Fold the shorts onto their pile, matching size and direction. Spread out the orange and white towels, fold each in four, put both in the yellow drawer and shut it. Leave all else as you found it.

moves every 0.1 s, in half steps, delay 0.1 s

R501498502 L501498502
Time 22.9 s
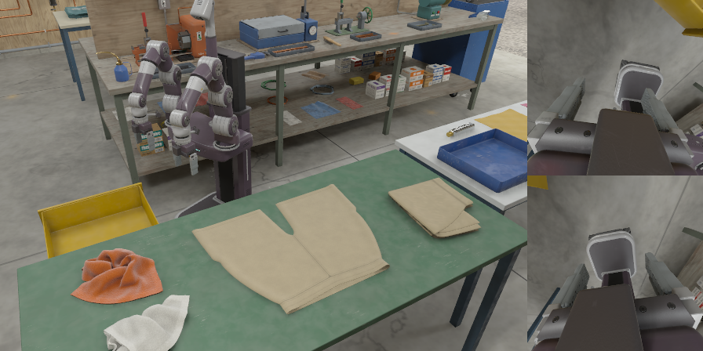C534 R356748687500600501424499565094e374648739 L415738620500600500425500566094e442647675

E509499
E532496
E564491
E598487
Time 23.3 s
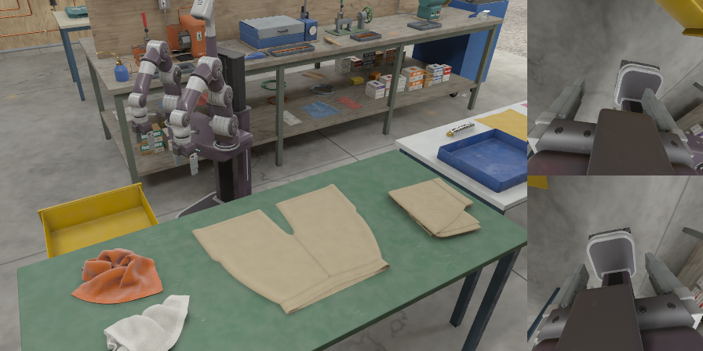C534 R356748687500600501424499565094e374648739 L415738620500600501425500566094e442647675

E624483
E640482
E642481
E631483
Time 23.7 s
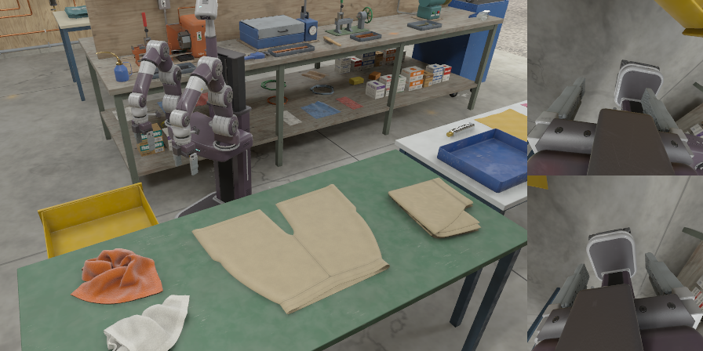C534 R356748687500600501424499565094e374648739 L415738620500600501425500566094e442647675

E606486
E571491
hold
hold
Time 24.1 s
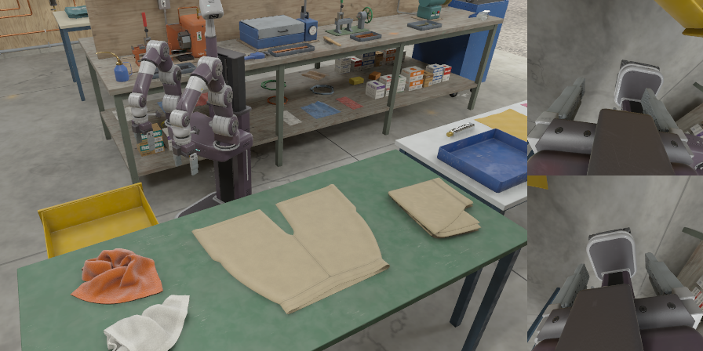C534 R356748687500600501424499565094e374648739 L415738620500600501425500566094e442647675

hold
hold
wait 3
R499496502 L499496502
R499488502e500488500 L499488502e500488500
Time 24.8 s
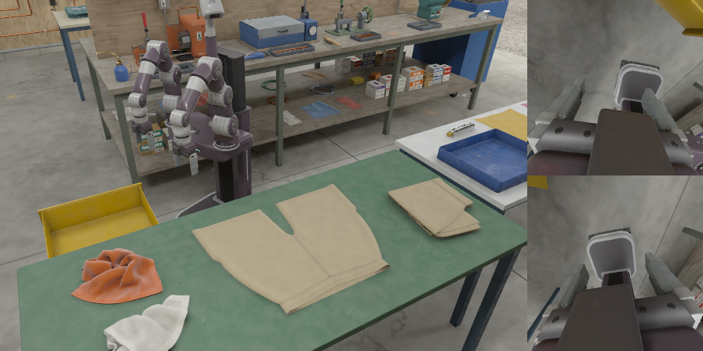C534 R356747687500600501424499565094e374648739 L415738620500600501425500566094e442647675

R499476502e500476500 L501476503e500476500
R501466503e501464498 L501464503e500464500
R501458503e500458500 L501456503e500460500
R502448501e503456503 L499446502e501456503
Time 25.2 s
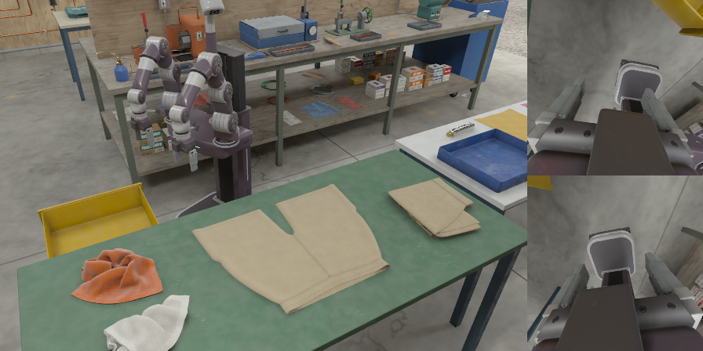C534 R356741687500600501424499565094e374641739 L415731620500600501425500566094e442640675

R502446501e502456505 L499446502e501454503
R499448502e501454503 L501448503e501454503
R499454502e500454500 L502452501e500454500
R501456503e500454500 L502456501e500456500
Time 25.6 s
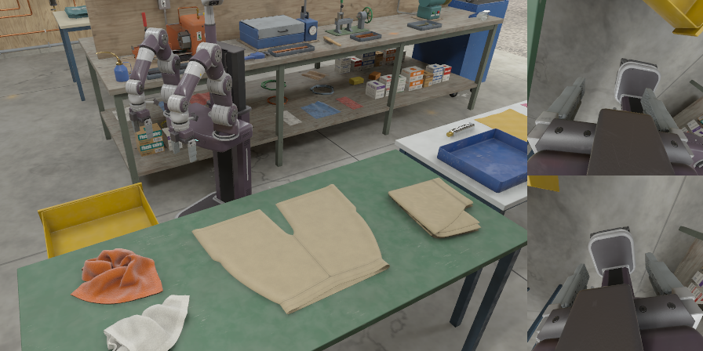C534 R356730687500600501424499565094e374631740 L415720620500600500425500566094e442631676

R501456503e500456500 L499456502e500458500
R501454503e500456500 L499454502e500456500
R499454502e500456500 L501454503e500456500
R499454502e500456500 L501454503e500456500
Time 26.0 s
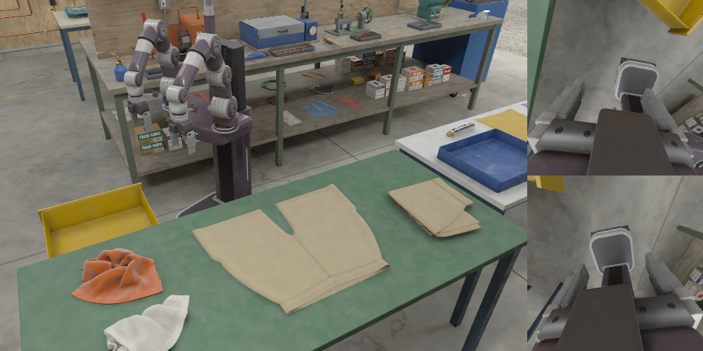C534 R356720687500600501424499565094e374622740 L415711620500600500425500566094e442621675

R501456503e500456500 L501456503e500456500
R502456501e501456498 L501456503e500458500
R502456501e500456500 L500454500e500456500
R499454502e500456500 L500454500e500456500
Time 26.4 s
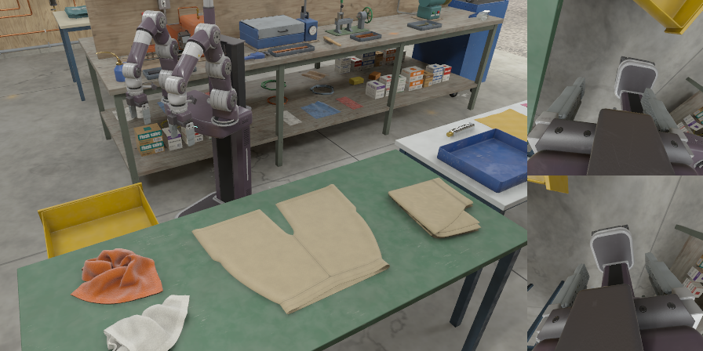C534 R356711687500600501424499565094e374613740 L415702620500600500425500566094e442612675

R499456502e500456500 L501456503e500458500
R501456503e500456500 L501456503e500456500
R501456503e500456500 L501454503e500456500
R501460503e499456497 L501460503e498458499
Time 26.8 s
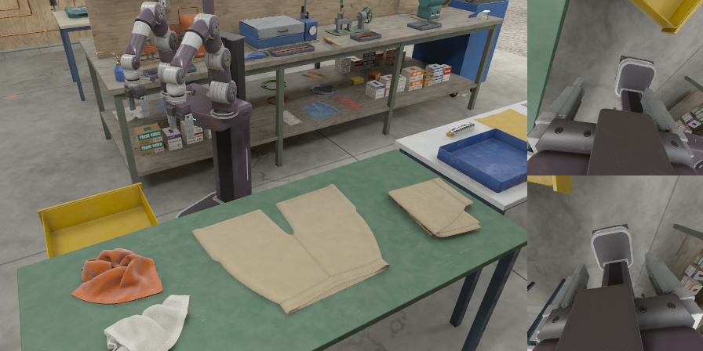C534 R356702687500600501424499565094e374603740 L415692620500600501425500566094e442602675

R501470503e497460492 L501470503e497462497
R499482502e498476495 L499480502e497476497
hold
hold
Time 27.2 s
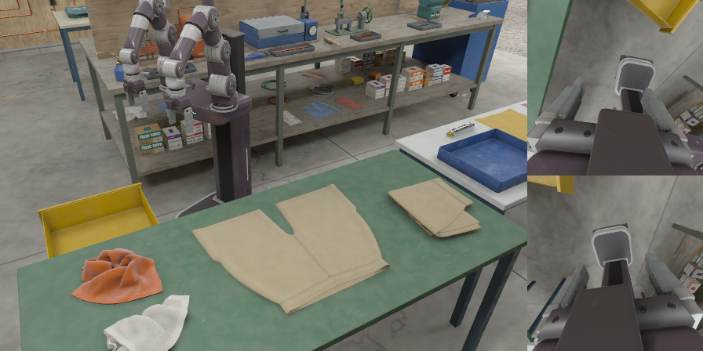C534 R356698687500600501424499565094e374598738 L415688620500600501425500566094e442597675

R502496501
hold
hold
B500501501
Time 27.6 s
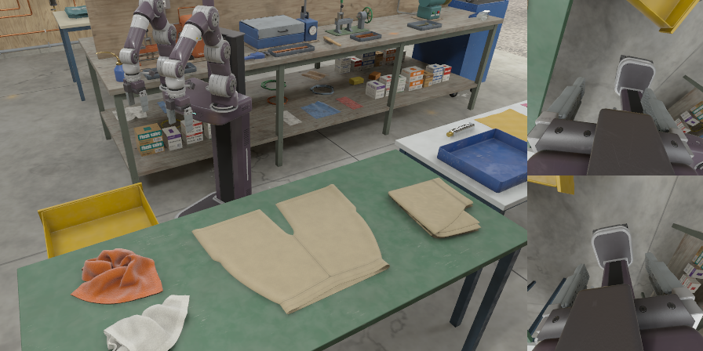C534 R356698687500600501424499565094e374598739 L415688620500600501425500566094e442597675

B501505503
B502511507
B503518513
B504526518
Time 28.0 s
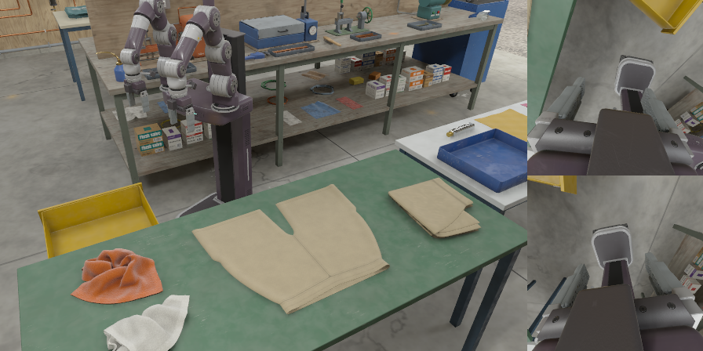C534 R359698683500600501423500564094e376598734 L420688617500600500423500564094e446597672

B505533522
B506540526
B506545531
B507551535
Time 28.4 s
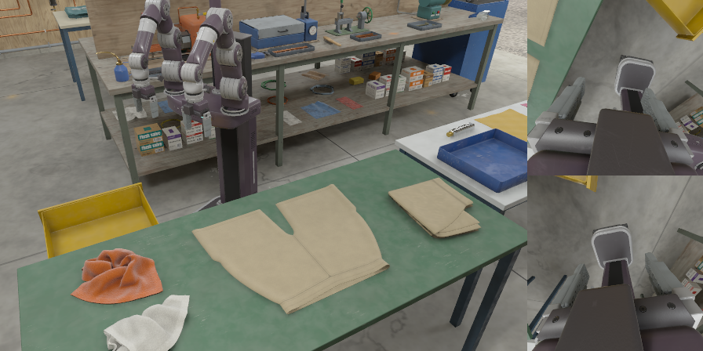C534 R374698665500600501418500558094e388598718 L440688604500600500419500558094e461597661

B508556539
B508561541
B508564544
B509568546
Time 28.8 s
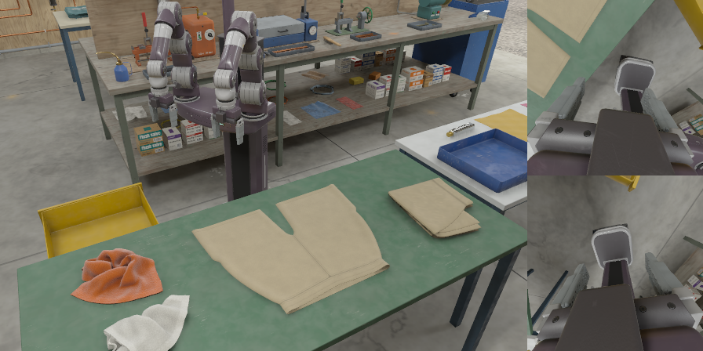C534 R401698640500600501412499547094e408598695 L474688588500600501412500548094e488597648

B509570548
B509572549
B509573550
B510574550
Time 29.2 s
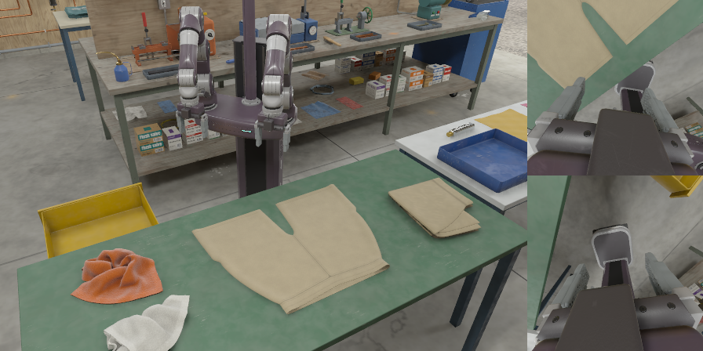C534 R437698616500600501406499534094e435598671 L516688574500600501406500535094e521597635

B510574550
R500498503 B509572549
B508570548
B508568546
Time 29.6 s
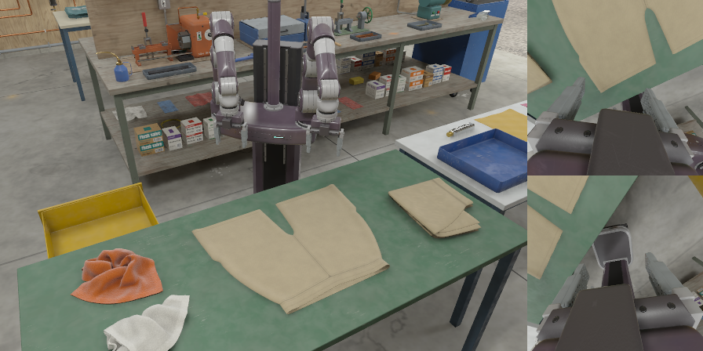C534 R476698596499600501402499520094e466598651 L561689566499600501402499521094e557597628

B509565544
B508560541
B508555538
B507551535
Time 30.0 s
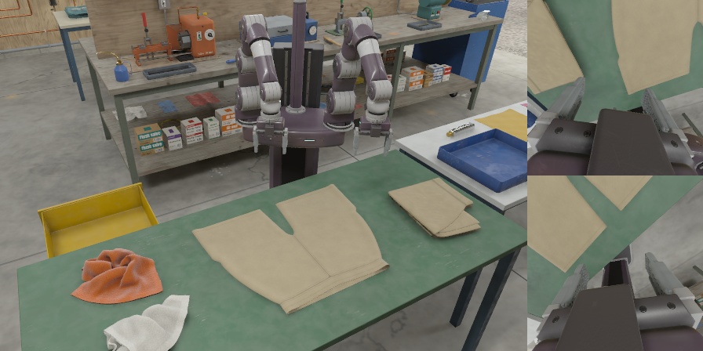C534 R511698584499600501400499508094e495598637 L599689565499600501400499508094e587597625

B506545531
B505539527
B505532522
B504526517
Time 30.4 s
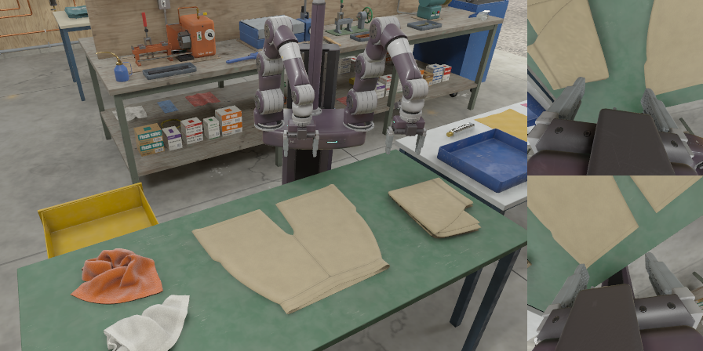C534 R537698578499600501400499499094e514598630 L626688568499600500400499500094e607597626

B503519513
B502511508
hold
hold
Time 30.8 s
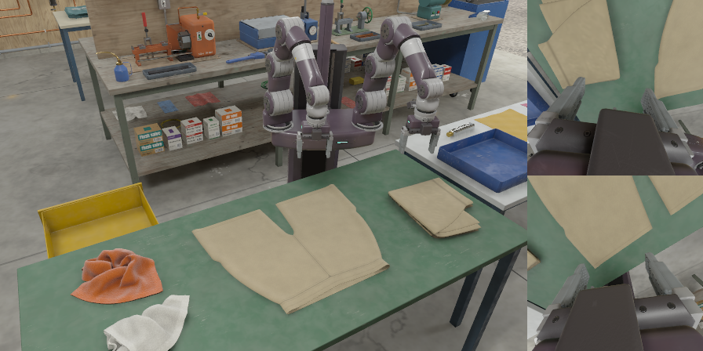C534 R543698577499600501400499497094e521598628 L632688568499600500400499498094e614597627

hold
hold
hold
E498500
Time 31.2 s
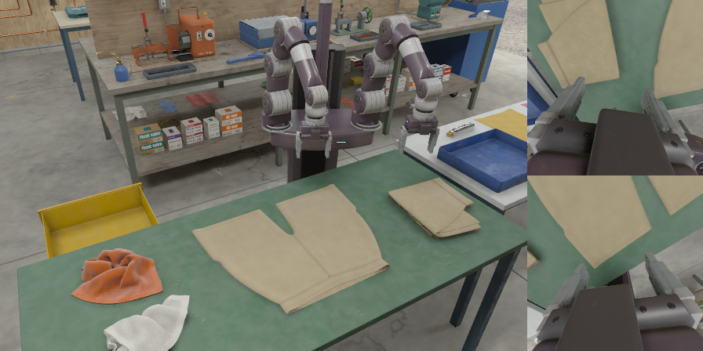C534 R542698577499600501400499497094e520598628 L631688568500600500400500498094e614597626

E482502
E455505
E421510
E390514
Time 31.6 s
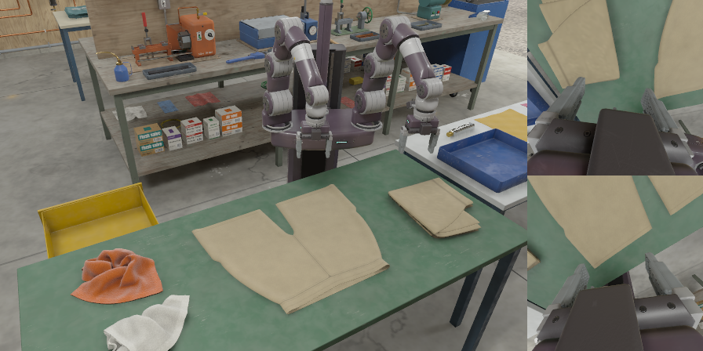C534 R542698577499600501400499497094e520598628 L631688568500600500400500498094e614597626

E366517
E352518
E350519
E360517
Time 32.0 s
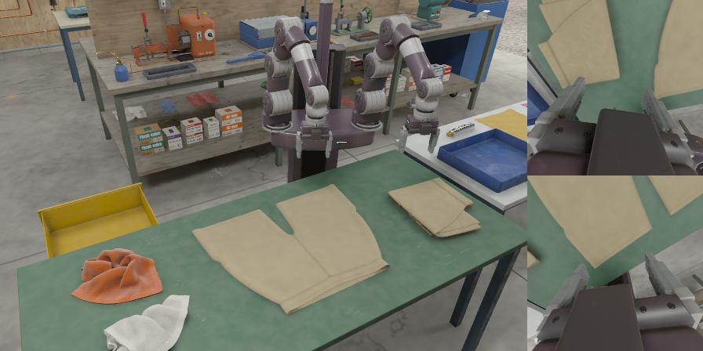C534 R542698577499600501400499497094e520598628 L631688568500600500400500498094e614597626

E382515
E413511
E449507
hold
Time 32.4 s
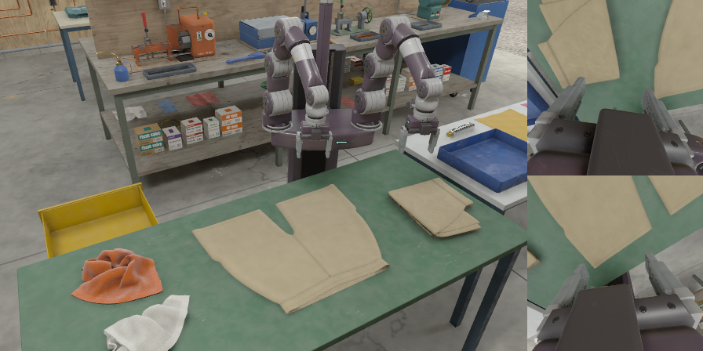C534 R542698577499600501400499497094e520598628 L631688568500600500400500498094e614597626

hold
hold
hold
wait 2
R504506504500498500460 L490500488498498500460
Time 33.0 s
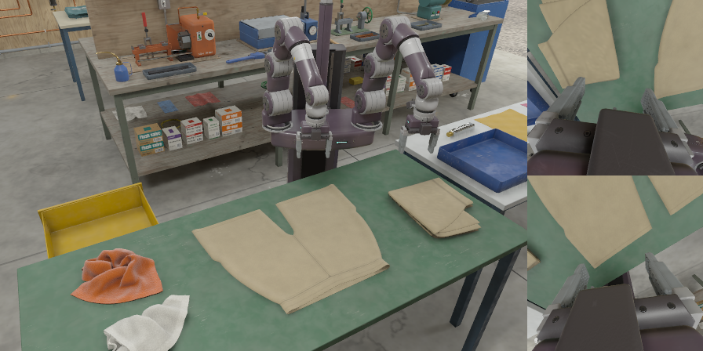C534 R542698577499600501400499497094e520598628 L631688568500600500400500498094e614597626

R512514508502496500460 L479504473496496498460
R522522511502492500460 L471508455492494498467
R528528513502490500483 L464512441490492498500
R530536517502488500500 L458516431488490498500
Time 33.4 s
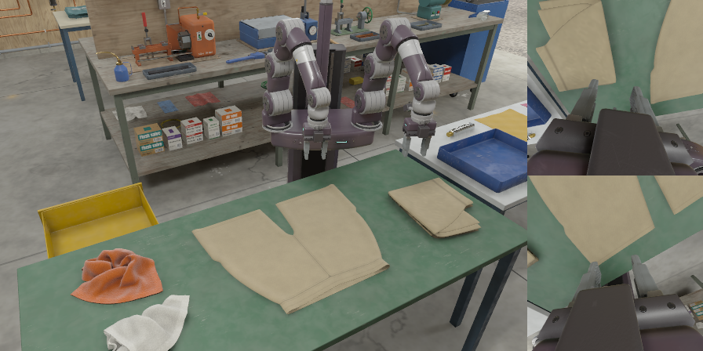C534 R546701579499600502400499493044e523599625 L627690561501600497400500494046e613599621

R533538519504488500500 L454522427486490498500
R533540519504486500500 L452526425486488498500
R531540519504486500500 L454528427486488498500
R529540519504486500500 L456532429484488498500
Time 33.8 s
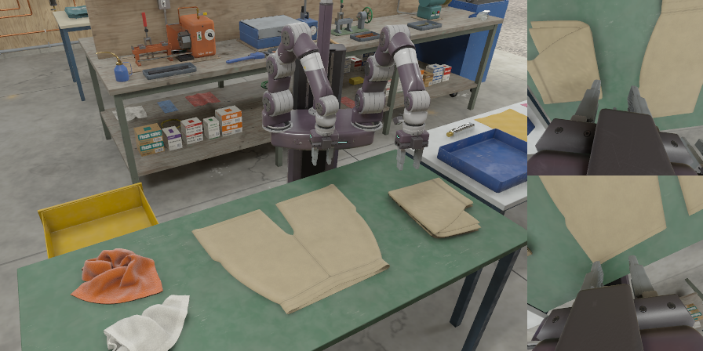C534 R553710582498600504401499484044e529603620 L617695545503599489401502486046e610604611

R529540521502488498500 L458534433484488498500
R527540521502488498500 L460536433484488498500
R525538521504486500500 L462536435486490498500
R523538519504486500500 L464540437486490498500
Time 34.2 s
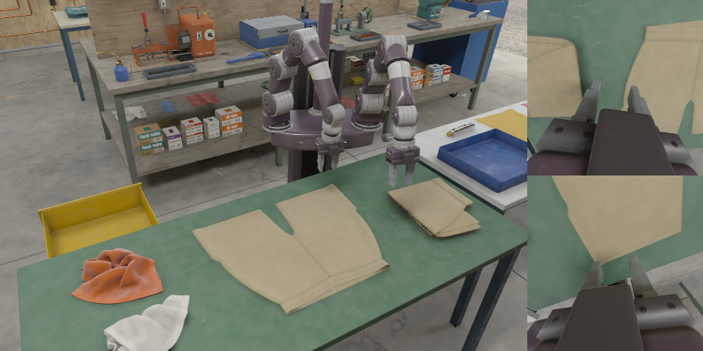C534 R558719586497600507403499474044e535607617 L609703531506598479403501477046e606610601

R521540519504486500500 L466542439484488496500
R519540522504488500500 L466544443484488496500
R519540522502488498500 L469544445486488498500
R517540522502488498500 L473546447488490498500
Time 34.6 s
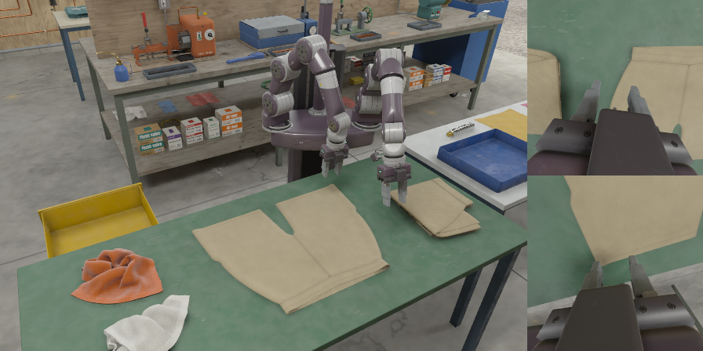C534 R563728590496599509406499465044e542612613 L602712518510595471405501469046e601619591

R515540524502492500500 L473550449490490498500
R513540524502494500500 L475556451492490496500
R511540522502494500500 L477562453492490496500
R509538522502492500500 L479566457492490498500
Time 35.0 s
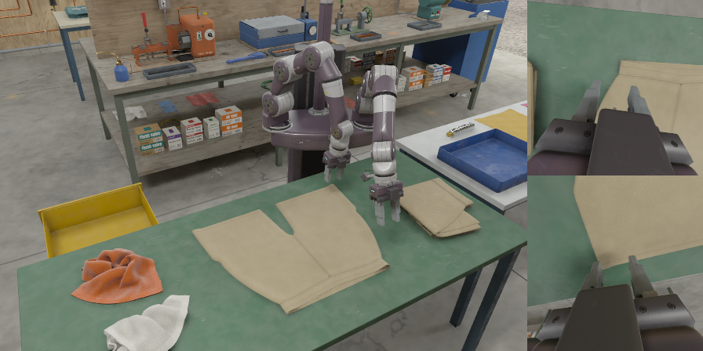C534 R566737595495599511409500459044e548618611 L596724507515593467408501462046e596632582

R509538522502492500500 L481570458492490498500
R507536522502494500500 L483568462494492498500
R505532520502496500500 L485562468494492498500
R502524516500496500500 L489548476494494498500
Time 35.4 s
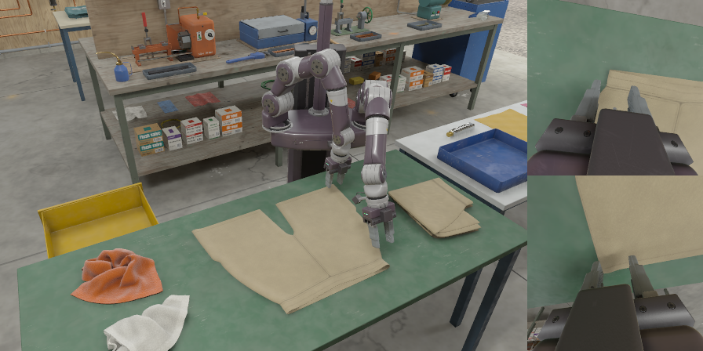C534 R568745599494599512411500454044e553623610 L592739498518592465411500455046e592648575

R500518514 L494534484496496498500
R498508508500498500500 L496518494
hold
hold
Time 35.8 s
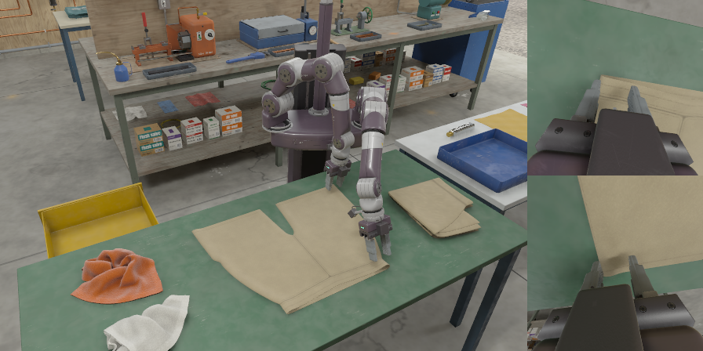C534 R568748601493599512412500453044e555625609 L591745495520591463412500453046e591654574

hold
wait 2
R500498502 L500496502
hold
hold
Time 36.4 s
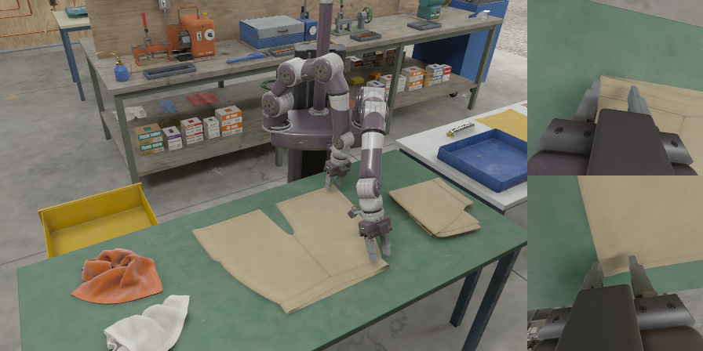C534 R568748601493599512412500453044e555625610 L591745495520591463412500453046e591654574

hold
R498502504 L498502502
R498506504 L498508504
R496510506 L498514504498500500500
R496512506 L496518504
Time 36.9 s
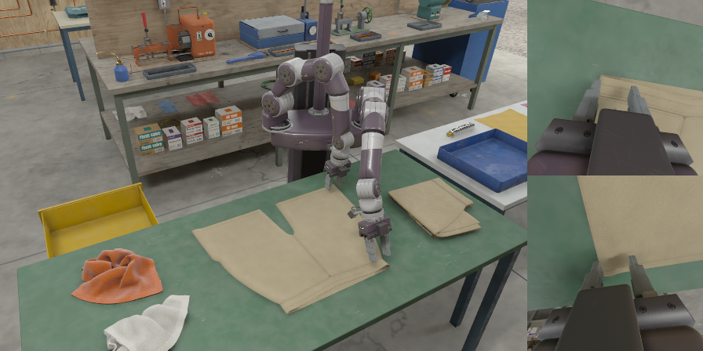C534 R568749601493599512412500453044e555626609 L591746496520591463412500453046e591655574

R494514506 L496520502
R494514506 L496518502
R496510506 L498516504
L498510504
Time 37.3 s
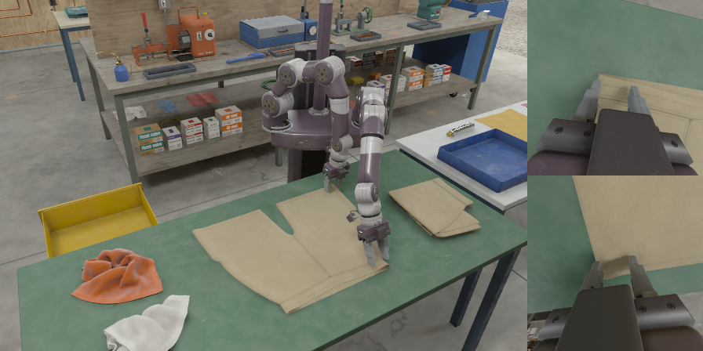C534 R567752602493599512412500453044e556628609 L590751496520591463412500453046e591658573

L498504502
hold
hold
L500498502
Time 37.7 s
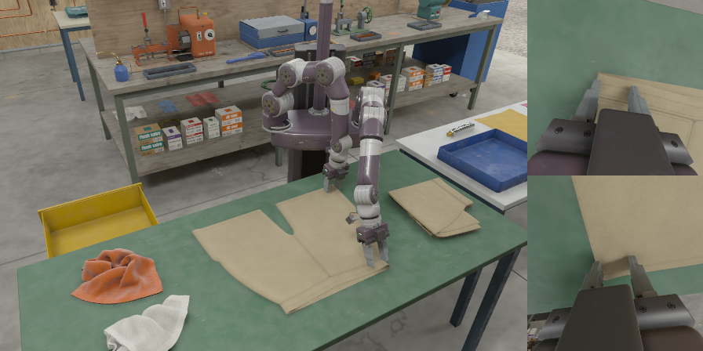C534 R567752602493599512412500453044e556628609 L590752496520591462412500453046e591659573

hold
R500500502 L500500502
R500502502 L500504502
R500504502 L500506502
R500504502 L498504502
R498504502 L498504502
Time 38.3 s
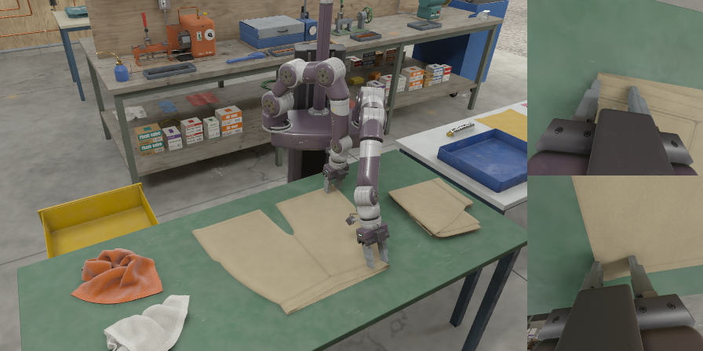C534 R567753602493599512412500453044e557629608 L590753496520591462412500453046e591660573

R498504502 L500504502
L500504502
R500502500 L500506502
R500504500
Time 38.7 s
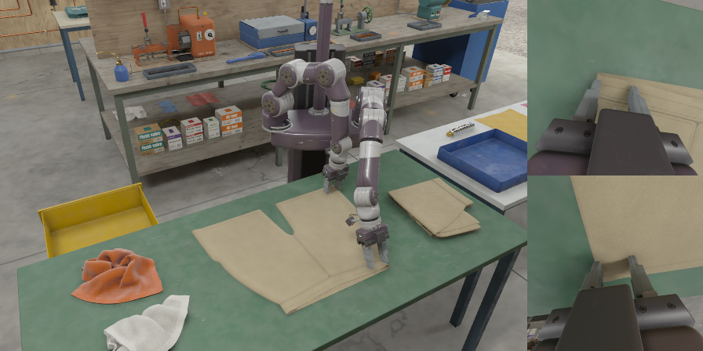C534 R567754603493599512412500453044e557630608 L590754496520590462412500453046e591660573

R500504500
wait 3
R498502502
hold
hold
R500504500
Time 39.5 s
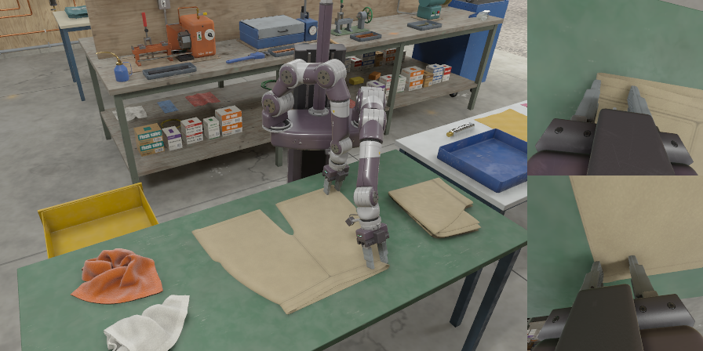C534 R567755602493599512412500453044e557630608 L590754496520590462412500453046e591660573

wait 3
R496502500502500500493 L498504502500500500493
R492502498 L492506498
R490504496500500500493 L490506496500500500493
R488504496 L488506498
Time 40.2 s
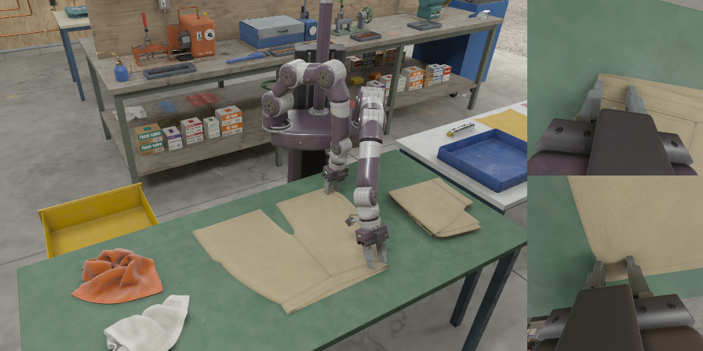C534 R566755602493599512412500453031e557630607 L589754495520590462412499453033e590661573

R486502496500500500493 L488506498502500500493
R486504496 L488504496
R490504498500500500493 L490504496500500500493
L494506500
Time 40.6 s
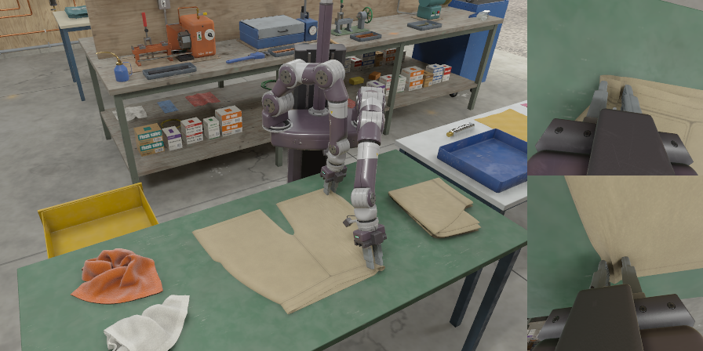C534 R564755601494599512412500453017e555630606 L587754494520591463412500453019e589663572

R496504502502500500493 L498506502500500500493
L500504502
R498504502500500500496 L500504502500500500495
hold
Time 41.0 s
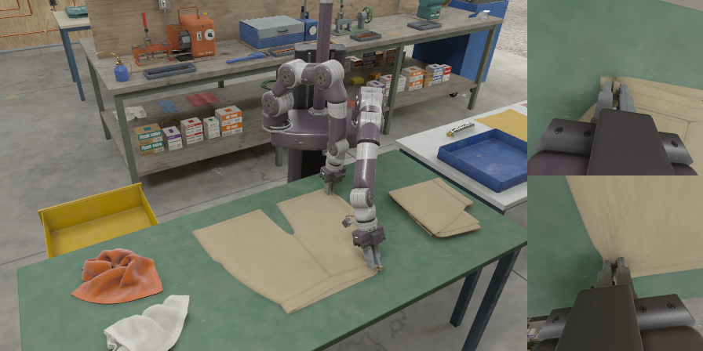C534 R564755600494599512412500453006e555630606 L587754494520590462412500453010e589663572

R498502504500500502497 L500506502500500500496
hold
R498504502502500500500
hold
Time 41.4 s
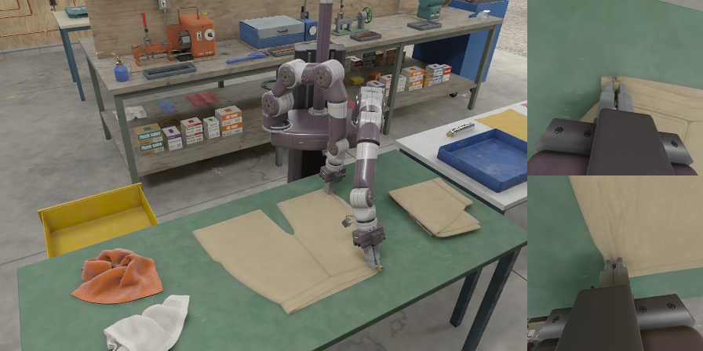C534 R564755601493599512412500453005e555630606 L587754494520590462412500453009e589663572

hold
hold
R496494502 L498500502
R494484500 L496492502
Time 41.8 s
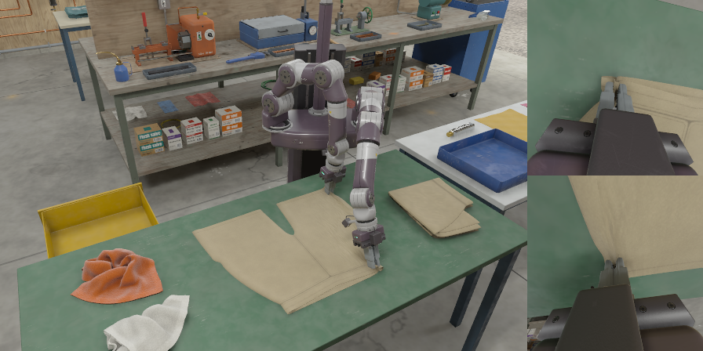C534 R564754600494599512412500453005e555630606 L587754494520590462412500453009e589663572

R494470498 L494484500500500498497
R492460498 L492474498500500498497
R488452498 L490468496
R486448496 L490468496
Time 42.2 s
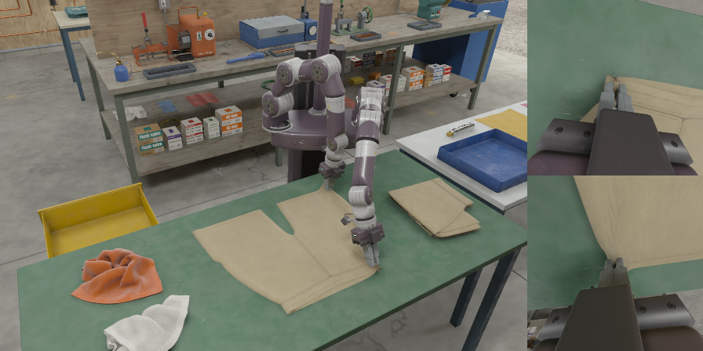C534 R562747600494599512412500453005e550623608 L585749494521590462412500453009e588661573

R484448494 L490470494498500500500
R482450492 L488470494498500498500
R482452492502500498500 L486472494500500496500
R480454493504500492500 L486474494500500494500
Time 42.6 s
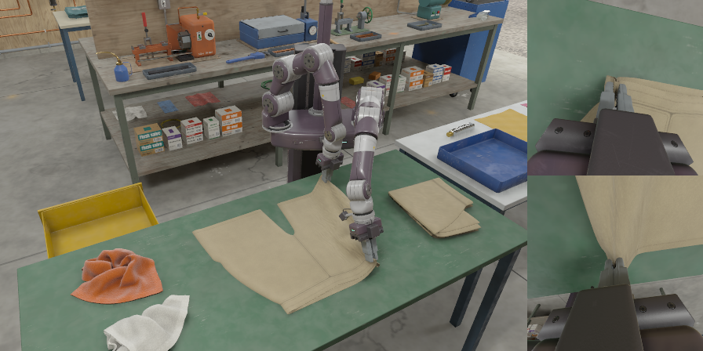C534 R558736598495599513412501453005e543615612 L583744492522590462412501453009e586659573

R478454491504500490500 L486478492500500494500
R476454489504500490500 L484478492500500494500
R474456489504500490500 L484480492500500494500
R472458487504500490500 L484480492500500494500
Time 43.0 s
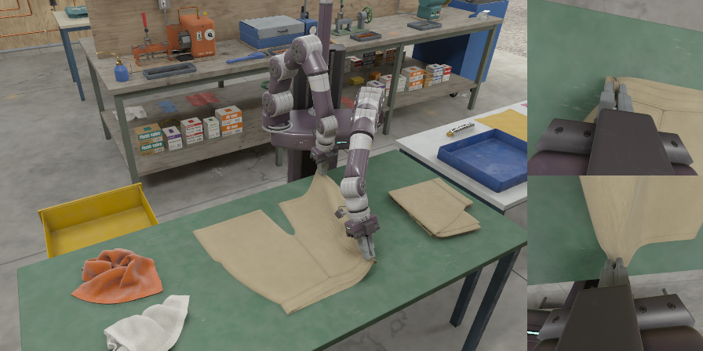C534 R553726595503599515412510453005e533608615 L579739490526589462412505453008e584661573

R472462487502500492500 L484482492500500494500
R474466489502500494500 L486486494
R480472491502500494500 L488490498500500498500
R486480494502500496500 L492492500498500498500
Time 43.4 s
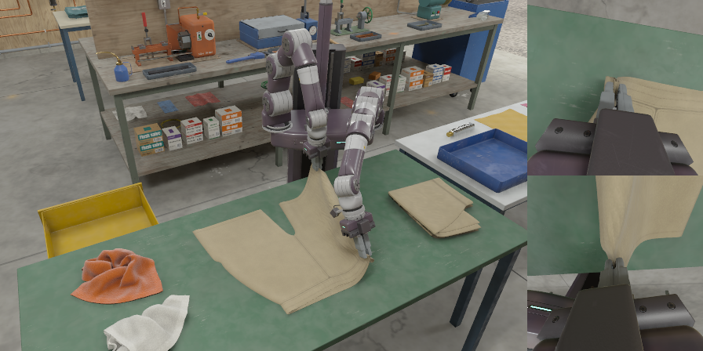C534 R548719592509598517413516453005e526605618 L576736489528588463412508453008e581666573

R494490498
L500496502
hold
hold
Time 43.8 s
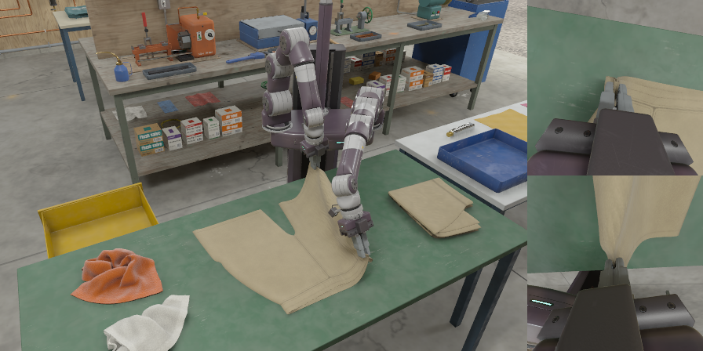C534 R547718592509598517413517453005e525604618 L575736489529588462412508453008e581666574

R500498502 L502498502
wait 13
B502496500
B508485500
B516471500
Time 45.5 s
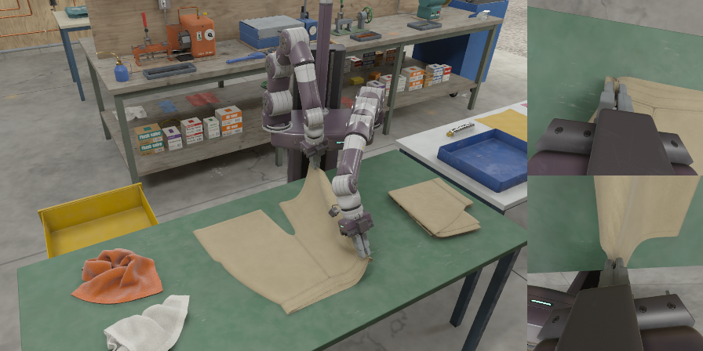C534 R546718591509598517413516453005e523604617 L575736488528588462412508453008e579666572

B522460500
B524456500
B522460500
B516470500
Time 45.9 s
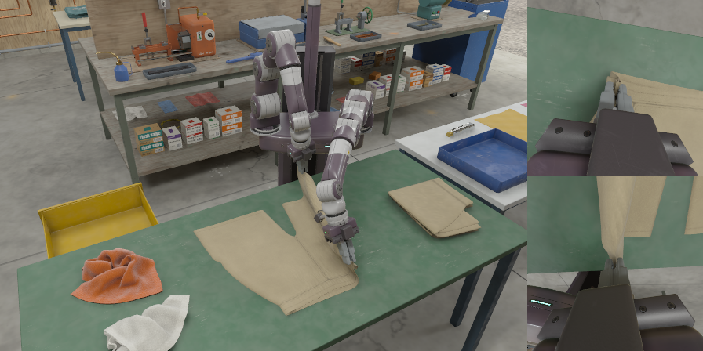C534 R529718581510598518413517454005e506604607 L557736478529588462412509453008e562666562

B508485500
hold
hold
hold
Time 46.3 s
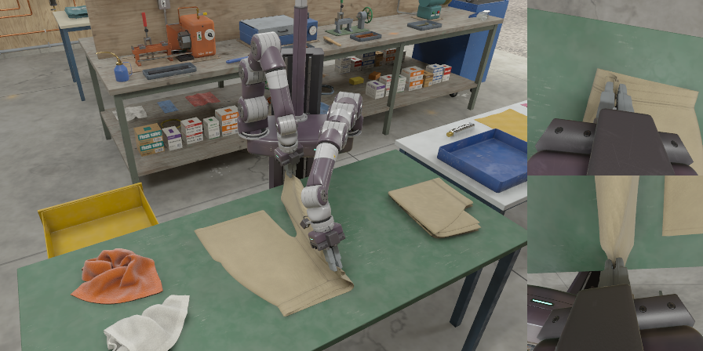C534 R524718579509598517413517453005e502604605 L553736475529588462412508453008e558665560

hold
hold
hold
hold
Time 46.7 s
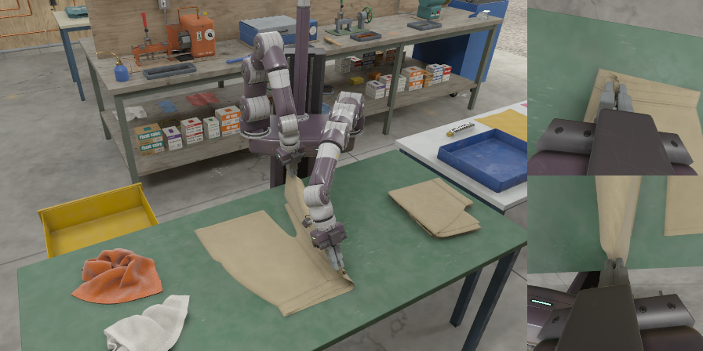C534 R524718578510598518413517453005e502604605 L552736475529588462412509453008e558666560

hold
hold
hold
hold
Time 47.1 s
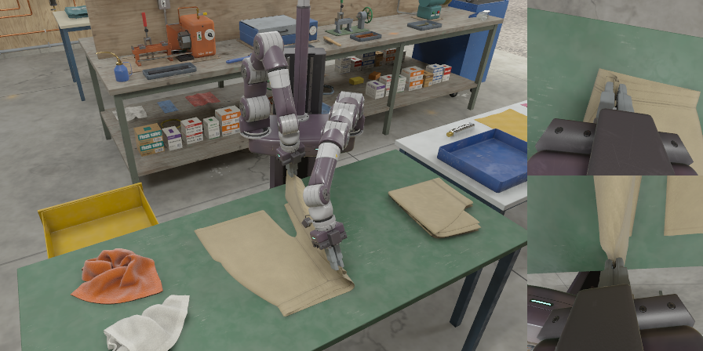C534 R524718578509598517413517453005e502604605 L553736475529588462412508453008e558666560

hold
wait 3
R496490500498500498500 L500496504
R490480498 L500492504498500498500
R482470496498502496500 L500490504496500498500
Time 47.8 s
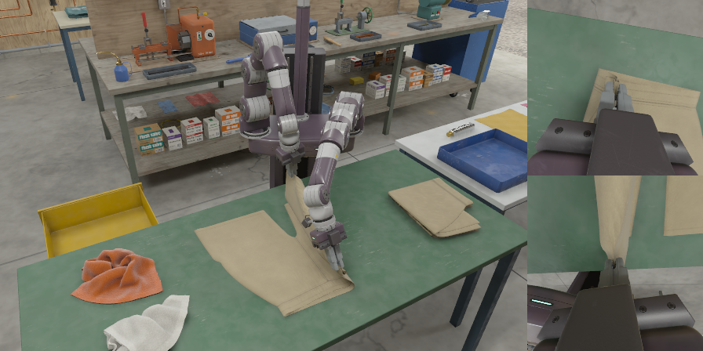C534 R523716578510598516413517453005e501603607 L553736475529588462412509453008e558665561

R476464493496502494500 L500488504494500498500
R472460489494502494500 L500486502494500498500
R470458487494502494500 L502486502494502496500
R466460485494502494500 L502486504494502496500
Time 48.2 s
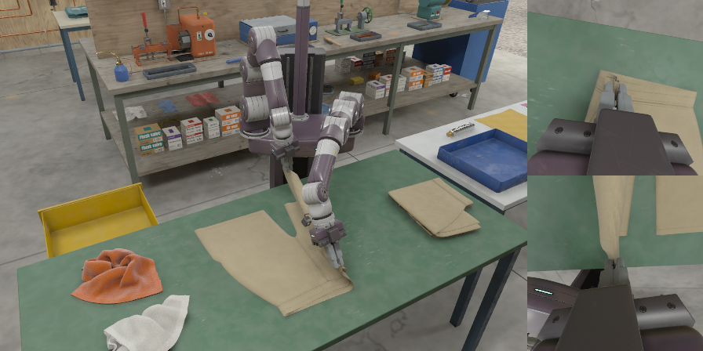C534 R518709576515598513413519454005e495600613 L553734476530586459412508453008e557661561

R464462485494500494500 L500484502494500496500
R462464483496500496500 L500484504494500496500
R461468481496502498500 L500484502494500498500
R459470481 L502484502494500498500
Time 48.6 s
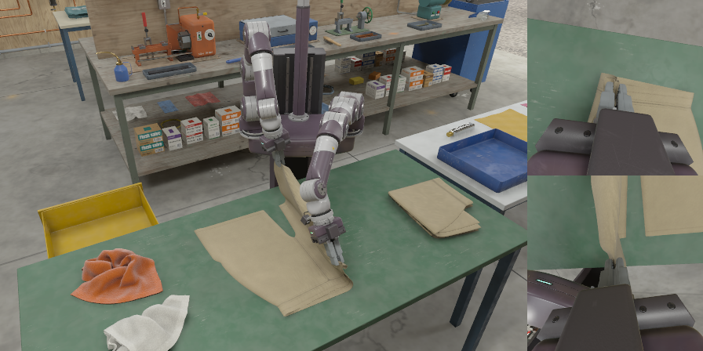C534 R510702572519598509414521454005e491598618 L553731476532583455412509453008e557657563

R457472479496500500500 L504486502494500496500
R459474481496500498500 L502486502494502496500
R464480483 L500488502
R472484485498500500500 L502490504496500498500
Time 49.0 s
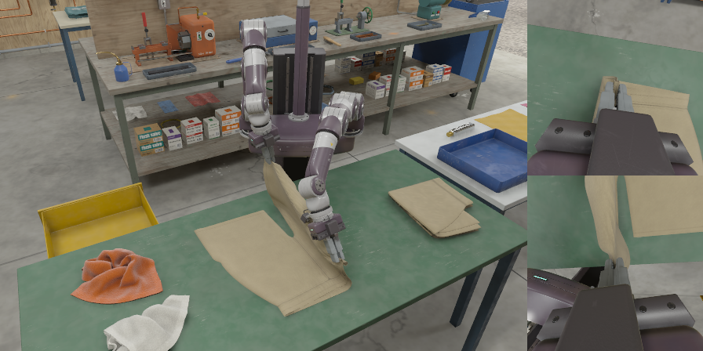C534 R501696567521598506414521454005e489597619 L553728476534581451412509453008e556654564

R480488491 L502492502
R488492496498500500500 L502496502498500498500
hold
hold
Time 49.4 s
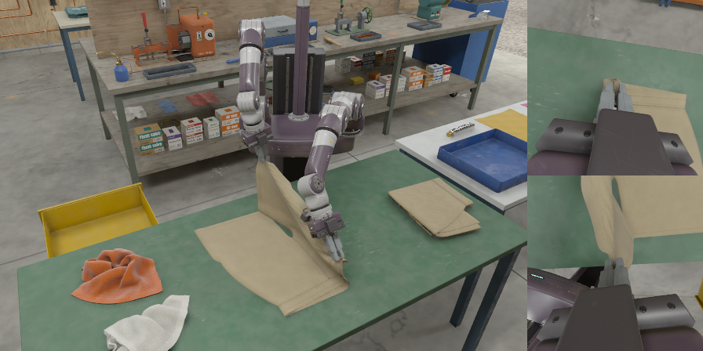C534 R497695565521598505414521454005e488597618 L553727476535580450412509453008e556653564

hold
hold
hold
hold
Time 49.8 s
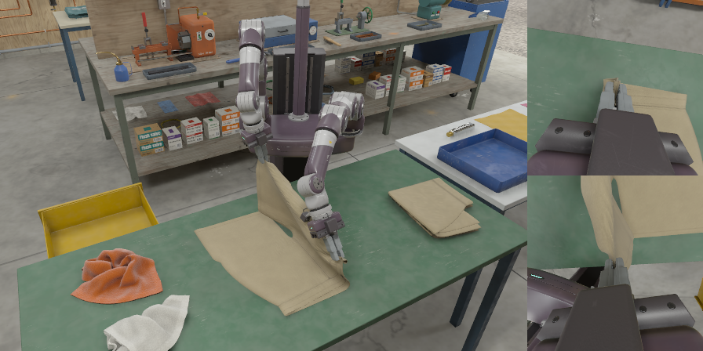C534 R497695565521598505414521454005e488597618 L553727476535580450412509453008e556653564

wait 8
R502498502 L504498502
R504498504 B500499500
R506498506 L506498504 B501498500
R506498506 L508496506 B502497500
R508498506 L510496506 B502496500
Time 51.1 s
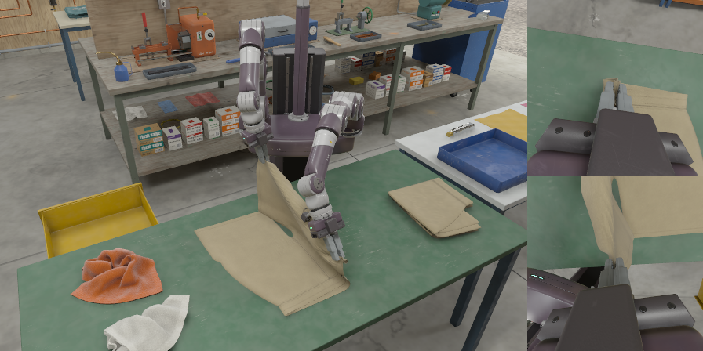C534 R498695565521598505414521453005e488597618 L553727476534580450412509453008e556652564

R510498508 L512500506 B503494500
R512496510 L514500508 B503493500
R514496510 L514496510 B504493500
R518498512 L516498512 B504492500
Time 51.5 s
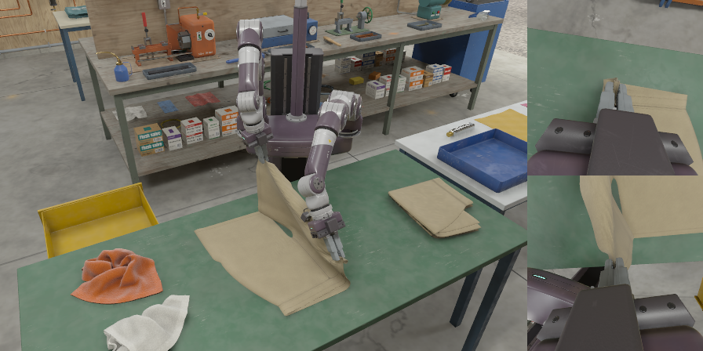C534 R498695565521598505414521453005e486597618 L553727476535580450412509453008e554649563

R520498513 L520498511 B505491500
R520498513 L522500511 B505490500
R522498513 L522498513 B505489500
R524498515 L524498515 B506488500
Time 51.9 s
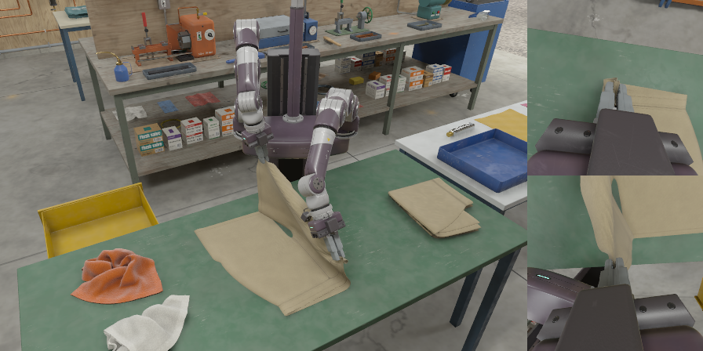C534 R498695565520598505414520453005e483597618 L553727476534580450412509453008e553646562

R524496517 L524496515 B506487500
R526496517 L526498515 B507487500
R526498517 L528500515 B507486500
R528498517 L530498515 B507486500
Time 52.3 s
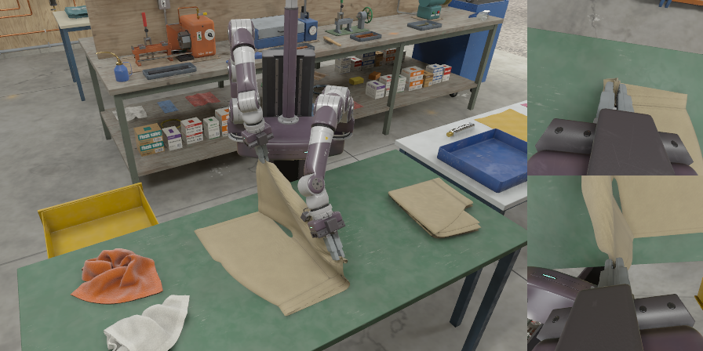C534 R498695565520598505414520454005e478596617 L553727476534579450412509453008e550642560

R530498517 L530498515 B507485500
R531496519 L528498517 B508485500
R531496519 L530498517 B508485500
R530498517 L530498517 B508485499
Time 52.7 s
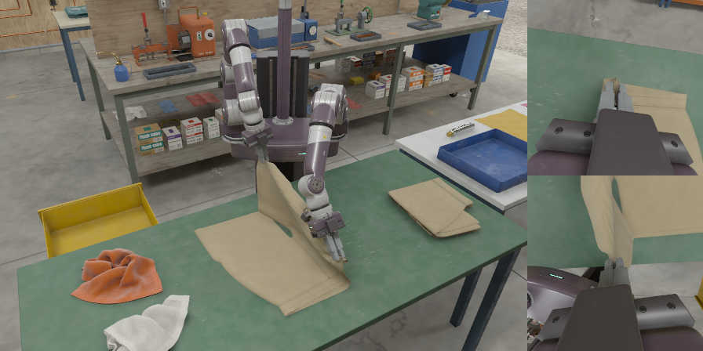C534 R498695565520598505414520453005e472596616 L553727476534580450412509453008e547638558

R533498519 L533500519 B507484499
R531498521 L533498519 B507484500
R531496521 L531498519 B508484500
R531496519 L530498517 B508485500
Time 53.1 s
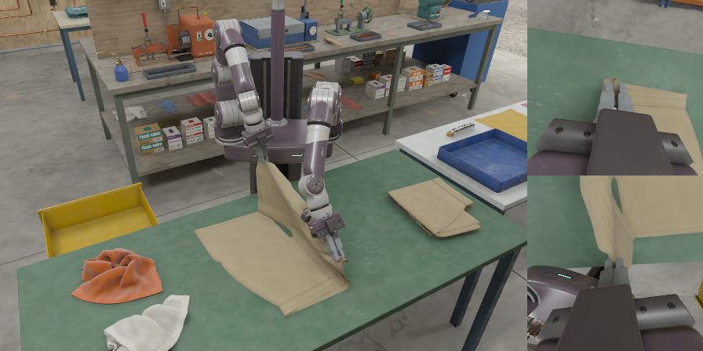C534 R498695565520598505414520454005e466596614 L553727476534580450412509453008e544635557

R530498515 L530498515 B508485500
R530498517 L530500517 B507485500
R529496519 L530498517 B507485500
R529496519 L528498517 B507486500
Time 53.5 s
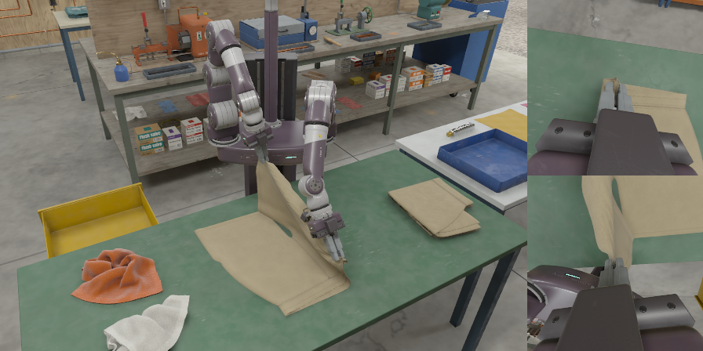C534 R498695565520598505414520454005e460596611 L553727476534580450412509453008e541633555

R526498517 L526496515 B507486500
R526498515502500498500 L526500513 B507487500
R524496515 L524498513 B506488500
R524496515 L522498513 B506489500
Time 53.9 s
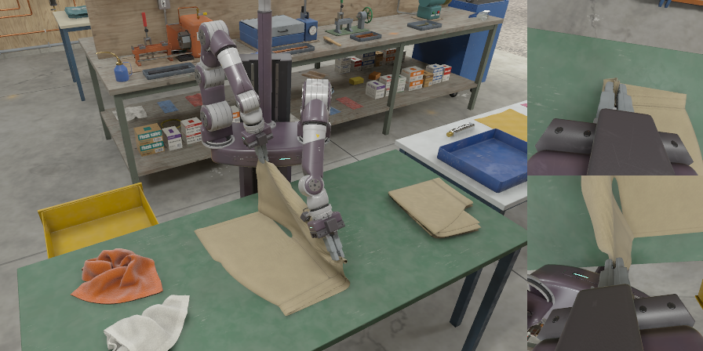C534 R498695565521598505414521454005e455596608 L553727476534580450412509453008e539631554

R522498515 L522498513 B505489500
R520498513 L520498513 B505490500
R516498512 L518500511 B505491500
R516496510 L516498510 B504492500
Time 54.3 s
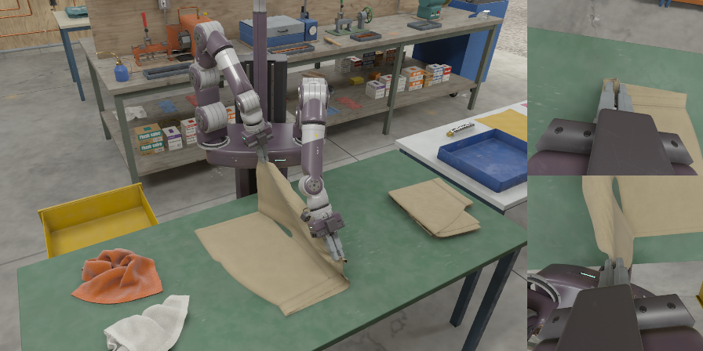C534 R498695565521598505414521454005e452596606 L553727476534580450412508453008e537630553

R514498510 L514500508 B504492500
R512498510 L512498508 B503493500
R508498508 L510496506 B503495500
R506498506 L508498506 B502496500
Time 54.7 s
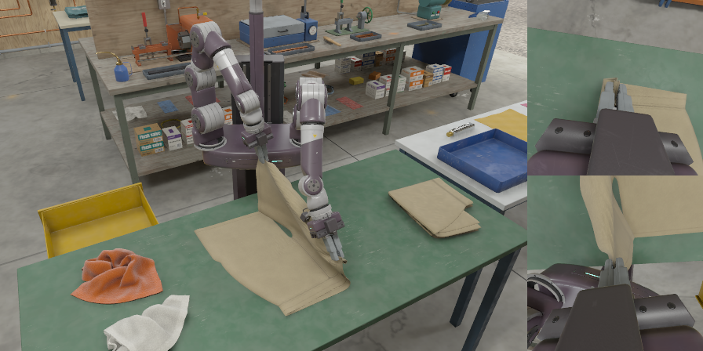C534 R497695565521598505414521454005e450596604 L552727476534580450412509453008e536629552

R506498506 L506498504
R504498506 L504498502 B501498500
L502498502
hold
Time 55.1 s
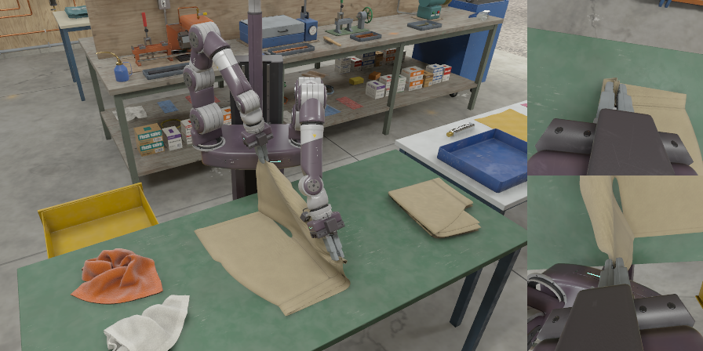C534 R498695565521598505414521454005e449596603 L552727476534580450412509453008e535629552

hold
hold
L500498502
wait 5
R494502498502500498500 L496500500
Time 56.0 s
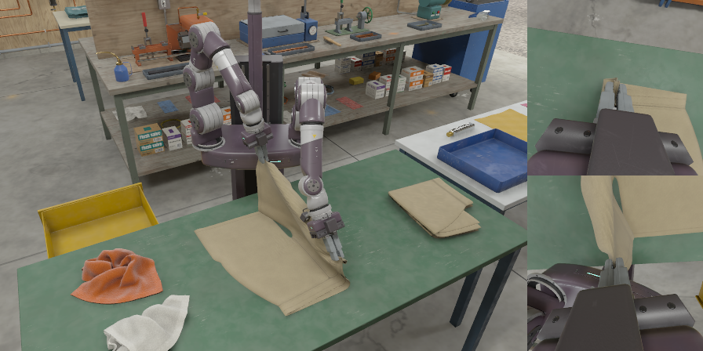C534 R498695565521598505414521454005e449596603 L552727476534580450412509453008e535629552

R486508494502500496500 L490500496502500498500
R478514491504500496500 L486502492502500496500
R470518487504500494500e505496482 L482506491502500496500e492506496
R466522485506500492500e504496486 L478508491502500494500e484514486
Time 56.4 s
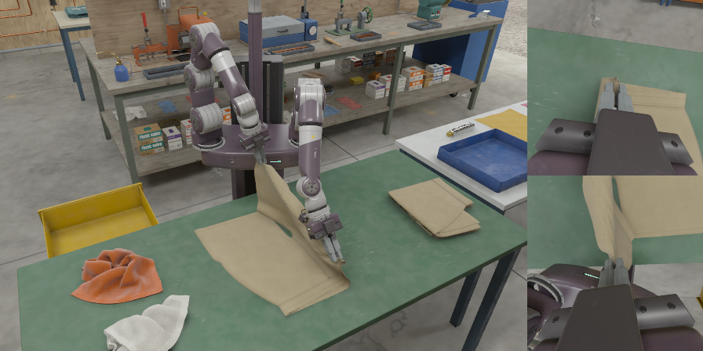C534 R494697563523597508414524454005e450596601 L550728475536580451412511453008e533631550

R464526483506500492500 L478508491504500494500
R462530483506498494500 L478510491504500494500
R462528483506498494500 L478508489504500494500
R464528483506500492500 L478508489504500494500
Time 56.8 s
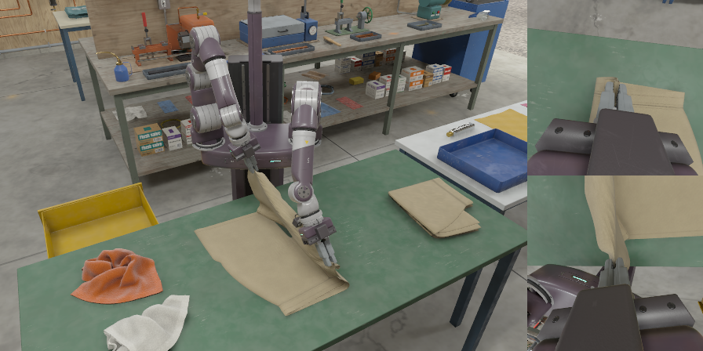C534 R487703559529595513417532455005e450598595 L546730472539580454413516453008e529634547

R464530483506500492500 L478508489502500494500
R464530483506500492500 L478510489502500494500
R464530483506500492500 L478512491504500494500
R466532483506500494500 L480510491504500494497
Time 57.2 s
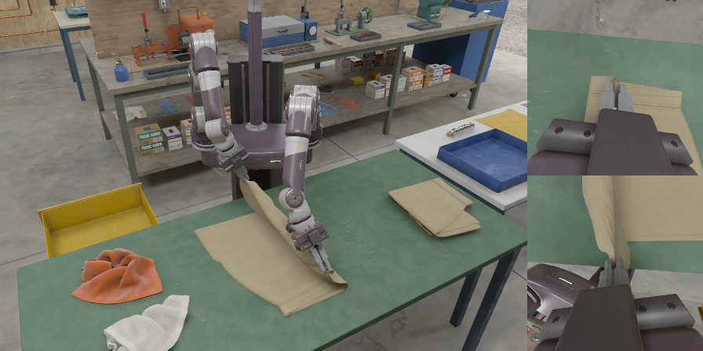C534 R479710555536592518419540457005e449602585 L541733470543579456414521454008e525639544

R466532485506500494500 L480510491504500496500
R468532485506500492500 L480510491502500496500
R468534485504500492500 L482512493502500496500
R468534485504500492500 L482514493502500496500
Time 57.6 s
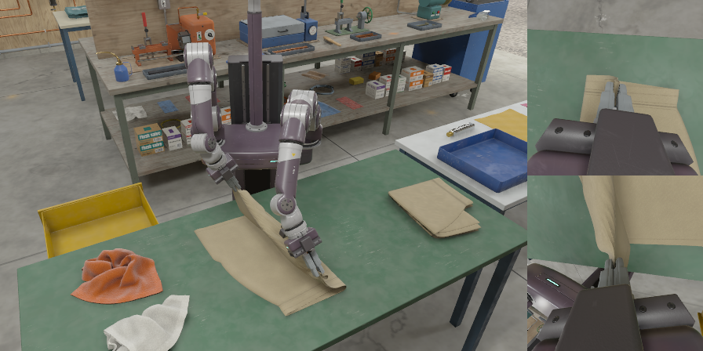C534 R472717551541588522422547459005e445608574 L537736467546578458415525454008e522644542

R468534485504500492500 L482514491504500496500
R470534485504500492500 L482514491
R470536485504500492500 L482514491502500498500
R470538487504500492500 L482514493504500496500
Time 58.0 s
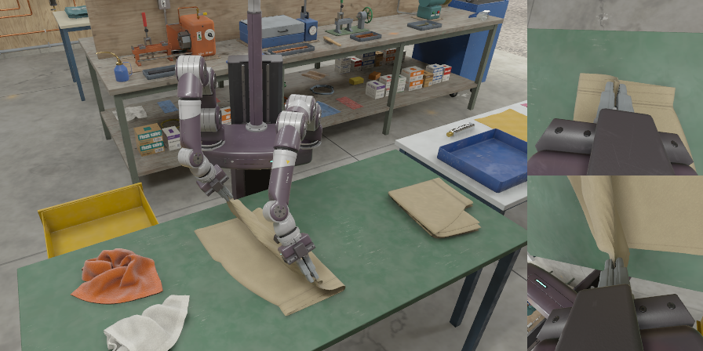C534 R465725548547585525425553460005e439615565 L533739465548578460415528455008e519650540

R470538487504500492500 L482514493
R470538487504500494500 L484516492502500498500
R472536487504500494500 L484514492502500498500
R474536487504500492500 L484514492504500496500
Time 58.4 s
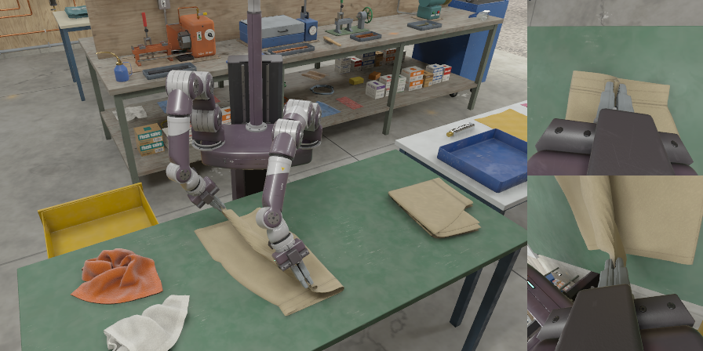C534 R458733545552581528429559462005e433624556 L529743463550578462416531455008e516656538

R474538487504500492500 L484514492504500496500
R474540487504500492500 L486516492
R474540487504500494500 L486514492502500498500
R478536489504500494500 L486512494504498498500
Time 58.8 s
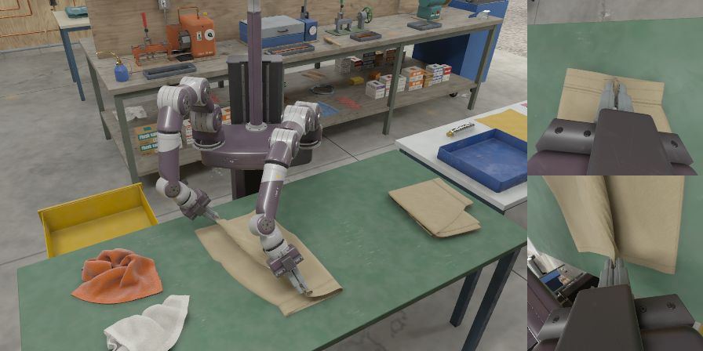C534 R452743541558576531433565464005e426635550 L525747461552578465417535456008e514664537

R480532491502502496500 L488512494
R486526494502502496500e488520494 L492510496502500498500e492528494
R490518496e494516498 L496506500e494514494
Re496512500 Le498506496
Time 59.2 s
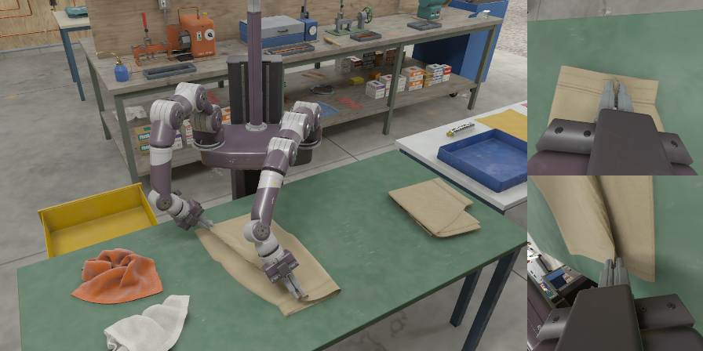C534 R449748539560573532435568466005e422642547 L523749460553578467418537456008e512669536

hold
R502498502
Re491496476
Re491496476
Re491496478
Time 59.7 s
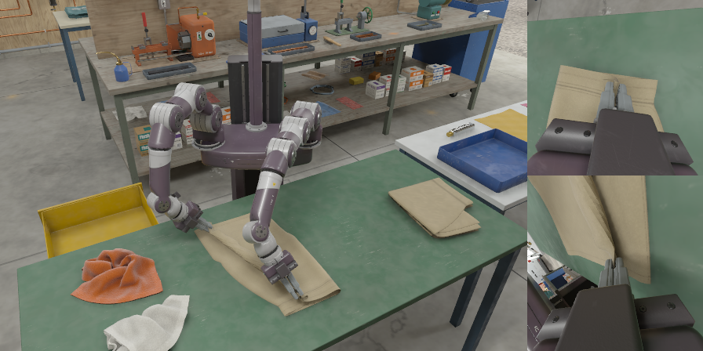C534 R448749539560573532435568466005e422643547 L522749460553578466418537456008e512669536

Re491496478
R502498502
L502498502
hold
hold
R502498502500500500528 L502498502500500500530
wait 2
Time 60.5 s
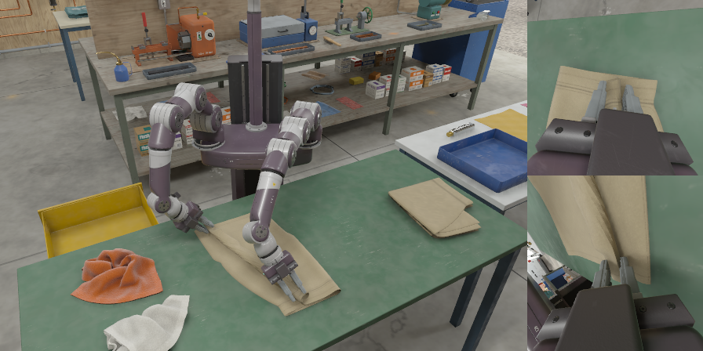C534 R448749539560573532435568466033e422643547 L523749460553578467418537456038e512669536

hold
hold
hold
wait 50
R496490500498500502500e498486490 L500490502496500502500e500506500
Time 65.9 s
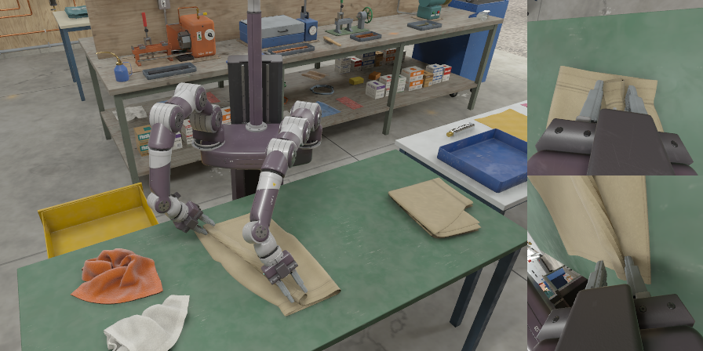C534 R448749539560573532435568466033e422643547 L523749460553578467418537456038e512669536

R490482496496498506500 L496480504494500504500
R484472492492498512500 L492470506492502508500
R480466489490500516500 L488464508490502510500
R480460487491500520500 L488460508488502512500
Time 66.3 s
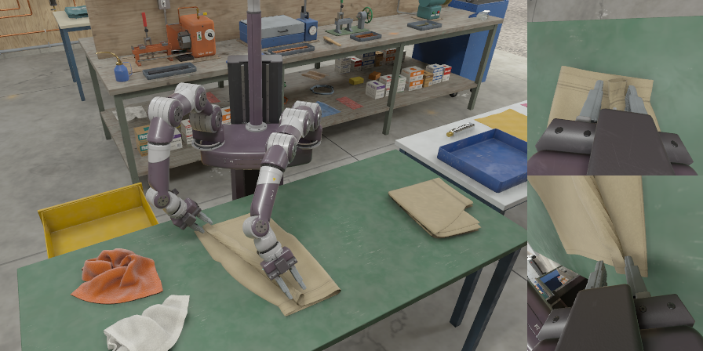C534 R445744537554579529430561462033e423635549 L521744460549578462416531455038e512661538

R482460485489500520500 L490460510488500514500
R484460482489500520500 L492462514492500514500
R486462482489500522500 L497462518496500514500
R490464482489500522500 L501464524498500514500
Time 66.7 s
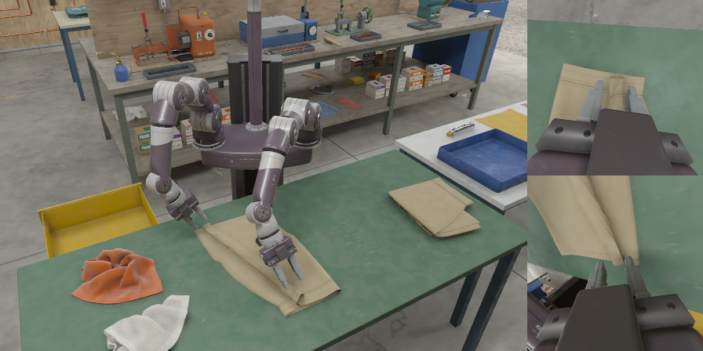C534 R441736533541589522422546458033e427625555 L518736463541580457413519454038e514649541

R491464480489500522500 L507464528500500514500
R493466480489500520500 L511466532500500512500
R495468480489500520500 L515468538500498512500
R497468478489500522500 L519470541498498514500
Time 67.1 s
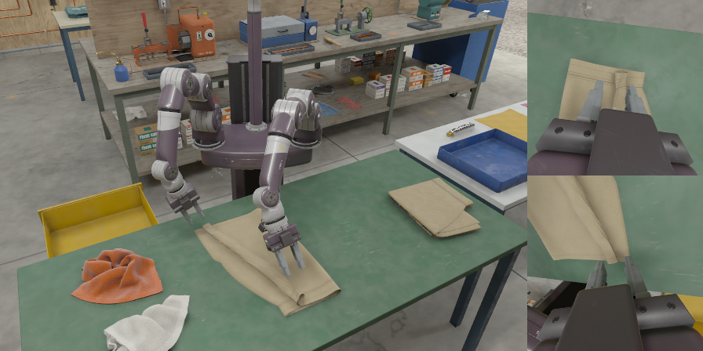C534 R439729528527595514416530455033e432617560 L520729469533583456412511454038e518637546

R501470478491500522500 L523472543498498514500
R503474480491500520500 L525474545500500512500
R505478482490500516500 L525478541500500510500
R506482486492500514500 L521484533500498508500
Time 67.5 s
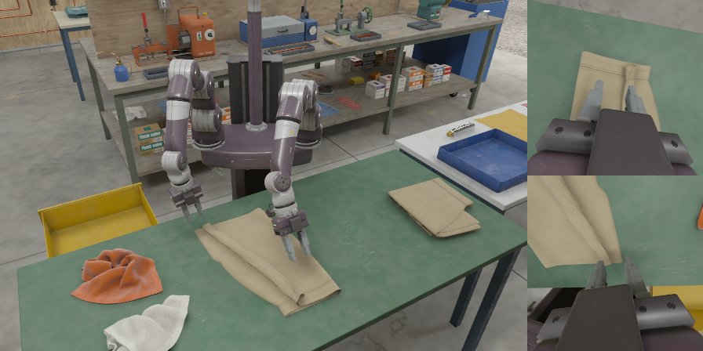C534 R439724524512599507413514453033e438613564 L525724478526586455412502453038e523626553

R506488492494500510500 L517490526500498506500
R502494496 L510494514
hold
hold
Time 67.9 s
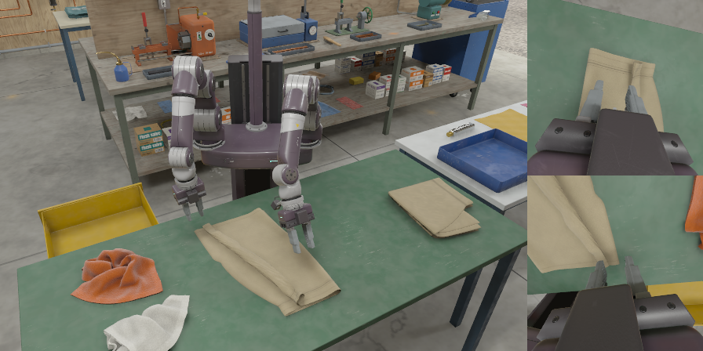C534 R440723522508600504412509453033e439612565 L527722481524586456412500453038e525624555

hold
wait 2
L500498504
R500498504
hold
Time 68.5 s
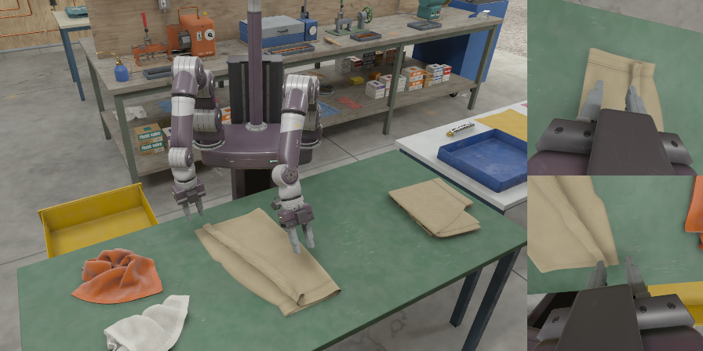C534 R440723522508600504412509453033e439611565 L527722481524586456412500453038e525624555

hold
hold
B501498504
B505491514
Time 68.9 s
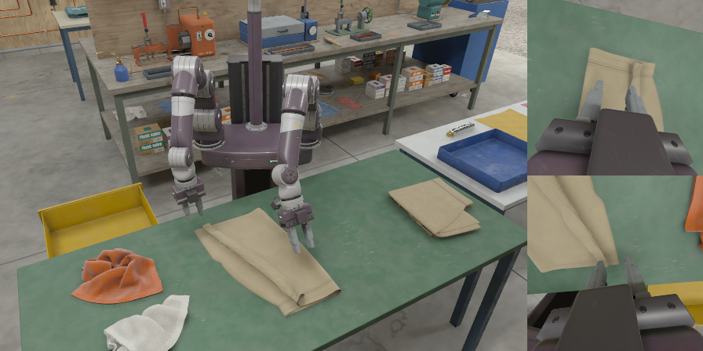C534 R440723522508600504412509453033e439611564 L528722481524586456412500452038e525624555

B510482530
B515473545
B520465557
B523460566
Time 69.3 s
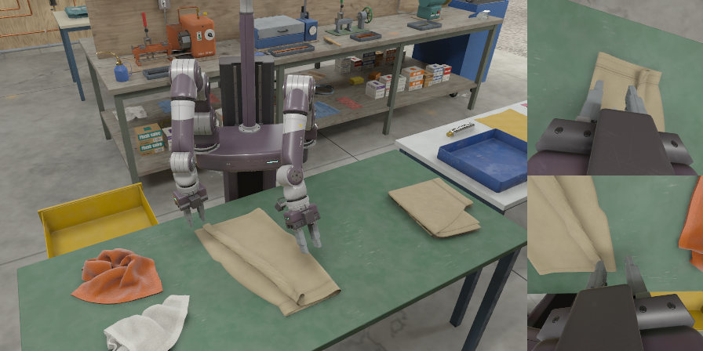C534 R443722511507600505419509442033e437612552 L535722480529586459418500442038e523624554

B525457572
B526457573
B525459570
B522463562
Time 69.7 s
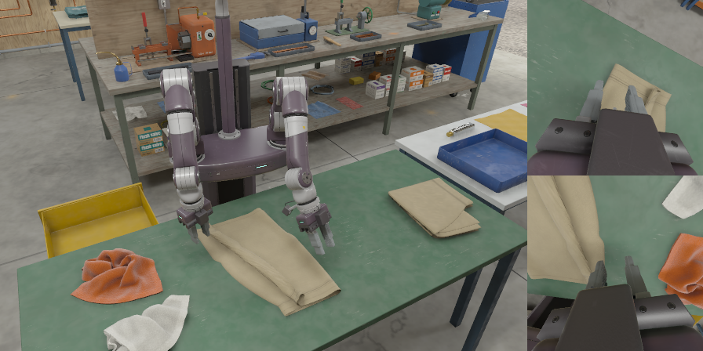C534 R450723491506600507433509427033e436612531 L546723481537586466432500426038e520624550

B518469552
B513476540
B508485525
hold
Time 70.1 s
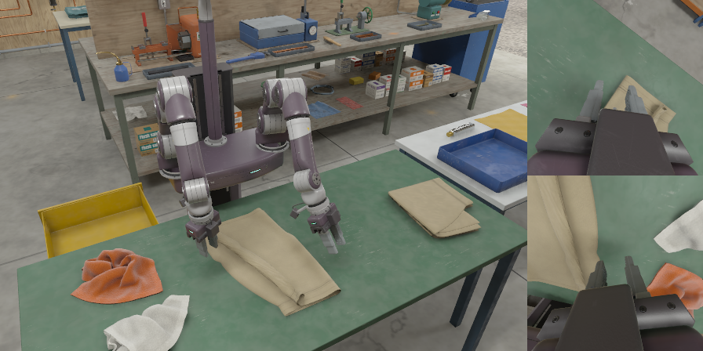C534 R457723481505600508442509419033e438611519 L553723482541586471442500419038e519623548

hold
hold
hold
L498500499
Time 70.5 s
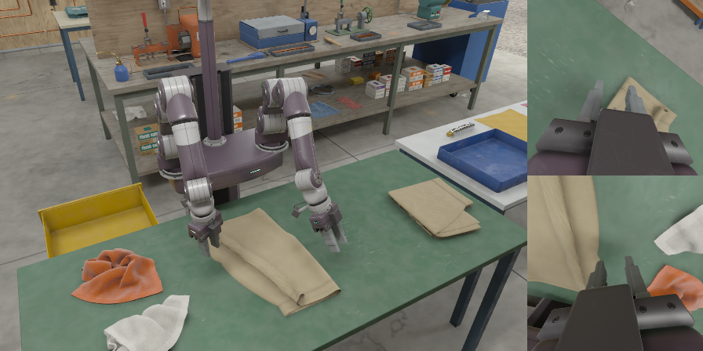C534 R457722481505600507442509419033e438611519 L554722483541586471442500418038e519623548

hold
hold
hold
R506498505500504500540 L501498507502504501518
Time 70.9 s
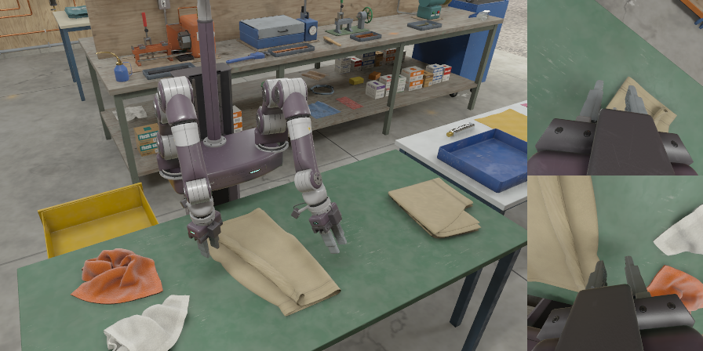C534 R457723481505600507442509419033e438611519 L554723483541586471442500419038e519624548

R513498506500510500540 L503498512502508501500
R519500507499516502540 L505498518504514502500
R524500509499522502523 L504498524505518503500
R530500512499526502500 L505498527507522503500
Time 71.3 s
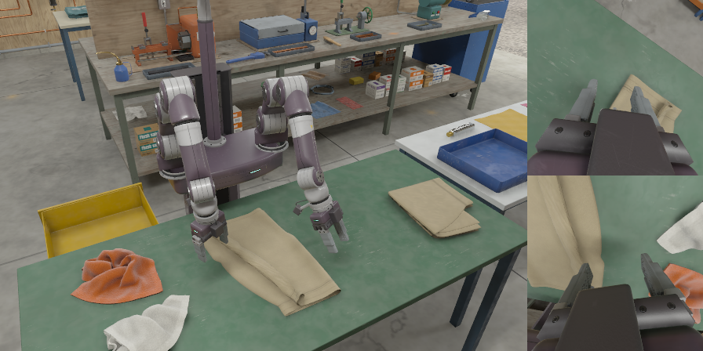C534 R461723482505600506433508426094e440612519 L555722485537588470435501424056e520621550

R532500512499528502500 L504498530507524503500
R532502512500530500500 L505498531507526503500
R530502512500530500500 L504500530507526503500
R530502512499528502500 L504500530508524502500
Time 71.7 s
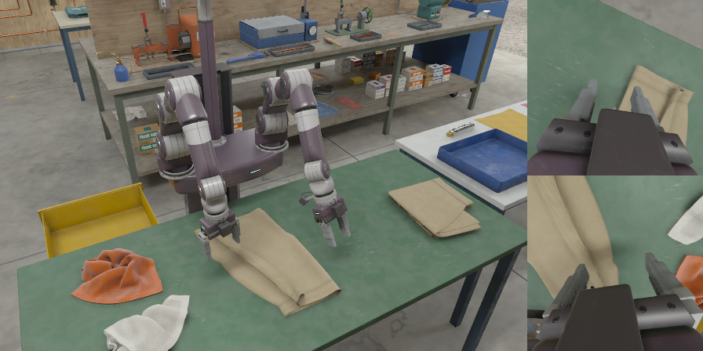C534 R467724484505600505419507442094e444612520 L556722491529590468422503438056e524617554

R530504512499528502500 L504500530508524502500
R530504512499530502500 L502498529509526504500
R528506511500530500500 L501498531509526504500
R528506511500528500500 L499500530507526503500
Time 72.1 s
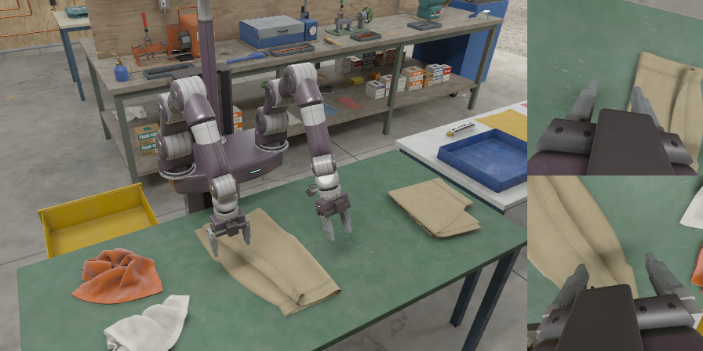C534 R475725486504600503407505463094e447613521 L557722498521593469411505456056e527614556

R528506511499528502500 L499500530507526503500
R526506510499530502500 L497500530510526502500
R526506510500530500500 L497500530510526502500
R525508512500528500500 L498498528507526503500
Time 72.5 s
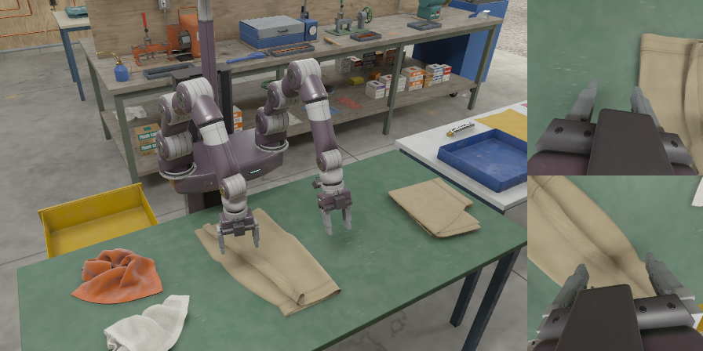C534 R480727488503600502402504482094e451614522 L556723504514595471404505471056e529612558

R524508511499528502500 L498498528507526503500
R524508511499528502500 L497498530507526503500
R524508509499530502500 L497498530507526503500
R524508509499530502500 L495500531507526503500
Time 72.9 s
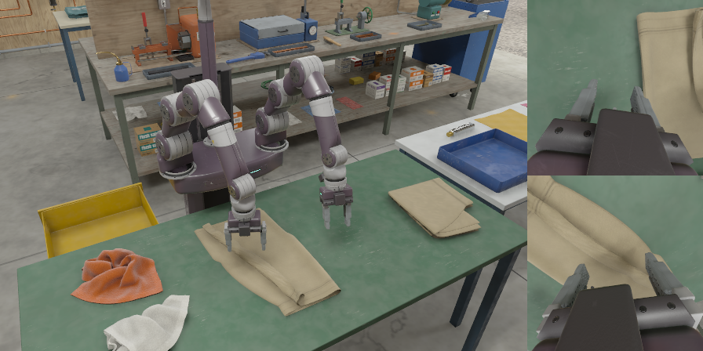C534 R485729490502600501400502503094e456616522 L556722509506596474401504490056e531611561

R522508510500528500500 L496500529510526502500
R520510509500528500500 L496500529510526502500
R520510509499530502500 L496498529507524503500
R520508509499530502500 L496498529507524503500
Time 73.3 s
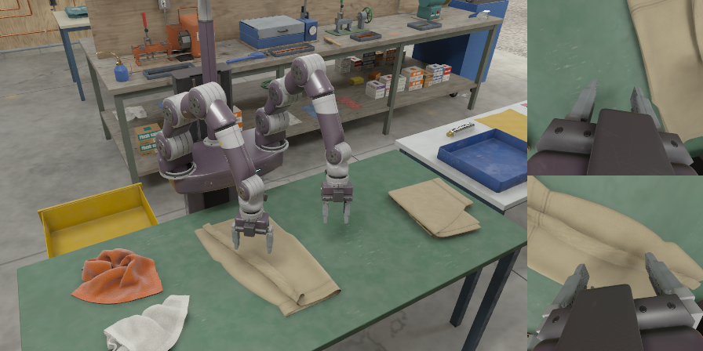C534 R490731491500600501403500525094e459619522 L556723515500598479400502509056e533610563

R519508511499528502500 L496500529508526502500
R519510511500522500500 L496500529507526499500
R517512510500518500500 L494500528505528498500
R518514508501516498500 L495500526506528496500
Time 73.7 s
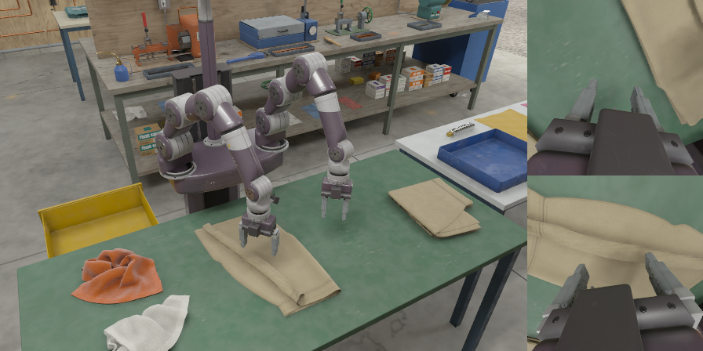C534 R494734493499600500409499541094e463621523 L555723521496599484404501528056e533610565

R518514508499514497500 L495502526506528496500
R517514510500514500500 L492504527506528496500
R517516510500514500500 L492506527506530496500
R518516508500514500500 L492506527504530495500
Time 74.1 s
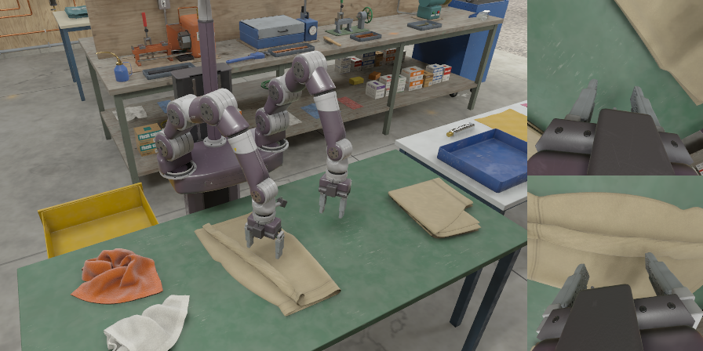C534 R499738495499600500415499552094e467624523 L554724527496599490414502551056e533609566

R515518507501514498500 L492506527503528497500
R515518507499514497500 L492508527506528496500
R516522509498514499500 L490510526506528496500
R516522509500514500500 L490510526504528495500
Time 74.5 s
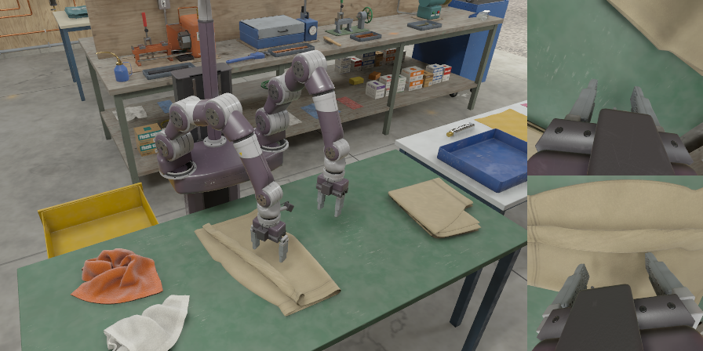C534 R502742496499600500420500560094e470628523 L553726532497600494424502566056e533609566

R514522509500514500500 L489510528504528495500
R512520508501514498500 L490508526506528496500
R512522508501514498500 L488508525506528496500
R513522506498512499500 L489510524503526497500
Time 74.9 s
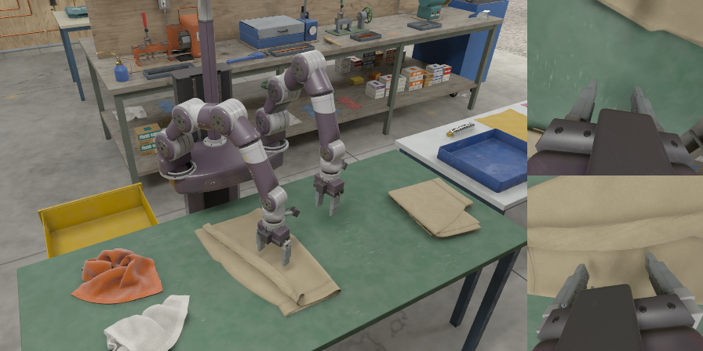C534 R505747498500600501426499568094e473632522 L551728537498600498440501580056e532609566

R510520507498512499500 L488510521503524497500
R506514505500510500500 L492506518503518497500
R503510503500506500500 L492502512503512499500
R501504503 L495500506501506498500
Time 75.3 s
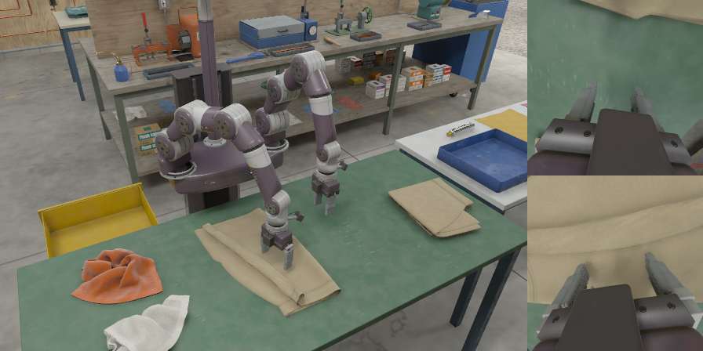C534 R507750499499600500431499573094e475635522 L549730541500600500452500588056e532609566

hold
hold
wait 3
R496498498 L498498499
hold
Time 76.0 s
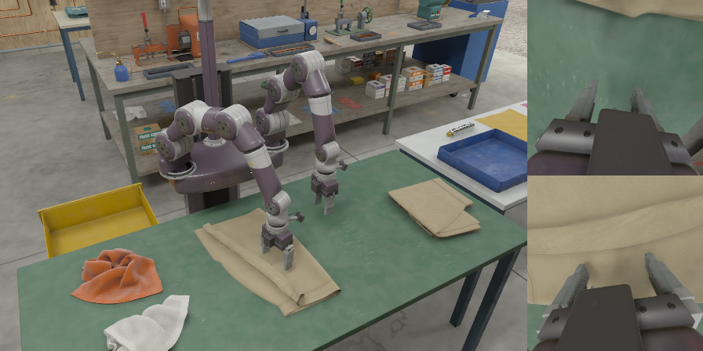C534 R507751499499600500431500573094e476635522 L549730541500600500452500588056e532609566

hold
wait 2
R499500502
R499502502
R497504501
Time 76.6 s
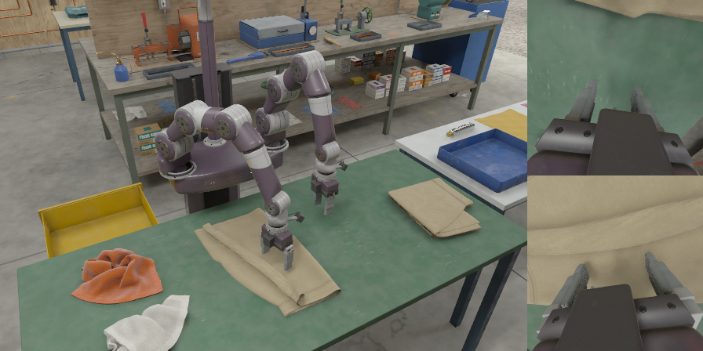C534 R507751499499600500431500573094e476635522 L549730541500600500452500588056e532609566

R497504501
R497504501
R497504501
hold
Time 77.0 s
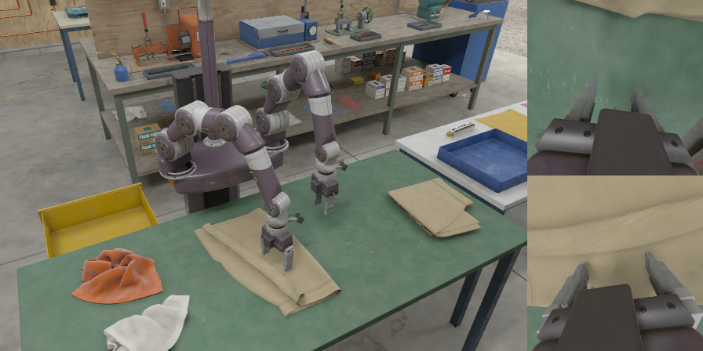C534 R507752499499600500431500573094e476636522 L549730541500600500452500588056e532609566

R499502502
R499504502
R497504501
R498502499
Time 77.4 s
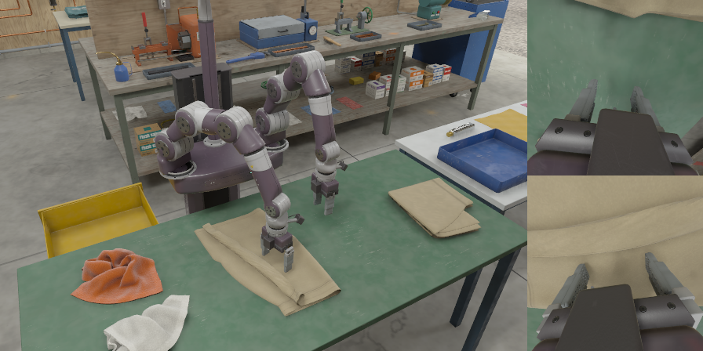C534 R507753499499600500431500573094e476637522 L549730541500600500452500588056e532609566

R498502499
R499502502
R499504502
R497504501
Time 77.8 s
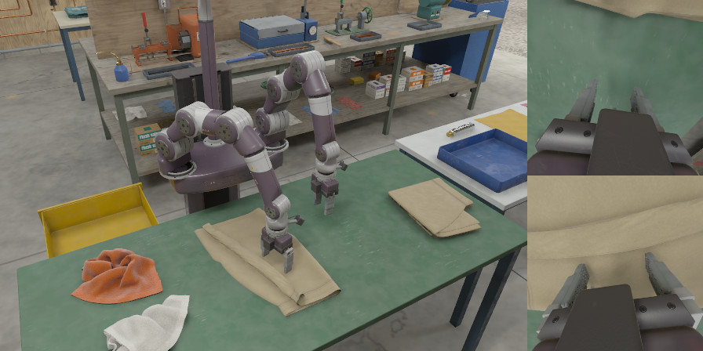C534 R507754499499600500431500573094e477638521 L549730541500600500452500588056e532609566

R497504501
hold
R497504501
R497498501
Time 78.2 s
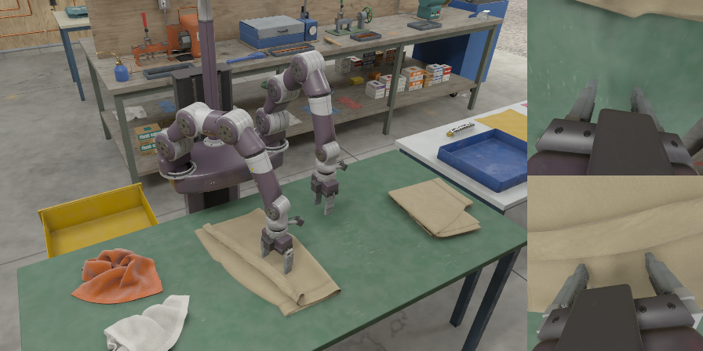C534 R507755499499600500431500573094e477638521 L549730541500600500452500588056e532609566

hold
hold
hold
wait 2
R495496497501500498500
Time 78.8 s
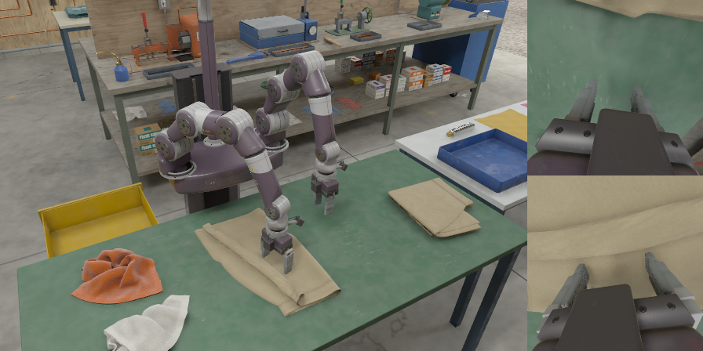C534 R507754499499600500431500573094e477638521 L549730541500600500452500588056e532609566

R492492494
R487492490
R483496485
R478498481
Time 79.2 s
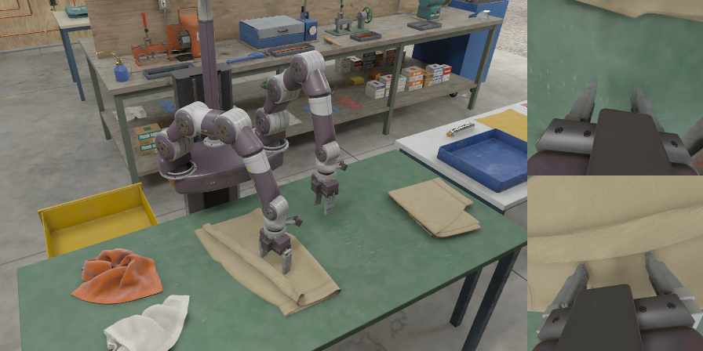C534 R505754497500600500431500573094e475637520 L549730541500600500452500588056e532609566

R476498480
R474498479
R472498479
R473498477
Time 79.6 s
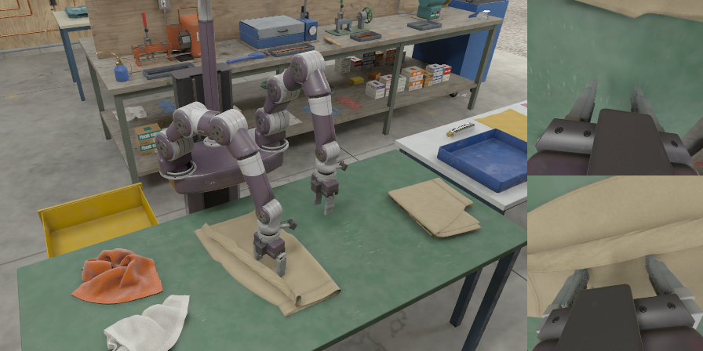C534 R500753492500600501431500573094e472637517 L549730541500600500452500588056e532609566

R475498478
R475498478
R475496478
R475496478
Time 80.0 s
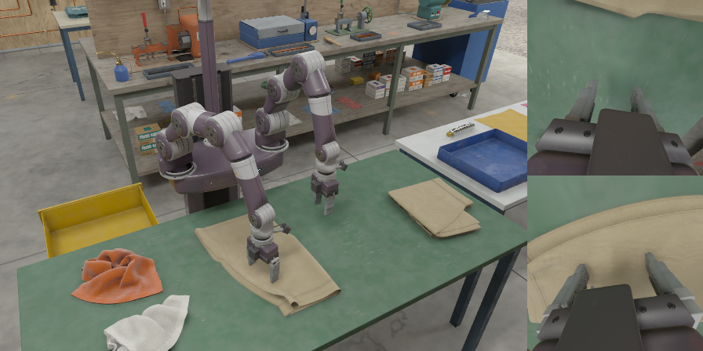C534 R495753487500600501431500573094e468636513 L549730541500600500452500588056e532609566

R474496479
R474496479
R474496479
R475496478
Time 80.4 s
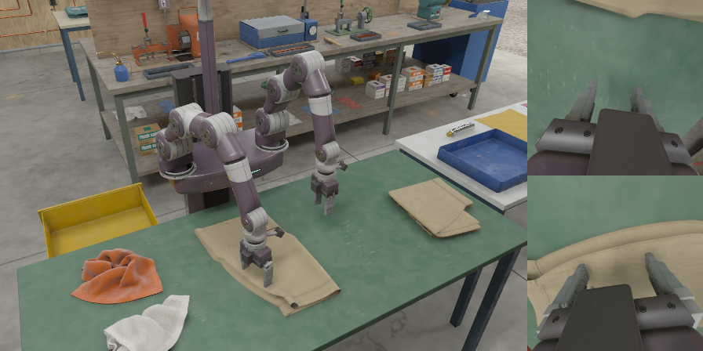C534 R490753482500600501431500573094e465636511 L549730541500600500452500588056e532609566

R475494478
R474494479
R474492479
R476492480
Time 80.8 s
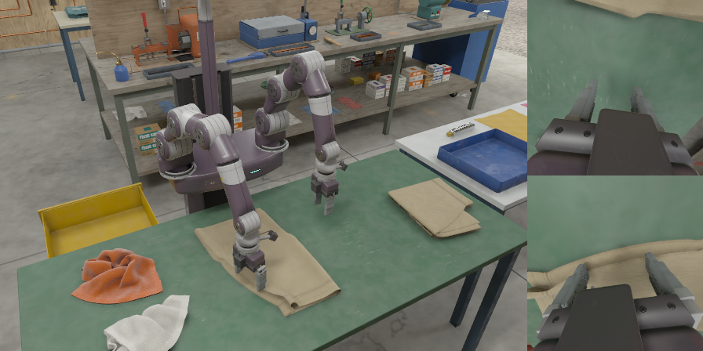C534 R485752478500600501431500573094e461635508 L549730541500600500452500588056e532609566

R477490478
R478490481
R479492484
R484494488
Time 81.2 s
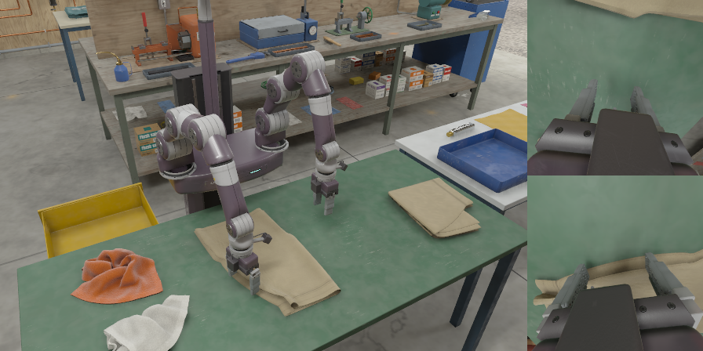C534 R480750473500600501431500573094e458635506 L549730541500600500452500588056e532609566

R488494492
hold
R497498501
hold
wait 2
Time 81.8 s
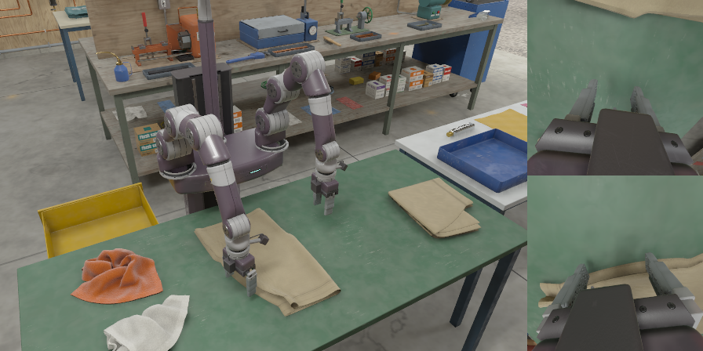C534 R479750472500600501431500573094e457634505 L549730541500600500452500588056e532609566

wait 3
R498492510498504499493 L488500497500500500504
R493488519 L476502491
R489482528500506500493 L463506485
R486480535500508500500 L455510479500502500500
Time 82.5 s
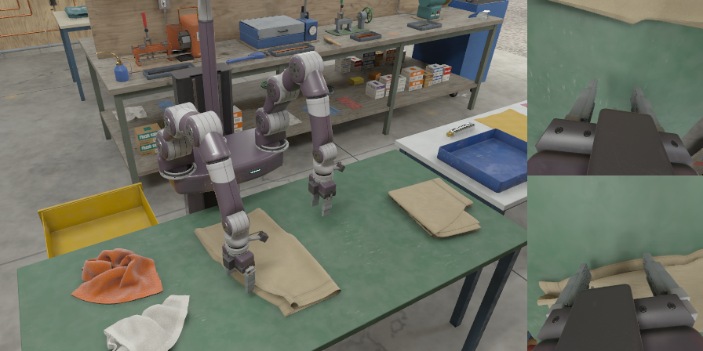C534 R478748476500600500434500575080e457631508 L545731539500600500452500588056e530610564

R486480540500510500493 L449514477
R484484543500512500500 L447520476
R484488545500512500493 L447524476
R485492546502512501500 L449528477499502502500
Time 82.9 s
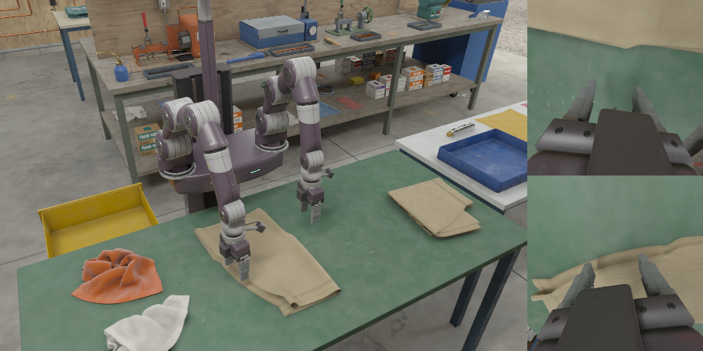C534 R475744484501600499440501580066e455626513 L534735534501600501453500588060e524613558

R486494544502512501494 L453530478
R486498544500512500500 L456532480
R486504544500510500500 L458534481
R489510543500512500500 L462536482
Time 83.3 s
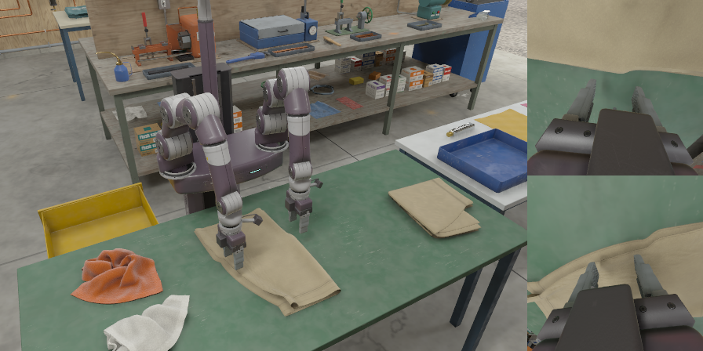C534 R472744493500600499447501585060e455623517 L525742529500600501454499589060e519618550

R491522540500512500500 L467540485
R491534533500510500500 L474540490
R494534528502508501500 L482534492
R495526520500506500500 L486524496
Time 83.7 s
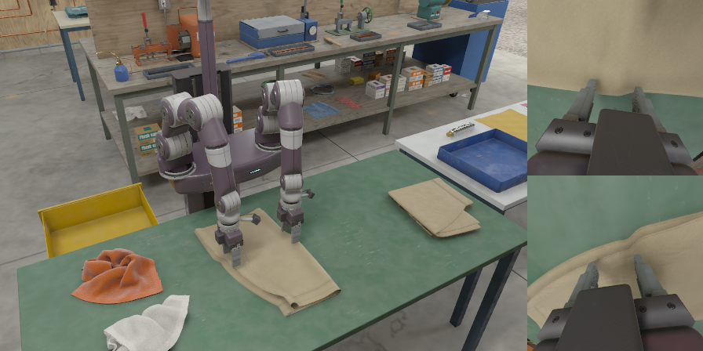C534 R470750500500600500454500589060e457626517 L519751526500600501454499589060e516625544

R497512512 L492512498
hold
hold
L499498502500502500500
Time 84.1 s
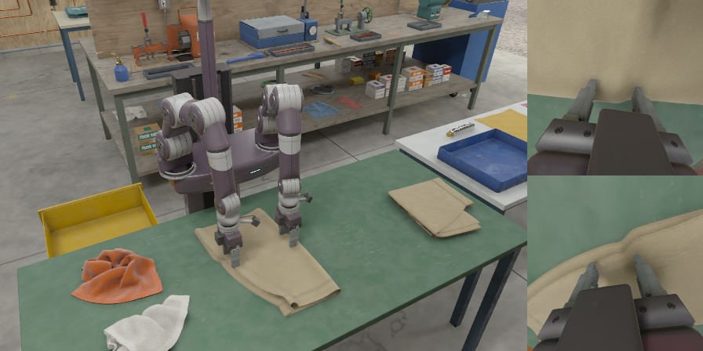C534 R470752502500600499455501589060e458627517 L518752526500600500454500589060e516627543

hold
hold
hold
R499500502
R499502502 L499502502
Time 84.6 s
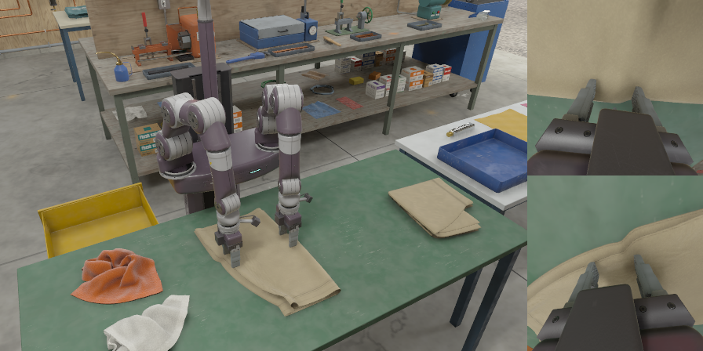C534 R470752502500600499455501589060e458627517 L518752526500600500455500589060e516627543

R499504502 L499504502
R499506502 L499504502
R499504502 L501504503
R499504502 L501504503
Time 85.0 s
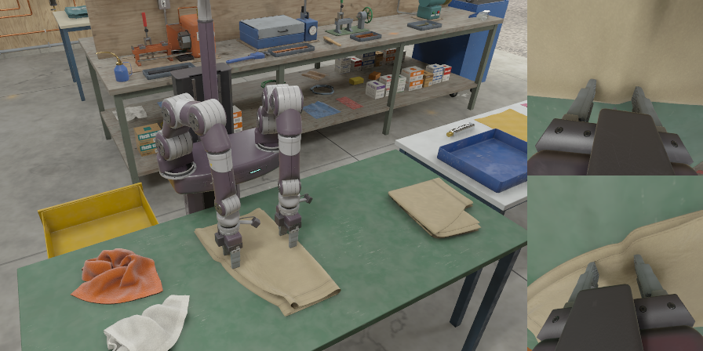C534 R470754502500600499455501589060e458628516 L518754526500600500455500589060e516628542

R499504502 L499504502
R499504502 L500504500
L500504500
hold
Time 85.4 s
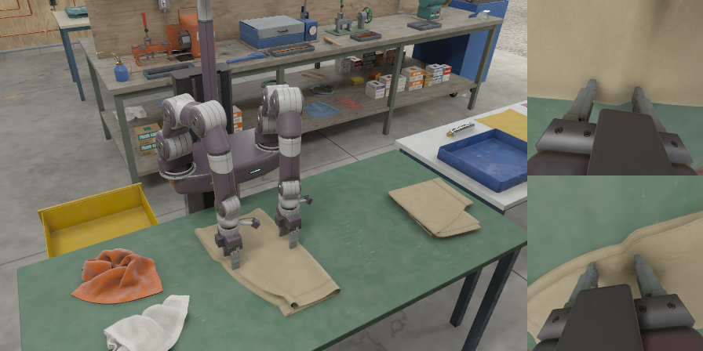C534 R470754502500600499455501589060e459629516 L518754526500600500455500589060e516629542

hold
R502502501
L499502502
R499502502
R499504502
hold
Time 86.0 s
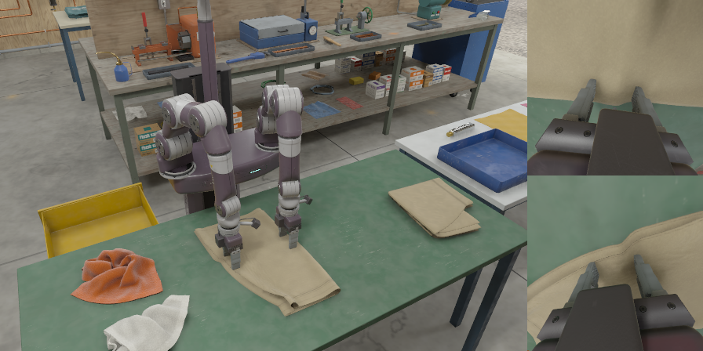C534 R470755502500600499455500589060e459629516 L518754526500600500455500589060e516629542

L499504502
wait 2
R499504502500500500490 L499504502500500500490
R499504502500500500490 L499504502500500500490
R500502500500500500490 L499502502500498500490
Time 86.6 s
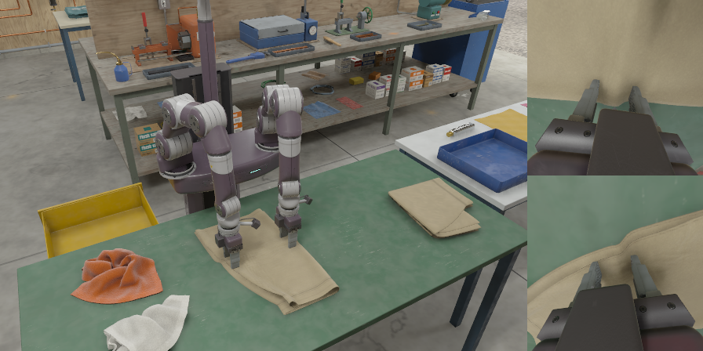C534 R470755502500600500455500589050e459629516 L518755526500600500455500589051e516629542

R500502500498500499490 L499502502500498500490
R500504500498500499490 L499504502500500500490
L499504502500500500490
L499502502502500501490
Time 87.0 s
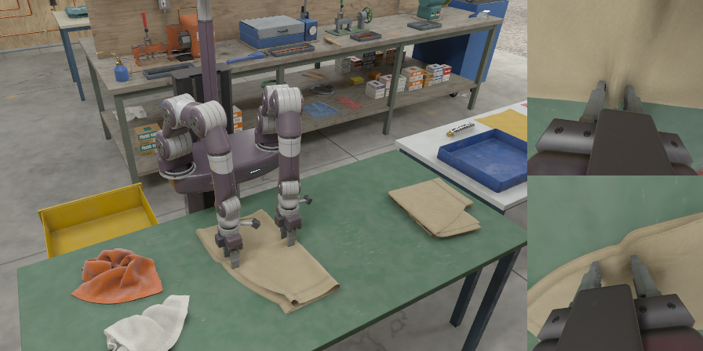C534 R470755502500600500455500589041e459629516 L518754526500600500454501589031e516629542

R500504500500500500490 L501502503502500501490
R500504500500500500490 L501504503500500500490
R499504502500500500490 L499504502500500500490
R499504502498500499490 L499504502500500500490
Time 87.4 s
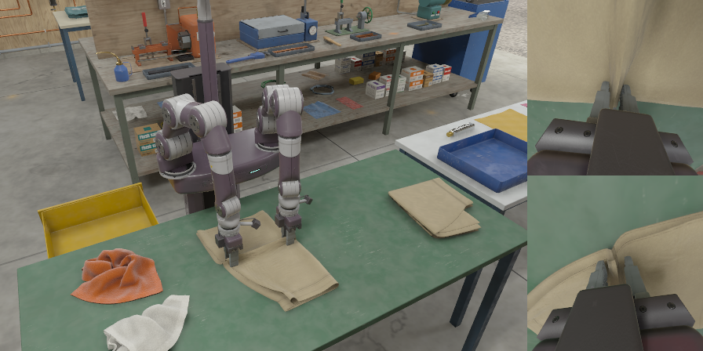C534 R470755502500600500455500589026e459629516 L518754526500600500454500589013e516629542

R499504502498500499490 L499504502500500500493
R500504500500500500490 L499504502500500500494
R500504500500500500491
R499504502500500500493
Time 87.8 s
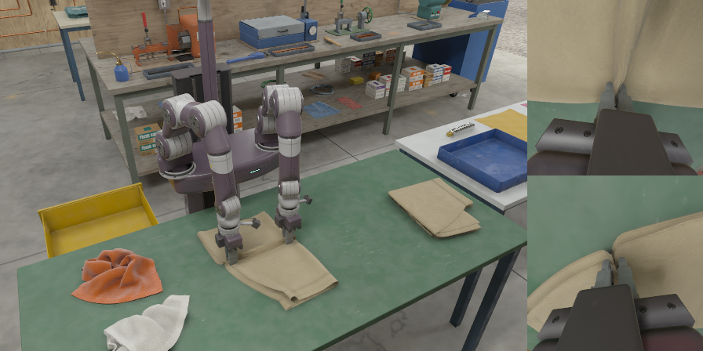C534 R470754502500600500455501589009e459629516 L518754526501600500455500589008e516629542

R499504502500500500495
hold
hold
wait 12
R497496503 L498494504
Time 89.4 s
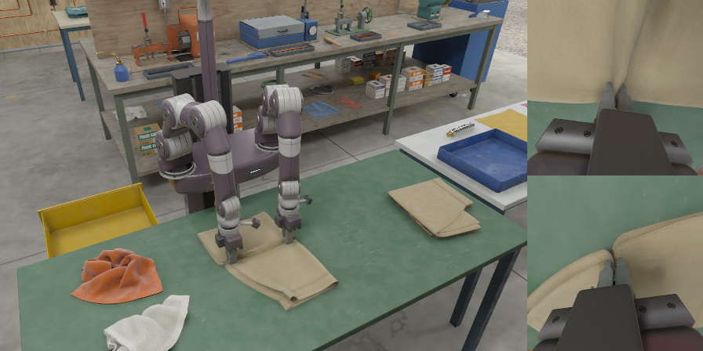C534 R470754502500600500455500589008e459629516 L518754526501600500455500589008e516629542

R497486503 L498484504
R499472502 L499472502
R499460502 L499462502
R499452502 L498452504
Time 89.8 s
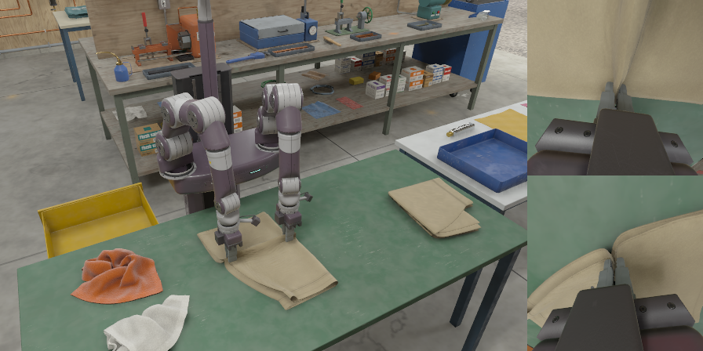C534 R470749502500600500455501589008e457625518 L518749526500600500455500589008e515624545

R499448502 L499448502
R499446502 L499446502
R499448502 L501448503
R499448502 L501448503501500503500
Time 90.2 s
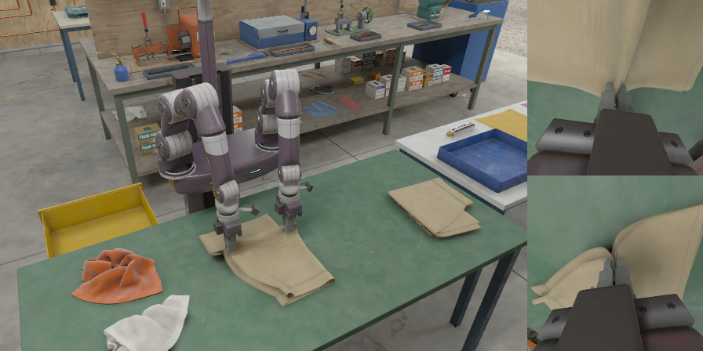C534 R470738502500600499455501589008e452616524 L518738526500600500454500589008e514616552

R499448502 L499446502
R499446502 L498446504
R499446502 L499448502
R499452502 L499452502
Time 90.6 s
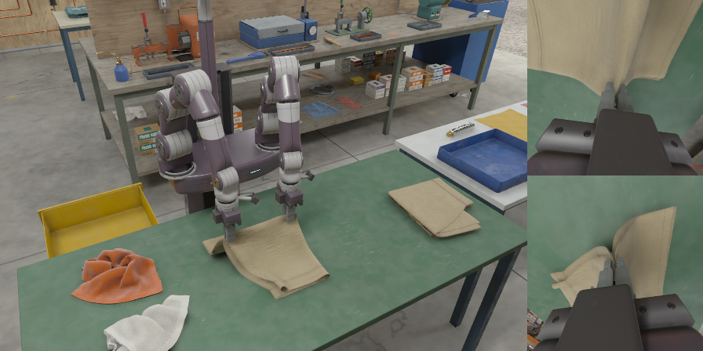C534 R470727502500600499455501589008e447609530 L518727526499600500454500589008e513608560

R499458502501500503500 L499458502
R499466502 L499466502
R500474500 L501476503
L499486502
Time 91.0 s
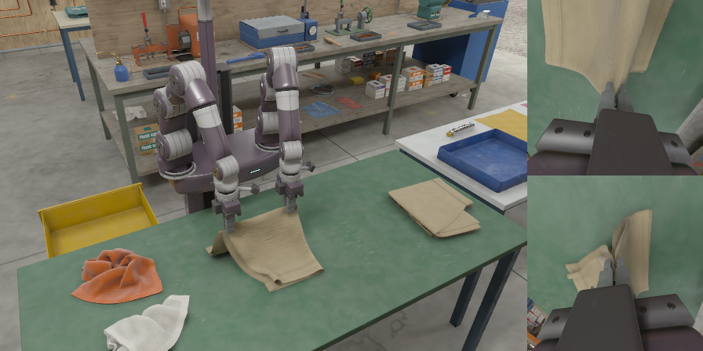C534 R470720502499600500455500589008e444606534 L518720526499600500454500589008e512605565

R499496502
hold
hold
hold
hold
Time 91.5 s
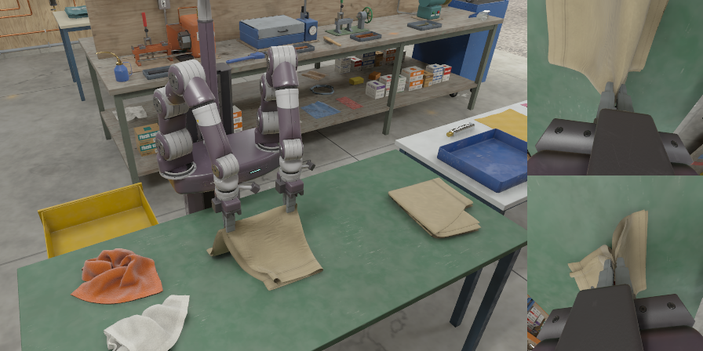C534 R470719502499600500455500589008e444605534 L518719526499600500454499589008e512604565

L501498503
hold
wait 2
R497496501 L499496502
R497486501e498488499 L499486502e501488498
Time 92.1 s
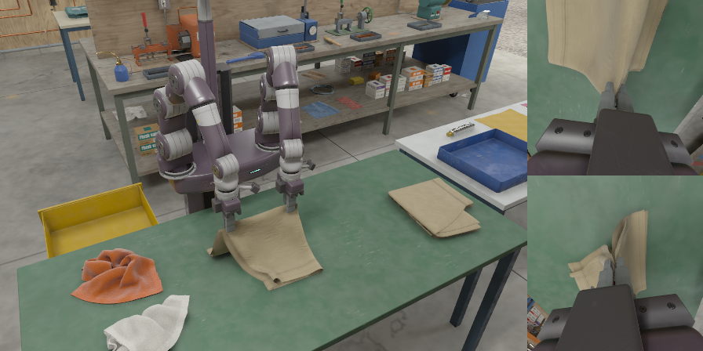C534 R470719502499600500455500589008e444605534 L518719526499600500454499589008e512604566

R499472502e500474500 L499474502e501474498
R499460502e501462498 L499462502e501462498
R498452504e499456502 L498452504e498456504
R499444502e496452505 L499444502e498450508
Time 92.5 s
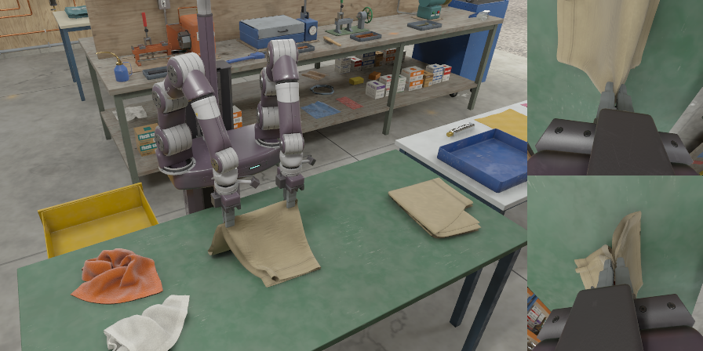C534 R470712502499600500455500589008e444598534 L518712526499600500454500589008e512597566

R499446502e496452505 L499446502e499452506
R499452502e500456500 L499452502e499456502
R499458502e501458498 L499456502e500456500
R499458502e501458498 L499456502e501456498
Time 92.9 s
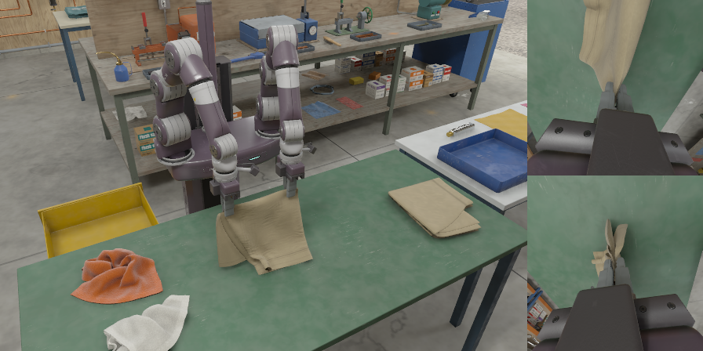C534 R470701502499600500455500589008e443588535 L518701526499600500454499589008e512587567

R499456502e500456500 L499456502e501456498
R499452502e499454502 L498454504e500456500
R499454502e500456500 L500454504e500456500
R499456502e501456498 L501454503e501456498
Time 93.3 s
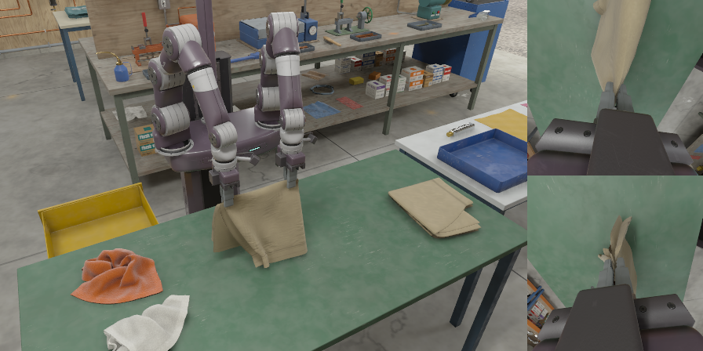C534 R470692502499600500455500589008e443579535 L518692526499600500454499589008e512578567

R499454502e501454498 L499454502e500456500
R499454502e500454500 L499454502e500456500
R499458502e501458498 L499458502e499458497
R499468502e505462494 L499468502e502462490
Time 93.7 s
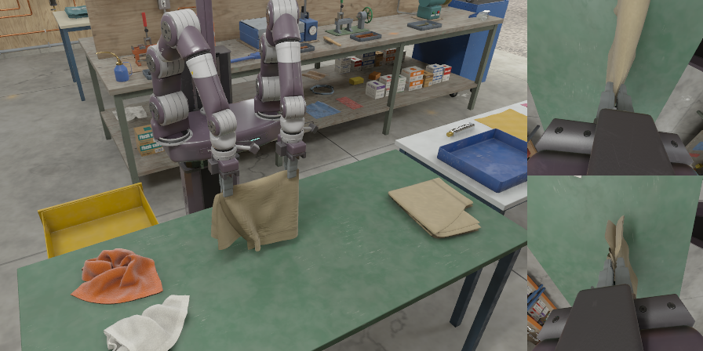C534 R470683502499600500455500589008e443570535 L518683526499600500454499589008e512569566

R499480502e505476494 L499480502e502476492
R499492502
hold
hold
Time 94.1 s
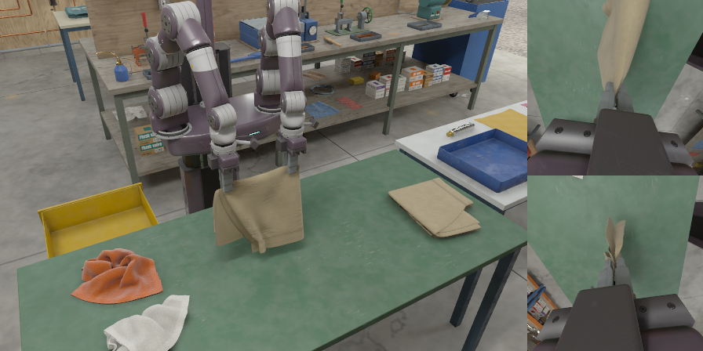C534 R470681502499600500455500589008e444567534 L518681526499600500454499589008e512566565

hold
hold
hold
hold
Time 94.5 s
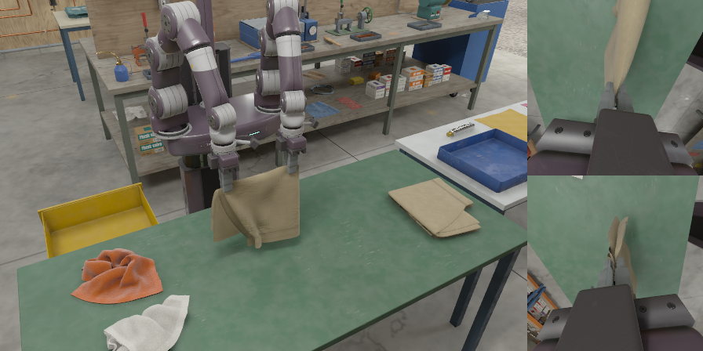C534 R470681502499600500455500589008e444567534 L518681526499600500454499589008e512566565

hold
hold
hold
hold
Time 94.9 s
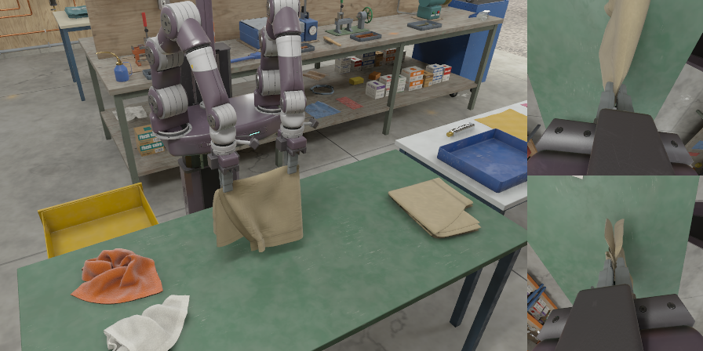C534 R470681502499600500455500589008e444567534 L518681526499600500454499589008e512566565

hold
hold
hold
hold
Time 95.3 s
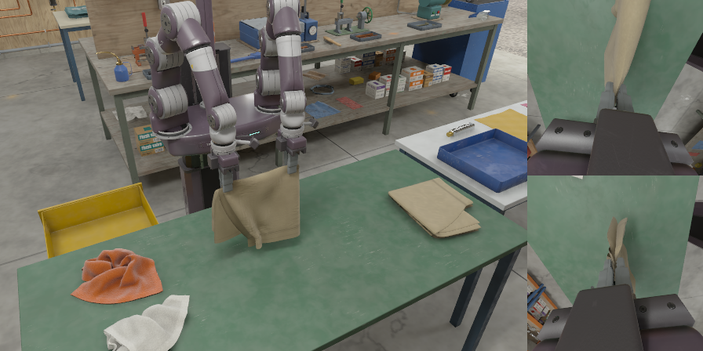C534 R470681502499600500455500589008e444567534 L518681526499600500454499589008e512566565

hold
hold
hold
hold
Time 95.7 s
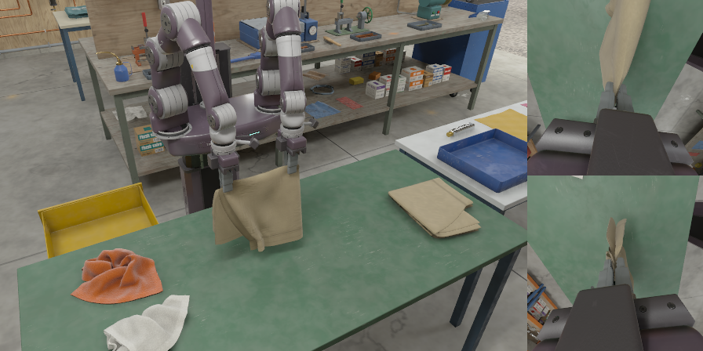C534 R470681502499600500455500589008e444567534 L518681526499600500454499589008e512566565

hold
hold
hold
hold
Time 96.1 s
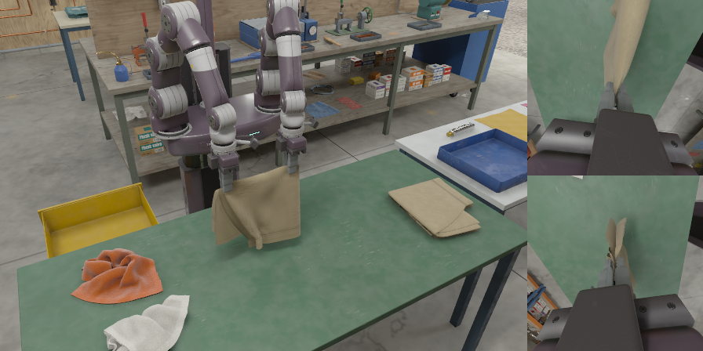C534 R470681502499600500455500589008e444567534 L518681526499600500454499589008e512566565

hold
hold
hold
hold
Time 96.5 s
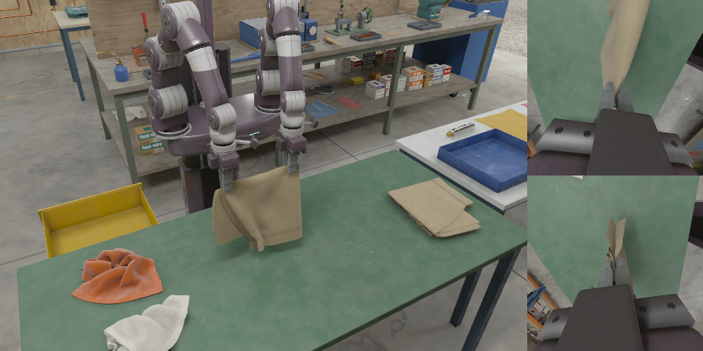C534 R470681502499600500455500589008e444567534 L518681526499600500454499589008e512566565

hold
hold
hold
hold
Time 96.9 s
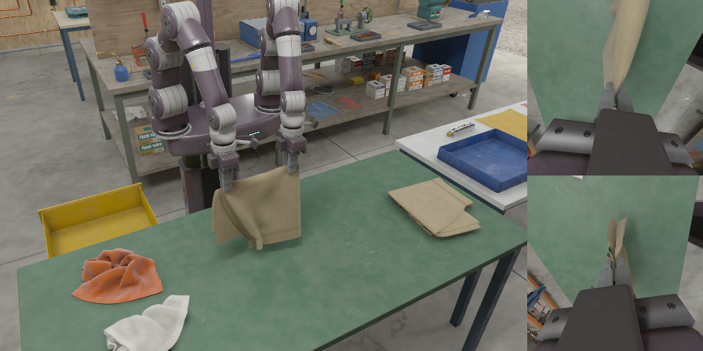C534 R470681502499600500455500589008e444567534 L518681526499600500454499589008e512566565

hold
hold
hold
hold
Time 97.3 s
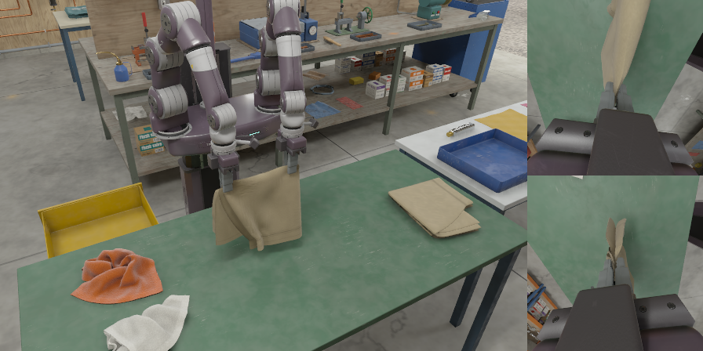C534 R470681502499600500455500589008e444567534 L518681526499600500454499589008e512566565

hold
hold
hold
hold
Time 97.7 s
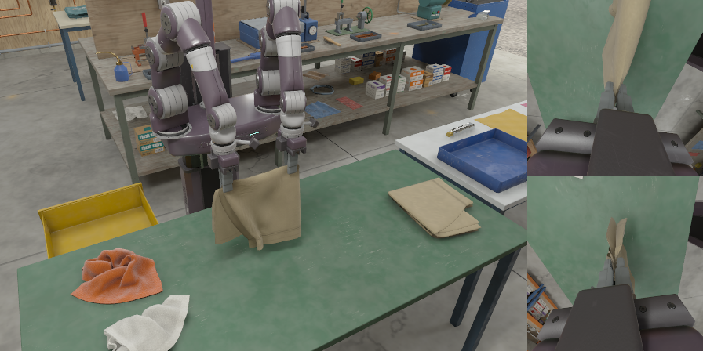C534 R470681502499600500455500589008e444567534 L518681526499600500454499589008e512566565

hold
B501503504
B503510512
B506519523
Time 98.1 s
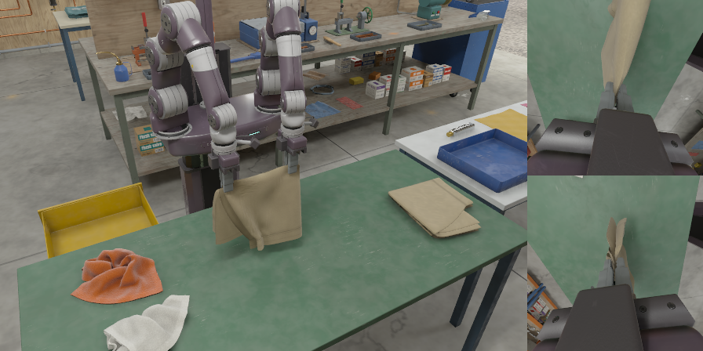C534 R472681502500600500453500588008e447567534 L520681527500600500453500588008e514566566

B509529534
B512538544
B514546553
B516552562
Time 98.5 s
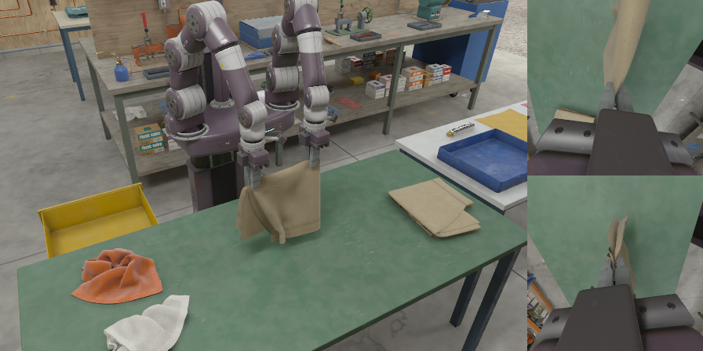C534 R500681508499600500443500582008e470567536 L544681539499600500443499582008e533566577

B517558569
B517562574
B518566577
B518568580
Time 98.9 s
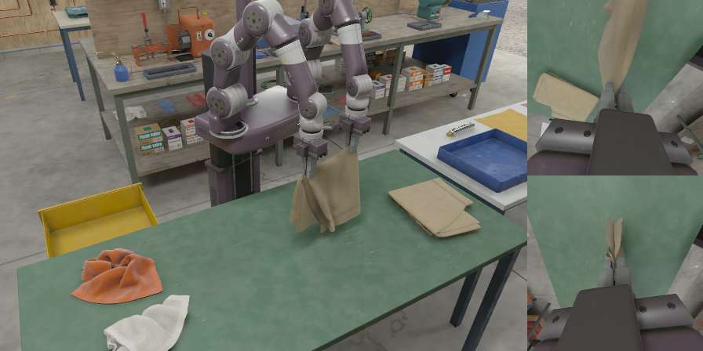C534 R549681529499600500425500566008e508567547 L585681569499600500425499566008e561566600

B519568580
B518567579
B518565577
B517561572
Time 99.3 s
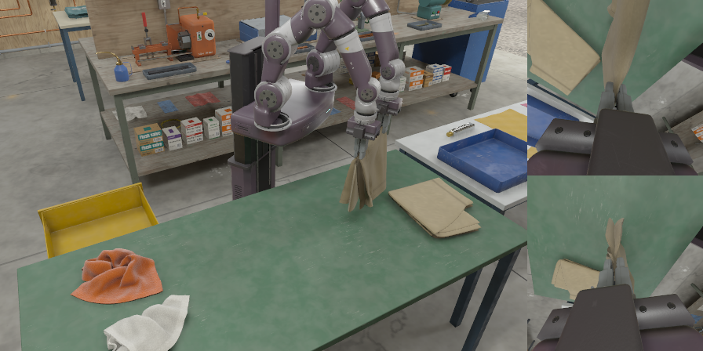C534 R586681556499600500413499549007e547567568 L613681603499600500413499549008e586565632

B516556566
B514550559
B513543551
B511534541
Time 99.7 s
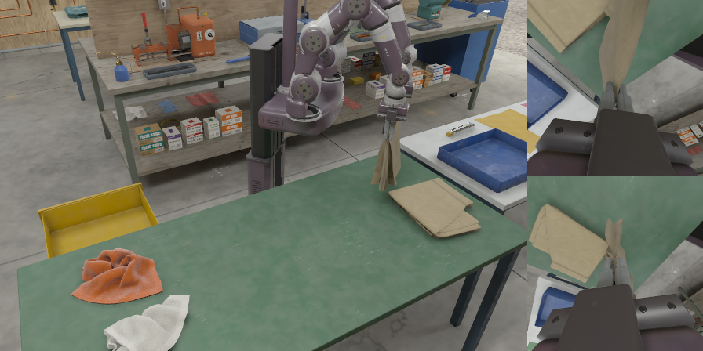C534 R613681585499600499406500533007e572567590 L631681636499600499406499533008e599565660

B508526531
B505517520
B503507509
hold
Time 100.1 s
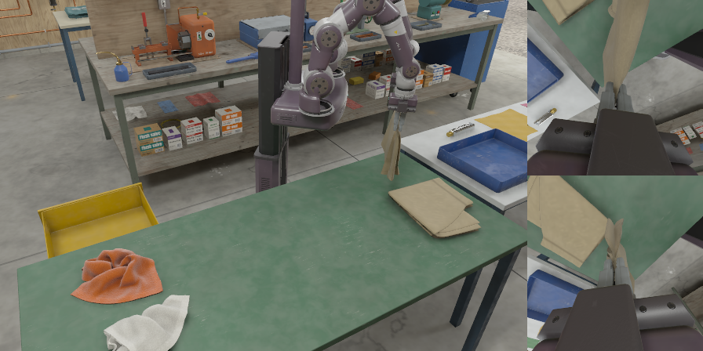C534 R622681597499600499404500527007e580567599 L637681649499600499404499527008e603565670

L496498495502498499500
hold
hold
hold
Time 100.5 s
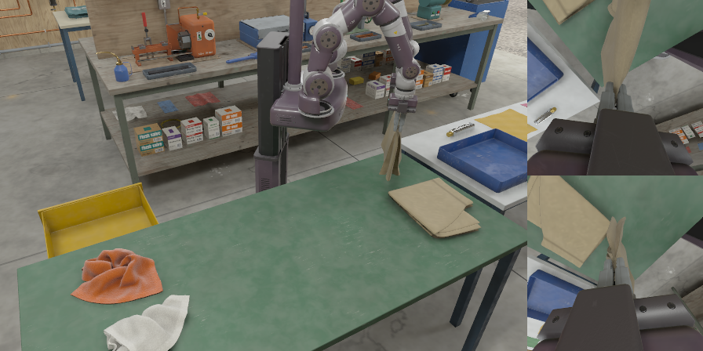C534 R621681595500600500404500527007e581567598 L636681648499600500403499526008e603566670

hold
hold
hold
hold
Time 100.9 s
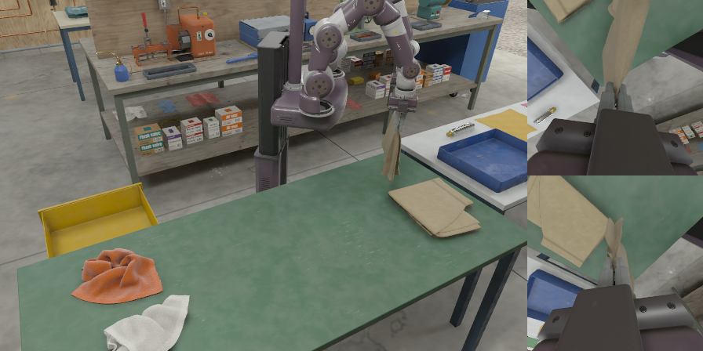C534 R622681596500600499404500527007e581567598 L636681648499600500403499526008e603566670

hold
hold
hold
hold
hold
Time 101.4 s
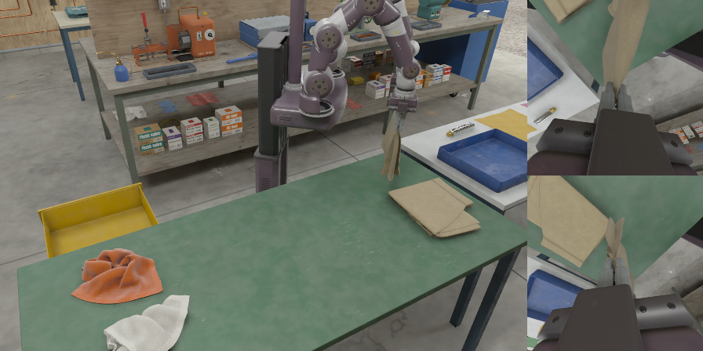C534 R622681596500600499404500527007e581567598 L636681648499600500403499526008e603566670

hold
hold
hold
hold
hold
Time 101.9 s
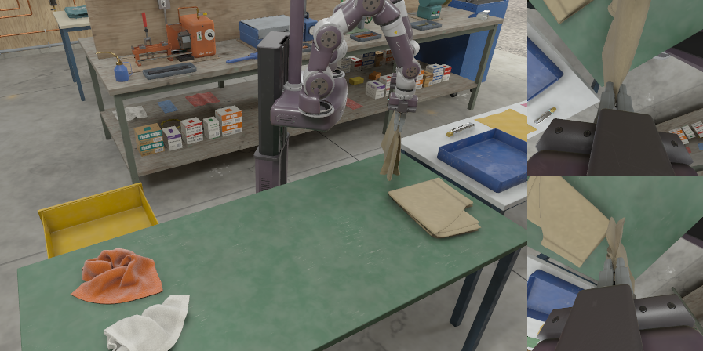C534 R622681596500600499404500527007e581567598 L636681648499600500403499526008e603566670

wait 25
R500498500 L498498501
R508498498499498498500 L504498499499498498500
R518498492497494497500 L511498494499496496500
R533498485496492493500 L520498489498492492500
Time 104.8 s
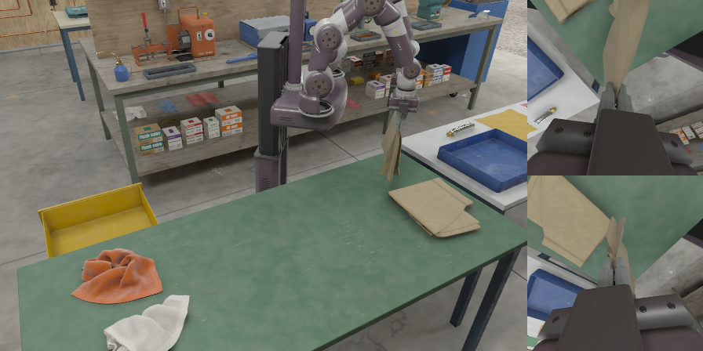C534 R624681595501600499403501525007e582567598 L637681647501600500403501525008e604566670

R544498480495490491500 L527498485497490490500
R552496477494488489500 L530496482495488491500
R557496475493488490500 L531496480494488489500
R559498475493486490500 L533496479494486489500
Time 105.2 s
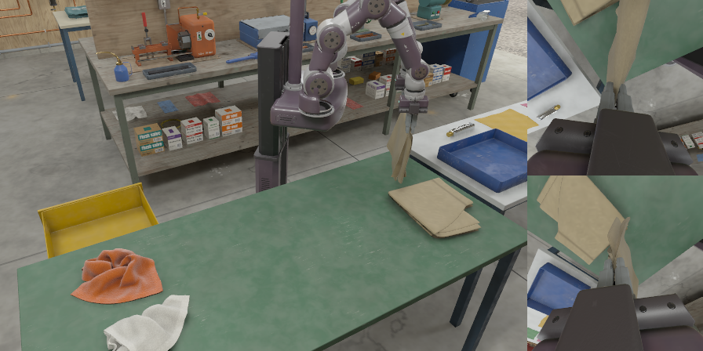C534 R635681590507600495402508518007e586569597 L644681643507600497402508517008e605567668

R559498475493486490500 L534498481496486489500
R559496475494486487500 L535496478496488487500
R559496475494486487500 L533496479496488487500
R559496475494488487500 L535496478496486489500
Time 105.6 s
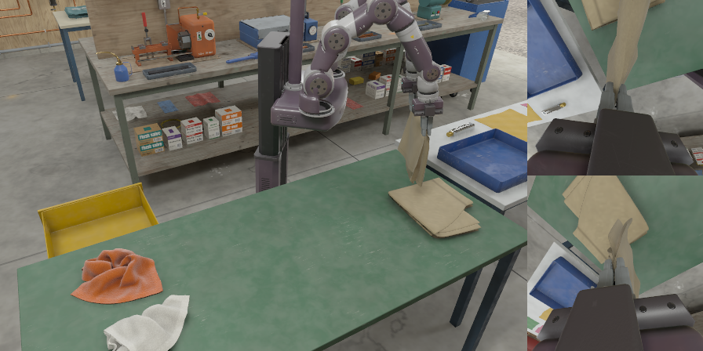C534 R648681585515599492402516507007e591573595 L652681639516599495402516507008e607569666

R560498477494488487500 L535498478496486489500
R562498476494488487500 L535498478496486489500
R562496476494486487500 L534496476496486487500
R560496477494486487500 L534496476498486486500
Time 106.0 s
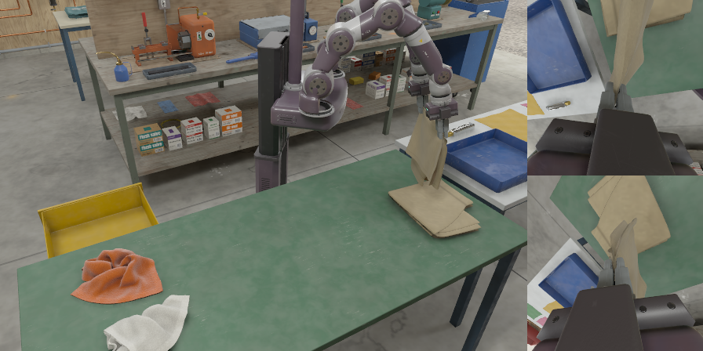C534 R661681579524597491403524497007e597577593 L660681634524597495403524497008e609571663

R560496477494488487500 L533496477498488488500
R560496479496488487500 L534496476498488488500
R560496479496488487500 L534496476498486486500
R560496479496486487500 L534498476498486486500
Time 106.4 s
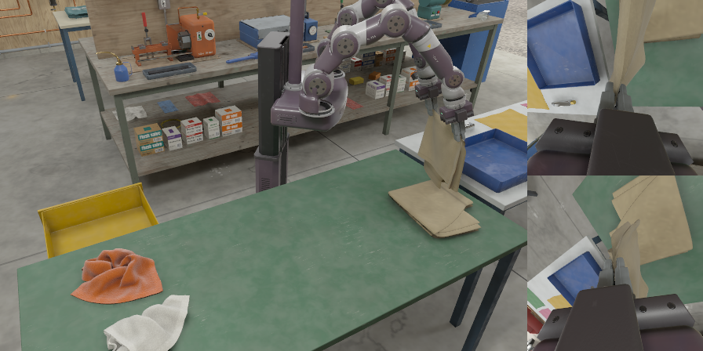C534 R675681574533594490406532488007e602582590 L667681628533594497406532488008e611575659

R560496479496488487500 L534496476498486488500
R560496479497488484500 L536496476500488487500
R560498479497488484500 L536496476500488487500
R561496481498488486500 L534496474500486487500
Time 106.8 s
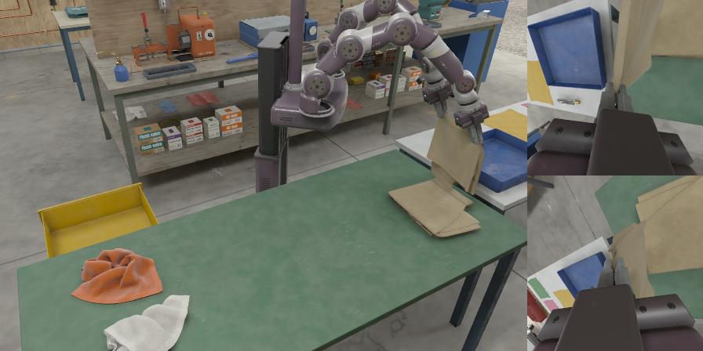C534 R688681570542590492411540479007e607588587 L675681622541591500411540479008e613579655

R561496481498488486500 L534496474500486487500
R561496481498488486500 L536496474500488485500
R559496481498488486500 L536496474500488487500
R556496484500488487500 L532496475501488489500
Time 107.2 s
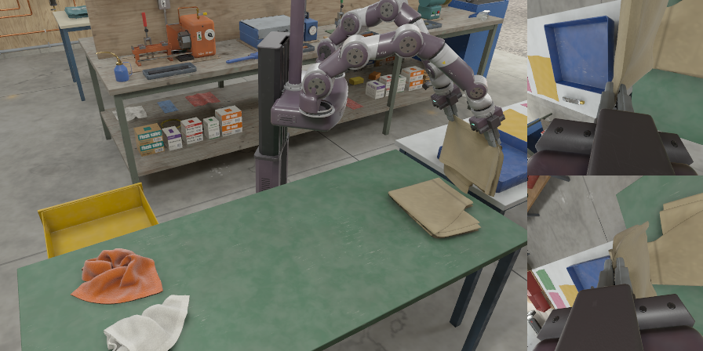C534 R701681565550586495417547471007e613597583 L683681616548588504417547471008e616585650

R550496486500490487500 L529496478501490489500
R538496488499492490500 L522496484501492489500
R525494494498494492500 L514496491499494492500
R512496498 L505496496501496496500
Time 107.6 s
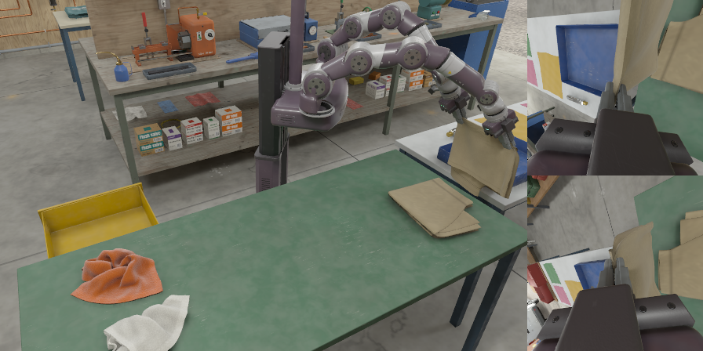C534 R710681562556583499422552466007e616604581 L689681612553584508422552466008e617590646

R503496501499500496500
hold
hold
hold
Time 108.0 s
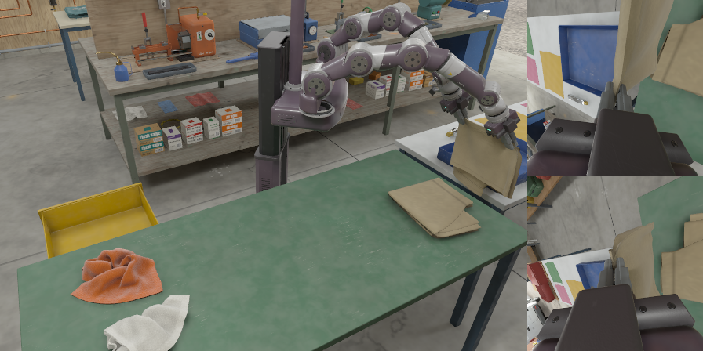C534 R711681562557582499422553466007e616605581 L689681612553584509422553466008e617591646

hold
hold
hold
hold
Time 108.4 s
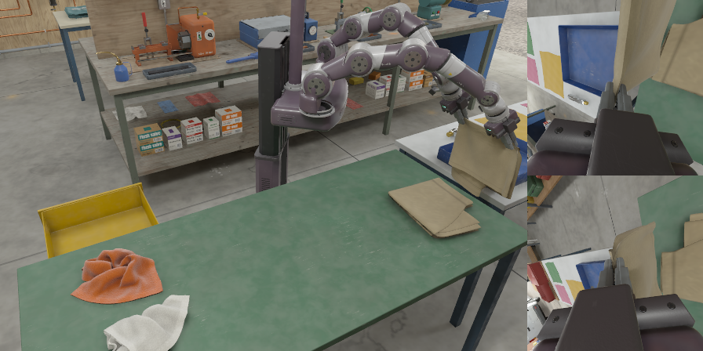C534 R711681562557582499422553466007e616605581 L689681612553584509422553466008e617591646

hold
hold
hold
hold
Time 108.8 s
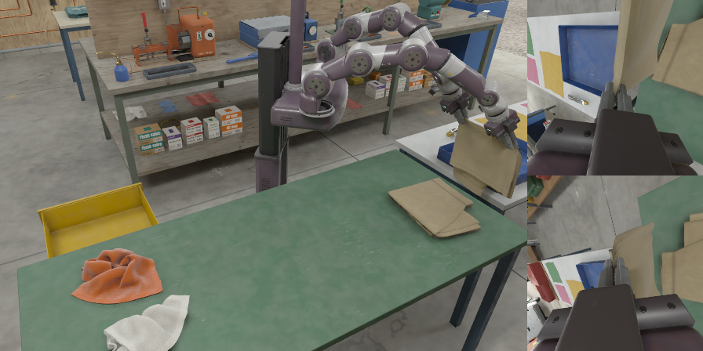C534 R711681562557582499422553466007e616605581 L689681612553584509422553466008e617591646

hold
hold
hold
hold
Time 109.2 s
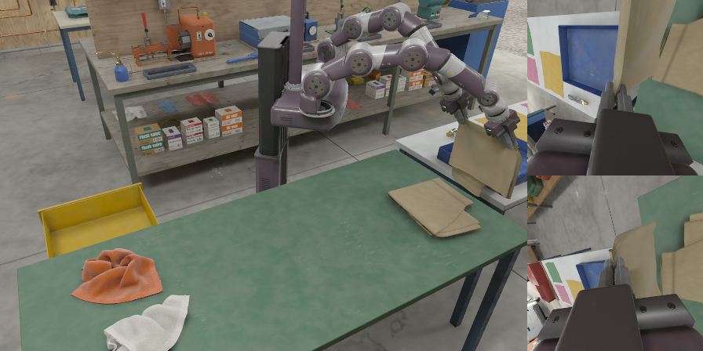C534 R711681562557582499422553466007e616605581 L689681612553584509422553466008e617591646

hold
hold
hold
R491498499 L492498501
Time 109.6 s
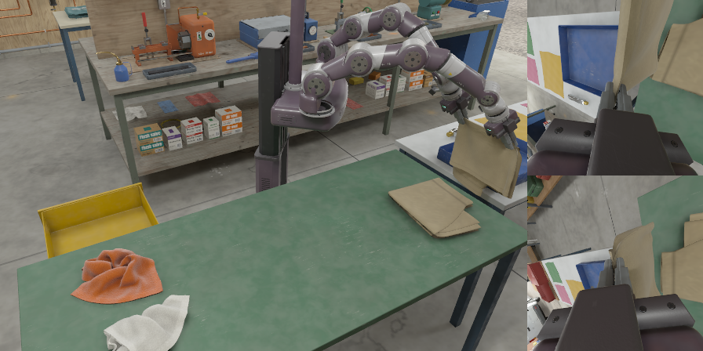C534 R711681562557582499422553466007e616605581 L689681612553584509422553466008e617591646

R484502497500498500500 L485502499
R477510495 L478508497499502498500
R475516493502498499500 L477514495
R479526492 L479524494499500498500
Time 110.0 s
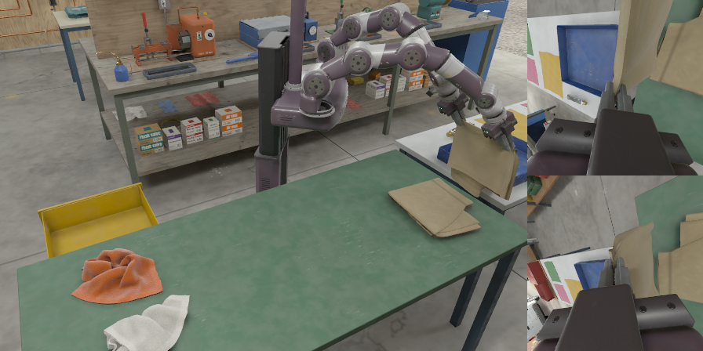C534 R706684561556583501422553466007e615603579 L685684611554584508422553467008e616591645

R483534493501500497500 L482534495
R484538495 L484538495501500496500
R481534493501500496500 L482536495
R477532493 L477532495499500496500
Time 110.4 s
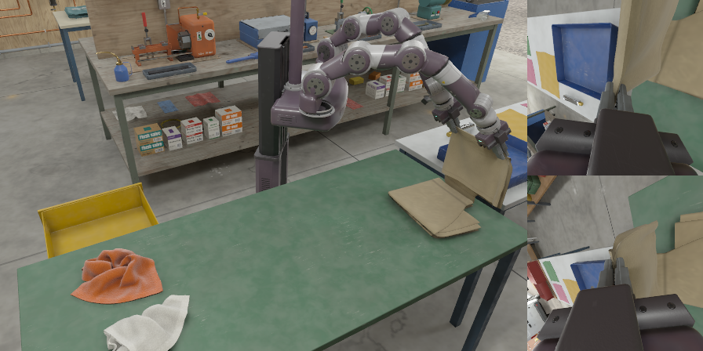C534 R704691559558582501423555467007e614606578 L682691609555583509423555467008e615595642

R474532491501498497500 L475530493499500496500
R474530491503498497500 L472530492501500496500
R474530491 L472530490501502496500
R472530490501498497500 L472530490
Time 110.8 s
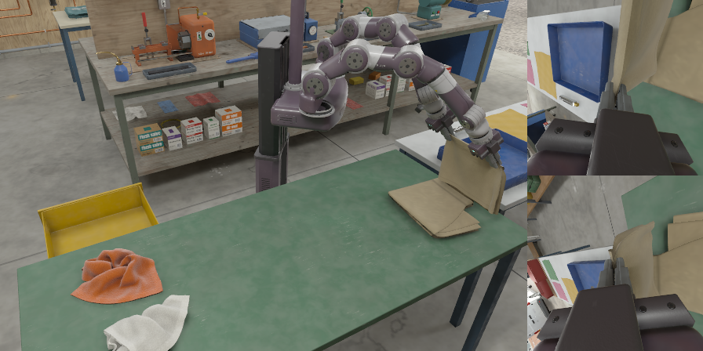C534 R698699557559581503424557467007e612610575 L677698607557581509424557467008e614599638

R472528490501498497500 L472530490499500496500
R472528490503500497500 L470530491499500496500
R472528490503500497500 L472528490501500496500
R472528490501498496500 L472528490501500496500
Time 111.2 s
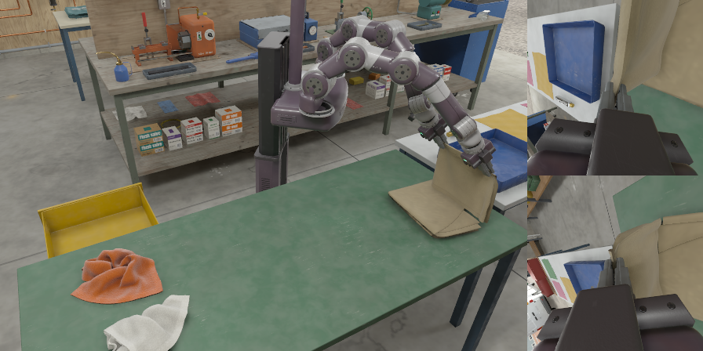C534 R693705555560580506426559468007e608614573 L671705604559580509426559468008e611604635

R472528490501498496500 L470528491
R472528490 L472528490499502496500
R471528488501500497500 L472528490
R469528489503500497500 L470528493501500496500
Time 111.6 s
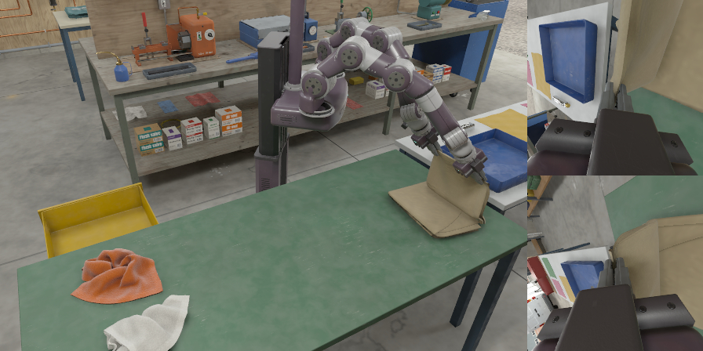C534 R686713552562578508427561468007e604619571 L665713602561579509427561469008e608609631

R470528491503498497500 L470526491501500496500
R472526490501498497500 L469526489501500496500
R472528490501498496500 L469528489501500496500
R471526488503500495500 L472526490499500496500
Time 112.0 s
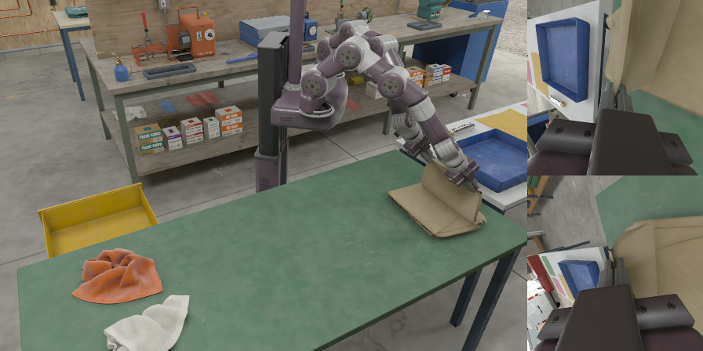C534 R681718550563577510429563468007e600625569 L659718599564577510429563469008e604615628

R469528489 L470528491499502496500
R469526489501500497500 L470526491499502496500
R470528491501498497500 L470528491
R472528490 L471528488499502496500
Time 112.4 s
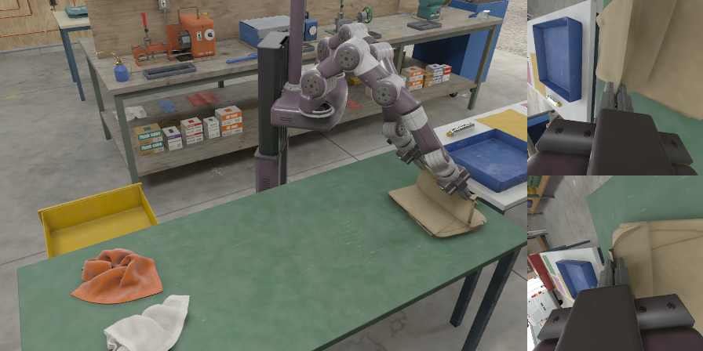C534 R675724547565575512430565469007e597630567 L653724597565575509430564470008e600621625

R472528490501500497500 L469528489
R471528488501500497500 L470528491499502496500
R471528488 L470528491
R469528489499500498500 L470528491499502498500
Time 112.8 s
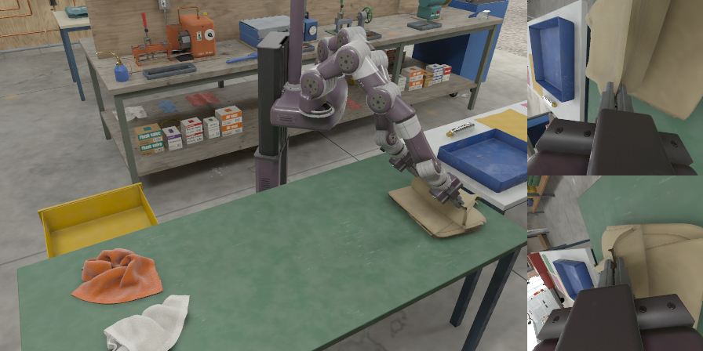C534 R669731544565575513431566470007e594636565 L647731594567574508431566470008e596628622

R471526488501500497500 L469526489499502498500
R471524488 L469524489499502496500
R469524487 L469524489
R466522486499500498500 L465522488
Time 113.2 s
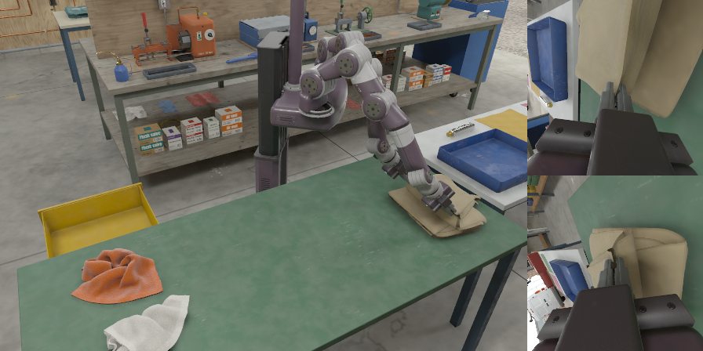C534 R662737541566574514432567470007e590640562 L641737591568572507432567471008e591634620

R467520488 L465520488
R467518488 L467518488
R469516489 L469516489
R476512491 L475512493
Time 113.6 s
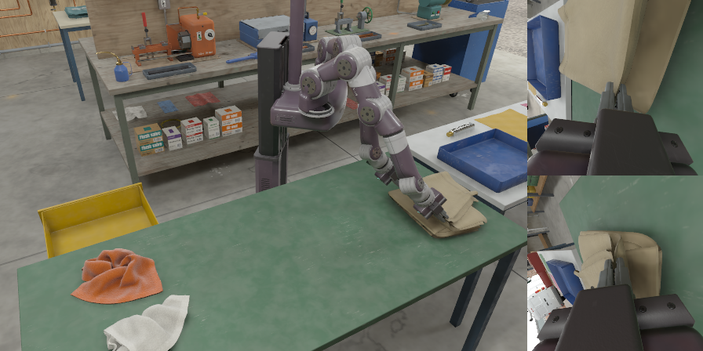C534 R656741539567573514432567470007e587644560 L634741588569572507432567471008e587639619

R484506495 L482506495
R491502499 L489502499
hold
L499498503
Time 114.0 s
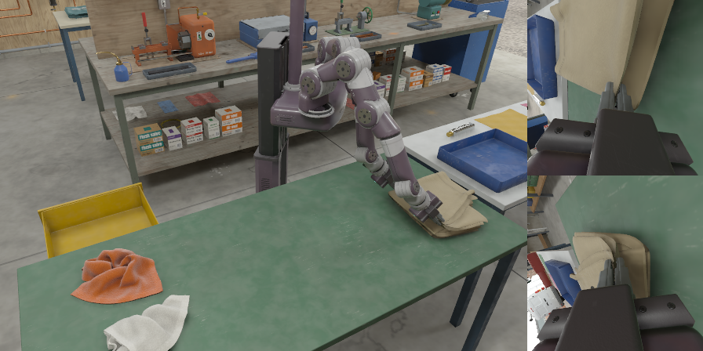C534 R654743538567573514432567470007e586644559 L632742587568573507432567471008e585640618

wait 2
R496498501 L496498501
R494498502 L492498502
R490498501 L490498501
R487498500 L488498502
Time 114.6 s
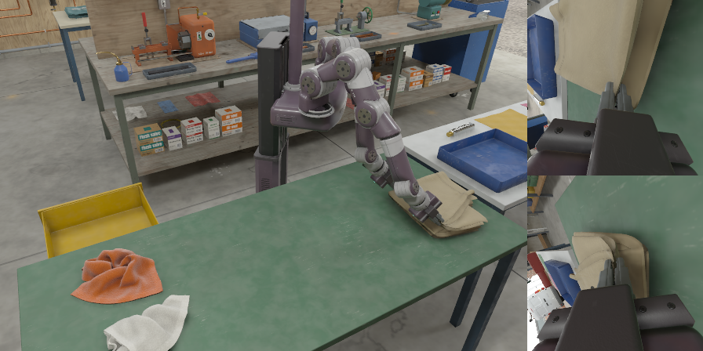C534 R653743538567573514432567470007e585644559 L631743587568573507432567471008e584641618

R485498500 L485498500498500501500
R485500500 L484500501
R485500500 L484500501
R486498502498500501500 L485500500
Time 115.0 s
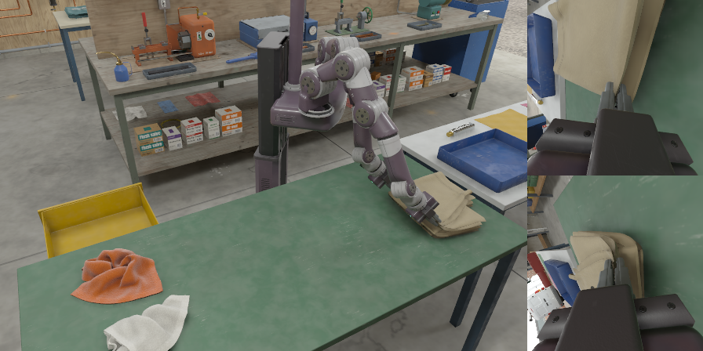C534 R650743537567573514432567470007e583644559 L628743587568573507432567470008e583641618

R490498501 L488498502
R492498502 L490498501
hold
hold
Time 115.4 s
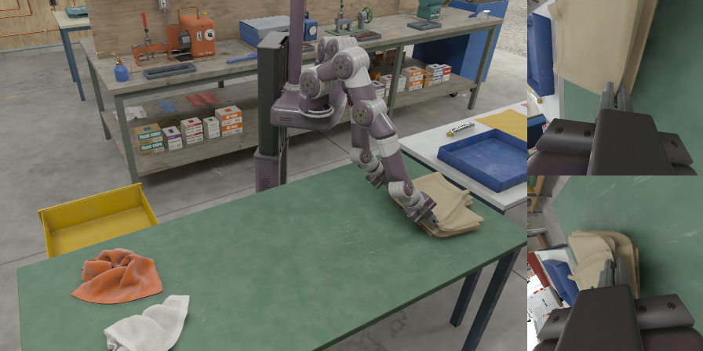C534 R648743537566574513432567470007e583643559 L627743587568573507432567470008e582641618

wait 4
R499496504
hold
hold
R499498503
R499498503500500500521 L499498503500500500520
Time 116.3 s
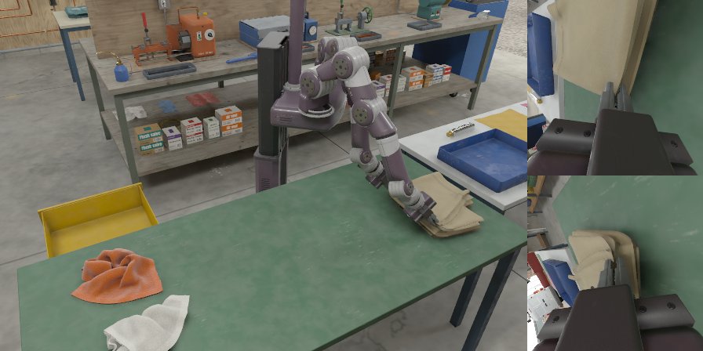C534 R649743538566574513432567470007e583643559 L627743587568573507432567470008e582641618

hold
hold
hold
hold
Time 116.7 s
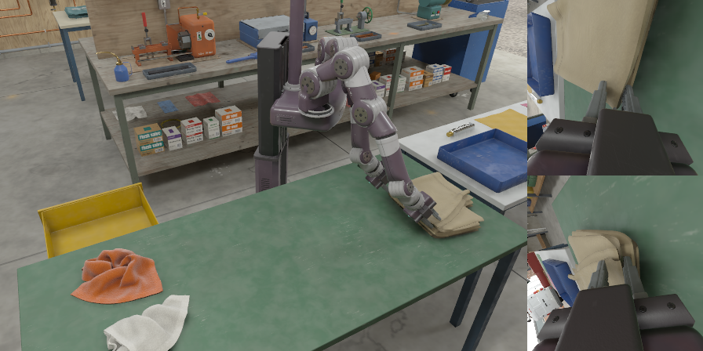C534 R649743538566574513432567470028e583643559 L627743587568573507432567470028e582641618

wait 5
L499498504
hold
hold
hold
R489492497 L489492497
R479488492501500502500 L476486491498500501500
R467480488499500504500 L464478486497500503500
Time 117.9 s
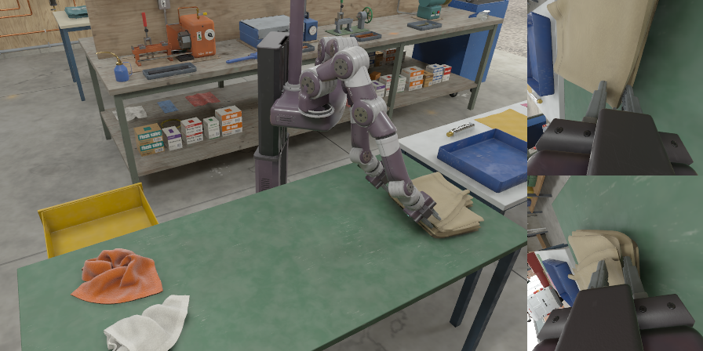C534 R647742537566574513432567470028e582642559 L626742586568573507432567470028e580640617

R459474484497500505500 L462474485497500505500
R456470487496496508500 L463470491497496509500
R455466491494492513500 L470466499495490512500
R458462493490488516500 L478460503494486514500
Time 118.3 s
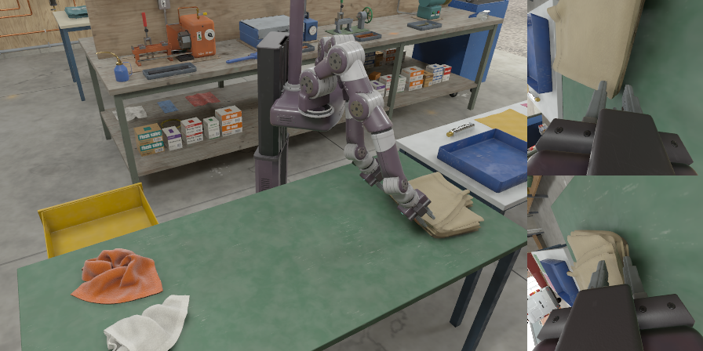C534 R639737534562577513429563468028e578634558 L618737583564576506429562467028e577632617

R456460495491486518500 L479460507493484519500
R457458497491486518500 L482458508492484519500
R460456498491486518500 L482456508493484519500
R461454502489486518500 L483454507493484519500
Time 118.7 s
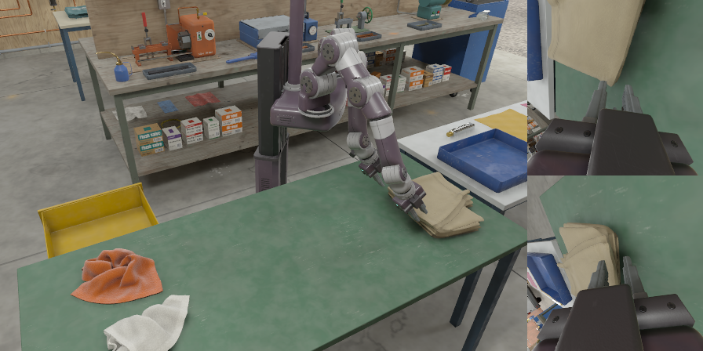C534 R630729532552585513426552457028e576621558 L614729584553584508426551456028e579620618

R461452504489486518500 L485454505493484519500
R467454508490486516500 L489454506493484517500
R473458509492488515500 L491458505495486516500
R480464509495490512500 L493466504495490512500
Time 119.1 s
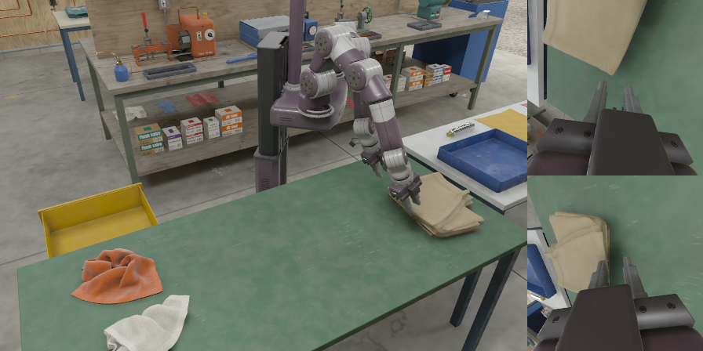C534 R623720533541591511426540446028e575610560 L611719585541591509426539446028e581609621

R486474509496494508500 L495474504499492509500
R494484506497496505500 L499486503499496504500
L499494503
hold
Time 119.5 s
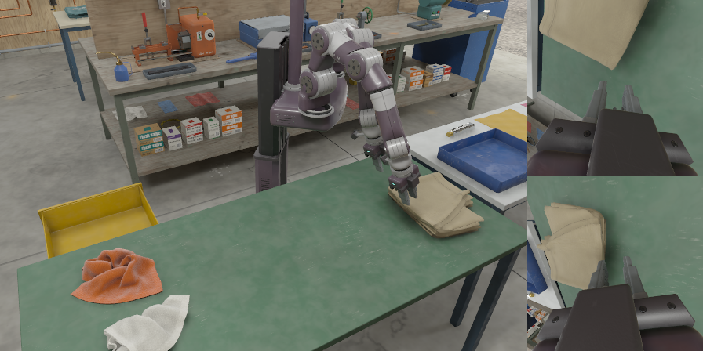C534 R621715534535593510426534442028e575606562 L610715585536593510426534442028e582606622

hold
hold
B500498497
B500494491
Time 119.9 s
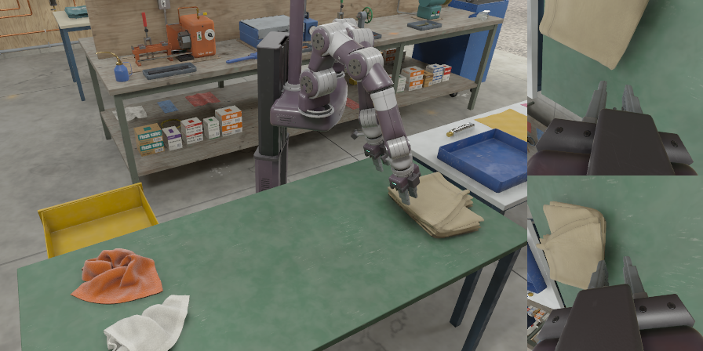C534 R620715533535593510426534442028e575606561 L610715585536593510426534442028e582606622

B500490484
B499486477
B499481470
B498477463
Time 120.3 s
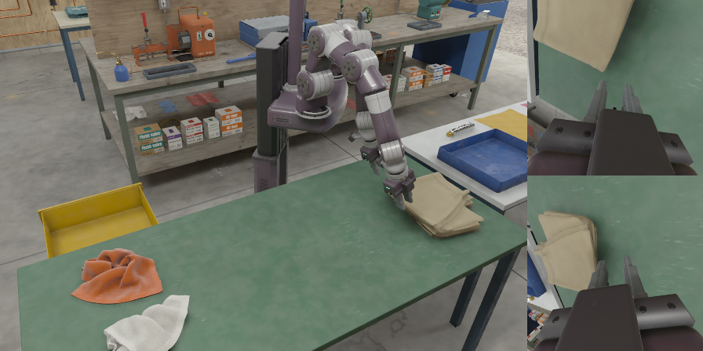C534 R609715521536593507422534448028e567606554 L603715573536593507422534448028e578606614

B498473457
B498470452
B498467446
B497464441
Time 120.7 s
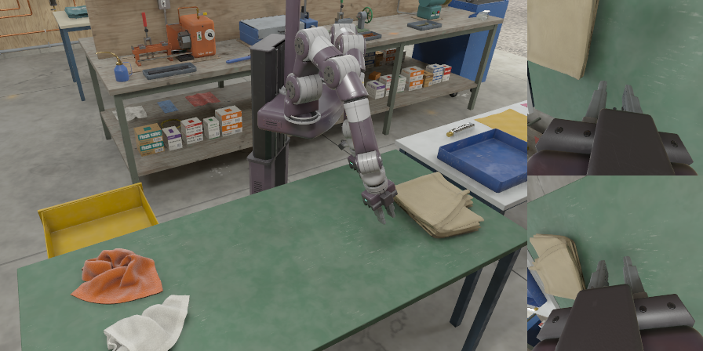C534 R588715503536593503416534459028e549606540 L589715556537593502416534458028e569606597

B496460436
B496457431
B496455427
B495453424
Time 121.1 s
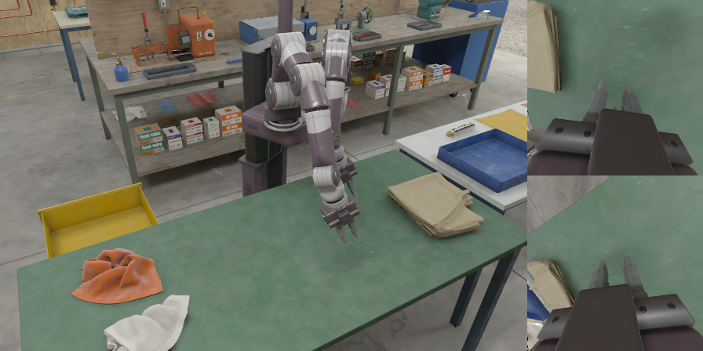C534 R551715480536593496409534476028e520606524 L562715532537593495409534476028e551606577

B495451421
B495449418
B494448416
B494447414
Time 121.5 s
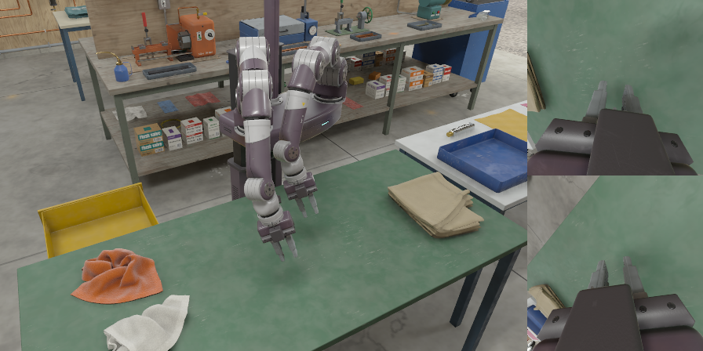C534 R502715464534593487406534499028e482605514 L525715511534593486406534498028e525606558

B494447413
B494446413
B494446413
B494447414
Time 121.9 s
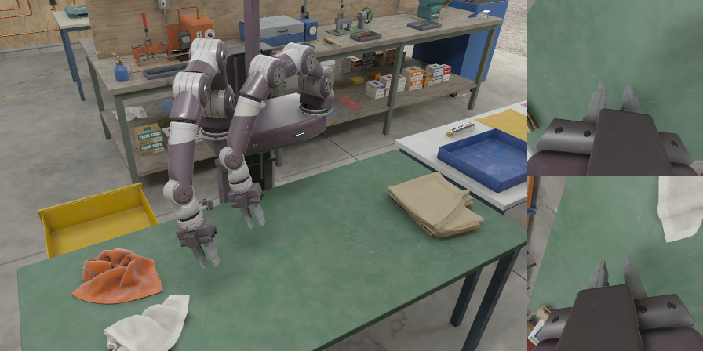C534 R447715459530593479409534523028e440605513 L481715499530593478409534522028e493606544

B494448415
B494449417
B495450419
B495452422
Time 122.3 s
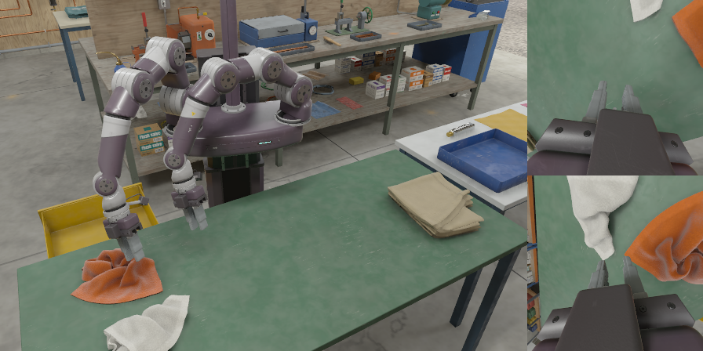C534 R394715469524593472417534544028e401605522 L437715499523593471417535544028e460606540

B496454426
B496457430
B496459434
B496462438
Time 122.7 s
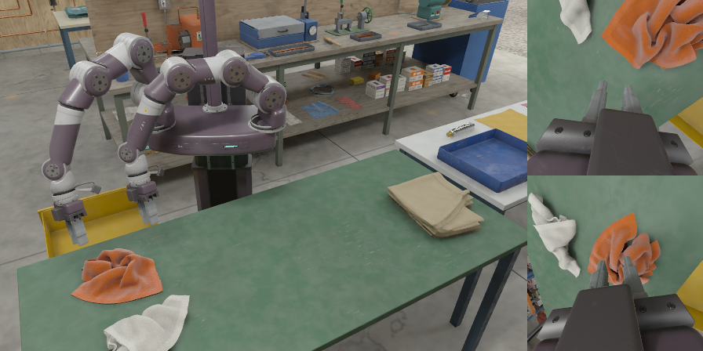C534 R352715487517593468428534561028e371605537 L400715507517593467428535560028e431606542

B497465443
B498468449
B498472455
B498476461
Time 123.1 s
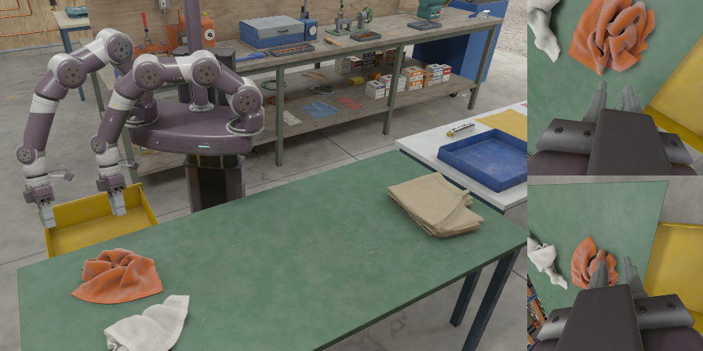C534 R324715505512593465439535571028e350605553 L375715518512593465438535571028e411606548

B499480467
B499484473
B499488480
B500492487
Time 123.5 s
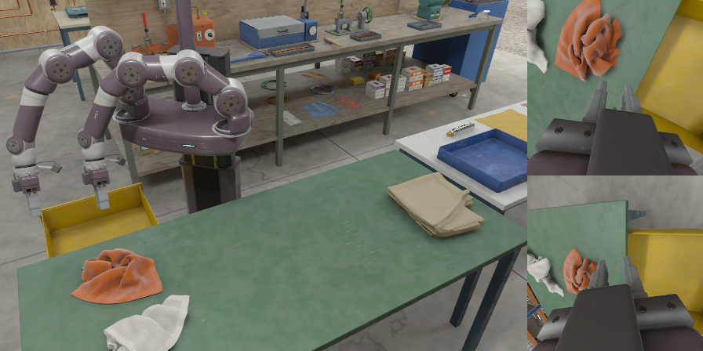C534 R311715517509593464445535576028e341605562 L363715526509593464445535576028e401606553

hold
hold
hold
hold
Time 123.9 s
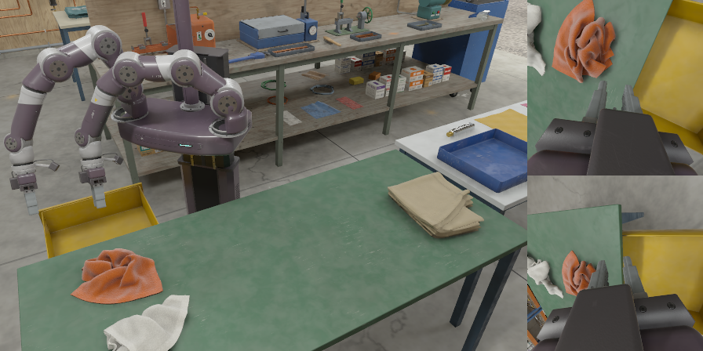C534 R310715518509593465445534576028e340605563 L362715526508593464445534576028e400606553

hold
hold
hold
hold
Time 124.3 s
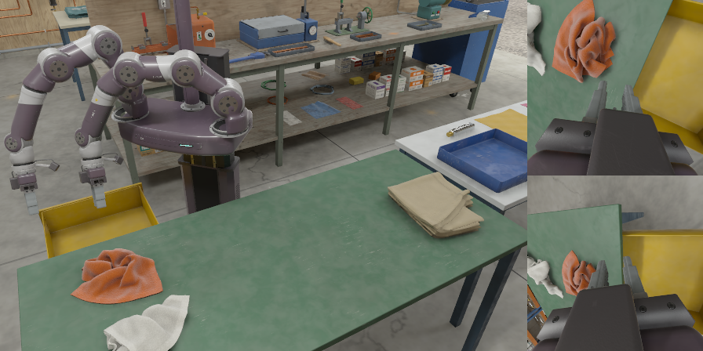C534 R310715518509593464445534576028e339606563 L361715527508593464445535576028e400606553

hold
R508498497501496502513 L509498495500500500512
R510498492501490504500 L513498489503502501500
R513498484502484506500 L519500482504502500500
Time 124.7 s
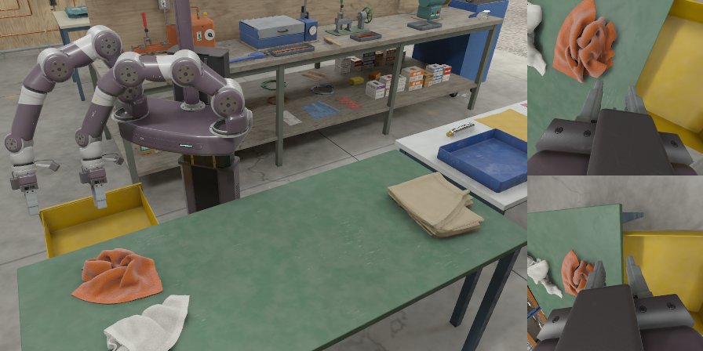C534 R311715517509593465442533575041e340606562 L362715525508593465446534577040e400606552

R518498479502478506500 L525500476504502500500
R521498475501474508500 L531500469506502500500
R523498475501472508500 L533500467506504500500
R525498474503470508500 L533500469506504500500
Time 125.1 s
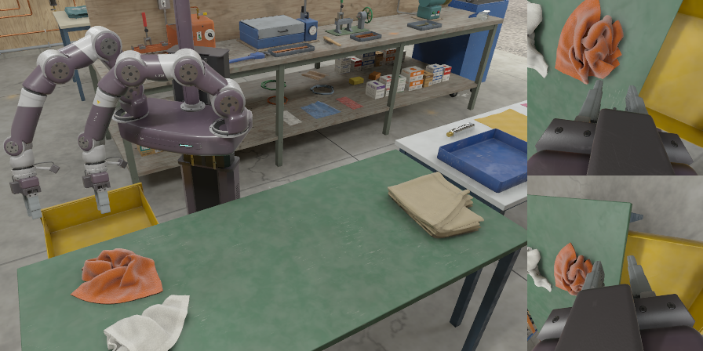C534 R314715512510594468428529563041e341606559 L368715519507595469447530579040e403603546

R525500474503470508500 L533500469507502502500
R523500475502472510500 L533502469506502500500
R525500474502472510500 L531502469506502500500
R525500474503472508500 L529500470506504500500
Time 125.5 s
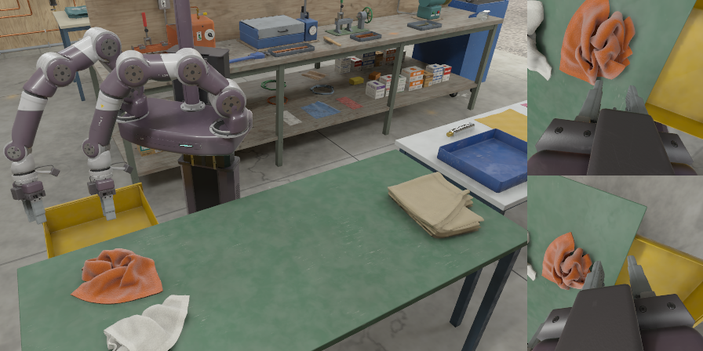C534 R319716506510596472415523547041e344606554 L374716512506596473449526582040e406601540

R525500474503470508500 L531502469506504500500
R523500475501470508500 L531502469506502500500
R523500477501472508500 L530502472507502502500
R523500477503472509500 L530502472507504502500
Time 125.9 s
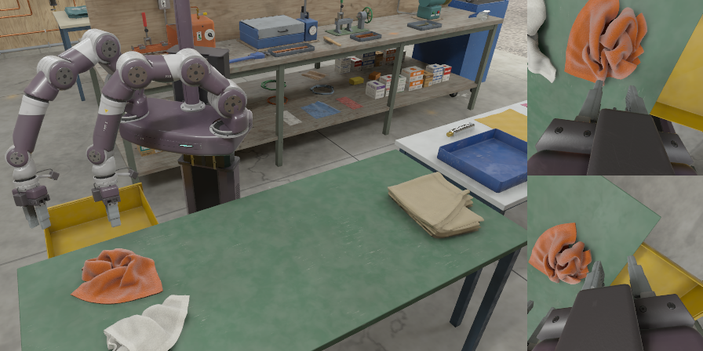C534 R323716501511597476405517528041e346607550 L380717505505598478450521584040e409600533

R523500477503472509500 L530504472506504500500
R525502476503472508500 L531504474506502500500
R523500475501470508500 L526504473506502500500
R523502477501470508500 L526504473506504500500
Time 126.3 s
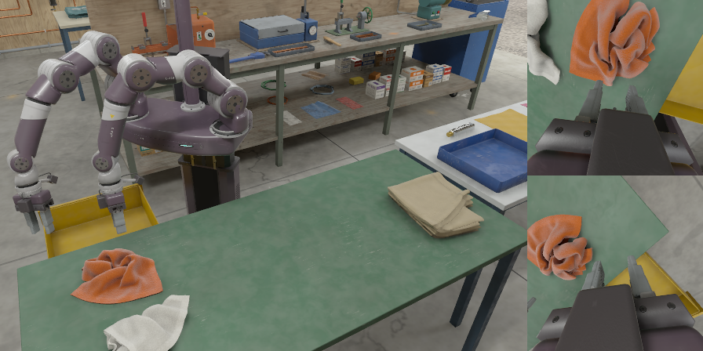C534 R328717495509598481401510507041e349609545 L386718499505598483452517586040e412600527

R524500478501472508500 L527504475506504500500
R526502478503472509500 L528504477506502500500
R525502476503470509500 L528504477507502502500
R524502478503470508500 L528506477507504502500
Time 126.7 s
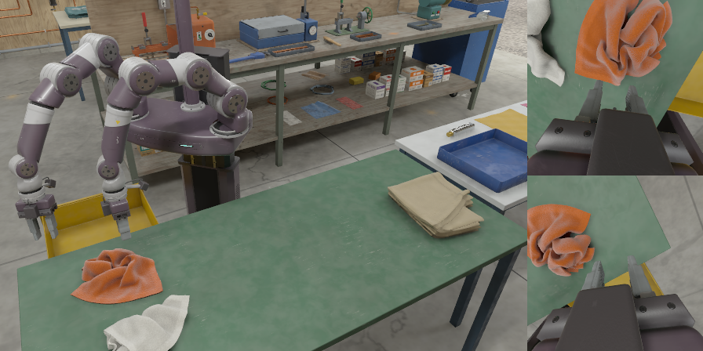C534 R332718490507599485401504485041e352610541 L391719494504599489454512588040e416600521

R524502478501472508500 L525504476506504500500
R524502478501472508500 L524504478504502500500
R524502478502470506500 L524506478504502500500
R527504480504470505500 L524508478504504500500
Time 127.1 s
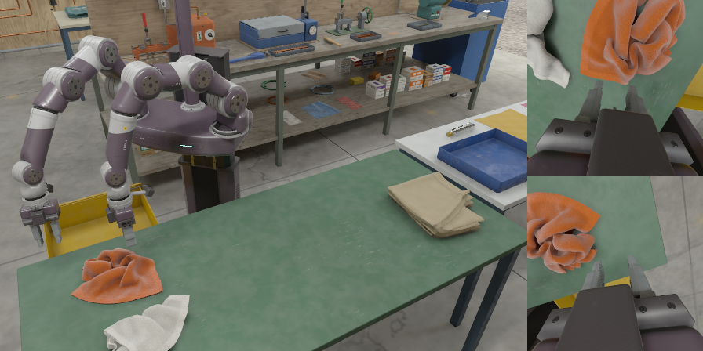C534 R337719485505599487407500464041e355612537 L396721489503600493456508590040e419601515

R526508478503470503500 L524510478503504501500
R524510478503470503500 L524512478501504502500
R525512480503470503500 L524516478503504501500
R525514480503472503500 L522516479
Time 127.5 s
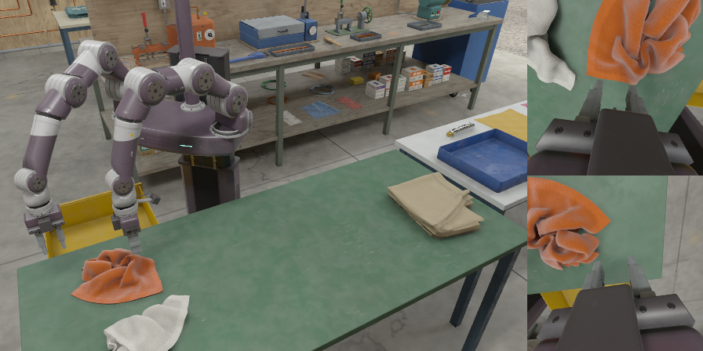C534 R342722480505600492417499444041e357616533 L400724484502600495459506591040e422604510

R526514478501472504500 L523518481503502501500
R527516480501470504500 L521520482503504501500
R525516480503470503500 L521520482503504501500
R525518480503470503500 L521522482503504501500
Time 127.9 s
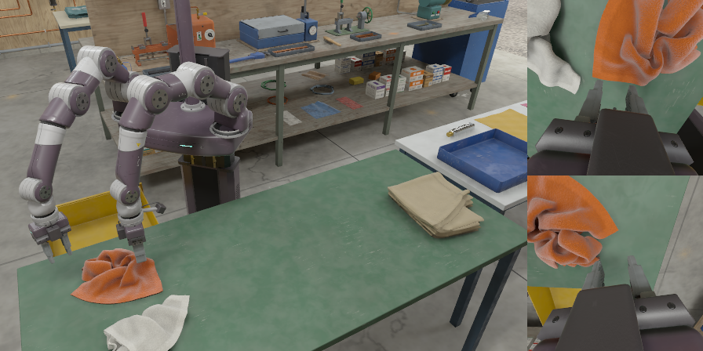C534 R347725476504600495431499428041e360621528 L405728479502600497461503592040e424608506

R525520480504470505500 L519524482
R525522480502470506500 L520524484501504502500
R525520480501470504500 L520524484501504502500
R522518484501472504500 L518522485503504501500
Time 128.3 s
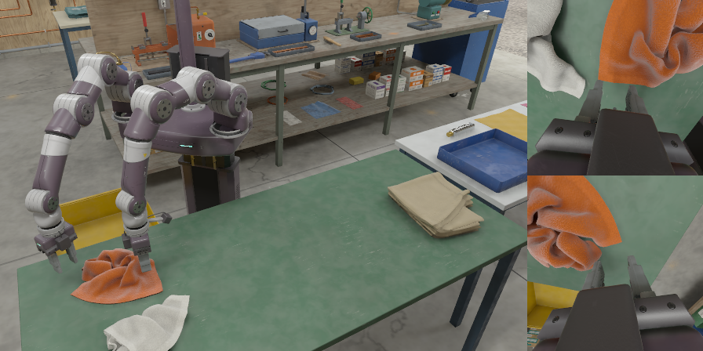C534 R352730471502600498449499414041e363627524 L409734475500600499464501593040e427613502

R520516486503476503500 L515520488
R515514488501482502500 L512516491
R512510491500486500500 L509510495500502500500
L504504499
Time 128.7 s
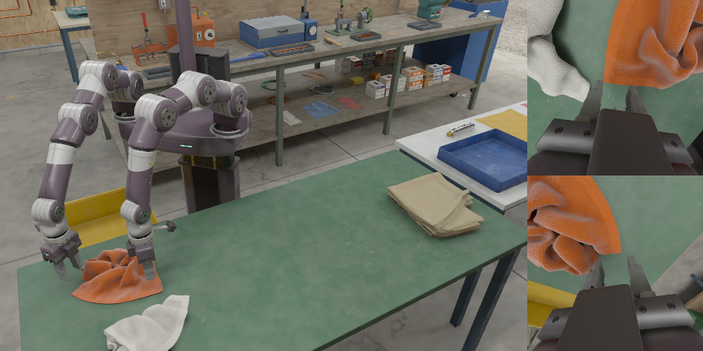C534 R355734468501600500462500408041e366632522 L411737473500600500465500594040e429617499

R503498501500498500500
hold
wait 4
R500498504
hold
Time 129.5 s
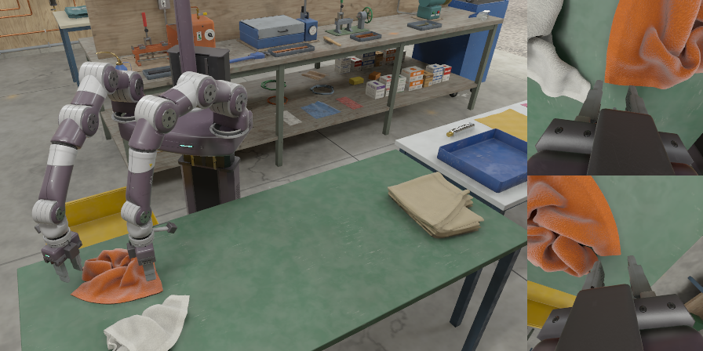C534 R355734468501600500463500407041e366632522 L411738473500600500466500594040e429617499

hold
hold
R501506502500500500497 L501504502500500500497
R501512504 L501510502501498502500
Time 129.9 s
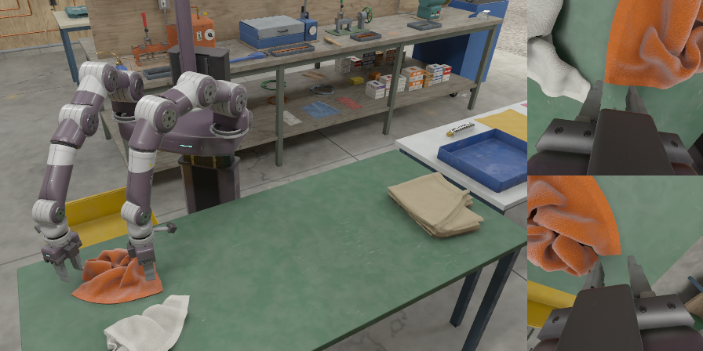C534 R355734468501600500463500407038e366633522 L411738473500600500466500594037e429618499

R500520506500502500500 L500516504
R500526506 L500520504500498500500
R501532508499504503500 L502526506500498500500
R501536508 L501528504498496501500
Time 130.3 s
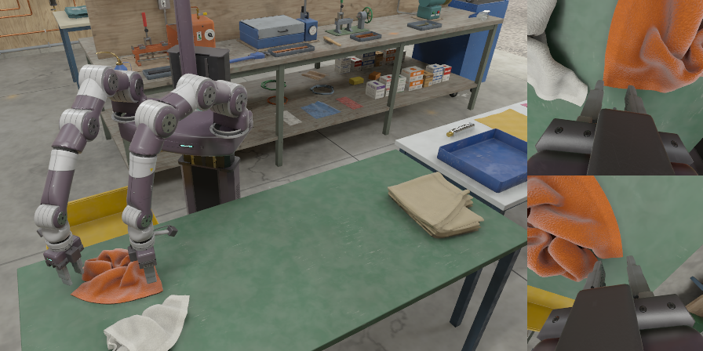C534 R355740469500600500461500408038e366637521 L411743473500600501464499593037e428622499

R502538510500504500500e500540504 L502530506498496501500e499518496
R502536510 L500528504500496500500
R501534508500502500500 L500528506
R500530506498502501500 L500524504500498500500
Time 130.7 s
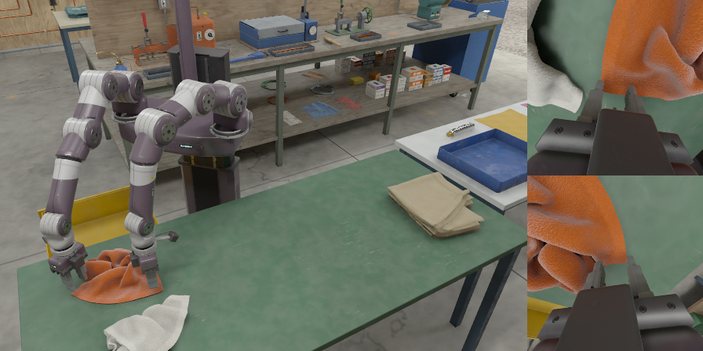C534 R355748471500600500459500409038e366644522 L411749474500600501462500592037e427627498

R501524508 L501518504498498501500
R502514506498502501500 L501510504
R501506504 L501504504
L501500502
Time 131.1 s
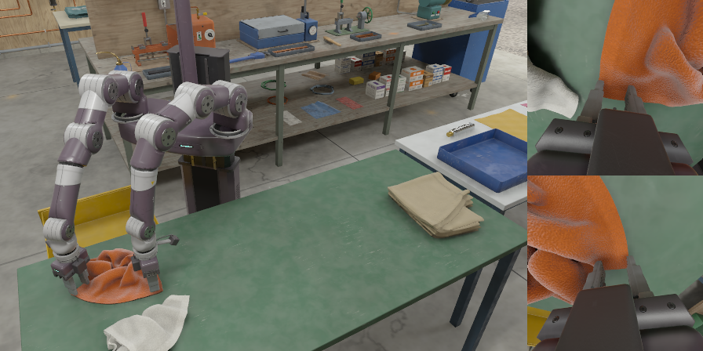C534 R355752472500600500458500409038e366647522 L411752475500600500461500592037e427630498

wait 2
R501498502 L501500502
R501500502 L501502502
R501504502 L501504502
R501504502
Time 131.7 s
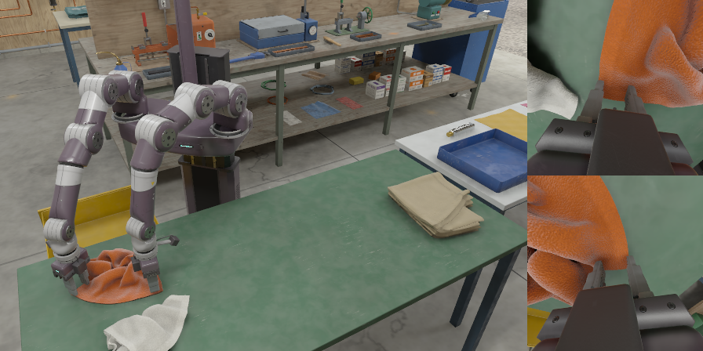C534 R355753472500600500458500409038e366648522 L411753475500600500461500592037e427631498

R501504502 L501502502
R501504502 L503504501
R501504502 L503504501
R501504502 L501504502
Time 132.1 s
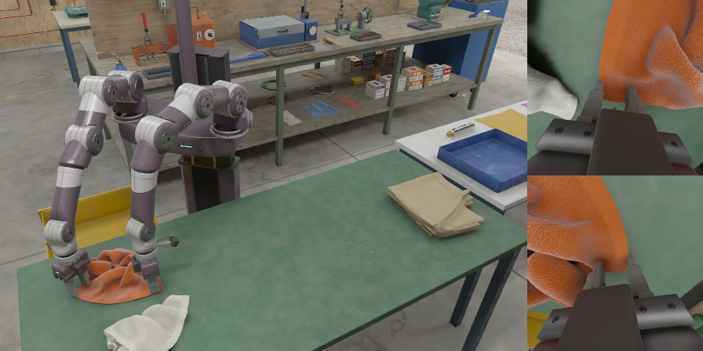C534 R355754472500600500458500409038e365649522 L411754474500600500461500592037e427632498

hold
R501500502 L501500502
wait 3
L501500502
R501502502 L501502502
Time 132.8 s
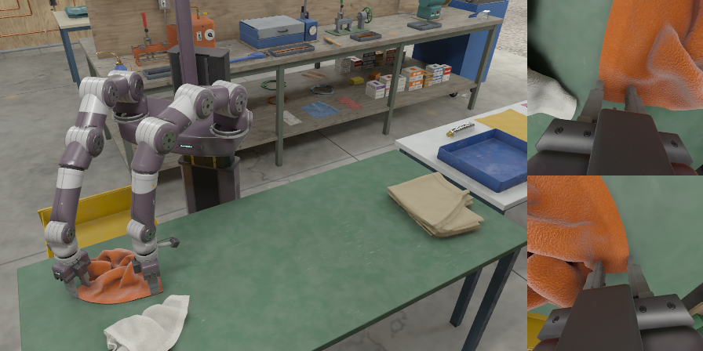C534 R355755472500600500458500409038e365650522 L411755475500600500461500592037e427632498

hold
R501502502 L501502502
hold
R501502502
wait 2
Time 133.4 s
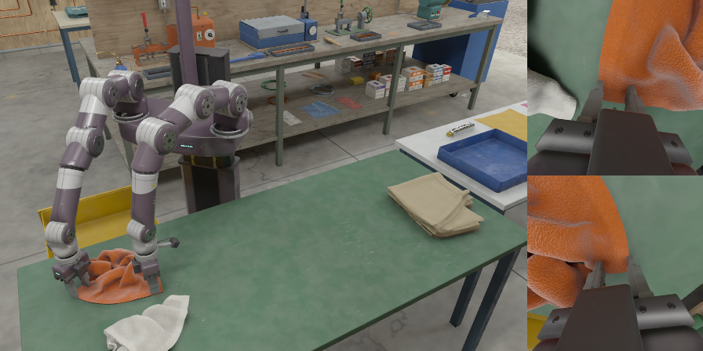C534 R355755472500600500458500409038e365651522 L411755475500600500461500592037e427633498

R501504502500500500490 L501502502500500500490
R501504502500500500490 L501504502500500500490
R501502504500500500490 L501504502500500500490
R501504504500500500490 L501502502500500500490
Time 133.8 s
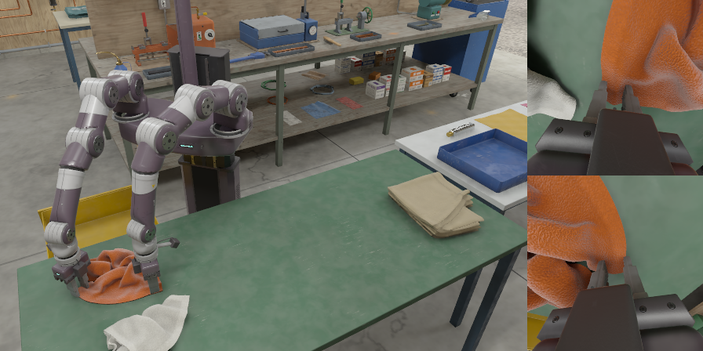C534 R355755472500600500458500409018e365651522 L411755475500600500461500592017e427633498

R501504504500500500490 L501502502500500500490
R501504502500500500491 L501504502500500500491
R501504502501500502495 L501504502500500500491
R501504504501500502495 L503502501500500500495
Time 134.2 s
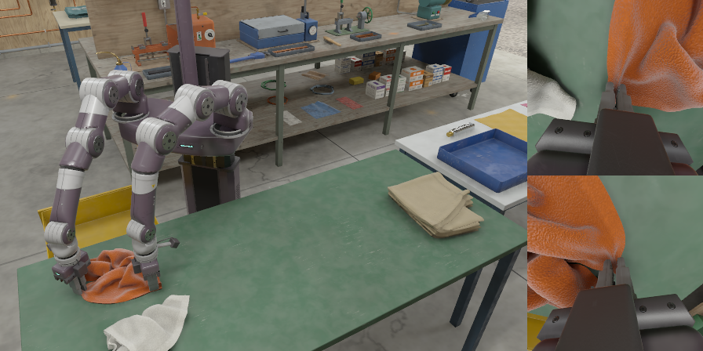C534 R355755471500600500458500409004e365651522 L411755475500600500461500592007e427633498

R501504504
L501504502
L501504502
R501504504500500500490
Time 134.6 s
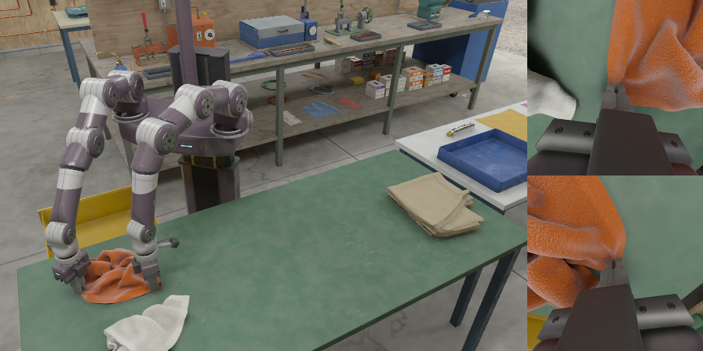C534 R355755471499600500458499409004e366651522 L411755475500600500461500592004e427633498

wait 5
L501502502
hold
L501504502
R501506504
hold
R501504504
hold
hold
R501492504502498499500 L501492502
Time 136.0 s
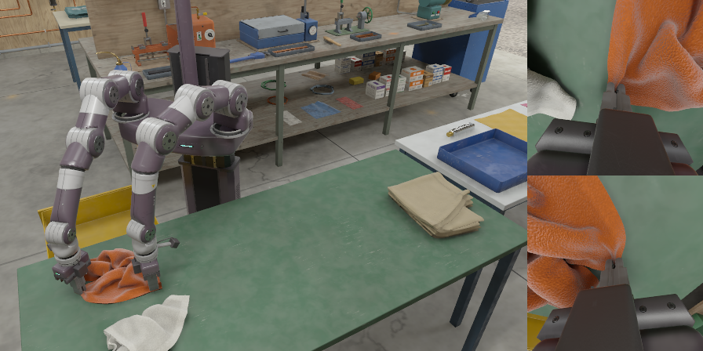C534 R355755471499600500458499409004e366651522 L411755475500600500461500592004e427633498

R500480506502496499500 L501480504501504502500
R498464507500492500500 L502464506500508500500
R498448507500490500500 L505450507502510499500
R499436509500488500500 L505440509502514499500
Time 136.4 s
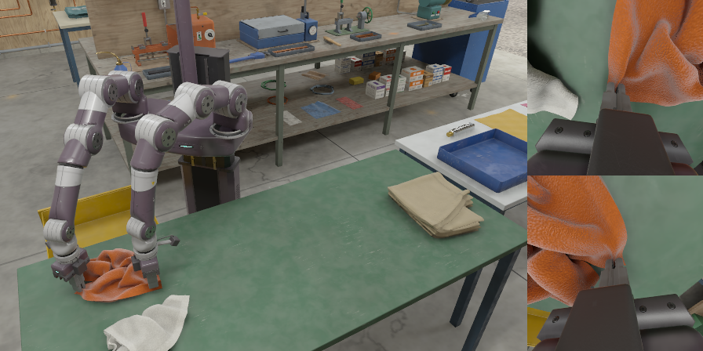C534 R354750472500600500462500408004e365643522 L411750475500600500464500593004e427626498

R500434511502486499500 L505436509500514500500
R500434511500486500500 L505434507497516499500
R500434511497488499500 L507434506497516499500
R500434513492490501500 L508436505493518498500
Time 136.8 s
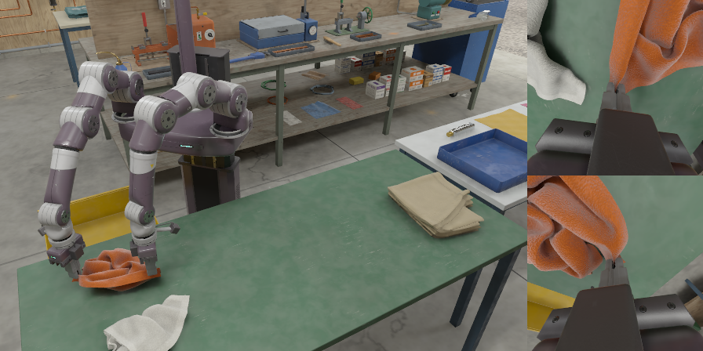C534 R354737474500600499470499405004e365629525 L412736476500600499475501597004e429613501

R501434519490490502500 L508436505489520498500
R502434523489490504500 L508436505487520499500
R503436525489490504500 L511436507487518499500
R505438526488490502500 L513438506487518499500
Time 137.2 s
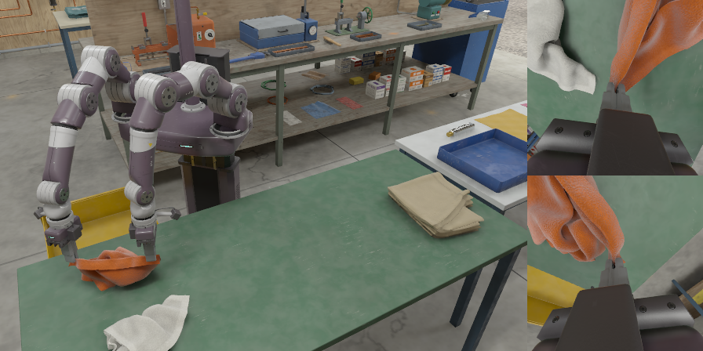C534 R354723477498600491477491403004e366614532 L413723477499600491488509599004e431600506

R506438528488490502500 L512438504487520499500
R505436526486490503500 L510438505487520499500
R507436525486490503500 L510438503487518499500
R510436522488492502500 L509436501487518499500
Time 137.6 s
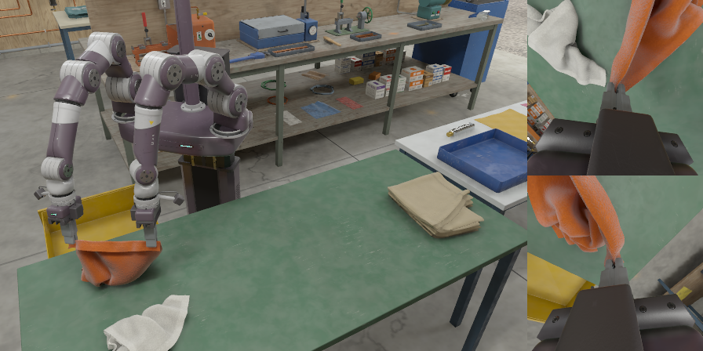C534 R355710482497598481484480403004e368601542 L416710478498598481502519598004e435588514

R511434517488494502500 L508436499485518499500
R511434513486498503500e515460552 L508436497485514499500
R512434510484504504500 L509436497484510502500
R512434509484508504500e516452543 L509434495482508502500
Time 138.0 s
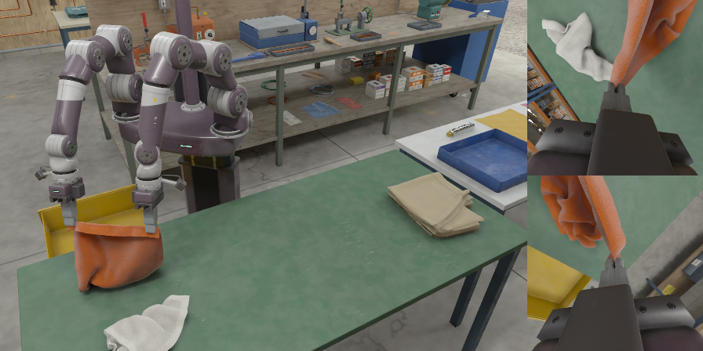C534 R357696486496596471487470405003e371592554 L417696477495596471512529595004e442580524

R512432509484508504500e512444534 L508432493482508502500
R510432509482508504500e514448538 L510434492484508502500
R509432507482508504500e513452540 L511434490484508504500
R512434509484508504500 L511432490482508504500
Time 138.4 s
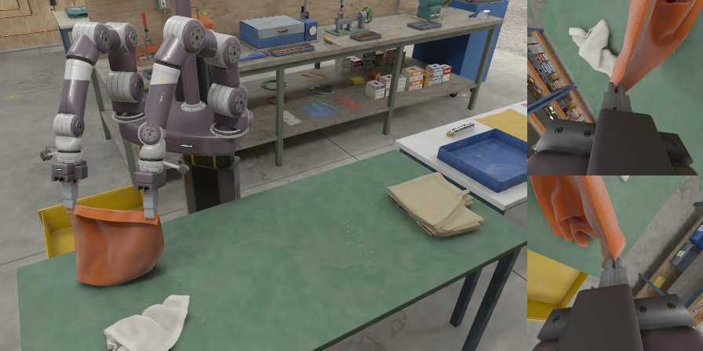C534 R359682487491591459482458411003e374581562 L419682475491591460517541590004e449572533

R512432509484508504500 L512432491482508502500
R512432509482508502500 L512432491482506502500
R511432507482506502500 L511430490482506504500
R510438505484506504500 L512434487484508504500
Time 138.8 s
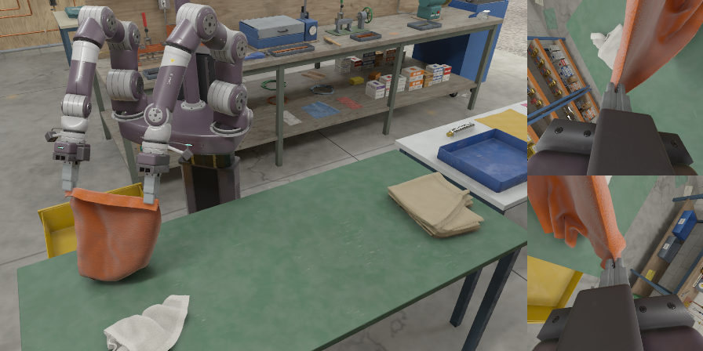C534 R362668489486585449479447418003e377571571 L421668473486585450520552583004e457567543

R510444503486508503500 L510442488485506501500
R509454501490506502500 L509456490487504500500
R504466500492504501500 L506468493492504501500
R501482502 L503482497
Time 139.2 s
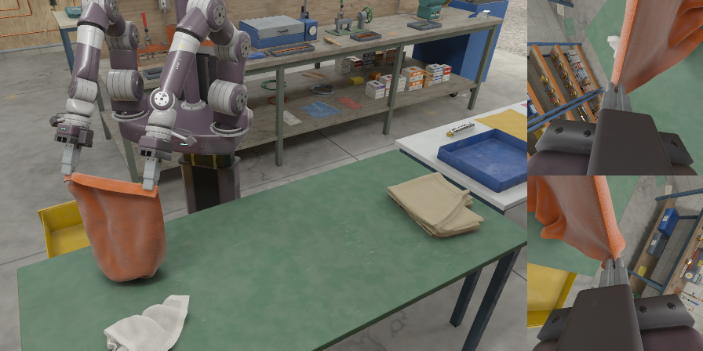C534 R364657489483580443477440423003e378565576 L423657470482580443523560577004e461564548

L500492500498500501500
hold
R500498500
R500496500
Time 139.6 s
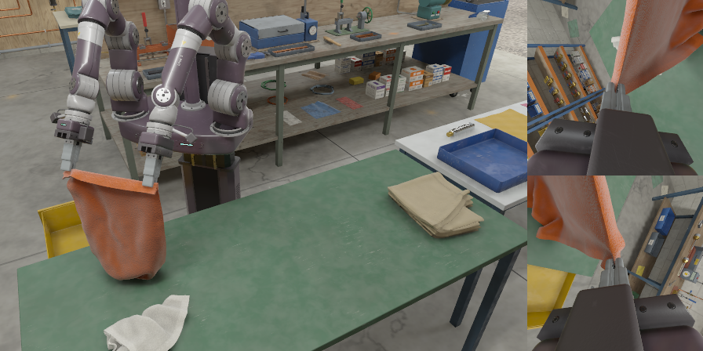C534 R364656489483579442477439424003e378565576 L423656470482579442523561576004e461564548

R501490502e499490498 L503490501e501494502
R499478503e499476498 L503476501e501480502
R501462502e500464500 L501462502e500466500
R499452503e501454502 L501452502e500454500
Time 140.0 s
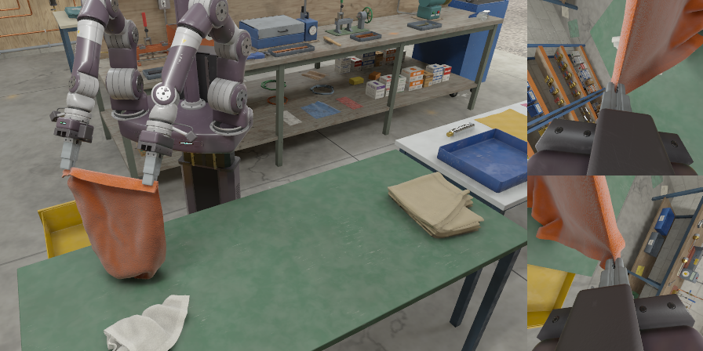C534 R364653489483579442476439424003e378560575 L423653470482579442523561576004e461560549

R499442503e501446502 L501442502e501446502
R499440503e501446502 L501440502e501446504
R501446502e501450502 L501444502e501450502
R500450500e500454500 L502450499e501454502
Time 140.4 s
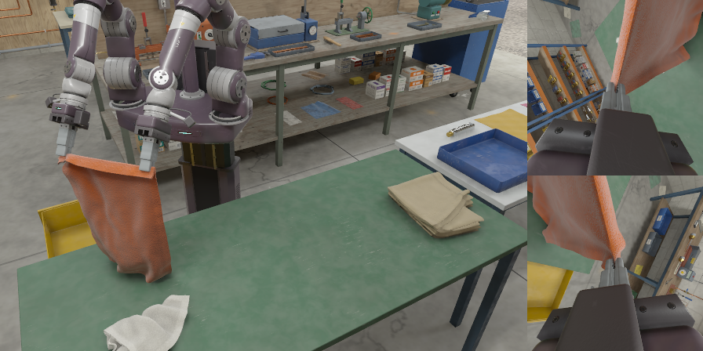C534 R364641489482579442477439424003e378549576 L423641470482579442523561576004e461548549

R500454500e500458500 L502454499e500458500
R501456502e501458502 L501456502e501460502
R499456503e501458502 L501456502e501458502
R499454503e501458502 L501454502e500458500
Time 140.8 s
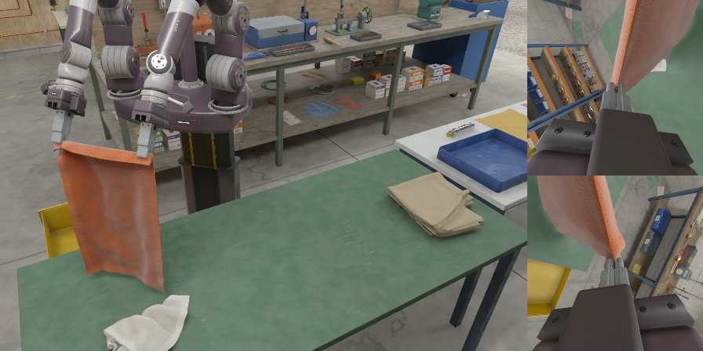C534 R364632489482579442476439424003e378540576 L423632470482579442523561576004e461539549

R501458502e500462500 L501458502e500462500
R501470502e501470497 L503470501e499470498
R501484502e501484497 L503484501e499484498
Le501498502
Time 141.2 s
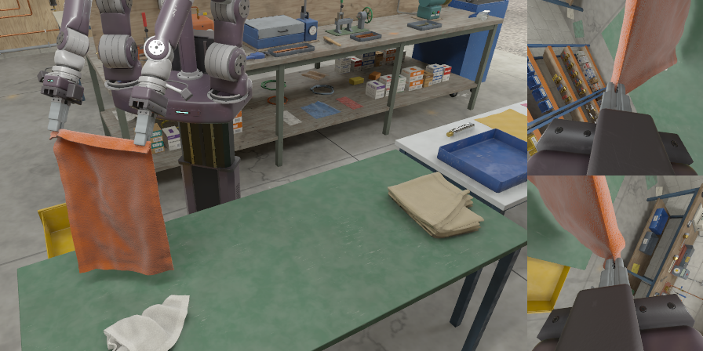C534 R364625489483579442476439424003e378533575 L423625470482579442523561576004e461532548

hold
R499498503
Re500500500 L501496502e500500500
hold
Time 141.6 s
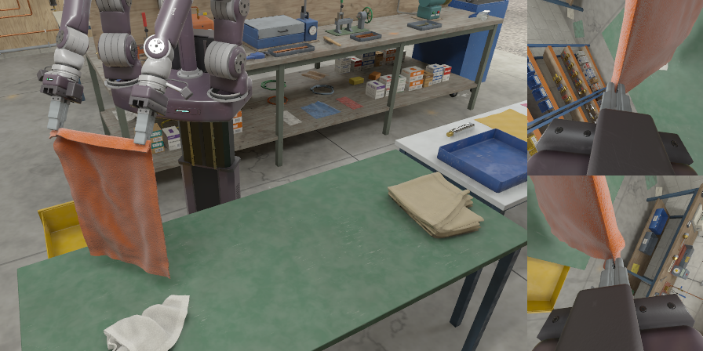C534 R364625489483579442477439424003e378533575 L423625470482579442523561576004e461533548

hold
hold
B499501504
B497503512
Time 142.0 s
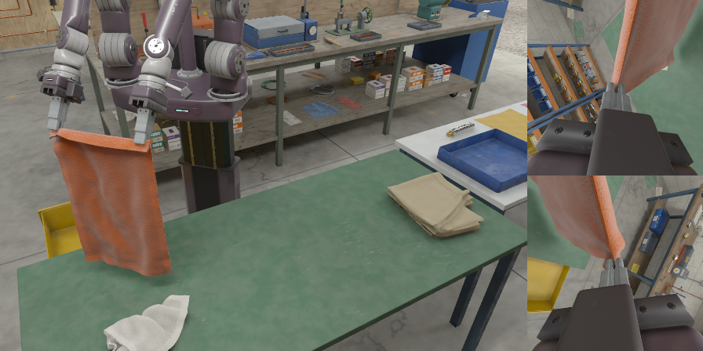C534 R364625489483579442477439424003e378533575 L423625470482579442523561576004e461533549

B495506524
B492509536
B490512547
B488514556
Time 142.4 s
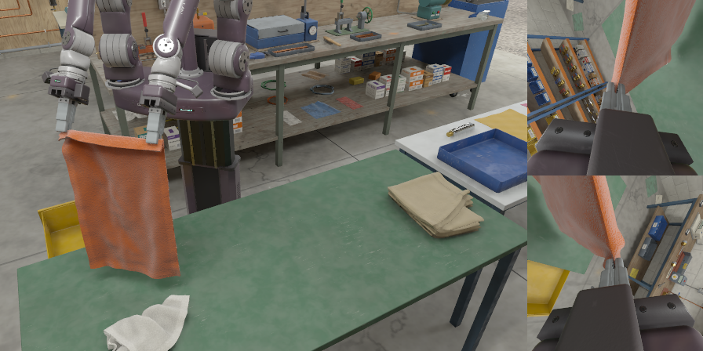C534 R375625485488579441483439422003e384533572 L436625472487580441517561578004e470532554

B486515564
B484517570
B483518575
B482519579
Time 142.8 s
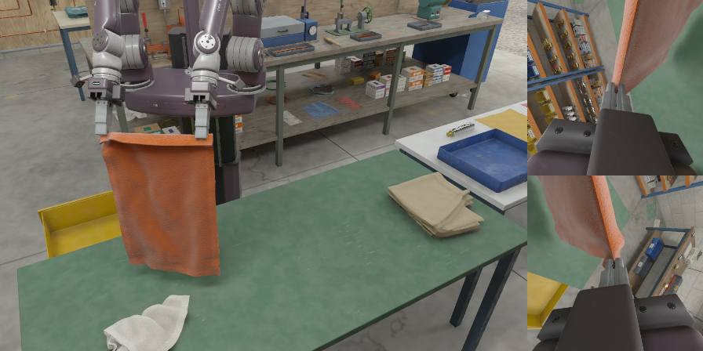C534 R405625481499579439498439421003e397533568 L467625479498579439502561579004e485533567

B481519581
B482519580
B482518578
B483518574
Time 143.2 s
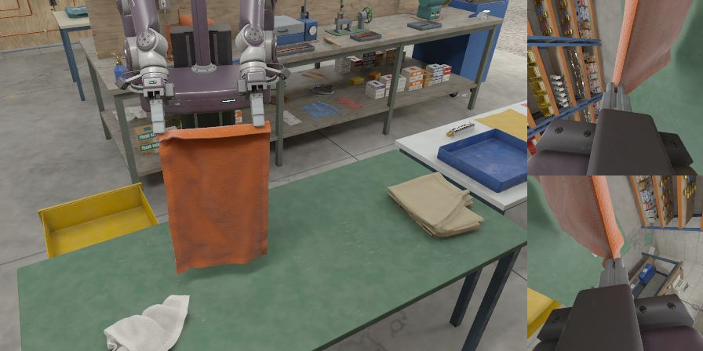C534 R441625484513579440516439422003e413533567 L503624497512579440483561577004e498533586

B485517569
B487515562
B488512553
B490510543
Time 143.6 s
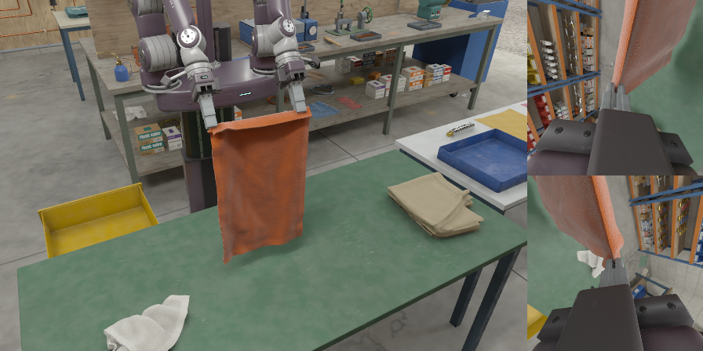C534 R473625494525579445533439428003e426533568 L530624520525579444467561572004e506533603

B493508532
B496506521
hold
hold
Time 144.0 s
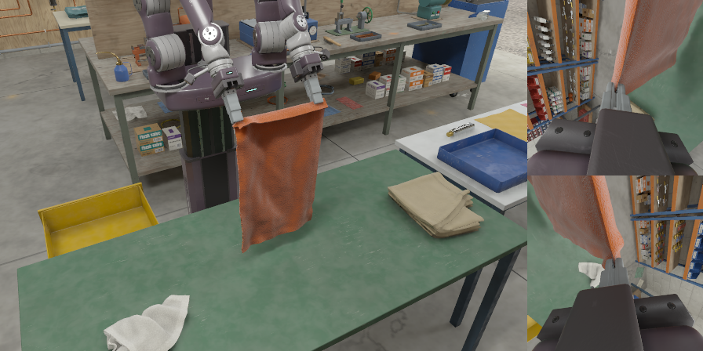C534 R482624499529579446537439430003e430533570 L537624529529579446462561570004e508533610

hold
hold
hold
hold
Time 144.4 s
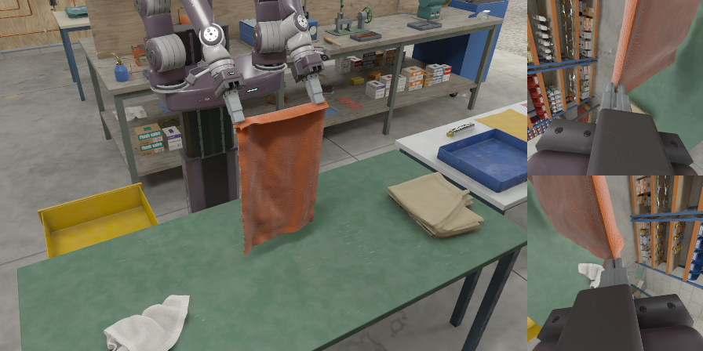C534 R482625498529579447537439430003e430533569 L537625527529579446462561570004e508533610

hold
hold
hold
hold
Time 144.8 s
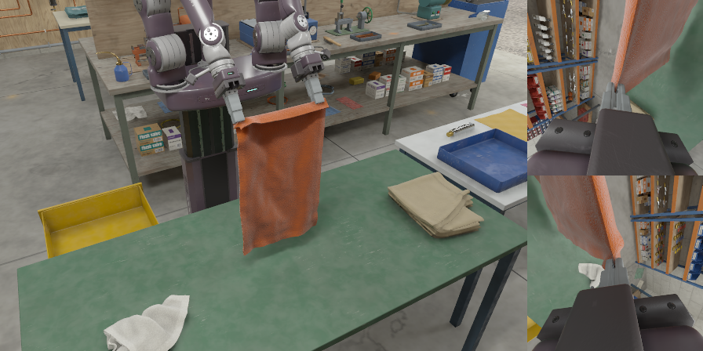C534 R482625499529579446537439430003e430533569 L537624528529579446462561570004e508533610

R499502502 L499502502
R499514502e500516500 L499514502e500516500
R499530502e500532500 L499530502e500532500
R499546502e500546500 L499544502e500546500
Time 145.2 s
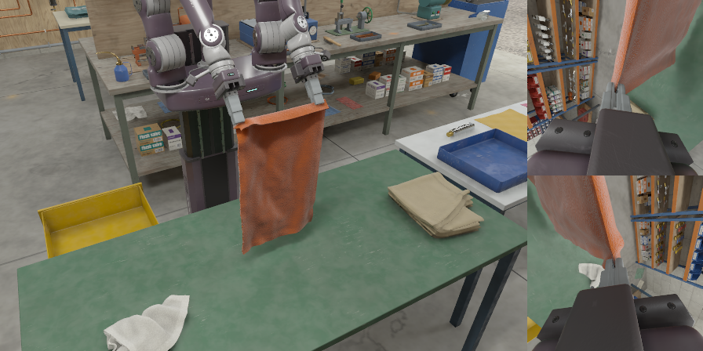C534 R482627499529579447537439430003e430537569 L537627528529579446462561570004e508536610

R499552502e500552500 L499552502e500552500
R499548502e500550500 L499550502e500550500
R499544502e500546500 L499544502e500546500
R499538502e500540500 L499536502e499540502
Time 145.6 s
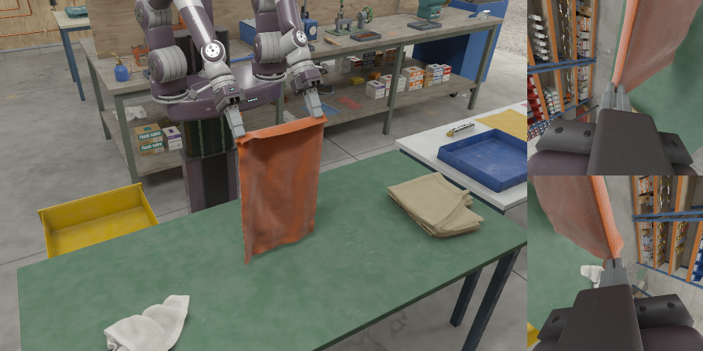C534 R482638498529579446537439430003e430547569 L537638528529579446462561570004e508547609

R499524502e496528503 L499524502e500528504
Re499510502
Re497500501 Le501502503
hold
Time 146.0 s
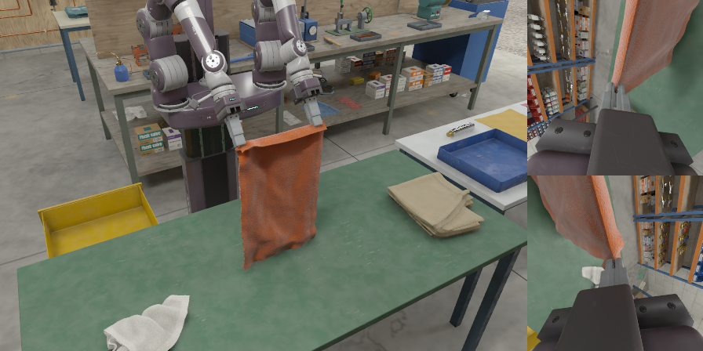C534 R482642498529579446537439430003e430551570 L537642528529579446462561570004e508550610

hold
hold
R503498495 L504498495
R509498485498500499500 L511496485498500499500
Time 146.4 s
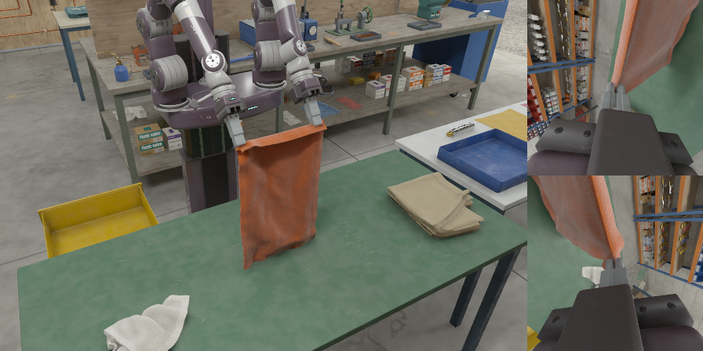C534 R482642498529579446537439430003e431551569 L537642528529579446462561570004e508550609

R515496474496500498500 L516496475496500498500
R521496466495500497500 L523496466495498497500
R524494458495500497500 L526496459495498497500
R526494455492500498500 L528494456495500497500
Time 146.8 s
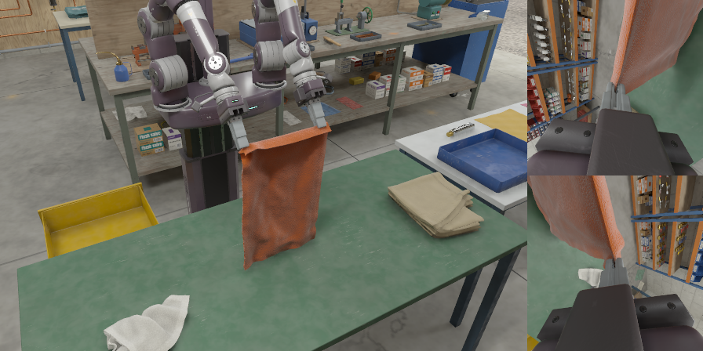C534 R486642492530578445536437431003e434553565 L541642521530578444463563568004e510552604

R527494453492500498500 L528494454493500497500
R527494453493500497500 L528494454493498497500
R527494453493498497500 L528492456493498497500
R527492453493500497500 L528492456494500495500
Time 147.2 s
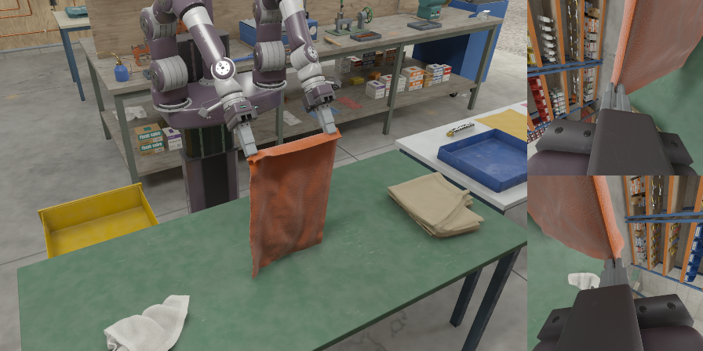C534 R492642482531575442535434434003e439556558 L547642511531575442464566566004e513555597

R527492453493500497500 L528492454494500495500
R527492453493500497500 L528494454493500497500
R525494452495500497500 L528494454493500497500
R525494452495500497500 L527492453493500497500
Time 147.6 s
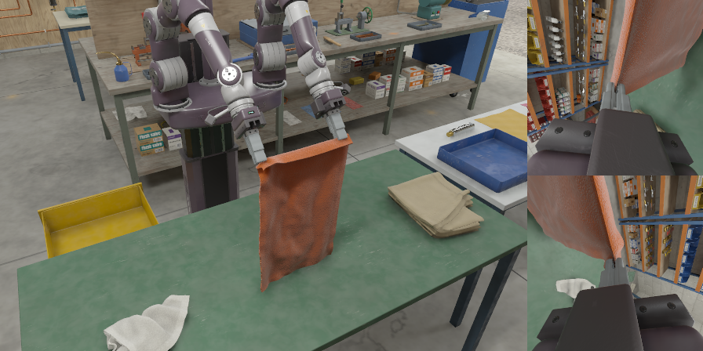C534 R498641471533572439534431437003e444560551 L553641501533572439466569564004e516559589

R524496454495500497500 L527494453
R525494452495500497500 L527494453495500497500
R525496452 L527494453
R525496452496500498500 L527494453
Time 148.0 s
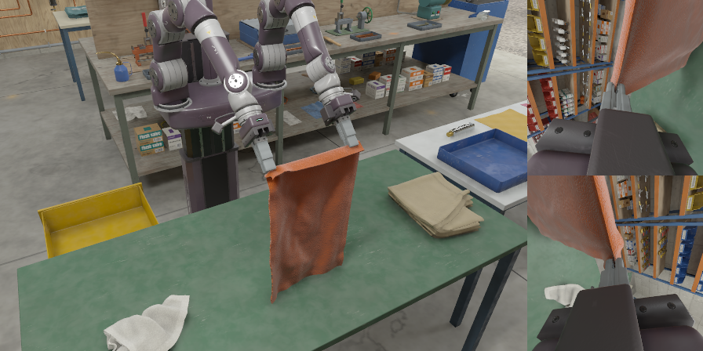C534 R503641461534570437533429438003e449562543 L558641491533570437467571562004e520561581

R525496452495500497500 L527496453496498498500
R525496452 L527496453495498497500
R522496457495500497500 L525494457495500496500
R520494463 L522494462
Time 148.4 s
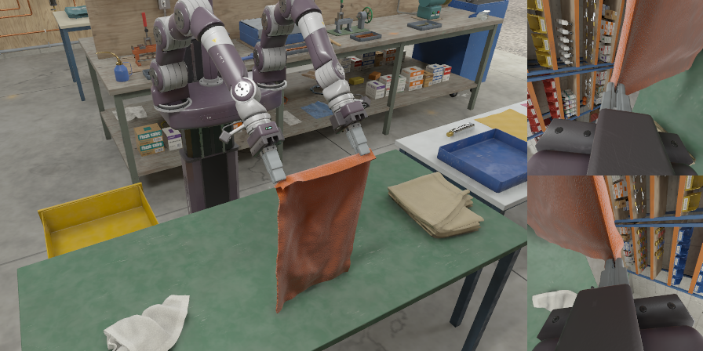C534 R509642451534569436532427439003e454566536 L564641480535569436467573560004e523565573

R514494471 L516494470496500498500
R510496478 L512496479
R505496489
L500496500498500499500
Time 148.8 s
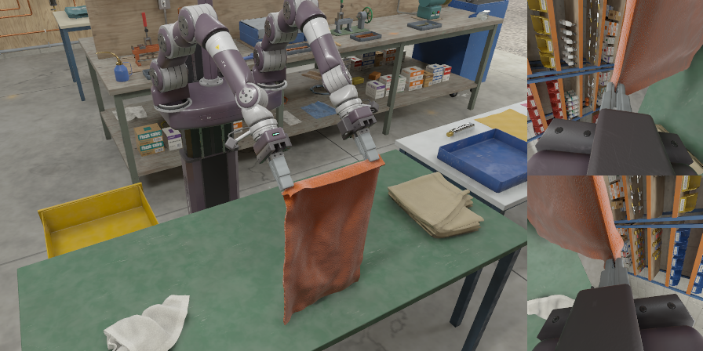C534 R512642445534568435532426440003e456569533 L567642474535568435468574560004e525568569

hold
hold
hold
hold
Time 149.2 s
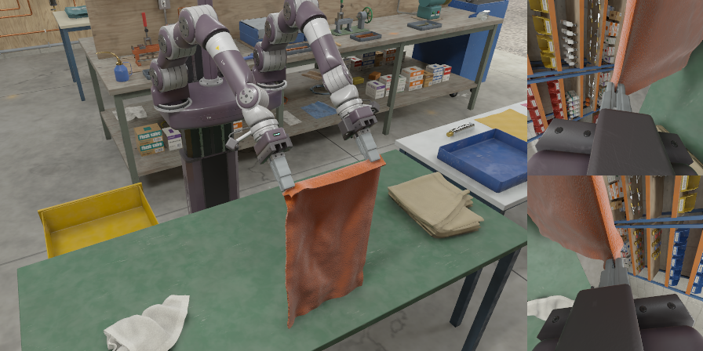C534 R512641445535567435532426441003e456569533 L567641474535567435468574559004e525568569

R498508504 L500508504
R496518509 L498518508
R491528514 L494526513500500500500
R489534519500500500500 L491534518
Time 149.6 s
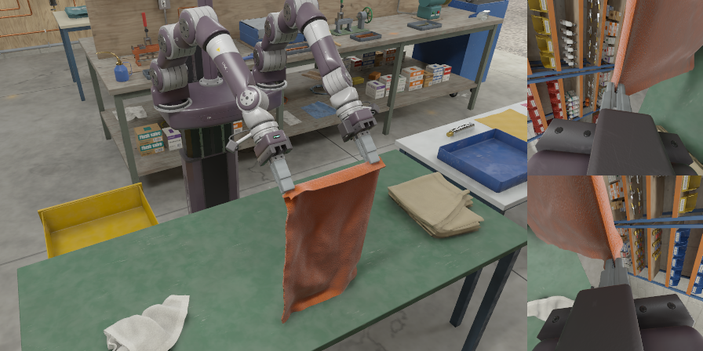C534 R512644445535567435532426440003e456571533 L567644475535567435468574559004e525569569

R485540526502500501500 L488540525502500501500
R483542532504500502500 L482542534504500502500
R480540537504500502500 L479540539504500502500
R477540540504500502500 L479540541504500502500
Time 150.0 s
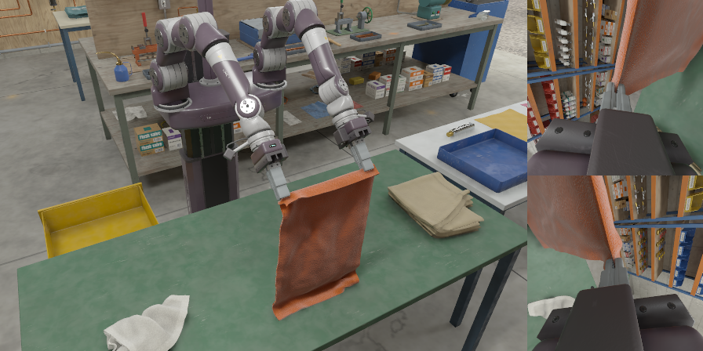C534 R509653451534569436532428439003e454575536 L564653480534569436468572561004e524574572

R476540542505500504500 L478542543505500503500
R479542541506500505500 L479542541505498503500
R479542539507500503500 L479542539506498505500
R479542539507500503500 L479542539506500505500
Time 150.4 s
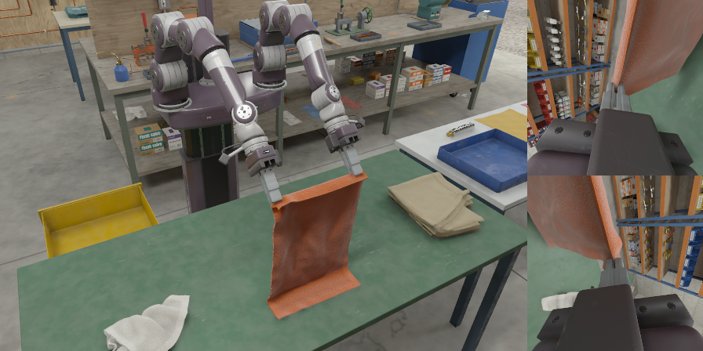C534 R504662459532572439534431436003e452579540 L560661488533572439466569564004e522578577

R478542538507498503500 L479542541507500503500
R477540540506500505500 L479540541505500503500
R477540540505500504500 L479540541507500503500
R479540541505500503500 L479540541507500503500
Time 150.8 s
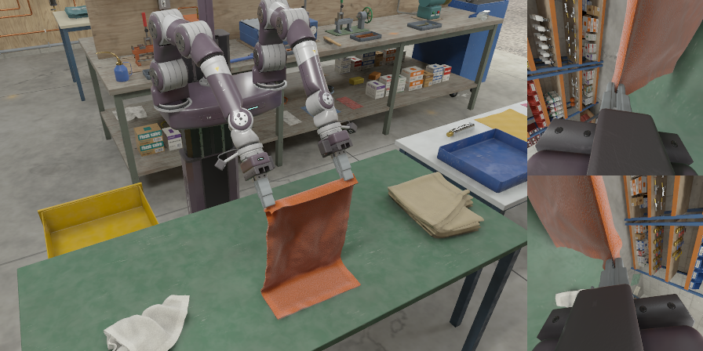C534 R500671467531576442536435433003e449583544 L555670496531576442464565567004e520582580

R479542541507500503500 L479542541507500503500
R479540539507500503500 L479542539507500503500
R479540539507500503500 L479542539507500503500
R479540541506500505500 L479540539506500505500
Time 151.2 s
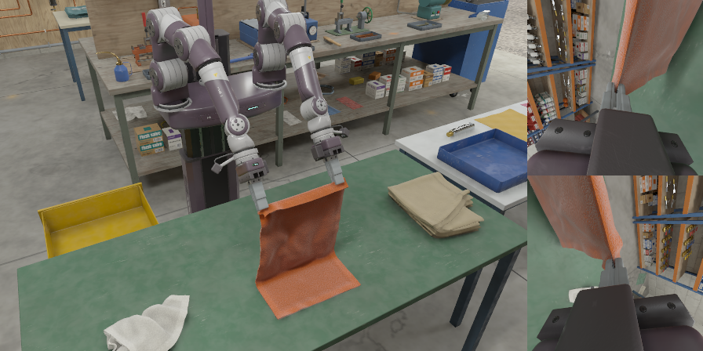C534 R496679475529579446537438430003e447587547 L551679504529579446463561570004e518586584

R477540540506500505500 L478540543506500505500
R479540541507500503500 L479540541507500503500
R479540541507500503500 L479540541507500503500
R478542538507500503500 L479540541507498503500
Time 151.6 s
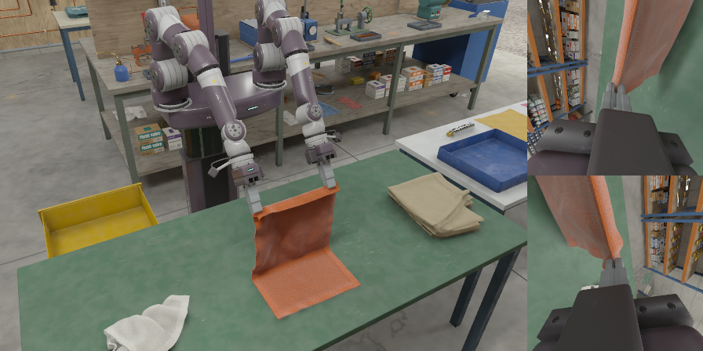C534 R492688483527582450539443427003e446591550 L547688512527582450461557573004e516590587

R478540538507500503500 L479540541507498503500e496512503
R479540541507500503500 L479540539507500503500
R479540541507500503500 L478540538507500503500
R479540539507500503500 L478540538507500503500
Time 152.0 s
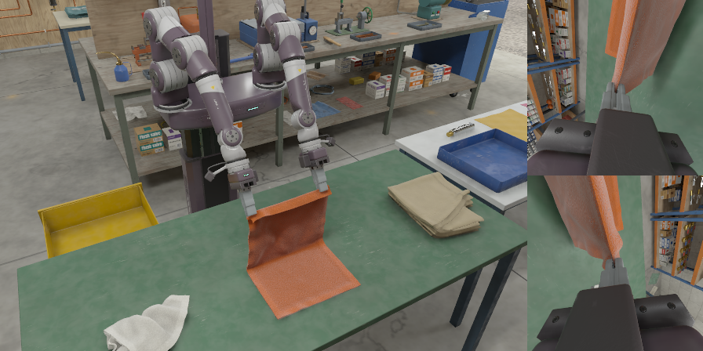C534 R487697491525585454540448425003e445594552 L543697520525585454460552575004e515594589

R479540539507498503500 L479540541508500506500
R479540541507498503500 L479540541508500506500
R479542541507500503500 L479540541506500505500
R479542541507500503500 L477540540506500505500
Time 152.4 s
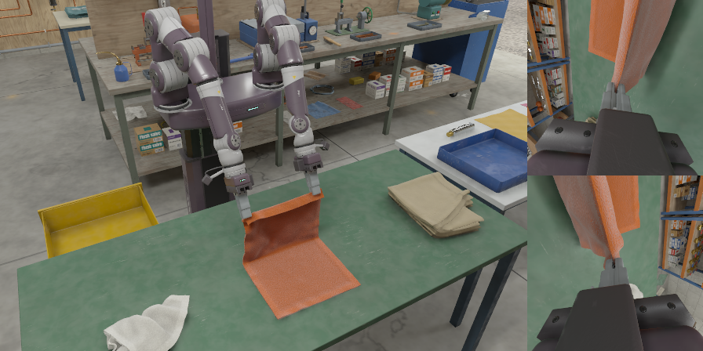C534 R483706499522588459542453422003e446596551 L538706528522589460458546578004e515596587

R479540539507500503500 L477540540506502505500
R477540540509500504500 L479540541507502503500
R477540540509500504500 L479540539509500504500
R479540541507500503500 L479542541509500504500
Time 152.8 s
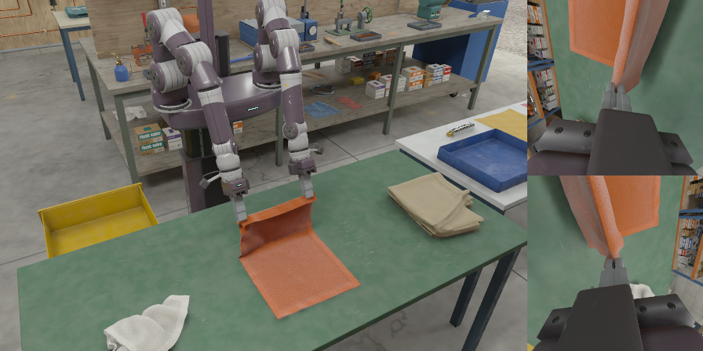C534 R478715507519591464543459420003e448599550 L534715537519591464457541581004e515599585

R479540541507500503500 L479540539508500506500
R479540539509500504500 L479540541508500506500
R479538539509500504500 L479538541509500504500
R479538541508500506500 L477538540509500504500
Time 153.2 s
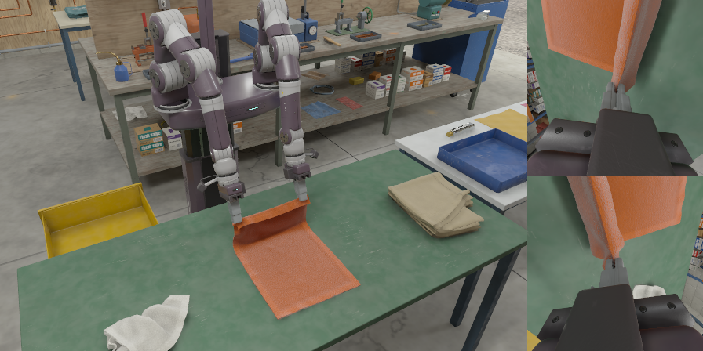C534 R474724515517594469544465417003e450604549 L529724545516594470456534583004e515604583

R477538540508500506500 L477538540506500505500
R477540540507500503500 L478540543506500505500
R479538541507500503500e516526490 L478538543509500504500e500526482
R478538543509500504500e519526489 L477536540509500504500e497526483
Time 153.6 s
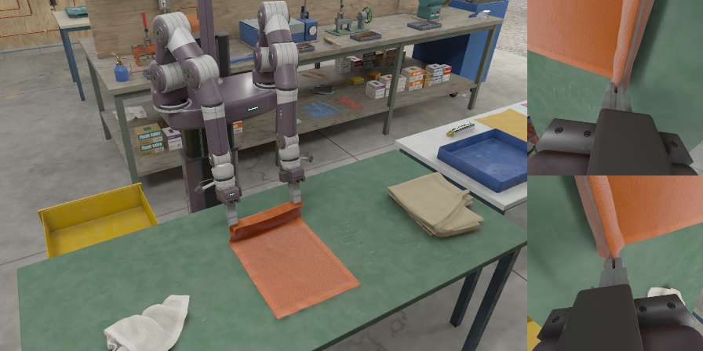C534 R470732524514596474545471416003e453609548 L525732553513596475455529585004e514609580

R478536543509500504500 L477536540509500504500
R478536543509500504500 L476538542509500504500
R479536543508500506500 L476536542509500504500
R478536543508500506500 L476536542509500504500
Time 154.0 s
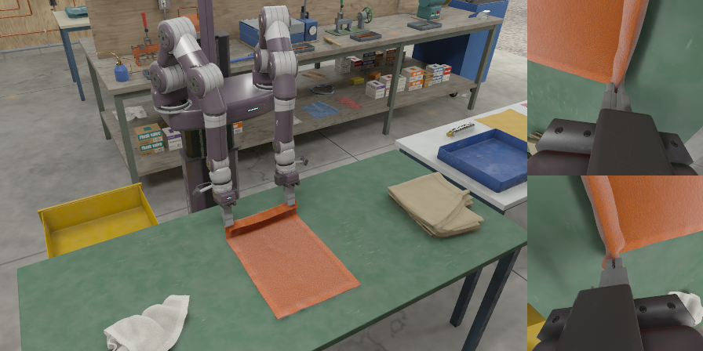C534 R465740532510597480546478414003e455615549 L520740562511598481454522586004e513615579

R479532539506500505500 L478532538509500504500
R483528536506500505500 L480528533510500502500
R486522529506500505500 L485522528
R491516520 L488514521504500502500
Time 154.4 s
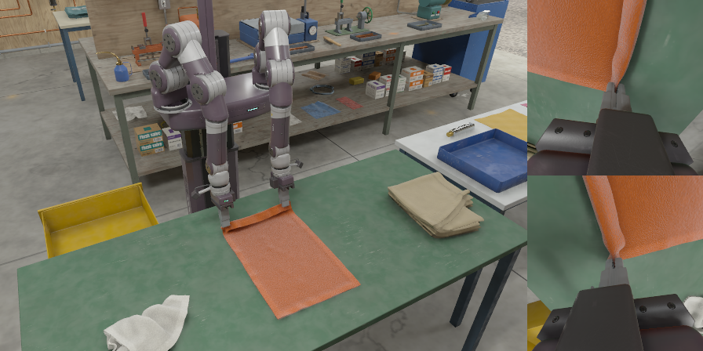C534 R461748541505599485547484413003e457621550 L516748570509599487454515587004e510621579

L494506513
R496502505 L497500505502500501500
hold
R499498502502500501500
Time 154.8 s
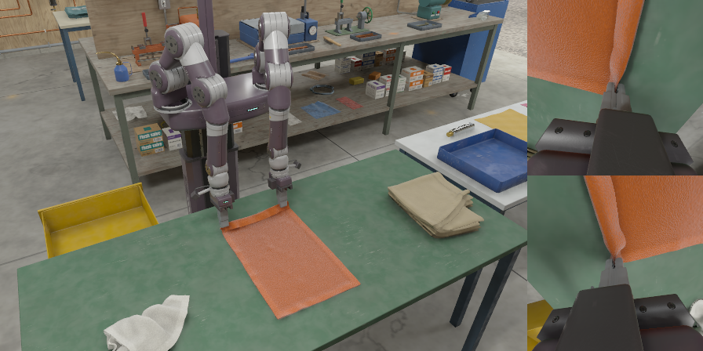C534 R460749542505599486547485413003e457622551 L515749571509599488454514587004e510622579

hold
hold
hold
hold
R499498502500500500540 L499500502500500500540
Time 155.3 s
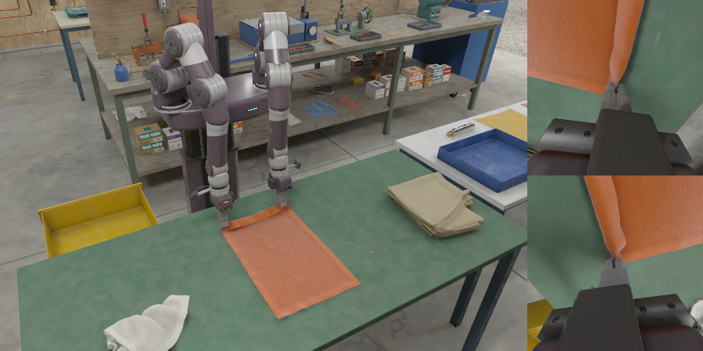C534 R460749542505599486547486413003e457622551 L515749571509599488454514587004e510622579

R499498502500500500540 L499500502500500500540
R499500502500500500540 L499498502500500500538
R499500502500500500514
hold
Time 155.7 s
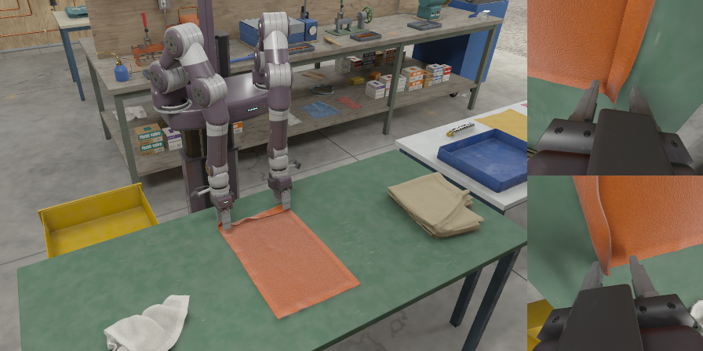C534 R460749542505599486547486413050e457622551 L515749571509599488454515587050e510622579

hold
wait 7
R499490502 L500492500502500501500
R500480500502500501500 L500482500
R498470499504500502500 L500474500502500501500
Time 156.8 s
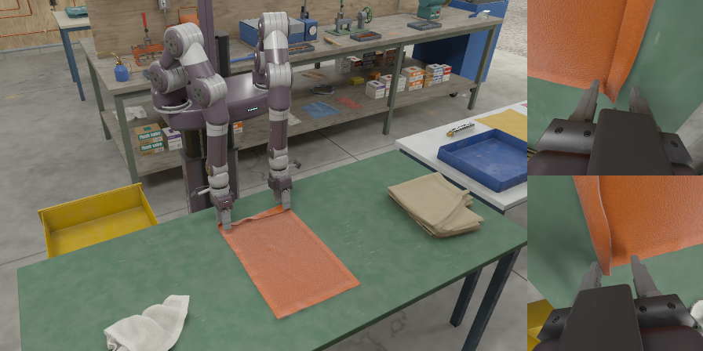C534 R460748542505599486547486413050e456620551 L515748571508599489454514588050e510620579

R498466499504500502500 L498480504502500501500
R499478502
R499492502
hold
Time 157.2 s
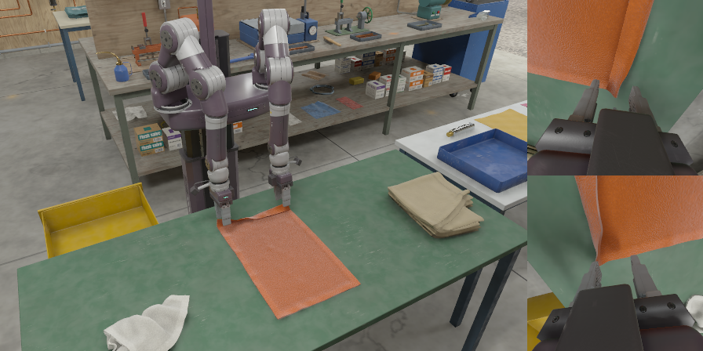C534 R460742541504599488547488412050e456616550 L515744571508599490454513588050e510618579

hold
hold
hold
hold
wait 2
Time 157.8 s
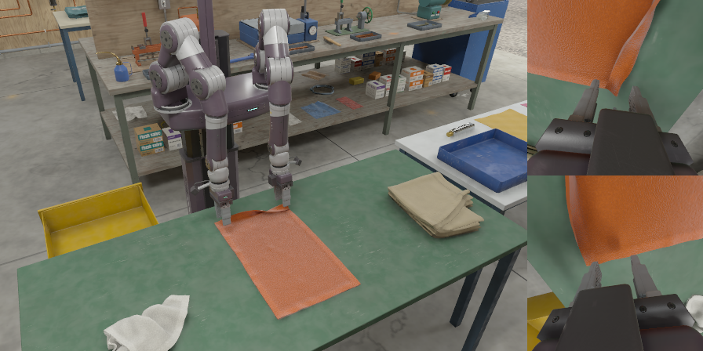C534 R460742541504599489547488412050e456616550 L515745571508599490454513588050e510618579

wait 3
R500498500
R501498494
R505498485497500501500
R507496475495500502500
R509494467492500503500e512498484
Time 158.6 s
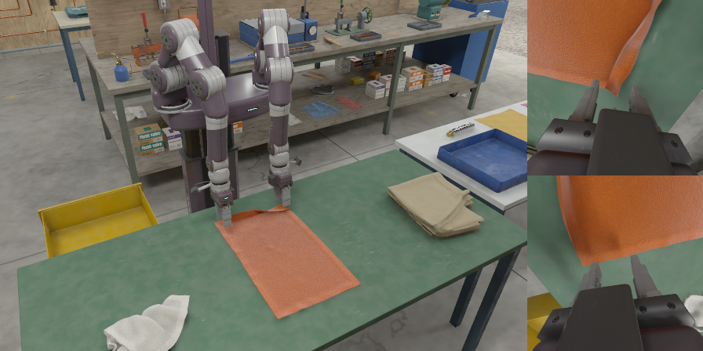C534 R461742538503599487547487413050e457615548 L515745571508599490454513588050e510618579

R512494457491502505500e512498484
R513494453490502506500e514500480
R512492451492500507500e515498478
R510490447491500509500e516498475
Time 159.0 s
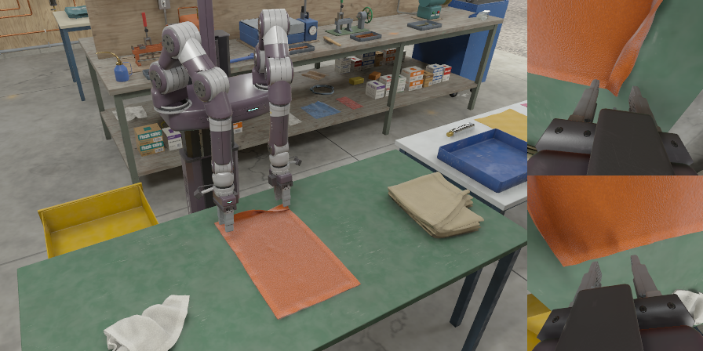C534 R464741528499598481547484413050e460615544 L515745571508599490454513588050e510618579

R509492444493502510500
R508492446495502511500
R508492451498502513500
R508492455501502512500
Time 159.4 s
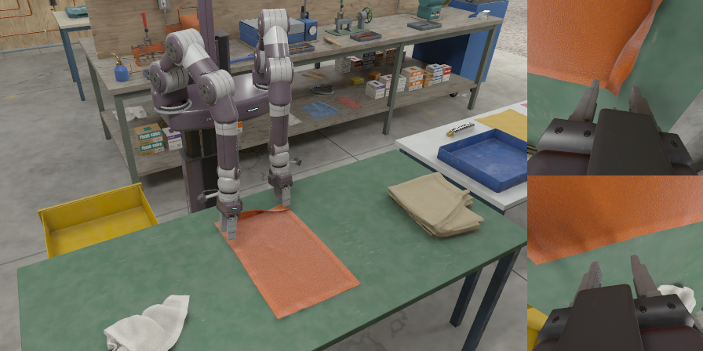C534 R466740517491597478547485413050e466614535 L515745571508599490454513588050e510618579

R508492460502502510500
R511492463506502507500
R515494469509502504500
R519494474510502502500
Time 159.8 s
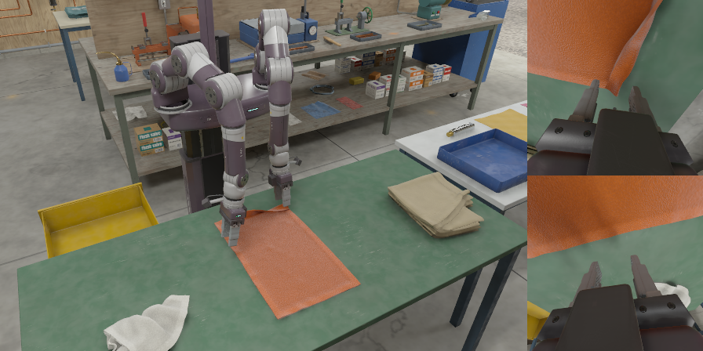C534 R468739509485597483547492412050e471613526 L515745571508599490454513588050e510618579

R524496478512502499500
R527496480513500495500
R531496481512500493500
R533494482510500489500
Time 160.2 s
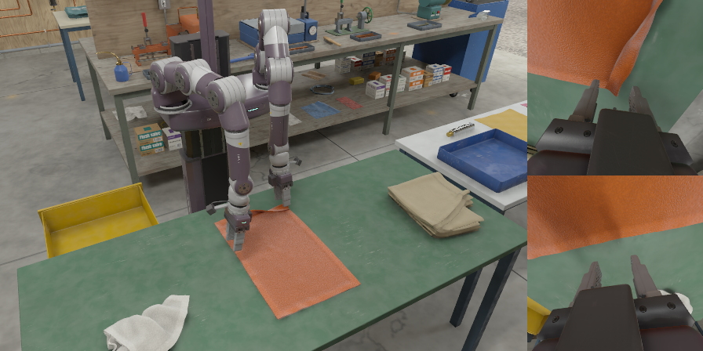C534 R474739505487599493546499411050e472613520 L515745571508599490454513588050e510618579

R534494485508498488500
R531494486508498488500
R528494487507498490500
R525494490505498489500
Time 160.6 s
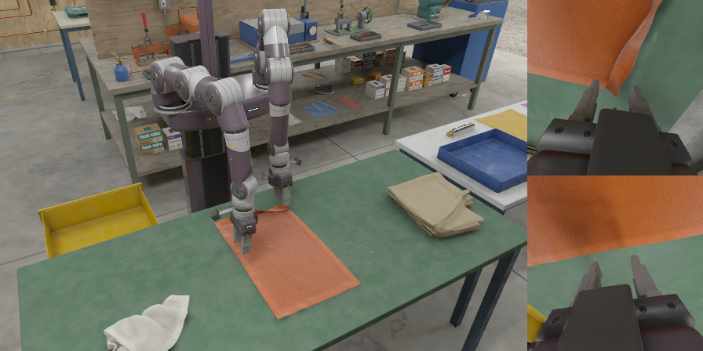C534 R480738501495600498546501411050e470613519 L515745571508599490454513588050e510618579

R521496492502498490500
R516496494502500492500
R508496497
R503498499
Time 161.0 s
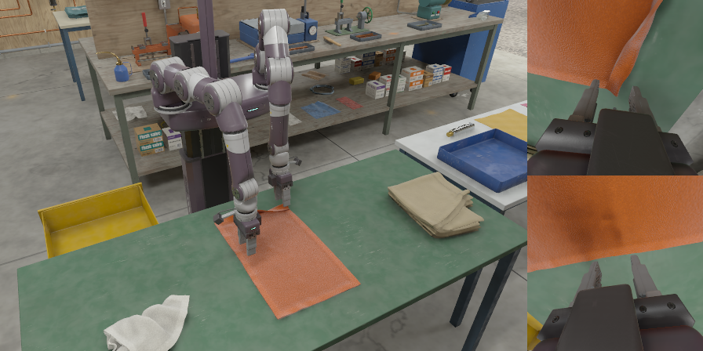C534 R484738500500600500547500412050e470614518 L515745571508599490454513588050e510618579

hold
R499498502
hold
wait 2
L502498501503500499500
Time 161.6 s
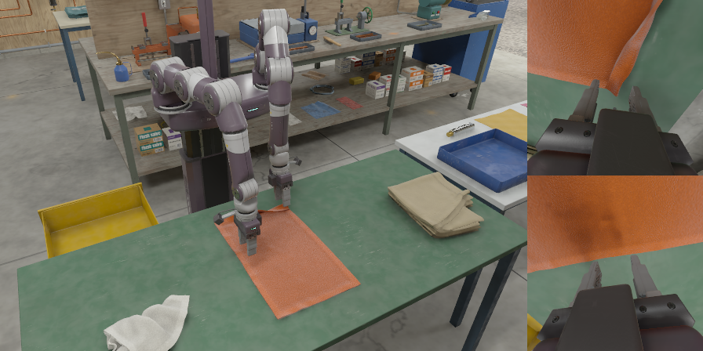C534 R484738499500600500547500412050e470614518 L515745571508599490454513588050e510618579

L505498503
L509498504505500498500
L513496506509500495500e505498485
L512496508511500496500e503496484
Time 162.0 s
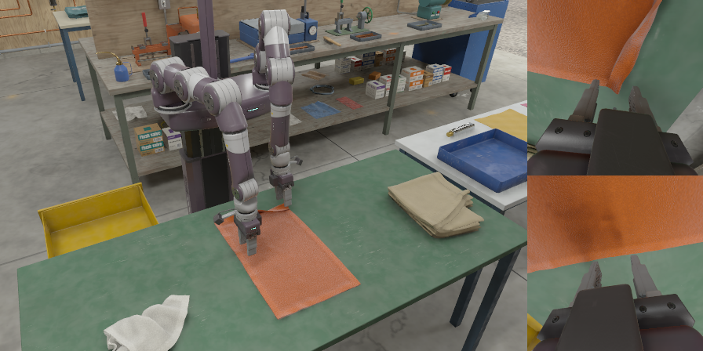C534 R484738499500600500547500412050e470614518 L517744571510599494454510588050e511617577

L511496510511498496500e506496483
L510494511512498497500e506496478
Re500502500 L508492511513500500500e508494473
L503492508514500502500e511494472
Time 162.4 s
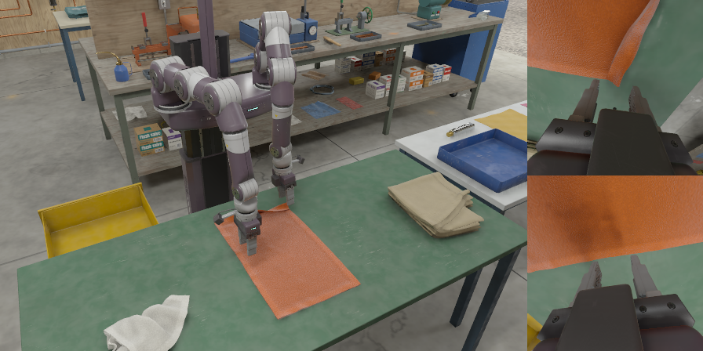C534 R484738499500600500547500412050e470614518 L519743573511599503453502588050e513616573

L499492506515500505500e510494474
L494492504514498509500e511494472
Re500502500 L489492499509498509500e514494471
L487492494506500512500e513494473
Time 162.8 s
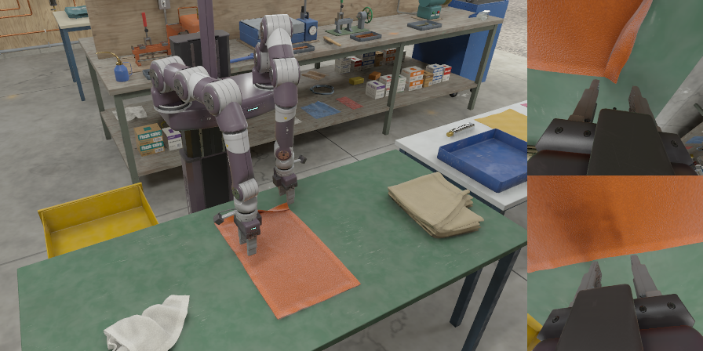C534 R484738499500600500547500412050e470614518 L518742573505599512453492588050e515615568

Re500502500 L488490488503500512500e515492474
L490490480499498511500e514492476
L490492475498498510500
L494492471494500508500
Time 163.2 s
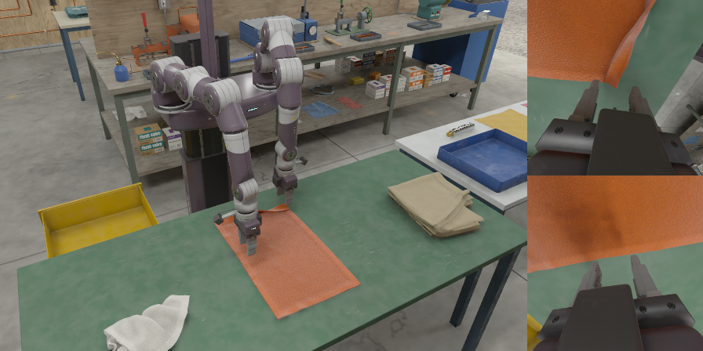C534 R484738499500600500547500412050e470614518 L516740569497599512453488587050e518613563

Re498502499 L498492471492500507500e516494481
L506492469489500504500e516494481
Re500502500 L512494470489500499500e514494480
L515494474491500496500e509494485
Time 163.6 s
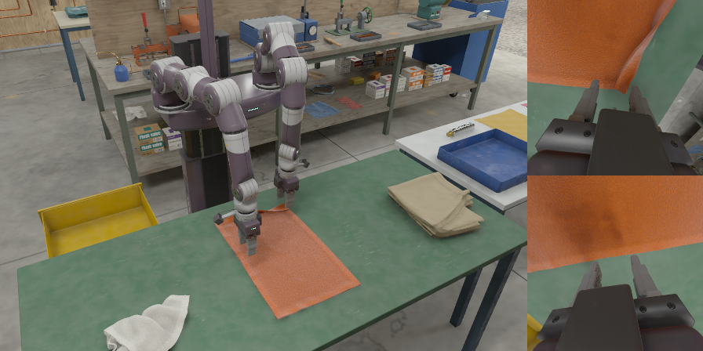C534 R484737499500600500547500412050e470614518 L517739562495600505453493588050e520611559

Re498502499 L515494478493500497500e509496486
L516492481493500497500e509494491
L515496487495500496500e507498494
Re500502500 L514496489496500494500e505498494
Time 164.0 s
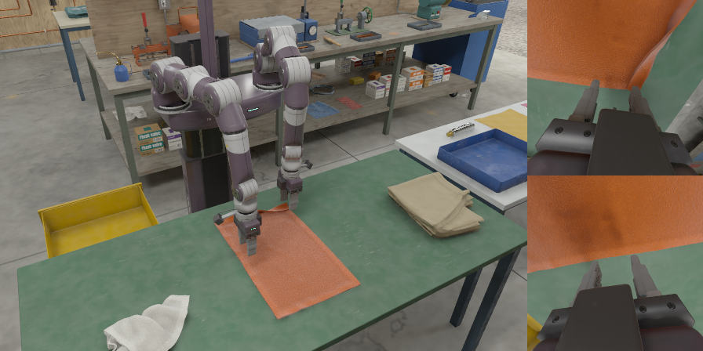C534 R484738499500600500547500412050e470614518 L521738557498600501453498588050e522610557

L510496494e503500493
L505496498
hold
hold
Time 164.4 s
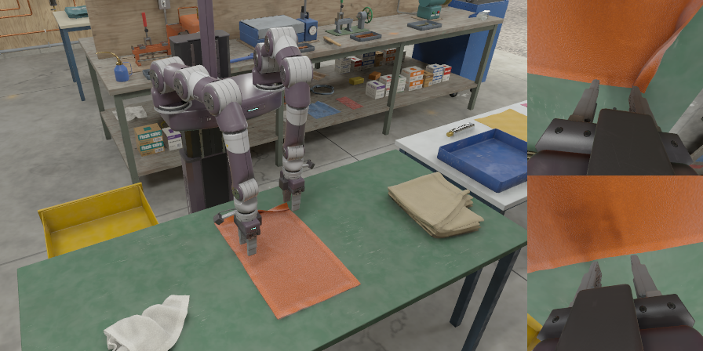C534 R484738499500600500547500412050e470614518 L522738556500600500453499588050e523610556

L499500502
L499506502
L501512503
L502520505498500499500
L503528508
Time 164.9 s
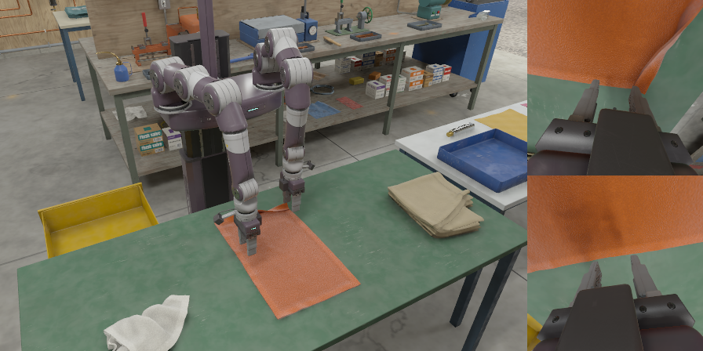C534 R484738499500600500547500412050e470614518 L523740556500600500453500588050e523613556

L504534506
L503536508
L503534508
L504530506
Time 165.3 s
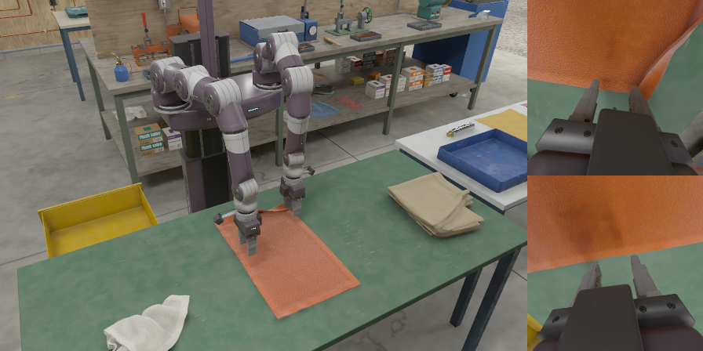C534 R484738499500600500547500412050e470614518 L523747558500600500453500588050e524620556

L502524505
L503516504
L501508503
hold
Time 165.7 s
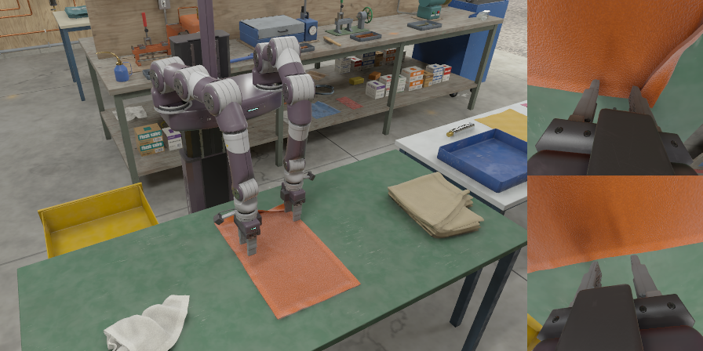C534 R484738499500600500547500412050e470614518 L524752559500600500453500588050e525625557

hold
hold
L497500505501502498540
L495502511501502498540
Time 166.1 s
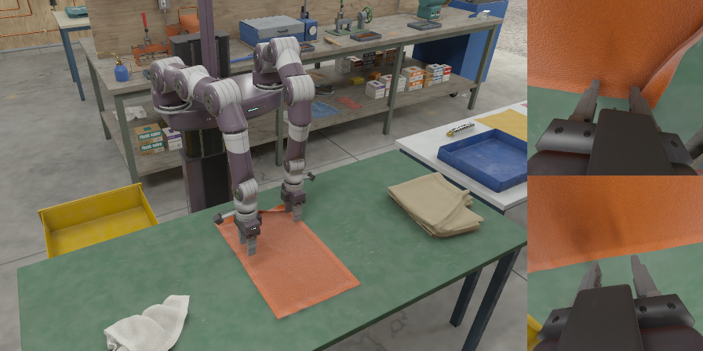C534 R484738499500600500547500412050e470614518 L524752559500600500453500588050e525625556

L491502515500500500540
L490502517500500500514
L488500521
L487500523
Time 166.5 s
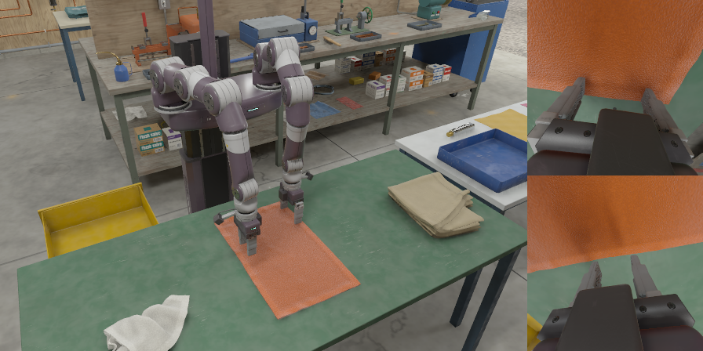C534 R484738499500600500547500412050e470614518 L522753562501600500454500589094e524626557

L486498524
L486498524
L486496524
L486496524
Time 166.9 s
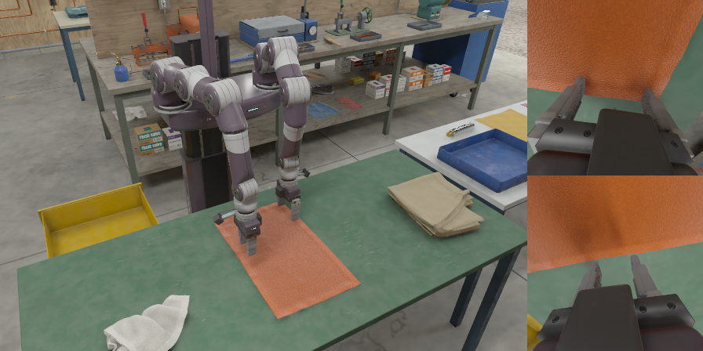C534 R484738499500600500547500412050e470614518 L519753567501600500454500589094e522626557

L487496523
L490496522
L491496518
L492496512
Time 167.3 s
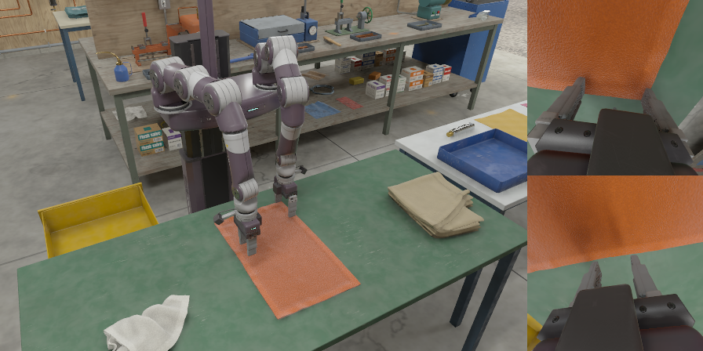C534 R484738499500600500547500412050e470614518 L517752571501600500454500589094e521626557

L495498506
hold
hold
hold
L501484503500498500460
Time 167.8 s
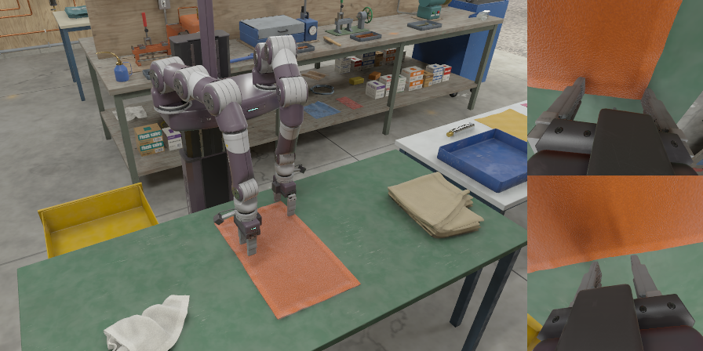C534 R484738499500600500547500412050e470614518 L517752572501600500454500589094e520626557

L502466501499498502460
L503450495499500502461
L504444491
L509458486500498500500
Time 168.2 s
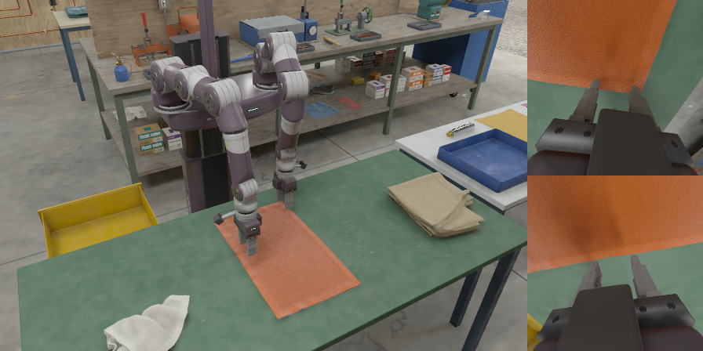C534 R484738499500600500547500412050e470614518 L517744571500600500453500588050e521617558

L514478480
L518492471
L522496464
L524498458
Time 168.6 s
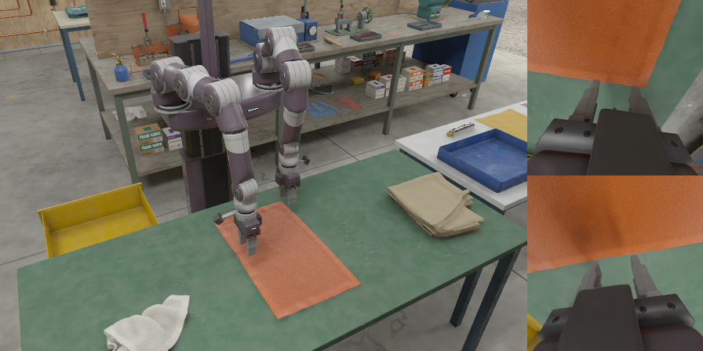C534 R484738499500600500547500412050e470614518 L521740566500600500452500588050e524613558

L528498449
L532498442
L537498436
L540498428
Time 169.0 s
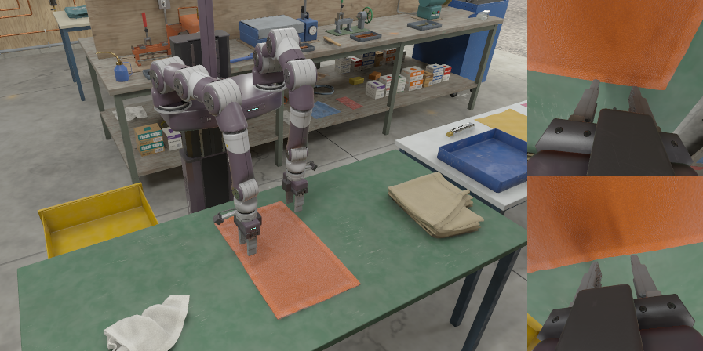C534 R484738499500600500547500412050e470614518 L528740552500600500452500588050e527613557

L543498423
L542496420
L540496426
L533498440
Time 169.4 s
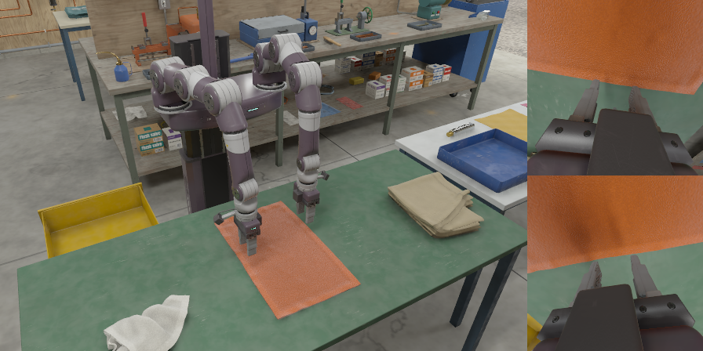C534 R484738499500600500547500412050e470614518 L536740538499600500452500588050e530615555

L524498458
L513498477
hold
hold
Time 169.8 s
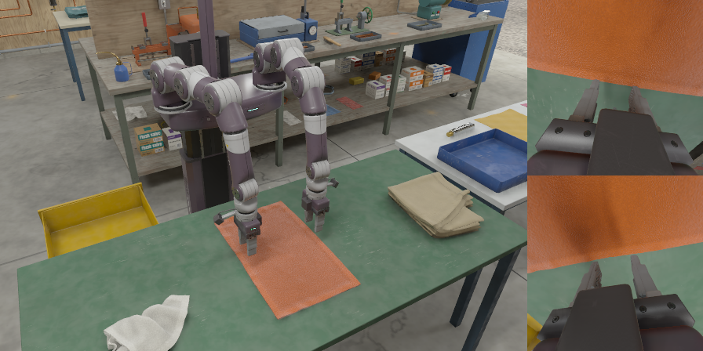C534 R484738499500600500547500412050e470614518 L540740530499600500452500588050e531617554

hold
hold
R499506502 L497504501
R499514502 L497510501
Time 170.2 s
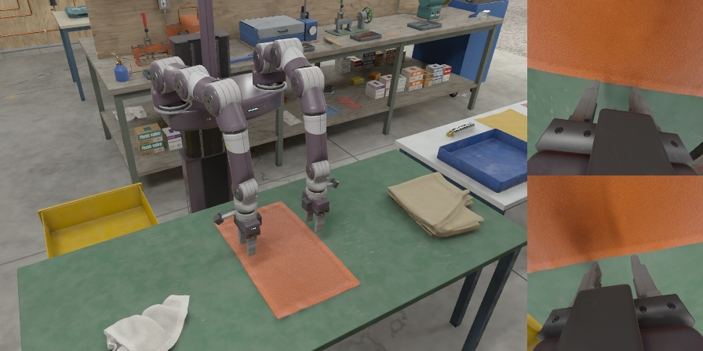C534 R484738499500600500547500412050e470614518 L540741530500600500452500588050e531618554

R498522504 L497518501500502500500
R497528505 L497524501
R499534506 L497530501
R499538506 L497530501499502497500
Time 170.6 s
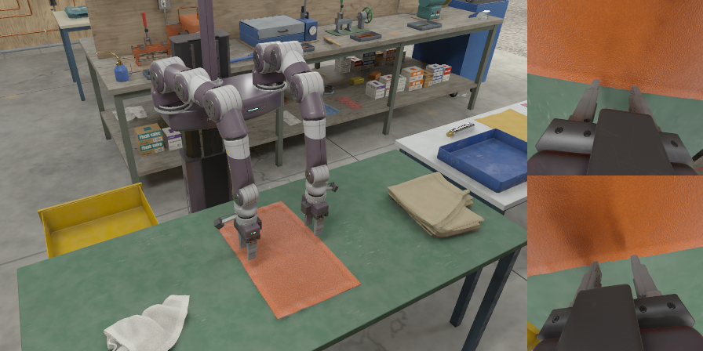C534 R484744500500600500547500412050e470620518 L540746530499600500453500588050e531623554

R498536504500502500500 L499530502
R498532504 L496526503500502500500
R498526504 L497520501
R498518504 L499514502
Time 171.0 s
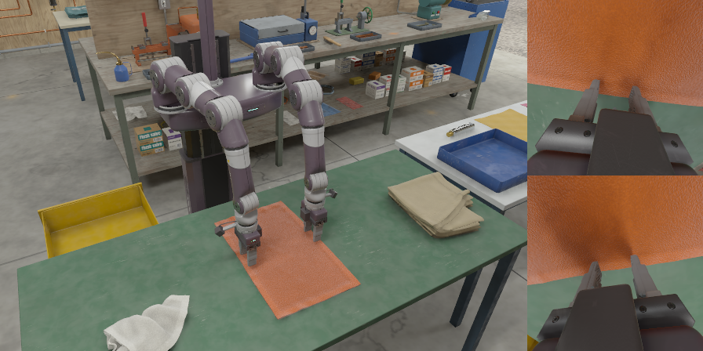C534 R483752501500600500546501411050e470627518 L539752530500600500454500589050e531629554

L499506502
R499500502
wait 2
R499500502 L499500502
R499502502 L499502502
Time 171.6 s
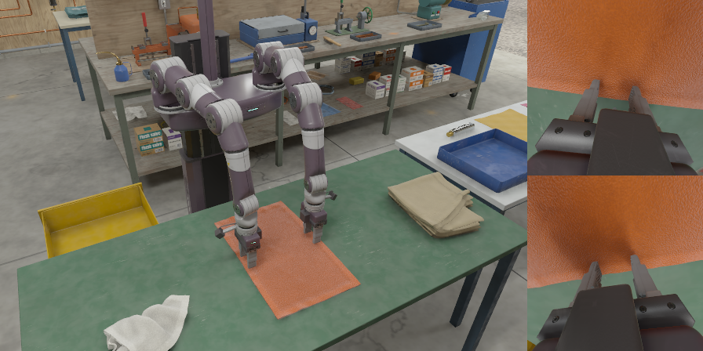C534 R483753501500600500546500411050e470629519 L539753530500600500454500589050e531630554

R499504502 L499502502
R499504502 L499502502
R499502502 L499504502
R499502502 L499504502
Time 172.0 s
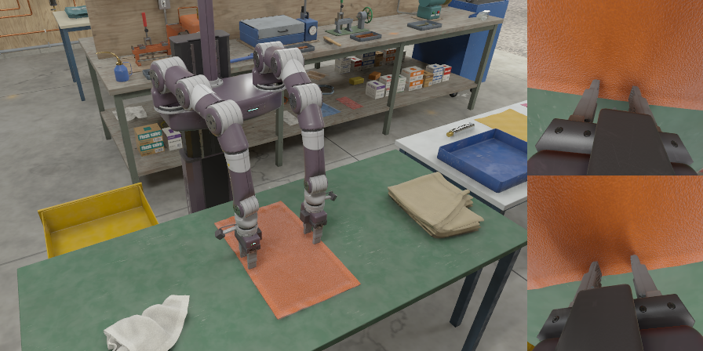C534 R483754501500600500546500411050e470630519 L539754530500600500454500589050e531631554

R499504502 L500502500
R499504502 L500502500
R499502502 L499502502
hold
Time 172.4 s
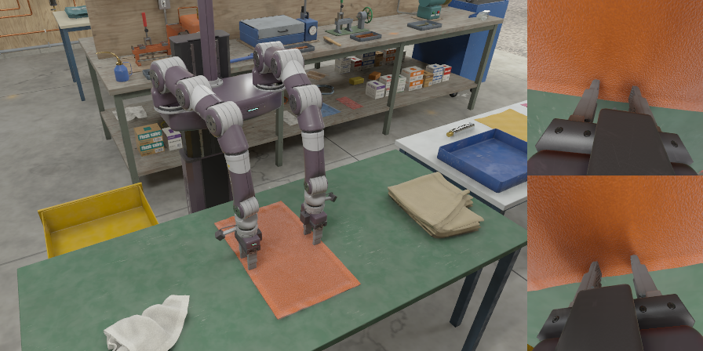C534 R483755501500600500546500411050e470631519 L539755530500600500454500589050e531632555

hold
R499502502 L499502502
hold
R499502502 L499504502
hold
R499504502
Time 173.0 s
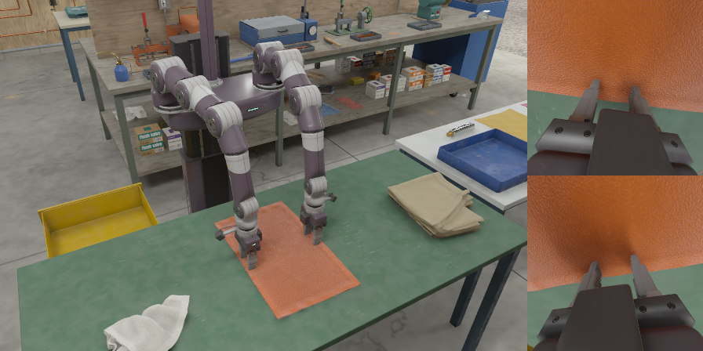C534 R483755501500600500546500411050e470631519 L539755530500600500454500589050e531632555

hold
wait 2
R499502502501500498490 L499502502500500500490
R499502502501500498490 L499502502500500500490
R499504502500500500490 L498504504500500500490
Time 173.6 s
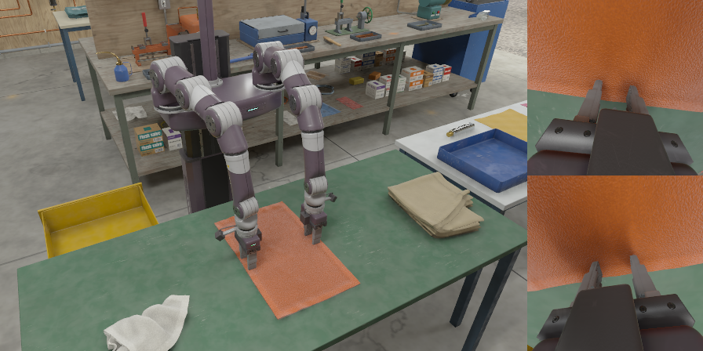C534 R484755501500600501546500411040e469631519 L540755529500600500454500589040e531632555

R497504501500500500490 L498504504500500500490
R497502501500500500490 L498504504500500500490
R498502504500500500490 L498504504500500500490
R498504504500500500490 L498504504500500500490
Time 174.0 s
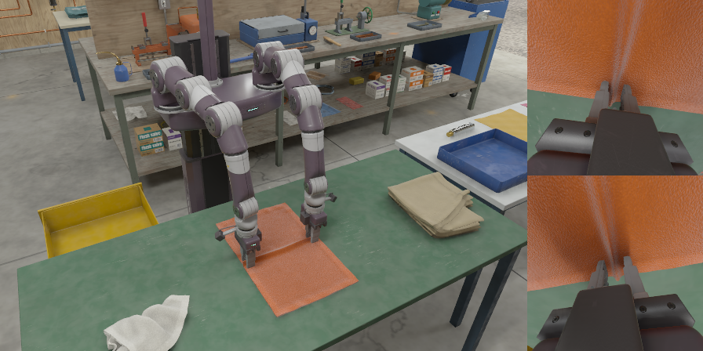C534 R484755501500600500546500411021e470631519 L540755529500600500454500589021e531632555

R498504504500500500490 L498504504500500500490
R497502501500500500490 L498504504500500500493
R497504501500500500494 L498504504500500500494
hold
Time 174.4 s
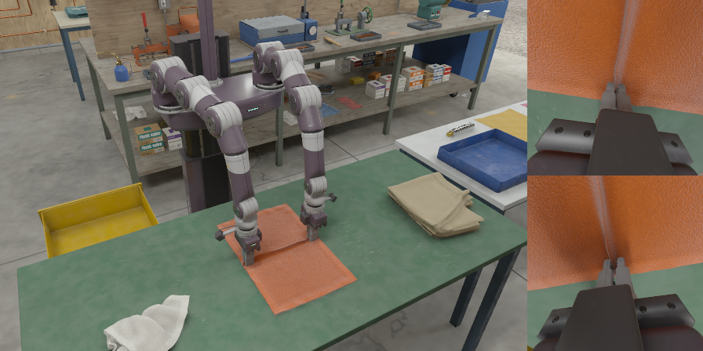C534 R484755501500600500546500411005e469631519 L540755529500600499454501589005e531632555

R498502504
hold
L498504504500500500490
R498504504500500500490
hold
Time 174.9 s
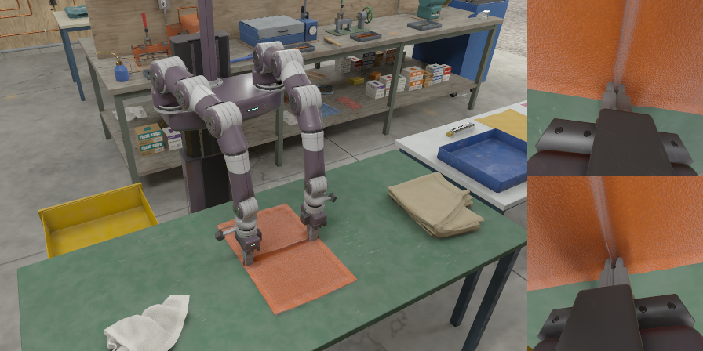C534 R484755501500600500546500411004e470631519 L540755529500600499454501589004e531632555

hold
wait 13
R496494503 L497494505
R496484503 L497484505
R499470502 L498470504
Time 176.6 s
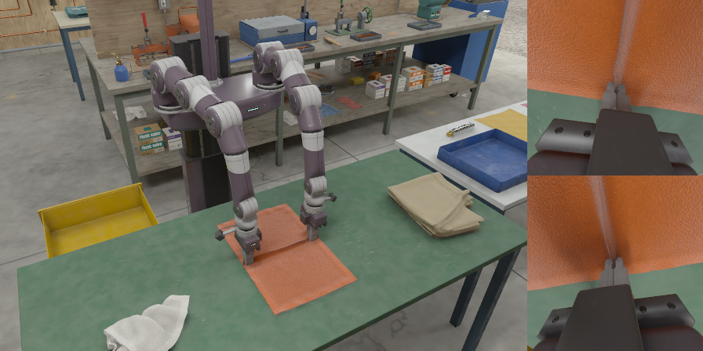C534 R483754501500600500546500411004e470629518 L539754530500600499454501589004e531631554

R498458504 L498458504502502501500
R498448504 L498448504
R498444504 L498444504
R499444502 L496444503
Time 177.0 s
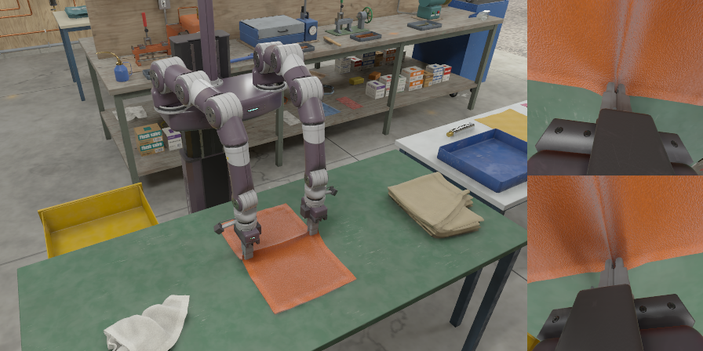C534 R483745501501600500546500411004e470619518 L539745530500600500455500589004e531620554

R499444502 L498446504
R499444502 L499446502
R499444502 L499444502
R499444502 L499442502502498501500
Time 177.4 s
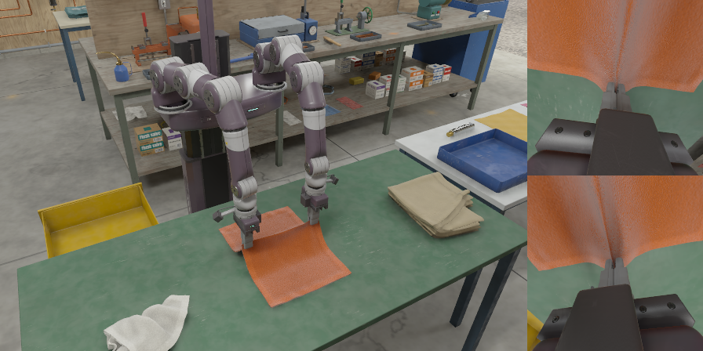C534 R483733501500600500546500411004e469608519 L539734530500600500455500589004e530609555

R499440502 L499440502
R500438500499498502500 L501438503500498500500
R501438498499496502500 L500438504500496500500
R503438499500496500500 L500438504
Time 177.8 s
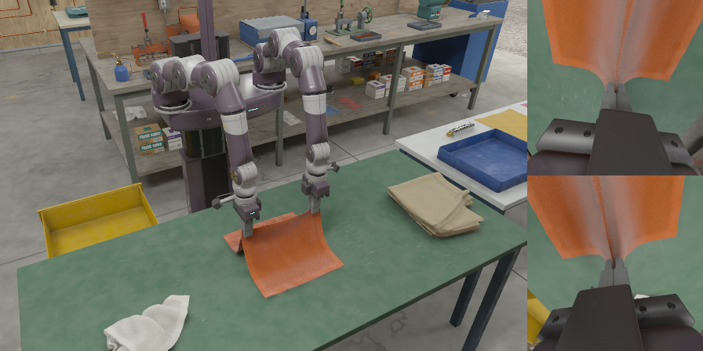C534 R484721501500600500547500412004e468596521 L540721530500600500454500589004e530598558

R505438498 L501438503
R506442496502498501500 L501442503500496500500
R506448496502496501500 L503448504
R506456496500494500500 L502456505500494500500
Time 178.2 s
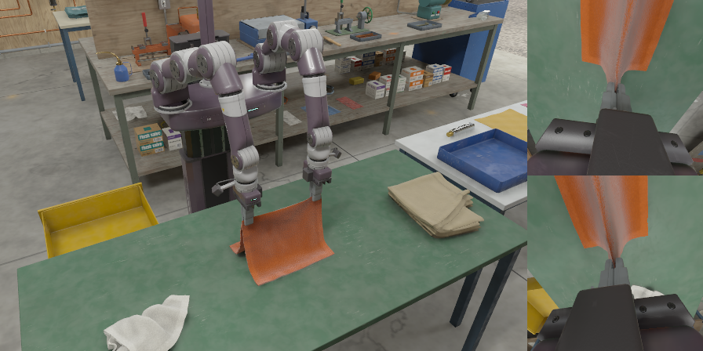C534 R485708500500600500549500413004e466587524 L540708531500600500451500587004e529587562

R510462494498492499500 L502462505500492500500
R516466490496488498500 L504468506500488500500
R522470486495482497500 L507470508498484499500
R531472481494480495500 L509474513496480498500
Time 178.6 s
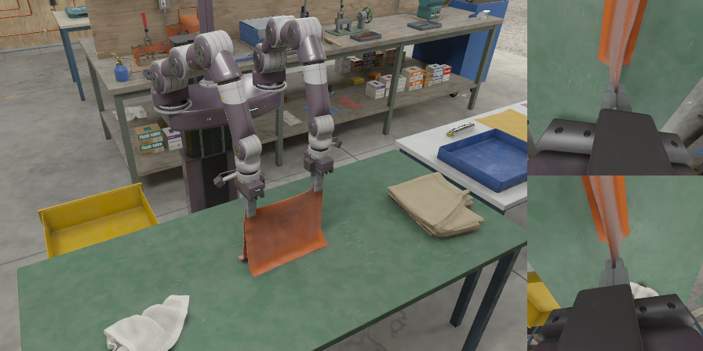C534 R488701498501600499555498416004e465582527 L541701531500600500446500584004e528582565

R539474479494480495500 L511474514496478498500
R542476476493478497500 L510478516498478499500
R545480475493478497500 L510480516498480499500
R547486476494480495500 L513486515496480498500
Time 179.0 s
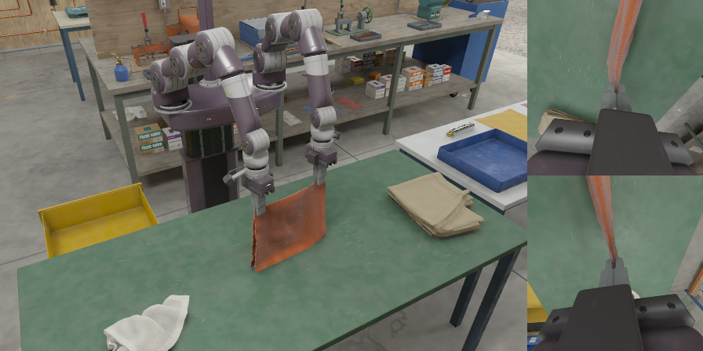C534 R496696493504600494567493426004e467582528 L543696534501600497433503575004e529577568

R546490478494480495500 L513490515496480498500
R544494481494480495500 L511496514498480499500
R543496483493478497500 L509498513498478499500
R545498484493478497500 L510498511498478499500
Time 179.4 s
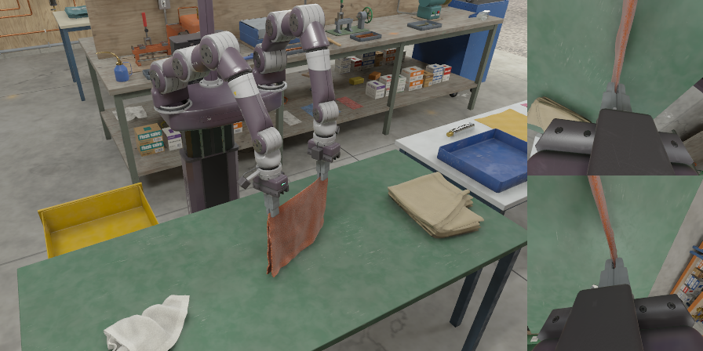C534 R506695488508599492576489436004e470586528 L546695537502600496423504564004e530576571

R546498486493480497500 L512498512497480501500
R548498487494480495500 L512498512497480501500
R550496488494480495500 L512498512498478499500
R546498491493482497500 L511498510498480499500
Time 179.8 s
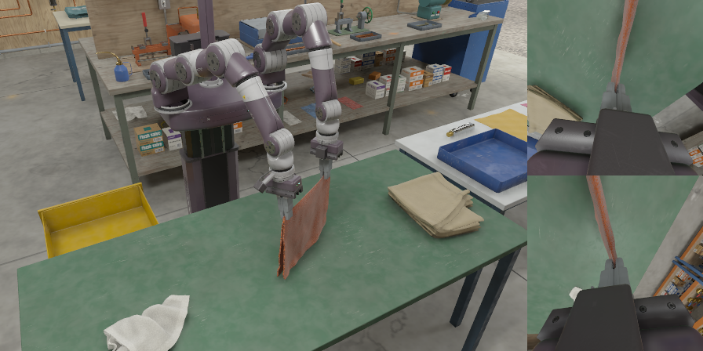C534 R517695484511599489585485449004e474592528 L549694539503600494415505552004e532575572

R541498493493482497500 L510498507498484499500
R533498496495486497500 L508498506498486499500
R523498498497490496500 L506498505498490499500
R512496499497494496500 L502498505498494499500
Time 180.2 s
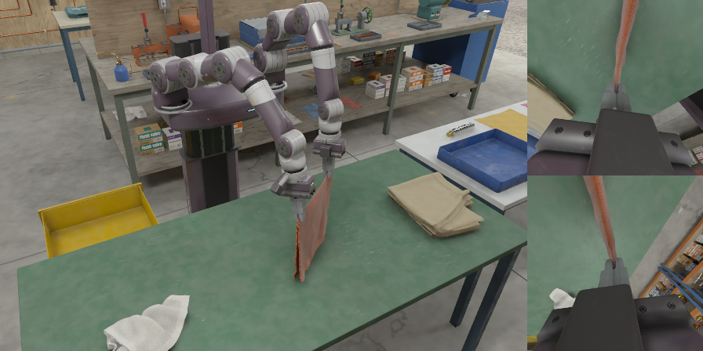C534 R525695483514598486589482459004e476596529 L551695540504600493409506542004e533575573

hold
R497498501
hold
hold
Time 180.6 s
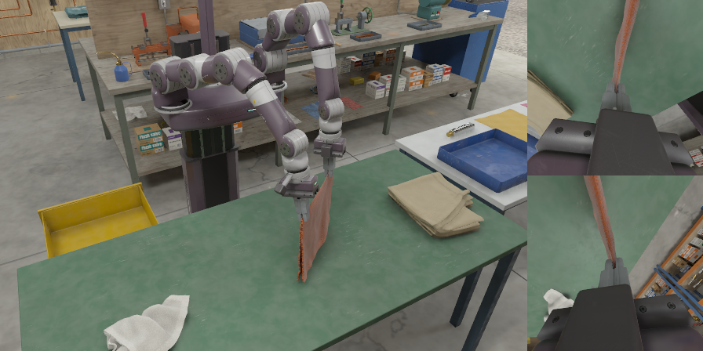C534 R526695482515598486590480461004e476596529 L552695540504600493409507540004e533575573

hold
R497498501 L497498501
L496498500
R496498500
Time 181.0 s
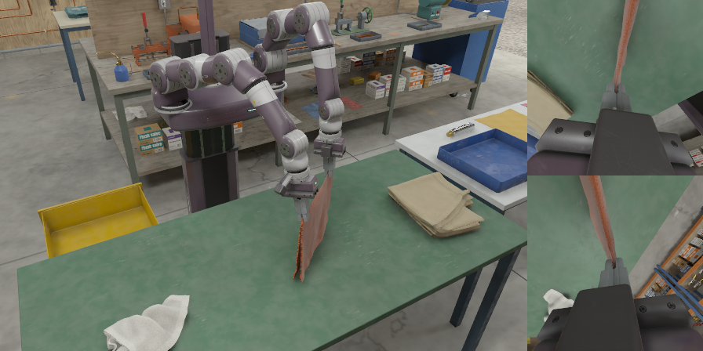C534 R526695482515598486590480461004e476596529 L552695540504600493409507540004e533575573

hold
hold
hold
hold
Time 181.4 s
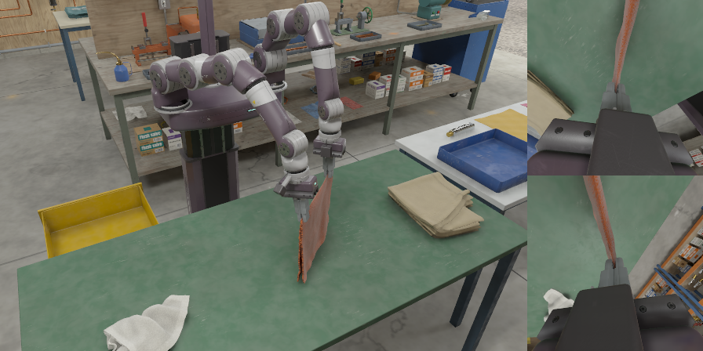C534 R526695482515598486590480461004e476596529 L551695540504600493409507541004e533575573

hold
hold
hold
hold
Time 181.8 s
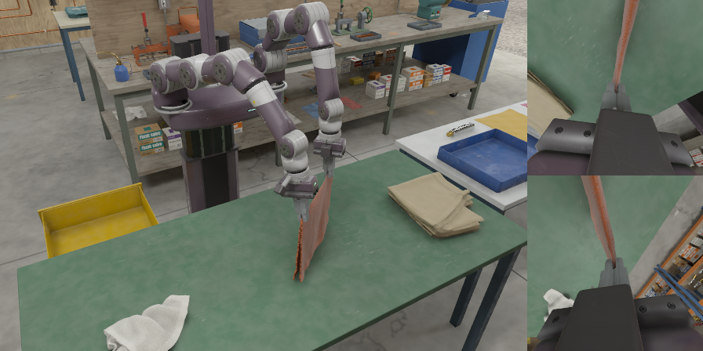C534 R526695482515598486590480461004e476596529 L551695540504600493409507541004e533575573

hold
R496504503 L496504503
R494512504 L495512502
R491522505 L492522503
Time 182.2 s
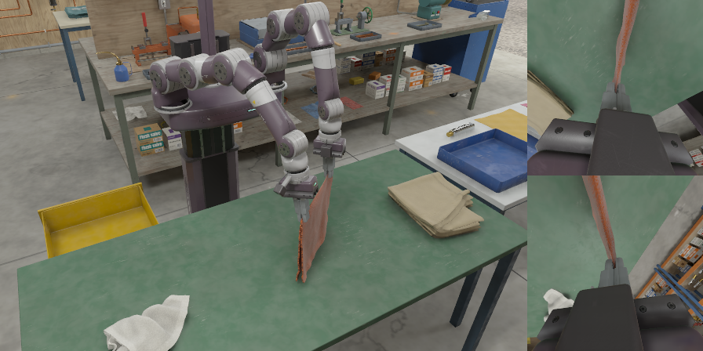C534 R526696482515598486590480461004e476597529 L551695540504600493409507541004e533576572

R488528506 L489528504
R486532507499500502500 L486532507
R482532509 L483534508
R479532512501498503500 L480532510
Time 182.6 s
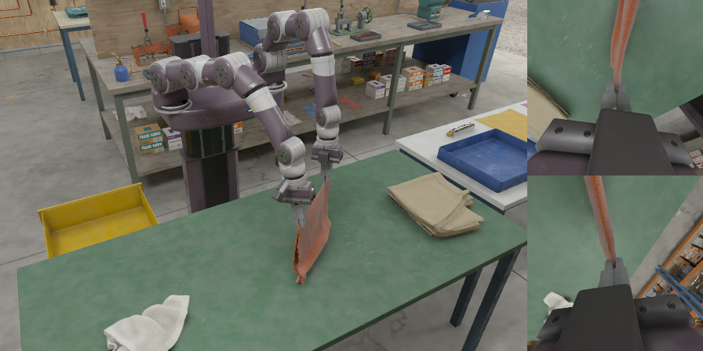C534 R524702483514598486590481461004e477600528 L549702541504600493409506540004e534581570

R474532512 L474530512499498502500
R473530511501500503500 L472530513
R472530513503500504500 L472530513
R469530514 L469528514502500501500
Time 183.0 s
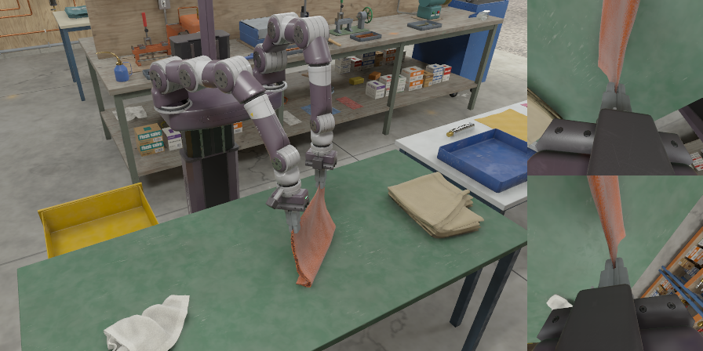C534 R519709486513598487590483460004e476602527 L544709543503600493409506540004e533585567

R468528516501498503500 L467528513
R466526515503500504500 L466528515
R466528515503500504500 L465526517
R466528515503500504500e498510495 L465526517e482524496
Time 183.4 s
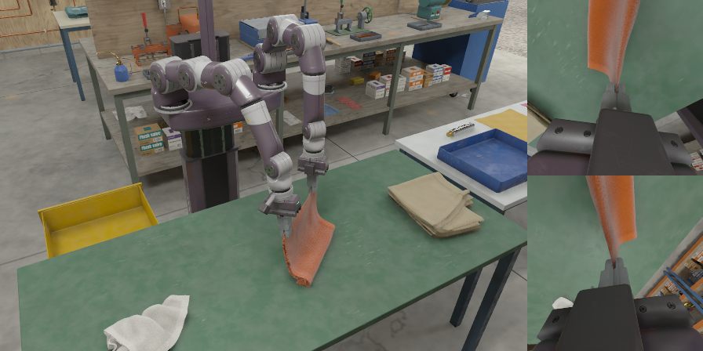C534 R512715489511599489591486460004e476603526 L538716546503600494409505540004e530590564

R464526516e498508495 L465526514501500503500e477528507
R464526516501498503500e496506494 L464526516e472530513
R465526514503498504500e497504496 L464526516e473528511
R466526515503500504500 L464526516e479528497
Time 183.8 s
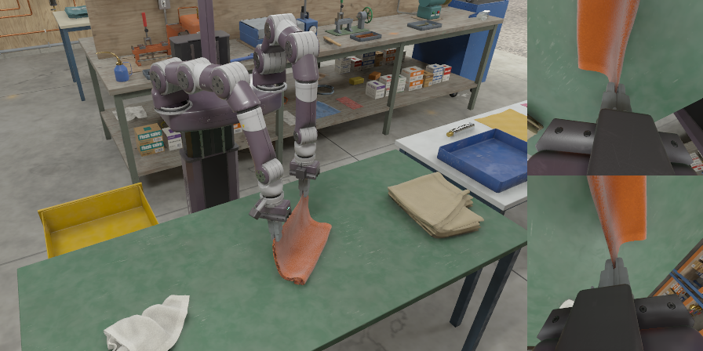C534 R505722492509599490591488460004e474605524 L531722549502600494409504541004e525596566

R466528515503500504500 L465526514e483526485
R467528513503500504500 L467528513502498501500e485526480
R470528512503500504500 L469528514
R468528516503500504500e497514496 L468528516502500501500e483526479
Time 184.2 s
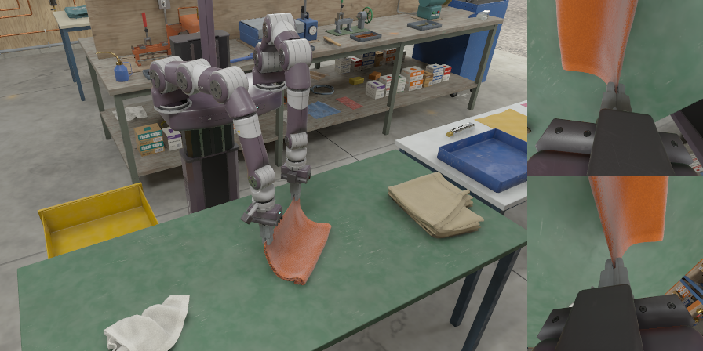C534 R498728494507599492591491460004e473608522 L524728552502600495409503540004e521601563

R468528516503498504500e494520493 L468526516502500501500
R469528514505498504500 L469526514
R468528516505500504500 L469528514502498501500
R469526514503500504500 L469526514504500502500
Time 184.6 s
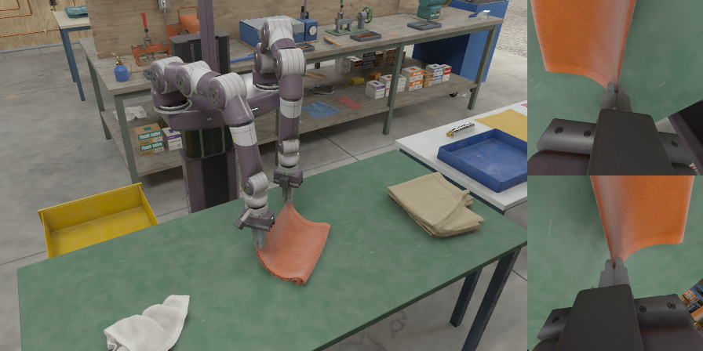C534 R492734497504600495591494460004e472612521 L518734555502600496409503541004e516607560

R469528514503500504500 L468528516
R469526514504500506500 L469526514501500503500
R468526516504500506500 L469526514501498503500
R468526516505500504500 L468526516504498502500
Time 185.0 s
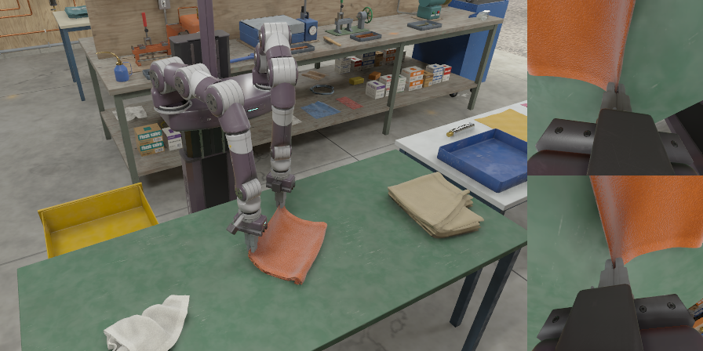C534 R485741500501600498591498460004e471617519 L510741558500600499409501540004e510613558

R468526516 L468526516
R467524513501500503500 L468524516
R466524515 L468524516
R468522516 L469522514
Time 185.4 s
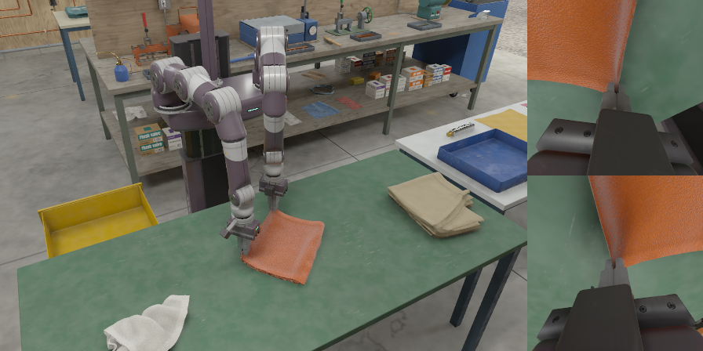C534 R478747503500600499591500459004e468621517 L504747561501600500408501540004e503619558

R473520514 L473520514
R480514510 L480514510
R485510508 L485508508
L491504505
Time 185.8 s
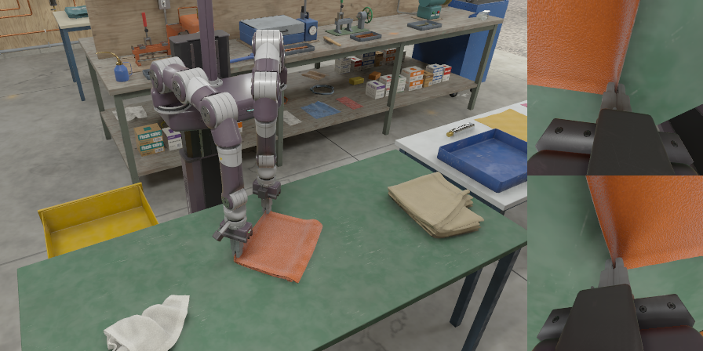C534 R474750505500600499591500459004e467624516 L499750563501600500408501540004e499623558

R496500503
hold
L501498503
hold
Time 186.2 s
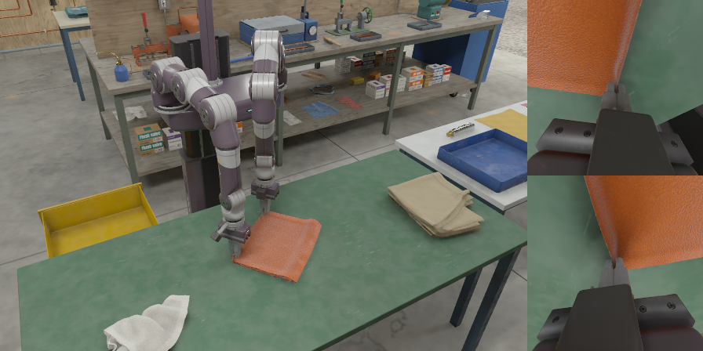C534 R473751506500600499591500459004e467624516 L499750563500600500408500540004e498623558

hold
hold
L501500503
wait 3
R496498505 L496498505
R490498506 L490496506502500501500
R482496509 L482496509
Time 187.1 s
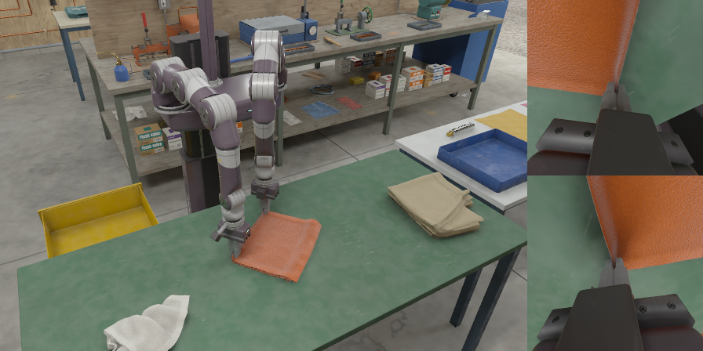C534 R472751506500600499591500459004e466624516 L498750564500600500408500540004e497623559

R477496511 L477498511
R473496514502500501500 L474498512499500502500
R471496515 L472496513
R469496514 L471496515
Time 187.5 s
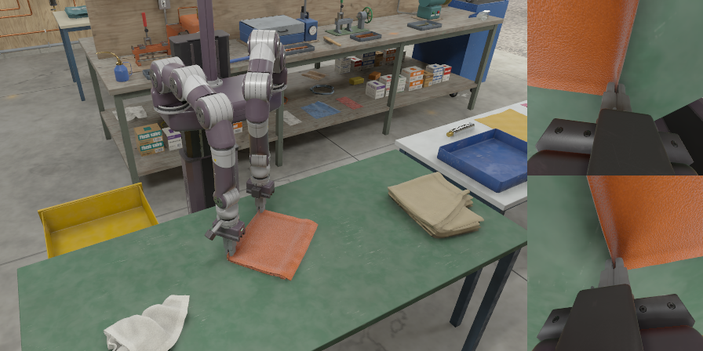C534 R467750509500600501591500459004e463623515 L493750566500600500409500541004e492623560

R472496513 L471496515
R473498514e486498496 L473496514
R476498513e492498489 L476498513
R480498510 L482498509
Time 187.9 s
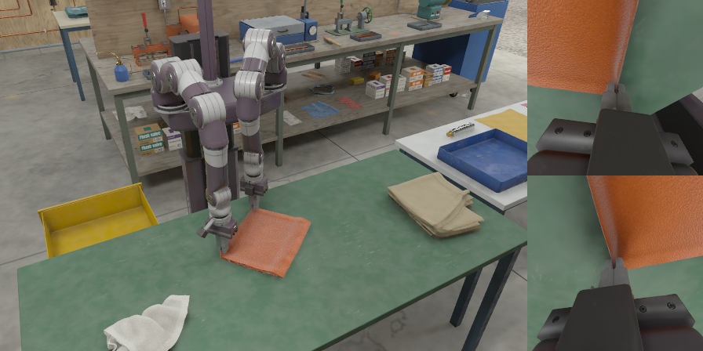C534 R461750511500600501591500459004e460622514 L487750569500600500409500541004e485622561

R487498505 L488498507
R493498506 L493498506
hold
hold
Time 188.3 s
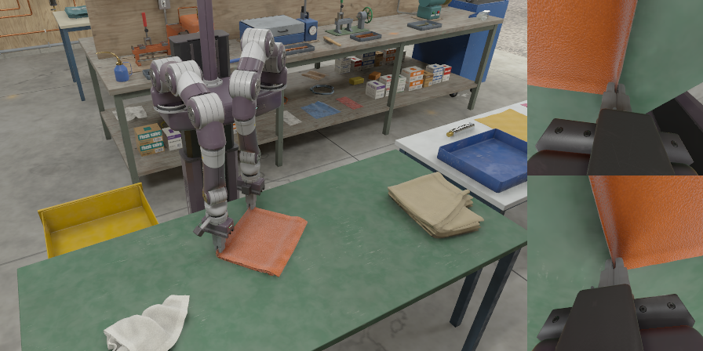C534 R460750512500600500591500459004e459622514 L485749569500600500409500541004e483622562

hold
hold
R501498503
R503498504
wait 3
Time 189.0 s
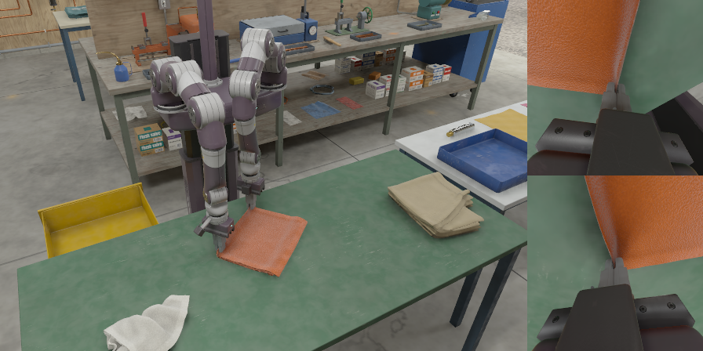C534 R460750512500600500591500459004e459622514 L485749569500600500409500541004e483622562

R504488500 L504488500
R510476498 L510476498
R515462496 L516464494
R520452494 L521456492
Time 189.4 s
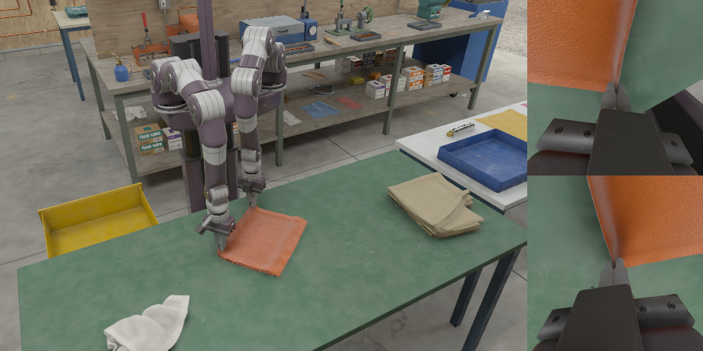C534 R462745511500600500591500459004e460618514 L487745568499600500409500541004e486618561

R527444490 L527448490
R529442490500498500500e504448520 L529444490
R532442489 L532442489
R532442489 L535442488501500498500
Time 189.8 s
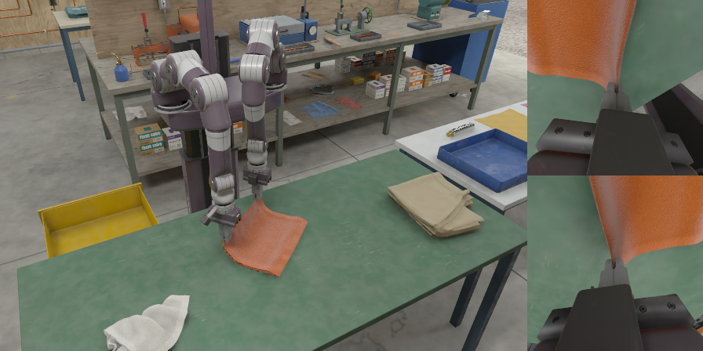C534 R468734508500600500592500460004e462607518 L493734566499600500409499541004e493606561

R534442489 L535444486
R535446488 L537448487
R537448487 L537450487
R537448487 L537450487
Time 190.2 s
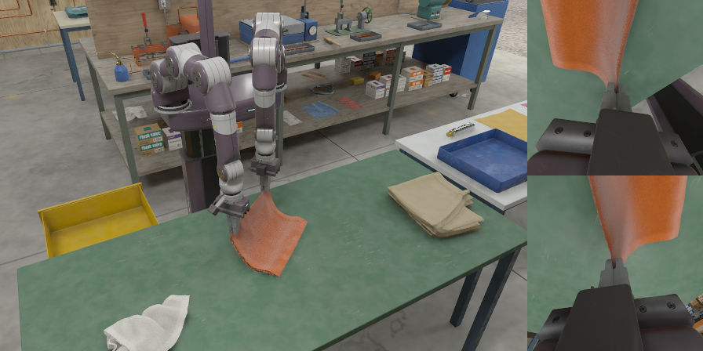C534 R475722505500600500592500460004e464597521 L501722562500600500409500541004e501595563

R538448485501500498500 L537450487
R538452485e501486507 L539452483e534456507
R542450482497500496500e500490509 L542452482498500499500e536456504
R543448483495500496500e500486513 L543450483e536454504
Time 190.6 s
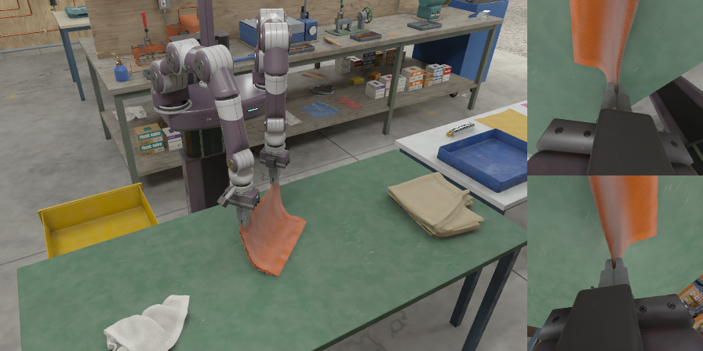C534 R485711500502600499591498460004e465591525 L510711558500600499409500541004e509585565

R545446484495500496500 L544448481498500499500
R546448482495500497500 L546450482498498499500
R546452482495500496500 L546454482496498498500
R546458482495498496500 L545458479
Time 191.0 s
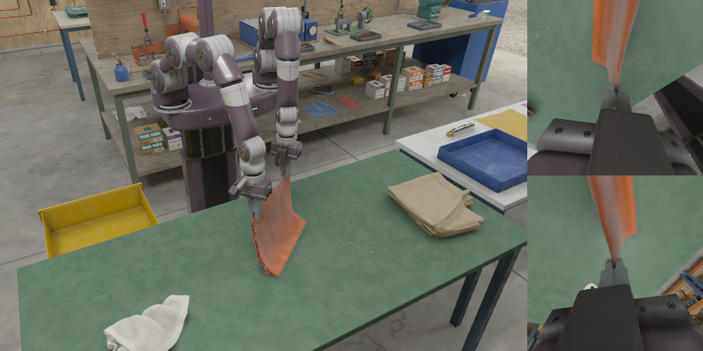C534 R493702497504600496591495460004e466586529 L519702554501600497409502541004e516575569

R538468485 L537468482498500499500
R527480490499500497500 L528480487
R521486492497500496500 L521488492
R519488492 L520488494
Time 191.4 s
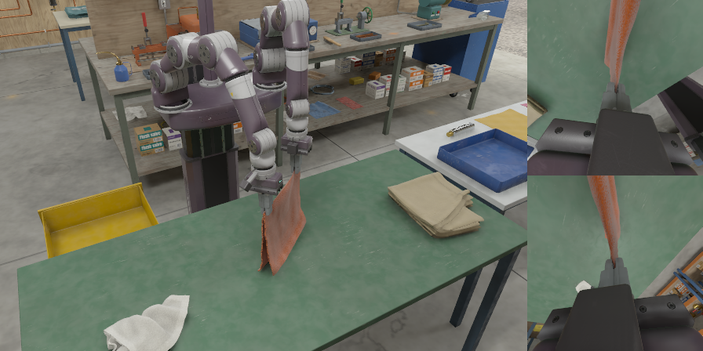C534 R500697494505600494591493460004e467585530 L526697551501600497409502541004e520572572

R522488491497500496500 L523488493499500497500
R533490487496500494500 L535490488497500496500
R546492482494500493500 L546492482
R555494477493500492500 L555494477496498498500
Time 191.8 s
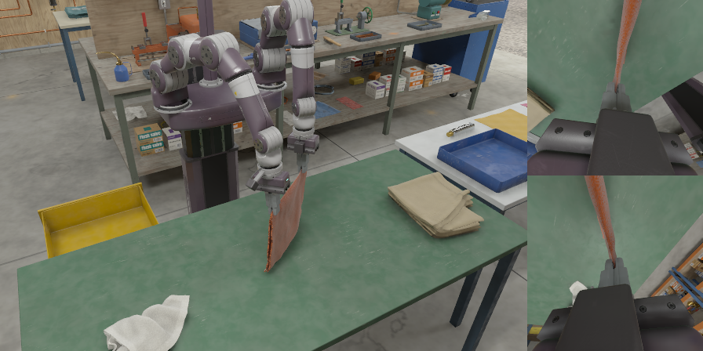C534 R507695491508599492591489460004e469587530 L533695548502600496409504541004e524572573

R558496476491500491500 L558496476
R558496476492498489500 L560496475495498496500
R558494475492498489500 L560496475
R556496476492500489500 L555496477497500496500
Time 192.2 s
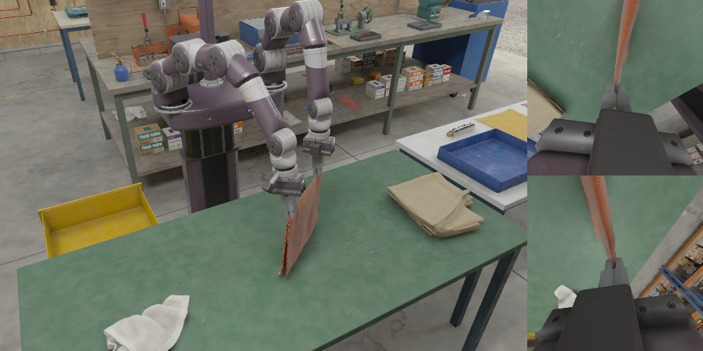C534 R520695485514598487590482461004e474593530 L546695542503600493409506540004e531574573

R552496478494500490500 L550496479497500496500
R541496484494500493500 L541498484497500496500
R527496489494500493500 L530498488
R513498495 L514496493
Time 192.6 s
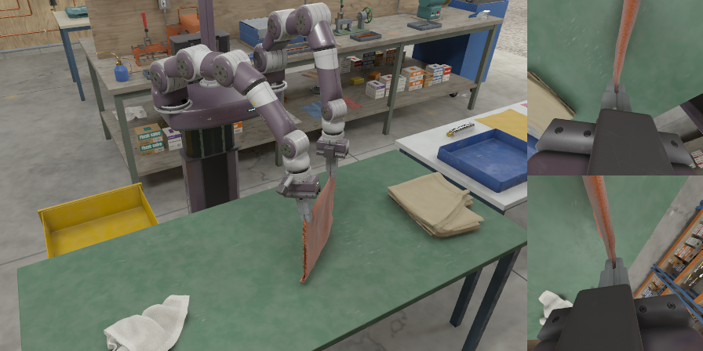C534 R530695481519597483589476462004e476598530 L555695538504600492409507541004e535576573

R503498499 L503496499499498497500
hold
hold
hold
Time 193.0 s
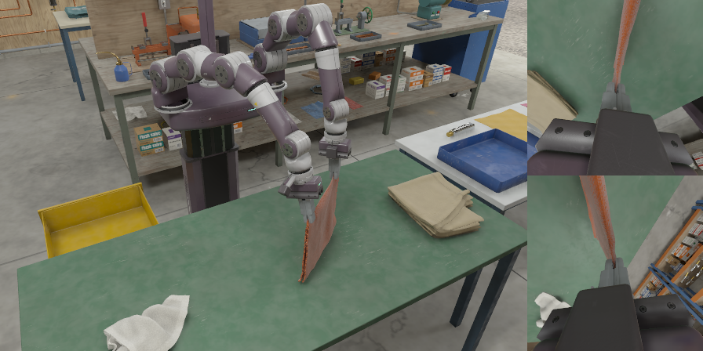C534 R530695481519597483589475462004e477599530 L556695538505600492409508540004e535576573

hold
hold
R497496501 L495498502498500499500
hold
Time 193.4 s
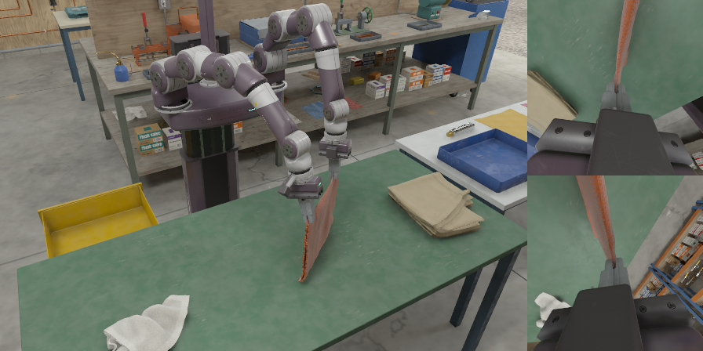C534 R530695481519597483589475462004e477599530 L556695538505599491409508540004e535576573

R496498500 L497498501
hold
hold
hold
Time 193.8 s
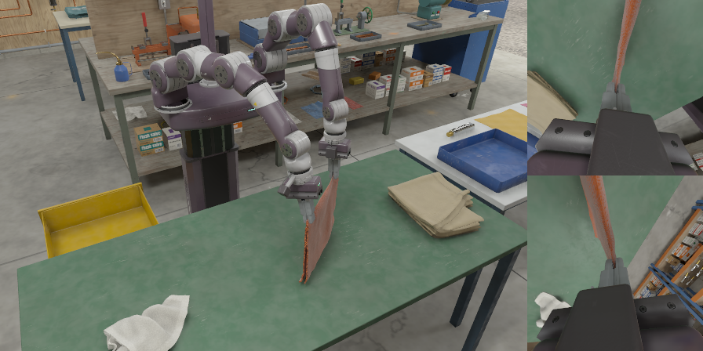C534 R530695480519597483589475462004e476599530 L556695538505599491409508540004e535576573

hold
hold
hold
hold
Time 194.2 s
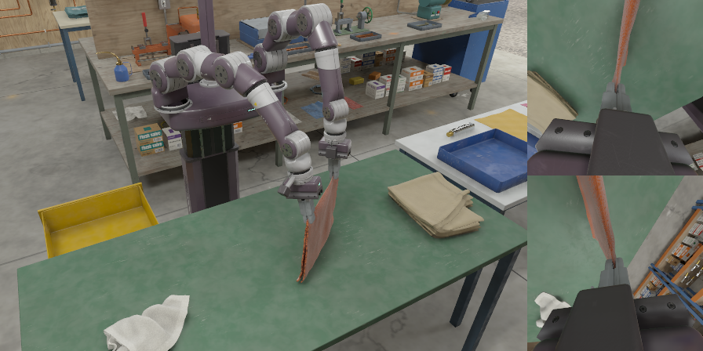C534 R530695481519597483589475462004e476599530 L556695538505599491409508540004e535576573

hold
hold
hold
hold
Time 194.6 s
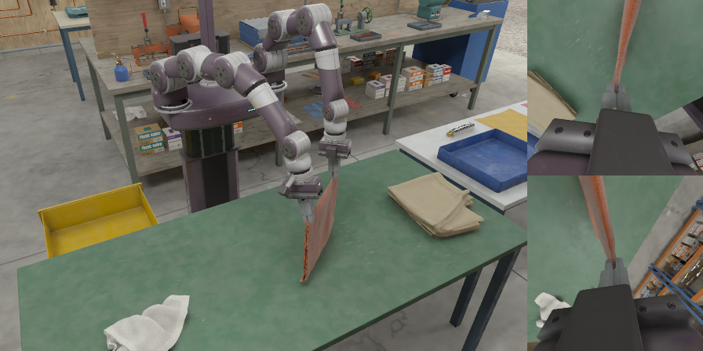C534 R530695480519597483589475462004e476599530 L556695538505599491409508540004e535576573

hold
hold
hold
hold
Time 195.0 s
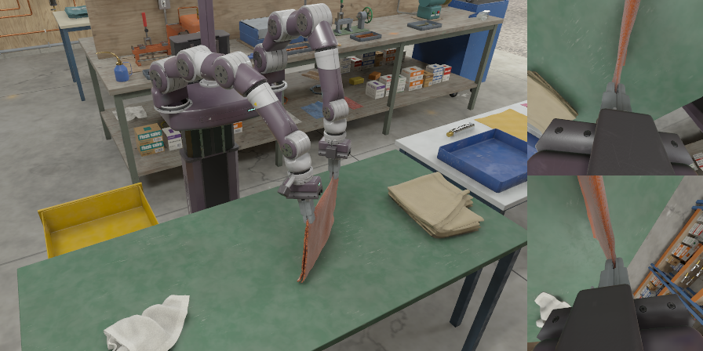C534 R530695480519597483589475462004e476599530 L556695538505599491409508540004e535576573

hold
hold
hold
hold
R490496502500500500500 L489496504500500500500
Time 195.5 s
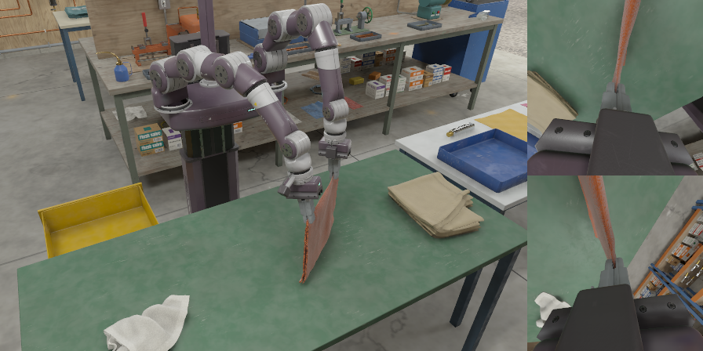C534 R530695480519597483589475462004e476599530 L556695538505599491409508540004e535576573

R479496503502500501500 L479496503
R466496506503502504500 L467494504502500501500
R455494507503502504500 L457494506504502502500
R447494510505502504500 L452494508
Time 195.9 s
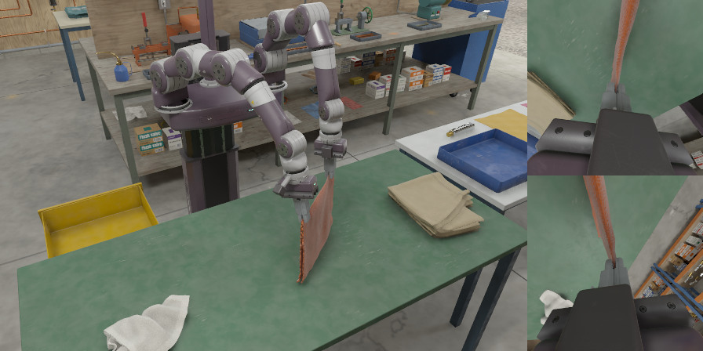C534 R524694481517597484589478461004e474595529 L550694539504600493409507541004e532575572

R444494511506502505500 L447496510504502502500
R443496513506502507500 L446496512
R443496513506502507500 L447496513504502502500
R444496516506502507500 L450494512503502504500
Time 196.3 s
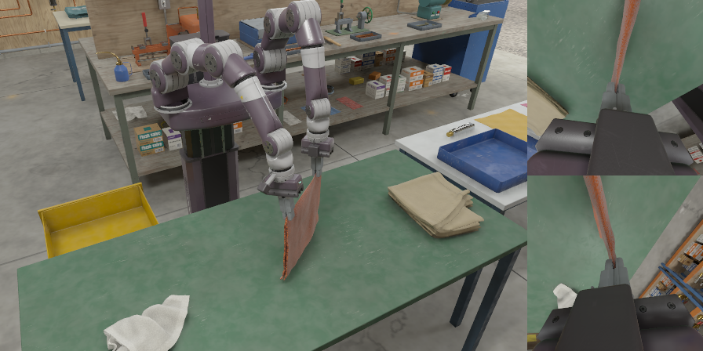C534 R512694484513598488590483459004e470589529 L539694541504600495410506543004e526573572

R446496516506502507500 L449496514503502504500
R445498518506502507500 L448498515504500502500
R447498519506502507500 L449498518504500502500
R447498519506502507500 L451498519503502504500
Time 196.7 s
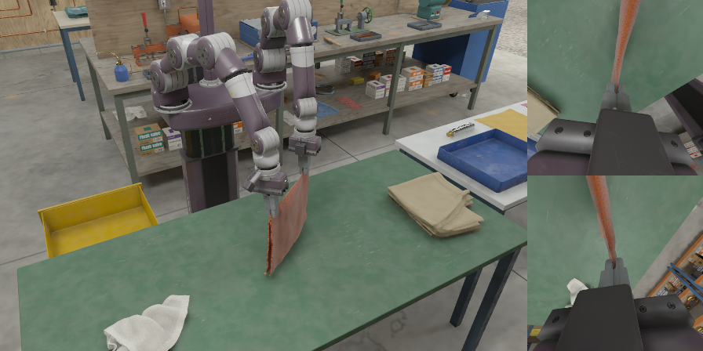C534 R501693487509599492590489457004e465584529 L529693544502600497410503543004e520571572

R448498522506502507500 L453496520503502504500
R450498523506502507500 L454498518504502502500
R450498523506504507500 L455498521504502502500
R450498523 L454498522503502504500
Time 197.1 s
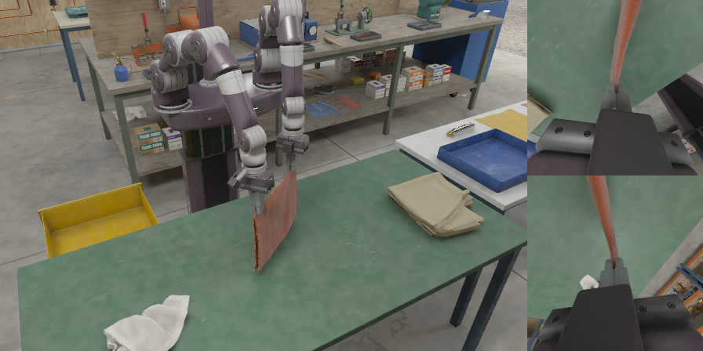C534 R490693491504600495589494455004e461580529 L519693548501600499411501545004e514570572

R450500525503502504500 L456500523501502503500
R452500526503504504500 L456500523
R452500526 L456500523500504500500
R451500528504502502500 L456500523
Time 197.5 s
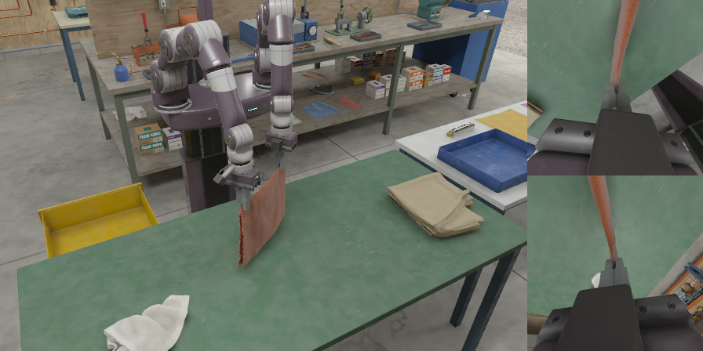C534 R480693496503600496588496453004e457577530 L510693552501600500412501547004e508569573

R451500528504502502500 L457502526
R451502528503504504500 L457502526501502503500
R453502529503504504500 L459502527501504503500
R457502530 L463502527
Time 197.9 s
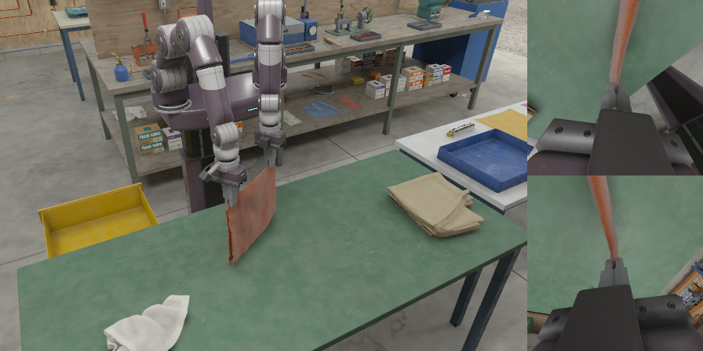C534 R470694502502600498587498452004e453574530 L501694557500600500412500548004e502568574

R463502527501502503500 L467502524500502500500
R470502521 L473502520500502500500
R480500515502502501500 L482500516
R489498510 L491500509
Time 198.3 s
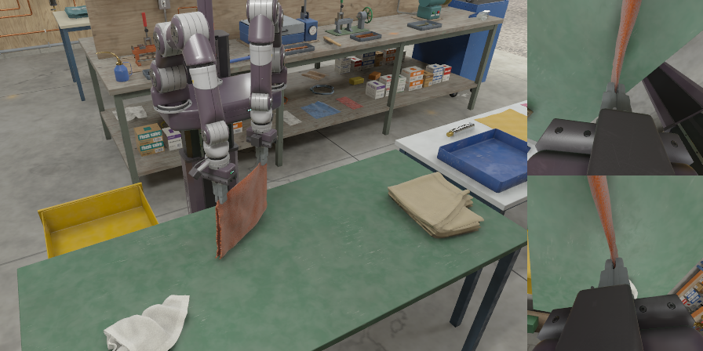C534 R464695506501600499587499451004e450572531 L495694561500600500413500549004e497568575

hold
R501498503501500503500 L501500503500502500500
hold
hold
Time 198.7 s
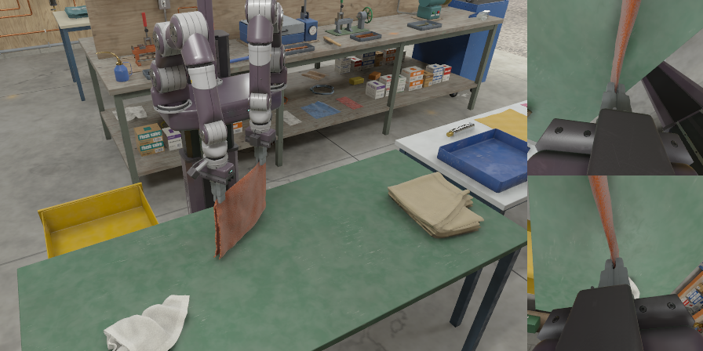C534 R463695507500600500587500451004e450572531 L495695561500600500413500550004e497568575

L498498504
hold
hold
R500498504
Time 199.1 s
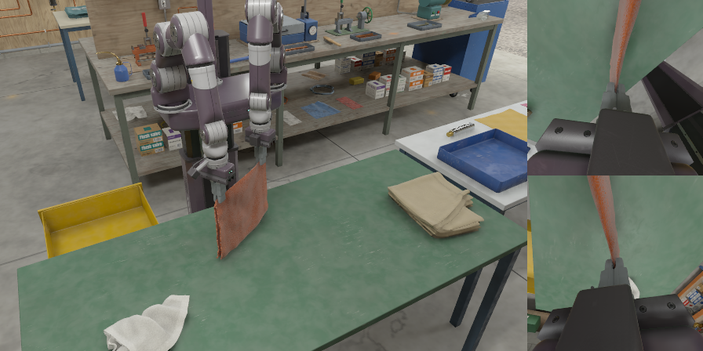C534 R463694507500600500587500451004e450572531 L495694562500600500413500550004e497568575

hold
hold
hold
R503506499 L504504502
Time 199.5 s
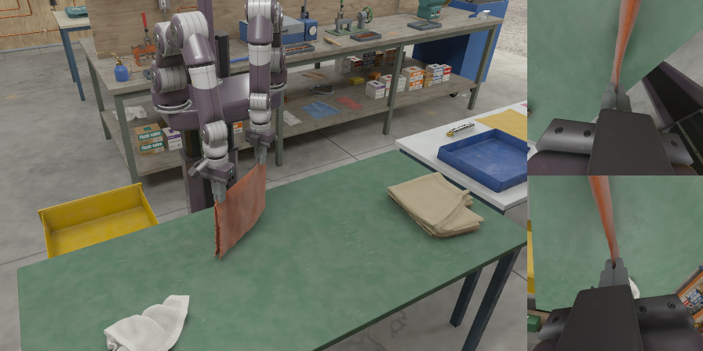C534 R463694507500600500587500451004e450572531 L495695561500600500413500550004e497568575

R506512496 L507512499
R513520495e506510492 L513520495e511522490
R517524492500502500500e516524485 L518526491
R523524489 L523526489
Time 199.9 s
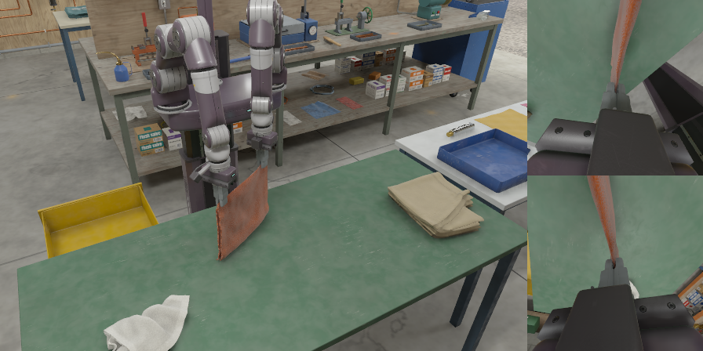C534 R466699506500600500587500450004e452576528 L497699560500600500413500550004e499572572

R528522487 L528522487499502502500
R532520484 L531520486
R535518483 L535518483
R536518484 L535518481
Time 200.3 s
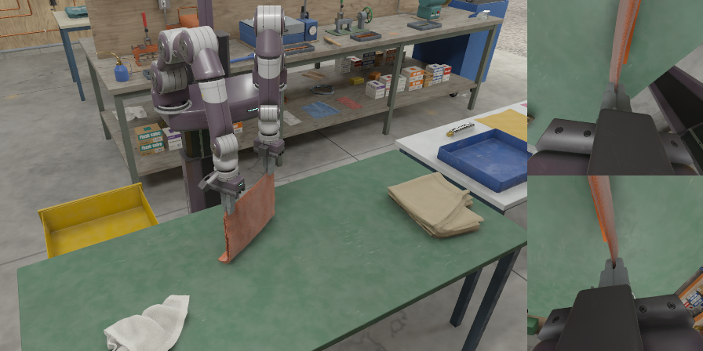C534 R472704502500600500587500450004e457582526 L504704556500600500413500550004e504577567

R535518483 L535518483
R533518482 L535520483500500500500
R532520484498500499500 L532522484
R531522486497500496500 L531522486
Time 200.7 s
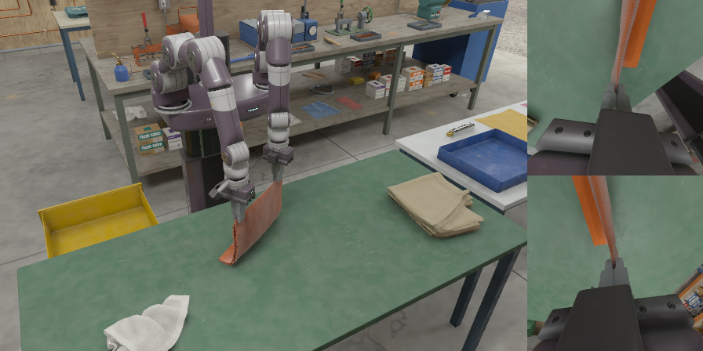C534 R480708498500600500587500450004e461588524 L511708552500600501413500550004e510582564

R532524484495500496500 L531524486
R530524483495500496500 L530524483
R529526485495500497500 L530526483
R529526485495502497500 L529526485
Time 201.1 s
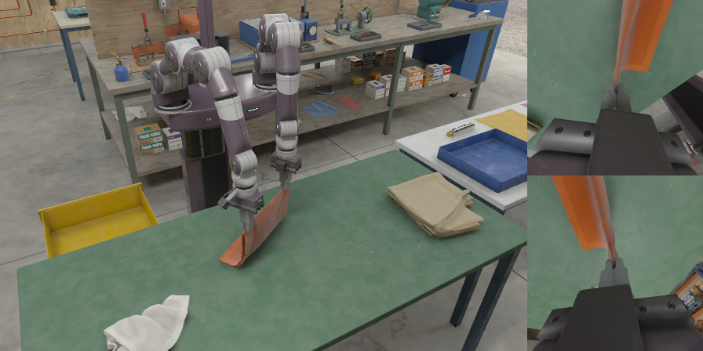C534 R486714494503600497587496450004e464595523 L518714548500600501413500550004e516588561

R529526485495502496500 L528526487
R528526487 L528526487
R527526486497500496500 L527528486
R527528486495500496500 L527528484
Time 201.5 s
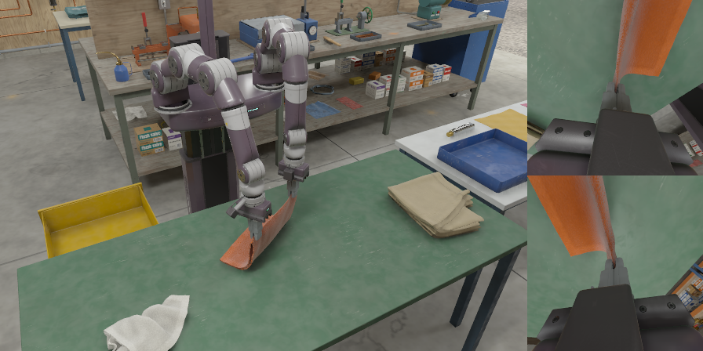C534 R492720490504600495586493450004e467603522 L524720545500600501413499550004e521594559

R527530486495500496500 L527528486
R526530488495500496500 L526528488
R524530487495500496500 L524530487
R524530487495500496500 L524532487
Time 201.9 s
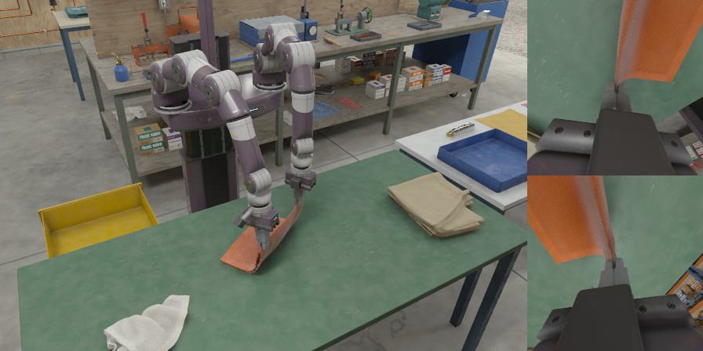C534 R498727487507599492586490450004e470611522 L530727542500600501413499550004e525601557

R524532487495500496500 L524532487
R523532489495500496500 L523532489
R523532489495500496500 L523532489
R524532487494500495500 L523532489
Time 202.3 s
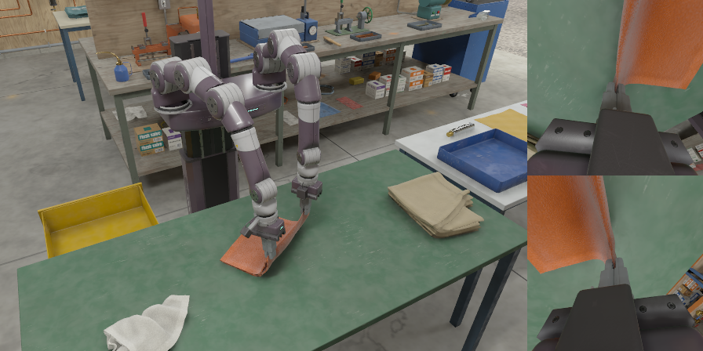C534 R503735484509599490586487451004e471621522 L535735539500600501413499550004e529609556

R524532487 L523532489
R523532489495502496500 L523532489
R523530489494502493500 L524532487
R524530487494500493500 L524532487
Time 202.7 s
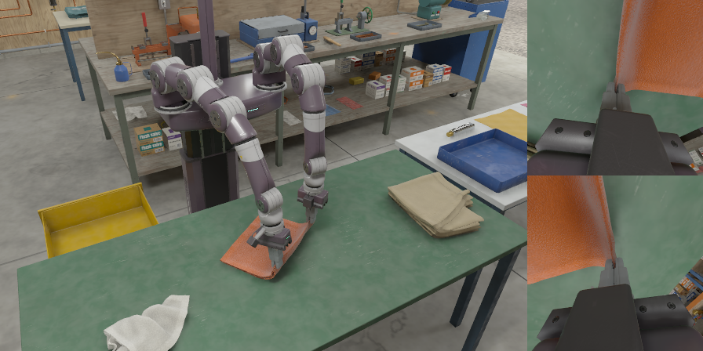C534 R508742481512598486585483451004e472631523 L540742536500600501413499550004e532617556

R524530487494500495500 L523530489
R520530490495500496500 L521528488
R518526491495500496500 L518524491
R515518492495500496500 L515518492
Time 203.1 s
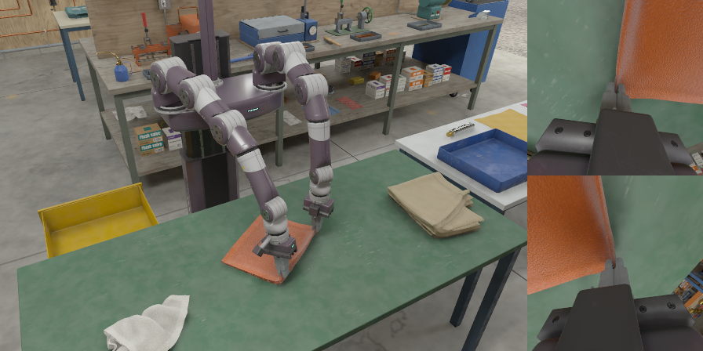C534 R513749479514598484585480452004e472643525 L545749533500600500413499550004e535625556

R512512494 L509514495
R505506498 L505506498e494520517
R500500500499500497500
hold
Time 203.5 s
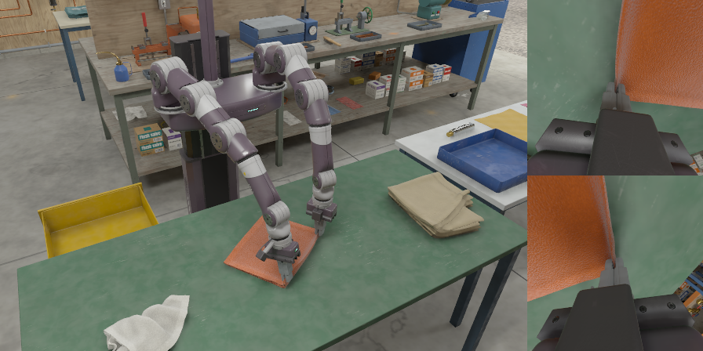C534 R515751478515597483585478452004e471647526 L546751532500600500413500550004e535629559

R497496501499500497500 L497498501
hold
hold
R498498504500500500540 L499498502500500500540
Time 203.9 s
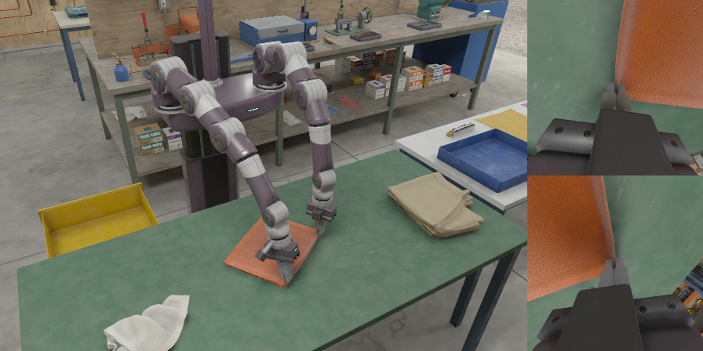C534 R515751477516597482585477452004e471647526 L546751532500600500413500550004e535629559

R498498504500500500540 L499498502500500500540
R498498504500500500531 L499498502500500500531
hold
R497498501
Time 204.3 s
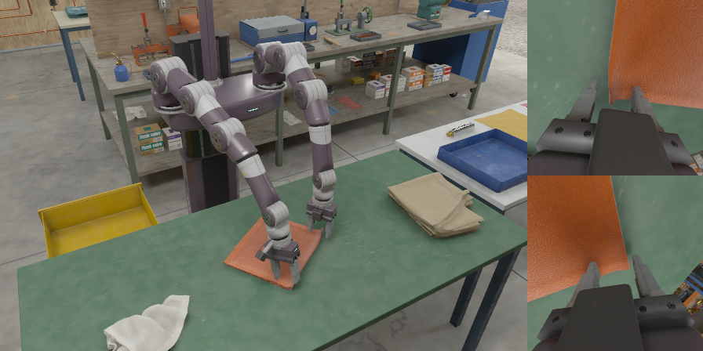C534 R515751478516597483585478452056e471647526 L546751532500600500413500550056e535629559

L497498501
hold
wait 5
R496496503
hold
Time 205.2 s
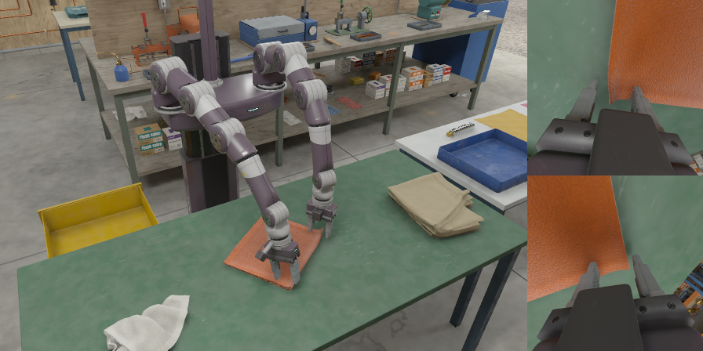C534 R515751478516597483585478452056e471647526 L546751532500600500413500550056e535629559

hold
hold
R499482502 L499482502
R499464502 L499462502
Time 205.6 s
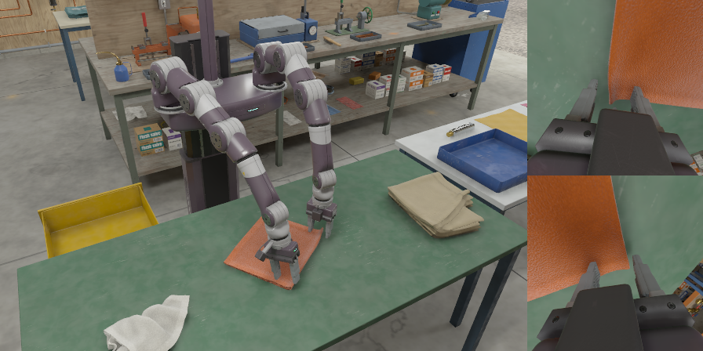C534 R515750478516597483585478452056e471645525 L546751532500600500413499550056e535628558

R499444502502500501500 L499444502498500499500
R498436504503500504500 L499436502
R496444503505506504500 L500446500500494500500
R493462506505514503500 L501466498500486500500
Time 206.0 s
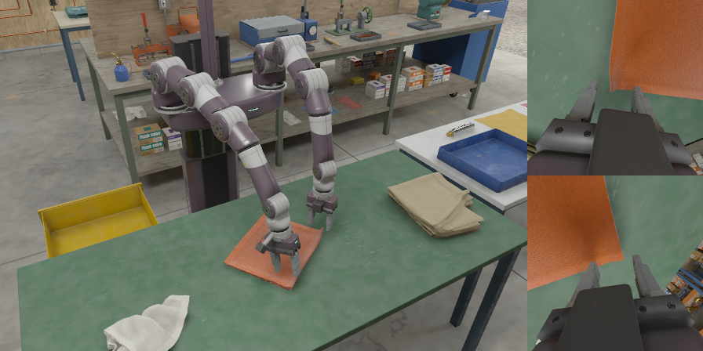C534 R515739478515598483585479451056e473632524 L546739532500600499413501550056e535616559

R487476509506522501500 L498480495500478500500
R480482515508528502500 L497486492502476501500
R470486521508530502500 L494488488500474500500
R464488525506530501500 L493490486500474500500
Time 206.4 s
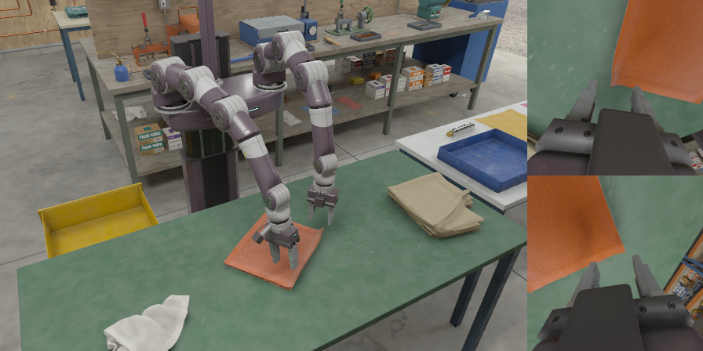C534 R512735480511598486575483436056e473625523 L546735531500600500407500535056e534614559

R458488529506530501500 L492490483500474500500
R456490532508530502500 L491490482500472500500
R452492535508528502500 L489492481500472500500
R452492535508528502500 L488494479500474500500
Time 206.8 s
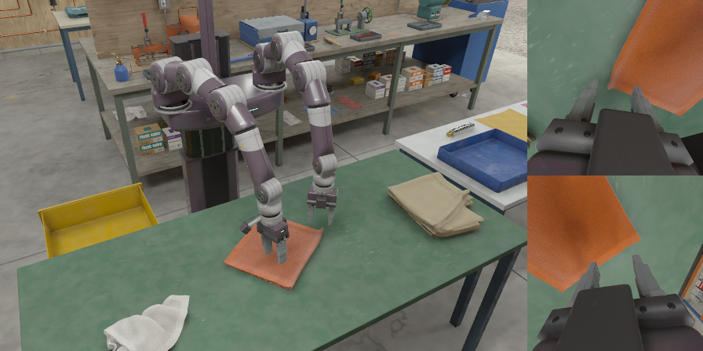C534 R504733486508599489559486421056e472617523 L545733527500600500401500516056e532614557

R452492535508530502500 L488494479500474500500
R452494535508530502500 L488494479500474500500
R455496534508530502500 L487496481500474500500
R460498532506530501500 L487498481498474499500
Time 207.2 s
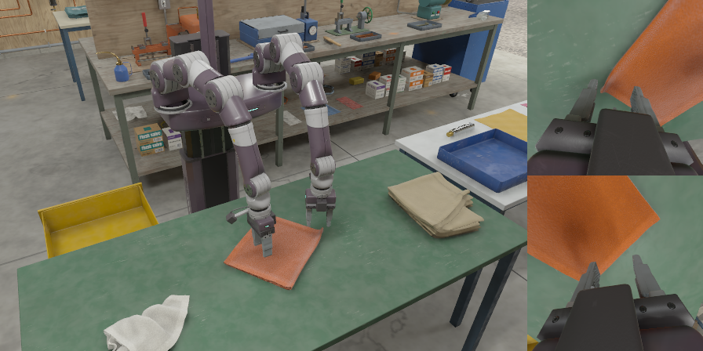C534 R494731493505600493541491409056e469611523 L542733522500600500400500496056e530615556

R467498528505528503500 L489498481498472499500
R471500528505528503500 L490496484500472500500
R476498526504528502500 L489498486500472500500
R479500530502528501500 L487498485500470500500
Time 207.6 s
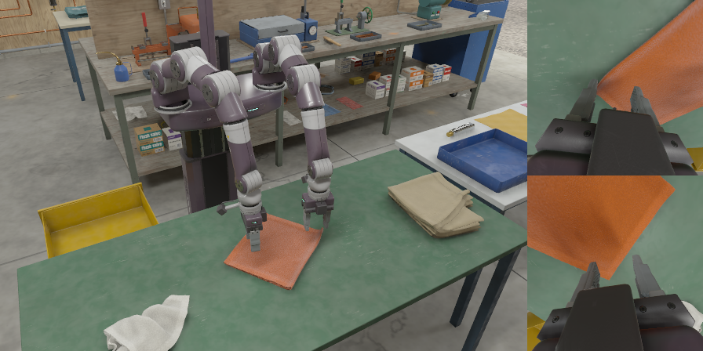C534 R487731499503600496520495402056e468609523 L540732518501600500403501476056e528616554

R485500533502526501500 L486498487500470500500
R487500536503526499500 L487498485498470499500
R491500538503528499500 L487500485497470501500
R492502540502528501500 L487500485499470502500
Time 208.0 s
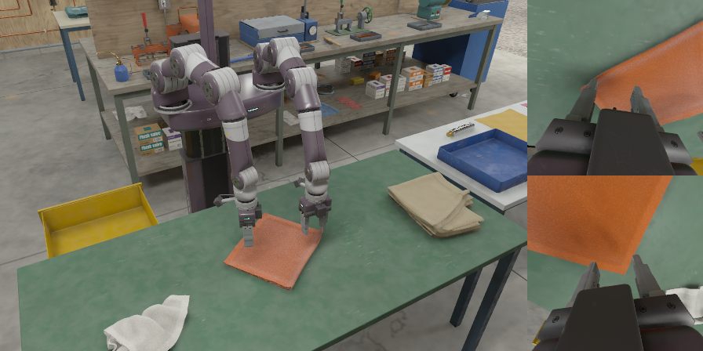C534 R484732506502600496500496400056e469607525 L538733514501600500411501455056e526618553

R496502542502526501500 L487500485500470500500
R499502544502526501500 L488500483500470500500
R502504547504528502500 L487502485500470500500
R504506548502528501500 L486502482498470499500
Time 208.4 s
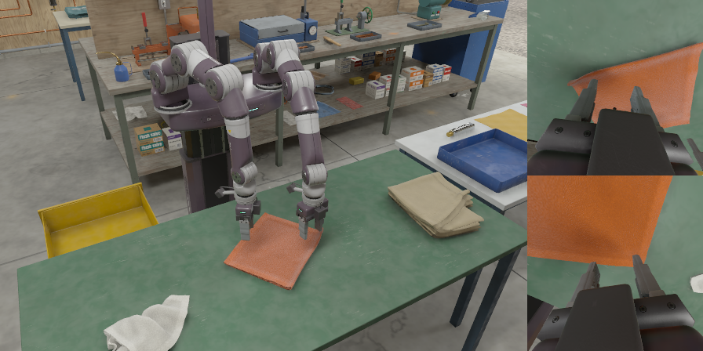C534 R483732514501600497480497402056e472607529 L535733511500600501423501436056e524620552

R506506547503528499500 L484504486498470499500
R508506548503526499500 L485502484500470500500
R509506546502524501500 L486502487500472500500
R509506542502522501500 L488502488500476500500
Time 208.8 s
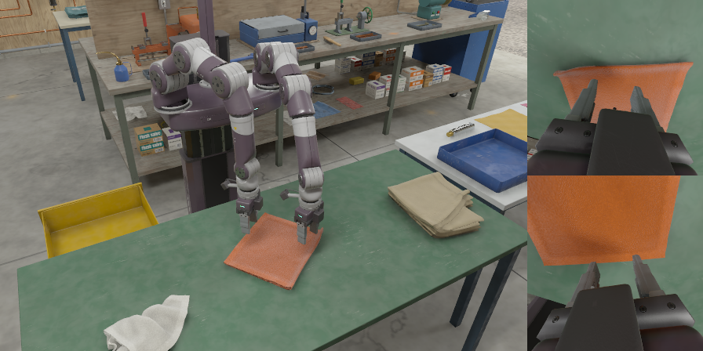C534 R485734524500600499461499408056e475608535 L532734507501600501439501421056e521624551

R506504534502518501500 L491502491497482501500
R504504524502512501500 L493502492497486501500
R502502514500506500500
hold
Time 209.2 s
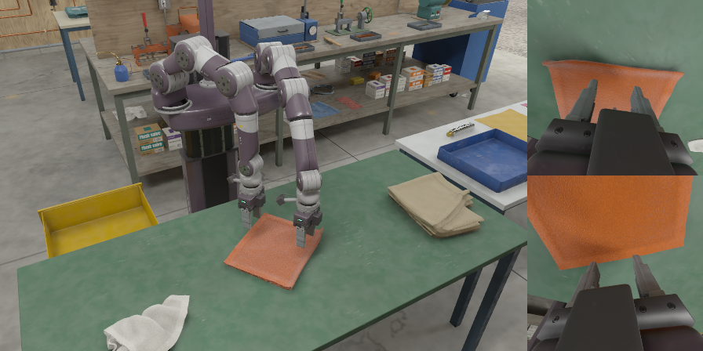C534 R487735530499600500451499413056e477609538 L530735505500600500450500413056e521625551

hold
hold
R497506501 L498504504
R497514501 L498512504500498500500
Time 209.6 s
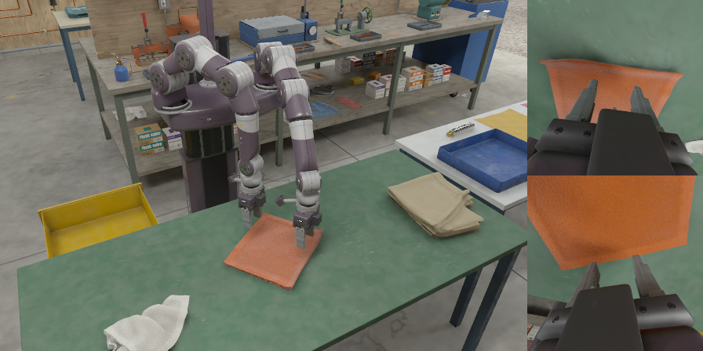C534 R487735530499600500451499413056e477609538 L530735505500600500450500413056e521626551

R498524499 L496522503
R496532498500498500500 L496530503500498500500
R497540496 L495536506500498500500
R496542498501498498500 L495538506
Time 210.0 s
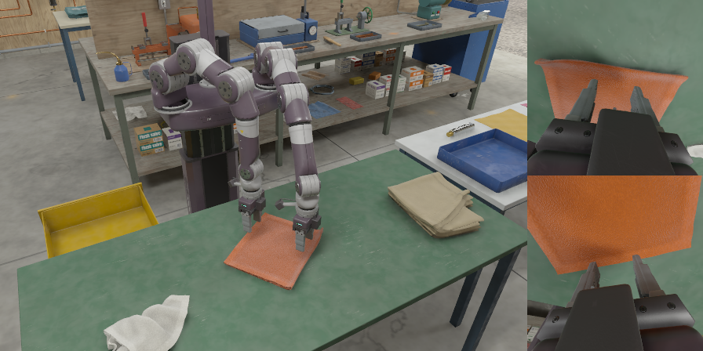C534 R486741530499600500451500413056e478616537 L530741506500600501451500413056e520632551

R496540498499498497500 L495538506498498499500
R496536498 L497534505498496499500
R498528499500498500500 L498524504
R498518499500498500500 L498516504
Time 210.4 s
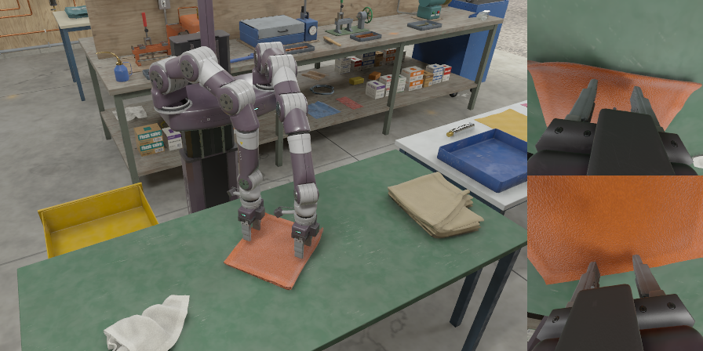C534 R486750529500600500452500412056e478624536 L529749506500600500453500412056e520639552

R498508499e492512503 L496508503500500500500
Re492506503
R499498502
hold
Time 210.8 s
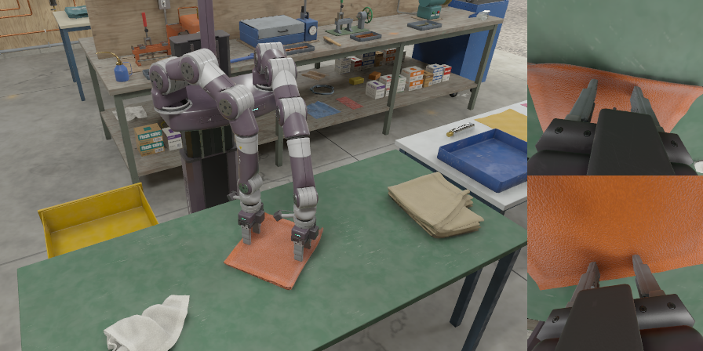C534 R486752528500600500453500412056e477625536 L529751507500600500453500412056e520641552

hold
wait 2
L501496503
hold
R502500501
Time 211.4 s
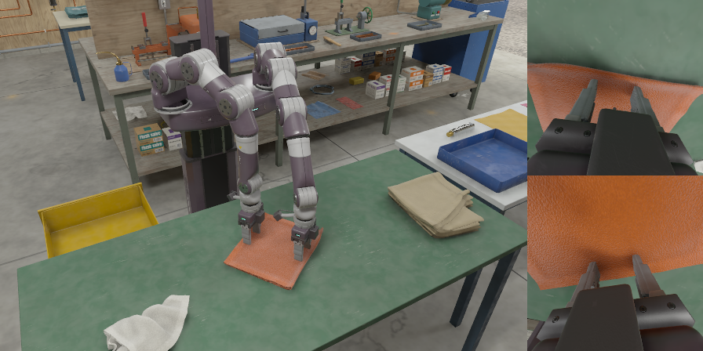C534 R486752529500600500453500412056e477625536 L529750507500600500453500412056e520640552

L499498502
R499498502
hold
R499500502 L499500502
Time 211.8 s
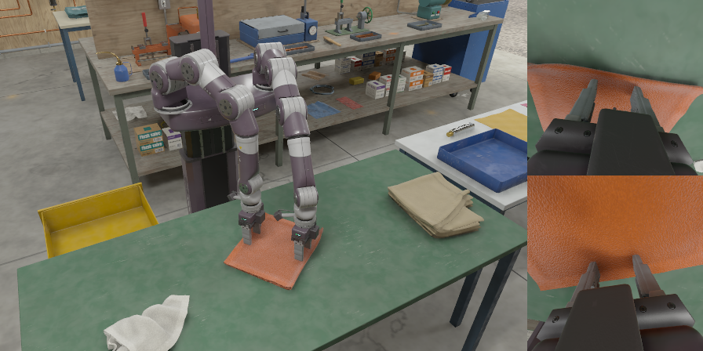C534 R486752529500600500453500412056e477625536 L529750507500600500453500412056e520640552

R499502502 L499502502
R499504502 L499504502
R500504500 L499504502
R499504502 L499506502
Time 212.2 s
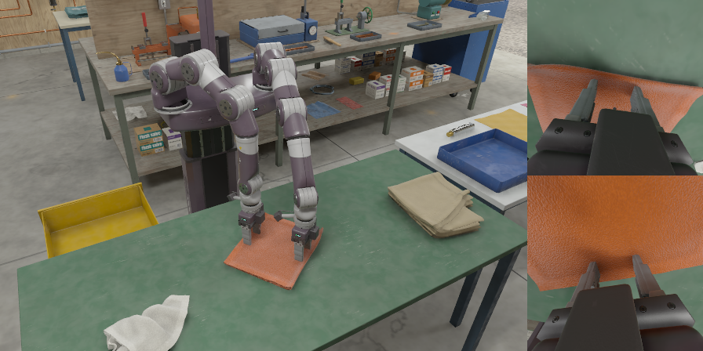C534 R486753529500600500453500412056e477626536 L529751507500600500453500412056e520642552

R499504502 L499506502
R499504502 L499504502
R497504501 L499504502
L499506502
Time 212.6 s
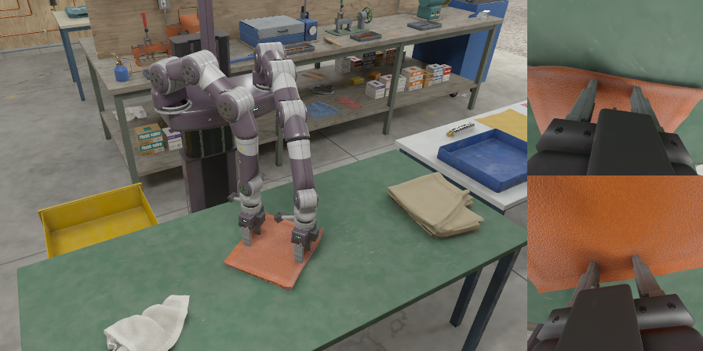C534 R486754528500600500453500412056e477627536 L529753506500600500453500412056e520644553

R499504502 L499506502
hold
hold
hold
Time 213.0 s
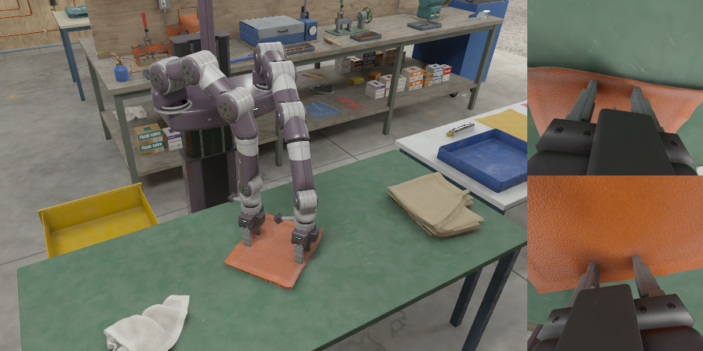C534 R486754528500600500453500412056e477627536 L529754506500600500453500412056e520645553

L498502504
hold
L498504504
hold
hold
L498504504
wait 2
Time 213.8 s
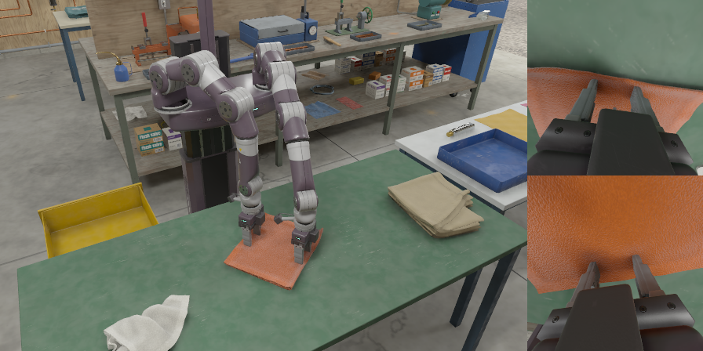C534 R486754528500600500453500412056e477627536 L529754506500600500453500412056e520645553

R499502502500500500490 L498504504500500500490
R499504502500500500490 L498504504500500500490
R497504501500500500490 L496504503500500500490
R497502501500500500490 L498502504502500501490
R499504502500500500490 L498504504502500501490
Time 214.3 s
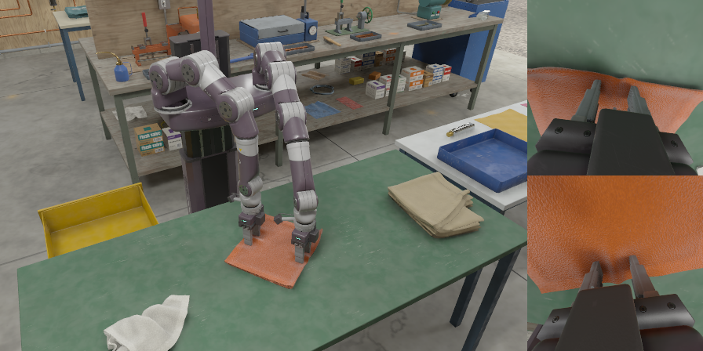C534 R486754528500600500453500412037e477627536 L529754506501600500453500412036e519646553

R499504502500500500490 L498504504500500500490
R499504502500500500490 L498504504500500500490
R497504501500500500490 L498506504500500500490
R497504501500500500490 L498504504500500500490
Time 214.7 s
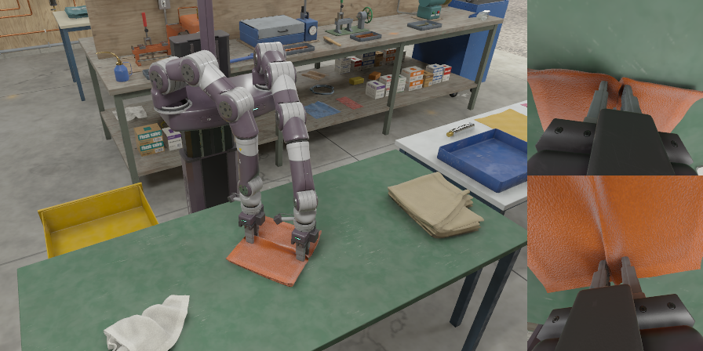C534 R486754528500600500453500412018e477627536 L529754506500600500453500412018e519646553

R499504502500500500491 L498504504500500500491
R499504502500500500492 L500506504500500500491
R499504502500500500494 L501506503500500500493
R499504502500500500494 L501506503500500500494
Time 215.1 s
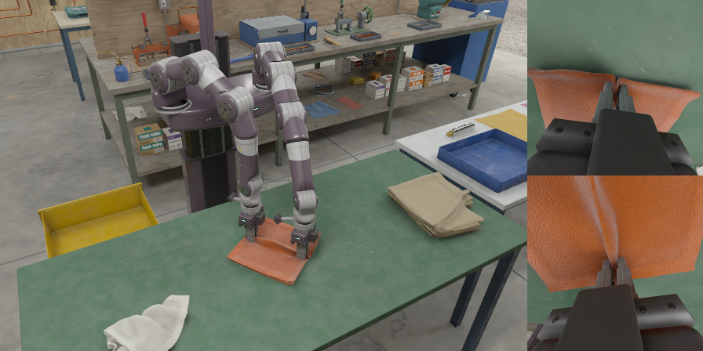C534 R486754528500600500453500412011e477627536 L529754506500600500453500412010e519645553

R496506503500500500494 L500506504500500500495
R496506503500500500495 L500504504500500500495
R496504503
hold
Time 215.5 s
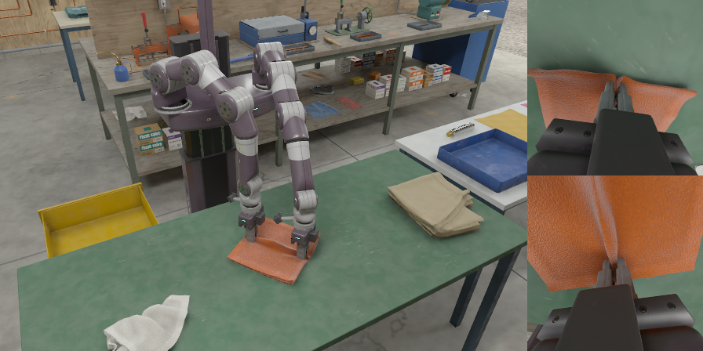C534 R486754528501600500453500412011e477627536 L529754506500600500453500411009e520645553

hold
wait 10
R496496503 L502498505
R496488503 L502490505
R496480503 L500478504
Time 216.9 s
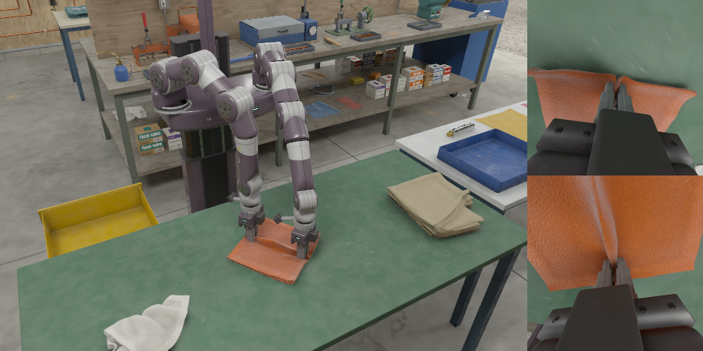C534 R486753528501600499453500412010e477626536 L529753506500600500453500411009e520643553

R496470503 L499468502
R496462505 L499460502
R498456504 L498456504
R498456504501500503500 L499452502
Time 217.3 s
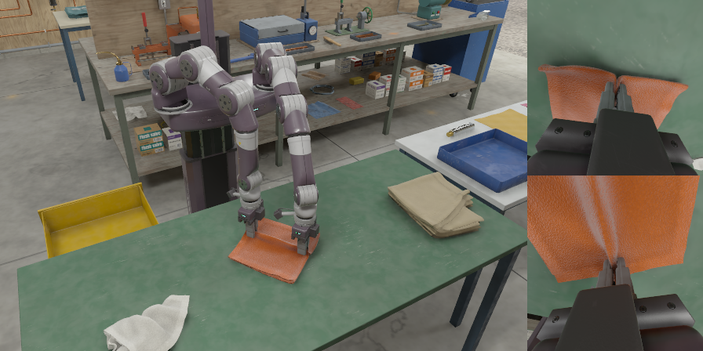C534 R486746528501600500453500412009e477618536 L529747507500600500453500412008e520634551

R496456503 L501454503
R497456501 L501454503
R499456502 L500454500
R498458504 L500454500
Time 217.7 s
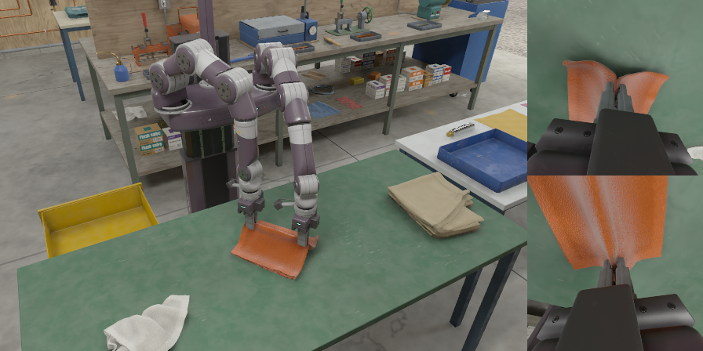C534 R486737528500600500453500412009e476609537 L529737507500600500453500412008e520625551

R496458503 L499454502
R496456503 L499454502
R496456503 L500454500
R498456504 L502454501
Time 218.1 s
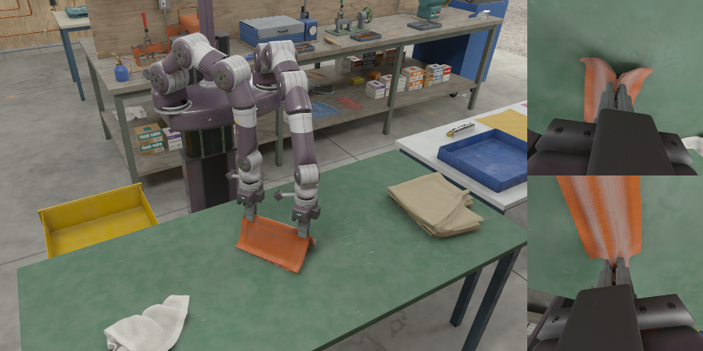C534 R486728529500600500453500412009e475600538 L529728507500600500453500412008e520616551

R498458504 L502454501
R496460503 L499456502
R497464501502500501500 L499460502503500499500
R497472501 L500468500
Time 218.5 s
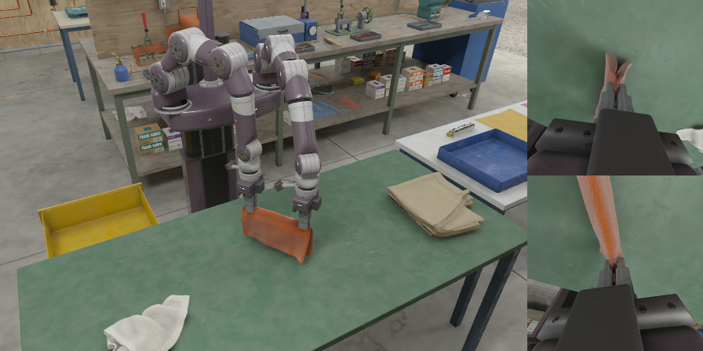C534 R486719529500600500453500412009e472593540 L529720507500600500453500412008e520609552

R499480502 L500478500
R499488502
L502494501
hold
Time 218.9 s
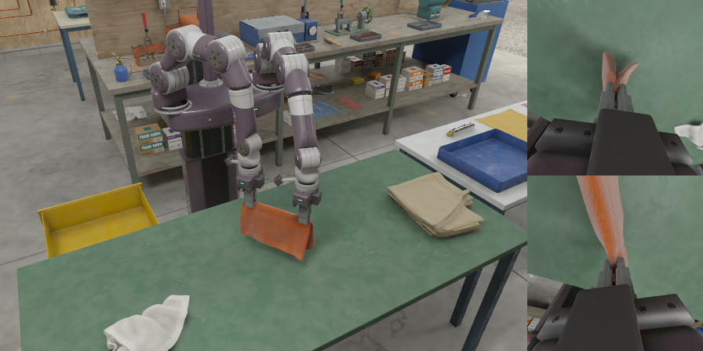C534 R486716529500600500453500412009e472590540 L529716507500600501454501411008e520607552

hold
hold
hold
hold
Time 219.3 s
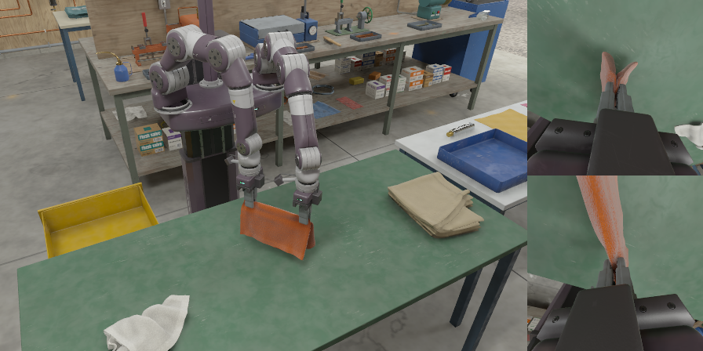C534 R486716529500600500453500412009e472590540 L529716507500600501454501411008e520607552

hold
hold
hold
hold
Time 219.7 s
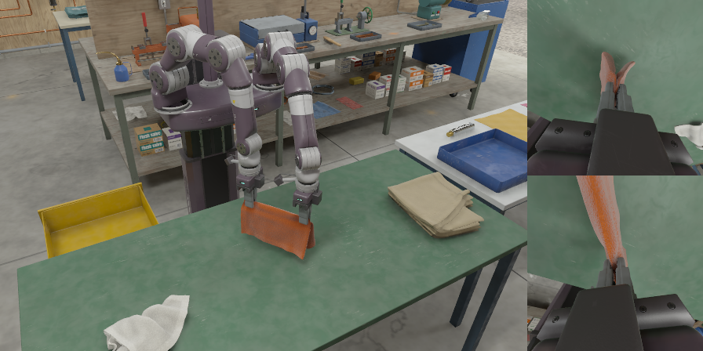C534 R486716529500600500453500412009e472590540 L529716507500600501454501411008e520607552

hold
hold
hold
hold
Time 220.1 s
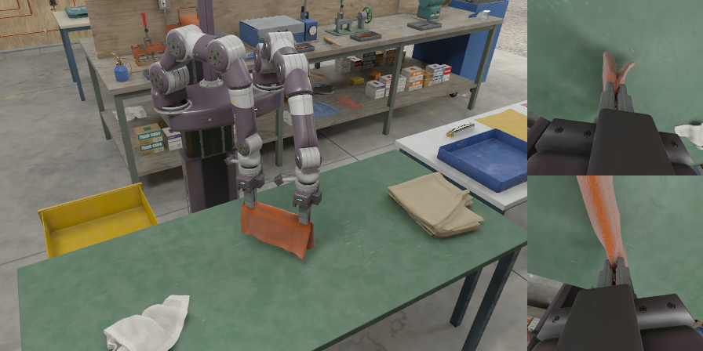C534 R486716529500600500453500412009e472590540 L529716507500600501454501411008e520607552

hold
hold
hold
hold
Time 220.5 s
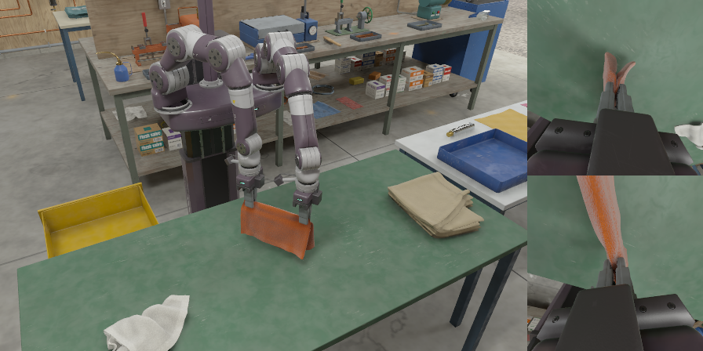C534 R486716529500600500453500412009e472590540 L529716507500600501454501411008e520607552

hold
hold
hold
hold
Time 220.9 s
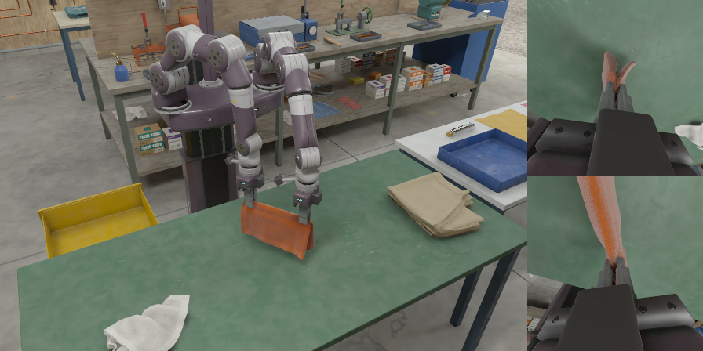C534 R486716529500600500453500412009e472590540 L529716507500600501454501411008e520607552

hold
hold
hold
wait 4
R494498504500496500500 L499496506498498499500
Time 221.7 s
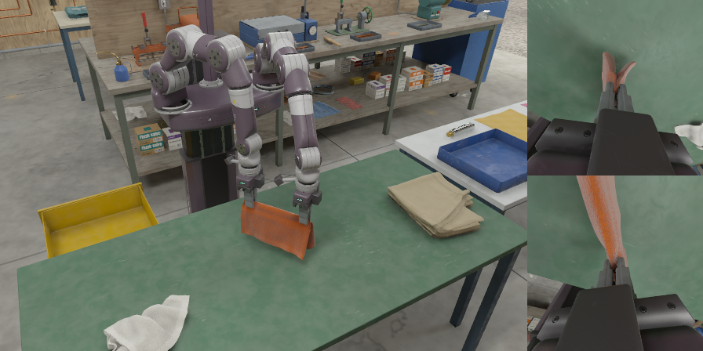C534 R486716529500600500453500412009e472590540 L529716507500600501454501411008e520607552

R491498505500492500500 L498494513498494499500
R488496507499490502500 L497492521498490499500
R487496509499486502500 L496492527498486499500
R484496510500482500500 L494492532498482499500
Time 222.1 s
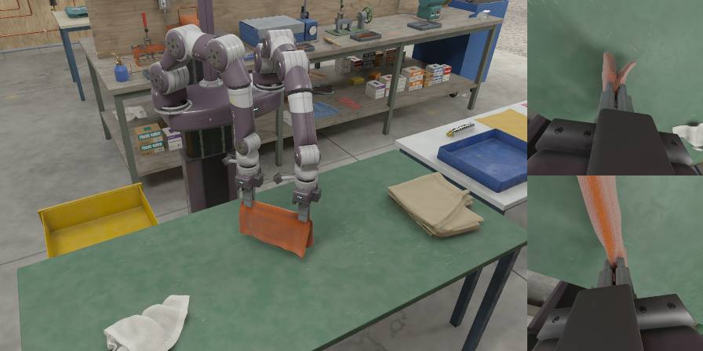C534 R484715529499600500460500408009e471590541 L529715511500600500460500409008e519603554

R482494509500482500500 L492492536498480499500
R482494509500482500500 L493492539500480500500
R482494509500480500500 L492494540500480500500
R482494509499480502500 L492494540500480500500
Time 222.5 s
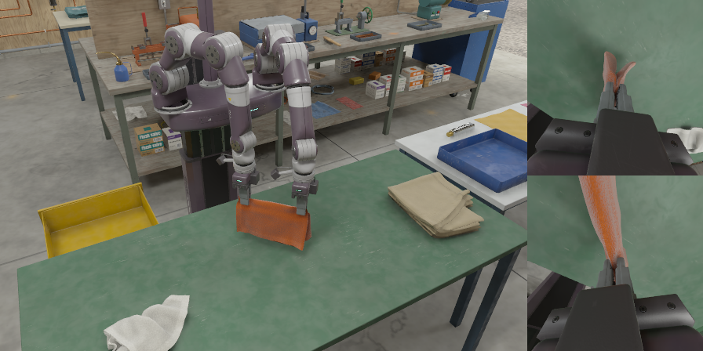C534 R481714531500600500473500404009e470588541 L527714518500600500473500404008e519598557

R482494509497480501500 L491492542500480500500
R482494509498480499500 L491492542500480500500
R482494509500480500500 L489494541500480500500
R485494508500480500500 L487494541500480500500
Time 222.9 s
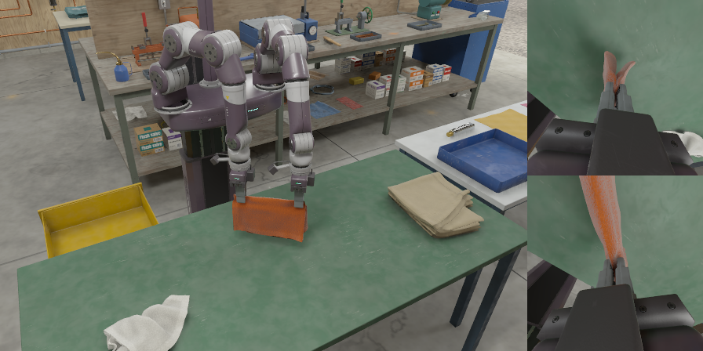C534 R477713533500600500487500401009e469587541 L525713526500600499486499401008e518594559

R485494508500480500500 L487494542500478500500
R485494508499480502500 L488494543500478500500
R487494509499480502500 L488494543500480500500
R487492509500480500500 L487494542500480500500
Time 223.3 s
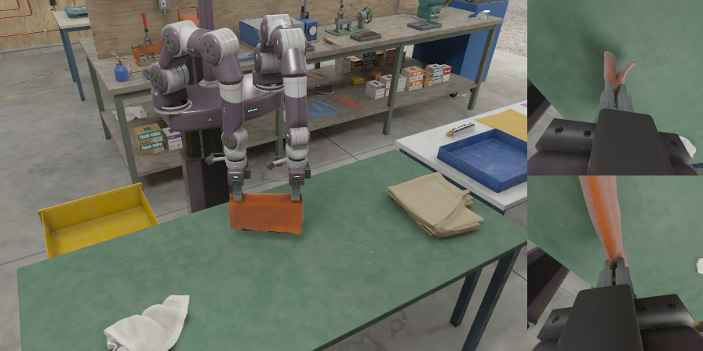C534 R475713534500600500501500400009e467586542 L523712535500600499501499400008e517590562

R487492509500480500500 L485494541502480501500
R488494507500480500500 L485494541502480501500
R489494508499480502500 L485494541500480500500
R489494508499480502500 L487494538500480500500
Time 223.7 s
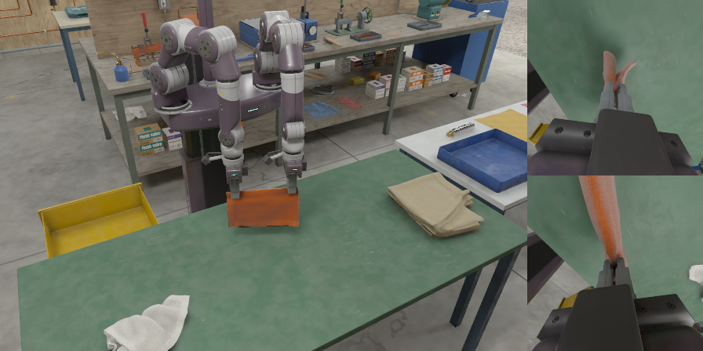C534 R472711536500600500516500401009e465585543 L520711543500600499515499401008e516587565

R491494509500484500500 L487496536501482498500
R493496506500488500500 L489496528501486498500
R496498505500490500500 L491496518500490500500
L495498511
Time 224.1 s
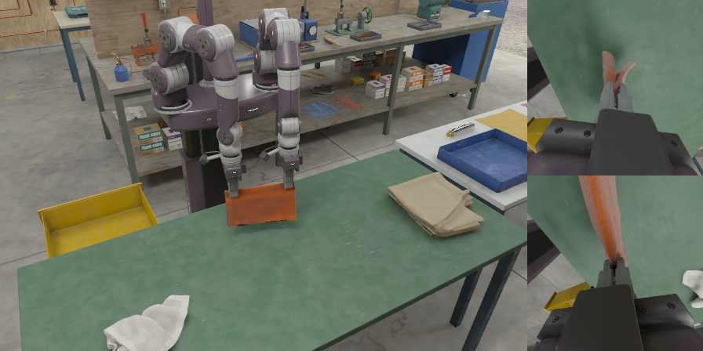C534 R471711537500600500525500403009e464584543 L518710549501600499525499403008e515585567

hold
hold
hold
B500500498
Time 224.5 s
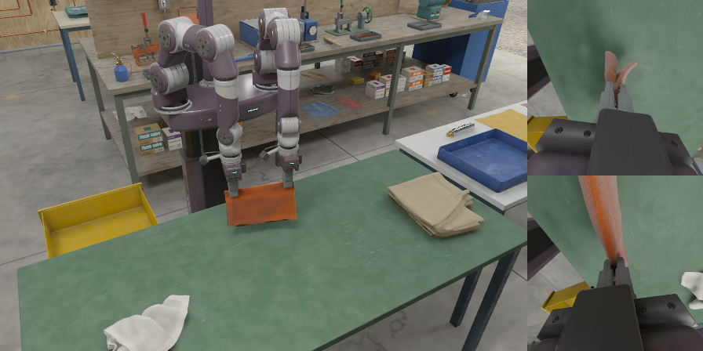C534 R471711537500600500526500403009e464584543 L518710550500600500525499403008e515585567

R497498501 B500498493
B501496486
B501495477
B502493469
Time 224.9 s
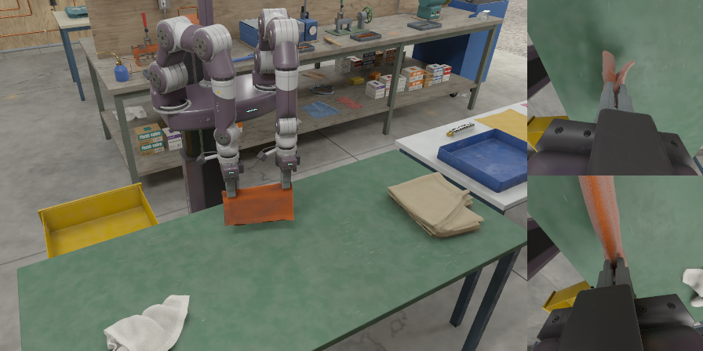C534 R467711536500600500522500402009e460584542 L514710547500600499521499402008e512585564

B502491462
B502489455
B502488448
B502486442
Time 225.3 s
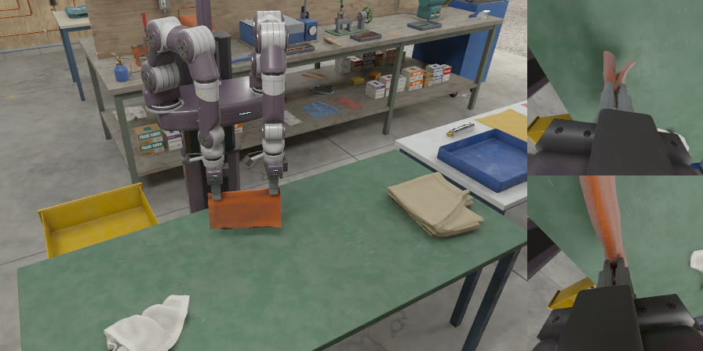C534 R453711532500600500510500400009e447584539 L501711537500600500509499400008e501585554

B503485436
B503483431
B503482426
B503482423
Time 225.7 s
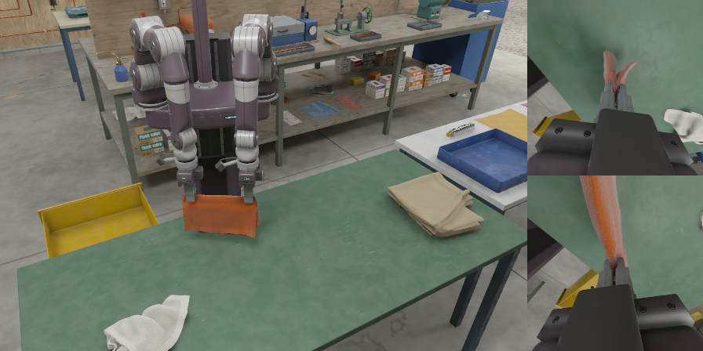C534 R430711530500600500490500401009e426584539 L478711525500600499489500401008e481585542

B503481420
B503480417
B503480415
B503480415
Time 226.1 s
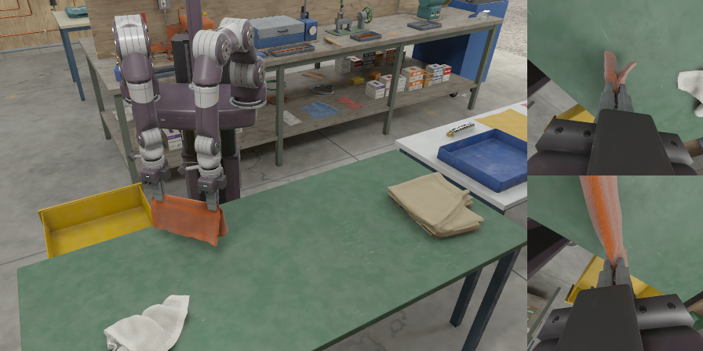C534 R403711534500600500466500406009e401584543 L448710517500600499466500406008e456585533

B503479415
B503479415
B503480416
B503481418
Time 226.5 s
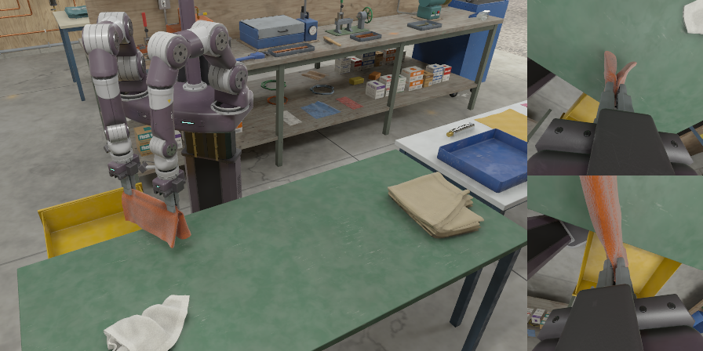C534 R377711545500600500444500417009e377584554 L416711517500600499443500418008e428585531

B502481421
B502482425
B503483429
B503485434
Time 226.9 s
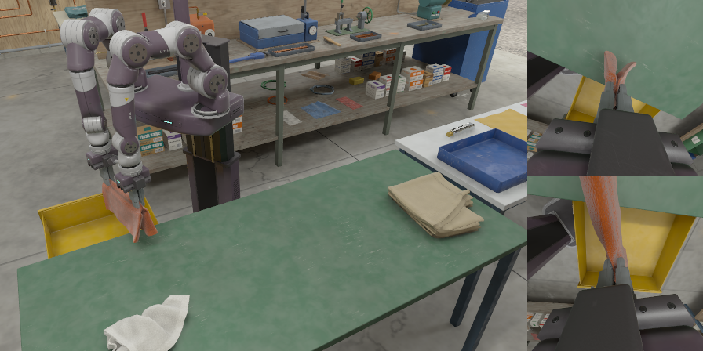C534 R356711560500600500427500432008e359584569 L389710524500600499426499432008e403585535

B502486439
B502487445
B502488452
B502490459
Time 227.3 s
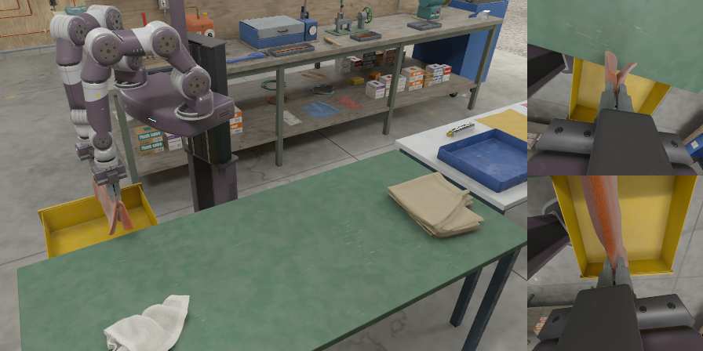C534 R343711575500600500416500446008e348584582 L368710534500600499415500447008e385585541

L503498500 B502492466
B502494473
B501496481
B500498489
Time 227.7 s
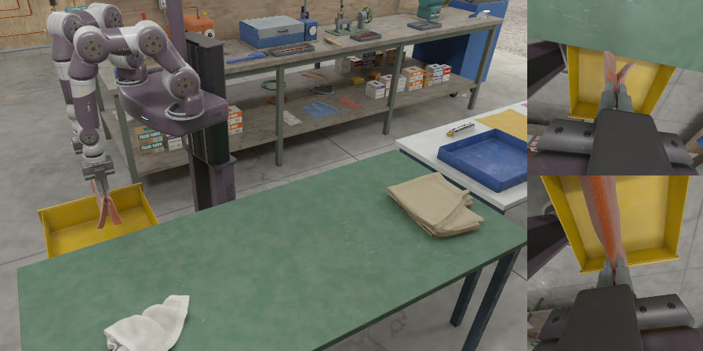C534 R338711581500600500412500452008e343584589 L361710538500600499412500453008e377585545

hold
hold
hold
hold
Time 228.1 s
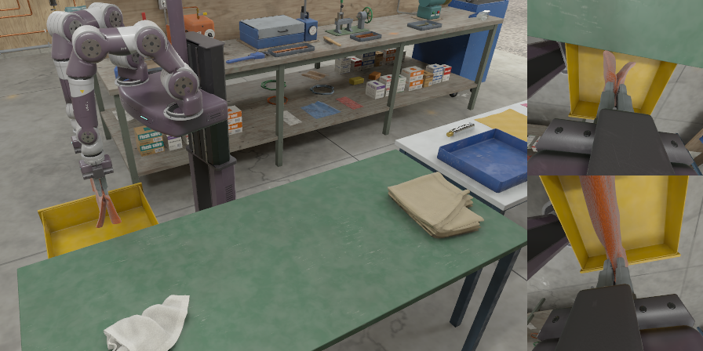C534 R338711581500600500412500453008e343584590 L361710539500600499412499453008e377585545

hold
hold
hold
R502498501500500500500 L502498501500500500500
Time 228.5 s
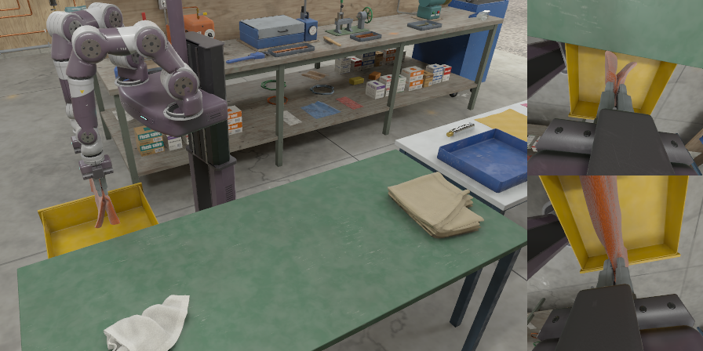C534 R338711581500600500412500453008e343584590 L360710539500600499412499453008e377585545

hold
hold
hold
hold
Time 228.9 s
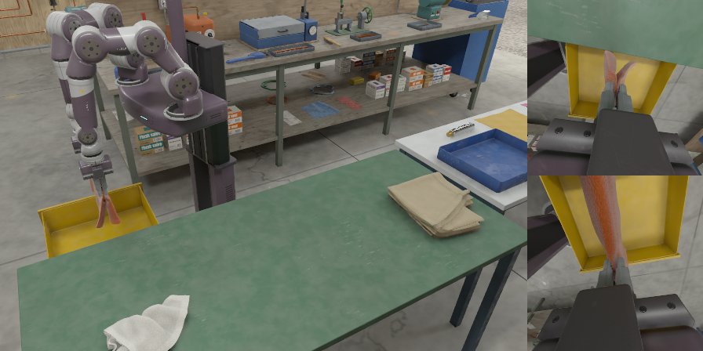C534 R338711581500600500412500453008e342584589 L360710538500600500412500453008e377585545

hold
hold
hold
hold
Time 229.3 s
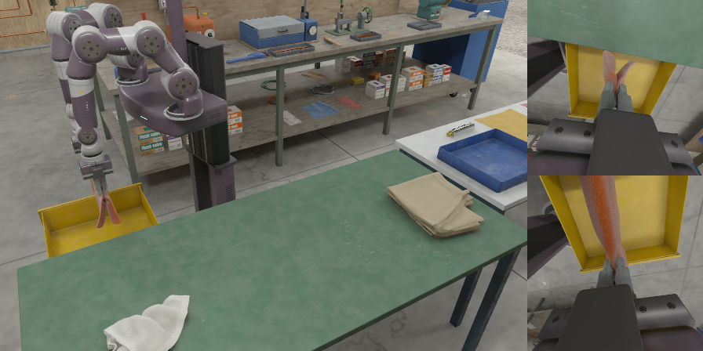C534 R338711581500600500412500453008e342584589 L360710539500600500412500453008e377585545

hold
hold
R503500510 L504500508
R506504518 L506504518
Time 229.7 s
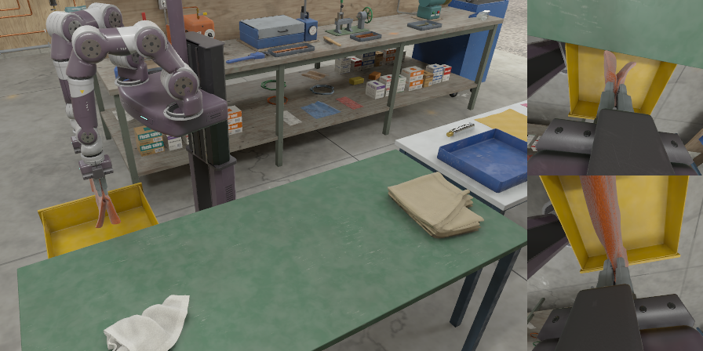C534 R338711582500600500412500453008e342584590 L361711539500600500412500453008e376585546

R507506526 L509506527
R511506534 L511508534
R512508540 L514508541
R512510543 L514510544
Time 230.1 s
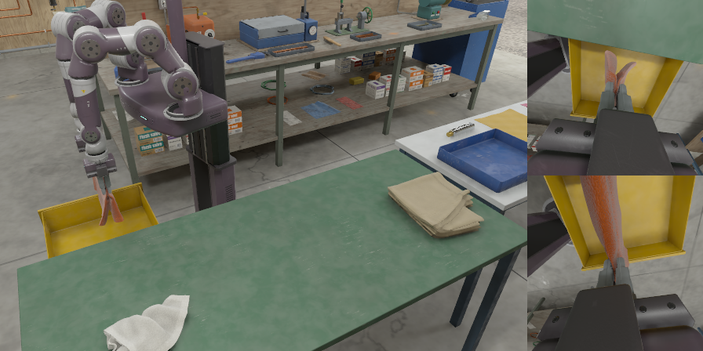C534 R340713588500600500412500453008e344586596 L362712546500600500412499453008e375586550

R511510544 L515512545e482508526
R512510543 L514512544e472508526
R512508540 L514510541500500500500
R510508536 L512510537
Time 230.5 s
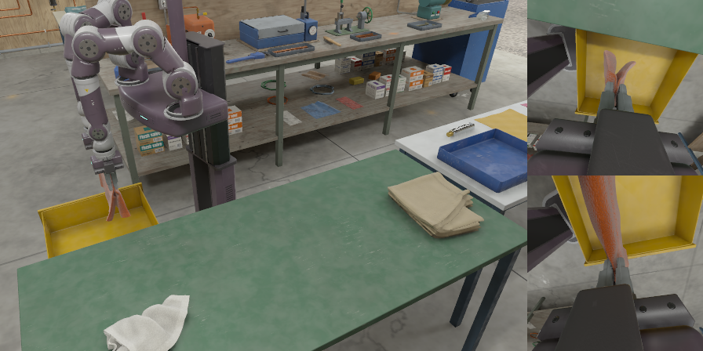C534 R342715597500600500412500453008e347588604 L365715555500600500412500453008e372588556

R508506529 L511506529
R508504522 L510504520
L505502509
L502500504
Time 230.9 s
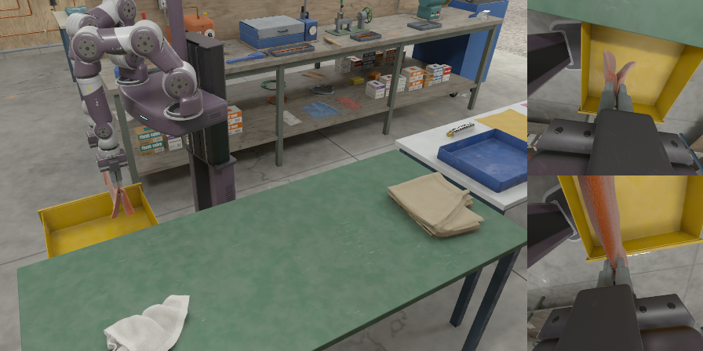C534 R344716602500600500412500453008e348590609 L366716559500600500412500452008e371589560

hold
hold
L501500498500502500500
R502506501e505508507 L503506500e498506499
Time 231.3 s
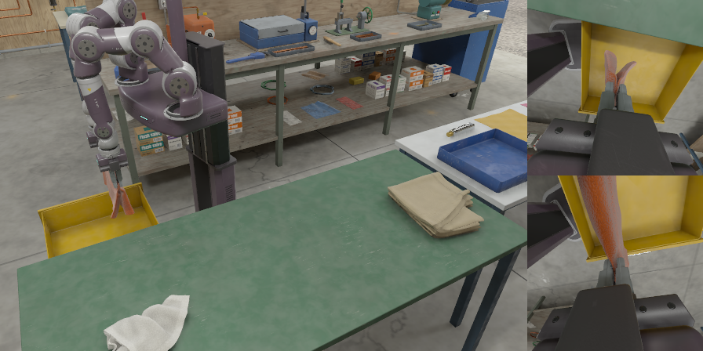C534 R344716601500600500412500453008e348590609 L366716559500600500412500453008e371589560

R502516501e505520507 L502516501e498518499
R502530501e503532502 L502528501e500530500
R502540501e502542501 L502540501e500542500
R502552501e502552501 L503552500e498552499
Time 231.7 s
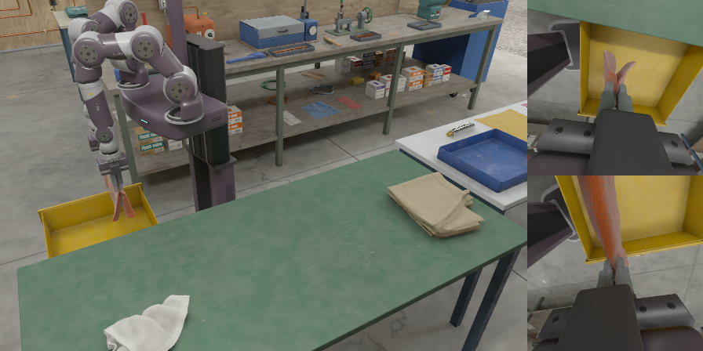C534 R344723602500600500412500453008e349596609 L366723559500600500412500453008e370595560

R502556501e502558501 L500556500e496558499
R502552501e502554501 L500552500e497554498
R502544501e503546502 L502544501e500546500
R503540500e502542501 L504540501e501542498
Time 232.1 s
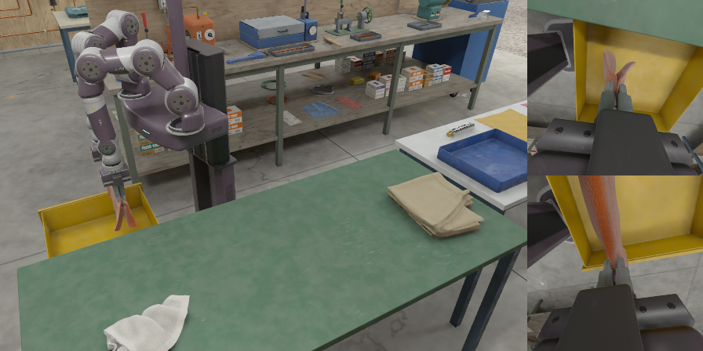C534 R344734602500600500412500453008e349607609 L366734559500600500412500453008e370607559

R503540500e502542501 L504540501e500542500
R500540500e502542501 L503540500e500542500
R500540500e500540503 L502540501e500542500
R502540501e502542501 L502540501e500542500
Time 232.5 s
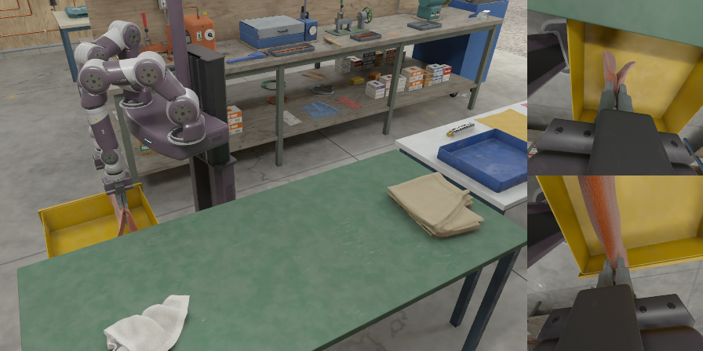C534 R344743601500600500412500453008e349616609 L366743559500600500412500453008e370616559

R502540501e502542501 L502540501e500542500
R502538501e502540501 L502540501e501540498
R502538501e502540501 L502538501e501540498
R502534501e502536501 L503534500e503534500
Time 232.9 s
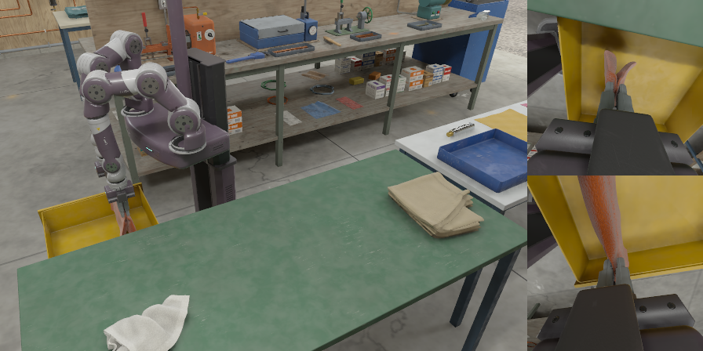C534 R344752602500600500412500453008e349625609 L366752559500600500412500453008e370625559

R500522500e502526504 L501522498e507526501
R501510498e502512504 L500510500e506512499
Re502504501
R502498501
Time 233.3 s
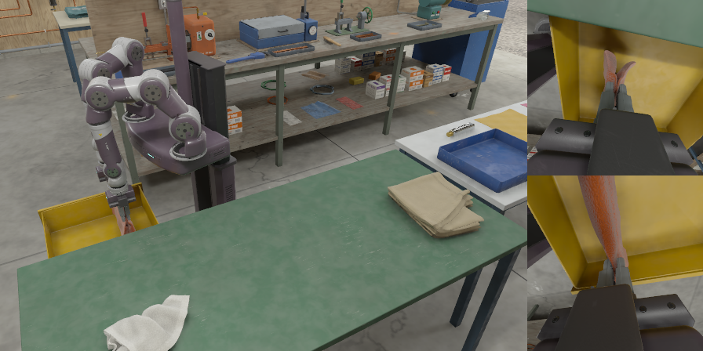C534 R344755601500600500412500453008e349628609 L366755559500600500412500453008e371628560

hold
hold
hold
hold
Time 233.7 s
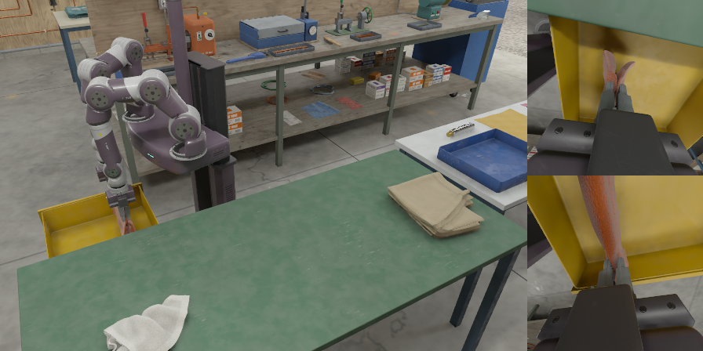C534 R344755602500600500412500453008e348628608 L366755559500600500412500453008e371628560

hold
hold
hold
hold
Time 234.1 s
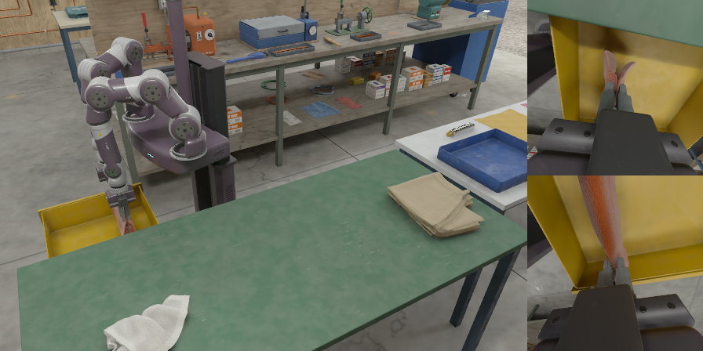C534 R344755602500600500412500453008e348628608 L366755559500600500412500453008e371628560

hold
hold
hold
hold
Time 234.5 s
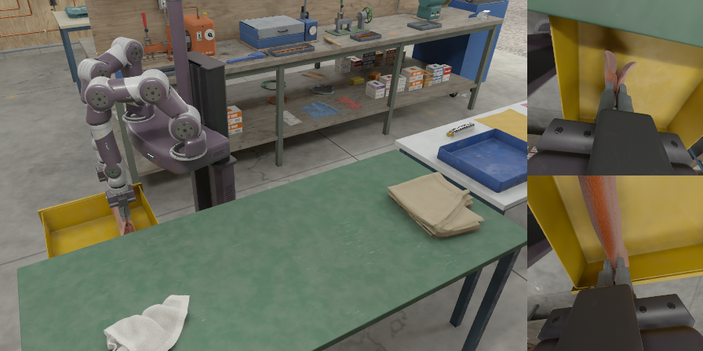C534 R344755602500600500412500453008e348628608 L366755559500600500412500453008e371628560

hold
hold
hold
hold
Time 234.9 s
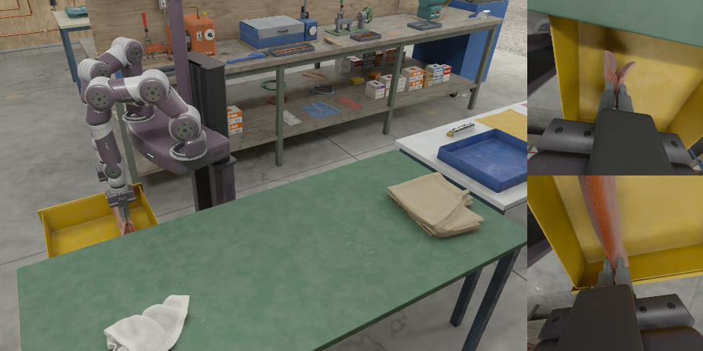C534 R344755602500600500412500453008e348628608 L366755559500600500412500453008e371628560

hold
hold
hold
R497504498 L497502498
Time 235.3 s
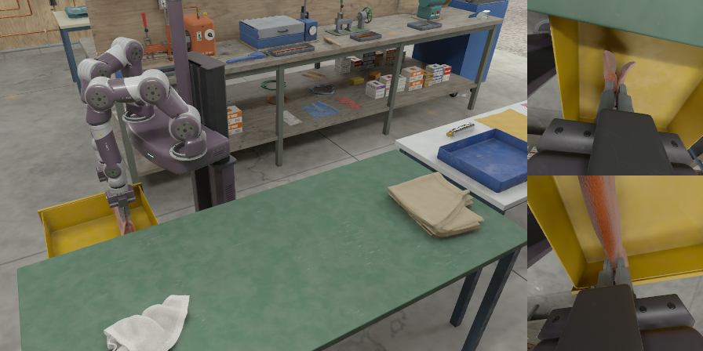C534 R344755602500600500412500453008e348628608 L366755559500600500412500453008e371628560

R489508494 L489506494
R482512491 L483512489
R475514486499502502500 L475514486e481516485
R470516484 L471516482e478518483
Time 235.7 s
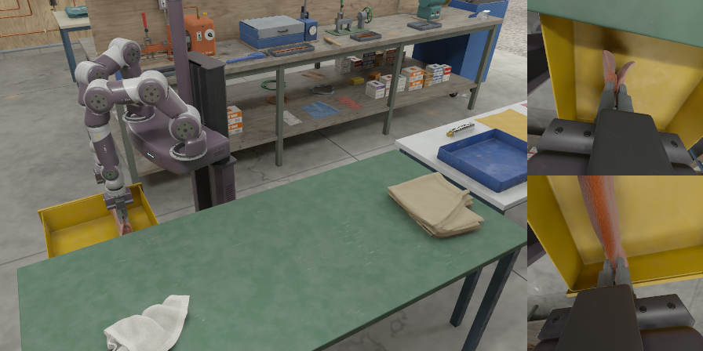C534 R340758600500600500412500453008e345631606 L362758557500600500412500453008e368630558

R466516481 L468516483500502500500e478520483
R465514480 L465514480e478518483
R462510480 L463512479
R462510480 L463512479
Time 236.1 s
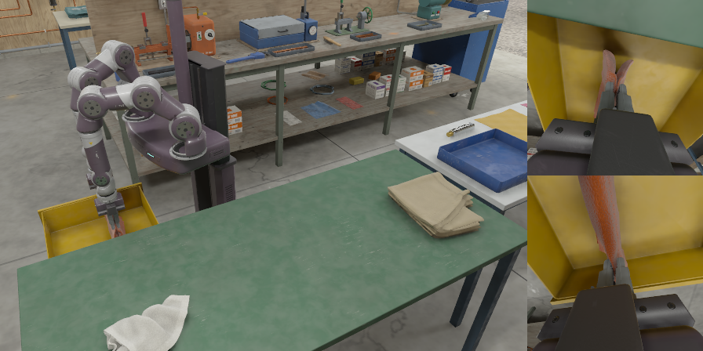C534 R332761595500600500412500453008e338634602 L355761553500600500412500453008e364634554

R464512482 L464512482
R466512481 L468510483
R470510484 L472512483
R471512482 L472514483
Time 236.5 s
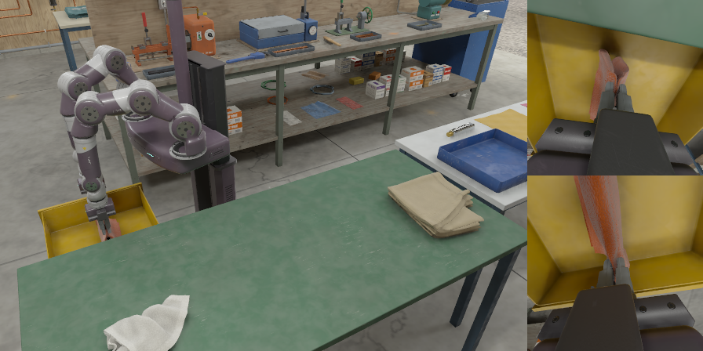C534 R325764592500600500412500453008e331637598 L347764549500600500412500453008e362638552

R468516483 L468516483
R466520481 L468520483
R466520481 L468522483
R466520481 L468522483
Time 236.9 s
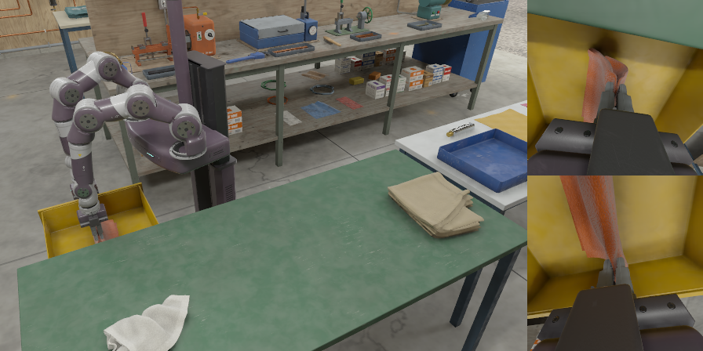C534 R318769588500600500412500453008e324642594 L340769545500600500412500453008e360644550

R466520481 L466520481
R466520481 L469520481
R468520483 L469522481
R466522481 L471524482
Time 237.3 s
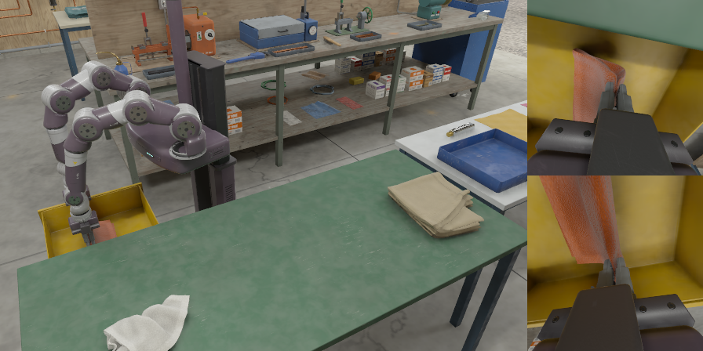C534 R311774584500600500412500453008e317647590 L333774541500600500412501453008e359651548

R466522481 L468522483
R468522483 L468522483
R468522483 L468522483e471528485
R468520483e488516496 L471520482e474528485
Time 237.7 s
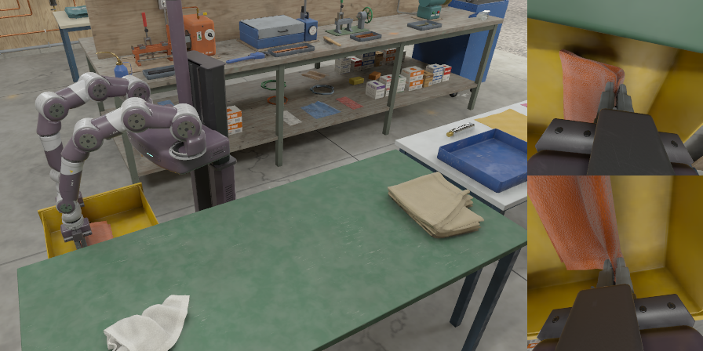C534 R304779580500600500412500453008e312652587 L326779538500600500412500453008e356659546

R470518484 L475520483
R475514486 L477516487
R483510489 L482510491
R489506494 L492506494
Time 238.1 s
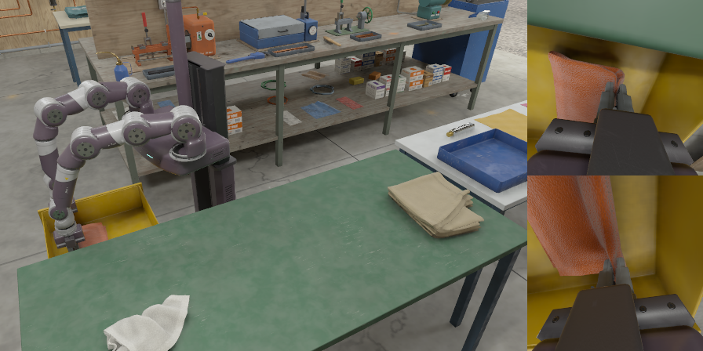C534 R298783577500600500412500453008e311657588 L321783535500600500412500453008e355665545

hold
hold
L502498501
hold
hold
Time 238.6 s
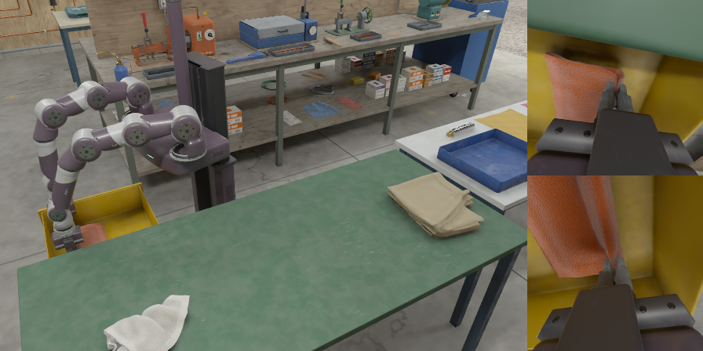C534 R298783577500600499412500453008e310657588 L320783535500600500412500453008e355666545

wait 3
R503490502500502503500 L504490501499500502500
R505482504498500506500 L506482502499500504500
R508472503495500506500 L508472503498500509500
R508464503491500508500 L509466505497502510500
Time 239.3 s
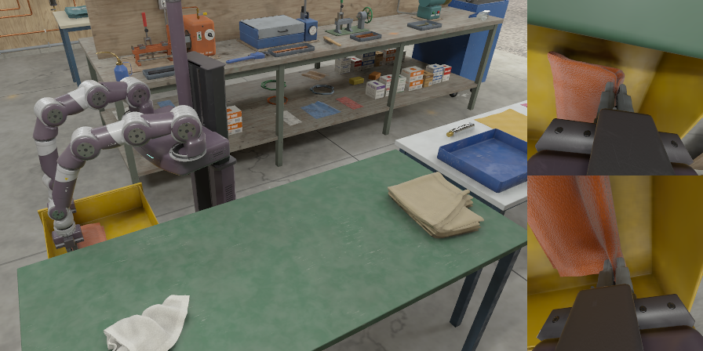C534 R298781577497600498412497453008e311654588 L321781535498600500412498453008e355661545

R508460503491502511500 L508460503496502512500
R506460505491502511500 L508460503495500513500
R505462504493500512500 L504462501495500516500
R503466502490500513500 L503466500495500516500
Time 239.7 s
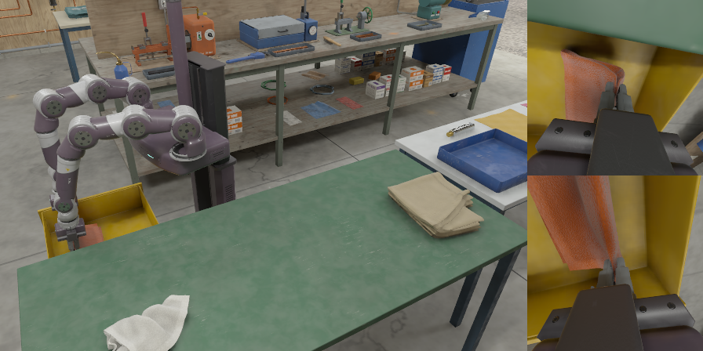C534 R299773578491599492412488454008e312645589 L322773536488599497412488453008e356650545

R498470499490500513500 L498470499493500515500
R497472498490500513500 L498472499495500513500
R495474496489500514500 L495474496495500516500
R497476498489500514500 L495476496495500516500
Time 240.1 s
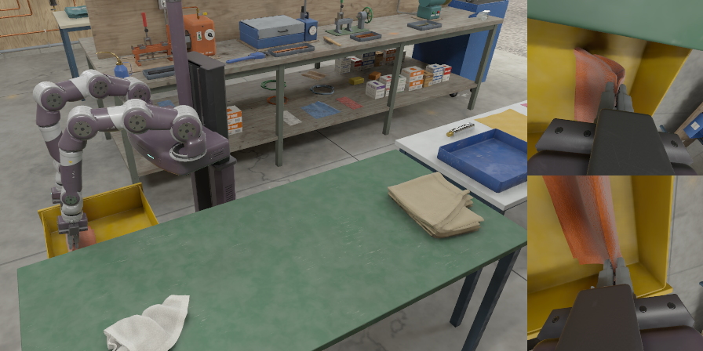C534 R299767577482597485414477455008e314641590 L321767535478597493414477454008e357644546

R496476499490500513500 L495478496495500516500
R492476497490500513500 L494478495495500516500
R494482498490502513500 L495480496495500516500
R492484497489502514500 L494482495494500518500
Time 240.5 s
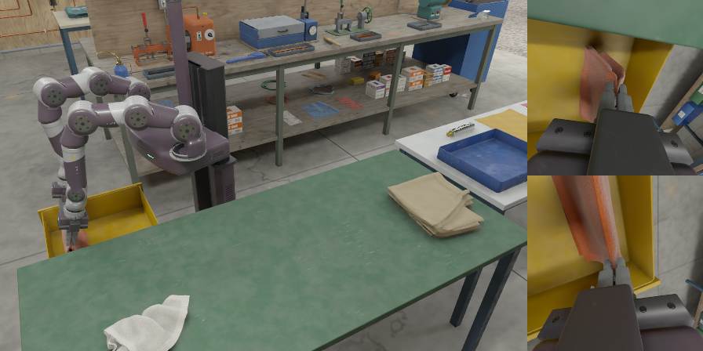C534 R297762577473594478416466457008e314638590 L320763535467594490417466455008e358641546

R492484497489500514500 L494484495494500518500
R494484498489500514500 L495486496495500516500
R494486498489500514500 L495486496495500516500
R495488496490500513500 L495488496495500516500
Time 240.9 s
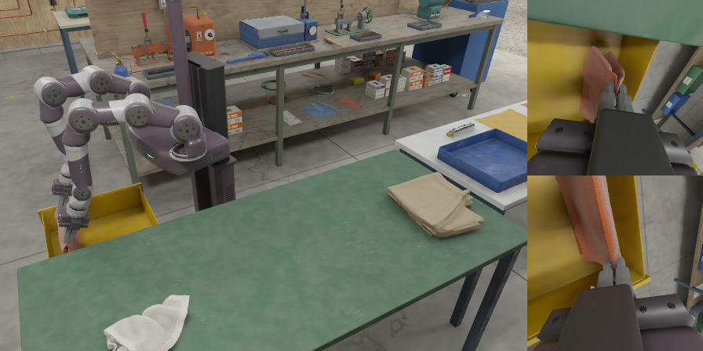C534 R296759576464589470420455461008e314639591 L318760534456589487422455456008e359640546

R495488496490500513500 L495488496493500515500
R494488498489500514500 L494488495493500515500
R494488498489500514500 L492488497494500518500
R494490498489500514500 L494490495494500518500
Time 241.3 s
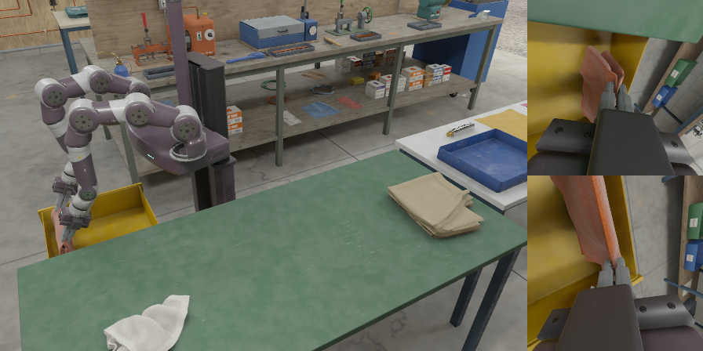C534 R294757575457583464425445464008e314641591 L317757533447583484427445458008e359641546

R492492497490500513500 L495492496495500516500
R494492498491500511500 L495492496496498515500
R497494498493500509500 L497494498497498510500
R498496499494500508500 L498496499497500508500
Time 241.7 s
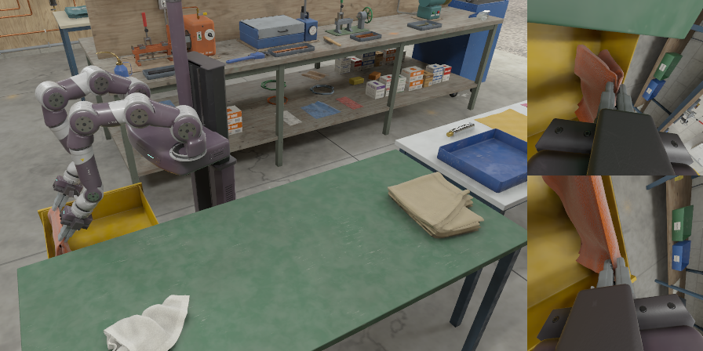C534 R293756574450576459429437468008e314643591 L315756532439577481434437460008e359643545

hold
L501498498
hold
hold
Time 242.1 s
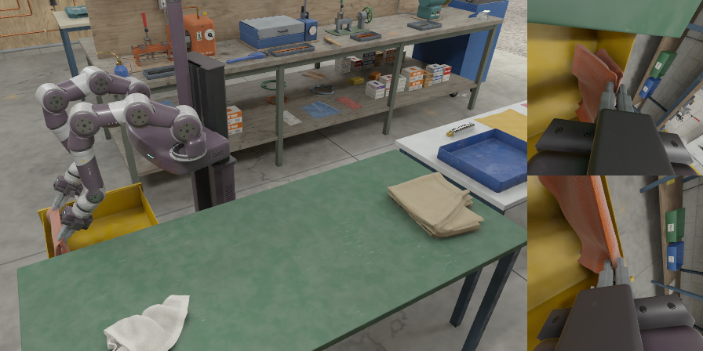C534 R292756574449574457431435469008e314644591 L315756532437575480435435461008e359643545

hold
hold
hold
hold
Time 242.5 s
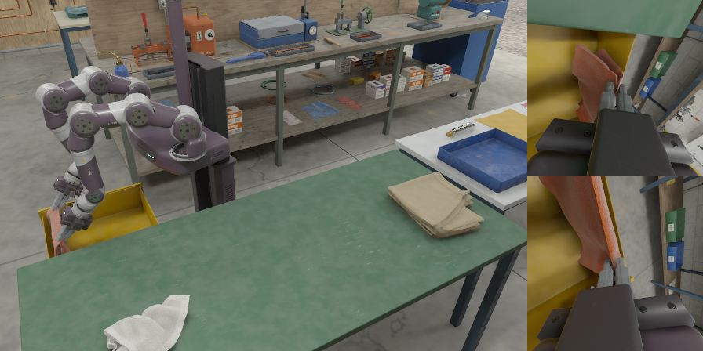C534 R292756574449574457431435469008e314644591 L315756532437575480435435461008e359643545

hold
hold
hold
R502488501 L503488500
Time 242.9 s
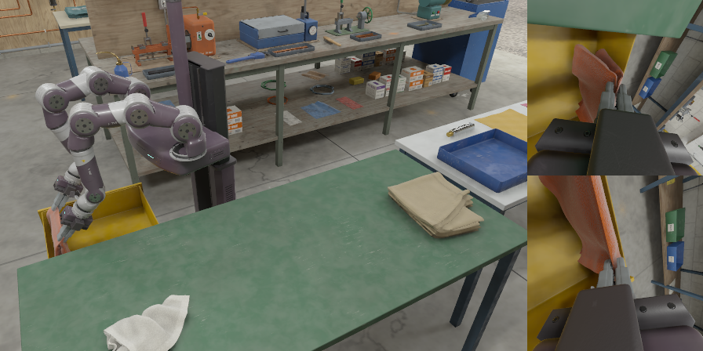C534 R292756574449574457431435469008e314644591 L315756532437575480435435461008e359643545

R502476501 L503476500
R500464500 L500462500
R500454500 L500454500
R498448499 L498450499498498503500
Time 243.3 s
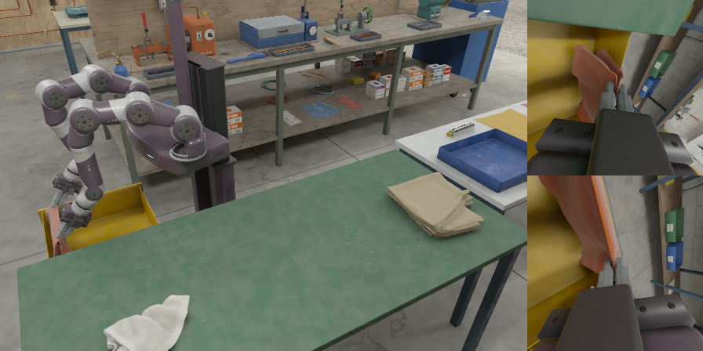C534 R292749574449574457431435469008e315637592 L315749532437575480435435461008e361637546

R497448498 L498450496
R494452498 L495452496
R494456498 L494454495
R492462497 L494462495
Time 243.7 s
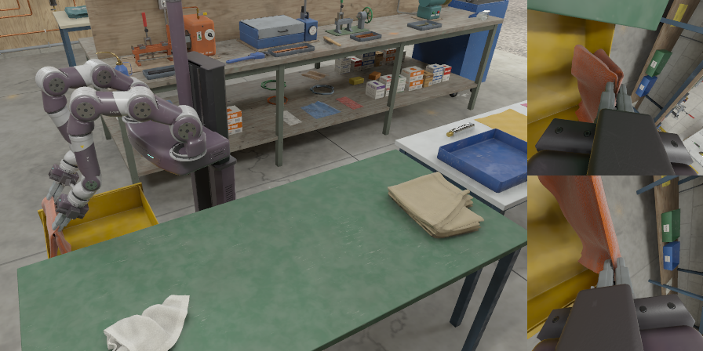C534 R291739573449574457431435469008e317627595 L314739531436574479436434461008e364628547

R492468494 L492468494
R486474492 L487474490
R482478491 L481478488498500503500
R473482486 L472482483
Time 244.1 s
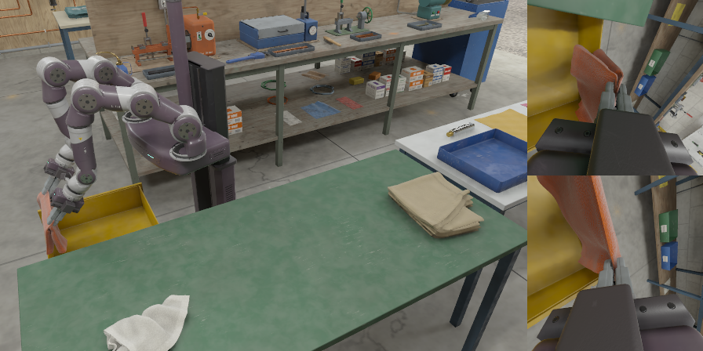C534 R289735572449574457431435469008e319621597 L311734530436574479436434461008e365624547

R463484479500502503500 L466484478499498502500
R457486477 L459486475
R457488477 L457490474
R458494480502500501500 L460494476497500500500
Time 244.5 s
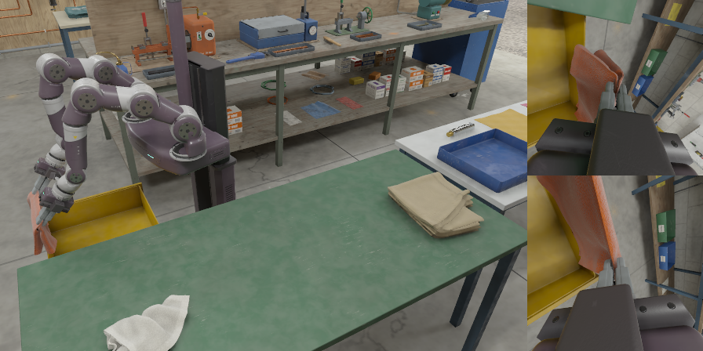C534 R280732567448574458431434469008e318620598 L303732525436574479436434461008e365625546

R460500479 L462500478
R462510480 L463510479
R464520482500502503500 L465520480
R473528486 L474528485499498502500
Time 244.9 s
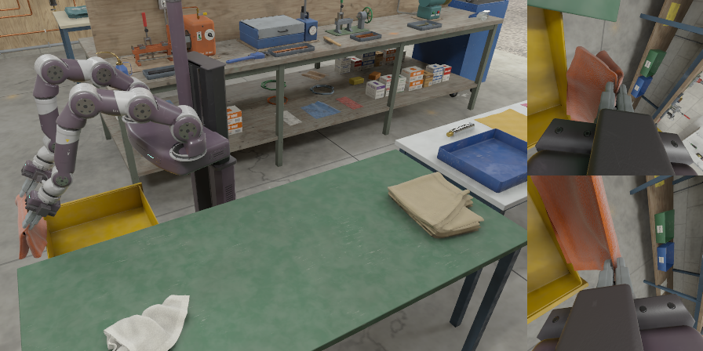C534 R271734563448575458431435469008e315624597 L294733521437574478436434461008e362630544

R485530490 L483530489
R497534498 L495532496
R503536502 L504536501
R508538506 L509538505
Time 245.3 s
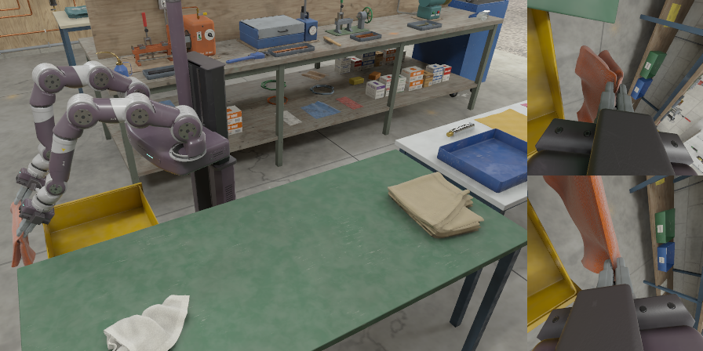C534 R268741561447574459431434469008e313631596 L291741519437574478436434461008e360637543

R511536506 L510536503499500502500
R512530507 L512528504
R511522506 L512522504
R509510505 L508510503
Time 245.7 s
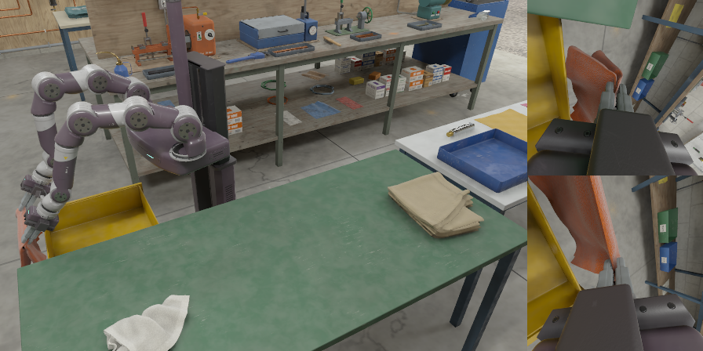C534 R270748562447574459432434469008e311637594 L292748520436574478436433461008e359643543

hold
L504500501
hold
hold
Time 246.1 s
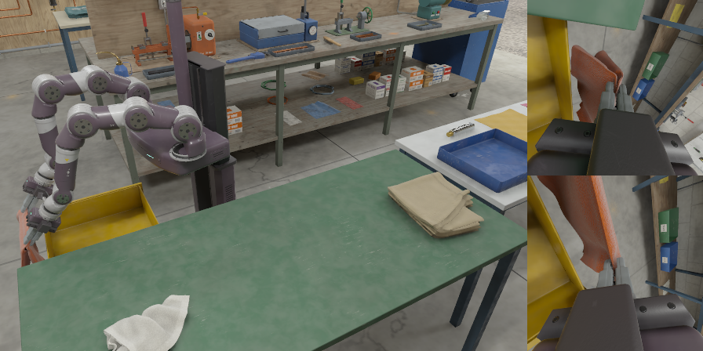C534 R270749562447574459432434469008e311637594 L293749520437574478436434461008e359643543

R506500505 L506498502
R512502507 L512500504
R518504509 L519502508
R523506513 L524504511
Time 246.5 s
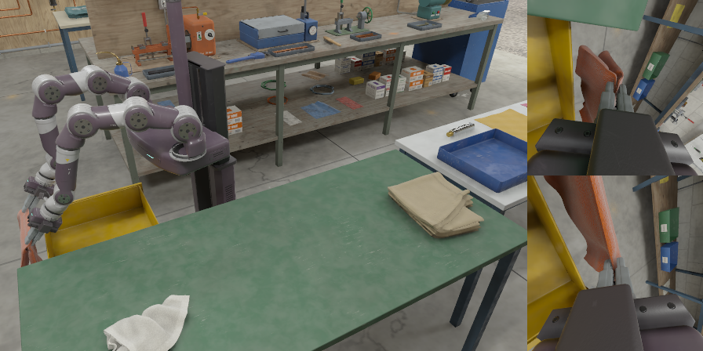C534 R272750563447574459432434469008e312638594 L295750521437574478436433461008e359643543

R526508515 L529508515
R530510516500500500500 L530512516500500500500
R530512516498498499500 L530514513
R528514517 L530514513
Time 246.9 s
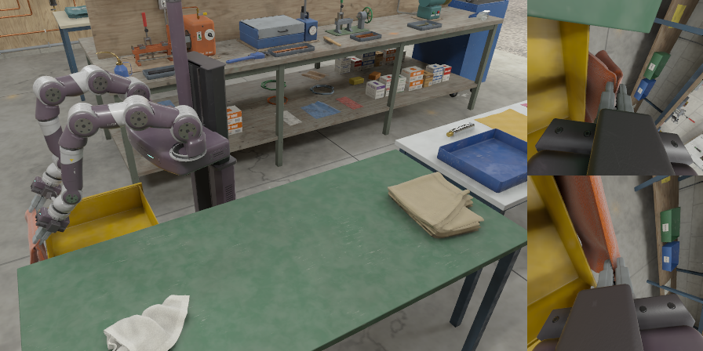C534 R277752566448574458431434469008e312639593 L300752524437574478436434461008e359643544

R528516517 L529514515502500501500
R529516515 L527514514
R529516515 L529518512
R526518515e493524492 L529520512e502510501
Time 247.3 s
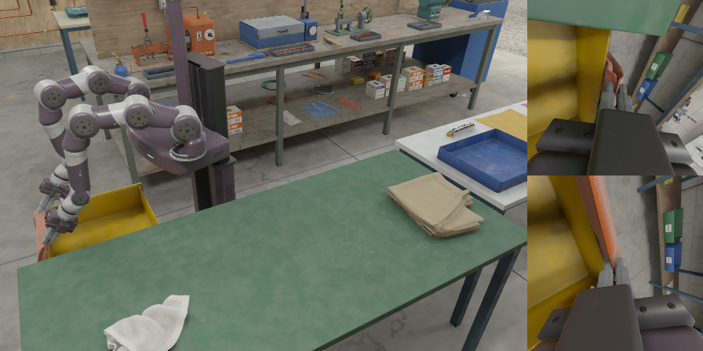C534 R283755569448574458431434469008e313643593 L306755527437574479436434461008e359645544

R525520514 L527520514
R525522514498500499500 L526522513
R525524514 L526524513
R525524514 L526524513502500501500
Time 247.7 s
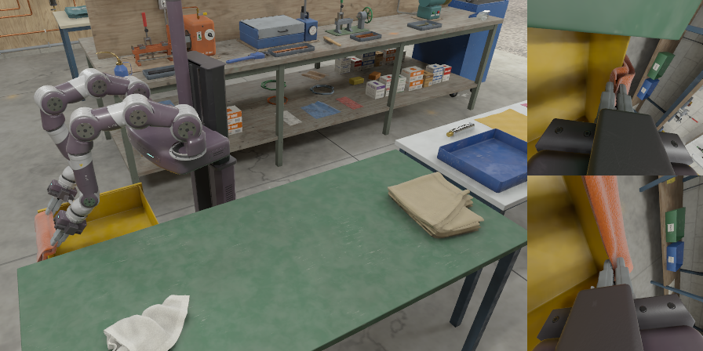C534 R288760572449574457431435469008e312649591 L311760529436574479436434461008e359649545

R526522513499500502500 L526522513
R526522513 L524522511
R525524514 L526524513
R523524513498500499500 L524524511
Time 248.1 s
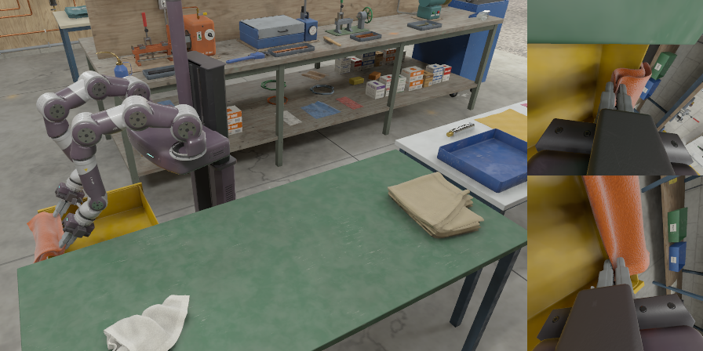C534 R293765574449574457431434469008e313655590 L316765532436574479436434460008e359654546

R523524513 L524524511
R525524514 L524526511502502501500
R523524513500498500500 L524524511
R523524513 L524522511
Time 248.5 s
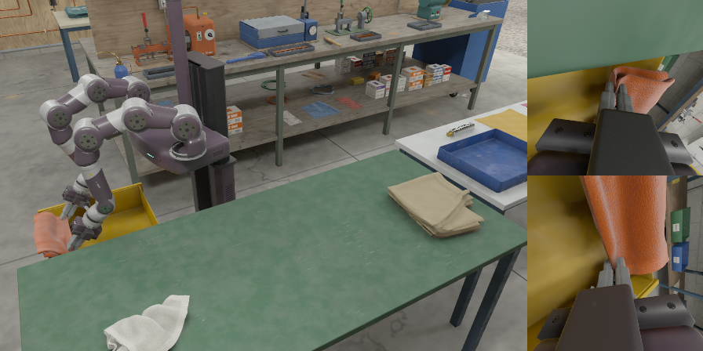C534 R298771577449574456431435470008e314662590 L321771535436574480436434460008e359659546

R525520514498500499500 L523520513
R526518515 L527520514
R527518514498500499500 L527518514500500500500
R529520515 L527516514501500498500
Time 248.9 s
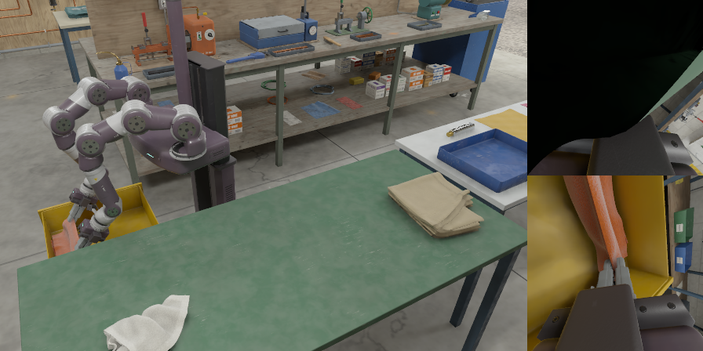C534 R303775580451574455430435470008e315668590 L326776537436574481436434461008e359664547

R529516515501500498500 L530516513
R530514516500500497500 L532516515503500500500
R530510516500498497500 L530512516
R530508516500498497500 L530508516501500498500
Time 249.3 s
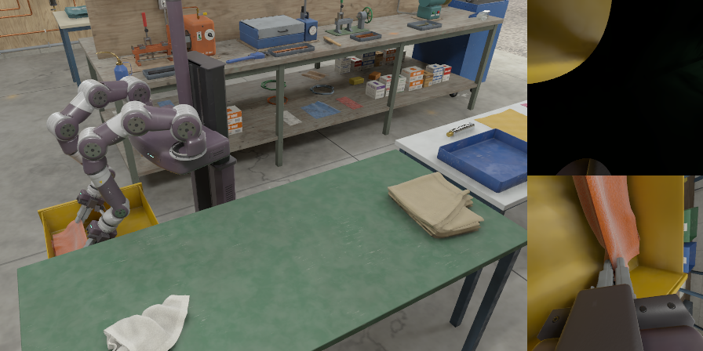C534 R309779583452575455429437469008e317673590 L332779540437575482435436459008e360667548

R530506516500500497500 L530506516501500498500
R526504515500500497500 L527504514
R521502512 L523502510
R517500511 L517500508501500498500
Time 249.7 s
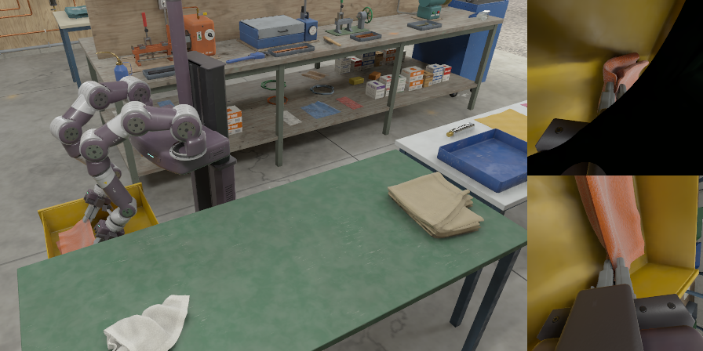C534 R314780586454576455428438469008e319675589 L337781544437576483434437459008e360669549

R511500506 L509498505
L504498501
hold
hold
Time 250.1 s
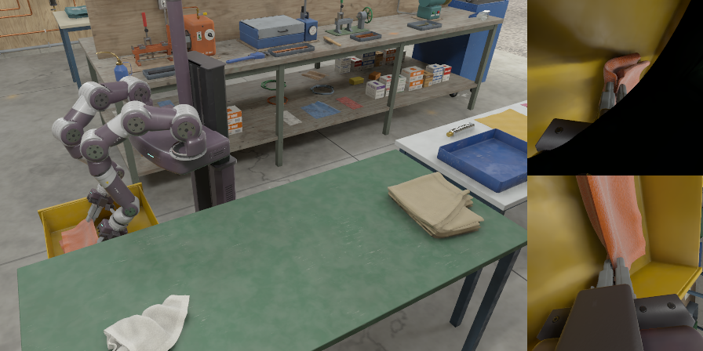C534 R316781587454576455428438469008e320676589 L339781544438577483434437459008e360669550

R502498501500500500522 L503498500499498502522
hold
L502498501
hold
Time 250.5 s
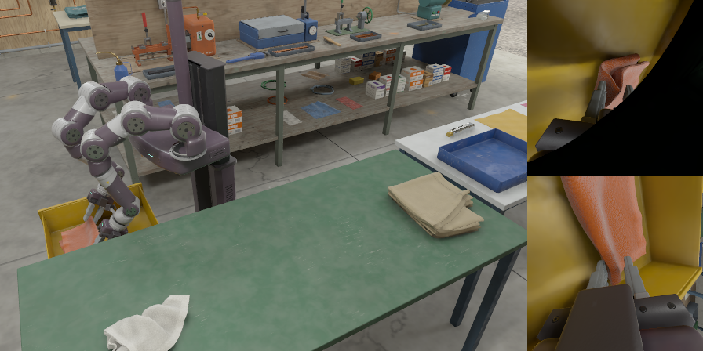C534 R316781587454576455428438469030e320676589 L339781544438576483434437459030e360669550

hold
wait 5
R508490503500498497500 L508492503501500498500
R513482505501498496500 L514482508502502497500
R520472510502500497500 L520472510502502497500
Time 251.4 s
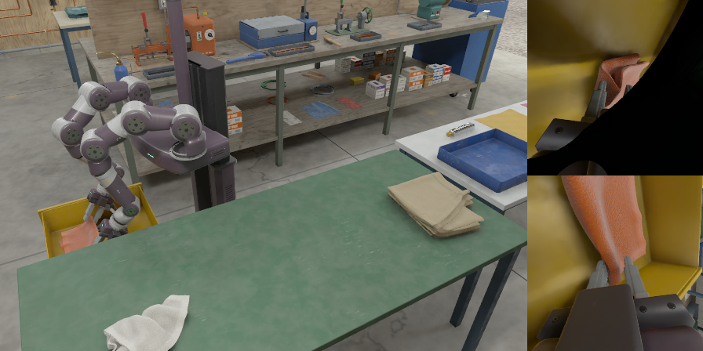C534 R317780587455577454427439468030e319674589 L340780545438577483434438458030e360667550

R521464512504500495500 L523464513504502495500
R521456509507500491500 L520458510506500489500
R516452505510500487500 L515452507505500484500
R513448503514500485500 L511448506506500479500
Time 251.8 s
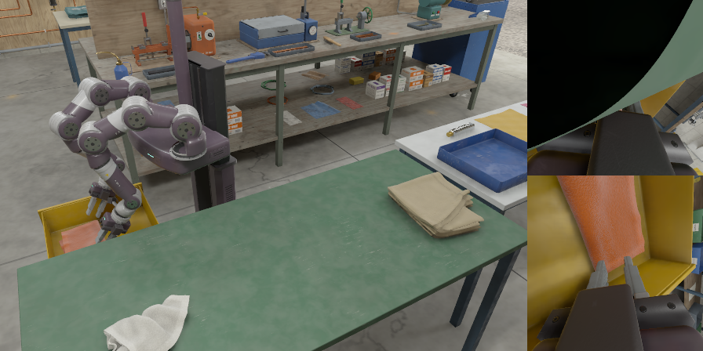C534 R321772589460581458424444466030e320664587 L344772547443581486430443457030e360656550

R513446503515500484500 L511446506506500479500
R512446504515500484500 L512446504506500479500
R510446503515500484500 L510446503504500478500
R508446503515500484500 L509446502506500477500
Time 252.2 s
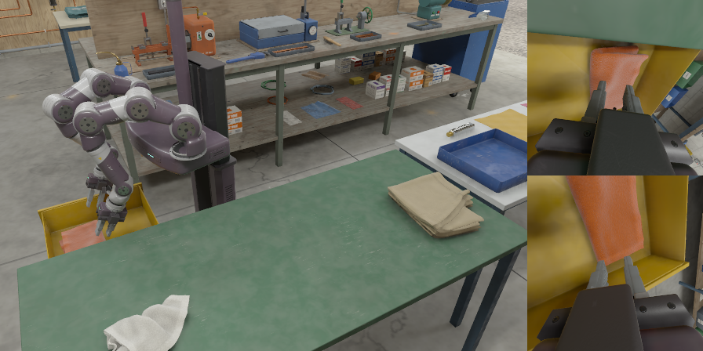C534 R323761590469589467419457461030e321645586 L346761548456589489422456455030e361639551

R506448502515498484500 L507446501506500477500
R503448502518498484500 L504448498506500477500
R500448500518500484500 L504448495506500477500
R498448499517500485500 L503448492506500479500
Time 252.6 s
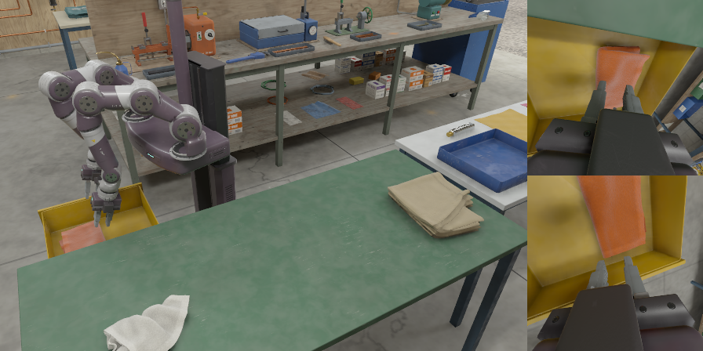C534 R324750591480596478415472456030e323625590 L347750548471596493416471454030e366623552

R497450498517500485500 L502448491506500479500
R495456496515500487500 L497456490505500481500
R494462498511500489500 L497460485502500481500
R494464498510500490500 L495464486502500484500
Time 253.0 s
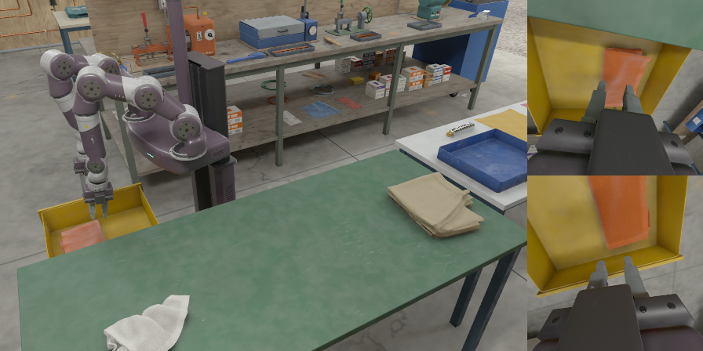C534 R323740590490599489413486453030e327612595 L347740546485599497413485453030e370614551

R494462495511500489500 L495462491505500484500
R491462495514500488500 L496462492507500485500
R488468499512500491500 L497468490504500488500
R494476498508500493500 L497476490502500491500
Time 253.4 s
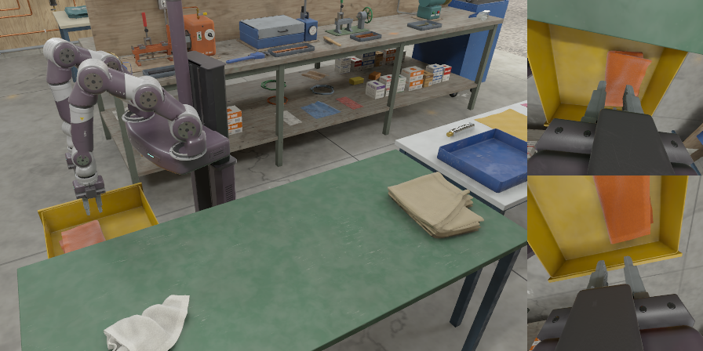C534 R321732589498600497412497453030e330605599 L346732543496600500412497453030e373609550

R500486497 L499486494501500493500
hold
L502500501500500500500
hold
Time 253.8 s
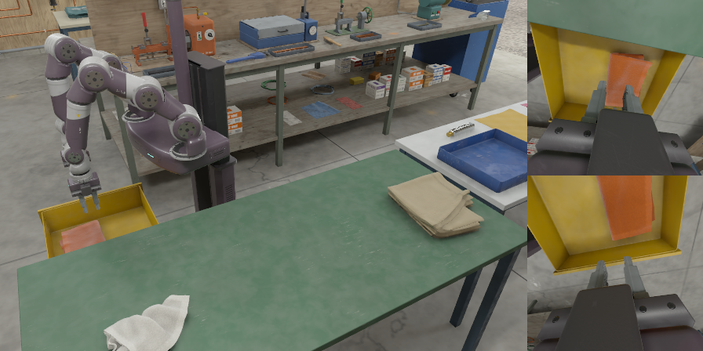C534 R320730589500600500412500453030e330604599 L345730542500600500412501453030e373609550

hold
hold
hold
L511494489500500500506
L520490475500498500500
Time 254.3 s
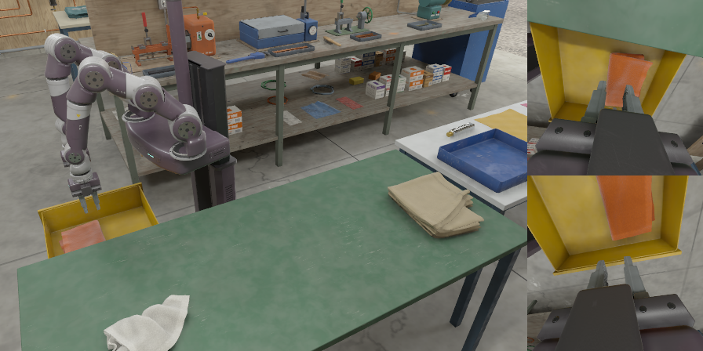C534 R320730589500600500412500453030e330604599 L346730541500600501412501453032e373608550

L532486459500496500500
L542484449500494500500
L550482440499494502500
L555482436497492500500
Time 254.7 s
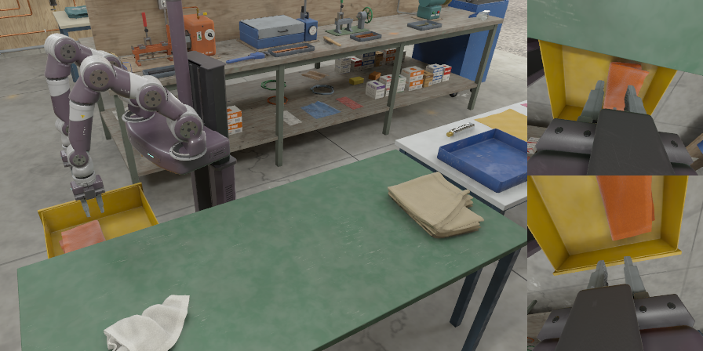C534 R320730589500600500412500453030e330604599 L354727531499600501414500449036e379605543

L559484434498492499500
L559486434498492499500
L561488436498494499500
L561488436498494499500
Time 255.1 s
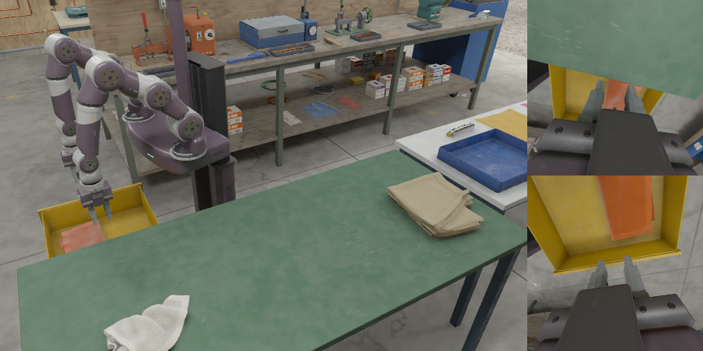C534 R320730589500600500412500453030e330604599 L365724517499600500417500445036e388602534

L562490437498492499500
L562494440498492499500
L564496441498492499500
L566496442498492499500
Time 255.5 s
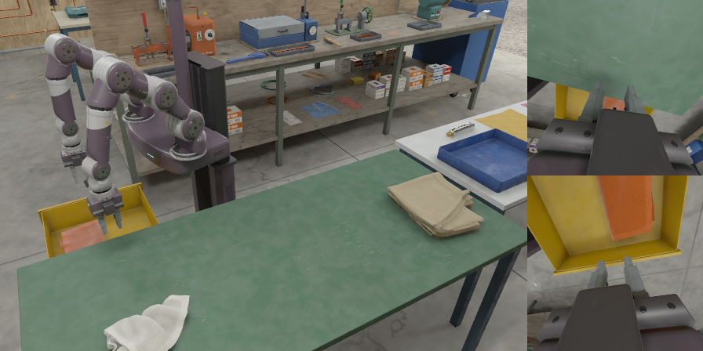C534 R320730589500600500412500453030e330604599 L380723502499600500420499440036e397601526

L567498443498492499500
L566500445498492499500
L568502446498492499500
L568506446498492499500
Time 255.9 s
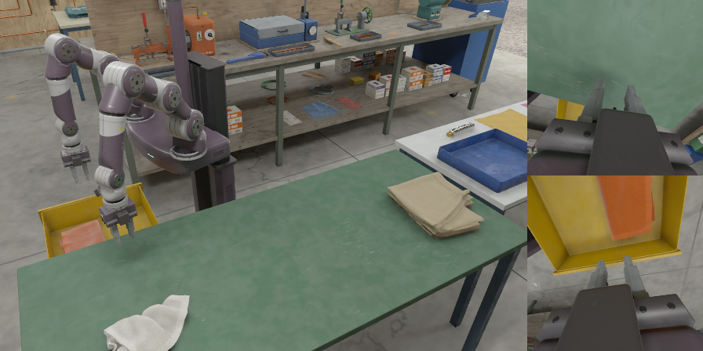C534 R320730589500600500412500453030e330604599 L392723492499600500423499436036e407602519

L568508446498492499500
L569510447500492497500
L569514450500492497500
L568516449498492499500
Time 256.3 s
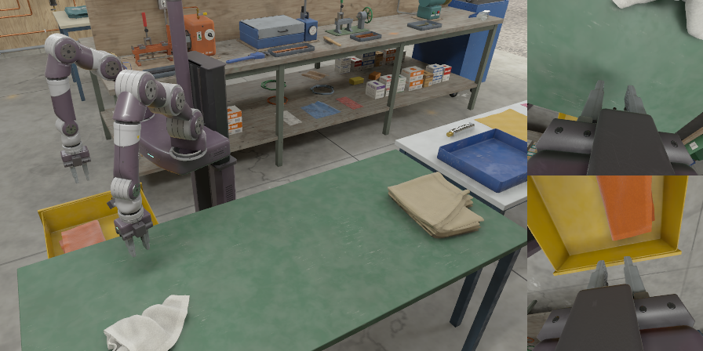C534 R320730589500600500412500453030e330604599 L406726481500600500427500431036e416606512

L569518450498492499500
L571520451498492499500
L573524453498492499500
L571524454498492499500
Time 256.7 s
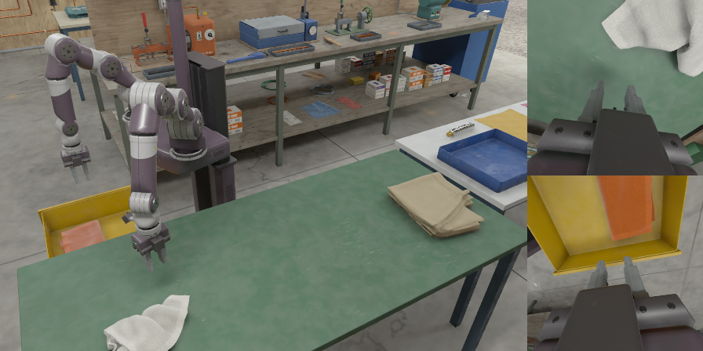C534 R320730589500600500412500453030e330604599 L421730470499600500431500427036e425612505

L568524459498492499500
L561522464498492499500
L548518471
L533514480498496499500
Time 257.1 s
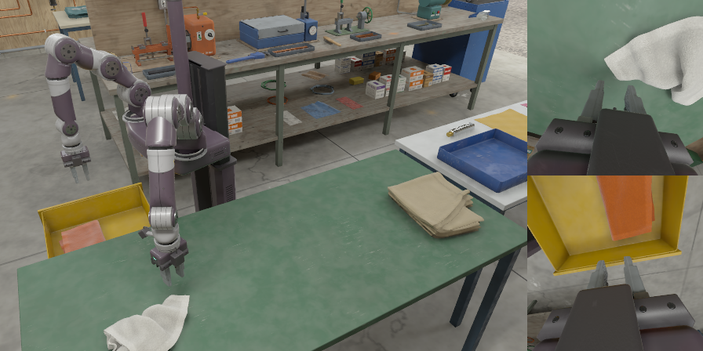C534 R321730589500600500412500453030e330604599 L433735462499600500435500424036e433619500

L517506491
L506500499
hold
hold
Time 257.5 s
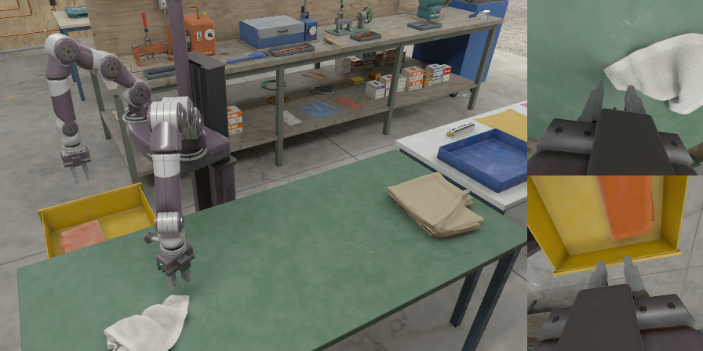C534 R320730589500600500412500453030e330604599 L435736460500600500436500423036e435621500

L500498503
hold
L500502503
L499508502500502500500
L499518502500504500500
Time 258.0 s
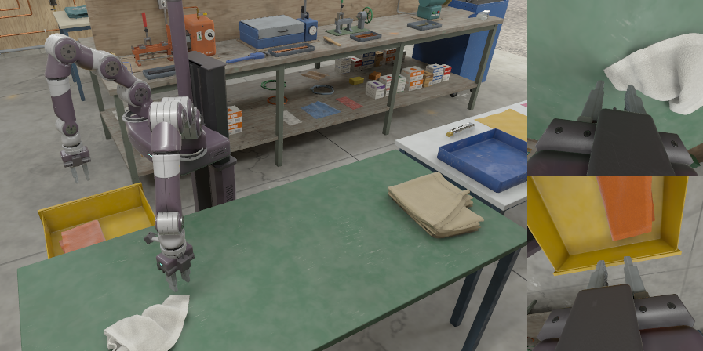C534 R320730589500600500412500453030e330604599 L435737460500600500436500424036e434621499

L499526502500504500500
L497534500500506500500
L496538499500506500500
L497538500500506500500
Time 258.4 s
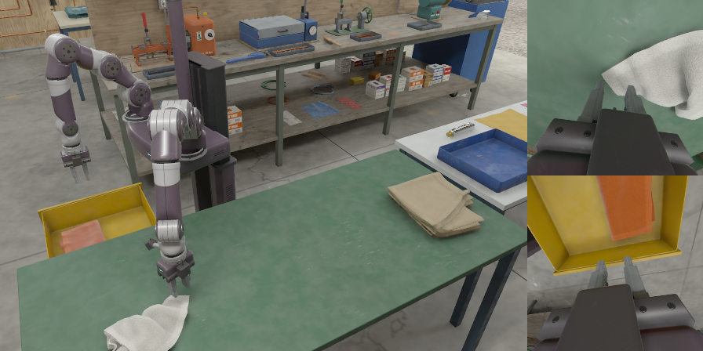C534 R320730589500600500412500453030e330604599 L435745460500600501433500426036e434627496

L497534500498506499500
L497528500497506500500
L499522502499504502500
L500514503500502500500
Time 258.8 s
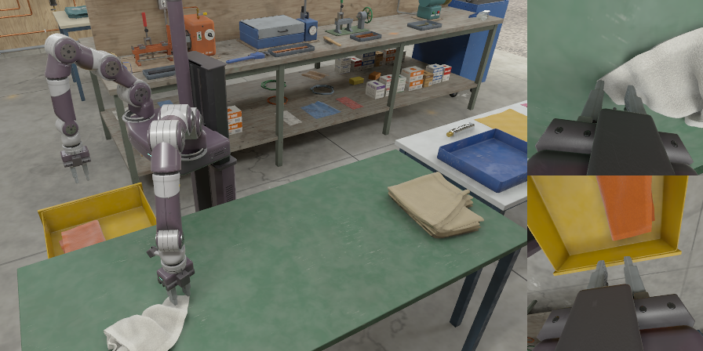C534 R320730589500600500412500453030e330604599 L434752460500600500430500429036e434633494

hold
hold
hold
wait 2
L499500502
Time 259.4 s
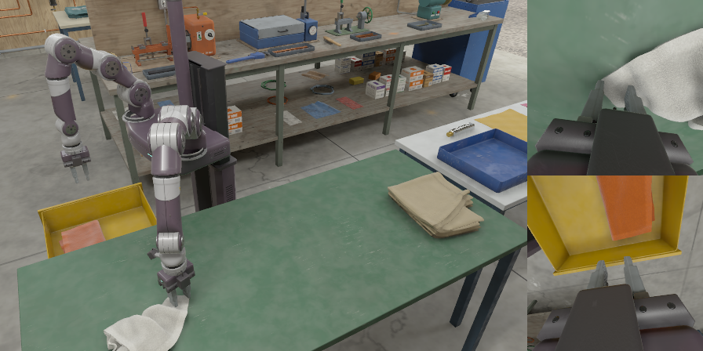C534 R320730589500600500412500453030e330604599 L434753460500600500430500429036e434634494

L499502502
L500502503
L500502503
L500504503
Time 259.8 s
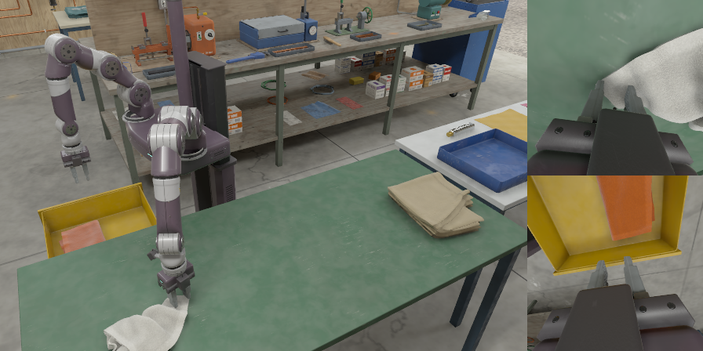C534 R320730589500600500412500453030e330604599 L434754460500600500430500429036e434634494

L500504503
L500504503
L500504503
hold
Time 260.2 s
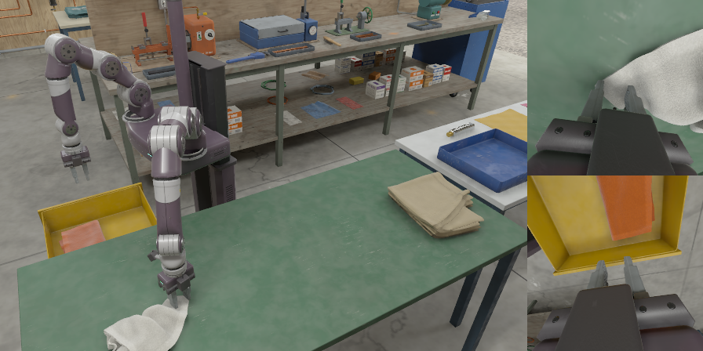C534 R320730589500600500412500453030e330604599 L434754460500600500429500429036e434635494

L500502503
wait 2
L500502503500500500490
L500502503500500500490
L502502504501500498490
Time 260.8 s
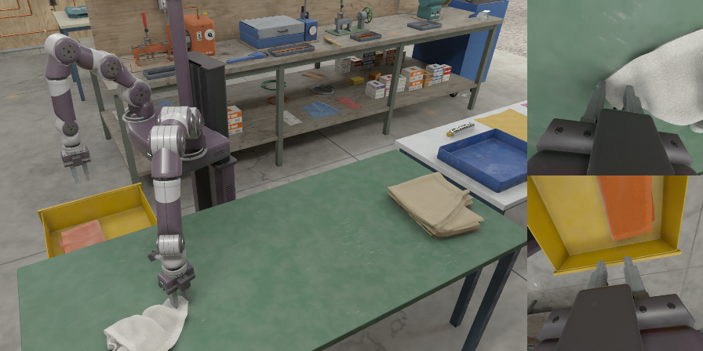C534 R320730589500600500412500453030e330604599 L434755459500600500429499429026e434636494

L502502504501500498490
L501502506500500500490
L501504506500500500492
L501504506501500498494
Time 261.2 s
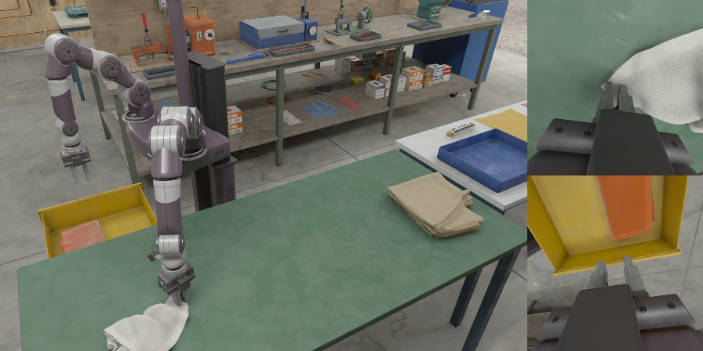C534 R320730589500600500412500453030e330604599 L434755459500600499429499429007e434635494

hold
hold
hold
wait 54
L500494503
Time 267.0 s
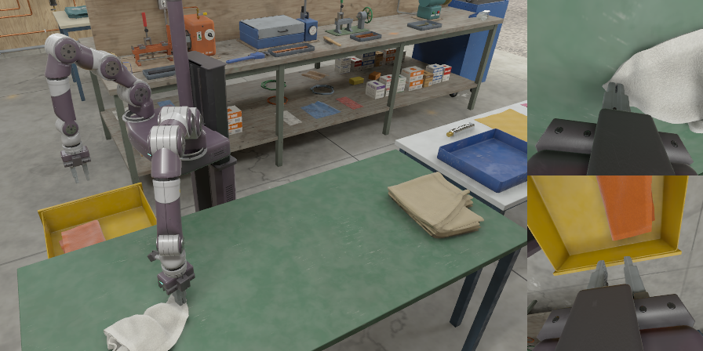C534 R320730589500600500412500453030e330604599 L434755459500600500429500429001e434636494

L502490504
L502484504
L499476504
L500468503
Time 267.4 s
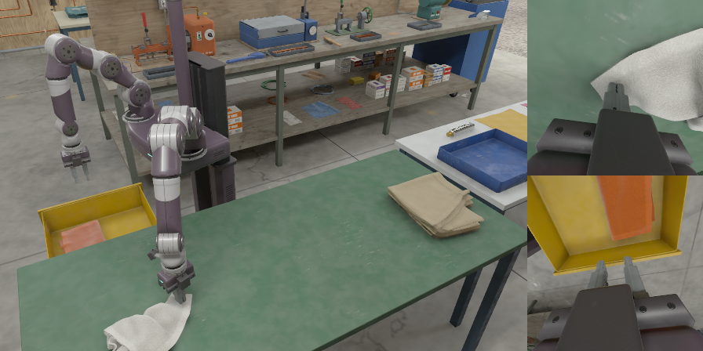C534 R320730588500600500412500453030e330604599 L434752460500600500429500429001e434633494

L500466503
L500466503502500501500
L500470503
L500476503
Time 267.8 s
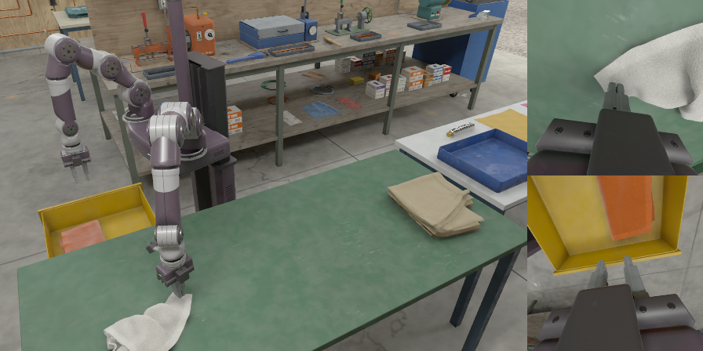C534 R320730589500600500412500453030e330604599 L434745460500600500429500429001e434628496

L500484503
hold
hold
hold
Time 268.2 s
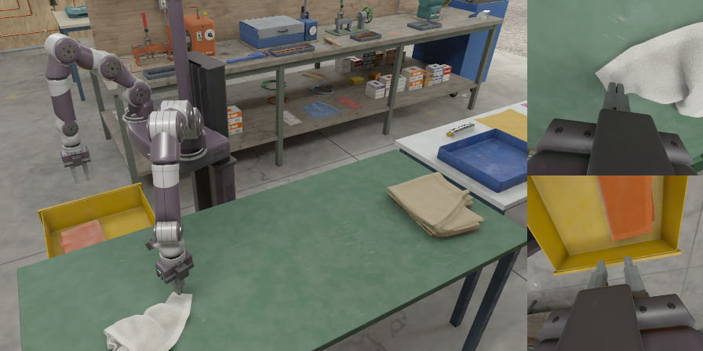C534 R320730589500600500412500453030e330604599 L434743460500600501429500429001e434626497

L502496501500496500540
L502496501500492500540
L502498501500488500540
L503498500498484499500
L504498501497480500500
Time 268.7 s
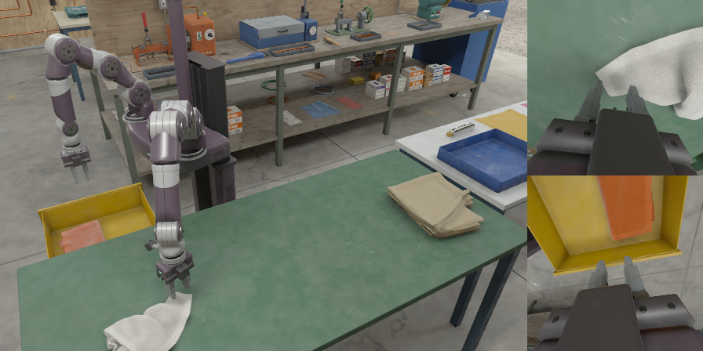C534 R320730589500600500412500453030e330604599 L434743460500600501434501425043e434627497

L504500501499478502500
L504500501500478500500
L504500501500478500500
L504500501500478500500
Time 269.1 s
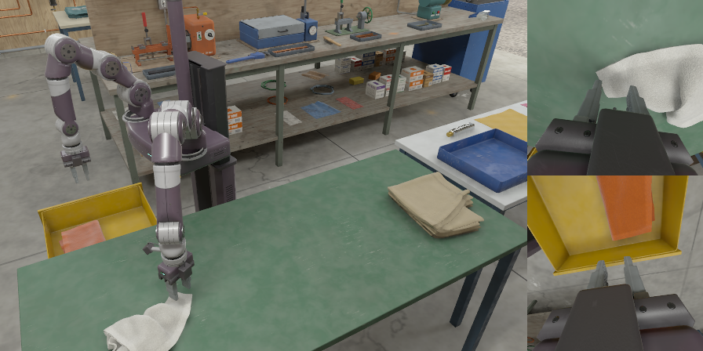C534 R320730589500600500412500453030e330604599 L435744459500600500449500414043e435627497

L504502501500478500500
L503502500498478499500
L503502500498478499500
L503502502500478500500
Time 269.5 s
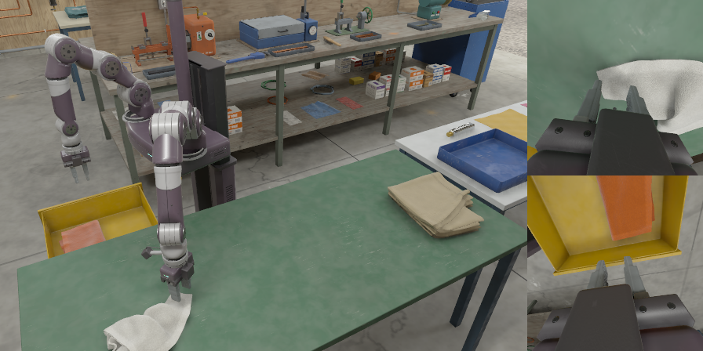C534 R320730589500600500412500453030e330604599 L436744459500600500462500408043e435628496

L503504502500478500500
L503504502500478500500
L503506502500478500500
L502508501497478500500
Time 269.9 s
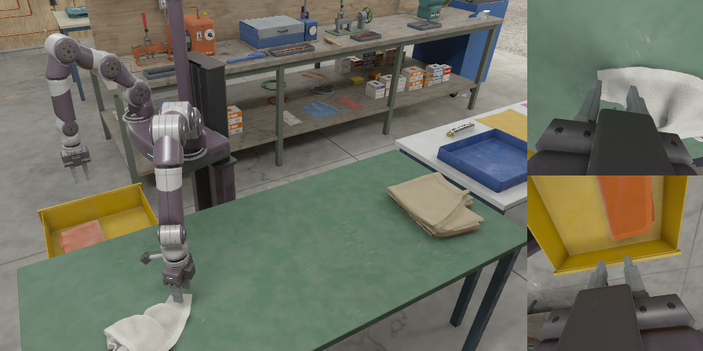C534 R320730589500600500412500453030e330604599 L437746459500600500477500403043e436629496

L502512501496478499500
L500518503497480500500
L500524503497482500500
L502522501497486500500
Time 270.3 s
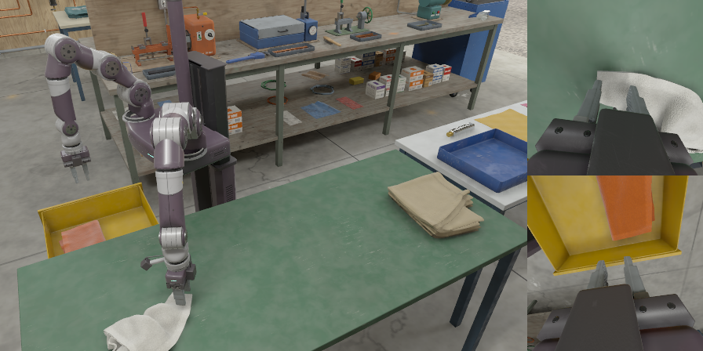C534 R320730589500600500412500453030e330604599 L437750459500600499493499400043e436632495

L502514501497490500500
hold
hold
L500498503
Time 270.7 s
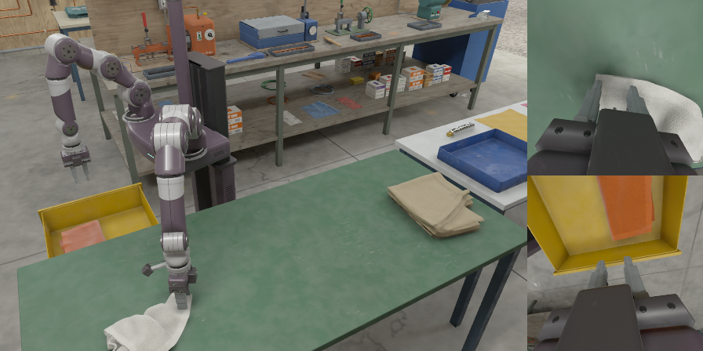C534 R320730589500600500412500453030e330604599 L437752458500600497499497400043e436634494

hold
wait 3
L499498504
hold
hold
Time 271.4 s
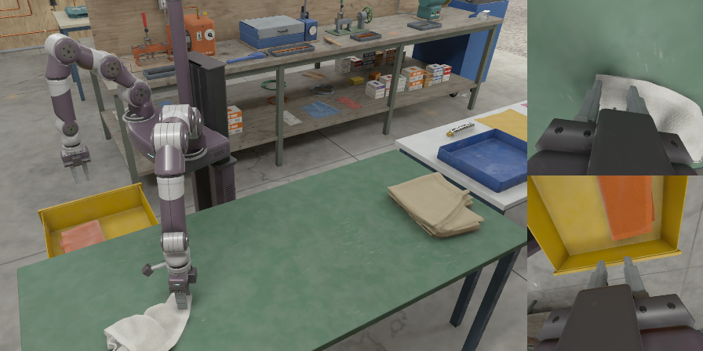C534 R320730589500600500412500453030e330604599 L437753459500600498499498400043e436634494

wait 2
L499502502
L499504502
L500504503
L500504503
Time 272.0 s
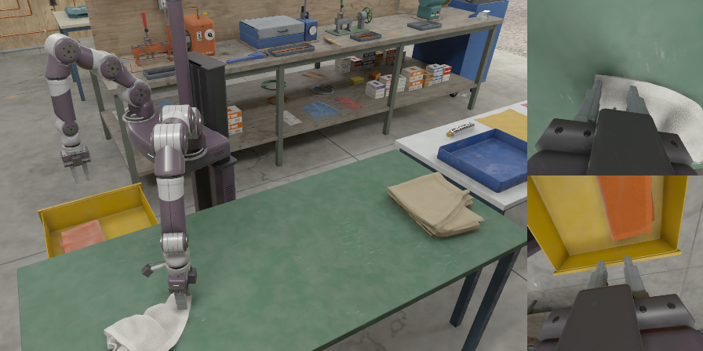C534 R320730589500600500412500453030e330604599 L437754459500600498499498400043e436635494

L500506503
L500506503
L502504501
L500504503
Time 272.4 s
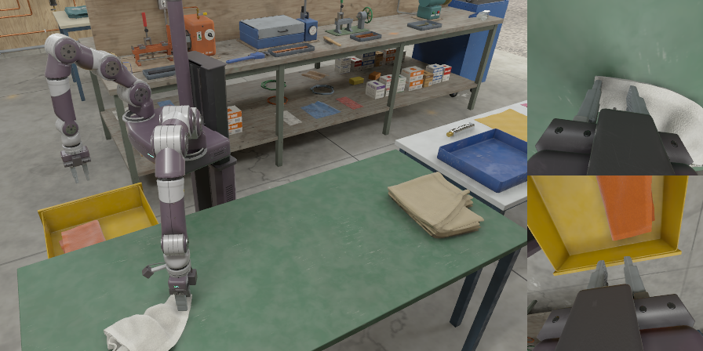C534 R320730589500600500412500453030e330604599 L437755459500600497499497400043e436636494

L500504503
hold
hold
L500504503500500500490
L500504503500500500490
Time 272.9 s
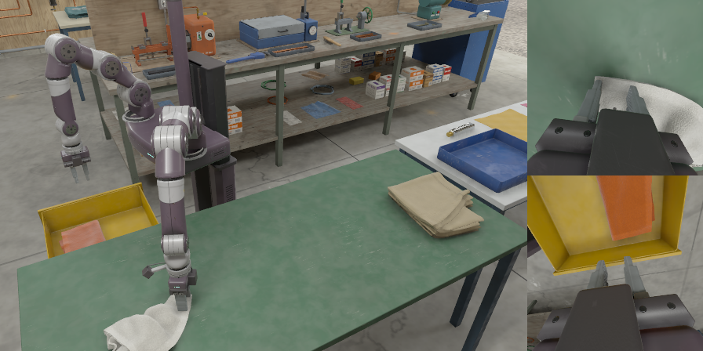C534 R320730589500600500412500453030e330604599 L437755459500600497499497400043e436636494

L500504503500500500490
L500504503500500500490
L500506503500500500490
L500506503500500500490
L500504503
hold
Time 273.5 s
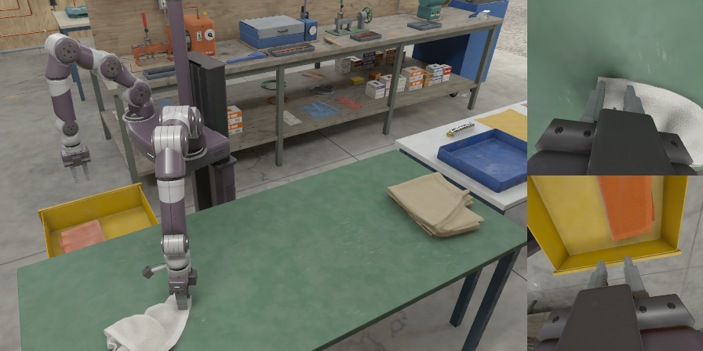C534 R320730589500600500412500453030e330604599 L437755459500600497499497400031e436636494

L500506503498500499490
L500504503498500499490
L502504504500500500490
L502506504502500501493
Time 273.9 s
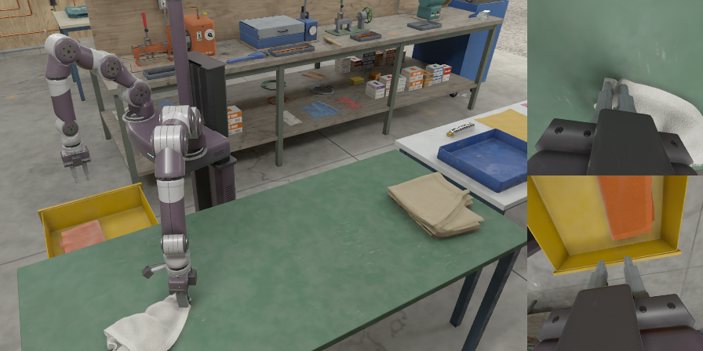C534 R320730589500600500412500453030e330604599 L437755458500600497499497400007e436636494

L502506504500500500494
hold
L499504504
hold
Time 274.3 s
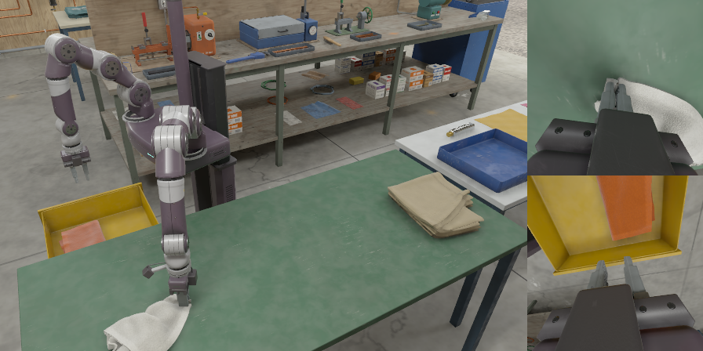C534 R320730589500600500412500453030e330604599 L437755458500600496499496400007e436636494

hold
L501506506
hold
hold
L502504504
hold
hold
L501506506
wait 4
L501504506
hold
hold
L501506506
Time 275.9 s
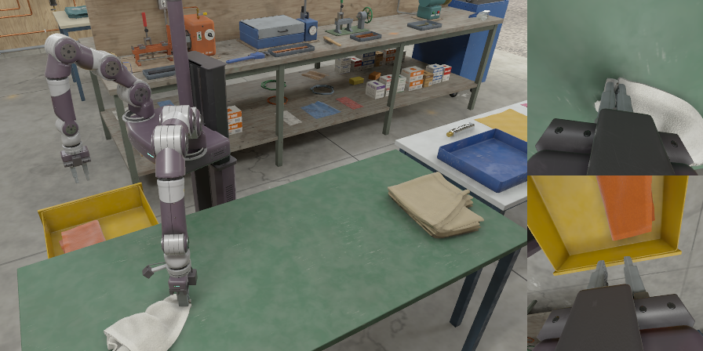C534 R320730589500600500412500453030e330604599 L437755458500600496499496400007e436636494

hold
hold
hold
hold
hold
L501504506
hold
hold
L501506506
hold
hold
hold
hold
hold
L501504506
hold
hold
L501506506
hold
hold
hold
hold
L501504506
hold
hold
L501506506
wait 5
L501504506
hold
hold
L500490503
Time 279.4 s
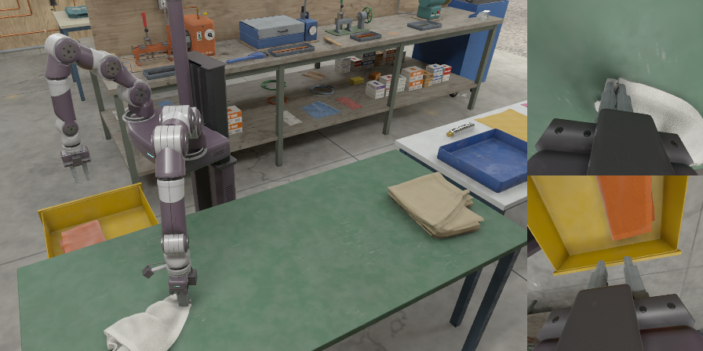C534 R320730589500600500412500453030e330604599 L437755458500600496499496400007e436636494

L499480502503502500500
L496466499503504500500
L494452501503504500500
L493442502503504500500
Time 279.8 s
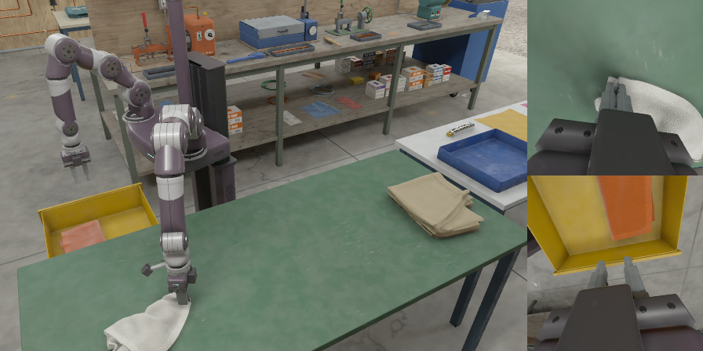C534 R321730588500600500412500453030e330604599 L436750458500600498497498400006e435631495

L490438503503504500500
L489436501503504500500
L489436501503504500500
L489438501500506500500
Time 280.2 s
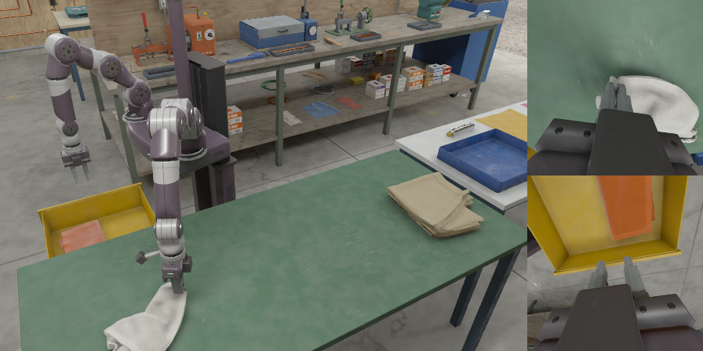C534 R320730589500600500412500453030e330604599 L434737458500600499495499400006e433621499

L488440503497508500500
L485438503493512499500
L481438505490512500500
L478438508487512500500
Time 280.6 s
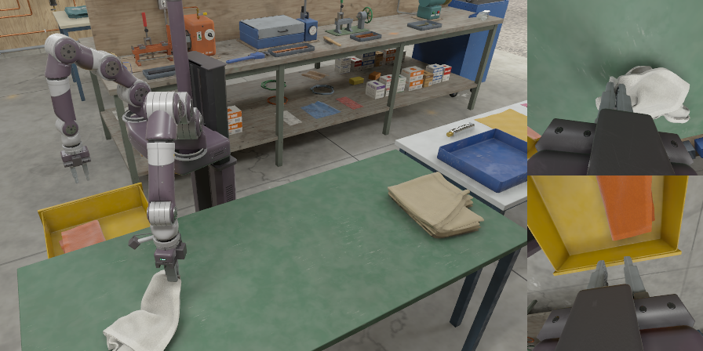C534 R320730589500600500412500453030e330604599 L431724458500600496488496401006e431611506

L474438510487514500500
L472438513487514500500
L470438515487514500500
L468440515489514501500
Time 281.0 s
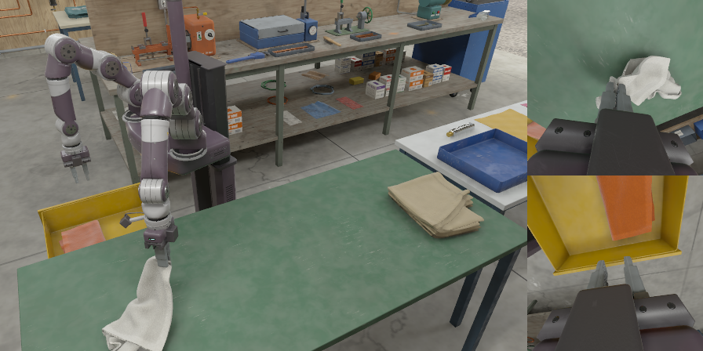C534 R320730589500600500412500453030e330604599 L426712460500599486479486403006e429601516

L466442517489514501500
L465446518486514502500
L466450521486512502500
L466454521487512500500
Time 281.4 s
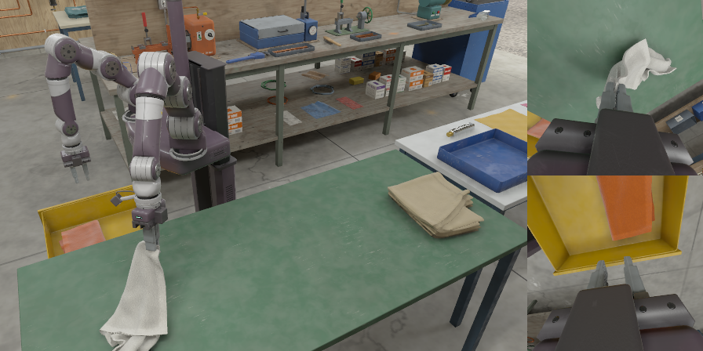C534 R320730589500600500412500453030e330604599 L418699463497597475469476408006e426592526

L466456521489514501500
L464458523489514504500
L463462524489514507500
L460464525491512508500
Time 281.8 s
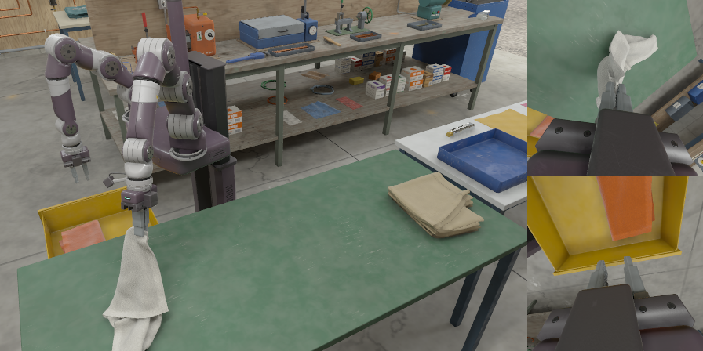C534 R320730589500600500412500453030e330604599 L411691467493595469461468413006e425587536

L459464526494512508500
L459464526493514509500
L457464529491514508500
L455464531491514508500
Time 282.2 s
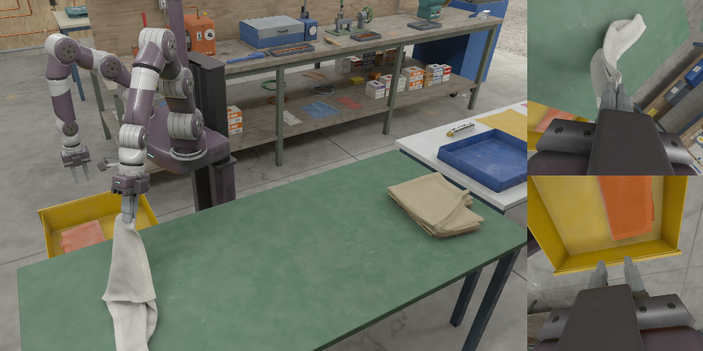C534 R320730589500600500412500453030e330604599 L402684472485592464456461419006e425584545

L454466533491514508500
L454468533491514508500
L451468533493514509500
L450468535493514509500
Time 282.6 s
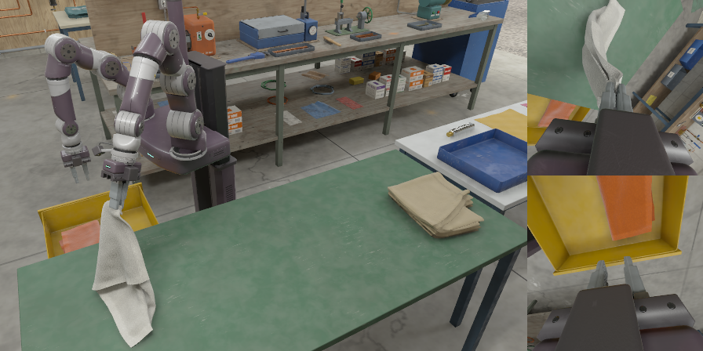C534 R320730589500600500412500453030e330604599 L393677479476588459450453427006e426581554

L450470537491514508500
L448472541491512508500
L446472539493512509500
L445474541493514509500
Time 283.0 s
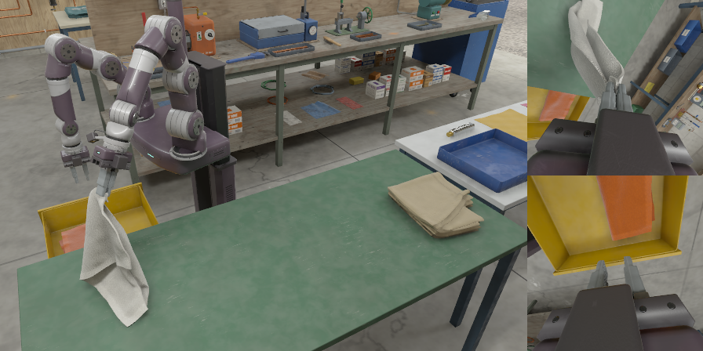C534 R320730589500600500412500453030e330604599 L382672487468584457447446435006e427580561

L444476542491514508500
L443478544491514508500
L443478544491514508500
L445482544494512508500
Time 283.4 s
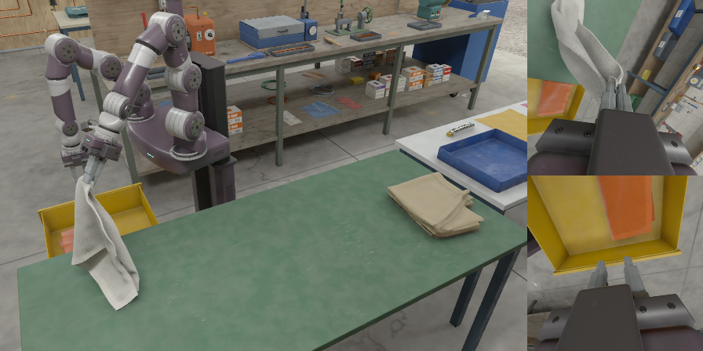C534 R320730589500600500412500453030e330604599 L370667495459579455444439444006e429580566

L450486542494512508500
L460490535495510506500
L470490525496506505500
L482494516
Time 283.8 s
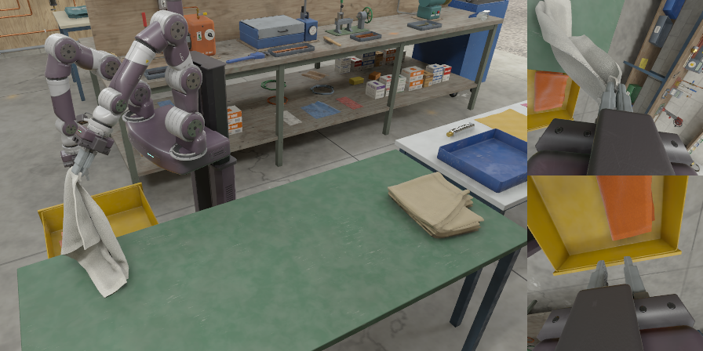C534 R320730589500600500412500453030e330604599 L361665502452576455443434451006e429579567

hold
hold
hold
hold
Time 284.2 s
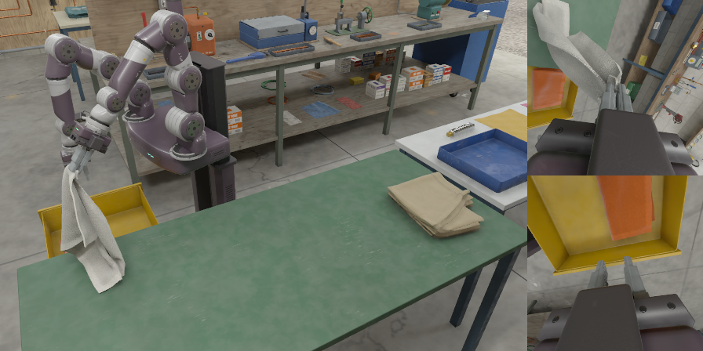C534 R320730589500600500412500453030e330604599 L360665503451575456443434451006e429579567

R502494501 L500492503e500492500
R502484501e500486500 L500482503e500482500
R502472501e500474500 L500472503e500472500
R502462501e499464502 L502464504e500464500
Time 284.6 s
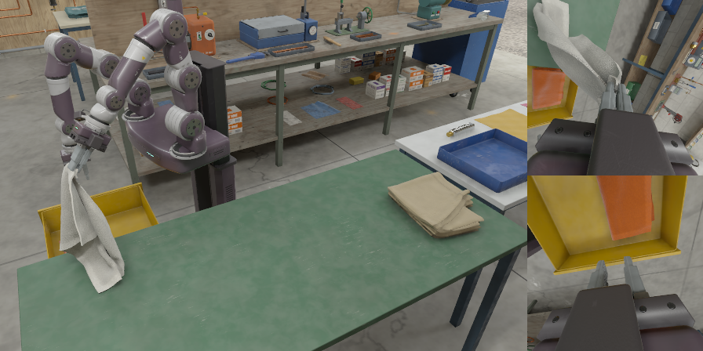C534 R320728589500600500412500453030e330601599 L359662503451575455443434451006e429576567

R500454503e499456502 L503454502e502456501
R500448503e502450504 L503446502e503452502
R502442501e503446505 L502440501499502502500e505452504
R502444501e503448502 L500444503e503452502
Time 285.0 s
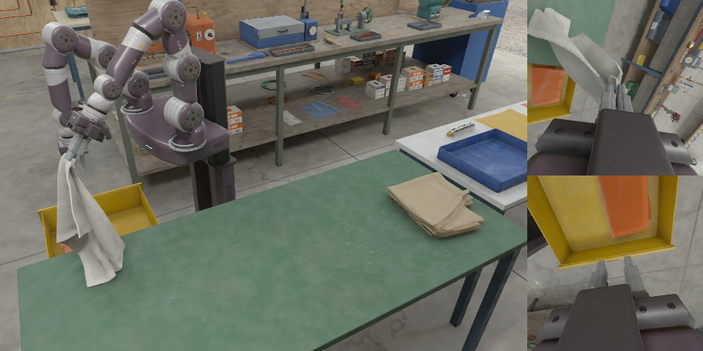C534 R320718589500600500412500453030e331590600 L360653503452575455443434451006e429566567

R503448502e502452501 L502448501e502454501
R503454502e500456500 L502452501500500500500e500454500
R502454501e498456499 L500454503e500454500
R502454501e498456499 L502454504e500454500
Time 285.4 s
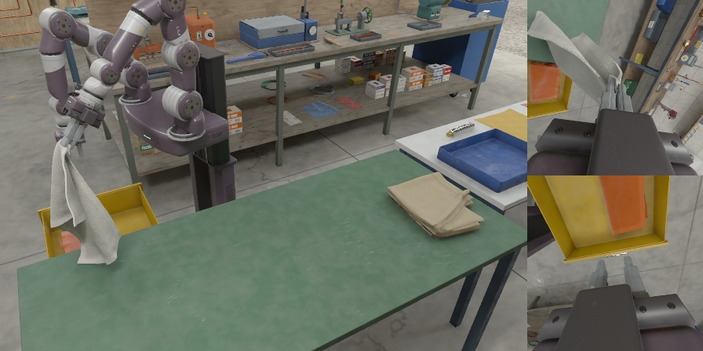C534 R320707589500600500412500453030e331580600 L360642503451575455443434451006e430556567

R502454501e498456499 L502452504e500454500
R502454501e498456499 L503452502e500454500
R503454502e498456499 L502454501e498454499
R503452502e499454502 L502452501e500454500
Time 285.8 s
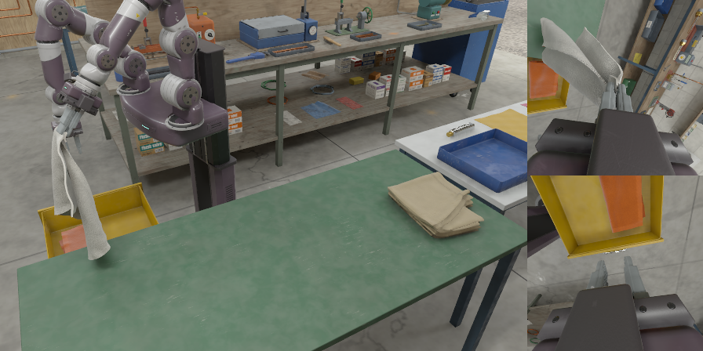C534 R320697589500600500412500453030e331570600 L360632503451575455443434451006e429547567

R500454503e499456502 L500452503e500454500
R500454503e499456502 L502452504e500454500
R502454501e498456499 L502454504e500454500
R502452501e500454500 L503454502e498454499
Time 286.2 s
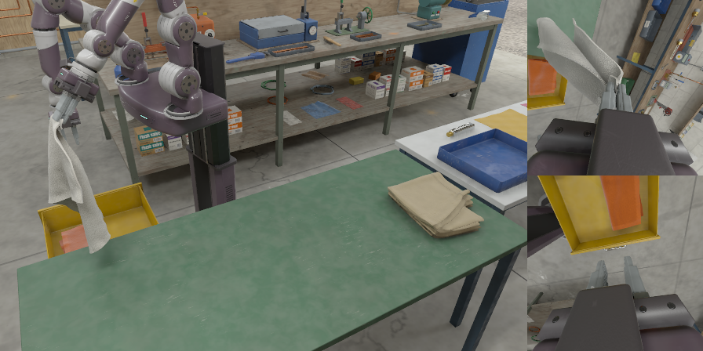C534 R320687589500600500412500453030e331561600 L360621503451575455443434451006e430537567

R502452501e500454500 L502452501e500454500
R502454501e500456500 L500452503e500454500
R502460501e495460496 L500460503e497456498
R502470501e492470494 L502470504e494460495
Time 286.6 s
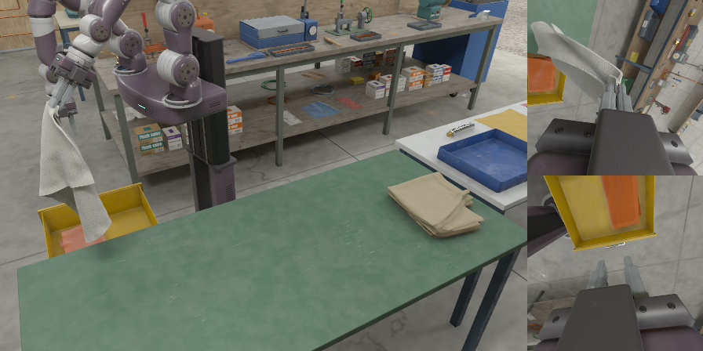C534 R320678589500600500412500453030e331551600 L360613503451575455443434451006e429527567

R502482501e494482495 L503480502e495474496
L502490501
R502496501
hold
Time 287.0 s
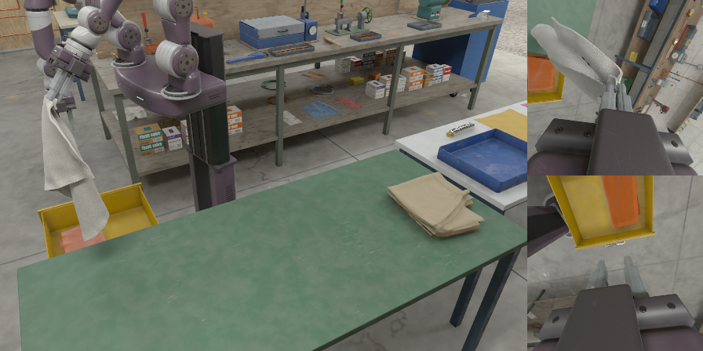C534 R320675589500600500412500453030e330549599 L360610503451575455443434451006e428524566

hold
hold
hold
hold
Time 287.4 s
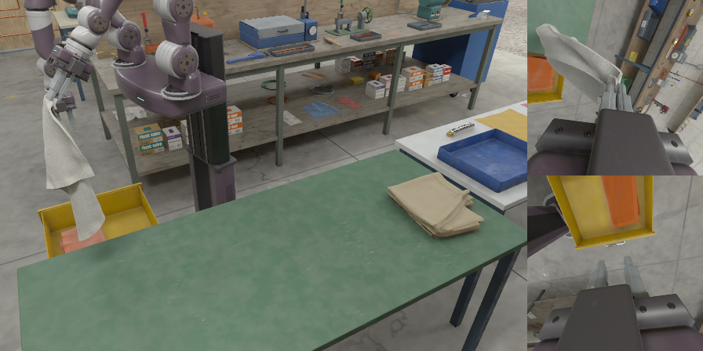C534 R320675589500600500412500453030e330549599 L360610503451575455443434451006e429524566

hold
hold
hold
hold
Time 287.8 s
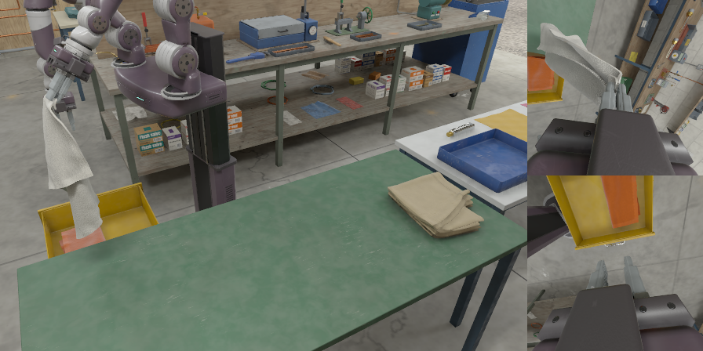C534 R320675589500600500412500453030e330549599 L360610503451575455443434451006e429524566

hold
hold
hold
hold
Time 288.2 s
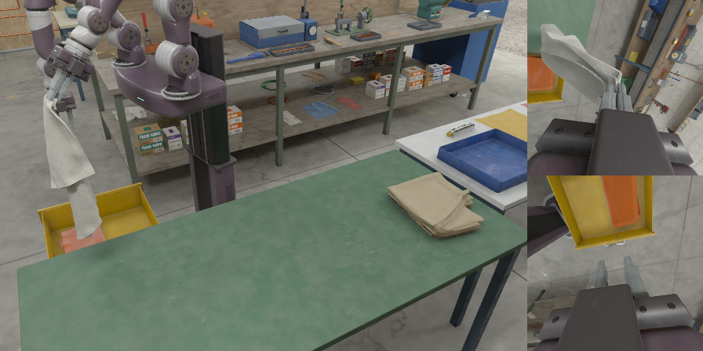C534 R320675589500600500412500453030e330549599 L360610503451575455443434451006e429524566

hold
hold
hold
hold
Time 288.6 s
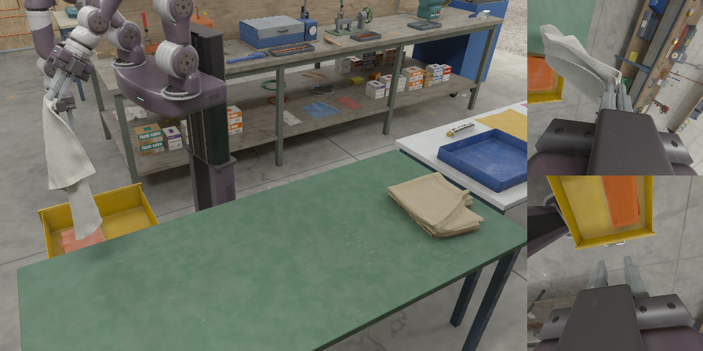C534 R320675589500600500412500453030e330549599 L360610503451575455443434451006e429524566

hold
hold
hold
hold
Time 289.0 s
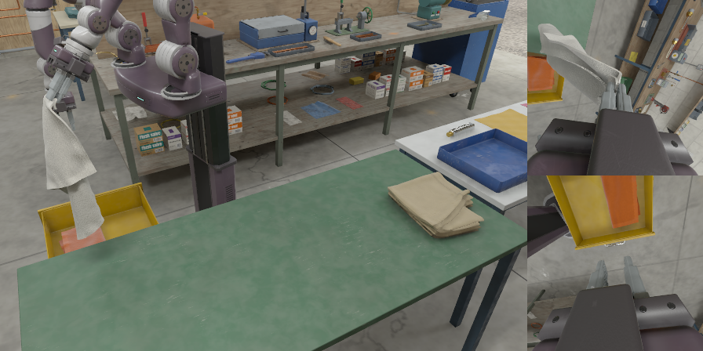C534 R320675589500600500412500453030e330549599 L360610503451575455443434451006e429524566

hold
hold
hold
hold
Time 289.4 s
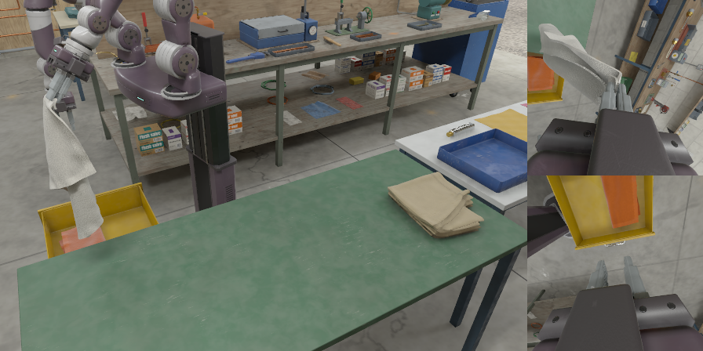C534 R320675589500600500412500453030e330549599 L360610503451575455443434451006e429524566

hold
hold
hold
hold
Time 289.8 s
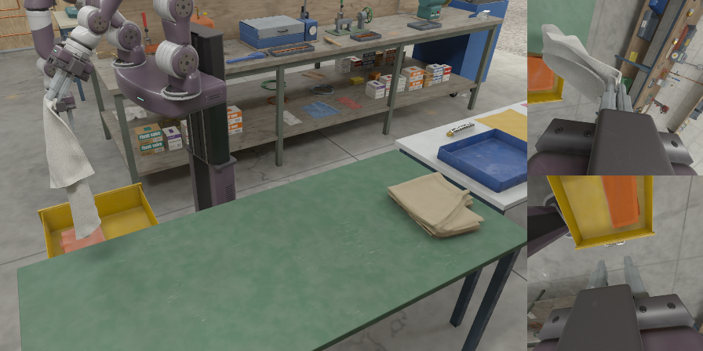C534 R320675589500600500412500453030e330549599 L360610503451575455443434451006e429524566

hold
hold
hold
hold
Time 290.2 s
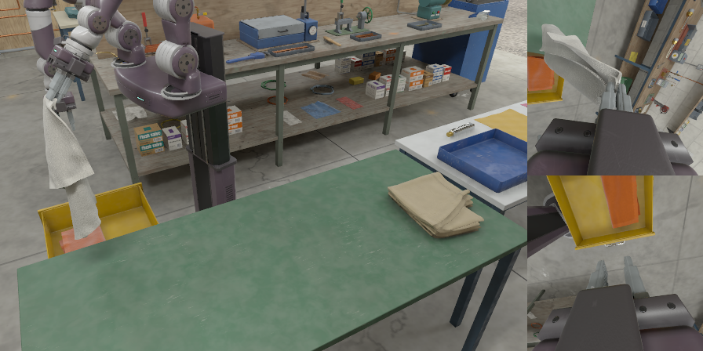C534 R320675589500600500412500453030e330549599 L360610503451575455443434451006e429524566

hold
hold
hold
hold
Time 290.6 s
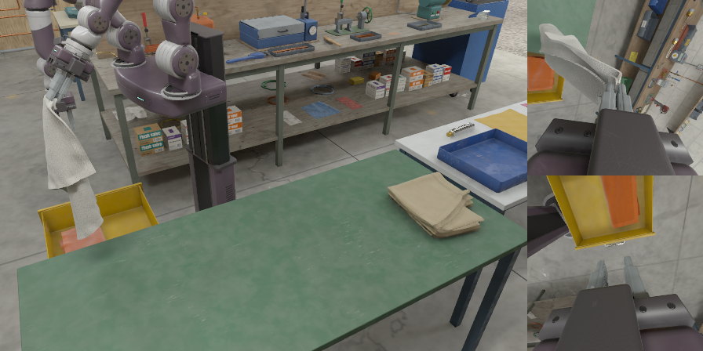C534 R320675589500600500412500453030e330549599 L360610503451575455443434451006e429524566

hold
hold
hold
hold
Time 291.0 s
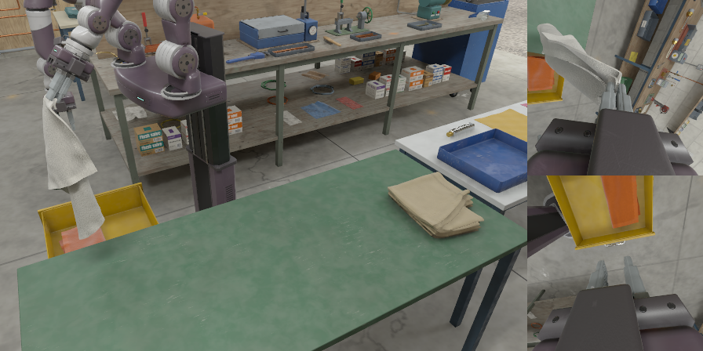C534 R320675589500600500412500453030e330549599 L360610503451575455443434451006e429524566

hold
hold
hold
hold
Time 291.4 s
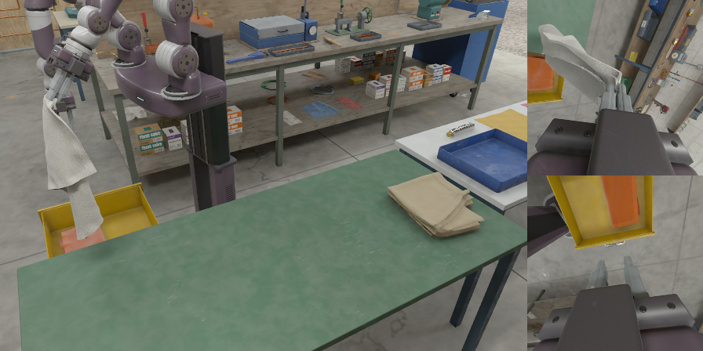C534 R320675589500600500412500453030e330549599 L360610503451575455443434451006e429524566

hold
hold
hold
hold
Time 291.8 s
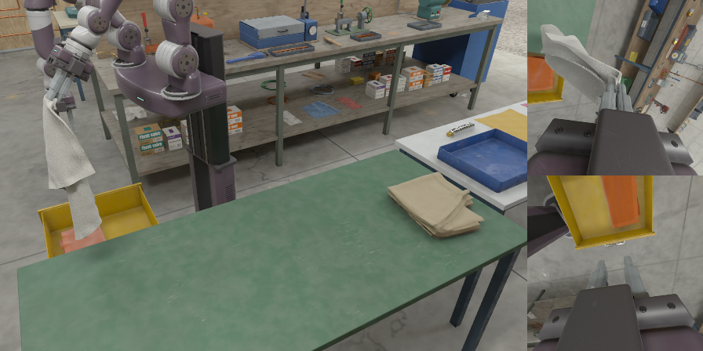C534 R320675589500600500412500453030e330549599 L360610503451575455443434451006e429524566

hold
hold
hold
hold
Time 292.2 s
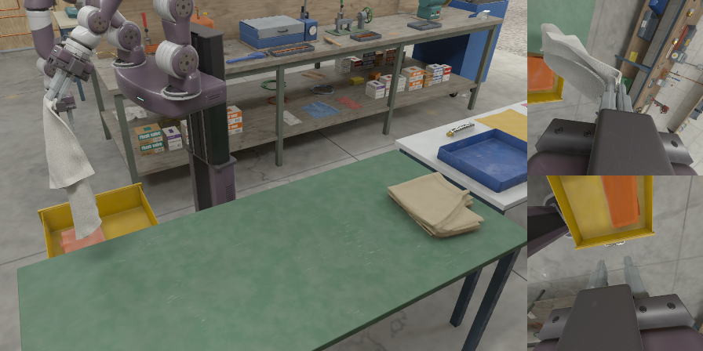C534 R320675589500600500412500453030e330549599 L360610503451575455443434451006e429524566

hold
hold
hold
hold
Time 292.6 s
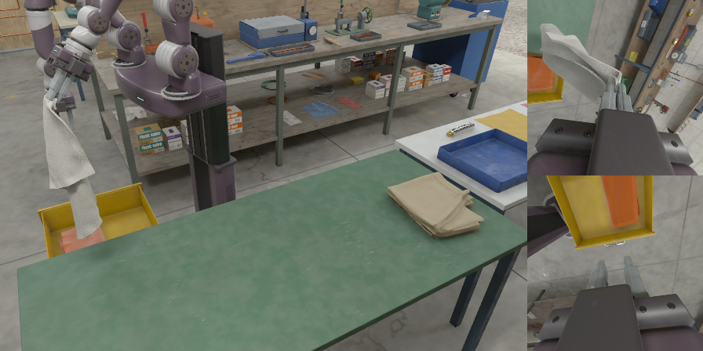C534 R320675589500600500412500453030e330549599 L360610503451575455443434451006e429524566

hold
hold
hold
hold
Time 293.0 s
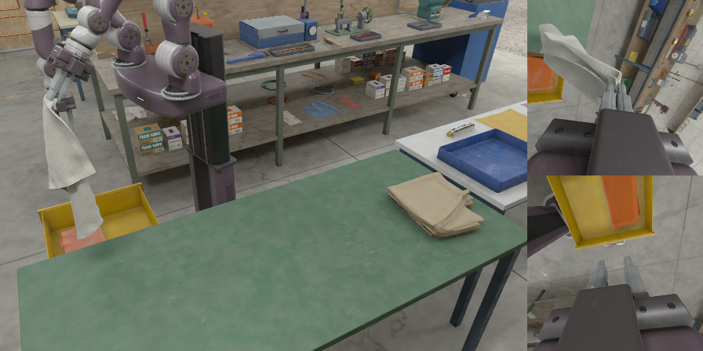C534 R320675589500600500412500453030e330549599 L360610503451575455443434451006e429524566

hold
hold
hold
hold
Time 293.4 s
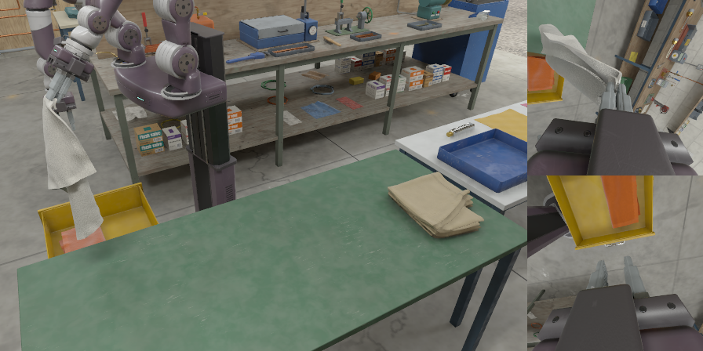C534 R320675589500600500412500453030e330549599 L360610503451575455443434451006e429524566

hold
B500500502
B500502507
B499503515
B499505524
B499506531
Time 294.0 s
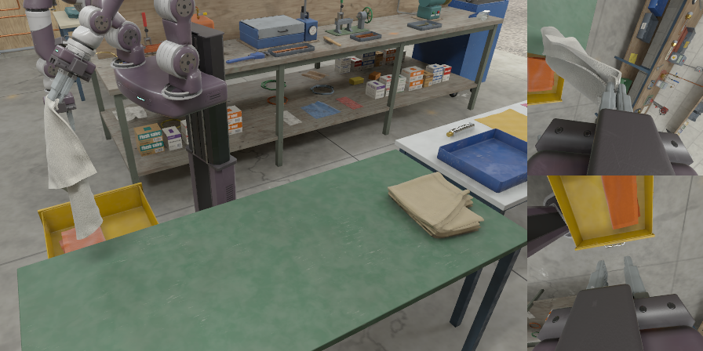C534 R322675586500600500413500450030e332549595 L363610501453575454444434450006e432524567

B499508538
B498510545
R501498501 B497511552
B497512558
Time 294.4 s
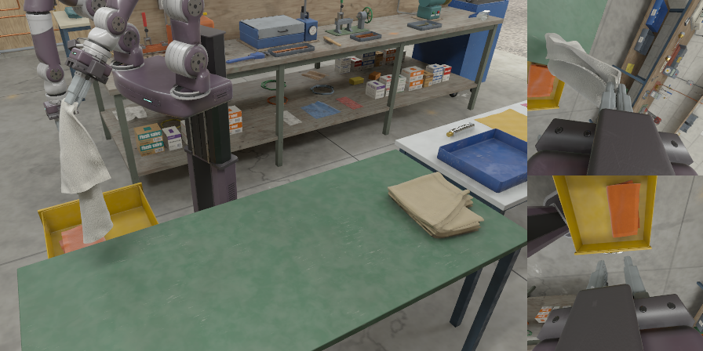C534 R329675573500600500420500440030e338549583 L380610494458575448451434444006e441524567

B497513564
B497514569
B496515574
B496516577
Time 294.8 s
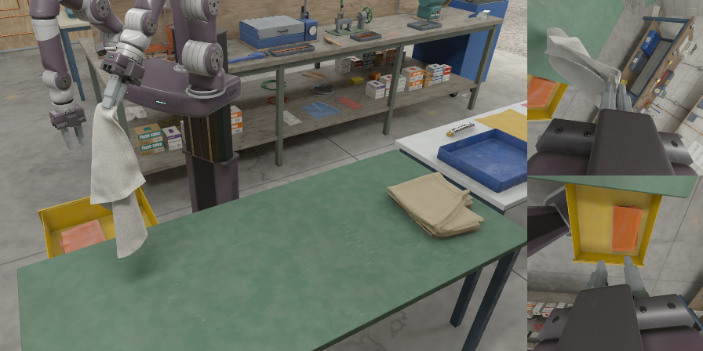C534 R343675554500600500433500426030e351549565 L409610487469575441462434435006e455524571

B496516580
B496517583
B496517585
B495517586
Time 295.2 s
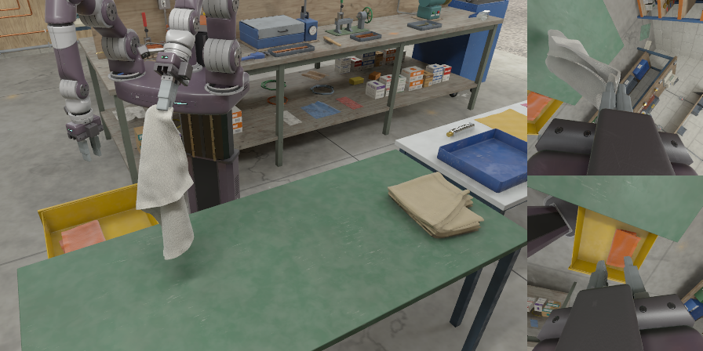C534 R366675536500600500453500412030e371549548 L446610486484575436479434428006e470524578

B495517585
B496518585
B496517584
B496517583
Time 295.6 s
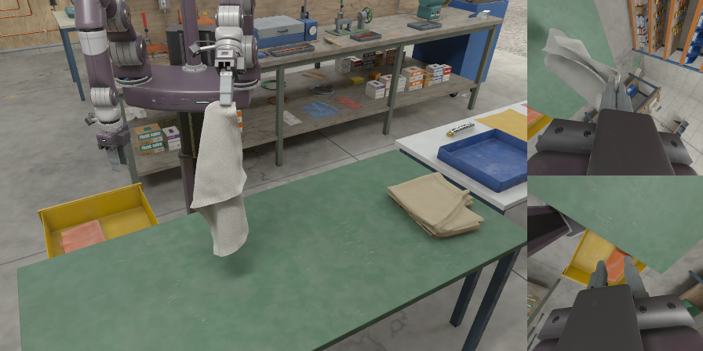C534 R393675523500600500476500403030e395549536 L483610495500575434498434425006e484524590

B496516580
L498498504500498500490 B496516576
B496515572
B497514568
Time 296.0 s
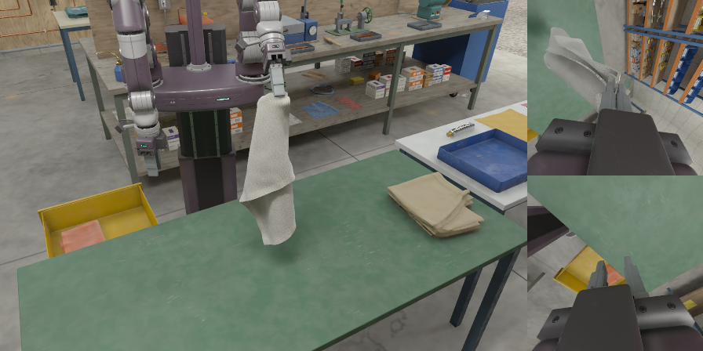C534 R421675517500600500499500400030e419549531 L515610510516575436515434427005e493524603

B497513563
B497511557
B497510550
B498509544
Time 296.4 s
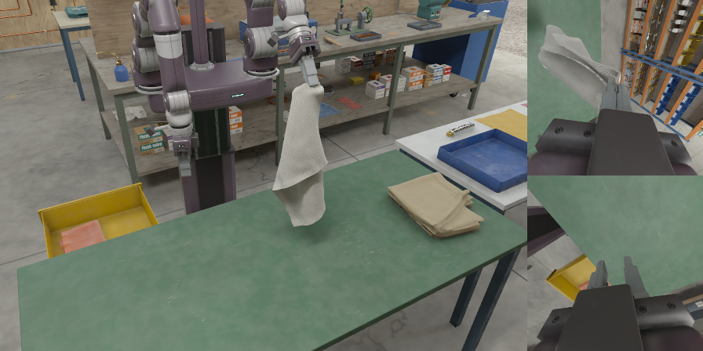C534 R443675518500600500517500402030e438549530 L537610528527575440528434431005e498524614

B499508537
B499506529
B499504521
B499503514
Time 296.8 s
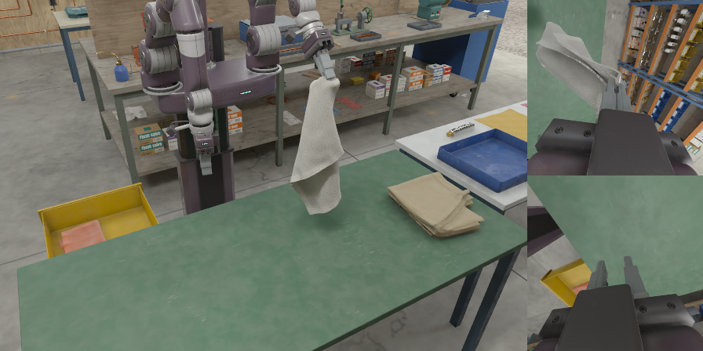C534 R455675519500600500527500404030e448549531 L547610539533575443535434434005e500524621

hold
hold
hold
hold
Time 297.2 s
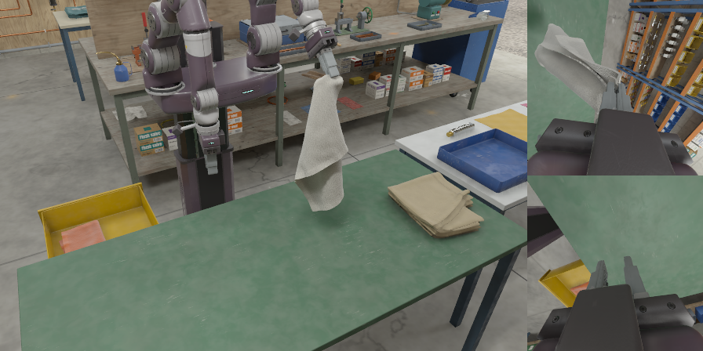C534 R457675520500600500529500404030e449549532 L549610541534575443536434434005e501524621

hold
hold
hold
hold
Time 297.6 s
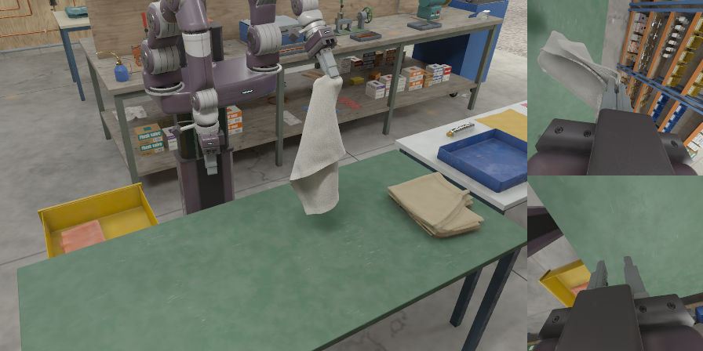C534 R457675520500600500529500404030e449549532 L549610541534575443536434434005e501524621

hold
hold
hold
hold
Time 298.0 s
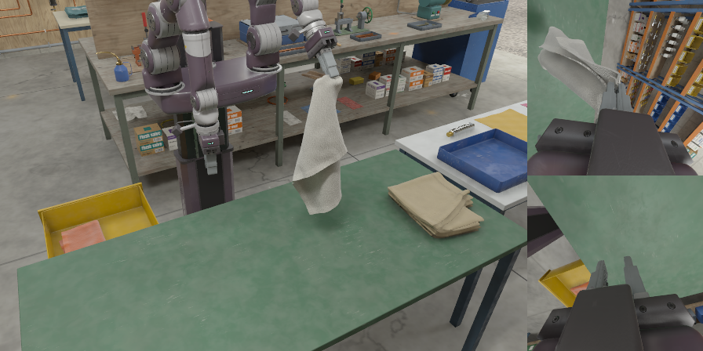C534 R457675520500600500529500404030e449549532 L549610541534575443536434434005e501524621

hold
hold
hold
hold
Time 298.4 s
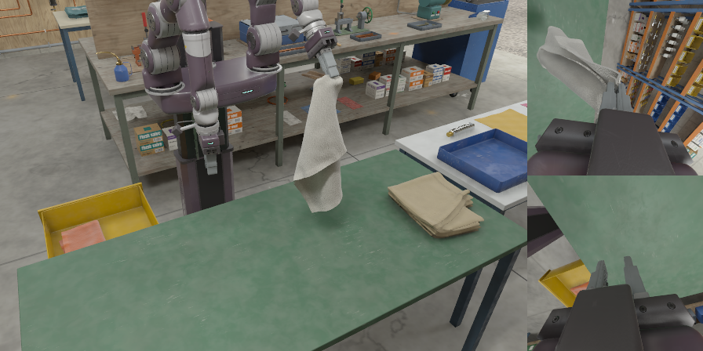C534 R457675520500600500529500404030e449549532 L549610541534575443536434434005e501524621

hold
hold
hold
hold
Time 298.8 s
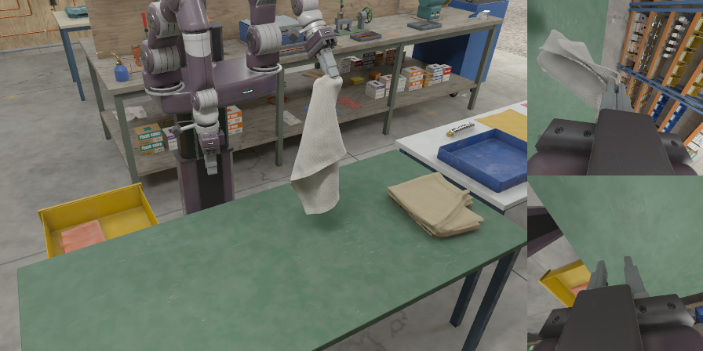C534 R457675520500600500529500404030e449549532 L549610541534575443536434434005e501524621

hold
hold
hold
hold
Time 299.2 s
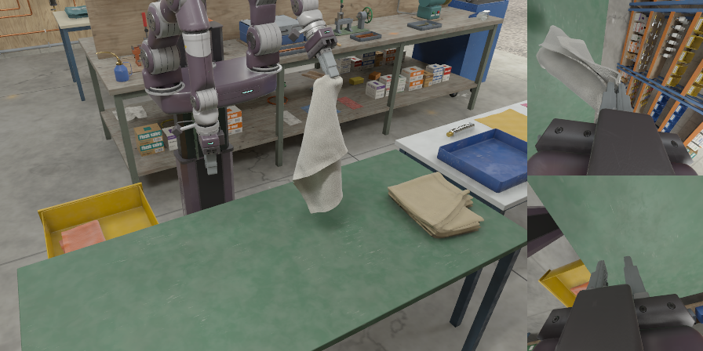C534 R457675520500600500529500404030e449549532 L549610541534575443536434434005e500524621

hold
hold
hold
hold
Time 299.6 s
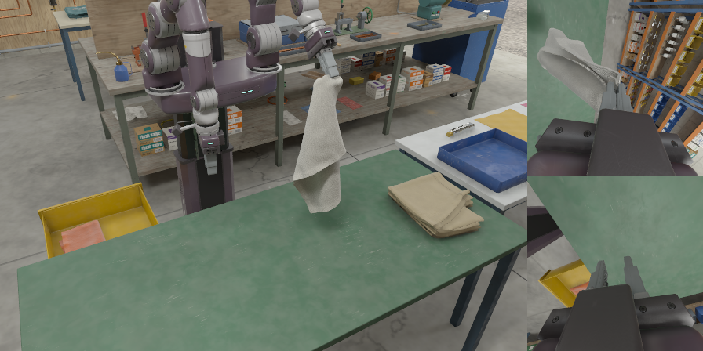C534 R457675520500600500529500404030e449549532 L549610541534575443536434434005e500524621

hold
hold
hold
hold
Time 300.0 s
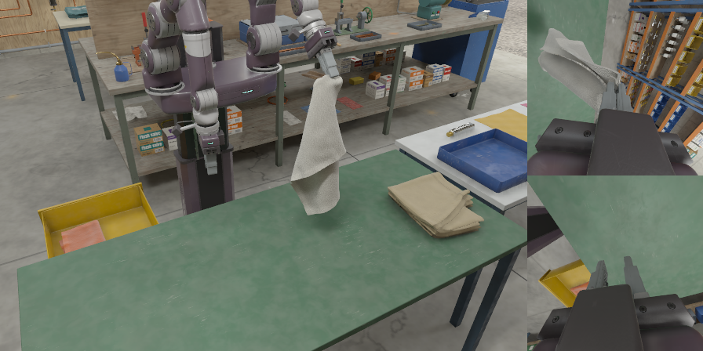C534 R457675520500600500529500404030e449549532 L549610541534575443536434434005e500524621

hold
hold
hold
hold
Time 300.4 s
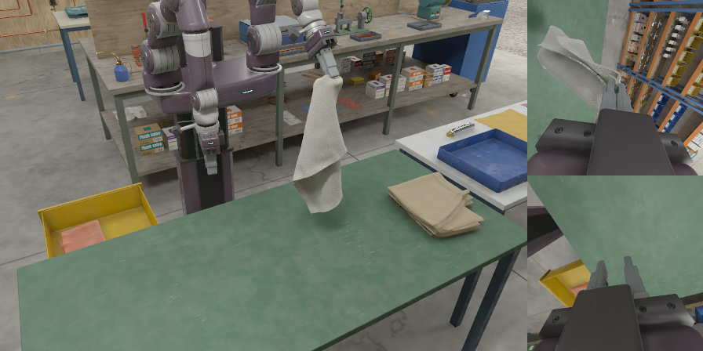C534 R457675520500600500529500404030e449549532 L549610541534575443536434434005e500524621

hold
hold
hold
hold
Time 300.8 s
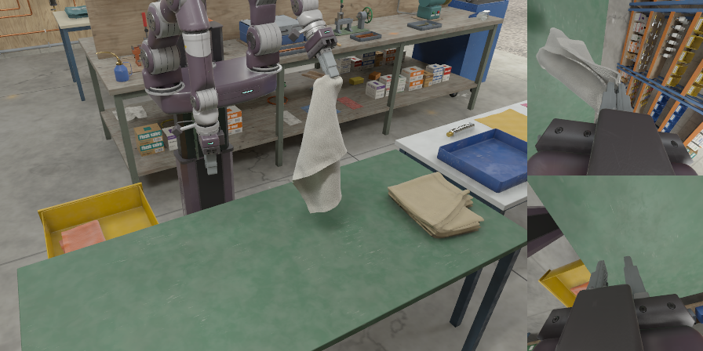C534 R457675520500600500529500404030e449549532 L549610541534575443536434434005e501524621

hold
hold
hold
hold
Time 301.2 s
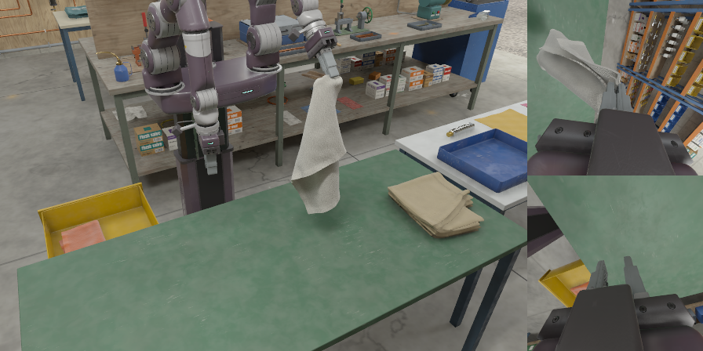C534 R457675520500600500529500404030e449549532 L549610541534575443536434434005e500524621

hold
hold
hold
hold
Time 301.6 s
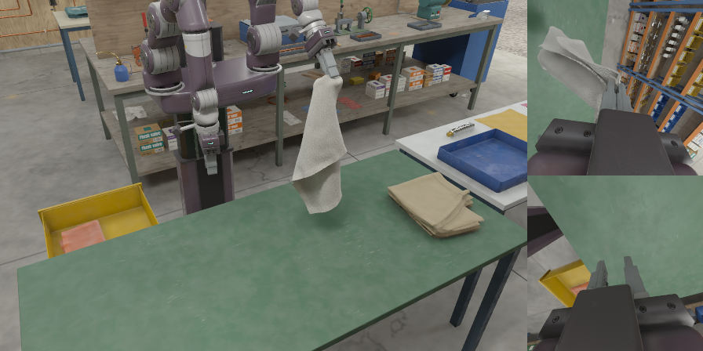C534 R457675520500600500529500404030e449549532 L549610541534575443536434434005e500524621

hold
hold
hold
hold
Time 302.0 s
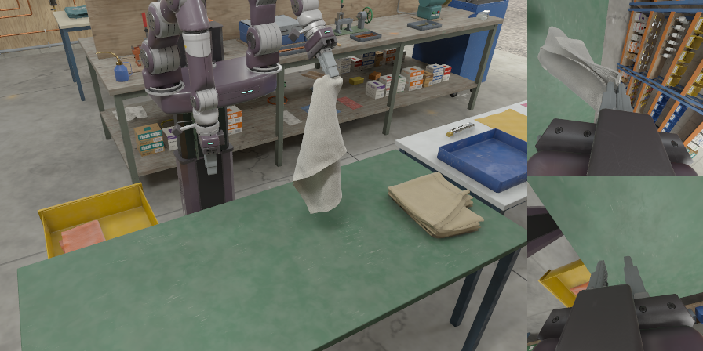C534 R457675520500600500529500404030e449549532 L549610541534575443536434434005e500524621

hold
hold
hold
hold
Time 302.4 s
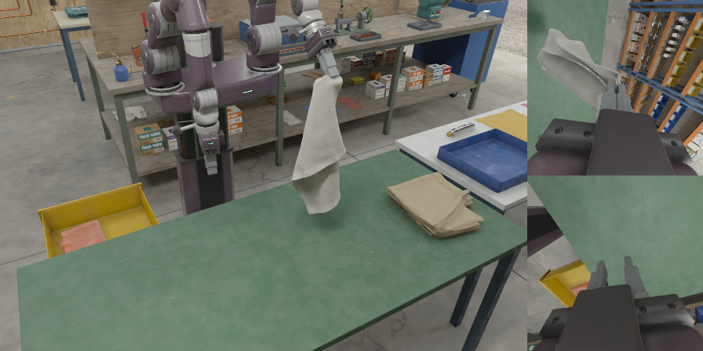C534 R457675520500600500529500404030e449549532 L549610541534575443536434434005e500524621

hold
hold
hold
hold
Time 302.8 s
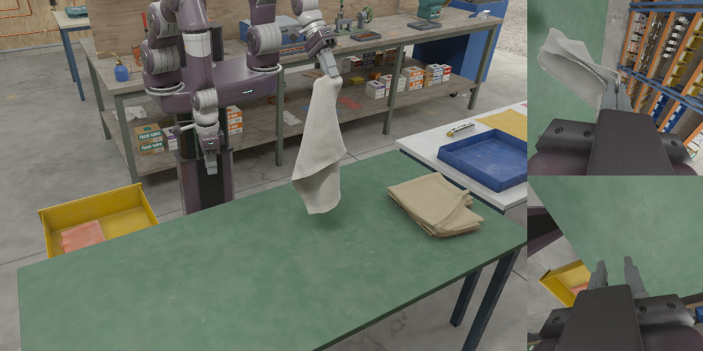C534 R457675520500600500529500404030e449549532 L549610541534575443536434434005e500524621

hold
hold
hold
R499498502500500500520
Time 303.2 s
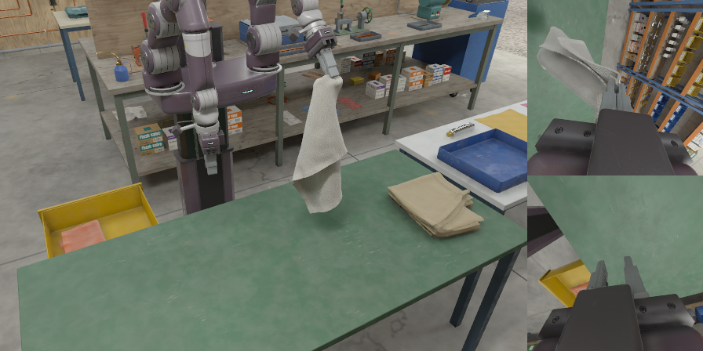C534 R457675520500600500529500404030e449549532 L549610541534575443536434434005e500524621

R502500501498502499500 L497498501499498502500
R505502498495504497500 L496498498
R510502494494506495500 L498498495498496504500
R513502491492510494500 L497498492496494504500
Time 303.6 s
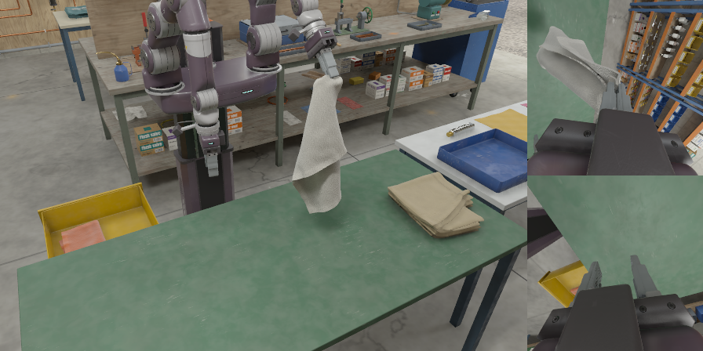C534 R458676519502600498527498404050e449549532 L548610541534575443537434435005e501524621

R516502490490510493500 L496498489495494506500
R518502491488512492500e502506510 L496498489495494506500e503498495
R519502489489512490500e503506508 L495498488496494507500
R519502489489512490500e504504506 L495498488496494507500
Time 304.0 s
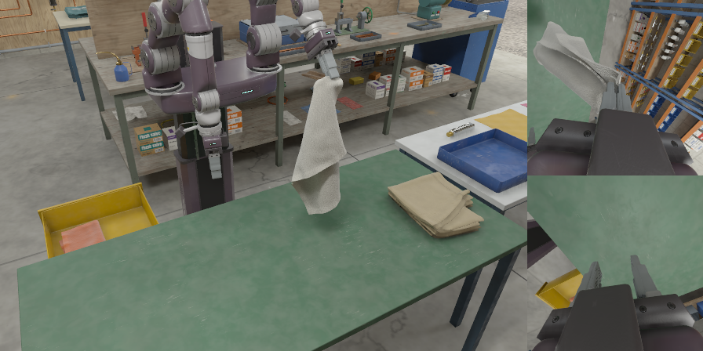C534 R462676516507599489518488402050e451551533 L548610538533575443544434439005e502524619

R520500492490512488500 L496498487495494506500
R520500492490512488500 L496500487495494506500
R520498492490510488500 L495498488495494506500
R520498492490510488500 L495498488495494506500
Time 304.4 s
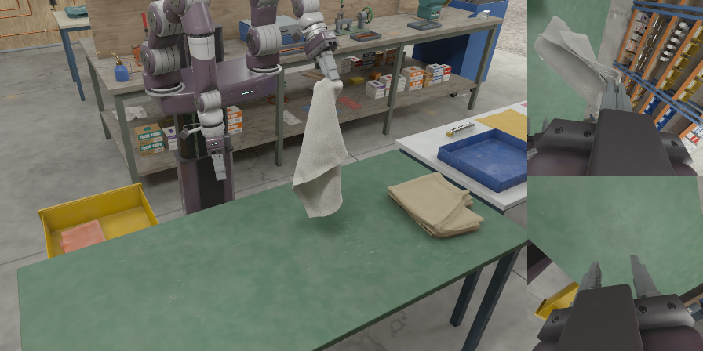C534 R466677514513598482509481402050e452552534 L548610535532575442549435442005e503525617

R519498494491512487500 L495498488496494507500
R519496494491512487500 L495498488496494507500
R520496492491510487500 L496498487495494506500
R521496493493510487500 L496498487494492508500
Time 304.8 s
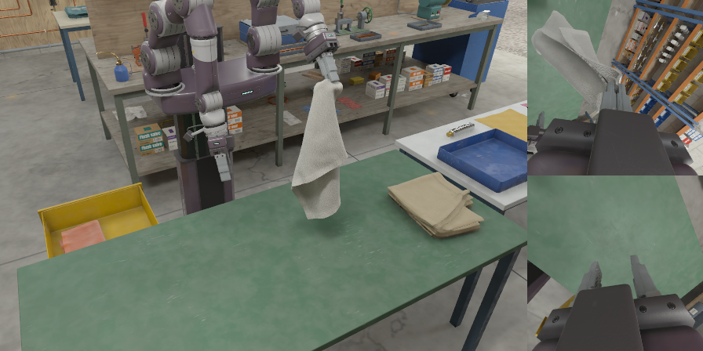C534 R471677512520595475499474403050e454553534 L547610532531575441554436446005e504525615

R521496495493510487500 L496498487496492509500
R520494496494510486500 L496498487496494507500
R518492496494510486500 L496498487495494506500
R518492496494510486500 L494498486495494506500
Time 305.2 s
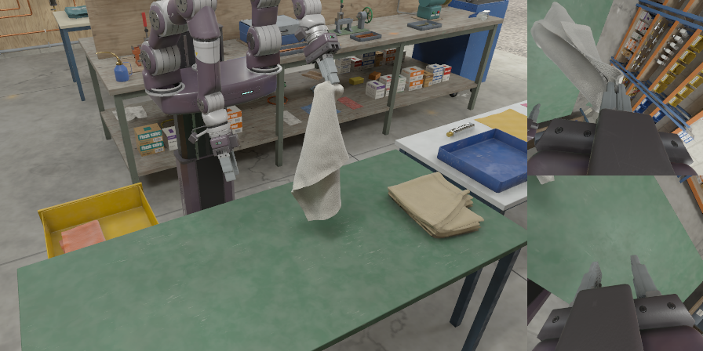C534 R475676511527591468489470405050e455554535 L547611528529575441560437450005e505525613

R520492496494510486500 L493498487495494506500
R519492498495510484500 L495498488496494507500
R519490498495510484500 L496498487496494507500
R519490498495510484500 L495498484495494506500
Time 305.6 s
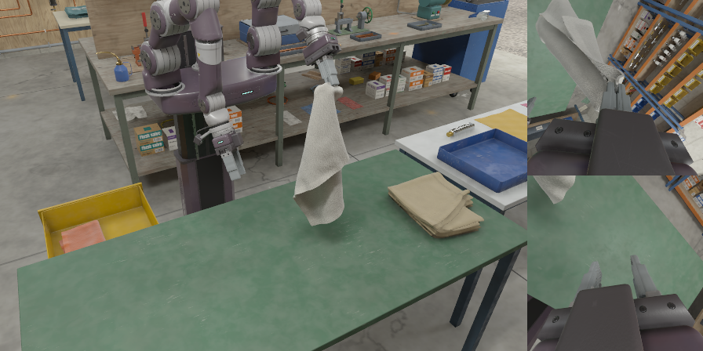C534 R480674510534586462478468408050e457555536 L546611525528575440565439455005e505526610

R519490498495508484500 L494498486495494506500
R518490500495508484500 L493498487496494507500
R518488500496508485500 L494498486496494507500
R518486500497508483500 L496498487495494506500
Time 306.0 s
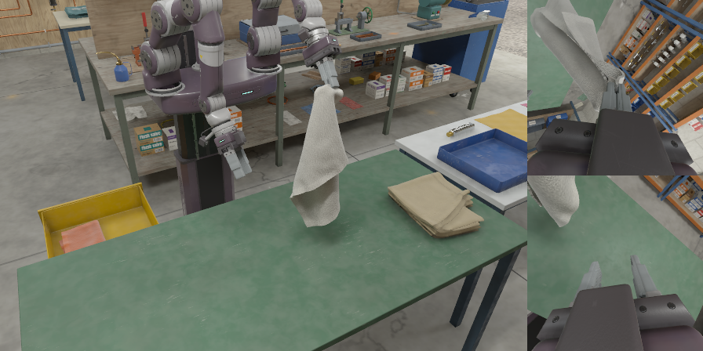C534 R484673509541580457469468411050e459557537 L546611522527574439570441459005e506526608

R517486502497508483500 L496498487495492506500
R517488502497508483500 L494498486496494507500
R517486502497506483500 L494496486496494507500
R516486504497506483500 L495496484495494506500
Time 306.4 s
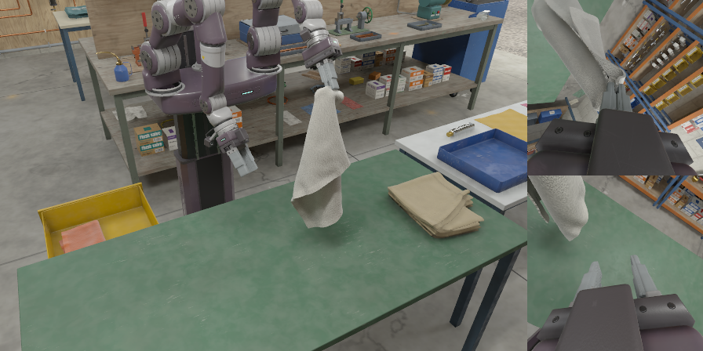C534 R488670509547574453460471413050e460558537 L545611519526574438574444464005e507527606

R515484505498506481500 L494498486495494506500
R516484504498506481500 L494498486496494507500
R516484504498506481500 L494498486496492507500
R513484504498506481500 L495498484495492506500
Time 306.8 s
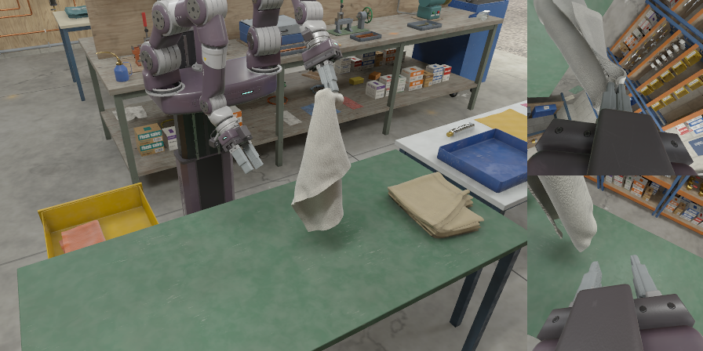C534 R492667509554567449452475416050e461559538 L544611515525574437578446469005e508528603

R513484506500506482500 L495498484495494506500
R514482507500506482500 L494498486495494506500
R514482507500504482500 L494498486496494507500
R513482506500504482500 L494498486496494507500
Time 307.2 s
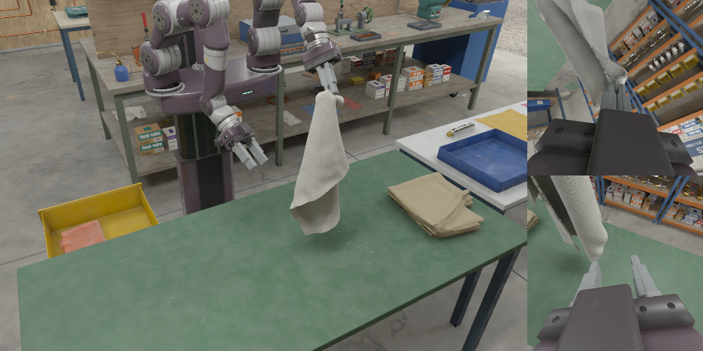C534 R495664510560560447445482418050e463560539 L544611511525573436582449474005e508528601

R512482508500504482500 L493498483495494506500
R512482508500504482500 L493496483495494506500
R512482508501504480500 L495496484496494507500
R511482510503502481500 L494498486496494507500
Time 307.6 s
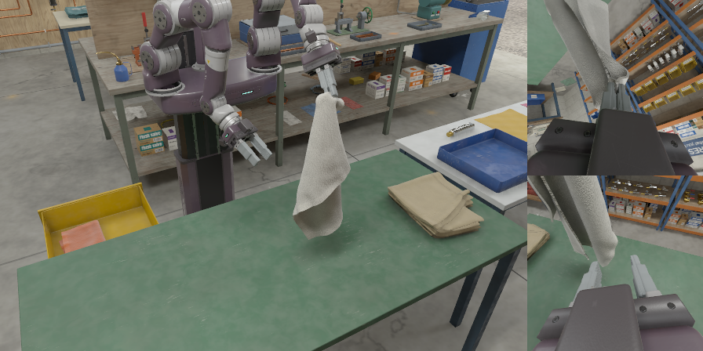C534 R498660511566550445440491420050e464562541 L543611507524573435586453479005e509529598

R511482510502502483500 L494500486495494506500
R509484509501502485500 L495498488495494506500
R505486507499502488500 L496498491
R504490506500502491500 L496498494498496504500
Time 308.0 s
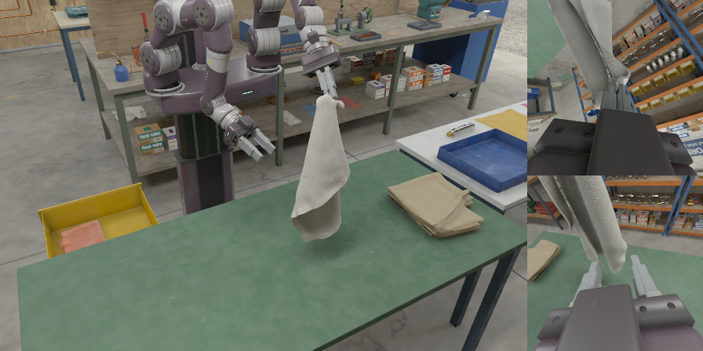C534 R500657513570544444439498421050e465563542 L543611504523572434588456483005e509530596

hold
R499496502
hold
hold
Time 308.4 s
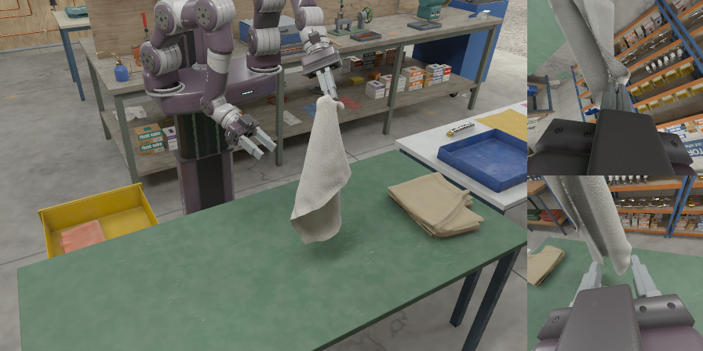C534 R501656513571542444438500422050e465563542 L542612504523572434589457484005e509530596

hold
hold
hold
hold
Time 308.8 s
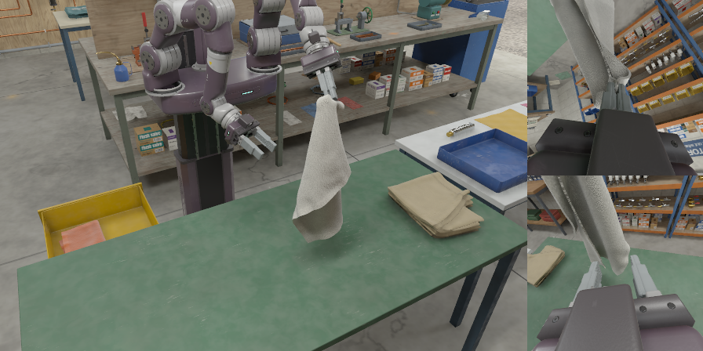C534 R501656513571542444438500422050e465563542 L542611504523572434589457484005e509530596

hold
hold
hold
hold
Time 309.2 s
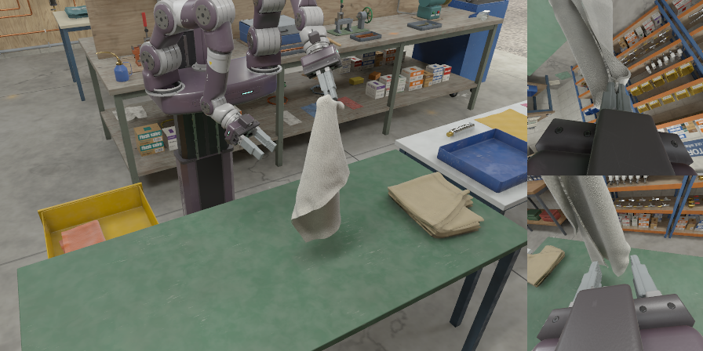C534 R501656513571542444438500422050e465563542 L542611504523572434589457484005e509530596

hold
hold
hold
hold
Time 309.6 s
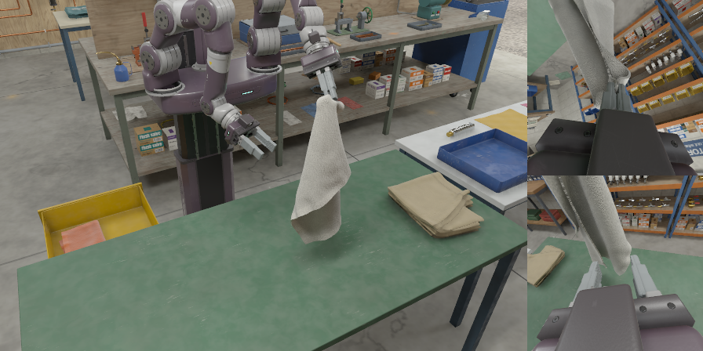C534 R501656513571542444438500422050e465563542 L542611504523572434589457484005e509530596

hold
hold
hold
hold
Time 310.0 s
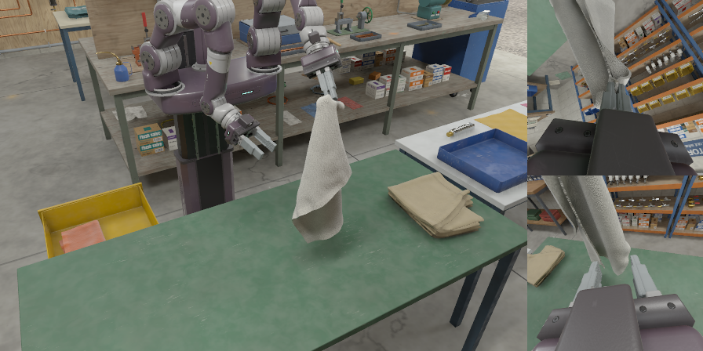C534 R501656513571542444438500422050e465563542 L542611504523572434589457484005e509530596

hold
hold
hold
hold
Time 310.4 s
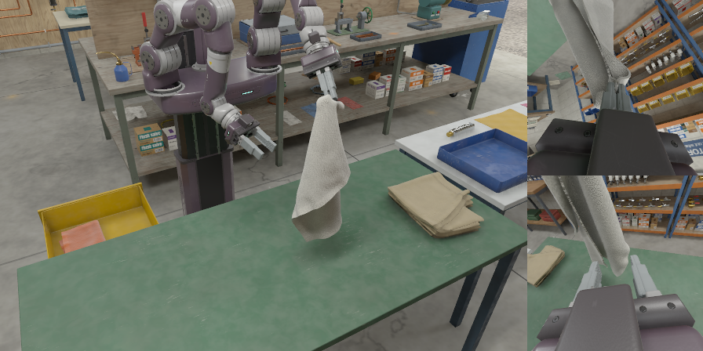C534 R501656513571542444438500422050e465563542 L542611504523572434589457484005e509530596

hold
hold
hold
hold
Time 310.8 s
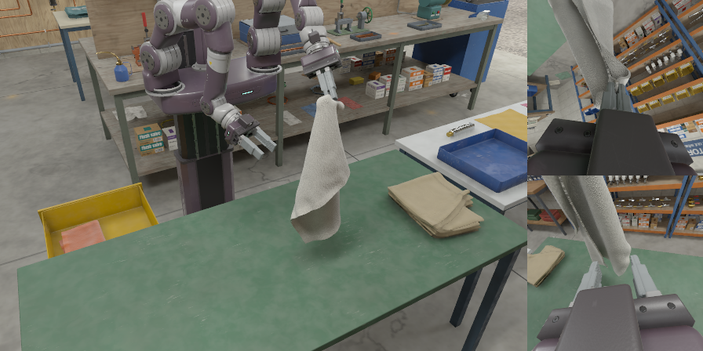C534 R501656513571542444438500422050e465563542 L542611504523572434589457484005e509530596

hold
hold
hold
hold
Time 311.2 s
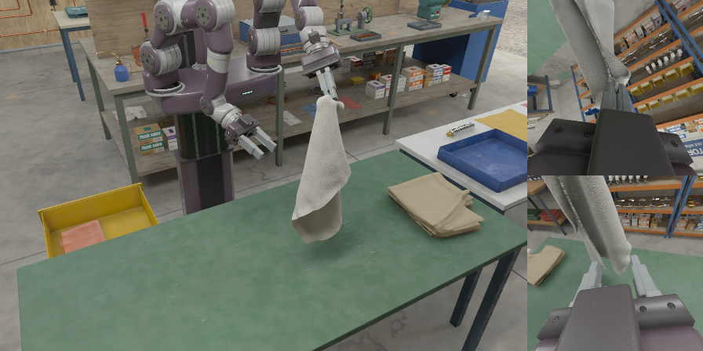C534 R501656513571542444438500422050e465563542 L542611504523572434589457484005e509530596

hold
hold
hold
hold
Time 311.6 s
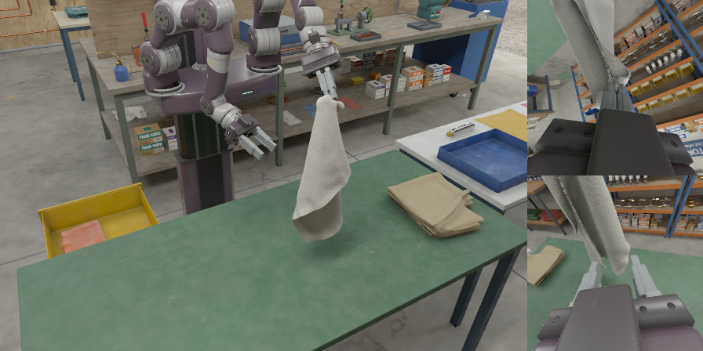C534 R501656513571542444438500422050e465563542 L542611504523572434589457484005e509530596

hold
hold
hold
hold
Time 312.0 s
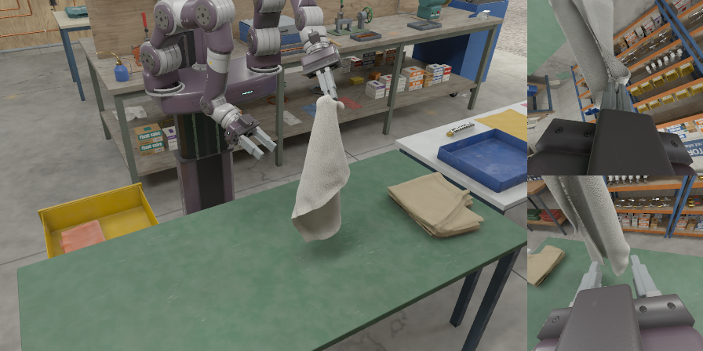C534 R501656513571542444438500422050e465563542 L542611504523572434589457484005e509530596

hold
hold
hold
hold
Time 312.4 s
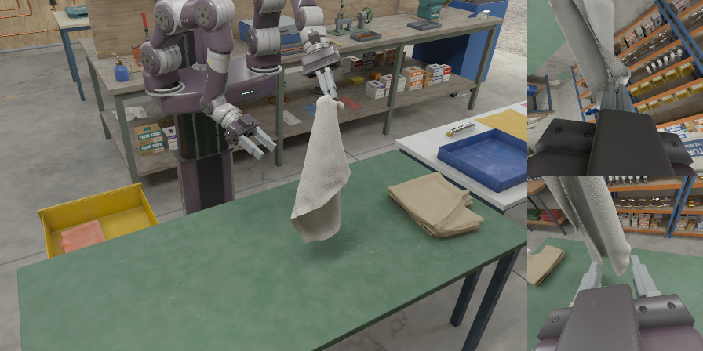C534 R501656513571542444438500422050e465563542 L542611504523572434589457484005e509530596

hold
hold
hold
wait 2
R507498504499500497488
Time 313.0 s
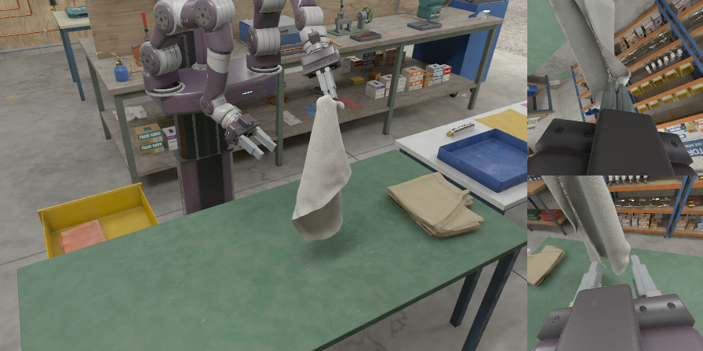C534 R501656513571542444438500422050e465563542 L542611504523572434589457484005e509530596

R517498506
R529500510497498496500
R538500513496498496500
R545500513496498494500
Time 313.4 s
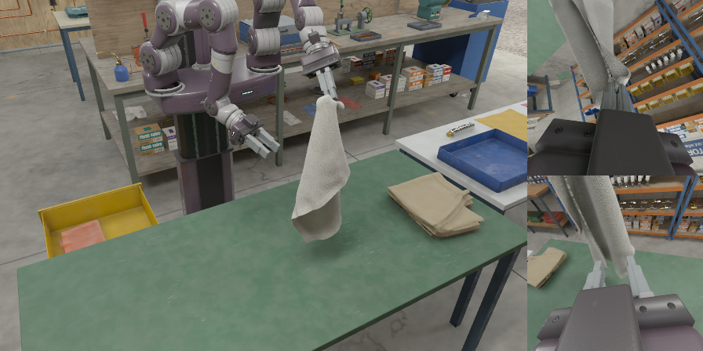C534 R508656515573539443439500421038e469565545 L542612504523572435589457484005e509530596

R549500513496498494500
R550502512495498493500
R550502512495498493500
R548502511496498494500
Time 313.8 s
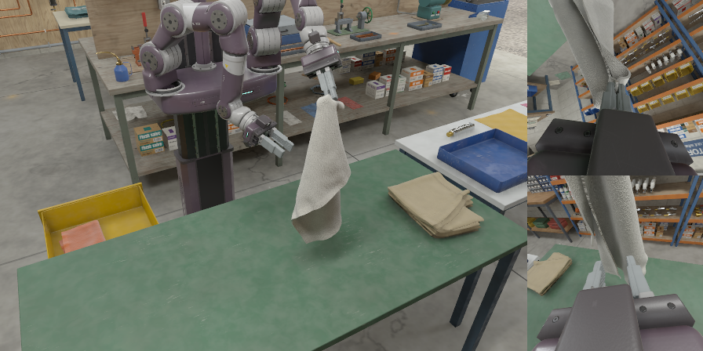C534 R518657516575534443440500420038e475569550 L543612504523572435589457484005e509530596

R548502511496498494500
R549502509493502492500
R547504508493504492500
R544504506493506492500
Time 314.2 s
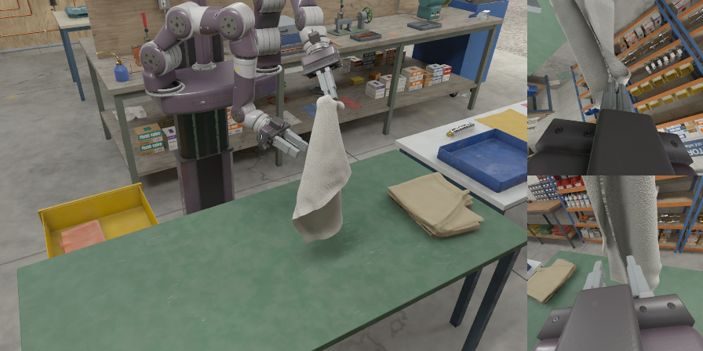C534 R529658518576527441439500421038e480573554 L543612504523572435589457484005e509530596

R540504504493506492500
R530502504495504493500
R519502503496502494500
R507500504
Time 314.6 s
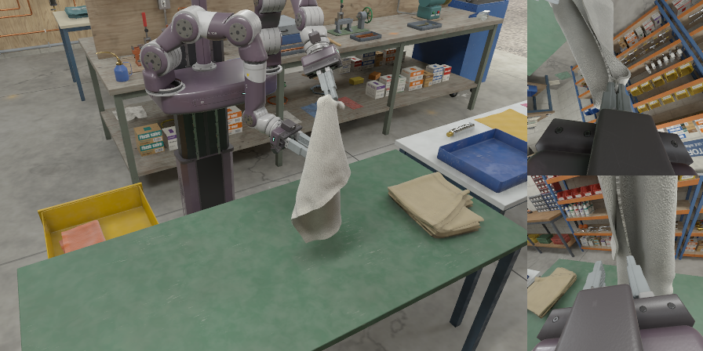C534 R536659518575521438436500423038e484579558 L543612504523572434589457484005e509530596

R501498503
hold
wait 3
R496498500
hold
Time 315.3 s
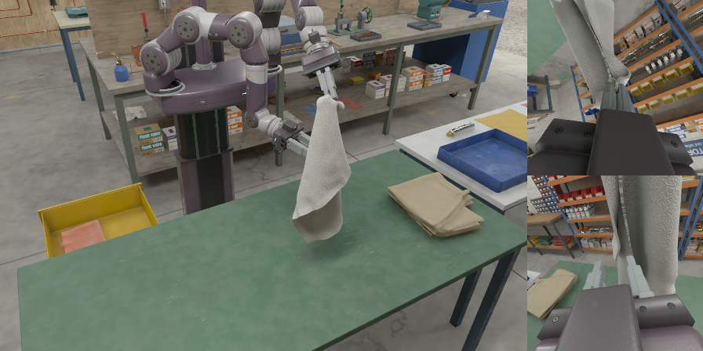C534 R537659518575521438436500423038e484579558 L543612504523572434589457484005e509530596

hold
hold
hold
R502498496
R508500493
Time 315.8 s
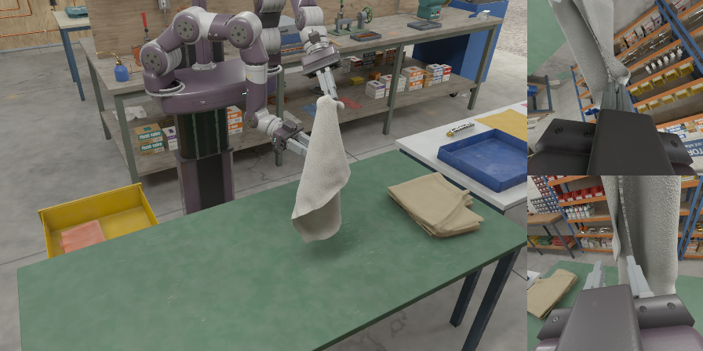C534 R537659518575521438436500423038e484579558 L542611504523572434589457484005e509530596

R514502489
R518502487
R522500482
R526500479
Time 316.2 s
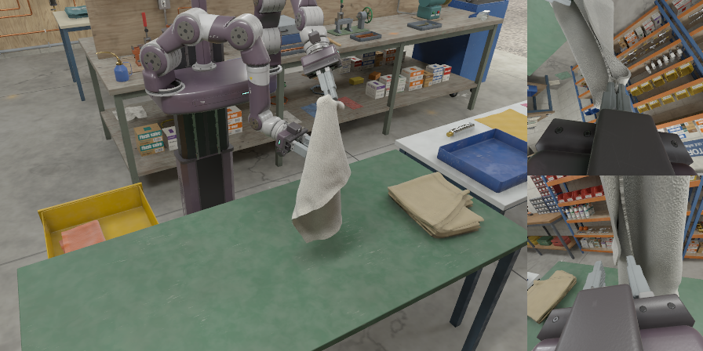C534 R542660514575521438436500423038e484580556 L543612504523572434589457484005e509530596

R526502479
R525502481
R522502482
R521500484
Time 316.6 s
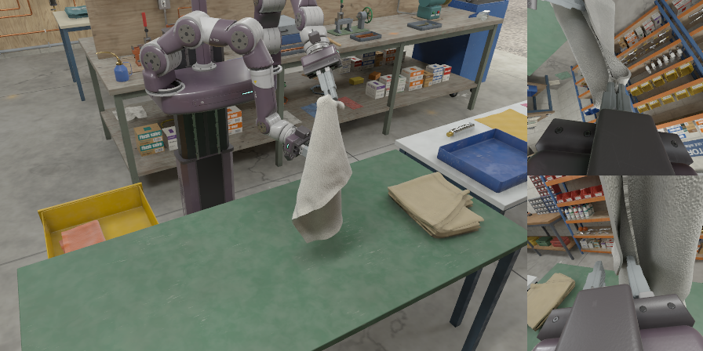C534 R547661510575520437436500423038e485583554 L543612504523572434589457484005e509530596

R515500487
R508500493
R504500497500502500500
hold
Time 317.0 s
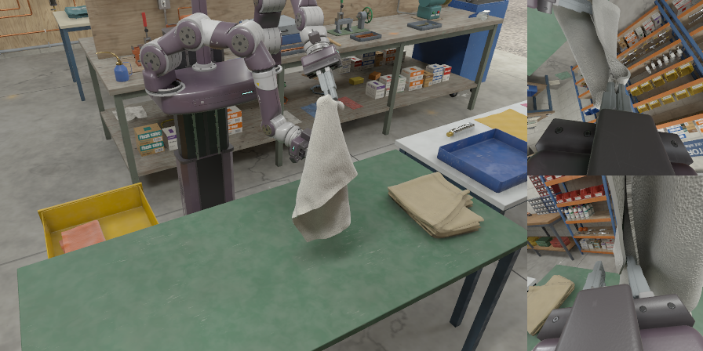C534 R550662508575521437436500423038e485584553 L543612504523572434589457484005e509530596

R497496501500500500500
hold
hold
hold
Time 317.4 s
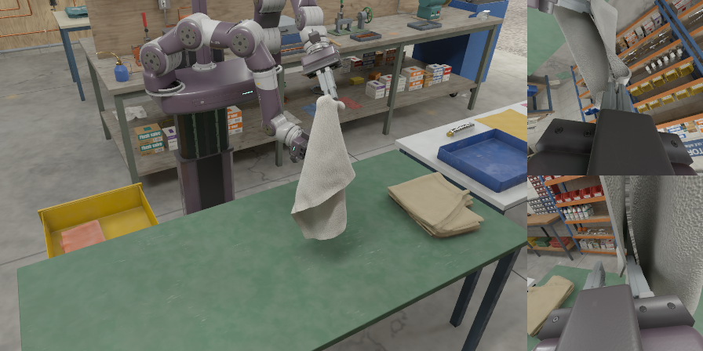C534 R550662508575521437436500423038e485584553 L543611504523572434589457484005e509530596

hold
hold
hold
R496498503500500500462
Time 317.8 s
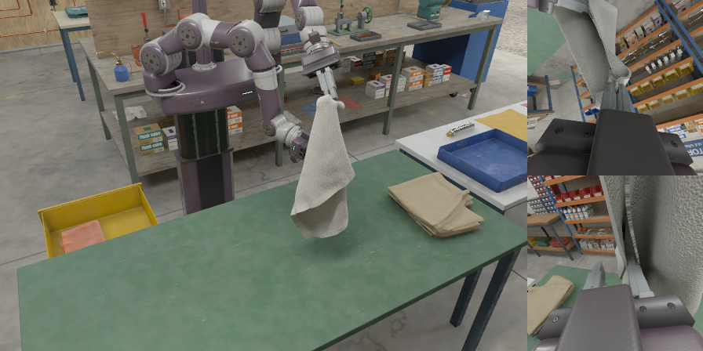C534 R550662508575521437436500423038e485584553 L543612504523572434589457484005e509530596

hold
R497498501
hold
hold
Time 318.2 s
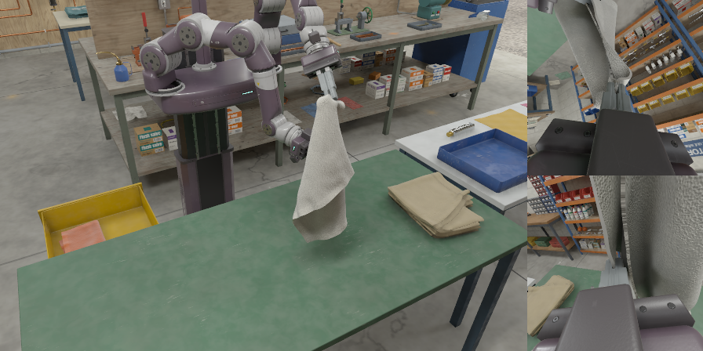C534 R550662508575521437436500423003e485584553 L543611504523572434589457484005e509530596

hold
hold
hold
hold
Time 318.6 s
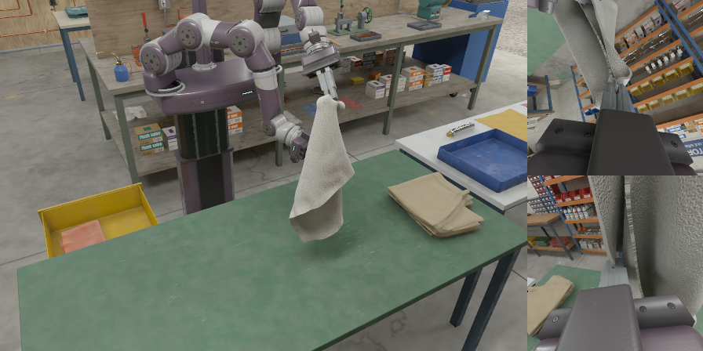C534 R550662508575521437436500423003e485584553 L543612504523572434589457484005e509530596

hold
hold
hold
hold
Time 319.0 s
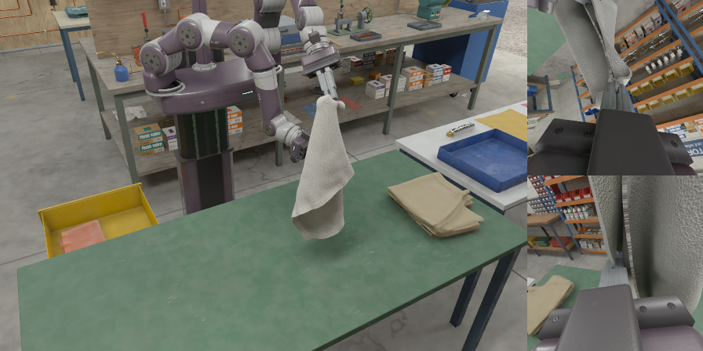C534 R550662508575521437436500423003e485584553 L543612504523572434589457484005e509530596

hold
hold
hold
hold
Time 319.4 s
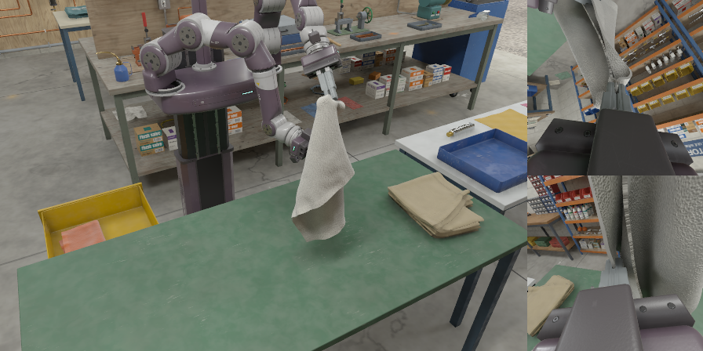C534 R550662508575521437436500423003e485584553 L543612504523572434589457484005e509530596

hold
hold
hold
hold
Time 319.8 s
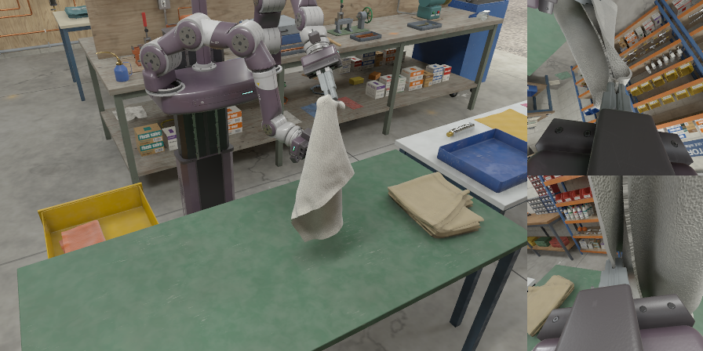C534 R550662508575521437436500423003e485584553 L543612504523572434589457484005e509530596

hold
hold
hold
hold
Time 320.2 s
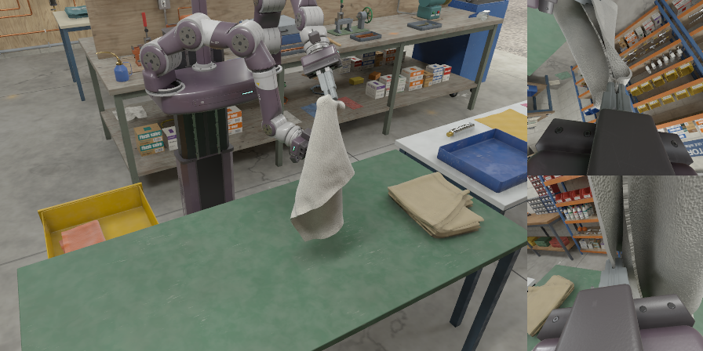C534 R550662508575521437436500423003e485584553 L543612504523572434589457484005e509530596

hold
hold
hold
hold
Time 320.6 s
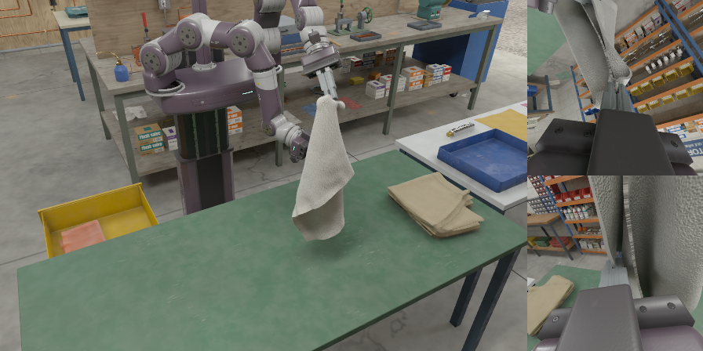C534 R550662508575521437436500423003e485584553 L543612504523572434589457484005e509530596

hold
hold
hold
hold
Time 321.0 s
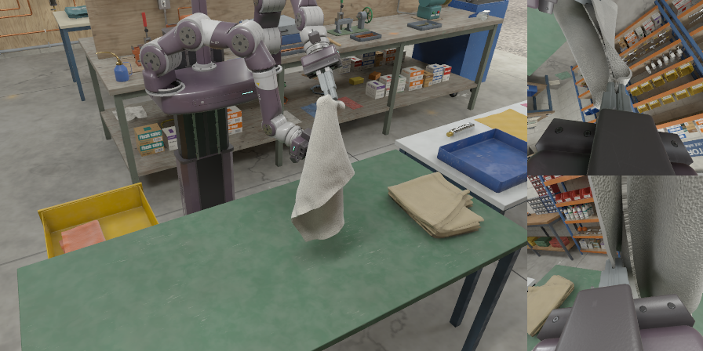C534 R550662508575521437436500423003e485584553 L543612504523572434589457484005e509530596

hold
hold
hold
hold
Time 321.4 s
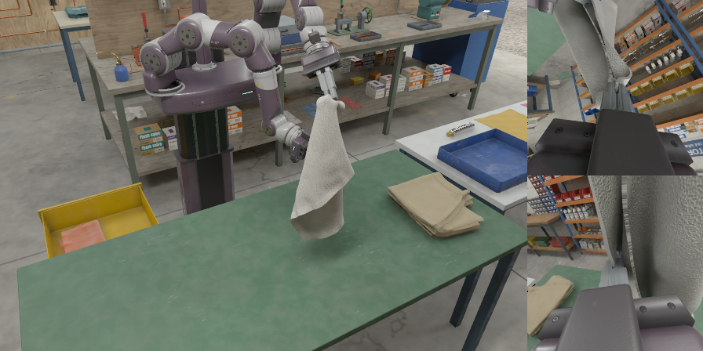C534 R550662508575521437436500423003e485584553 L543612504523572434589457484005e509530596

hold
hold
hold
hold
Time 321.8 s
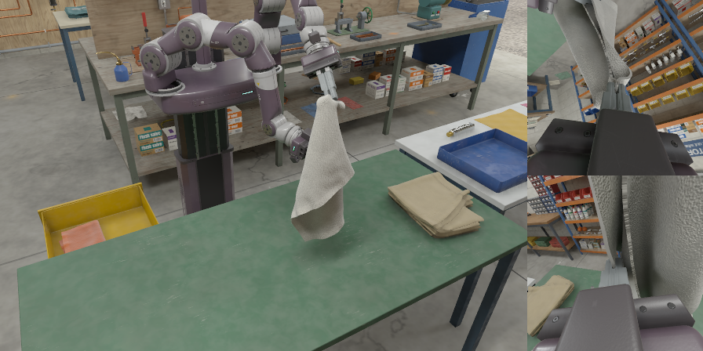C534 R550662508575521437436500423003e485584553 L543612504523572434589457484005e509530596

hold
hold
hold
hold
hold
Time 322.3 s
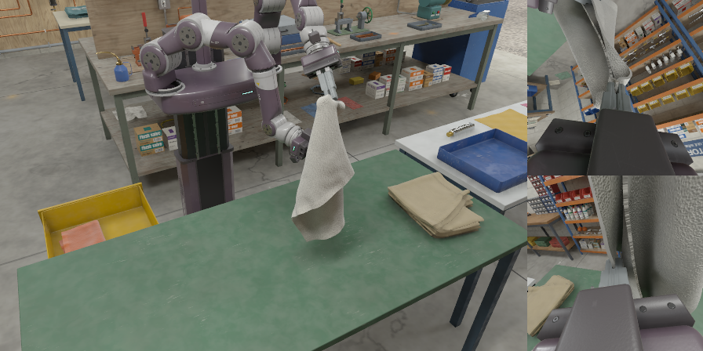C534 R550662508575521437436500423003e485584553 L543612504523572434589457484005e509530596

hold
hold
hold
hold
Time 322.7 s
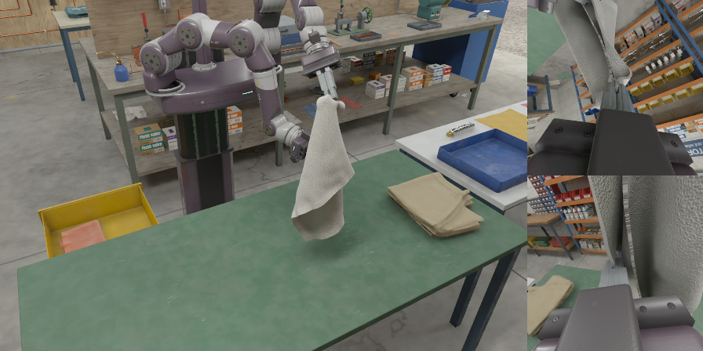C534 R550662508575521437436500423003e485584553 L543612504523572434589457484005e509530596

hold
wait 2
R488496505499500502500 L495498502501502498500
R477492511498500504500 L495498502501506494500
R466486514496500507500 L494498504502508492500
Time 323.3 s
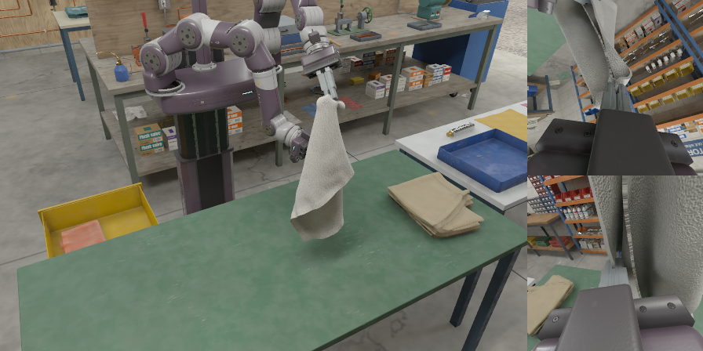C534 R548661509575522437436499423003e485582553 L542612504523572434588455482005e509530596

R461484516496498509500 L495498506503510490500
R457482514496498509500 L495500506504514487500
R458480513495498511500 L495502506505516485500
R463480506494498513500 L495502506505516485500
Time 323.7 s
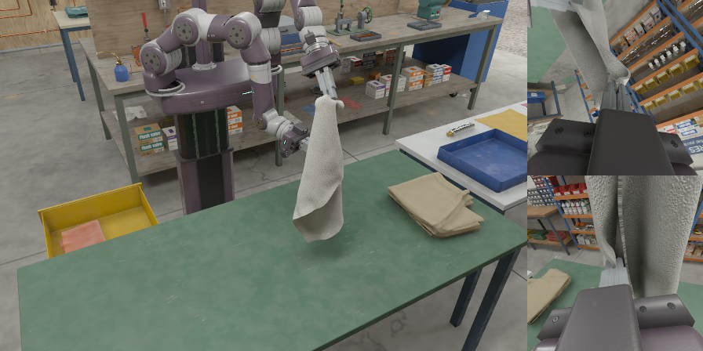C534 R541658512574524438437493422003e482576554 L542612504523572434582449474005e509530596

R468480502492498512500 L495500506504516484500
R471482499492498512500 L495500506504518484500
R474482498494498513500 L495500506504518484500
R475480496494498513500 L495500506505516485500
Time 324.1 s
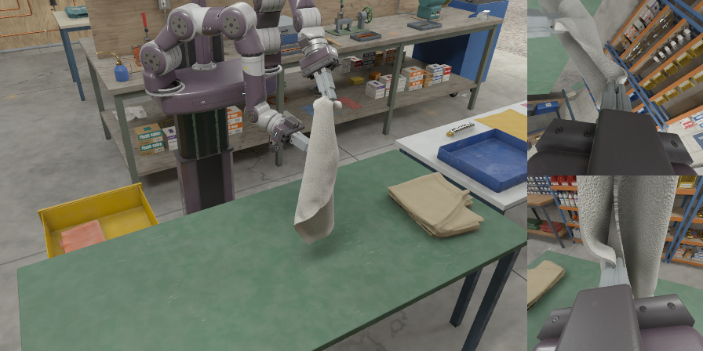C534 R535654512573528438440484422003e479570554 L541613505524571434572442463005e509530597

R476480495495498511500 L495500506505516485500
R476480495495498511500 L495500506505516485500
R479480494494498513500 L495502506504516484500
R479480494492496512500 L495502506504518484500
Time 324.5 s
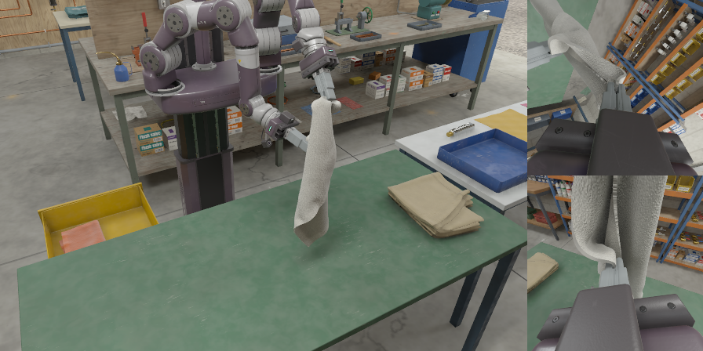C534 R530651511572532438443476422003e475564553 L541613506524571434561436453005e508530598

R479482494492496512500 L494500508505516485500
R479482492494496513500 L494500508505516485500
R480480490494498513500 L495502506506516483500
R480480490495498511500 L495502506505516485500
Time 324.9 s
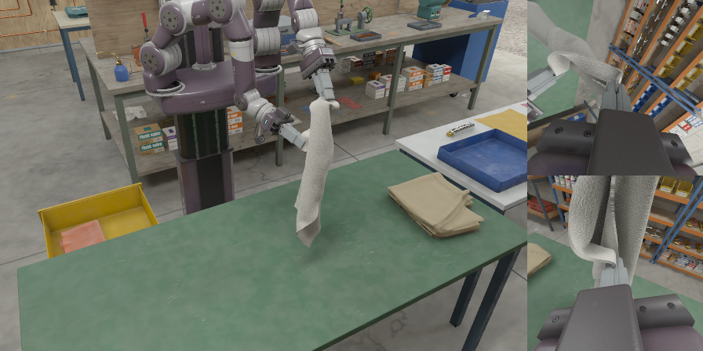C534 R526647509570535438448467421003e470558552 L540614508524571433547432444005e508529598

R482482491495496511500 L495500506504516484500
R481482493494496513500 L494500508504516484500
R479482492494496513500 L494502508506516483500
R480482490494496513500 L494502508506516483500
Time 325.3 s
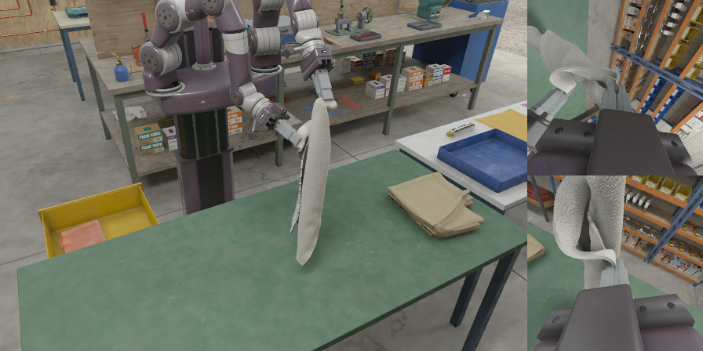C534 R522643507569539439453460422003e466553551 L540614509523570433532429437005e508529599

R482482491494496513500 L495500506504516484500
R482480491494496513500 L495502506504516484500e499496497
R482482491494496513500 L495502506506516483500e500494496
R482484491495496511500 L495502506506516483500
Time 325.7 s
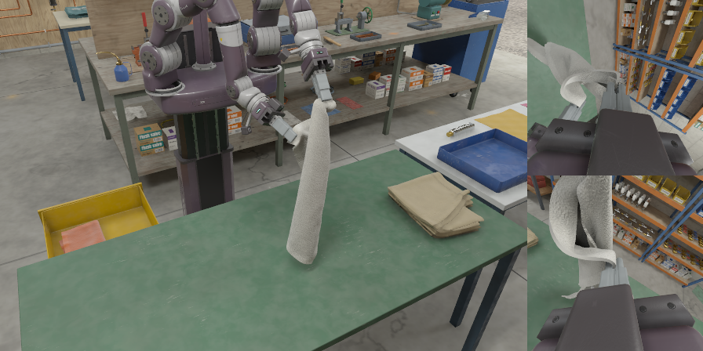C534 R519640504567542439459452422003e462548551 L539615510523570432516429432005e508529599

R480484490495496511500 L494502508505516485500
R482484491494496513500 L494500508504514484500
R482482491494496513500 L494500508504516484500
R481482493494496513500 L495502506505516485500
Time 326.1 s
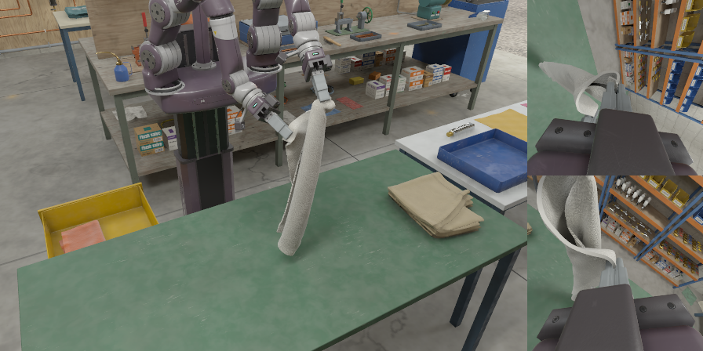C534 R515637502565546439466446423003e457545551 L539616511524569432500430428005e508529599

R481484493494494513500 L496502507505516485500
R482486491494494513500 L496500507504516482500
R482484491494496513500 L495500506504516482500
R481484493494496513500 L494502508505516485500
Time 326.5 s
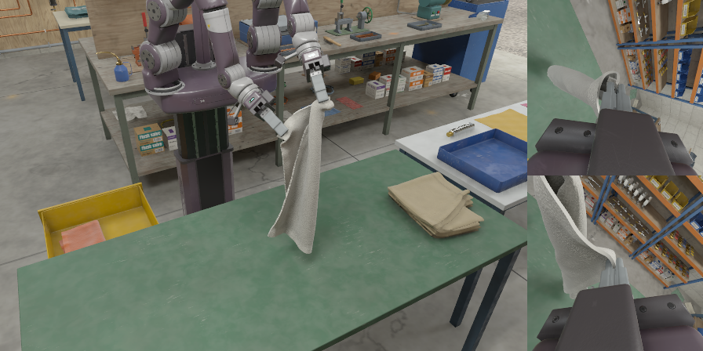C534 R512634500563549440474440424003e453541551 L538616512524569432483434427005e507528600

R479484492495494511500 L494502508505516485500
R481486493495494511500 L496502509505516485500
R481486493496494513500 L494502508505516485500
R481486493496496513500 L495502506504516484500
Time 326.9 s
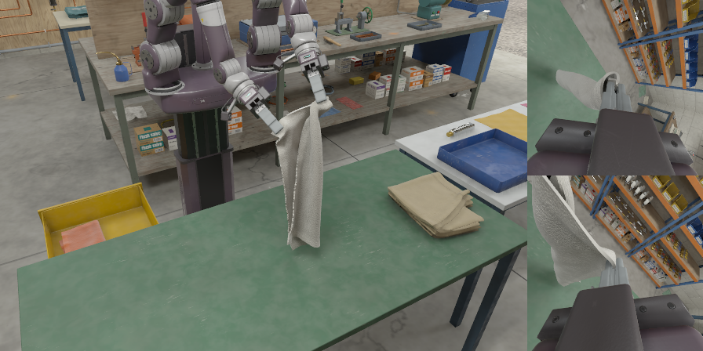C534 R508631498561552441482436426003e448538552 L537617513524569432467439427005e507528600

R480486495494494513500 L496500507504516484500
R480486495494494513500 L496500509505516485500
R480486495495494511500 L496502509506516483500
R481488497496494512500 L494502508504516482500
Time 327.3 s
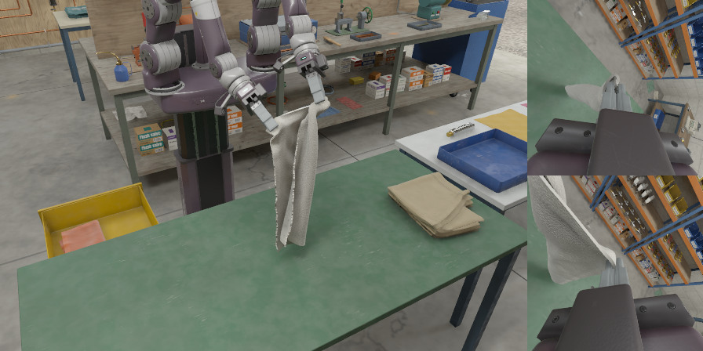C534 R504628496559555441492432428003e444535553 L537618514524569431453446430005e507528601

R480488495496494513500 L495502506504516484500
R480488495496496513500 L496502507505516485500
R479488496495496511500 L497504510506516483500
R479488496495494511500 L497502510506516483500
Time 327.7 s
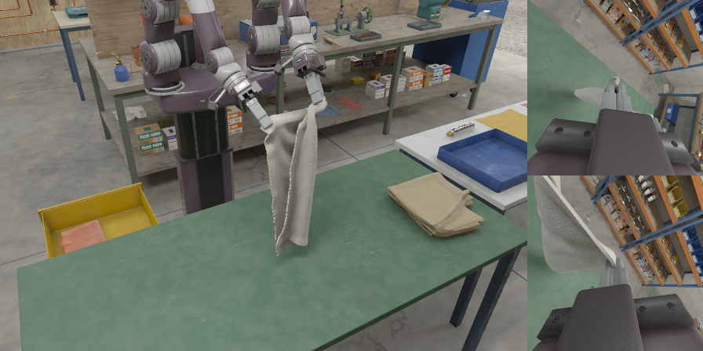C534 R500626495556559442502429430003e441533555 L536619516524568431437456436005e507528601

R479488498496494513500 L496502509504516482500
R479490498496494513500 L496502509504516482500
R477490497496494512500 L497504510506516483500
R477490497496494512500 L499502511506516483500
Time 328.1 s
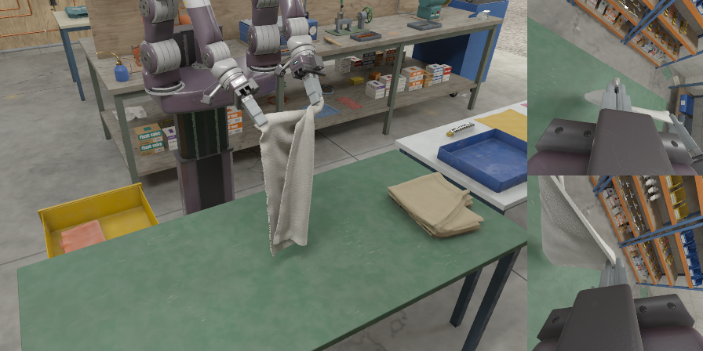C534 R497624494554562442511427432003e438531557 L535620517523567430427465442005e507528601

R477490497496496513500 L501502512506516483500
R475488496496496513500 L501504512506514483500
R474488498496494512500 L503506513507514481500
R474490498496496509500 L504506515507514481500
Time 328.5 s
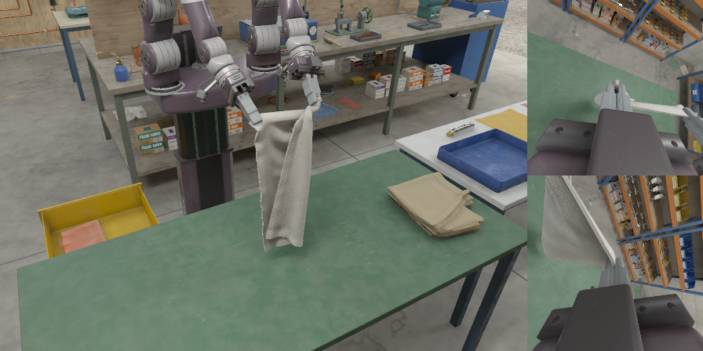C534 R493623494551565443521427435003e435530558 L533620517522567429418474450005e506528601

R475490496496498509500 L505504516507512481500
R477490497496498507500 L510504516507508486500
R479492496497500505500 L513506515506506487500
R484494496
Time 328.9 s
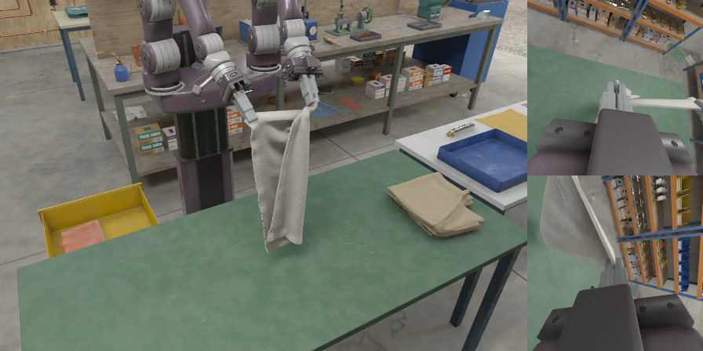C534 R490622494549567444528427438003e433529560 L532620518521566428412482457007e506528602

hold
hold
R494496499 L511502510
R497496501 L507502508
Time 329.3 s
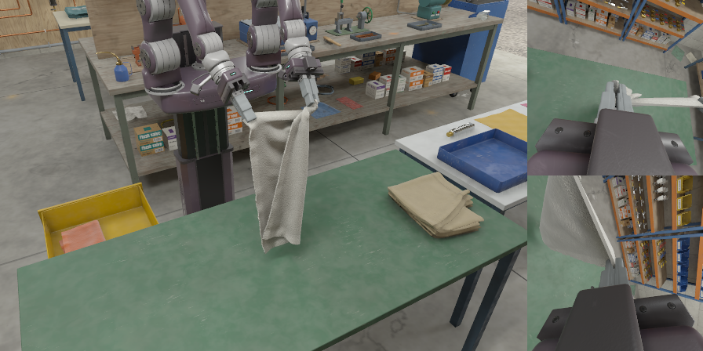C534 R490622494549567444528427438003e433529560 L533621518521566428411483458004e506528602

R505496507 L497498501
R509498509 L494498499
hold
hold
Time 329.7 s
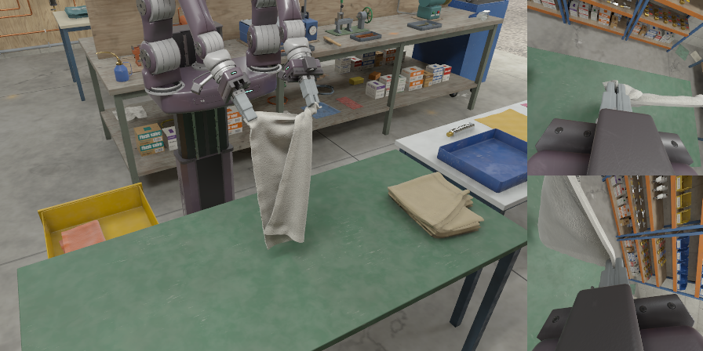C534 R491622495548567443528427438003e433529560 L532621518523567429411486457004e506528601

L498498504
hold
hold
hold
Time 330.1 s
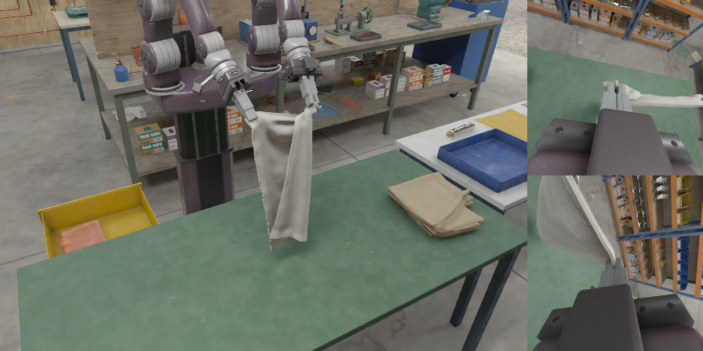C534 R491622495548567443528427438003e433529560 L532621518523567429411486457004e506528601

hold
R500496504 L500498504
hold
hold
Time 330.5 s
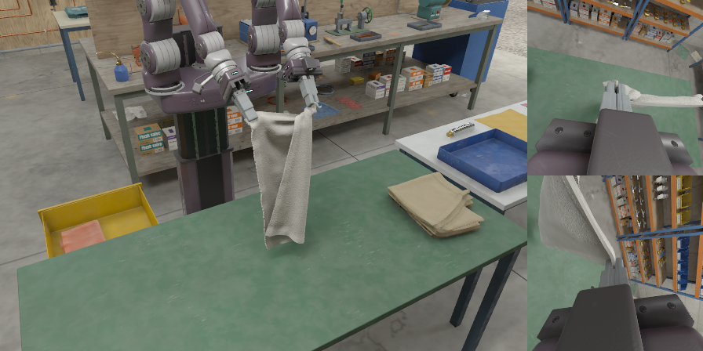C534 R491621495548567443527427438003e433529560 L532621518523567429411486457004e506528601

hold
hold
hold
hold
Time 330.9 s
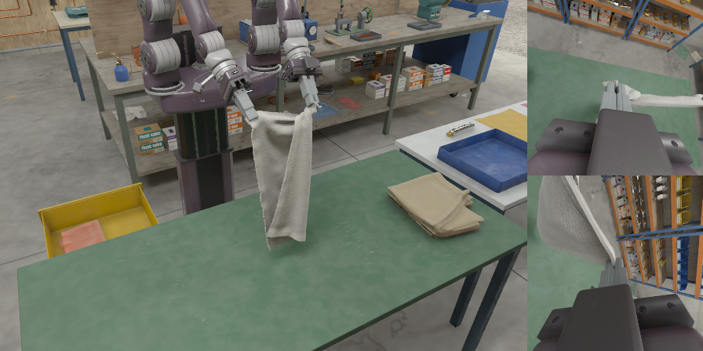C534 R491621495548567443528427438003e433529560 L532621518523567429411486457004e506528601

hold
hold
hold
hold
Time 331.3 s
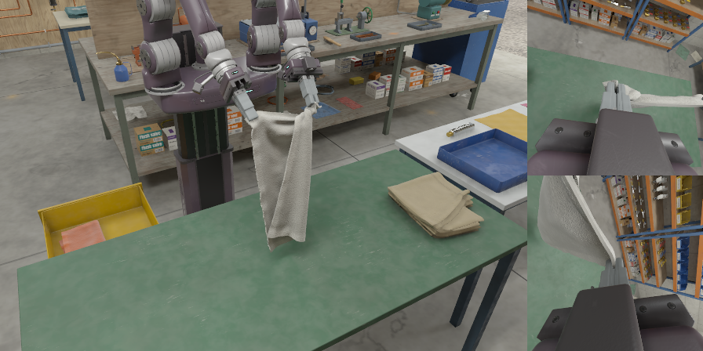C534 R491621495548567443528427438003e433529560 L532621518523567429411486457004e506528601

hold
hold
hold
hold
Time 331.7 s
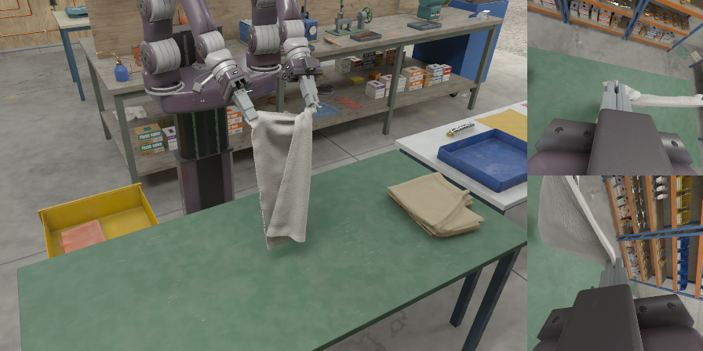C534 R491621495548567443528427438003e433529560 L532621518523567429411486457004e506528601

hold
L501500503500500500540
hold
hold
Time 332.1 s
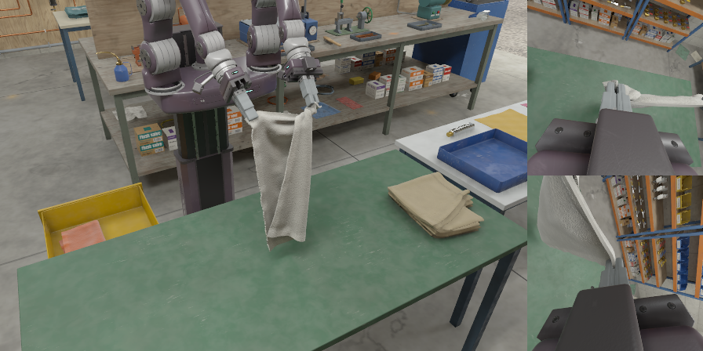C534 R491621495548567443528427438003e433529560 L532621518523567429411486457022e506528601

hold
hold
hold
hold
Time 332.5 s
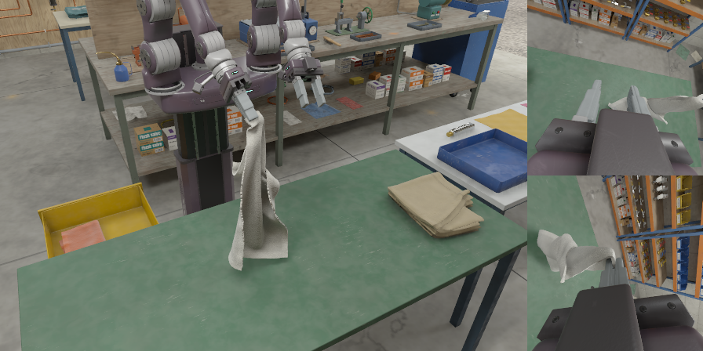C534 R491621495548567443528427438003e433529560 L533621518523567429411486457044e506528601

hold
hold
hold
hold
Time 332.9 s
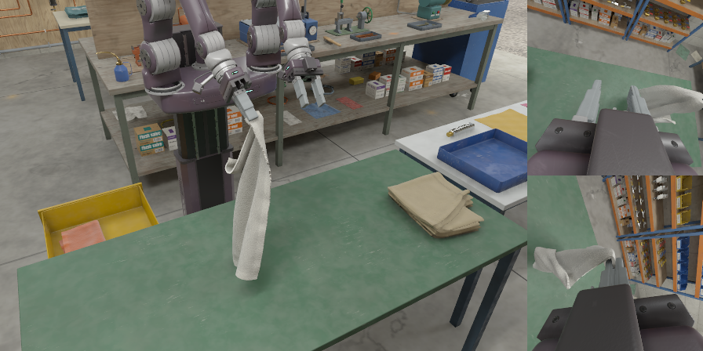C534 R491621495548567443528427438003e433529560 L533621518523567429411486457044e506528601

L509502504
L519510507499500497500
L529520510497502496500
L534528508497502496500
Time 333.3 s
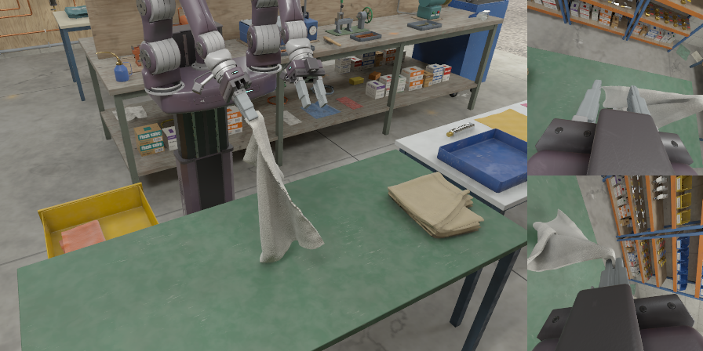C534 R491621495548567443528427438003e433529560 L535623519524566429410487458044e508530599

L531540504497504496500
L525550499496504494500
L517558497495504493500
L509558496495506493500
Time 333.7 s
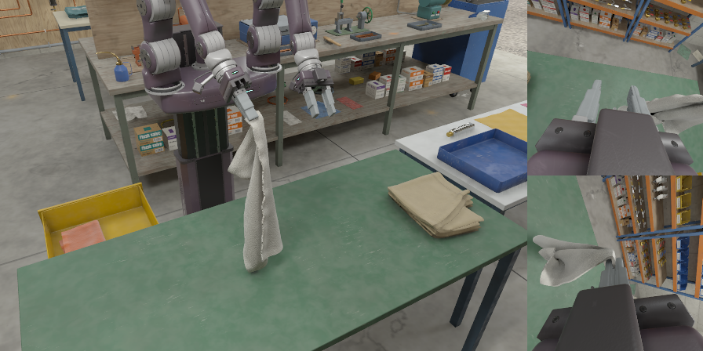C534 R491621495548567443528427438003e433529560 L542633519523564427409488461044e515536590

Re499500502 L500560496495506493500e532542440
L492560498496506496500
L487560500496506496500
R499498502 L482558500494506495500
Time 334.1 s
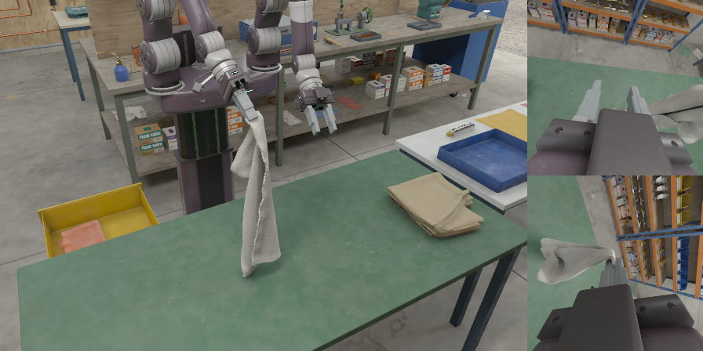C534 R491621495548567443528427438003e433529560 L542646518523561424407491465044e521545579

L479558503495506493500
L475556505495506493500
L471554508494506495500
L470554512496506496500
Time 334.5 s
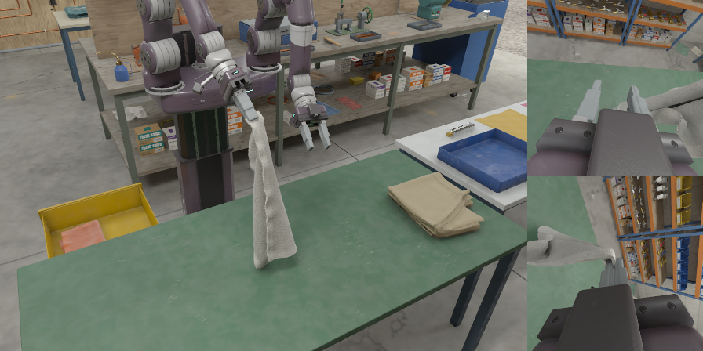C534 R491621495548567443528427438003e433529560 L537658518522557421405494470044e523558569

L468552515496504496500
L467552517496504496500
L463548520494506495500
L462546523494506495500
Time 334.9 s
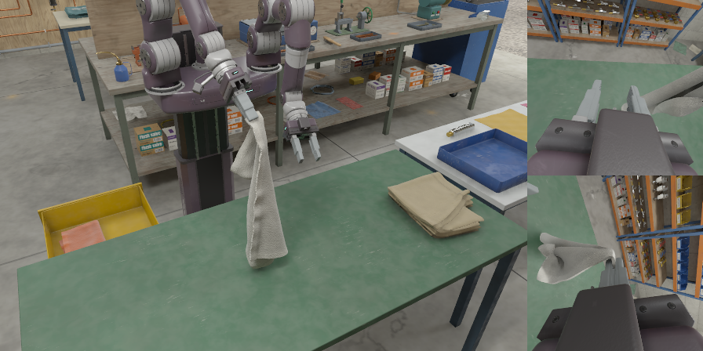C534 R491621495548567443528427438003e433529560 L531670521521553418404496473044e521572561

L462544526496506496500
L463542529496506496500
L465536530495504497500e481564479
L468530529495504497500e479558480
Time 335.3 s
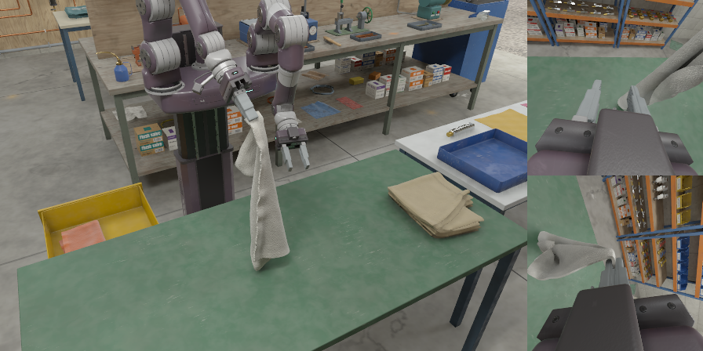C534 R491621495548567443528427438003e433529560 L523679526519549415403499477044e517586557

L475522523496504498500
L482514518496502498500
L490506511
hold
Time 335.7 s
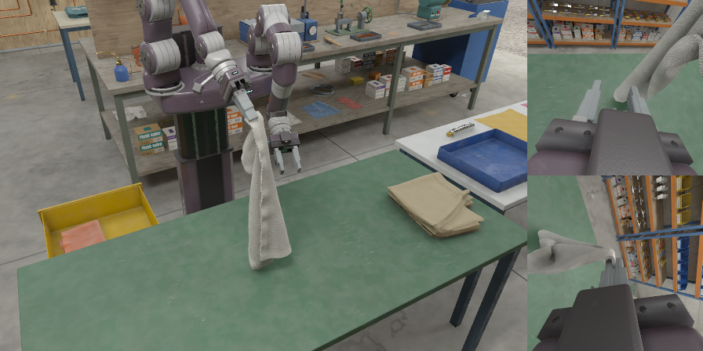C534 R491621495548567443528427438003e433529561 L518684530518547414402500479044e513593555

hold
L499498502
hold
hold
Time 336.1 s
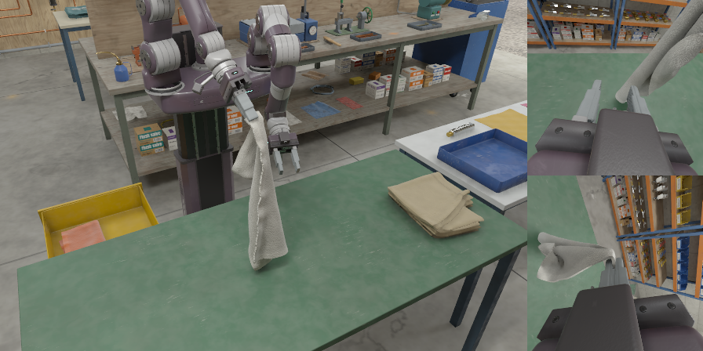C534 R491621495548567443528427438003e433529561 L518684530518547413402500479044e513593555

hold
hold
hold
hold
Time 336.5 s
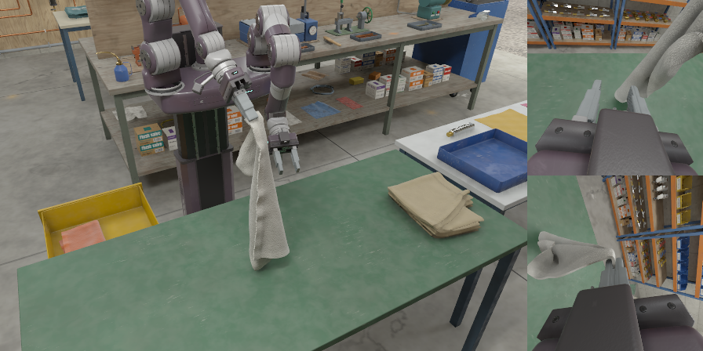C534 R491621495548567443528427438003e433529561 L518684530518547414402500479044e513593555

hold
hold
hold
hold
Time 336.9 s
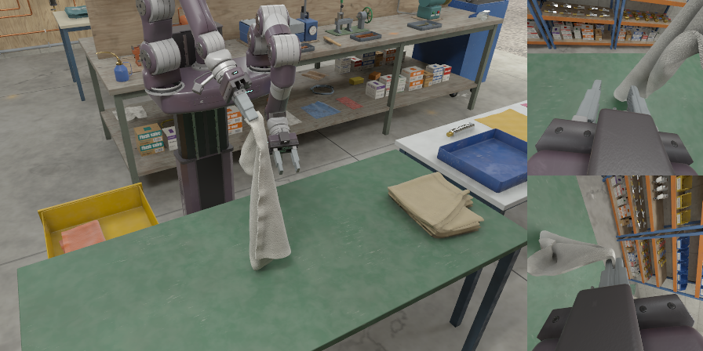C534 R491621495548567443528427438003e433529561 L518684530518547414402500479044e513593555

hold
hold
hold
hold
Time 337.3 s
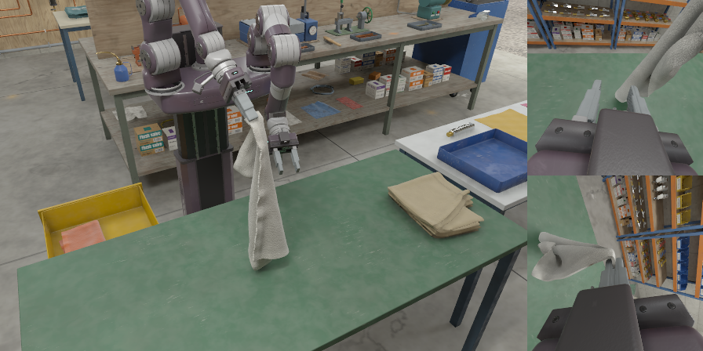C534 R491621495548567443528427438003e433529561 L518684530518547414402500479044e513593555

hold
hold
hold
hold
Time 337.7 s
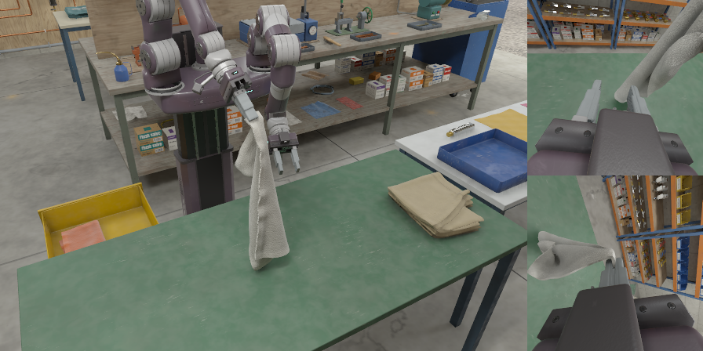C534 R491621495548567443528427438003e433529561 L518684530518547414402500479044e513593555

hold
hold
hold
hold
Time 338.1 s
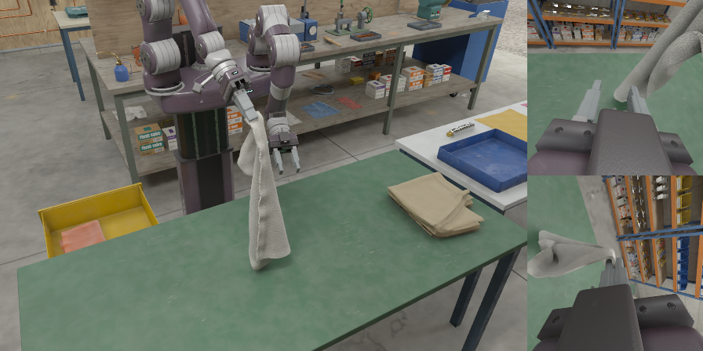C534 R491621495548567443528427438003e433529561 L518684530518547414402500479044e513593555

hold
hold
hold
hold
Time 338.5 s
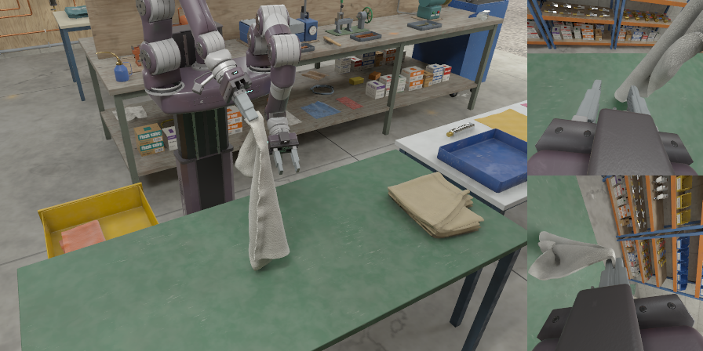C534 R491621495548567443528427438003e433529561 L518684530518547414402500479044e513593555

hold
hold
hold
hold
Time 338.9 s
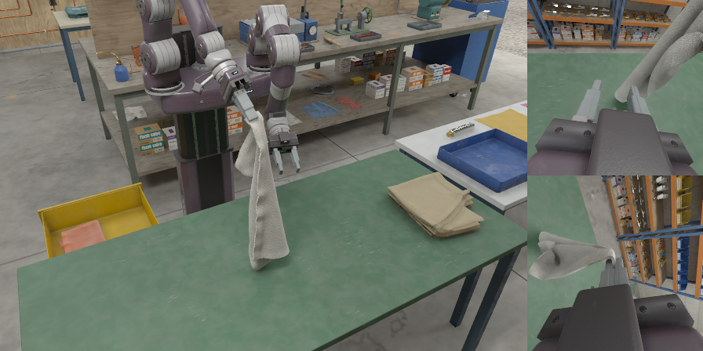C534 R491621495548567443528427438003e433529561 L518684530518547414402500479044e513593555

hold
hold
hold
hold
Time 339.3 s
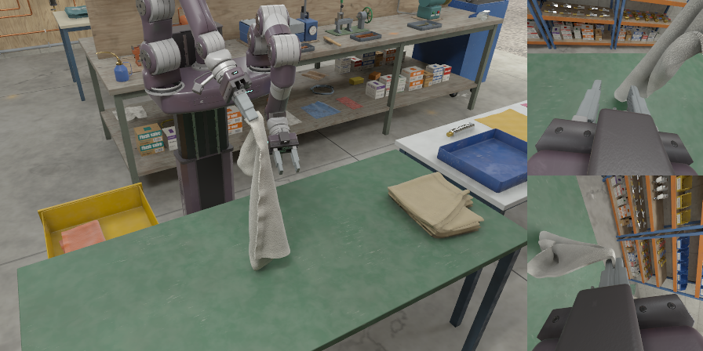C534 R491621495548567443528427438003e433529561 L518684530518547414402500479044e513593555

hold
hold
hold
hold
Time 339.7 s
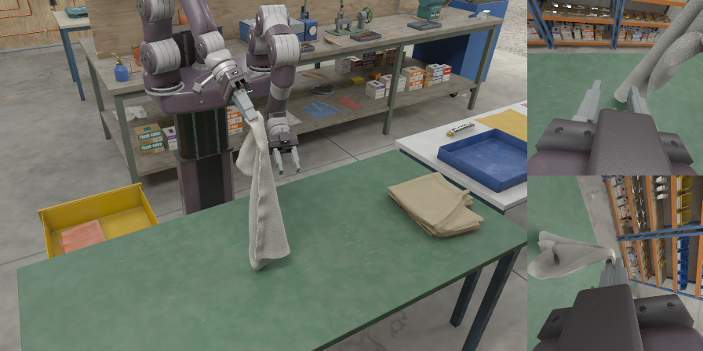C534 R491621495548567443528427438003e433529561 L518684530518547414402500479044e513593555

hold
hold
hold
R499498502500502500500 L497496501500502500506
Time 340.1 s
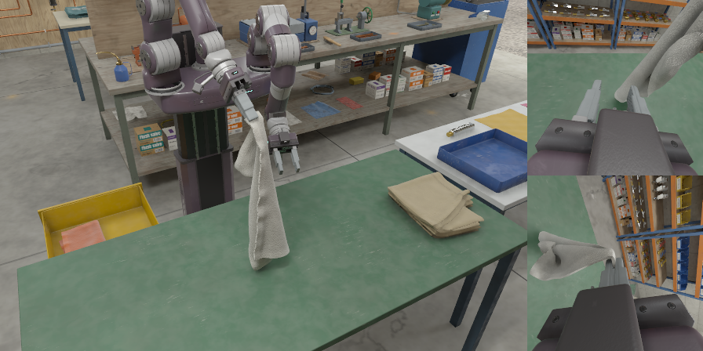C534 R491621495548567443528427438003e433529561 L518684530518547414402500479044e513593555

R501496498500504500500 L496494500498502499500
R502494496500506500500 L492490498496502498500
R503494495500510500500 L490488497496504498500
R504496493500512500500 L490486497497504501500
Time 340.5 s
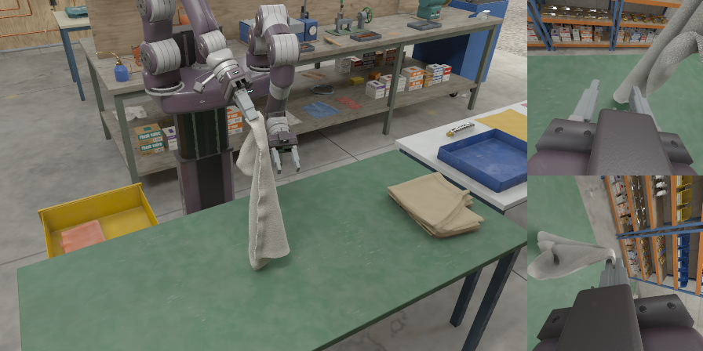C534 R492621494545567441525427436003e434529560 L517682530517545412402500481050e512593555

R504496491500514500500 L491484496496504500500
R504494491500514500500 L489482495496506500500
R504494493500514500500 L488482496496506500500
R502494492498514499500 L488484496496504500500
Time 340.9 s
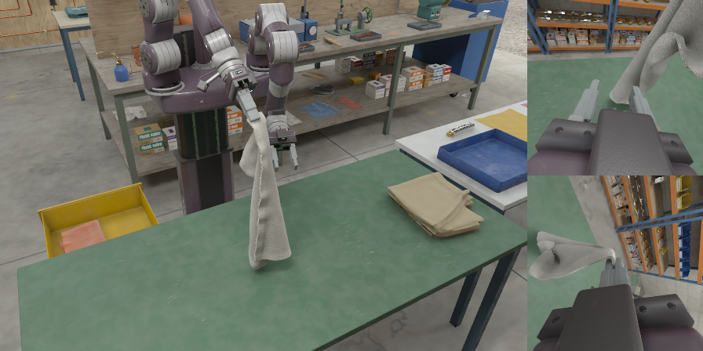C534 R493620491539567437519427434003e436529560 L515679528514543411401499485050e512590555

R502494492498514499500 L488484496496504500500
R503494490501514498500 L488484496496504500500
R504494491501514498500 L488484496494506499500
R504494491500514500500 L489484495
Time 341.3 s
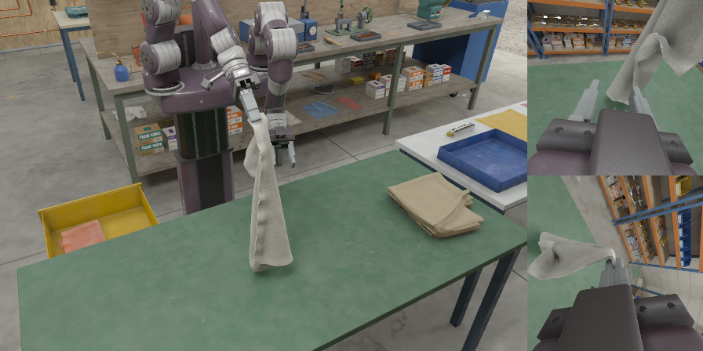C534 R493620489532567433511427432003e439530559 L513676527511540409401499488050e511589555

R504494493500514500500 L489482495496504498500
R502492492499514497500 L488482496496504500500
R502492492499514497500 L488482496494506499500
R504494493500514500500 L488484496496506500500
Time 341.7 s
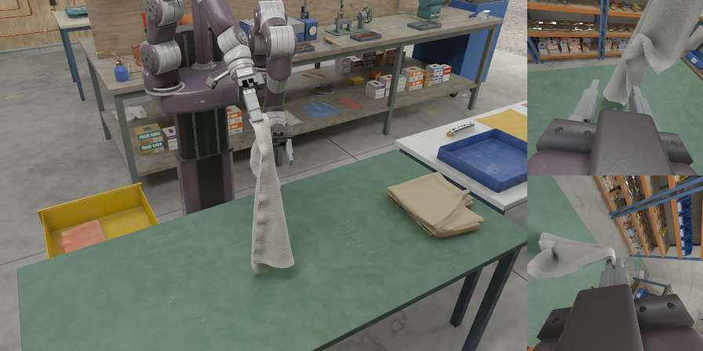C534 R494619486526567430504427432003e441530558 L510672526508537407400500491050e510587556

R504494491500514500500 L488484496496504500500
R504494491500514500500 L488484496496504500500
R502494492498514499500 L488484496496504500500
R502494492498514499500 L488482496496506500500
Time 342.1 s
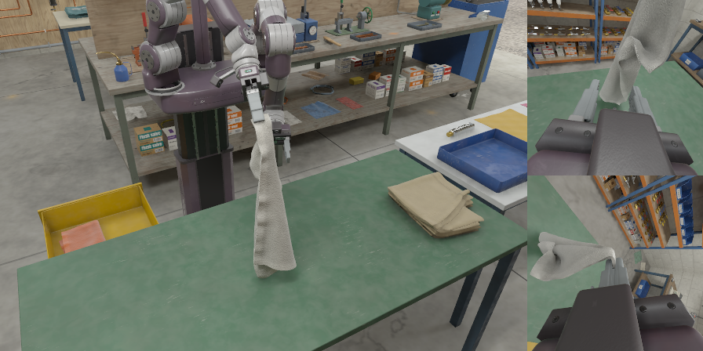C534 R495618484518567428498427432003e444531557 L508669525505534406400499494050e509585556

R504494493501514498500 L488482496494506499500
R504494493501514498500 L488484496
R502494492500514500500 L488484496496504498500
R502494492500514500500 L487484496496506498500
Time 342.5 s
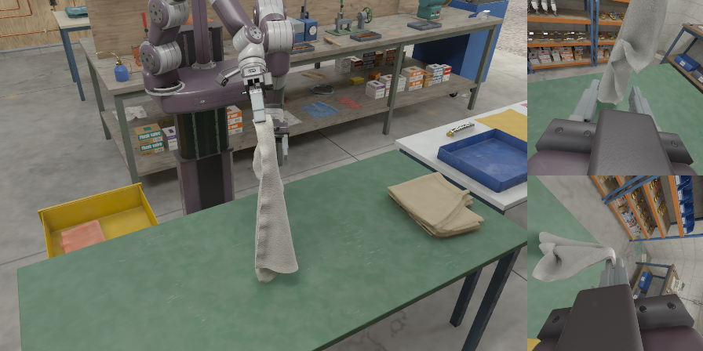C534 R496617482511567427491427432003e447533556 L506666523502531405400500498050e508583556

R504494493498514499500 L487484496496506500500
R504494493498514499500 L488482496496504500500
R504494493500514500500 L488482496494504499500
R502494492500514500500 L488484496494504499500
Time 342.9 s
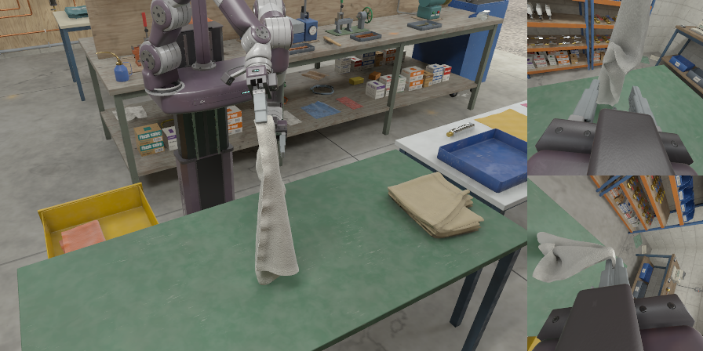C534 R497616479502567426483427434003e450535555 L503662522499527404400500502050e507581557

R502496492498514499500 L488484496496506500500
R502494492499514497500 L488484496496506500500
R503494495501512498500 L491486496
R501494498500510500500 L492488498498502499500
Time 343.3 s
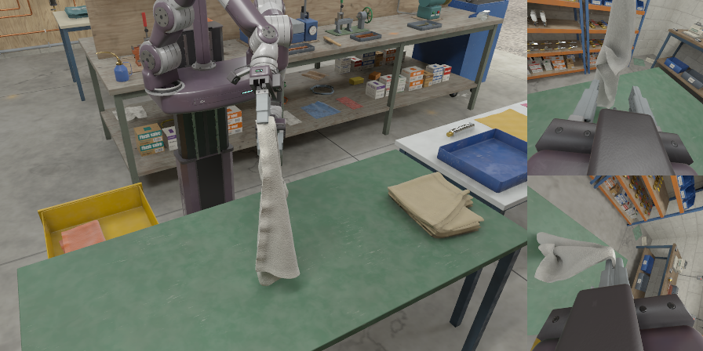C534 R498616478496567426477427435003e453537553 L502660521496525403400500504050e507580557

R500496500 L494492499498502499500
R500496500498504499500
hold
L498498504
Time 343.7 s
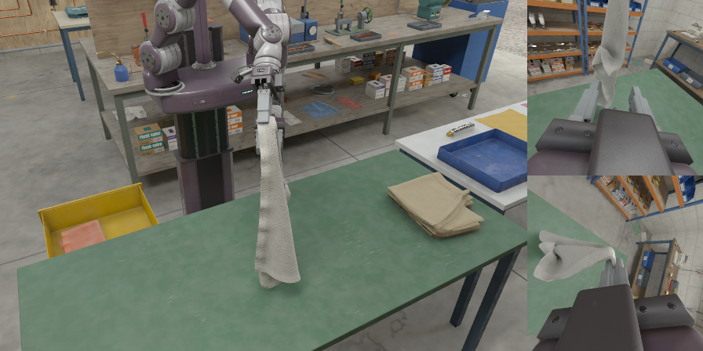C534 R498616477494567426476427436003e454537553 L501659520495525403400501505050e506579557

hold
hold
L499498502
hold
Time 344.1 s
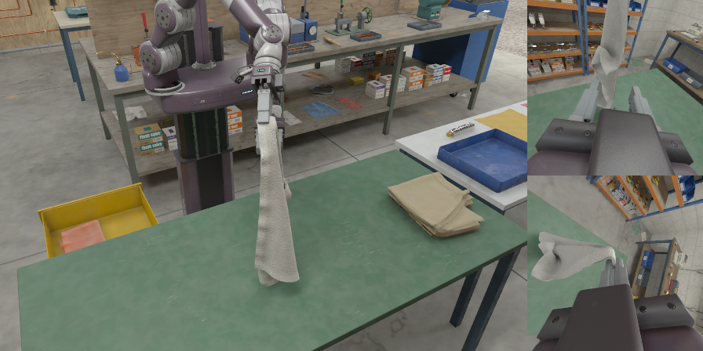C534 R498616477494567426476427436003e454537553 L501659521495525403400501505050e506579557

hold
hold
hold
hold
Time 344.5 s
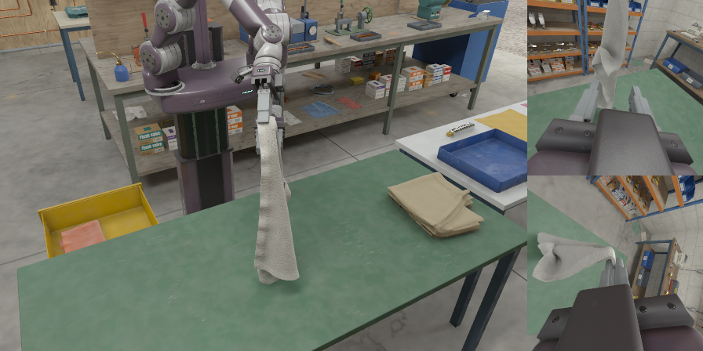C534 R498616477494567426476427436003e454537553 L501659520495525403400501505050e507579557

hold
hold
hold
hold
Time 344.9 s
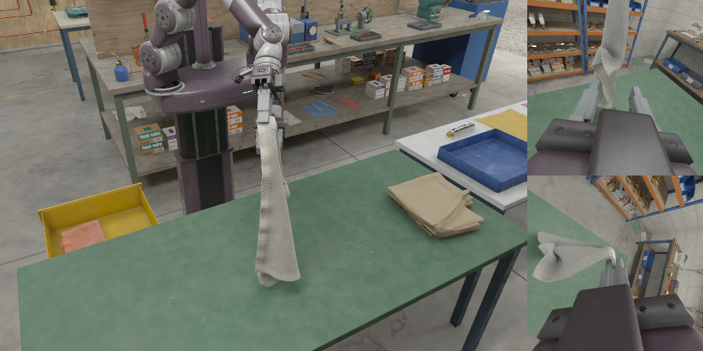C534 R498616477494567426476427436003e454537553 L501659520495525403400501505050e507579557

hold
hold
hold
hold
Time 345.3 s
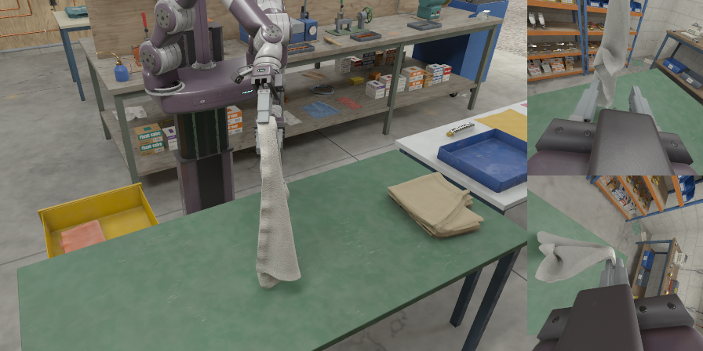C534 R498616477494567426476427436003e454537553 L501659520495525403400501505050e507579557

hold
hold
hold
hold
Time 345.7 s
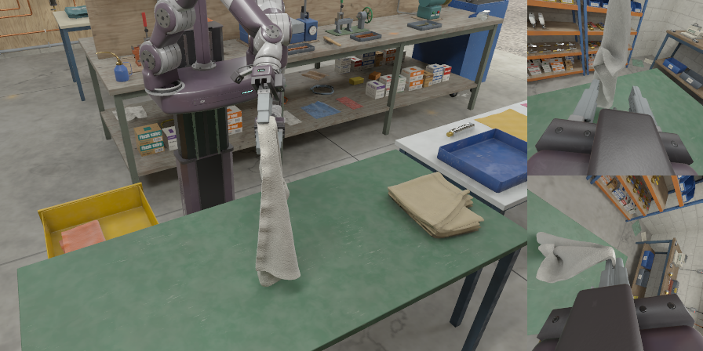C534 R498616477494567426476427436003e454537553 L501659520495525403400501505050e507579557

hold
hold
hold
hold
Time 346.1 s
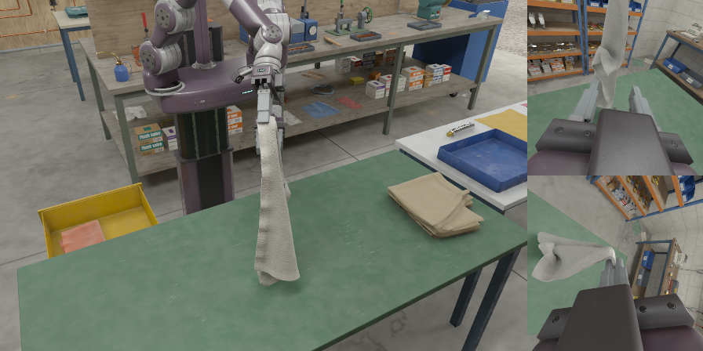C534 R498616477494567426476427436003e454537553 L501659520495525403400501505050e507579557

hold
hold
hold
hold
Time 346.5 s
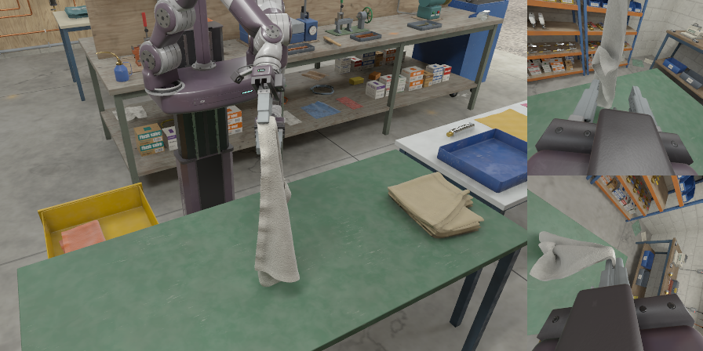C534 R498616477494567426476427436003e454537553 L501659520495525403400501505050e507579557

hold
hold
hold
hold
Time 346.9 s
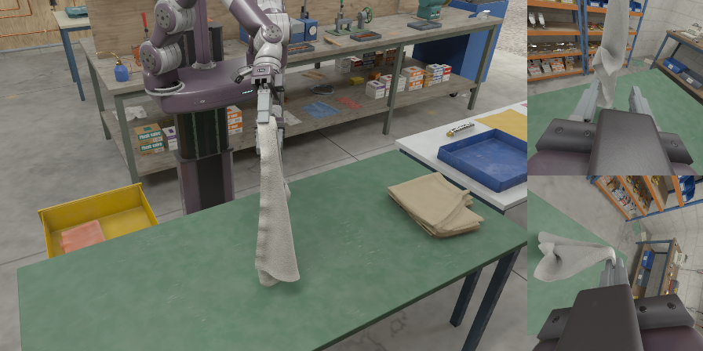C534 R498616477494567426476427436003e454537553 L501659520495525403400501505050e507579557

hold
hold
hold
hold
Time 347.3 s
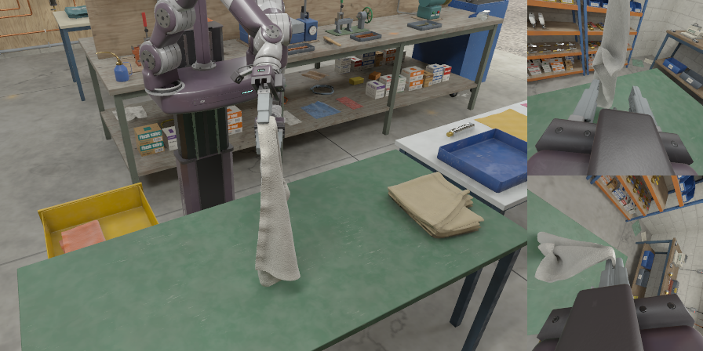C534 R498616477494567426476427436003e454537553 L501659520495525403400501505050e507579557

hold
hold
hold
hold
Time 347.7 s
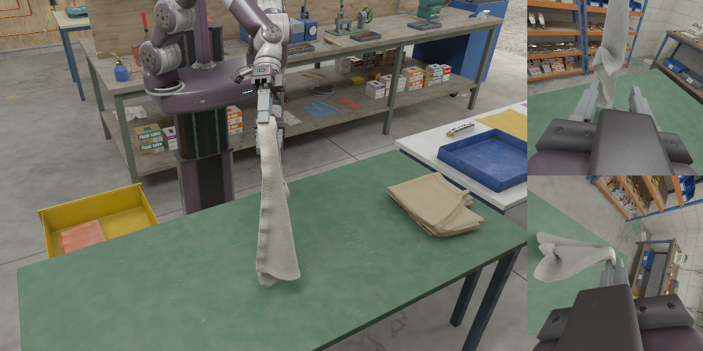C534 R498616477494567426476427436003e454537553 L501659520495525403400501505050e507579557

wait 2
L497498496497500501500
L498500490496500500500
L497500483493500501500
L496500476491500500500
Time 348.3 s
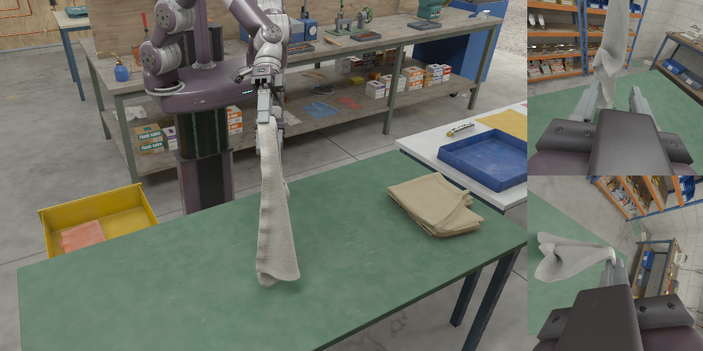C534 R498616477494567426476427436003e454537553 L501659519495522403400501505050e506581557

L496502471490500502500
L497502470490500502500
L498502472490500502500
L498502477491500500500
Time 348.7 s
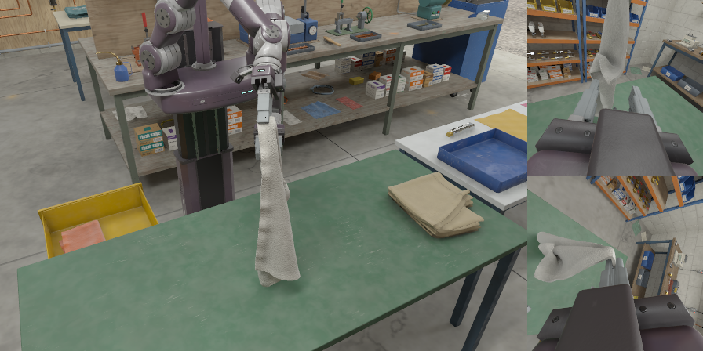C534 R498616477494567426476427436003e454537553 L500660512495515401400500505050e505585555

L498500481491500500500
L498498486
hold
hold
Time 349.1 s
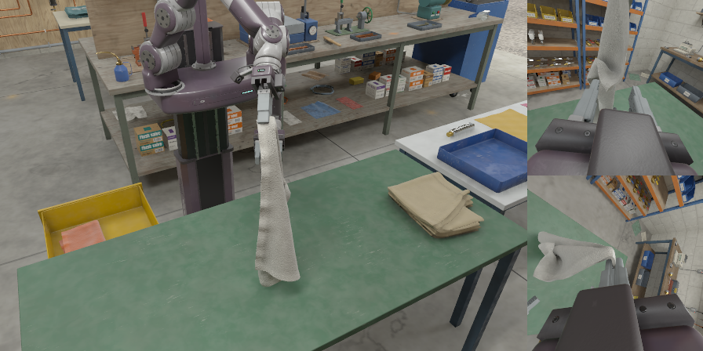C534 R498616477494567426476427436003e454537553 L500660508495510401400500505050e505587554

hold
L499500502499500497500
L499500502499500493500
L499500502498500490500
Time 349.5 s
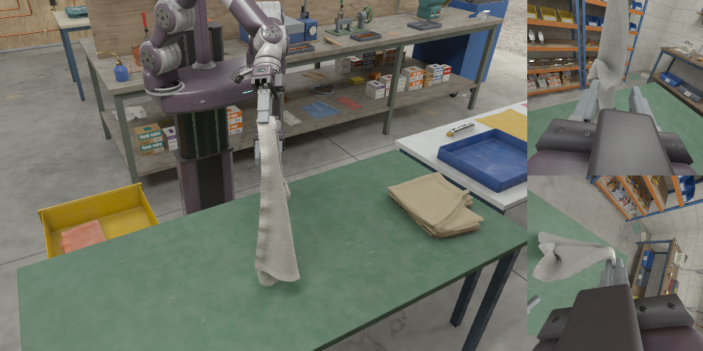C534 R498616477494567426476427436003e454537553 L500661508495510401400502505050e505587554

L499500502499502488500
L497502501499502484500
L498502499500502482500
L500502500500502482500
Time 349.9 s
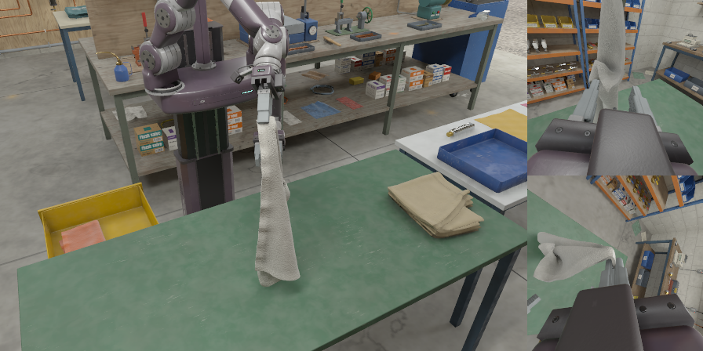C534 R498616477494567426476427436003e454537553 L500661508495511401401513507050e505587554

L500500500497502483500
L498502499497502483500
L499502497500502482500
L499500497500500482500
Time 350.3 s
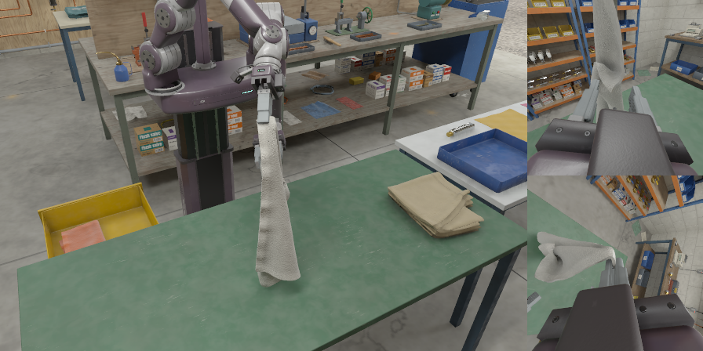C534 R498616477494567426476427436003e454537553 L500662507494510401404525508050e505588554

L499500497497500483500
L499502497497502483500
L500502496500502482500
L500500496500502482500
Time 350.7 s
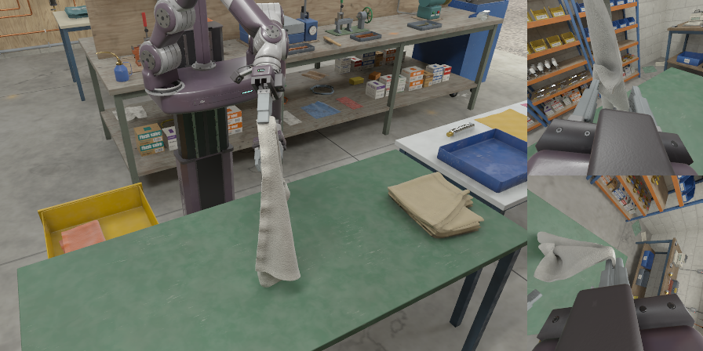C534 R498616477494567426476427436003e454537553 L501663506495510401408538509050e505589554

L498500495500502482500
L498502495499502484500
L499502493499502484500
L501500489499502484500
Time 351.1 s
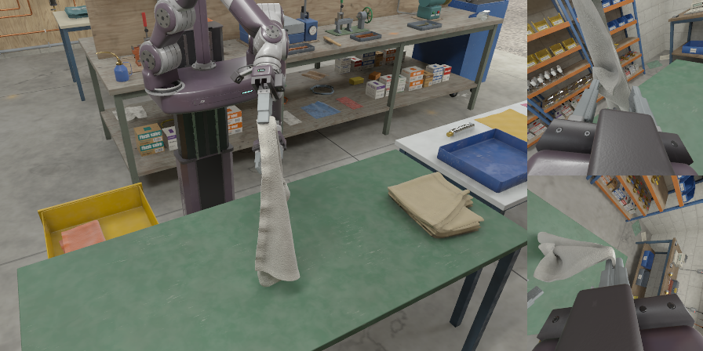C534 R498616477494567426476427436003e454537553 L501663504495510401413549510050e505589554

L501500485498500486500
L499500475499500488500
L496500464501500489500
L495500457500502491500
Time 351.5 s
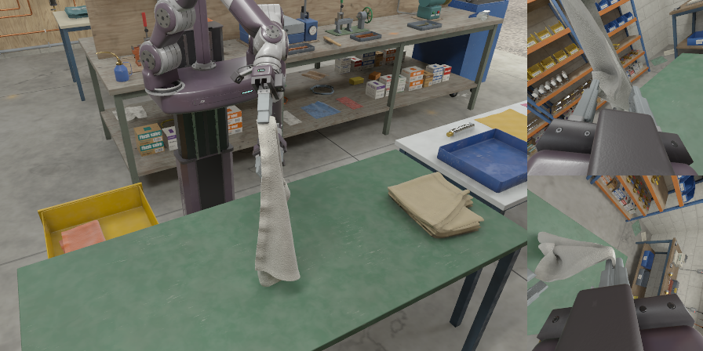C534 R498616477494567426476427436003e454537553 L501664498495510401418557510050e504589553

L496500458500502491500
L498500468499500493500
L498498477500500496500
L499498488
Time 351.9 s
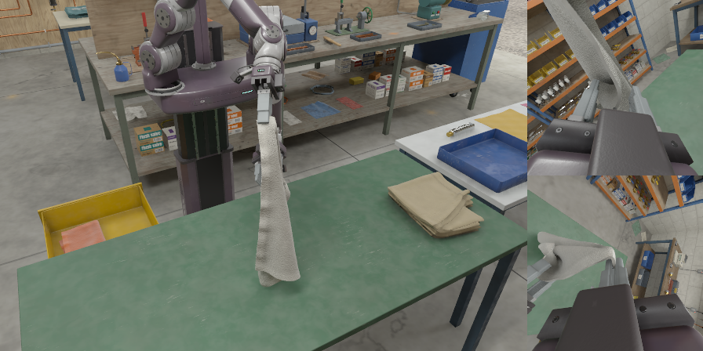C534 R498616477494567426476427436003e454537553 L500664490495510401421561510050e503589552

hold
hold
hold
hold
hold
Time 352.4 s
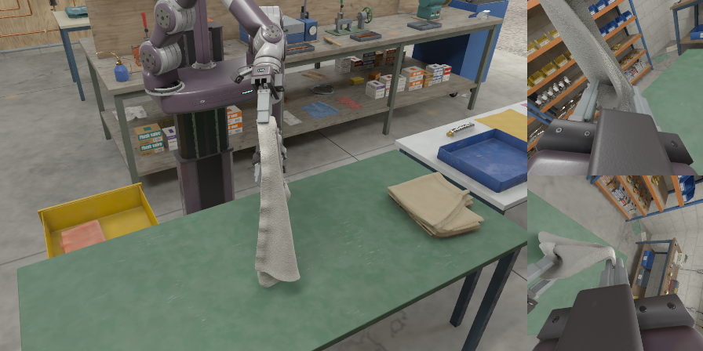C534 R498616477494567426476427436003e454537553 L500664490495510401422561510050e503589552

hold
hold
L498498504500500500460
L498498504500500500460
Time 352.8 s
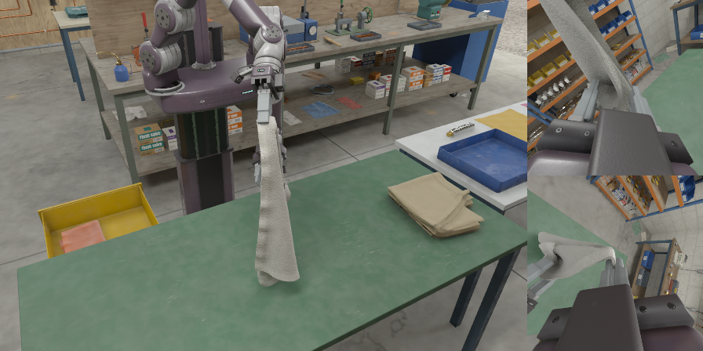C534 R498616477494567426476427436003e454537553 L500664490495510401422561510045e503589552

L499498502500500500460
L499498502500500500493
hold
hold
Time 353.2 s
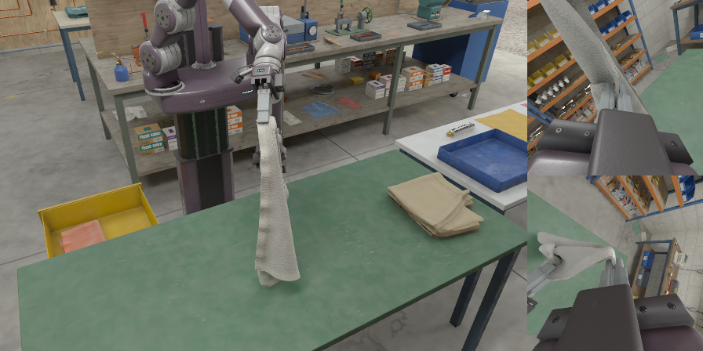C534 R498616477494567426476427436003e454537553 L500664490495510401422561510008e503589552

hold
hold
hold
hold
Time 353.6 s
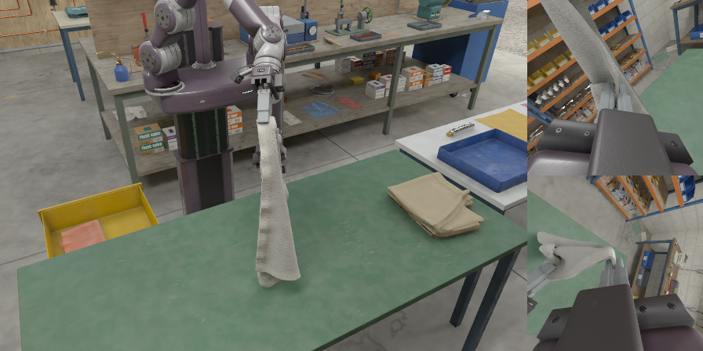C534 R498616477494567426476427436003e454537553 L500664490495510401422561510008e503589552

hold
hold
hold
hold
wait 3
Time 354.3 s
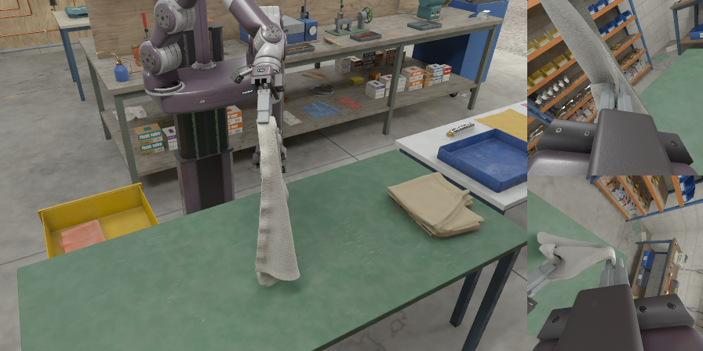C534 R498616477494567426476427436003e454537553 L500664490495510401422561510008e503589552

hold
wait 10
R498498504500498500500 L506496505501500498500
R498500504 L513494509502498496500
R497500505501496498500 L521490513503498495500
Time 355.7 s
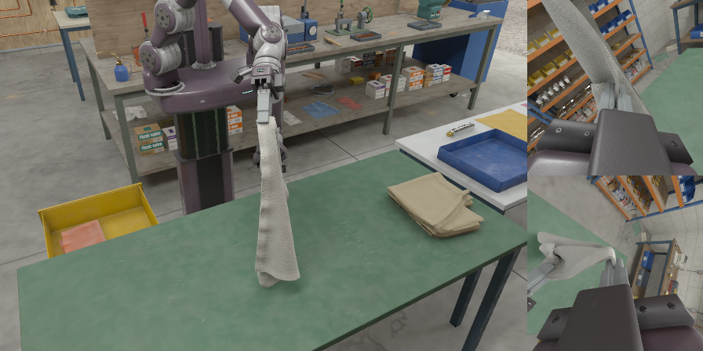C534 R498616477494567426477427436003e454537553 L501664491495511401422562511008e504588552

R499500506501494498500 L526486515504498493500
R498500508500492500500 L532484516506498492500
R496502507498490499500 L537482516507496490500
R496502507498490499500 L538480514507496490500
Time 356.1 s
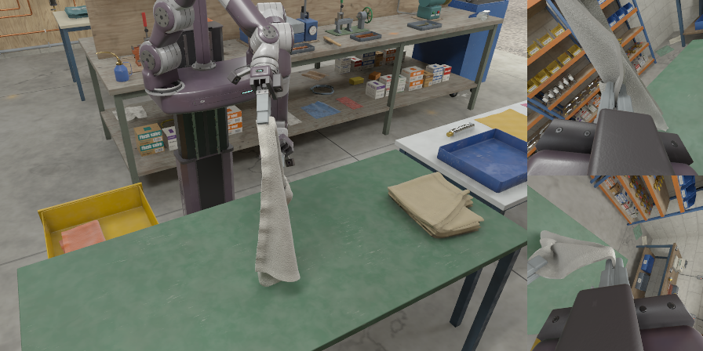C534 R497616478499567426480427435003e452536554 L508661493498515401426566512008e509583554

R496502509500490500500 L537478512510496489500
R494504508500488500500 L538474510510496489500
R494504508500486500500 L535474511511496487500
R496502509500486500500 L533474510511496487500
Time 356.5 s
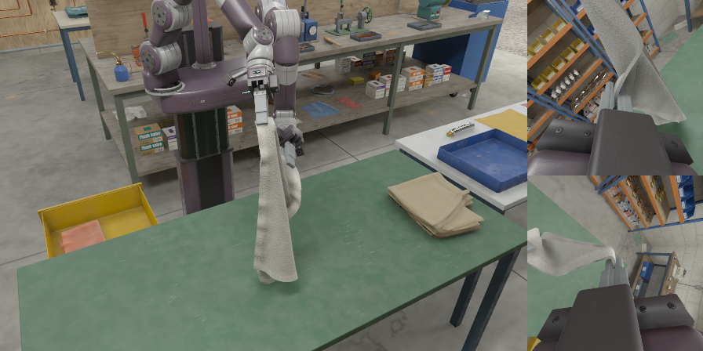C534 R497618479506567426486427433003e450535555 L516656495502523403431571515008e514574558

R496502509500486500500 L533474510511496487500
R496504509500486500500 L531472509511498487500
R495506511500486500500 L530472511513498488500
R495504511500486500500 L529472510513496488500
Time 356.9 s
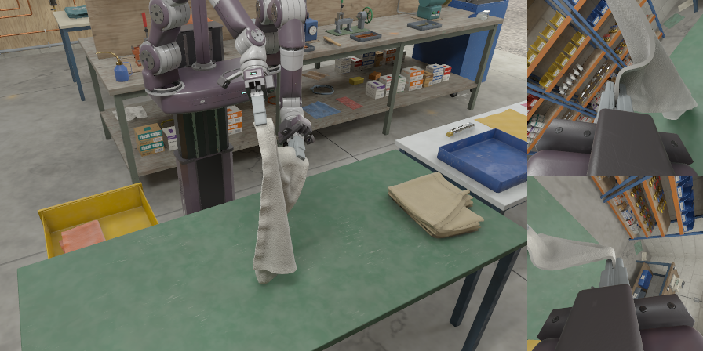C534 R496619481513567427493427432003e447533555 L523651497506530405437575520008e517565563

R495502511500486500500 L526472511513496488500
R495504511500486500500 L521472511513498488500
R495504511500486500500 L521472511513498488500
R496504509500484500500 L521472511513498488500
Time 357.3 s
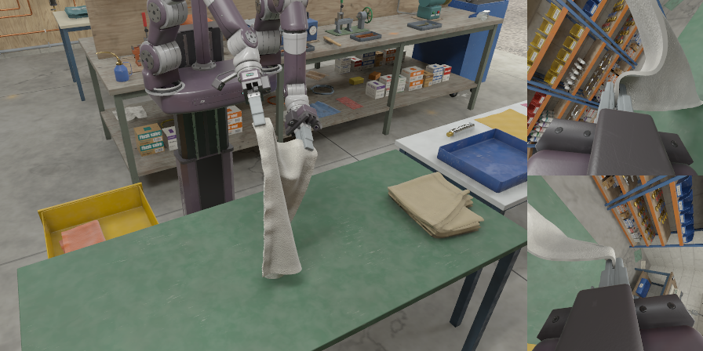C534 R495620483520567429500427432003e445532556 L529645499511538408443578526007e517556569

R496504509500484500500 L521470513512498490500
R495504511500484500500 L517472515513498491500
R494506513500486500500 L515472514514498489500
R493504510500486500500 L513472515514498489500
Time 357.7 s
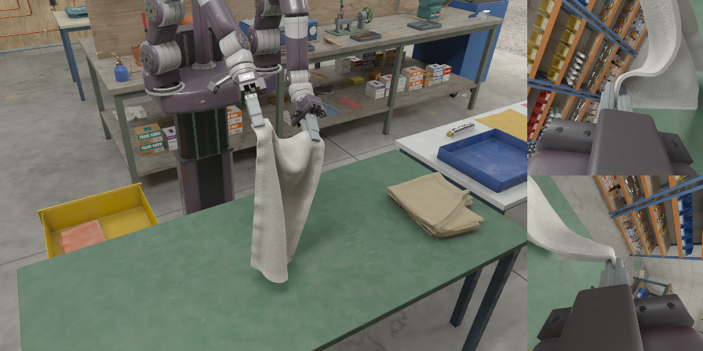C534 R495621484528567431507427432003e442532556 L533640501515546412449579533007e516548575

R493504510500484500500 L512470517514498489500
R495504511499484502500 L511472519515498492500
R495504511499484502500 L508472520515500492500
R495504511500484500500 L507472521515500492500
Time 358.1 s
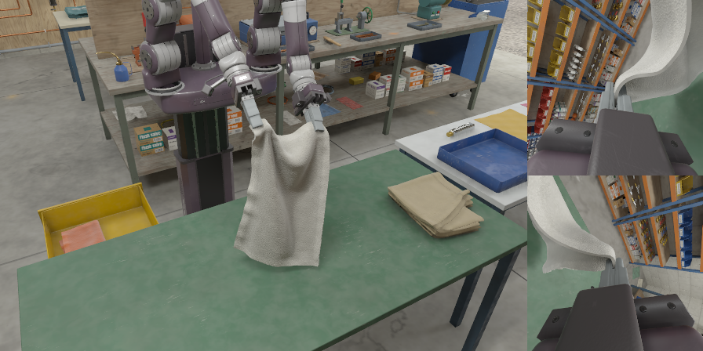C534 R494622486536567435515427433003e440531556 L535634505519554418454579541007e514541583

R494506513500484500500 L505474525515500492500
R494504513500484500500 L503474526515500492500
R494504513500484500500 L500474527515500492500
R493506510499484502500e494500495 L498476526514500494500
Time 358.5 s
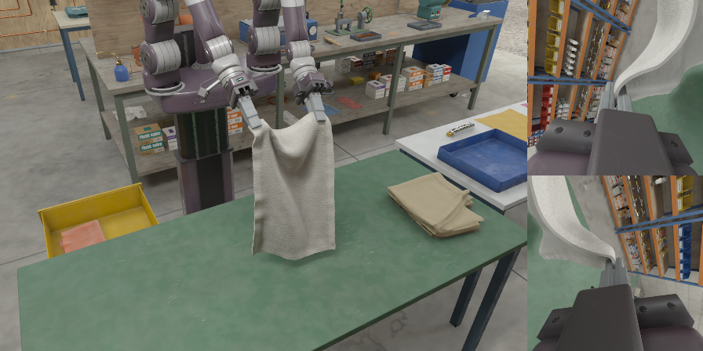C534 R493624488543567440522427435003e437531556 L536629510522561424459576550007e511535590

R495504511499486502500e496498494 L497478523512502495500
R496504509500488500500 L499482520509502496500
R498502508500492500500 L498488517508500497500
R499500506500496500500
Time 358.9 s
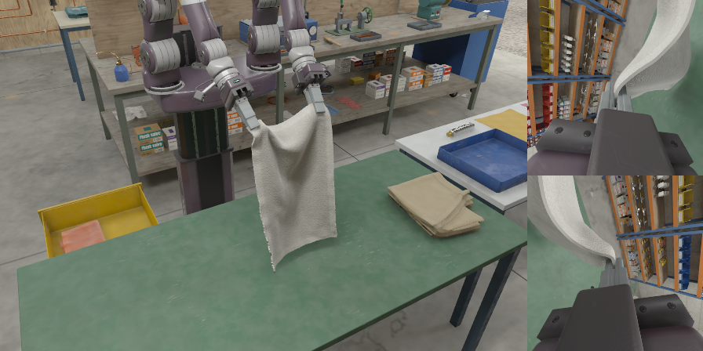C534 R492625490548567443528427437003e437531555 L536625514524566429461574556007e509531595

R498498504
hold
L499498502
hold
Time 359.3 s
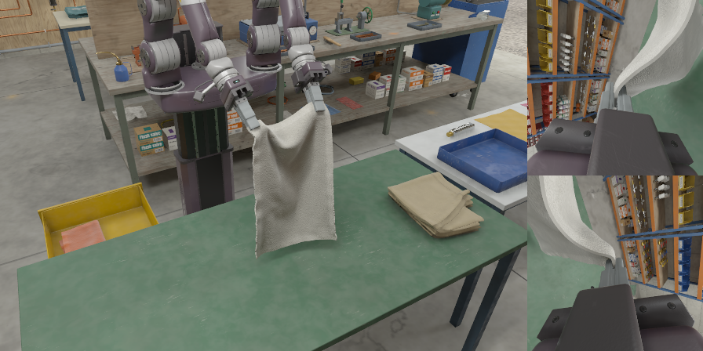C534 R492625490548567444528427437003e436531555 L536625514524567429461573556007e509531595

hold
hold
hold
hold
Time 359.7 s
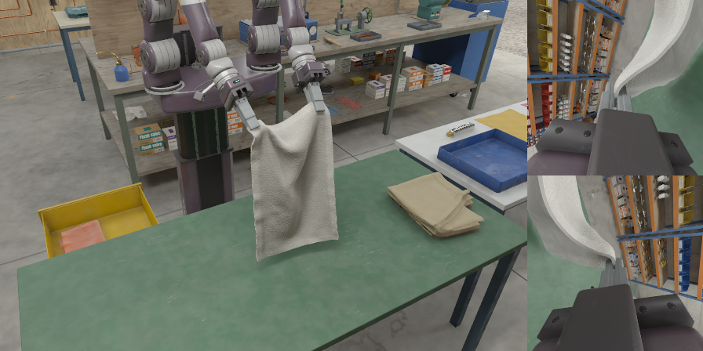C534 R492625490548567444528427437003e436531555 L536625514524567429461573556007e509531595

hold
hold
hold
hold
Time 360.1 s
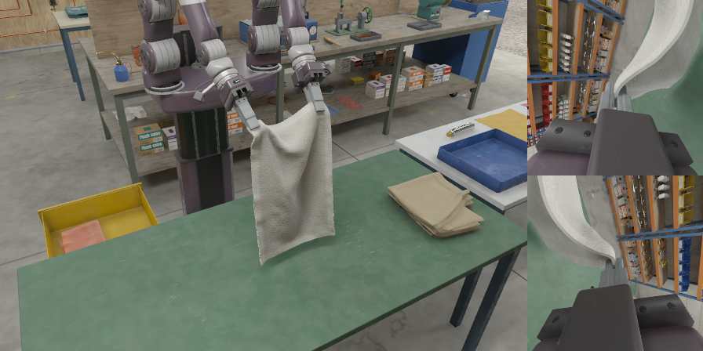C534 R492625490548567444528427437003e436531555 L536625514524567429461573556007e509531595

hold
hold
hold
hold
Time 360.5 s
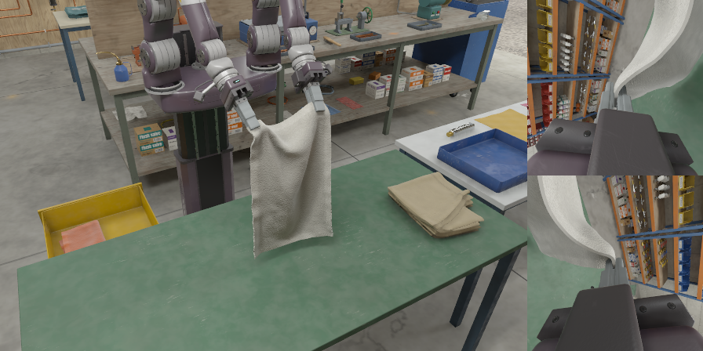C534 R492625490548567444528427437003e436531555 L536625514524567429461573556007e509531595

hold
hold
hold
hold
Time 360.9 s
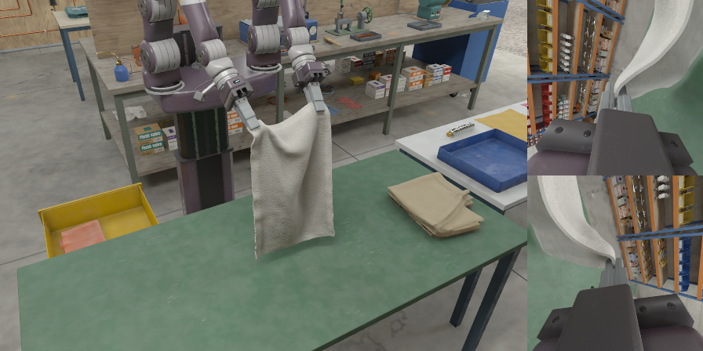C534 R492625490548567444528427437003e436531555 L536625514524567429461573556007e509531595

hold
hold
hold
hold
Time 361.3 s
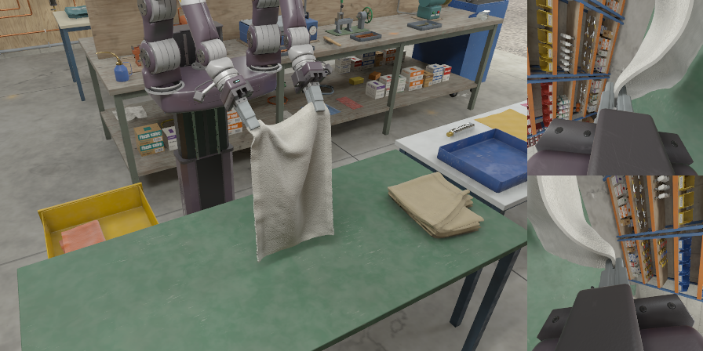C534 R492625490548567444528427437003e436531555 L536625514524567429461573556007e509531595

hold
hold
hold
hold
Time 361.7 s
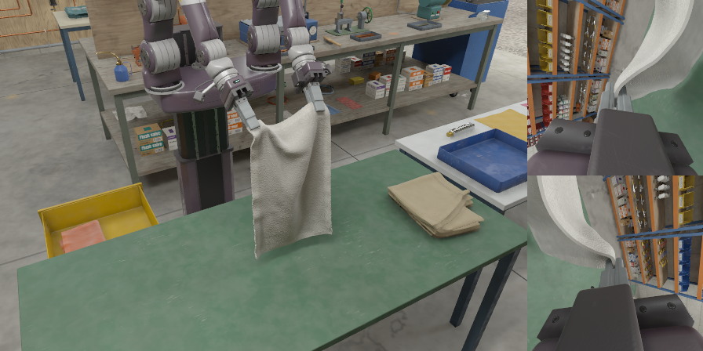C534 R492625490548567444528427437003e436531555 L536625514524567429461573556007e509531595

hold
hold
hold
hold
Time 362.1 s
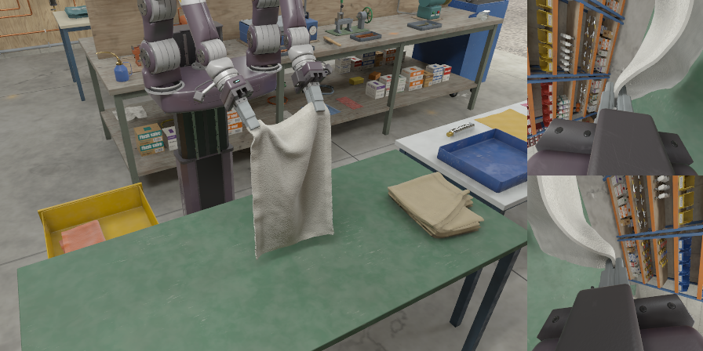C534 R492625490548567444528427437003e436531555 L536625514524567429461573556007e509531595

hold
R497498501 L501498503
R496498500 L504498504
R494498499 L504498506
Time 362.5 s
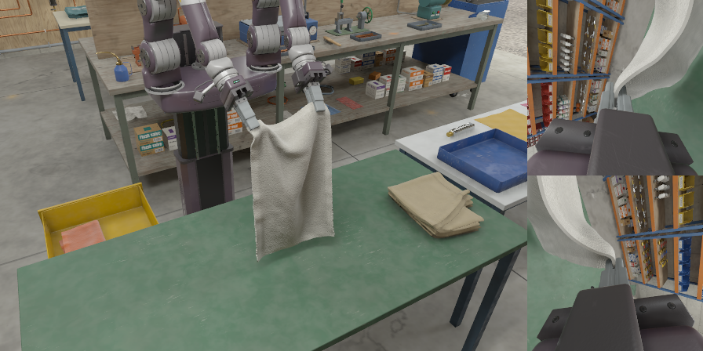C534 R492625490548567444528427437003e436531555 L536625514524567429461573556007e509531595

R493498501 L504498506
R493498501 L504498504
R494498499 L504498504
R494498499 L504498504
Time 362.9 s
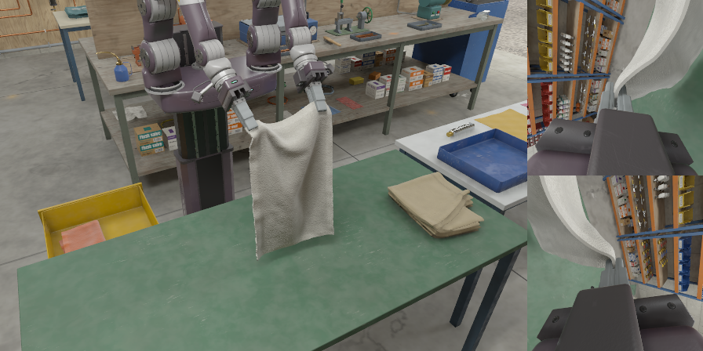C534 R491625489548567444528427437003e436531555 L538625515524567429461573556007e509531596

R494498499 L504498506
R494498499 L504498506
R493498501 L504498506
R493498501 L504498504
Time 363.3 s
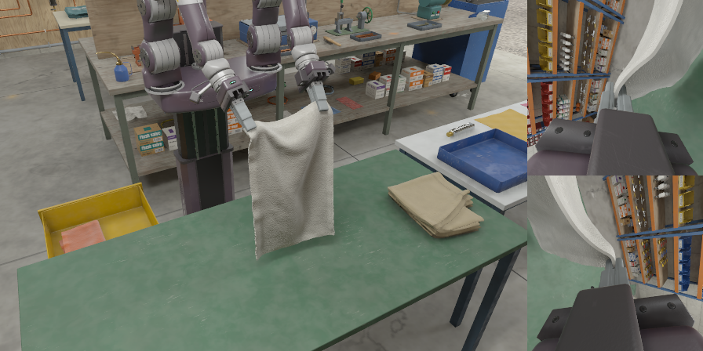C534 R490625488548567444528427437003e435531555 L539625516524567429461573556007e510531596

R494498499 L504498504
R494498499 L504498504
R494498499 L504498506
R494498499 L502498505
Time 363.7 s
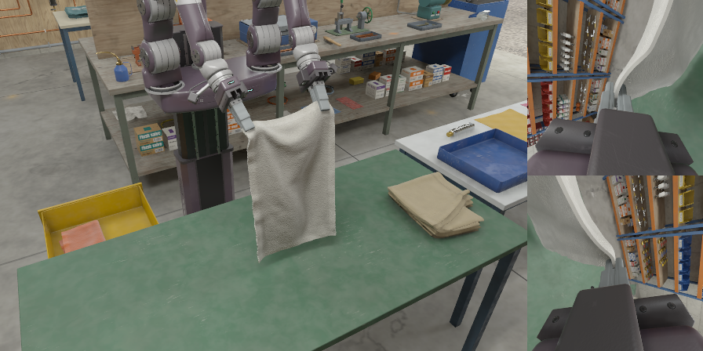C534 R489625488548567444528427437003e435531554 L540625516524567429461573556007e510531596

R494498499 L503498504
R491498500 L504498504
R491498500 L504498506
R494498499 L504498506
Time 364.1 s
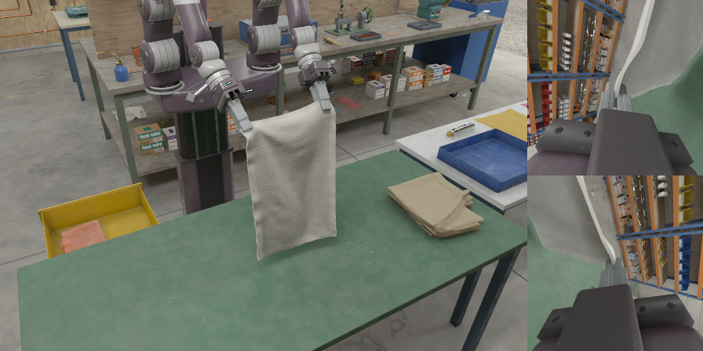C534 R487625487548567444528427437003e434531554 L541625517523567429461573556007e511531597

R496498500 L504498504
R494498499 L504498504
R499498502 L496498503
L495498502
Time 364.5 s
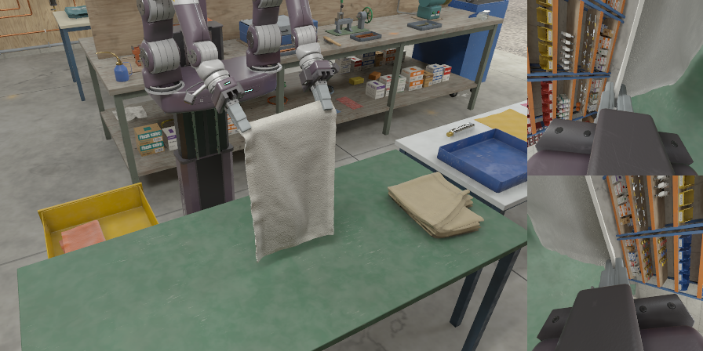C534 R487625487548567444528427437003e434531554 L541625517523566429461573556007e511531597

hold
hold
hold
hold
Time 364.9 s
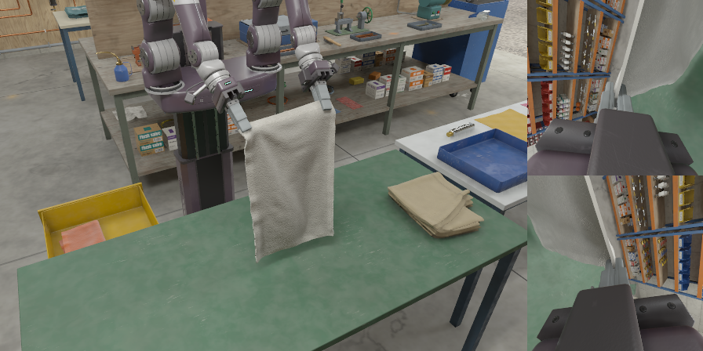C534 R487625487548567444528427437003e434531554 L541625517524567429461573556007e511531597

hold
hold
hold
hold
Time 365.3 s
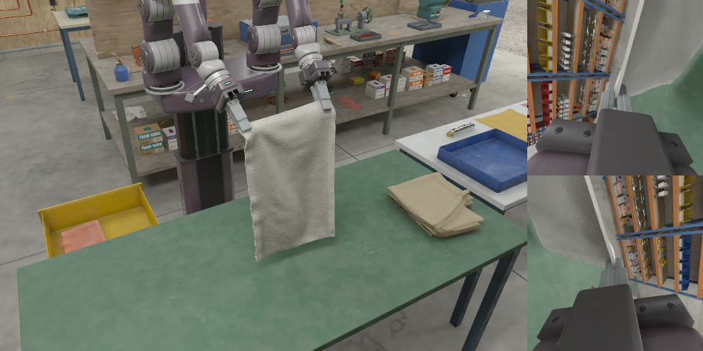C534 R487625487548567444528427437003e434531554 L541625517524567429461573556007e511531597

hold
hold
hold
hold
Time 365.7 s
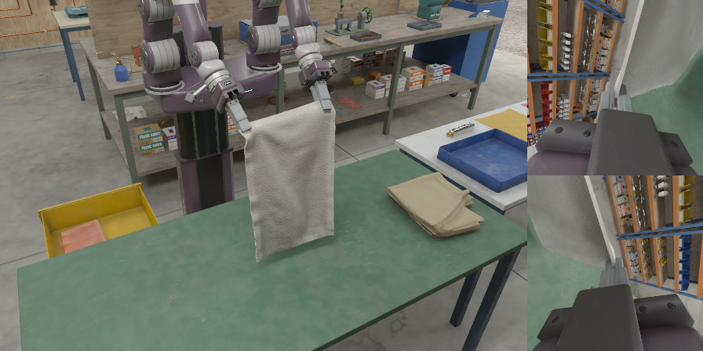C534 R487625487548567444528427437003e434531554 L541625517524567429461573556007e511531597

hold
hold
hold
hold
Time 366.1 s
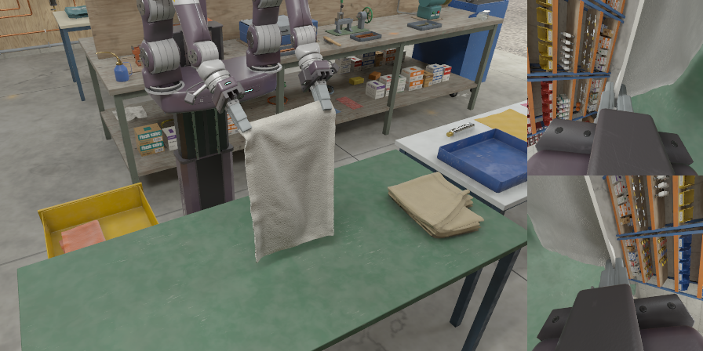C534 R487625487548567444528427437003e434531554 L541625517524567429461573556007e511531597

hold
hold
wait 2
R502498496 L504498496
R508498488497500501500 L508498488501500498500
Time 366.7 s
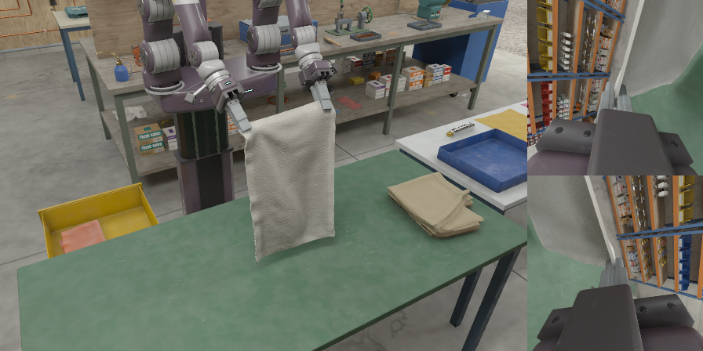C534 R487625487548567444528427437003e434531554 L541625517524567429461573556007e511531596

R513498478 L513498478499500497500
R517498470497500501500 L514498471499500497500
R520498465496500500500 L520500465499498497500
R521500463495500502500 L521500463498498495500
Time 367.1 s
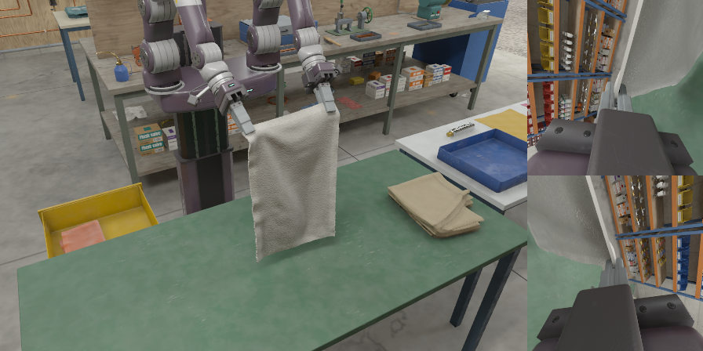C534 R491625481548567443528427438003e437533550 L544625511525566429462574556007e513533592

R521498462495502502500 L521498462
R521498462496502500500 L521498462497500496500
R523498462494502499500 L523498462497498496500
R523498462 L523498462498498495500
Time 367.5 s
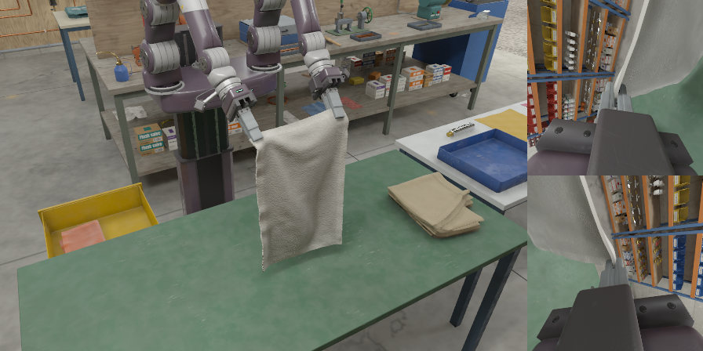C534 R495626472547565440528425440003e441537545 L549626502527565429464575555007e515537586

R521498462495500502500 L521500462
R521498459495500502500 L521500462497498496500
R522500460494500499500 L521498462
R521500462 L521498462497500496500
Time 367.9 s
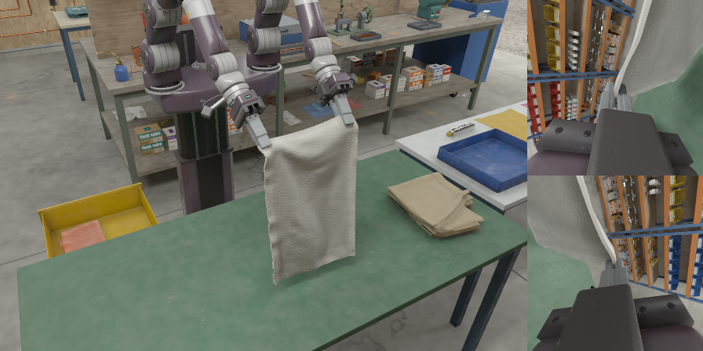C534 R501626463546564438529423442003e445541540 L554626493530563428465577553007e518541580

R521498462495502497500 L523500462497500496500
R521498462495502497500 L523500462496500496500
R523500462495500497500 L523498462495500497500
R521500462 L521498462495500497500
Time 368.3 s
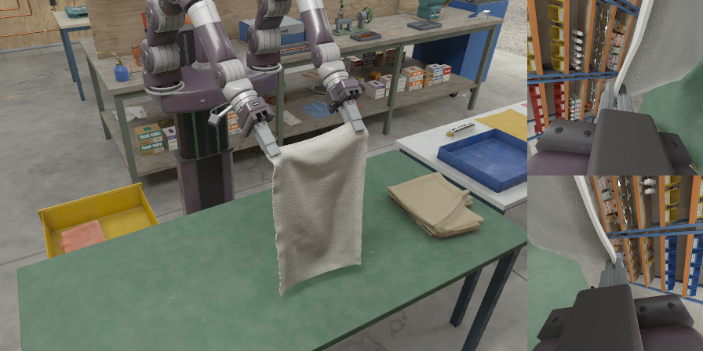C534 R506627454546561436527421444003e448546534 L559627484531561427467579552007e521546575

R522500460495500497500 L521500462
R521500462 L522502460496498498500
R521500462494500499500 L522500460495498497500
R521500462494500499500 L521500462
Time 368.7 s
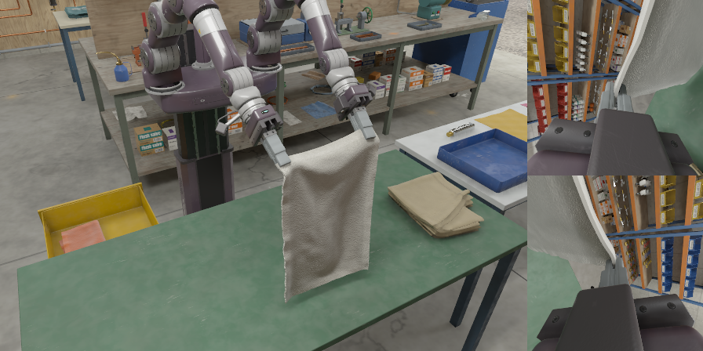C534 R511627446547559434526420446003e451552529 L564628475532559426467580550007e523552569

R518500464495500497500 L521500466497500496500
R516498468 L519500471497500496500
R512498477496500498500 L513498478496500498500
R508498484 L508498484496500498500
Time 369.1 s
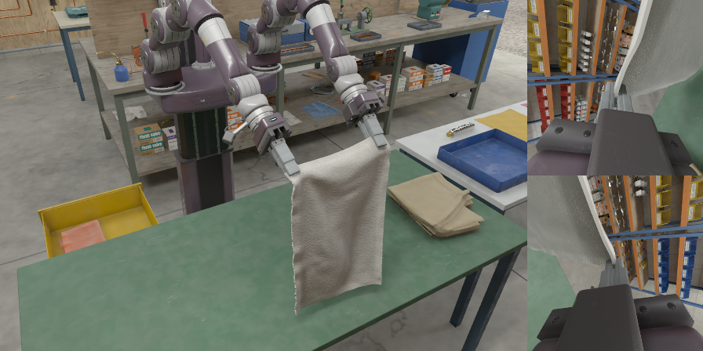C534 R515628438547557433525418448003e454558525 L569628468533557425468582549007e526558565

hold
hold
R498496504 L498496504
R498498504498500499500
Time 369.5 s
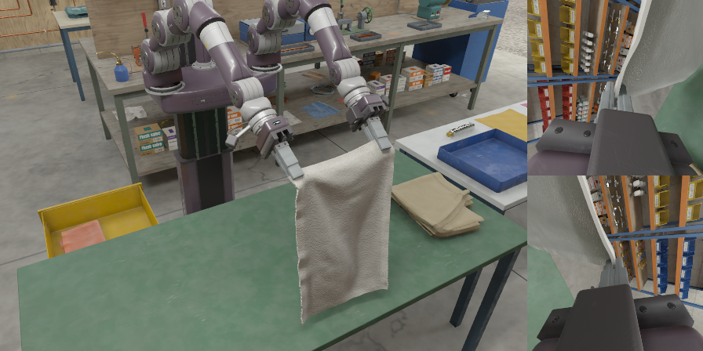C534 R516628436547556432525418449003e454559525 L570628466533556424469582548007e526559565

R499498502
hold
hold
hold
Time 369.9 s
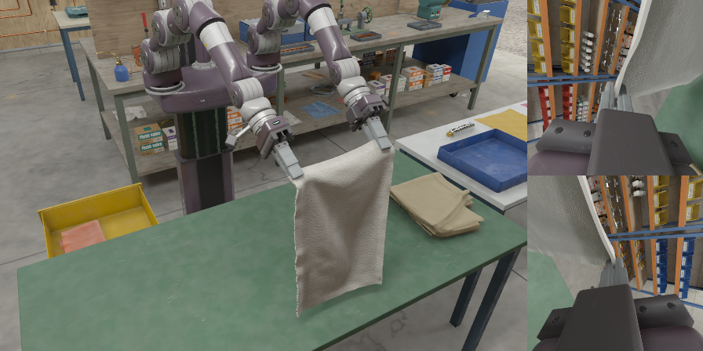C534 R516628436548556432525417449003e454559525 L570628466533556424469582548007e526559565

R496506507 L496506507
R495516511500502500500 L495516511
R492528516 L490528515
R488536519502500501500 L486536520502500501500
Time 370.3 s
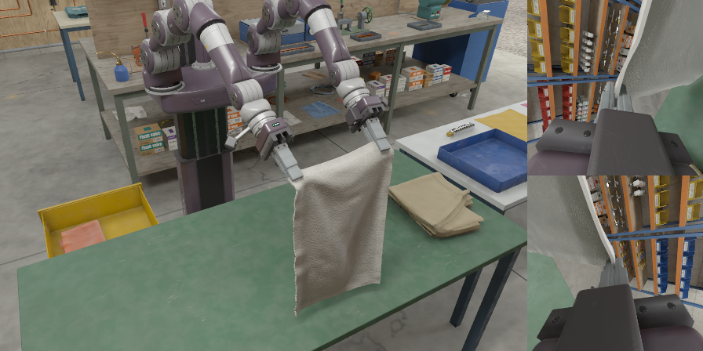C534 R516631437547556432524418449003e455559525 L569631467533556424469582547007e526559564

R484538528504500502500 L482538527504500502500
R480536535504500502500 L479536534504500502500
R477534542505500503500 L478534540504500502500
R475532546505500503500 L475532546504500504500
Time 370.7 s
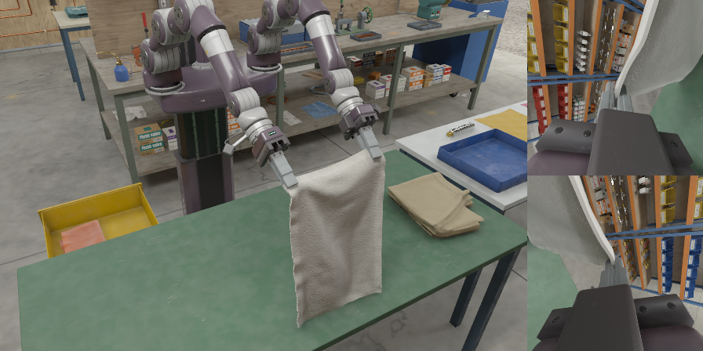C534 R512639443546558433525419447003e454559526 L566639473533558426468581549007e525559565

R475532546505500503500 L475532546504500504500
R476532544505500503500 L473534545505500503500
R477536542505498503500 L475536541507500504500
R476538539505498503500 L478536540507502504500
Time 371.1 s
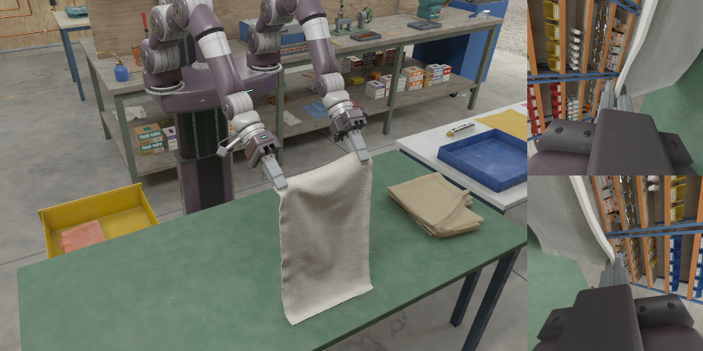C534 R507646452545562436527422443003e454558527 L560646482531562428466578552007e524558566

R477538538506500505500 L478538540507502504500
R479538538506500505500 L478538540507500504500
R479538541507500504500 L478538540507500504500
R478540540507500504500 L479540538505500503500
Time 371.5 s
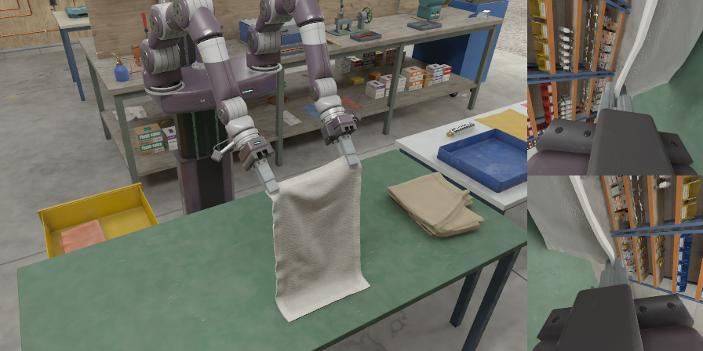C534 R503655460544566439529425440003e454559528 L556655490529566431464574556007e524559566

R479540538506498505500 L477540538505500503500
R477542538506498505500 L477540538507500504500
R478540536507500504500 L479540538507500504500
R479542538507500504500 L479542537507500504500
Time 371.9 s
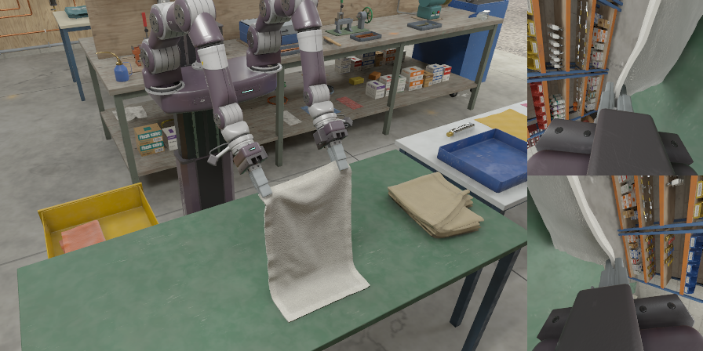C534 R498665469542570443532430436003e455561527 L551665499528570434462571560007e524561565

R479542538507500504500 L479542538507502504500
R479542538507500504500 L479542538507502504500
R479542537507500504500 L479542538506500505500
R479542537506500505500 L477542538506500505500
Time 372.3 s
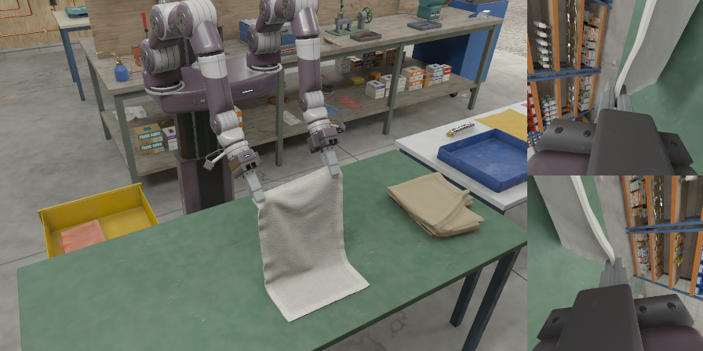C534 R494673475540574446533433434003e456565526 L547673505525574437461567563007e524565564

R479542538506498505500 L478542536505500503500
R479542538507498504500 L479542537505500503500
R479542538507500504500 L479542537507500504500
R479542537507500504500 L479542538507500504500
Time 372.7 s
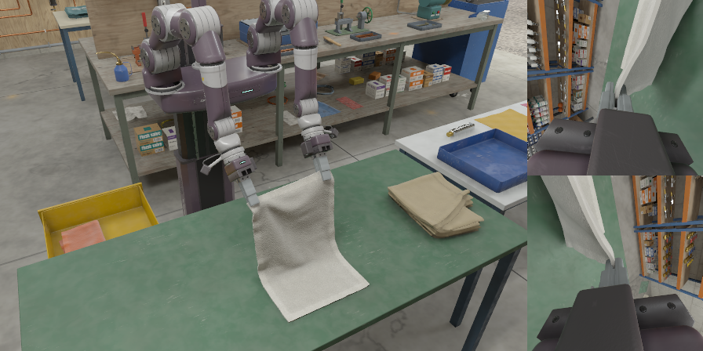C534 R490682483538577449535437431003e458570525 L543682513523577441459563566007e524570562

R479542537507500504500 L478540536507502504500
R479540537507500504500 L479540538507502504500
R479542538506500505500 L479540538507500504500
R479540538506500505500e506518501 L479542538507500504500e502532483
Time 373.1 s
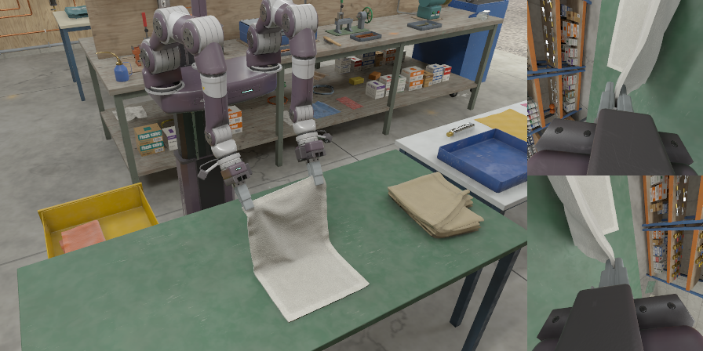C534 R486691491536581453537441428003e460576525 L539691520521580444458559569007e524576560

R477542538507500504500e512532490 L479542537507500504500e504520488
R478542536507500504500e507520490 L479542537507500504500e500534487
R479544537507498504500e508538493 L478542536505500503500
R479542537507498504500e509538496 L477542538505500503500
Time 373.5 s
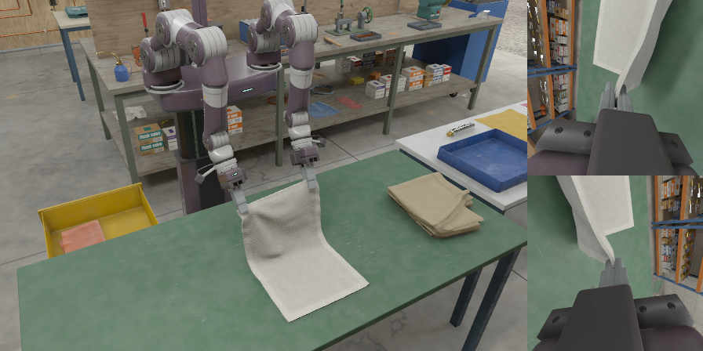C534 R481702499534584458539447425003e462583523 L534702529519584449457554572007e524583557

R479540538507500504500 L479540538507500504500
R479542538506500505500 L479540537507500504500
R479542537506500505500 L479542537507500504500
R479542537507500504500 L479542537506500505500
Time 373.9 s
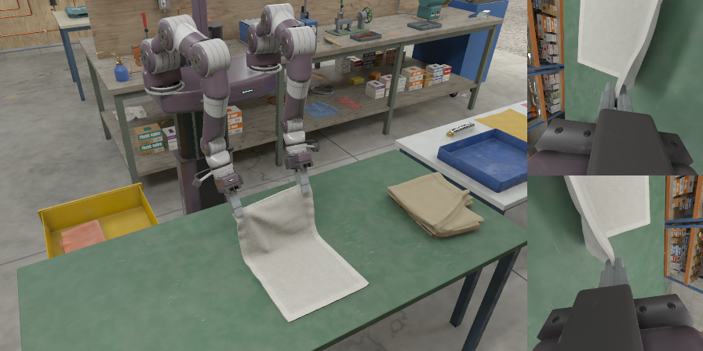C534 R476711507531587462541451423003e464591523 L530711537517587453455549575007e523591556

R479542537507500504500 L479542537506500505500
R479542538507500504500 L479542537507500504500
R479540538507500504500 L477540538507502504500
R477540538507498504500 L477540538507502504500
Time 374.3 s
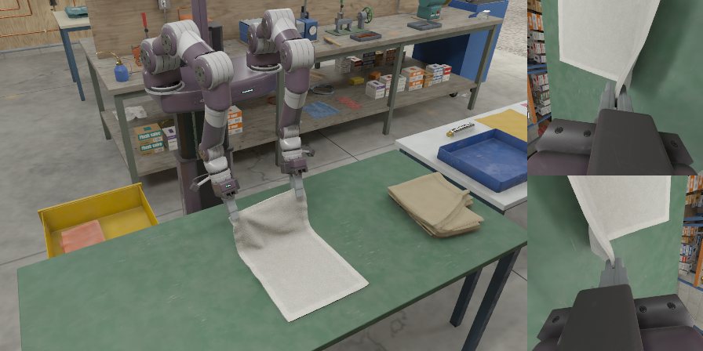C534 R473719513529589465542456421003e465600524 L526719543514589457454544577007e522600555

R477540538508498506500 L479540537507500504500
R479540537506500505500 L479540538507500504500
R479540538507500504500 L479540538507500504500
R479540538507500504500 L478540540507500504500
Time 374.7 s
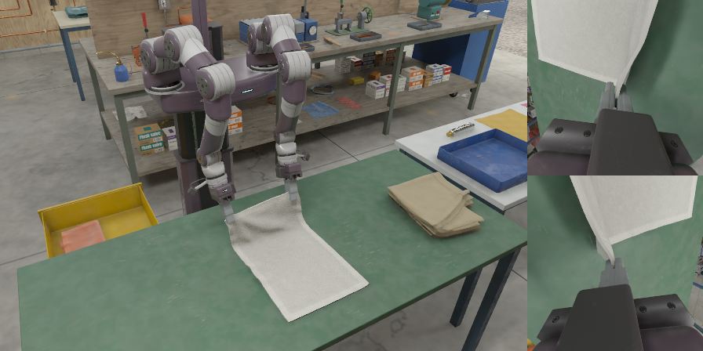C534 R468728521526592470543461419003e465609526 L522728551512592462453539579007e521609556

R478540540507500504500 L477538538507500504500
R479538538507500504500 L476538539507500504500
R478538540508500506500 L479538538507500504500
R478538540508498506500 L478538540507500504500
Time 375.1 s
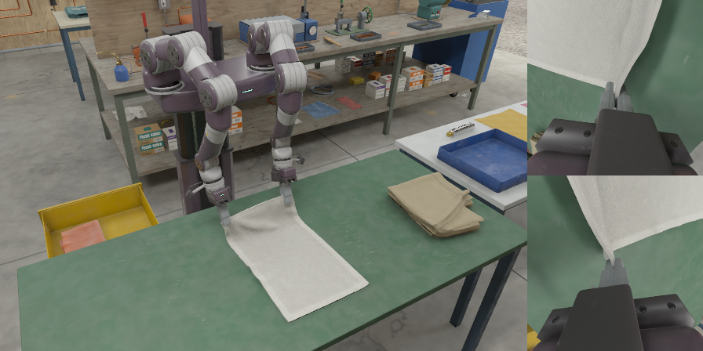C534 R464736529524594475544466417003e466617528 L517737559509594467452534581007e518618557

R478538540507498504500 L478536540507502504500
R478536540507500504500 L478536540507502504500
R479534538507500504500 L479534537507500504500
R480530535507500504500 L481530533505500503500
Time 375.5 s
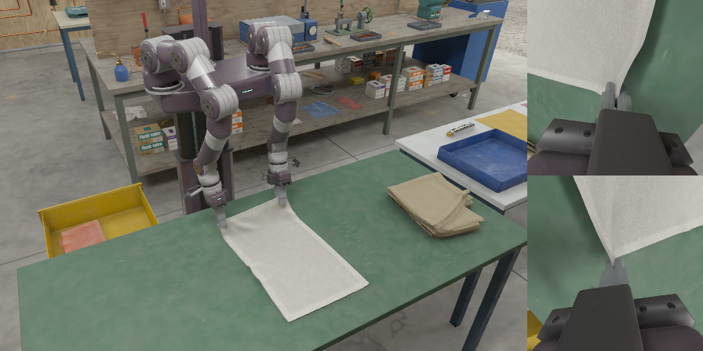C534 R459745537521596479546472416003e466626532 L513745567507596472452528583007e515626558

R485522526 L484522528504500502500
R488516519504500502500 L488516519504500502500
L493508510
hold
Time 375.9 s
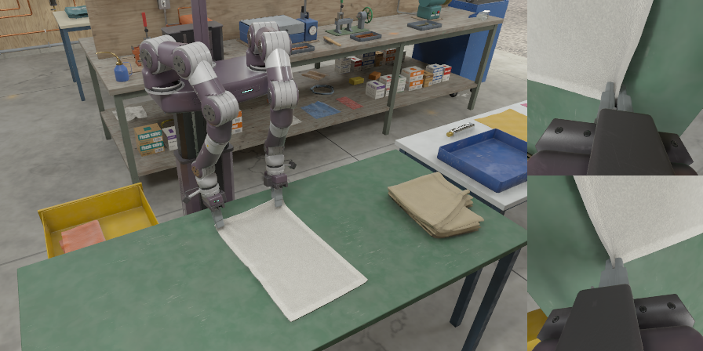C534 R456749542519597482546475415003e466630534 L510750572506597475452525584007e513630560

R499498502 L499498502
hold
R498500504499500502540 L499498502500500500540
R499500502499500502540 L499498502500500500540
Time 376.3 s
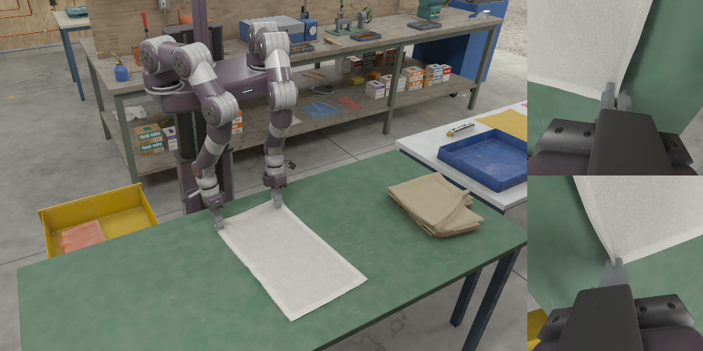C534 R456750542519597482546475415015e466630534 L510750572505597475452525584016e513630560

R499498502500500500540 L499498502500500500540
R499498502500500500513
hold
hold
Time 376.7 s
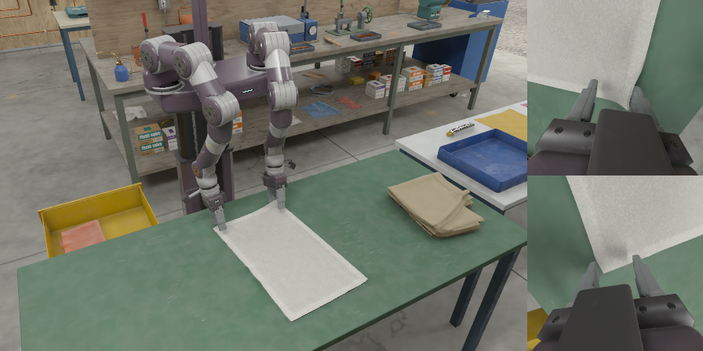C534 R456750542518597482547476415056e466630535 L510750572505597475452525584056e513630559

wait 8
Re504506493
Re508506488
R500498500
R499488502e509494491 L499488502
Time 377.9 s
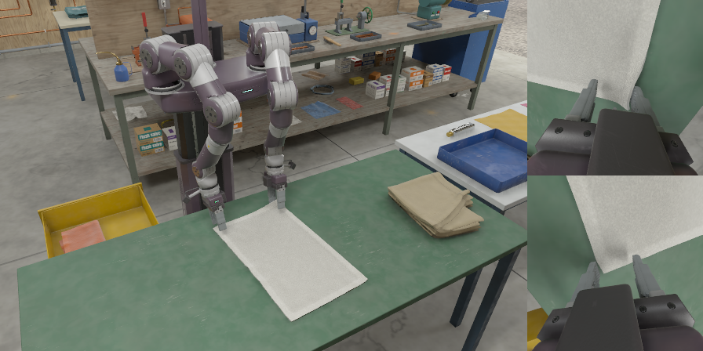C534 R456749542518597482547476415056e467630534 L510750572505597475452525584056e513630559

R497474505e511484487 L497474505
R496458507502500501500 L496458507502500501500
R496448507 L496448507504500502500
R497442505504500502500 L498442504504500502500
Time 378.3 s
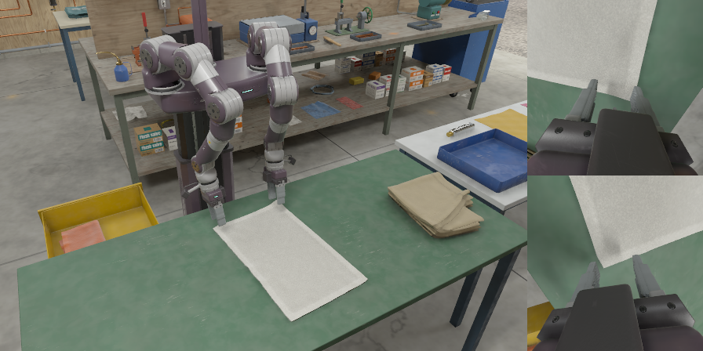C534 R456742543518597483547477415056e470624532 L509742573505597476452523584056e513623558

R499440502505498503500 L500440500504500502500
R505442489504498504500 L505442489506500501500
R513444475504500506500 L512444477509500500500
R522448460504502506500 L521448462509500500500
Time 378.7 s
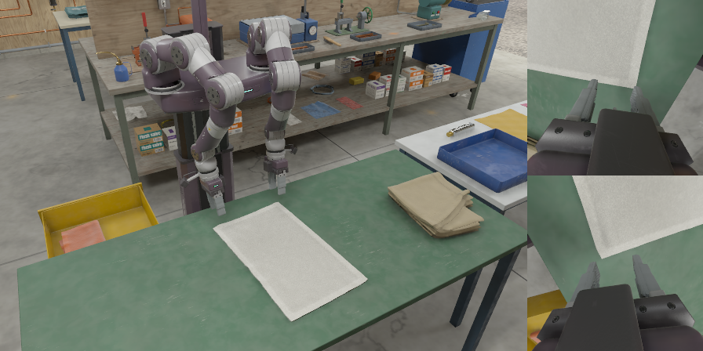C534 R457729541515598486548481414056e470610528 L511729570504598480452519585056e515609555

R528452449504500506500 L530452450508500502500
R531458446504500506500 L531458446508500502500
R532464445505500507500 L531464446507500499500
R531470446506500505500 L530470448507498499500
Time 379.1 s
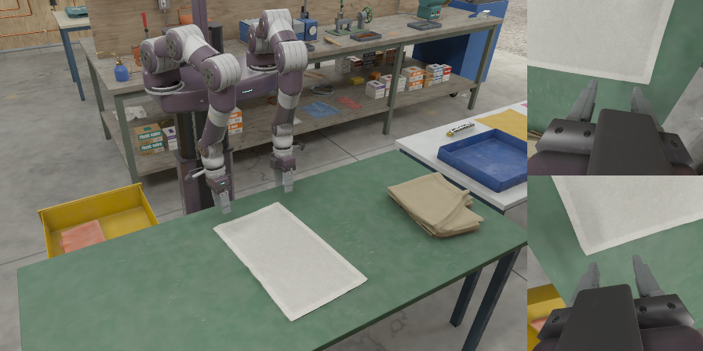C534 R464721529510599490549486414056e469596524 L517721559504599486451514586056e519595554

R528472449504500504500 L530474450506498501500
R528474449504500504500 L529476447506500501500
R530476448504500504500 L529476447508500502500
R531478446504500504500 L531478446508500502500
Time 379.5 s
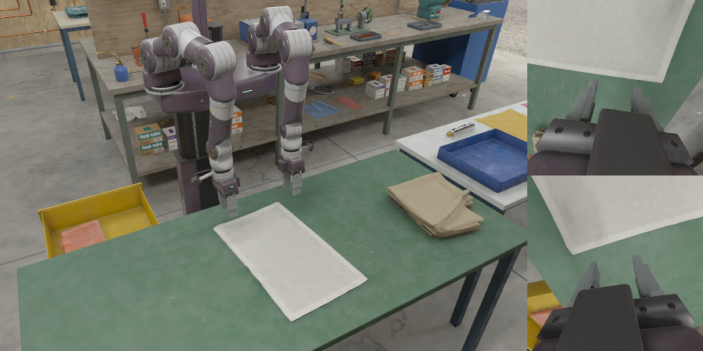C534 R471715516507600494549491413056e466588522 L524715546502600492451508587056e522588554

R531480446504500504500 L533480447505500503500
R527486455504500504500 L527486455504500502500
R518490464502500505500 L521490463504500500500
R514492471501500503500 L514492471
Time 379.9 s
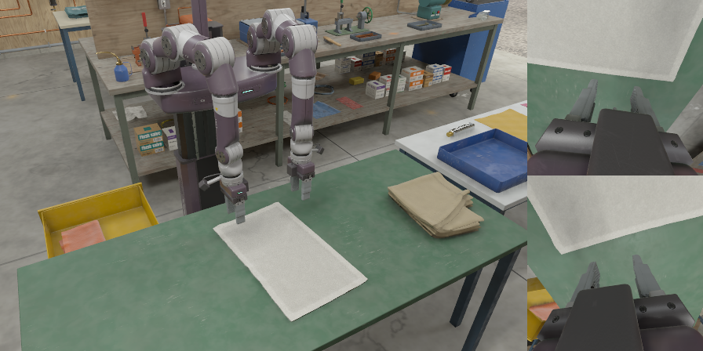C534 R476713508503600496549495413056e466586520 L529713538502600495451505587056e524586553

R515492474502500501500 L513492473502500501500
R520494470504500500500 L519492467504500502500
R524492461505500503500 L525494459505500503500
R522494460 L525494459
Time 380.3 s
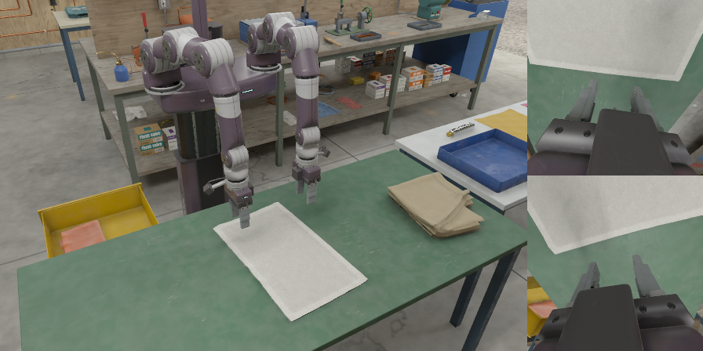C534 R480712501502600499549498413056e465587518 L533712530500600498451502587056e526588553

R517496466501500503500 L518496469502500501500
R509498482 L511498483
L503498495
R499498502
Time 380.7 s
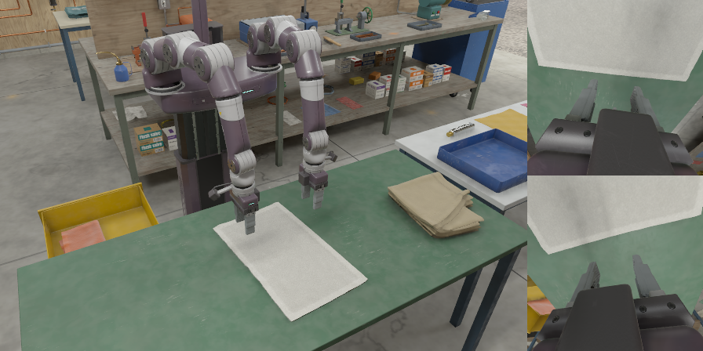C534 R483711495500600500549500413056e465589518 L536712525500600500451500587056e527589552

hold
hold
hold
hold
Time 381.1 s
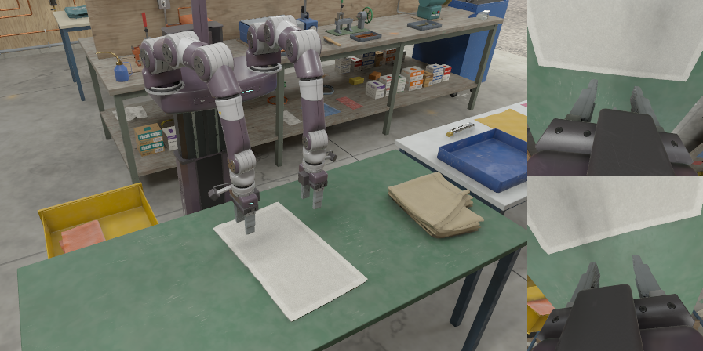C534 R483711496500600500549499413056e465589518 L536711525500600499451501587056e526589552

R500498500
L499498502
hold
hold
R499502502 L499500502
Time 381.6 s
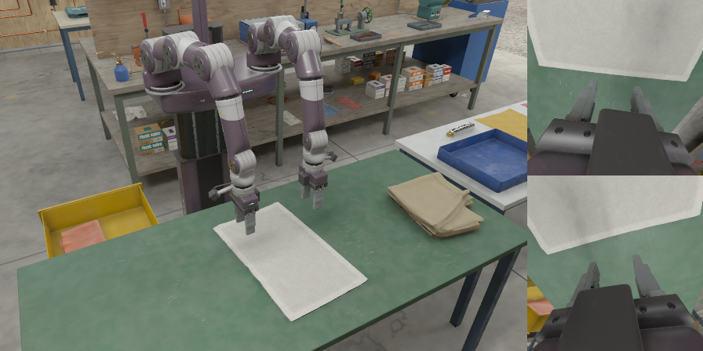C534 R483711495500600500549499413056e465589518 L536711525500600499451501587056e526589552

R499510502e501516498 L499510502e500516500
R499524502e498530499 L499526502e500530500
R499540502e498544499 L499540502e501544498
R499550502e501554498 L499550502e501554498
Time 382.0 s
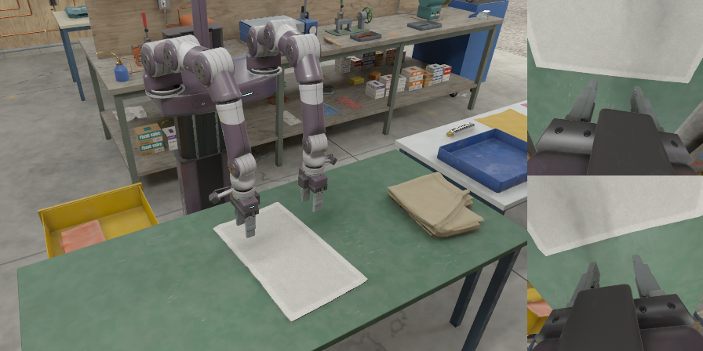C534 R483717495501600500549499413056e465595517 L536717525500600499451500587056e527595552

R499554502e502558496 L499554502e501558498
R499546502e501550498 L499546502e501550498
R498538504e498542499 L499536502e500542500
R499536502e498542499 L499536502e500542500
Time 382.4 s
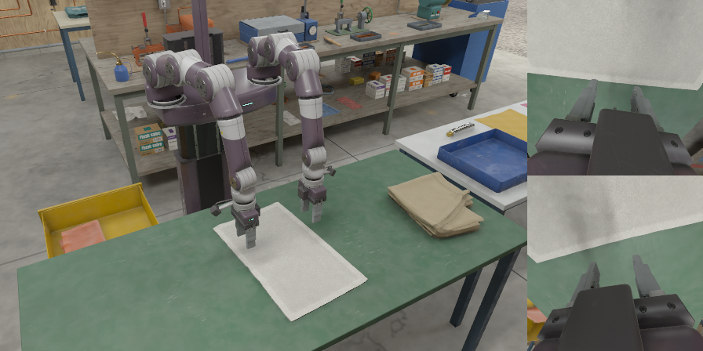C534 R483727495500600500549499413056e465605517 L536727525500600499451500587056e527605552

R499540502e498546499 L499540502e500546500
R500536500e498542499 L499536502e500542500
R499526502e498530499 L499526502e499532502
Re499514502 Le500514500
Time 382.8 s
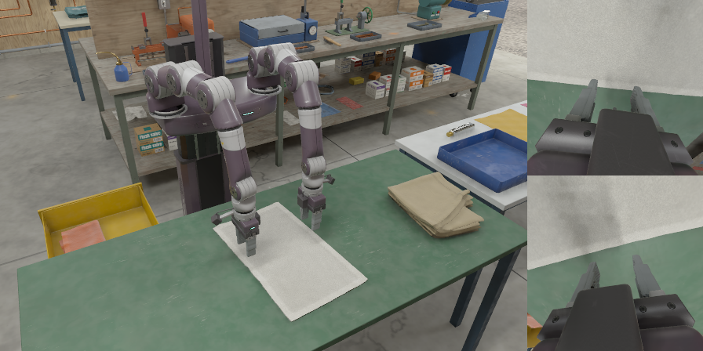C534 R483735495500600500549499413056e465613517 L536735525500600499451500587056e526613552

hold
hold
hold
hold
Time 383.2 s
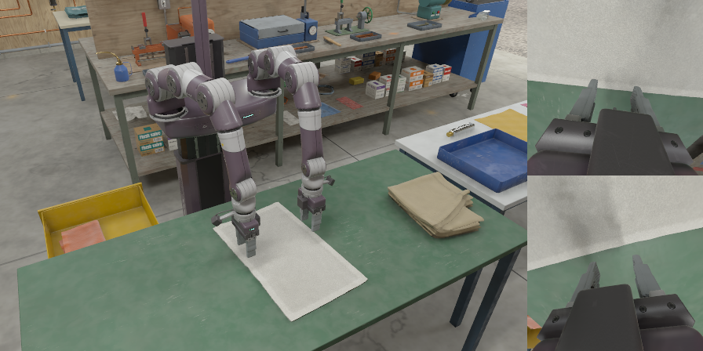C534 R483735495500600499549499413056e465613518 L536735525500600499451501587056e527613552

R501508503500500500497 L501508503500500500497
R503516504 L502516505500498500500
R506526505500498500500 L506526510
R511532505 L509534513500498500500
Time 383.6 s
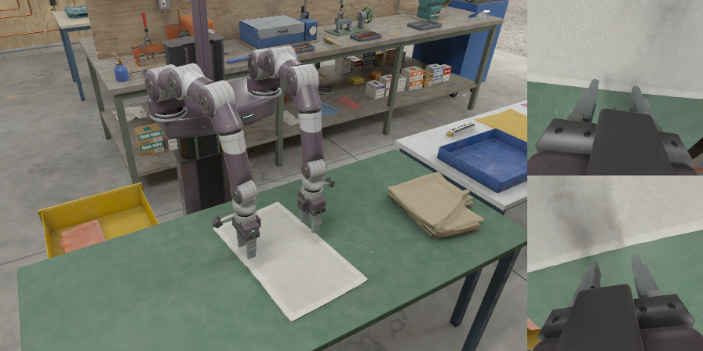C534 R484739496500600500550500413053e466616518 L537739526500600500450500587053e527616552

R513540506500496500500 L511542514500496500500
R515544505 L511544514500496500500
R513542506500498500500 L509542513500496500500
R511538505500498500500 L507536513
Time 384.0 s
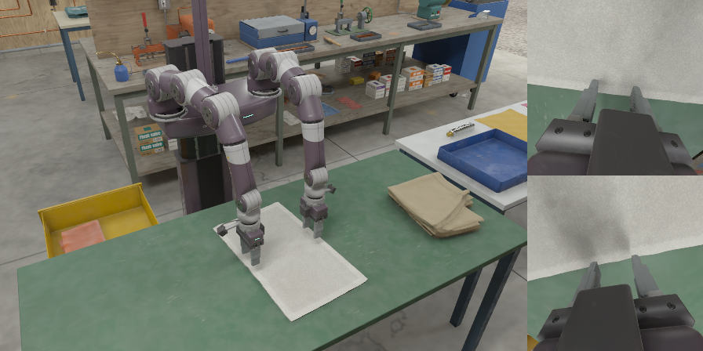C534 R487748497500600500552500414053e468626519 L539748529499600500448500585053e530625553

R508528506 L505528512501498498500
R504520504501498498500 L504520509
R503510504
L499502502
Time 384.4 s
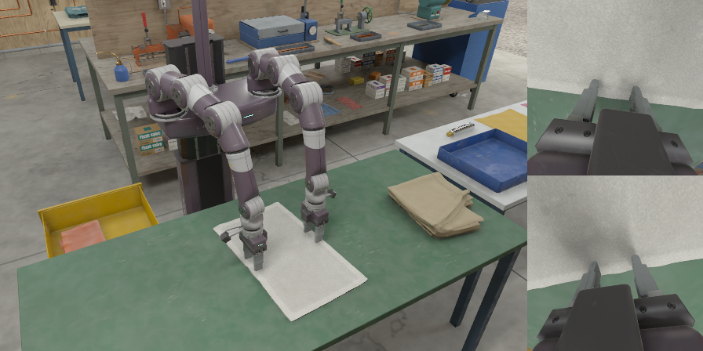C534 R488753497500600501553501415053e469631519 L540753530500600501447499585053e531629553

hold
L499498502
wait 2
L499500502
R497502501 L499502502
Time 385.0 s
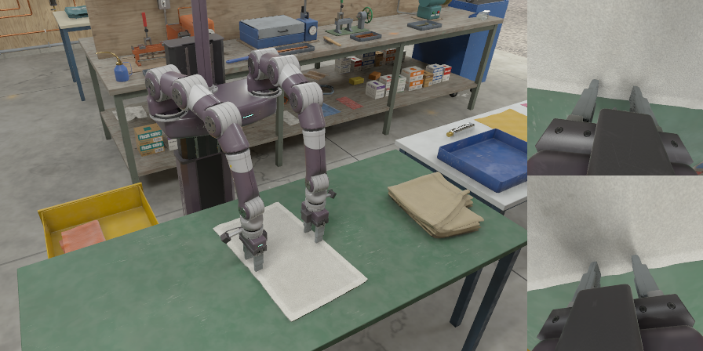C534 R488753497500600501553501415053e469631519 L540753530500600501447500585053e531629553

R497504501 L499504502
R500504500 L498504499
R500504500 L498504499
R499506502 L499504502
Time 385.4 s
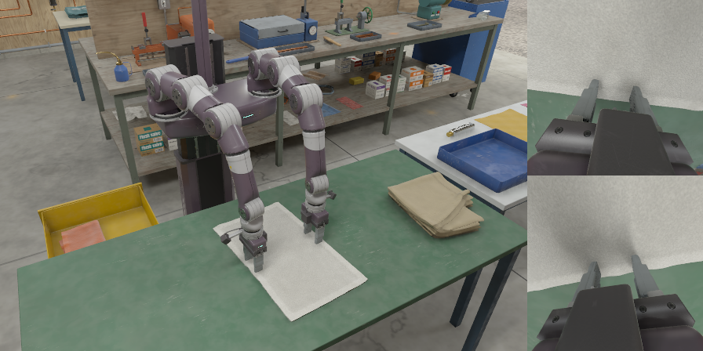C534 R488754497500600501553501415053e469633519 L540754530500600501447500585053e531631553

R498506504 L498504504
R499504502 L498504504
R499504502
L499502502
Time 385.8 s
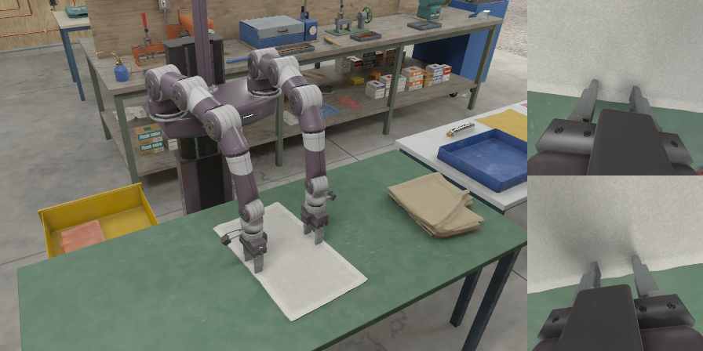C534 R488755497500600501553500415053e468634519 L540755530500600500447500585053e531631553

hold
hold
R499502502500500500490 L499502502500500500490
R499502502500500500490 L499502502500500500490
R499504502500500500490 L499504502500500500490
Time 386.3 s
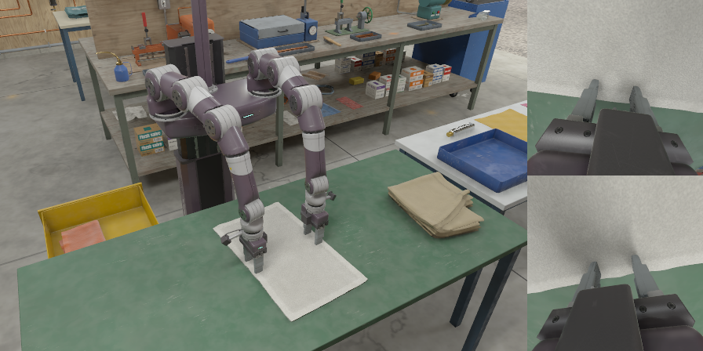C534 R488755497500600501553501415043e469634519 L540755530500600500447500585043e531632553

R499504502500500500490 L499504502500500500490
R499504502500500500490 L499502502500500500490
R497504501500500500490 L498504504500500500490
R497504501500500500490 L498504504500500500490
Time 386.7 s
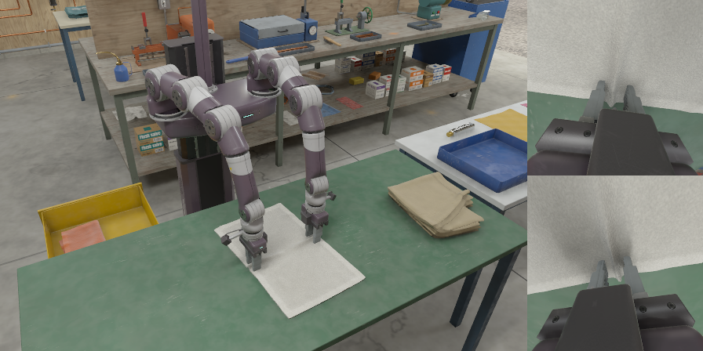C534 R488755497500600501553500415024e469634519 L540755530500600500447500585033e531632553

R498504504500500500490 L498504504500500500490
R498504504500500500491 L499504502500500500490
R498506504500498500493 L499504502500500500490
R497504501500498500495 L499504502500500500493
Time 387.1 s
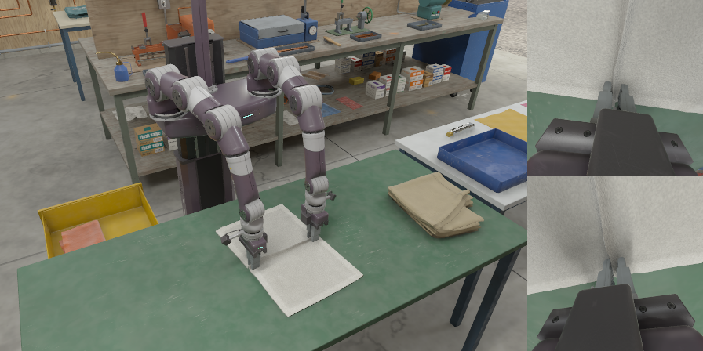C534 R488755497500600500553500415007e469634519 L540755530500600500447500585013e531632553

L498504504500500500494
L498504504
hold
hold
R498506504500500500490
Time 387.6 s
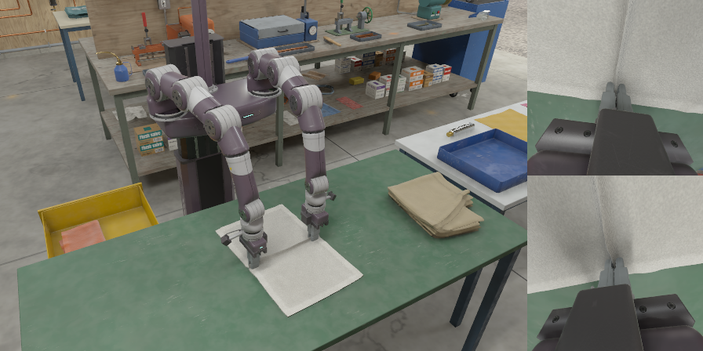C534 R488755497500600501553500415005e468634519 L541755530500600500447500585006e531632553

hold
R496504503
hold
hold
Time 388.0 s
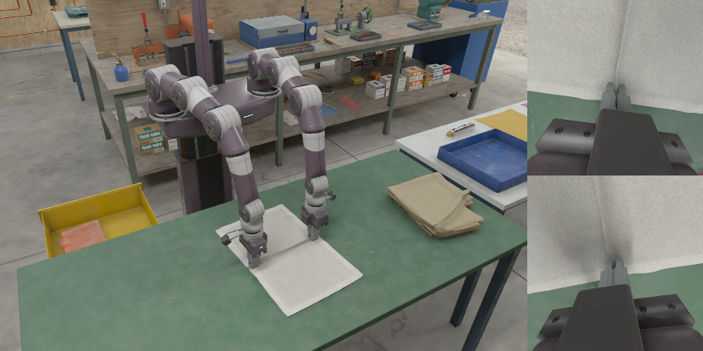C534 R488755497501600500553500415005e468634519 L541755530500600500447500585006e531632553

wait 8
R498506504
hold
hold
R496504503 L498506504
hold
L498504504
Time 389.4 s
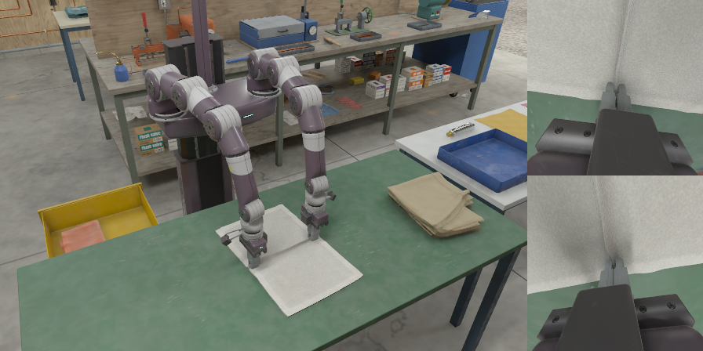C534 R488755497500600500553500415004e468634519 L541755530500600500447500585006e531632553

hold
R498506504
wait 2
R496504503
hold
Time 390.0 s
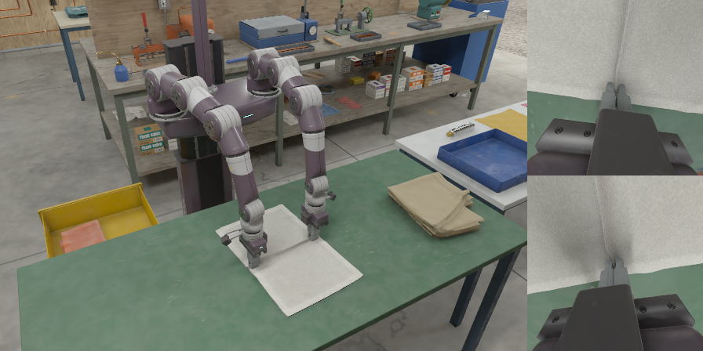C534 R488755497500600500553500415004e469634519 L541755530500600500447500585006e531632553

hold
hold
R498506504
hold
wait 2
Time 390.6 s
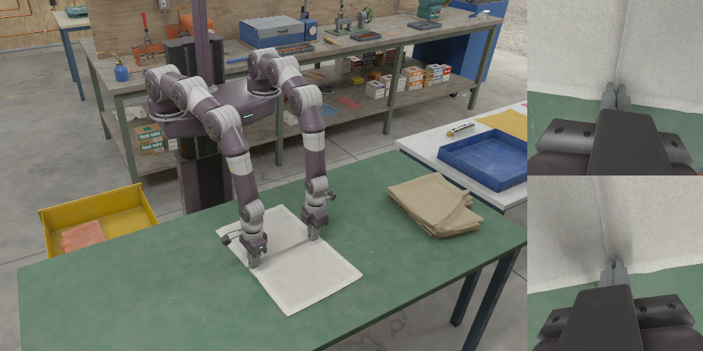C534 R488755497500600500553500415005e469634519 L541755530500600500447500585006e531632553

R496504503
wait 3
R498506504
hold
hold
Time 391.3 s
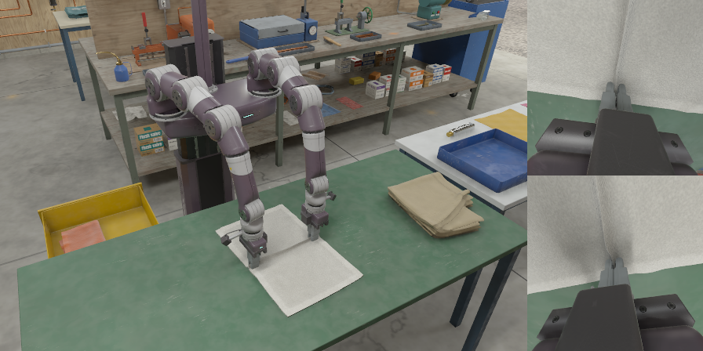C534 R488755497500600500553500415005e469634519 L541755530500600500447500585006e531632553

hold
R496504503
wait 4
R498506504
hold
hold
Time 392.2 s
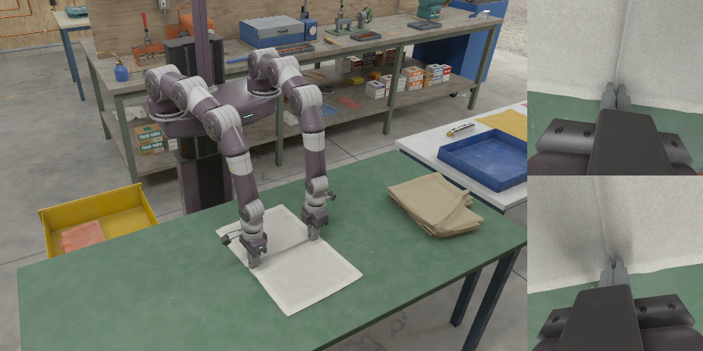C534 R488755497500600500553500415005e469634519 L541755530500600500447500585006e531632553

R498504504
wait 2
R496496503 L498496504
R496486503 L498486504
R498470504 L498472504
R498458504 L498458504
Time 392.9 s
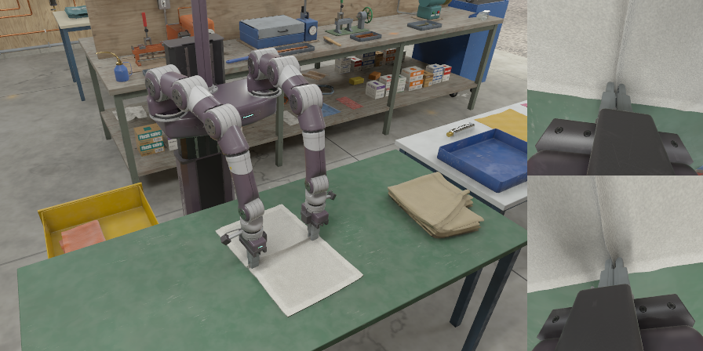C534 R488753497500600501553500415004e469631519 L540753530500600500447500585006e531629553

R498450504 L498450504
R496446503 L498446504502498501500
R497444501499502502500 L499444502
R499446502 L499444502
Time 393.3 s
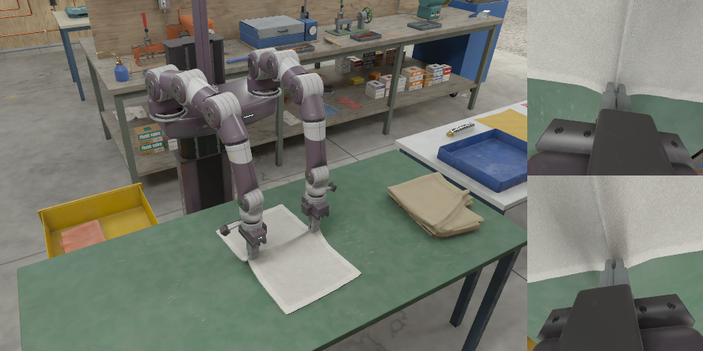C534 R488741498500600500553500415004e468620520 L540741531500600500446500584006e531618554

R499446502 L498446504
R499444502 L498446504
R499442502500498500500 L496444503
R499442502 L497442501
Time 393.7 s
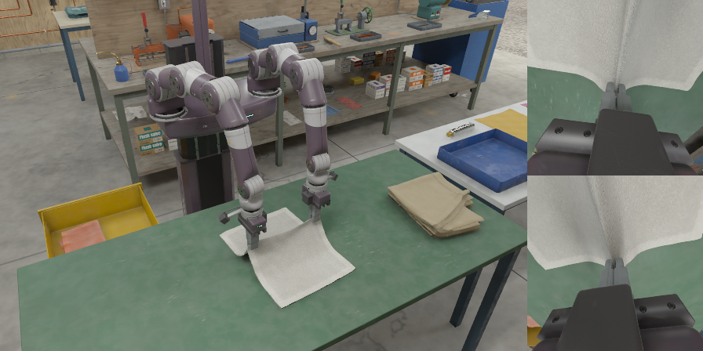C534 R488731498500600500553500415004e468609521 L540731531500600500446500584006e530607555

R500440500 L499440502500498500500
R500440500500498500500 L498438504
R500440500 L498438504502498501500
R500440500502498501500 L498440504502498501500
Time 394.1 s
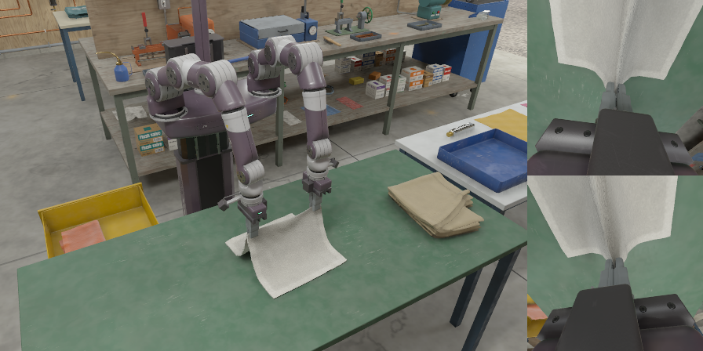C534 R488719497500600500554500416004e465598523 L540718531500600500445500584006e528596559

R500442500502498501500 L498444504
R500446500500498500500 L496448504500498500500
R498452499500498500500 L496452504
R498458499500496500500 L495458506500496500500
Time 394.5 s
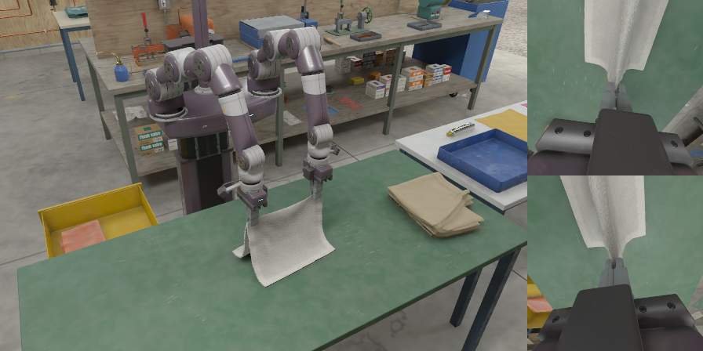C534 R488707497500600500555500417004e463589526 L540707531500600500444500583006e526587563

R493464501500492500500 L488464510500492500500
R487466504500490500500 L478466513500490500500
R477468506500488500500 L465468521500488500500
R471470508500488500500 L454470529502488501500
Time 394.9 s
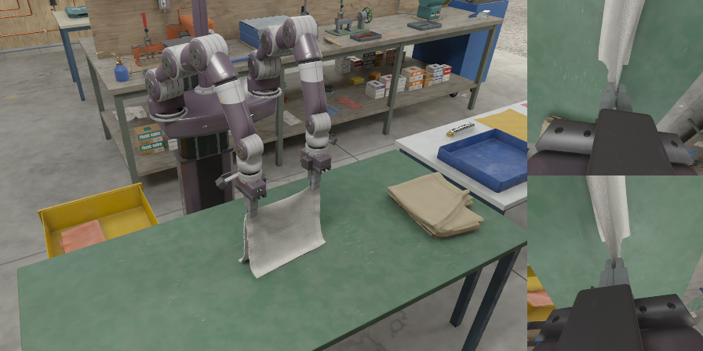C534 R487699497500600500560500420004e460583528 L537699533500600500440500580006e523580566

R467474508500488500500 L448474532501488503500
R467478508499488502500 L447480534499488502500
R469486509499486502500 L448486532500488500500
R469492509500486500500 L449492530502488501500
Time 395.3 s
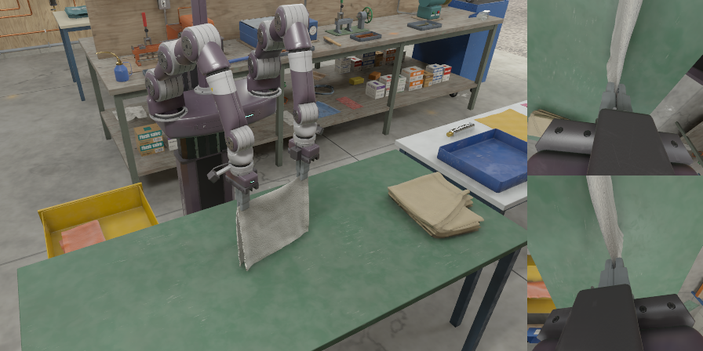C534 R480694498500600500567500425004e456578529 L526695540500600500433500574006e516573570

R470496510500488500500 L452496530502488501500
R472498511500488500500 L452498530500488500500
R472498511500488500500 L453498528499488502500
R472498511500488500500 L454498529499488502500
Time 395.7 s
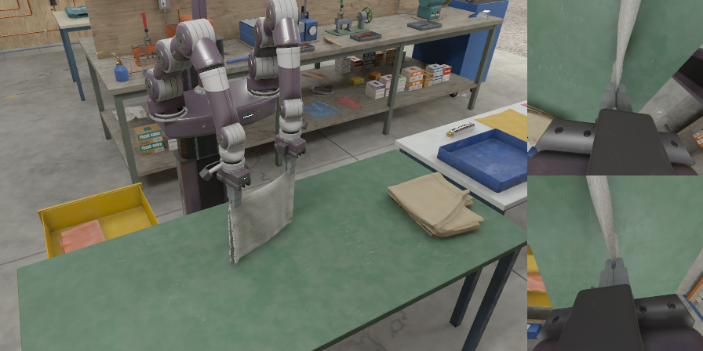C534 R474694500500600500573500432004e452576530 L516694546500600500426500568005e510571571

R472498511499488502500 L454500529502488501500
R471500513499488502500 L453500528500488500500
R471500513500488500500 L451500527500488500500
R471500513500486500500 L450500529499488502500
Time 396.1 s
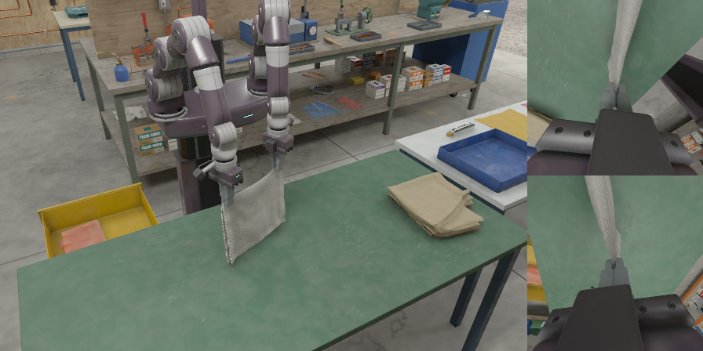C534 R468694502500600500578500438004e450574530 L506694551500600500421500561005e503569573

R473500513500486500500 L450500529499488502500
R472500515500488500500 L453500528502488501500
R473500513499490502500 L455502527502490501500
R476502513499490502500 L460502522499492502500
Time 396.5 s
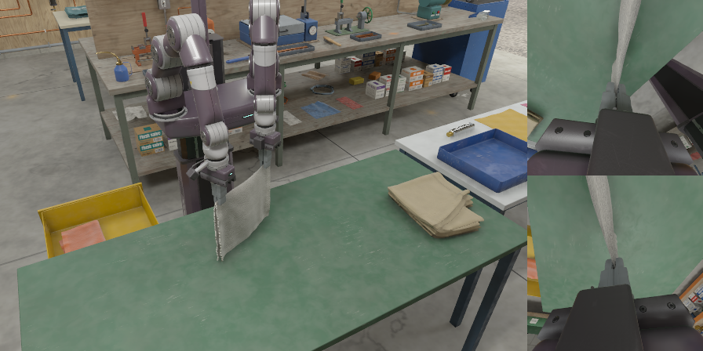C534 R462694505500600500584500445004e447573530 L496694557500600500416500554005e496569573

R481502511500492500500 L468500520499492502500
R487500509500494500500 L478498513
L487498507500498500500
hold
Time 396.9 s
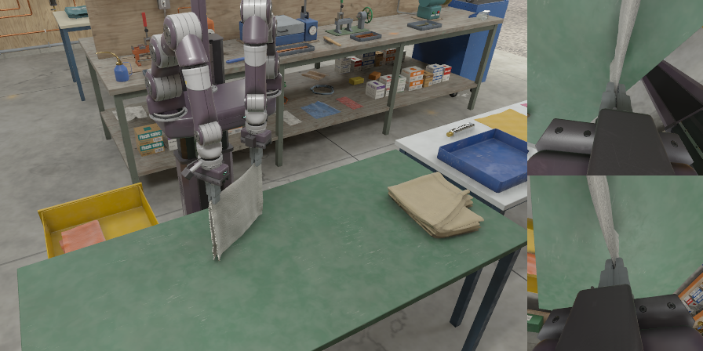C534 R459695506500600500586500449004e446572530 L490695560499600500413499550005e492569574

R501498503500498500500
hold
hold
hold
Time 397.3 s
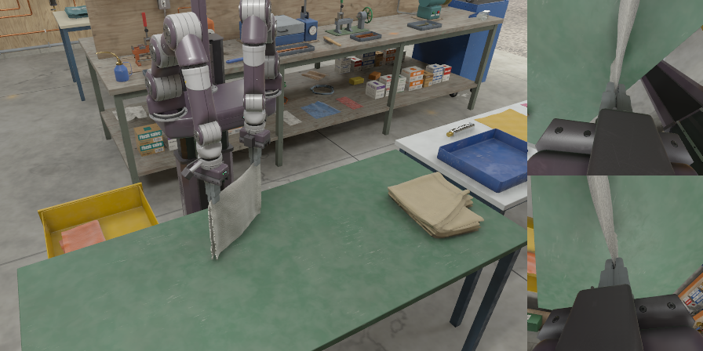C534 R459695506500600500587500450004e446572530 L490695560499600500413499550005e492569574

hold
hold
hold
R500498504
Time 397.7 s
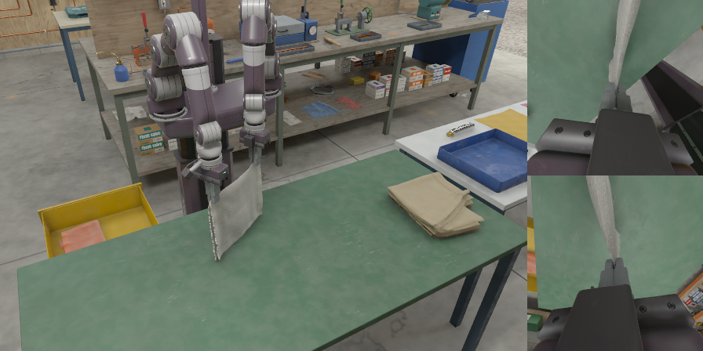C534 R459695506500600500587500450004e446572530 L490695560499600500413499550005e492569574

hold
hold
hold
hold
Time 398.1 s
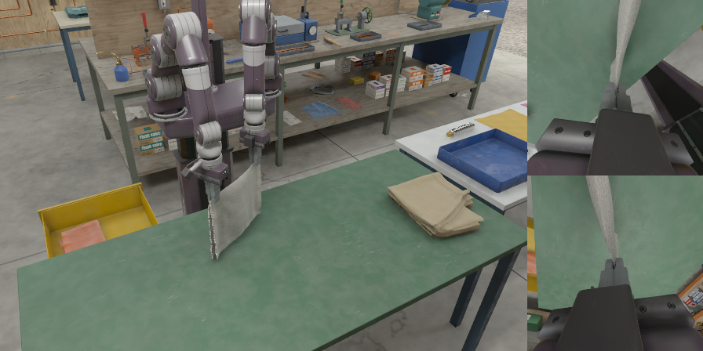C534 R459695507500600500587500450004e446572530 L490695560499600500413499550005e492569574

hold
hold
hold
hold
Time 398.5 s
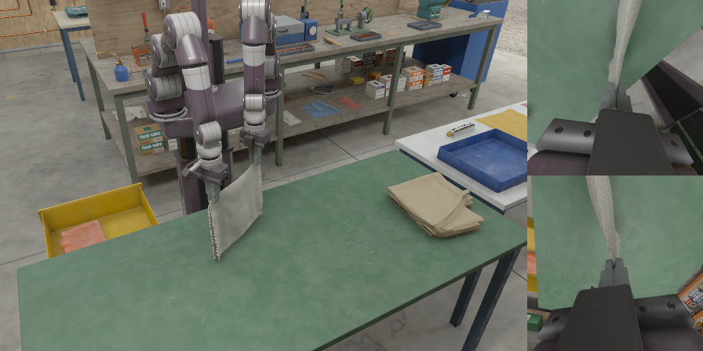C534 R459695507500600500587500450004e446572530 L490695560499600500413499550005e492569574

hold
hold
hold
hold
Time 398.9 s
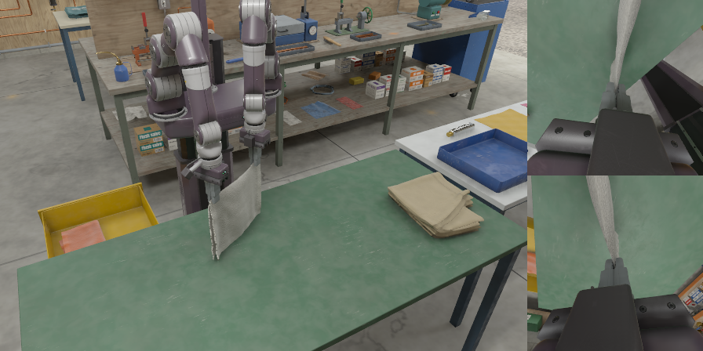C534 R459695507500600500587500450004e446572530 L490695560499600500413499550005e492569574

hold
hold
hold
hold
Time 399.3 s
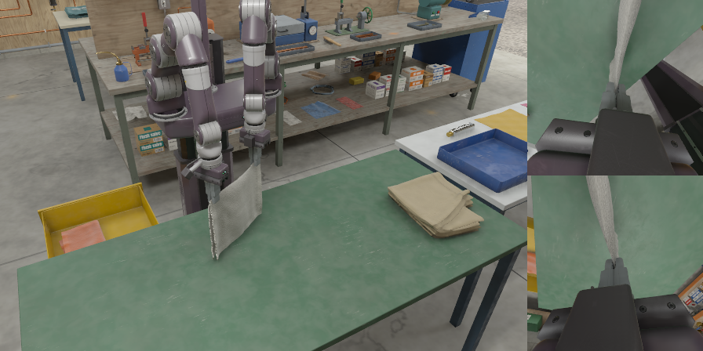C534 R459695507500600500587500450004e446572530 L490695560499600500413499550005e492569574

hold
hold
hold
hold
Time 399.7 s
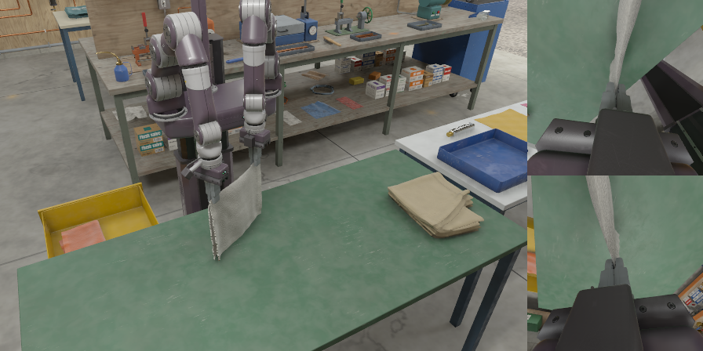C534 R459695507500600500587500450004e446572530 L490695560499600500413499550005e492569574

hold
hold
hold
hold
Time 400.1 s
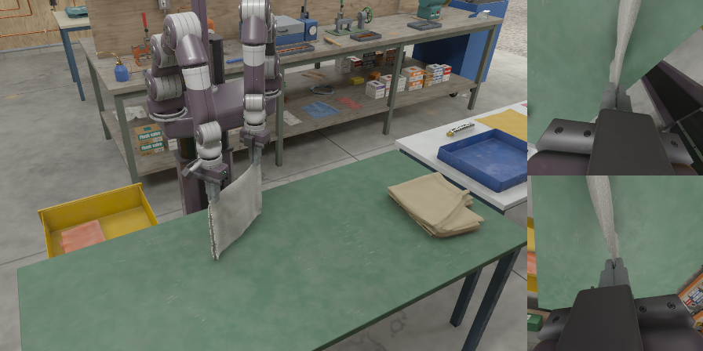C534 R459695507500600500587500450004e446572530 L490695560499600500413499550005e492569574

R504504500 L504504502
R509510496 L508512497
R515516492 L514518494
R521520488 L521520490
R527520487 L526522488501500498500
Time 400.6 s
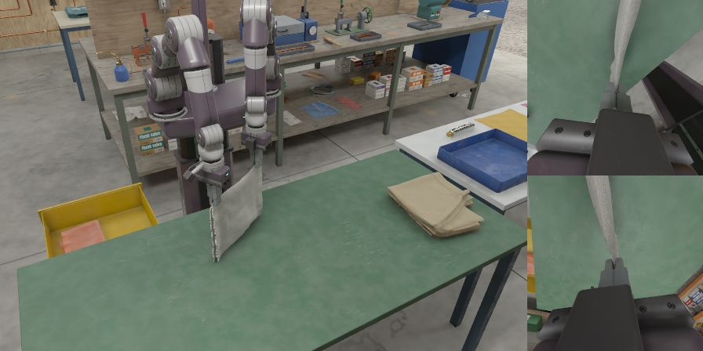C534 R461698505499600500586501450004e448576528 L492698559499600500413499550005e494572571

R532520485501498498500 L530522484
R535518484 L533520483
R536516482 L536518482
R534516481498500499500 L536516482
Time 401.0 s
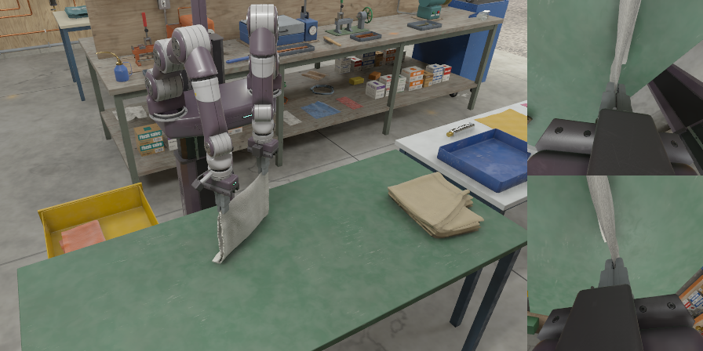C534 R468702501500600501587501450004e453582525 L499703555500600501413500550005e500576566

R533518483 L535518484
R532520485496500498500 L533520483
R532522485 L531522482
R532522485496498496500 L530522484
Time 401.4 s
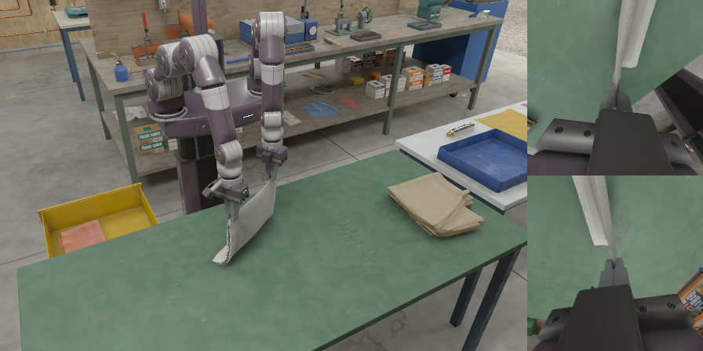C534 R475707497500600499586499450004e457588523 L506707551500600501413500550005e506581563

R530524484496498496500 L530524486
R530524484496500496500 L530524486
R530526484496500496500 L530526484
R530526486496500496500 L530528484
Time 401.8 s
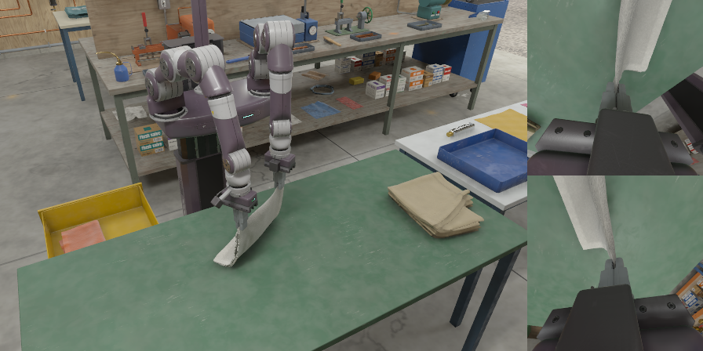C534 R482713493502600497587496450004e460594522 L512713547500600501413499550005e511587560

R528528485496500496500 L530528486
R528528485496498496500 L527528487
R527528487496498496500 L527528487
R526528488496500496500 L527528487
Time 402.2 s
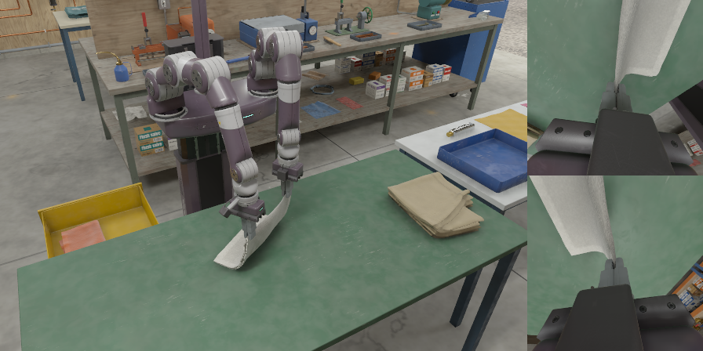C534 R488719490505600495587493451004e464602520 L519719544500600501413499550005e516594557

R524530487496500496500 L527528487
R524530487496500496500 L524530487
R524530487496500496500 L524532487
R524530487496500496500 L522532487
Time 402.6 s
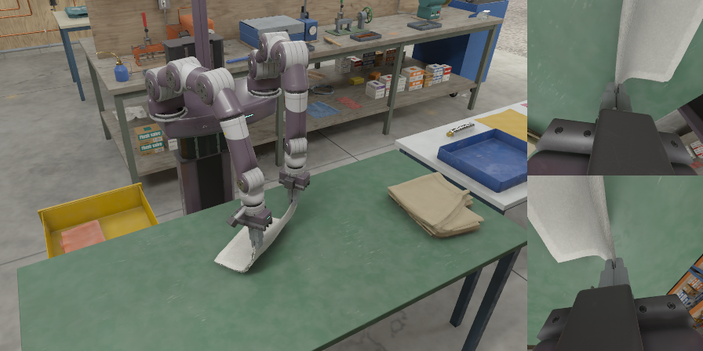C534 R493726487507599492586490450004e466610520 L524726541500600501413499550005e521601555

R524532487496500496500 L522532487
R524532487496500496500 L523532489
R522532487496498496500 L523532489
R522532487496498496500 L523532489
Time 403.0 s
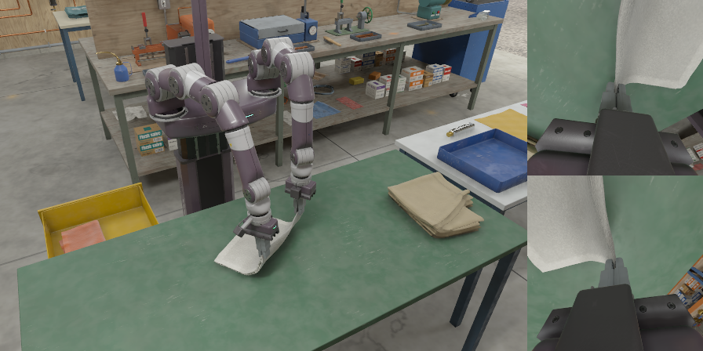C534 R499733484509599490586487451004e468619519 L529734538500600501413499550005e524609554

R523532489496500496500 L522532487
R523532489496500496500 L522532487
R523532489494500495500 L523532489
R524532487494500495500 L523532489
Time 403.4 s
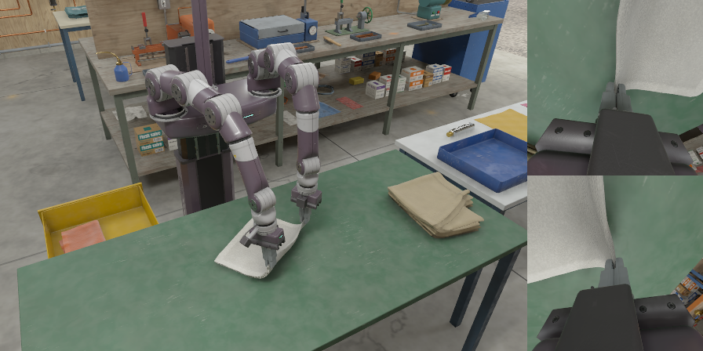C534 R504741481511599488586484451004e469629520 L534741535500600501413499550005e528617553

R524532487494500495500 L524532487
R521530488494500495500 L521528488
R519524489495500493500 L519524489
R513518493 L515520492
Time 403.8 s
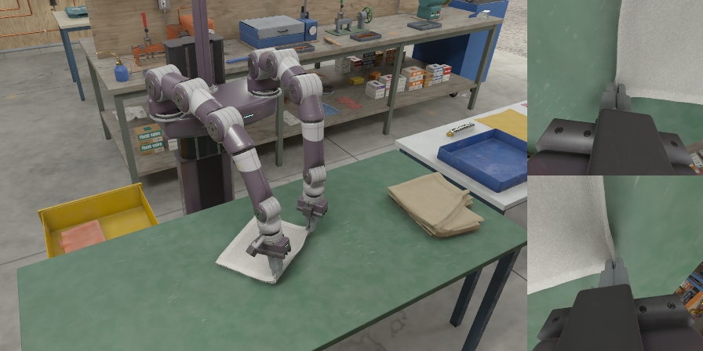C534 R509748478514598484585480452004e470639521 L539748532500600501413499550005e531625554

R509512496497500496500 L509514496
R505506498 L503506499
hold
hold
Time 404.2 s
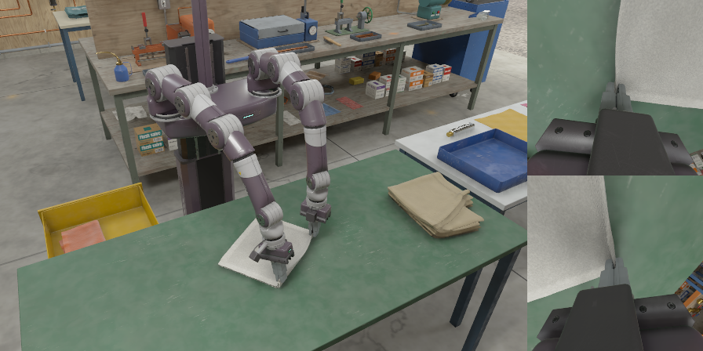C534 R511751477516597483585478452004e470642521 L541751531500600501413499550005e531627554

R497498501498500499500
hold
hold
R499496502
hold
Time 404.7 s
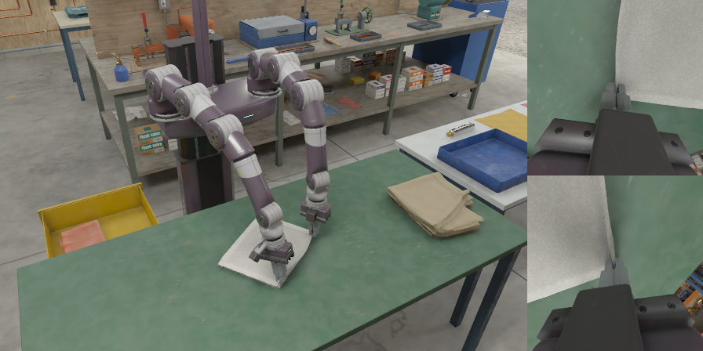C534 R511751477516597482585477452004e470642521 L541751531500600500413500550005e531627554

R499498502500500500540 L499498502500500500540
R498498504500500500540 L499498502500500500540
R498498504500500500534 L499498502500500500530
hold
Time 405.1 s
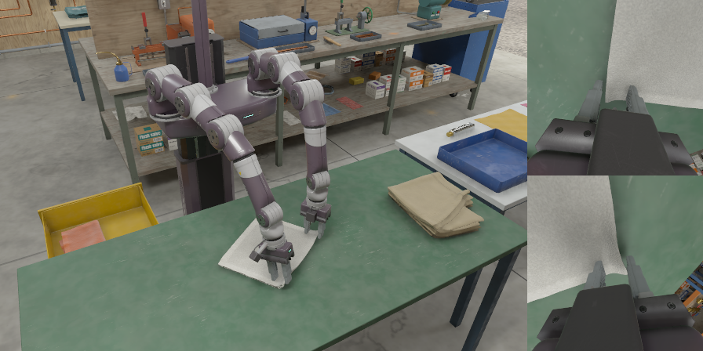C534 R511751477516597483585477452044e470642522 L541751531500600501413499550056e531627554

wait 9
R497498501
hold
hold
hold
R498480499 L500482500
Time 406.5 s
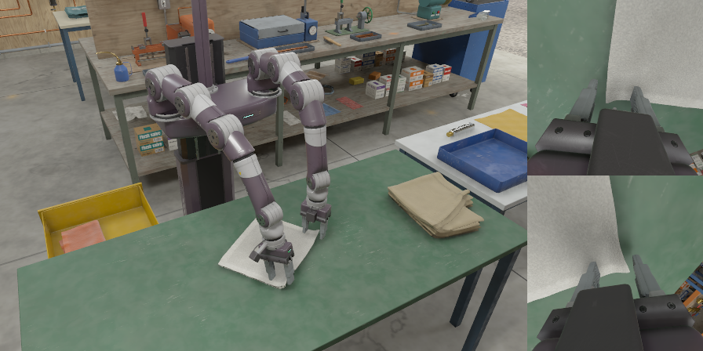C534 R510751477516597483585478452056e470642521 L541751531500600501413499550056e531627554

R500462500 L500462500
R500444500502500501500 L500444500
R498438504504502502500 L500436500498498499500
R496446503505508503500 L501446498498492499500
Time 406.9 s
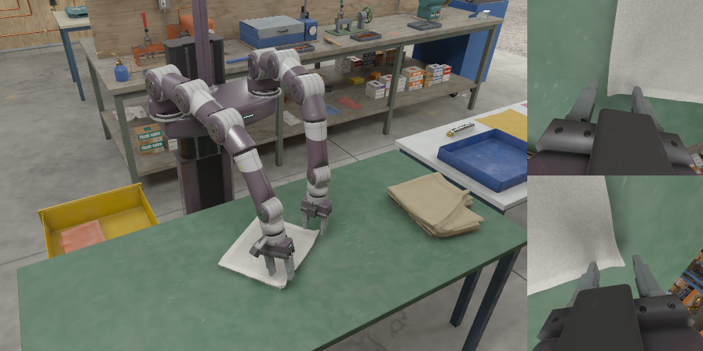C534 R511742477516597483585478452056e470632520 L541742531500600500413500550056e531617554

R493462505505514503500 L502464496500486500500
R487476509506522501500 L501480494500480500500
R479484514506528501500 L498486490500476500500
R470486519506530501500 L495488488500474500500
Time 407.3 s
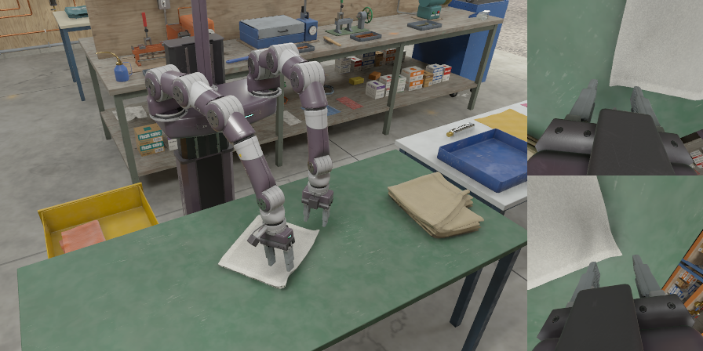C534 R509735478513598485578481441056e470625520 L542736530500600500408500539056e531613555

R463486524508530502500 L492488485500474500500
R459488529508530502500 L490490484500474500500
R455490531508530502500 L491492482500474500500
R453492532506528501500 L489494481500474500500
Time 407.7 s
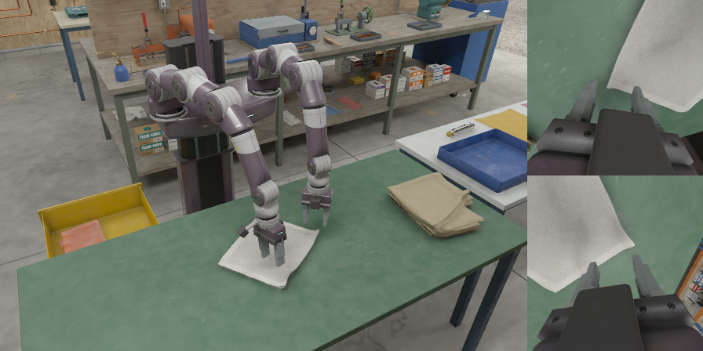C534 R501733483509599488563485424056e469618520 L540734526500600500402500521056e529613554

R451492536508528502500 L487494480500474500500
R451494536508530502500 L487494480500474500500
R453494535508530502500 L487494480500474500500
R456496534508530502500 L487496480500474500500
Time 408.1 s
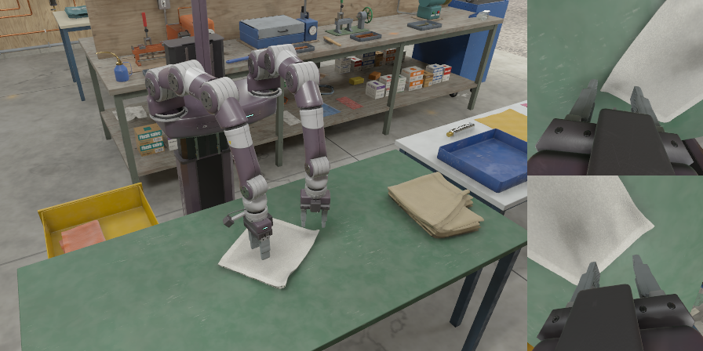C534 R491732490506599491545490411056e466611520 L538733522500600500400500501056e526613552

R460496531506530501500 L487498482500472500500
R465498530505528503500 L488498483498472499500
R471498526505528503500 L487498485497472501500
R477500529504528500500 L487498485499472502500
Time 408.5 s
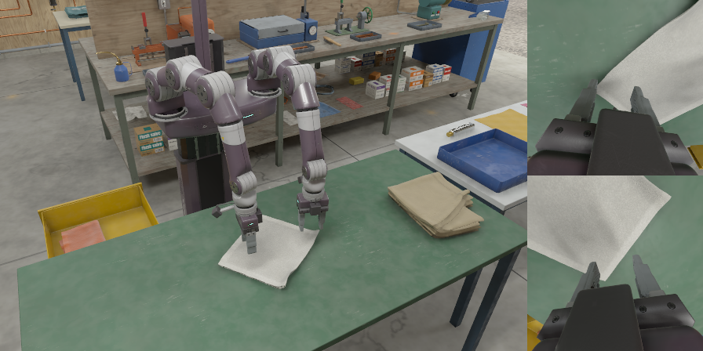C534 R484731496503600495525494403056e465608520 L536733517501600500402501481056e524615551

R480500530503528499500 L489498486500470500500
R483500534502526501500 L489498486500470500500
R487500534502526501500 L487498485500470500500
R490502538502528501500 L487500485500470500500
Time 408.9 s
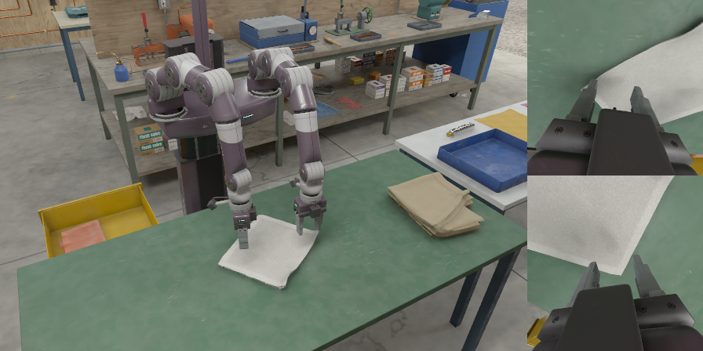C534 R480731502502600496505496400056e465607522 L533733514500600500408500460056e522616550

R494502539502528501500 L487500485498470499500
R496502543504526502500 L487500485498470499500
R498502544504526502500 L487500485500470500500
R499504547502528501500 L487502485500470500500
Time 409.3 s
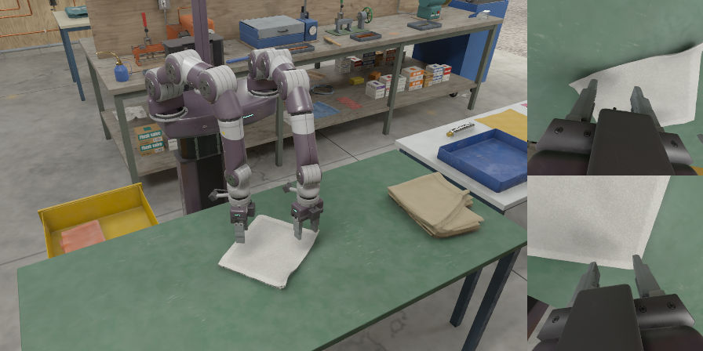C534 R479732511501600497485497401056e467606525 L531733510501600500420501440056e520619549

R503506548502528501500 L487502485499470502500
R507506548503528499500 L487502487497470501500
R509506549503528499500 L487502487498470499500
R508506547502524501500 L487502485500472500500
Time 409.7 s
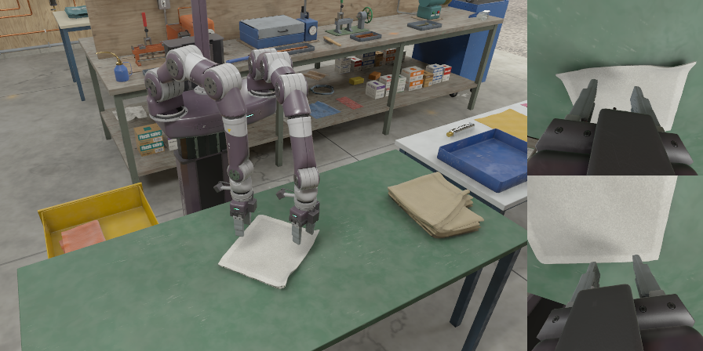C534 R480733520500600498465499406056e470607531 L528734507500600500435500424056e518621548

R507506544502522501500 L488504487500476500500
R505504534500518500500 L490502493500482500500
R503504526500512500500 L492502494500486500500
R502502514500506500500
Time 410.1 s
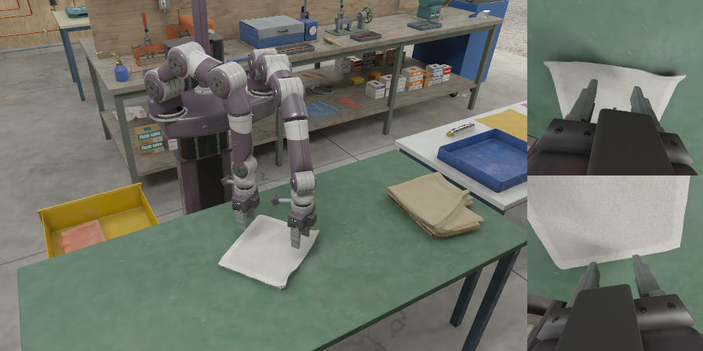C534 R482735528499600499451499413056e472608537 L526735504500600501449501414056e516624548

hold
L499496502498500499500
hold
L499498502
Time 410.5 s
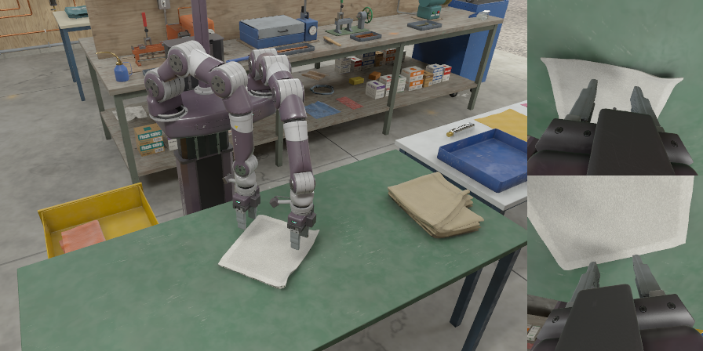C534 R482735529499600499450499414056e473608537 L526735504500600500450500413056e516623548

hold
R499506502 L499506502
R497516501500498500500 L498514504500498500500
R497526501 L498522504
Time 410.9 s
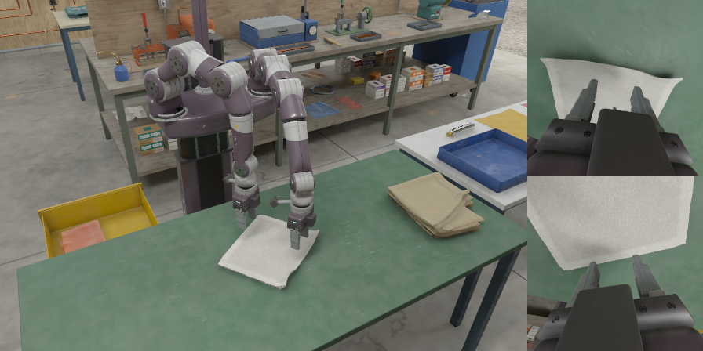C534 R482736529499600499450499413056e473610537 L526736504500600500451501413056e516625547

R496532500501498498500 L498528504499498502500
R496538500501496498500 L497536505499498502500
R496542500 L498538504500496500500
R496542498500498500500 L496538503
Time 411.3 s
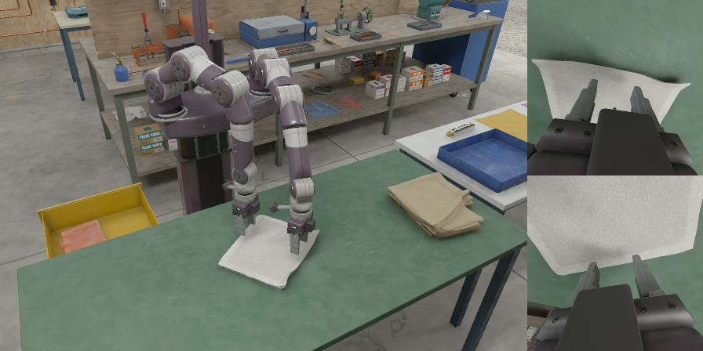C534 R481744528499600500452500412056e474618534 L526743504500600500452500412056e516632548

R496536500501498498500 L496532503498498499500
R497528501499496497500 L496524504
R497520501 L498516504
L498508504
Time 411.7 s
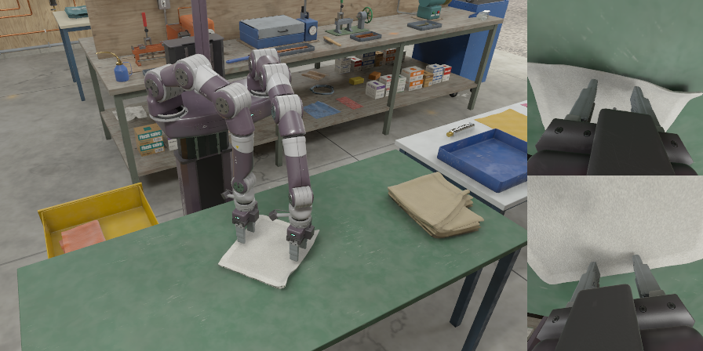C534 R481751528500600500454501411056e475624533 L525750505500600500453500412056e516638548

L499502502
R499498502
hold
hold
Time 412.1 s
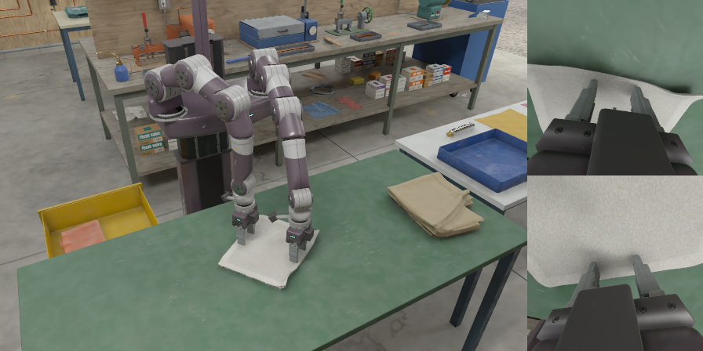C534 R481752528501600500454500411056e475625533 L525751505500600500453500412056e516639548

hold
R499500502
R499502502 L499502502
R498504504 L499504502
R496504503 L499506502
R497504501 L499506502
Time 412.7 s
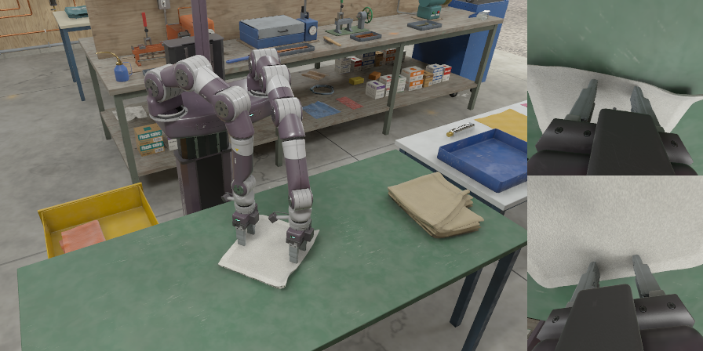C534 R481753528500600500454500411056e475626533 L525752505500600500453500412056e516640548

R500504500 L499506502
R499504502 L499504502
R499504502 L499504502
L499504502
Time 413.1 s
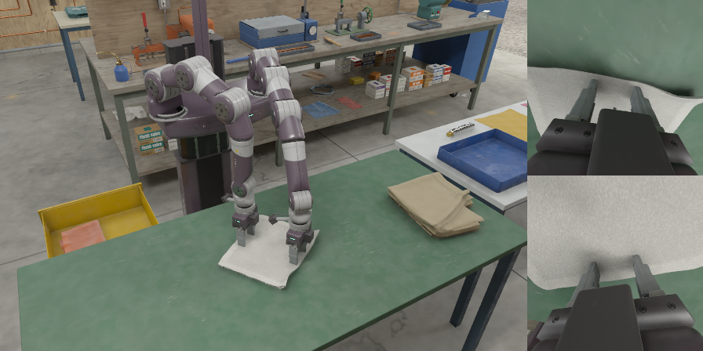C534 R481754528501600500454500411056e475627533 L525753505500600500453500412056e516642549

L499506502
R499504502 L499504502
hold
hold
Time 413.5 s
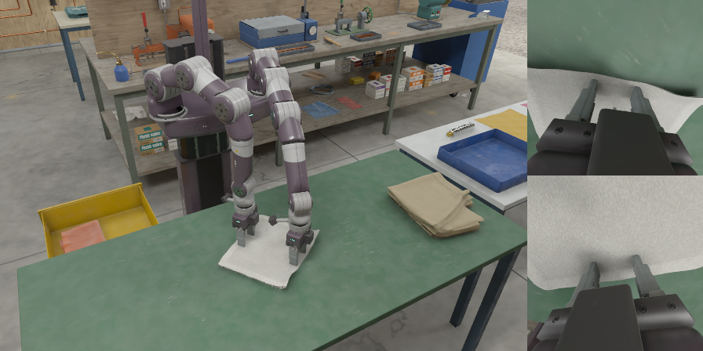C534 R481754528500600500454500411056e475627533 L525754505500600500453500412056e516643549

hold
L499502502
L499504502
hold
hold
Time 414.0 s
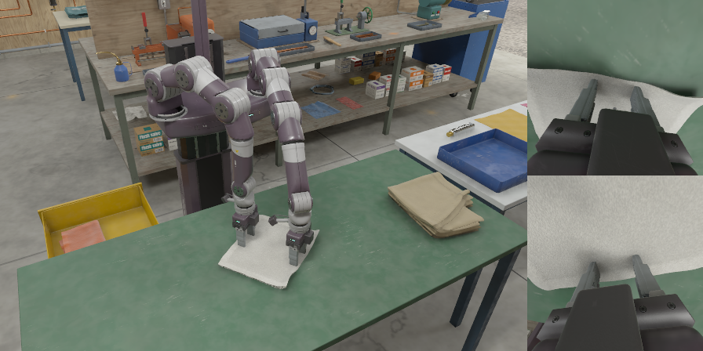C534 R481754528500600500454500411056e475627533 L525754505500600500453500412056e516643549

L499504502
hold
hold
R499502502500500500490 L499504502500498500490
R499504502500500500490 L499504502500498500490
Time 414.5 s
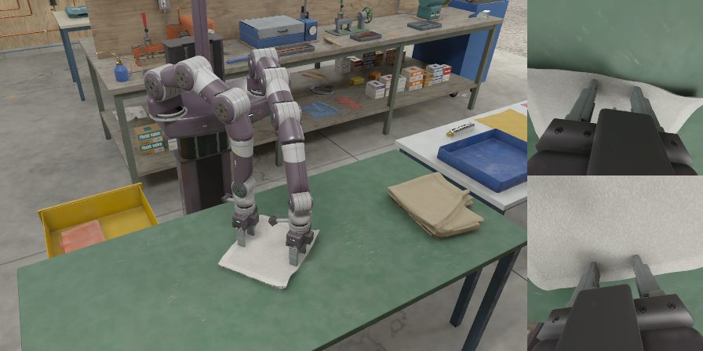C534 R481754528500600500454500411048e475627533 L525754505500600500454500411051e516644549

R499504502500500500490 L498504504500500500490
R496504503500500500490 L500504504500500500490
R496504503500500500490 L500504504500500500490
R496504503500500500490 L500506504502500501490
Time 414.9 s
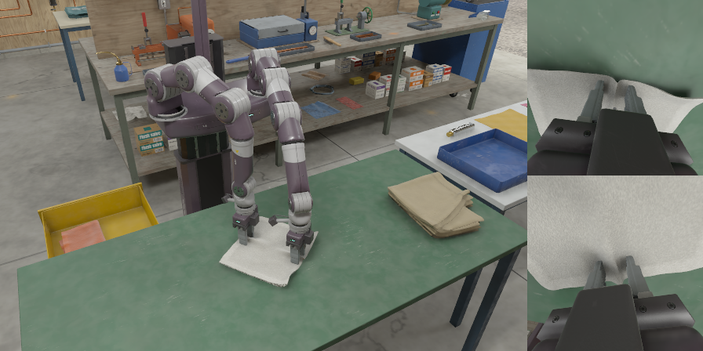C534 R481754528501600500454500411027e475627533 L525754505500600500454500411027e516644549

R496504503500500500490 L498506504502500501490
R496504503500500500490 L498504504500500500490
R496504503502500501490 L498504504500500500490
R496504503502500501491 L500504504500500500491
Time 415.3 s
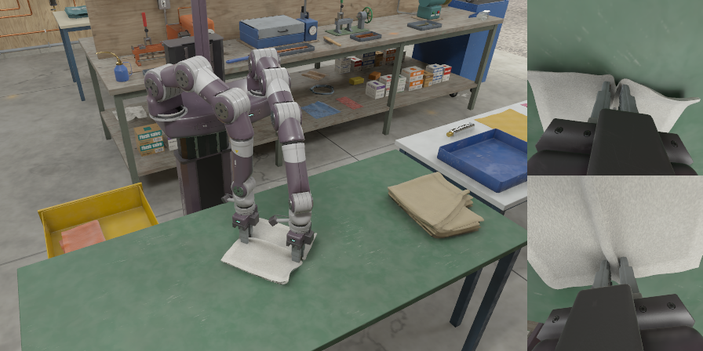C534 R481754528501600500454500411013e475627533 L525754505500600500454500411017e516644549

R497506501500500500494 L500506504500500500492
R497504501500500500494 L498506504500500500494
R496504503499500502495 L498504504500500500495
R497506501499500502495
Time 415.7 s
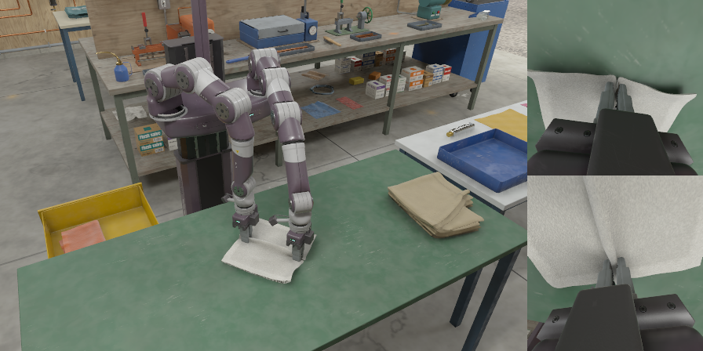C534 R481754528500600500454500411010e475627533 L525754505500600500454500411009e516644549

R497504501500500500495 L498506504500500500495
L498506504500500500495
hold
hold
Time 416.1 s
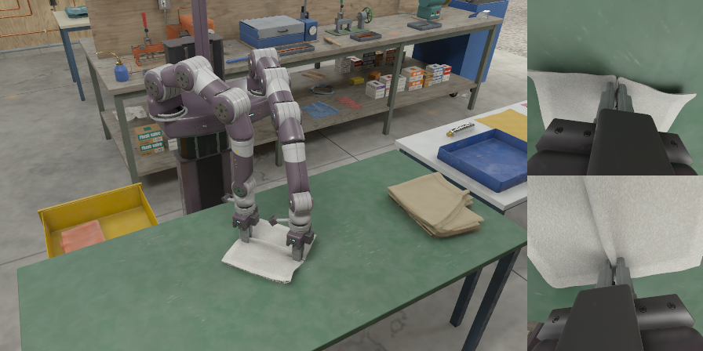C534 R481754528500600500454500411010e475627533 L525754505500600500454499411009e516644549

hold
hold
hold
L498504504
hold
L498506504
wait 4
R496498503 L498498504
R496490503 L498490504
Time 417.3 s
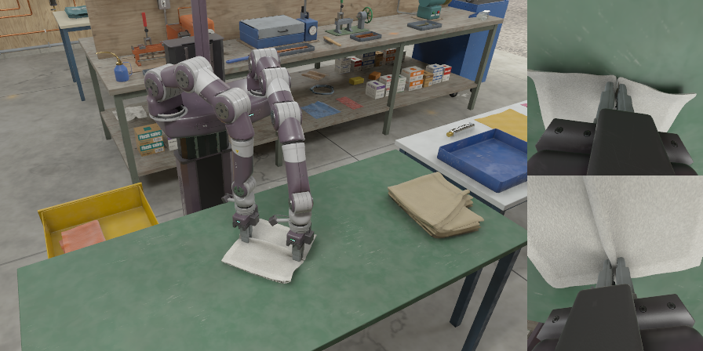C534 R481754528500600500454500411009e475626533 L525754505500600500454500411009e516643549

R497482501 L498480504
R497472501 L499470502
R496464503 L498462504
R498460504 L498458504501502498500
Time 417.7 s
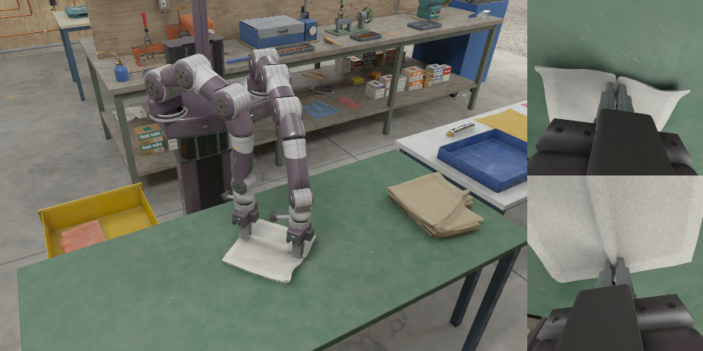C534 R481747528501600500454500411009e475621533 L525748505500600500454500411009e516636548

R498460504 L498456504
R496460503499502502500 L499458502
R497460501 L499458502
R496460503 L499458502
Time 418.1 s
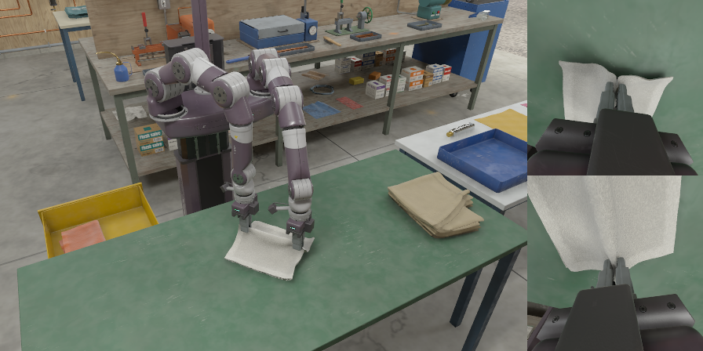C534 R481740527500600500453500412009e473613534 L525740505500600500453500411009e516627548

R496460503 L499458502
R498460504 L499458502
R498460504 L498458504
R498460504 L500460504
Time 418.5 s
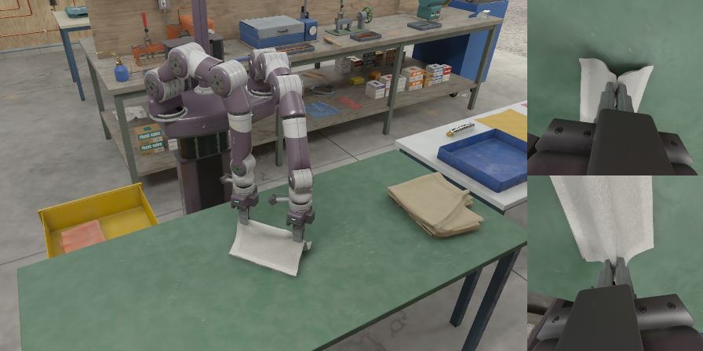C534 R481731528500600500453500412009e473604535 L525731505500600500454500411009e516619548

R498460504 L499460502
R499458502 L499458502
R496460503 L499456502
R496460503 L499458502
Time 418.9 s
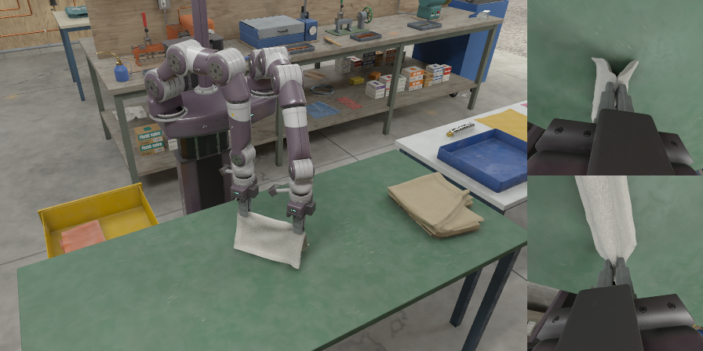C534 R481723528500600500453500412009e471596536 L525723505500600500453500411009e515611549

R499462502 L499462502
R499466502 L499466502
R499474502 L499472502
R499482502 L499480502
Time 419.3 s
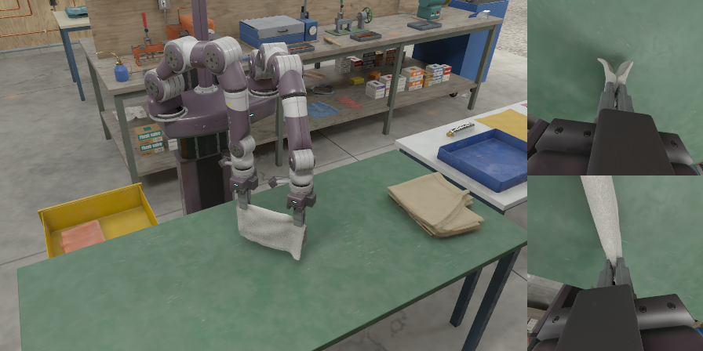C534 R481716528500600500453500412009e469590538 L525716505500600500453500411009e515605550

R499488502 L499490502
hold
hold
R499500502
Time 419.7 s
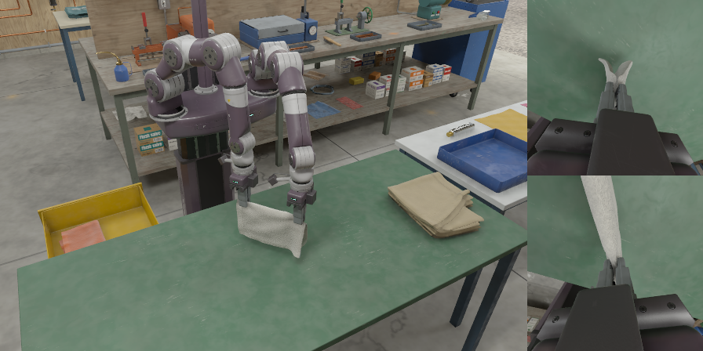C534 R481714528500600500453500412009e469589538 L525715505500600500453500411009e515605551

hold
hold
hold
hold
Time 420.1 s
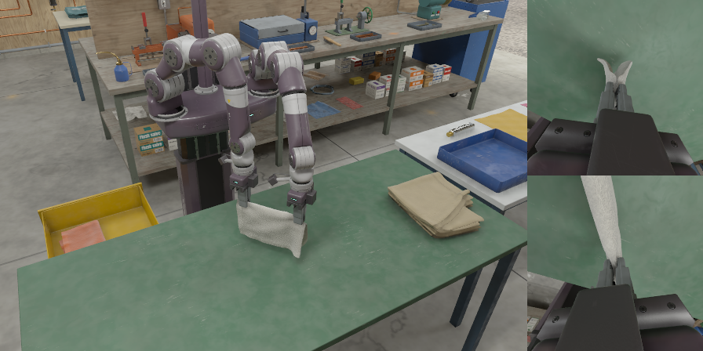C534 R481715528500600500453500412009e469589538 L525715505500600500453500411009e515605551

hold
hold
hold
hold
hold
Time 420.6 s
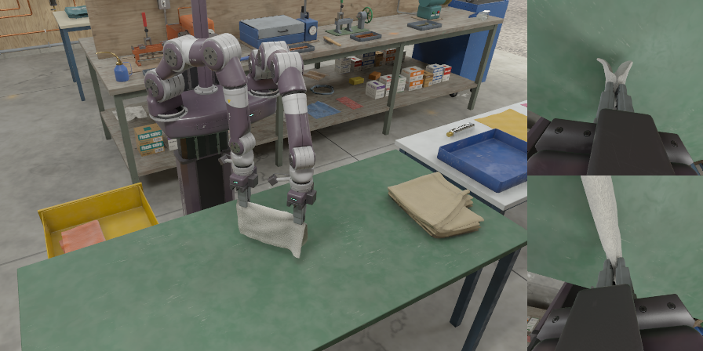C534 R481715528500600500453500412009e469589538 L525715505500600500453500411009e515605551

hold
hold
hold
hold
hold
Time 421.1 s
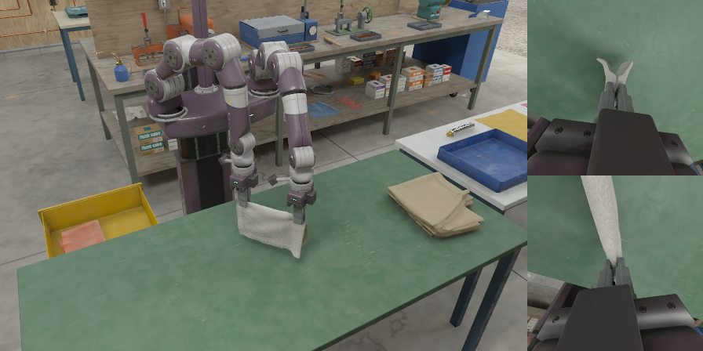C534 R481715528500600500453500412009e469589538 L525715505500600500453500411009e515605551

hold
hold
R496498504500496500500 L498496508500498500500
R490496506500492500500 L496494518500494500500
R486494511500490500500 L493494528500488500500
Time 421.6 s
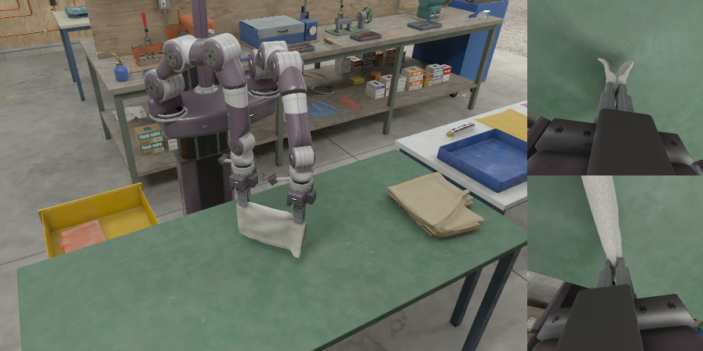C534 R480715528500600500456500410009e468588538 L525714506500600500455500410009e515603551

R482494513500486500500 L491494536500484500500
R481494515500482500500 L490492542500482500500
R479494516502480501500 L489492548500480500500
R477492515500478500500 L488494550500480500500
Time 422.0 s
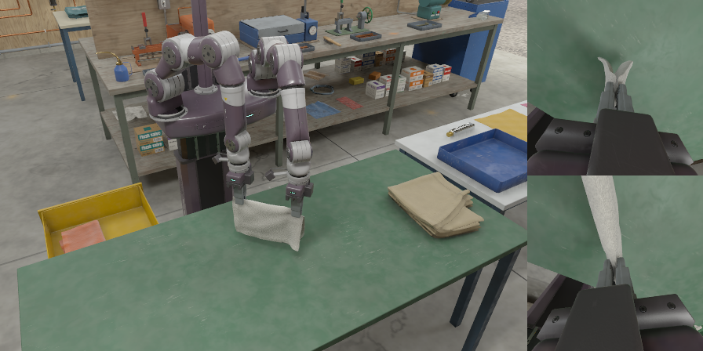C534 R476714531500600500467500406009e467587538 L523713515500600500467500406008e514598554

R478492513500478500500 L487494549500478500500
R479494516500478500500e500492496 L487492549500478500500e496488509
R479494516500478500500 L487492549502478501500
R479494516500478500500 L485492548500478500500
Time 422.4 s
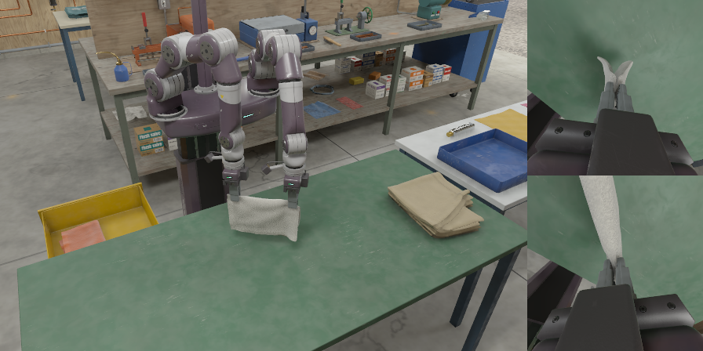C534 R472712534500600500483500402009e467585538 L520712525500600500481500402008e514592557

R479494514500480500500 L484494550500478500500
R479492514500480500500 L483492552500478500500
R481492515499478502500 L483492552502478501500
R482492518499478502500 L482492549500478500500
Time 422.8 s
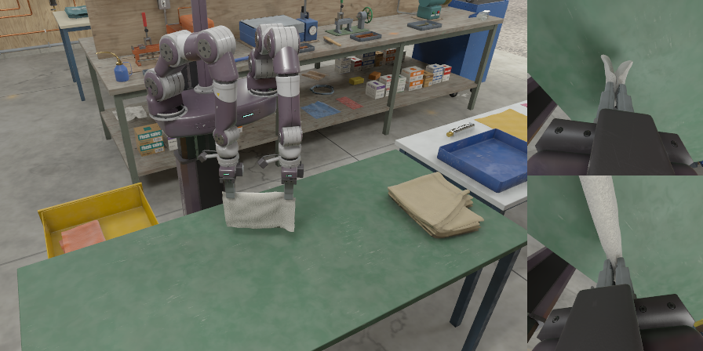C534 R468711536500600500498500400009e465583539 L517711535500600500497500400008e512588560

R485492517500478500500 L482494549500478500500
R484494514500480500500 L481494551502478501500
R482494513500480500500 L479492550502478501500
R484492514500478500500 L479492550500478500500
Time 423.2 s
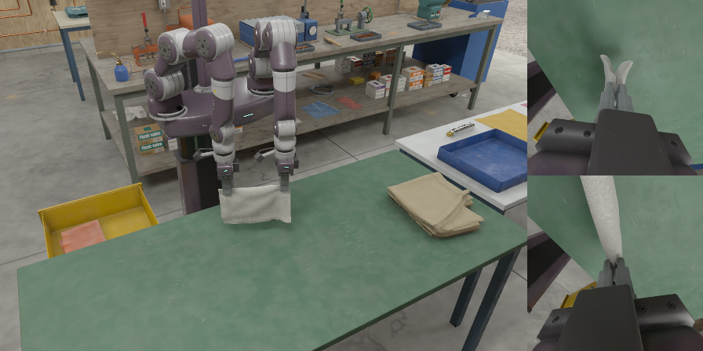C534 R465710539500600500513500401009e464582540 L513710546500600500512500401008e510584563

R486492515500478500500 L479492550500478500500
R486494515500478500500 L479494552500478500500
R486494515500480500500 L478494549500480500500
R488494514500482500500 L479494546500482500500
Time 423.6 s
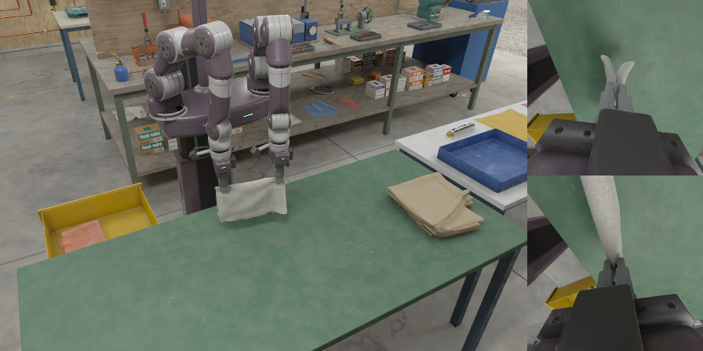C534 R462709542500600500528500404009e463581542 L509708556500600500527500404008e508581566

R491494513499482502500 L480494539500482500500
R492494512499486502500 L485496530500484500500
R496496509500490500500 L488496523502490501500
R497498505 L494496513502494501500
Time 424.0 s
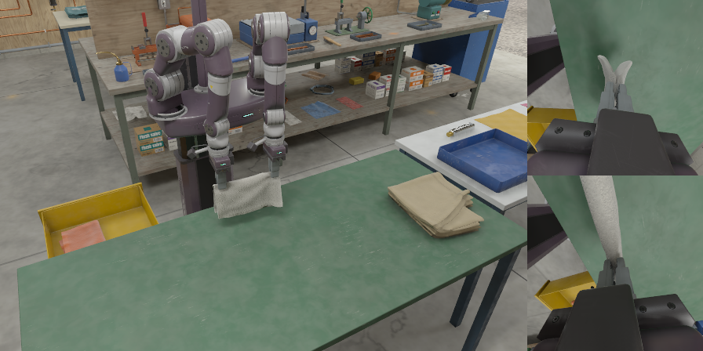C534 R460708544500600500537500407008e463580543 L506707563500600500537500407008e505580568

L497498505
R499498502500498500500 L499500502500498500500
R499498502
hold
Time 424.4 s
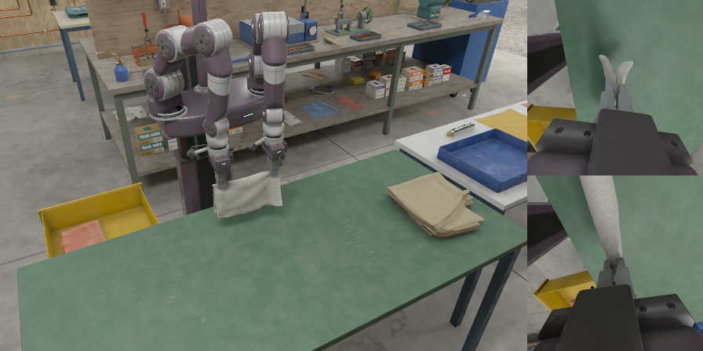C534 R460708544500600500538500408008e463580543 L506708563500600500538500407008e505580568

L499498502500498500500
B500500496
L499498502 B499500490
B498499482
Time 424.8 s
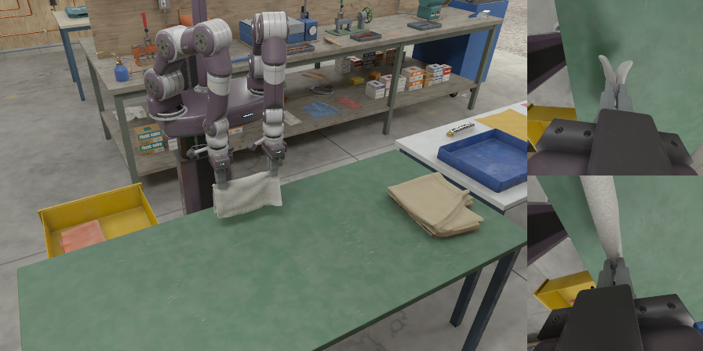C534 R460708544500600500537500407008e462580543 L505708562500600500537500407008e505580567

B497499475
B496499468
B495499461
B494499454
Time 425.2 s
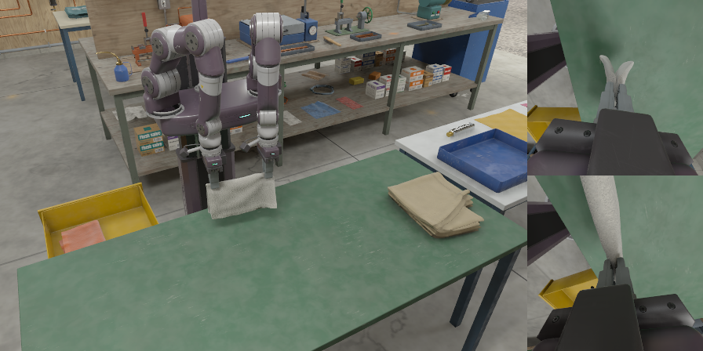C534 R452708545500600500529500404008e454580543 L499707559500600500529500404008e499580564

B494499448
B493499442
R499498502500502500500 L499498502500502500500 B492499436
B492498432
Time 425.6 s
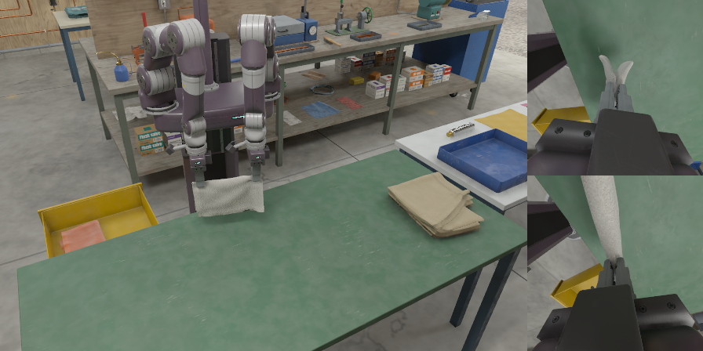C534 R439708548500600500513500401008e440580546 L487708554500600501512501401008e488580559

B492498428
B491498424
B490499420
B490498417
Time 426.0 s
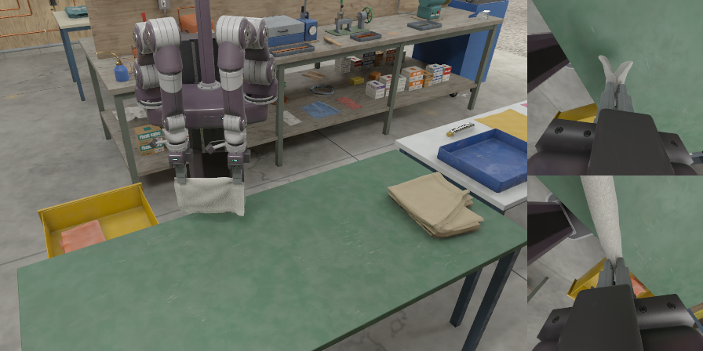C534 R422708555500600500490500400008e423580553 L470707550500600501490501400008e472580555

B490498416
L500498502498502500500 B490498415
R498500502500502500500 B489499414
R500498502 B489498414
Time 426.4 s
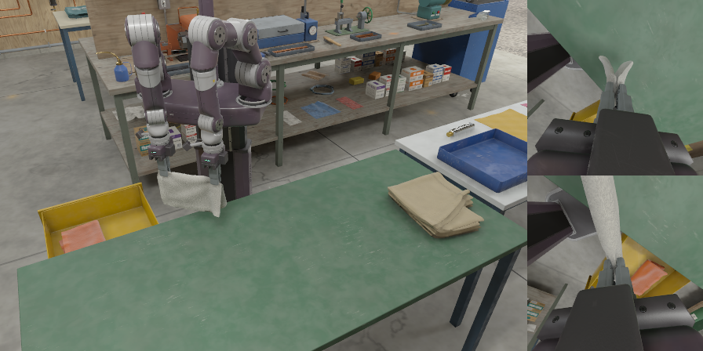C534 R405708568500600500465500406008e406580565 L451707551500600500465500406008e454580555

L503498503500502500500 B490498414
B490498416
B490499418
B490498420
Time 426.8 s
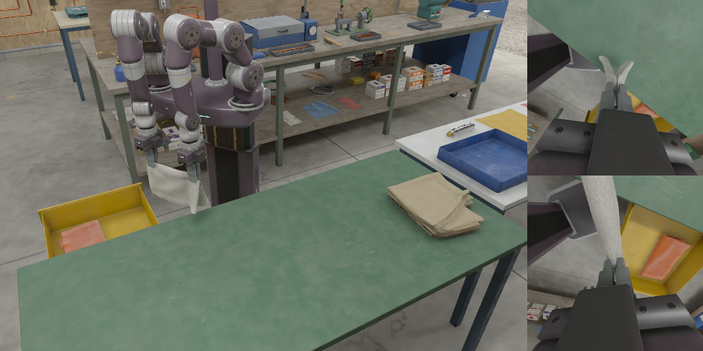C534 R392708584500600500443500418008e392580581 L432707556500600500443500418008e436580559

B491498423
B491498427
B492499432
B492499437
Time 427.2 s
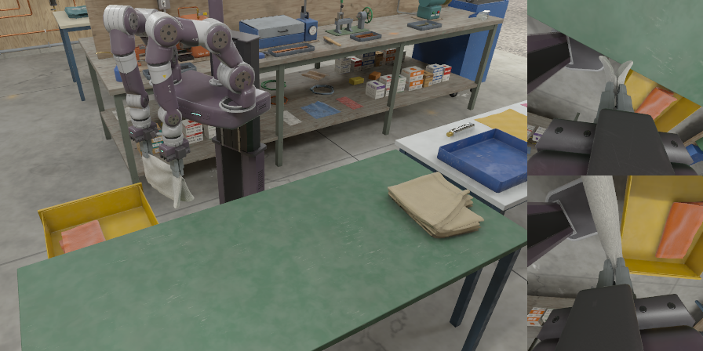C534 R385707601500600500427500432008e384580598 L418707565500600500426500432008e422580566

B493499443
B494499448
B495499454
B495499461
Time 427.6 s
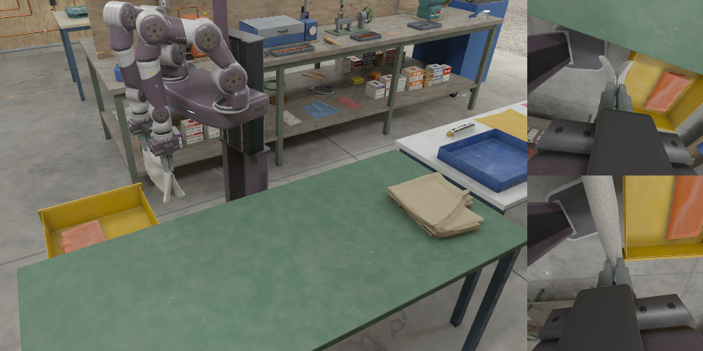C534 R382707613500600500417500444008e380580610 L409707572500600500417500445008e413580573

B496499468
B497499475
B498499482
B499500490
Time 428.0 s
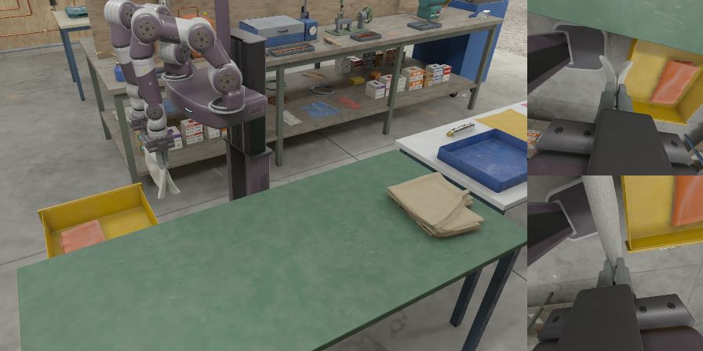C534 R381707620500600500413500451008e379580617 L404707577500600500412500452008e409580577

hold
hold
hold
R502504501 L502504501
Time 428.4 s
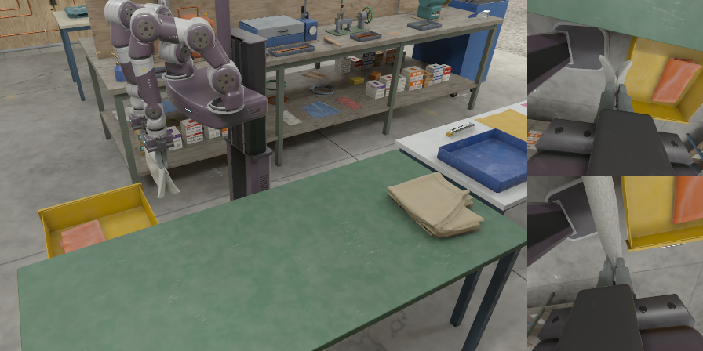C534 R381708620500600500412500452008e379580617 L404707577500600500412500452008e409580578

R502516504e500516500 L501516503e500518500
R501530503e501530503 L502530501e502532501
R502542501e500542500 L503542502e500542500
R503550499e497552493 L502550501e494550498
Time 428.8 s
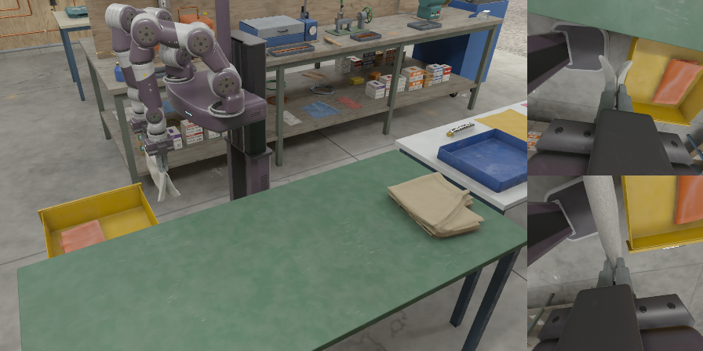C534 R381714620500600500412500452008e379586617 L404714577500600500412500452008e409586578

R502550501e496552495 L502550501e494552498
R502544501e500544500 L502544501e500544500
R502542501e499544502 L502542501e502544501
R503540502e501542503 L503542502e502544501
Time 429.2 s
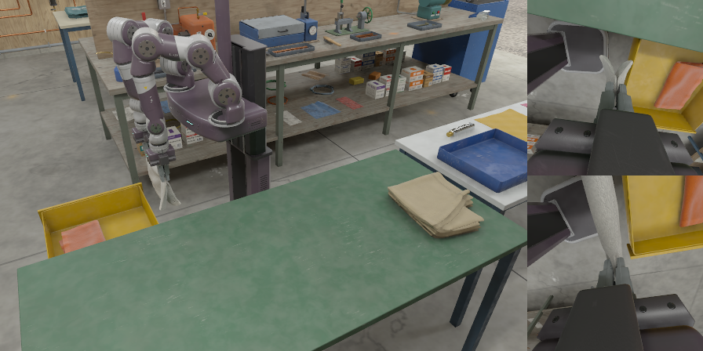C534 R381724620500600500413500452008e379597616 L404724577500600500412500452008e408597577

R501542503e499544502 L502542501e500544500
R502542501e500544500 L502542501e500544500
R500542500e500542500 L502540501e500542500
R502540501e502540501 L502538501e502540501
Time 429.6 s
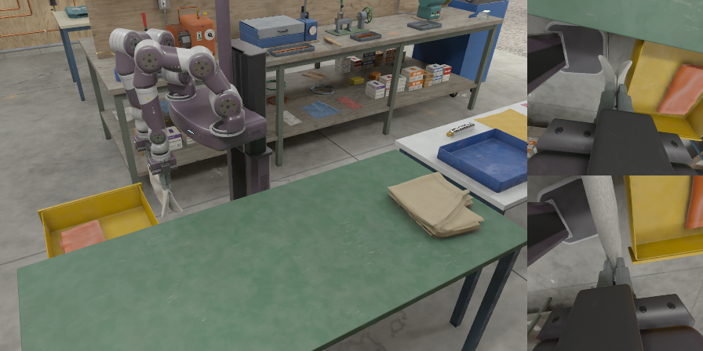C534 R381734620500600500413500452008e379606616 L404733577500600500412500452008e408606577

R502538501e501540503 L502538501e502540501
R502532501e502532504 L502534501e504536501
R502520501e503522507 L502520501e506524502
Le507508500
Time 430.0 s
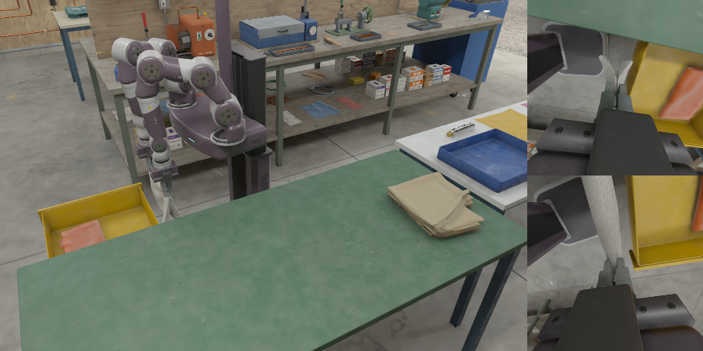C534 R381740620500600500412500452008e379613617 L405740577500600500412500452008e409613578

hold
L502500501
hold
hold
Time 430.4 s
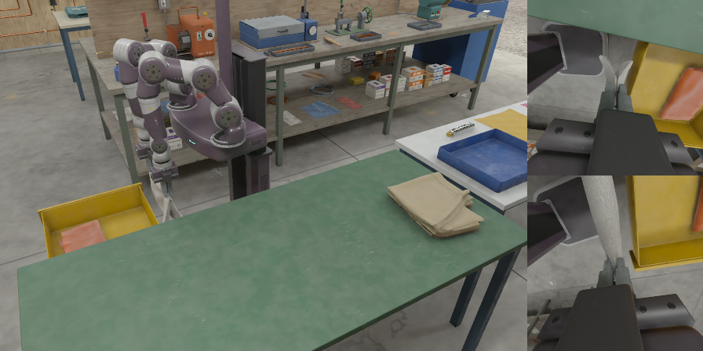C534 R381741620500600500413500452008e380613617 L404740577500600500412500452008e409613578

R496500499 L496500499
R491500499 L489500498
R482502498 L482502495
R477504495 L476504494
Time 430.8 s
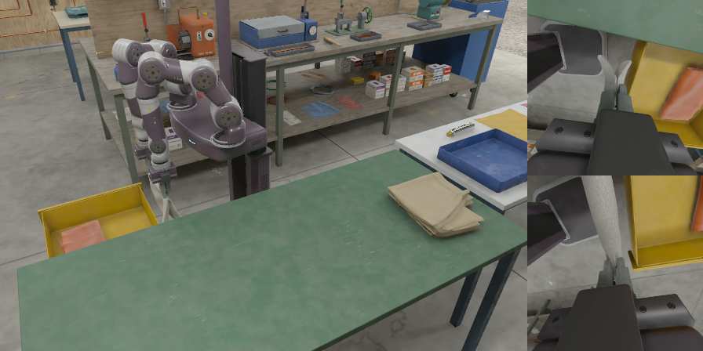C534 R379741619500600500413500452008e378613618 L402741576500600500412500452008e409614577

R474504493e492504502 L472504491e481506492
R472504491499504502500e495502504 L470504490500504500500e475508491
R470506490e496504507 L470506490e475510491
R472508491 L472508489
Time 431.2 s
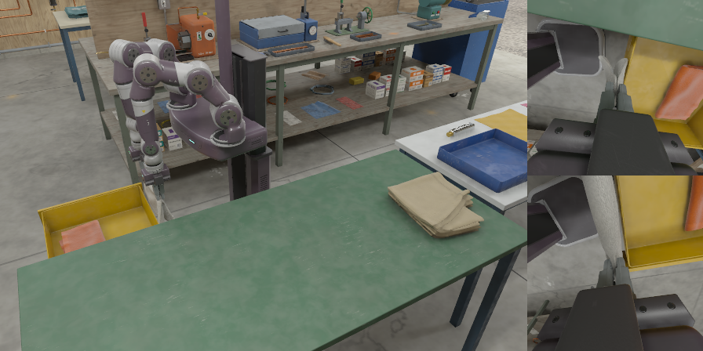C534 R373742617500600500412500453008e375615620 L396742574501600500412501453008e404615576

R473508490 L471508486
R473510487 L471510486
R472510484 L473512487
R472512484 L474512485
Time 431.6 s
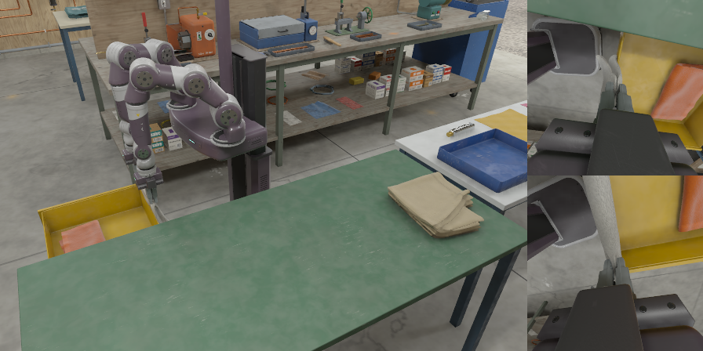C534 R366745614500600500412500453008e371617620 L389745571501600500412501453008e402618574

R474514485 L474512485
R475514486 L474514485
R475514486 L475516486
R475516486 L477516488
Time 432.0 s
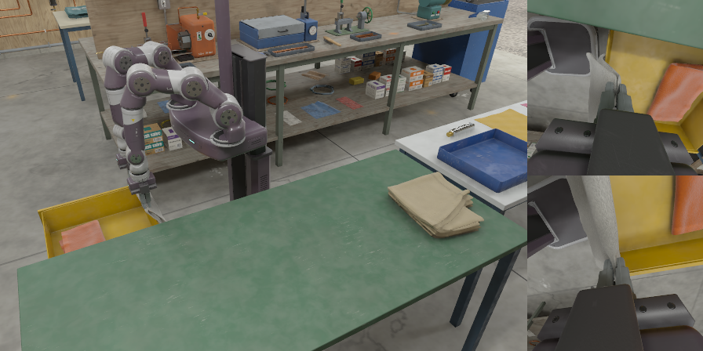C534 R361748611500600500412500453008e368621619 L384748568501600500412501453008e400623572

R477518488 L477518488499502502500
R479520489 L477520488
R479522489 L480522487
R479524489 L482524488
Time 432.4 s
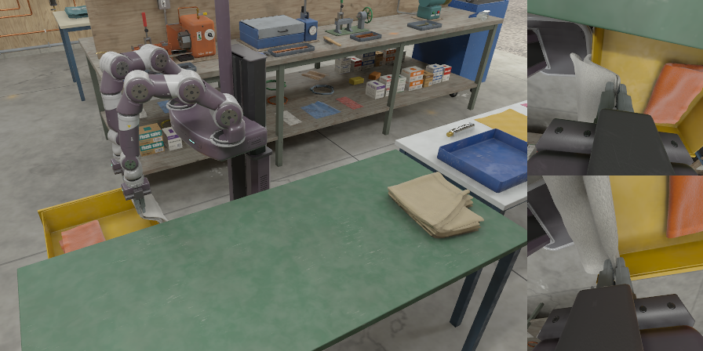C534 R356753609500600500412500453008e364626618 L379753565501600500412501453008e397628570

R480524490 L482524491
R482524491 L482524491
R484526492 L482526491
R485528493 L485528490
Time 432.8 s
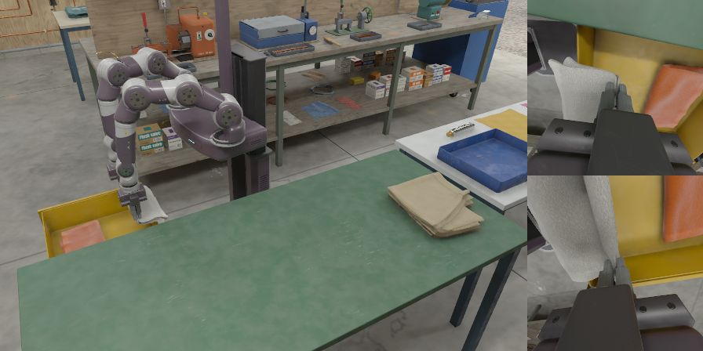C534 R352759606500600500412500453008e362632617 L374759563500600500412501453008e395634569

R485528493 L487528491
R487528491 L488528492
R488528492 L487528494
R487528494 L487528494
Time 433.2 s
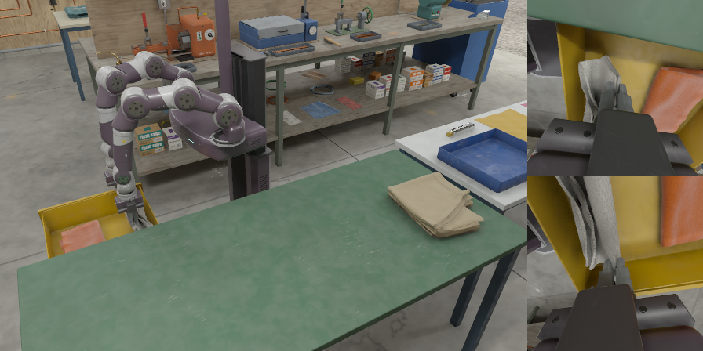C534 R348765604500600500412500453008e359639615 L371765561500600500412500453008e393641568

R487528494 L485528493
R485528493 L487528491
R484526492 L487528491
R484526492 L484526492
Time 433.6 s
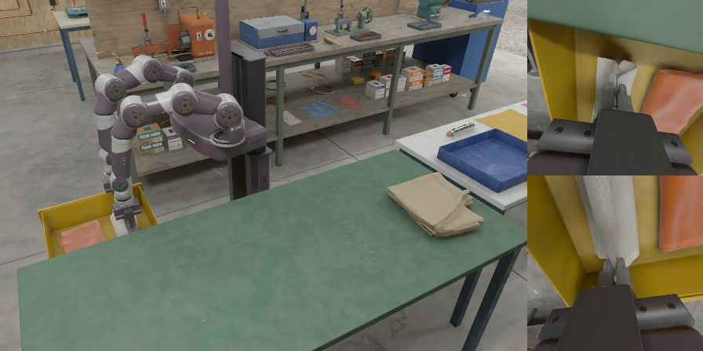C534 R345772603500600500412500453008e357646615 L368772559500600500412501453008e392648567

R487524491 L484522492
R488520492 L487520494
R490514493 L492516495
R492510497 L495510497
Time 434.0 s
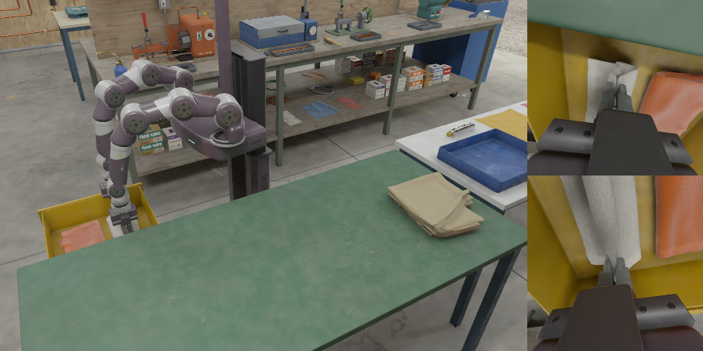C534 R342777601500600500412500453008e356651615 L365777558500600500412500453008e391654566

L497504498
R502500501
hold
hold
hold
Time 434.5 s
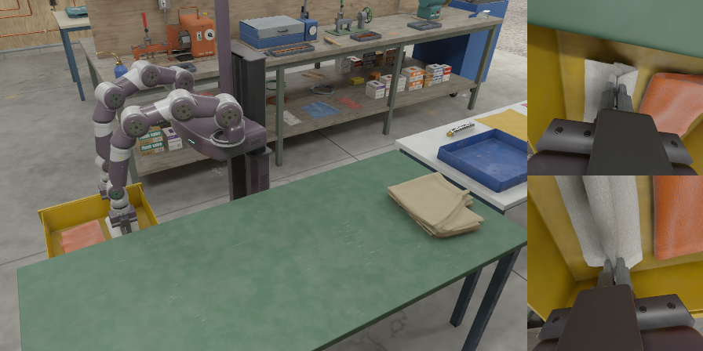C534 R341777601500600500412500453008e356652615 L365777558500600500412500453008e391655566

R502490501 L502490501
R502482501 L502482501
R503472502 L502472501
R503464502 L503464502
R505458503 L505458503
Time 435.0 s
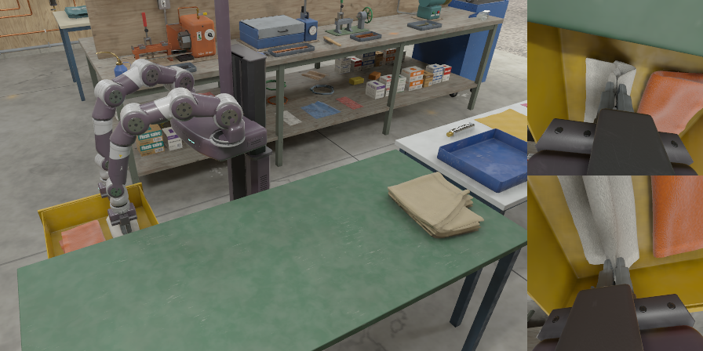C534 R342773601500600499412500453008e356647615 L364773558500600500412500453008e391650566

R506456502 L508456503
R508454503 L508454503
R508454505 L508454503
R508456505 L508454505
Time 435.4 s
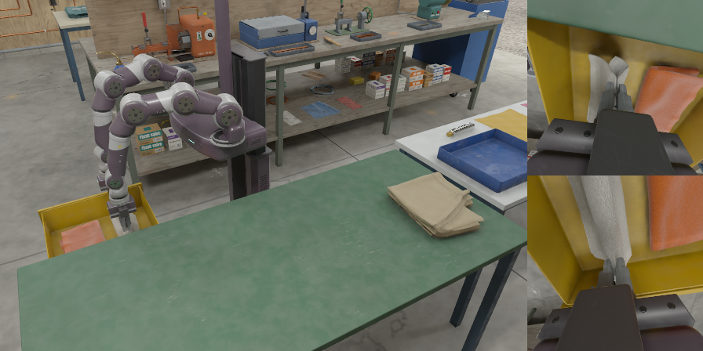C534 R343764602500600500412500453008e358638616 L366764558500600500412500453008e393641567

R509456504503502499500 L508456505500500500500
R511456505 L510456507
R513456506 L515456507
R515456510 L516456508
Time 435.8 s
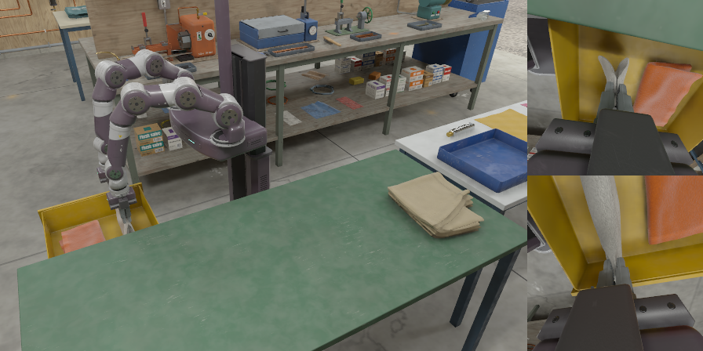C534 R345755602500600501412500453008e361629618 L367755559500600500412500453008e396632568

R518456512 L520456510
R523458512 L521458511
R525460514 L523460512
R525462514 L525462514
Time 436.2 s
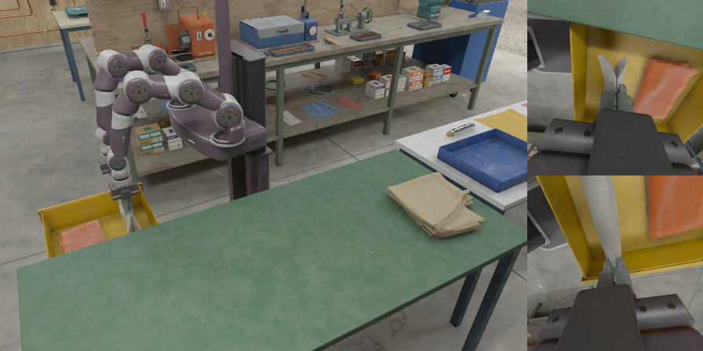C534 R348746605500600500412500453008e365621620 L371746561500600500412500453008e399623570

R526464515 L526462515
R527466513 L529466514
R529468514 L531470515
R531470518 L532472516
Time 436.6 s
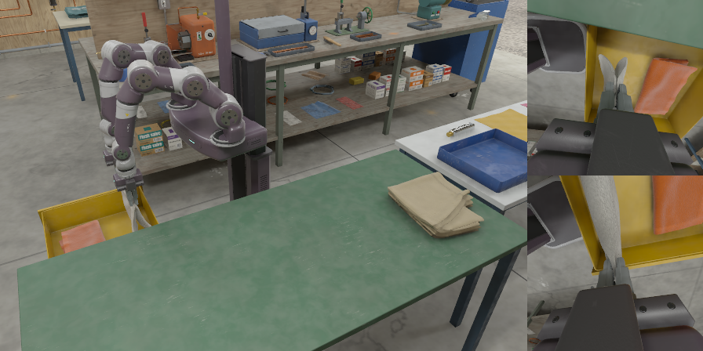C534 R354738608500600500412500453008e369613623 L377738565500600500412500453008e404615572

R533472519 L533470519
R537474520 L536472521
R539476521 L539476521
R539482521 L539484521
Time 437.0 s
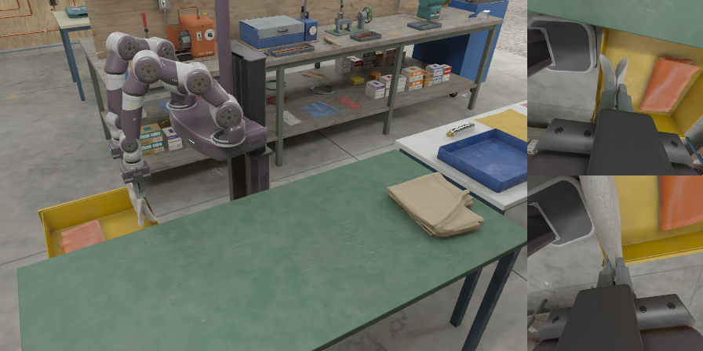C534 R361733611500600500412500453008e374607626 L384733568500600500412500453008e408609575

R539488521 L539488521
R542494523 L542494523
R547500526 L547500526
R549502527 L549502527
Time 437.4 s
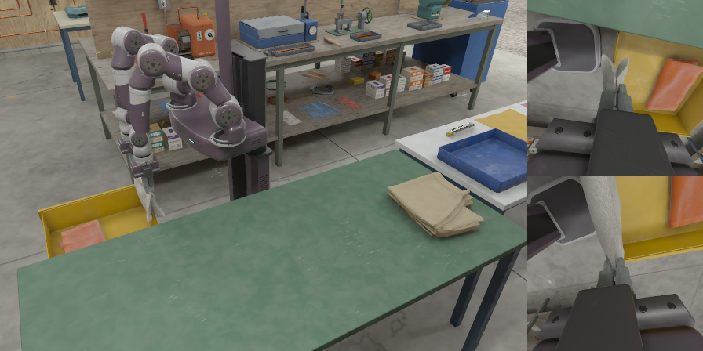C534 R369731616500600500412500453008e379605627 L392731572500600500412500453008e411606577

R547504526498500499500 L547504526
R541506522 L539506521
R528510516 L526508515
R513518509 L513518509
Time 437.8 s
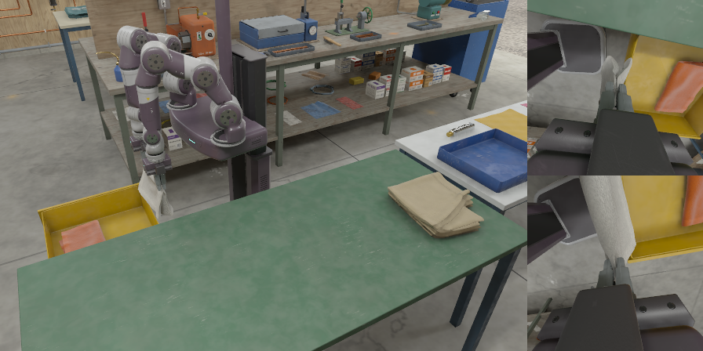C534 R378732620500600500412500453008e382605626 L401732577500600500412500453008e412606579

R507530504 L505528503
R502542501 L500540500
R500548500 L502548501
R502548501 L502550501
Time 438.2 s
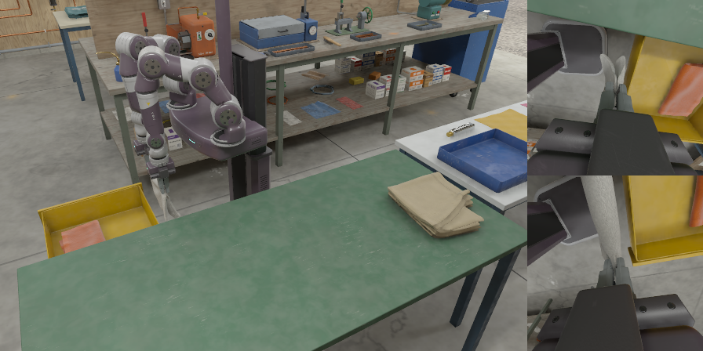C534 R379740621501600500412501453008e379613621 L402739578500600500412500453008e407613578

R500544500 L500546500
R492540497 L495540497
R485534493 L485534493
R477530488 L475530486
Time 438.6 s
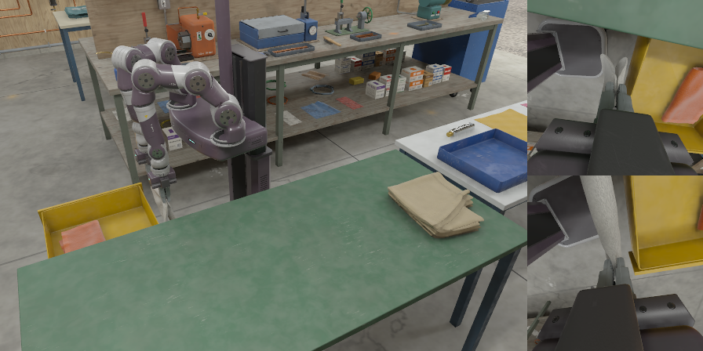C534 R378749620501600500412501453008e375623617 L401749577500600500412500453008e402623577

R470530483 L469528482
R466528483 L467526481
R466524483 L466524483
R466522483 L466522483
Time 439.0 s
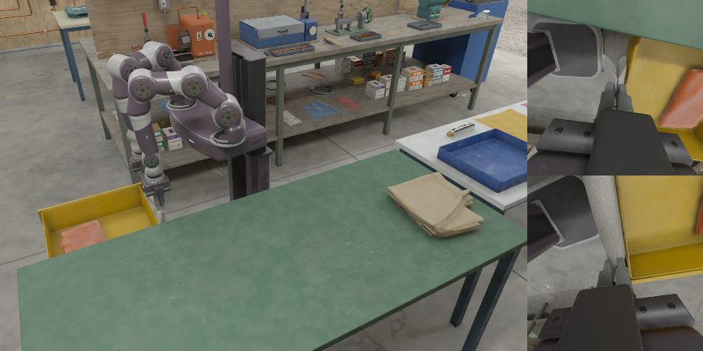C534 R371756617501600500412501453008e370629616 L394756573500600500412500453008e399629574

R466520483 L466522483
R469522482 L470522483
R472524484 L474524485
R477528488 L477528488
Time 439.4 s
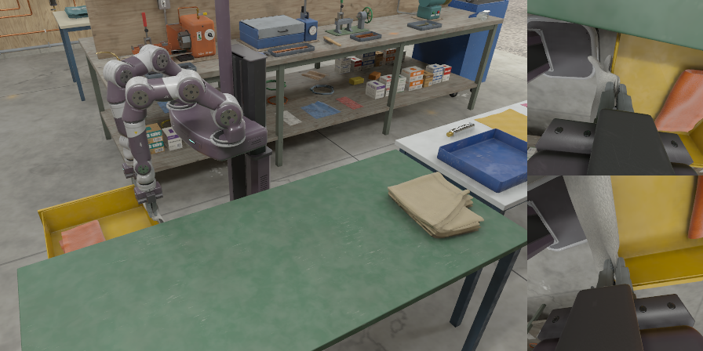C534 R364761613501600500412501453008e366634616 L387761570501600500412501453008e396635572

R484532492 L482530491
R492528495 L492528495
R498520499 L498522496
R502508501
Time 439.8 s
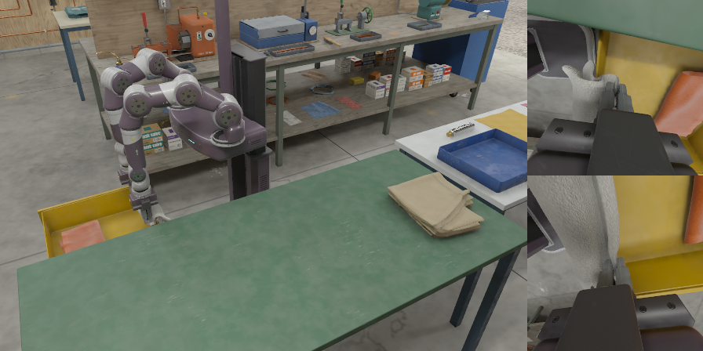C534 R360767611501600500412501453008e364640615 L383767568500600500412500453008e395640570

R503502502
hold
L503500502
hold
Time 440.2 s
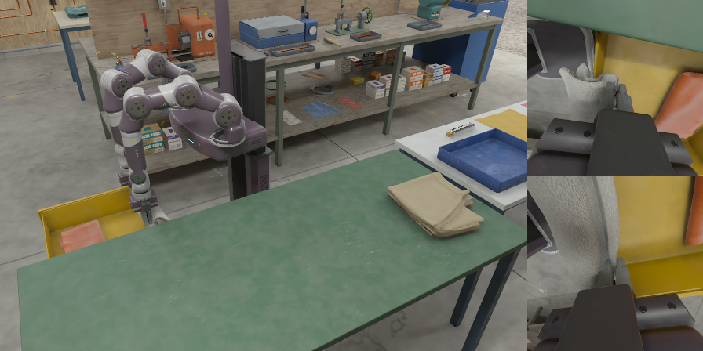C534 R360768611501600500412500453008e364640615 L383767568500600500412500453008e395641570

hold
hold
hold
hold
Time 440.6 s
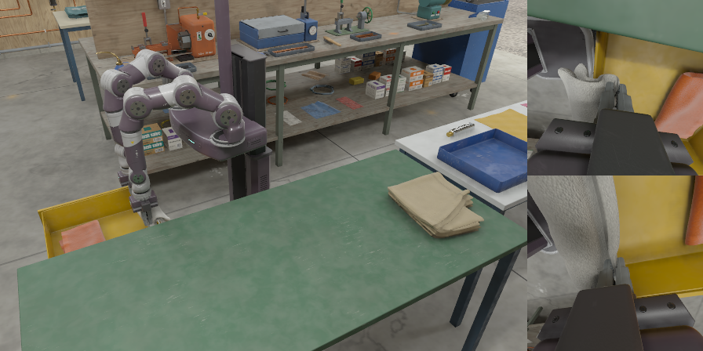C534 R360768611501600500412501453008e364640615 L383768568500600500412500453008e395641571

hold
hold
hold
hold
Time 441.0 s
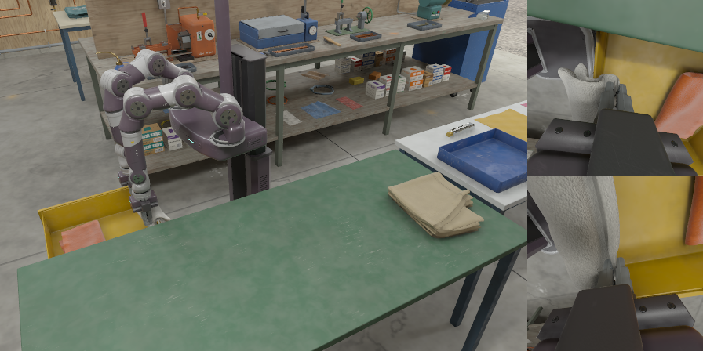C534 R360768611501600500412501453008e364640615 L383768568500600500412500453008e395641571

hold
hold
hold
hold
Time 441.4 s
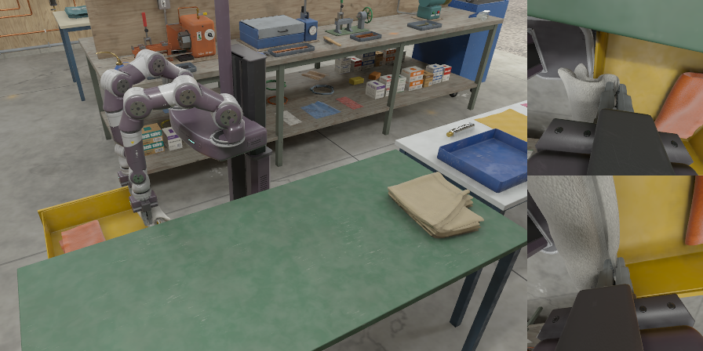C534 R360768611501600500412501453008e364640615 L383768568500600500412500453008e395641571

hold
hold
hold
hold
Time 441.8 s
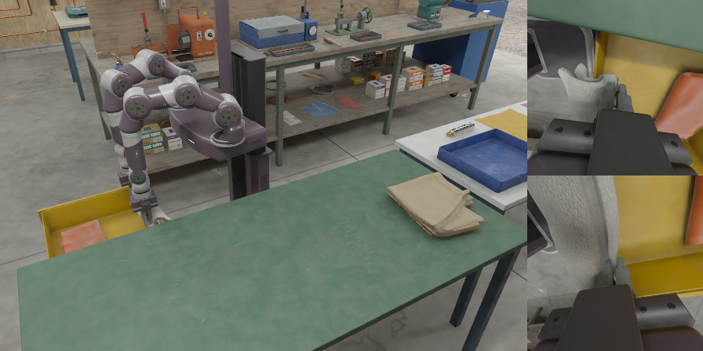C534 R360768611501600500412501453008e364640615 L383768568500600500412500453008e395641571

hold
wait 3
Re495500492 Le502502501
hold
hold
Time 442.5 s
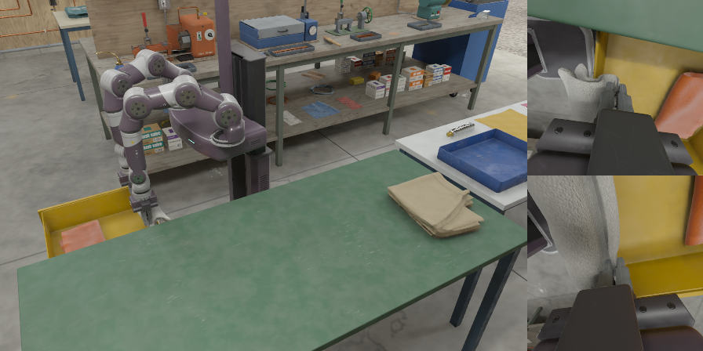C534 R360767611501600500412501453008e363640614 L383767568500600500412500453008e395641571

R503500502
hold
hold
hold
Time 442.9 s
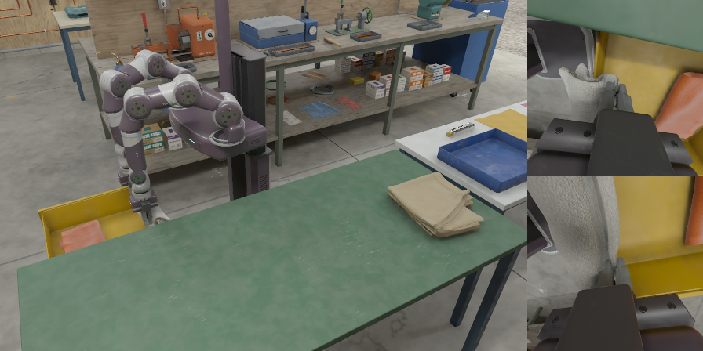C534 R360768611501600500412500453008e363640614 L383767568500600500412500453008e395641571

hold
R502502501 L502504501
R500508500 L500508500
R497514501501500503500 L498514499
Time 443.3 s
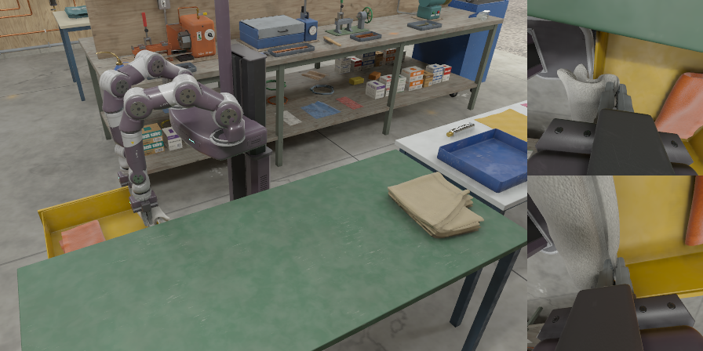C534 R360769611501600500412501453008e363641614 L383768568500600500412500453008e395642571

R497518501 L497518498
R495520497 L495522497
R493522496 L493524496
R492522495 L491524496
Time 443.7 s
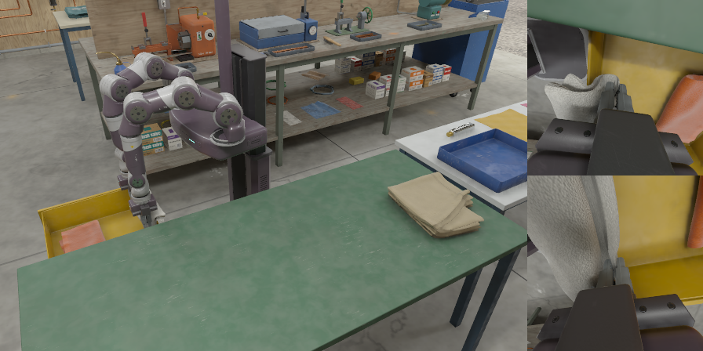C534 R359773610500600501412500453008e362646613 L382773567501600500412501453008e394646570

R491522496 L489522495499502502500
R489522495 L489520495
R488520492 L490522493
R487518491 L487520491
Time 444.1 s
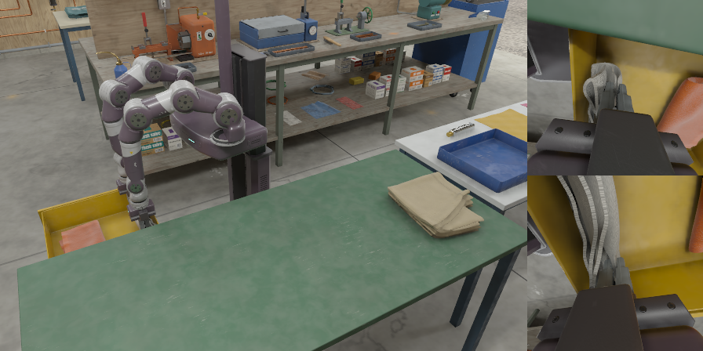C534 R356778609499600500412500453008e361651613 L380778566500600500412500453008e393652569

R485518493 L485518490
R484516492 L484514492
R484512492 L484512492
R482510491 L480510490
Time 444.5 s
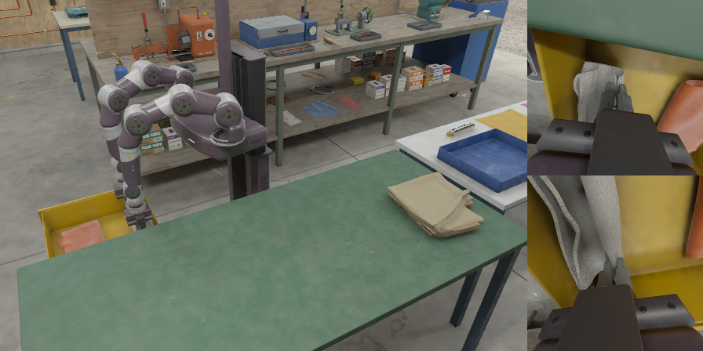C534 R352782607500600500412500453008e358654612 L375782564500600500412500453008e392656569

R479508489 L479508489
R477506488e475510486 L479506489
R478504486e478508483 L480504487
R483504486500500500500e484508487 L475504486
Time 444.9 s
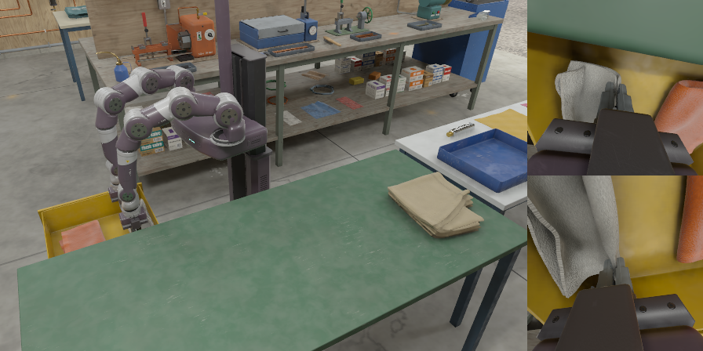C534 R348784604500600500412500453008e354656610 L371784561500600500412500453008e392659568

R477502488 L477504488
R476502489501500503500 L479502489
R474500488 L479500489
R477500488 L479502489
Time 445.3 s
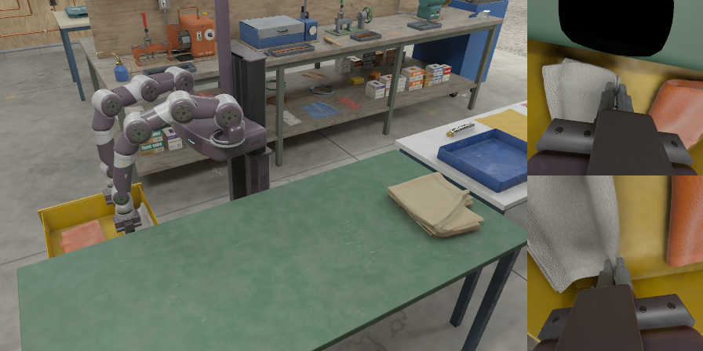C534 R343785602500600500412500453008e353658611 L366785559500600500412500453008e392662567

R477500488 L477500488
R479500489 L479500489
R482500491 L480498490
R485500493 L488500492
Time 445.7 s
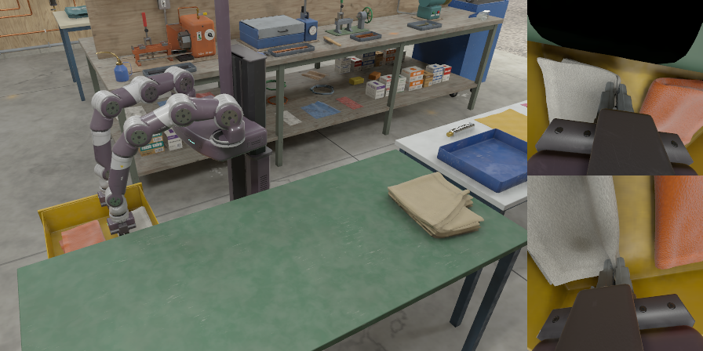C534 R338785599499600500412499453008e352660612 L361785556500600500412500453008e392665566

R490498493 L490498493
hold
hold
R502498501500500500500
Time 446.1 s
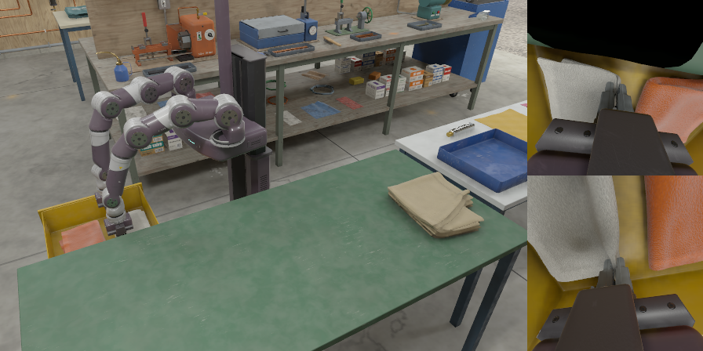C534 R337785598499600500412499453008e352660612 L360785555500600500412500453008e392666566

hold
hold
R500498500 L500498500
R498498499 L498500499
R497500498 L495500497
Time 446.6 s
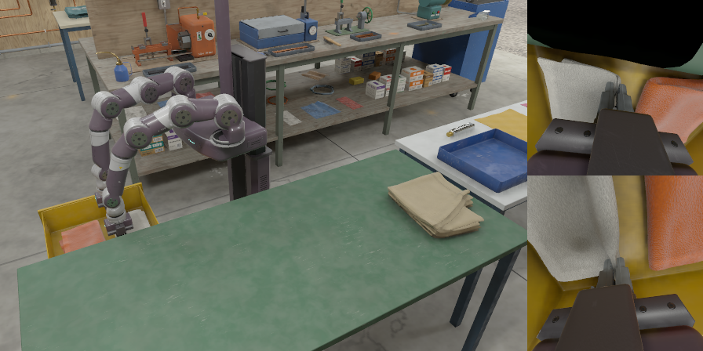C534 R337785598499600500412500453008e352660612 L360785555500600500412500453008e392666566

R493500496 L493498496
R491500496 L492498495
R492498497 L492498495
R493498496498502499500 L493500496
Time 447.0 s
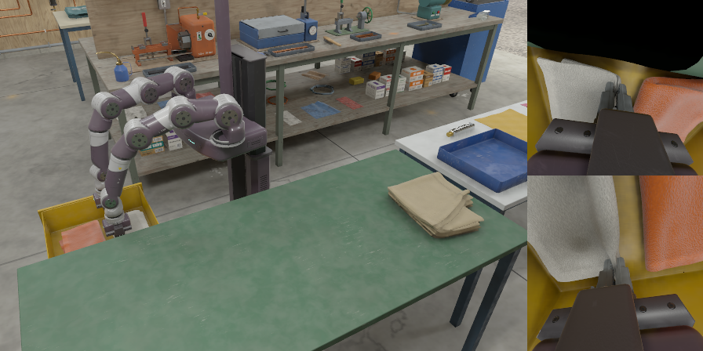C534 R335786597499600500412500452008e351661612 L358785554500600500412500453008e392667565

R492498495 L493500496
L495498497
R497498498500500500500 L497498498500500500500
R498498499
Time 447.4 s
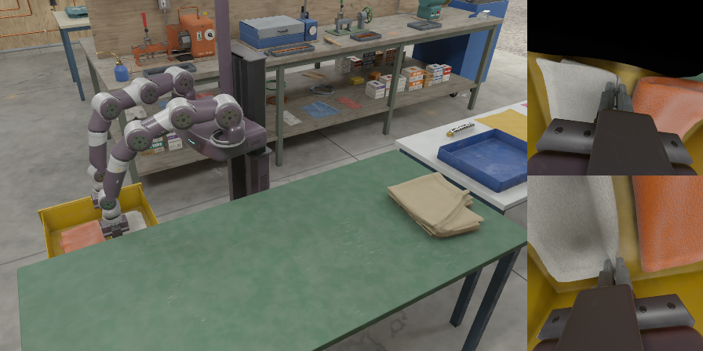C534 R333786597500600500412500453008e351662613 L356786553500600500412500453008e392669565

hold
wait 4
L502496501
hold
hold
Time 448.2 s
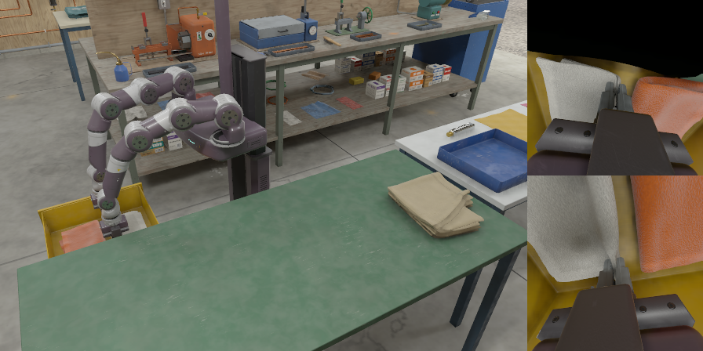C534 R333786596500600500412500453008e351662613 L356785553500600500412500453008e392668565

hold
R502498501500500500524 L502498501500500500524
hold
hold
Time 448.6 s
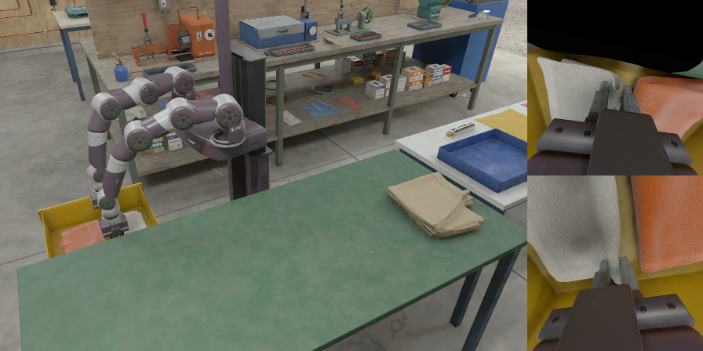C534 R333786596500600500412500453032e351662613 L356785553500600500412500453032e392668565

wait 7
R500492500 L501492498
R498484499 L499484497
R493474496 L493476496
R490468493 L490470493
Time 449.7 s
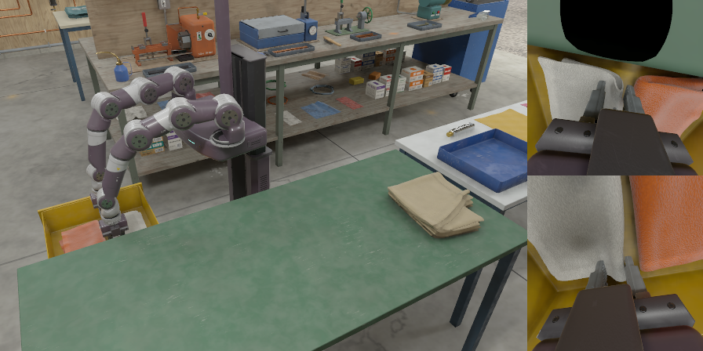C534 R333784596500600500412500453032e351659613 L356784553500600500412500453032e392666565

R490464493 L490464493
R493460496 L493458496
R497456498 L494454498
R499454502 L498454499
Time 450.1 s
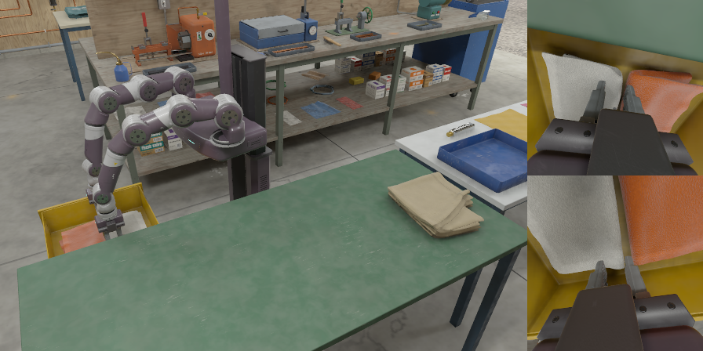C534 R330776595500600500412500453032e351652613 L353776552500600500412500453032e391659564

R500454500 L502454501
R502456501 L503456502
R503456502 L505456503
R505454503 L506456502
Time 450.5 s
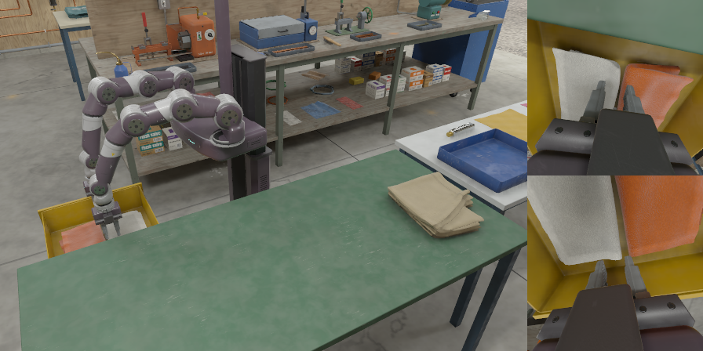C534 R330767595500600500412500453032e351644614 L353767552500600500412500453032e392650565

R508454503 L508454503
R511456505 L509456504
R513456506 L510456507
R513458506 L512456508
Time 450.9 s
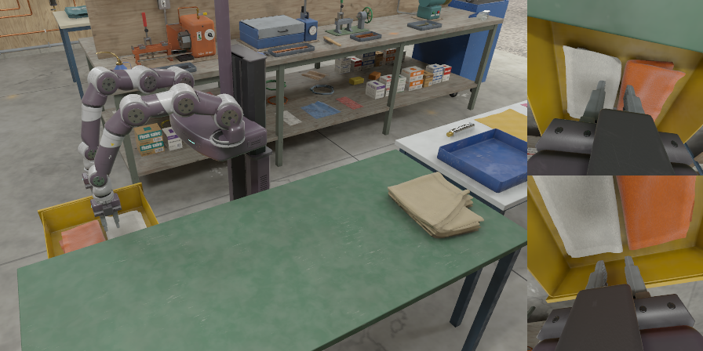C534 R332757596500600500412500453032e353634615 L355757552500600500412500453032e393641565

R513460506 L515460507
R512464508 L513464506
R510472507 L511472505
R508480505 L508480505
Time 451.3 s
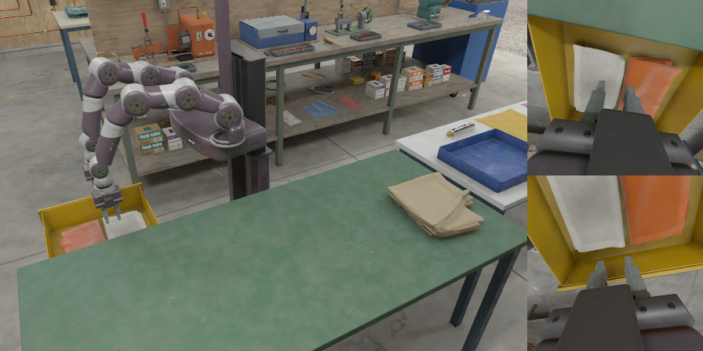C534 R334749597500600500412500453032e356627617 L357749553500600500412500453032e396634566

R506488502 L505488503
hold
hold
hold
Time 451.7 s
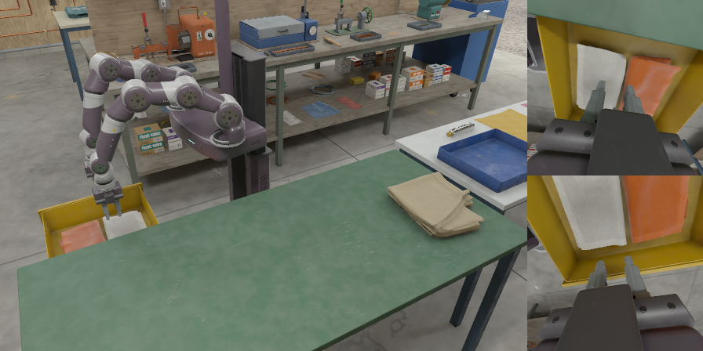C534 R335748597500600500412500453032e356626617 L358748554500600500412500453032e396632567

R498498511498500499474 L507496500500500500540
R493498522496500499500 L516490498500500500540
R488500533492500497500 L523486498499500502540
R487500542491500496500 L527482496499500502526
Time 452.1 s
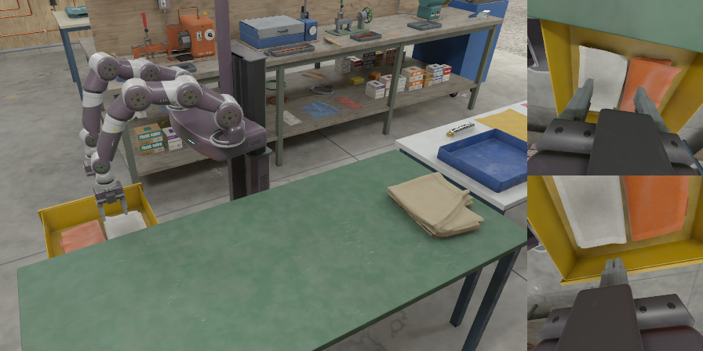C534 R333748601501600497412500453002e354625620 L360746553500600500412500453077e397630566

R486500548489500495500 L532480495
R485502550487500494500 L538478493
R487504549488498492500 L540480493
R489504546487498494500 L540480493
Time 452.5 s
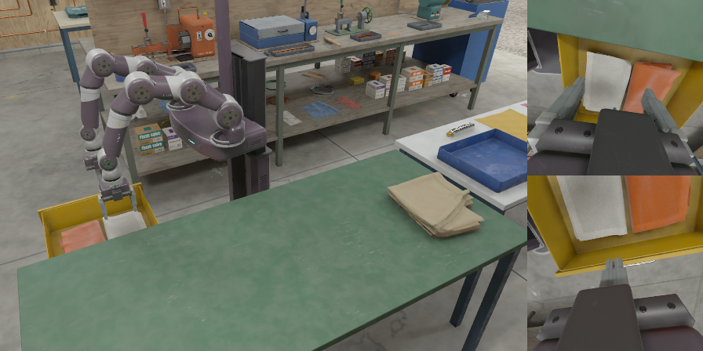C534 R330748611506599488412500453002e347625630 L367742552499600500412499453094e401624565

R493506543487500494500 L540482493
R496506543485500493500 L540484493
R498508539484498492500 L542484494
R499510538484498492500 L543486492
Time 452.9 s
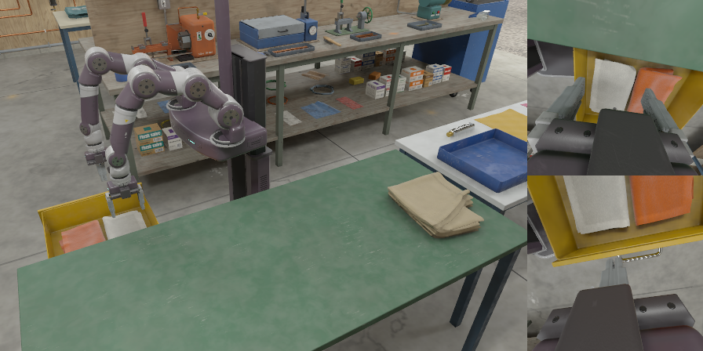C534 R328750620512597478412500453002e341627640 L375739550499600500412499453094e406619564

R503514540484500492500 L543488492
R504518538482500491500 L543488492e512480489
R503522535482500491500 L545488493
R505526532482500491500 L543490492
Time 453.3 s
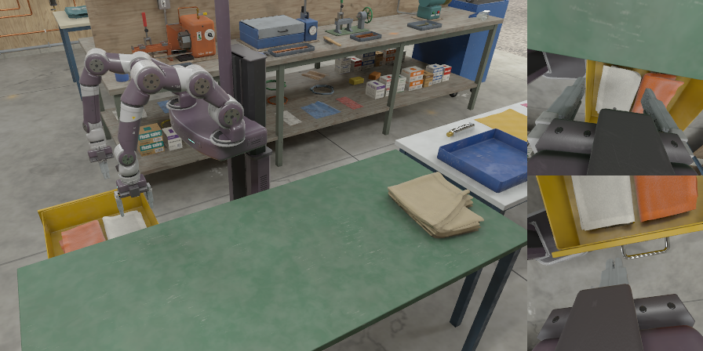C534 R329754627519592465412500453002e336633651 L384736549499600500412499453094e410614561

R508528524482500491500 L546490492
R511528517482500491500 L549488491
R513532509484500492500 L549488491
R511536505484500492500 L549488491
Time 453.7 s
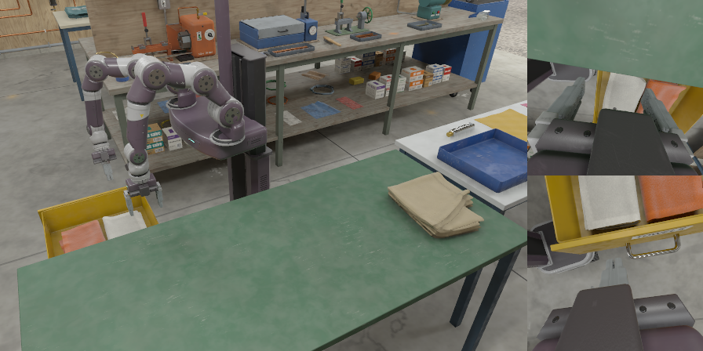C534 R330761631525585454412500453002e332644660 L394734547499600500412499453094e415610559

R511540502482500491500 L551488491
R509542501482500491500 L553488489
R509540501482500491500 L554490490
R508536498482500491500 L553490492
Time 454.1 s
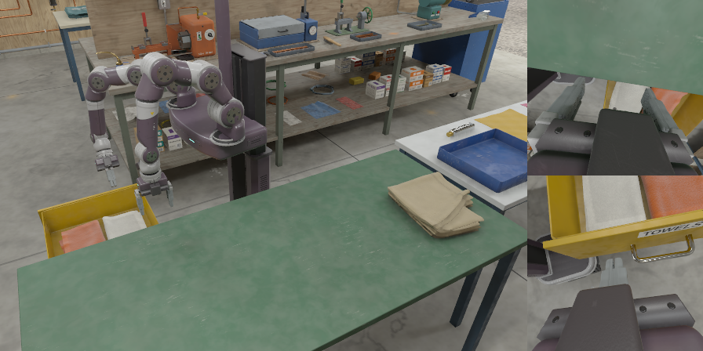C534 R332770631531576443412500452002e330658665 L404732545499600500412499453094e421607556

R508532495485500493500 L553488492
R507528493491502496500 L553488489
R508524491492502497500 L554490490
R510522488492500497500 L554492490
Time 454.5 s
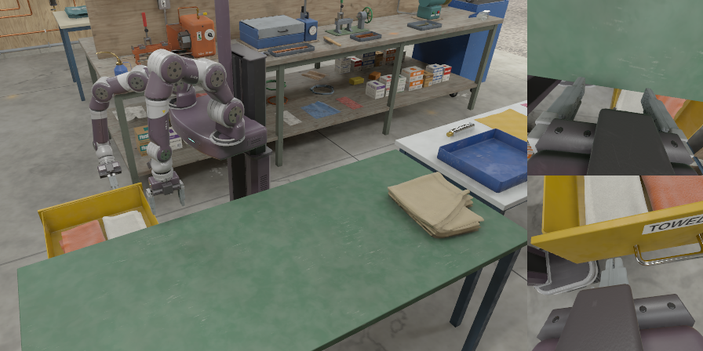C534 R334776630534569437412500453002e331669667 L415729542499600500412499453094e428604554

R509518487492500497500 L550492489
R509514487494500498500 L544492491
R508508488494500498500 L535492494
R505506492 L527494496
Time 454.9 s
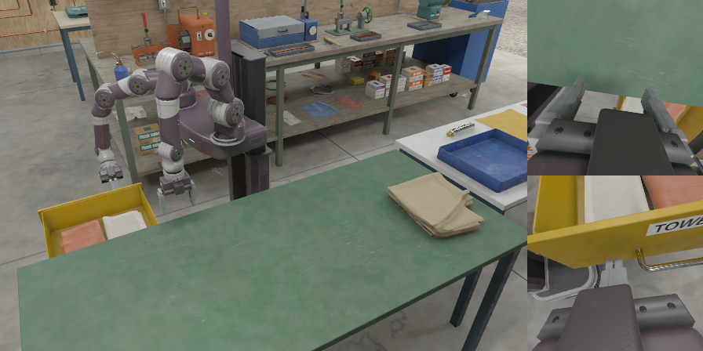C534 R335780627536565433412500452002e332675666 L425728540499600500412499453094e434602552

R502502494498502499500
hold
R500498500500500500500
R502498501
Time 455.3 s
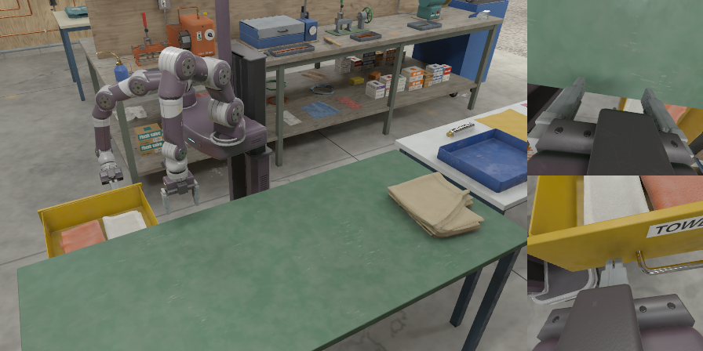C534 R335780626536565433412500453002e332676666 L426728540499600500412499453094e435602552

hold
hold
L503500499
L504500498
hold
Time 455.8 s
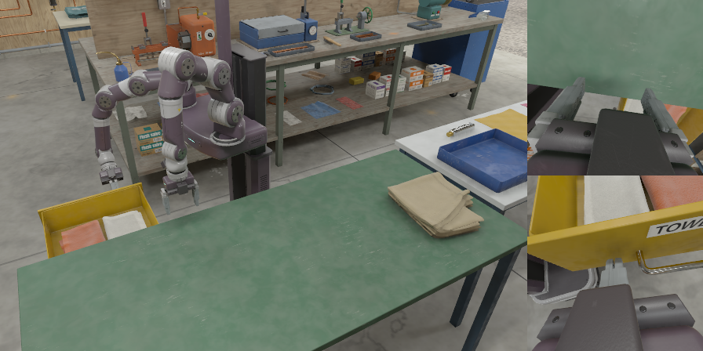C534 R335780626536565433412500453002e332676666 L426728540500600500412499453094e435602551

hold
hold
R504498498
R504498493
R505498492
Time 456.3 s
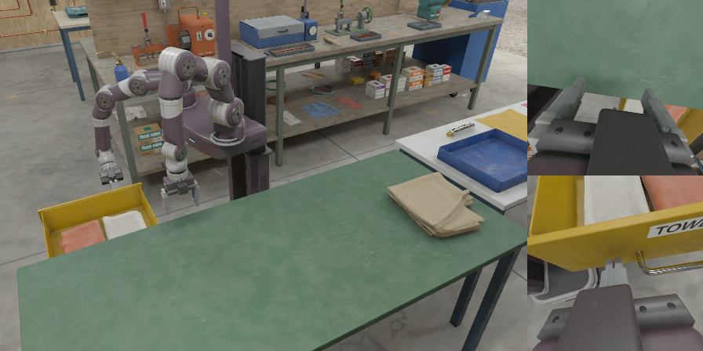C534 R336780626536565433412500453002e332676666 L426728540500600500412499453094e435602551

R507498493
R507498493
R505498492
R507498490
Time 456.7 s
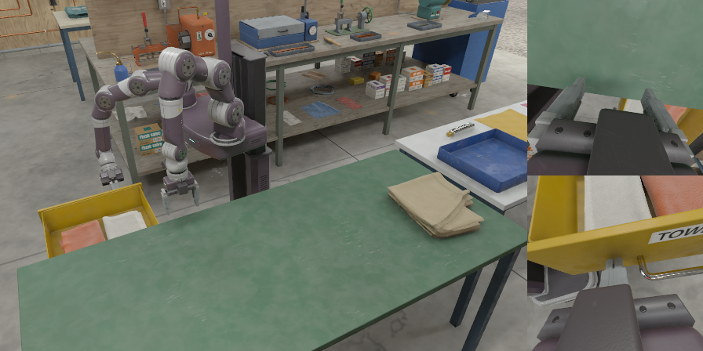C534 R337780624536565433412500453002e333675664 L426728540500600500412499453094e435602551

R507498490
R510498488
R512498482
R515498477
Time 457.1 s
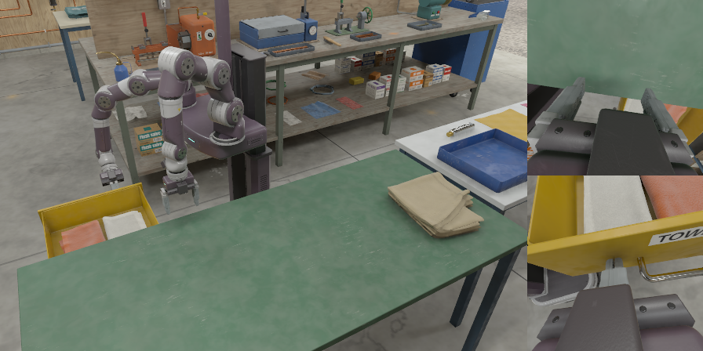C534 R337780623536565433412500453002e333675663 L426728540500600500412499453094e435602551

R516498475
R517498473
R519498471
R520498470
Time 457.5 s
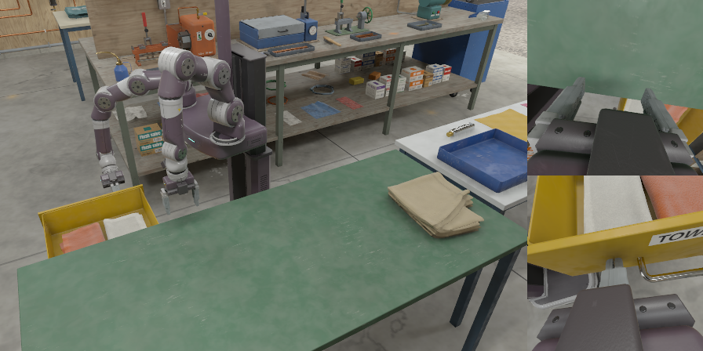C534 R339780619536565433412500453002e334674659 L426728540500600500412499453094e435602551

R520498470
R520498470
R519498471
R520498470
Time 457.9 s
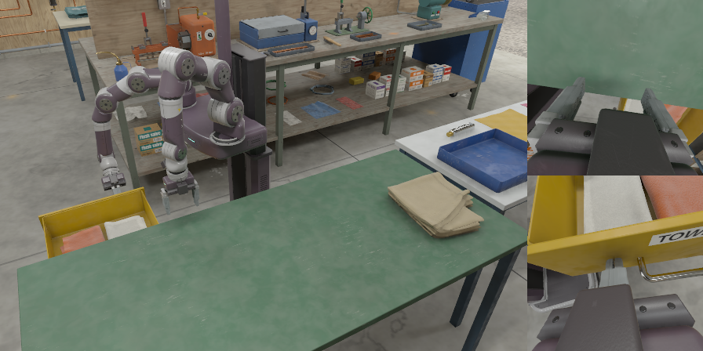C534 R342780614536565433412500453002e336674655 L426728540500600500412499453094e435602551

R520498470
R520498470
R519498471
R520498470
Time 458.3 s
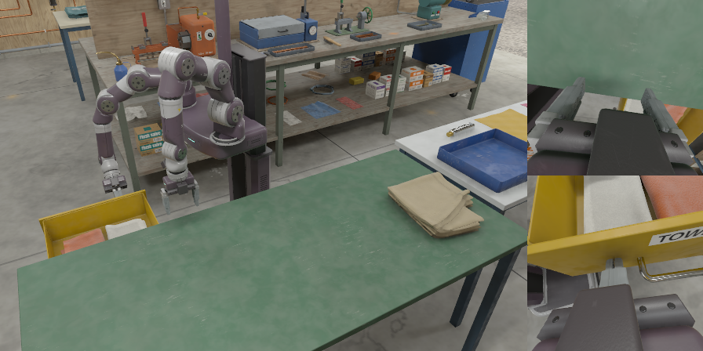C534 R345780609536565433412500453002e338674651 L426728540500600500412499453094e435602551

R520498470
R520498470
R519498471
R520498470
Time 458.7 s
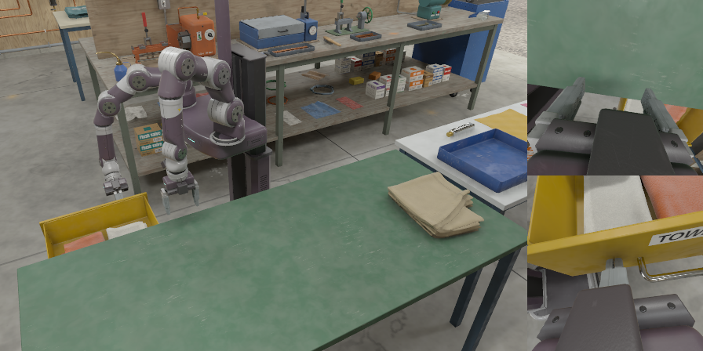C534 R347780604536565433412500453002e340674647 L426728540500600500412499453094e435602551

R520498470
R520498470
R519498471
R520498470
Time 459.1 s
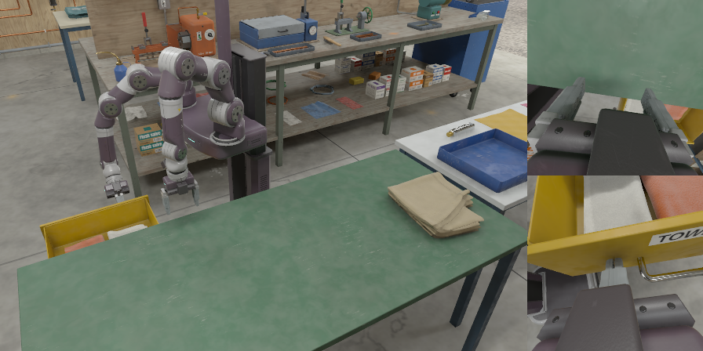C534 R350780599535565433412500453002e343674643 L426728540500600500412499453094e435602551

R520498470
R520498470
R519498471
R519498471e521508483 Le502500501
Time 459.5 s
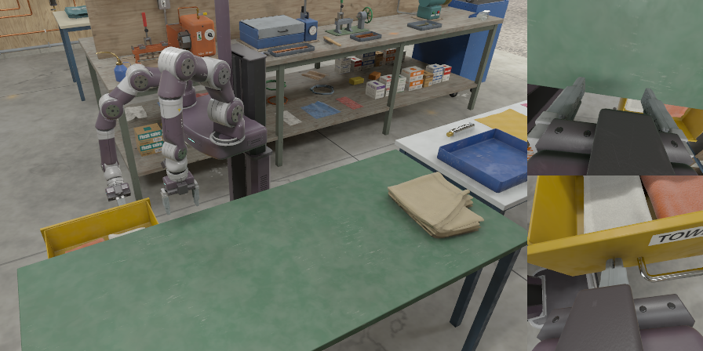C534 R352780594535565433412500453002e345674639 L426728540500600500412499453094e435602551

R520498470
R520498470
R520498470
R519498471
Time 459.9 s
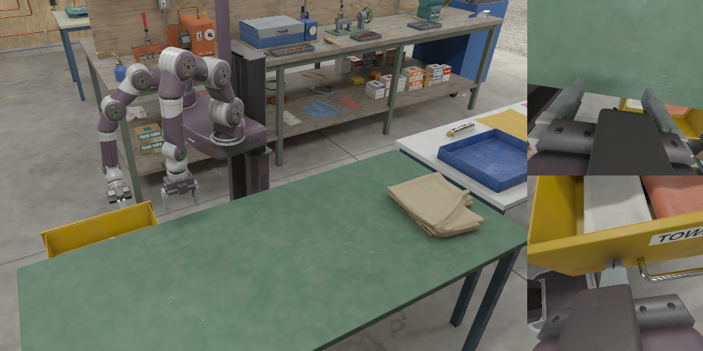C534 R355780589535565433412500453002e348675636 L426728540500600500412500453094e435602551

R519498471
R520498470
R520498470
R519496471
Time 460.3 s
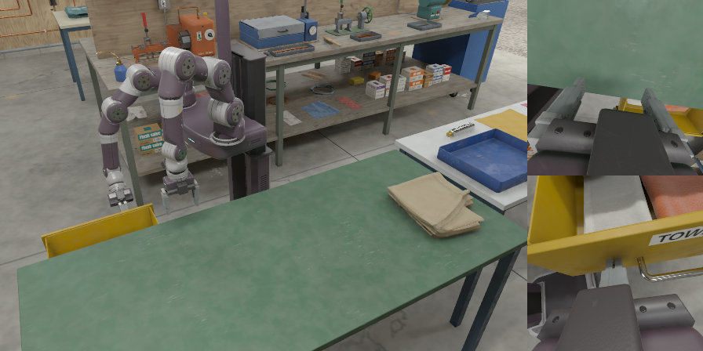C534 R358780584535566433412500453002e351675632 L426728540500600500412499453094e435602551

R519496471
R520496470
R520496470497500498500
R520496470
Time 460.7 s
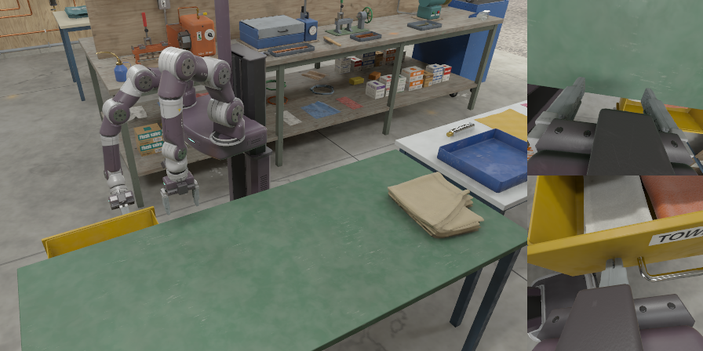C534 R360780580535565433412500453002e353675628 L426728540500600500412499453094e435602552

R519496471
R519496471
R519496471
R520496470
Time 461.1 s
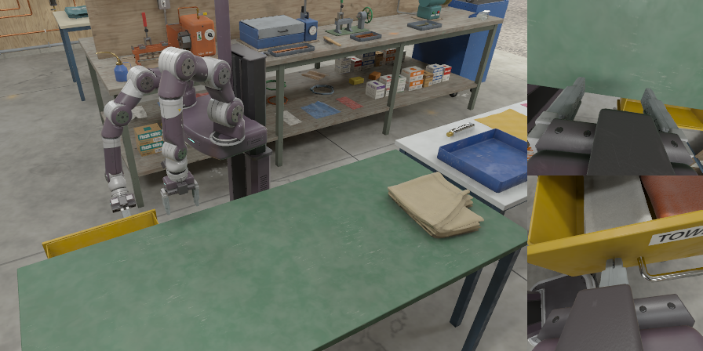C534 R363780575535565433412500453002e356675625 L426728540500600500412499453094e435602552

R520496470
R520496470
R520496470
R520496470
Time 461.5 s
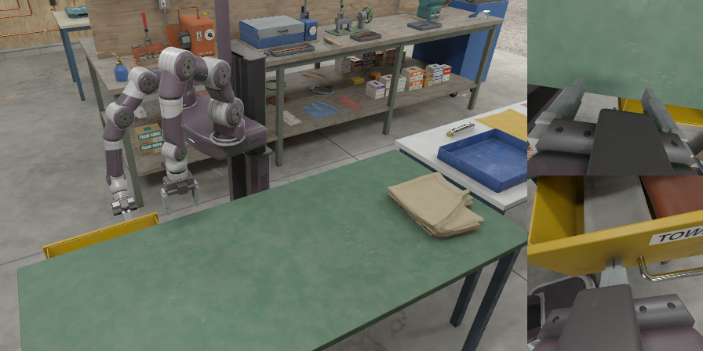C534 R366780569535565433411500453002e359676621 L426728540500600500412499453094e435602552

R519496471
R517496473
R516496475
R516496475
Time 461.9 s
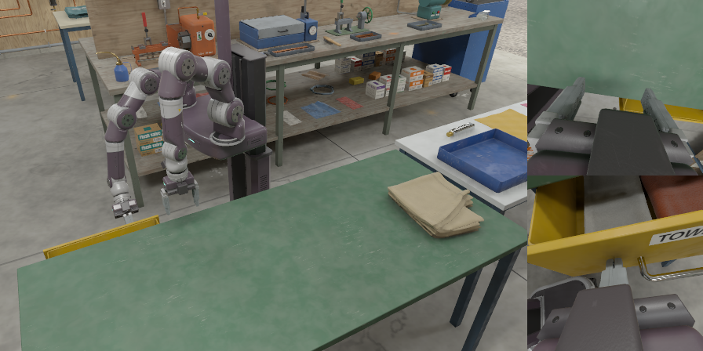C534 R368780566535565433411500454002e361676619 L426728540500600500412499453094e435602552

R514496478
R513496480
R513496480
R513496480
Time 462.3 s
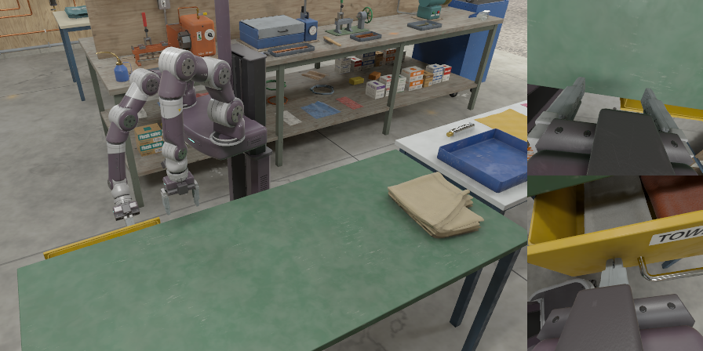C534 R369781562535565433412500453002e363676617 L426728540500600500412499453094e435602552

R514496483
R513496484
R511496486
hold
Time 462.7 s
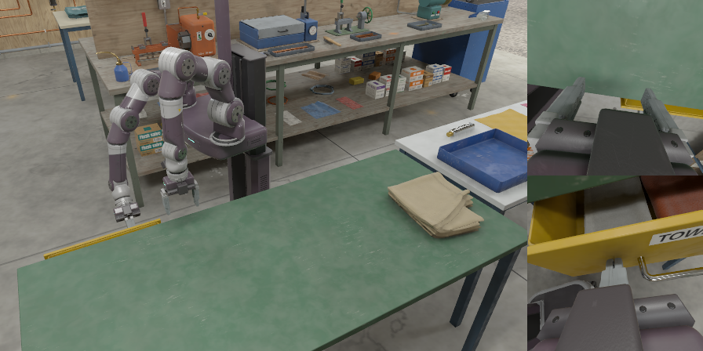C534 R371781560535565433411500454002e364677616 L426728540500600500412500453094e435602552

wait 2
R508496491
R509496489
R511496486
R511496486
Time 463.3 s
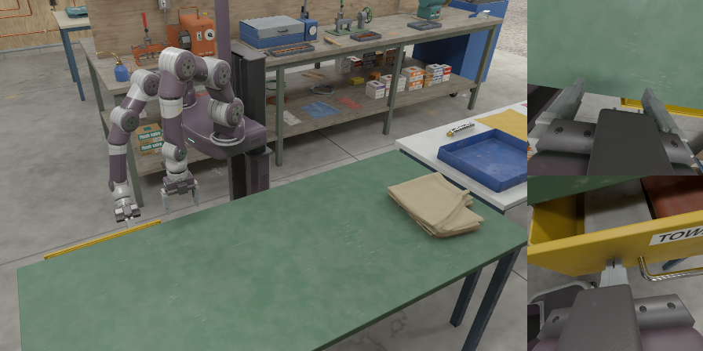C534 R371781560535565433411500454002e365677615 L426728540500600500412499453094e435602552

R510496485
R510496485
R513496484
R513496484
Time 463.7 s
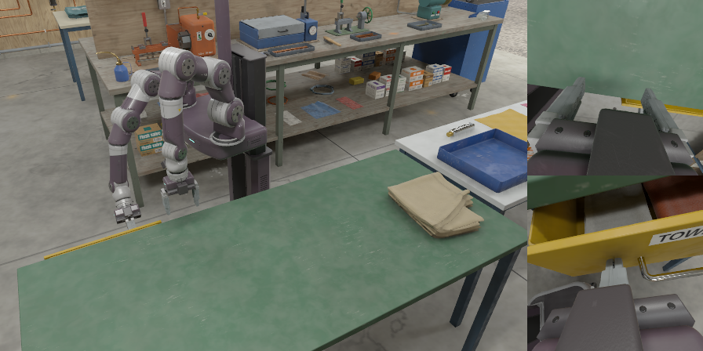C534 R372781558535565433411500453002e366677614 L426728540500600500412499453094e435602552

R510496485
R510496485
R510496485
R511496483
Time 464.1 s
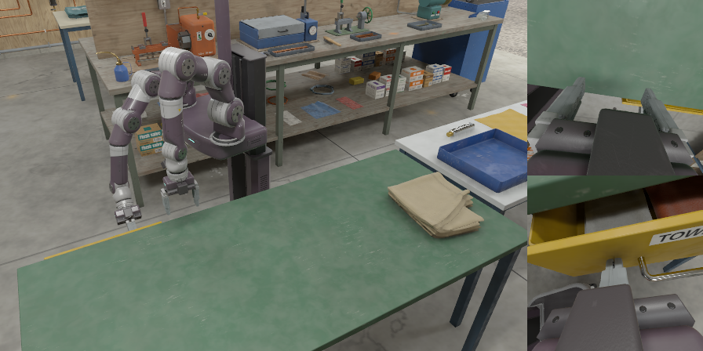C534 R373780556535565433411500454002e367677613 L426728540500600500412499453094e435602552

R511496483
R511496486
R511496486
R511496486
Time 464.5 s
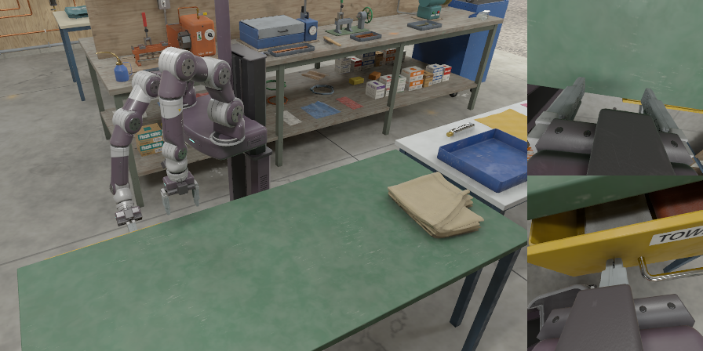C534 R374781554535565433411500454002e368677612 L426728540500600500412500453094e435602552

R510496485
R510496485
R513496484
R513496484
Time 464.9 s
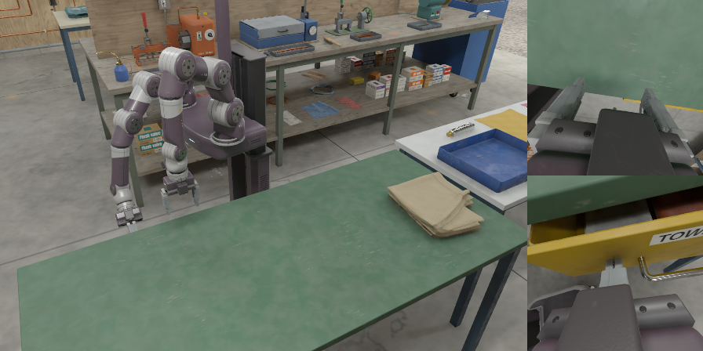C534 R375781553535565433411500454002e369678612 L426728540500600500412499453094e435602552

R511496486
R511496486
R511496486
R511496483
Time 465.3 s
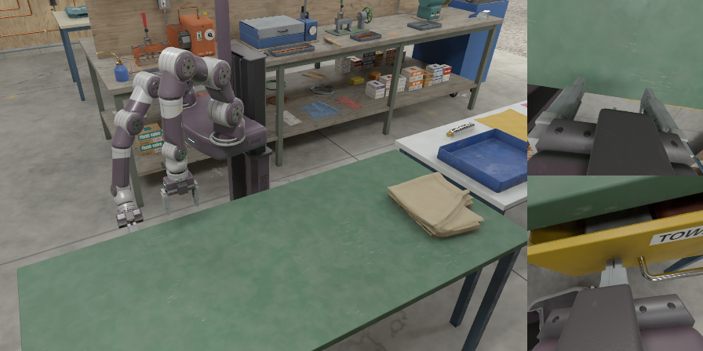C534 R376781551535565433411500454002e370678611 L426728540500600500412499453094e435602552

R511496483
R511496486
R511496486
R511496486
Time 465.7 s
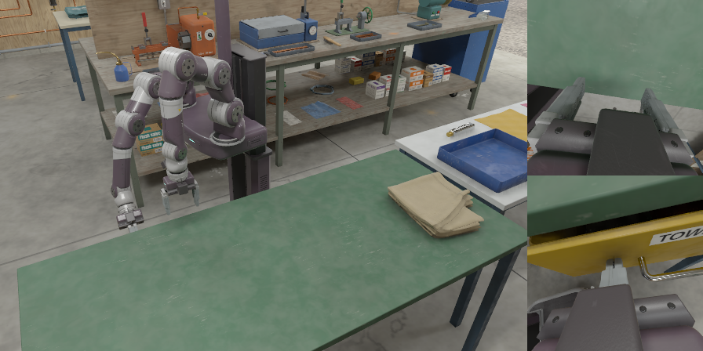C534 R377781549535565433411500454002e371678610 L426728540500600500412499453094e435602552

R511496483
R513496484
R511496486
R511496486
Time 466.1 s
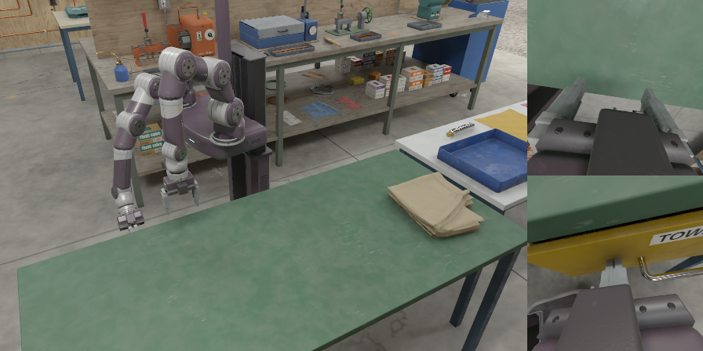C534 R378781547535565433411500454002e372679609 L426728540500600500412499453094e435602552

R511496486
R513496484
R513496484
R511496486
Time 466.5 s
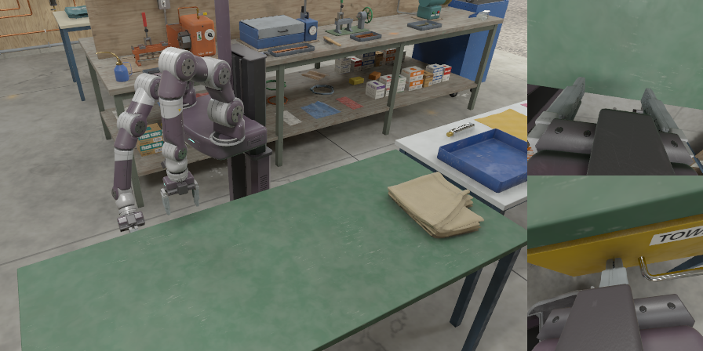C534 R379781546535565433411500454002e373679608 L426728540500600500412499453094e435602552

R511496486
R511496483
R511496483
R511496486
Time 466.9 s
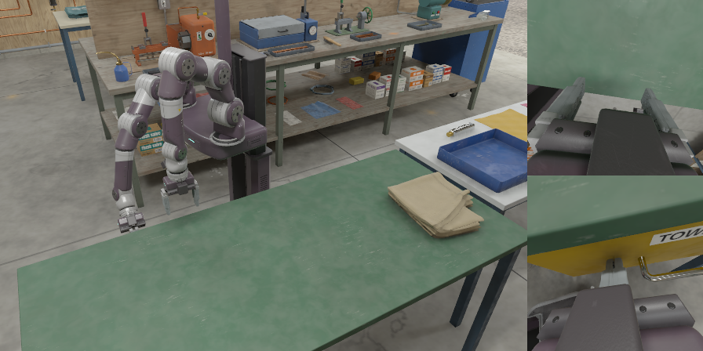C534 R380781544535565433411500454002e374680608 L426728540500600500412499453094e435602552

R511496486
R511496486
R512496482
R514496478
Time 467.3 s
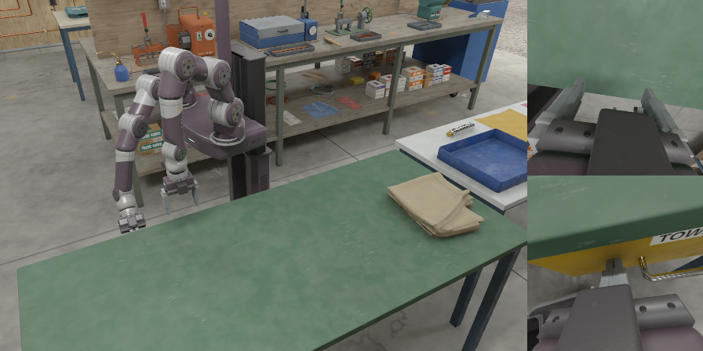C534 R380781543535566433411500454002e375680607 L426728540500600500412499453094e435602552

R503498499
hold
hold
R504498498500500500500
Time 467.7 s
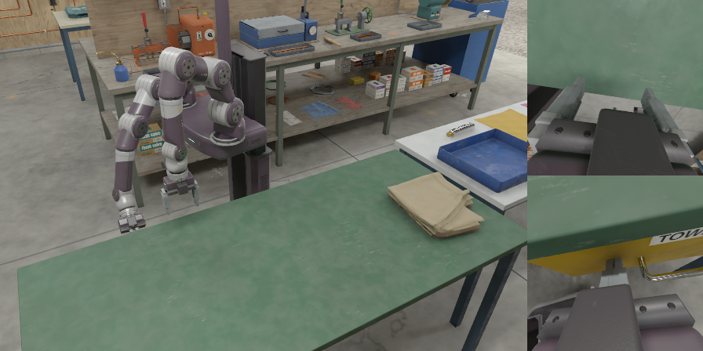C534 R380780543535565433412500453002e374680608 L426728540499600500412499453094e436602551

hold
hold
R499496504498498499500
R496494514
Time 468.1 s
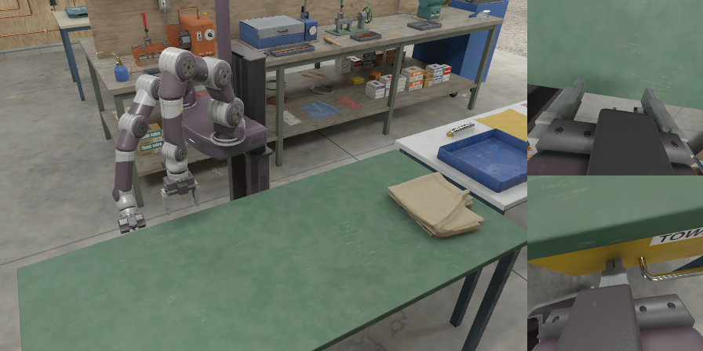C534 R380780543535565433412500453002e374680608 L426728540500600500412499453094e436602551

R488492526
R483490534497500501500
R478490541
R476490544
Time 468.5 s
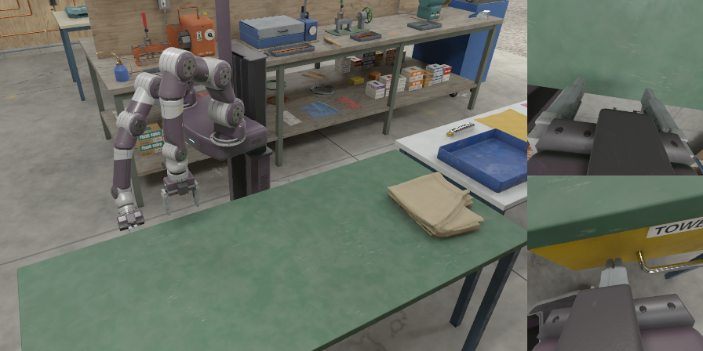C534 R377779549536564432412499453002e370677611 L426728540499600500412499453094e436602551

R479492544
R482492538
R486492529498498499500
R490494522
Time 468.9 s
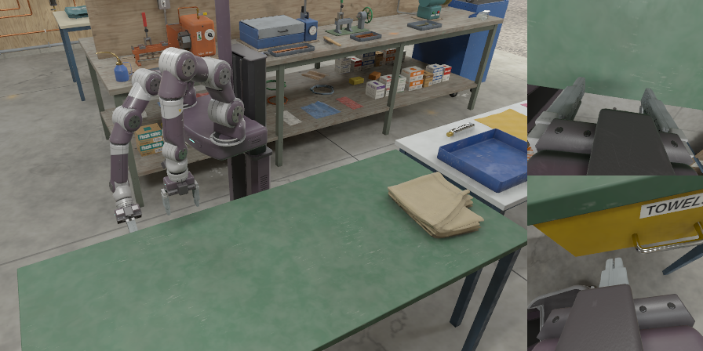C534 R373777557536564432412499453002e366675615 L426728540499600500412499453094e435602551

hold
hold
hold
R495494511502500501540 Le507504512
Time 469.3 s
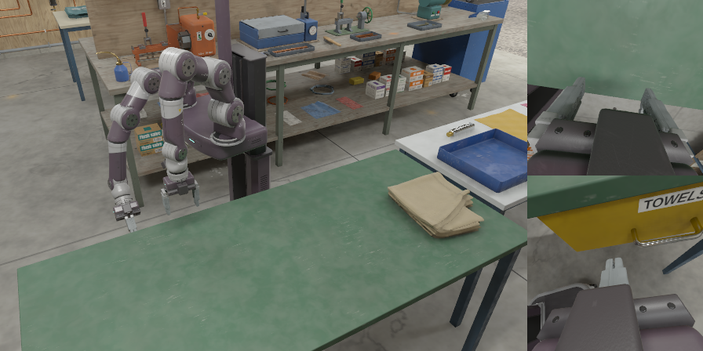C534 R372777559537563432412500452002e365675616 L426728540499600500412499453094e435602551

R490486522505500503540
R485478533509500504540
R483472541511500505540
R482470550511500505540
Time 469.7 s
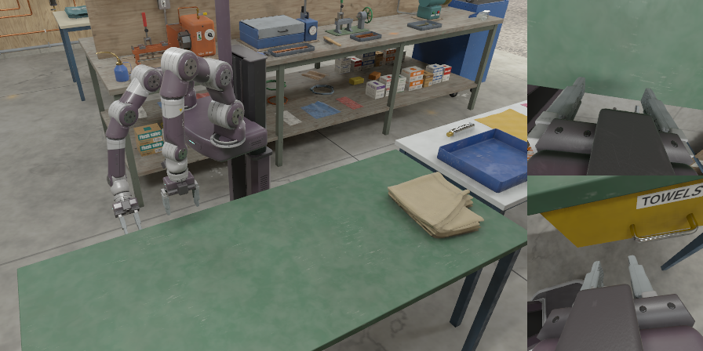C534 R369774564535567435412500452062e363667618 L426728540499600500412499453094e437602553

R481464552513500506517e491446525 Le500500500
R481462555515500507500e498442529 Le502500501
R484462554515500507500
R488462555515500507500
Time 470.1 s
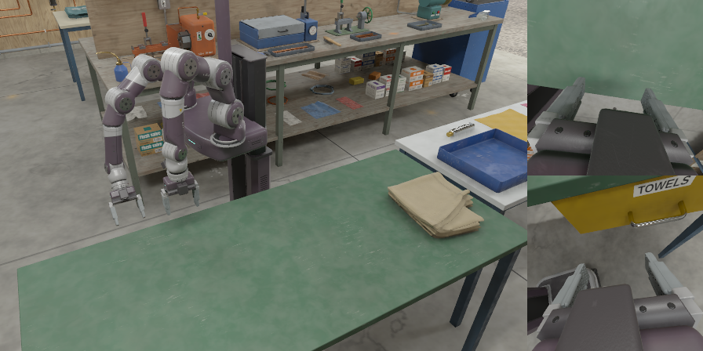C534 R365765576531575442412500453094e361655623 L426728540499600500412499453094e437602553

R490460553515500507500e508444529 Le502500501
R492458552515500507500e515444531 Le503500502
R495458552516500508500
R498458551518500509500
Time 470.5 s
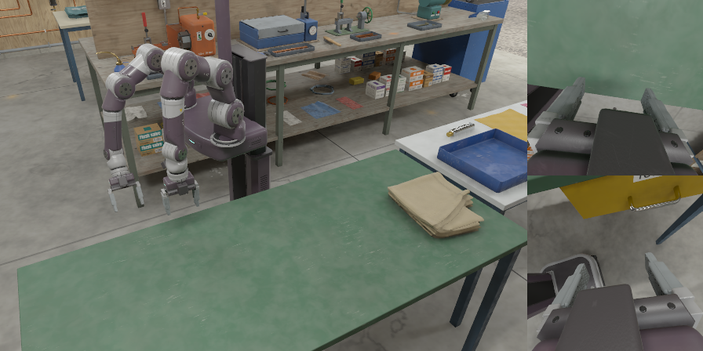C534 R363758586527582449412500453094e364643629 L426728540499600500412499453094e437602553

R499456549518500509500
R501454550519500508500
R503454550521500509500
R505454551520498510500
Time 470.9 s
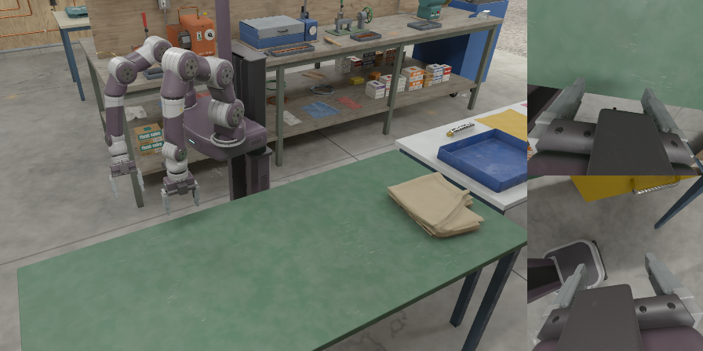C534 R362749596521589460411500454094e367629633 L426728540500600500412500453094e437602553

R506452549520498510500
R508454546518500509500
R510460540516500508500
R508468532513500506500
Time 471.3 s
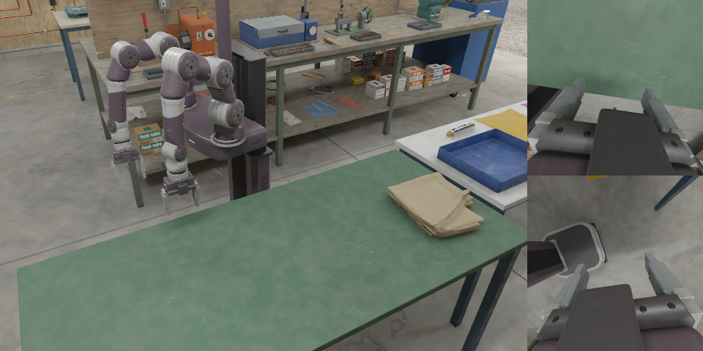C534 R364739606514595472412499453094e372617636 L426728540500600500412500453094e437602553

R506476523509500504500
R504488512
R503496507
hold
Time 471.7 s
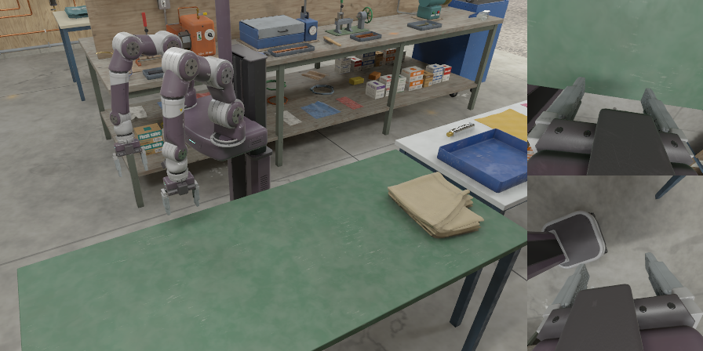C534 R364735609512597477412500453094e373613636 L426728540499600500412499453094e437602553

hold
hold
hold
hold
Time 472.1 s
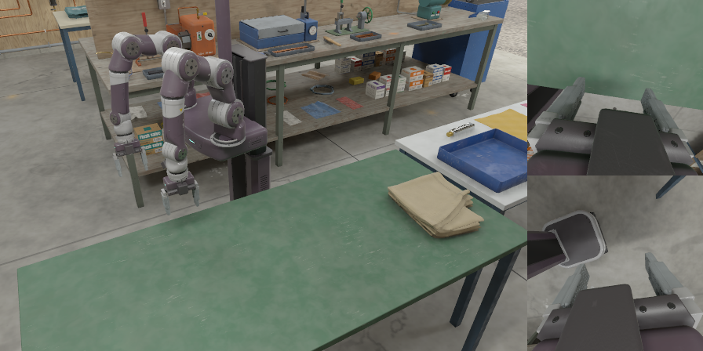C534 R364735610512597477412500453094e373613636 L426728540499600500412499453094e437602553

hold
hold
hold
hold
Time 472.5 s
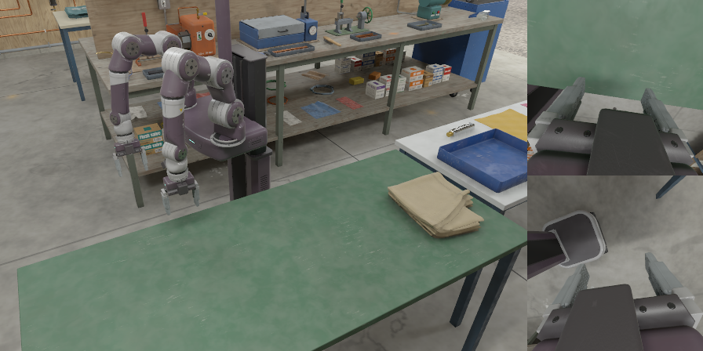C534 R364735610512597477412500453094e373613636 L426728540499600500412499453094e437602553

done
